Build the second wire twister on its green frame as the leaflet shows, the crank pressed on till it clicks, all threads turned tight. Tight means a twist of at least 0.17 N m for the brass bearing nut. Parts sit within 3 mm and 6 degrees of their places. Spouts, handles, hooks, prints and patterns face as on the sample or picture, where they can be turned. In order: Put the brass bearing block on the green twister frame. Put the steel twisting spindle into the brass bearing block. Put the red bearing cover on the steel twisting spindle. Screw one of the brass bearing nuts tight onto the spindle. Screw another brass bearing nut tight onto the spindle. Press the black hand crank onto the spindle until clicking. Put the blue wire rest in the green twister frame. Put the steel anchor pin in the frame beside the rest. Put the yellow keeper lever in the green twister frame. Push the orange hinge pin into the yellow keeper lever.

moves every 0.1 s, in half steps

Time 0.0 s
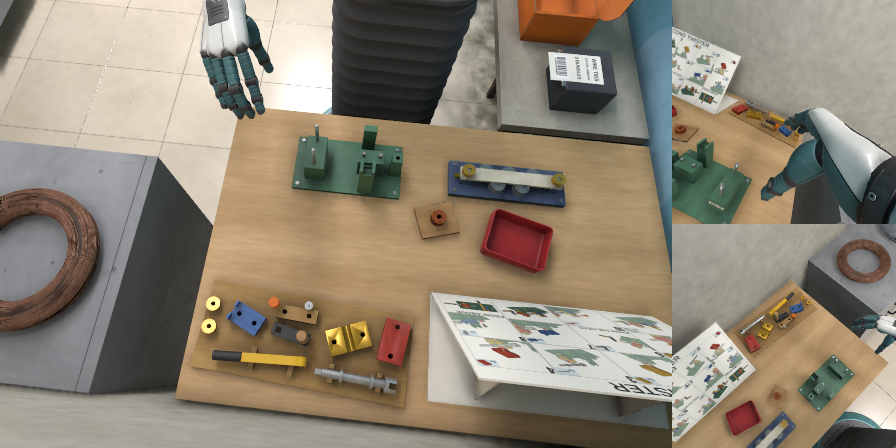C570 R468634360533589468493468405096t515488623i521606624m504606625r487607622l472604602e413612465

R504498499
Rm500498500
Ri498500500m500481499r500489501l500498501
R503496498i496500500m500456485r500458494l502476507
Ri495500500m502444462r502436467l506446496
Rm502458456r503448447l507438468
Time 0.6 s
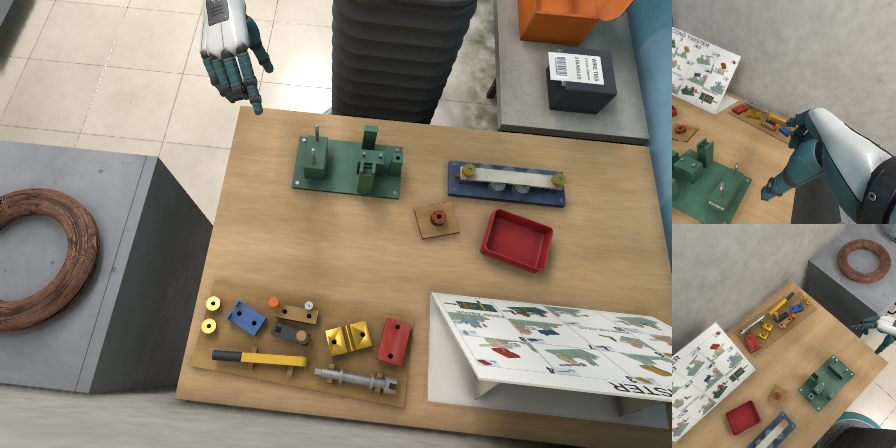C570 R468634360533589468493468405076t515488623i517605624m505553601r488551604l476564606e413612465

Ri498500500m502481468r502475456l504461454
Rl502488462
Rm500498493
Rm500500495r500501495l501500494
Rr500500498l500500498 B500498504
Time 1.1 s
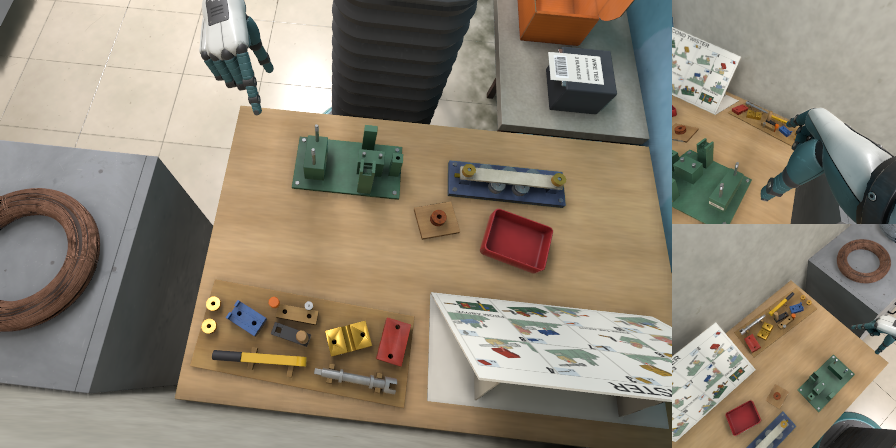C570 R468634360533589468493468405072t515488623i516605624m506543575r490540569l479539560e413612465

Rr500500498 B501492515
Rr500500498 B502484530
Rr500500498 B503477545
B504470557
Rr500501499 B504465566
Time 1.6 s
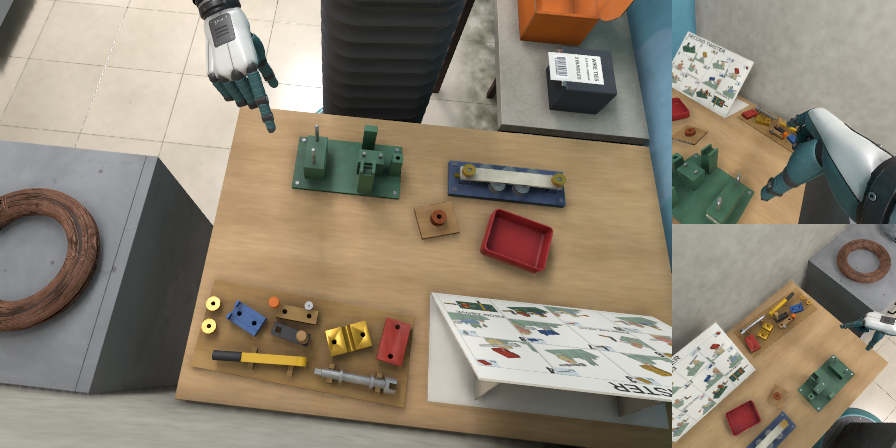C570 R472634352536589472505468405072t515488623i516605624m506544574r490539567l478539560e404612450

B505462572
B506461576
B506462575
B505464571
B505467564
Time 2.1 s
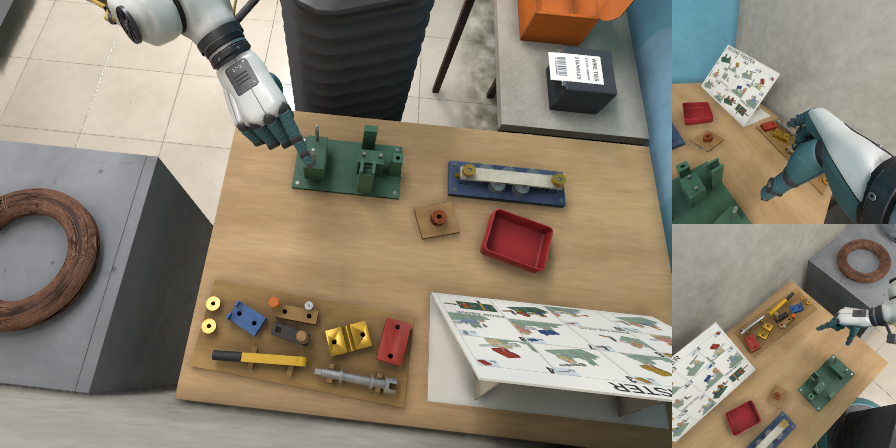C570 R482634337542589483529468410072t515488623i516605624m506544574r490540566l478539560e392613413

B504472553
B503479541
B501487526
B500494512
hold
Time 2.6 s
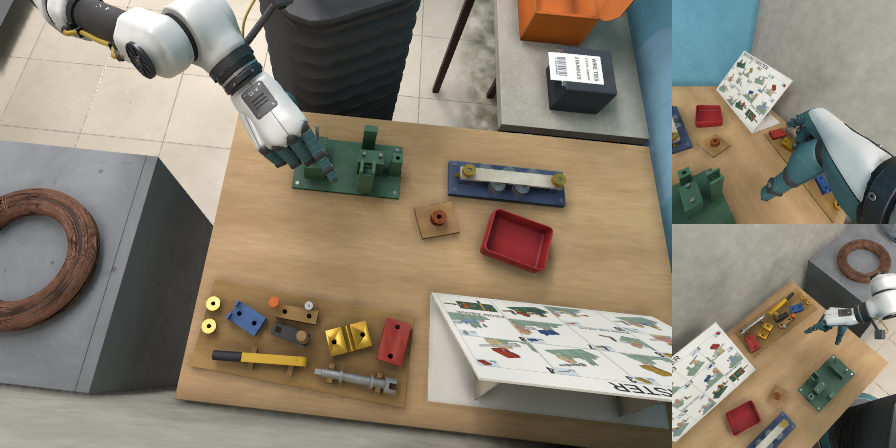C570 R489634330544589488541468415072t515488623i516605624m506544574r490540566l478539560e390613394

hold
hold
hold
hold
hold
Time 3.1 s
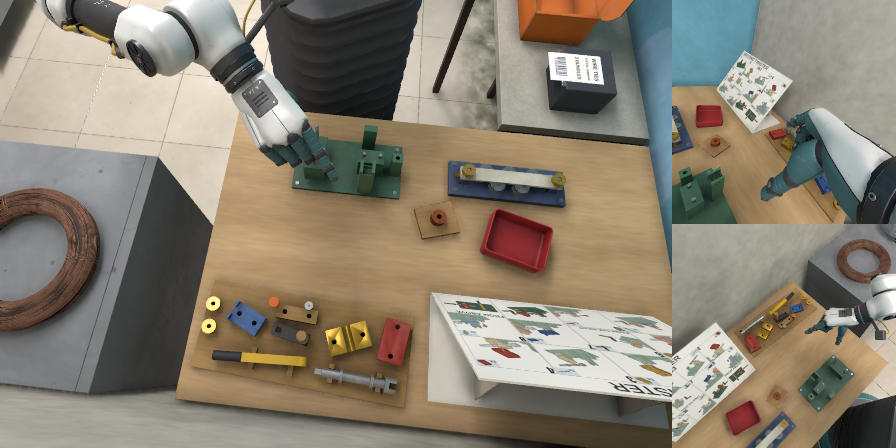C570 R489634330544589488541468414072t515488623i516605624m506544574r490540566l478539560e390612395

hold
hold
hold
R506492498500500497500
R511478492500502487500
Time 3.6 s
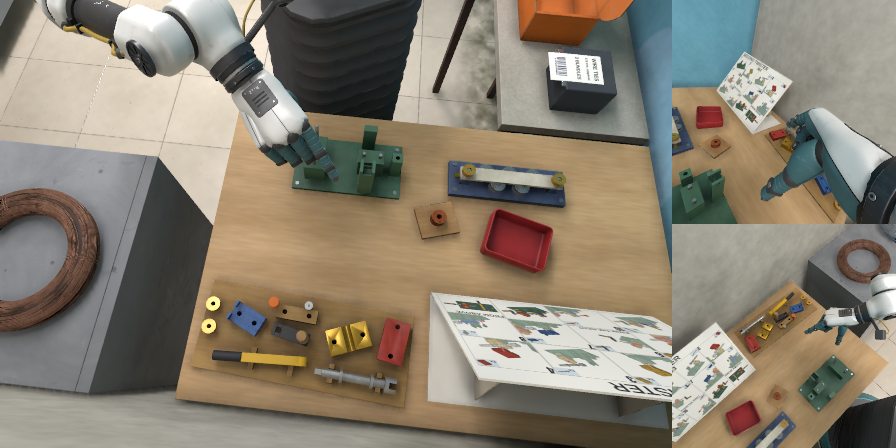C570 R490633330546588488540468414072t515488623i516605624m506544574r490540566l478539560e390613395

R520458483504506475500
R529434476507508460500
R535408466508510444500
R533380458510510430500
R527354452510508417500
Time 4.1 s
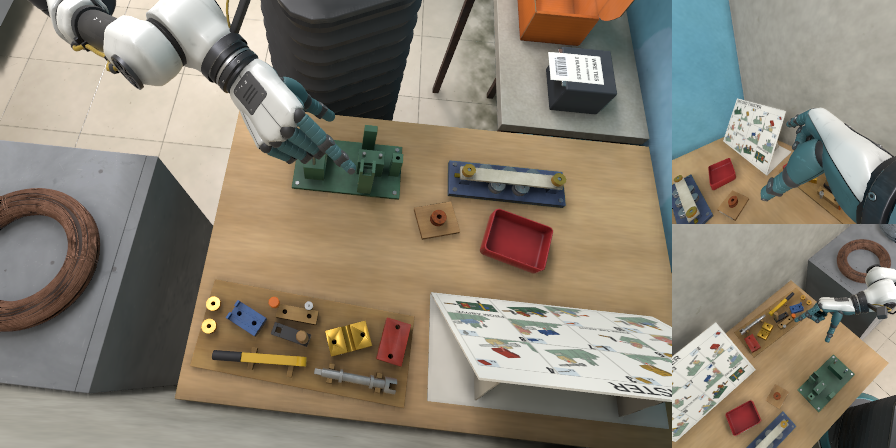C570 R497614323575565489520461410072t515488623i516605624m506544574r490540566l478539560e394620392

R513332448514506405500
R495310446518504394500
R469298446519500386500
R444296445522494379500
R418306444522488373500
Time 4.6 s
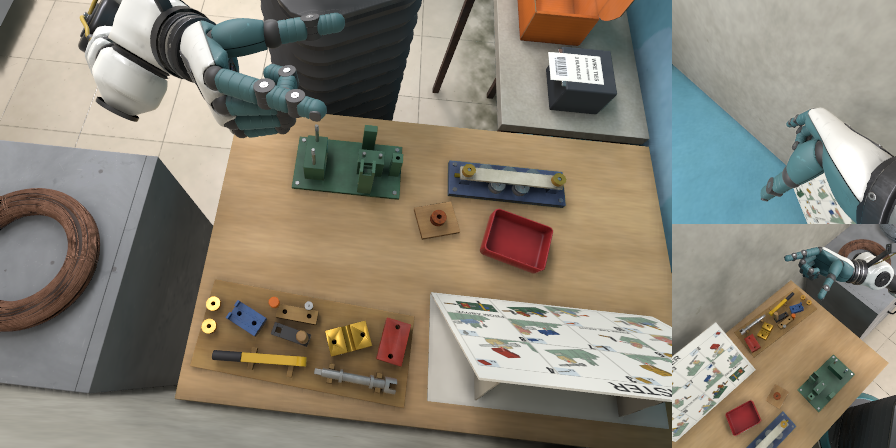C570 R491559308595471493486478404072t515488623i516605624m506544574r490540566l478539560e409631381

R398324444523482370500
R388352441524476372500
R386382435524470375500
R393410430524464379500
R410440427525462386500
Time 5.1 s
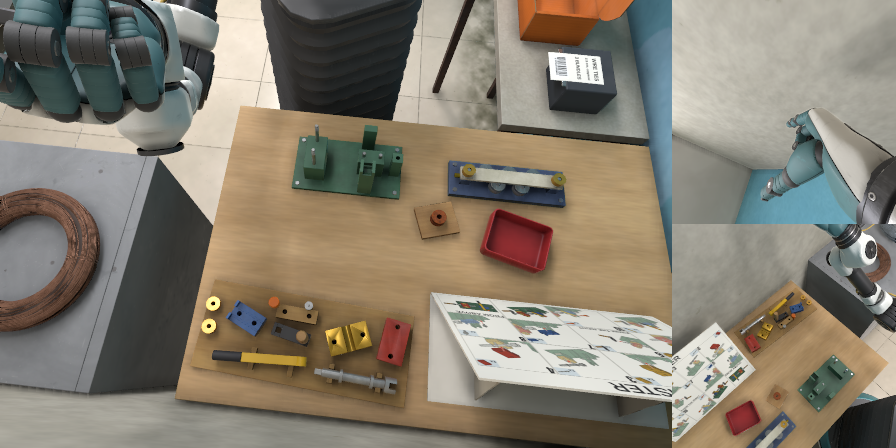C570 R460525291521403493505508400072t515488623i516605624m506544574r490540566l478539560e435632366

R433464428524460395500
R459482428524460405500
R481492432522462416500
R502498439520464427500
R514502449518470441500
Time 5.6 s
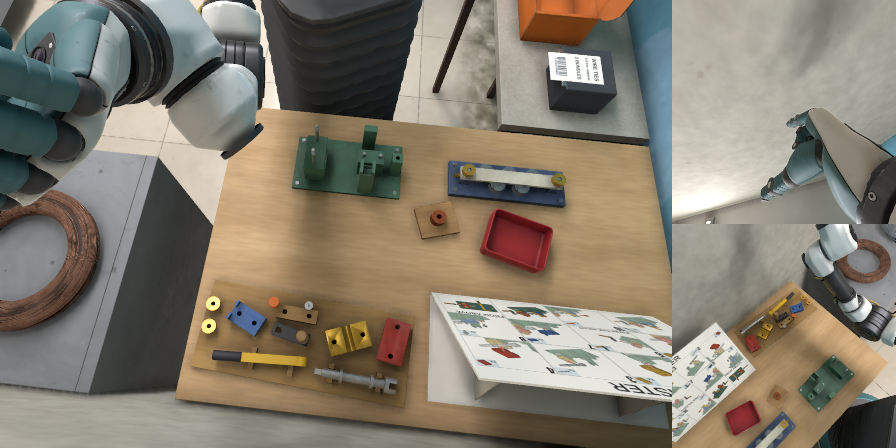C570 R450523272456415470545508411072t515488623i516605624m506544574r490540566l478539560e459622357

R521504462515476454500
R521502472512480466500
R516498485507486480500
R509496496503494490500
hold
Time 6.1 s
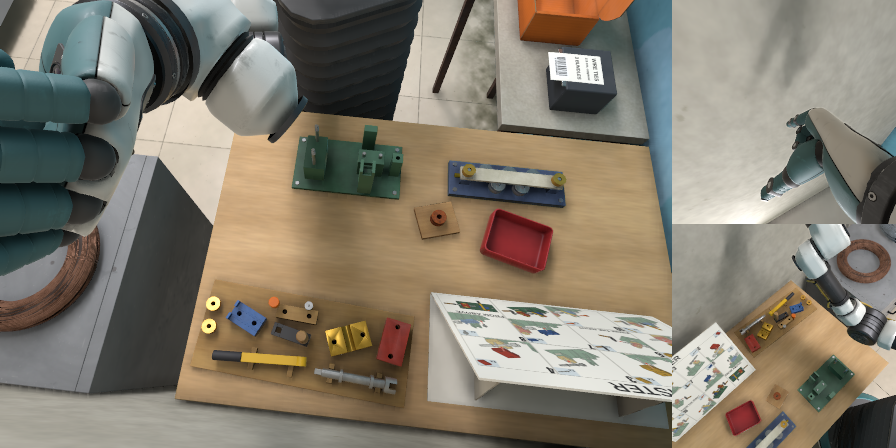C570 R453524266443429458556503418072t515488623i516605624m506544574r490540566l478539560e467617355

hold
hold
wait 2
R503494508
hold
R503494508
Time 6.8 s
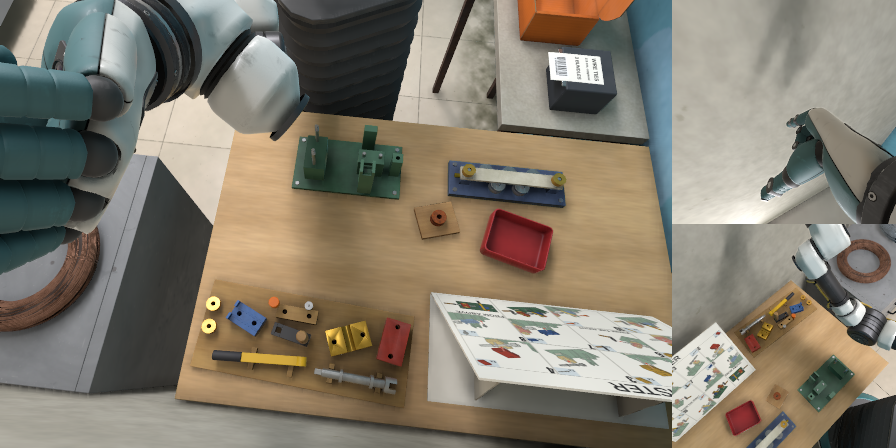C570 R454524266443429458557503418072t515488623i516605624m506544574r490540566l478539560e468617355

hold
hold
hold
R507508502503498498500t500510501i499490501
R513526500508494497500t500511503i500489503m500500499r500500499l501500499
R523550498515492494500t500502501i500498501m501500500r500500501l501500500
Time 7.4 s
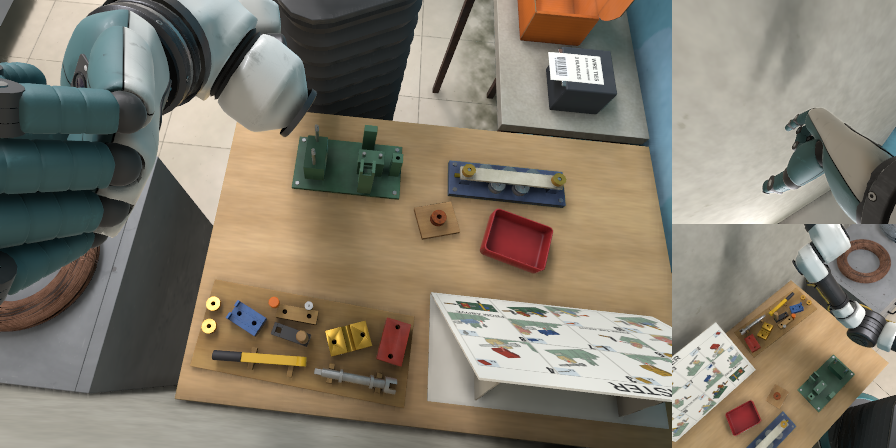C570 R455528265443432454559505419059t515496625i515597626m506544574r490540566l479539559e469618355

R530570497520488490500t500506501i500494501r500499500
R538588497523486488500t501522501i501478501m500500498r500500498l500500498
R538596497526484488500t500502499i500498499m499500500r501500500l499500500
R538598497528484487500t500497499i500502499r500500501l500500501
R538598497529482488500t499489498i499512498l500500501
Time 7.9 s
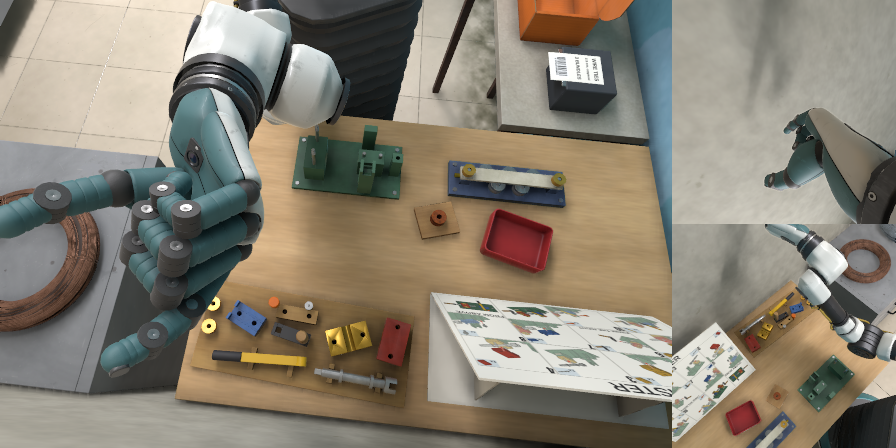C570 R464553263444450434570515430052t515501625i515592626m506544574r490540566l478539560e472630361

R538596497529482488500m500500501
R539600498530482487500
R537598500530482487500
R537598502529482488500
R537596502529482488500
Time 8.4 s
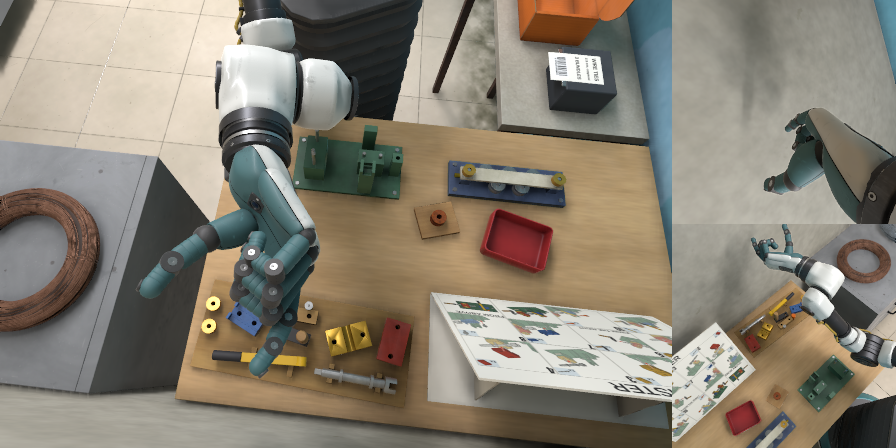C570 R474580261452475416582523447057t515498624i515595625m506544574r490540566l478539560e473639367

R537598502529480488500
R537598502530480487500
R535600504532480489500
R535598504530482490500
R535598504530482490500
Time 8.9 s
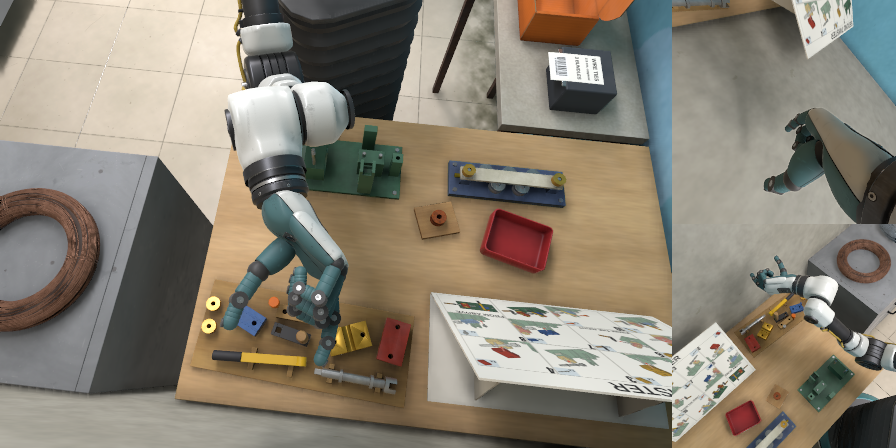C570 R483607261466503406591526468057t515498624i515595625m506544574r490540566l478539560e471646372

R536598505532480489500
R535596506532480489500
R533598508532482489500
R533598508530482487500
R533598508530480487500
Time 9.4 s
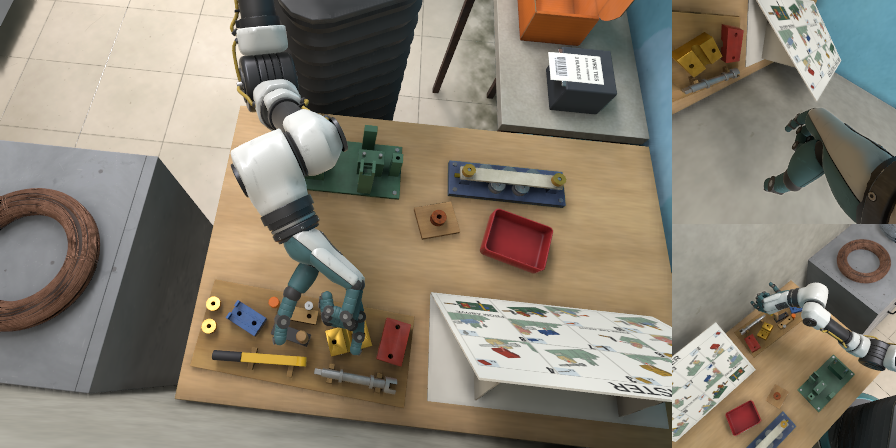C570 R493634262484532407597522491057t515498624i515595625m506544574r490540566l478539560e468649375

R532598509532480489500
R531596512530480490500
R531598512530480487500
R528600514530480487500
R524596515532482489500
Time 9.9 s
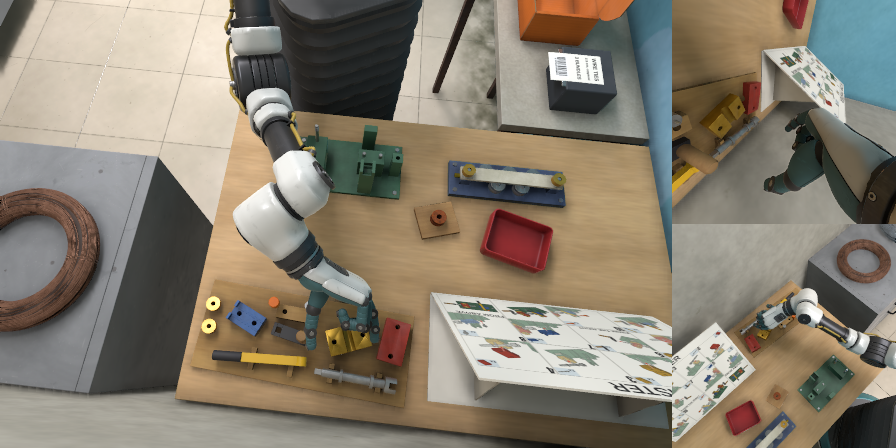C570 R501662265504557418599511512057t515498624i515595625m506544574r490540566l478539560e464650375

R519592516532482489500
R513584518529484488500
R505562516520488490500
R500540513512492493500
R500516507506496498500
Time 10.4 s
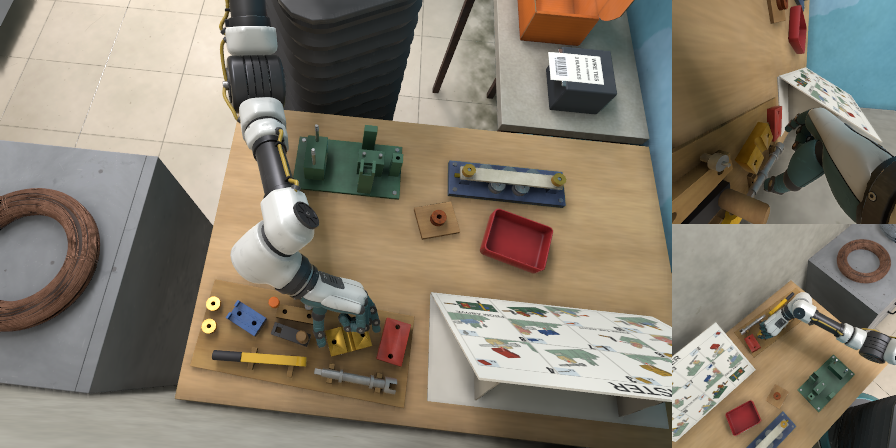C570 R503680268517570431597500524057t515498624i515595625m506544574r490540566l478539560e462647372

hold
hold
R500496503500500500500
R500496503
hold
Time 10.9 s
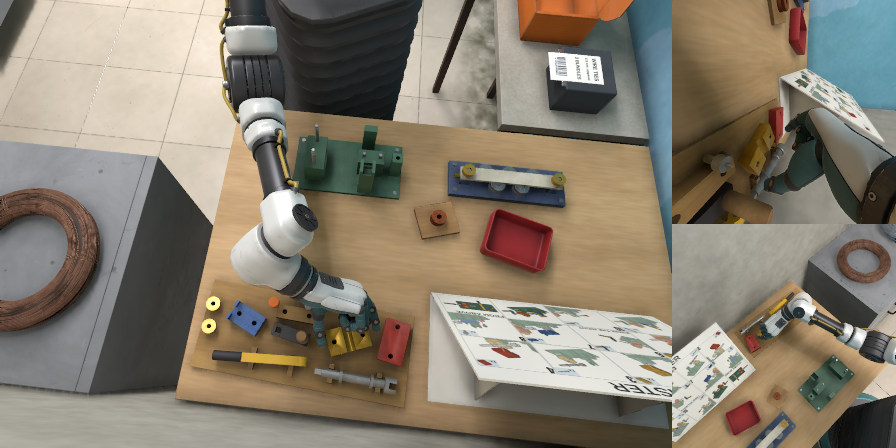C570 R503680268517571431597500524057t515498624i515595625m506544574r490540566l478539560e462646372

hold
hold
R501496502
hold
R501496502
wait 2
R500506500
R502518499
R502526499
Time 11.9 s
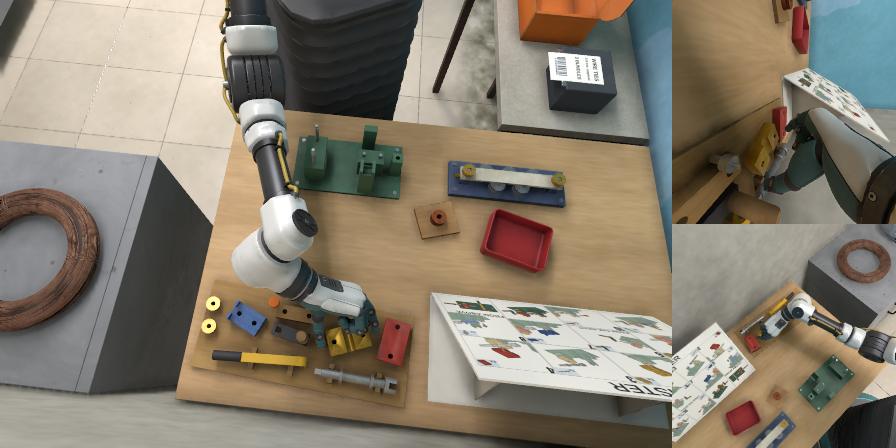C570 R503683267517571431597500524057t515498624i515595625m506544574r490540566l478539560e463645371

R501528502
R500528503
R500524503
R501512502
hold
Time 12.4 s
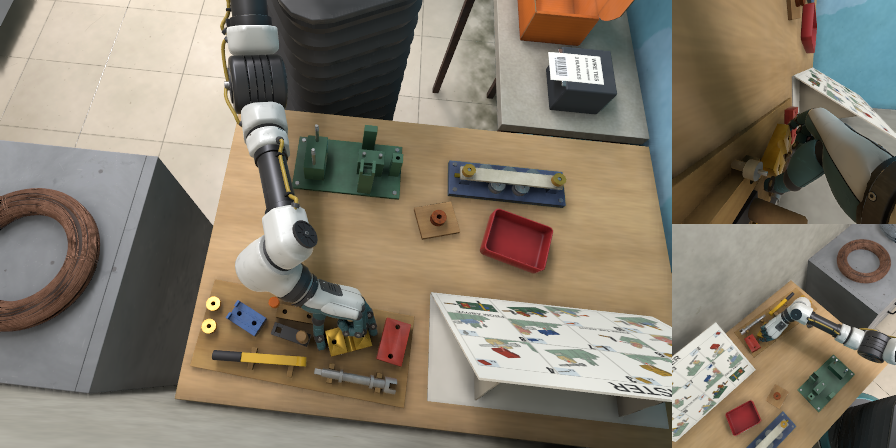C570 R503689267517571431597500524057t515498624i515595625m506544574r490540566l478539560e464645371

hold
R501496504
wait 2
Rt500505500i500494500
hold
Rt500505500i500494500
Rt500505500i500499500
Rt501508501i501491501m500500499r500500499
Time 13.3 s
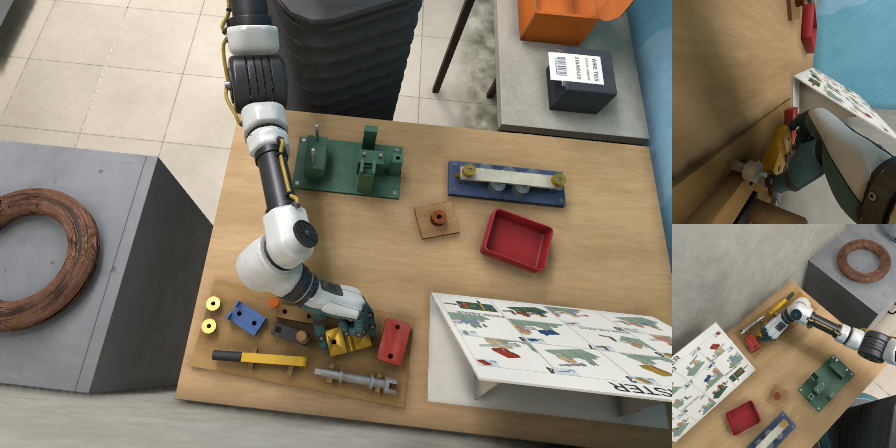C570 R503689267517571431597500524050t515502624i515591625m506544574r490540566l478539560e464645371

Rt501523499i501477499m500500497r500500497l501500498
Rt502536496i503463495
Rt502539494i503460493m501500497r500500497l501501497
R500490503t503540494i504460493m501500497r500500497
R500482503m500500497r500500497l501500498
R501472502t502539493m500500497r500500497l500500498
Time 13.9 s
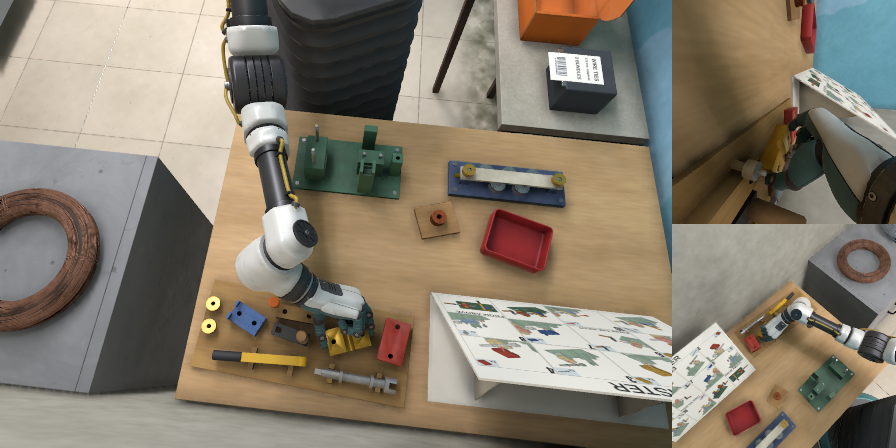C570 R503689267517571432597500524047t516504625i516589626m507544569r490540562l479540556e463645371

R502460503m500500497r500500497l500500498
R502456503
R501460504m500500497r500501497l500501498
R501470504
Rm500500497l500501498
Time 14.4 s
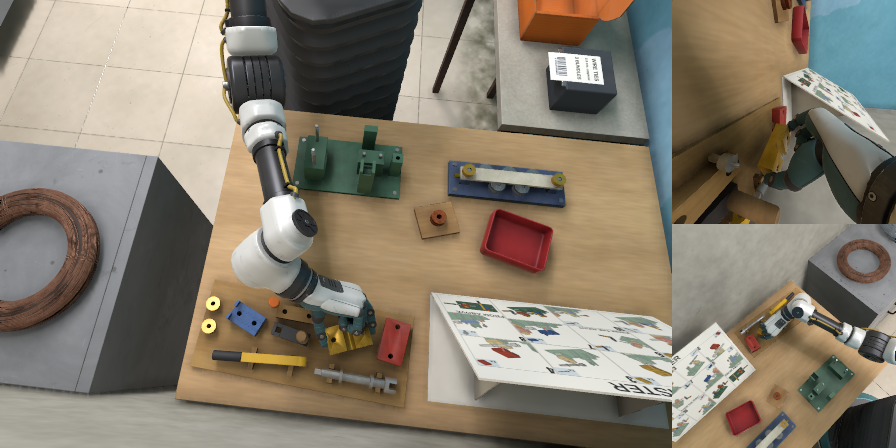C570 R503682267517571431597500524047t517504625i517589626m506544565r490540558l478541553e463646371

hold
Rm500501498r500501499l500501498
R502490503
hold
Rr499501499
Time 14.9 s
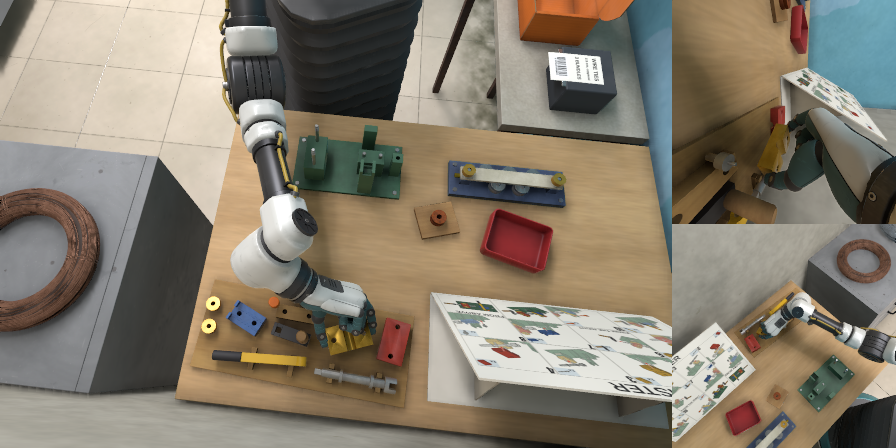C570 R503681267517571431597500524047t517504625i517589626m506545563r490542556l478542551e463645371

hold
R502490503
hold
hold
hold
R498490517500496500500
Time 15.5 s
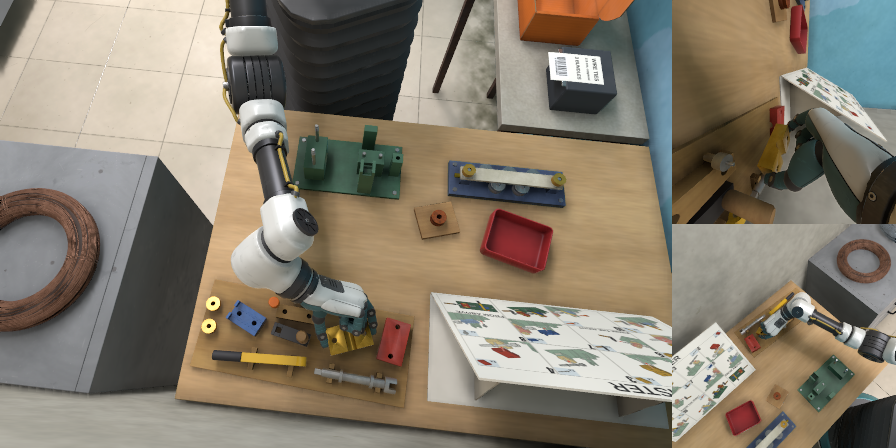C570 R503681267517571431597500525047t517504625i517589626m506545563r490542556l478542551e463645371

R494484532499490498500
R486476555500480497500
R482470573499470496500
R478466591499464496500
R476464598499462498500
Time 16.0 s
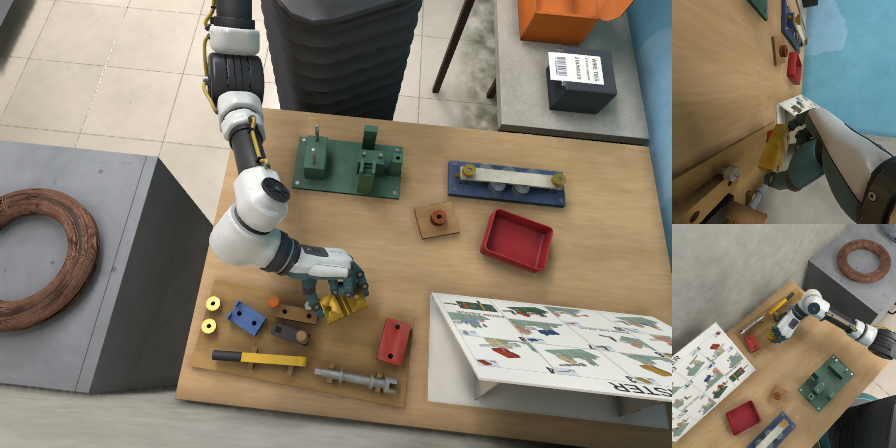C570 R500676284534570437589498545047t517504625i517589626m506545563r490542556l478542551e452651377

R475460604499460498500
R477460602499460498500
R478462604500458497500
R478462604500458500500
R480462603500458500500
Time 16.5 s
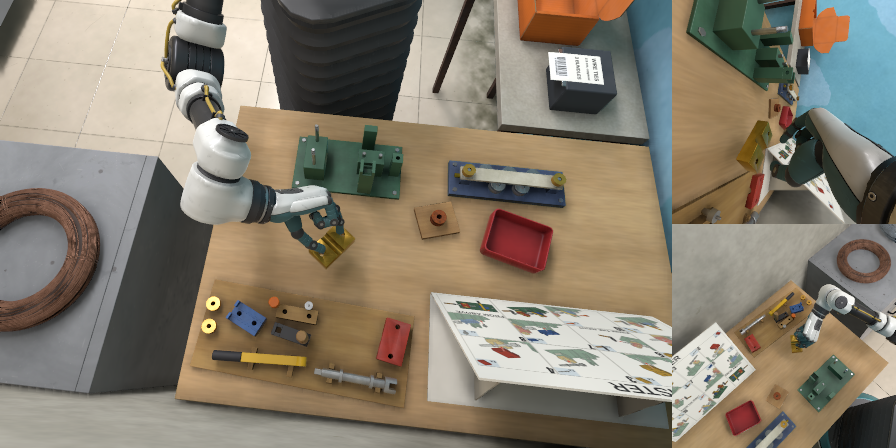C570 R495666310554568451568498573003t516533621i518557621m506545563r490542556l478542551e432652385

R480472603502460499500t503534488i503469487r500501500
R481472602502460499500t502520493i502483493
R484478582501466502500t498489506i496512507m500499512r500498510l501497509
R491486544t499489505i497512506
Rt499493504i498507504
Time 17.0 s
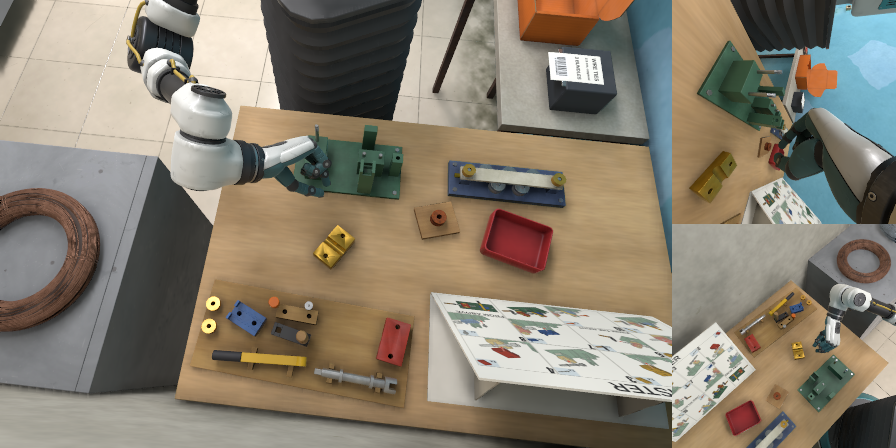C570 R491661329564569466548499588004t515533623i516560625m507543573r490540565l479539558e418648390

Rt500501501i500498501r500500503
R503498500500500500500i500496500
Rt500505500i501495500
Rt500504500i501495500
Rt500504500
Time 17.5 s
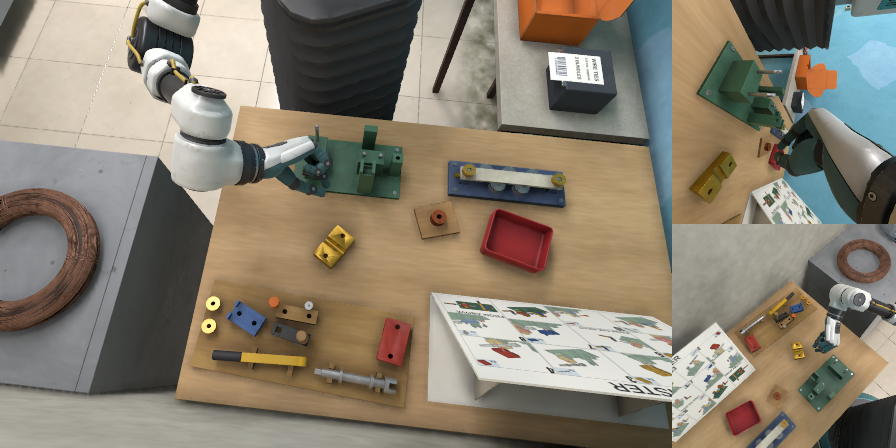C570 R491661329564569466548499588000t515538624i516555626m506544574r490540566l479539560e418648390

Rt500504500i500495500
Rt500501501i500500501
Rt499489503i499514503m499501511
Rt500475503i502533503m498510532
Rt500456499i504545499m499539547
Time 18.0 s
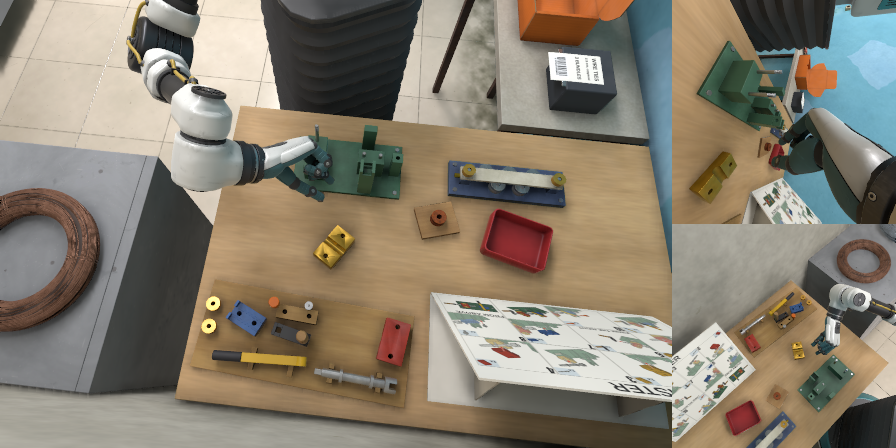C570 R491661329564569466548498588021t515524627i517574629m505547596r490540566l479539560e418648390

Rt501463498i505538496m501559538
Rt500472496i506523496m502552519
Rt500486497i504512497m502528503
Rm500510499
Ri501503499
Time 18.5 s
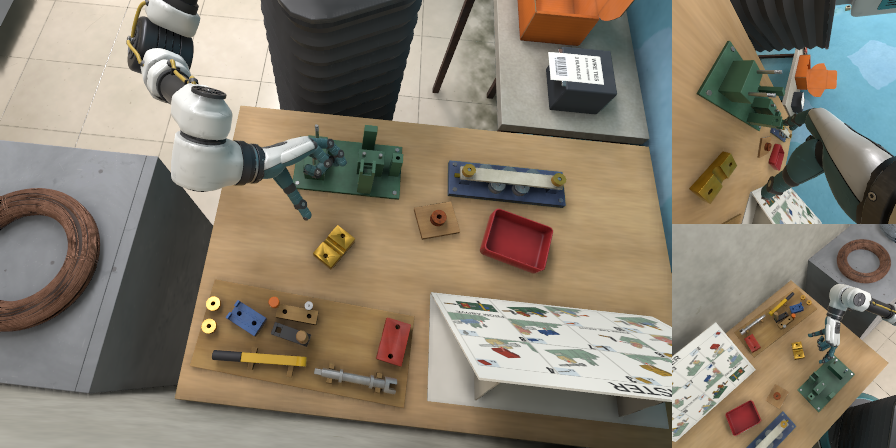C570 R491661329564569466548498588096t515489623i523605625m506605625r490540566l479539560e418648390

B499503498
B496510493
B493521486
B489532479
R507492510 B486541473
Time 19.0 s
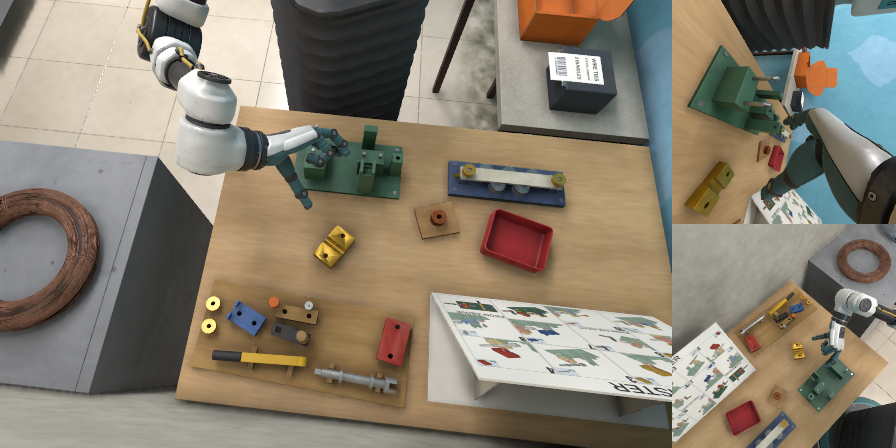C570 R493661336563569463552498586096t515488623i524605624m506606625r490540566l479539560e422648398

B484548468
B483553464
B483555463
B483553465
B484550466
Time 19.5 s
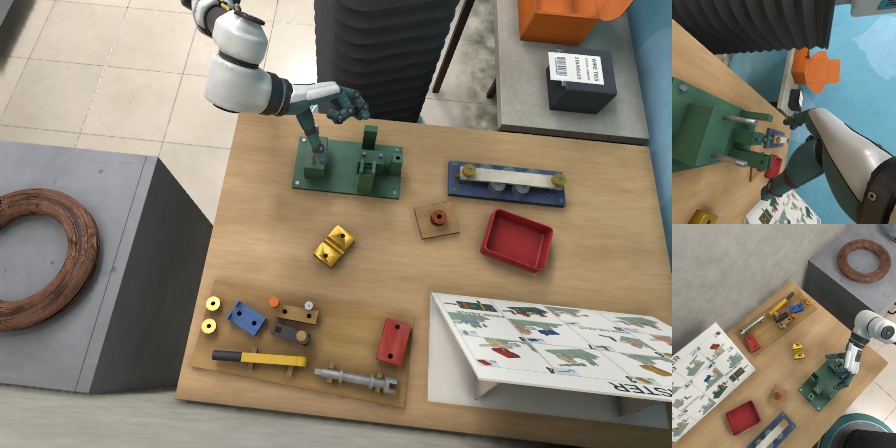C570 R501661356558569456562499578096t515488623i524605624m506606625r490540566l479539560e438648426

B486544470
B489535476
B491526483
B495514490
hold
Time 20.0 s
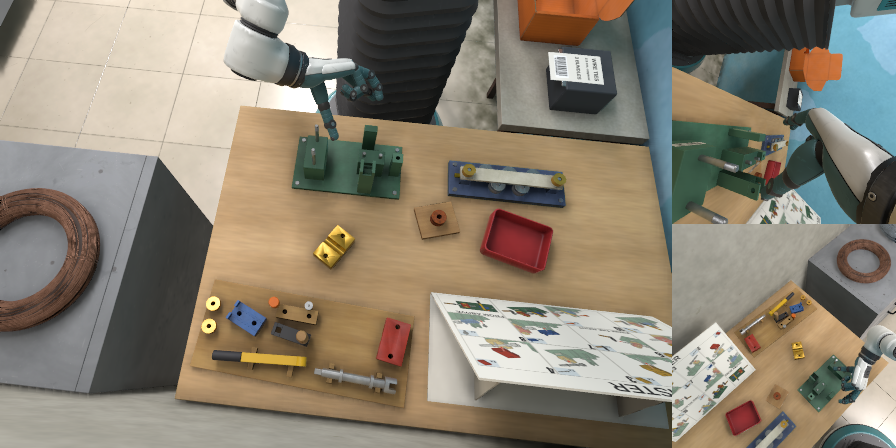C570 R507661366554569452567499574096t515488623i524605624m506606625r490540566l479539560e449647442

hold
hold
hold
hold
hold
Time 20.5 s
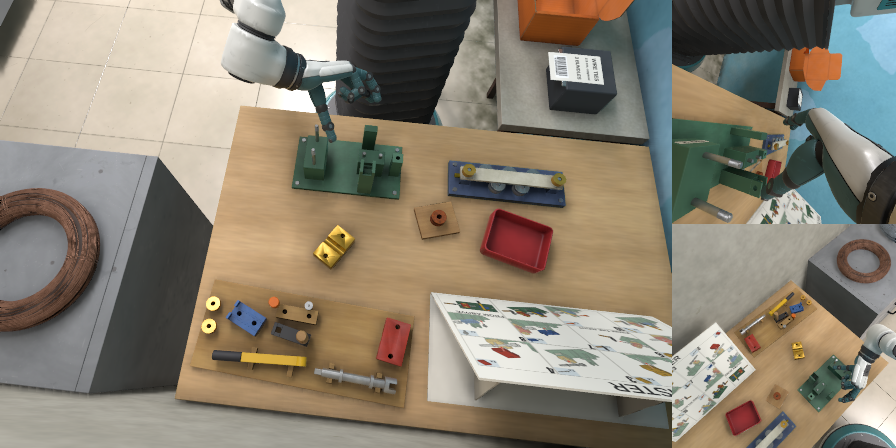C570 R506661365555569452567498574096t515488623i524605624m506606625r490540566l479539560e449647442

hold
hold
hold
R503498498502504499500t500509501i500495501m500494500
R505498494506510498500
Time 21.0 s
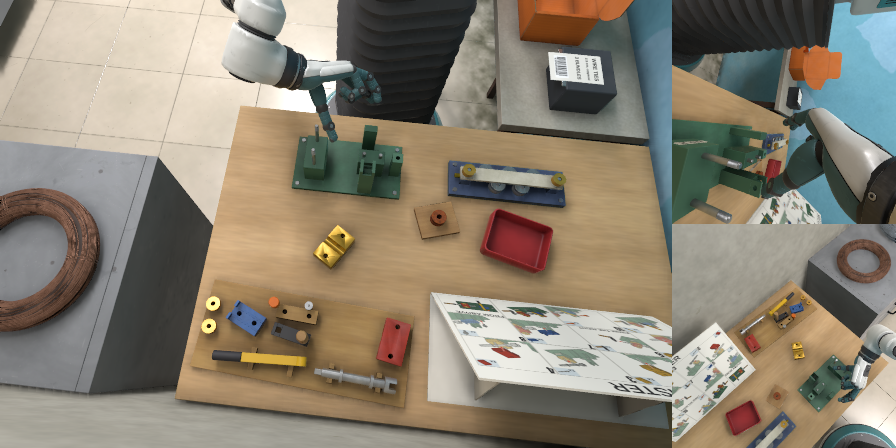C570 R506661365554569452568498573096t515490623i524604625m506605625r490540566l479539560e449647442

R506500485509520496500t500508501i500494500m500494500
R506502478512528493500i500495500m500494500
R507504472514532492500t500504500i500499500m500498500
R508506471517534492500t500510501i500497501m500495500r500500498l500500498
R508506471518536491500t500499500i500499500m500498500r501500500l501500500
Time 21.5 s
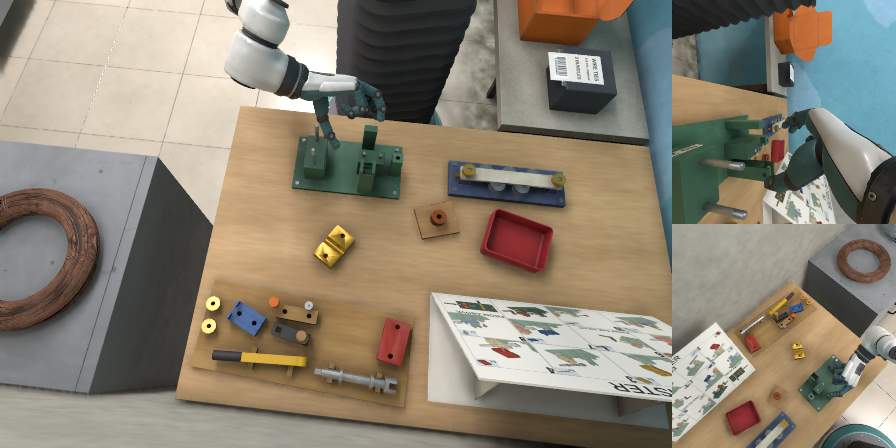C570 R507663358545572448584485552079t515503625i523597626m506596625r490540565l479539559e451650443

R506504471517536490500t500497500i500498500l500500501
R504504472516536491500r500500501l500500501
R504504472516536491500
R504504472516536491500
R503504470516536491500
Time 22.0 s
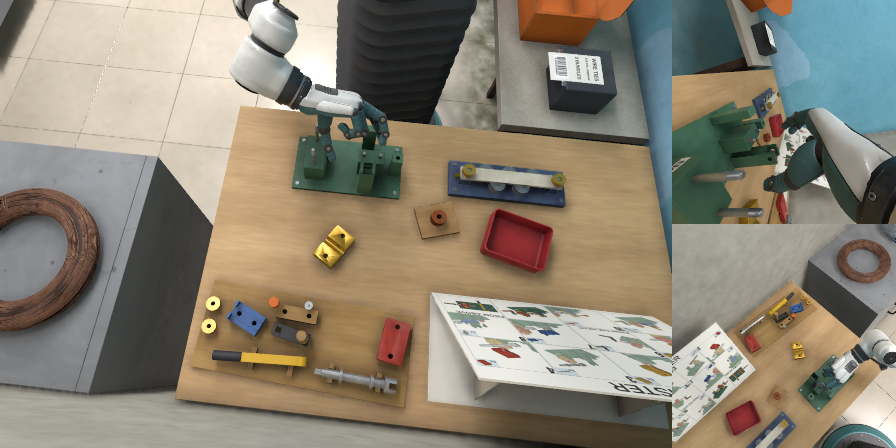C570 R507665350535577446594471520082t515498625i523596626m506595625r490540566l479539560e455653444

R503504470516536491500
R501504472516536488500
R501504472516536488500
R500506473514536489500
R500506473514536489500
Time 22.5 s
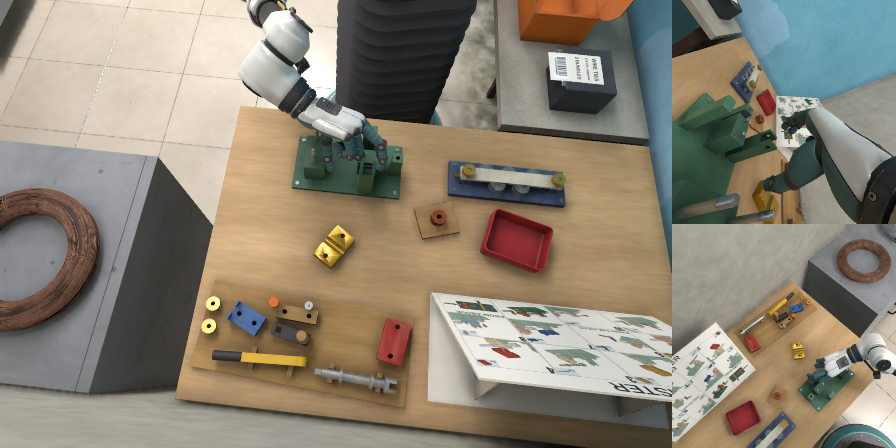C570 R506667343526582448591461485083t515498625i523596626m506595625r490540566l479539560e461657444

R498506474514534489500
R497506472516534488500
R497506472516536488500
R495506474514536489500
R496504475514536489500
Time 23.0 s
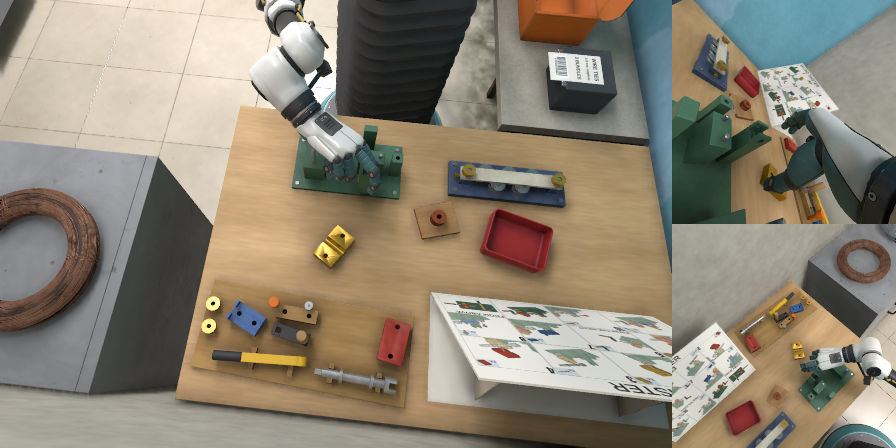C570 R505670335520586453577457453083t515498625i523596626m506595625r490540566l479539560e469661443

R496506475514536489500
R496506475514536489500
R495506476514536489500
R495506476514536489500
R495508476513536488500
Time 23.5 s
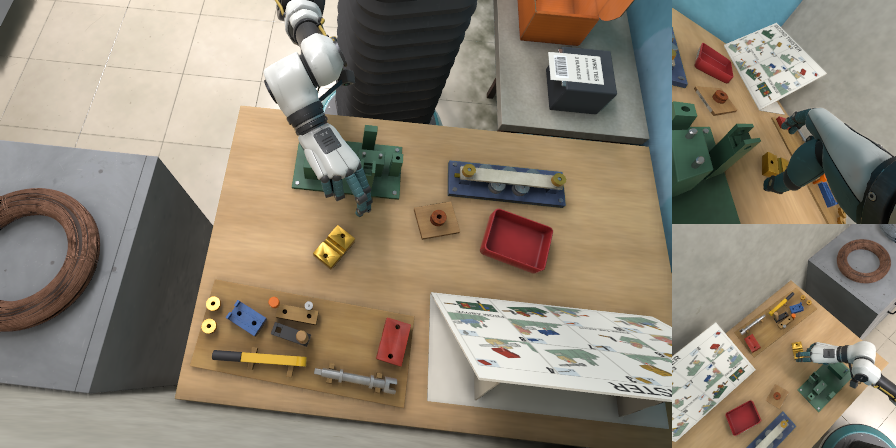C570 R503672329516590460552458426083t515498625i523596626m506595625r490540566l479539560e480664441

R493508478513536488500
R493508478513536488500
R493506478514536489500
R494506479514536489500
R494506479513536488500
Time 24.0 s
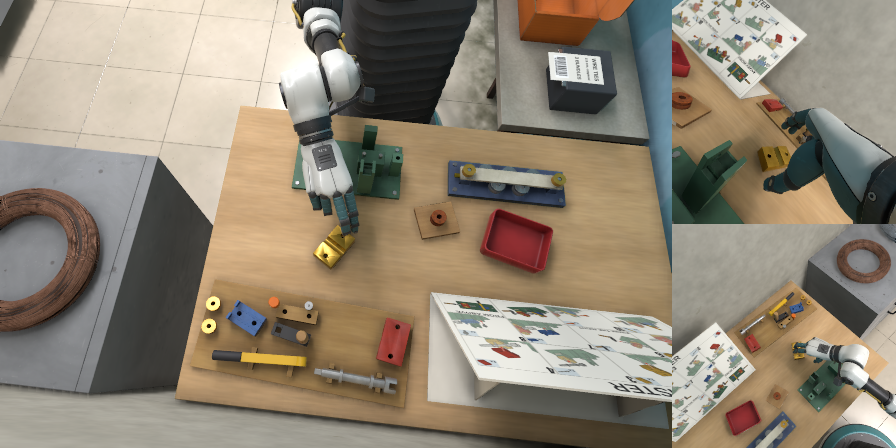C570 R501675323514593467521465409083t515498625i523596626m506595625r490540566l479539560e489664437

R494508479513536488500
R494508479513536488500
R496506481513536490500
R496508481513536490500
R494508482513538488500
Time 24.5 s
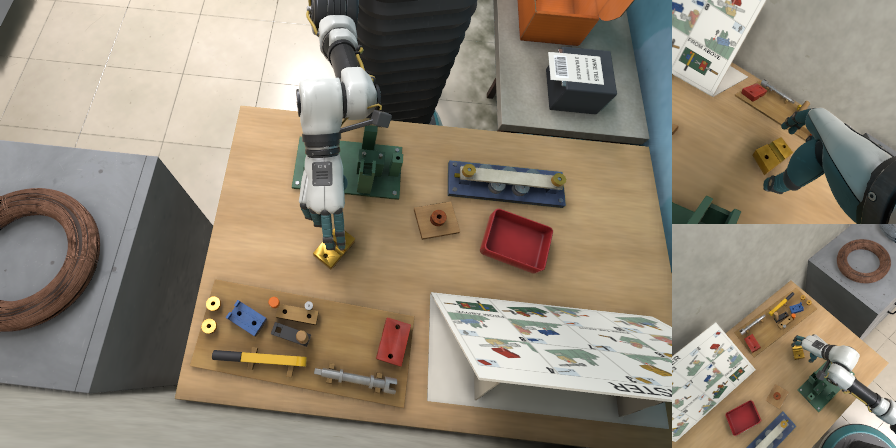C570 R499679317515595474488476404083t515498625i523596626m506595625r490540566l479539560e497661431

R494508482513536488500
R495506484512536489500
R497506482513536490500
R496508485513538490500
R496508485512538489500
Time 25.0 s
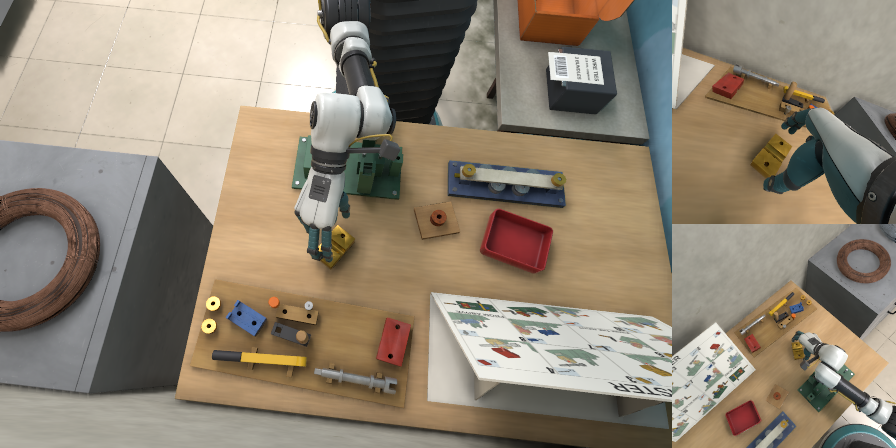C570 R497682313518596480455490411083t515498625i523596626m506595625r490540566l479539560e503656424

R498508487512536489500
R496504488510532490500
R497502492508524494500
R499500496505516496500
R502498499503508498500
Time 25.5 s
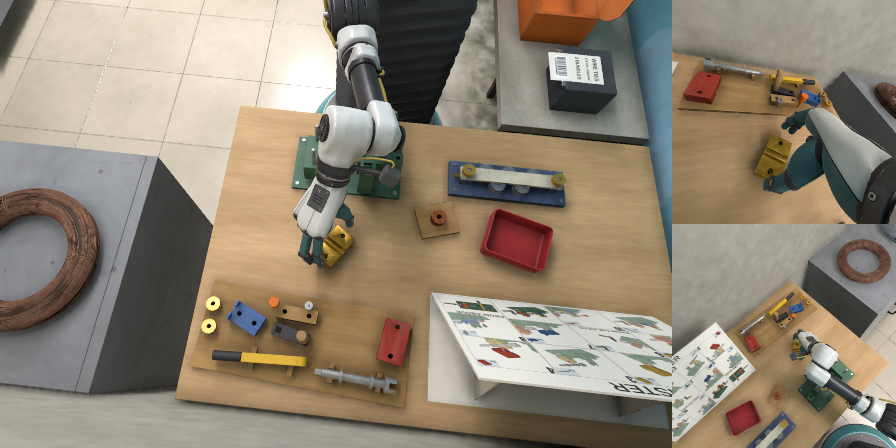C570 R497683310520596482436499423083t515498625i523596626m506595625r490540566l479539560e506651418

hold
hold
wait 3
R500500503
hold
hold
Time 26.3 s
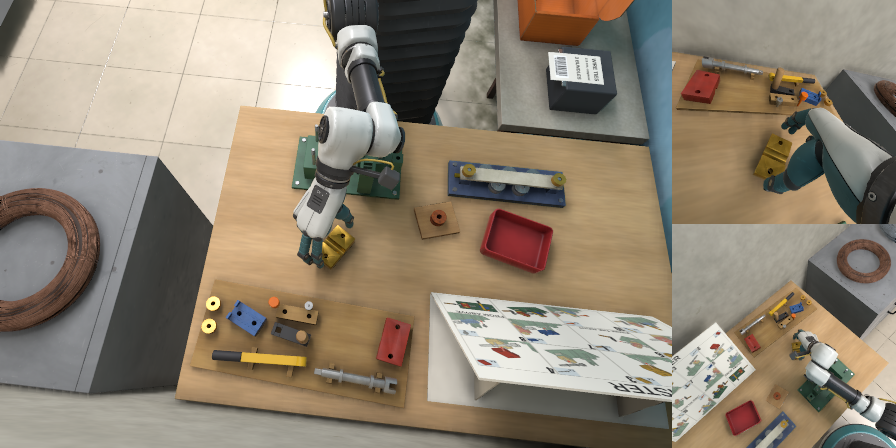C570 R496684310520596483436500423083t515498625i523596626m506595625r490540566l479539560e506651417

hold
R505504504
R506512505
R506522505
R502522503
R501522502
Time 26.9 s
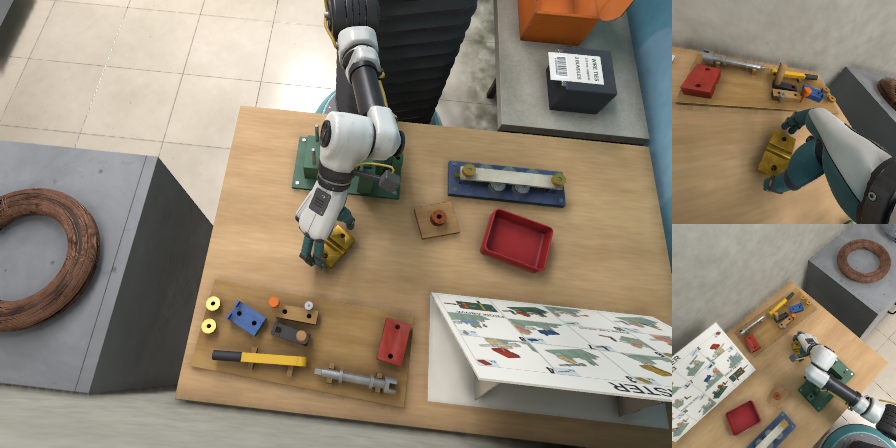C570 R497688311520596483436500423083t515498625i523596626m506595625r490540566l479539560e506652418

R501518502
R501510502
hold
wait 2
Rt500504500i500496500m500495500
hold
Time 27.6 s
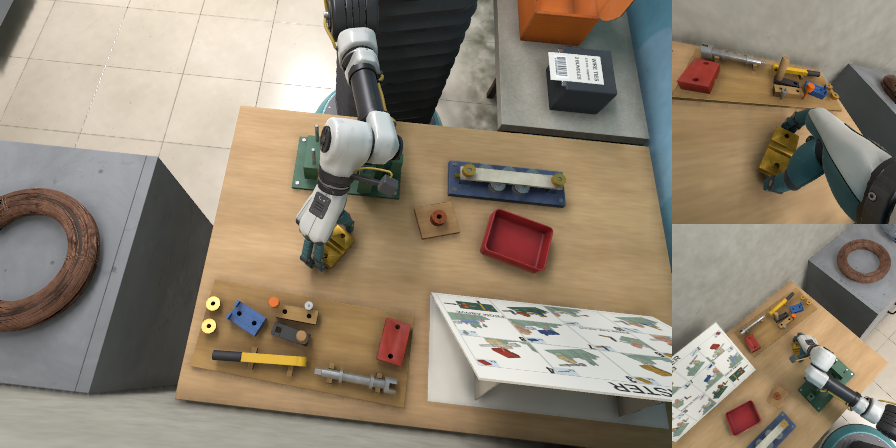C570 R497691310520596483436500423081t515499625i523595626m506595625r490540566l479539560e506652418

Rt500504500i500496500m500495500
Rt500504500i500496500m500499500
Rt500504500i500496500
Rt500506500i500497500m500496500
Rt501524499i499489500m500487499r500500498l500501498
Rt502541494i499480500m500479497r500500497l501500497
R502492503t503547491i499477499m500477496l501501497
R502484503t503548489i499475498m500475495r500500497l501501497
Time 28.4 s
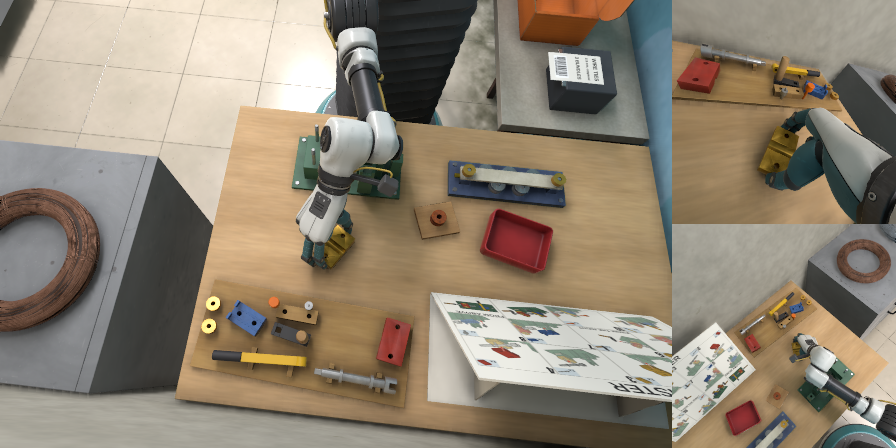C570 R497691311520596483436500423070t515505625i524590626m506590625r490540563l479539557e506652419

R501472502t503547489r500500497
R501458502l500500498
R501454502t504547489r500500497l500500498
R501458502
R501468502t505547489r500501497l500501498
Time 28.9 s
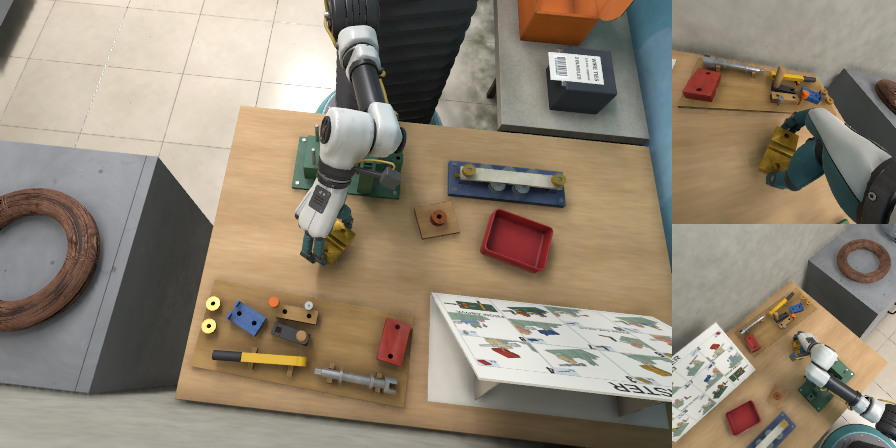C570 R497684311520596483436500423070t514505625i524590626m507590625r490540559l479540554e506651418

hold
hold
Ri498475498r500501498l500501498
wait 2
Rr499502499
hold
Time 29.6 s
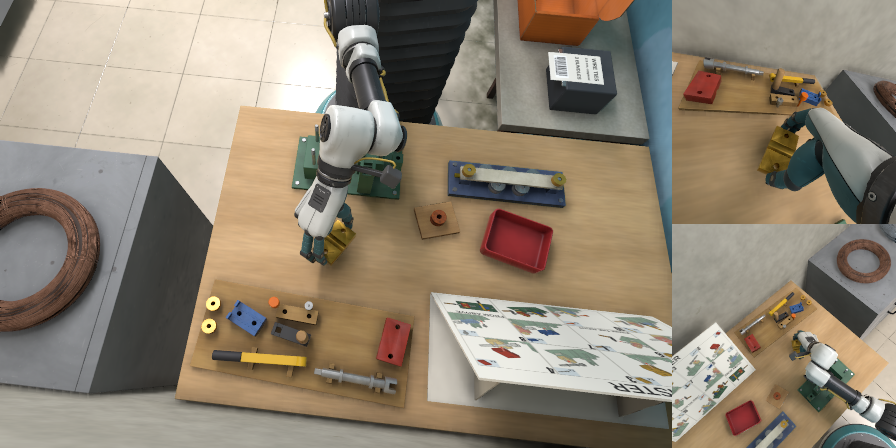C570 R497683310520596483436500423070t515505625i524590626m507590625r490543556l478542551e506651418

R502490503
hold
hold
hold
R500482513499496498500
R498468527498492497500
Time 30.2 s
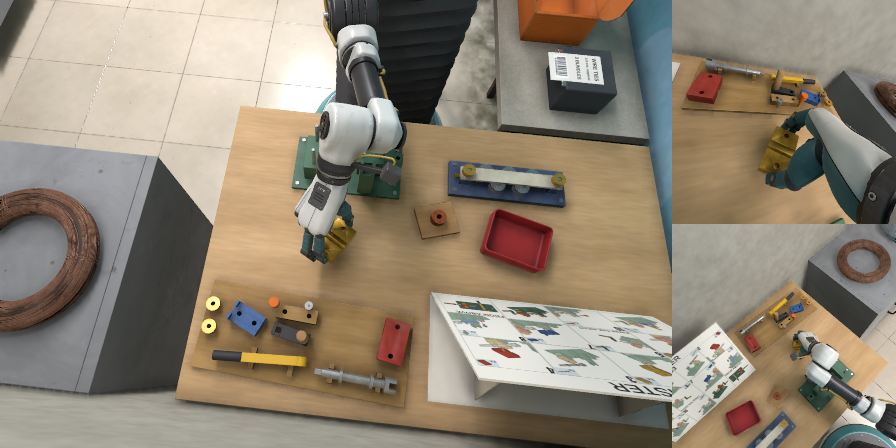C570 R497682312521596483438500422070t515505625i524590626m507590625r490543556l478542551e506652418

R492448549494488495500
R489434568494482492500
R484424582493476490500
R482420586493474490500
R478424591494470492500
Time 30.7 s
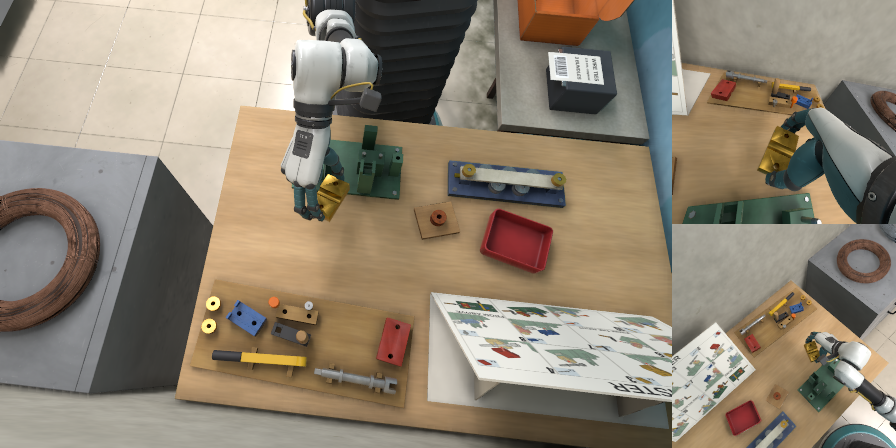C570 R494666330531593481452498412070t515505625i524590626m506590625r490543556l478542551e495660429

R478430594496468495500
R479448596498466501500t506547489m499475495
R482466596502466506500
R487488580506470511500
R493500560506476511500
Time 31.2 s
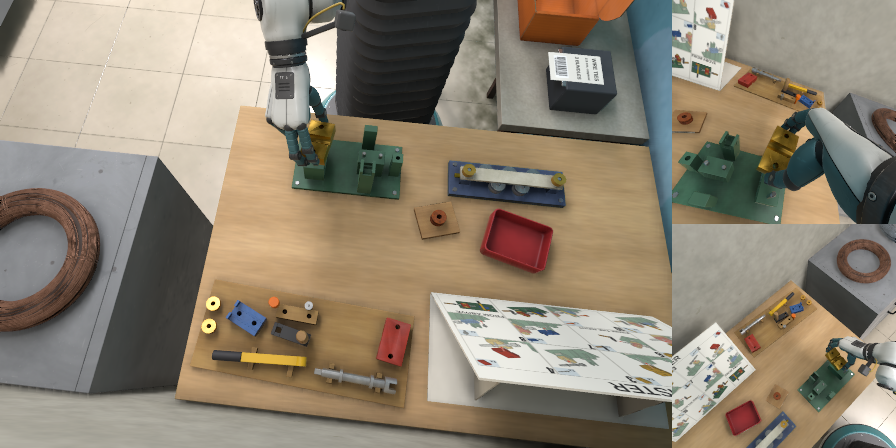C570 R489658352531595491478498402070t517505625i523590626m506589625r490543556l478542551e470661443

R497508542504482509500
R497508530505486506500
R498504517505490506500t502547489
R497500510502492503500
R499498506501496502500
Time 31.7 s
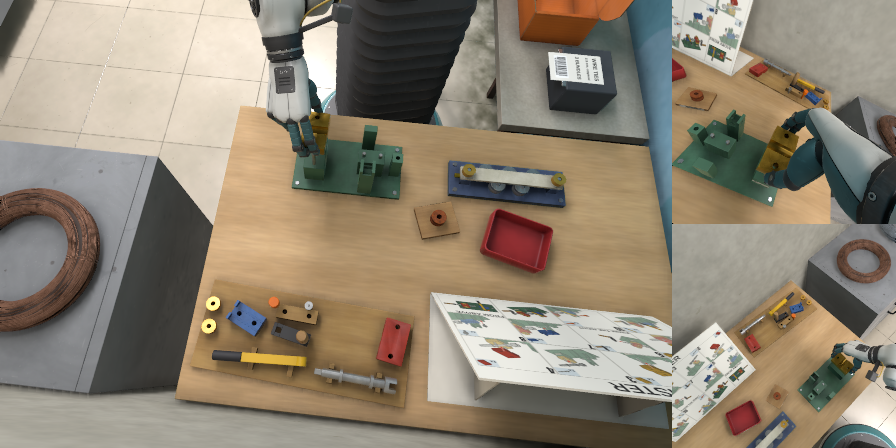C570 R488661357527596496488500401070t517505625i523590626m506589625r490543556l478542551e462660449

hold
hold
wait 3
R504494502t501547489
hold
hold
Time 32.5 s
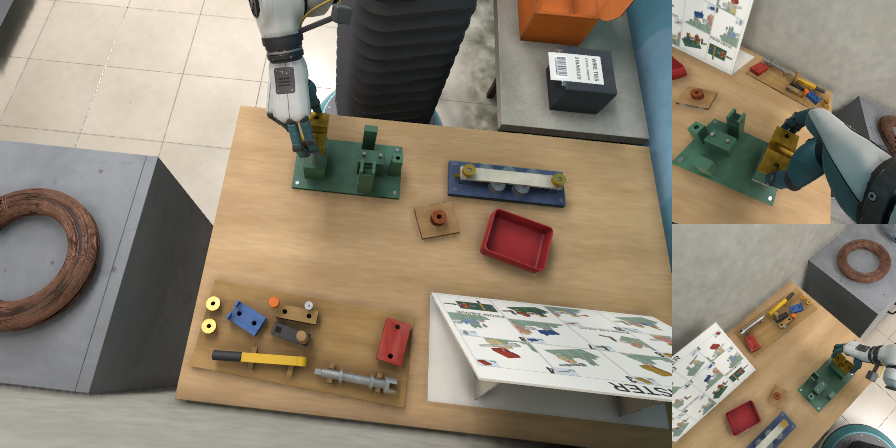C570 R488661357527596497488500401070t515505625i523590626m506590625r490543556l478542551e462660449

hold
R501496502500498500500
R501500502
R501504502498498501500
R502504503
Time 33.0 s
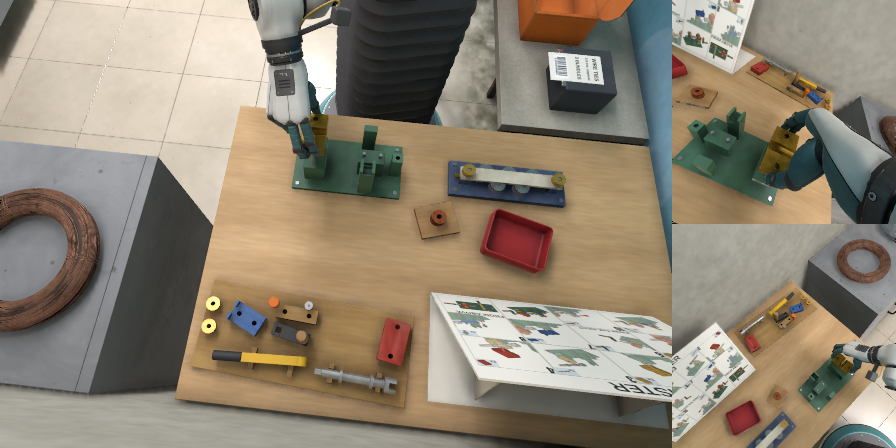C570 R487663357527596497489500401070t515505625i523590626m506590625r490543556l478542551e462660450

R502504503
R501502502
R501498502
hold
hold
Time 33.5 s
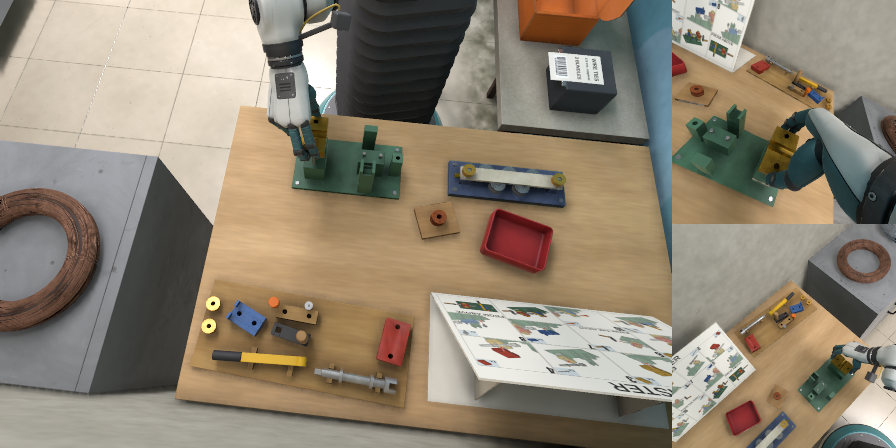C570 R487665357527596497489499401070t515505625i523590626m506590625r490543556l478542551e462660451

R502504503501500502500
R502516503501502502500
R504526502
R504528502
R501530502
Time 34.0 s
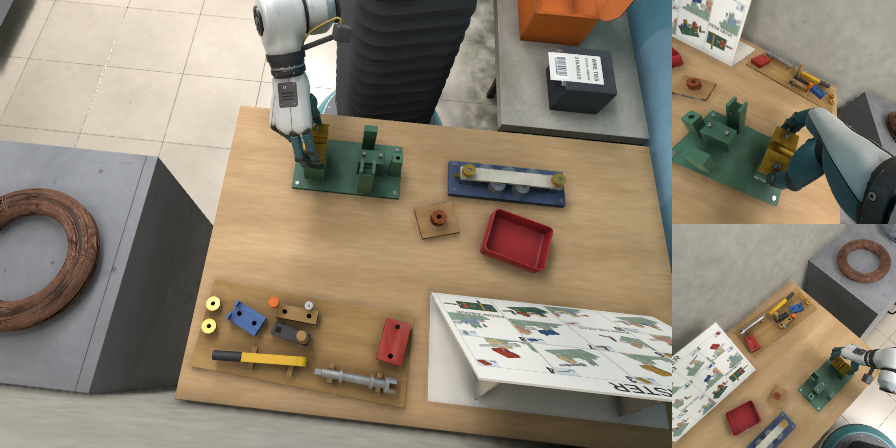C570 R488671357526596497488500401070t514505625i523589626m506590625r490543556l478542551e466663453

R501526502
R502520503t505547489
R502510503
R501502502
hold
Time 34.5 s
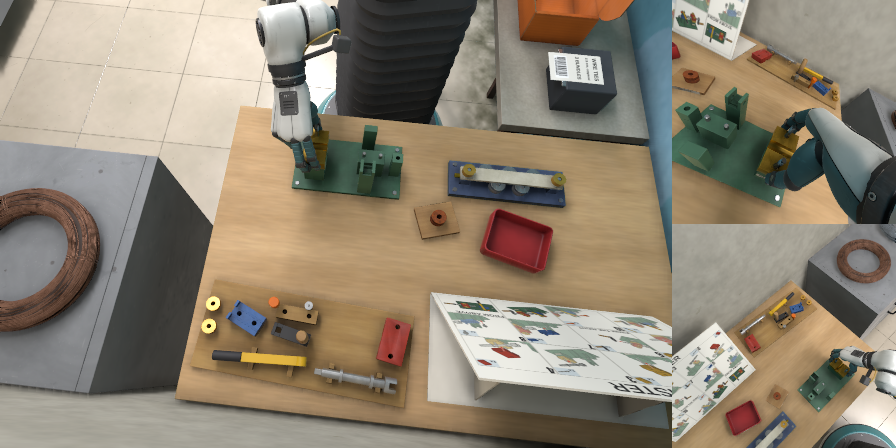C570 R488676357526596497488500401070t516505625i523590626m506589625r490543556l478542551e467664455

hold
R504498502t502536494i499481499m500481497
Rt500513500i500494500m500493500
Rt500499500i500501500m500501500
Rt500497500i500503500m500503500
Rt500496500i500505500m500505500
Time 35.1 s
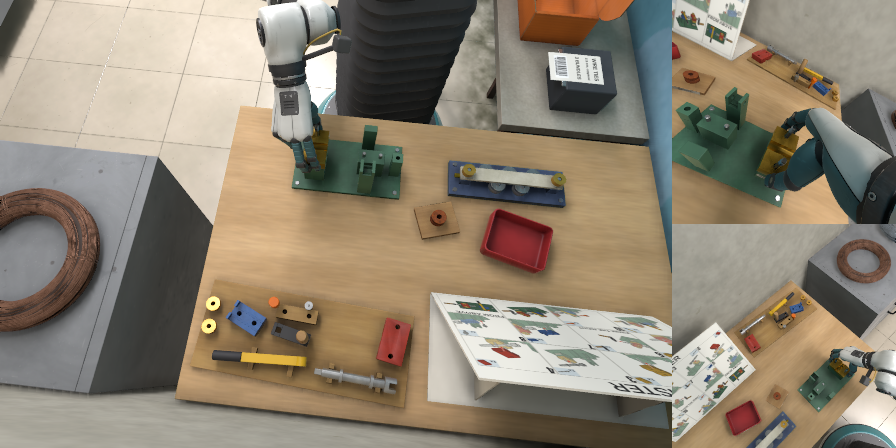C570 R488676357526596497488500401073t515503625i523591625m506591625r490543556l478542551e467664455

Rt500495500i500506500m500505500r500498504l500498504
Rt500497500i500503500m500502500r500499504l500499503
R501496502t500499500i500499500m500499500r500498507l501498506
Rt500501500r500500504l501500503
R501488502t500502500r500500504l500500503
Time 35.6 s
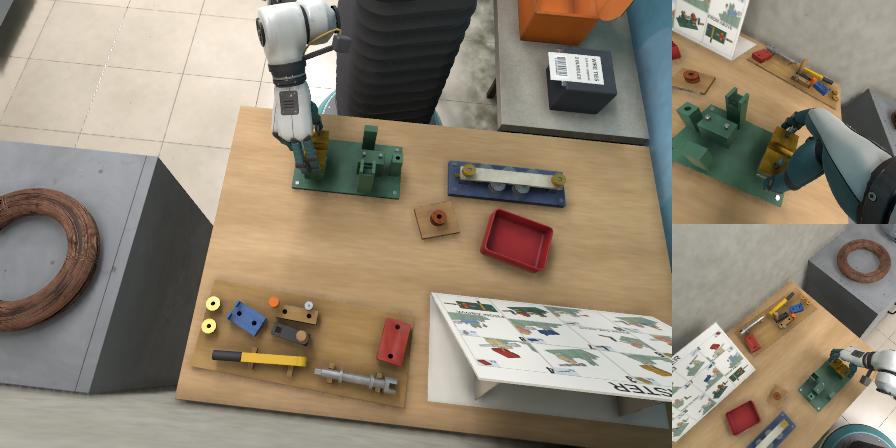C570 R488676358526596497488500401081t515498625i523594626m506594625r490541562l478540556e467664455

R501480502r500500502l500500502
R503468500r500500502
R503460500
R503462500r500500501l501500501
R501472502r500499501
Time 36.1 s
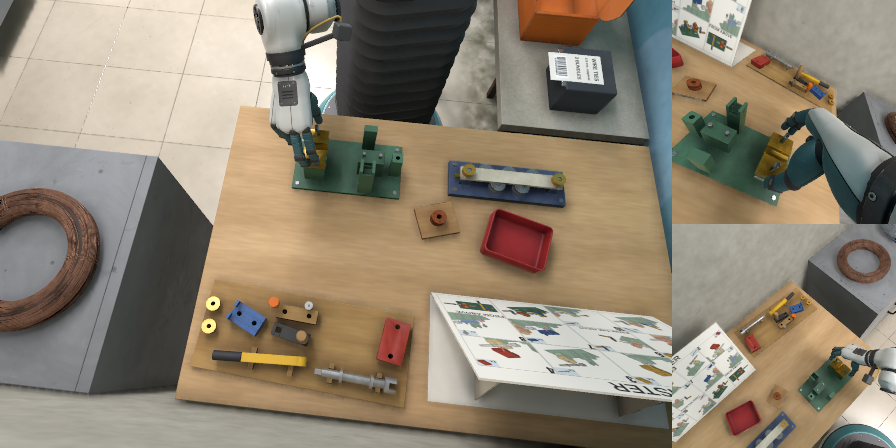C570 R488669358526596497488500401079t515500625i523594626m506594625r490541565l478540558e465662453

R501484502
Rr500499501l500499501
R503496500
hold
hold
R503486500
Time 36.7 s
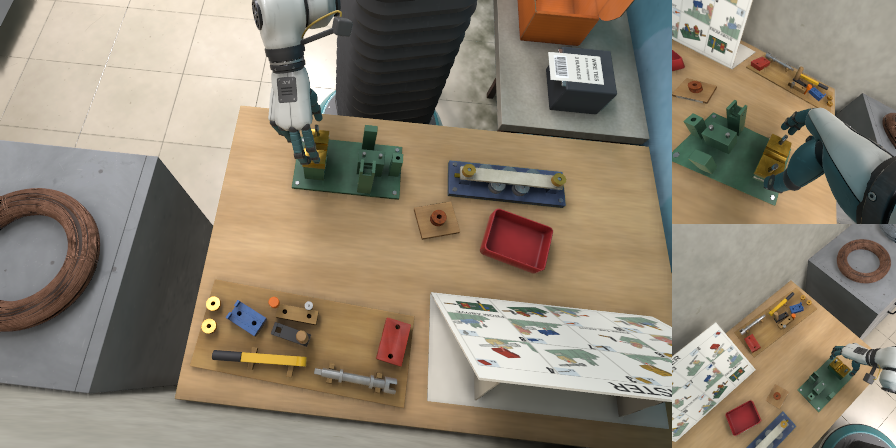C570 R488667358526596497488500401079t515500625i523594626m506594625r490540566l478539560e464662452

R503472500
R501464502
R501468502
R503480500
R503490500
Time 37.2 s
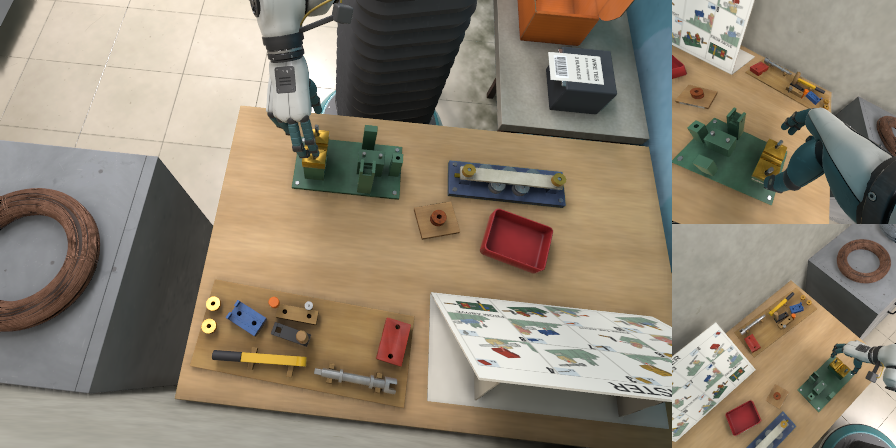C570 R488661358526596497488500401079t515500625i523594626m506594625r490540566l478539560e463660449

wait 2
Rm500499500
Rt500497500i498503500m500487497
Rt500493500i495508500m499464483
Rt500490499i493510499m500456463
Rt500491498i494507498m500465458
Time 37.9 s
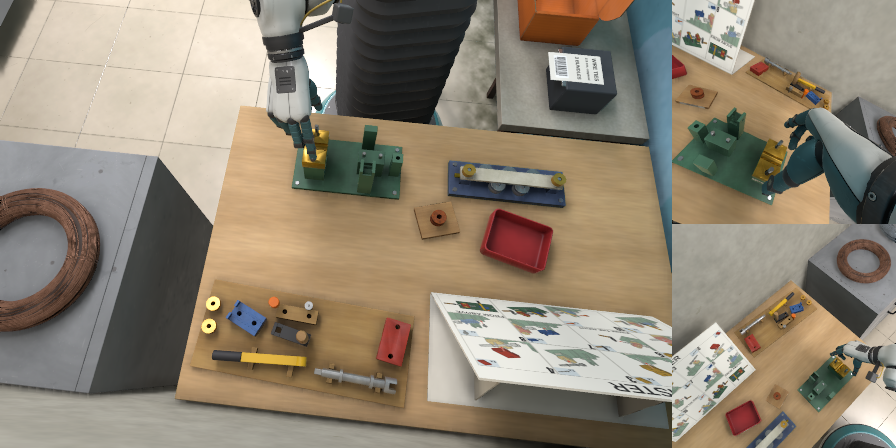C570 R488661358526596497488500401073t515493625i519602625m505559609r490540566l478539560e463660449

Rm501484470
hold
Rm501498493
Rm500500495
R499496498500502500500t500515502i500485502
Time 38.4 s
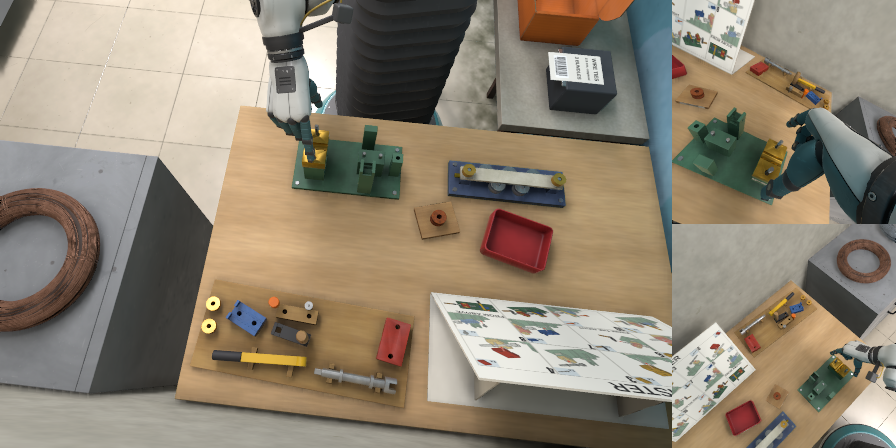C570 R488661358526596497488500401071t515488623i516605624m506543575r490540566l478539560e463660449

R490494493501504502500t500518502i500483502
R472494483501510502500i500485501
R451492472502516503500t500511500i500489500
R435490464505522504500t499511500i499490500
R428488461505524504500t499513500i499489500
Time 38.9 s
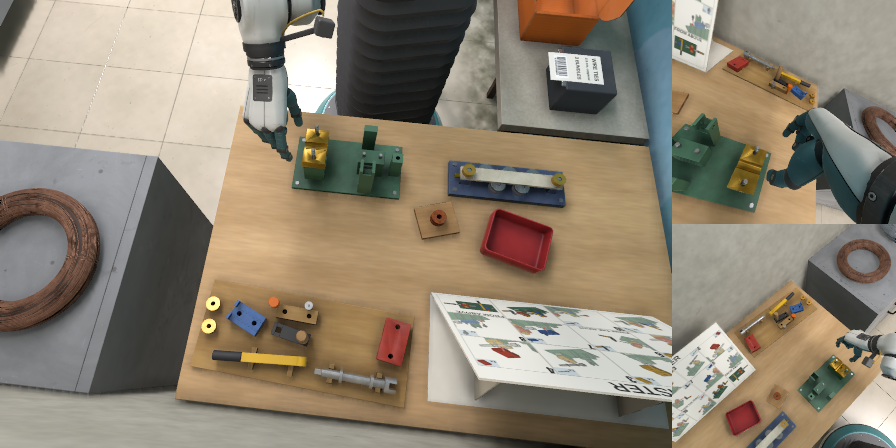C570 R476660351524597497476503403036t515511625i515581626m506543574r490540566l478539560e458656445

R434488465502520503500t500511500i500489500
R452490476502514503500t500509500i500488500
R472492486501510502500t500509500i500489500
R489494496t500509500i500493500
Rt500503499i500494499
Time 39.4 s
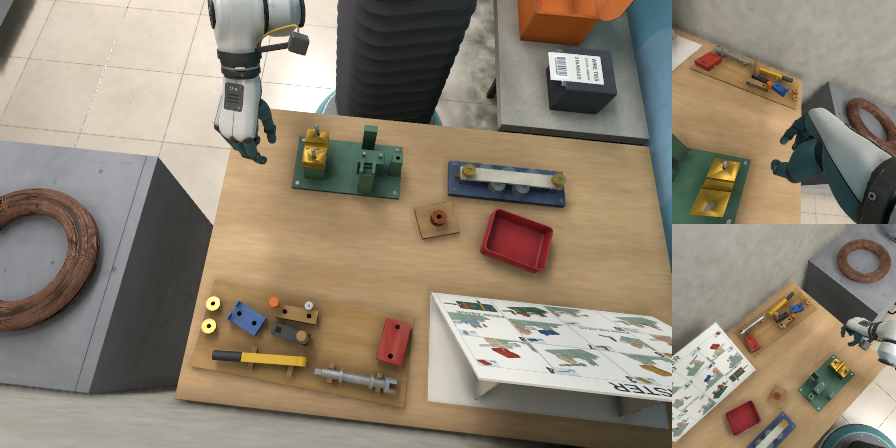C570 R466659346522597496466504406014t515526625i515567626m506543574r490540566l478539560e455651441

Rt501513496i502484495m500500498r500500498l501501498
Rt500502500i500499500m501500500r500500501l501500500
R503498500r500500501
Rm500500501r500500501 B500498504
B501494514
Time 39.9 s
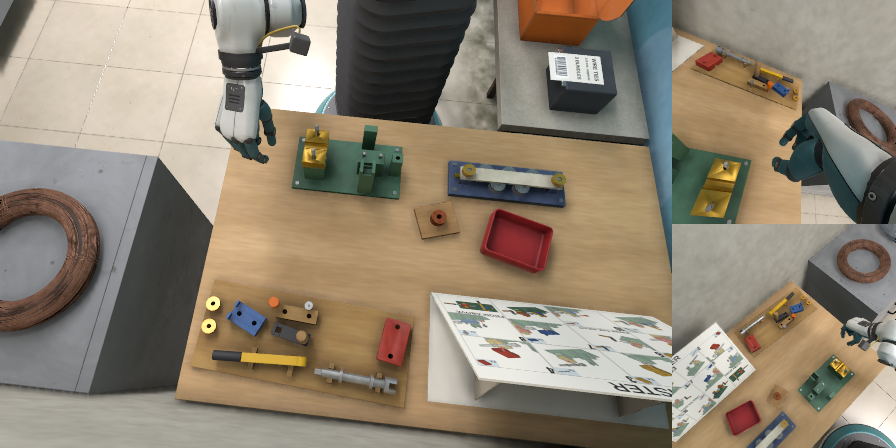C570 R467659346522597496467504406010t515529625i515565626m506543574r490540566l479539560e455651441

B503489526
B505484538
B506479549
B507476558
B508473565
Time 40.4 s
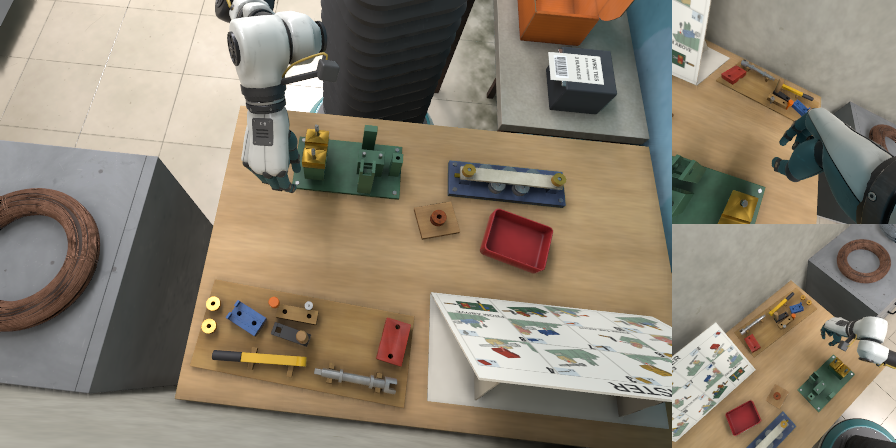C570 R481659330523597500483504402011t515528625i515565626m506543574r490540566l479539560e453651424

B510469573
B511467578
B511467580
B511466581
R504496502 B510467581
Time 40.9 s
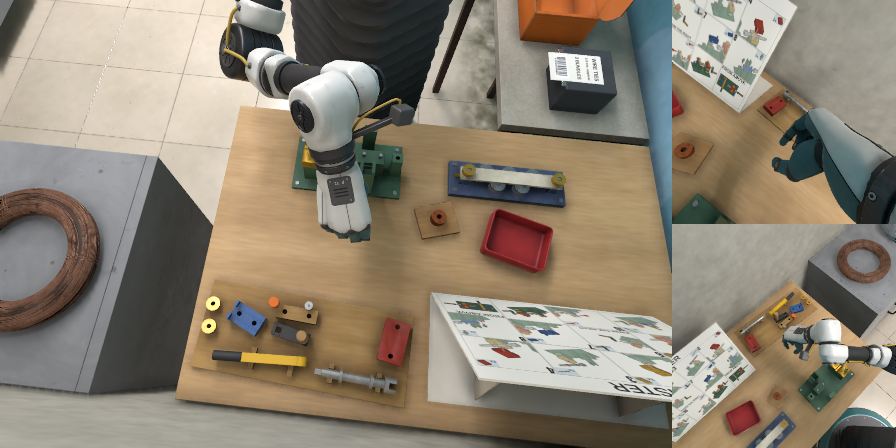C570 R512659309522597506512504401011t515528625i515565626m506543574r490540566l479539560e459651392

B510468578
B510470573
B509472567
B507475559
B506478551
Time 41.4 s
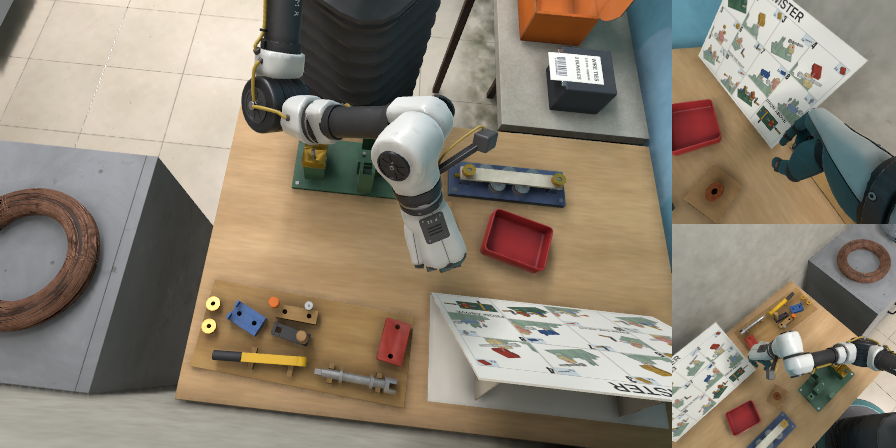C570 R543659299520597511536504407011t515528625i515565626m506543574r490540566l479539560e471651366

B505483540
B503488529
B502494517
hold
hold
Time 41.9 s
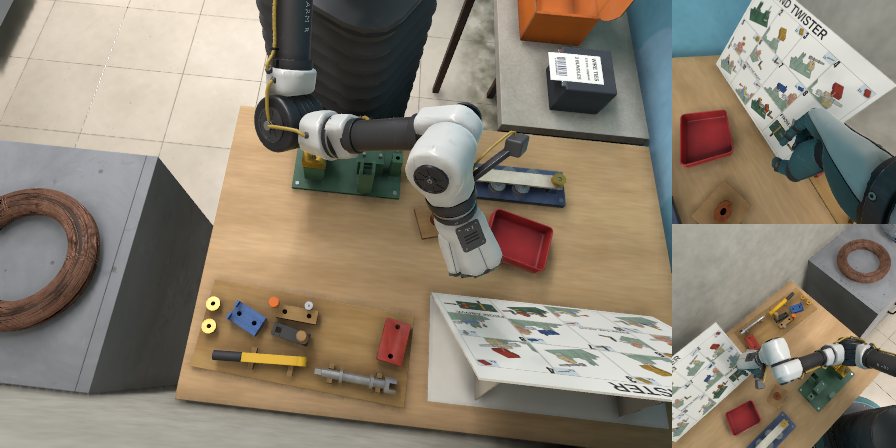C570 R553659298519597513543504410011t515528625i515565626m506543574r490540566l479539560e478652357

hold
hold
hold
hold
hold
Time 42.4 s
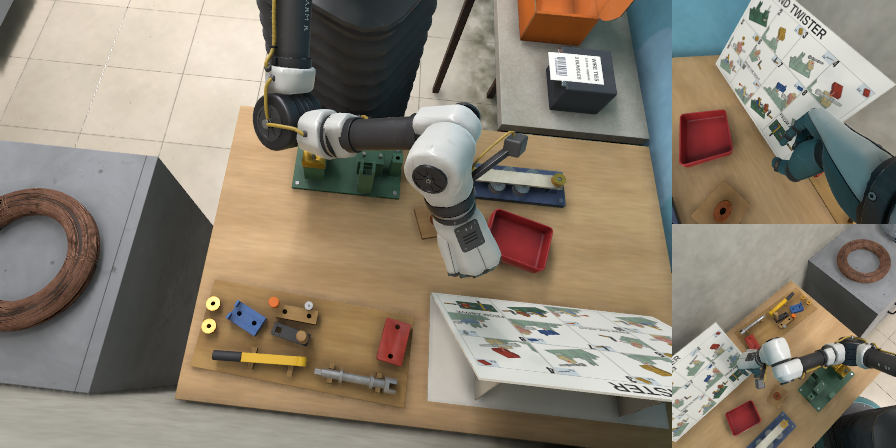C570 R552659298519597513542504410011t515528625i515565626m506543574r490540566l479539560e477651357

hold
R489498498498504501500
R473502488500510503500
R451508474501518504500
R435512464499524506500
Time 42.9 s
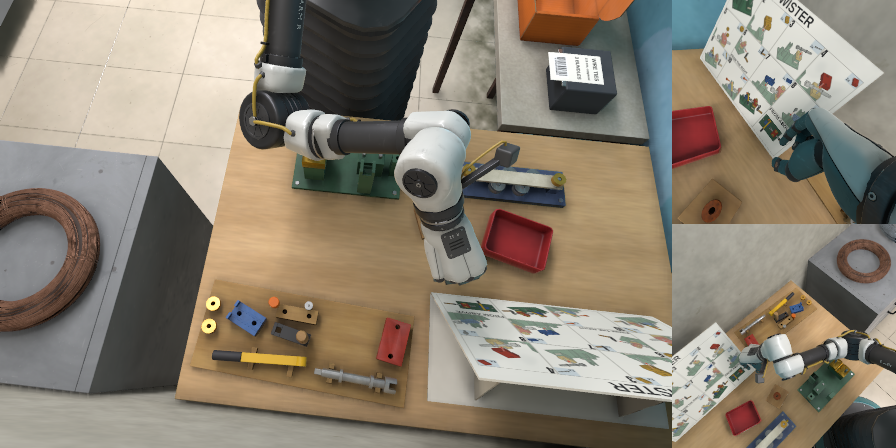C570 R545661294518598511534505406011t515528625i515565626m506543574r490540566l479539560e472649356

R426518451499528506500
R426522441499528506500
R430526430501528504500
R437530422500528503500
R443532420501526502500
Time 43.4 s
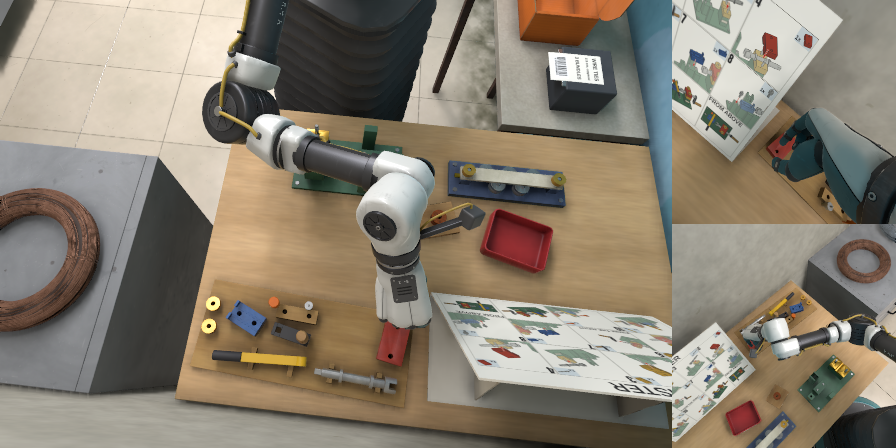C570 R527668276516598508510506401011t515528625i515565626m506543574r490540566l479539560e459640352

R444532419500524500500
R446534418500524500500
R446534418500526500500
R451532424500524500500
R457530432498522501500
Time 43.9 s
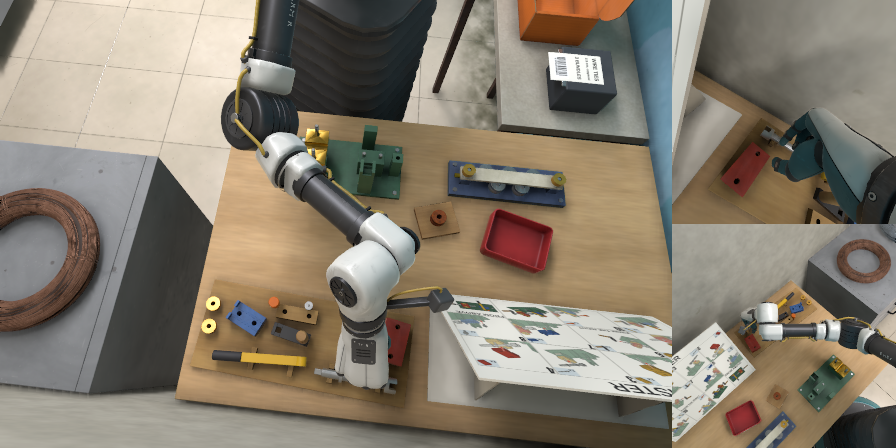C570 R514677255518598506489508401011t515528625i515565626m506543574r490540566l479539560e467640349

R470522450498516501500
R484514469498512501500
R495504486
hold
hold
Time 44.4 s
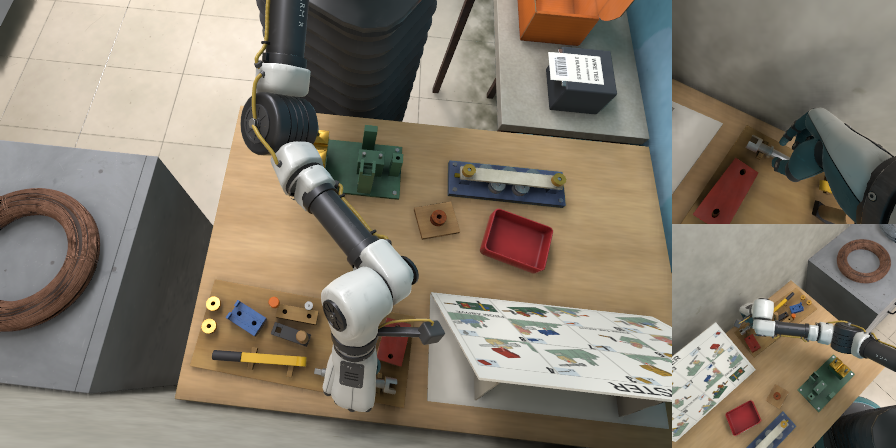C570 R511680249518598504482507402011t515528625i515565626m506543574r490540566l479539560e475639347

hold
R497506502502500499500
R494516502
R495522504
R498524504
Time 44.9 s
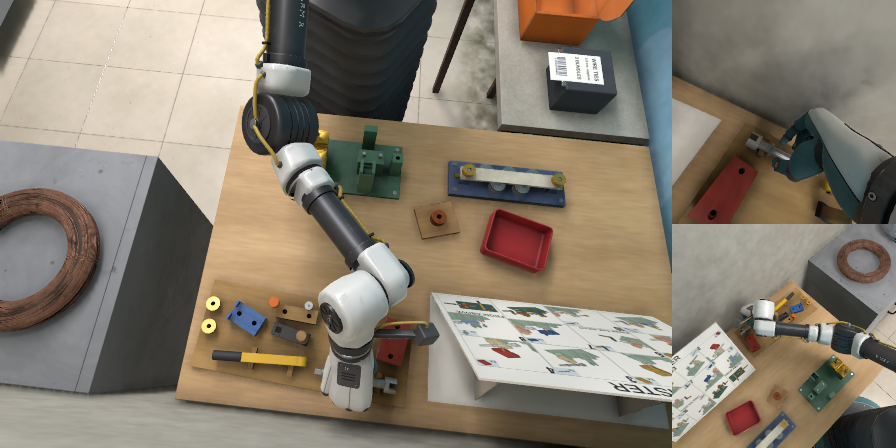C570 R510684249519598505482508402011t515528625i515565626m506543574r490540566l479539560e475640347

R500524503
R500520503
R501510504
hold
R500496503
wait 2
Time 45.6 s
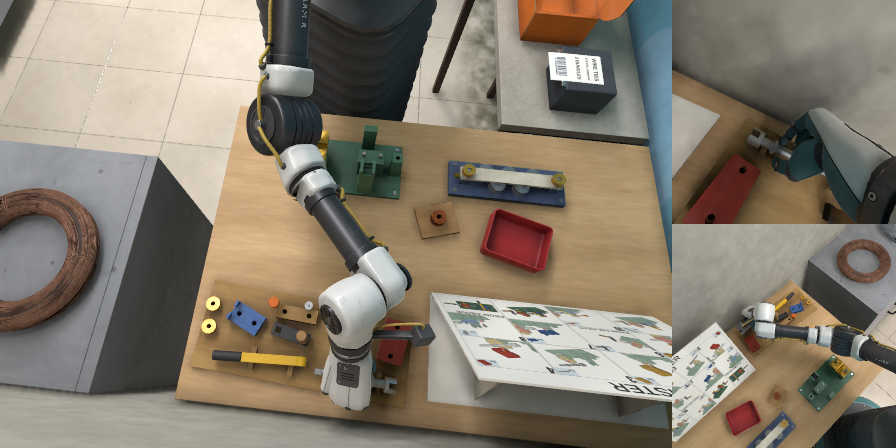C570 R510689249519598505482508402011t515528625i515565626m506543574r490540566l479539560e477641348

Rt500507500i500494500
hold
Ri500494500
Rt500504500i500498500
Rt501512496i502487496m500500499r500500499l500500499
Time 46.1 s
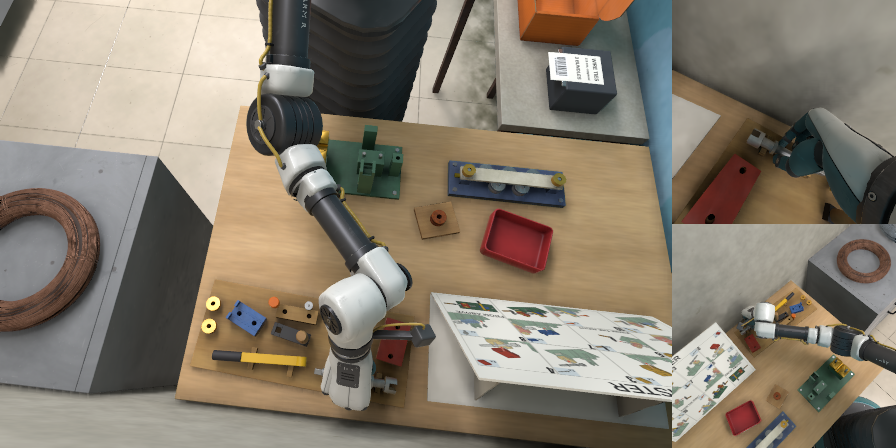C570 R510689249519598505482508402003t515534625i515561626m506543574r490540566l479539560e477641348

Rt503523491i505476490m500500497r500500497l500500498
Rt504530486i507468484l501500497
Ri506469484m500500497r500500497
R500490503t503530486i506468484m500500497r500500497l501501497
R500480503m500500497r500500497
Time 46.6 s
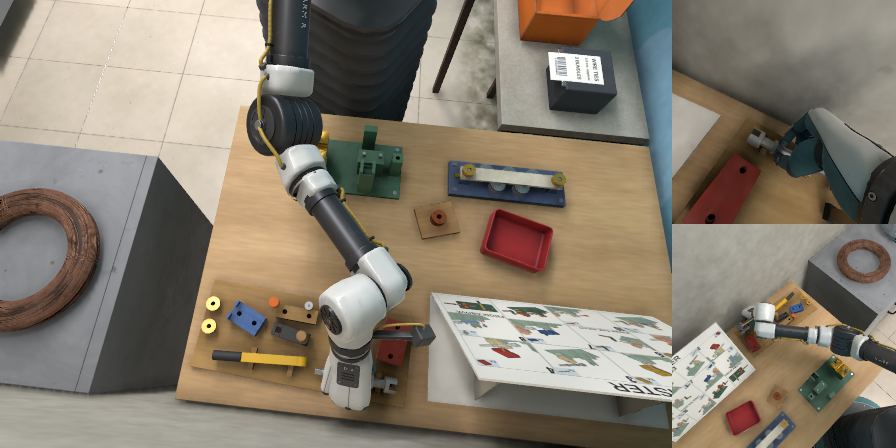C570 R510688249519598505482508402000t515536624i516559626m506544570r490540562l479539556e477641348

R500470503m500500497r500500497l500500498
R500462503m500500497r500500497l500500498
R500462503
R500464503t505530486m500500497r500501497l500501498
R498474504
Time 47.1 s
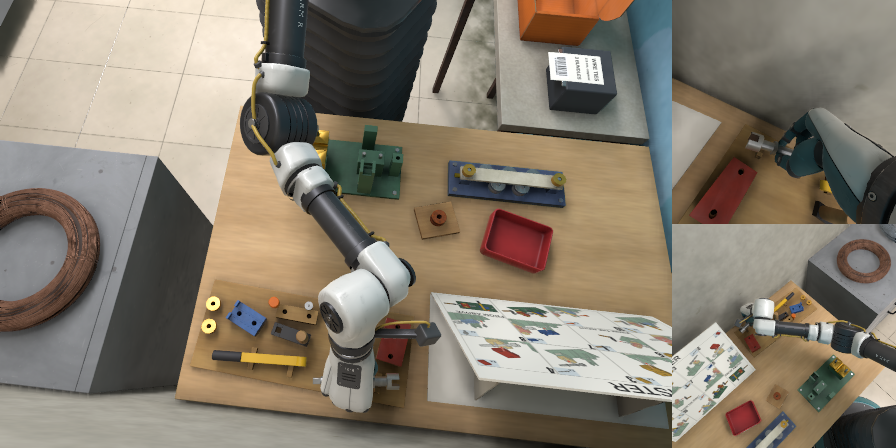C570 R510681248519598504482508402000t513536624i517559626m506544566r490540558l479540553e475639347

Rm500500497l500501498
hold
Rt507530486m500501498r500501499l500501499
hold
R501490504
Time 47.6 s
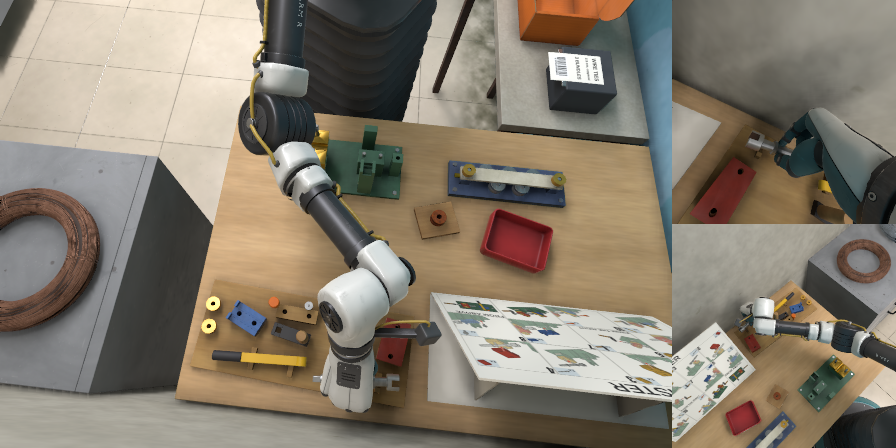C570 R510681249519598505482508402001t514536624i517559626m506545563r490541556l478541551e474639346

R499478506r499502499
R496462505
R499440506498500501500
R502424506
R505430506498500501500
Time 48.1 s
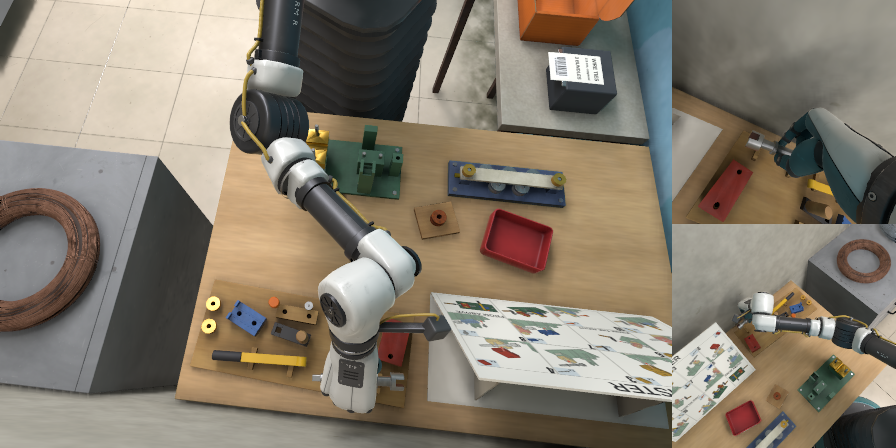C570 R510669249518598504482507402001t514536624i517559626m506545563r490543556l478541551e471636345

R502448506
R501472504
hold
Rt507530486i505469484
hold
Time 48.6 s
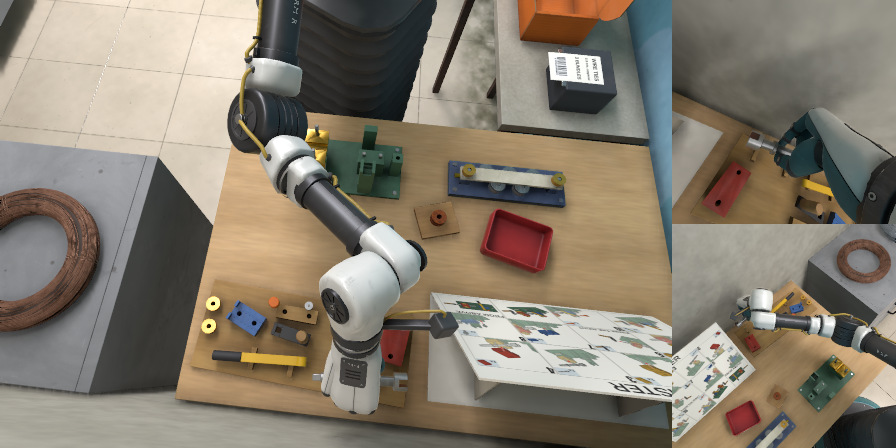C570 R510665249518598504482507402001t514536624i517559626m506545563r490543556l478541551e471634344

hold
B498501500
B491502500
R499492506 B480504500
B469506501
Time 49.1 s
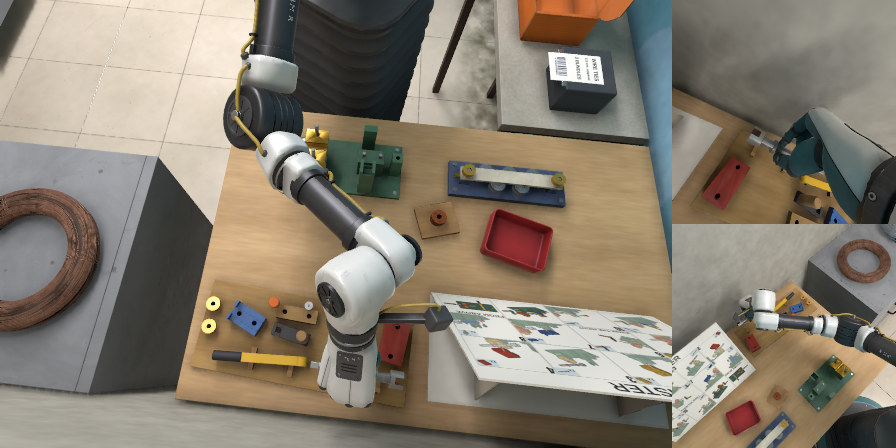C570 R509665251518598504482507402001t516536624i516559626m506545563r490543556l478541551e468634347

B459508501
B450509501
B443511501
B437512502
B434513502
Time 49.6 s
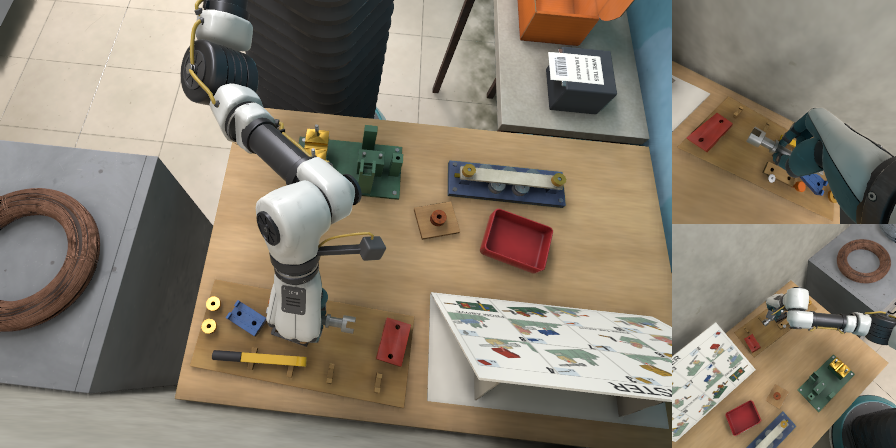C570 R489665275518598504483507402001t516536624i516559626m506545563r490543556l478541551e450634366

B431514502
B431514501
B433513501
B436513501
B440512501
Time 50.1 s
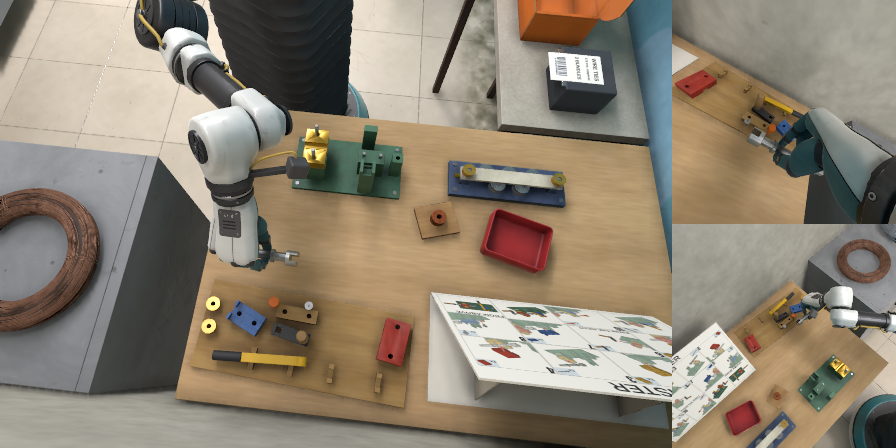C570 R465664301518598504483507402001t516536624i516559626m506545563r490543556l478541551e428634393

B445511501
B453509501
B463507501
B472505501
B484503501
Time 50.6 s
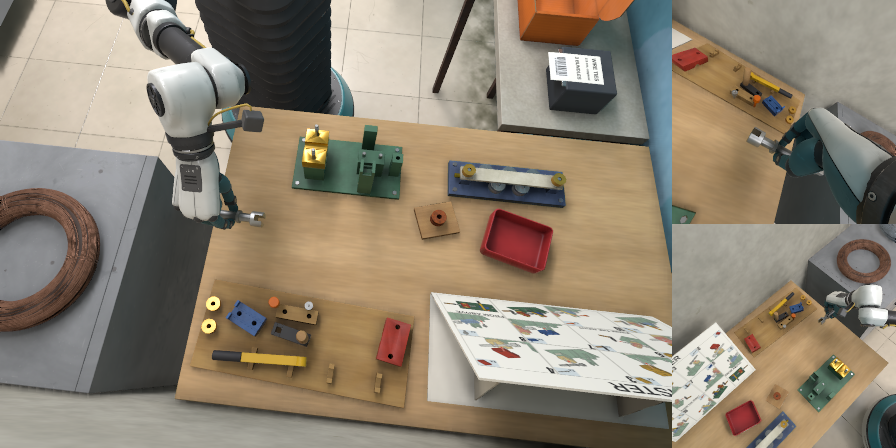C570 R452664317518598504483507402001t516536624i516559626m506545563r490543556l478541551e413634410

hold
hold
hold
hold
hold
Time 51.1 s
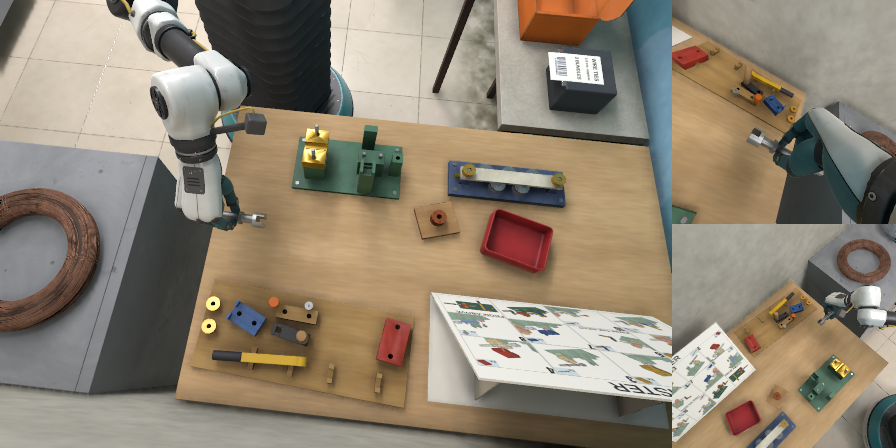C570 R453665317518598504483507402001t516536624i516559626m506545563r490543556l478541551e412634411

R499490508
R508490514
R522492523498502501500
R543488540497504502500
R560486557495504504500
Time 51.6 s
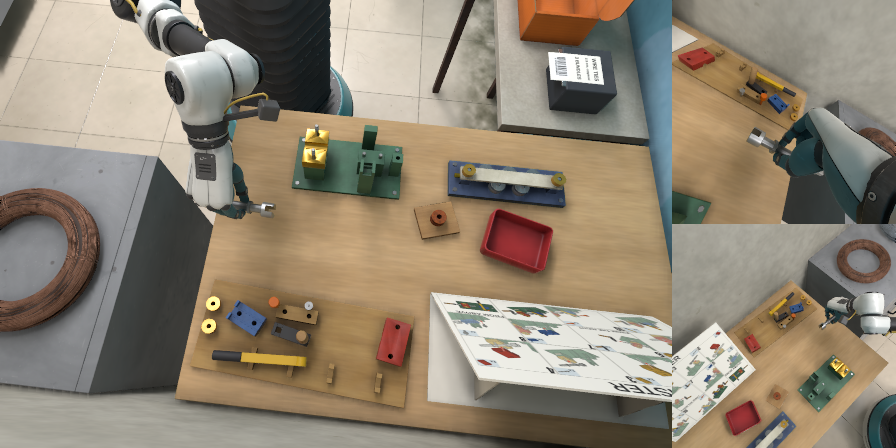C570 R458664322517599502482505402001t516536624i516559626m506545563r490543556l478541551e412637412

R571482572494504505500
R574482579494504505500
R572480583495506504500
R572480586494506502500
R568484587494506502500
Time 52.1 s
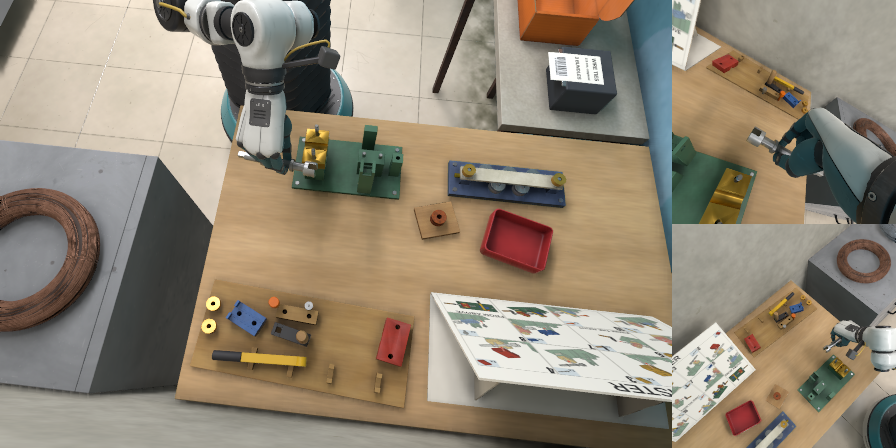C570 R477660342514599495477499403001t516536624i516559626m506545563r490543556l478541551e425649421

R565488586494504502500
R559498578494504502500
R550508567494504499500
R538520547496504501500
R524528525
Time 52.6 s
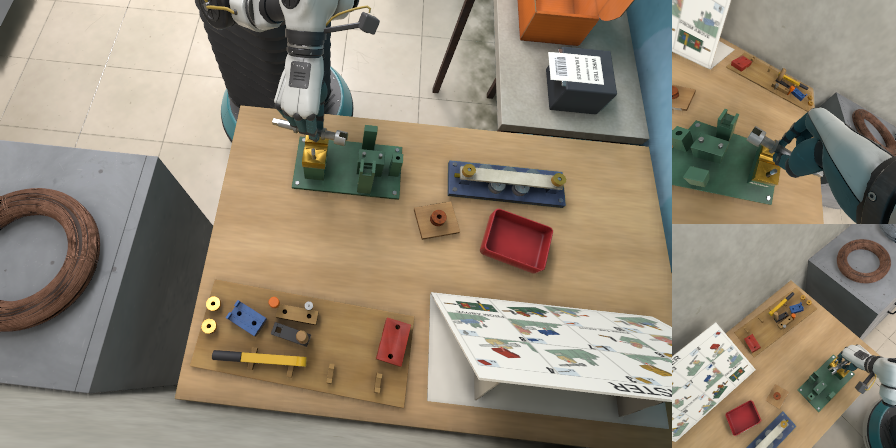C570 R489663358512599490473494404001t516536624i516559626m506545563r490543556l478541551e442659435

R512528509498502501500
R505522504498502501500
R504512502
R502506503t504530486
R502502503
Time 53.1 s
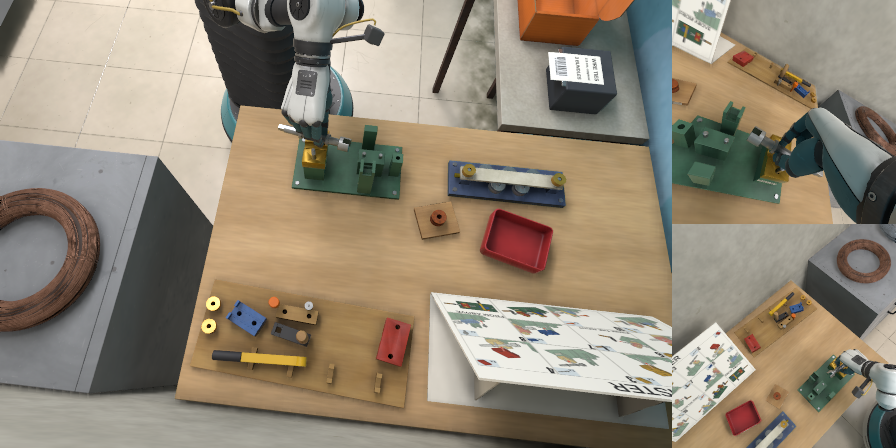C570 R491668358512599489472493404001t516536624i516559626m506545563r490543556l478541551e443661439

hold
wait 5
R498492501
hold
R500494503
hold
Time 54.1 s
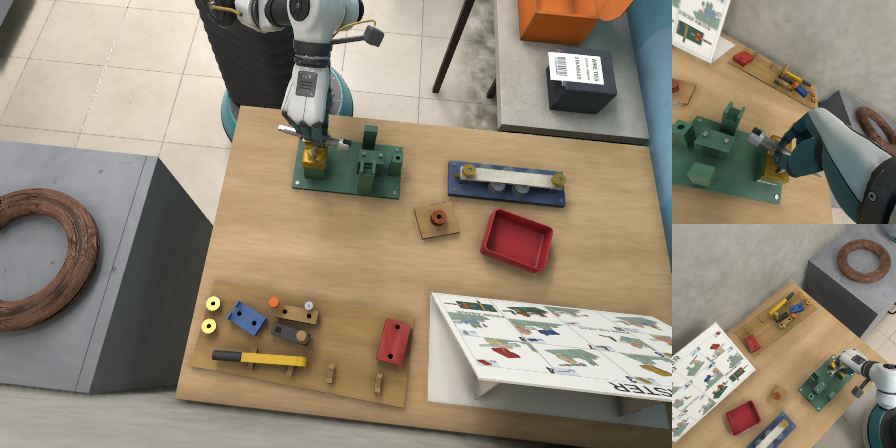C570 R491668358512599489472493404001t516536624i516559626m506545563r490543556l478541551e443661439

Rt503530486
hold
R500496503498494501500
R501496502500486503500
R500496500501478504500
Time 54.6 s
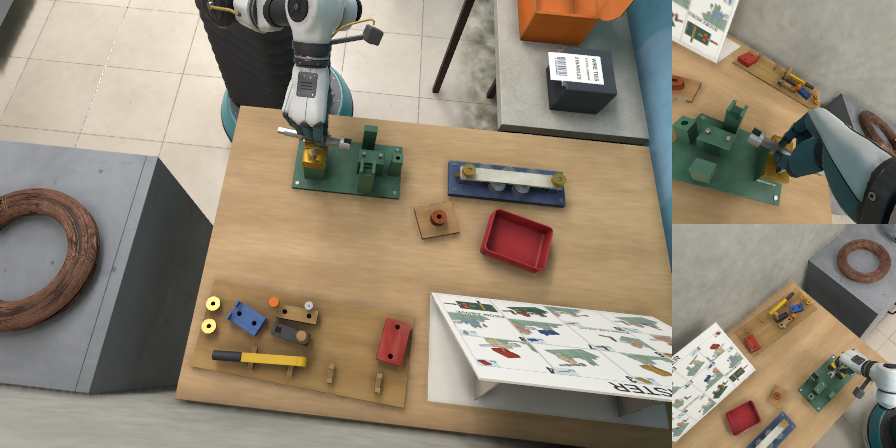C570 R491669358511599490478493403001t516536624i516559626m506545563r490543556l478541551e442661439

R500496500501478504500
R500498500500482503500
R501496502498488501500
hold
hold
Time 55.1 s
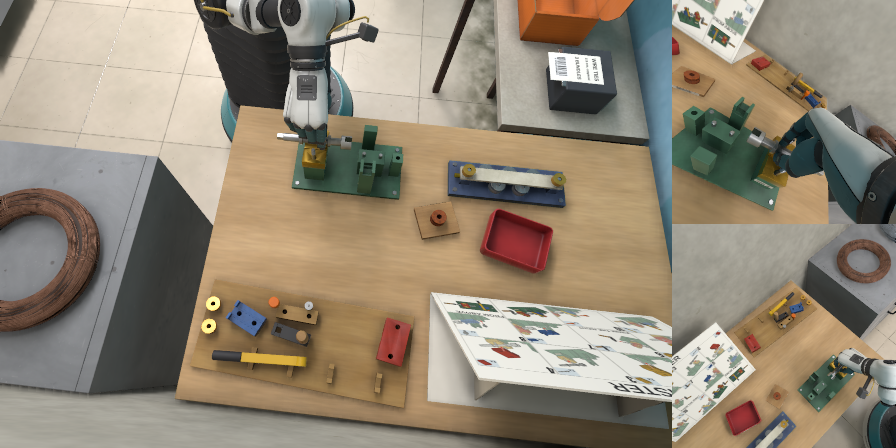C570 R491669358510599491490492401001t516536624i516559626m506545563r490543556l478541551e439661438

hold
R500500503500502500500
R500506503503504500500
R500510503503504500500
R500508503
R500504503
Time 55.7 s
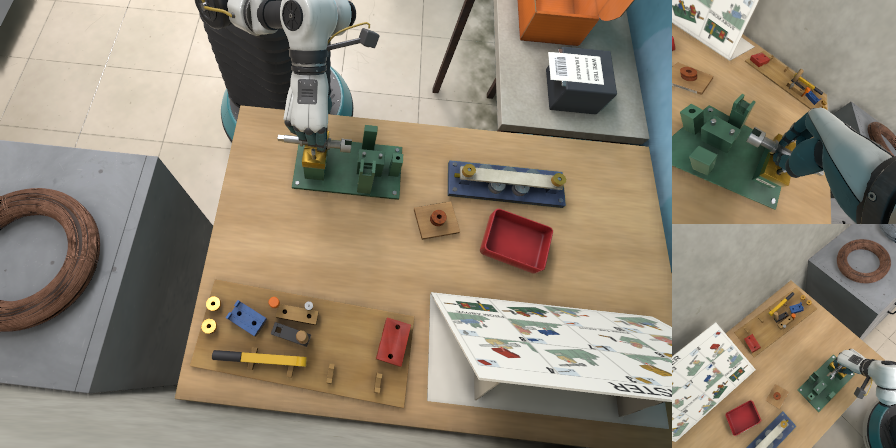C570 R491672357510599492488493401001t516536624i516559626m506545563r490543556l478541551e439661438

hold
hold
R501496504t502523491i504475489
Rt501508498i501491498
R500496503t500499500i500501500
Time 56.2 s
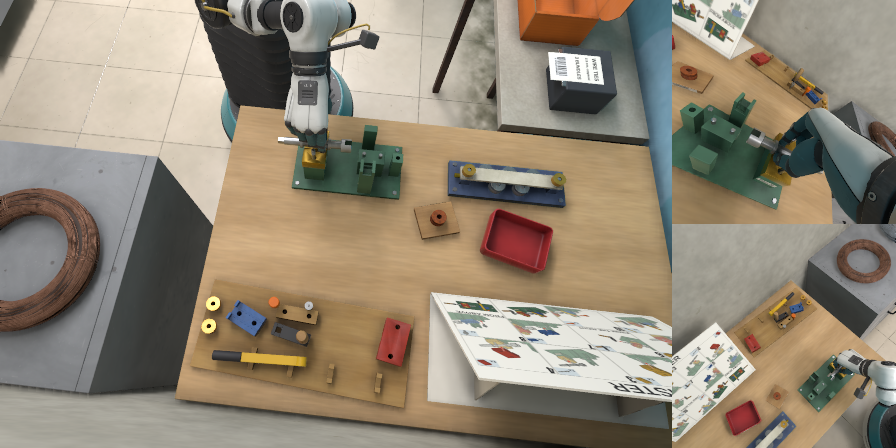C570 R491672358510599492488493401002t515536624i517560626m506545563r490543556l478541551e439661438

Rt500497500i499503500
Rt500495500i499504499
hold
Ri500502500
Rt500498500
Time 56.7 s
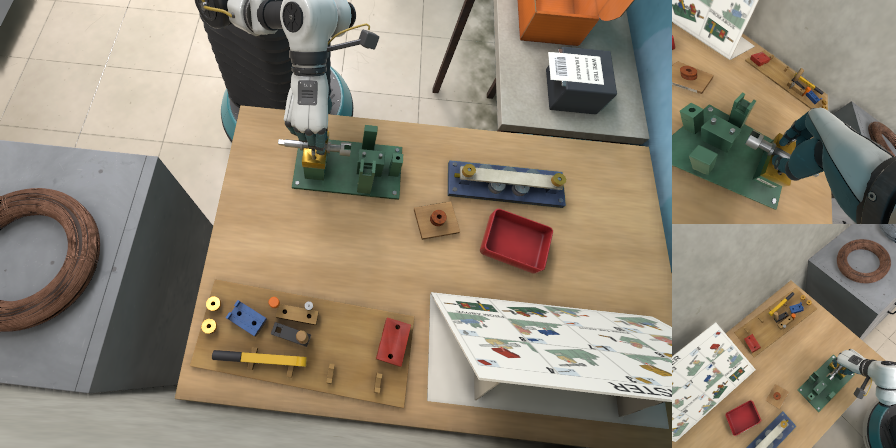C570 R491672357510599492488493401008t515531624i515564626m506545563r490543556l478541551e439661438

Rt500498500
Ri500499500
hold
R500492503
R500484503t501499500
R500470503
R500460503m500500502r500499501l500499501
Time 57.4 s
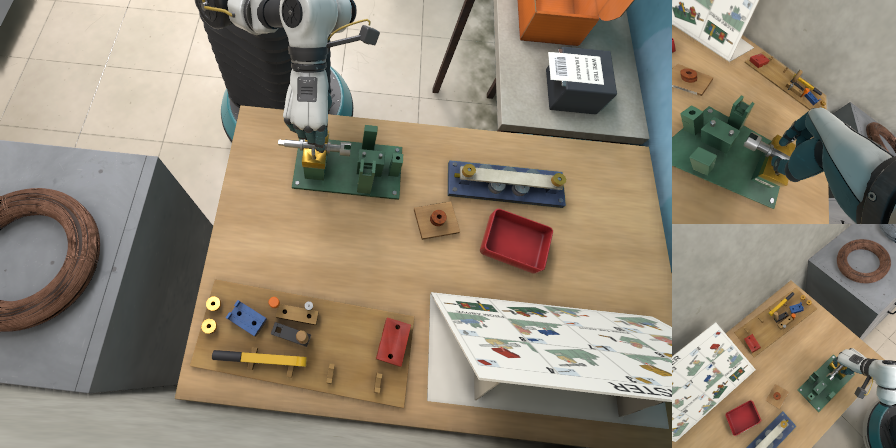C570 R491669358510599492488493401010t516529624i516564626m506545563r490543556l478541551e440661438

R500458503t499500500r500499502l501498503
R500466503t499501500m500499507r500498506l501498505
R500480503m500499505r500499504
Rm500499507
R500494503m500500505r500498503l500500502
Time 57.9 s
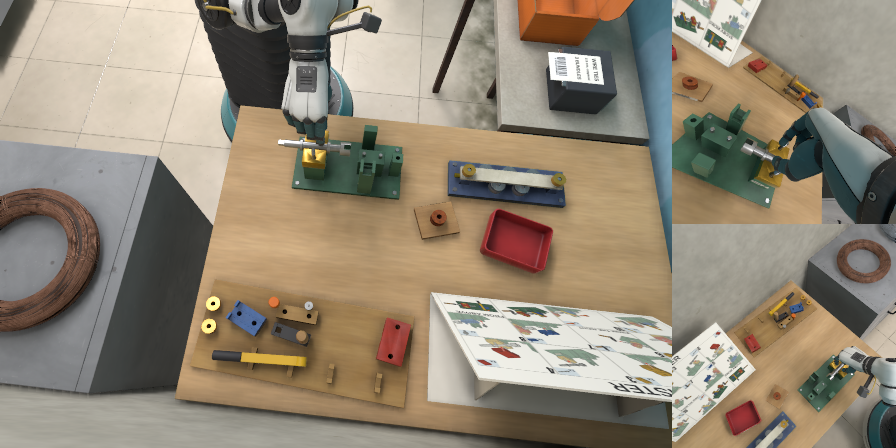C570 R491664358510599492488493401008t515530624i516564626m506543570r490541561l479539556e441659435

Rm500500505r500498503
Rm500500502r500499503l500500502
R501488504t500488500i499511499m500500501r500500502
R504474505497500500500t500476500i499523499l501500502
R505462506496500498500t500469500i499530500r500501502
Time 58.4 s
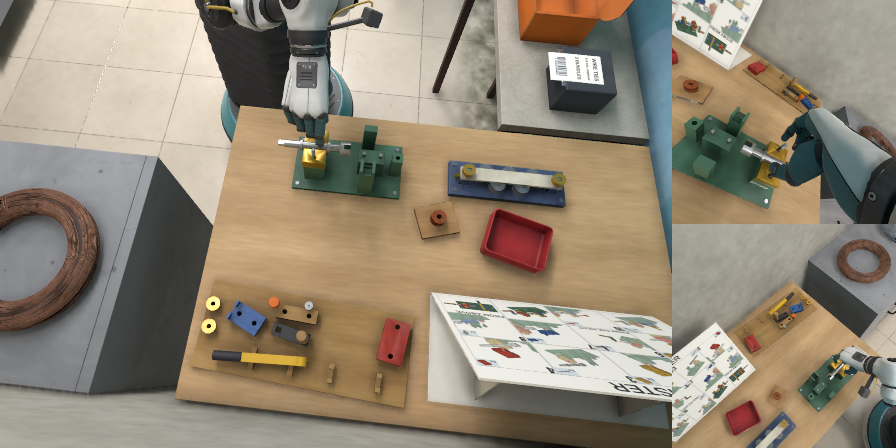C570 R492660358510599491488492401031t515515625i515579625m507543574r490539565l479539559e442659435

R502458509i500522500
R499464508499502498500
R498480504
Rt500499500
hold
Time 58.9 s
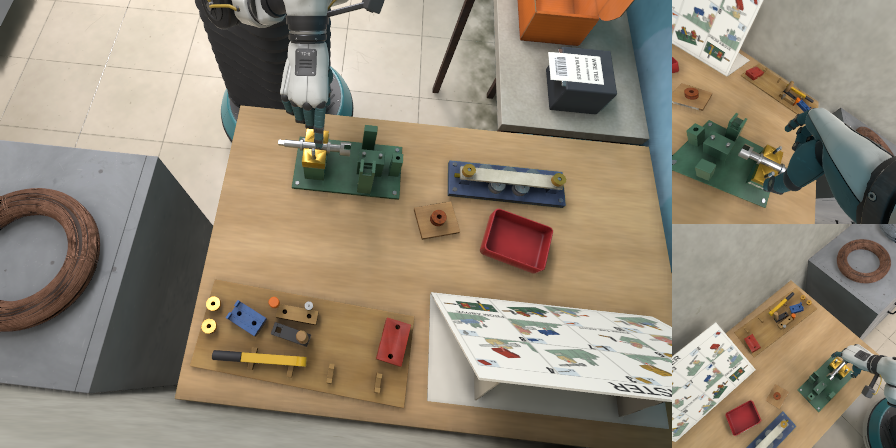C570 R492655358511599490487492401057t515497624i515595625m507543574r490540566l479539559e444657434

R500496503
B501499501
B502494508
B504484520
B506473535
B509462548
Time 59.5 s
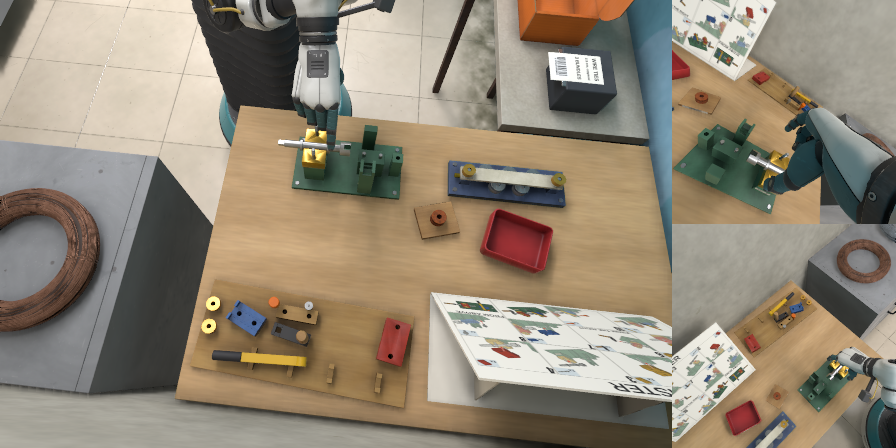C570 R498655356511599491492491401057t515498624i515595625m507543574r490540566l479539559e446657428

B512454560
B514448567
B515445572
B515445572
B515447570
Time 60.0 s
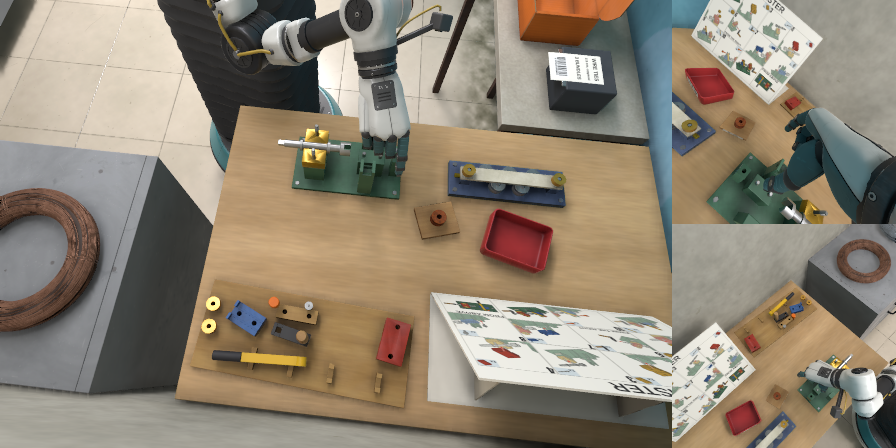C570 R526656345513599494516492402057t515498624i515595625m507543574r490540566l479539559e459657404

B513451564
B511458555
B508467543
B505478529
B502490513
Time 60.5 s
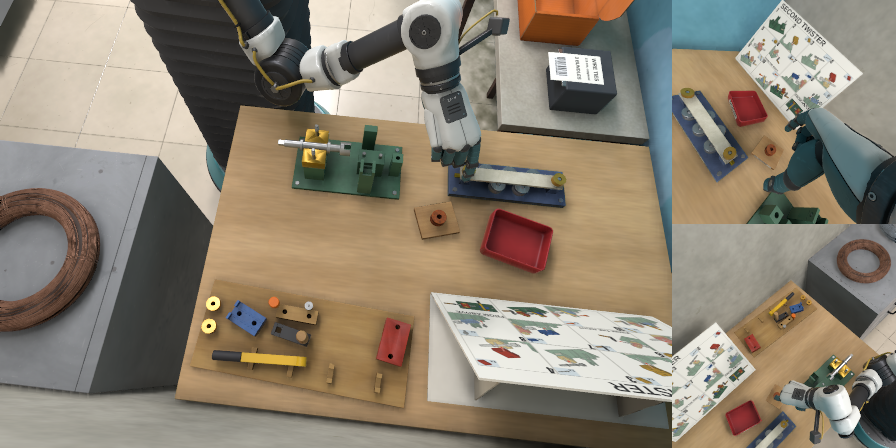C570 R550656342514599497534492406057t515498624i515595625m507543574r490540566l479539559e474657389

hold
hold
hold
hold
hold
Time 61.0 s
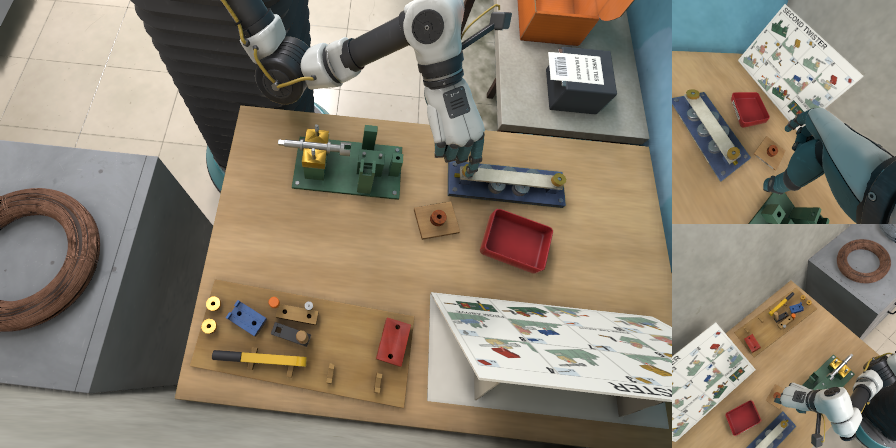C570 R551655343514599496534492406057t515498624i515595625m507543574r490540566l479539559e474657388

hold
hold
hold
hold
hold
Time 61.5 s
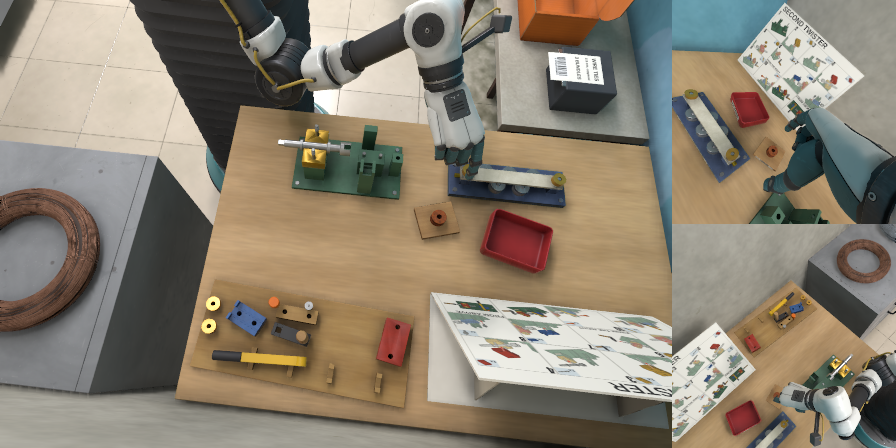C570 R551655343514599496534492406057t515498624i515595625m507543574r490540566l479539559e474657388

R496502488500504497500
R490508470500508497500
R481516444501514494500
R476524425500518490500
R472528409500522487500
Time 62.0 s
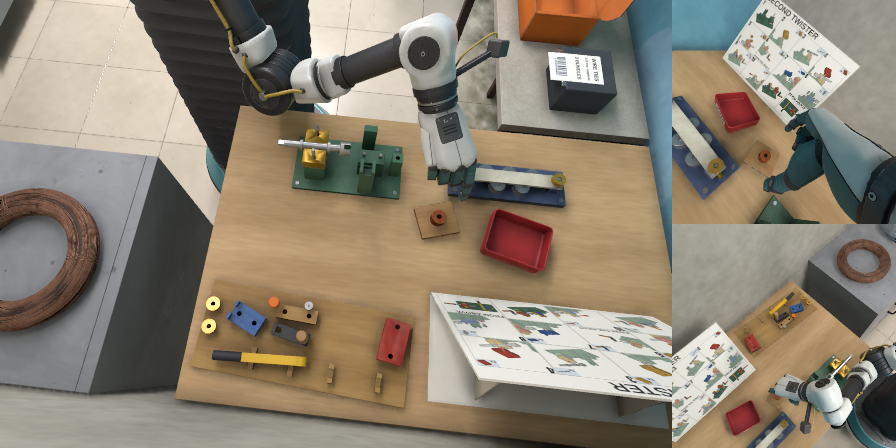C570 R548659332518598496525491404057t515498624i515595625m507543574r490540566l479539559e467656379

R468530404502524486500
R464532399502526486500
R466532401502526486500
R464530402501524484500
R462528403502524483500
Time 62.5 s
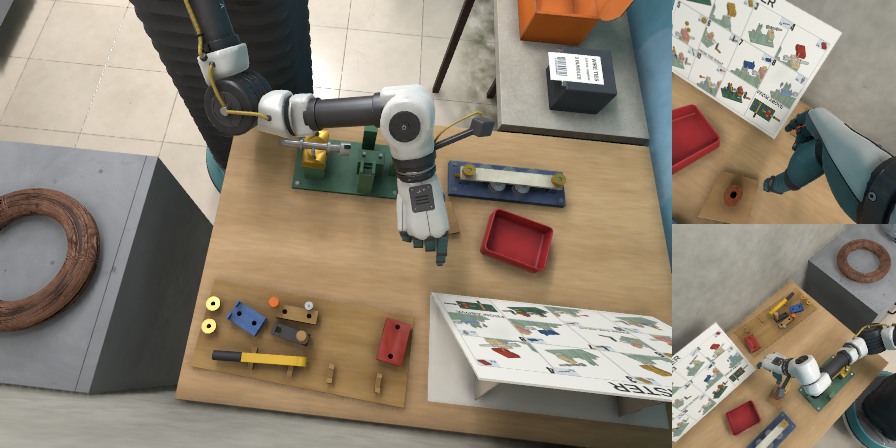C570 R540668306529596493503492400057t515498624i515595625m507543574r490540566l479539559e454649364

R460530400502524483500
R460530400502522483500
R457532402502522483500
R456530405502522483500
R457528410502522483500
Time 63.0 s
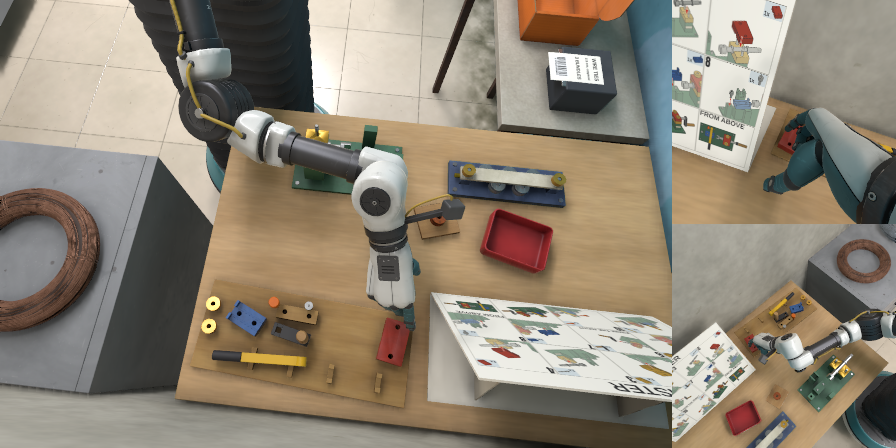C570 R530677280541591489482496402057t515498624i515595625m507543574r490540566l479539559e448642356

R459524418501518484500
R468518441500514487500
R478510464500510490500
R490502483
hold
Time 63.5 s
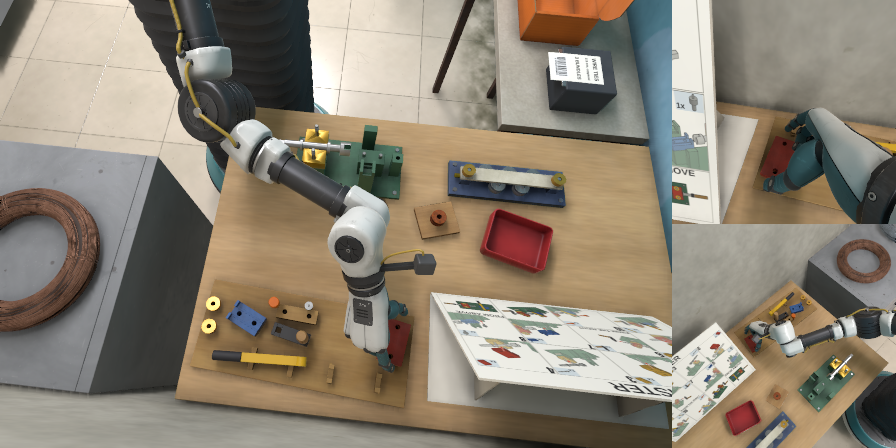C570 R524682266548586486471500404057t515498624i515595625m507543574r490540566l479539559e449640354

hold
R498496504
hold
R497500502
R498510504
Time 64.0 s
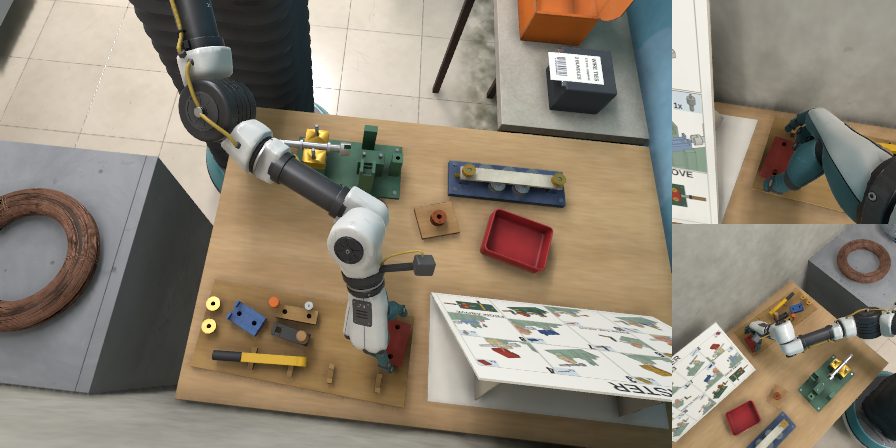C570 R523682265548586485471500404057t515498624i515595625m507543574r490540566l479539559e449640354

R498518504
R498524504
R498524504
R498524504
R500514503
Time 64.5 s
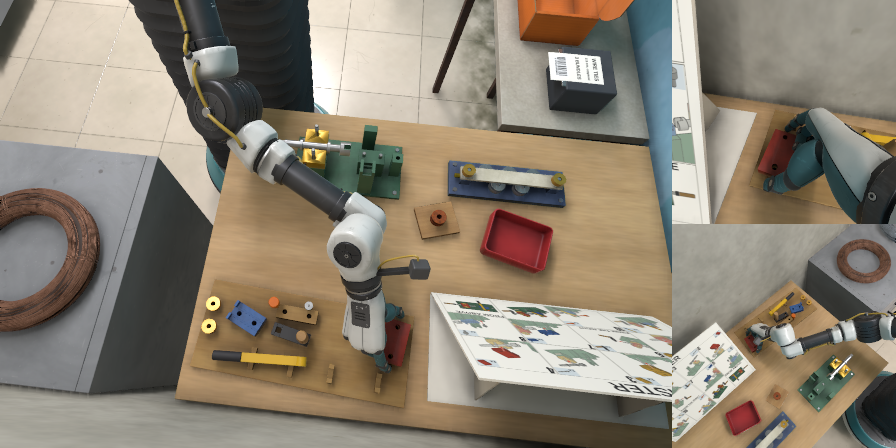C570 R523689265548586485471500404057t515498624i515595625m507543574r490540566l479539559e451642356

hold
R498498504
hold
hold
Rt500505500i500495500
hold
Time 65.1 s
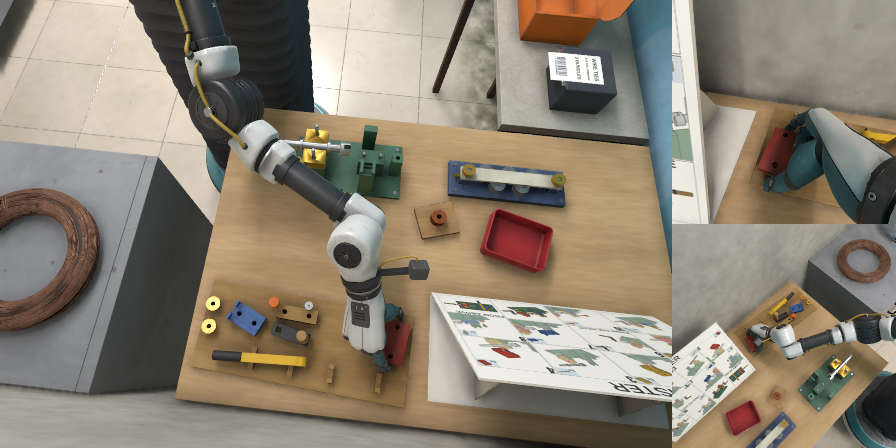C570 R523690265548586485471500404056t515498625i515595625m507543574r490540566l479539559e452642357

Ri500495500
Rt500504500i500501500
Rt500505500i500494500
Rt501519500i501481500m500500498r500500498l500500498
Rt501531497i502467497m500500497r500500497
Rt502536496i503464496m500500497l501500497
R500494503t502537495i503464495m500500497r500500497
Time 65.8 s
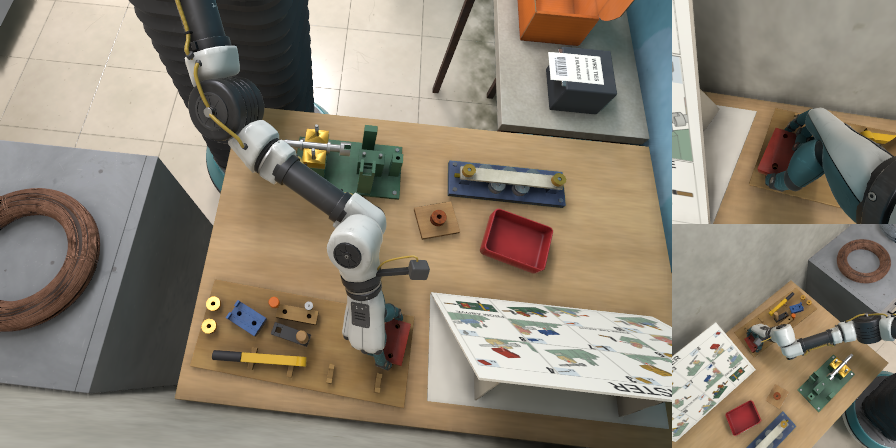C570 R523690265548586485471500404047t515504625i515589626m507543571r490540563l479539557e452642357

R500486503i503464494m500500497r500500497l501501498
R498476504t503538494m500500497l500500498
R498466504m500500497r500500497l500500498
R498460504
R497460502t503537494m500500497r500501497l500501498
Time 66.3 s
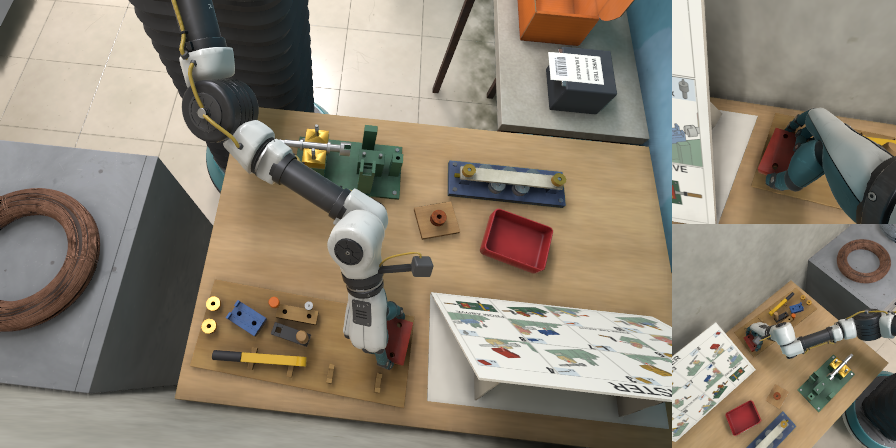C570 R524685266548586485471500404047t514505625i515589625m507543567r490540560l479540554e450641355

R497466502
R498480504
Rm500501498r500501498l500501498
hold
hold
R498478504498500501500m500501499r499501499
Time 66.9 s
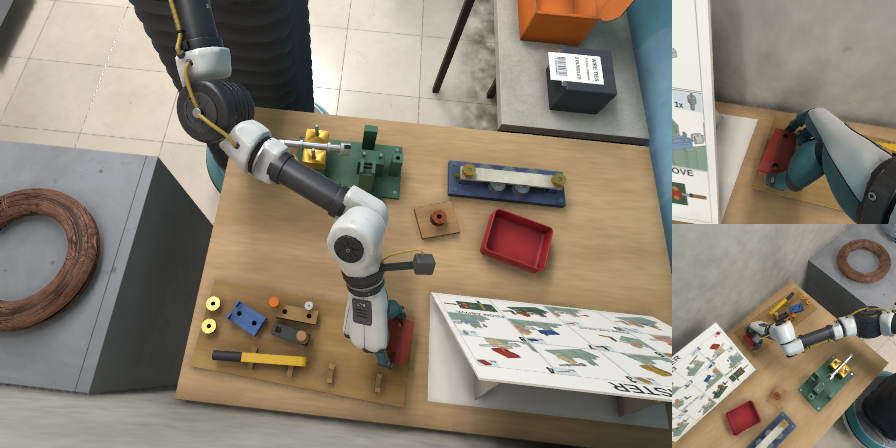C570 R523682266548586485471500404047t514505624i515589625m507544563r490541557l478541551e449640354

R498460504
R498436504497500502500
R498426507497500502500
R498430507497500502500
R496450508497500502500
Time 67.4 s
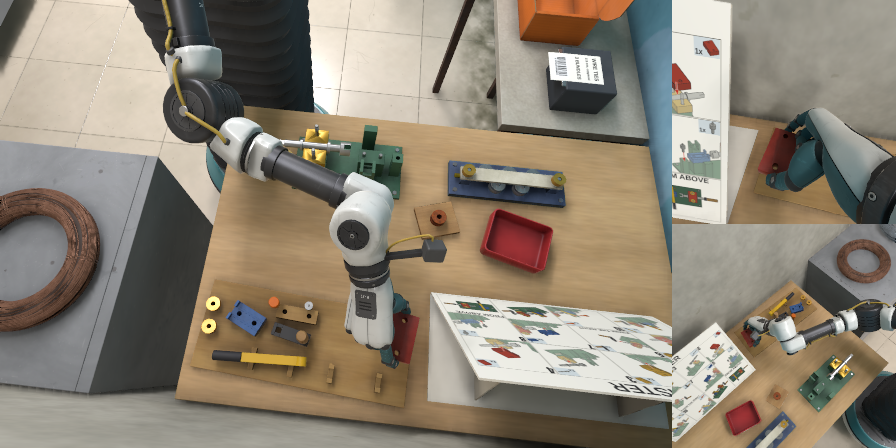C570 R523670266547587483471497404048t514504624i514589625m507545563r490542556l478541551e445635350

R498472507
hold
hold
hold
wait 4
B497500500
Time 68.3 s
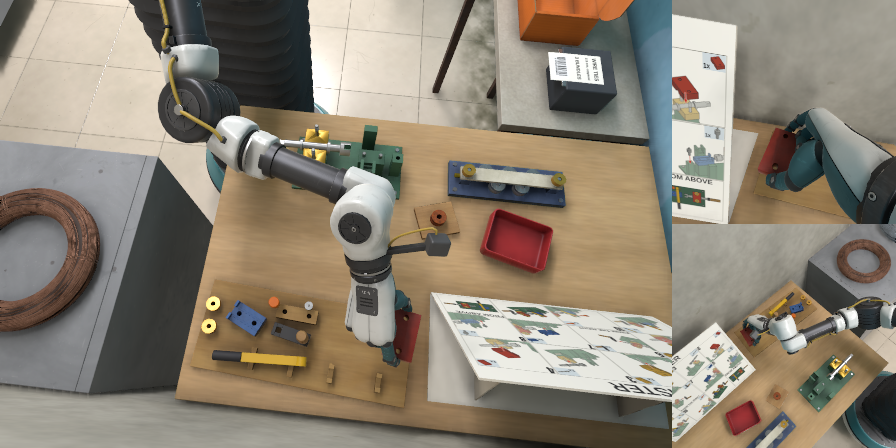C570 R523666266546587483471496404048t514504624i514589625m507545563r490542556l478541551e444634350

B489499501
B476498502
B463497503
B452496503
B443495504
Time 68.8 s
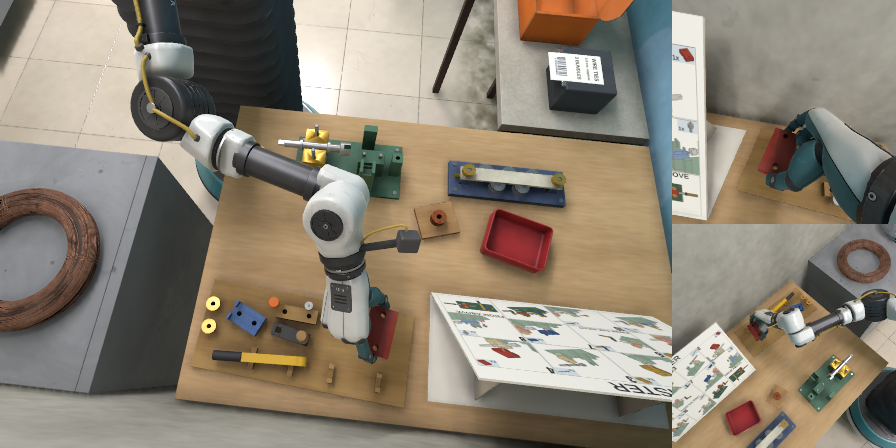C570 R511666268546587483472496404048t514504624i514589625m507545563r490542556l478541551e430633350

R494492505 B437494505
B433494505
B433494505
B436494505
B439494505
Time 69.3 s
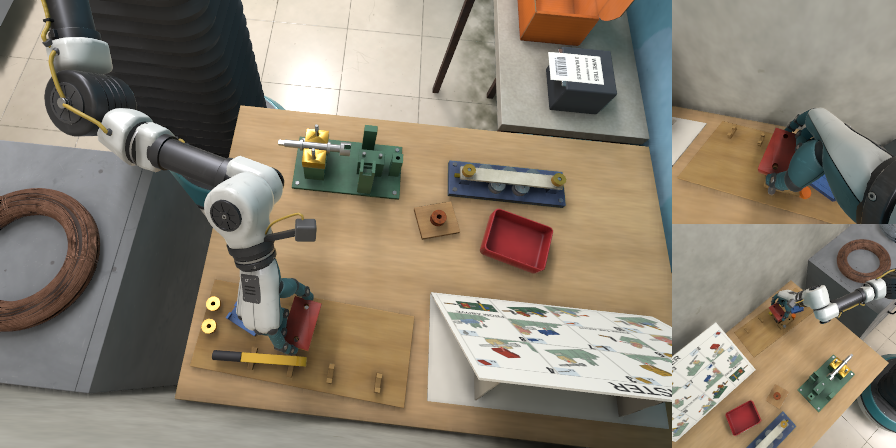C570 R480666271546587484473496404048t514504624i514589625m507545563r490542556l478541551e399634352

B447496504
B456497503
B468497503
B479498502
hold
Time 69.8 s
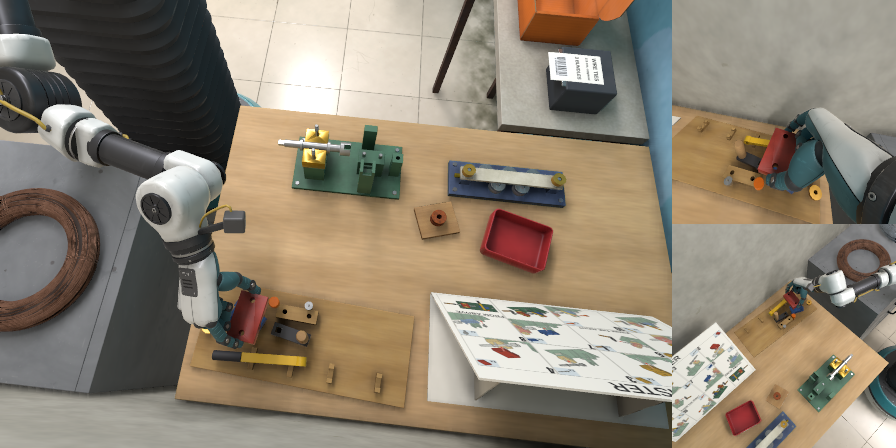C570 R461666273547587484475496403048t514504624i514589625m507545563r490542556l478541551e380634354

hold
hold
hold
hold
hold
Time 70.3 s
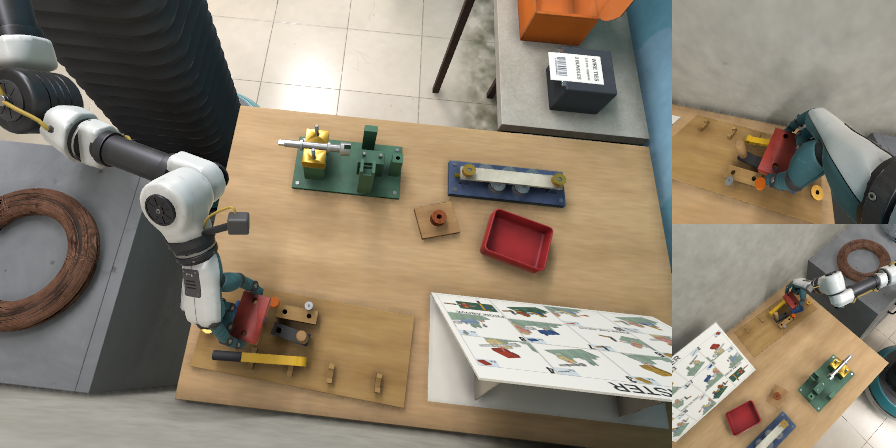C570 R462666273546587484474496403048t514504624i514589625m507545563r490542556l478541551e379634353

hold
hold
hold
R505490516
R511486534500500503500
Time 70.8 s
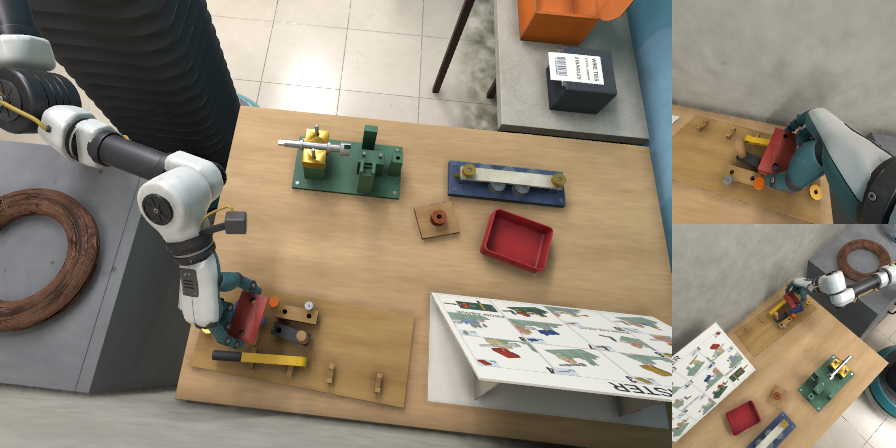C570 R462666274546587484474496403048t514505624i514589625m507545563r490542556l478541551e379634353

R522480559498498504500t504537495r500501500
R530476580498498504500
R535472596498496504500
R538472604501496504500
R538474607500496503500
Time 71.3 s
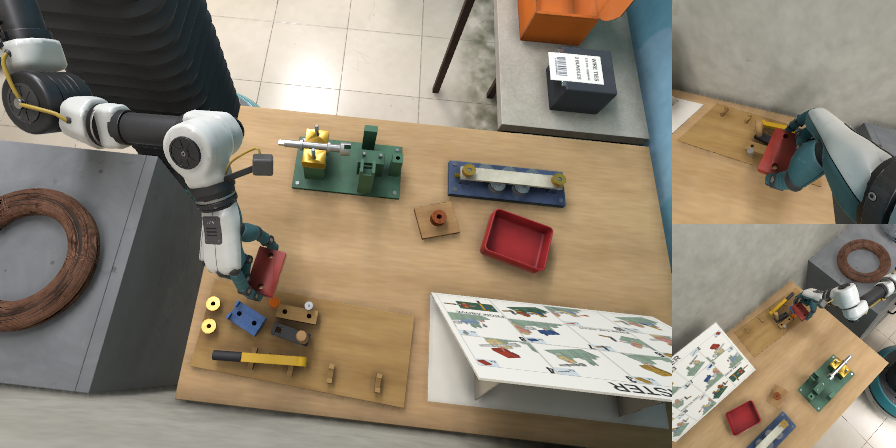C570 R469661294543589484477494403048t515504625i514589625m507545563r490543556l478541551e382640358

R537476610501496502500
R534480609501494502500
R532482609502494499500
R530486613500494497500
R528492614502494496500
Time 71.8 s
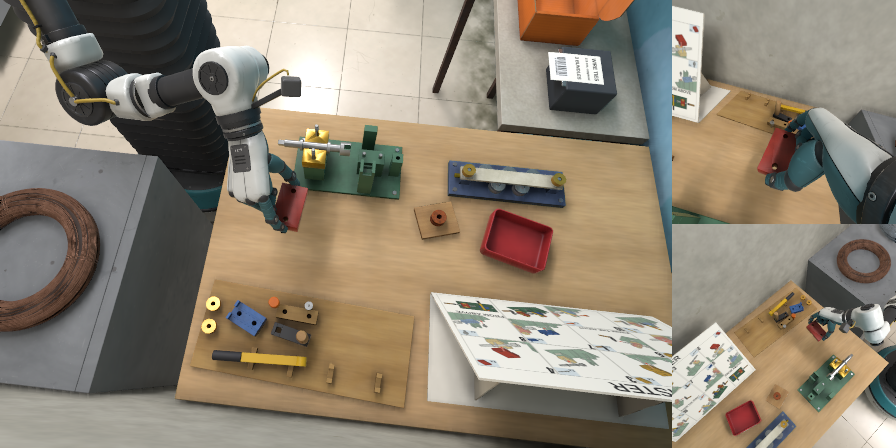C570 R478657321544589486481494402048t515504625i514589625m507545563r490543556l478541551e392652373

R526496611502492496500
R523500608504492495500
R521504602504494495500
R520506593504494495500
R516508575505496496500
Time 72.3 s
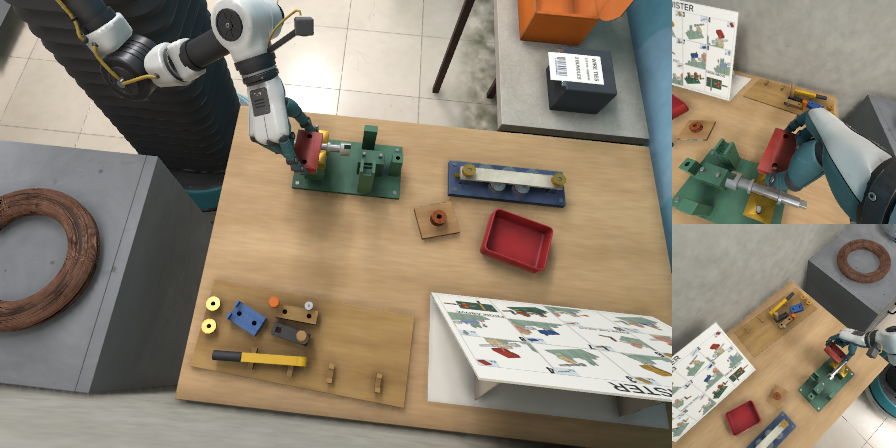C570 R485659348548587491486497401048t515504625i514589625m507545563r490543556l478541551e400662395

R511508554503496498500
R506508535
R504508525502498499500
R503504518
R501502514
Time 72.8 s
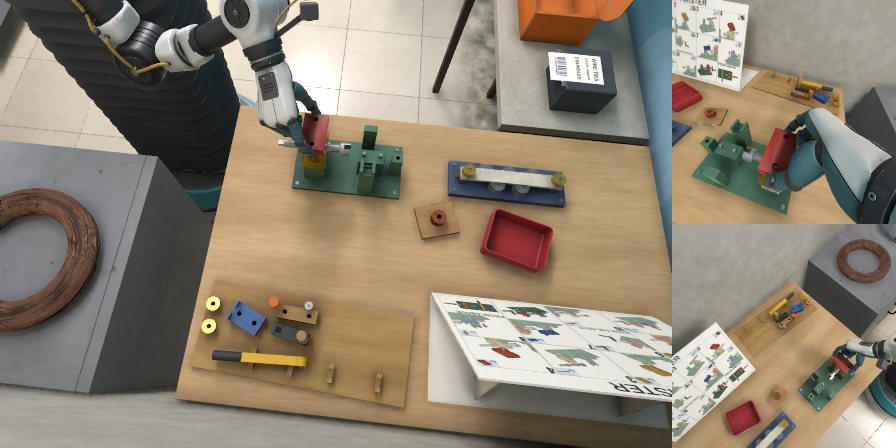C570 R487662357549587494488500401048t515504625i514589625m507545563r490543556l478541551e401664405

hold
R498496504t502537494
hold
hold
hold
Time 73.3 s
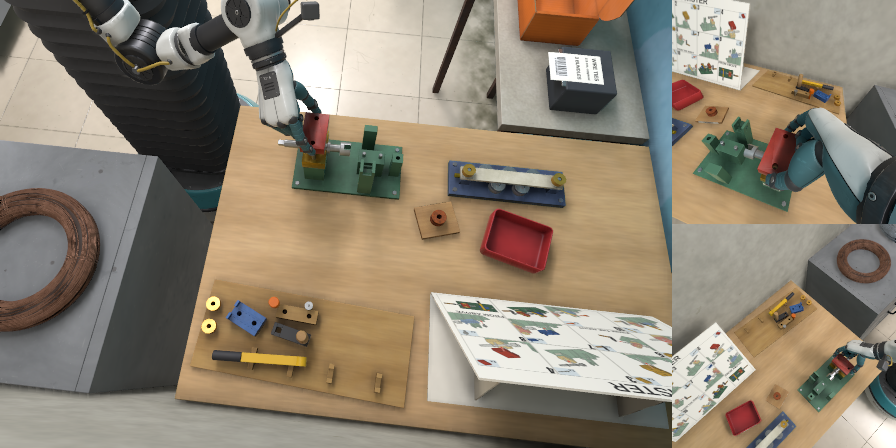C570 R487662358549587494488500401048t515504624i514589625m507545563r490543556l478541551e401665406

R497498500500498500500
R497500500
R497502500500498500500
R497504502
R497506502
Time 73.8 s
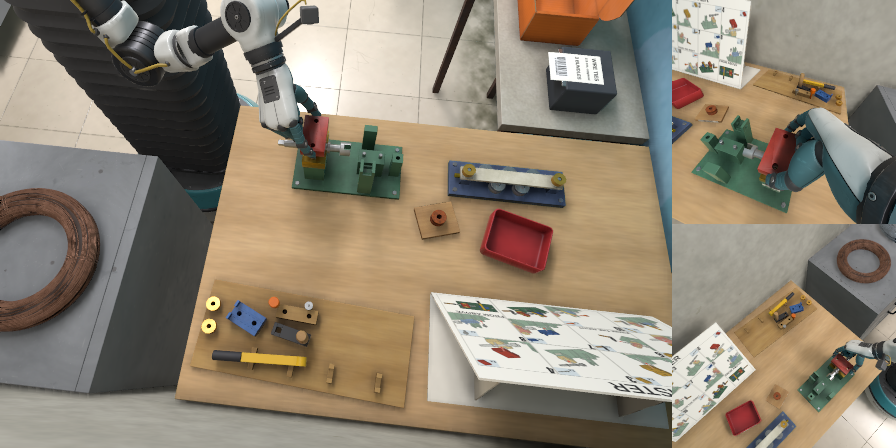C570 R487664357549587495489500401048t515504624i514589625m507545563r490543556l478541551e400665405

R498504504
R498500504
hold
hold
hold
R498502501
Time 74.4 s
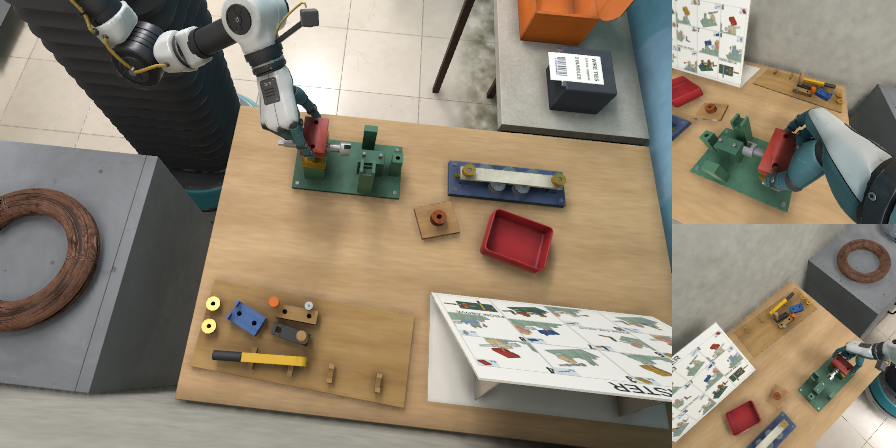C570 R487665358549587495489500401048t515504624i514589625m507545563r490543556l478541551e400665405

R500512503497500500500
R498520504
R498520504
R497514502
R497508502
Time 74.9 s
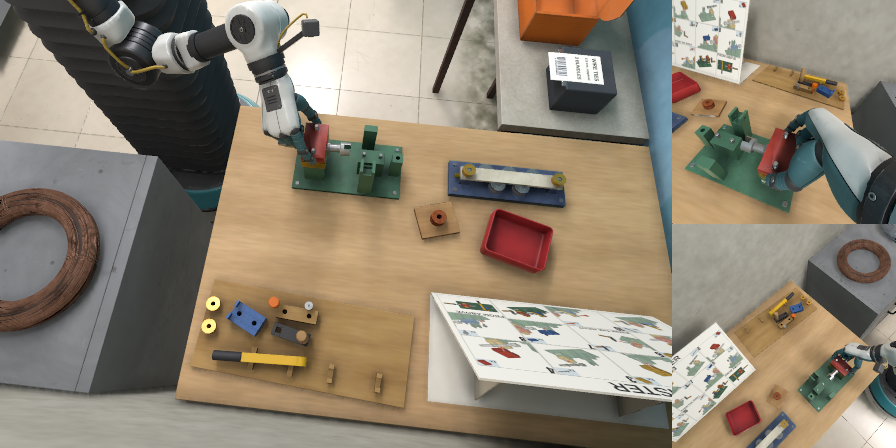C570 R487671358549587494489499401048t515504624i514589625m507545563r490543556l478541551e397667406

R498502501
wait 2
R498498501t502528497i503473497
Rt501509500i501491500
R498496504t500499500i500501500
R498496504t499497500i499503500
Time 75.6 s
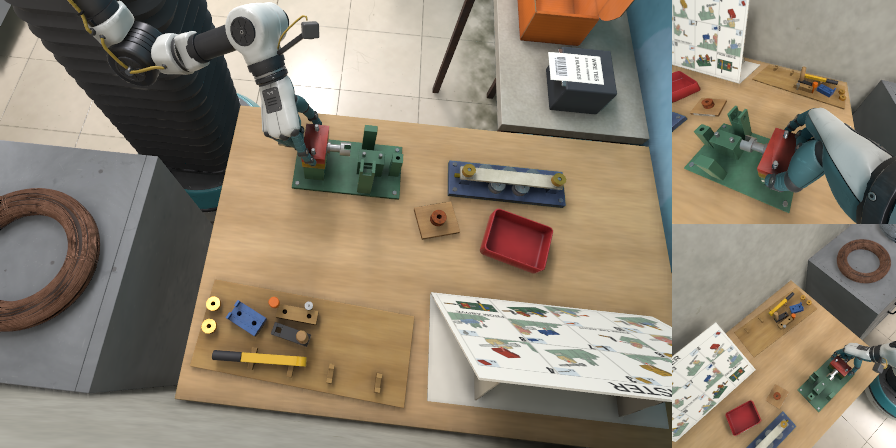C570 R487671358549587494489499401051t515502624i515591625m507545563r490543556l478541551e397667406

Rt499496500i499504500
Rt500497500i500503500
Rt500497500i500501500m500499502r500499502l500499501
Rt501499500i501500500m500499506l500499503
R500496503m500498507r500498506
R498488504t500501500m500499507r500499504l501499505
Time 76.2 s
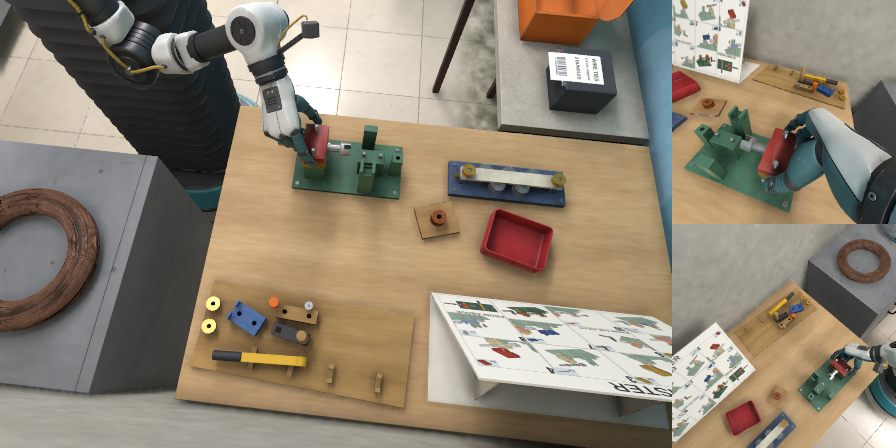C570 R487671358549587494489499401055t515498624i515593625m507543569r490541560l478540554e397667406

R498478504t500501500m500500506
R500466503r500500502l500500503
R498460501r500500502l500500502
R498462501m500500501r500500502
R498472501r500500502l501500501
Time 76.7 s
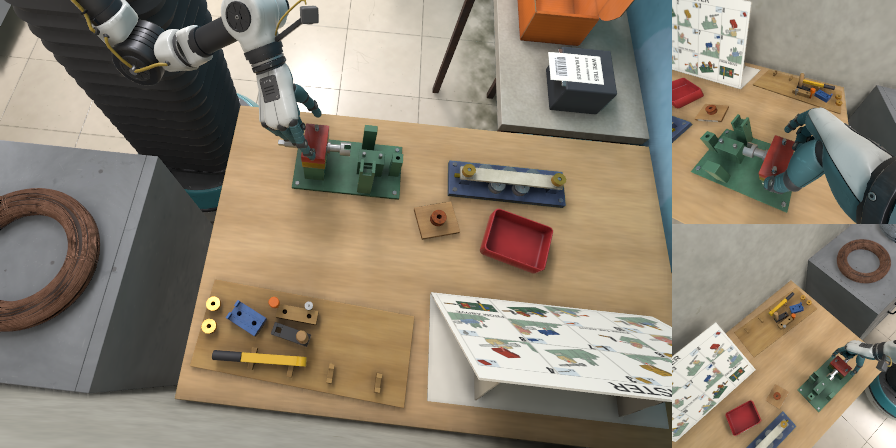C570 R487664358549587494489499401054t515499624i515593625m507544574r490541564l478540558e400665406

R500482503r500500502l501500501
Rr500500502
hold
Rl500499501
hold
Ri500501500m500500501
Rt500497500i502504500m499501512
Rt500493500i505509500m498514535
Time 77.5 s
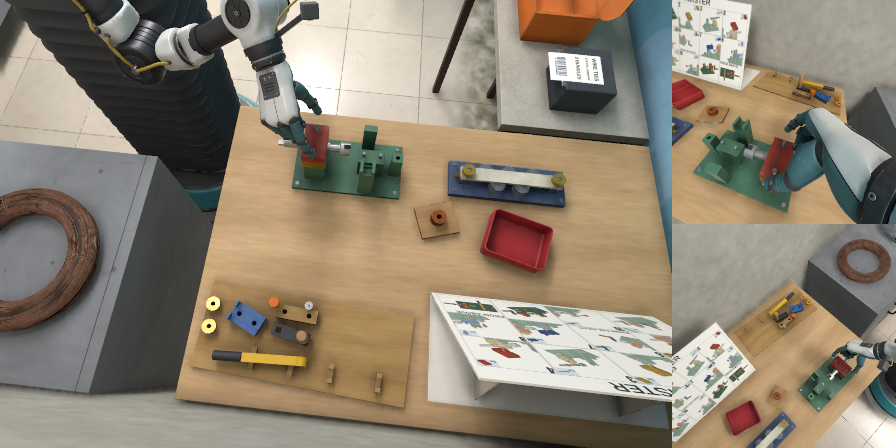C570 R487663358549587494489499401055t515499624i515595625m506543577r490541566l479539560e401665405

Rt500490499i506511499m499537547
Rt500492499i507508499m501558538
Rt500495499m502543518
Rm501528502
Rm500512499
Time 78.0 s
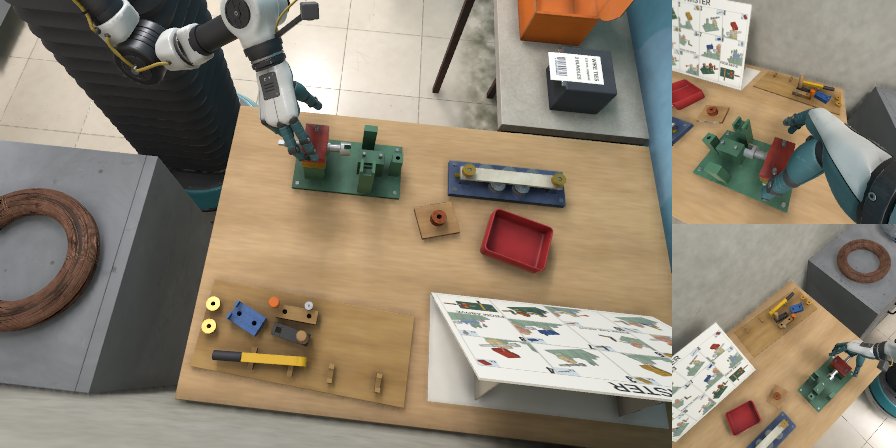C570 R487663358549587494489499401096t515488623i524605625m506599626r490541566l479539560e401665405

hold
R498492501
R498478501e499480496
R498458501e498462497
R500442503e500448497
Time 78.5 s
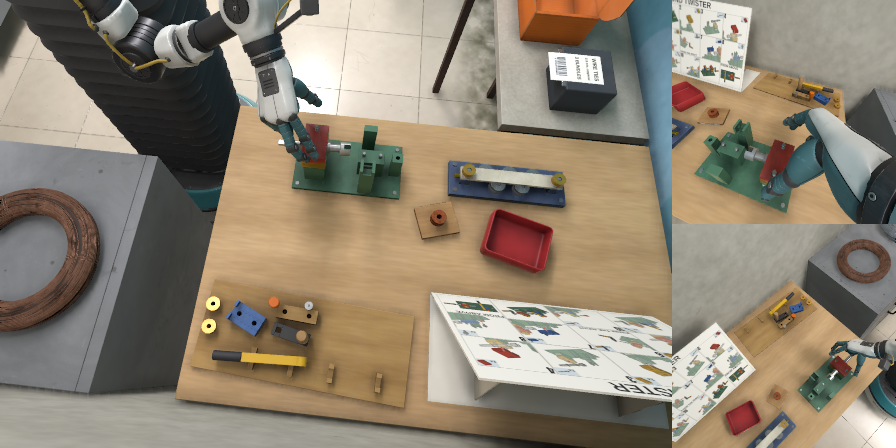C570 R487659358550587494489499401096t515488623i524604625m506606625r490541566l479539560e401661405

R498444504e500450497
R498450504e500452497
R498458501e496454498
R498474501e489460498
hold
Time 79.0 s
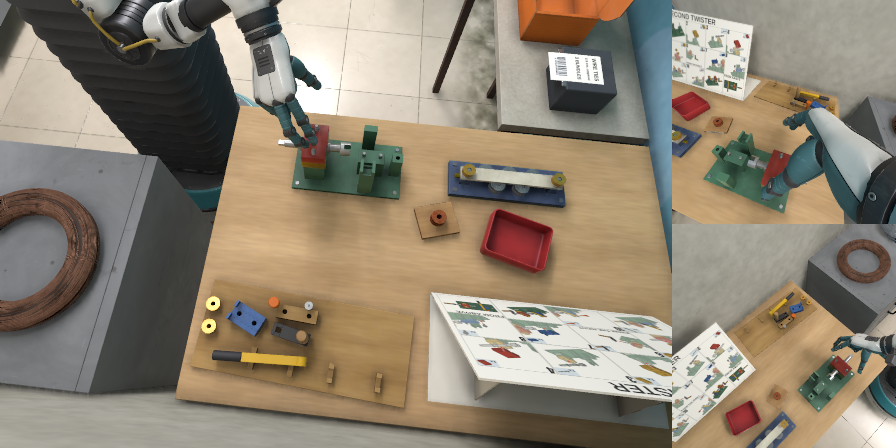C570 R487647358549587494489499401096t515488623i524604625m506606625r490541566l479539560e401650406

hold
hold
hold
R500492503500500500500
R498494501t500503501i500497501m500497500
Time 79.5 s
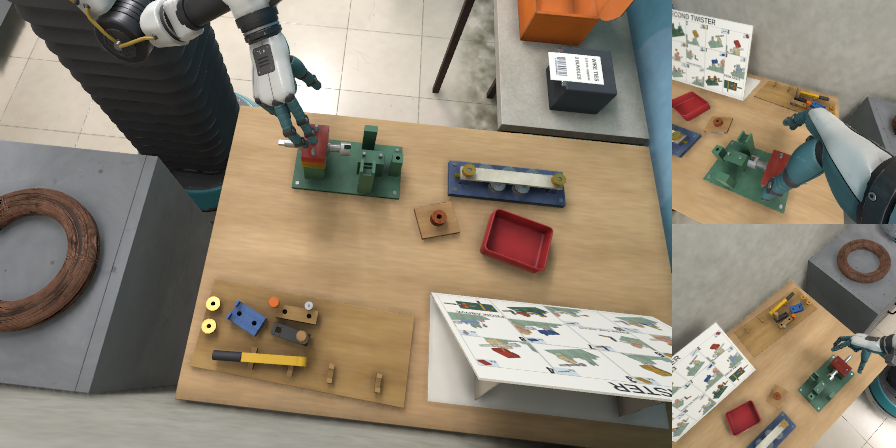C570 R487648358549587494489499401096t515488623i524604625m506606625r490541566l479539560e401649406

R495500494500498503500t500511502i500488501m500488500
R492506479499496506500t500511501
R485516456499494508500t500513500i500491499m500489499
R476524435498490511500t500510500i500492499m500488500
R470530420496488515500t500511500i500490500m500488500
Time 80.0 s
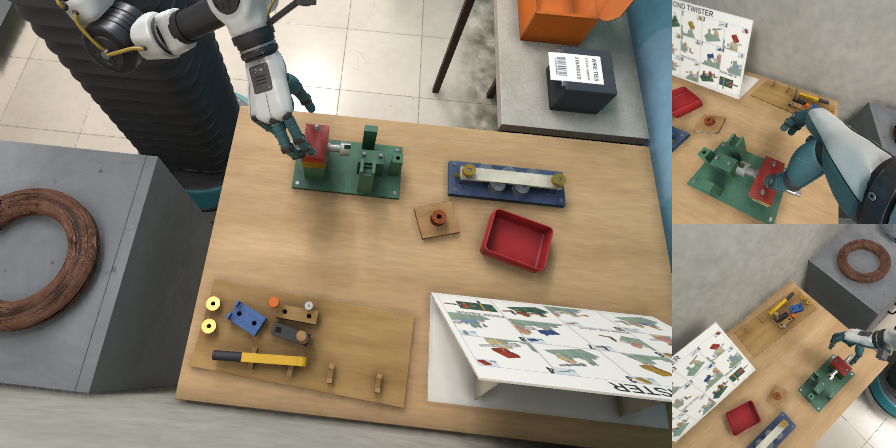C570 R484651349544589495494498400072t515503624i524590625m506591625r490541566l479539560e396648396

R466534411496486518500t500513500i500488500m500488500
R464534409499486518500t500511500i500488500m500488500
R460534407499486518500t500510500i500488500m500488500
R460532407498486517500t500509500i500495500m500495500
R459532408498486517500t500504500i500495500m500495500
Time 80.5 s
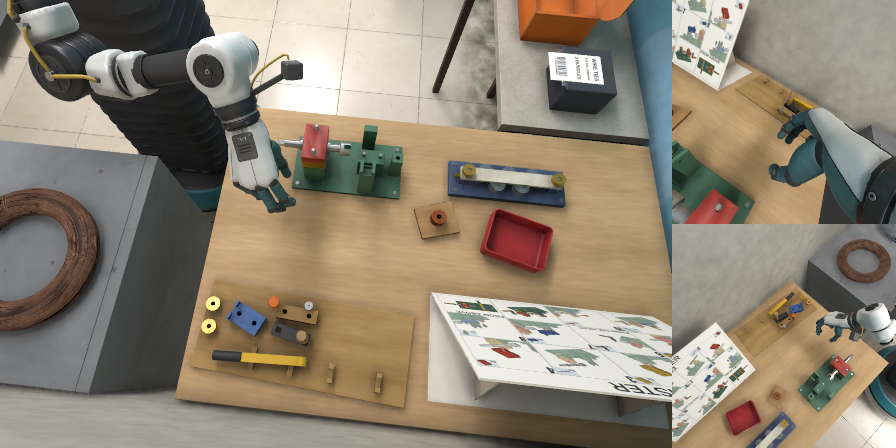C570 R476661328531595498505496400041t515518625i524573626m506573625r490541566l479539560e384640375

R457532410498486517500t500503500i500497500
R456530411498486517500i500498500m500499500
R451530412499486516500t501510498i499494499m500495499r500500499l500501498
R451528414499486516500t500503499i500498499m500498499r500499500l500501500
R448528414498486514500t500501500i500501500m500499500
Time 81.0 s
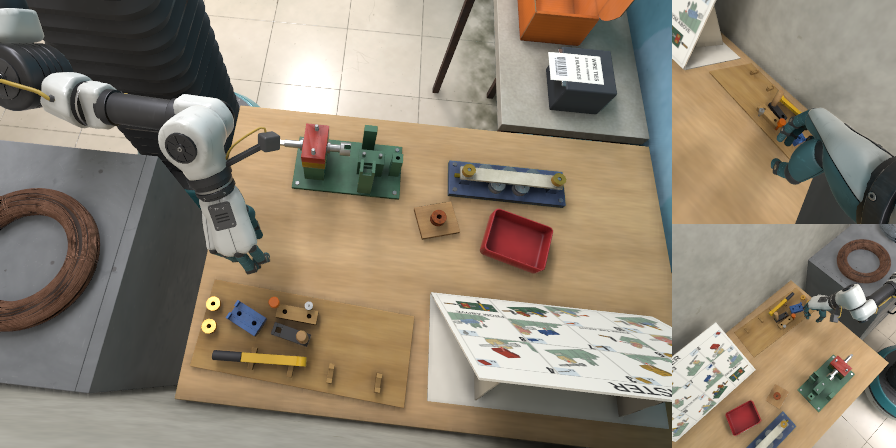C570 R463671302516599501520498402026t516527624i523567625m506568625r490540565l478539559e376630362

R446528415498486514500i501503501r500500501l501500501
R443526418497486512500
R440524420497486512500t500499500
R438524424498486511500
R441520432498486511500
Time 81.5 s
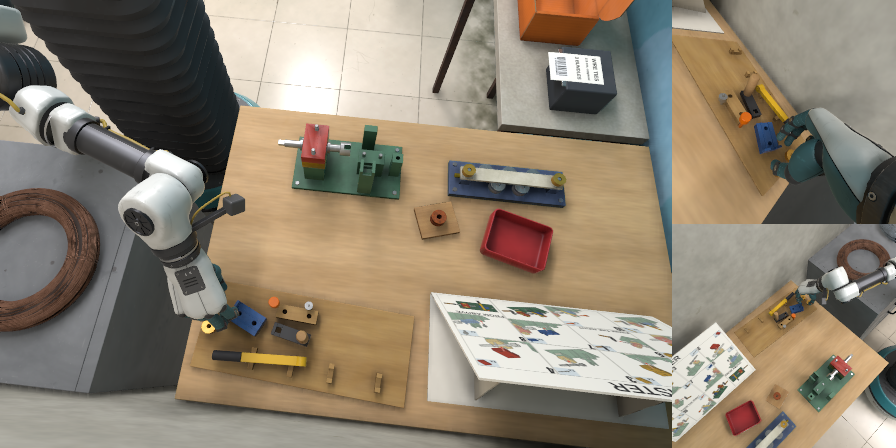C570 R449678282505600501531499405031t515524624i524570626m506569625r490540566l479539560e375623356

R453514450496490508500
R466508468496494505500
R482502486
R492498496
hold
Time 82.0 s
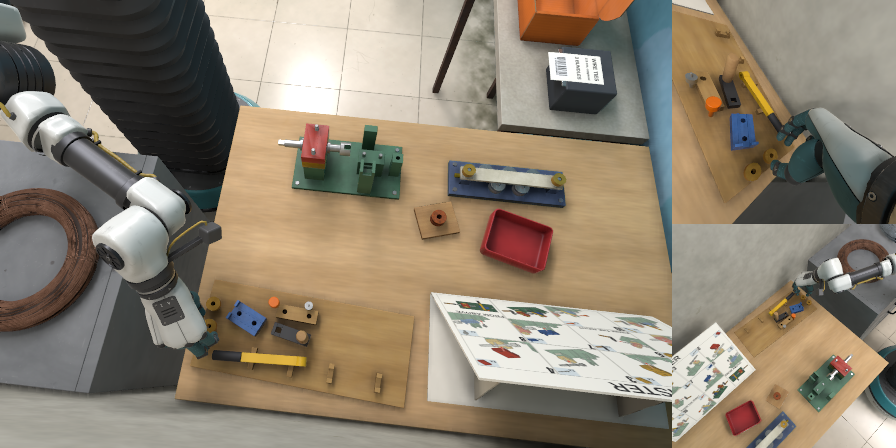C570 R440682272500600500538500407031t515524624i524570626m506569625r490540566l479539560e376621355

hold
hold
R498504507
R497514510501500502500
R496524508
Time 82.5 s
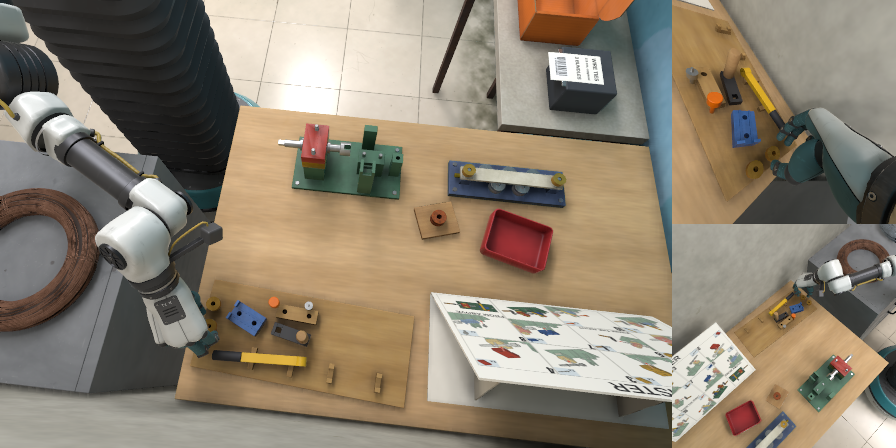C570 R440684272500600500538500407031t515524624i524570626m506569625r490540566l479539560e377622356

R499526506
R500524503
R500520503
R500508503
hold
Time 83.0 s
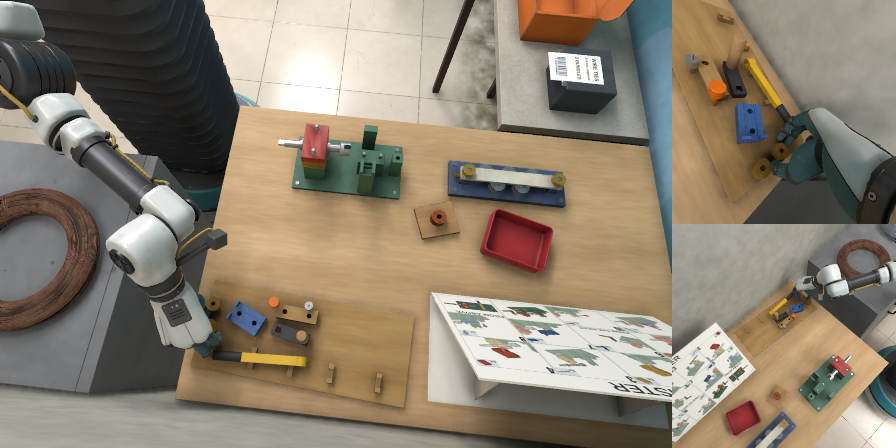C570 R440690272499600501538501407031t515524624i524570626m506569625r490540566l479539560e382624358

R498496504
hold
hold
Rt500505500i500493499m500495500
hold
hold
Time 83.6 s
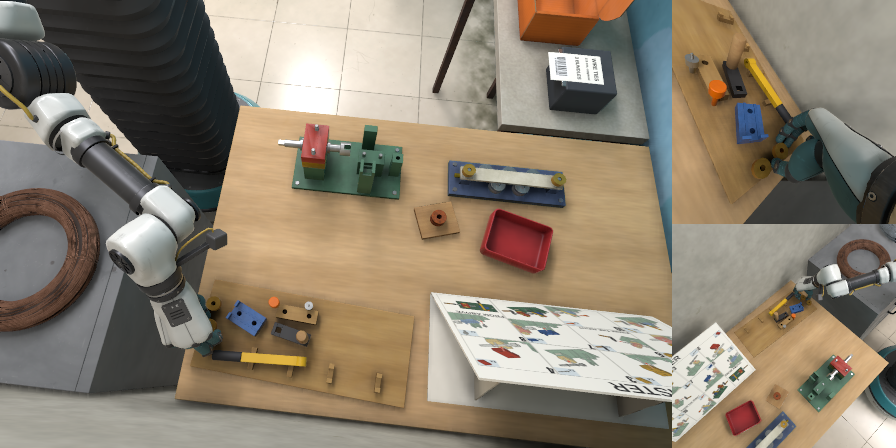C570 R440690272499600500538501407022t515527624i524565625m506565625r490540566l479539560e382624358

Rt500504500i500496500m500495500
Rt500499500i499501500m500495500
Rt499500500i499500500m501500500
Rt500506499i499498500m500499499r500500499l500500499
Rt501512497i499495499m500498498r500500497l500500497
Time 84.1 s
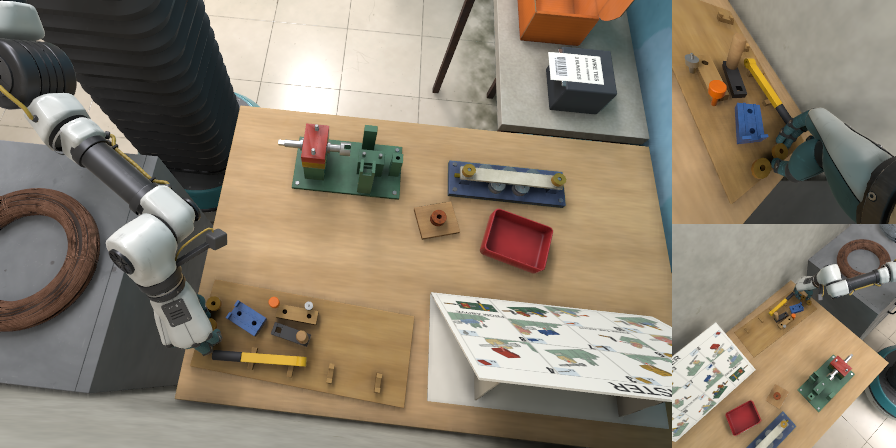C570 R440690272499600500538501407021t515528624i523564626m506564625r490540566l479539559e382624358

R498490504t501508498i500497499m500498499
R498482504t501507498i500496499m500497499r500500497
R498472504t501508498m500496498r500500497l501500498
R499466506i499495498m500495498l501501498
R498464504t501510498i499494498m500494498r500500497l501501498
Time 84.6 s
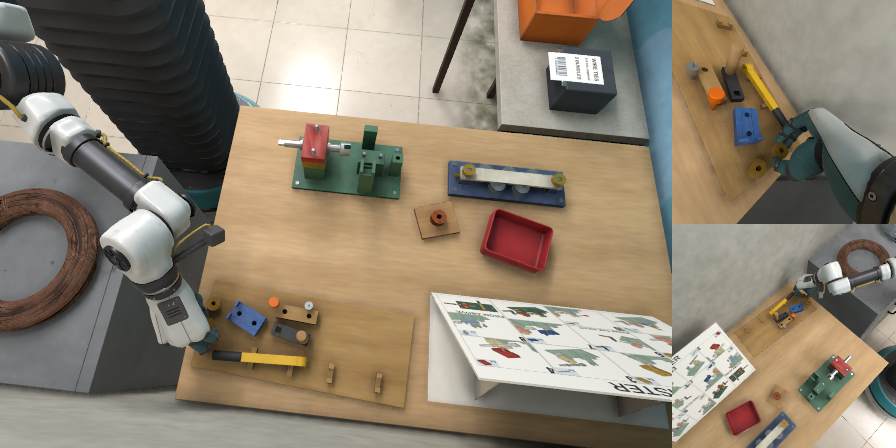C570 R440685273500600500538500407019t515529624i524564625m507563625r490540561l479540555e379623357

R498466504r500500497l500500498
R498476504l500500498
Rt501511497r500501497l500500498
Rl500501498
hold
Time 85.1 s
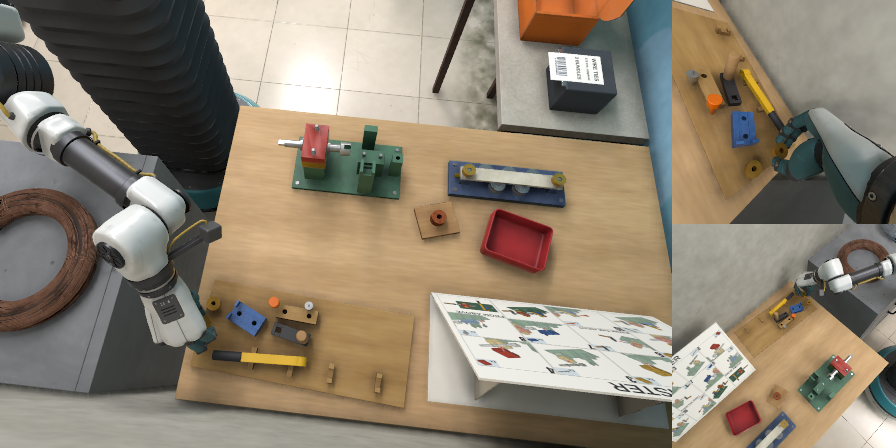C570 R440682273499600500538501407019t515529624i524563625m507563625r490541557l479541552e376621355

hold
R510490513500494500500i499494499m499495498r500501499l500501499
R520482523500488500500
R537474540500478503500t502512497
R548470554501470504500i499493498r499501499
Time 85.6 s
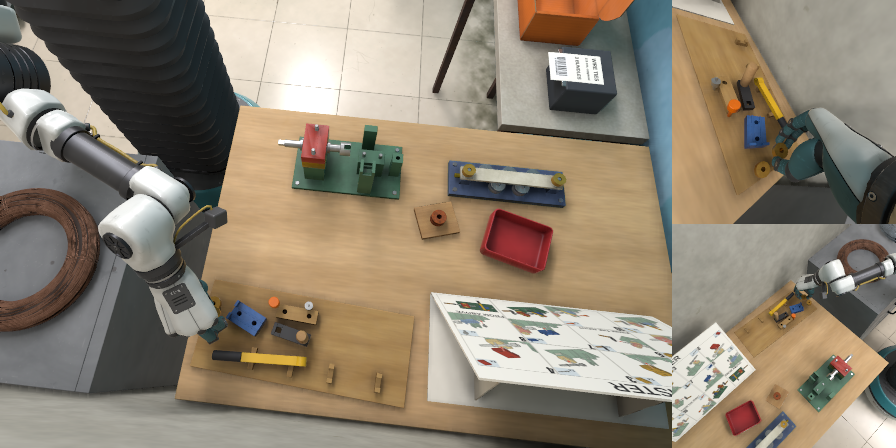C570 R445679278498600500548501412019t515529624i524564626m506563625r490542556l478542551e375621355

R555470566502464506500
R556472575504460505500
R557472580504460505500
R554472582504460505500t501513496i499492498m500494498r500501500
R552472583502460503500
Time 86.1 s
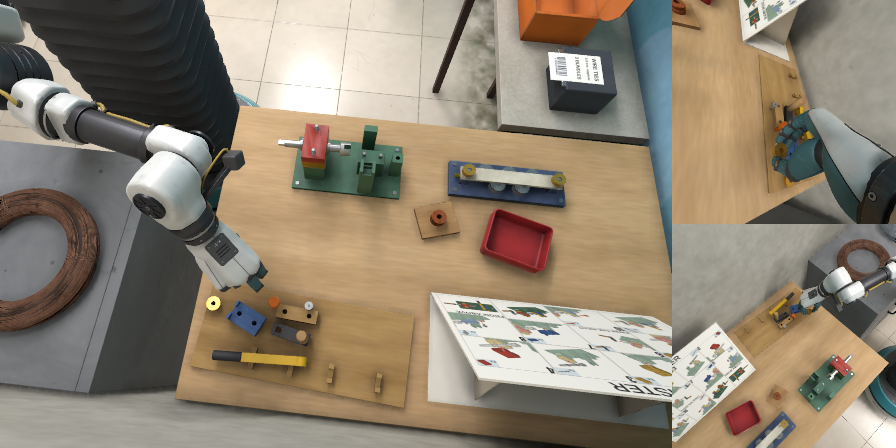C570 R458673295494600501572505431019t516529624i524563626m506563625r490542556l478542551e375622355

R550474583504460502500
R548474584504460502500
R546472585503460500500
R544474589503458500500
R540474587503458500500
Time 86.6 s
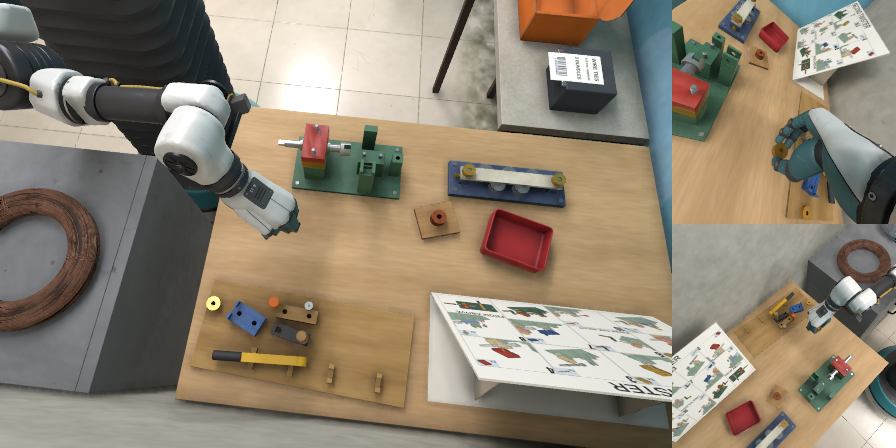C570 R470667316492600500592508461018t516530624i524563626m506563625r490543556l478542551e379625358

R539474586502460499500
R539474588502460499500
R536476588503460498500
R534476589502458496500
R531480584502460496500
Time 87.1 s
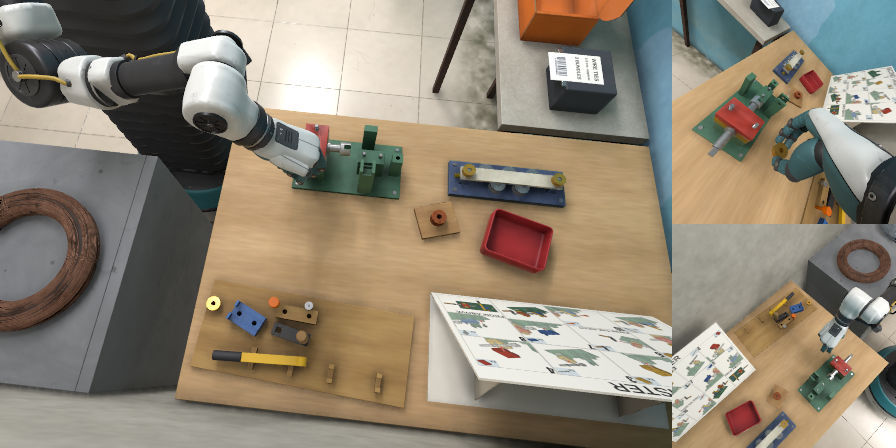C570 R481661340494600498600506500018t516530624i524563626m506563625r490543556l478542551e385630364

R529484586502460496500
R526488585502460496500
R524492582502462496500
R519500568502468496500
R512506553500476497500
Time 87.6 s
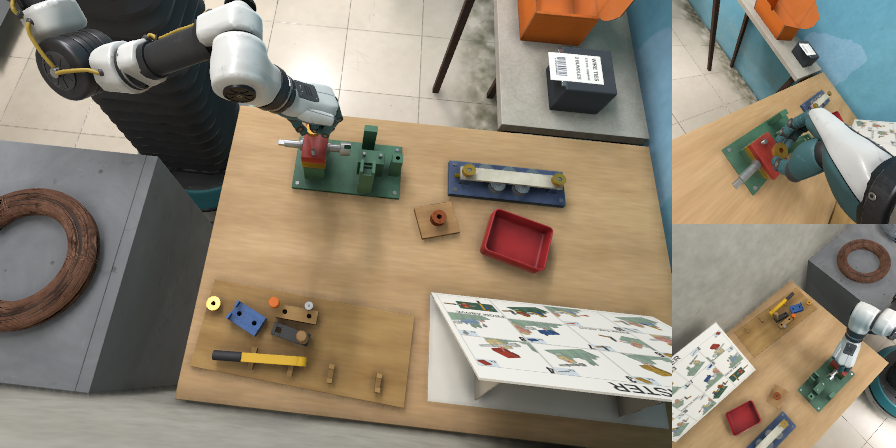C570 R487660359498600498595502532018t516530624i524563626m506563625r490543556l478542551e393635372

R509508538500482497500
R506506528502488499500
R502504519502492499500
R500502513500494500500
hold
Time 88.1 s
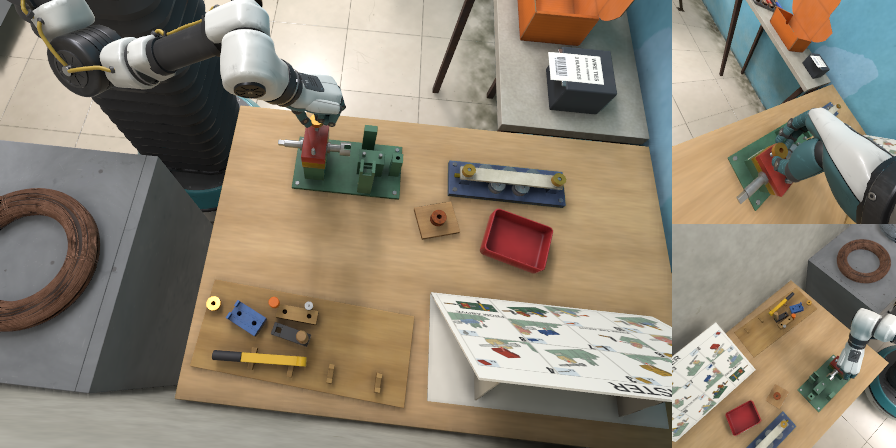C570 R489662365499600499591502540018t516530624i524563626m506563625r490543556l478542551e395637376

R500498503
hold
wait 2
R497498502503500498500
R496500501506500498500i498491497
R496502498506500498500
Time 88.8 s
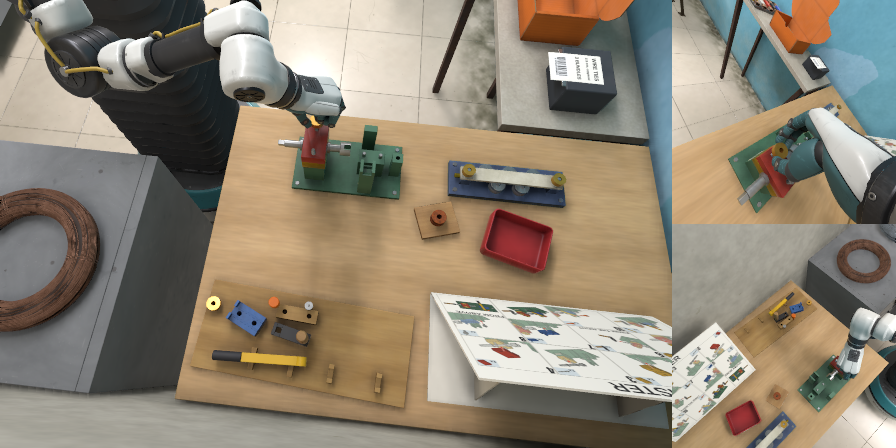C570 R489663365500600501591500540018t516529624i524563626m506563625r490543556l478542551e395637375

R496502498505502496500
R497504500
R497506502
R500506503
R500506503
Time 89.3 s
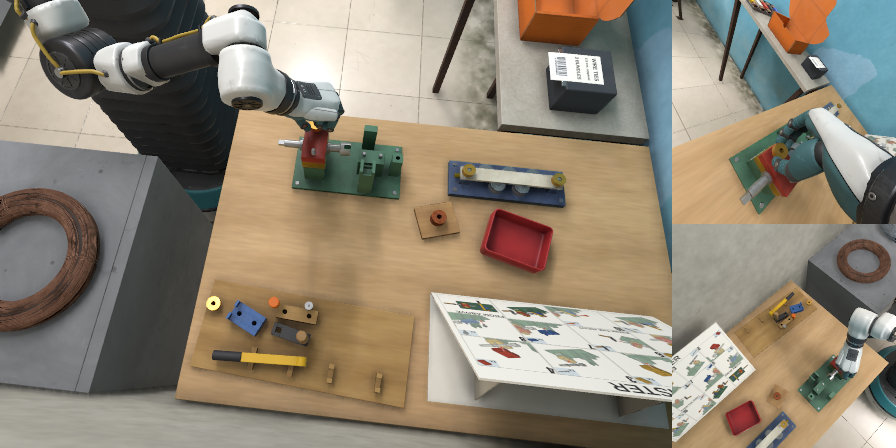C570 R488665364501600503592498540019t516529624i523563625m506562625r490543556l478542551e393637374

R500502503
hold
hold
R498496501500542500500
R497496502498584501500
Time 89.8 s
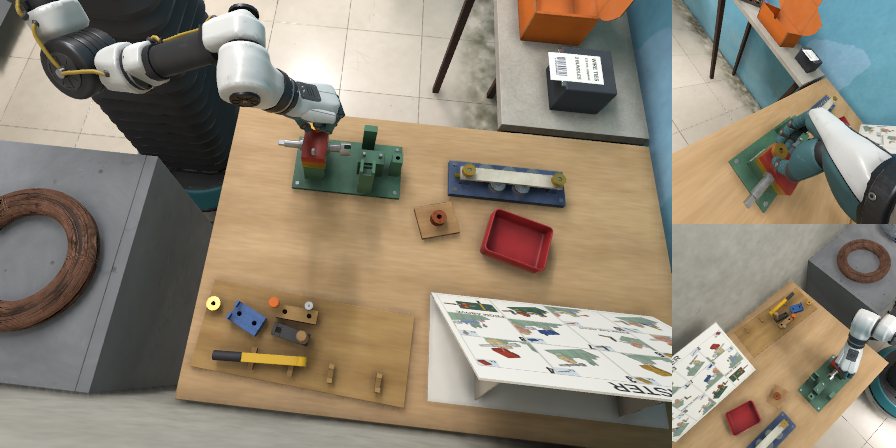C570 R489666364501600503595498531018t516529624i523563625m506562625r490543556l478542551e392638375

R497496502500608500500
R497496502500606500500
R497496502499574498500
R498496504497534500500
R498496501
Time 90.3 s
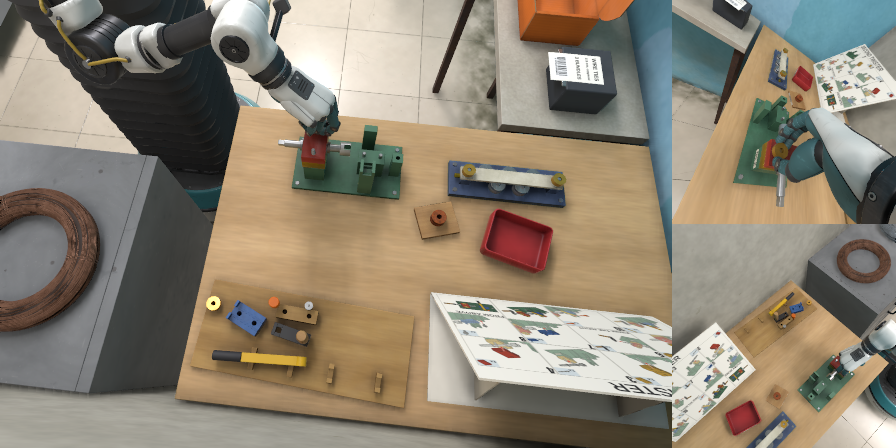C570 R488666364503600501592498462018t514529624i523563625m506563625r490543556l478542551e392647391

hold
hold
hold
R514494505498496504500t501511497i499493497m500496498
R529492508498492507500t501505499i500497499m500498499
R536492511498488504500t500501500i500502501m500501501
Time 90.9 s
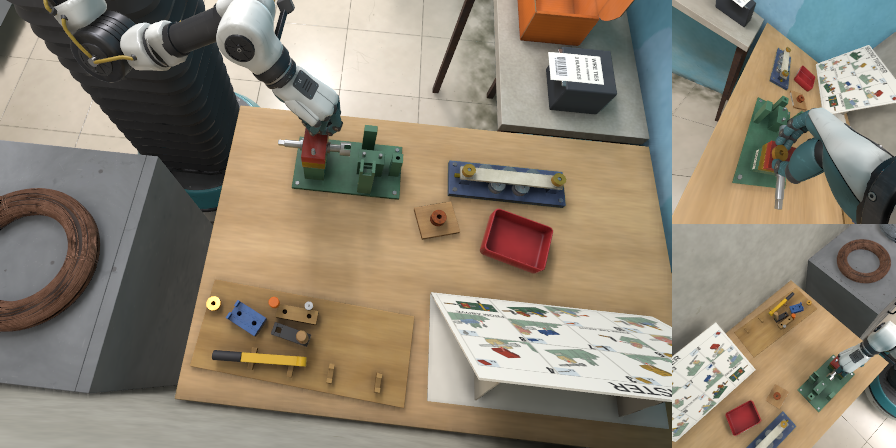C570 R490666364500600501593500464021t513524625i523559624m506560624r490543556l478542551e396646393

R536494511497488500500t502502499i500507501m500505501
R531496502499488498500t500503499i500507501m500506501
R527496492500488500500
R517496482500486500500t498507499
R508496477499486498500t495509498
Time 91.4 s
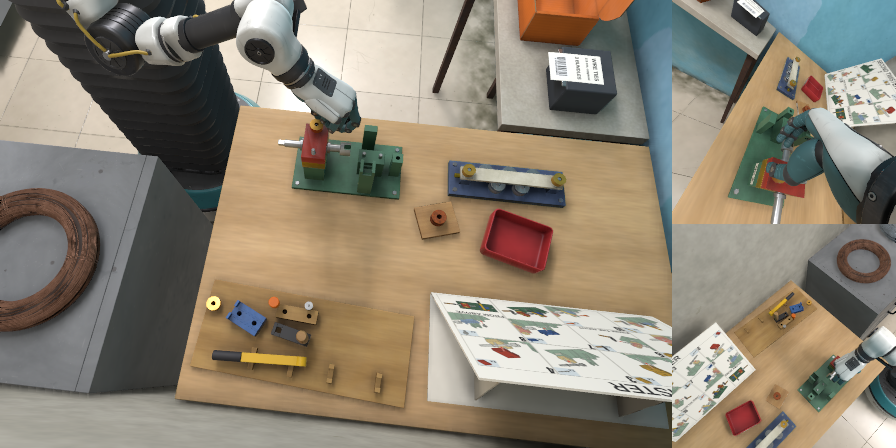C570 R497665365499600501597501474032t521520625i523567625m506567625r490543556l478542551e402644393

R496498475499488498500t492508498
R486498475497488500500t489507499
R478498481498486501500t487501500
R472498493500486500500t490496501
R473498508500486500500t493492501
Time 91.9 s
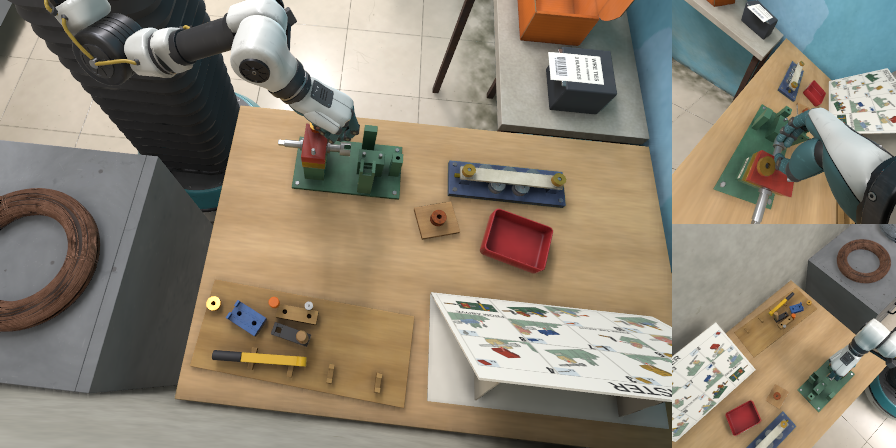C570 R495666360500600500599500484018t512534622i523567625m506567625r490543556l478542551e398642386

R476498518500486500500t496491501
R485496524500488500500t500492501
R490498527500488500500t503492501
R500498530500488500500t506493502
R508498531501488502500t508497501
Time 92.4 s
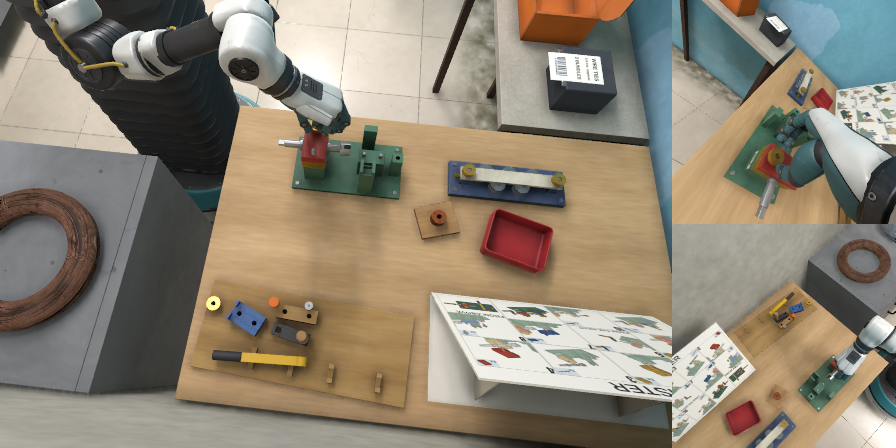C570 R491666364500600499600500496031t506521623i523567625m506567625r490543556l478542551e395643385

R518498524501488502500t510500501
R523498518502488499500t510505500
R525498506502488499500t509510500
R525498496500490497500t505513499
R519498486499490498500t501515499
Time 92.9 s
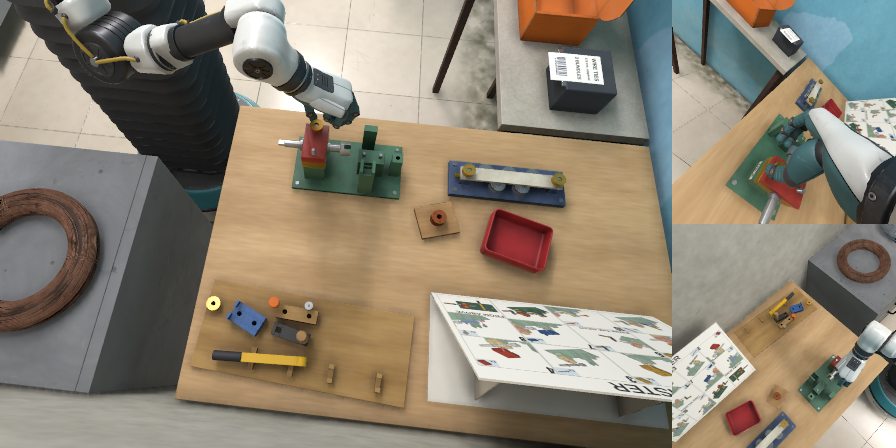C570 R496666368500600500600500506034t521518625i523567625m506567625r490543556l478542551e400642387

R512498479500488500500t497512498
R499496476500486500500t494509499
R490496477499488498500t492503499
R481496484497488500500t491498500
R474498495498488501500t492494501
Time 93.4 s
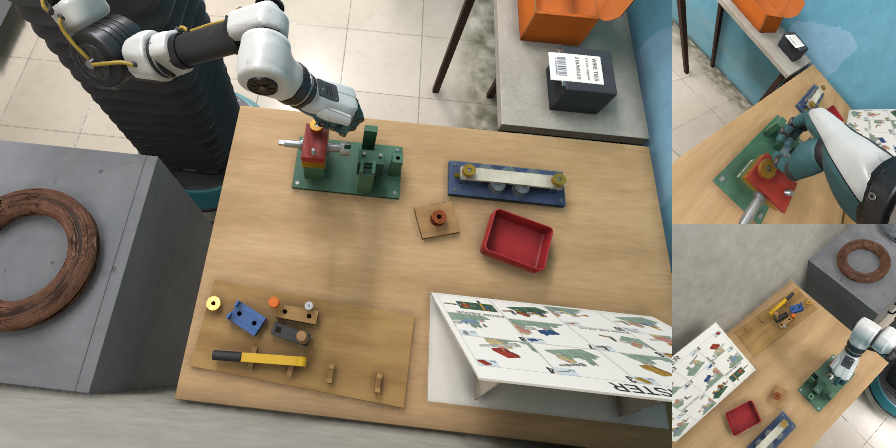C570 R496666363500600500599500516015t518537621i523567625m506567625r490543556l478542551e400639382

R471498504500486500500t493489502
R471498512500488500500t496485503
R476498521501488502500t501483504
R483502528501488502500t505483504
R494504532501488502500t509485504
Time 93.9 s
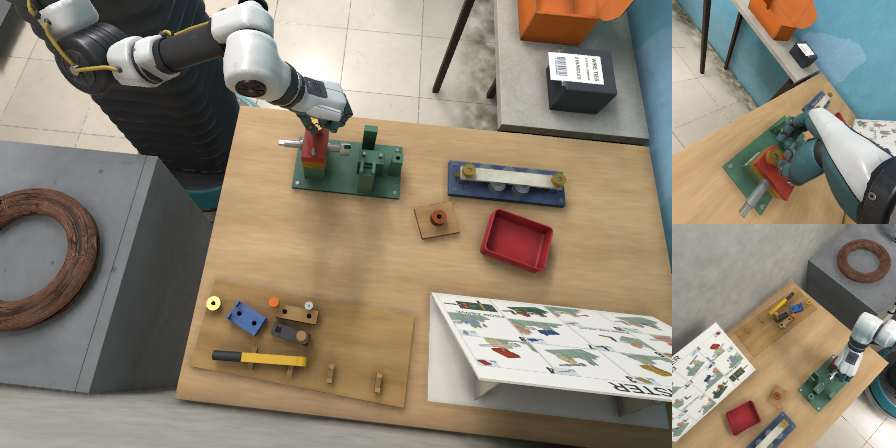C570 R491665365501600499596500526026t505526623i523567625m506567625r490543556l478542551e395639379

R504506532501488502500t511490502
R514506525501488502500t512496502
R522502516502488499500t509503500
R524498505500488500500t505506500
R520496497500490500500t501510499
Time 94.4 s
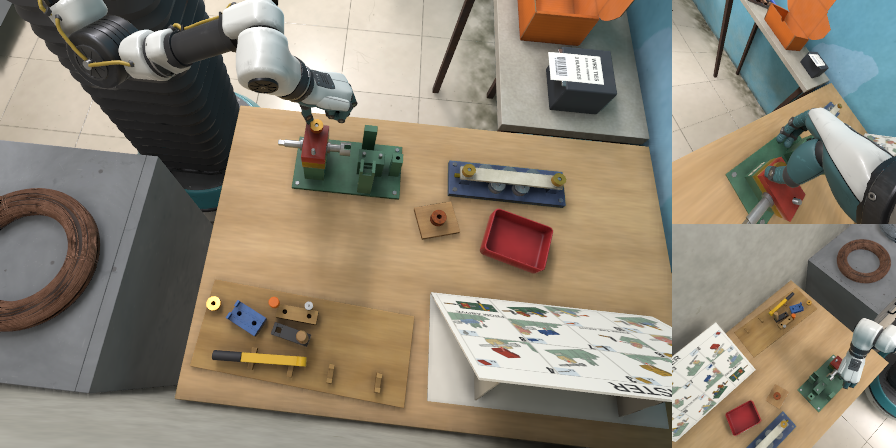C570 R494666369500600500593500537039t521513625i523567625m506567625r490543556l478542551e400639383

R518496487500492500500t497513499
R514496479t495514498
R506496471t490513498
R495496466t486511498
R482496469t483504500
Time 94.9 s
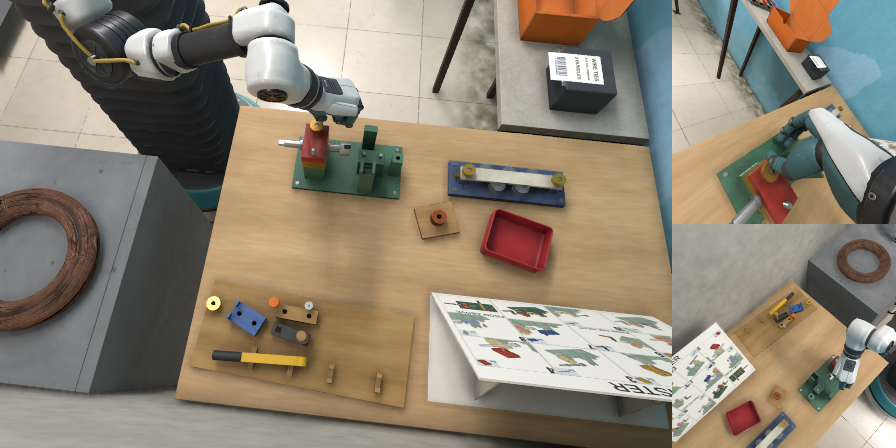C570 R497666366500600500592500540018t525534622i523567625m506567625r490543556l478542551e403637381

R471498482t486495501
R466500498t489490502
R466496511t493486503
R468500514t498485503
R471502512t504486503
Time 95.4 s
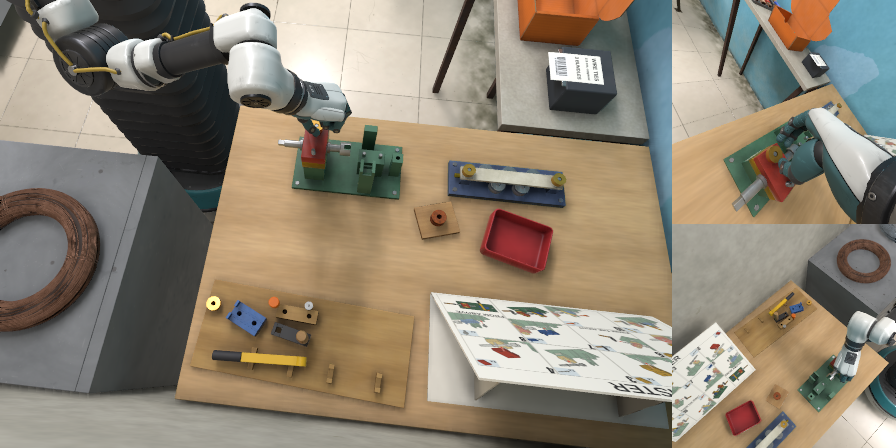C570 R490666364500600500592500540024t505528622i523567625m506567625r490543556l478542551e396637377

Rt507490502
Rt507499501i500501500m500501500r500499502l500499502
R498496501t505504500r500497504
Rt503505500m500501500r500498506l501498505
Rm500501500r500500504l500499503
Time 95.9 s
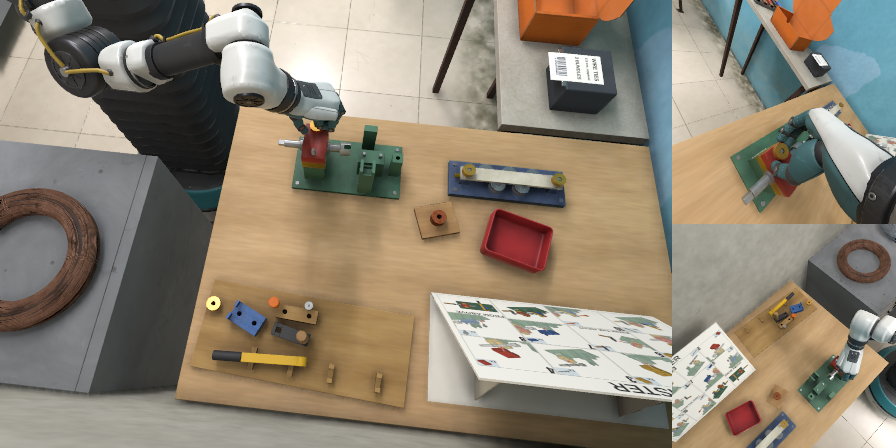C570 R488667365500600500592500540029t514524624i523568625m506568625r490541560l478541554e393638376

Rr500500503
Rr500500502l501498503
R498498501r500500502l501499503
Rr500500502l501499503
Rr500500502
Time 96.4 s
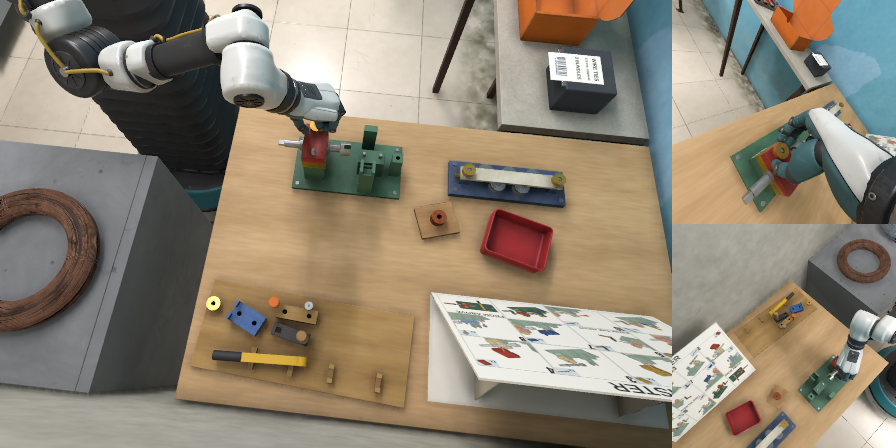C570 R488667364500600500592500540028t514525624i523568625m506568625r490541565l479539559e393638376

Rl500500501
Rr500499501
hold
R503494508
R509494518
R515494526
R517494530
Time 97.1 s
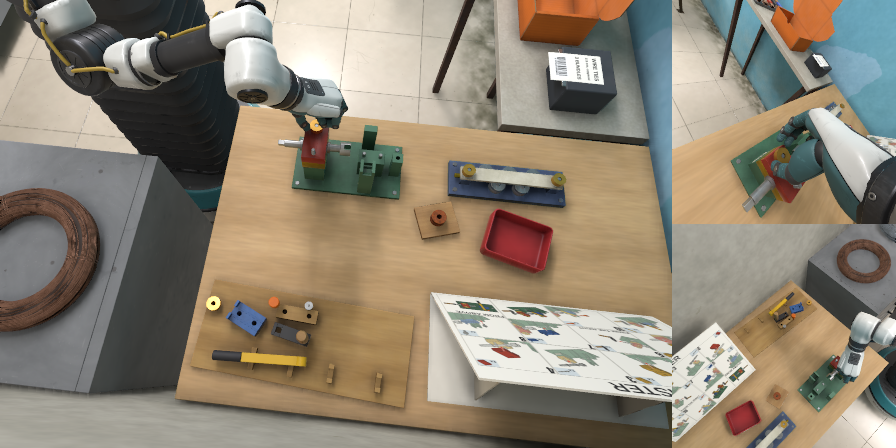C570 R489667367499600500592501540031t514522625i523568625m506568625r490540566l478539559e395639378

R521494524t501504500
R526496518t502508499
R528496507t500510499
R529496496t498511498
R522498483t496508499
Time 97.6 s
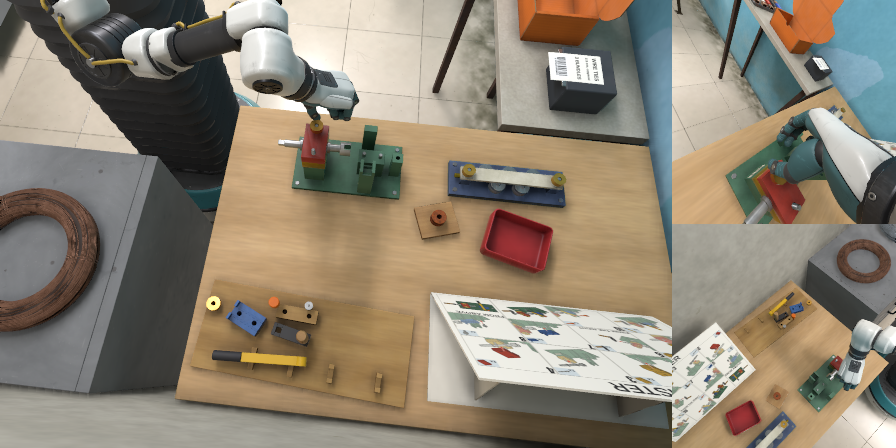C570 R494666370499600500592500540030t520523625i523568625m506568625r490540566l478539559e402639383

R515498474t494506499
R502498469t494502500
R490496473t496499500
R480496480t497496500
R474496492t499495501
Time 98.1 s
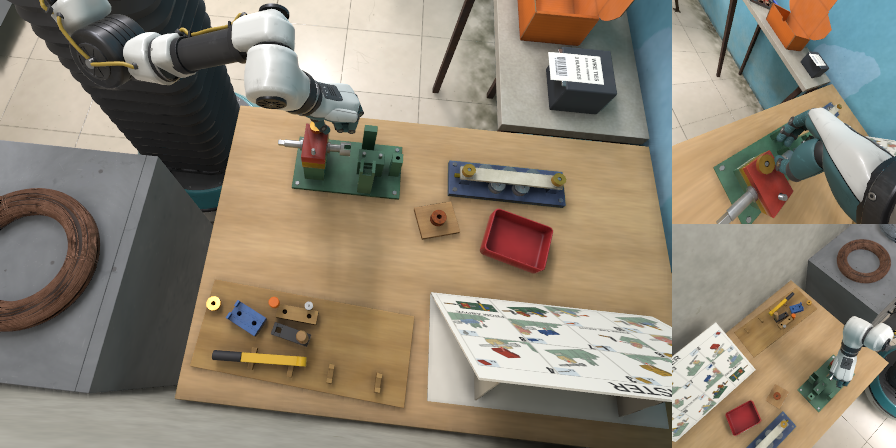C570 R496666363500600500592500540021t512532623i523568625m506568625r490540566l478539559e403636380

R471496502t501494501
R473496510t502494501
R472498513t505493501
R472498513t507495501
R480498510t507497501
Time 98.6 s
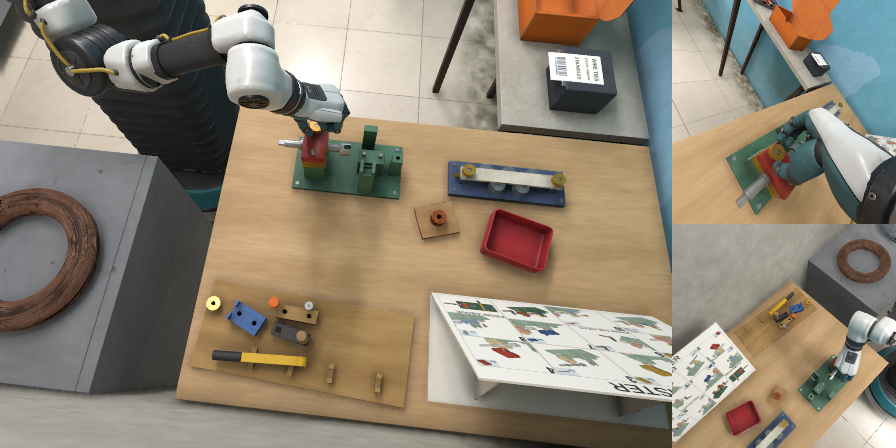C570 R489667364500600500592500540030t513524624i523568625m506568625r490540566l478539559e395638376

R489498506t503500500
Rt500502500
hold
Rt499502500
Rt499505500i500495500m500495500
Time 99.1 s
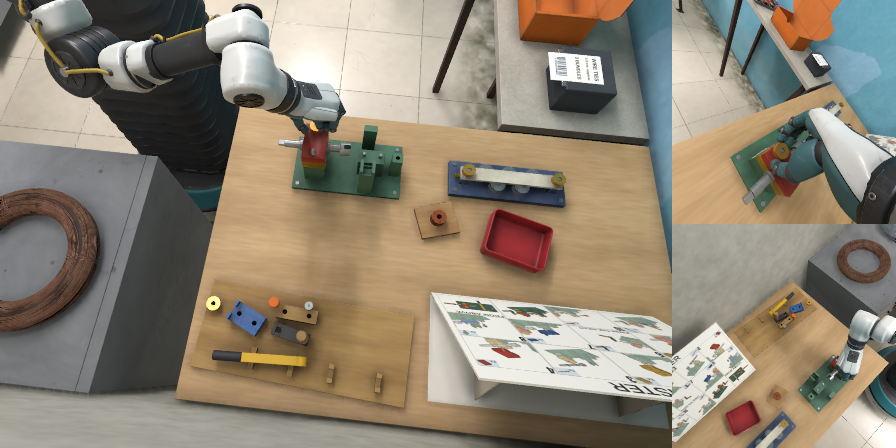C570 R488667365500600500592500540028t516525624i523568625m506568625r490540566l478539559e393638376

R500496500t499505500
Rt500505500i500495500m500495500
R500496500t500505500i500499500m500500499
Rt501508498i500495499m500496498
Rt502522492i499488496m500489495r500501498l501501498
R498498501500504497500t504534485i497482493m499483493r500500497
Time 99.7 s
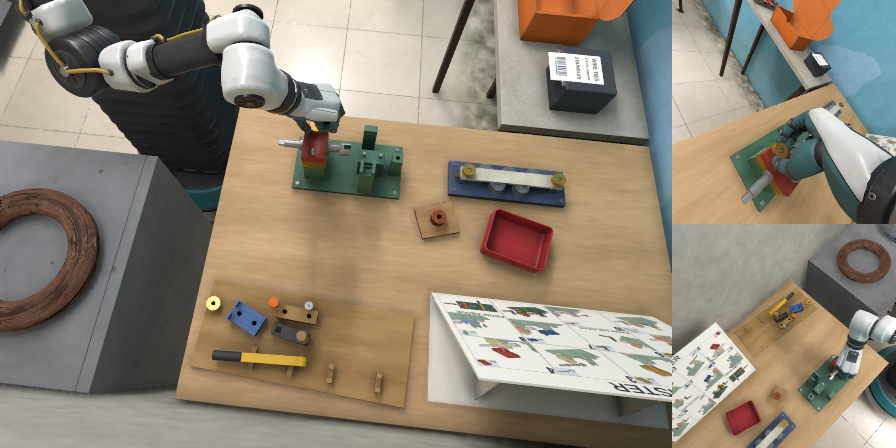C570 R488667364500600500592500540019t515530624i524564626m506564625r490540565l479539559e394638376

R498496501500528497500t503531486l501501497
R497496502500554500500i497483494r500500497
R497496502498568501500t503529488r500500497l500500498
R497496502498570501500t502528488m501486494l500500498
R495496504499572498500t503526489i497484494r500500497l500500498
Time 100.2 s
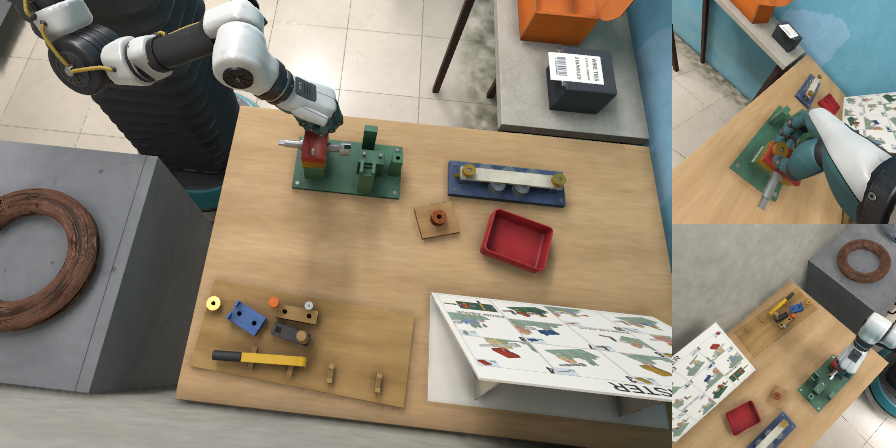C570 R488667364500600500600500504016t515532624i524563625m505563625r490540561l479540555e391643383

R495496504499572498500t503524491i497486495m500487495l500501498
R495496504498572501500t505522492i497487495m499488495r500501497l500501498
R495496504498572501500t506520493i497487496m499487495l500501498
R495496504498574501500t508519494i497488496r500501498l500501498
R495496504498572501500t509518494m500487495
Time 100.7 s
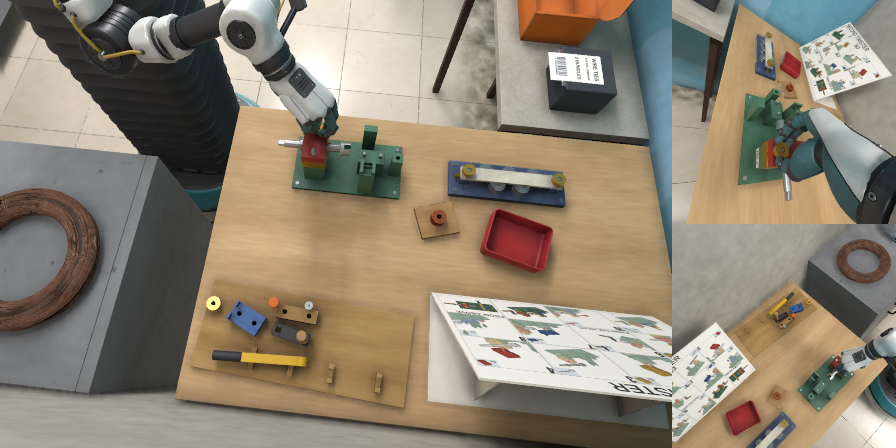C570 R488667365501600500583499445017t510532623i525563625m506565626r490541558l478541552e396649400

R495496504500572503500r500501499
R496496505500568503500t506517494m500488495
R496496505498544501500t505518493i497486495r499501499
Rt505520493i497485495m499487495r499501499
hold
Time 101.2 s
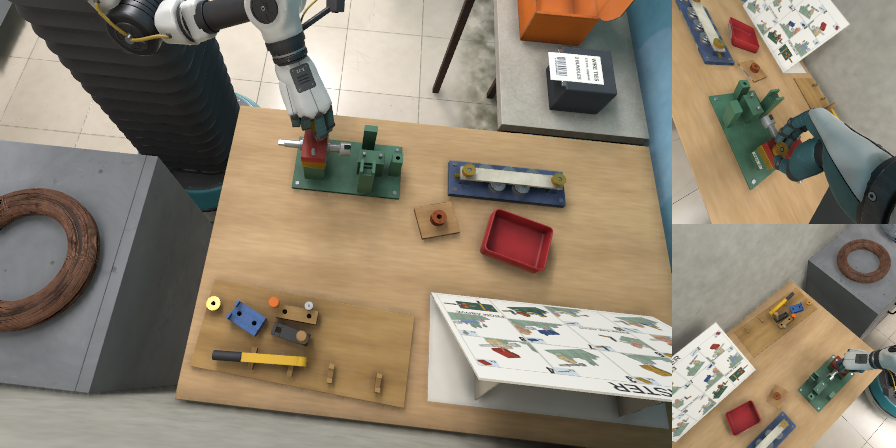C570 R488667365501600499546499411017t514532624i525564626m506564626r490542556l478542551e404648410

R495496504501500502500t506522492i496484494m499486494
Rr500501500
hold
R495496504501520502500
R498496504501552502500
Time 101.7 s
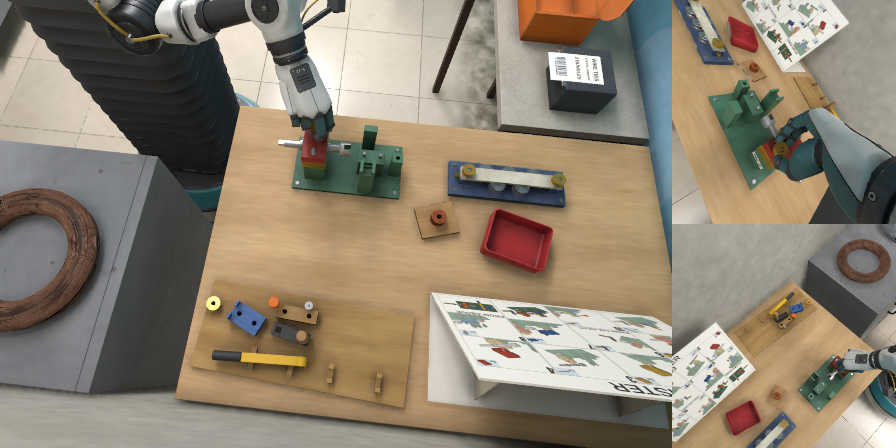C570 R488667365501600499542499409017t514532624i525564626m505564625r490543556l478542551e405648410

R499496506501560502500
R496496505500538500500
hold
R495496504501502502500t510522492
hold
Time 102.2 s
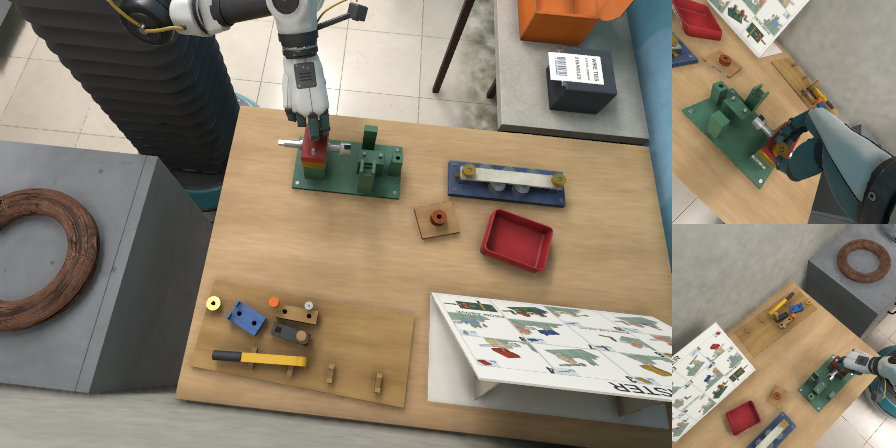C570 R489667365501600499516499401017t512532624i524564625m506564625r490543556l478542551e411645413

R496496505
R496496505501506502500
R496496505501534502500
R499496506501562502500
R499496506500550500500t510521493m500487495
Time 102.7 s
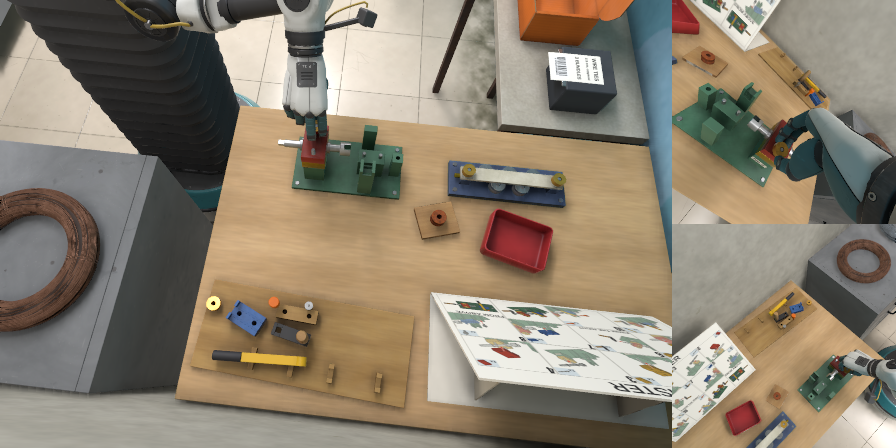C570 R489667365500600499495499400017t512532624i524564625m506564625r490543556l478542551e416642414

R498496507500524500500
R496496505t513521492i497485495
hold
hold
R496496501501500502500t507511498i498492498m499493498
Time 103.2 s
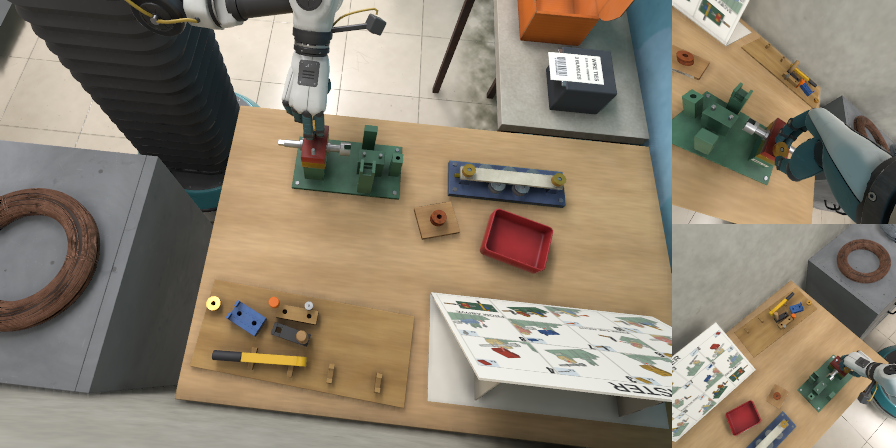C570 R489667365500600499485499401017t511532624i524563625m507565626r490543556l478542551e418640414

R496496498t499500500i500499500m500499500
R496496498t500498500i500502500m500502500
Rt500497500i500505500m500505500
Rt502494500i500507500m500507500r500499502l500499501
R500496500500494500500t504493500i499506500m500504500r500500504l500500503
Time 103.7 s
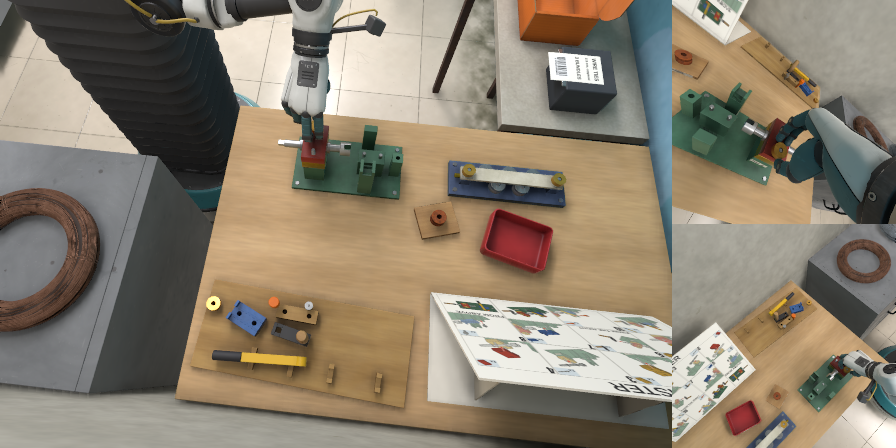C570 R488667364500600499484499401026t511528624i524568626m506569626r490543556l478541551e418640413

R500498500502460499500t504496500i499502500r500499504l500499504
R498498501503424500500m500499499r500497504l501497504
R494498502500402500500r500498504l501498504
R497494502500400500500r500499505l501499504
R497496502500400500500
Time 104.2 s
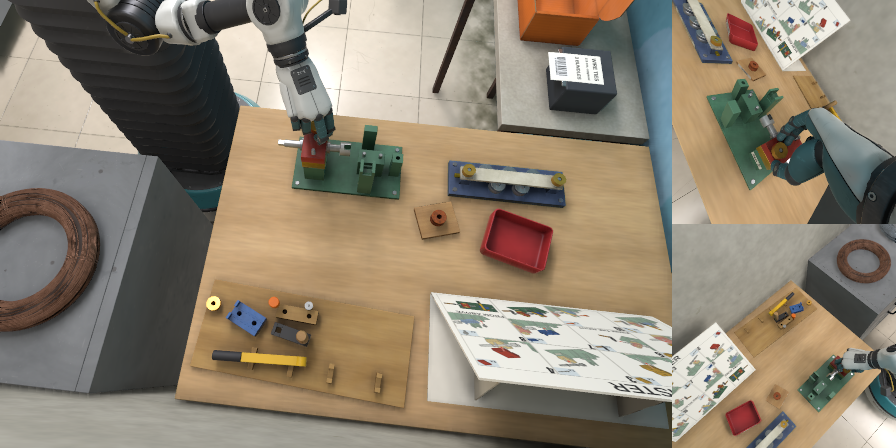C570 R488667364500600500552500415031t515523624i524570626m506570625r490540564l479539558e406647409

R500496503500398500500
R500498503500400500500r500500501l500500501
R500496503502400499500
R498496501502400499500
R498496501502398499500
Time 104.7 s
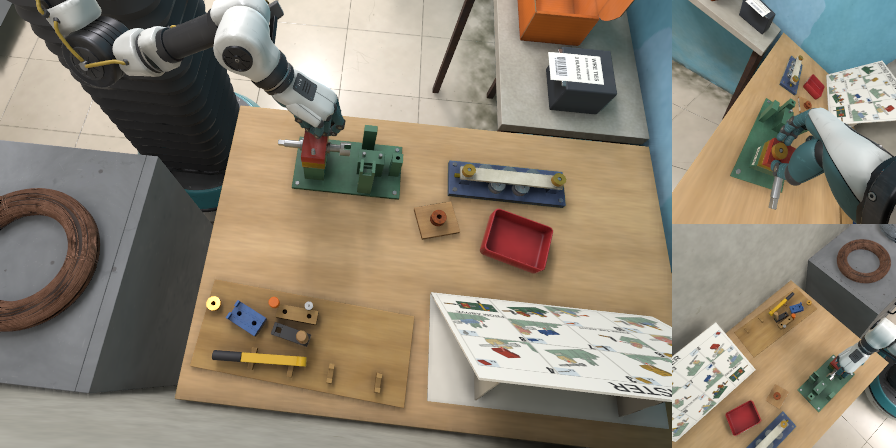C570 R488667364500600499597500478031t515523624i524570626m506570625r490540566l478539560e392646389

R498498501502398499500
R498496501503404500500
R501494502502438499500
hold
hold
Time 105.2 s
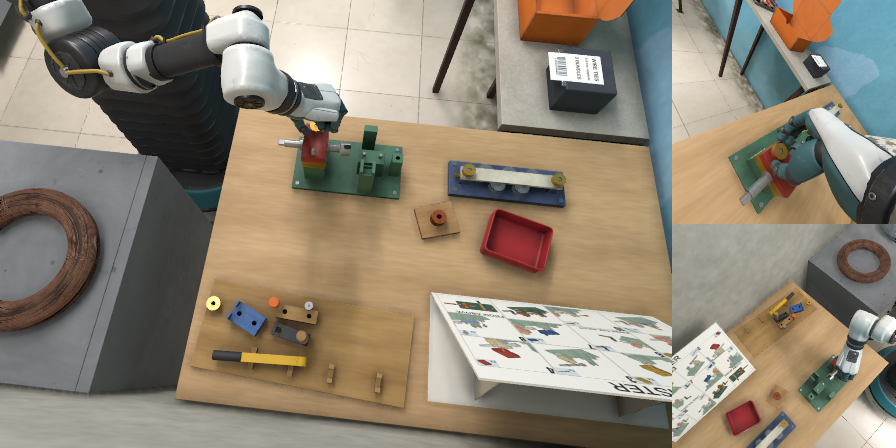C570 R489667364501600500591499540031t515523624i524570626m506570625r490540566l478539560e393638376

hold
hold
R496498501501502502500t500510500i500494500m500490500
R494498502
Rt500504500i500494500m500495500
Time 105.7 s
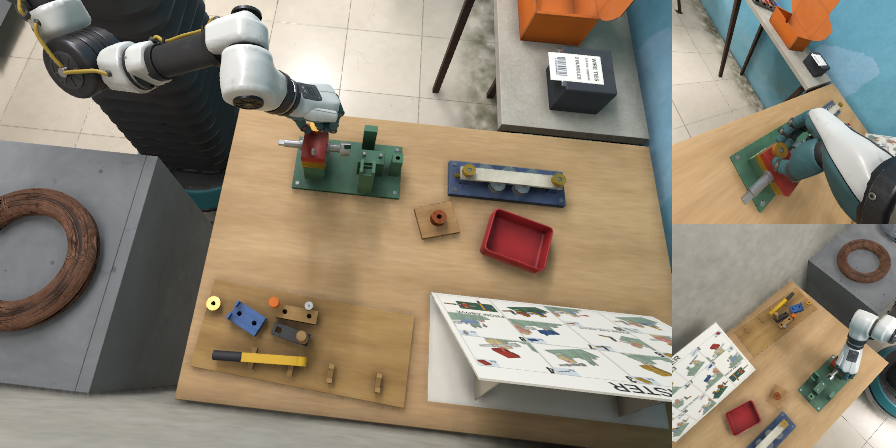C570 R488667364500600500592499539021t515530625i524565626m507565626r490540566l478539560e393638376

Ri500499500
Rt502515495i499492497m499491496r500500499l501500499
R497498502500504500500t504530488i498486495m499484493r500500497l501500497
R497496502500526500500t505536484i497482493m499480491
R495496504500552500500t504531487i498485495m499482492r500500497
R495496504500566500500t503523491i498488496m499485494r500500497l501501497
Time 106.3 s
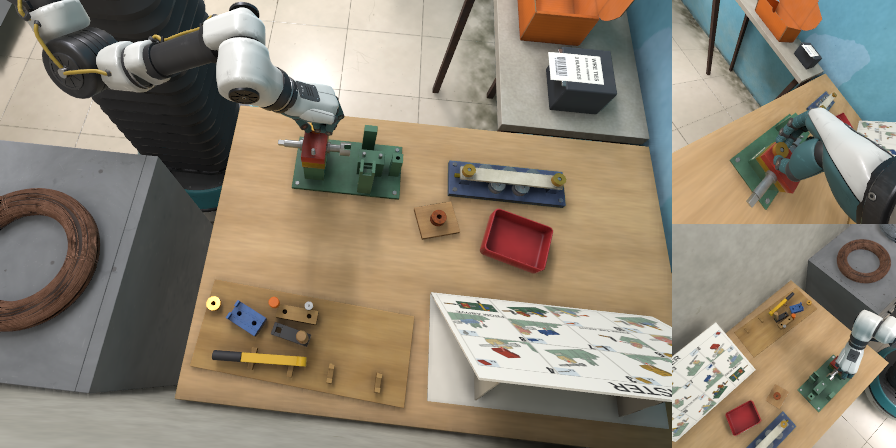C570 R488667364500600501597500523016t513532623i524563625m506564625r490540563l479539557e391640378

R494496502498570501500t505523491
R494496502498570501500t509524491i497488496m500484493r500500497
R493496500498570501500t511524491m500482492r500501497l500500498
R493496500498570501500t514523491l500500498
R493496500498570501500t515521492i497489496r500501497l500500498
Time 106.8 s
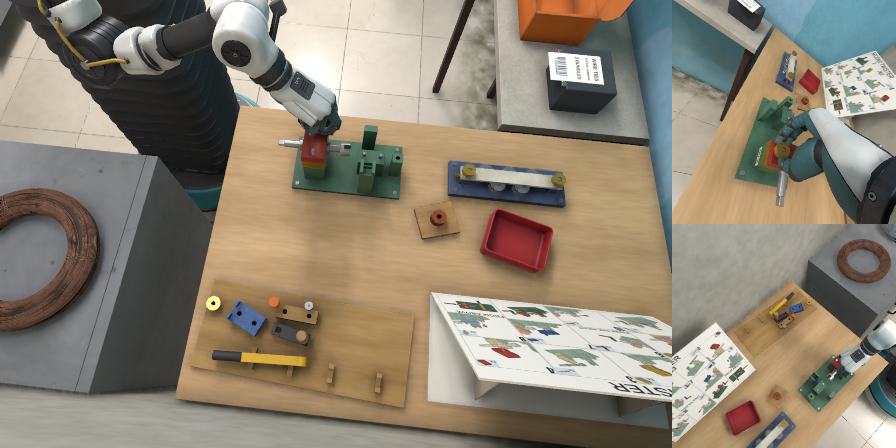C570 R488667365501600501593500464015t506534622i525562625m507566626r490541559l479540553e392647392

R492496503498572501500t517520493m499482492l500501498
R492496503500566503500t518518493i497489496m498483492r500501498
R492496503498544504500t519518494
Rt519517494i497490496r499501499l500501499
Rt520517494i497489496m499483493r499501499
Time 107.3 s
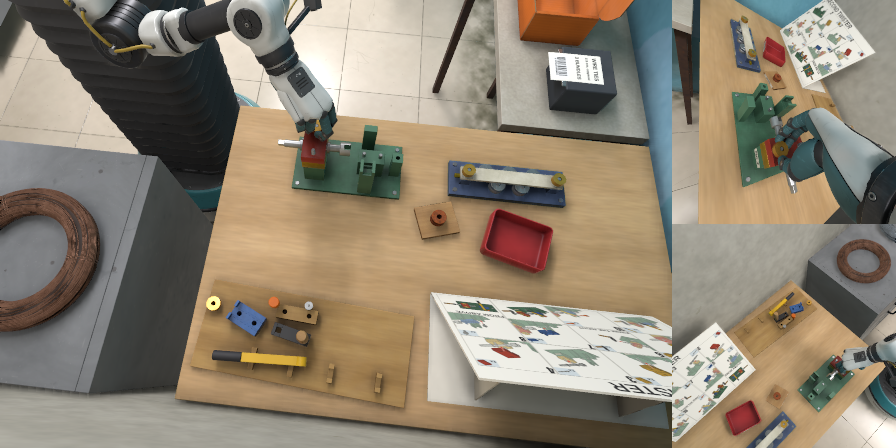C570 R488667365501600500570500428014t508535622i525564625m505564625r490542556l478541551e398649403

Rt519518494i496487496m500486495
Rt518519493i496484495m500487494r500501500
R498496507501522502500t518519493m500487494
R498496507501554502500t518518493
R499494508500562500500t518517494
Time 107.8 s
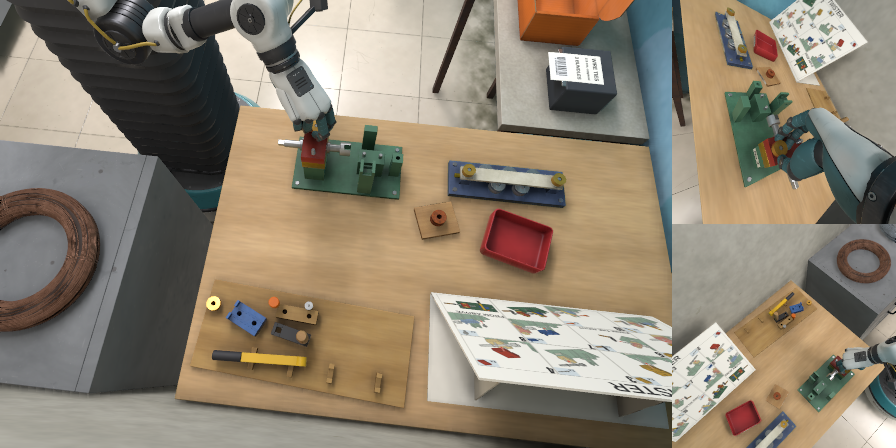C570 R487667365501600501558500418013t508536622i527565626m505562625r490543556l478542551e401649406

R499494508498538501500t518516494m501488495
Ri494485495
Rt512516494
R495496504501502502500m500486494
R495496504501508502500
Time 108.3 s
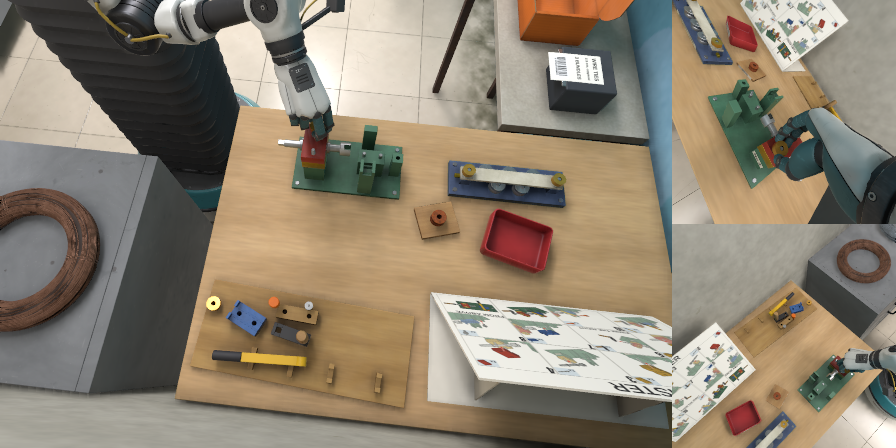C570 R488667365501600500544499410016t515534623i525565626m506565626r490543556l478542551e404648410

R496496505501538502500
R500496507500562500500t511518493i497483494
R502496509500552500500
Rt512520492i497483494m499486494
R498496507501506502500t514521492m499485493
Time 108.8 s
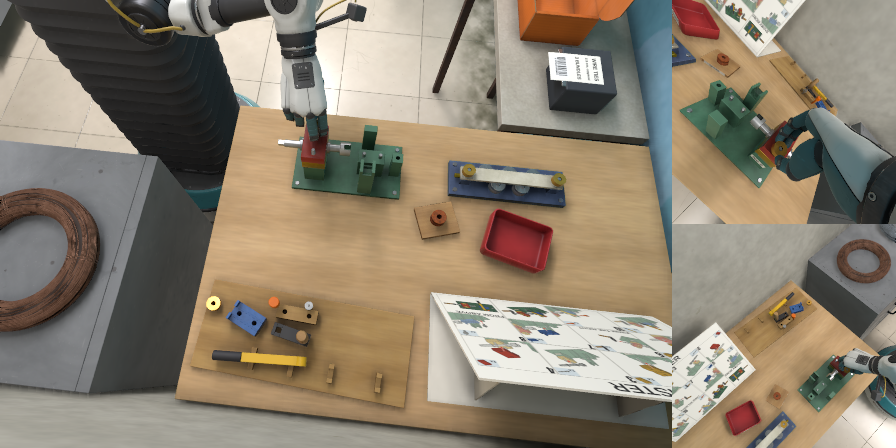C570 R488667365501600499514499401017t512533623i524565625m507564625r490543556l478542551e411645413

Rt515522491i496483494
Rm498484493
R500496507501520502500
R500496507501554502500
R502496506500562500500t516522491i497483494m500488494
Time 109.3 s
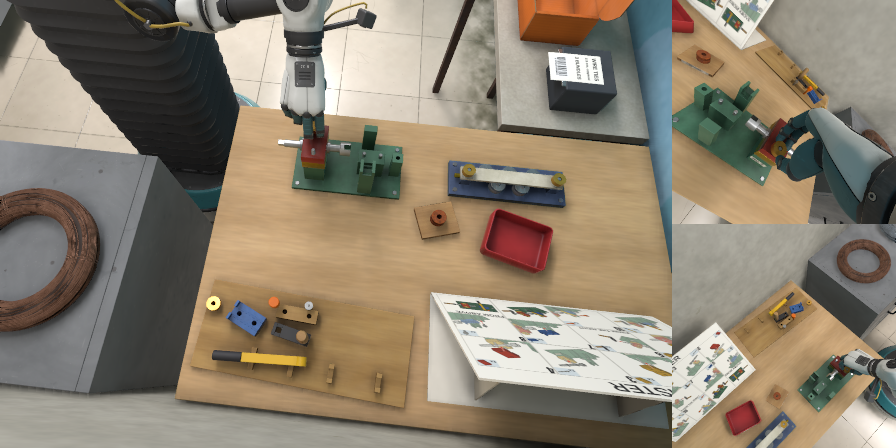C570 R488667365501600499492500400014t510534623i524565626m505561624r490543556l478542551e415643414

R502496506500538500500
Rt518521492i497482494m500490496
Rt517520492m500493497
hold
Rt512515495i497486495m500496498
R507496500t504505499i499495499m500499500
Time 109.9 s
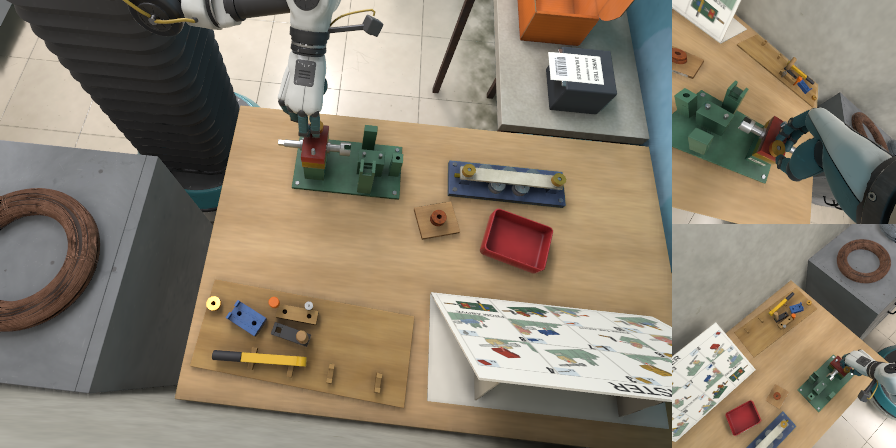C570 R487667365500600499482499402013t511534623i524565626m505558623r490543556l478542551e418640414

R508496497t500499500i500501500m500501500
Rt501497500i500503500m500503500
R506496498t502496500i500506500m500505500
R504496499t505492501i500506500m500509501r500498504l500499504
R503494500t507492501i500502499m501510501r500499504l500499503
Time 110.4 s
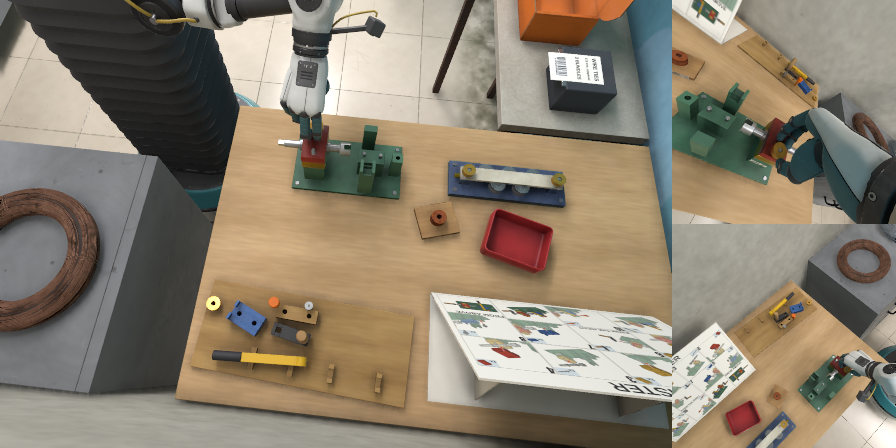C570 R488667364501600499482499402025t510528623i524571626m505564624r490543557l478541551e418640413

R500484503t507493501m501506501r500498507l501498506
R497472502t503498501i500499500m501502501l500499503
R497466502t500500501r500500504
R498468501t499502500r500500502l500500502
R500478503i500499500r500500502
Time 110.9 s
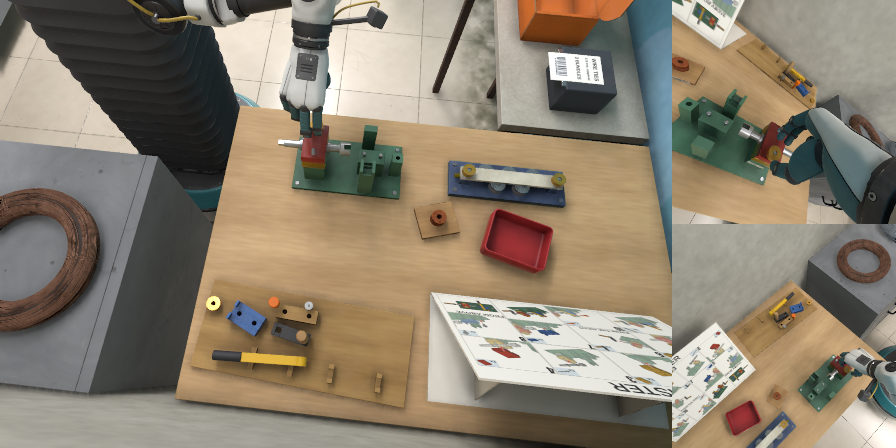C570 R488662364501600500482500402032t515523625i524571626m506570625r490541564l478540557e420639413

hold
Rr500500502l501500502
hold
hold
R490492490500498500500
R479488476
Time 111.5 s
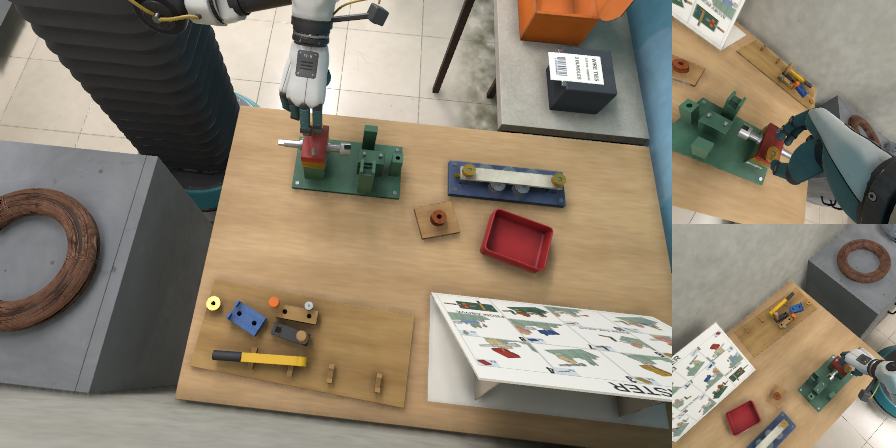C570 R488660363500600500482500402031t515524624i524570625m506570625r490541566l479539559e420638412

R466492451498494501500
R453498430500492503500
R447508412500490503500
R445514406500490503500
R445520404500490503500
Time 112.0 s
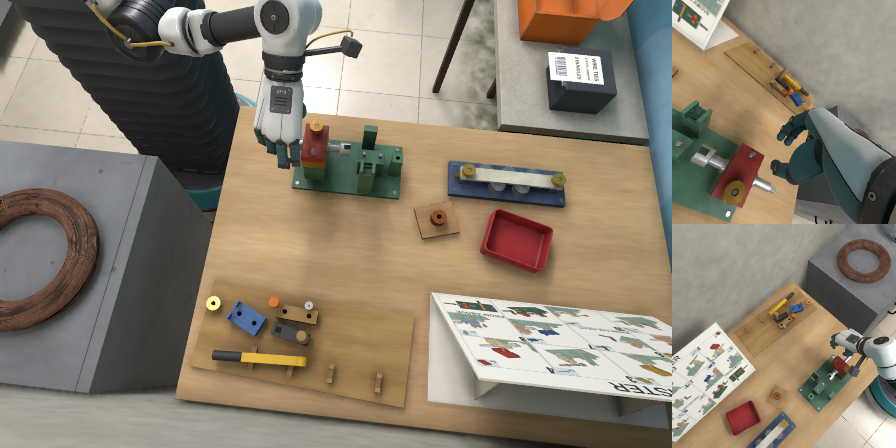C570 R477662345498600500489499401031t515524624i524570625m506570625r490541566l479539559e409641397

R448522407500492503500
R448526407500490503500
R446526408498490501500
R445526406500490500500
R446526408500490500500
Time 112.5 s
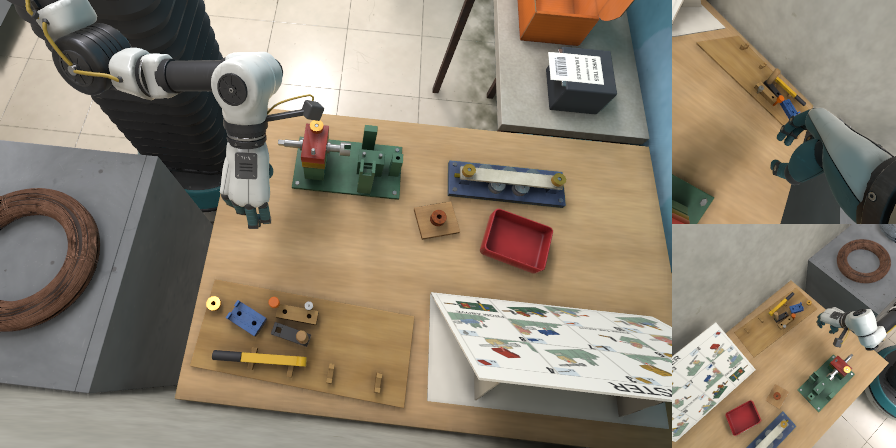C570 R464669320497600500498500400031t515524624i524570625m506570625r490541566l479539559e393639377

R445526406500490500500
R444526409499490498500
R443526408499490498500
R443526410500490497500
R445524416500490497500
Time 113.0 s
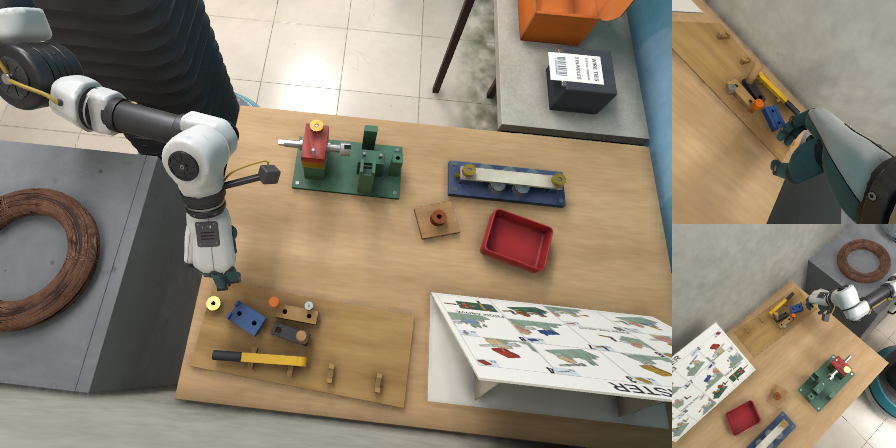C570 R451677298497600500506500400031t515524624i524570625m506570625r490541566l479539559e378630363

R446522425500490497500
R459516446499492496500
R472510463
R486504485
hold
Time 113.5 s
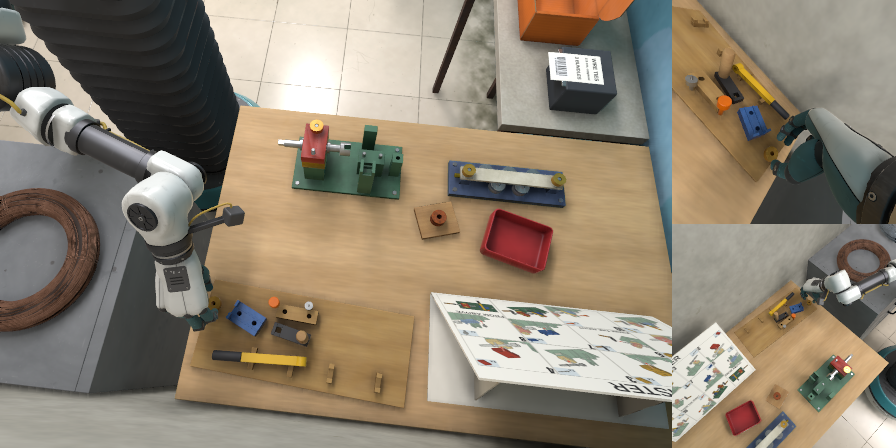C570 R441682283500600500512500401031t515524624i524570625m506570625r490541566l479539559e373625358

hold
R500496503
hold
R500500503
R500510503
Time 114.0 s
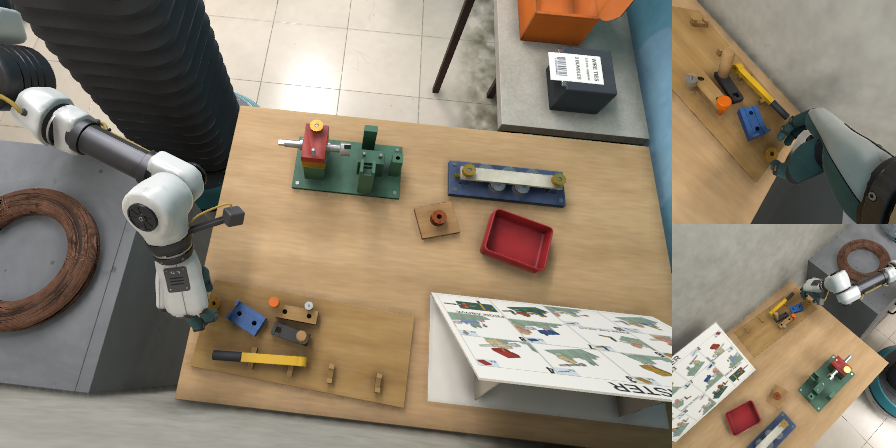C570 R441683283500600500512500401031t515524624i524570625m506570625r490541566l479539559e373625358

R500520503
R500526503
R501526504
R500522503
R500516503
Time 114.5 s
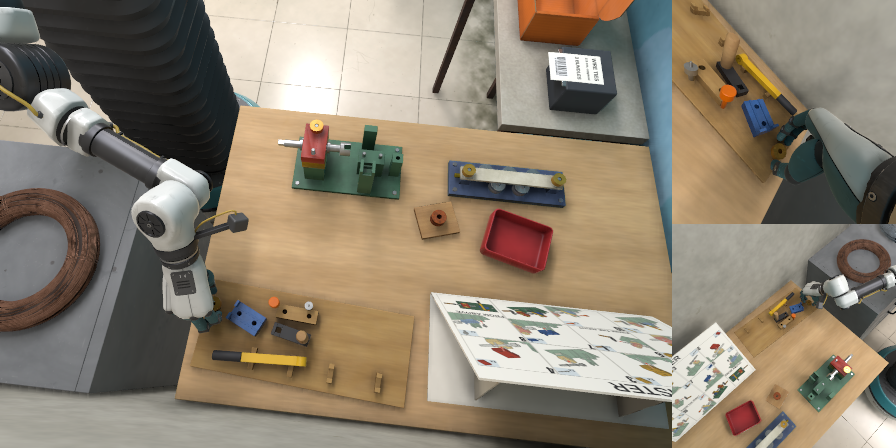C570 R441689283500600500512500401031t515524624i524570625m506570625r490541566l479539559e376628361

hold
hold
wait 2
Rt500505500i500495500m500495500
hold
Ri500495500m500495500
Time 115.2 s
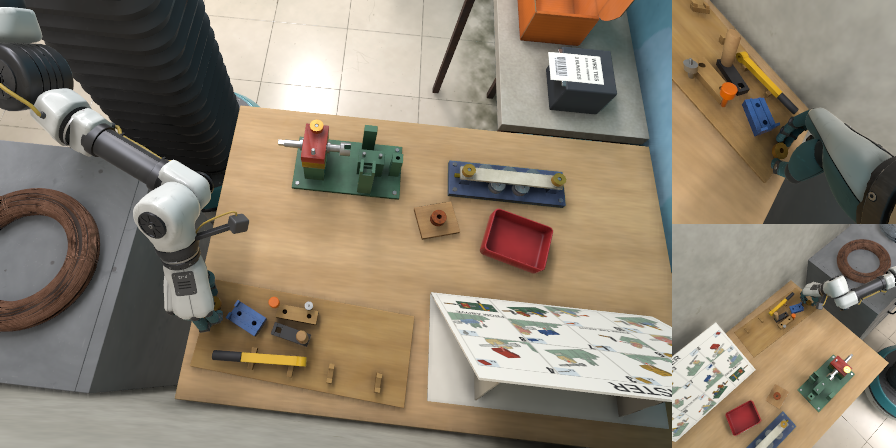C570 R441690283500600500512500401027t515526624i524568625m506568625r490541566l479539559e377629361

Rt500504500i500495500m500495500
Rt500499500i500495500m500495500
Rt500501500i500499500m500499500
Rt500507498i499498499m500498499r500500499l500500499
Rt501515496i499497498m500497498r500500497l500500497
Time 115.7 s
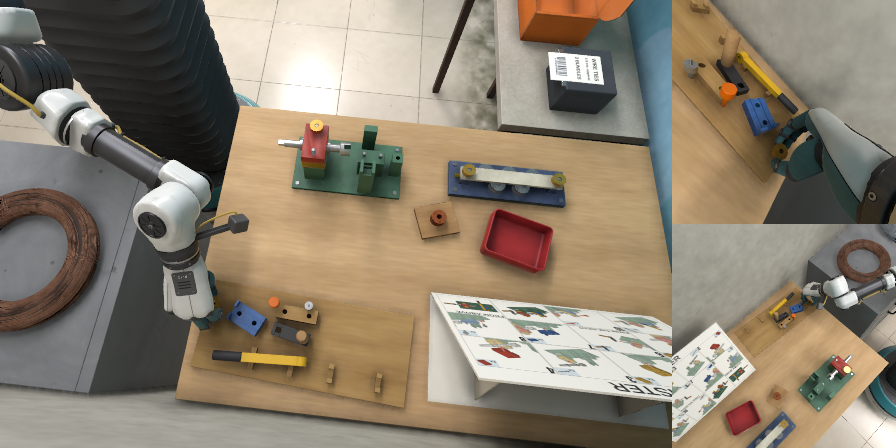C570 R441690283500600500512500401022t515526625i524563626m506563626r490541566l479539559e377629361

Rt501516495i499494498m500494497
R500488503t501514496r500500497
R500478503i499492498m499492497r500500497l501501498
R498468501l501501498
R497464502t501509498i499494498m499495498r500500497l501501498
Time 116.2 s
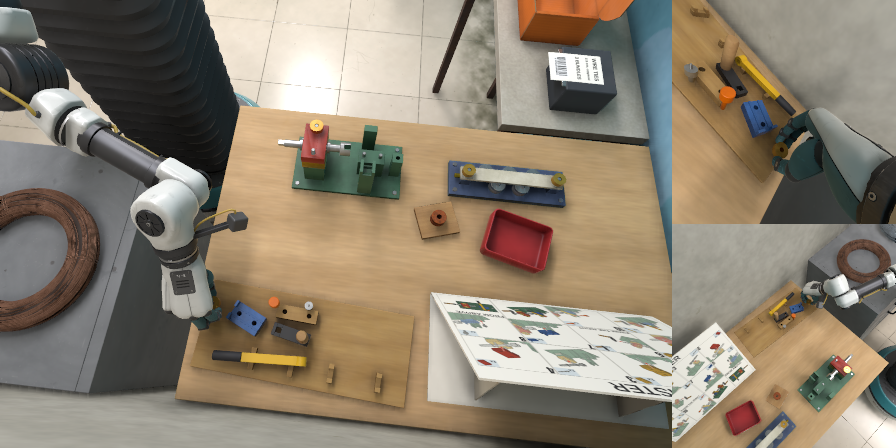C570 R441687283500600500512500401019t515530624i524564625m506563625r490541562l479540555e376628360

R500466503m500495498r500500497l500500498
R500472503l500500498
R500482503i499495499r500501497l500500498
hold
hold
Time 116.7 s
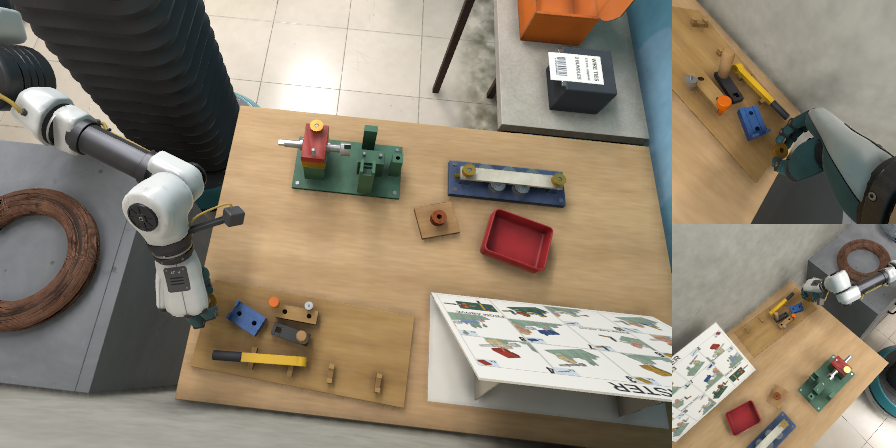C570 R441682283500600500512500401019t515529624i524563625m506563625r490541558l479541552e373625358

Rr500501498l500501499
hold
R503494508500496500500
R510490513501492502500
R520484523501484502500
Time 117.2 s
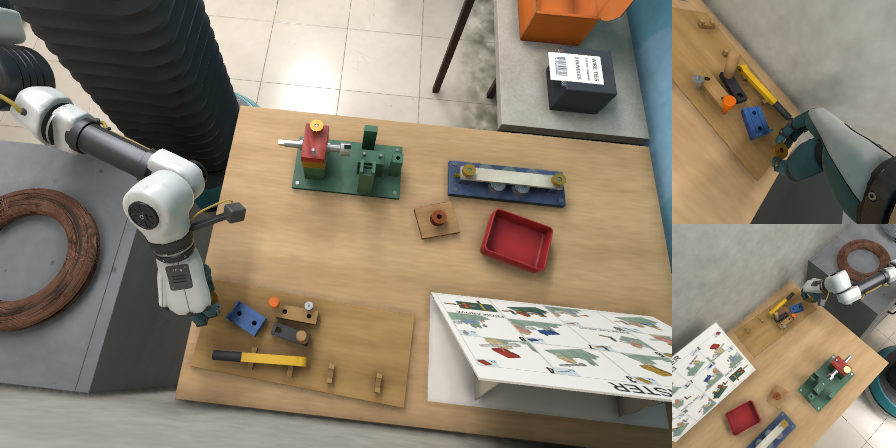C570 R442681284499600501516501401019t515529624i524563625m506563625r490542556l478542551e373625358

R531480534502474503500
R541476544505464504500
R546472551505460504500
R545472554505460504500
R544474555504460505500
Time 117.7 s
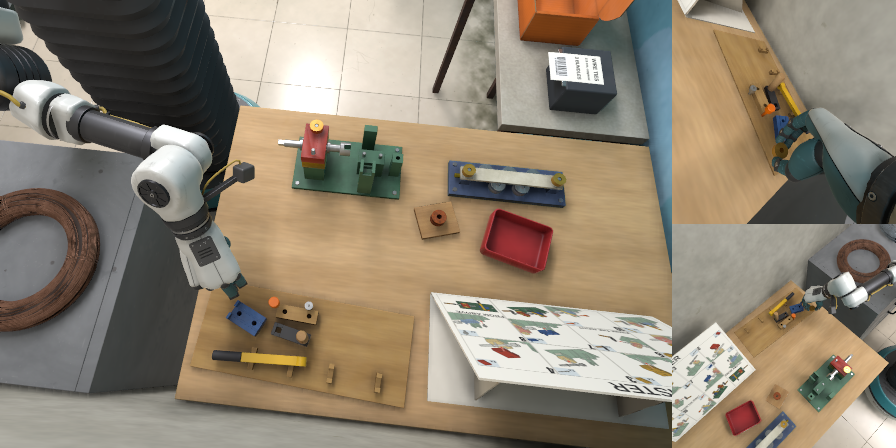C570 R452676295495600503546505411019t515529624i524563625m506563625r490542556l478542551e372624357

R544472555504458502500
R544472555504458502500
R542474553504460502500
R542474556503460500500
R540474557503458500500
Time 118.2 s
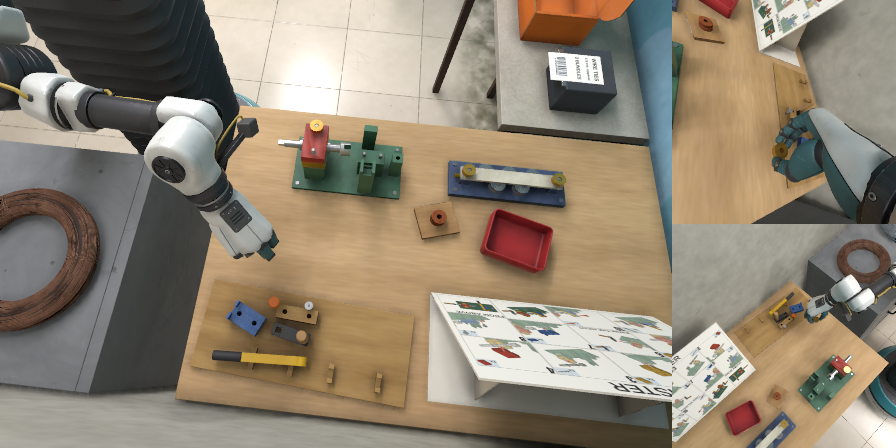C570 R463670309492600503575508434019t515529624i524563625m506563625r490542556l478542551e375625358

R538474557503458500500
R536476555503460498500
R536476555503460498500
R535476556503460498500
R533478558503460498500
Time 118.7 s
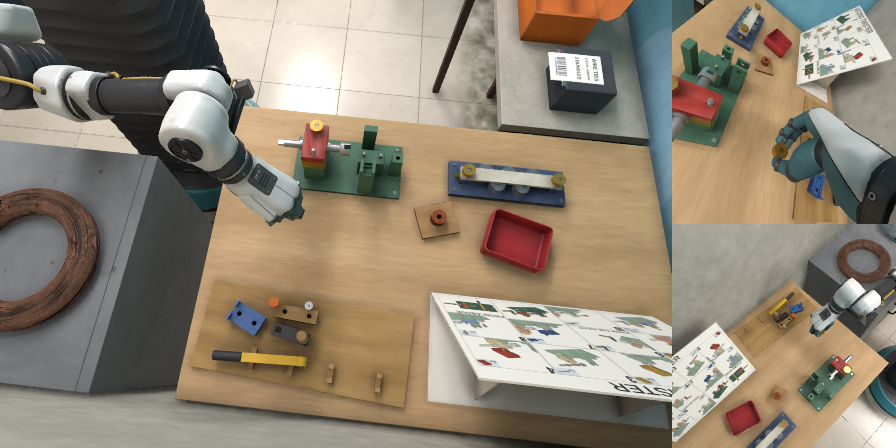C570 R473665323492600503593508465019t515529624i524563625m506563625r490542556l478542551e379626359

R530480557502458496500
R529482556501458494500
R529482556501458494500
R528484557502460496500
R528484557502460496500t500511497i499494498r499501499
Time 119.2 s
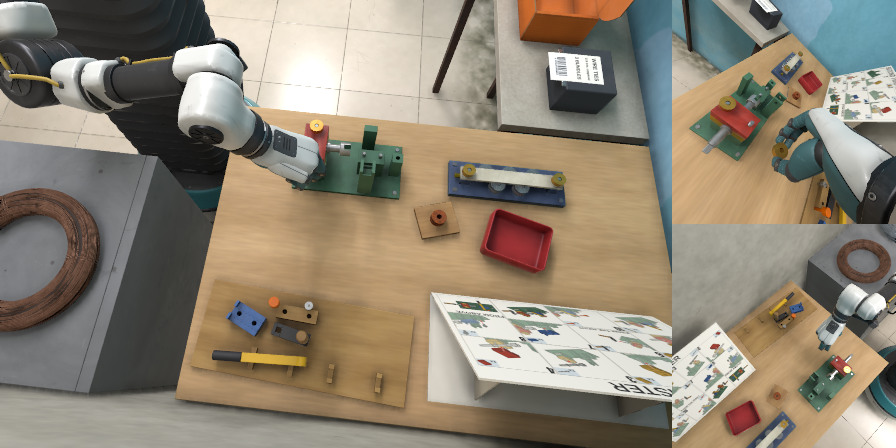C570 R481661337495600501600505501019t515529624i524563625m506563625r490542556l478542551e385627362

R524488555501460494500
R522494553501460494500
R517500550501462494500
R514504542502468496500
R510506530502476496500
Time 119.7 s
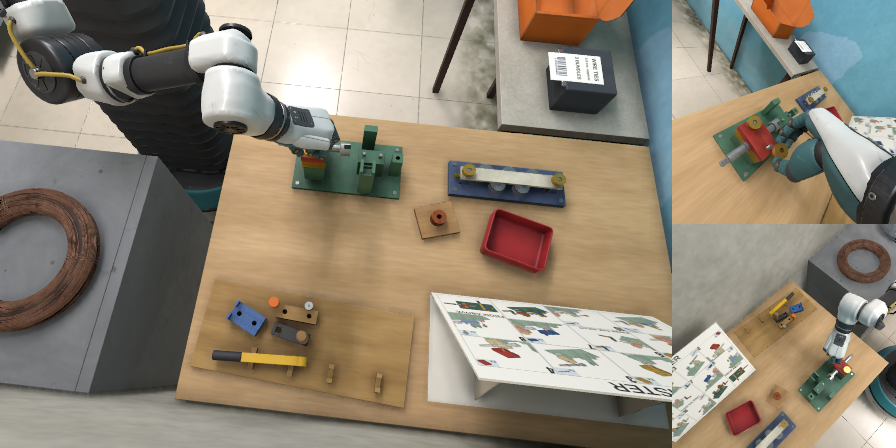C570 R486661348499600501595501531019t515529624i524563625m506563625r490543556l478542551e391630366

R507506522502482496500
R503504518502488499500
R500500510500494500500
R499498506
hold
hold
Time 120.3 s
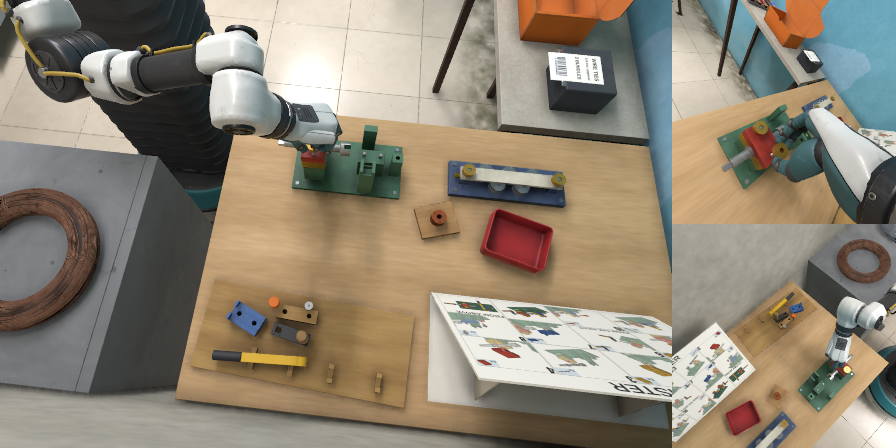C570 R487663351500600502592499540019t515529624i524563625m506563625r490543556l478542551e393630367

R498500501499500498500
R496504501496500498500
R496506501
R498506501
R500508503
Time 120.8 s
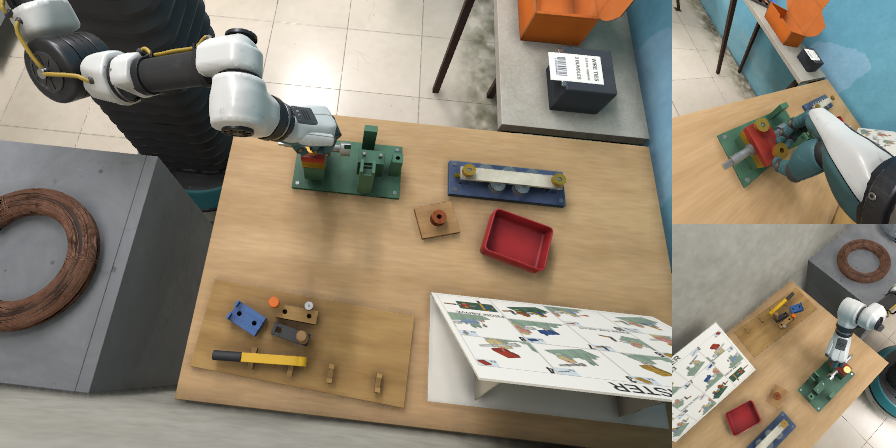C570 R487665351501600500592499540019t515529624i524563625m506563625r490543556l478542551e392631368

R500508503
hold
hold
hold
R498496501500538500500
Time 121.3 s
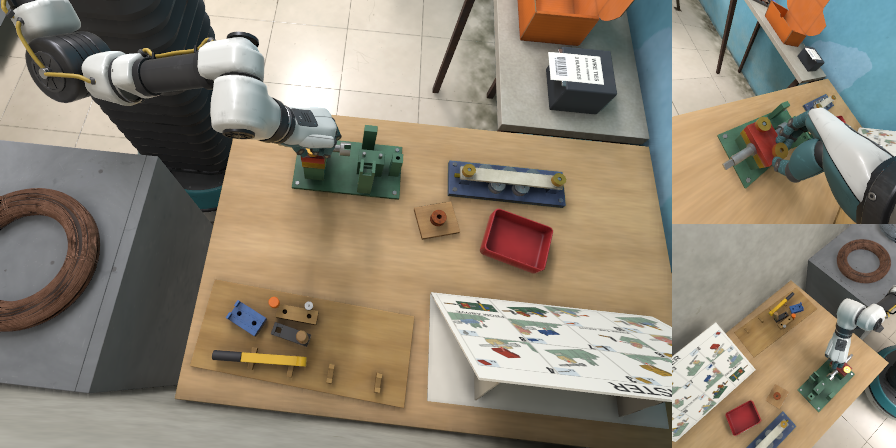C570 R487666351501600500592499539019t515529624i524563625m506563625r490543556l478542551e392632368

R500496503500578500500
R498496504499600498500t502511497
R500496503499606498500t502513497
R500496503499582498500t502514496i499493498m500493498
R500496503500544500500
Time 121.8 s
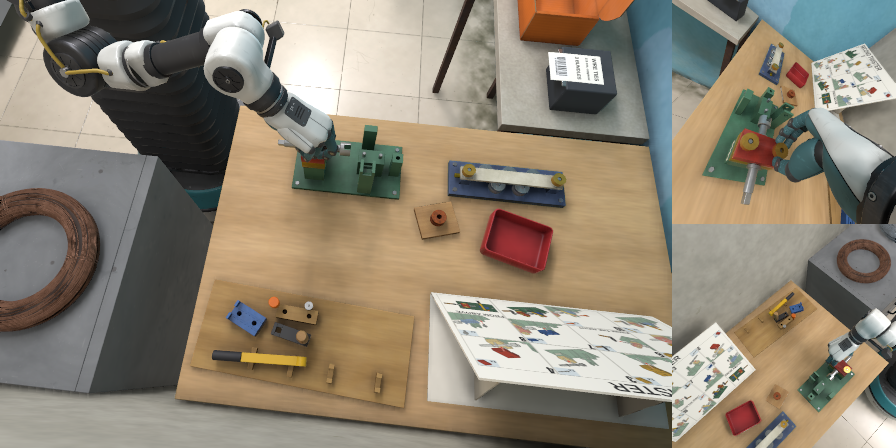C570 R487666351502600500594498466019t515529624i524563625m506564625r490543556l478542551e389642380

hold
hold
R501496502498498501500
R514494505498494501500t501507499i499497500m500497499
R528492507500490503500t499500500i500501500m500501500
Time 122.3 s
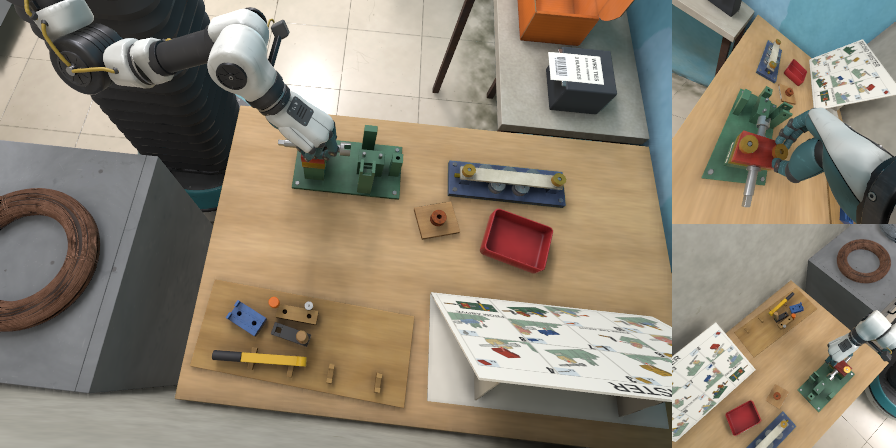C570 R488666351500600499593500464020t514526625i523561625m506562625r490543556l478542551e391642382

R534492509501488502500t500499499i500504500m500504500
R534496509500488500500t501501499i501506500m500506501
R531496502500488500500
R527496492500488500500
R517496482499488498500t498510499i500501500m500501500
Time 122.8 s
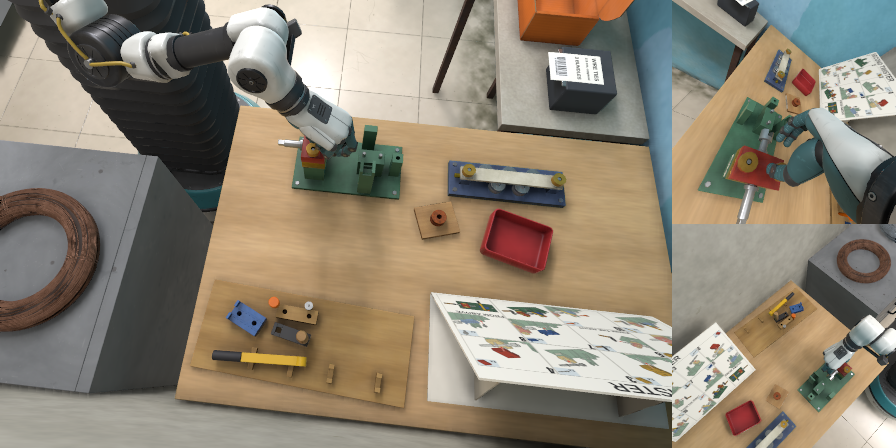C570 R495666352499600500596501473033t520519625i524567625m507567626r490543556l478542551e399640384

R508496477499488498500t495511498
R495496474499488498500t492510498
R486496475500486500500t489506498
R478498484500486500500t490500500
R475498496500486500500t494496501
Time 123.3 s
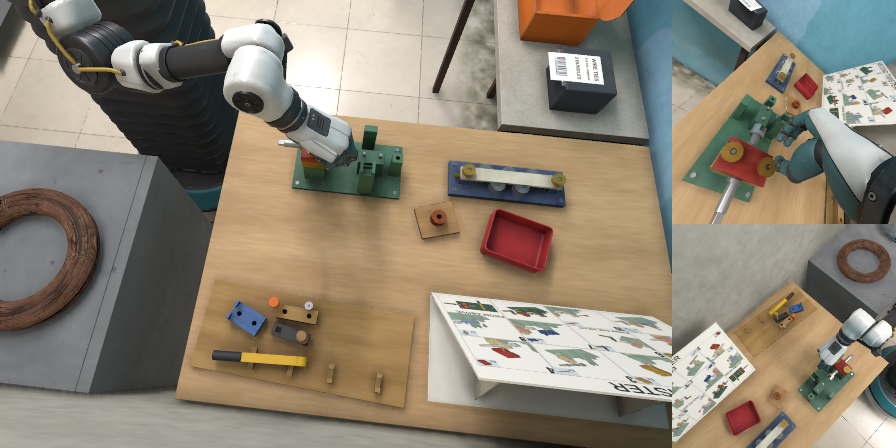C570 R494666347500600500599500484021t511532622i524567625m507568626r490543556l478542551e398637378

R474496509498488501500t499494501
R478496517500488500500t502494501
R485498524500488500500t503494501
R492498529500488500500t506493502
R501498532500488500500t508495501
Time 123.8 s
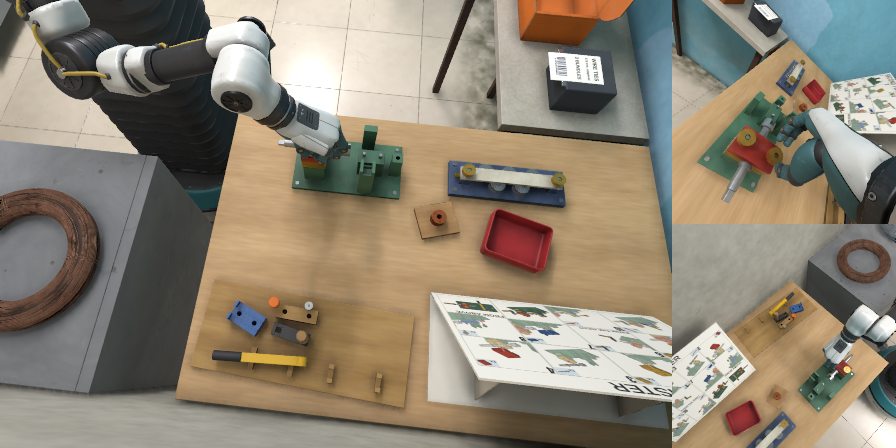C570 R489666350500600499600500494031t508522624i524567625m507568626r490543556l478542551e393638375

R508498531502488499500t509499501
R518496524502488499500t509503500
R524498515500488500500t507507500
R526498505500488500500t505509499
R525498496500488500500t501511499
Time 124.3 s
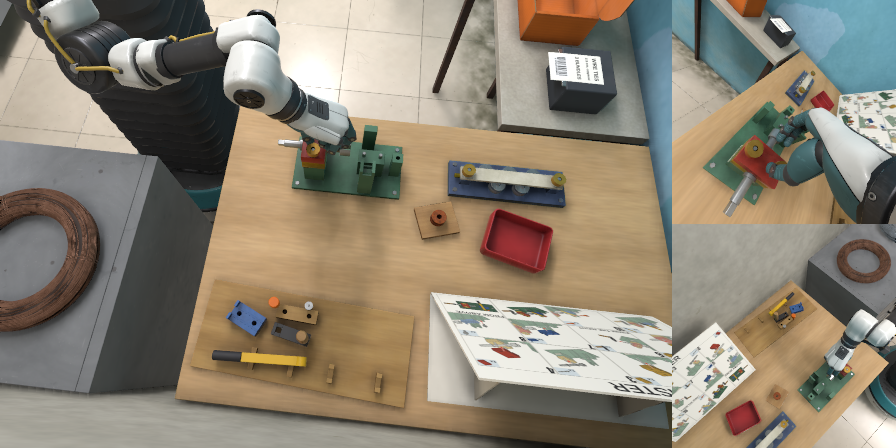C570 R494666354500600500600500505033t521519625i524567625m507568626r490543556l478542551e397638378

R518496487500488500500t498511498
R510496480500488500500t495509499
R499496476499488498500t493505499
R489498478499488498500t491500500
R479498486500488500500t491496501
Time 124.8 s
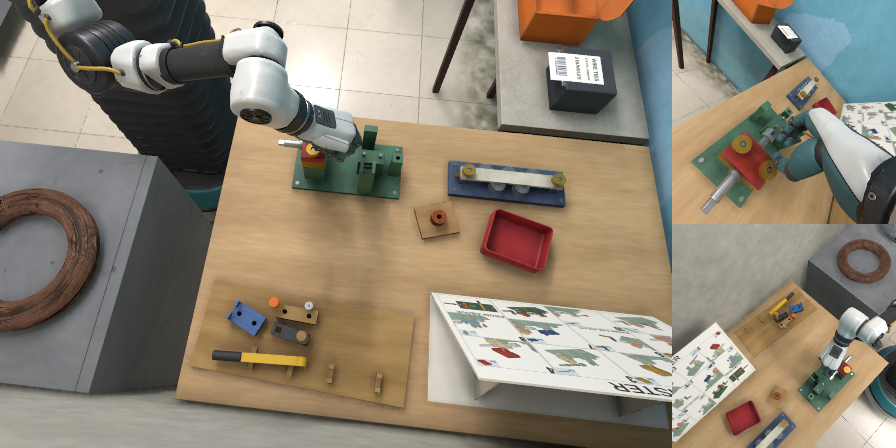C570 R495666350500600500599500515018t517535622i524567625m507568626r490543556l478542551e400634376

R474498492500488500500t492493501
R472498503500488500500t495489502
R472498513501488502500t499487502
R478500521501488502500t502487503
R486500528500488500500t506489503
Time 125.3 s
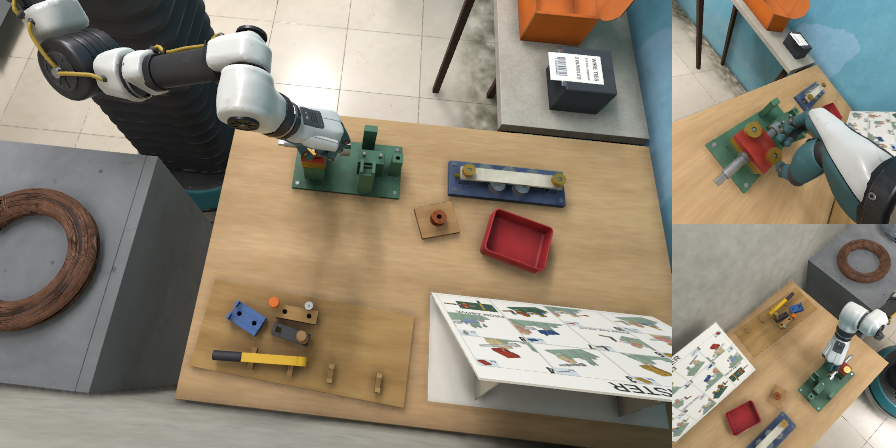C570 R490666351500600499597500526030t507523624i524567625m507568626r490543556l478542551e395634372

R497500532500488500500t508493502
R506498531500488500500t509498501
R515498524501488502500t508503500
R522498516502490499500t507507499
R525498506502488499500t504509499
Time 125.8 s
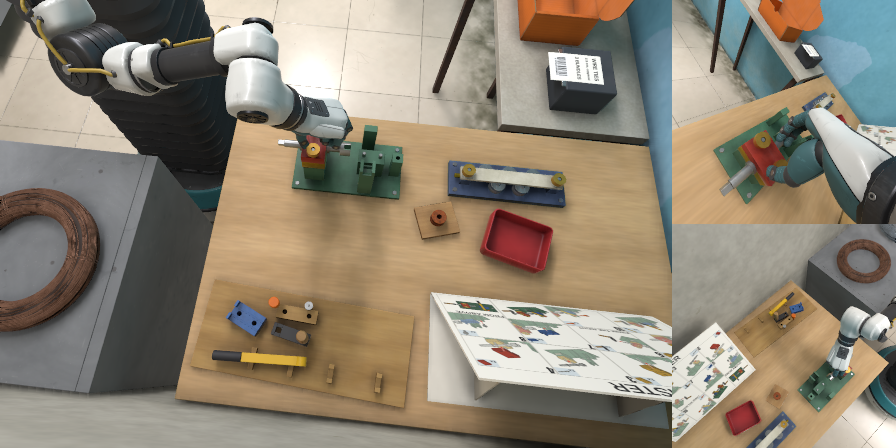C570 R492666356500600500594500535038t519515625i524567625m507568626r490543556l478542551e398635374

R523496498500488500500t501512499
R520496487500492500500t496513498
R516496478t494512498
R506498471499498498500t492509499
R493496468t490502500
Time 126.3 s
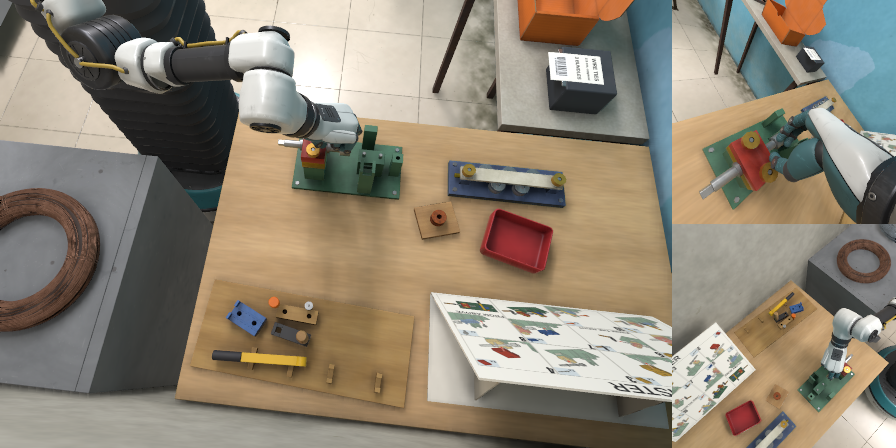C570 R496666353500600500592500540019t522534622i524567625m507568626r490543556l478542551e404631375

R479498476t488497501
R470498487t489493501
R467498502t492489502
R467498512t497488502
R471500514t501488502
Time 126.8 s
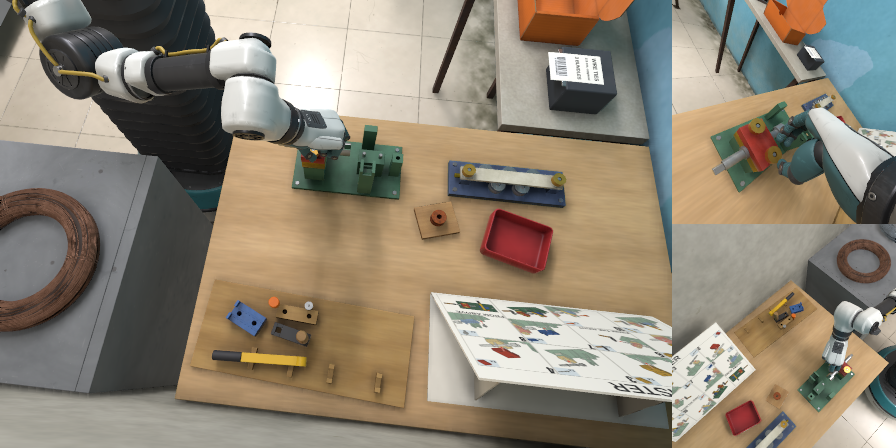C570 R490666350500600500592500540023t506529622i524567625m507568626r490543556l478542551e397632370

R474500509t505491502
R484498505t506495501
Rt505502500m500501499r500498504l500499502
Rt504504500i500501500r500499504l501498505
Rr500498507l500499504
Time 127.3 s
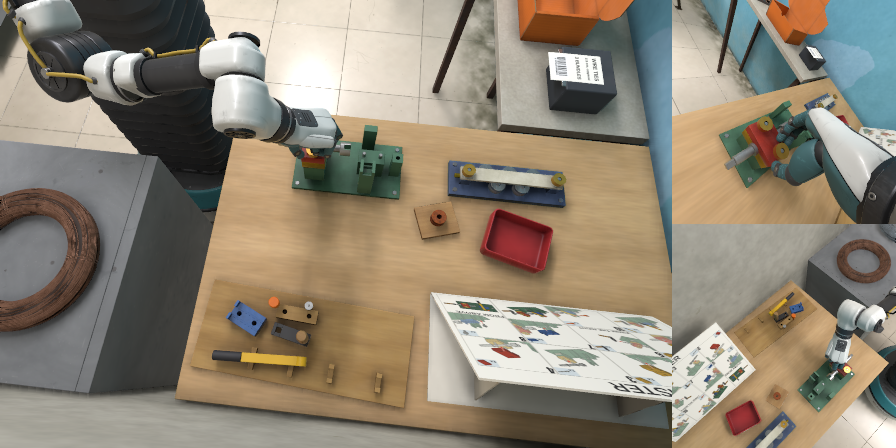C570 R487667351500600500592500540030t514524624i524568625m507568625r490541559l478540554e393632369

hold
R503496508r500500504l501499503
R512494519r500500502
R516492528r500500502l501499503
R516494531t501502500r500500502
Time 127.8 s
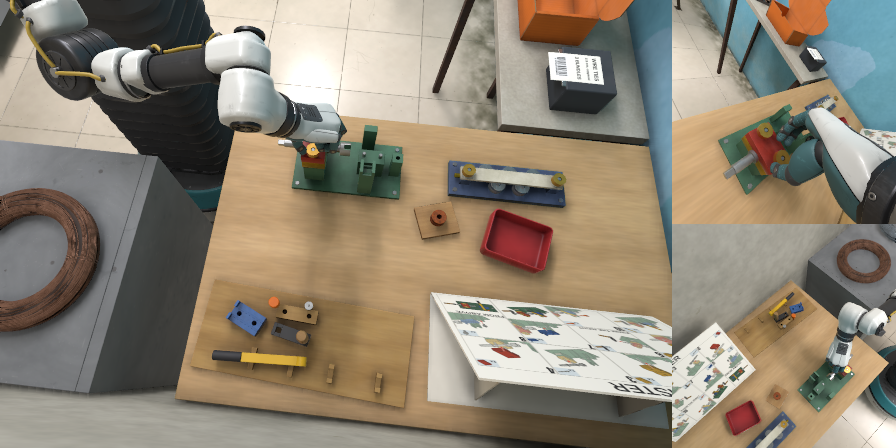C570 R489666354500600500592500540034t514520625i524568625m507569625r490541565l479539558e395633371

R519494526
R524496519t501508499r500500501l500500501
R529496506t500510499
R529496496t498511498
R522498483
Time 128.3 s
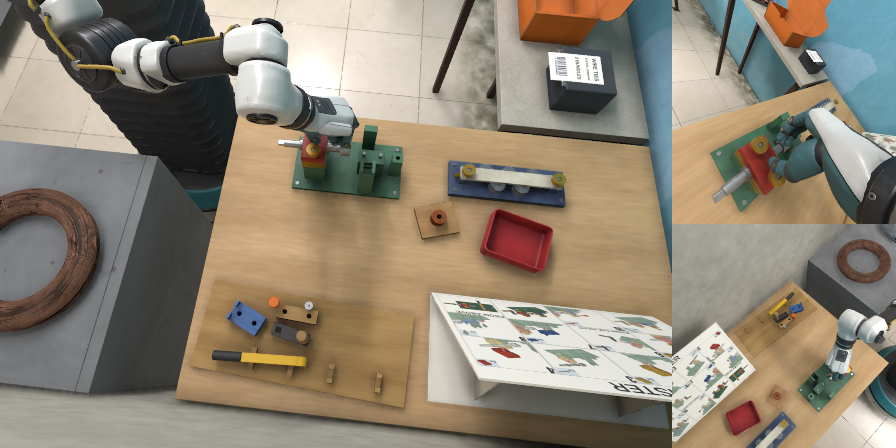C570 R495666357500600500592500540025t519528624i524568625m507569625r490541566l478539560e401634375

R514498475t493504499
R501498474t496500500
R489496476
R480494483t499496501
R472496489t500493501
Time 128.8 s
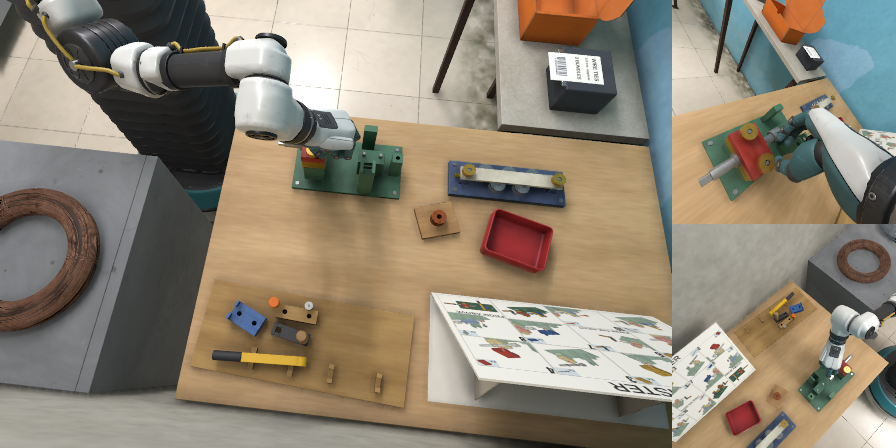C570 R495666350500600500592500540022t513531623i524568625m507569625r490541566l478539560e403631373

R470496500t501493501
R470498510t503491501
R472498516t505492502
R474500515t507495502
R479500508t507498501
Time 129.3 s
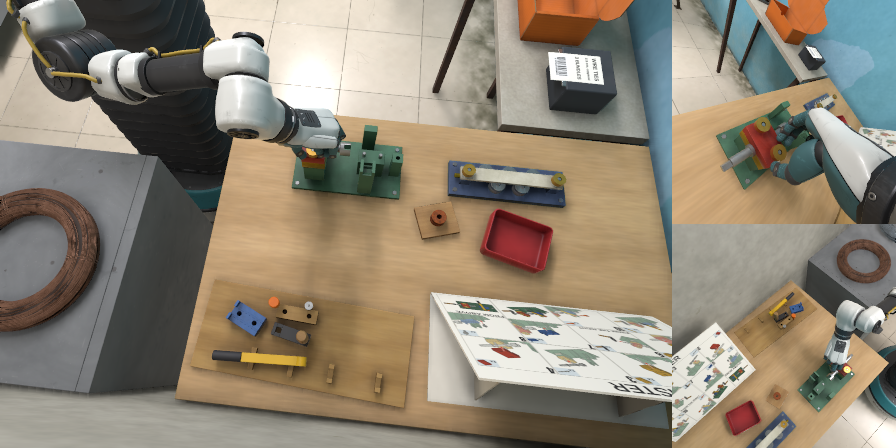C570 R487667351500600500592500540032t515522625i524568625m507569625r490541566l478539560e394632370

Rt502502500
Rt499503499
Rt498503499
hold
Rt499505500i500496500m500496500
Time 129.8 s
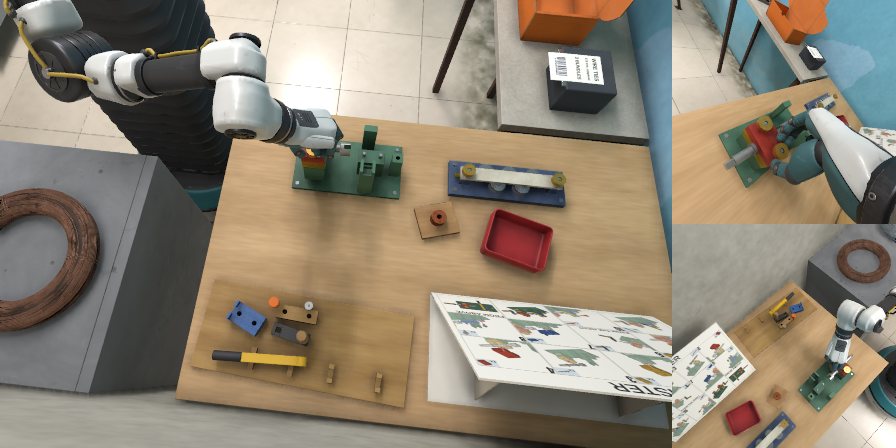C570 R487667351500600500592500540029t515525624i524568625m507569625r490541566l478539560e393632369

Rt500504500
Rt500504500i500496500m500496500
Rt500504500i500496500m500501500
R498496501t500504500i500496500m500501500
Rt500507498i499497499m500496499
R498496501500506500500t502523491i498490496m499487495r500500497l501501498
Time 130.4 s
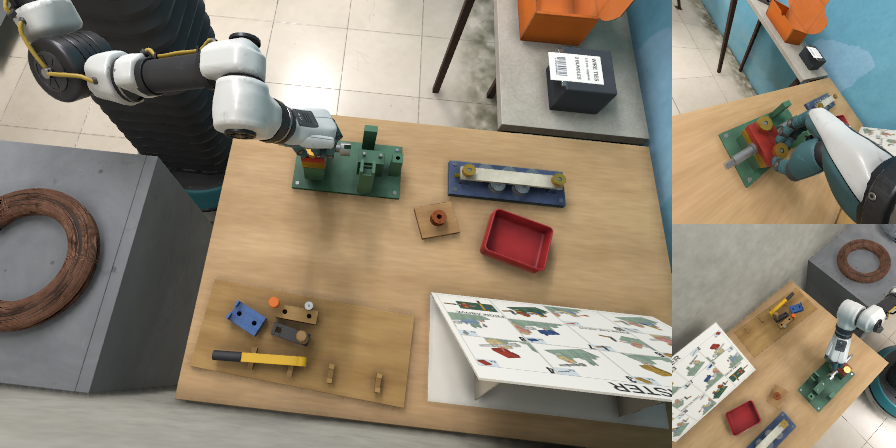C570 R487667351500600500592500540020t515530625i524563625m507566625r490541566l478539560e393632369

R498496501500530500500t504537483i497482493m499481492
R497496502500558500500t504536482i497482492r500500497l501500497
R495494504499574498500t504533485i497483494r500500497l501500498
R495494504499578498500t502526490i497487496m499486495l501500498
R495494504500578500500t503524490m499485494r500500497l500500498
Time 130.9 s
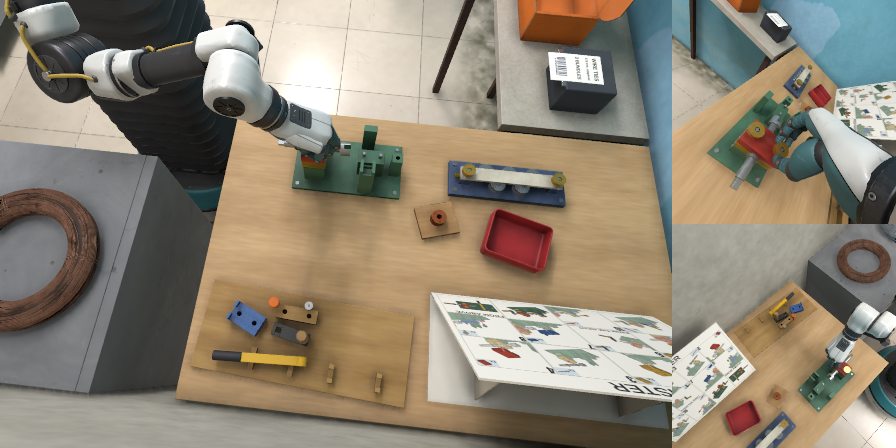C570 R486667351501600500600499494017t515532624i524563625m506565625r490541562l479540556e388638374

R494496505500578500500t503526490i497485495r500500497l500500498
R495496506498578501500t503526489i497484494m499484493l500500498
R495496506498576501500t503525490r500501497l500501498
R496496505500576503500t502523491i497485495m500485494l500501498
R496496505500578503500t502522492r500501498l500501498
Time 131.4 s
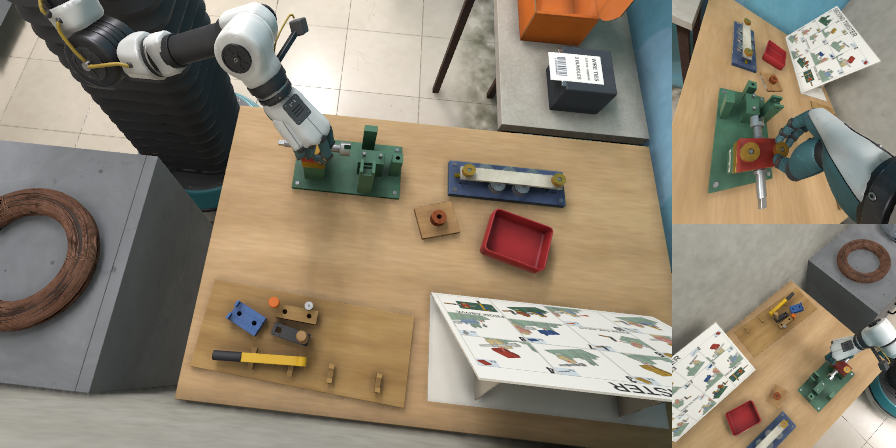C570 R487667352501600500579499438016t515533623i524563625m505565625r490541558l479540553e395646390

R496496505500578503500t502521492r500501498
R496496505501578502500m500486494l500501499
R498496507501578502500t502520492i498486495r500501499
R498496507500576503500
R498494507500578503500
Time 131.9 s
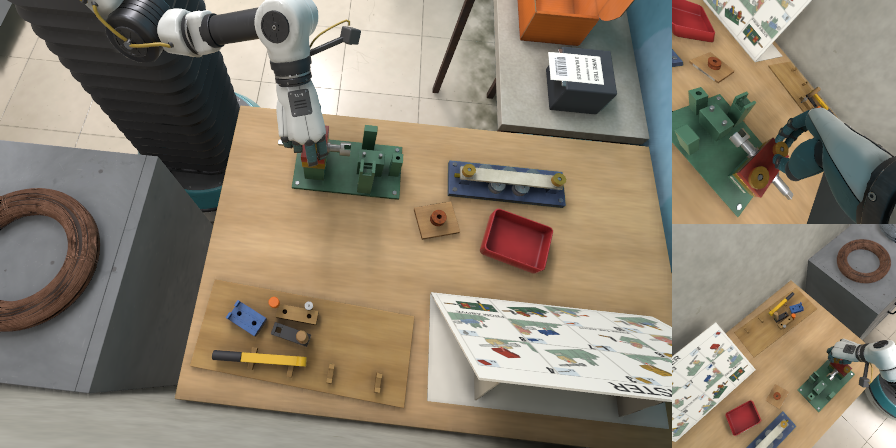C570 R487667352501600500515500401017t515533624i525563625m506565625r490542556l478542551e410643402

R498494507501572502500
R498494507501546502500
R496494505501520502500
R495494506
hold
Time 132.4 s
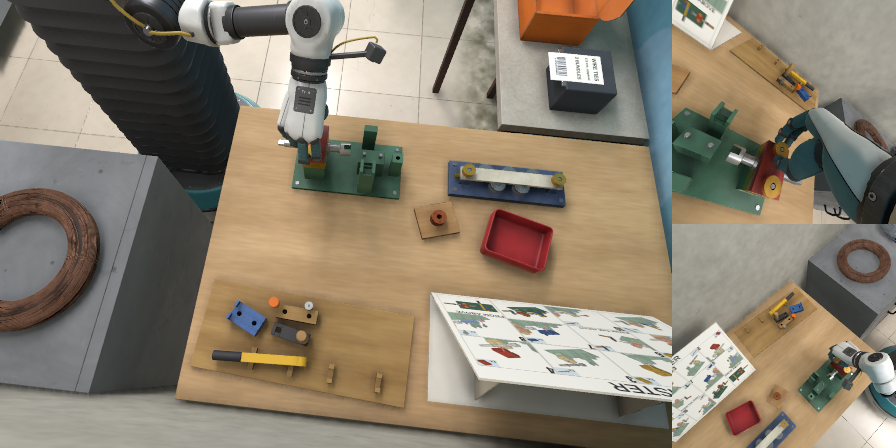C570 R487667352500600499481500402016t514533623i525563625m506566625r490542556l478542551e418638405

hold
R498494507501530502500
R498494507501554502500t505521492i496486495r499501500
R498494507501546502500
hold
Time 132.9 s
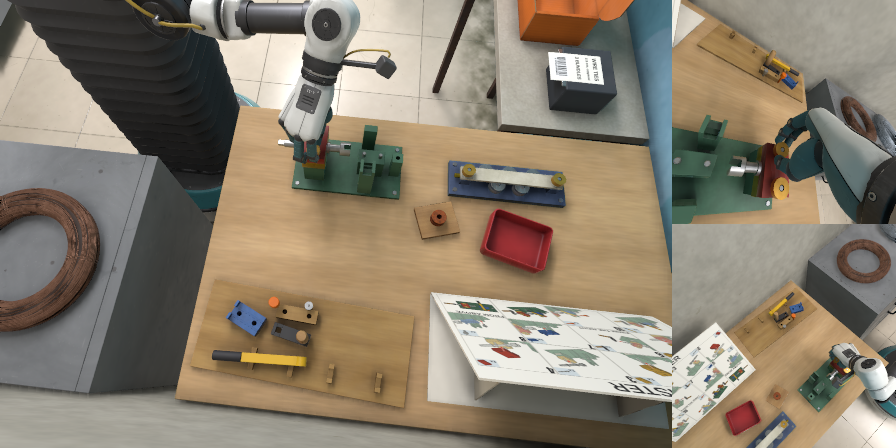C570 R488667351500600499457499410016t513533623i525563625m506566625r490543556l478542551e424633405

hold
hold
R492494503t503511497i498493498m500492497
R493494500t499500500i500499500m500500501
R493494500t500498500i500502500m500502500
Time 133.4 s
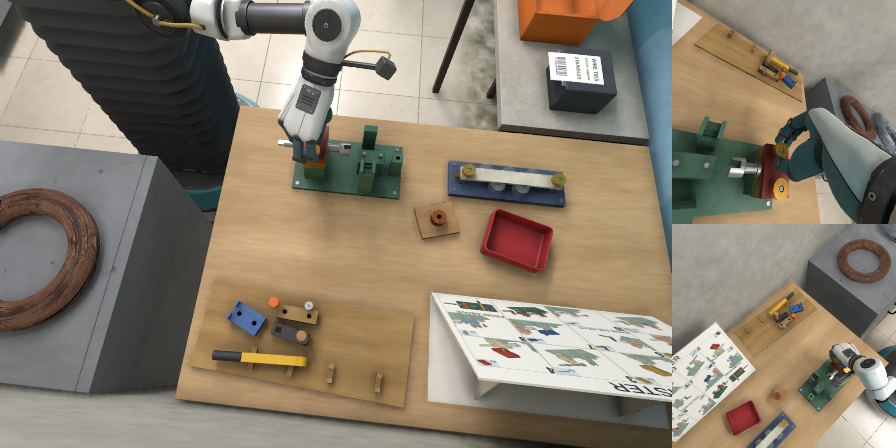C570 R488667351500600499456499410019t512531624i525563625m507566626r489543556l478542551e424632405

Rt500497500i500505500m500504500
R494496502t501494500i499507500m500506499r500499502l500499501
R496498501501494502500t502494500i499506500m500503500r500500504l500500503
R498498501500462500500i499503500r500499504l500499503
R500498503502426499500m500499500l501498506
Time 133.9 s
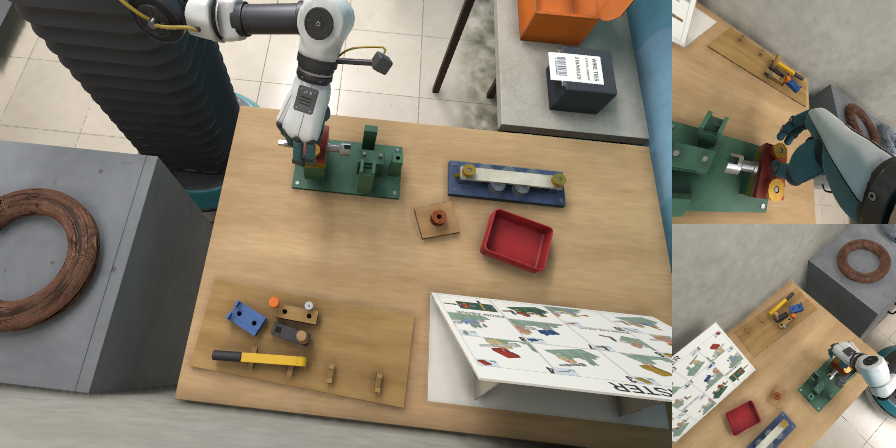C570 R487667351500600500471500404032t514524624i524571625m507571626r490542560l478541554e422634404

R497498502500404500500i500499500m500499500r501497504
R497496502500400500500r501498504l500500503
R497496502500402500500r500499505l501500502
R498496501500402500500r500500502
R500498503500400500500r500500502
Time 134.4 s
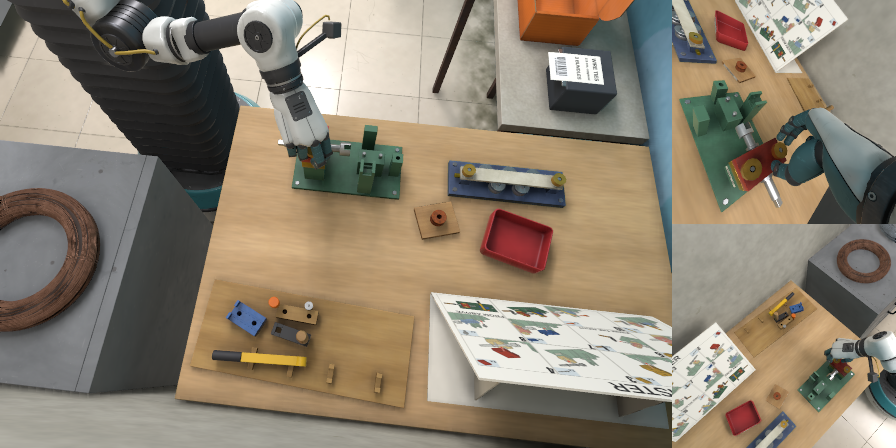C570 R487667351500600500555500416032t514523624i524570625m507570626r490540565l479539559e403645397

R500498503500400500500l500500501
R498496501502400499500
R498496501502402499500
R498496501503402500500
R498496501501402502500
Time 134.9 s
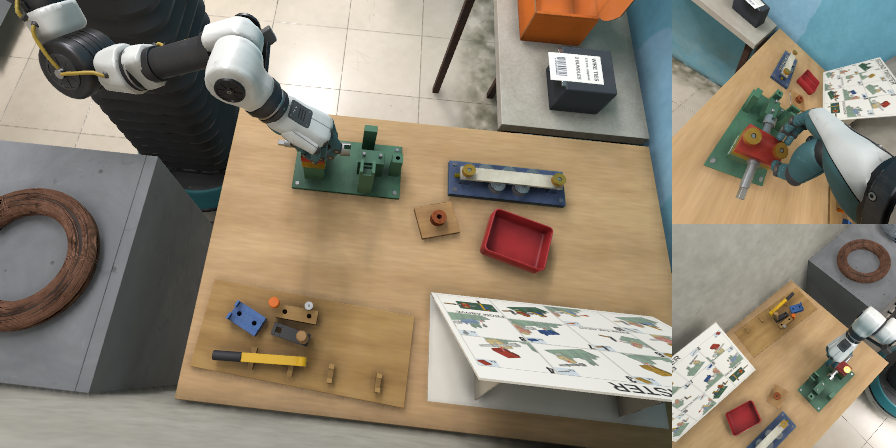C570 R487667351500600500599500488032t514523624i524570625m507570626r490540566l479539560e389640377

R498496501500402500500
R498496501502408499500
R500496503504440499500
hold
R498496501500496500500
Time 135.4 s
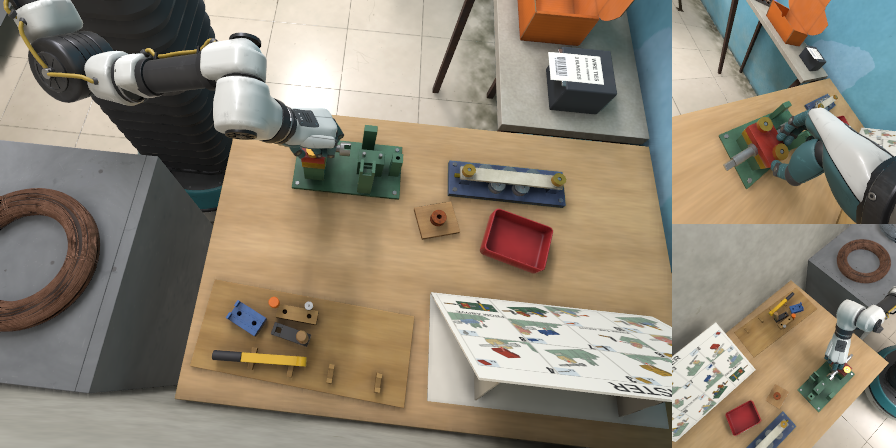C570 R487667351500600500591500541032t514523624i524570625m507570626r490540566l479539560e393632369

hold
hold
R498498501500502500500t501510501i500495500m500494500
R497498500
R497498502501502502500t500504500i500494500m500494500
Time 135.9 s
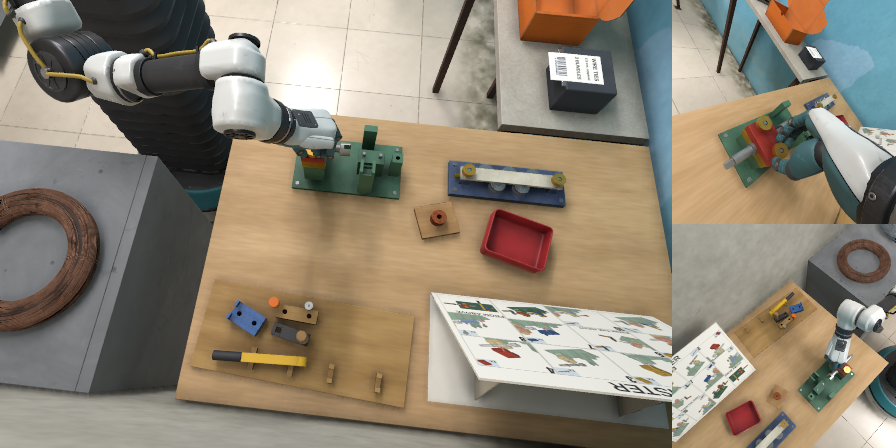C570 R487667351500600500592500540021t515530625i524566626m507566626r490540566l479539560e393632369

Ri500494500
Rt500508498i499496499m500495498r500500499
R497498502500504500500t502521494i498492497m499491496r500500498l500500498
R496498501499528498500t504532488i498488495m499486494r500500497l501500497
R494496502497554500500t504532487i498487495m499486494r500500497
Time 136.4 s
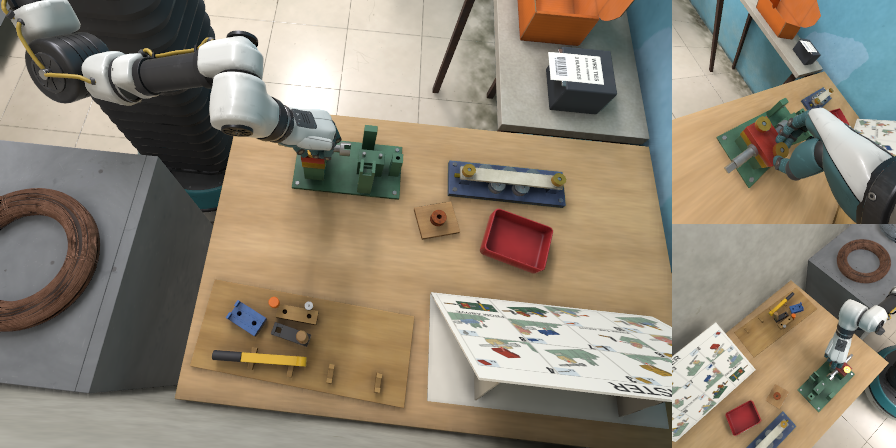C570 R486667351500600500596500528017t513532624i524564625m506565625r490540564l479539558e391633369

R494496502498568501500t505530488m499485494r500500497l501501497
R497496502500570500500t507527489r500500497
R496496501500572500500t510525490r500500497l500500498
R494496502498570501500t512523491i497489496m500485493r500500497l500500498
R494496502498570501500t513521493i497489497m500485494l500500498
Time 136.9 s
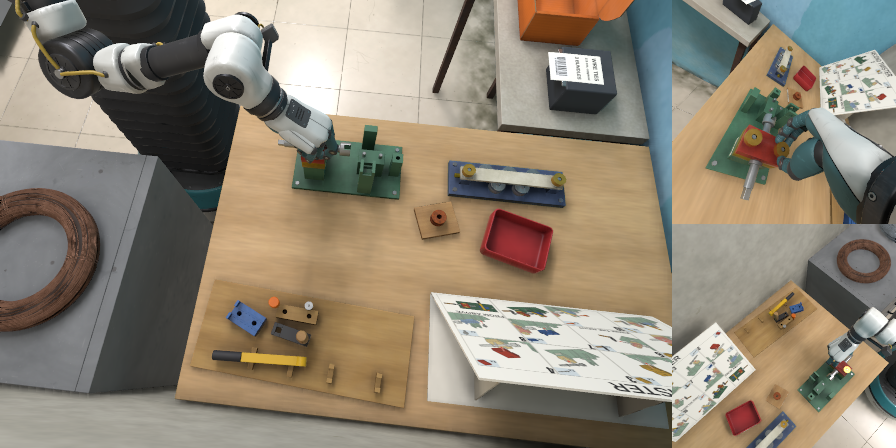C570 R486667352500600501595500468016t508534623i525563625m507567626r491540560l479540554e388641378

R495496504498572501500t514520493i497490497r500501497l500501498
R495496504498572501500t515520493l500501498
R494496502498570501500t515519494m498485494
R492496499498546501500t510517494i498492497m498485494r499501499l500501498
R490496497500520503500t511518494m498482493
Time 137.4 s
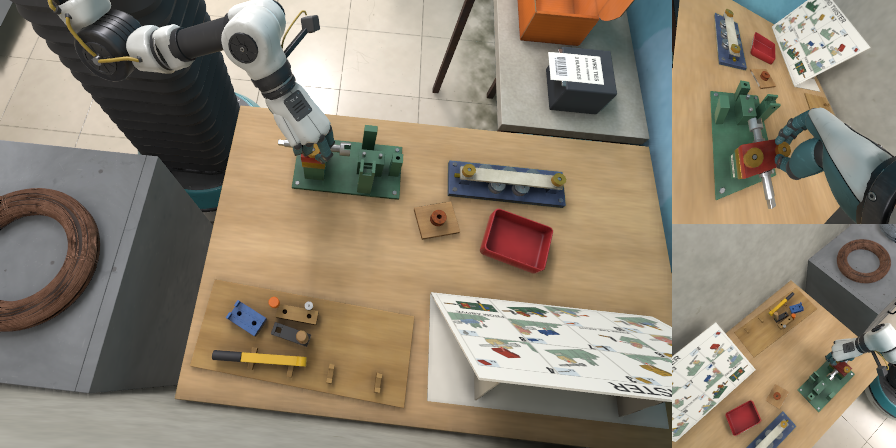C570 R487667353501600500569499428016t512535624i524561625m508570627r490541557l479541552e396646392

hold
Rm498480492r500502499
hold
R490498497498522504500t512518493m497482493
R493498498500556503500
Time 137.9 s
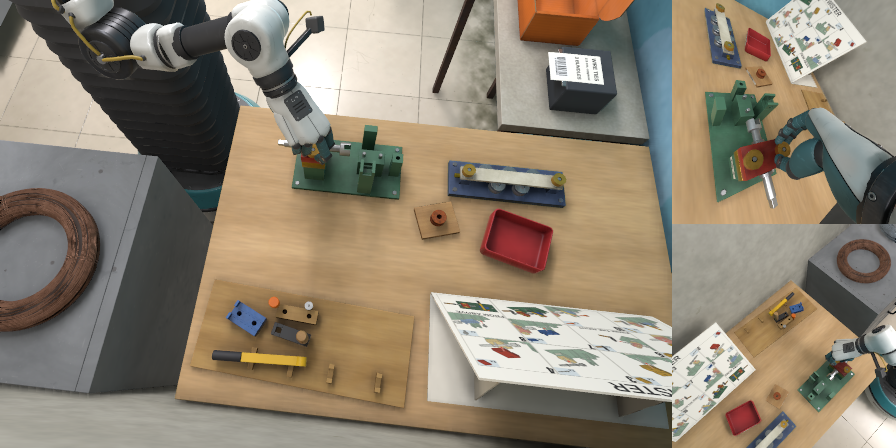C570 R487667353501600500562500421016t513534624i524561625m508570627r490543556l478542551e398646393

R492496499500562503500
R493496500498540501500t513519493m499480491
Rt504516494i497492497m500478490
Rt502517493i497492497m499477489
R486496498t499517493m499476489
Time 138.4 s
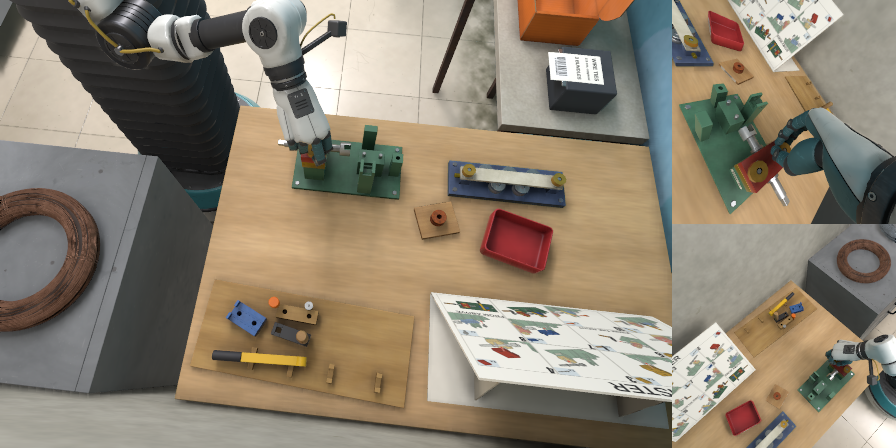C570 R488667352502600500542499409005t525543621i524558624m505567626r490543556l478542551e403646399

Rt495515494m499483494
R486494495t494507497i499498499m500488496r500499502l500499501
R490494493t492492501i500506501m499496498r500499503l501499503
R490496490t491482503i501512502m500501499r500498508l501498507
Rt490481503i501513502m500502499r500499505l500499505
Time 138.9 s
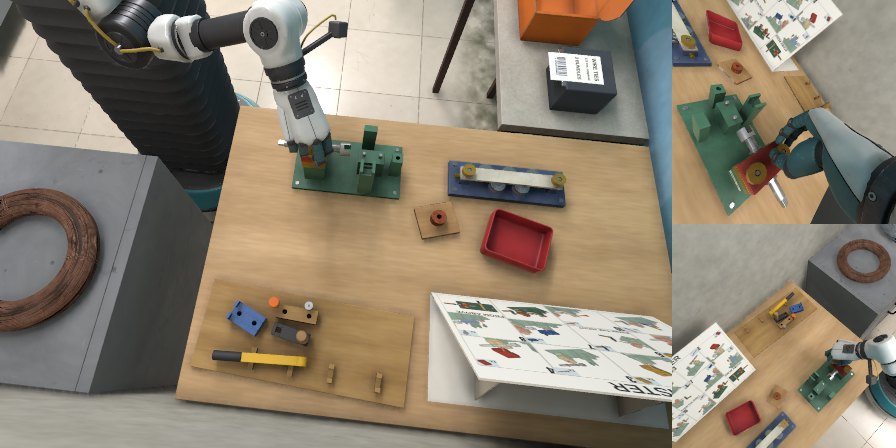C570 R488667352501600500541499409012t524537622i524562624m506567625r490541559l479540554e404645398

Rt488482502i500511501m501504500l500499503
R494496502t488487500i499503500m500502500r500500502l500500502
R501486504t497496500
R504474505t501502500i500498500r500500502l500500502
R502466503t503504500r500500502
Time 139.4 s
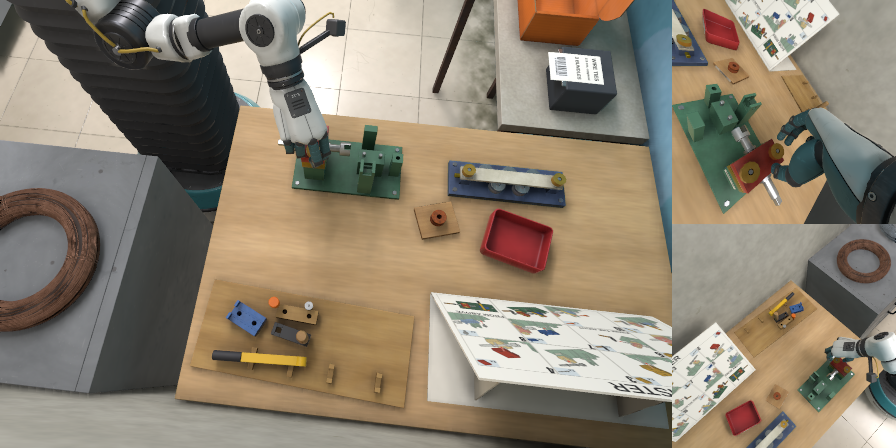C570 R487664351500600500541500409034t513521624i524570625m506570625r490541565l478539558e405645398

R500466503l500500501
R497478502r500499501
Rt501501500
hold
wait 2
Rt500496501i499505501m500496498
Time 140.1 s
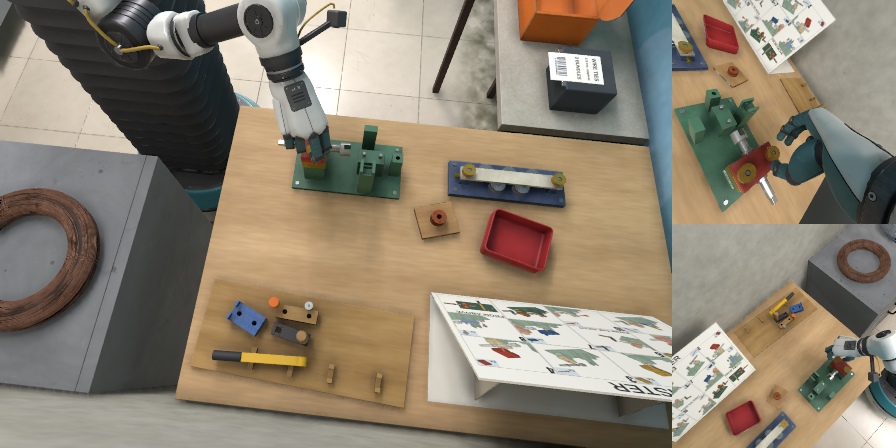C570 R487661351500600500541500409032t515523624i524570625m506570625r490540566l478539559e406644397

Rt500486502i497517502m499483487
Rt500474501i495528500m499475469
Rt500470498i493528498m500478460
Rt500477497i494519496m501490468
Rm501498480
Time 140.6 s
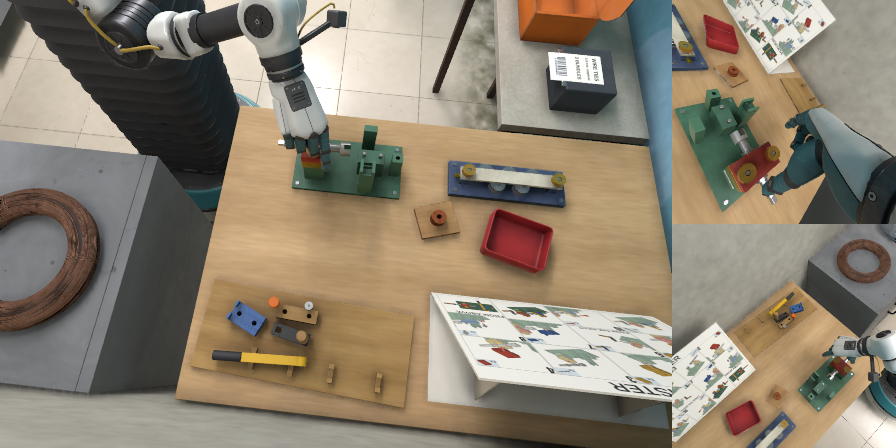C570 R487661351500600500541500409068t515490624i516603624m506543582r490540566l478539559e406644397

Rm501500491
Rm500500495
Rt500502500i499497501
R500484503t500511501i499482502
R499468506t500516501i500482502
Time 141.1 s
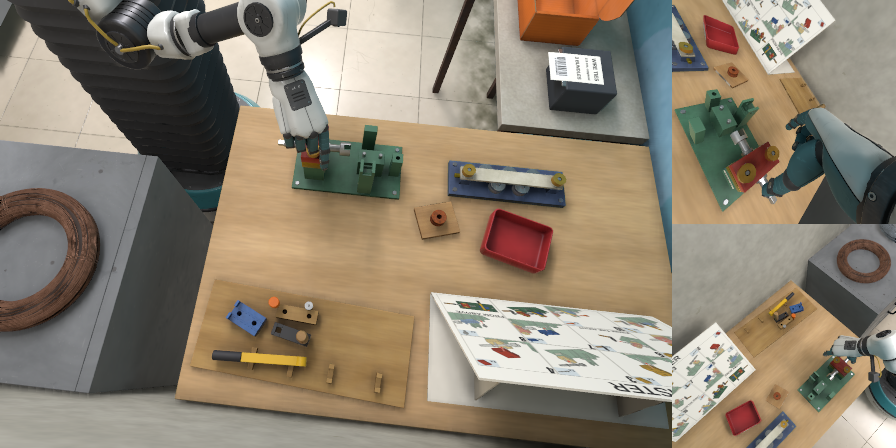C570 R487659351500600500541500409059t515494624i514594626m506543575r490540566l478539559e406644397

R499458506497500500500t500515501
R498456507t500513500i500490500
R498466507499500498500t500514500i500489500
Rt500513500i500489500
Rt500512500i500488500
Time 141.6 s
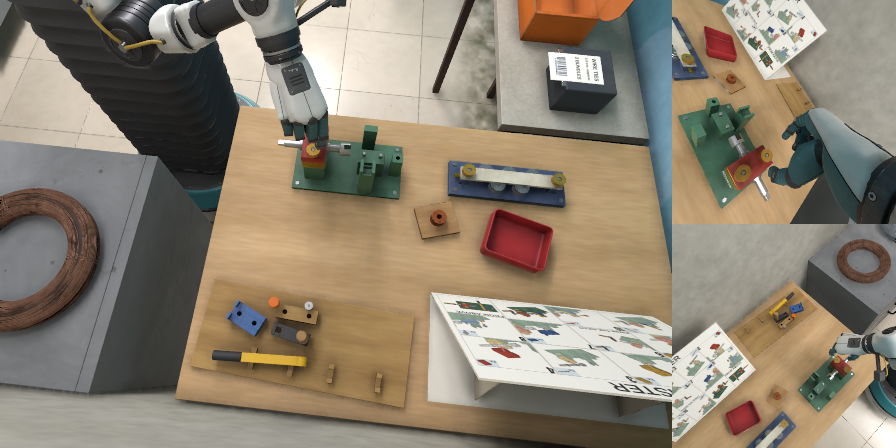C570 R487652352501600499541499409031t515514624i515578626m506543575r490540566l478539559e409642397

Rt500509500i500492500
Rt500509500i500494500
Rt500502500i500493499
Rt501515496i502480494m500500498r500501498l501500499 B506498500
Rt500504499i500494499m500501500r500501500l501500500 B516493500
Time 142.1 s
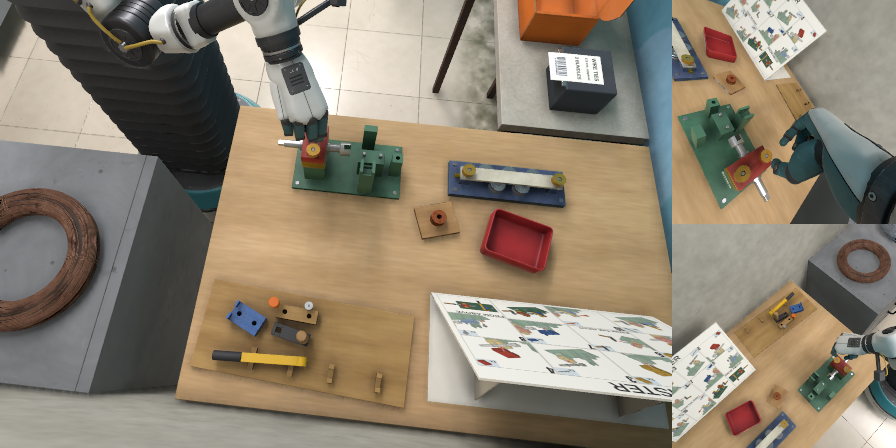C570 R487652352501600499541498409006t515530623i516559623m506543573r490540565l479539559e409642397

Rt501514496i502488496m500501498r500500498l500500499 B526489499
Rt500495502i499510503m500500501r500500501l500500501 B534485499
Rm500500501 B540483499
B542483499
B538484499
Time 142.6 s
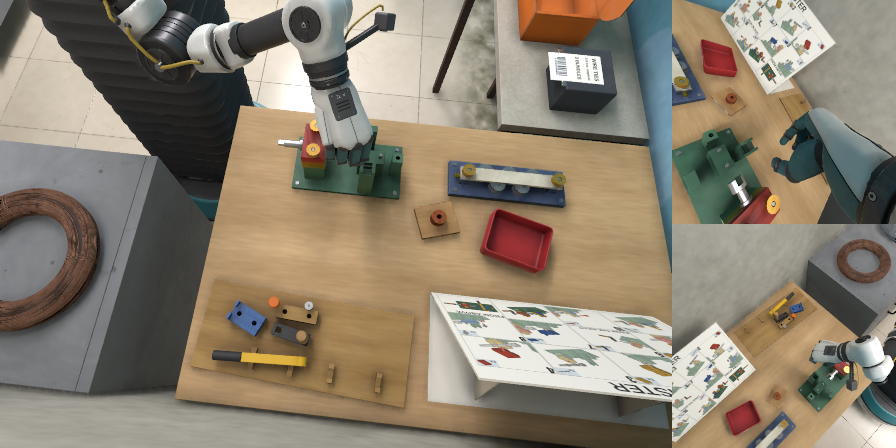C570 R506653340501600499541499409013t515527624i516566625m506544574r490541566l479539559e426642387

B531487500
B523490500
B511496500
hold
hold
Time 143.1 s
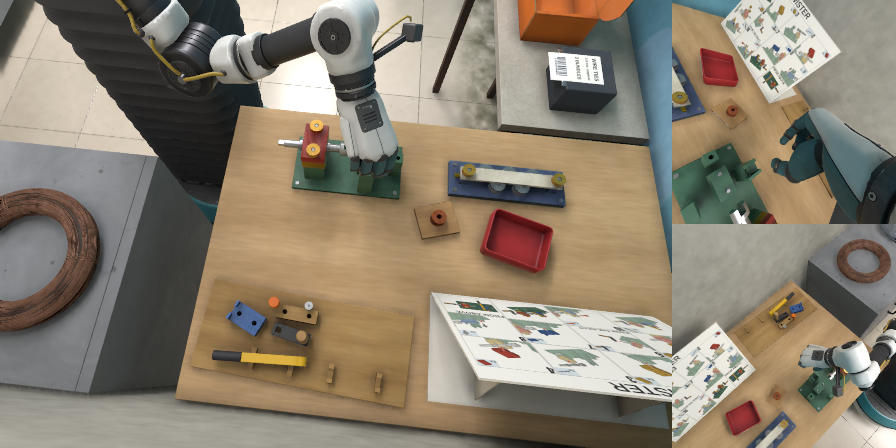C570 R513652337501600499541499409013t515527624i516567625m506544574r490541566l479540560e434642382

hold
hold
hold
hold
hold
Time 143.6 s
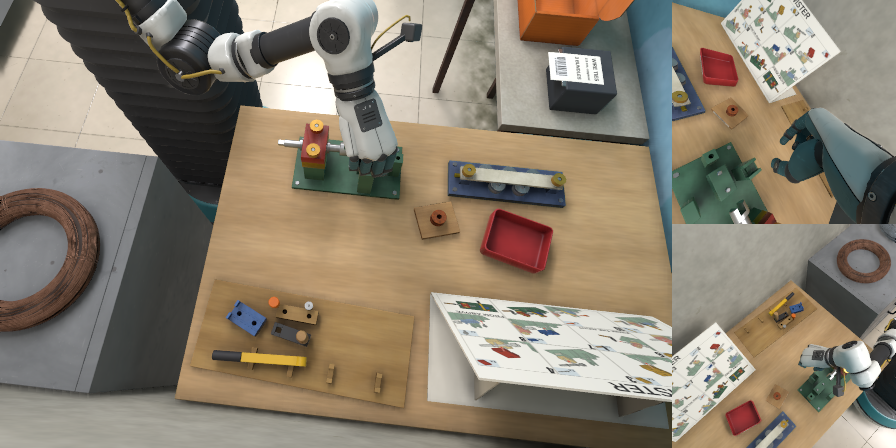C570 R513653336501600499541499409013t515527624i516567625m506544574r490541566l479540560e435642382

hold
hold
hold
R498498494498496501500
R498500484496488501500
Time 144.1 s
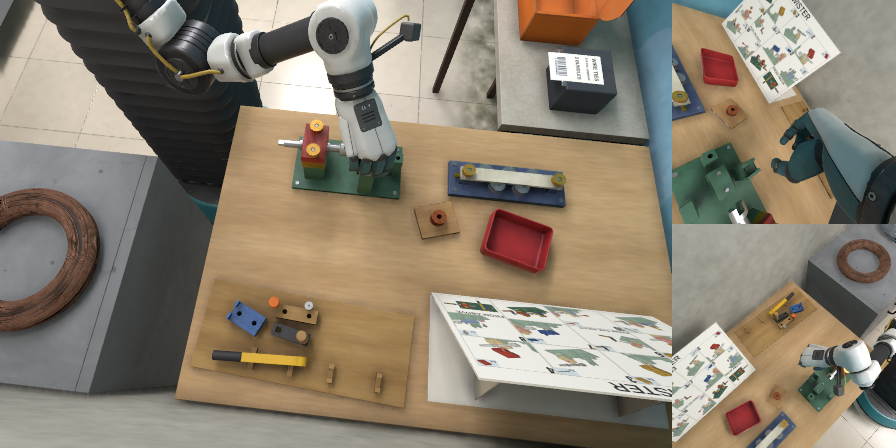C570 R513653336500600498543498410013t515527624i516567625m506544574r490541566l479540560e435642382

R496504468493478500500
R494506459491472502500
R492508449488466504500
R492508446487464502500
R492508446487462502500
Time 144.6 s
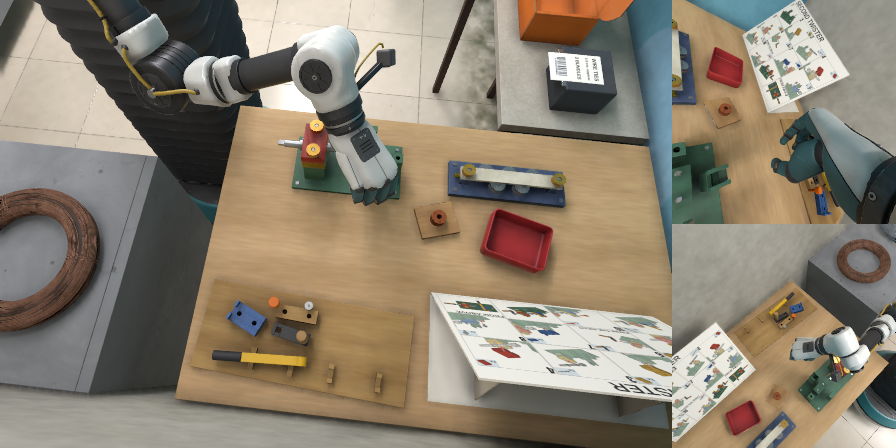C570 R512655323500599489566492425013t515527624i516567625m506544574r490541566l479540560e426641371

R492508446487462502500
R491508444486462501500
R489508446486464501500
R488508447486464501500
R486508445486464501500
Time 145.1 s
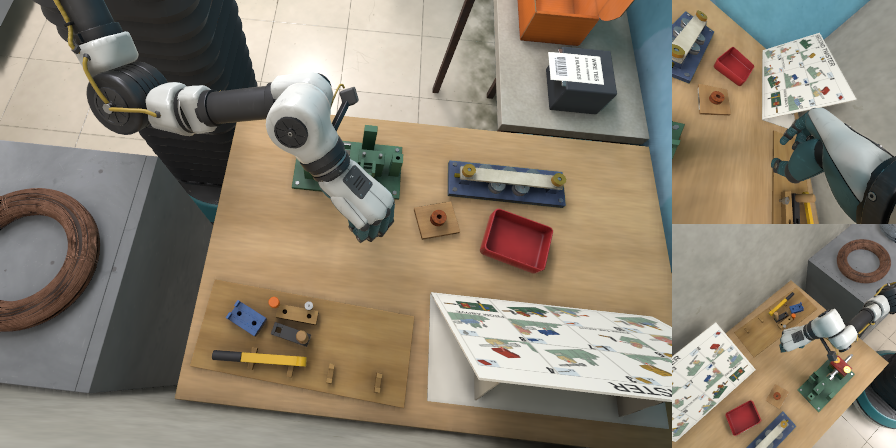C570 R510659308503597477587486452013t515527624i516567625m506544574r490541566l479540560e415637357

R485508446484462502500
R483508448484462502500
R483510448484464502500
R482508449486464501500
R480508450483464500500
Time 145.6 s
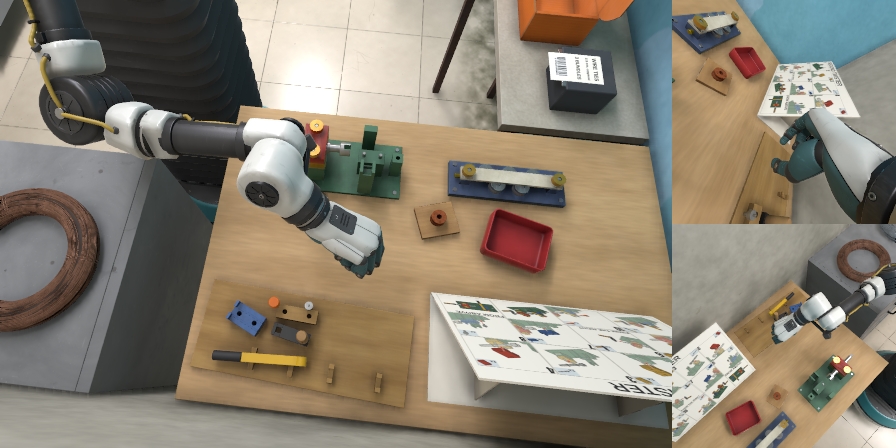C570 R506661293511594466597483485013t515527624i516567625m506544574r490541566l479540560e405628346

R477508450482464499500
R474510452482464499500
R471508454480466500500
R469508456477466500500
R469510458477466500500
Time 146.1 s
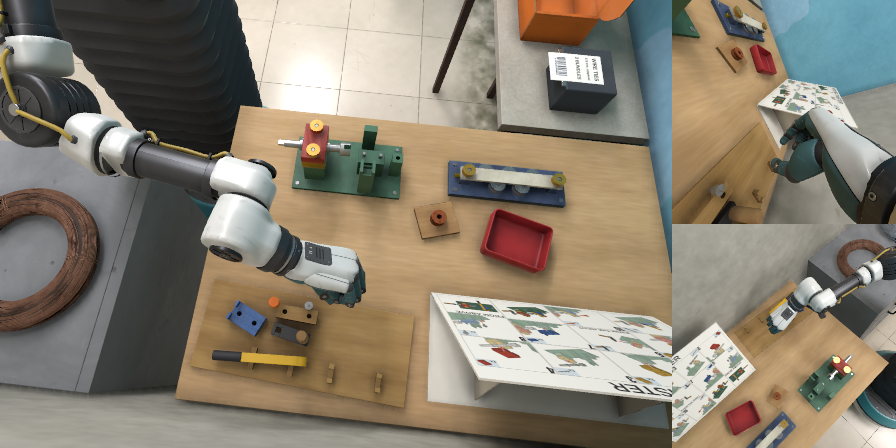C570 R499664280524586455597483518013t515527624i516567625m506544574r490541566l479540560e398619339

R467510462477466500500
R465510466477468500500
R462510469474468499500
R460510473473470498500
R460510480473470498500
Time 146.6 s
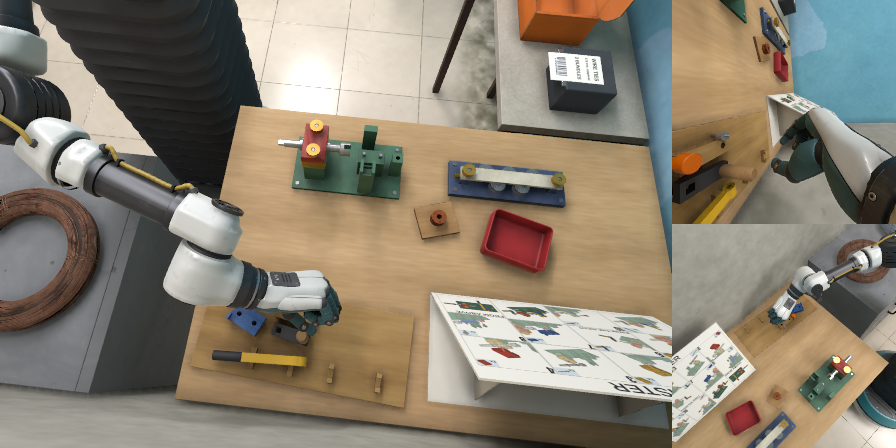C570 R491668270538575446588489547013t515527624i516567625m506544574r490541566l479540560e393610334

R461512484472470499500
R462514489473472498500
R465516494476476498500
R472514499480482497500
R482508503488488497500
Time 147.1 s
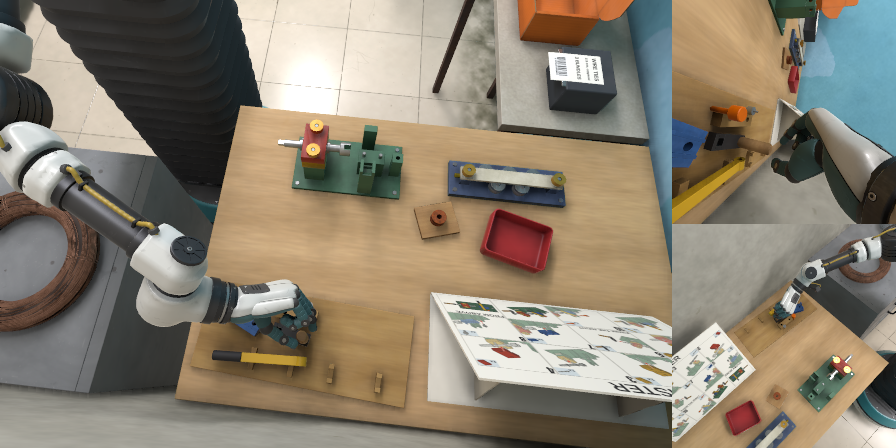C570 R483671267550563441577499564013t515527624i516567625m506544574r490541566l479540560e391606332

R491502504493492498500
hold
hold
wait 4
R502496506
hold
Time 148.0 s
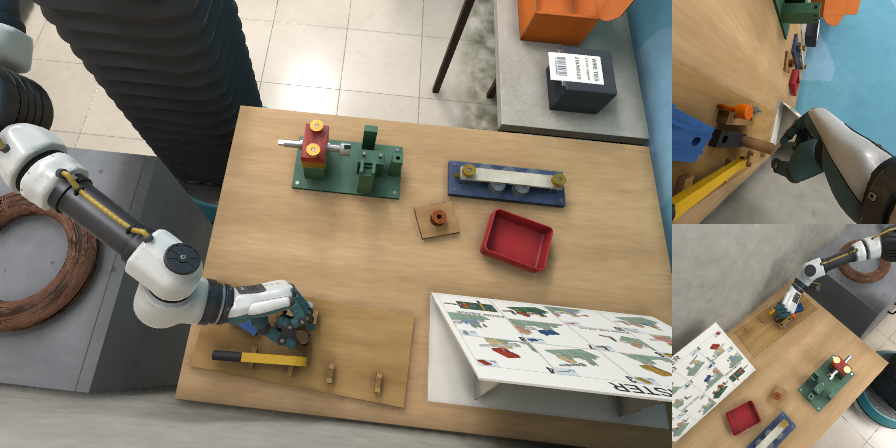C570 R482672267553561441575500566013t515527624i516567625m506544574r490541566l479540560e391606332

hold
R498494504
hold
R498496504
R497506502498502501500
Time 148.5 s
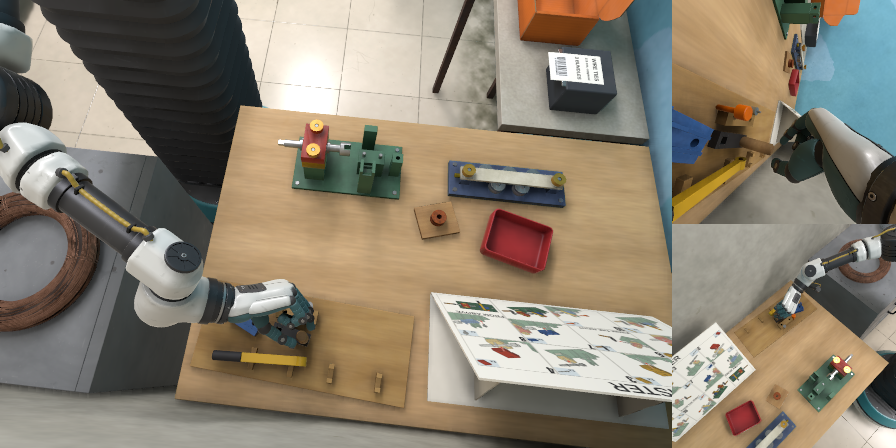C570 R482672268553561441575500566013t515527624i516567625m506544574r490541566l479540560e390606332

R496518501
R496528501
R500530503
R500530503
R499530506
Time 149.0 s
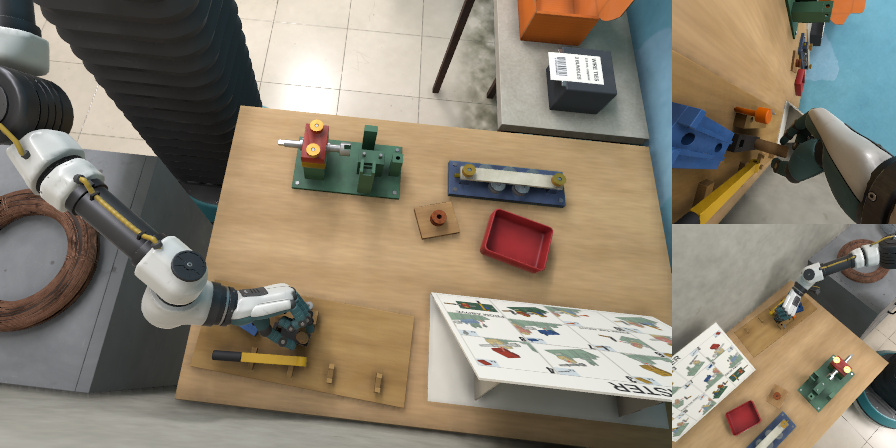C570 R482680267552561440575500566013t515527624i516567625m506544574r490541566l479540560e394612334

R498528504
R499524506
R501512504
hold
hold
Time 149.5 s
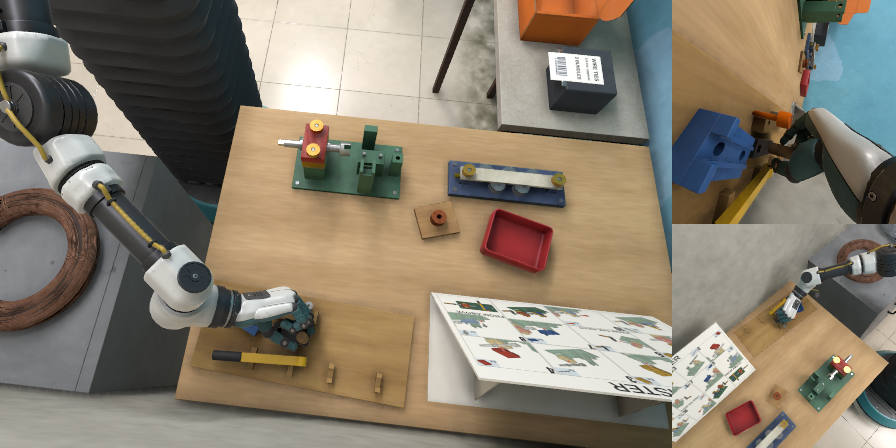C570 R482685267552561440575500566013t515527624i516567625m506544574r490541566l479540560e399616337

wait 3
R498494504
hold
hold
R499494506
hold
hold
Rt500506500i500495500
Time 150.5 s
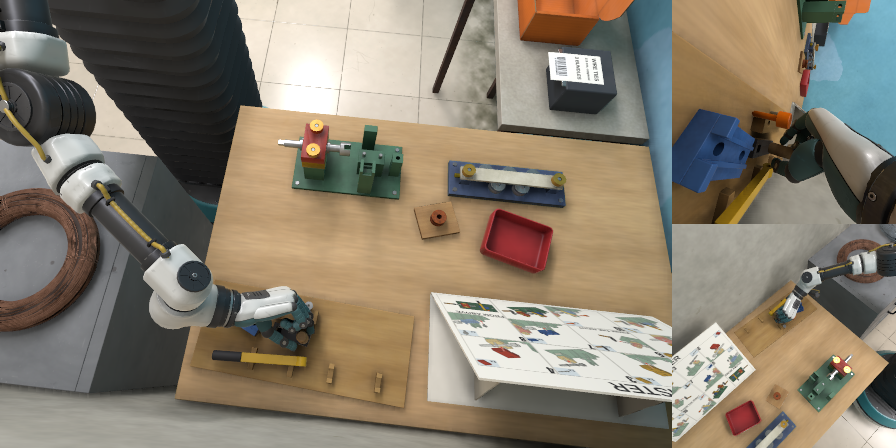C570 R482685267552561440575500566013t515527624i516567625m506544574r490541566l479540560e398616337

hold
Rt500506500i500495500
Rt500505500i500499500
Rt500505498i501494498
Rt501517494i503481493m500500497r500500498l500500498
Rt503528488i505470487r500500497
Rt504532485i506468484m500500497l501500497
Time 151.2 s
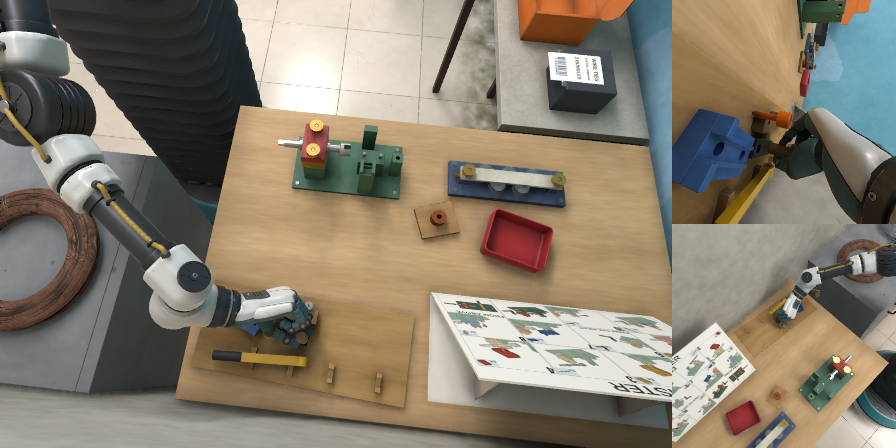C570 R482685267552561440575500566004t516534624i516561625m506544572r490541564l479540558e398616337

R498490504i506469485m500500497r500500497
R498482504m500500497r500500497l501501498
R500470503m500500497l500500498
R501462504m500500497r500500497l500500498
R498460504
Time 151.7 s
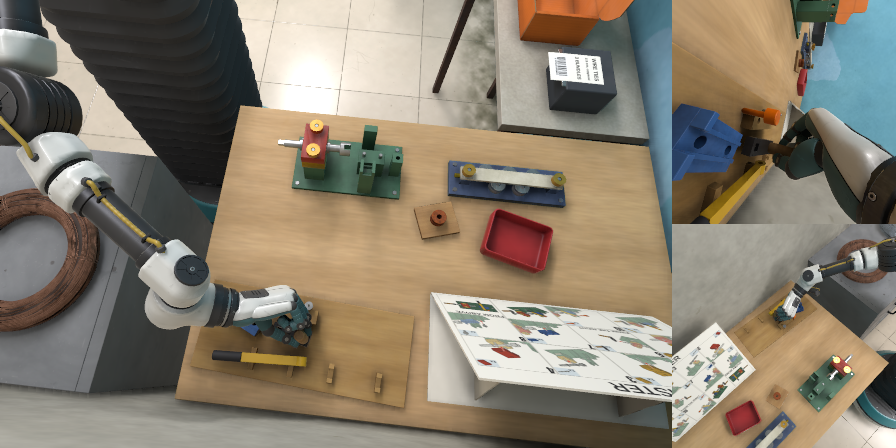C570 R482681267552561440575500566003t516534624i515561625m506544568r491540560l479540555e395613335

R498464507t502531486m500500497r500500497l500501498
R498472504
Rm500500497r499501498l500501498
hold
hold
Rm500501498r500501499l500501499
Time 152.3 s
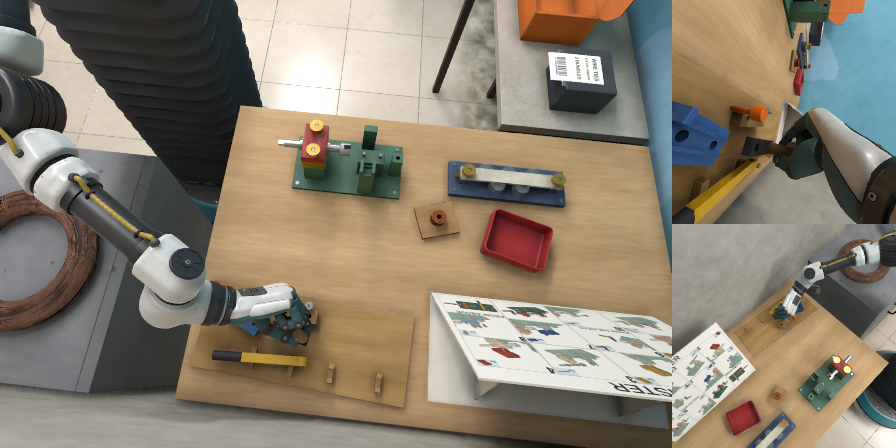C570 R482677267552561440575500566004t516534624i515561625m506544564r490541557l478541552e392610333

R499492506501502502500
R502490506504504502500
R505484504508508501500r500502499
R511478504516514501500
R515472506521520502500
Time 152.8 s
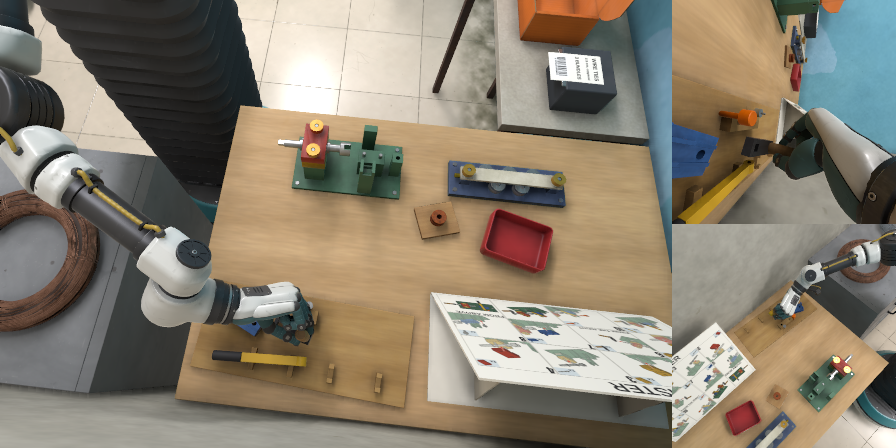C570 R483675267547566442580496560004t516534624i515561625m506545562r490543556l478542551e392609333

R517470510527524502500
R517472512528526501500
R513476518530528500500
R510482523530528500500
R506488528530528500500
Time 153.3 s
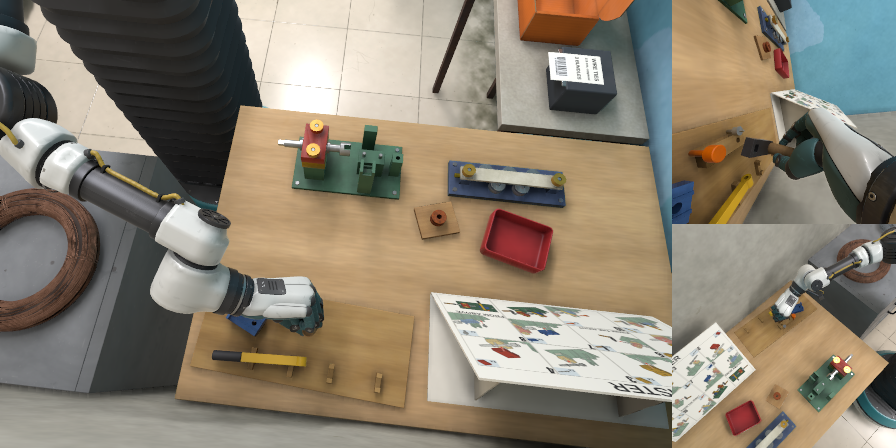C570 R486671271534580451591484537004t516534624i515561625m506545562r490543556l478542551e390608333

R507492532531528502500
R505494536531528502500
R503494538530528500500
R499498538530528500500
R497498540530528497500
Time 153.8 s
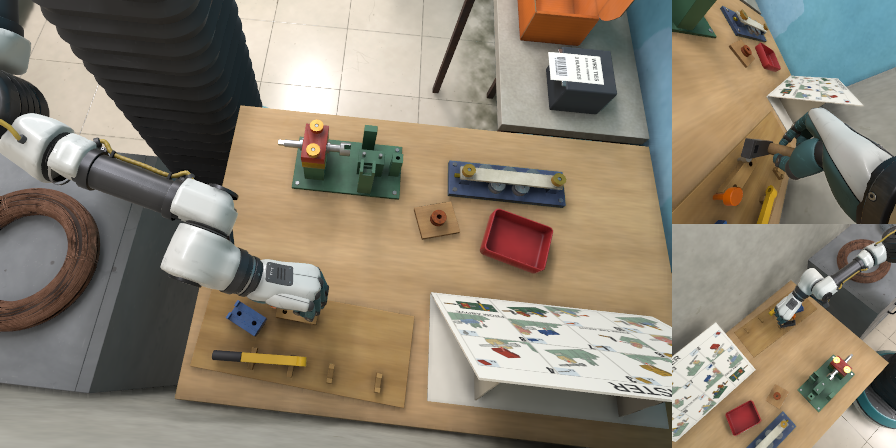C570 R487672280524592468597478509004t515534624i515561625m506545562r490543556l478542551e387609333

R495502544530530497500
R495504546529530498500
R493506548530530500500
R492506546529528498500
R490506547529530498500
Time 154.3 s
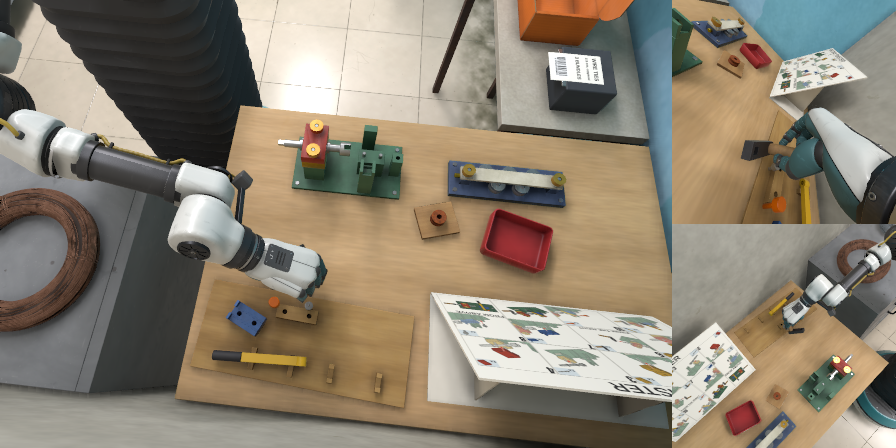C570 R485674291519597487595478479004t515534624i515561625m506545562r490543556l478542551e383609334

R489506548529530498500
R486508551529530498500
R483508550528530497500
R483508550528532497500
R482508553528532497500
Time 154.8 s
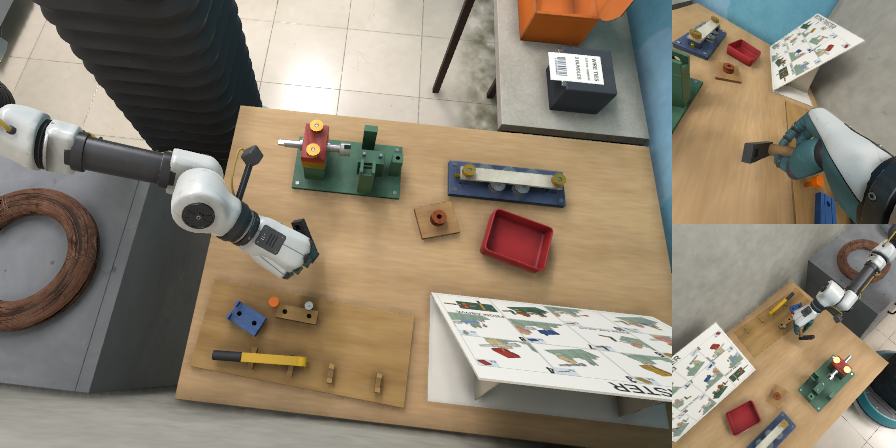C570 R482678304520598505585485450004t513534624i515561625m506545562r490543556l478542551e378608334

R481510554528532497500
R478510554526532498500
R477510552526532498500
R475508554528532497500
R475508554528532497500t507531486
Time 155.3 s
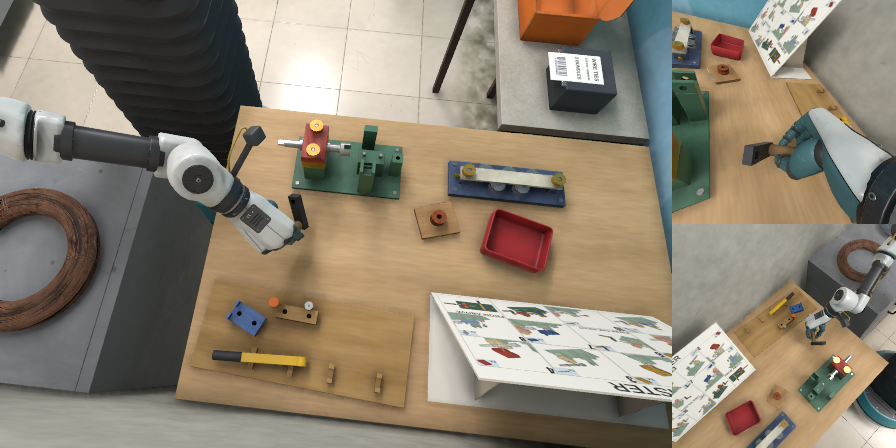C570 R476681318526594521568498426004t513534624i515561625m506545562r490543556l478542551e373605334

R474508555526530495500
R472508556526532495500
R471508554525532496500
R471506554525532496500
R468508554526530495500
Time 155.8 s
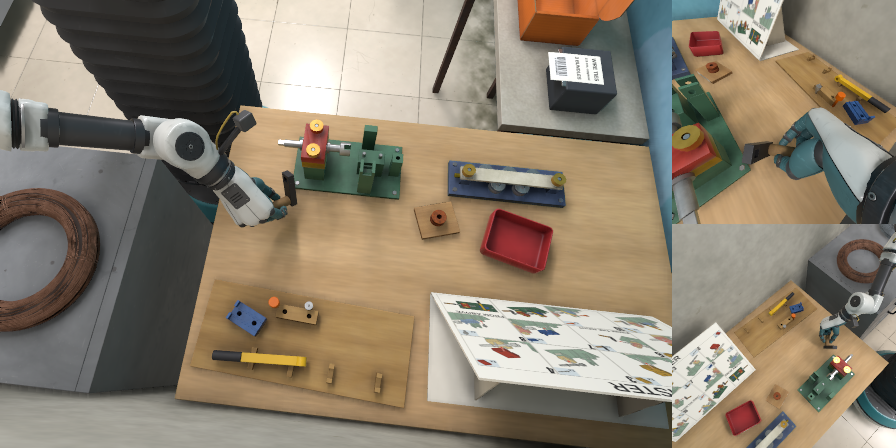C570 R470684330536588531547512412004t513534624i515561625m506545562r490543556l478542551e369602334

R468508554526530495500
R467508552526530495500
R465506554526530495500
R466506551526530495500
R468506554528530494500
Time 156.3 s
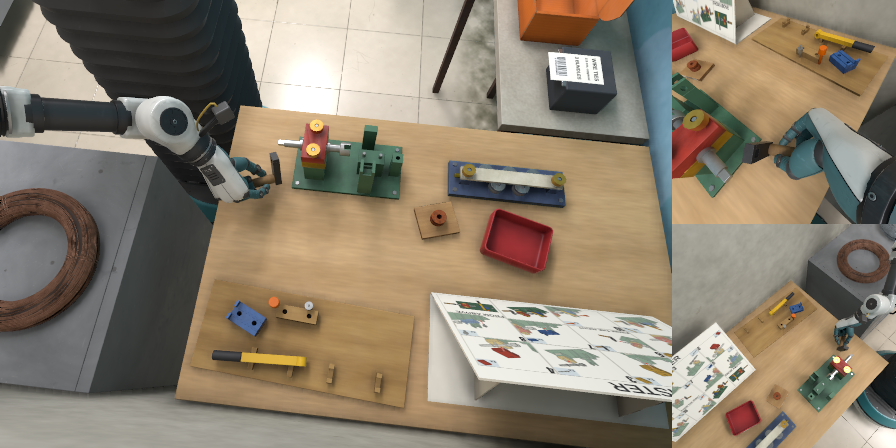C570 R460686345551576539521533408004t514534624i515561625m506545562r490543556l478542551e363601336

R471504554528530494500
R475502554529528496500
R481500552529526496500t507531485
R490500550528524494500
R498498544526524495500
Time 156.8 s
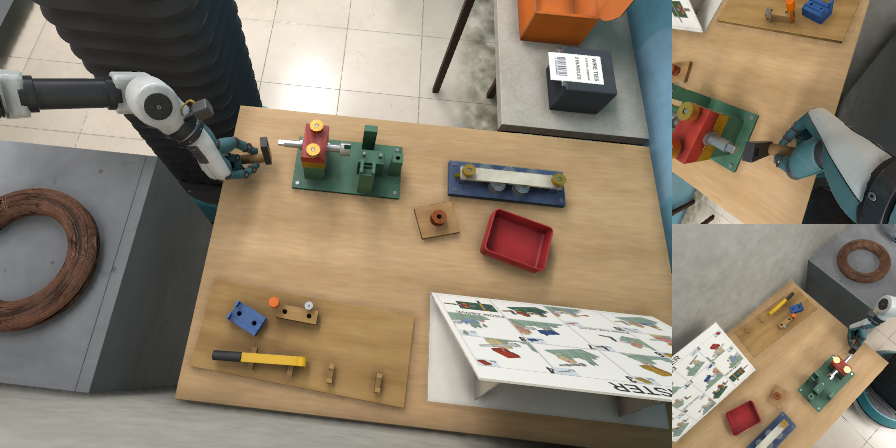C570 R455686358565563543502555417004t514534624i515561625m506545562r490543556l478542551e351611347

R502498536522520496500
R505500526516514498500
R504500519512508499500
R505498514508506497500
hold
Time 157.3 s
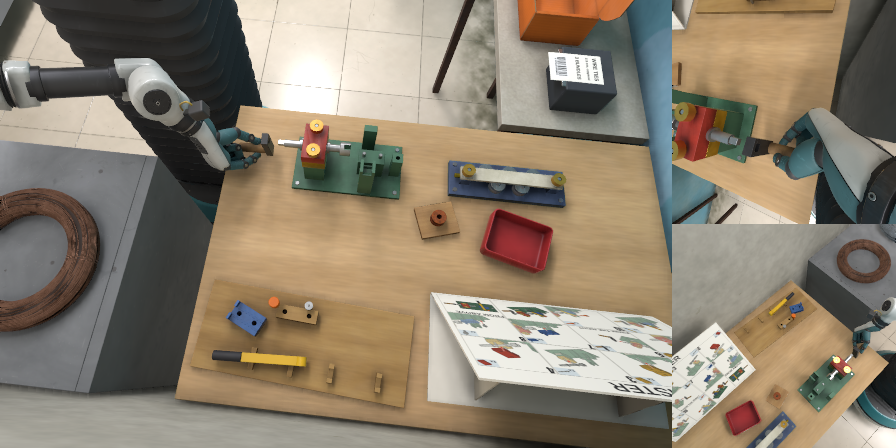C570 R456686363570557543495564424004t516535624i515562625m506545562r490543556l478542551e347619356

R504498505
hold
hold
hold
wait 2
R504500502
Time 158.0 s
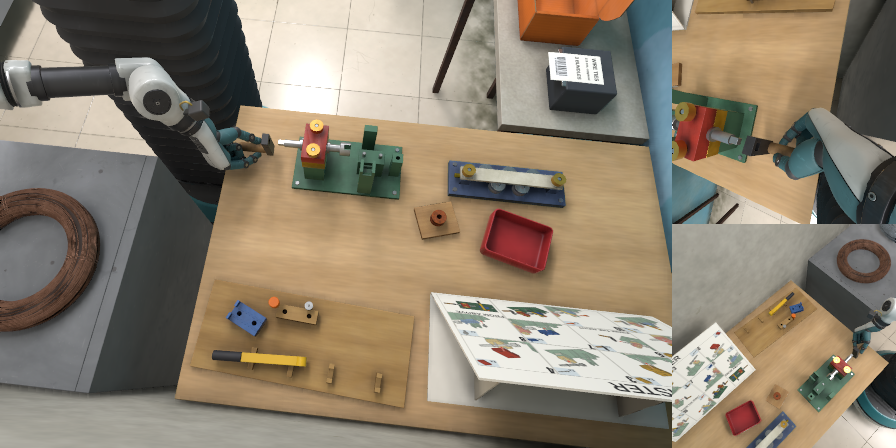C570 R456686363571556543495565424004t516535624i515562625m506545562r490543556l478542551e347619357

R506502501
hold
hold
hold
R507498502
R512498503500502503500
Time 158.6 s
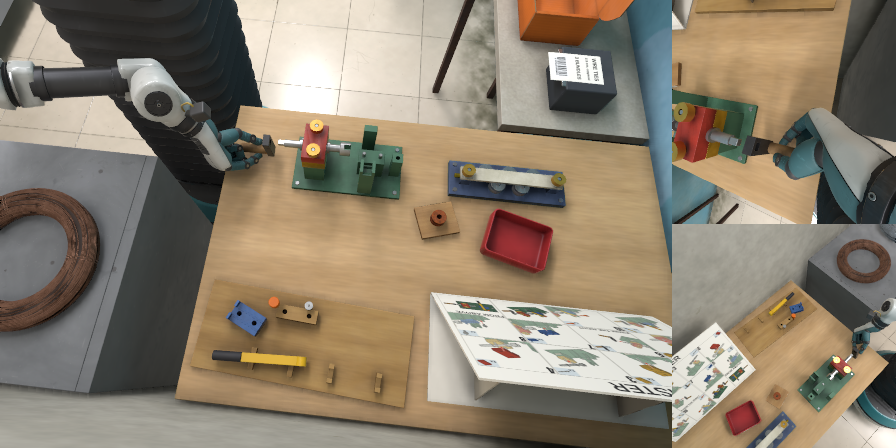C570 R456687363571556543495565424004t516535624i515562625m506545562r490543556l478542551e347621358

R518498504
R518498504
R511498504
Rt503530486
hold
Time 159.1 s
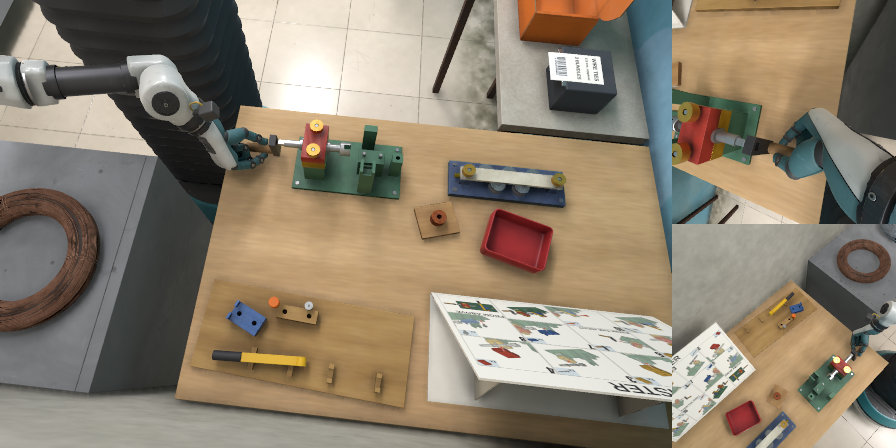C570 R459687363570557542494565424004t516535624i515562625m506545562r490543556l478542551e349626361

hold
R506498501499500498500
R507498500
R510496500
R512496499
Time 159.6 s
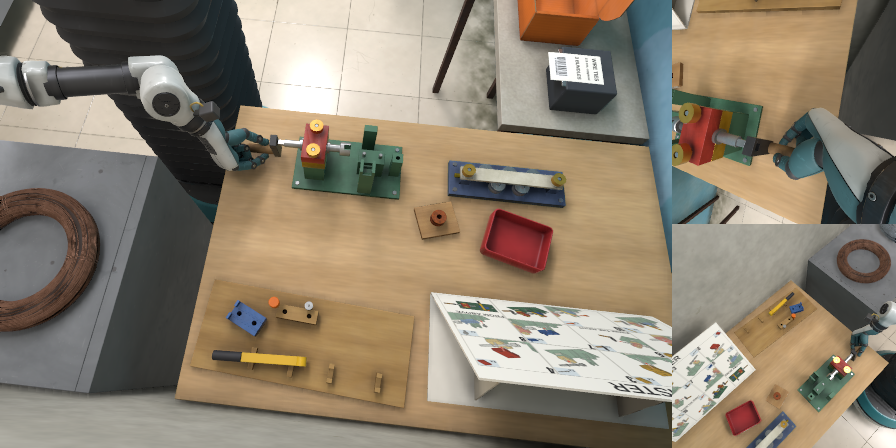C570 R460687363571557542494564424004t516535624i515562625m506545562r490543556l478542551e349626362

R513496500
R511498502
hold
hold
hold
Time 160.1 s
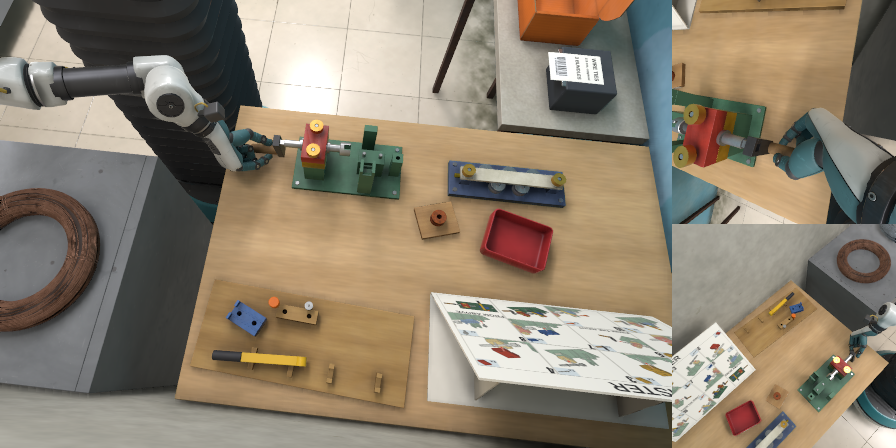C570 R462687362571557542494564424004t516535624i515562625m506545562r490543556l478542551e350628362

R497496502
R492496503
R491498504
R491498504
hold
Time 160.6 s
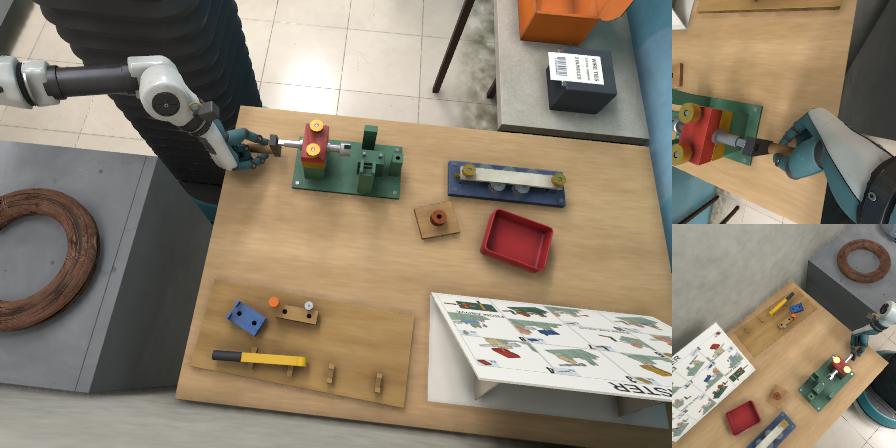C570 R459687363571557542494564424004t516535624i515562625m506545562r490543556l478542551e349626361

hold
hold
R504496502500502500500
R506496501
R508496501500502500500
R511498502
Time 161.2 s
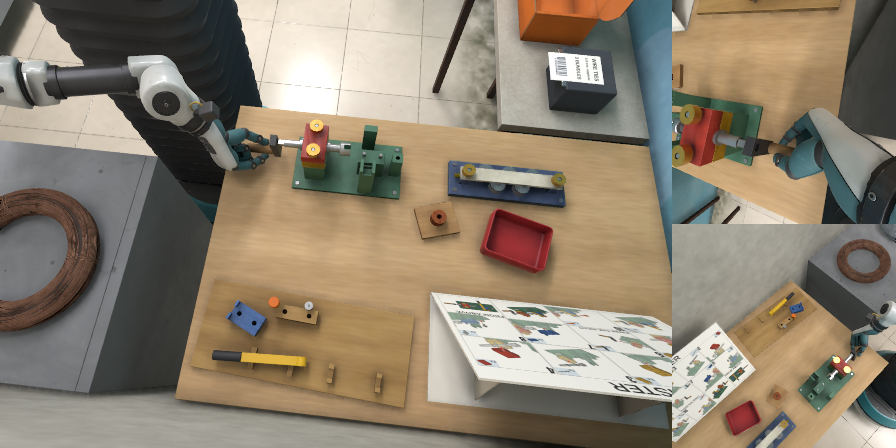C570 R460687362571557542493564424004t516535624i515562625m506545562r490543556l478542551e349626362

R513498500
R511496502
R508496501
hold
hold
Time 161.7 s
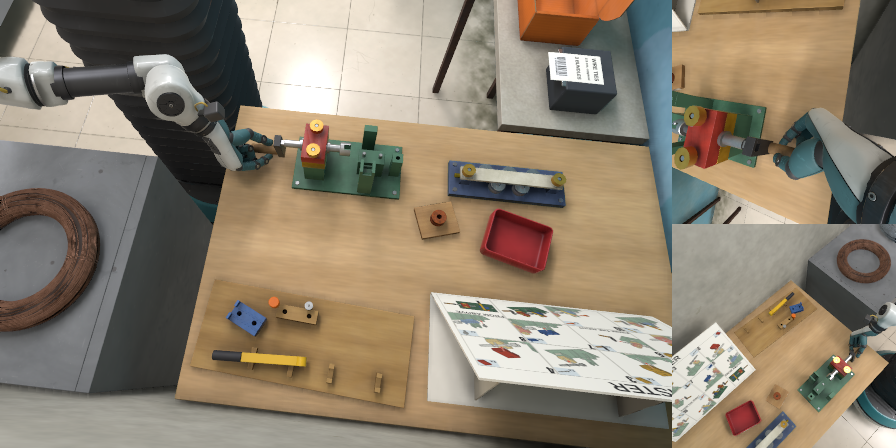C570 R462687362571557541493565424004t516535624i515562625m506545562r490543556l478542551e350628363

hold
R501498502496500501500
R503498500490500503500
R506496498482500503500
R506496495477500502500
R506496495478500501500
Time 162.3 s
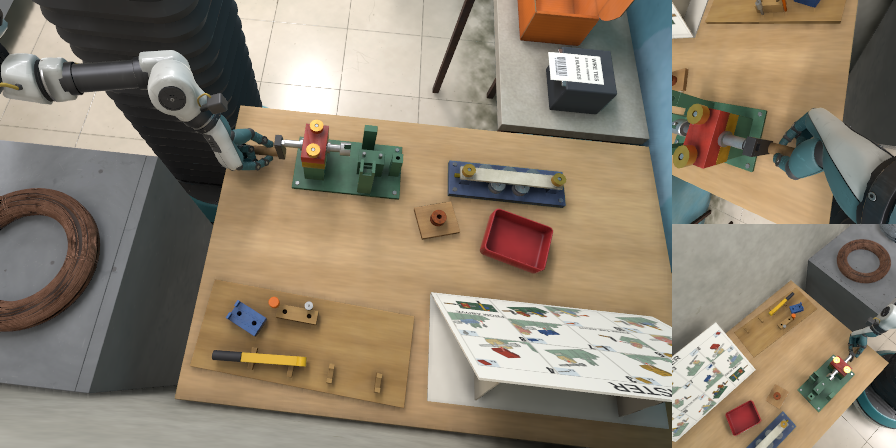C570 R462687361570562535492556417004t516535624i515562625m506545562r490543556l478542551e351634370

R508496497481500502500
R513496498488500501500
R516498498
R519498498t503529487i506468484
R520496500
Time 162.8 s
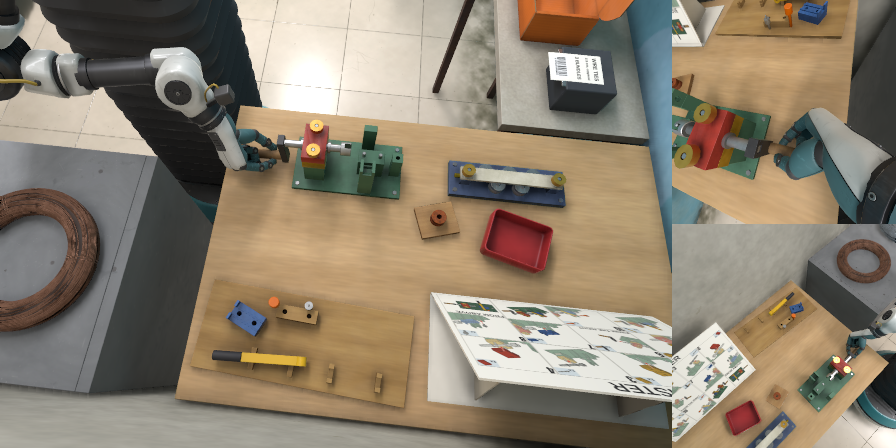C570 R464687360569566530492548413004t515535624i515562625m506545562r490543556l478542551e353640377

R523494500
R526492501
R526492501
Rt506530486
hold
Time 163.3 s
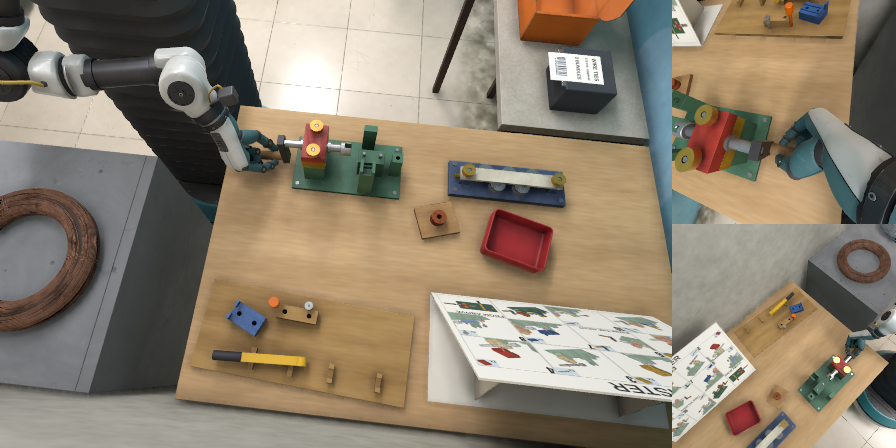C570 R465687359569566529490548413003t512535623i515562625m506545562r490543556l478542551e356642377

hold
R514494505
R505494506
R498494507
R492492506
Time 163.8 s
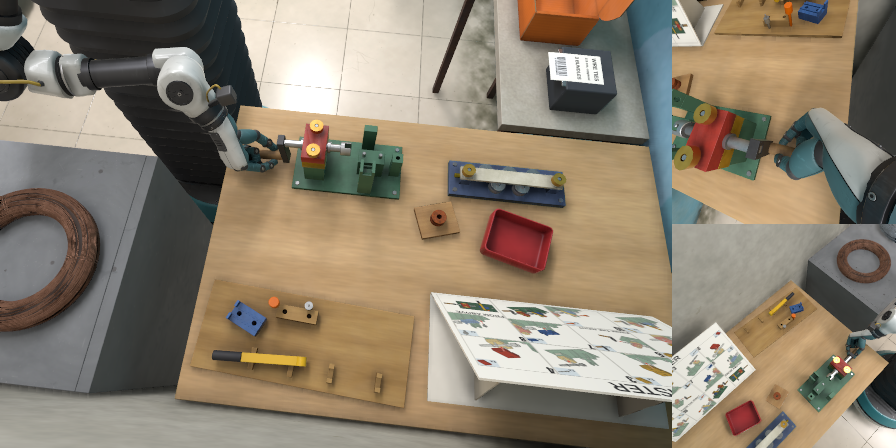C570 R465687360569566529491548413004t514535624i516562625m506545562r490543556l478542551e354640377

R492492506
hold
hold
hold
hold
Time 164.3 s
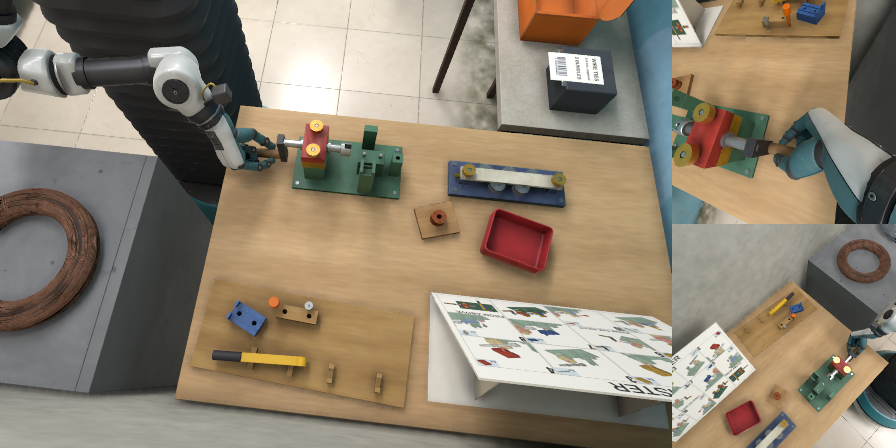C570 R463687360570565530491548413004t515535624i516562625m506545562r490543556l478542551e352639376

R500498503
R497498502t502530486
hold
R500496503
hold
hold
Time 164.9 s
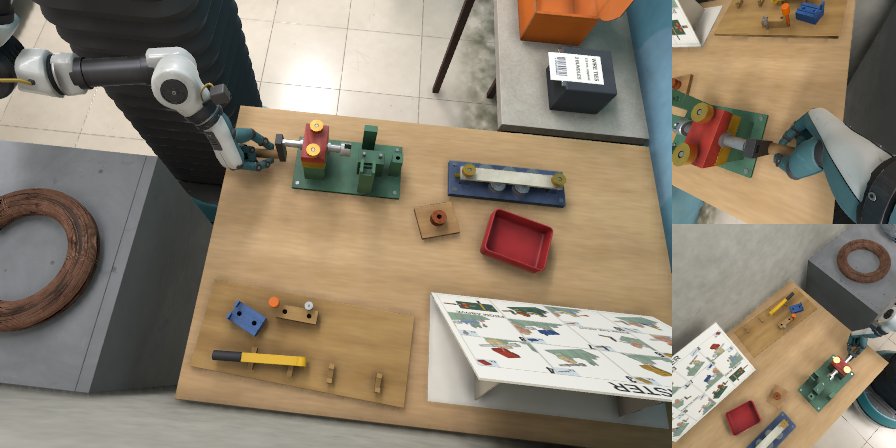C570 R463687360570565530492549413004t515535624i516562625m506545562r490543556l478542551e351638376

R510496503
R517496502
R523496500
R526496501
R530494500
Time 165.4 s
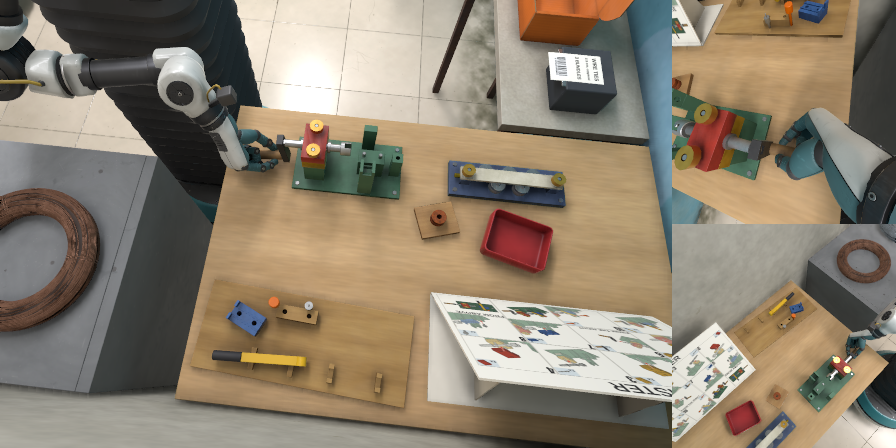C570 R465688360569566530491549413003t512535623i516562625m506545562r490543556l478542551e354641377

R533492500
R537492500t507530486
R540494500
R540494500
hold
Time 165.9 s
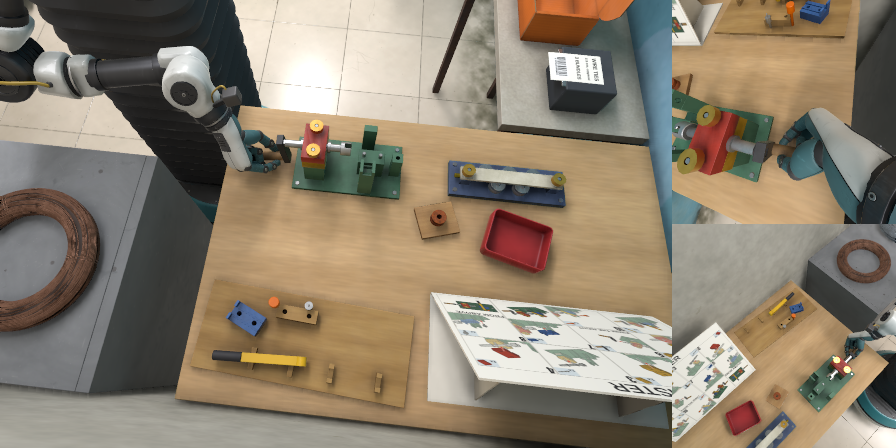C570 R466687359569567529490549413003t509536623i515562625m506545562r490543556l478542551e358643378

hold
hold
hold
hold
hold
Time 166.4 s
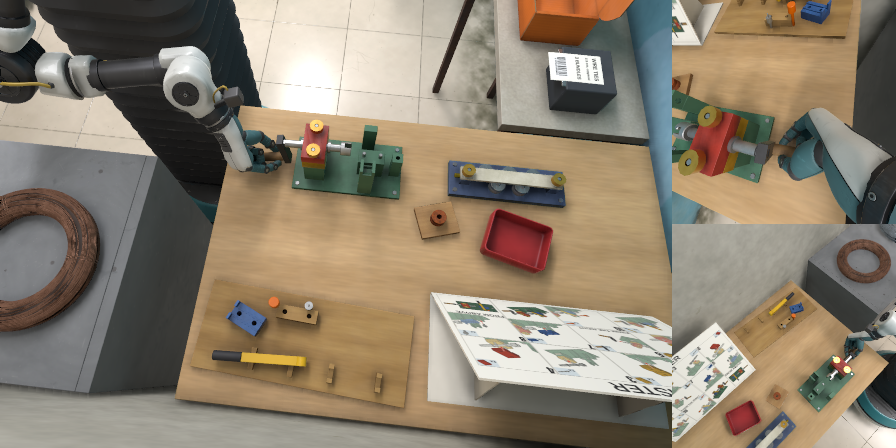C570 R467687359568567529490549413003t508536622i515562625m506545562r490543556l478542551e359643378

hold
hold
hold
hold
hold
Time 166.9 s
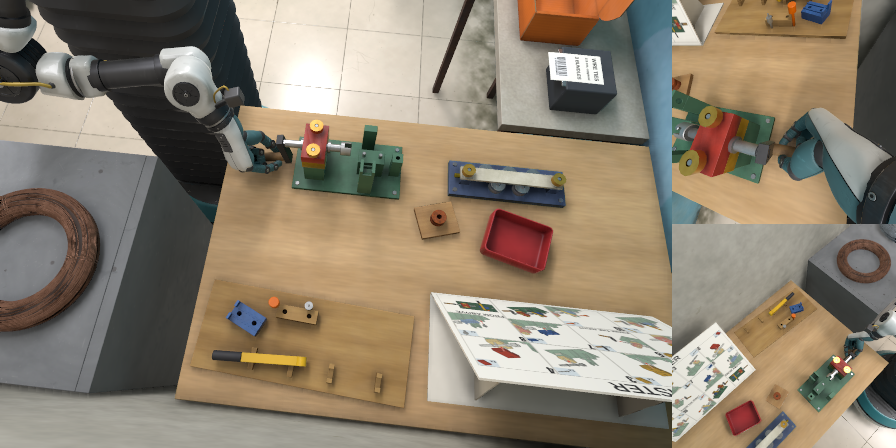C570 R467688359568567529490549413002t508536622i515562625m506545562r490543556l478542551e359643378

hold
hold
hold
hold
hold
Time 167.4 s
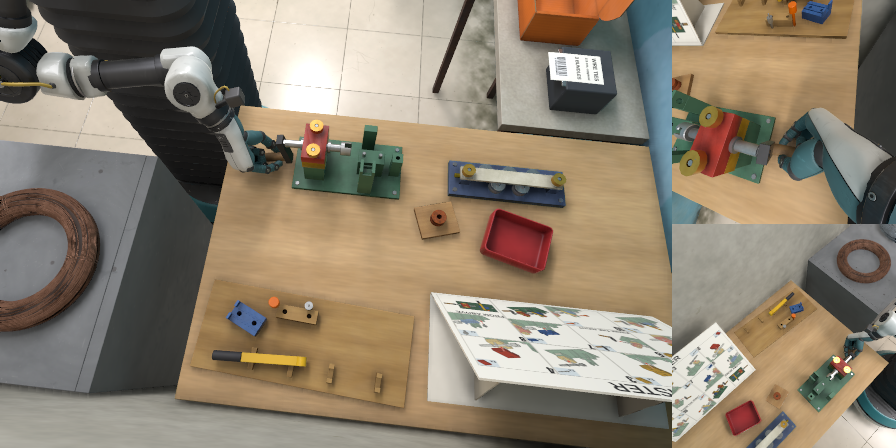C570 R468688359568567529490549413002t508536622i515562625m506545562r490543556l478542551e359643378

hold
hold
hold
hold
hold
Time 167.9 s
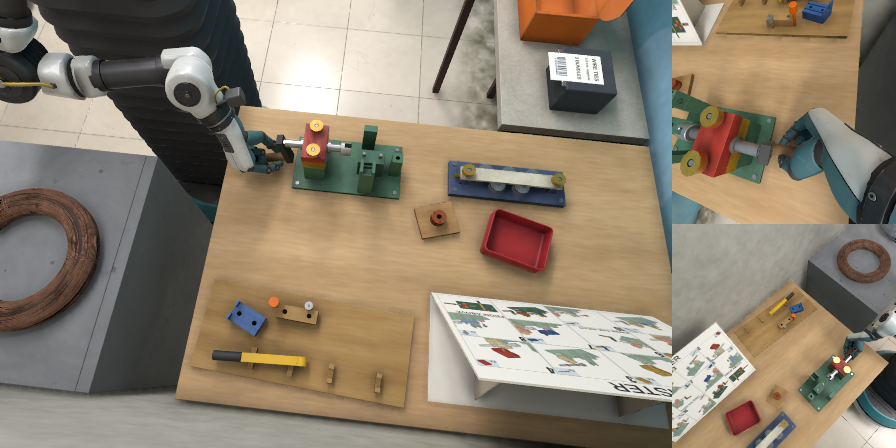C570 R468688359569567529490549413002t508536622i515562625m506545562r490543556l478542551e359644378

R526492505
hold
hold
hold
hold
hold
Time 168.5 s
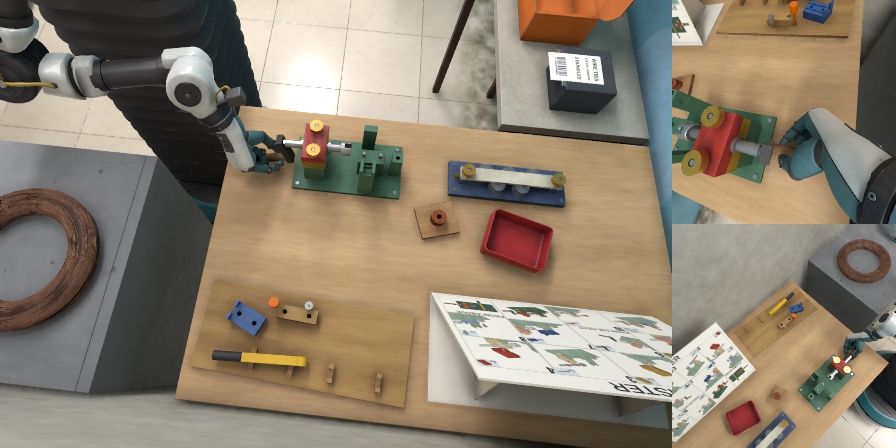C570 R468688359569567529490549413002t508537622i515563625m506545562r490543556l478542551e359644378

hold
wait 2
R516492505
R509492506
R502492506
R496492505
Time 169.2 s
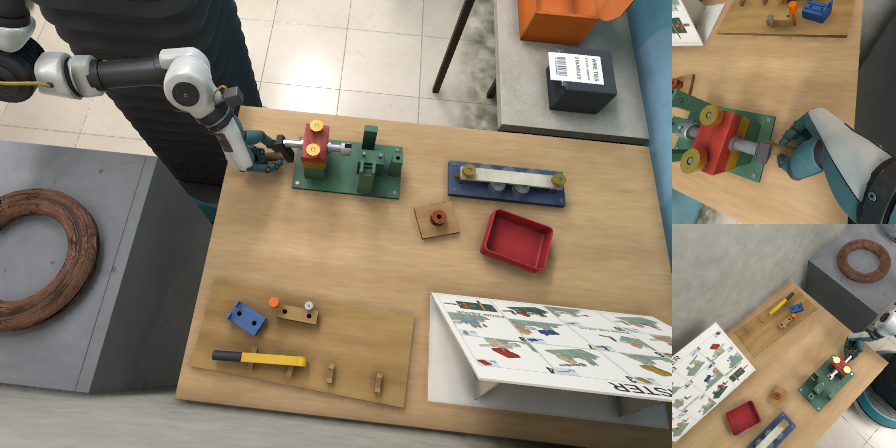C570 R467688359569566530491549413003t510536623i516562625m506545562r490543556l478542551e357643378

R489492506
R486492505
R484494505
R484494505t506529486
R490496503
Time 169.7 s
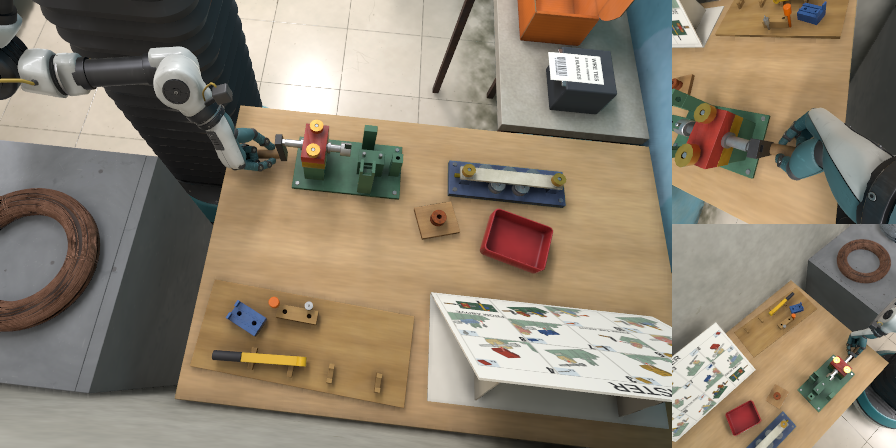C570 R463687360570565530492548413003t512536623i516562625m506545562r490543556l478542551e352639376

hold
hold
hold
R495496504
R488496504500502503500t505529487
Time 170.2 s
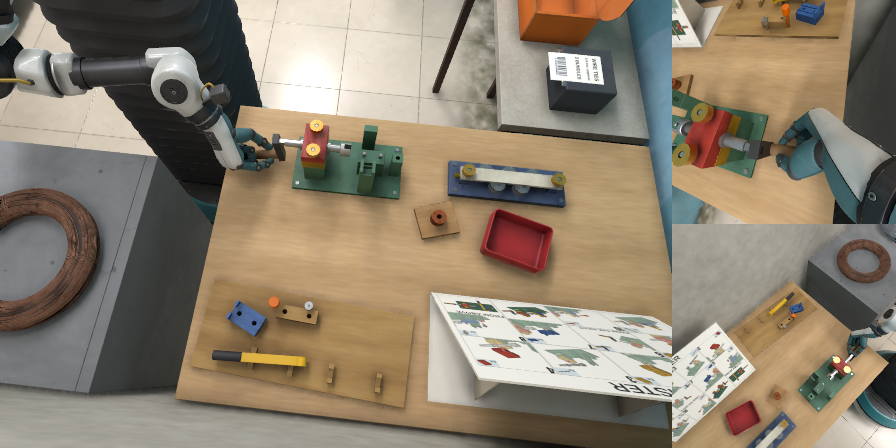C570 R462687360570565530492548413003t512536623i516562626m506545562r490543556l478542551e351638375

R484494505500508507500
R486492505500512510500
R490492507501514512500
R495494506501510512500
R498494504500506507500t513529487i504470485
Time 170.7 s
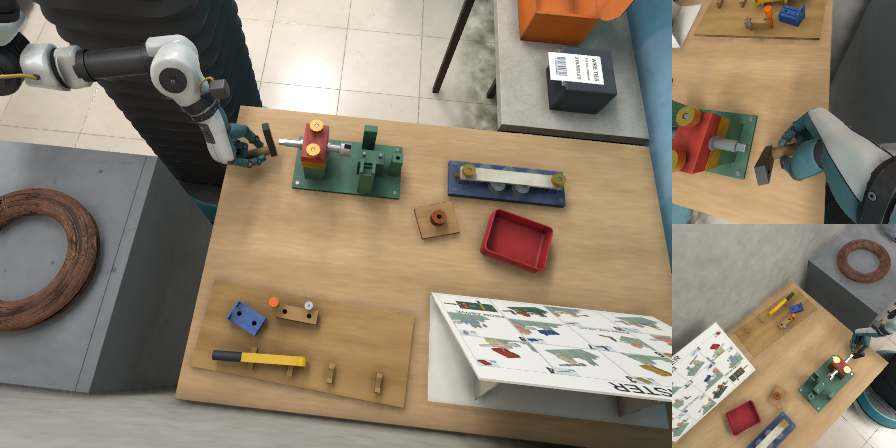C570 R459686361566571524480548415001t504537622i517560625m506545562r490543556l478542551e352640379

hold
hold
Rt515529487
hold
Rt515525490i503474488
Rt515523491i503477490
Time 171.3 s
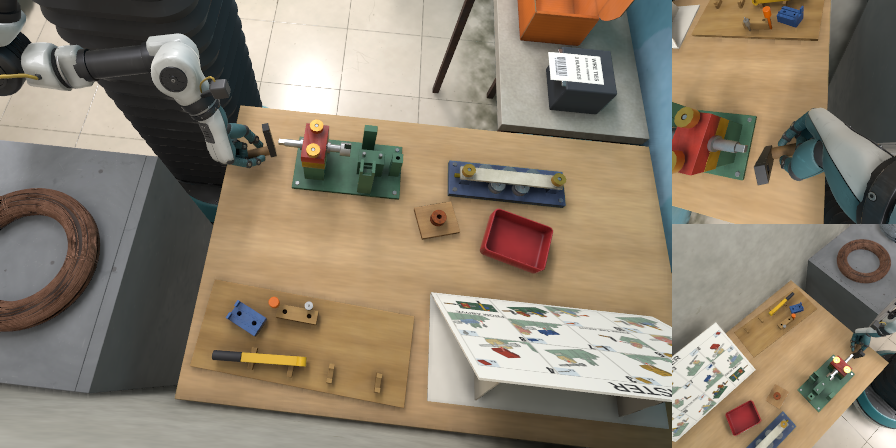C570 R459686361566571524479548415001t505536622i517560625m506545562r490543556l478542551e352641380

Rt515521492i502479491
Rt514520493i503480492
Rt510520493i504481493
Rt505519493i503481493
Rt501518493
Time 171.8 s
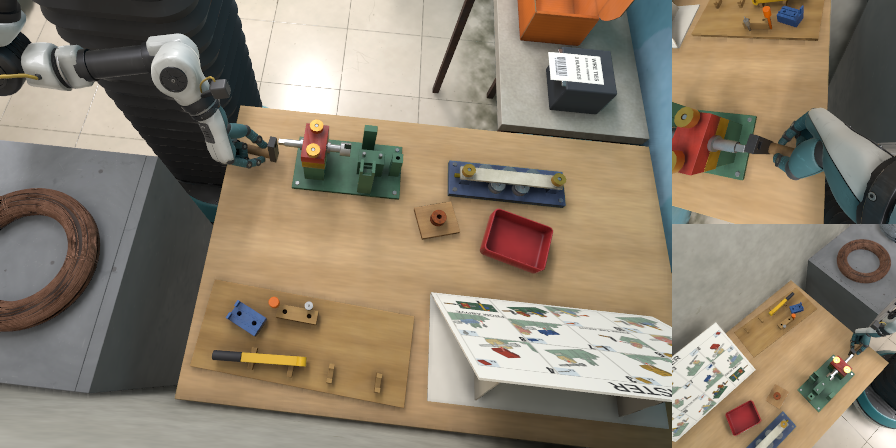C570 R459686361566571524479548415004t516535624i517562626m506545562r490543556l478542551e352641380

Ri502481493
R500498503498498497500t501518494
R501498502496494495500
R501500504492490493500t501517494
R504498505491486492500i502481493
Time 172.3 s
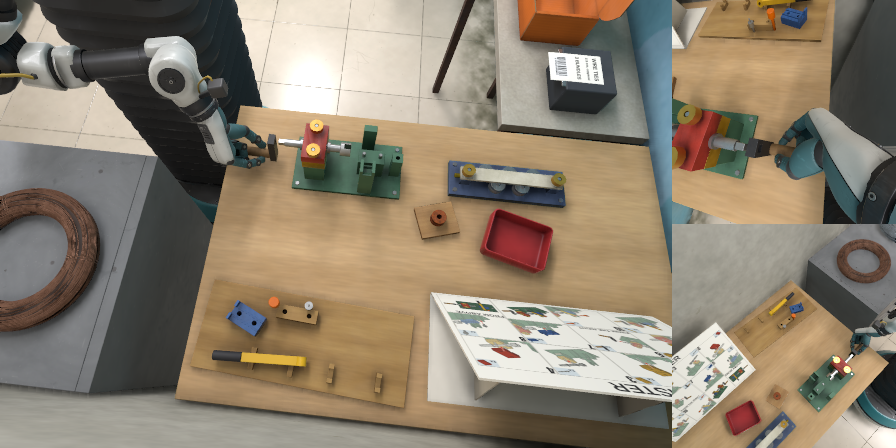C570 R459686361567570524484546413004t513535624i516562626m506545562r490543556l478542551e351639380

R502500503491488492500
R504498502494492495500
R502498503498496497500
R502496503499498498500
hold
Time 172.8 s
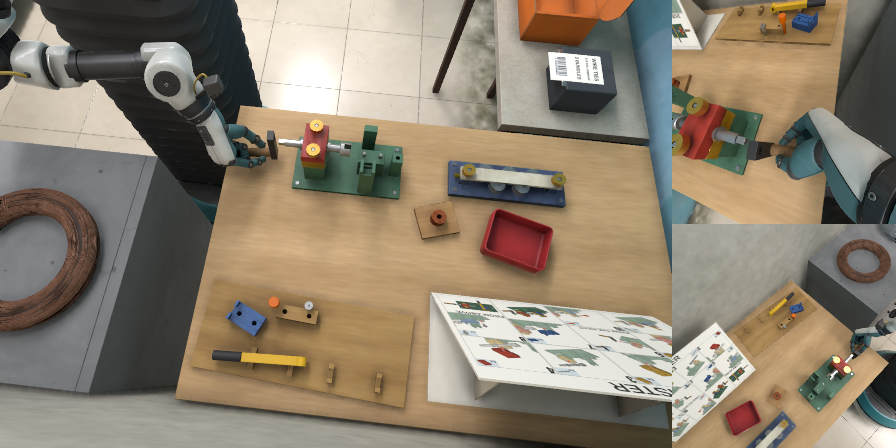C570 R459687361568568526491543410004t511535623i515562626m506545562r490543556l478542551e348638380

hold
hold
R501498502503504500500
R504496502504508499500t503516494
R506496501506514501500
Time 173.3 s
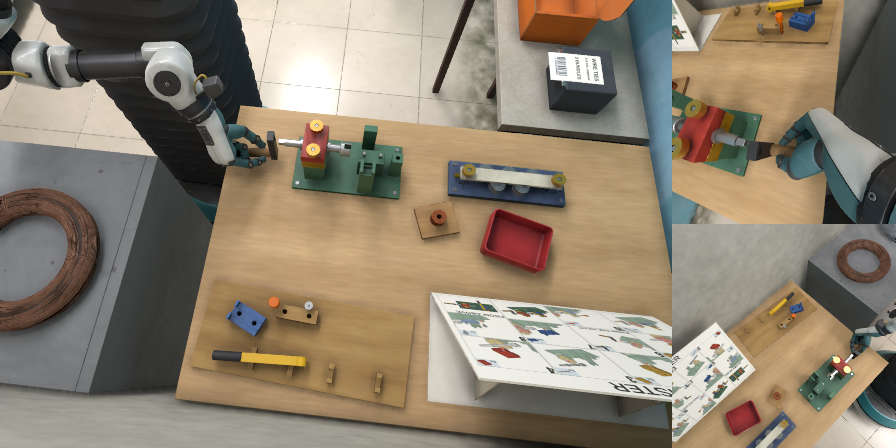C570 R459687361569568525489544411004t511535623i515562626m506545562r490543556l478542551e349638381

R506496501508516501500
R504496502508514501500
R504496502506510501500
R502496503503506500500
hold
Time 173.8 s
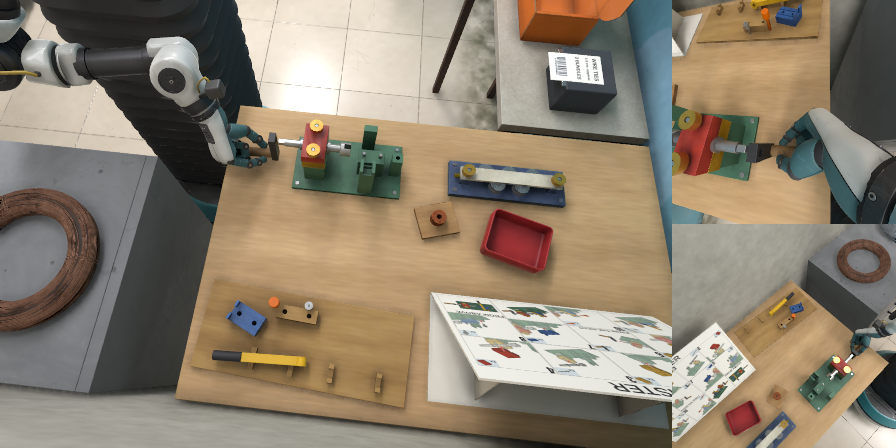C570 R459686361571567521480549415004t510535623i515562626m506545562r490543556l478542551e351641383

hold
hold
R504496502500502500500t503516494
R506496501503506500500
R507496500504506499500
R507496500503504500500
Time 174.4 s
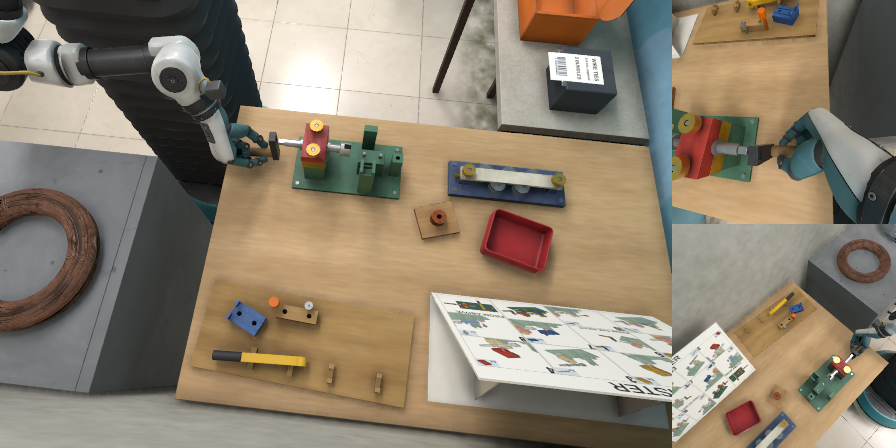C570 R460686361572566520477550417004t509535623i515562626m506545562r490543556l478542551e352642383

R510496500
R511496502
R511496502
R510498503
R507498502
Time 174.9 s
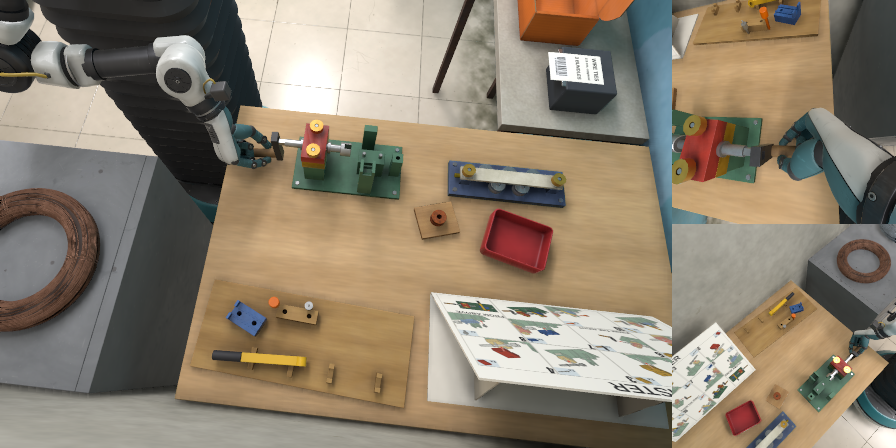C570 R462686360572567520477550417003t508535623i515562626m506545562r490543556l478542551e354643384

hold
hold
hold
R497496502
R492496503
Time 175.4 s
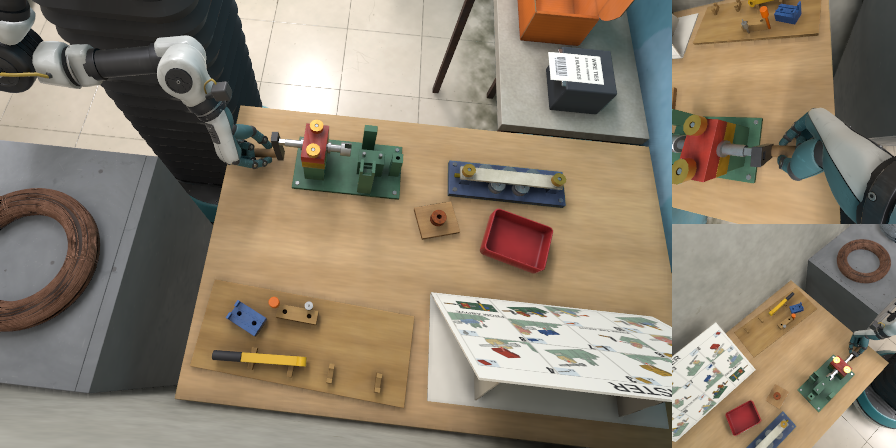C570 R462686360572567520477550417003t508535623i515562626m506545562r490543556l478542551e354643384

R490496503
R490496503
hold
hold
R502498503
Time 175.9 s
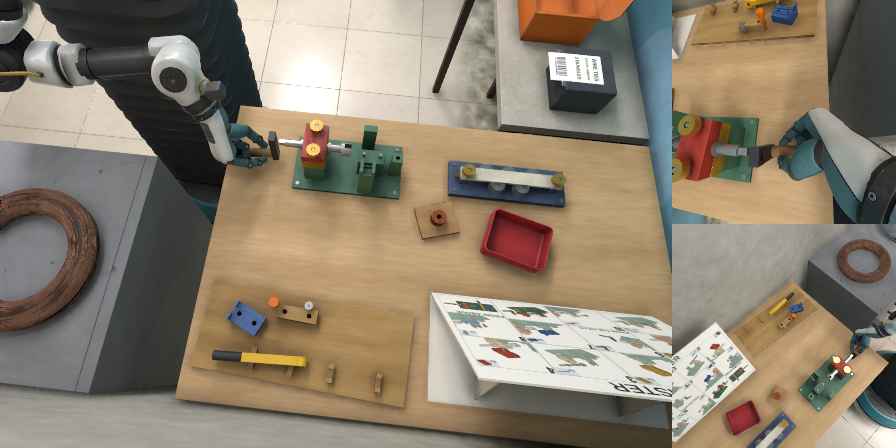C570 R460686360572567520477550417003t508535623i515562626m506545562r490543556l478542551e352642383

hold
hold
R501496502500506500500
R501496502503510500500
R501496502503512500500
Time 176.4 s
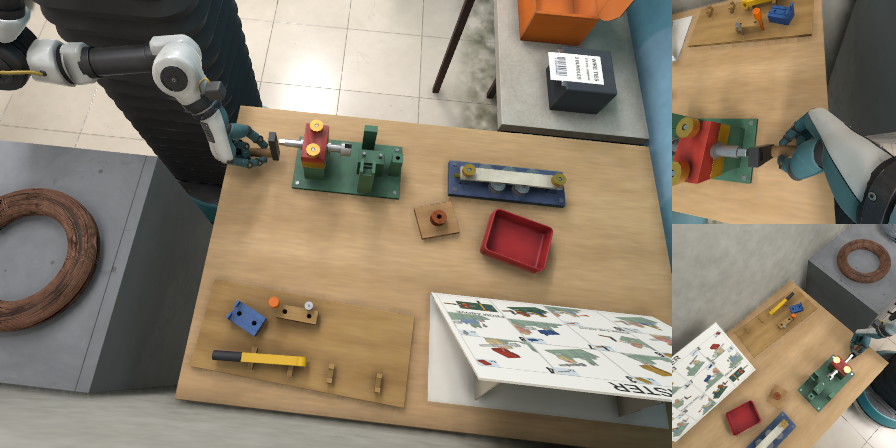C570 R460686360572566518474551418003t508535623i515562626m506545562r490543556l478542551e352643384

R501496502501512502500
hold
hold
hold
R504496499
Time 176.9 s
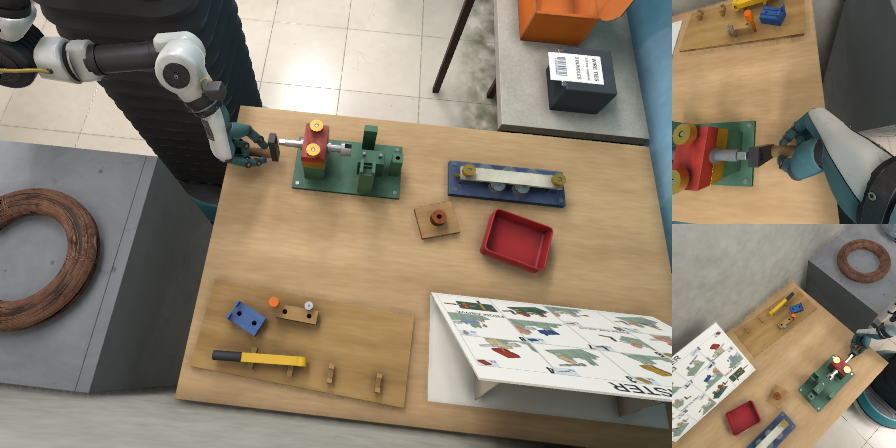C570 R460686360573567515469551420003t508535623i515562626m506545562r490543556l478542551e354644387

R509496498500500503500
R512496499
R513496500
R514496502
R511496502
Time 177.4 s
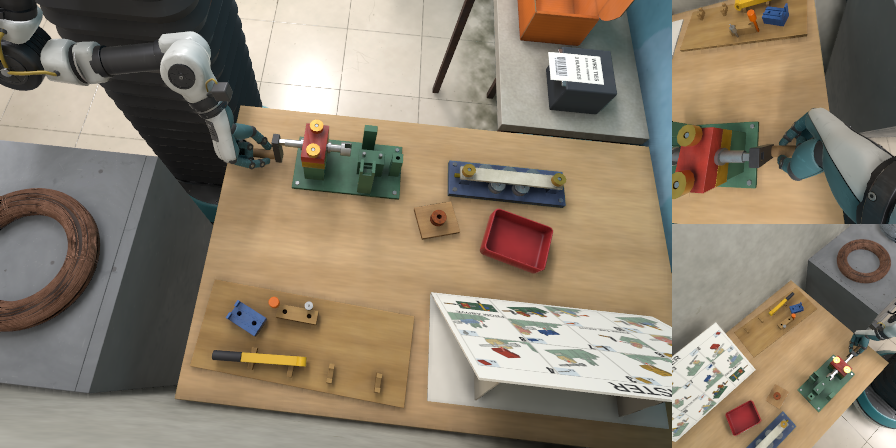C570 R462686360572568515468551420003t508535623i515562626m506545562r490543556l478542551e357646387

R508498501
hold
hold
hold
hold
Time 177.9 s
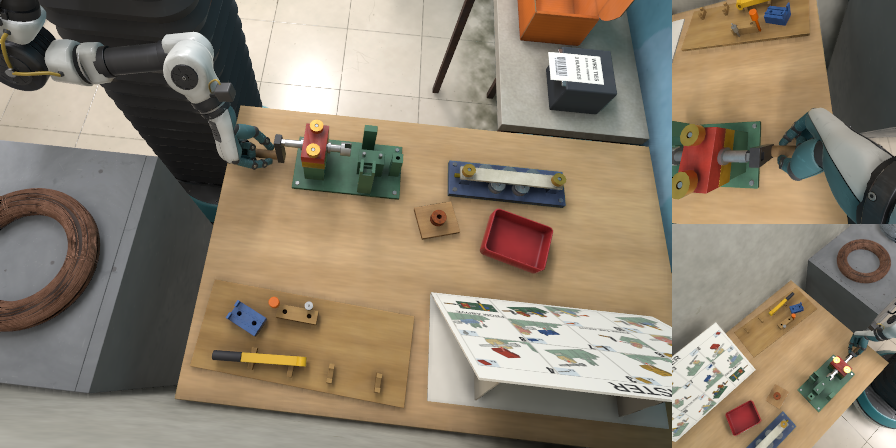C570 R463686359572568515468551420003t508535623i515562626m506545562r490543556l478542551e358646387

hold
R507496502502502499500t506519493i504478491m500500501
R514496502504502499500t507524491i505473489
R518496501504500499500t507525490i505473488
R518496501t507526490i505472488
R514496502503500500500
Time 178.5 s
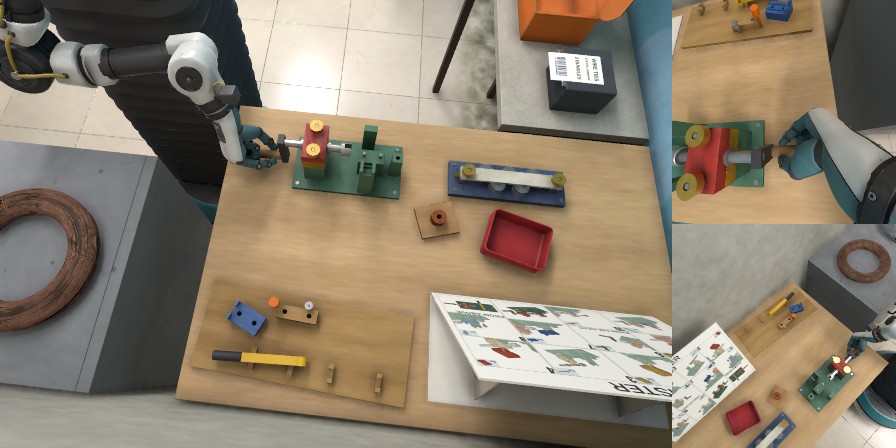C570 R465686359572567516468553421002t508537622i516562626m506545563r490543556l478542551e360647386

hold
hold
hold
R504492502t508521492i504473489
R501490502t508520493i503475490
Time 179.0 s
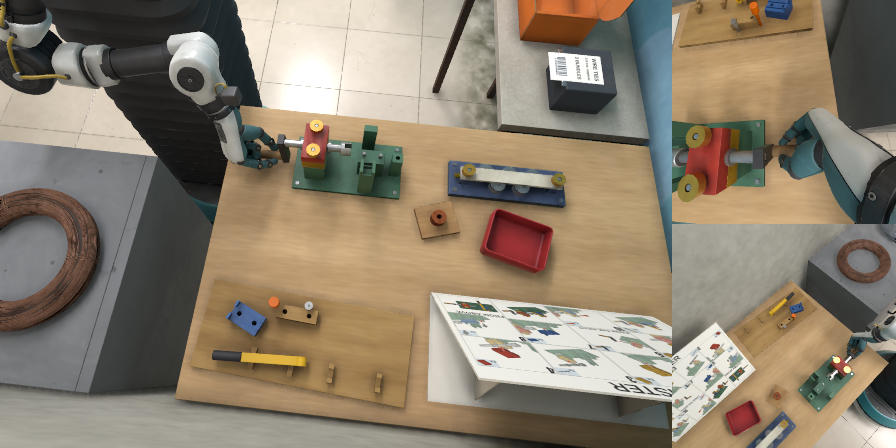C570 R466686360572567516468554422002t507537622i515563626m506545563r490543556l478542551e361647386

R500490503t508519493
R500490503t508518493i504477491
hold
R501492502t508517494
Ri504478492
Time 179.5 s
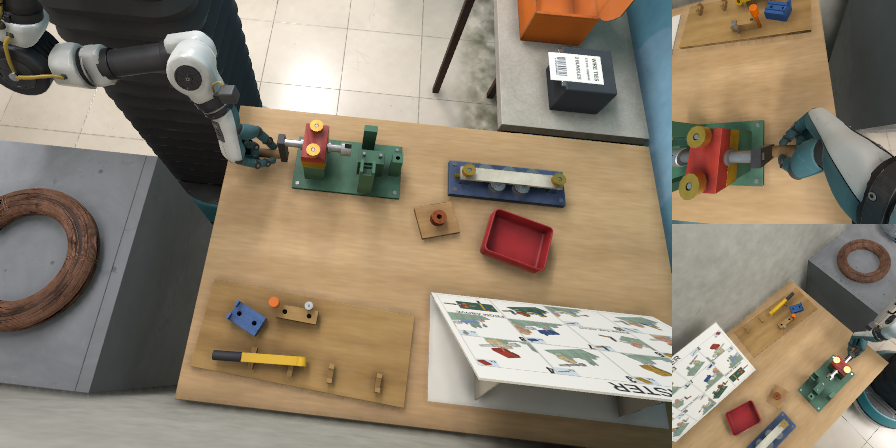C570 R465685360572567517468554422002t507537623i515563626m506545563r490543556l478542551e360647385

hold
hold
R510492503t509526489i505469486
R512490503t510530485i506465482
R516486501t510532484i506463481
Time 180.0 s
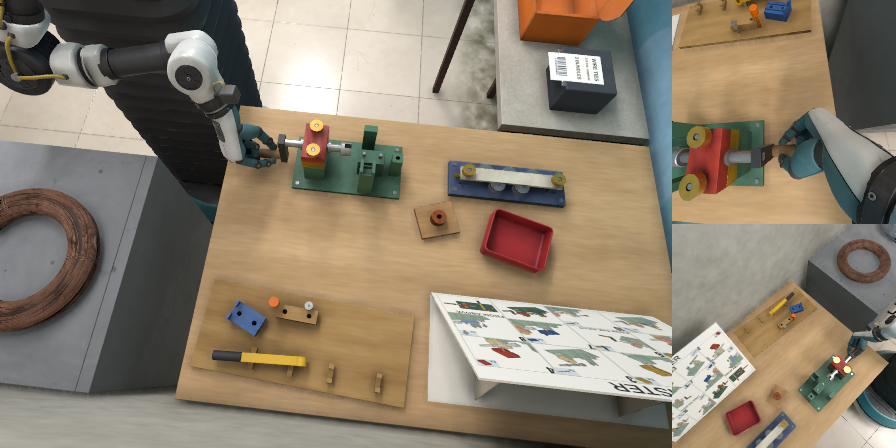C570 R465685360572568516467554422001t507538622i516563626m506545563r490543556l478542551e360647385

R518484501t511531485
R521484502
R524482502
hold
hold
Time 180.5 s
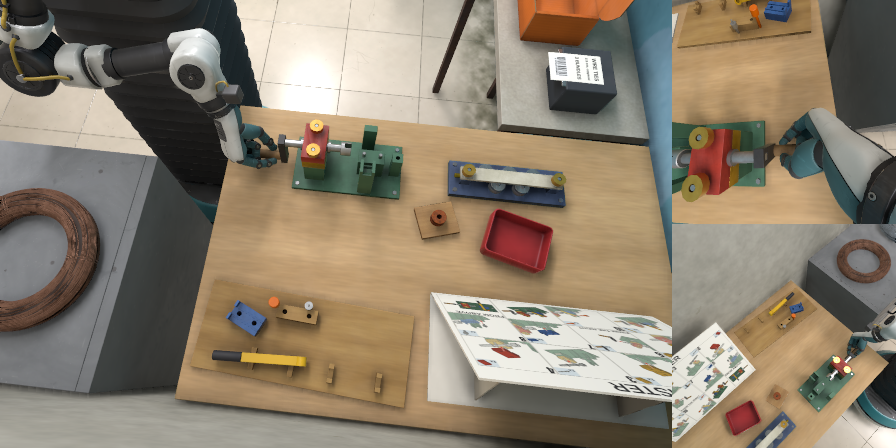C570 R466685359571569516466554423000t506540622i515564626m506545563r490543556l478542551e362648385

hold
R512488503t512526488i506465483
R504492505t512523490i506467485
R498496507t511522491i505469487
R493498508t510521492i505470488
R494498505t509521492i505472489
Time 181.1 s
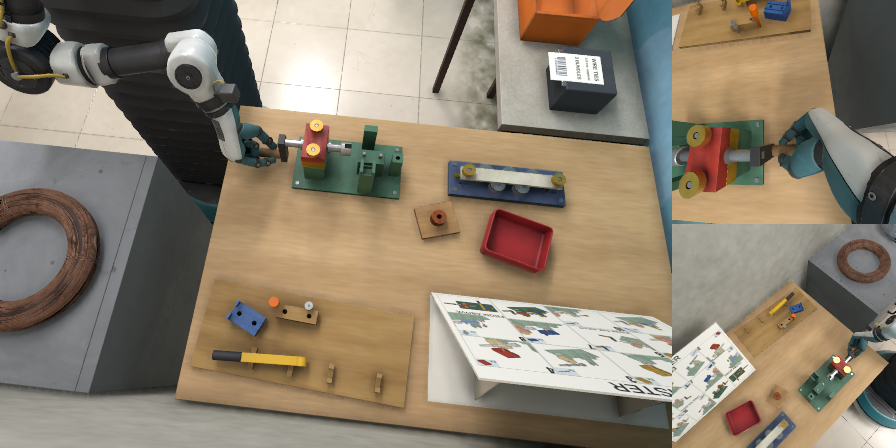C570 R465685360572567516467554422002t508538623i516563626m506545563r490543556l478542551e360647386

R497498502499498498500t507521492i504473489
Rt507521492i505474490
Ri505475490
Rt506522491
hold
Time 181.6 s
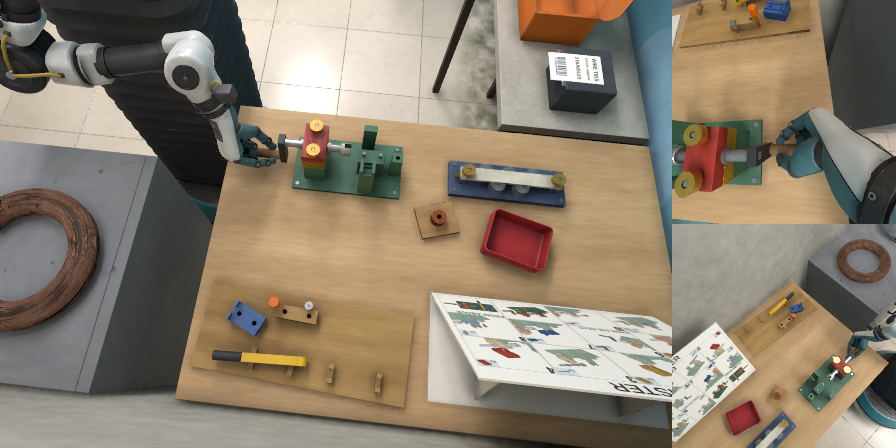C570 R464686360572567517468554422001t512538623i525562626m506545563r490543556l478542551e358646385

Rt502520491
hold
Rt502520491
R502496506t505520492
R500496507
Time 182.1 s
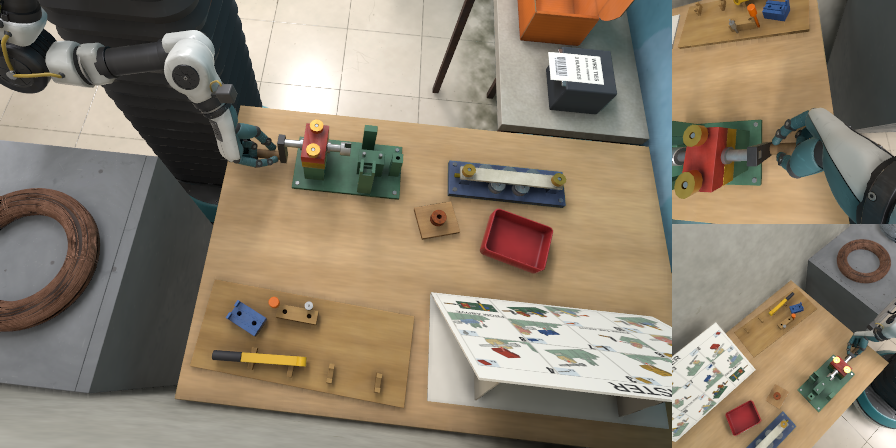C570 R464686360572567516468554422000t512539623i528558625m506545563r490543556l478542551e358646386

R498498507
R498498507t506521491
R498498507
hold
Rt506521491i491478490
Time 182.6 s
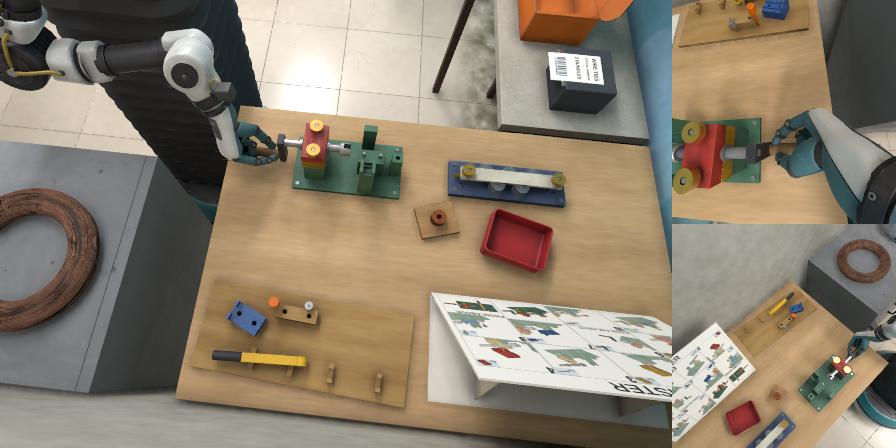C570 R463686361572567516468554422000t513538623i529558626m506545563r490543556l478542551e358647387

hold
hold
Rt508522491i497478491
hold
Rt511521491i501479491
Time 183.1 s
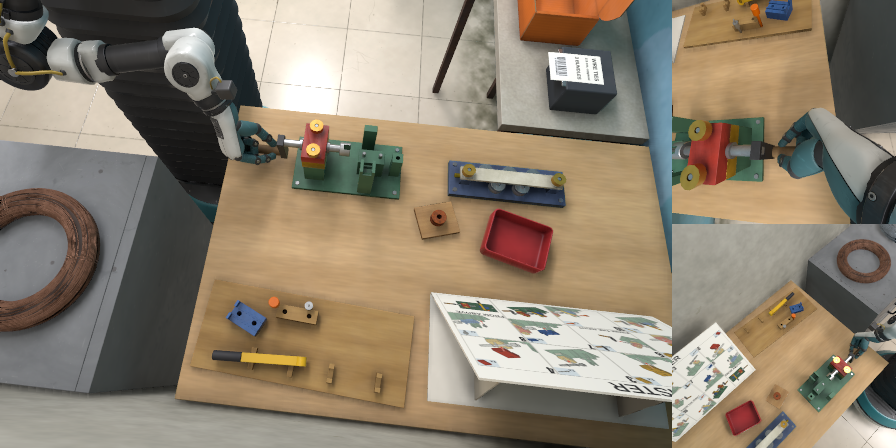C570 R465685361573566517469554421001t508536623i515560626m506545563r490543556l478542551e358647387

Rt512523491i503481493
R493502500t512519493i503485495
R496500498t510516495i500487496
R499500496t510514495i501489496
R501500494t510513496i500490497
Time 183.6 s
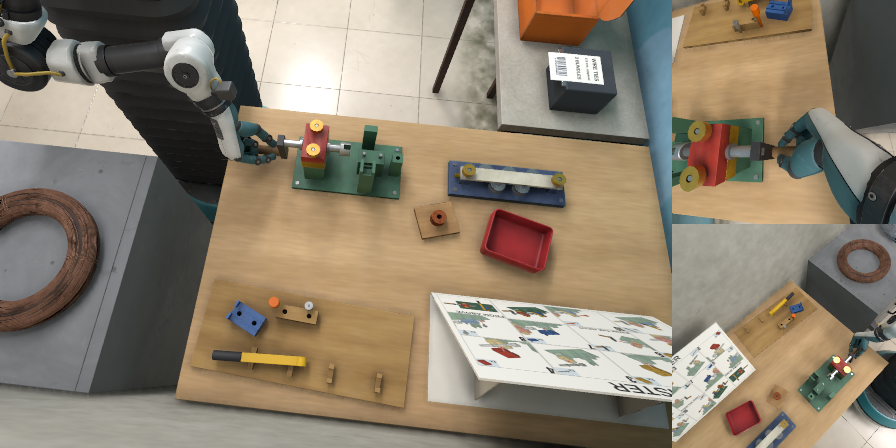C570 R464685361573566517469554422002t509536623i516560626m506545563r490543556l478542551e358646386

R502500496t510512496i501491497
Rt509512497i500492498
Rt506510497
Ri500493498
Rt505509497
hold
R502500499t504509498
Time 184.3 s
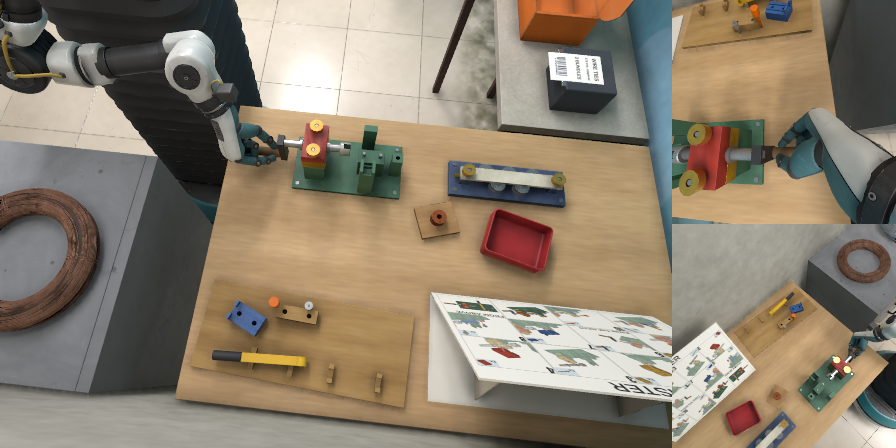C570 R465685360573567517469554422001t511536623i516560626m506545563r490543556l478542551e359646385

R500498497
R500498497
R500498497t504510497
hold
hold
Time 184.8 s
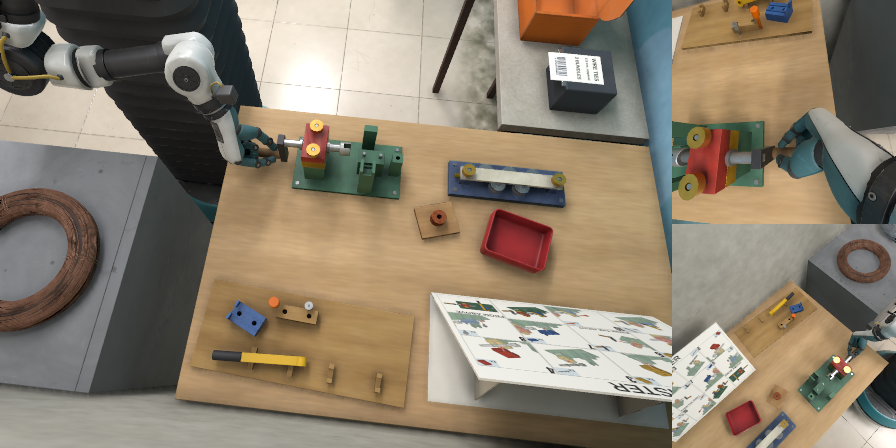C570 R465685359573567517469554422002t510536624i516559626m506545563r490543556l478542551e359646383

hold
R501500502t502505499i500497499
Rt500500501i500500501
Rt500498500i500502500
Rt501496500i500504500
Rt502493499i499509499m500500502r500499502l500499501
Rt504492500m500501504r500496504l501498505
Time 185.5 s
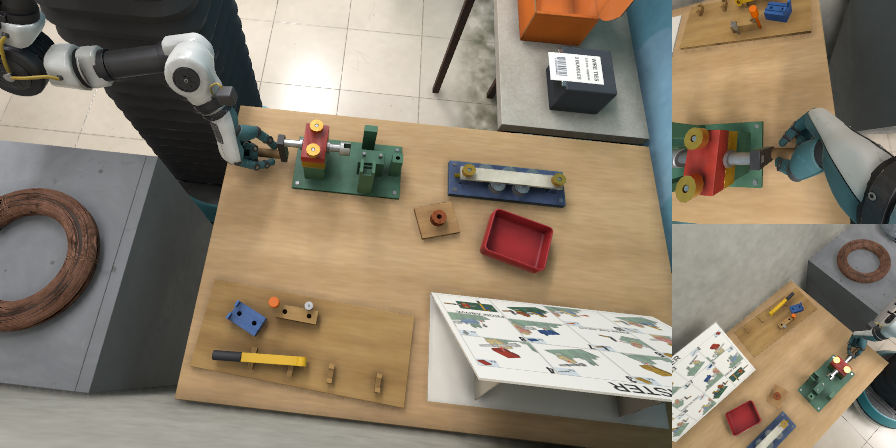C570 R464686359572567517468554422011t511529624i516565626m506545564r490543557l478541552e359646383

Rt504495500i499504499m500500505r500499505l500499503
Rt503499501m500498508r500499503l501499505
Ri500499500m500498506r500501504l500499504
R503498500
Rm500500502r500501503l500499502
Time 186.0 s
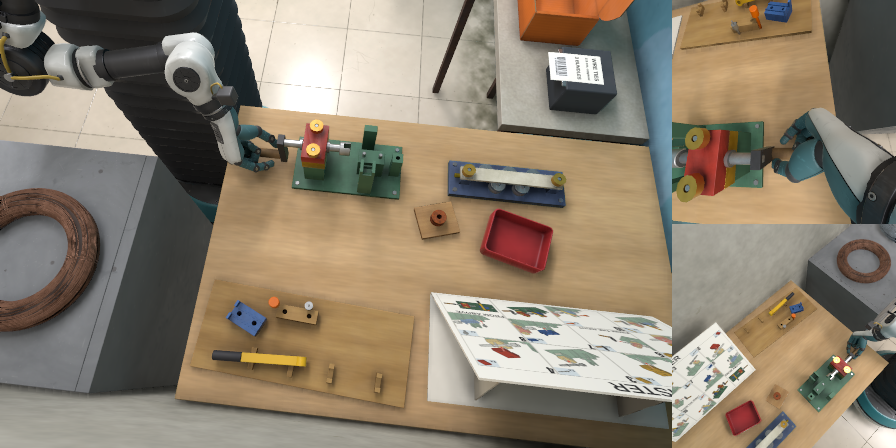C570 R464686359573567517468554422014t514527625i515567625m507543572r490541563l478539558e359646383

R502500499t501500500m500500502r500500502
R498496501l501500501
R494488502
R488478504r500499501
R481468504
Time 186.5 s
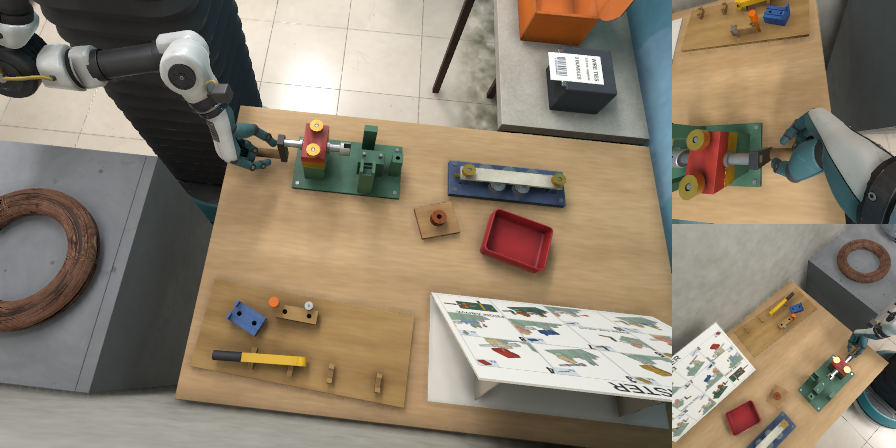C570 R462683359572567517468554422013t515527625i516567625m507543574r490541565l479539559e357644381

R479466506
R484472505r500500501
R491482504
hold
hold
hold
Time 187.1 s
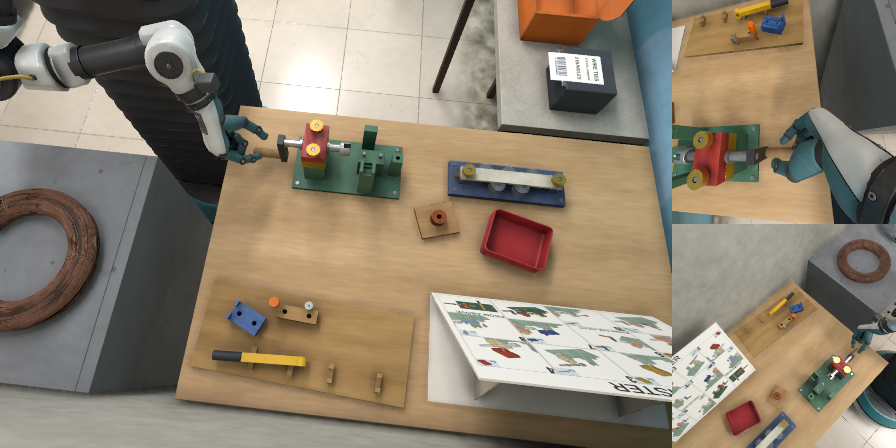C570 R459678359572567517468554422013t515527625i516567625m507543574r490541566l479539559e353639375

R502500489496500505500t500490500i499510500
R502502473493500510500
R506506448489502518500
R512508426485502526500i500503500
R516506405483502530500
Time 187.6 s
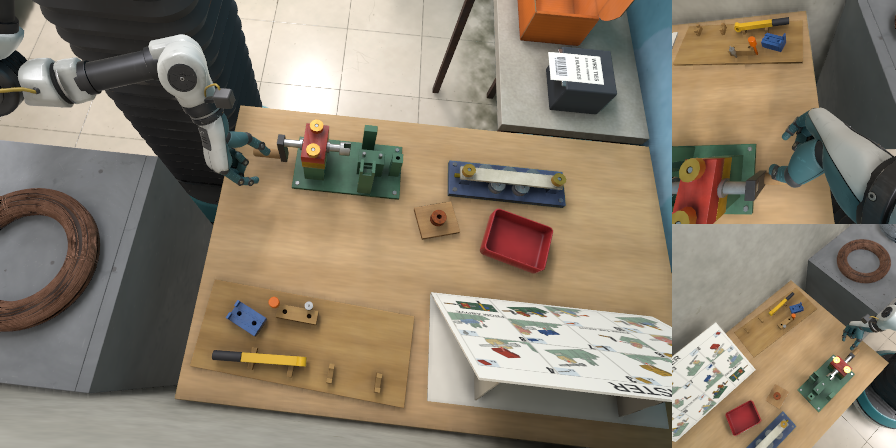C570 R459680349564576511462544419028t515517625i515577625m507543574r490541566l479539559e358636365

R521502394484502532500
R520500387484502532500
R519498388486502531500
R513496390486502528500
R510492390488502527500
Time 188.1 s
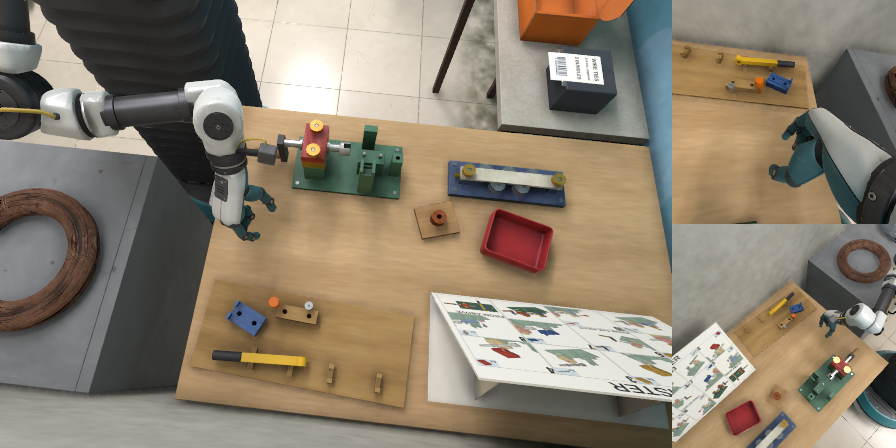C570 R463682317540592499452520415028t515517625i515577625m507543574r490541566l479539559e374630350

R504492389489500526500
R500490387491500524500
R494492389492500523500
R490494390494502522500
R486500395497502520500
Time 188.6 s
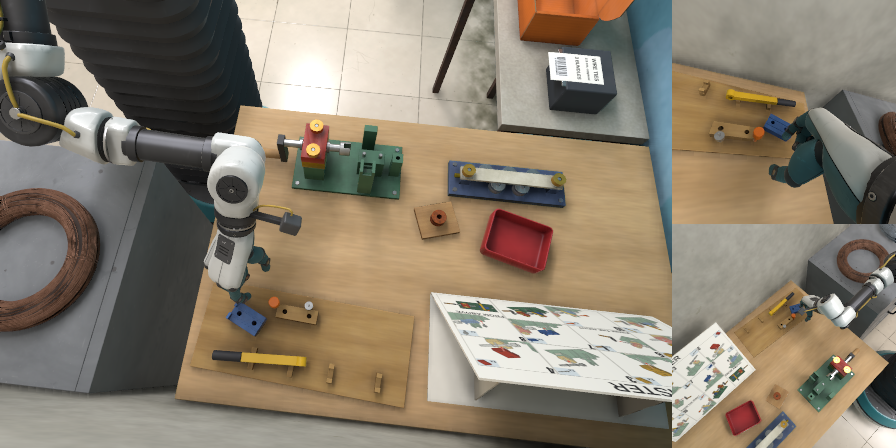C570 R461681288520598494449505414028t515517625i515577625m507543574r490541566l479539559e388628345

R486502405498502517500
R493502428498500511500
R499500456499500506500
R500500480
R499498496498500501500
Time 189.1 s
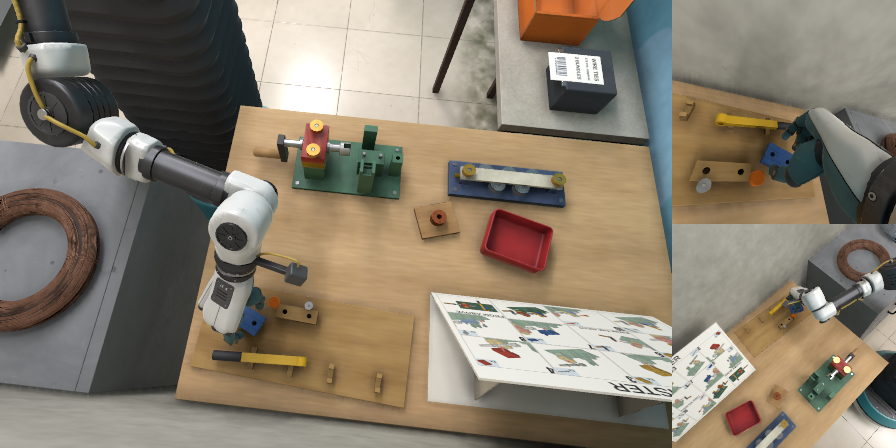C570 R459682274513599494448501415028t515517625i515577625m507543574r490541566l479539559e399628345

hold
hold
hold
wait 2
R498496501
R497494502
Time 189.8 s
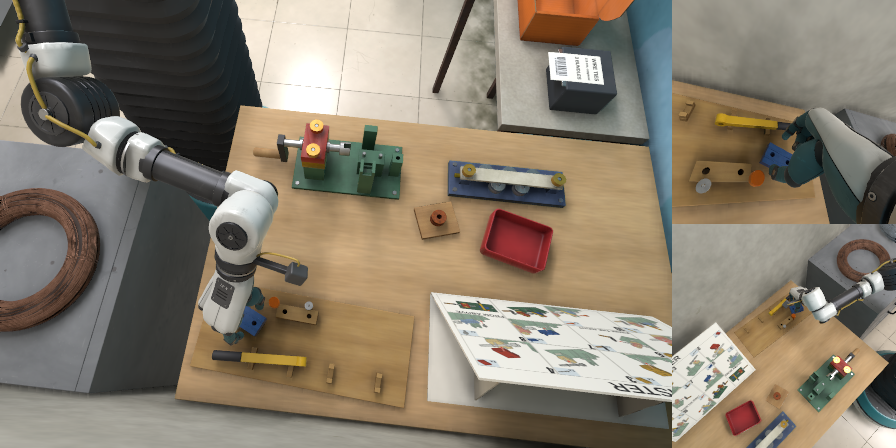C570 R459682274512599493448501414028t515517625i515577625m507543574r490541566l479539559e399628345

hold
hold
R501496502
hold
R502502503
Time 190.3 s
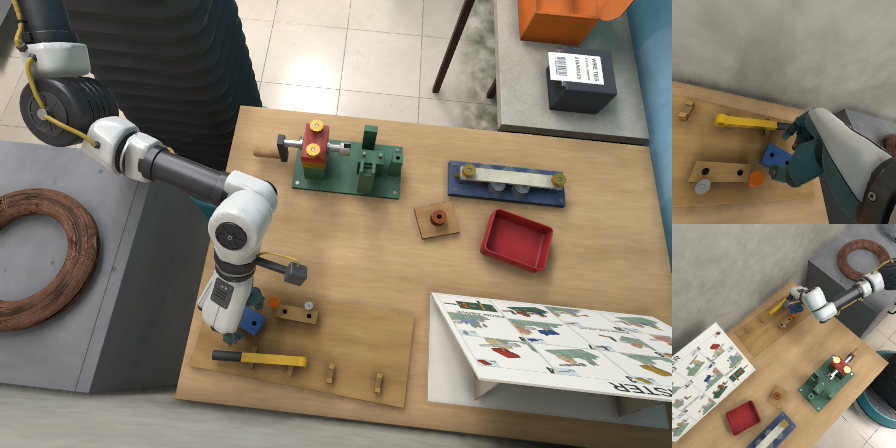C570 R459681274512599493448501414028t515517625i515577625m507543574r490541566l479539559e399628345

R502510503498500501500
R502520503
R501526504
R500526503
R500522503
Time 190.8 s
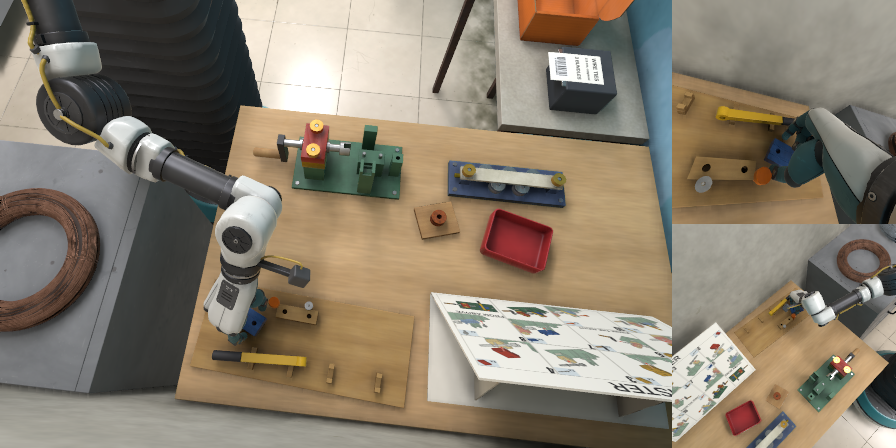C570 R460688274512599493448500415028t515517625i515577625m507543574r490541566l479539559e402631348

R500516503
hold
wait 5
R498496501
hold
hold
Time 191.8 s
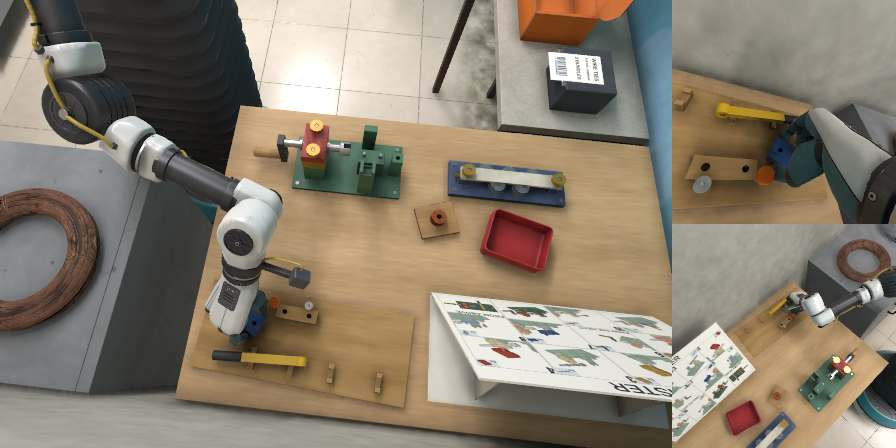C570 R460690274512599493448500414028t515517625i515577625m507543574r490541566l479539559e403632349

hold
Rt500507500i500495500
hold
R500494503i500495500
Rt500501500i500495500
Rt500507499i501492499
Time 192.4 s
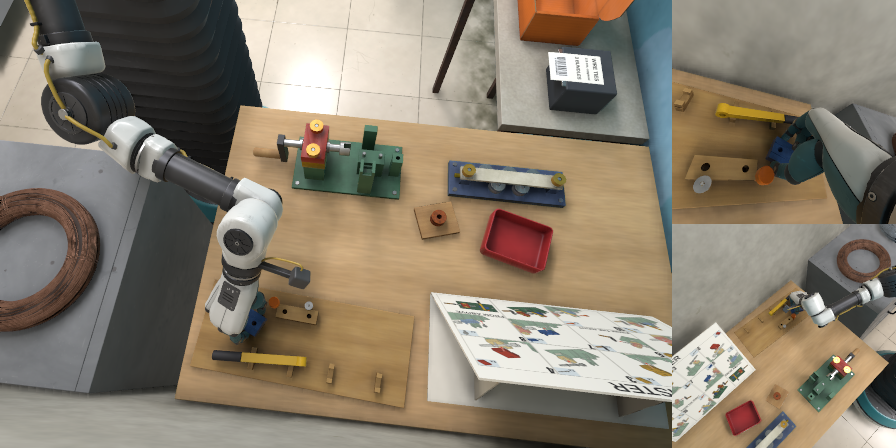C570 R460689274512599493448500414021t515522625i515573626m507543574r490541566l479539559e403632349

Rt502521494i503479494m500500497r500500497l500500498
Rt504535487i505469488
Rt504537485i505466486m500500497l501500497
R498490501t504537485i505465486m500500497r500500497
R500482503t504536486m500500497l501500497
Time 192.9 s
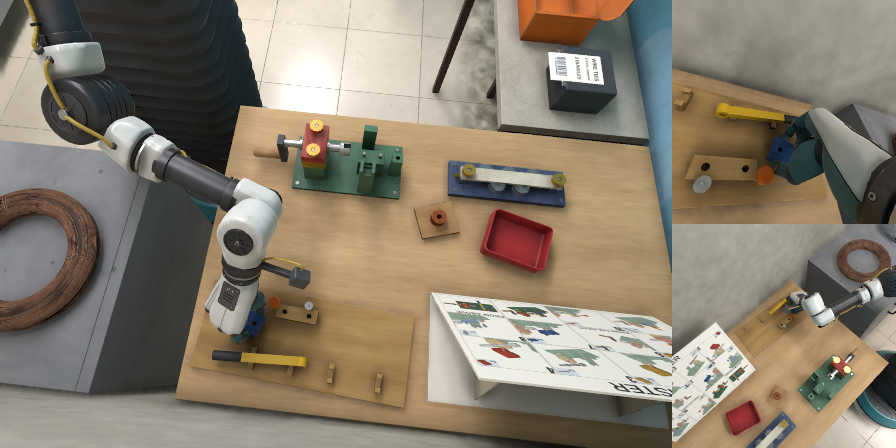C570 R460689274512599493448500414018t515524624i515571625m507543570r491541562l480539556e402632349

R500472503m500500497r500500497
R500464503m500500497r499500497l500500498
R498462501m500500497l500500498
R498462501m500500497r500501497l500500498
R500470503
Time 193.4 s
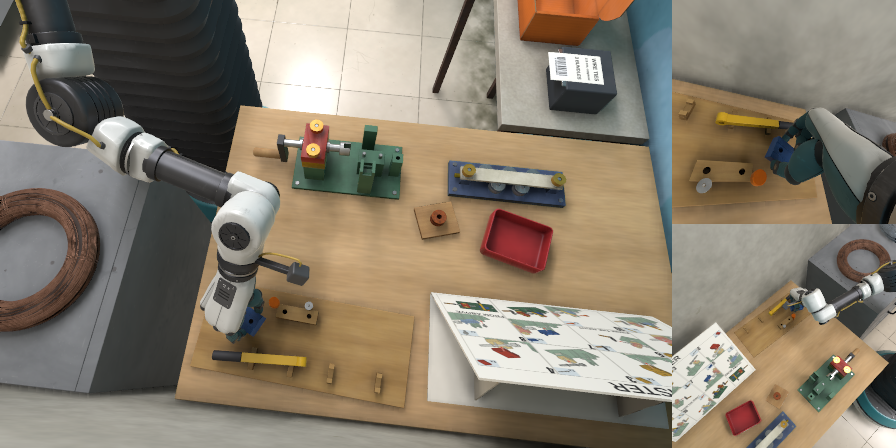C570 R460682274512599493448500414018t516524624i514570625m507543565r490541558l479539553e400629346

Rm500501498r500501498l500501498
hold
hold
Rm500501499r500501499l500501499
R500490503
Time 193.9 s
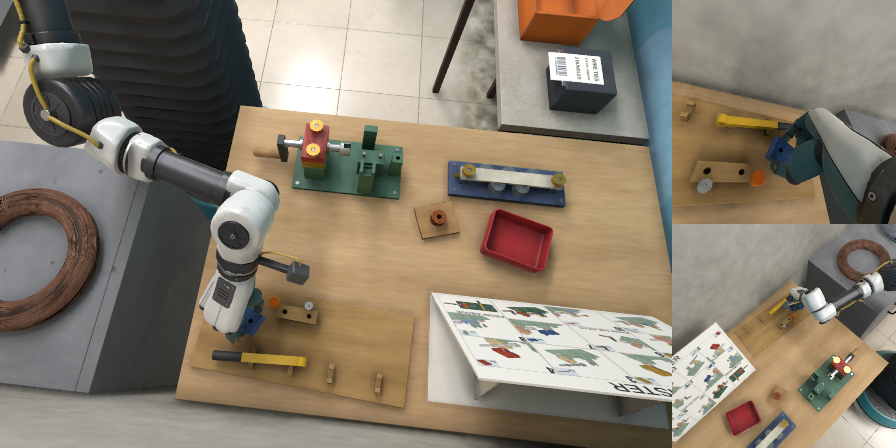C570 R460682274512599493448500414019t516524624i514570625m507545563r490542556l478541551e399629346

R502478506498500504500
R509462508498498507500
R528448527500496510500
R546440548501492512500
R561446572501490512500
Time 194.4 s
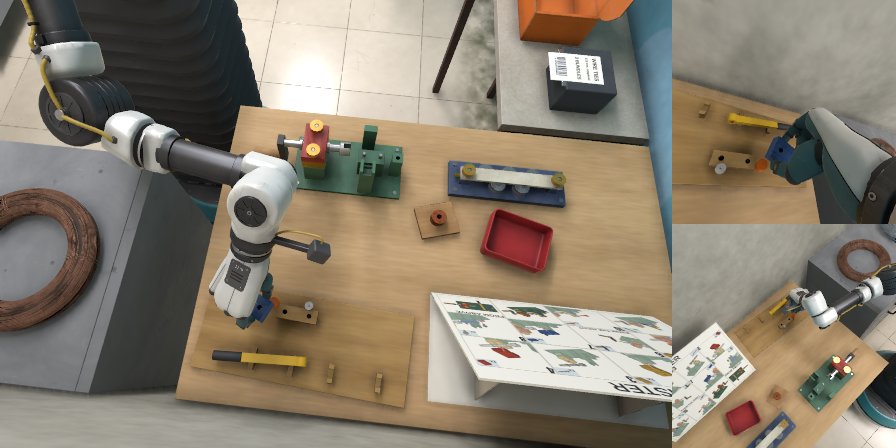C570 R466672280505600492452496413019t516524625i514570625m507545563r490542556l478541551e404629347

R568458584502488509500
R571468592503488508500
R567472592502488506500t502537485r499501500l500501500
R566476595504488505500
R566478595504486505500
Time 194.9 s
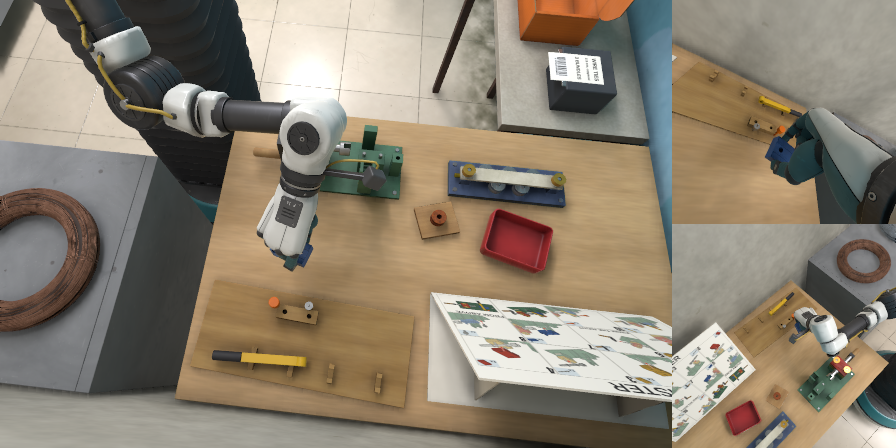C570 R484665303500600495462496408019t515524624i514570625m507545563r490543556l478542551e420637361

R566478595504486505500
R565478596504488505500
R564480595502488503500
R563480598504486502500
R560482597505486504500
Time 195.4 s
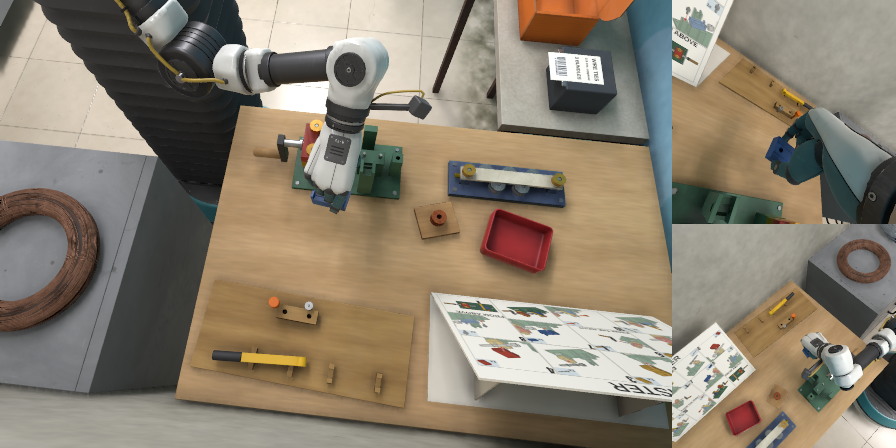C570 R501661327498600498473497404019t515524624i514571625m507545563r490543556l478542551e436640379

R562482599504486505500
R562486596504486505500
R562492596504486505500
R558504587504486505500
R550516573504486505500
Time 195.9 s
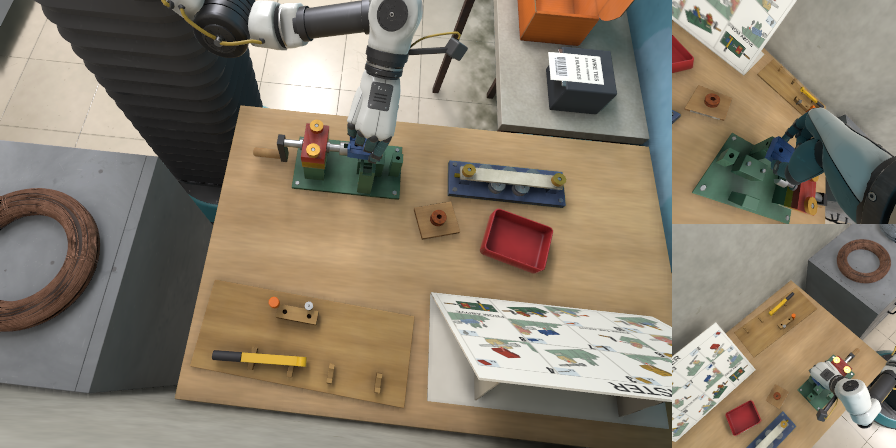C570 R516662351493600500485499401019t515524624i514571625m507545563r490543556l478542551e449636398

R534528545505488506500
R517536520504492505500
R504532502502494503500
R499524498501496502500
R498512497501498502500
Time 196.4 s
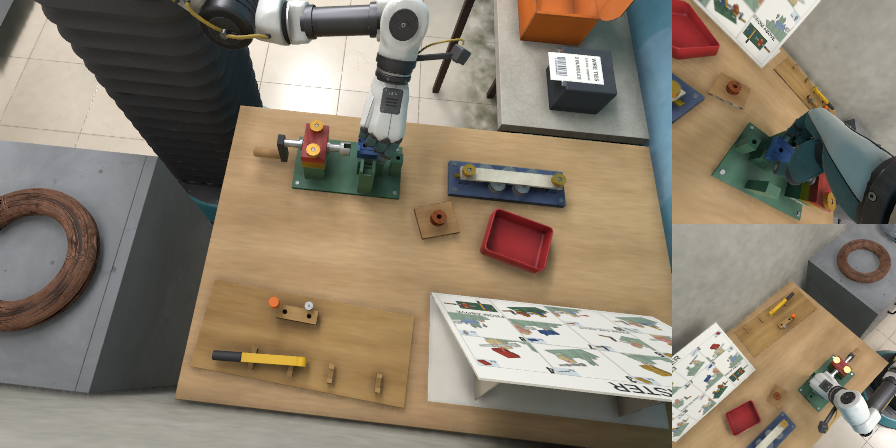C570 R520670354489599502491501400019t515524624i514571625m507545563r490543556l478542551e451635401

R497506500
hold
hold
hold
hold
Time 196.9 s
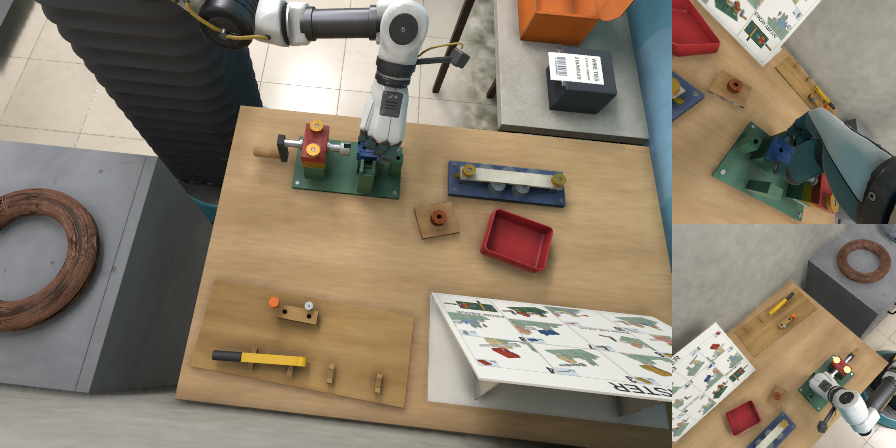C570 R520671354489599502491501400019t515524624i514571625m507545563r490543556l478542551e451635401

hold
R497494502
hold
R497494502
hold
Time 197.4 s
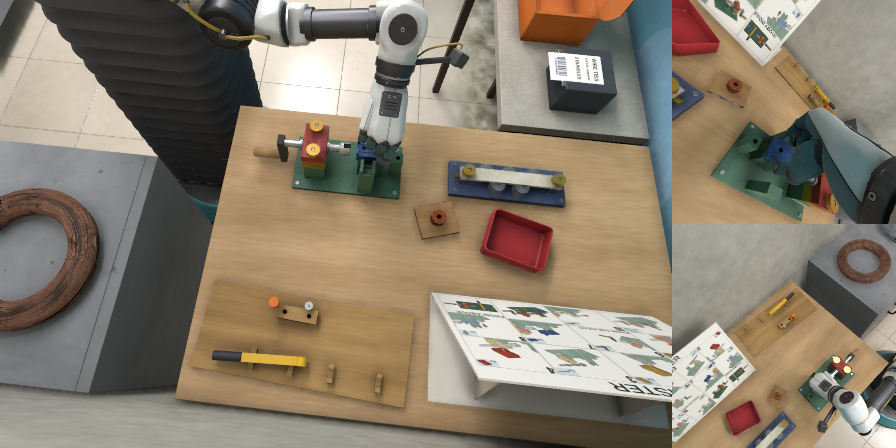C570 R520671354489599502491501400019t515524624i514571625m507545563r490543556l478542551e451635401

hold
R500496503500500503500
R500498503499500506500
R501500504499500506500
R501500504t502536485
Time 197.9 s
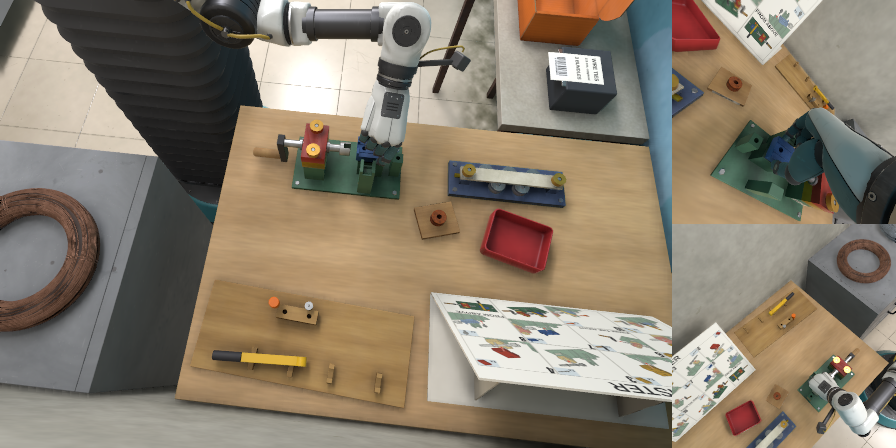C570 R520672354486599502491501400019t515524624i514571625m507545563r490543556l478542551e452634401

R500502503500502503500
R498502501
R497504502
R497502502
R497500502
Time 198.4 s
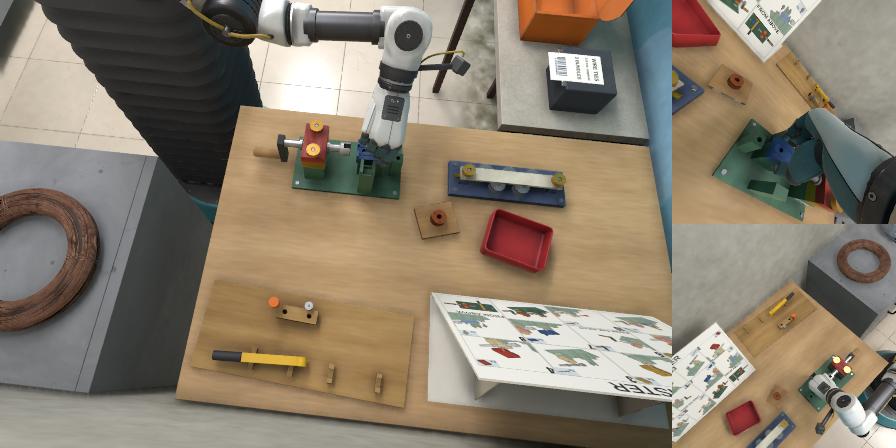C570 R520675354485599502491501400018t514525624i514571625m507545563r490543556l478542551e452634401

hold
hold
hold
R497496502t500519495i503481495
Rt499500500i500499500
Rt500498500i500502500
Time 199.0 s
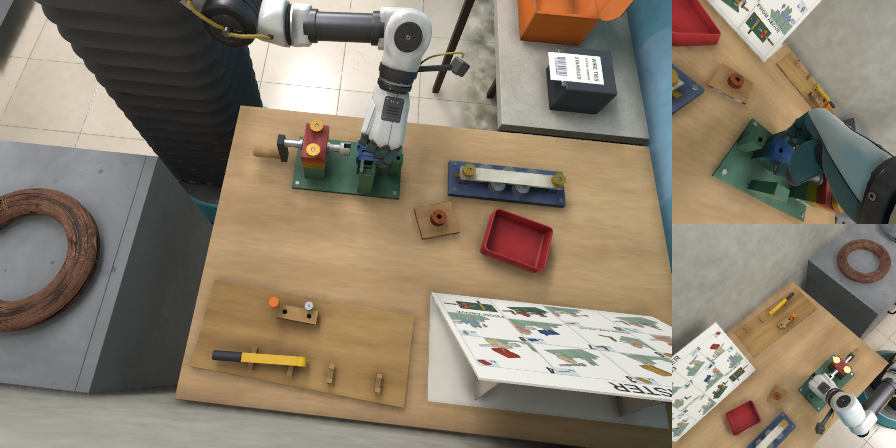C570 R520675354485599502490501400021t514523625i514572625m507545563r490543556l478542551e452634401

R498494501t500496500i500504500
Rt500494500i500505500m500499503r500499502l500499501
Rt500495500m500499507r500500504l501498505
Rt501498500i501500500m500498507r500499504l500499503
Rt501501500i501498500m500499507r501497504l501498506
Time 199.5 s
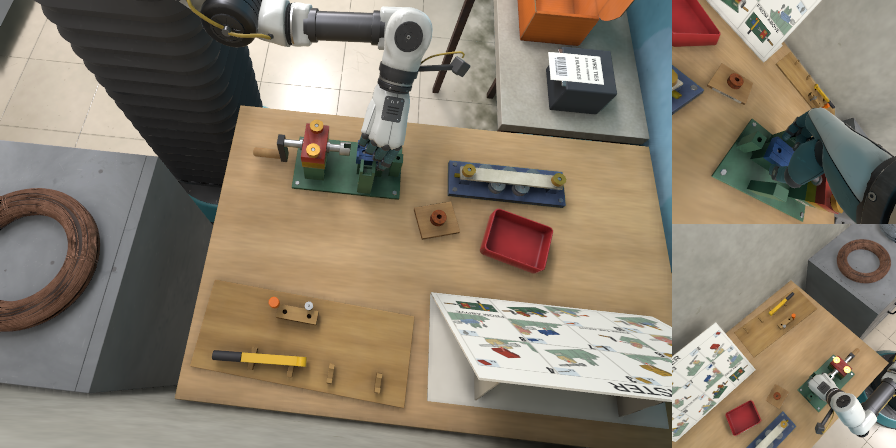C570 R520675354485599502490501400028t515517625i515576625m507543570r490542560l478540554e452633401

Rm500500505r500498504
R498496501t500502500r500499505
R498492501l500500502
R498488501r500500502
R497476502r500500501
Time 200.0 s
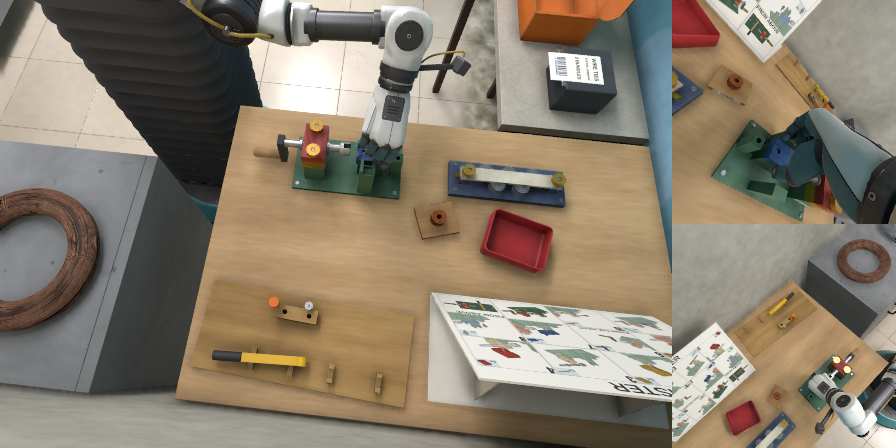C570 R520674354485599502491501400025t515519625i515575625m507544574r490540565l478539559e452633401

R497464502
R498458501
R498462501
R497474502
R498486504
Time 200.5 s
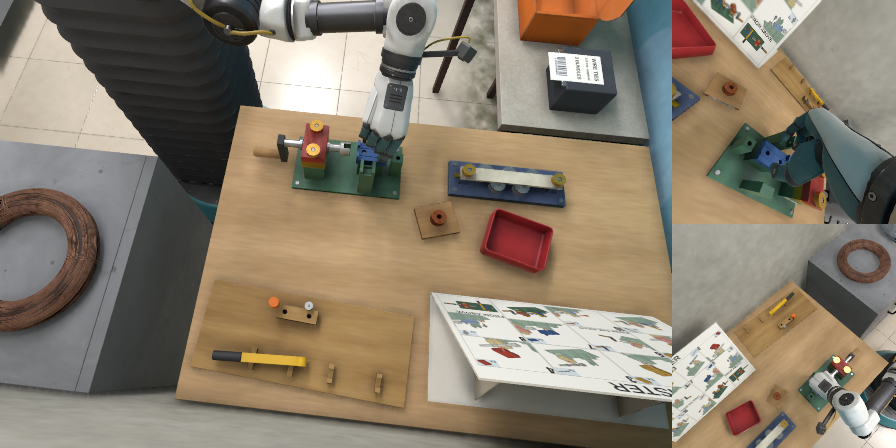C570 R520666354485599502491501400025t515519625i515575625m507544574r490540566l478539559e453632401

R500492503
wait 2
R497498502
hold
R497498502
hold
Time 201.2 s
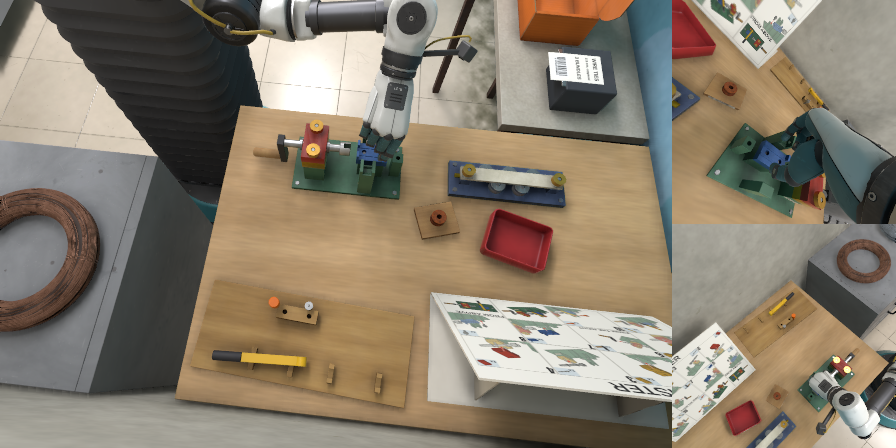C570 R520666354485599502490501400025t515519625i515575625m507544574r490540566l478539559e453632401

hold
R494494495500494500500t500505500i500495500
R488488484501488502500
R479482468501480504500t500505500i500495500
R473478458499472506500t500505500i500495500
R466482448498466507500t500504500i500495500
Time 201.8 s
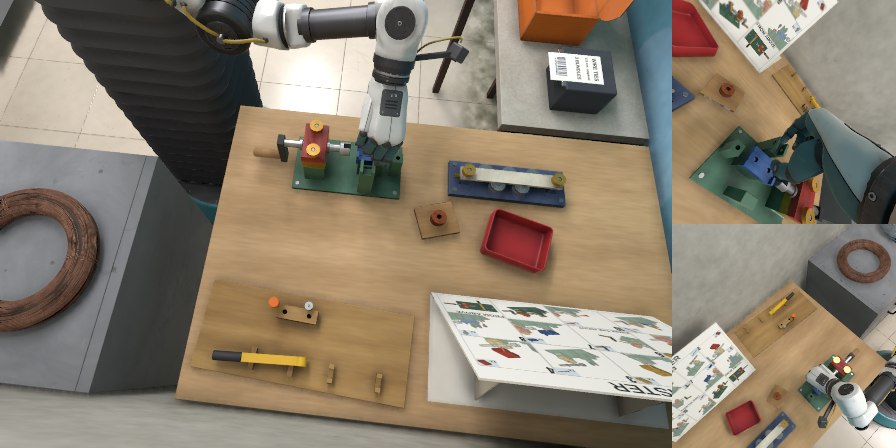C570 R516664348482598500504501400017t515525625i515569626m507544574r490540566l478539559e450635397

R462484443499462508500t500509498i501491498l501500500
R461490442499462508500t500501500i500498500
R464496442498462507500t499500500
R464500442498462507500t500498501
R464502442496462508500
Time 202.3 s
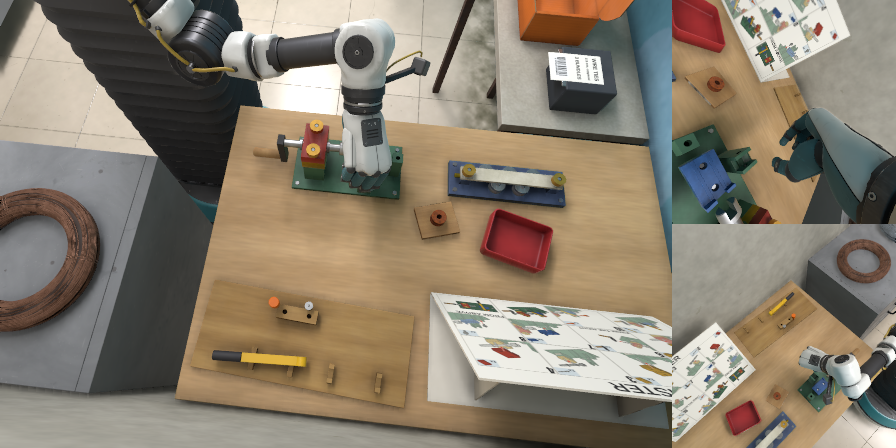C570 R508662334477597493533501406011t515529624i515565625m507544574r490540566l479539559e438641384

R464504442496464508500
R464508442495462506500
R465508444495462506500
R465510444495462506500
R468512444494464505500
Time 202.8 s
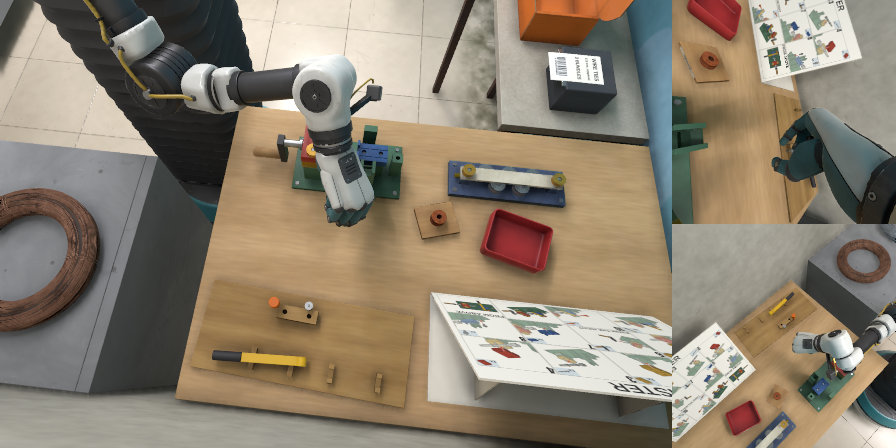C570 R499665316475595480565501424011t515528625i515565626m507544574r490540566l479539559e422642370

R470514443492462506500
R472516443492462506500
R474516445491464504500
R474520442491464504500
R474520442491462504500
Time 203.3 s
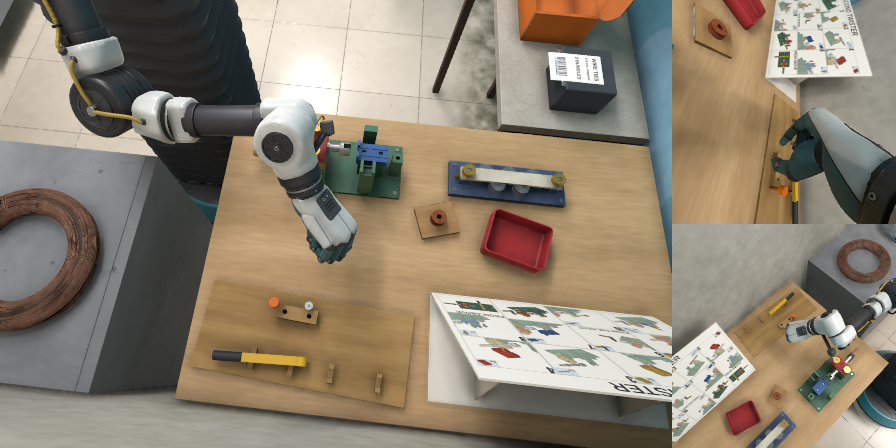C570 R492670302479592467584500446011t515528625i515565626m507544574r490540566l479539559e406638356

R474522439491462504500
R474524442491464504500
R476524445491466502500
R480522450491468502500
R485514464493476500500
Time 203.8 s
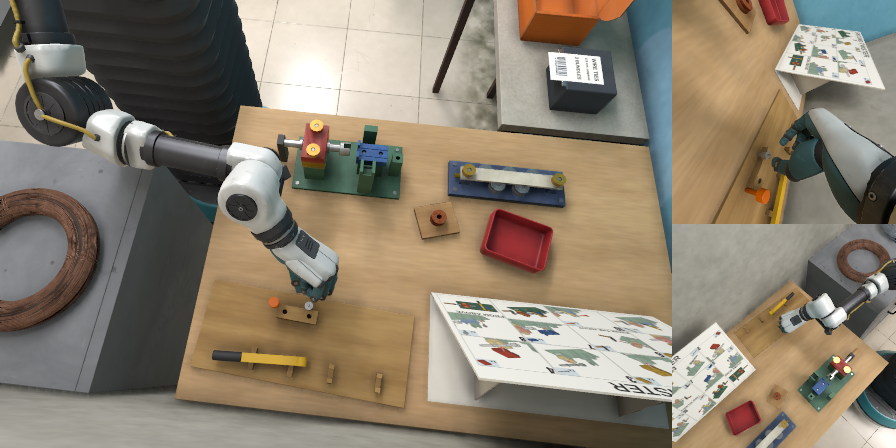C570 R487676286488588454597500476011t515528625i515565626m507544574r490540566l479539559e395629346

R489508478496484501500
R493502490497492500500
hold
hold
hold
hold
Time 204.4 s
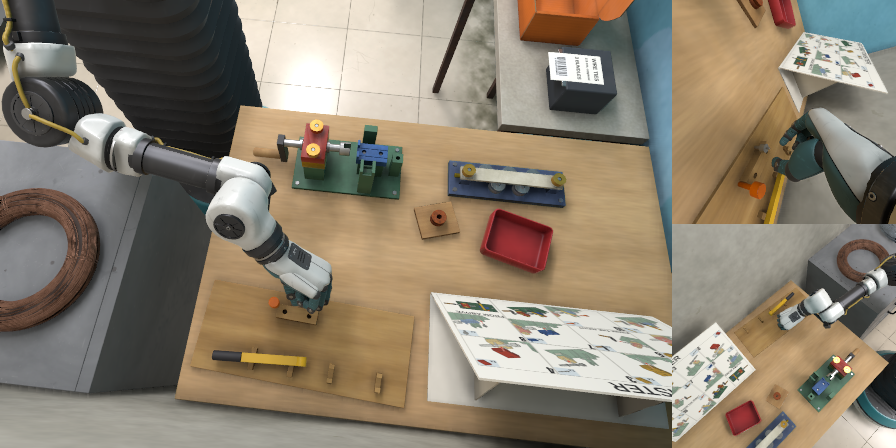C570 R485678282493587451599500486011t515528625i515565626m507544574r490540566l479539559e393627344

hold
R502496503
hold
R502498503
hold
hold
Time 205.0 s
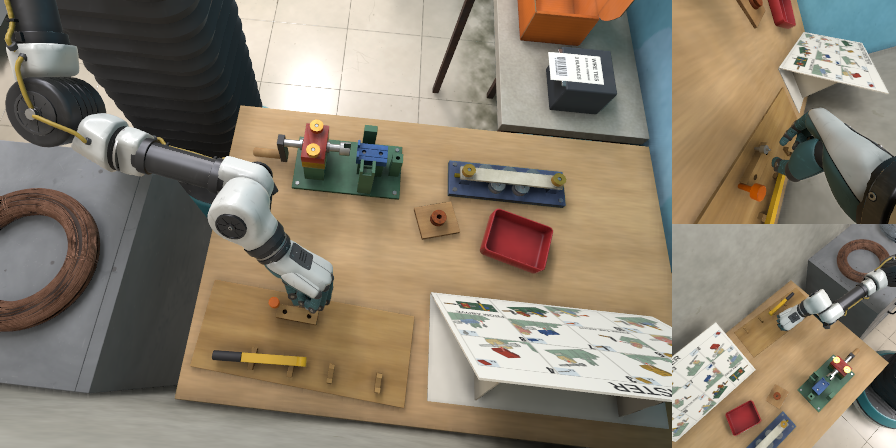C570 R485679282493587451599500486011t515528625i515565626m507544574r490540566l479539559e394628345

hold
R500504503
R500514503
R500524503
R500526503498498501500
R500524503
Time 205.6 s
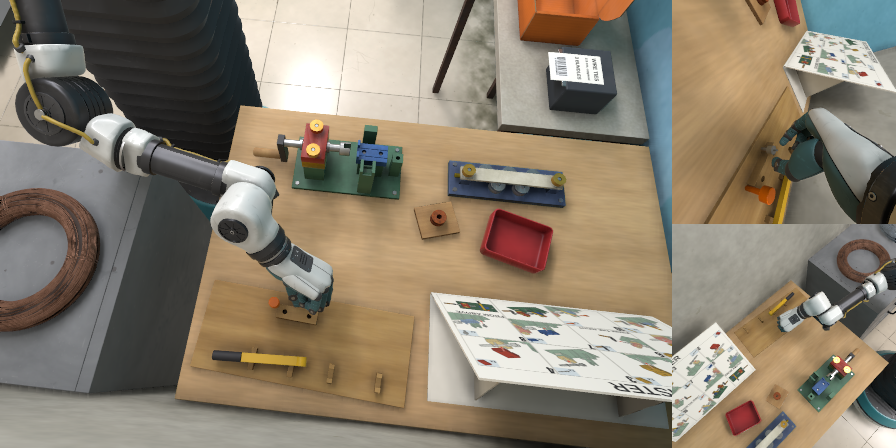C570 R485683282493587451599500486011t515528625i515565626m507544574r490540566l479539559e396631347

R500518503
R500510503
R500502503
hold
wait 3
R500494500
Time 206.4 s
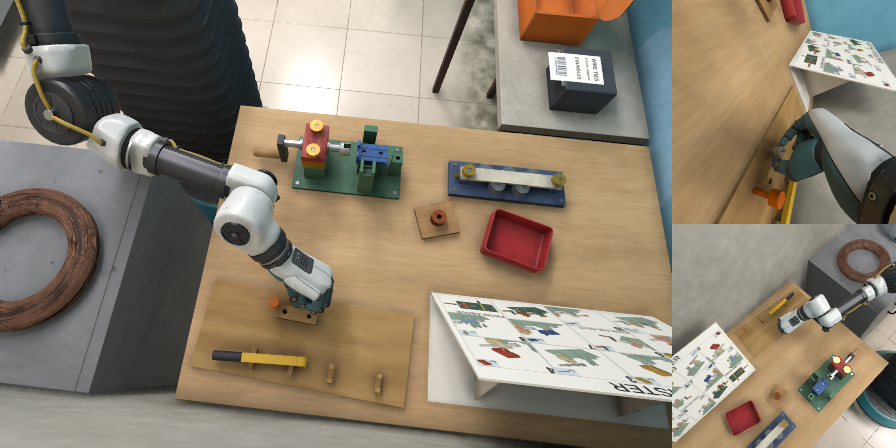C570 R485686282493586450599501487011t515528625i515565626m507544574r490540566l479539559e397632349

hold
hold
hold
Rt500506500i500495500
hold
Rt500506500i501494500
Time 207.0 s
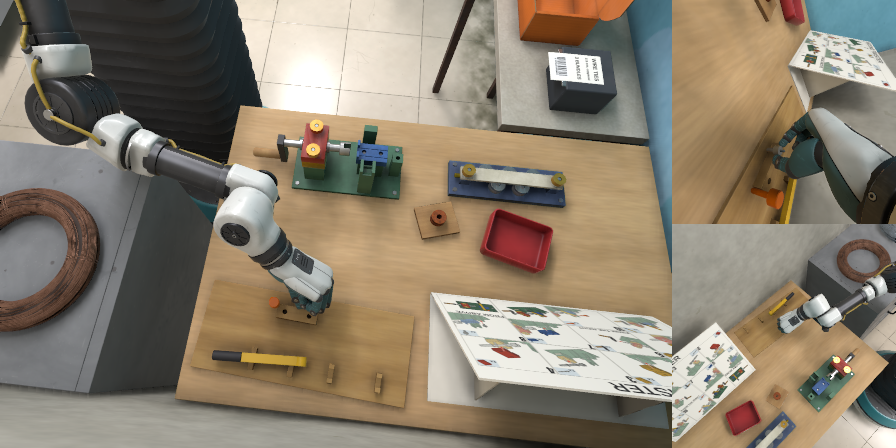C570 R485686281493586450599501487005t515533625i515561626m507544574r490540566l479539559e397632349

Rt500505500i501494500
Rt500503499i500496499
Rt501508497i501492497m500500498r500500498l500500498
R500492503m500500497r500500497
R500484503t501510497i502491497l501500497
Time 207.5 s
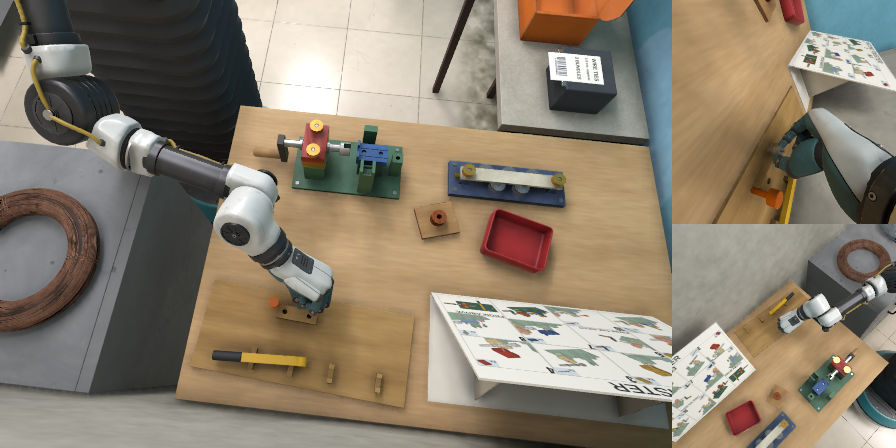C570 R485686282493586450599501487003t515534624i516560625m507544572r490540564l479539557e397632348

R500474503m500500497r500500497
R498472504m500500497r500500497l501501498
R498470504i501491498m500500497l500500498
R498468501m500500497r500500497l500500498
R501472502
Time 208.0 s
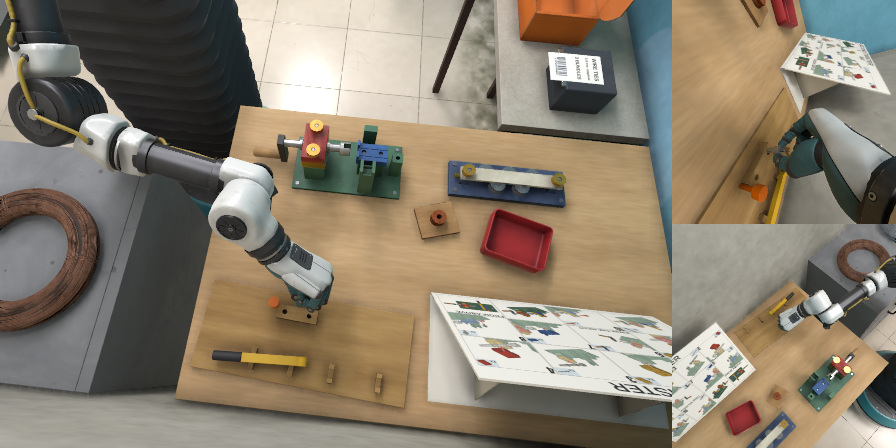C570 R485679281493586450599500487003t515534624i516560626m507544567r490540560l479539554e394629345

Rt501509498m500500497r500501498l500501498
hold
hold
Rm500501499r500501499l500501499
R501496504499502498500
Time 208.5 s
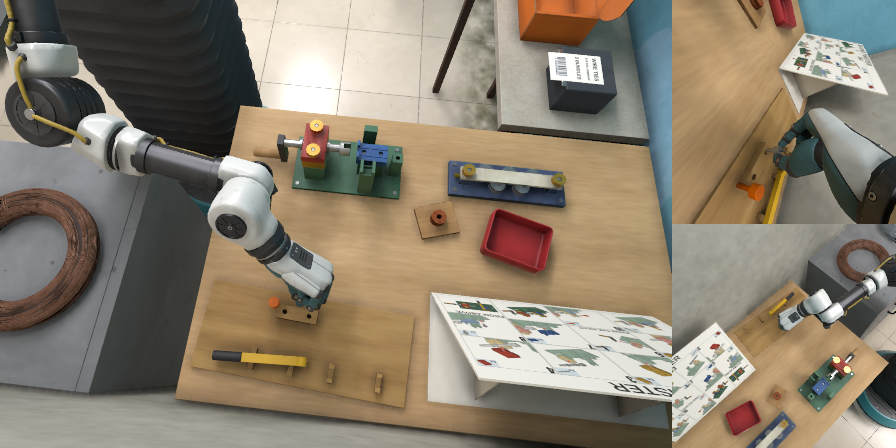C570 R485678282493586450599500486003t515534625i516560626m507544565r490541558l478541552e394628345

R505492514500504500500
R514486529500508500500
R528478551502514499500
R541472572502520499500
R550466583502526499500
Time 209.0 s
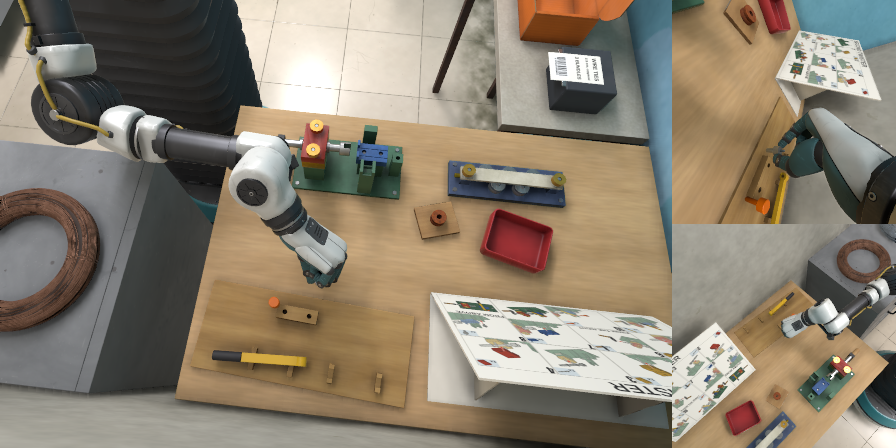C570 R491674293488587452597500475003t515534625i516560626m507545564r490541558l478541552e398633350

R554464589502528499500
R556466591502528499500
R557468592500528500500
R558470591500530500500
R561472592500530500500
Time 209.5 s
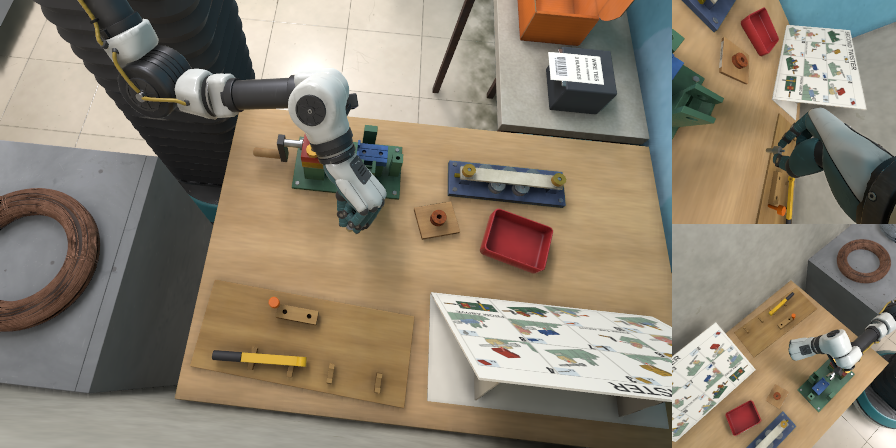C570 R506667316477588458587499451003t515534625i516560626m507545564r490541558l478541552e421644371

R563474590499528498500
R561478592499528498500
R561484592499528498500
R558492591499526498500
R553504588499524498500
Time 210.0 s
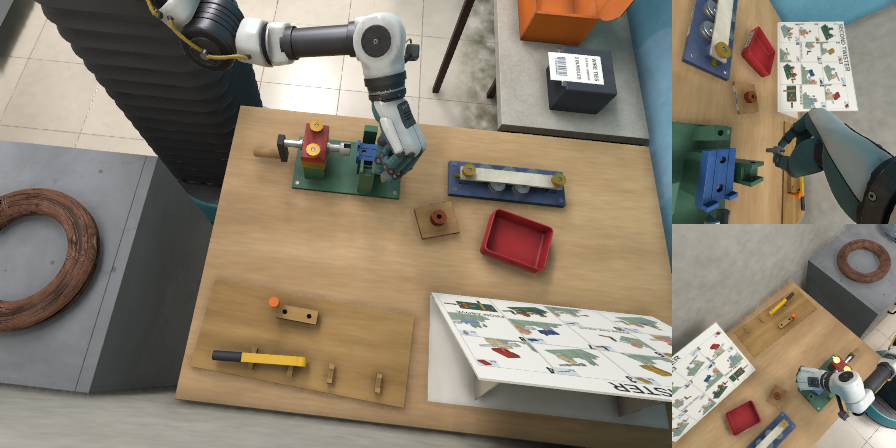C570 R522664339469588464573498432003t515534625i516560626m507545564r490541558l478541552e443640394

R544514575499522498500
R533518560500518500500
R522516543500512500500
R513512530500508500500
R510508523499506498500
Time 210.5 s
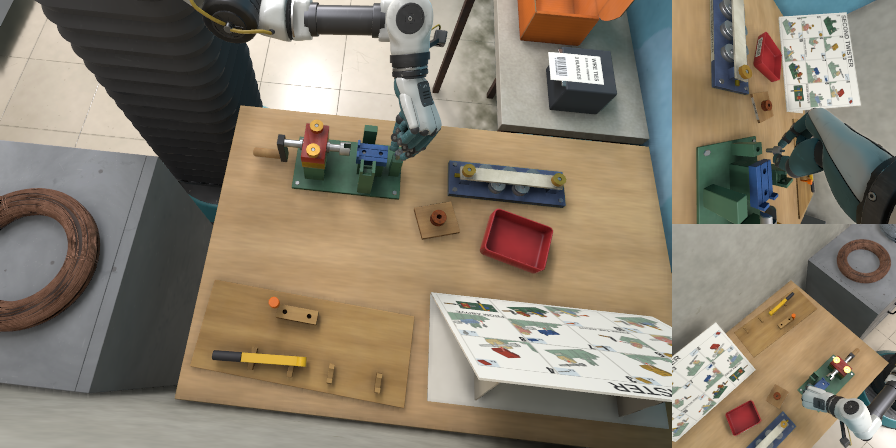C570 R529668351464588468564498423003t515534625i516560626m507545564r490541558l478541552e452634404

R505504516t503509498r499501500
R502502513500502500500
R500500507
hold
Rt500509497
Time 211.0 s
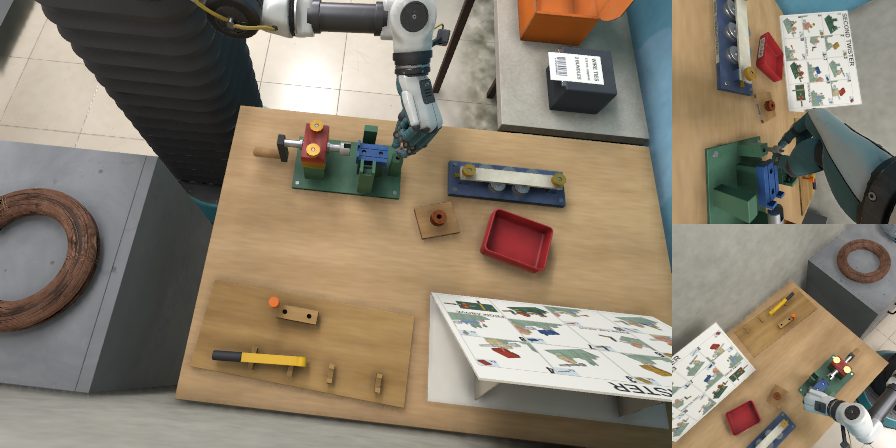C570 R529669353464588468562498422003t517534625i516560626m507545564r490542558l478541552e454633405

hold
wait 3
R497496502
hold
hold
hold
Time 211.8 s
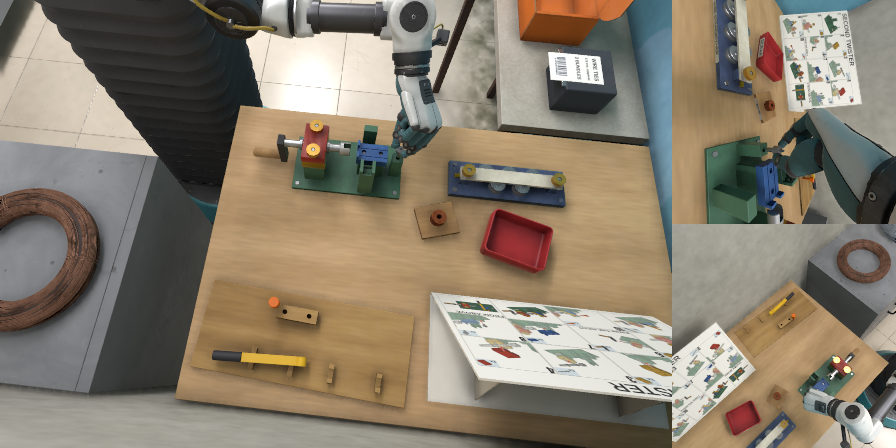C570 R529669353464588468562497422003t516534625i516560626m507545564r490542558l478541552e453633405

R500500503500500503500
R500502503499502506500
R500504503
R500506503500500503500
R497508502
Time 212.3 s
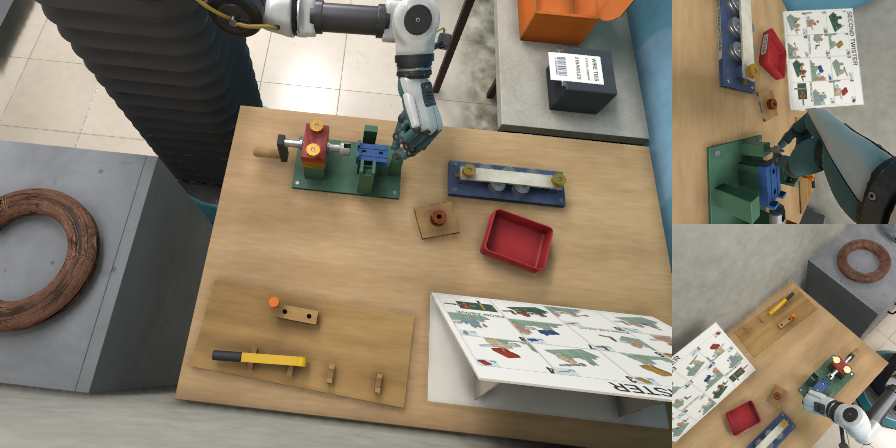C570 R529671353461586468562499422003t516534625i516560626m507545564r490542558l478541552e455631405

R497506502
hold
hold
hold
R498502501
R498506501
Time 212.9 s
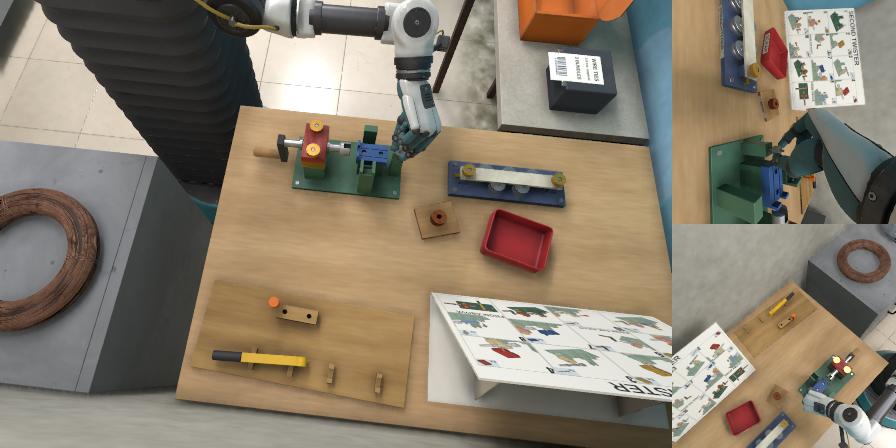C570 R529672353461586468562499422003t516534625i516560626m507545564r490542558l478541552e455631405

R498508501
R500506503
Rt500508498
hold
hold
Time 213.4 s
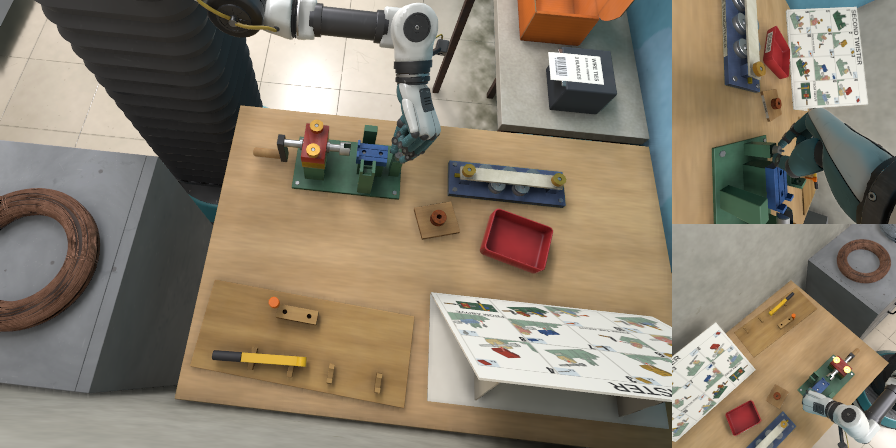C570 R529674353461586468562499422003t516534625i516559626m507545564r490542558l478541552e455631405

R497496502t500504499i500495499
Rt500501500i500501500
Rt500498500i500502500
Rt500496500i500504500
Rt501496500i500504500
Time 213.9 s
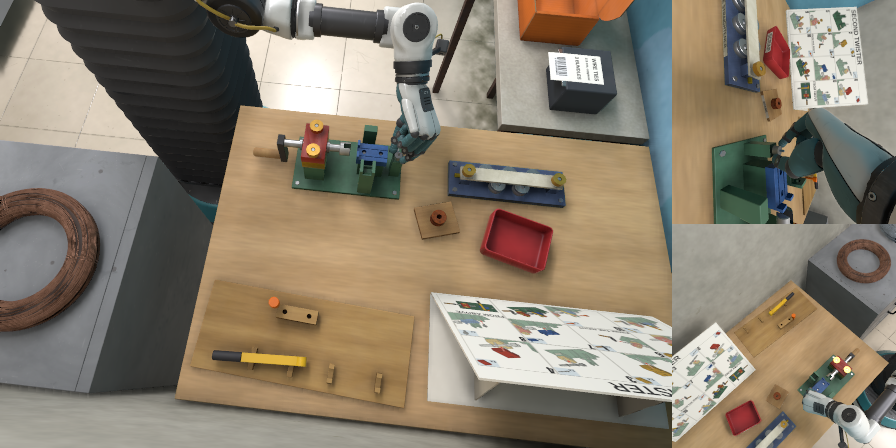C570 R529674353461586468562499422007t516532625i516562626m507545564r490542558l478541552e455632405

Rt500497500m500500501r500500501l500500501
Rt500499499i500501499m500500502r500498503l500500503
Rt499500499m500497505r501498504
Ri499499499m499499504r501498504l501498505
Rr500498503
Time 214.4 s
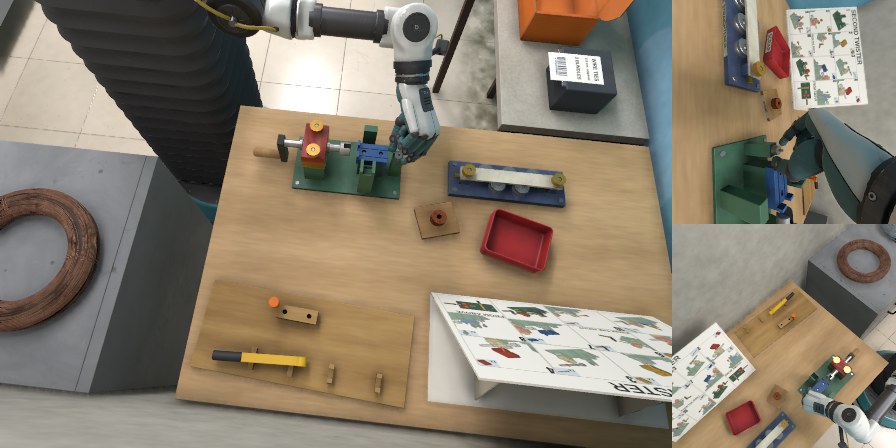C570 R529674353461586468562499422009t516530624i516564625m507543569r490540562l478541555e455632405

Rt499501500m500500502r500500502
Rm500500502r500500502l500500502
R500492503m500500502l500500502
R500484503m500500502r500500502
R497472502m500500502
R497460502m500500502r500501501
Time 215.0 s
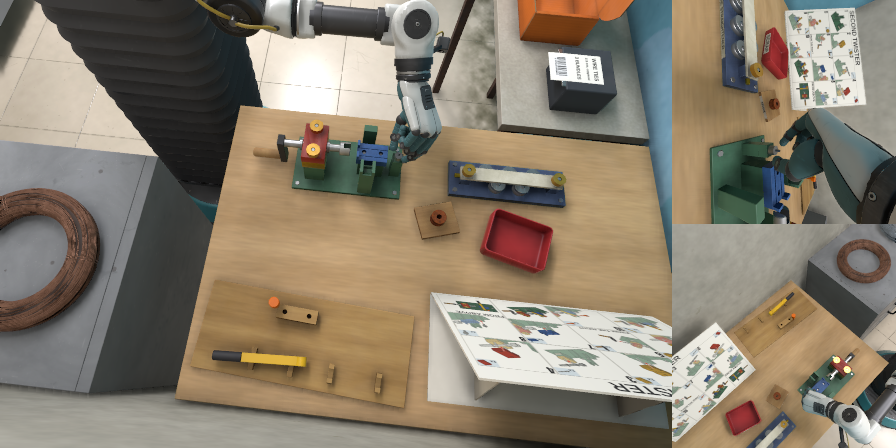C570 R529672353461586468562499422008t515530624i515564625m506543572r490540565l479539560e455631405

R497460502m500500502
R500466503
R498478501m500501502
hold
R497494502
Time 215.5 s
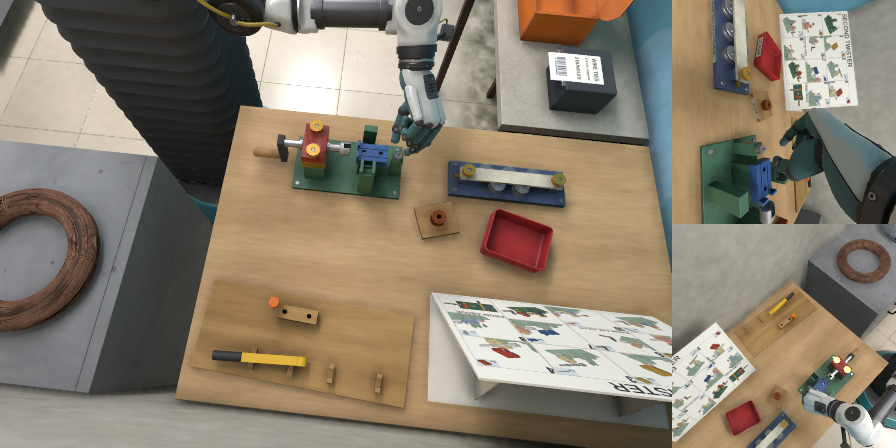C570 R529666353461586468562499422008t515530624i515564625m507543574r490540566l479539560e455631405

hold
hold
R493492490499504496500t500498500i500501500
R486488475500508490500
R474484452501514484500
R461482434500518477500i500501500
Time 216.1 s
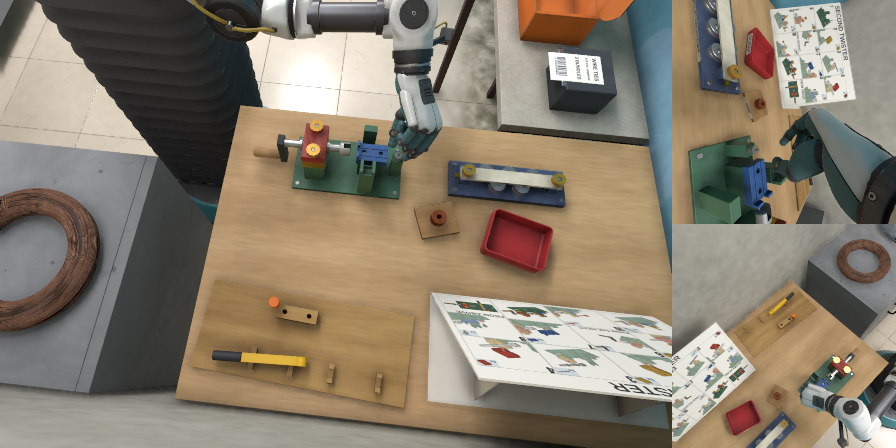C570 R527664348465589470558496419011t515529624i515565625m507544575r490540566l479539560e453633402

R448484417501520472500
R440492410502522469500
R436500408502520469500
R433508410504518469500
R430514413504516469500
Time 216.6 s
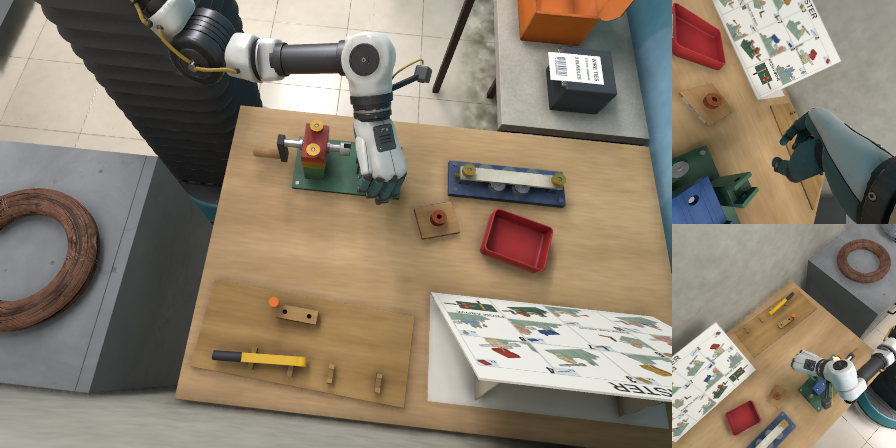C570 R513664326485596477540485410011t515529624i515565625m507544575r490540566l479539560e437642385

R427516412504516469500
R427518412506514471500
R428518414506514471500
R430518413507514470500
R430518413508512471500
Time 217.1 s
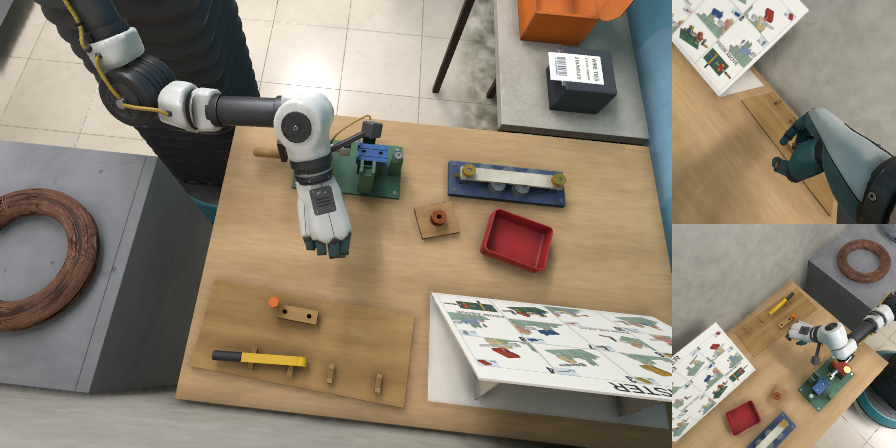C570 R496670303508598483523482405011t515529624i515565625m507544575r490540566l479539560e411642363

R430516410510512473500
R430516410510512473500
R432514409512514473500
R433516410512514473500
R433514410514514475500
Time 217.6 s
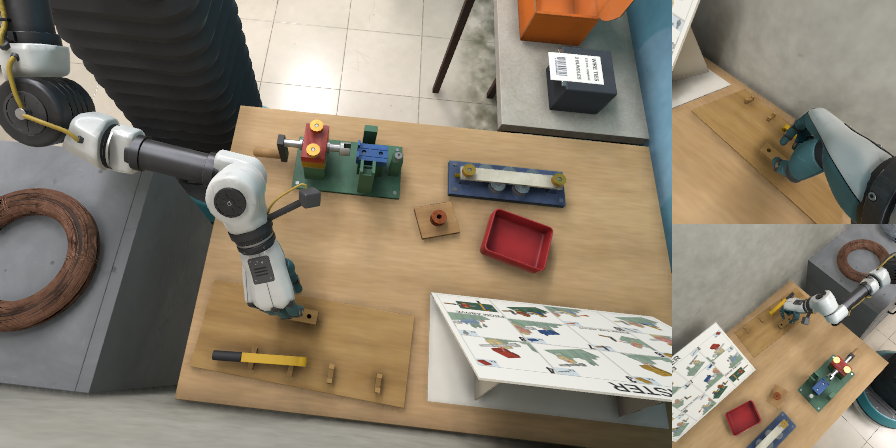C570 R480675280530595491509488401011t515529624i515565625m507544575r490540566l479539560e389626343

R431516412514514475500
R433514418514516475500
R437516430512516476500
R452510449510512483500
R466506468504508489500
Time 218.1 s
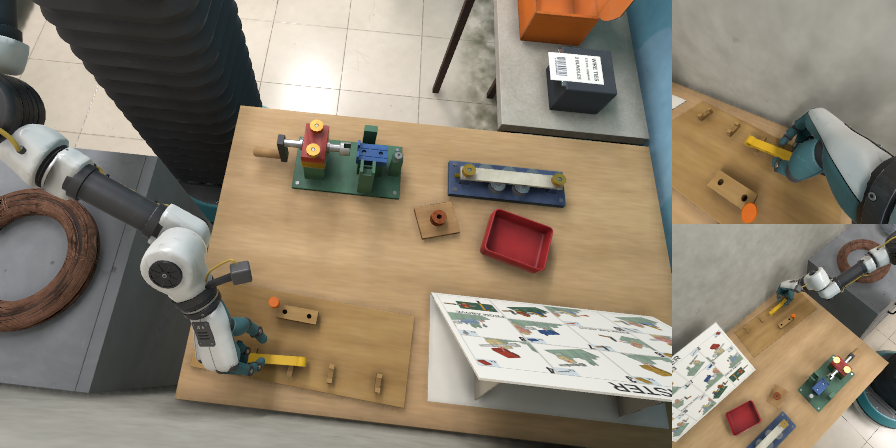C570 R464680260548588497495499400011t515529624i515565625m507544575r490540566l479539560e382614337

R485500486501504494500
hold
hold
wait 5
R501496504
hold
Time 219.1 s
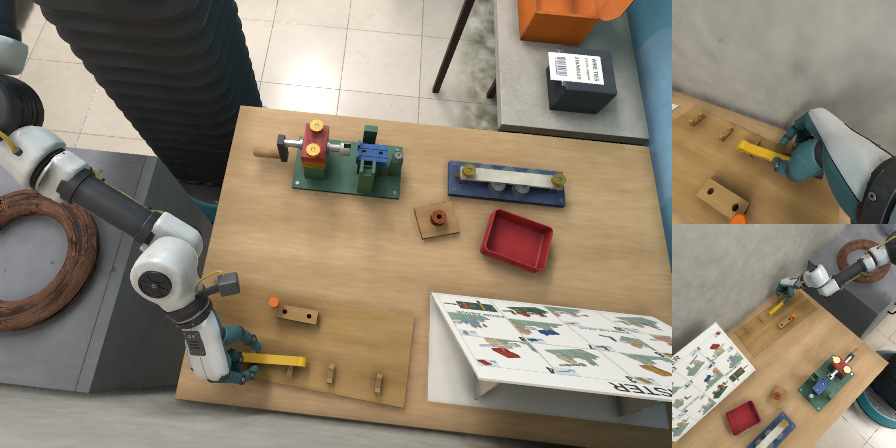C570 R463680258550586496493500400011t515529624i515565625m507544575r490540566l479539560e382614337

hold
hold
R498506504
R498516504
R499524506
R502524506
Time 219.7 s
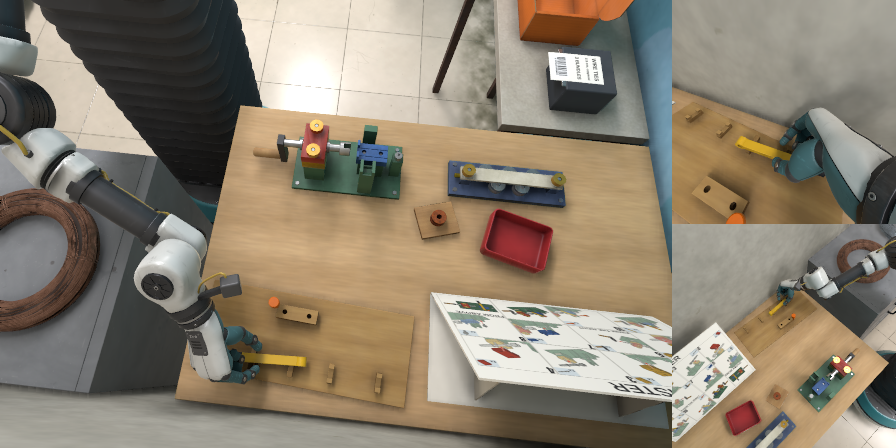C570 R462683258550586496493500400011t515529624i515565625m507544575r490540566l479539560e383618339

R501524504
R500520503
hold
R498502504
hold
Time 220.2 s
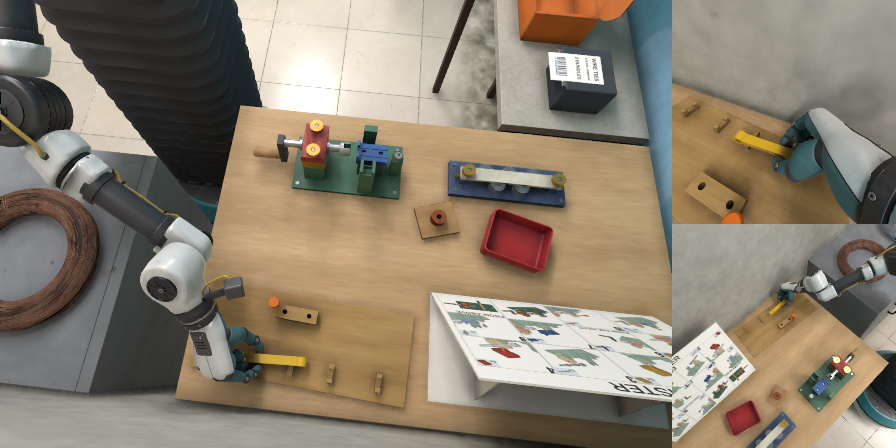C570 R463688258550586496493500400011t515529624i515565625m507544575r490540566l479539560e386623341

hold
Rt500505500i500496500
hold
Ri500496500
Rt500504500i500495500
Rt500499500i500499500
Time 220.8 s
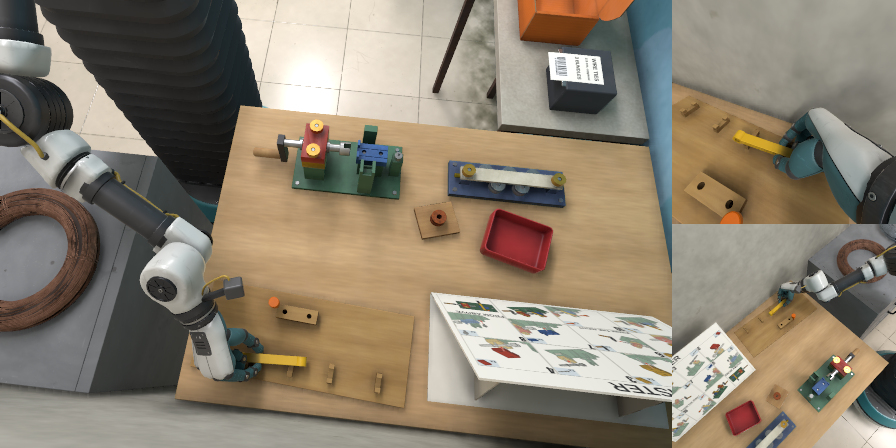C570 R462688258550586496493500400005t515533624i515562626m507544575r490540566l479539560e386623341

Rt501509497i502491497m500500498r500500499l500500499
Rt502519493i503482493m500500497r500500497l501500497
Rt503525490i504477490
R501490504m500500497r500500497
R501482504i504477490m500500497r500500497l501500497
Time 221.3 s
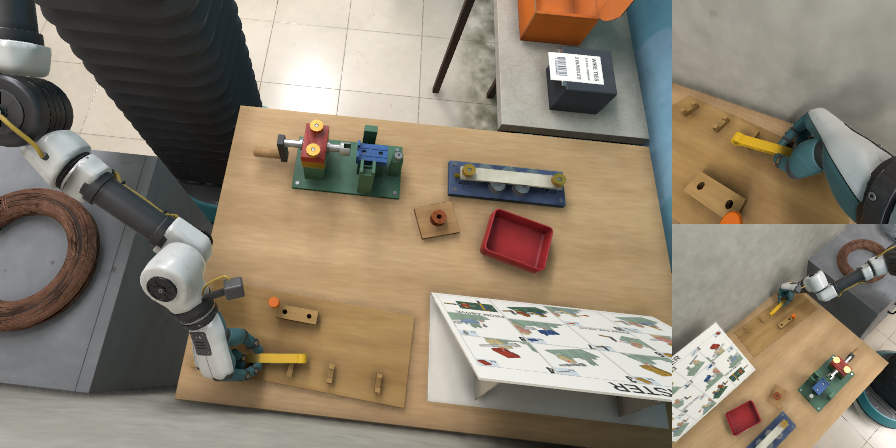C570 R462688258550586496493500400002t515535623i517560625m507544572r491540563l479539557e386622341

R500470503m500500497
R500464503m500500497r499500497
R500462503t505523491m500500497r499500497l500500498
R500468503
R500476503m500500497r500501498l500500498
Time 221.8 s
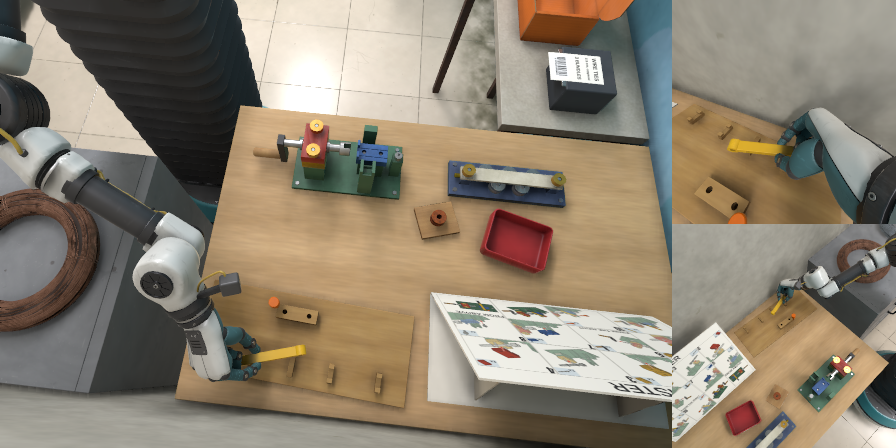C570 R463682258550586496493500400001t513536623i519560625m507544567r490540559l479539554e382616337

hold
Rt507523491m500500497r500501498l500501499
hold
hold
R504488509500506503500t506521491i501478490m500501499r500502499l500501499
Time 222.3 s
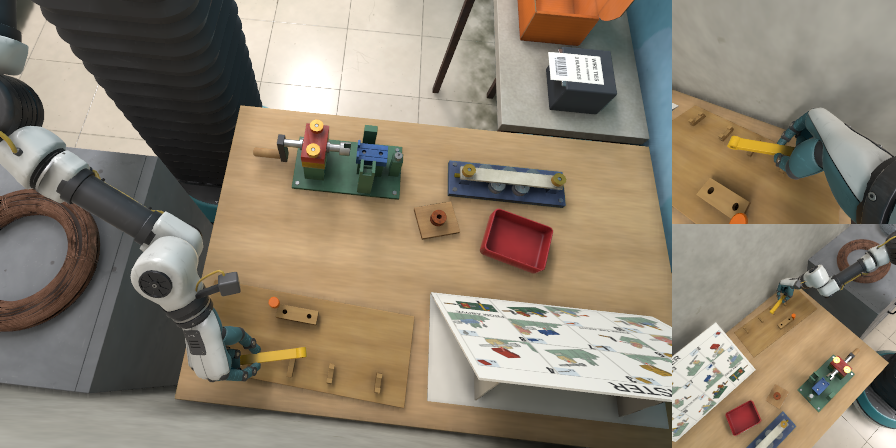C570 R463680258550586496493500400002t515535624i519560625m507544563r490541557l479540552e382615337

R512480516500512503500t506519493i501480492
R523466528498522504500t505518494i500482493l500501499
R528458537499530506500t504517494i500483493
R530450543499536506500t504516495
R524450542499534506500t502516494i502485494
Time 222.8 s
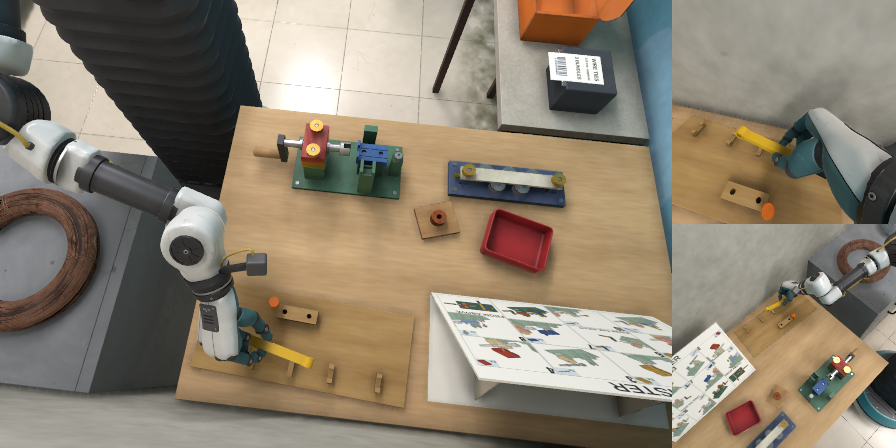C570 R467674263546588487476499403003t518535624i516560625m507545563r490543556l478541551e384616337

R518458537498526504500t501515495i502485495
R511470524500518503500i502486495
R505484514500510500500
R502492506500504500500t500514495
hold
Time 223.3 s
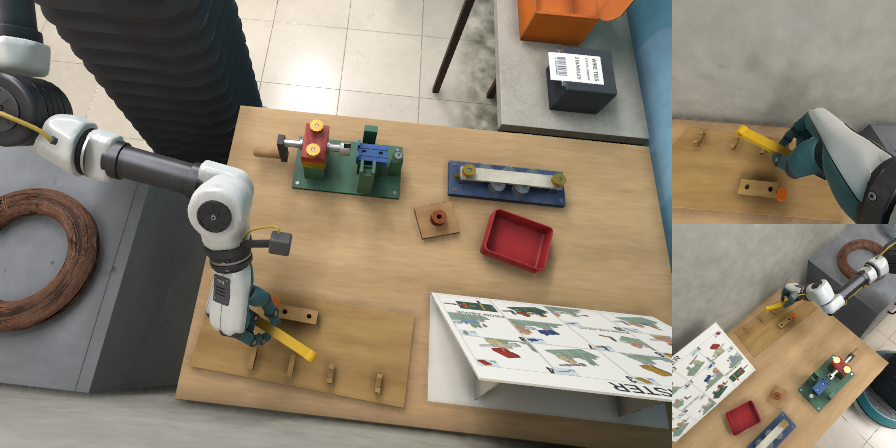C570 R470667269541589479459497409003t518535624i516560625m507545563r490543556l478542551e388619339

hold
hold
B501501499
B503506495
B507513489
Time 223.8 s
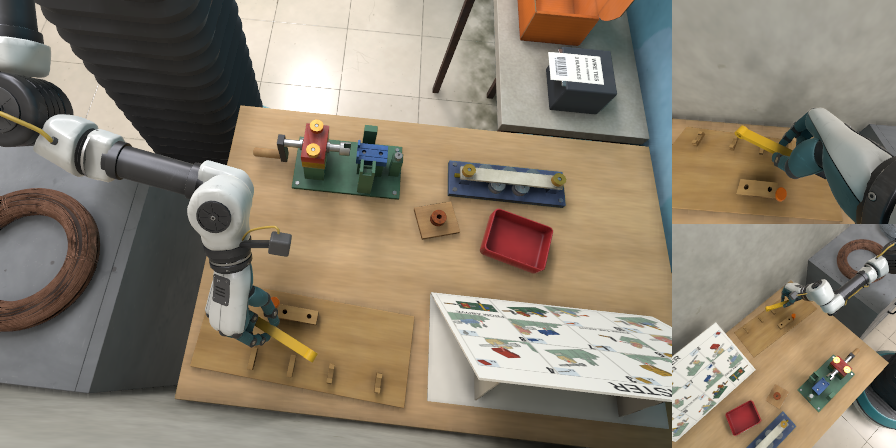C570 R470668269540589479458497409003t518535624i516560625m507545563r490543556l478542551e388619340

B511520483
Rt499514496 B515527477
B518534471
B522540466
B525544462
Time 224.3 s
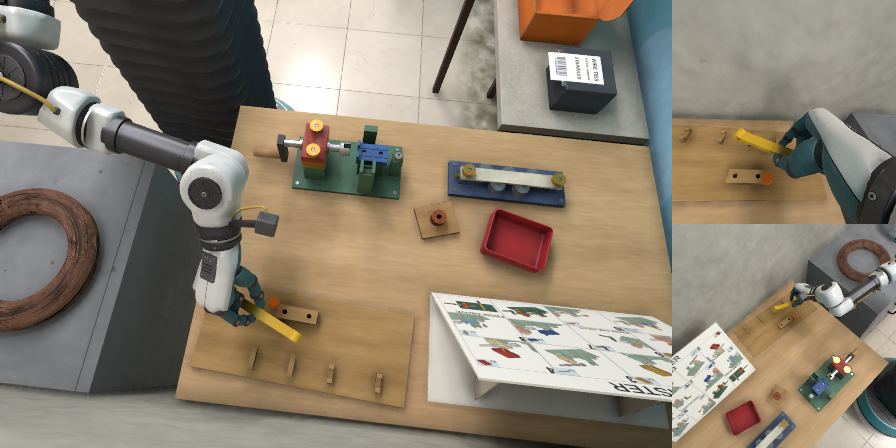C570 R463667277538589475451497413003t516535624i516560625m507545563r490543556l478542551e388619354

B528549458
B530553454
B533558450
B535560448
B537563445
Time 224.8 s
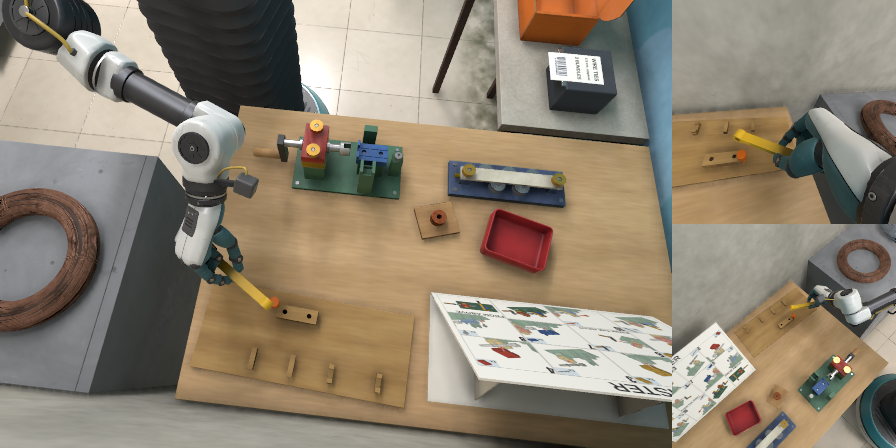C570 R452667294534589469436497423003t516535624i516560625m507545563r490543556l478542551e392619383

B537563445
B538565443
B538565443
B537564444
B536562446
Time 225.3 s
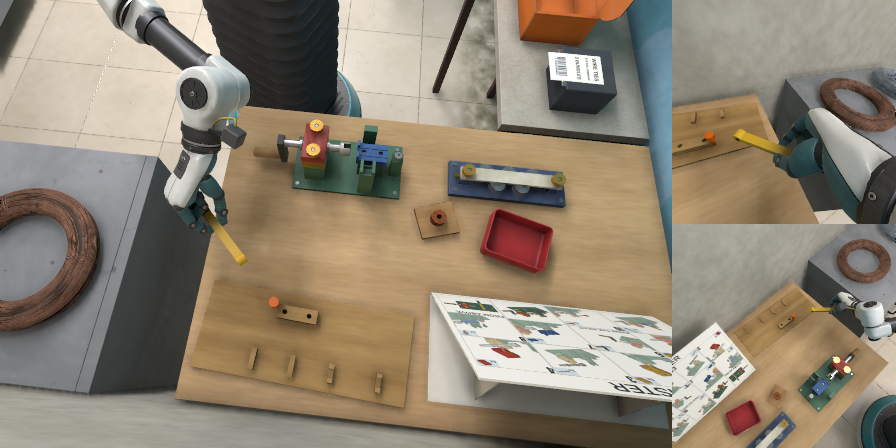C570 R444667316527589463422497437003t515535624i516560625m507545563r490543556l478542551e402619414

B536561447
B534558449
B531555452
B528550457
B526545461
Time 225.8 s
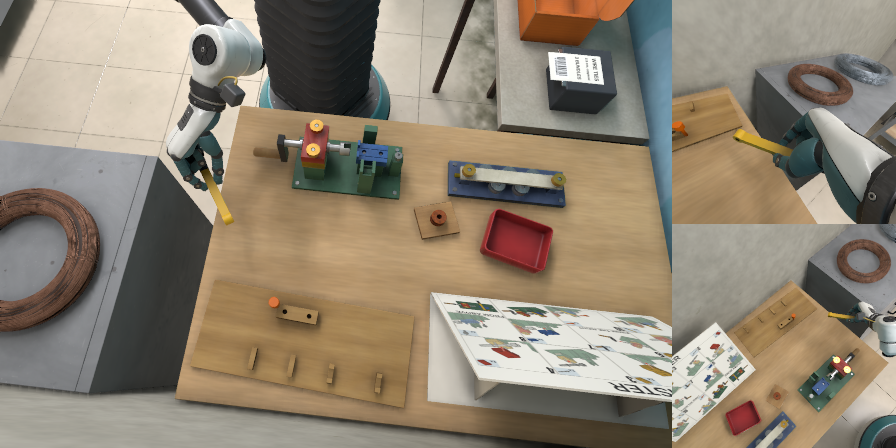C570 R440667336520589459412497452003t515535624i516560625m507545563r490543556l478542551e416619441

R498496501 B523540465
B519534470
B515529476
B511521482
B508515487
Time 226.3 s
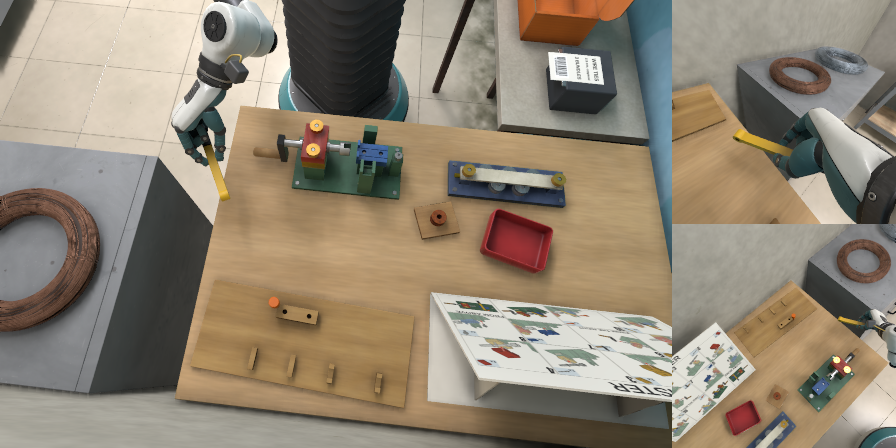C570 R440667346516589457408497461003t515535624i516560625m507545563r490543556l478542551e427619454

B504508493
hold
hold
hold
hold
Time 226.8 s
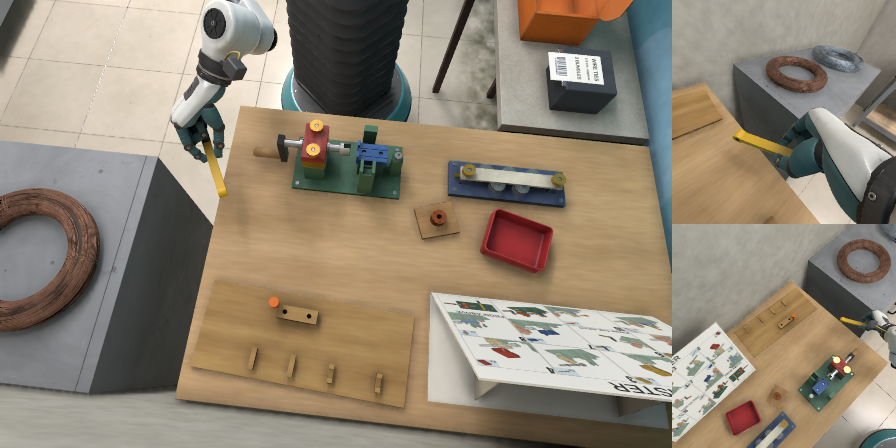C570 R439668348515589457407497462003t515535624i516560625m507545563r490543556l478542551e428619456

hold
hold
hold
hold
R502496503
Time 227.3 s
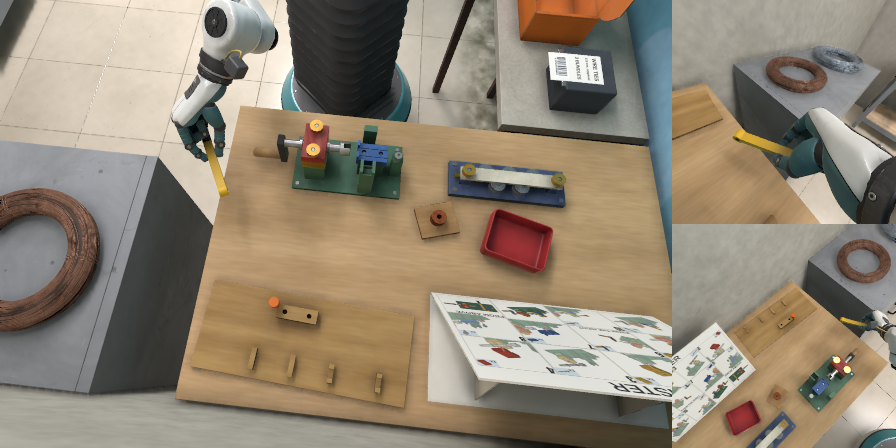C570 R439667348515589457407497462003t515535624i516560625m507545563r490543556l478542551e428619456

R514492509500504500500
R532488516499510498500
R559482526498518497500
R581478534498526494500
R596476538498530494500
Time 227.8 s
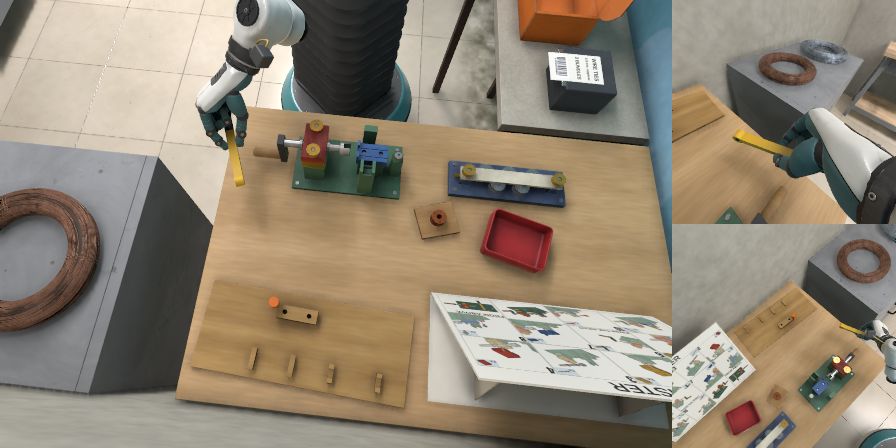C570 R452664354511588454403500476003t515535624i516560625m507545563r490543556l478542551e435626456

R608476537497534492500
R613480530498534494500
R616482525498534494500
R616484518499532496500
R616486515499532496500
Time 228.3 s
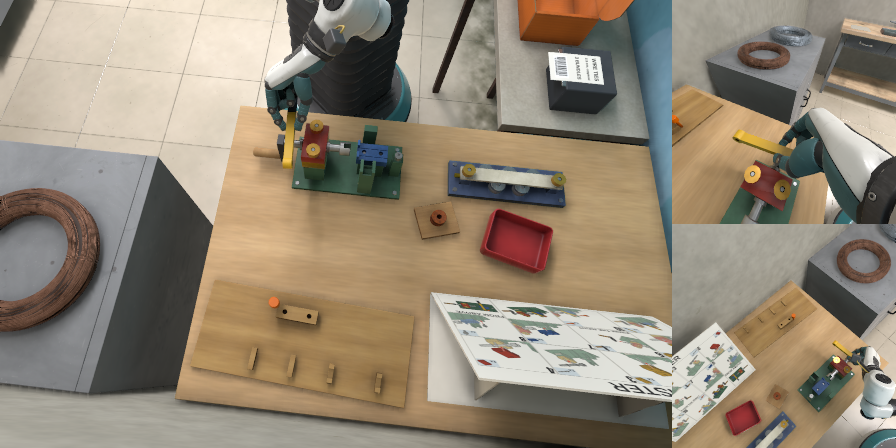C570 R480660360501587451400505505003t515535624i516560625m507545563r490543556l478542551e470641453

R617492512499530496500
R613500510500526497500
R606508511502522499500
R596512511502520499500
R577514510500516497500
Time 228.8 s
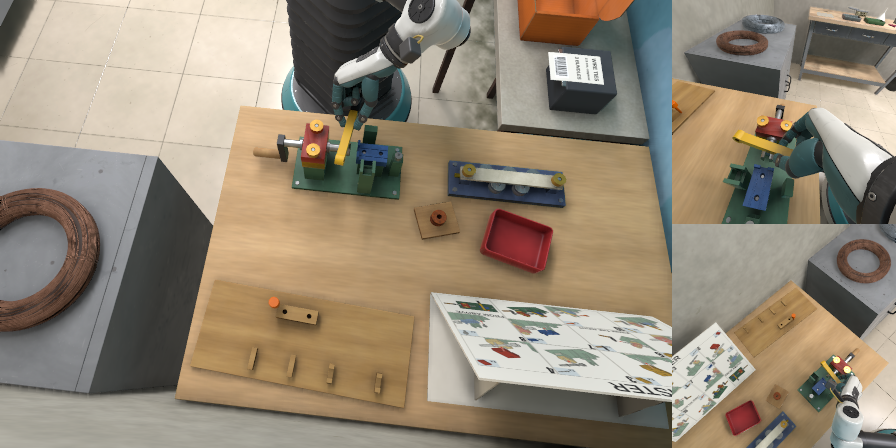C570 R507662362492588452404506526003t515535624i516560625m507545563r490543556l478542551e502636450

R556510508499510498500
R537508510500506500500
R526504508500504500500
R518502507502504499500t501514495
R514498505
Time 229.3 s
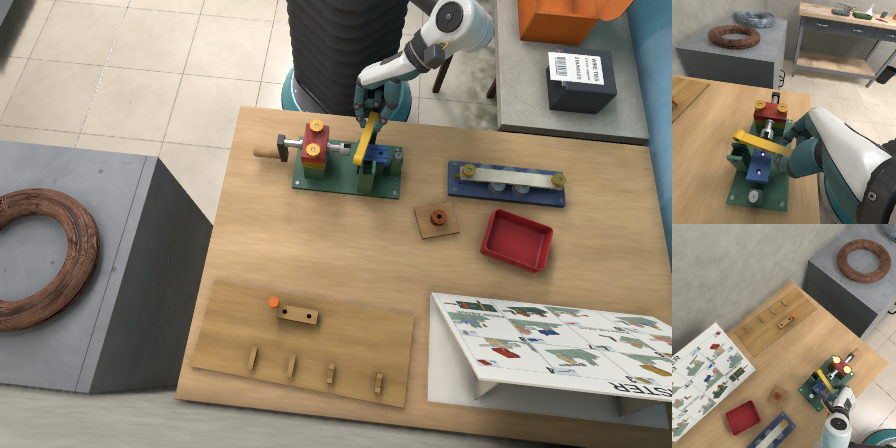C570 R515665363490588453405506532003t515535624i516560625m507545563r490543556l478542551e511631450

R508498504
hold
hold
hold
hold
hold
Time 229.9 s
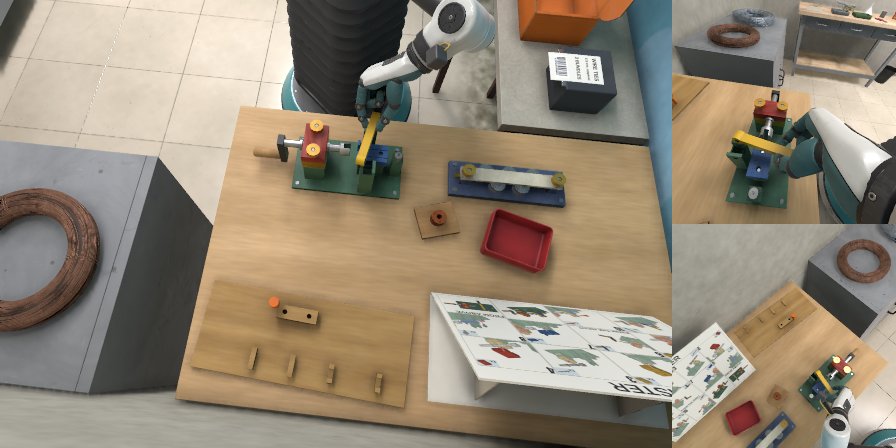C570 R516665363491588453405507532003t515535624i516560625m507545563r490543556l478542551e512631450

R497494502
hold
hold
hold
R501496504500496503500
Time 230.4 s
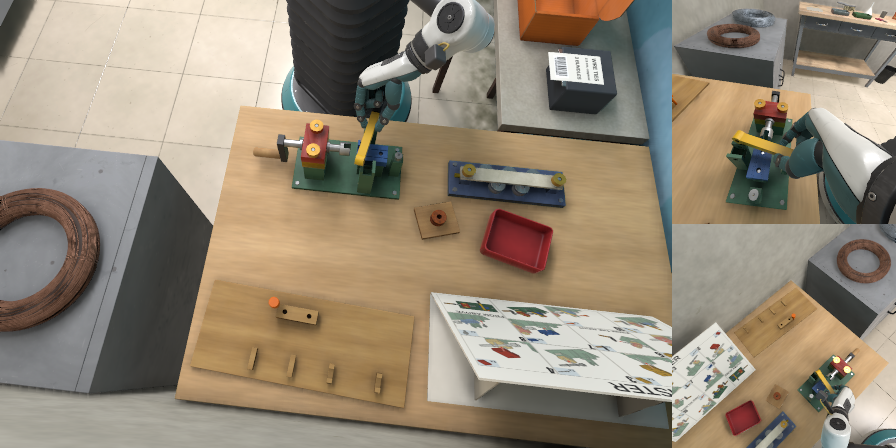C570 R515665363490588453405506531003t515535624i516560625m507545563r490543556l478542551e512631450

R501496504498490504500
R501498504498480507500
R500498503497474510500
R500496503499478508500
R501496502499484506500
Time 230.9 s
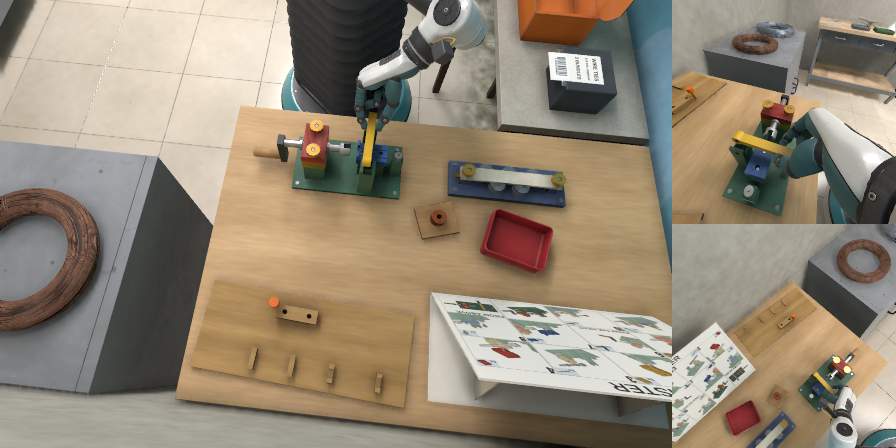C570 R515665363493587451401501515003t515535624i516560625m507545563r490543556l478542551e509635454

R502496503500490503500
R502496503500496503500
hold
hold
hold
R500498503
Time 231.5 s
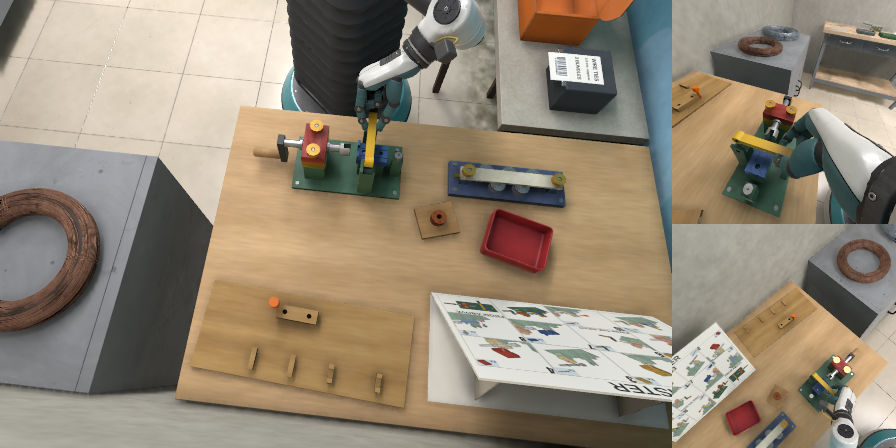C570 R516665363493587451401499512003t515535624i516560625m507545563r490543556l478542551e509636455

R500502503
R500506503
R500506503
R500506503
R501504504
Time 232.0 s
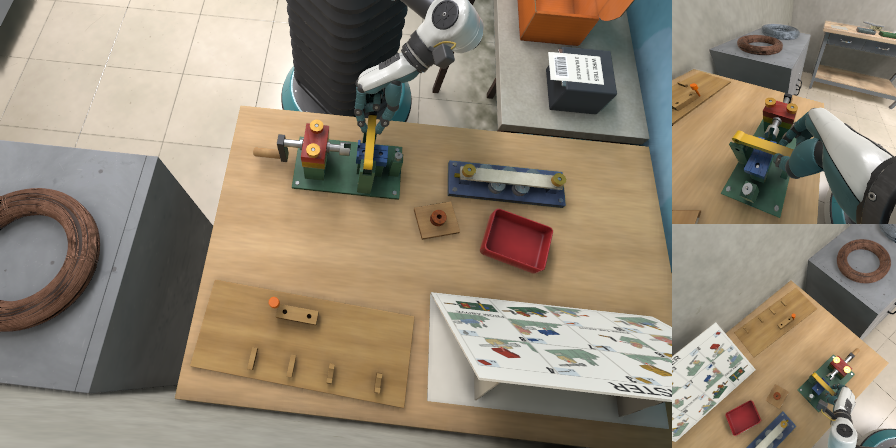C570 R515667363493587451401499512003t515535624i516560625m507545563r490543556l478542551e509636455

hold
hold
hold
R500504503
R500514503
R500518503
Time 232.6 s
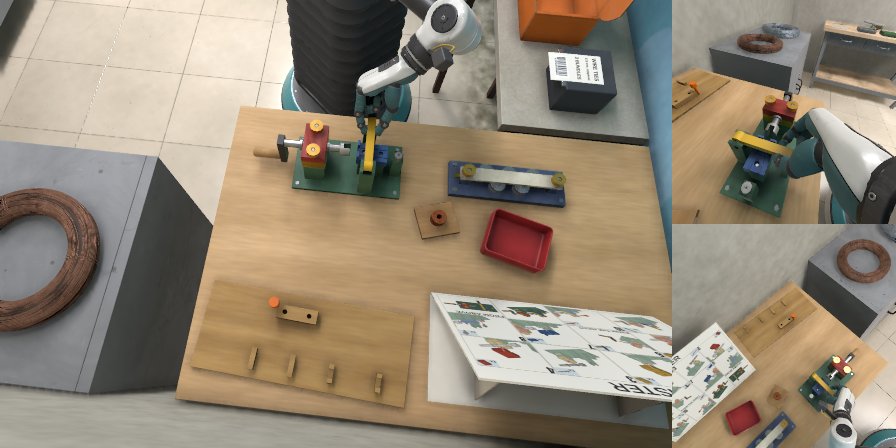C570 R515670363493587451401499512003t515535624i516560625m507545563r490543556l478542551e509637455

R500512503
hold
hold
hold
Rt501507498i501493498
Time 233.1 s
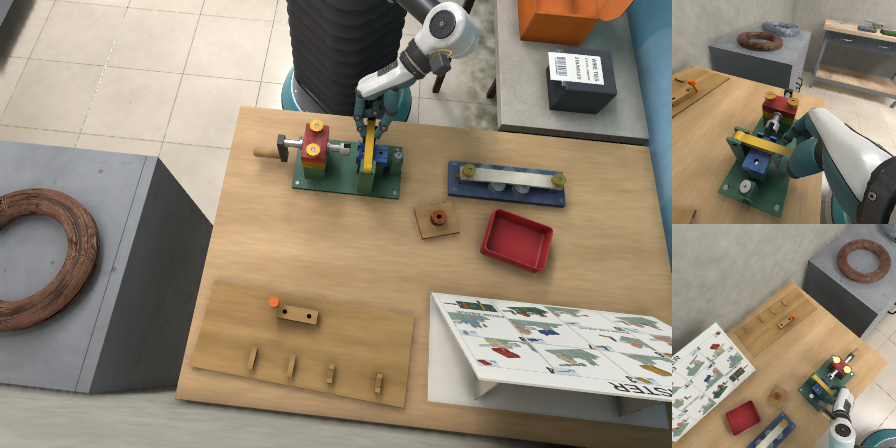C570 R515672363493587451401499512003t515535624i516560625m507545563r490543556l478542551e509637455

R501496502t500501500i500499500
Rt500498500i500502500
Rt500497500i500502500
hold
Rt500499500
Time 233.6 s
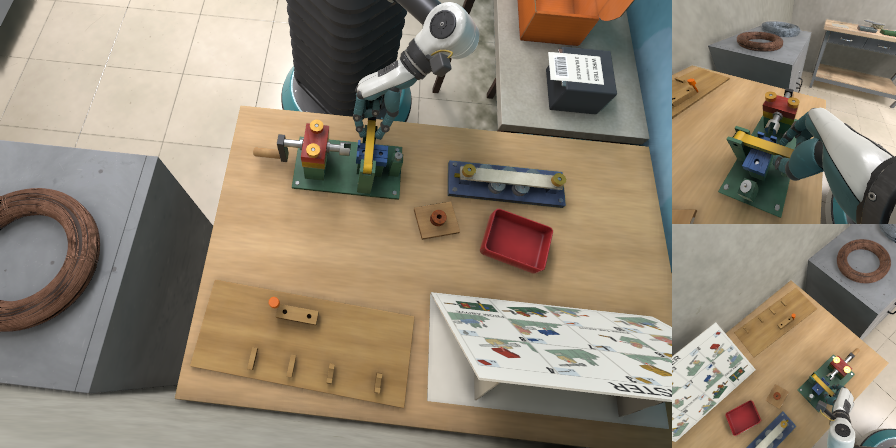C570 R515672363493587451401499512008t515531624i515563625m507545563r490543556l478542551e509637455

Rt500499500m500500502r500499501l500499501
Rm500501504r500497503
R501492504m500500505r500498506l501498505
R501484504m500498508r500499504l501499504
R500474503r500500503
R500462503m500500503r500500502l500500502
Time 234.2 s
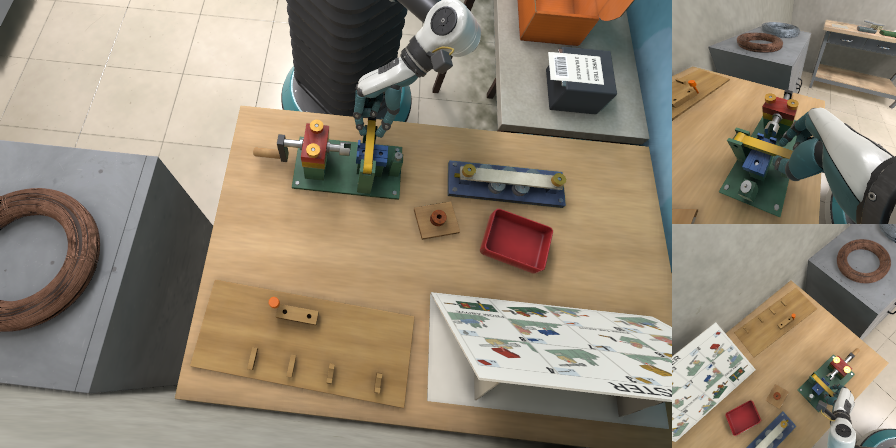C570 R516669363493587451401499512007t515531624i515563625m507543571r490540561l479540555e509637455

R500458503500502500500m499500502
R500466503m499500502r500500502l500500502
R500478503r500500502
R500488503r500500502l500500502
Rm500500501r500500502
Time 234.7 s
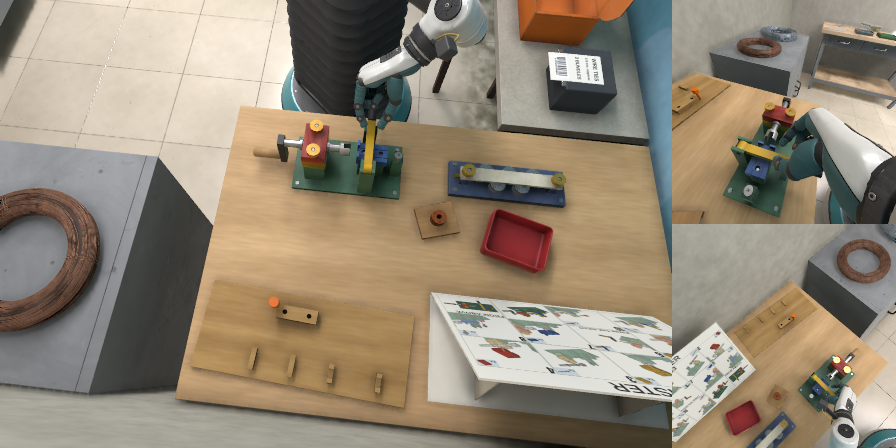C570 R515663363493587451401499513007t515531624i516563625m506543574r490540564l478540558e509636454

hold
Rl501500501
R501492502t500495500i499504500
R502480503
R502466506498502501500
R503458508i500502500
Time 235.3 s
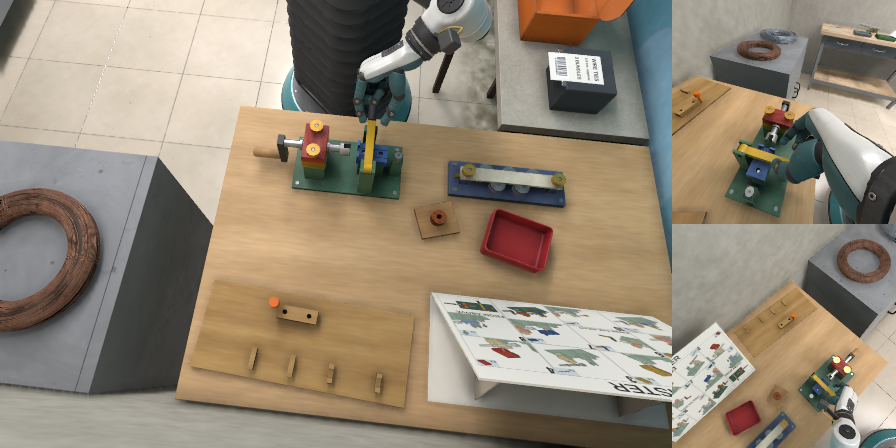C570 R515660363492587451401499514013t514526624i515566625m506543574r490540566l479539559e510635454

R503458508497502500500
R502472506
R501488504498500501500
hold
hold
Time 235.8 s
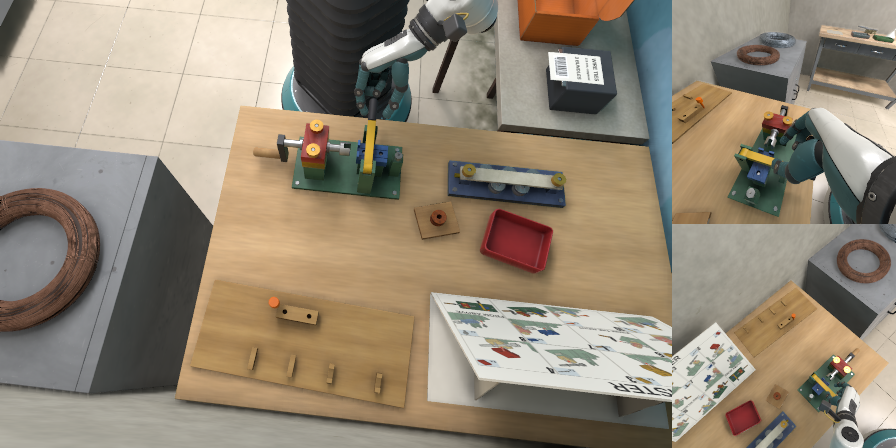C570 R516655364492586450401499514014t514526624i515567625m506543574r490540566l479539559e511635453

hold
hold
B501497502
B502489509
B504476518
B507464527
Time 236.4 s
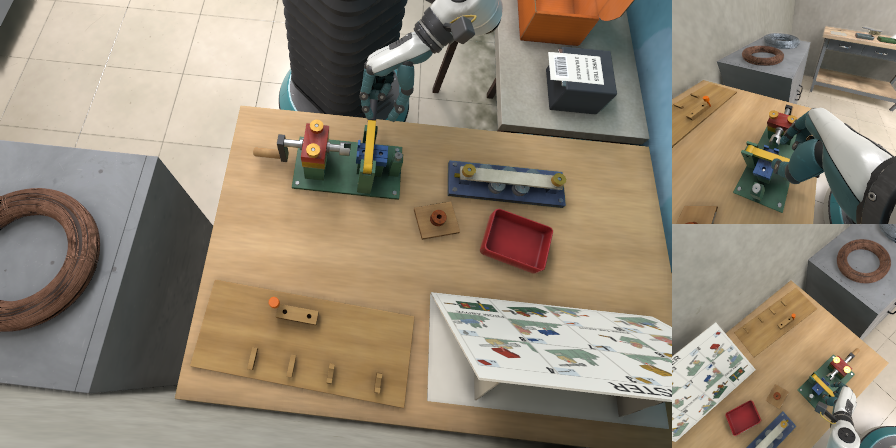C570 R519654360493586449401498511014t514526624i515567625m506543574r490540566l479539559e510635450

B510454534
B511448539
B512446541
B512446541
B511452537
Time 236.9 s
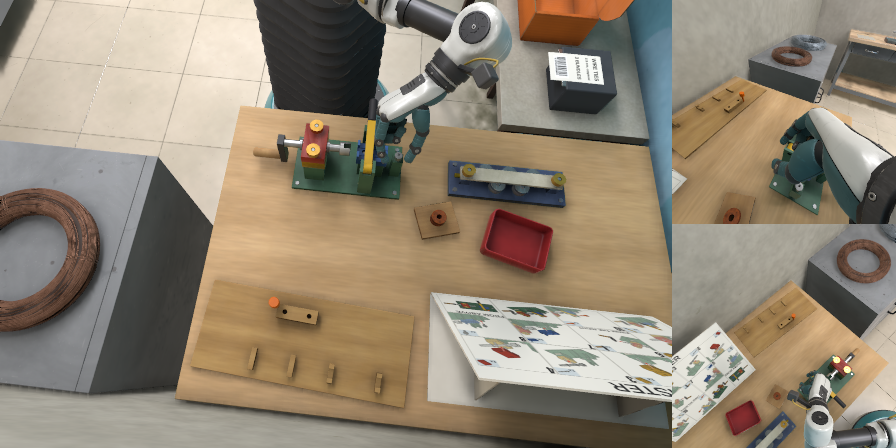C570 R524655340500586449400499498014t514526624i515567625m506543574r490540566l479539559e505635428

B509459531
B506468524
B504480515
hold
hold
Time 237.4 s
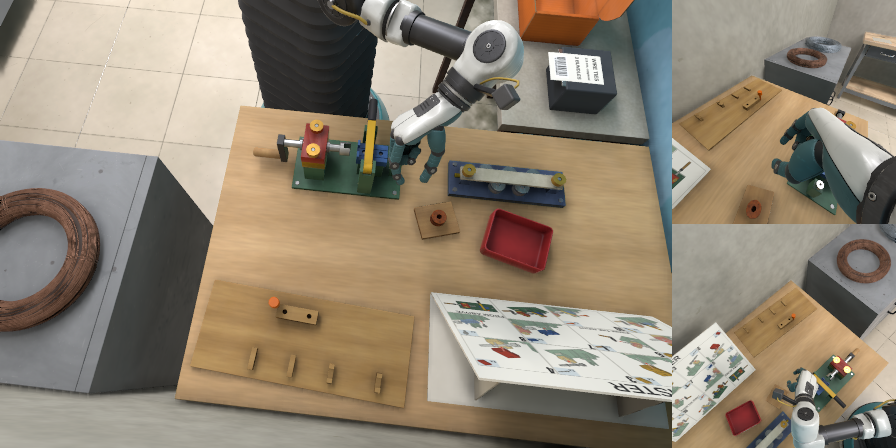C570 R530655331504586449400499491014t514526624i515567625m506543574r490540566l479539559e505635417

hold
hold
hold
hold
hold
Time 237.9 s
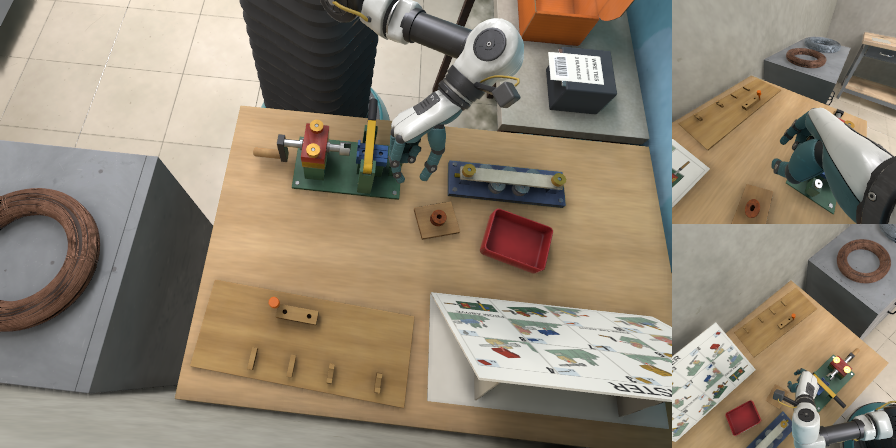C570 R530655331504586449400499491014t514526624i515567625m506543574r490540566l479539559e504635417

hold
hold
hold
R491500494499498498500
R477506482497494500500
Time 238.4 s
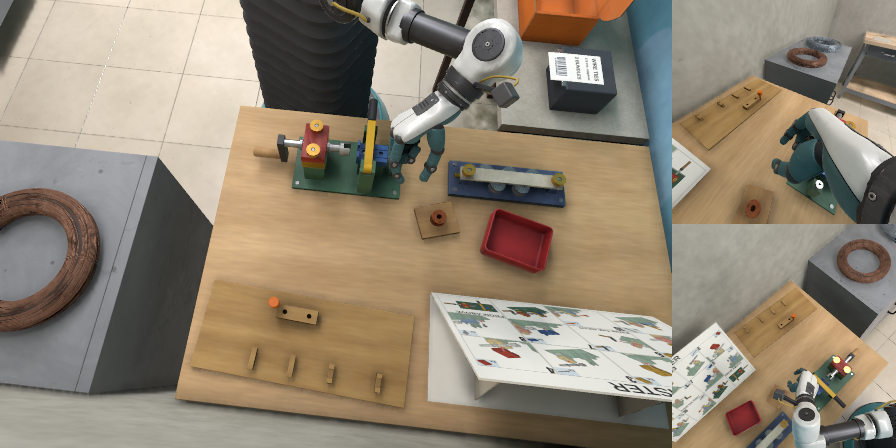C570 R530655330505586449401499490014t514526624i515567625m506543574r490540566l479539559e504635417

R458514464494490499500
R443520450493486498500
R431522442492482496500
R423524438490480497500
R422524436489480496500
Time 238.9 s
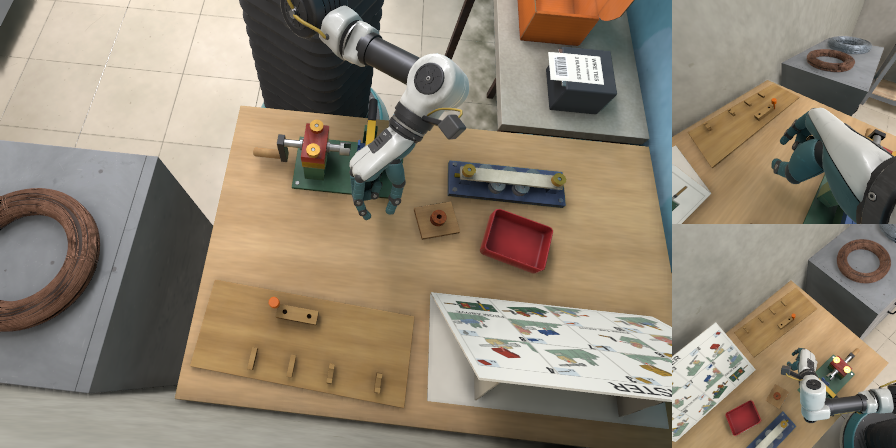C570 R514662315514582444403500476014t514526624i515567625m506543574r490540566l479539559e488640412

R422524436489480496500
R419524436489478496500
R419524438490478497500
R416522438490478497500
R414522439489478496500
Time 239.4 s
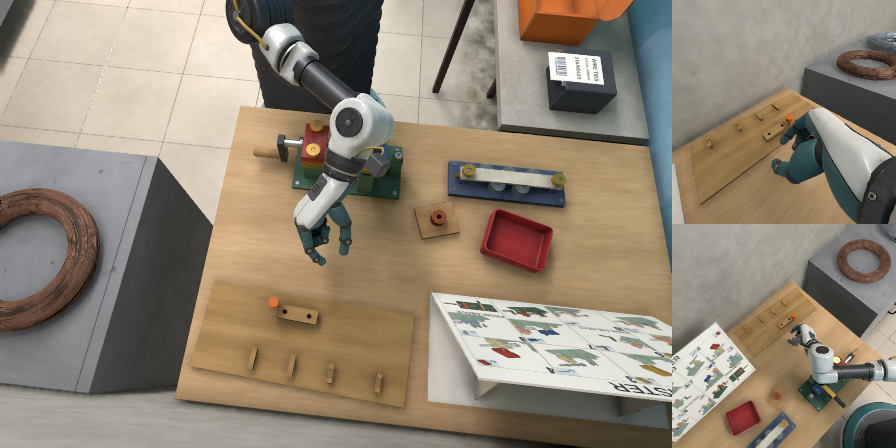C570 R494669298528576442409500458014t514526624i515567625m506543574r490540566l479539559e463640406

R411520442491478494500
R411520444491478494500
R416514448492480496500
R423514458492482496500
R442508469493486498500
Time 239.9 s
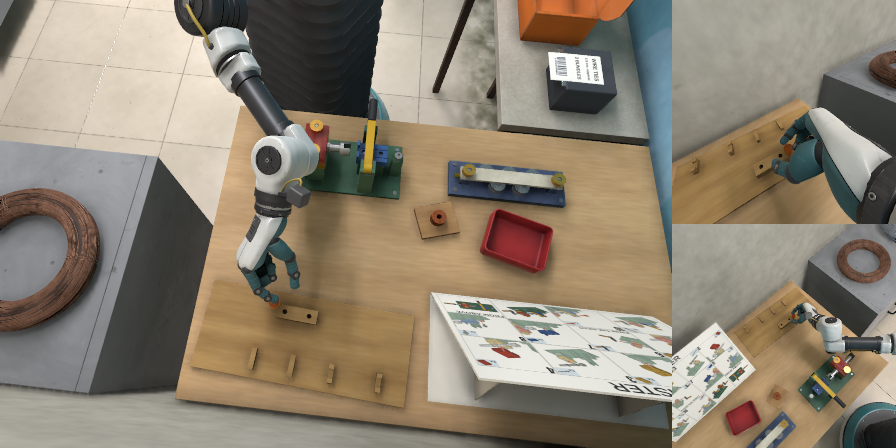C570 R473674285541571443418501442014t514526624i515567625m506543574r490540566l479539559e444633402

R460504483496490498500
R481498492
hold
hold
hold
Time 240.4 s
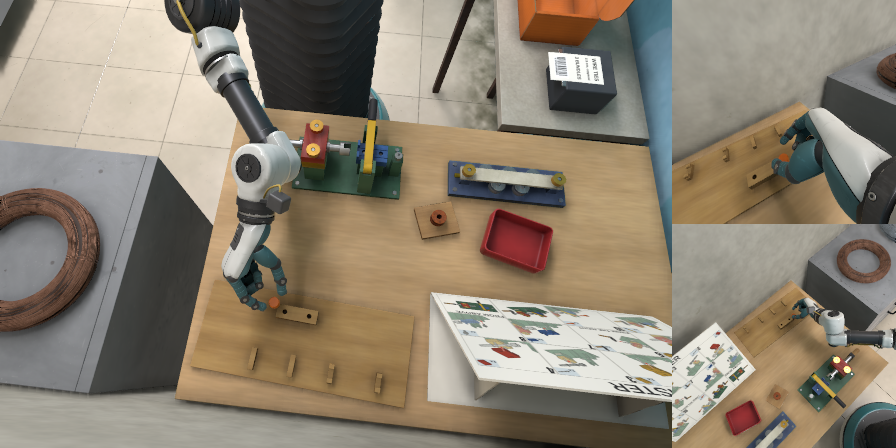C570 R469674283543570443420500440014t514526624i515567625m506543574r490540566l479539559e441631401

hold
hold
hold
R502498503
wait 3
R500504503
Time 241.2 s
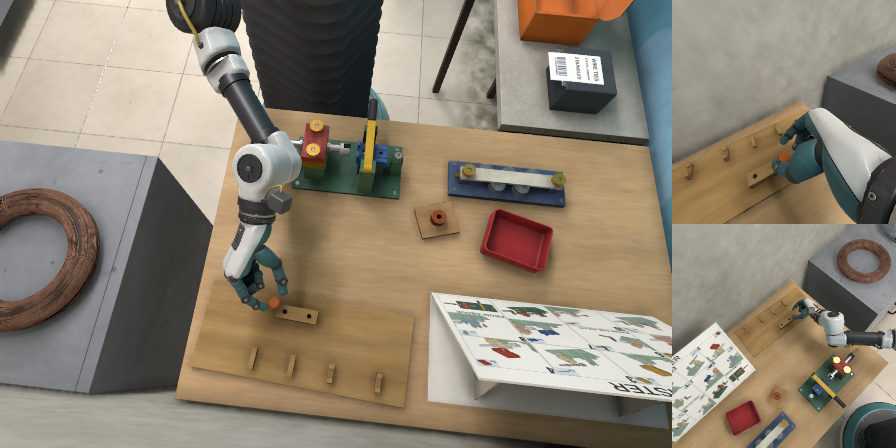C570 R470674283543570443420500440014t514526624i515567625m506543574r490540566l479539559e441632401

R500514503
R500524503
R500524503
R500524503
R500520503
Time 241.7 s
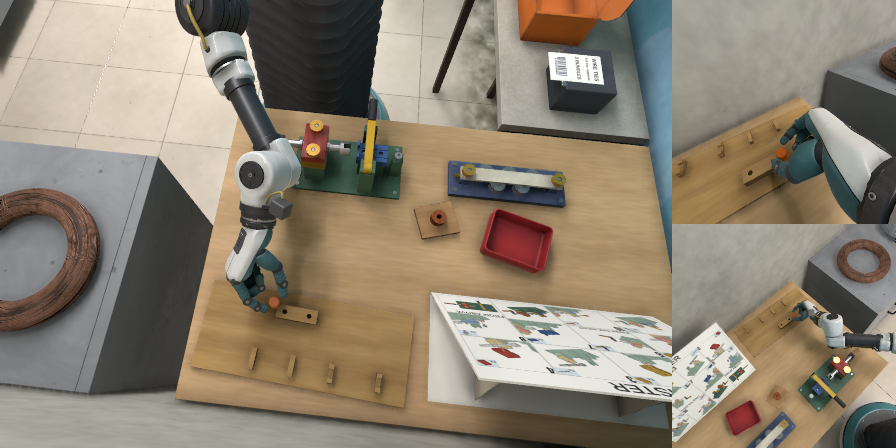C570 R469680283543570443420500440014t514526624i515567625m506543574r490540566l479539559e445633401

R500510503
R500500503497500500500
hold
R501496504500500500500
hold
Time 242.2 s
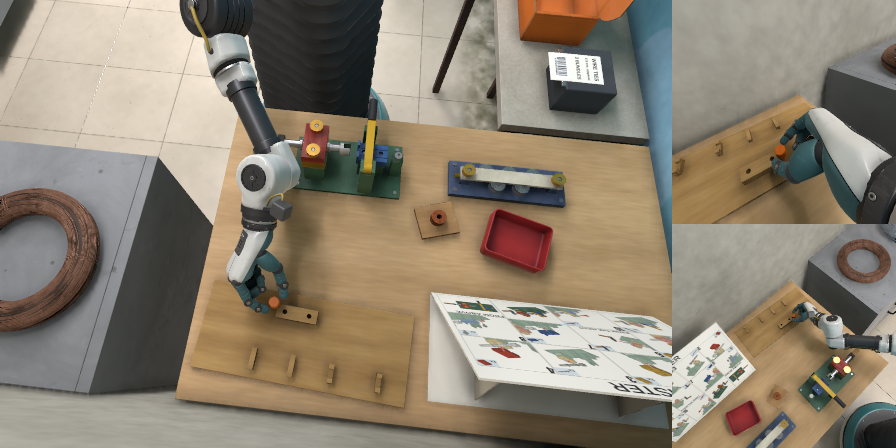C570 R469682283544569442420500440014t514526624i515567625m506543574r490540566l479539559e446634402

hold
hold
Rt501505500i500495500
hold
Rt500505500i500495500
Rt500504500i500494500
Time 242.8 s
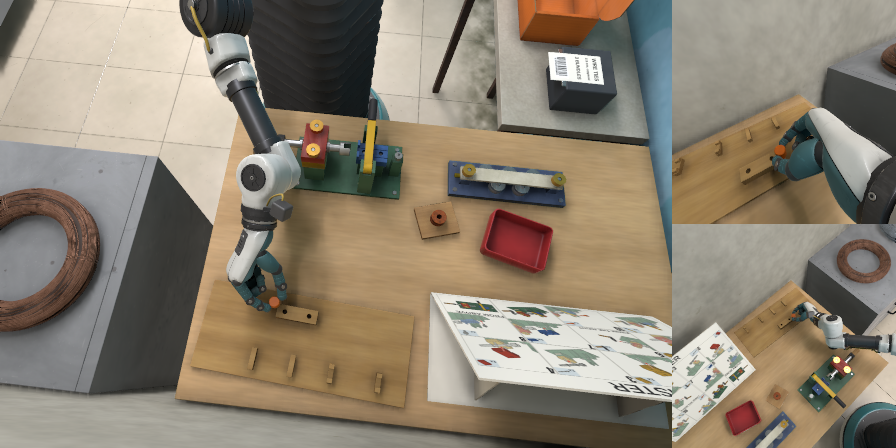C570 R469682283543570443420500440008t515531624i515563626m506543574r490540566l479539559e446634402

Rt500504500i500496500
Rt501503499i501496499
Rt501507498i502492497m500500497r500500498l500500498
Rt501509497i502490496r500500497
R501492502t501510497i501491497m500500497l501500497
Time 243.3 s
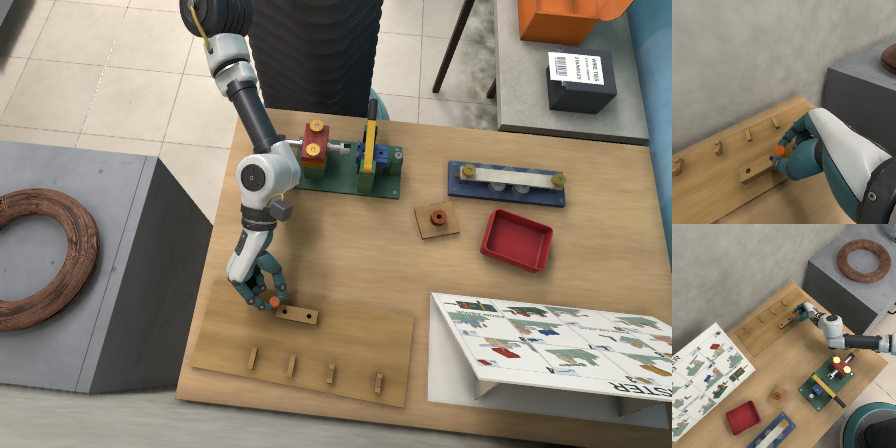C570 R469682283543570443420500440006t515531624i516560625m506544572r490540563l479539558e446634402

R500482503t501511497i501490497m500500497r500500497
R500472503m500500497r500500497l501500498
R500470503m500500497l500500498
R500468503m500500497r500500497l500500498
R501468502
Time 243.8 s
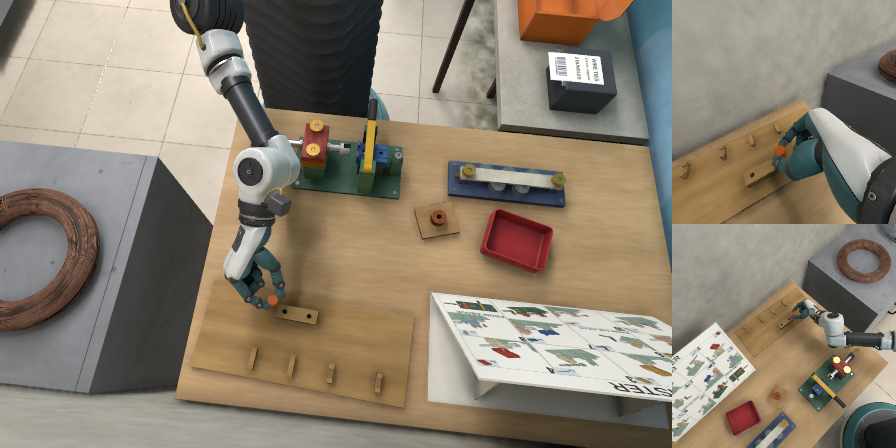C570 R469676283544569443420500440006t515531624i516560625m506544568r491540560l479540554e443633401

R501474502m500500497r499501497l500500498
R501484504
R501494504m500500497l500501498
hold
Rm500501498r500501499
R502494503
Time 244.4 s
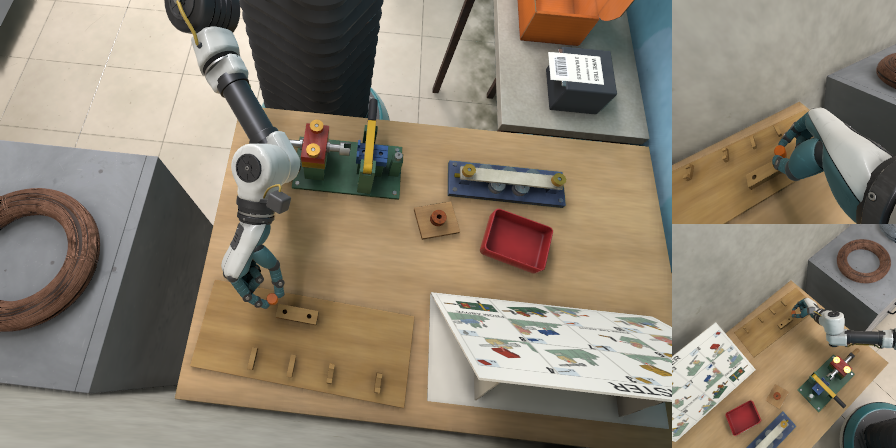C570 R469674283543570443420500440006t515531624i516560625m506544564r490541557l479540552e441632401

R510494507501498504500m500501499r500501499l500501499
R521494514503496510500
R540494523509494518500
R553494530512492526500r500502499
R562494536516488531500
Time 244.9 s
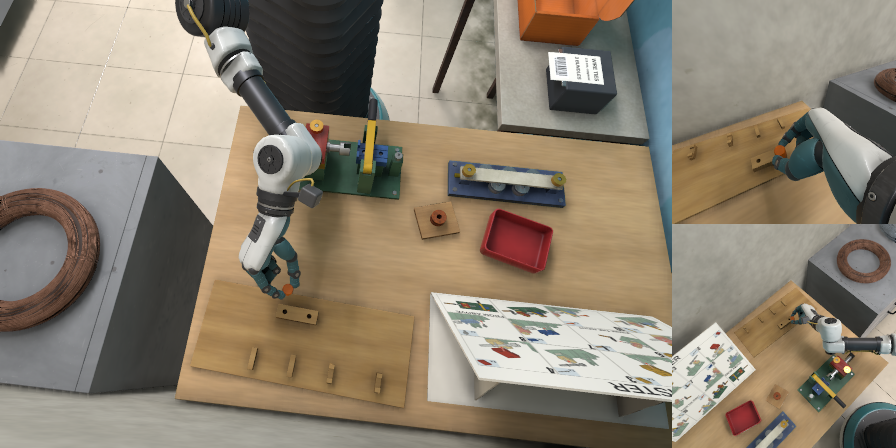C570 R477674288535579450424493436006t515531624i516560625m506545563r490543556l478541551e445634402

R567496542517486532500
R568496544517486532500
R568498547517486532500
R566496548518486534500
R566496548520486533500
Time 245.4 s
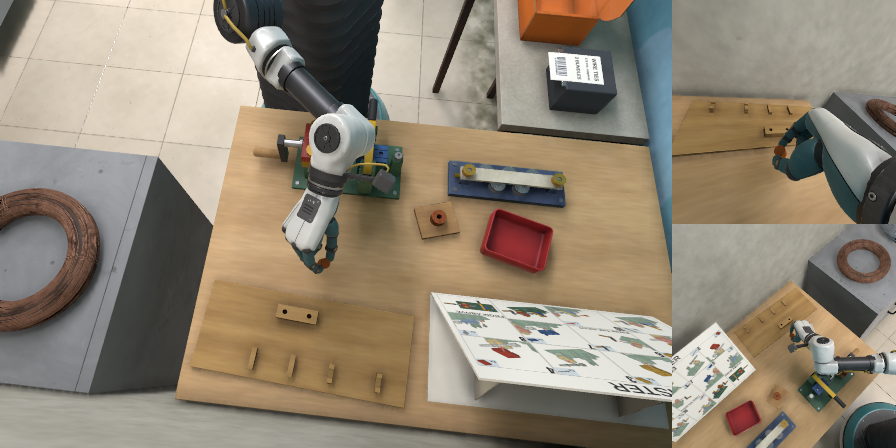C570 R494675299515593466436483425006t515531624i516560625m506545563r490543556l478541551e459638404

R564496549518486531500
R563496550518486531500
R562496553518486531500
R562494553518486531500
R561494554520486533500
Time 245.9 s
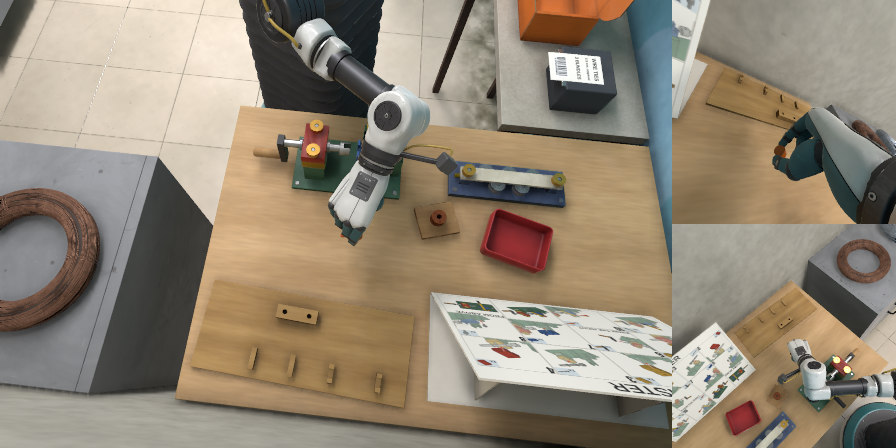C570 R509675313491598483452481415006t515531624i516560625m506545563r490543556l478541551e477640408

R560492553520486533500
R558492554518486531500
R556494555518486531500
R555494556518486531500
R551492554520486530500
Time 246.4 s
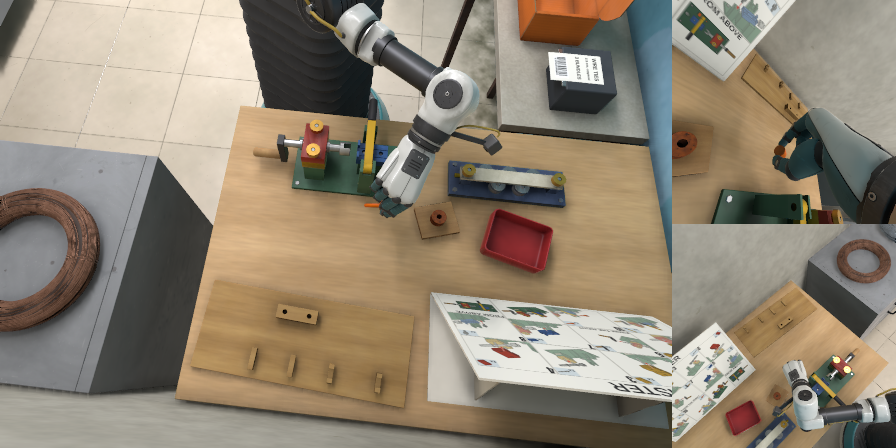C570 R521674325468595495466484407006t515531624i516560625m506545563r490543556l478541551e495638413

R545492554520486530500
R540494550520486530500
R530494547520486530500
R522494543520488530500
R511496534518490527500
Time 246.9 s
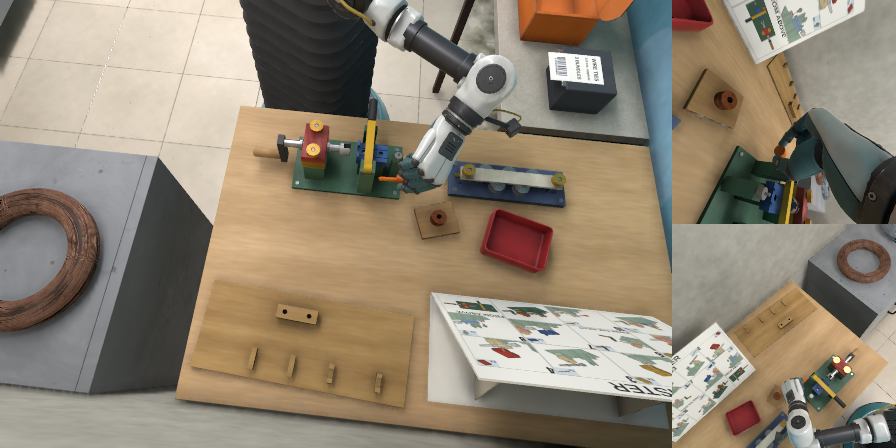C570 R530672338441581506482495402006t515531624i516560625m506545563r490543556l478541551e507633418

R502496526514492522500
R497496520510494517500
R498496514507496512500
R499496508505498506500
hold
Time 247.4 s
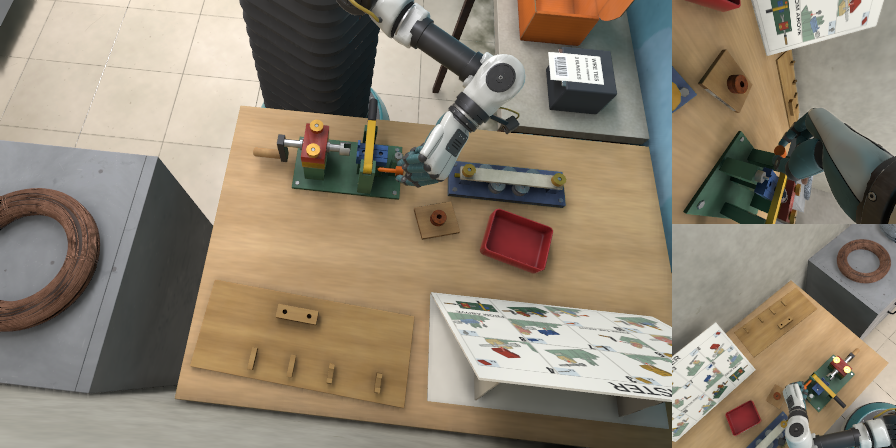C570 R530672342432573510487501401006t515531624i516560625m506545563r490543556l478541551e510632419

R500496503500500500500
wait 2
R496498501498500501500
R493498500498500504500
R490498503
R489496506
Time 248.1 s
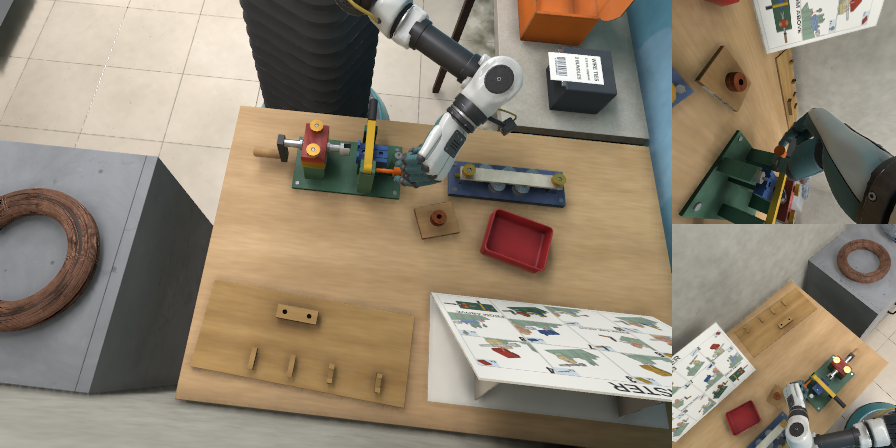C570 R528672342431571509487500401006t515531624i516560625m506545563r490543556l478541551e509632419

R488496504
R490496503
R488496504
R486496505
hold
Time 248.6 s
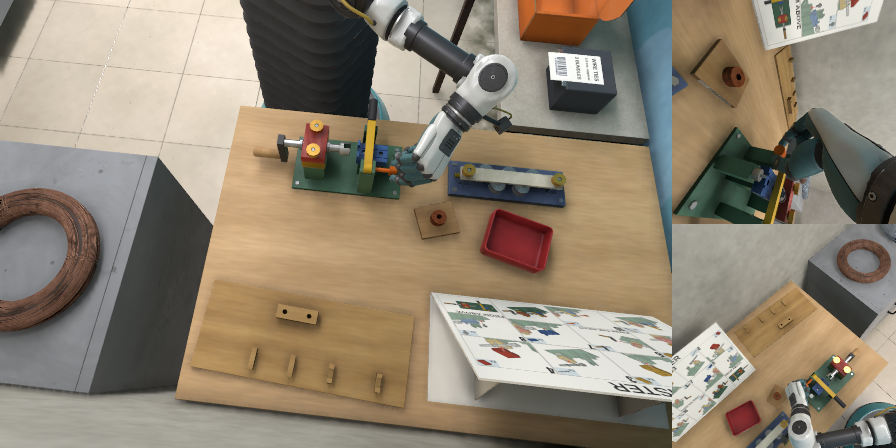C570 R526672342431572509487499401006t516531624i516560625m506545563r490543556l478541551e507634419

hold
hold
R495498504
hold
R492498503t501516495i502486495r500500501
R487496502t501519494i503483494
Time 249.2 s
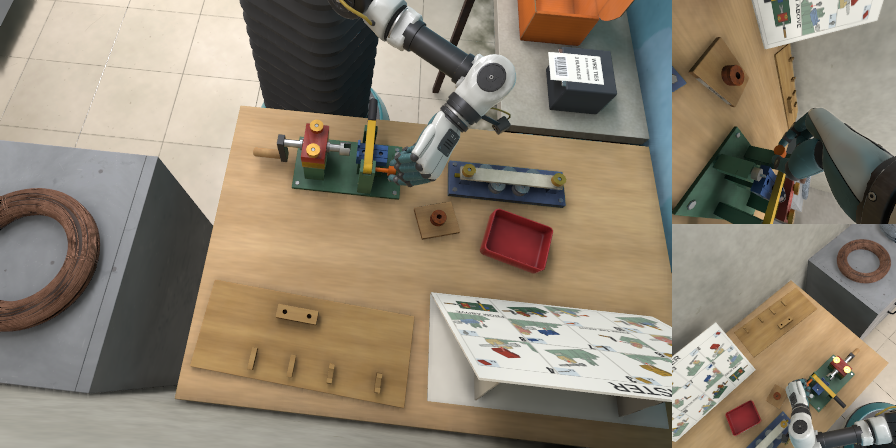C570 R526672342431572509487499401006t516532624i516560625m506545563r490543556l478541551e507635419

R481496504
R479498506
R479498506i502482493r500500499
R478496504
R478498504
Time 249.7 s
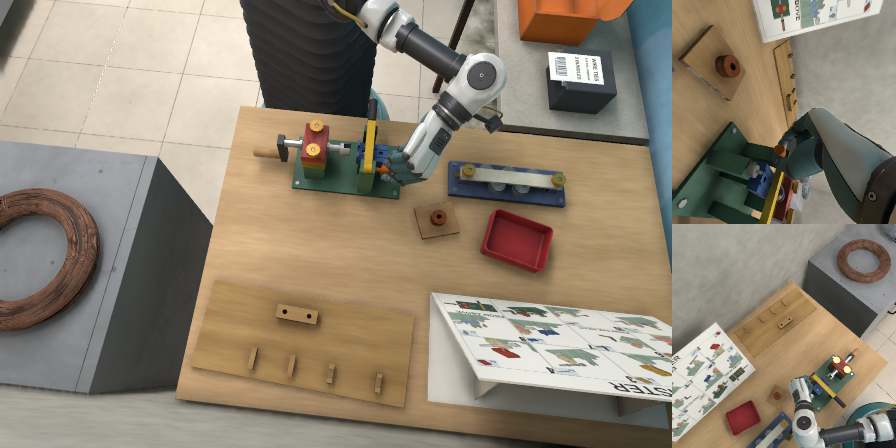C570 R522672342431572509487500401005t517532624i516560625m506545563r490543556l478541551e503638420

R479498506
R484496505
R488496504
hold
hold
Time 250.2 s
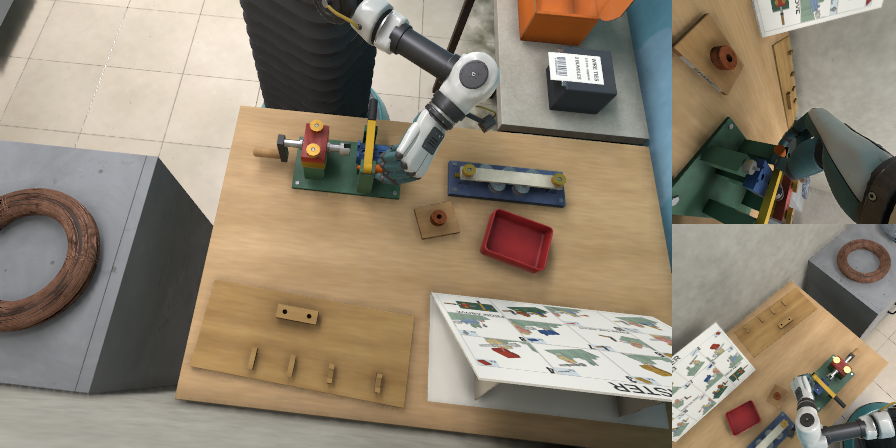C570 R520672343431572509487500401005t517532624i516560625m506545563r490543556l478541551e501639421

Rt499509497i501491497
R497498502t501500500i500499500
Rt500498500i500502500
Rt500496500i500504500
Ri500504500
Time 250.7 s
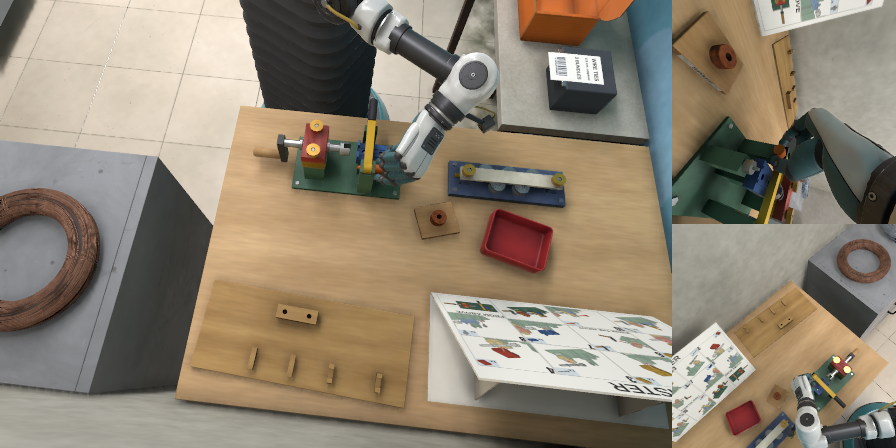C570 R519672343431572509487500401010t517529624i516563625m506545563r490543556l478541551e501639421

R500494503
R508482501
R516470501m500500501r500499501l500500501
R518462501t499500500i499501500m500499505r500498504l500499503
R516464501m500500506r500499503
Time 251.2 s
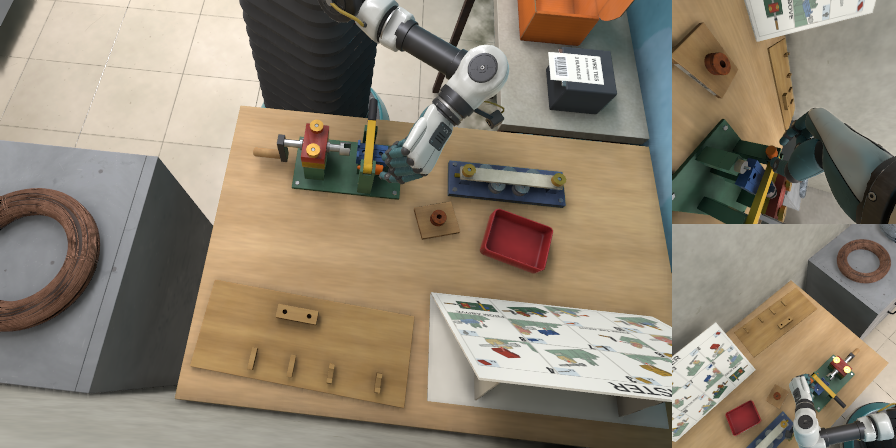C570 R521668342431571509487500401013t517527624i516565625m506545564r490542557l478541552e503637420

R508476501t498500500m500497506r500498506l501498506
R502488503t499500500m500498505r500499504l500500504
Rm500499504r500500504l500500503
R500496503r500500502l500500502
Rm500501502r500500502
R499490506t500488500i500512500m500501502r500500502
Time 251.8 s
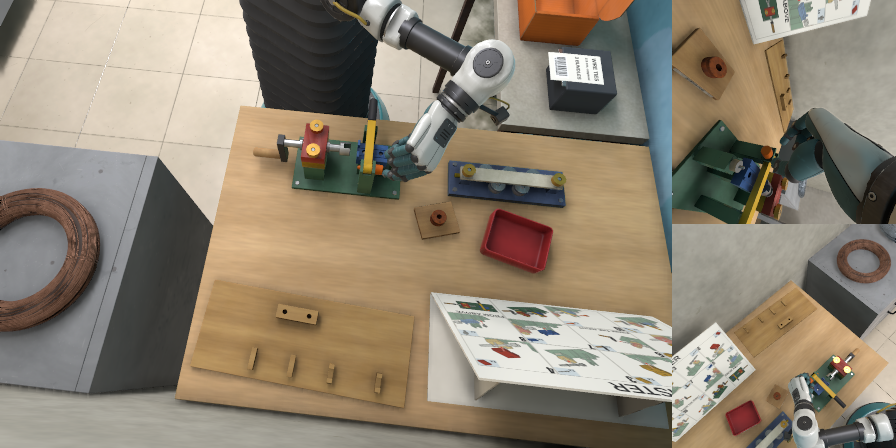C570 R523665342431571509487500401012t515527624i515566626m506543572r490541564l478540558e504636419

R499476508498500504500t500482500i500518500r500500502l501500501
R495456514496500508500
R493432520494500512500r500499501
R490416527492500513500
R489410528492500516500
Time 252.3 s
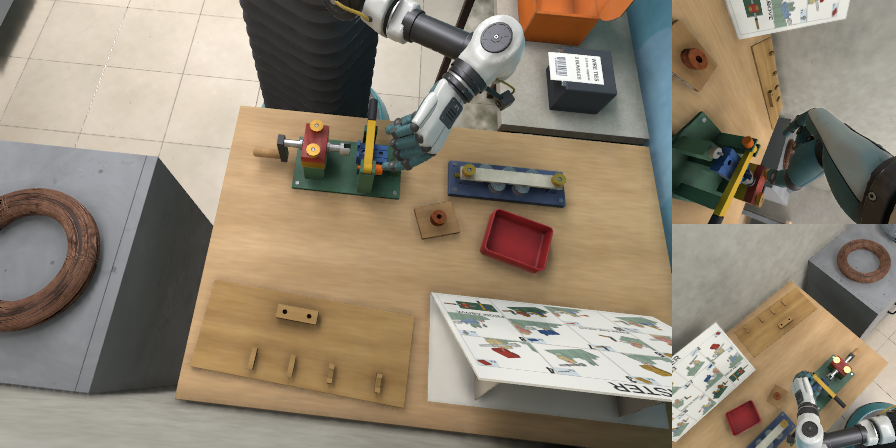C570 R521653345426567506487495401039t515510624i515584626m506543574r490540566l479540559e505637421

R489422526494500515500
R492442519496502511500
R494464512498502507500
hold
R500494503
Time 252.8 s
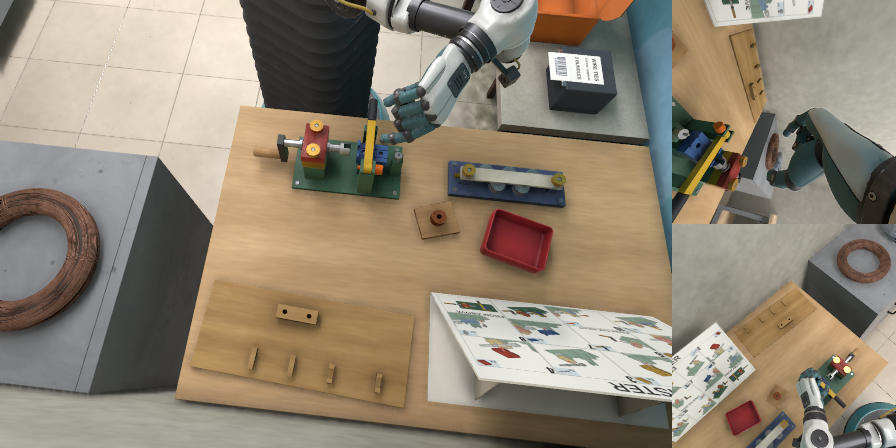C570 R519640349421561504487490401040t515509624i515584626m506543574r490540566l479540559e506637422

hold
hold
hold
hold
hold
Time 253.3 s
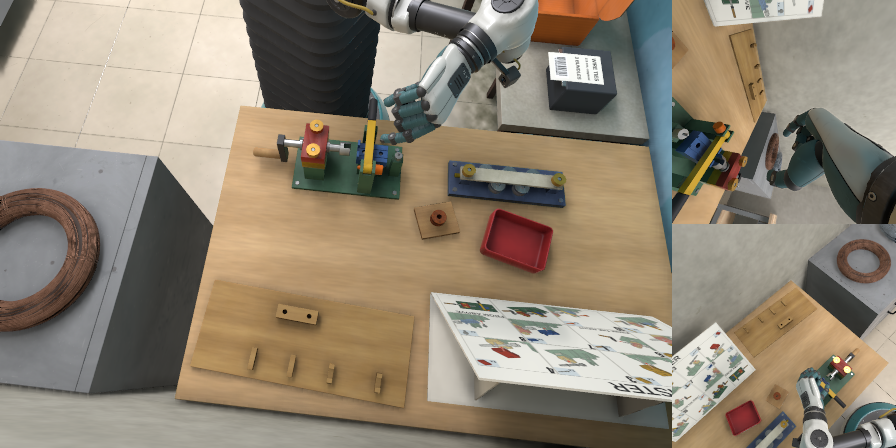C570 R519640349421561504487490401040t515509624i515584626m506543574r490540566l479540559e506637422

hold
hold
hold
hold
hold
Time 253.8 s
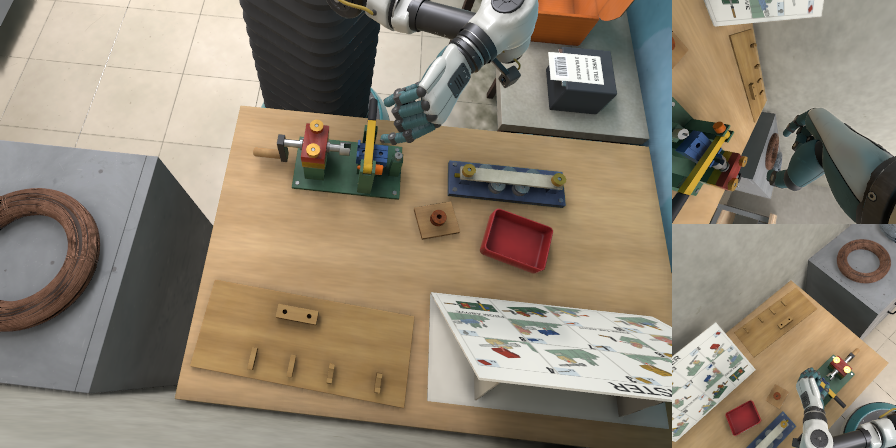C570 R519640349421561504487490401040t515509624i515584626m506543574r490540566l479540559e506637422

done
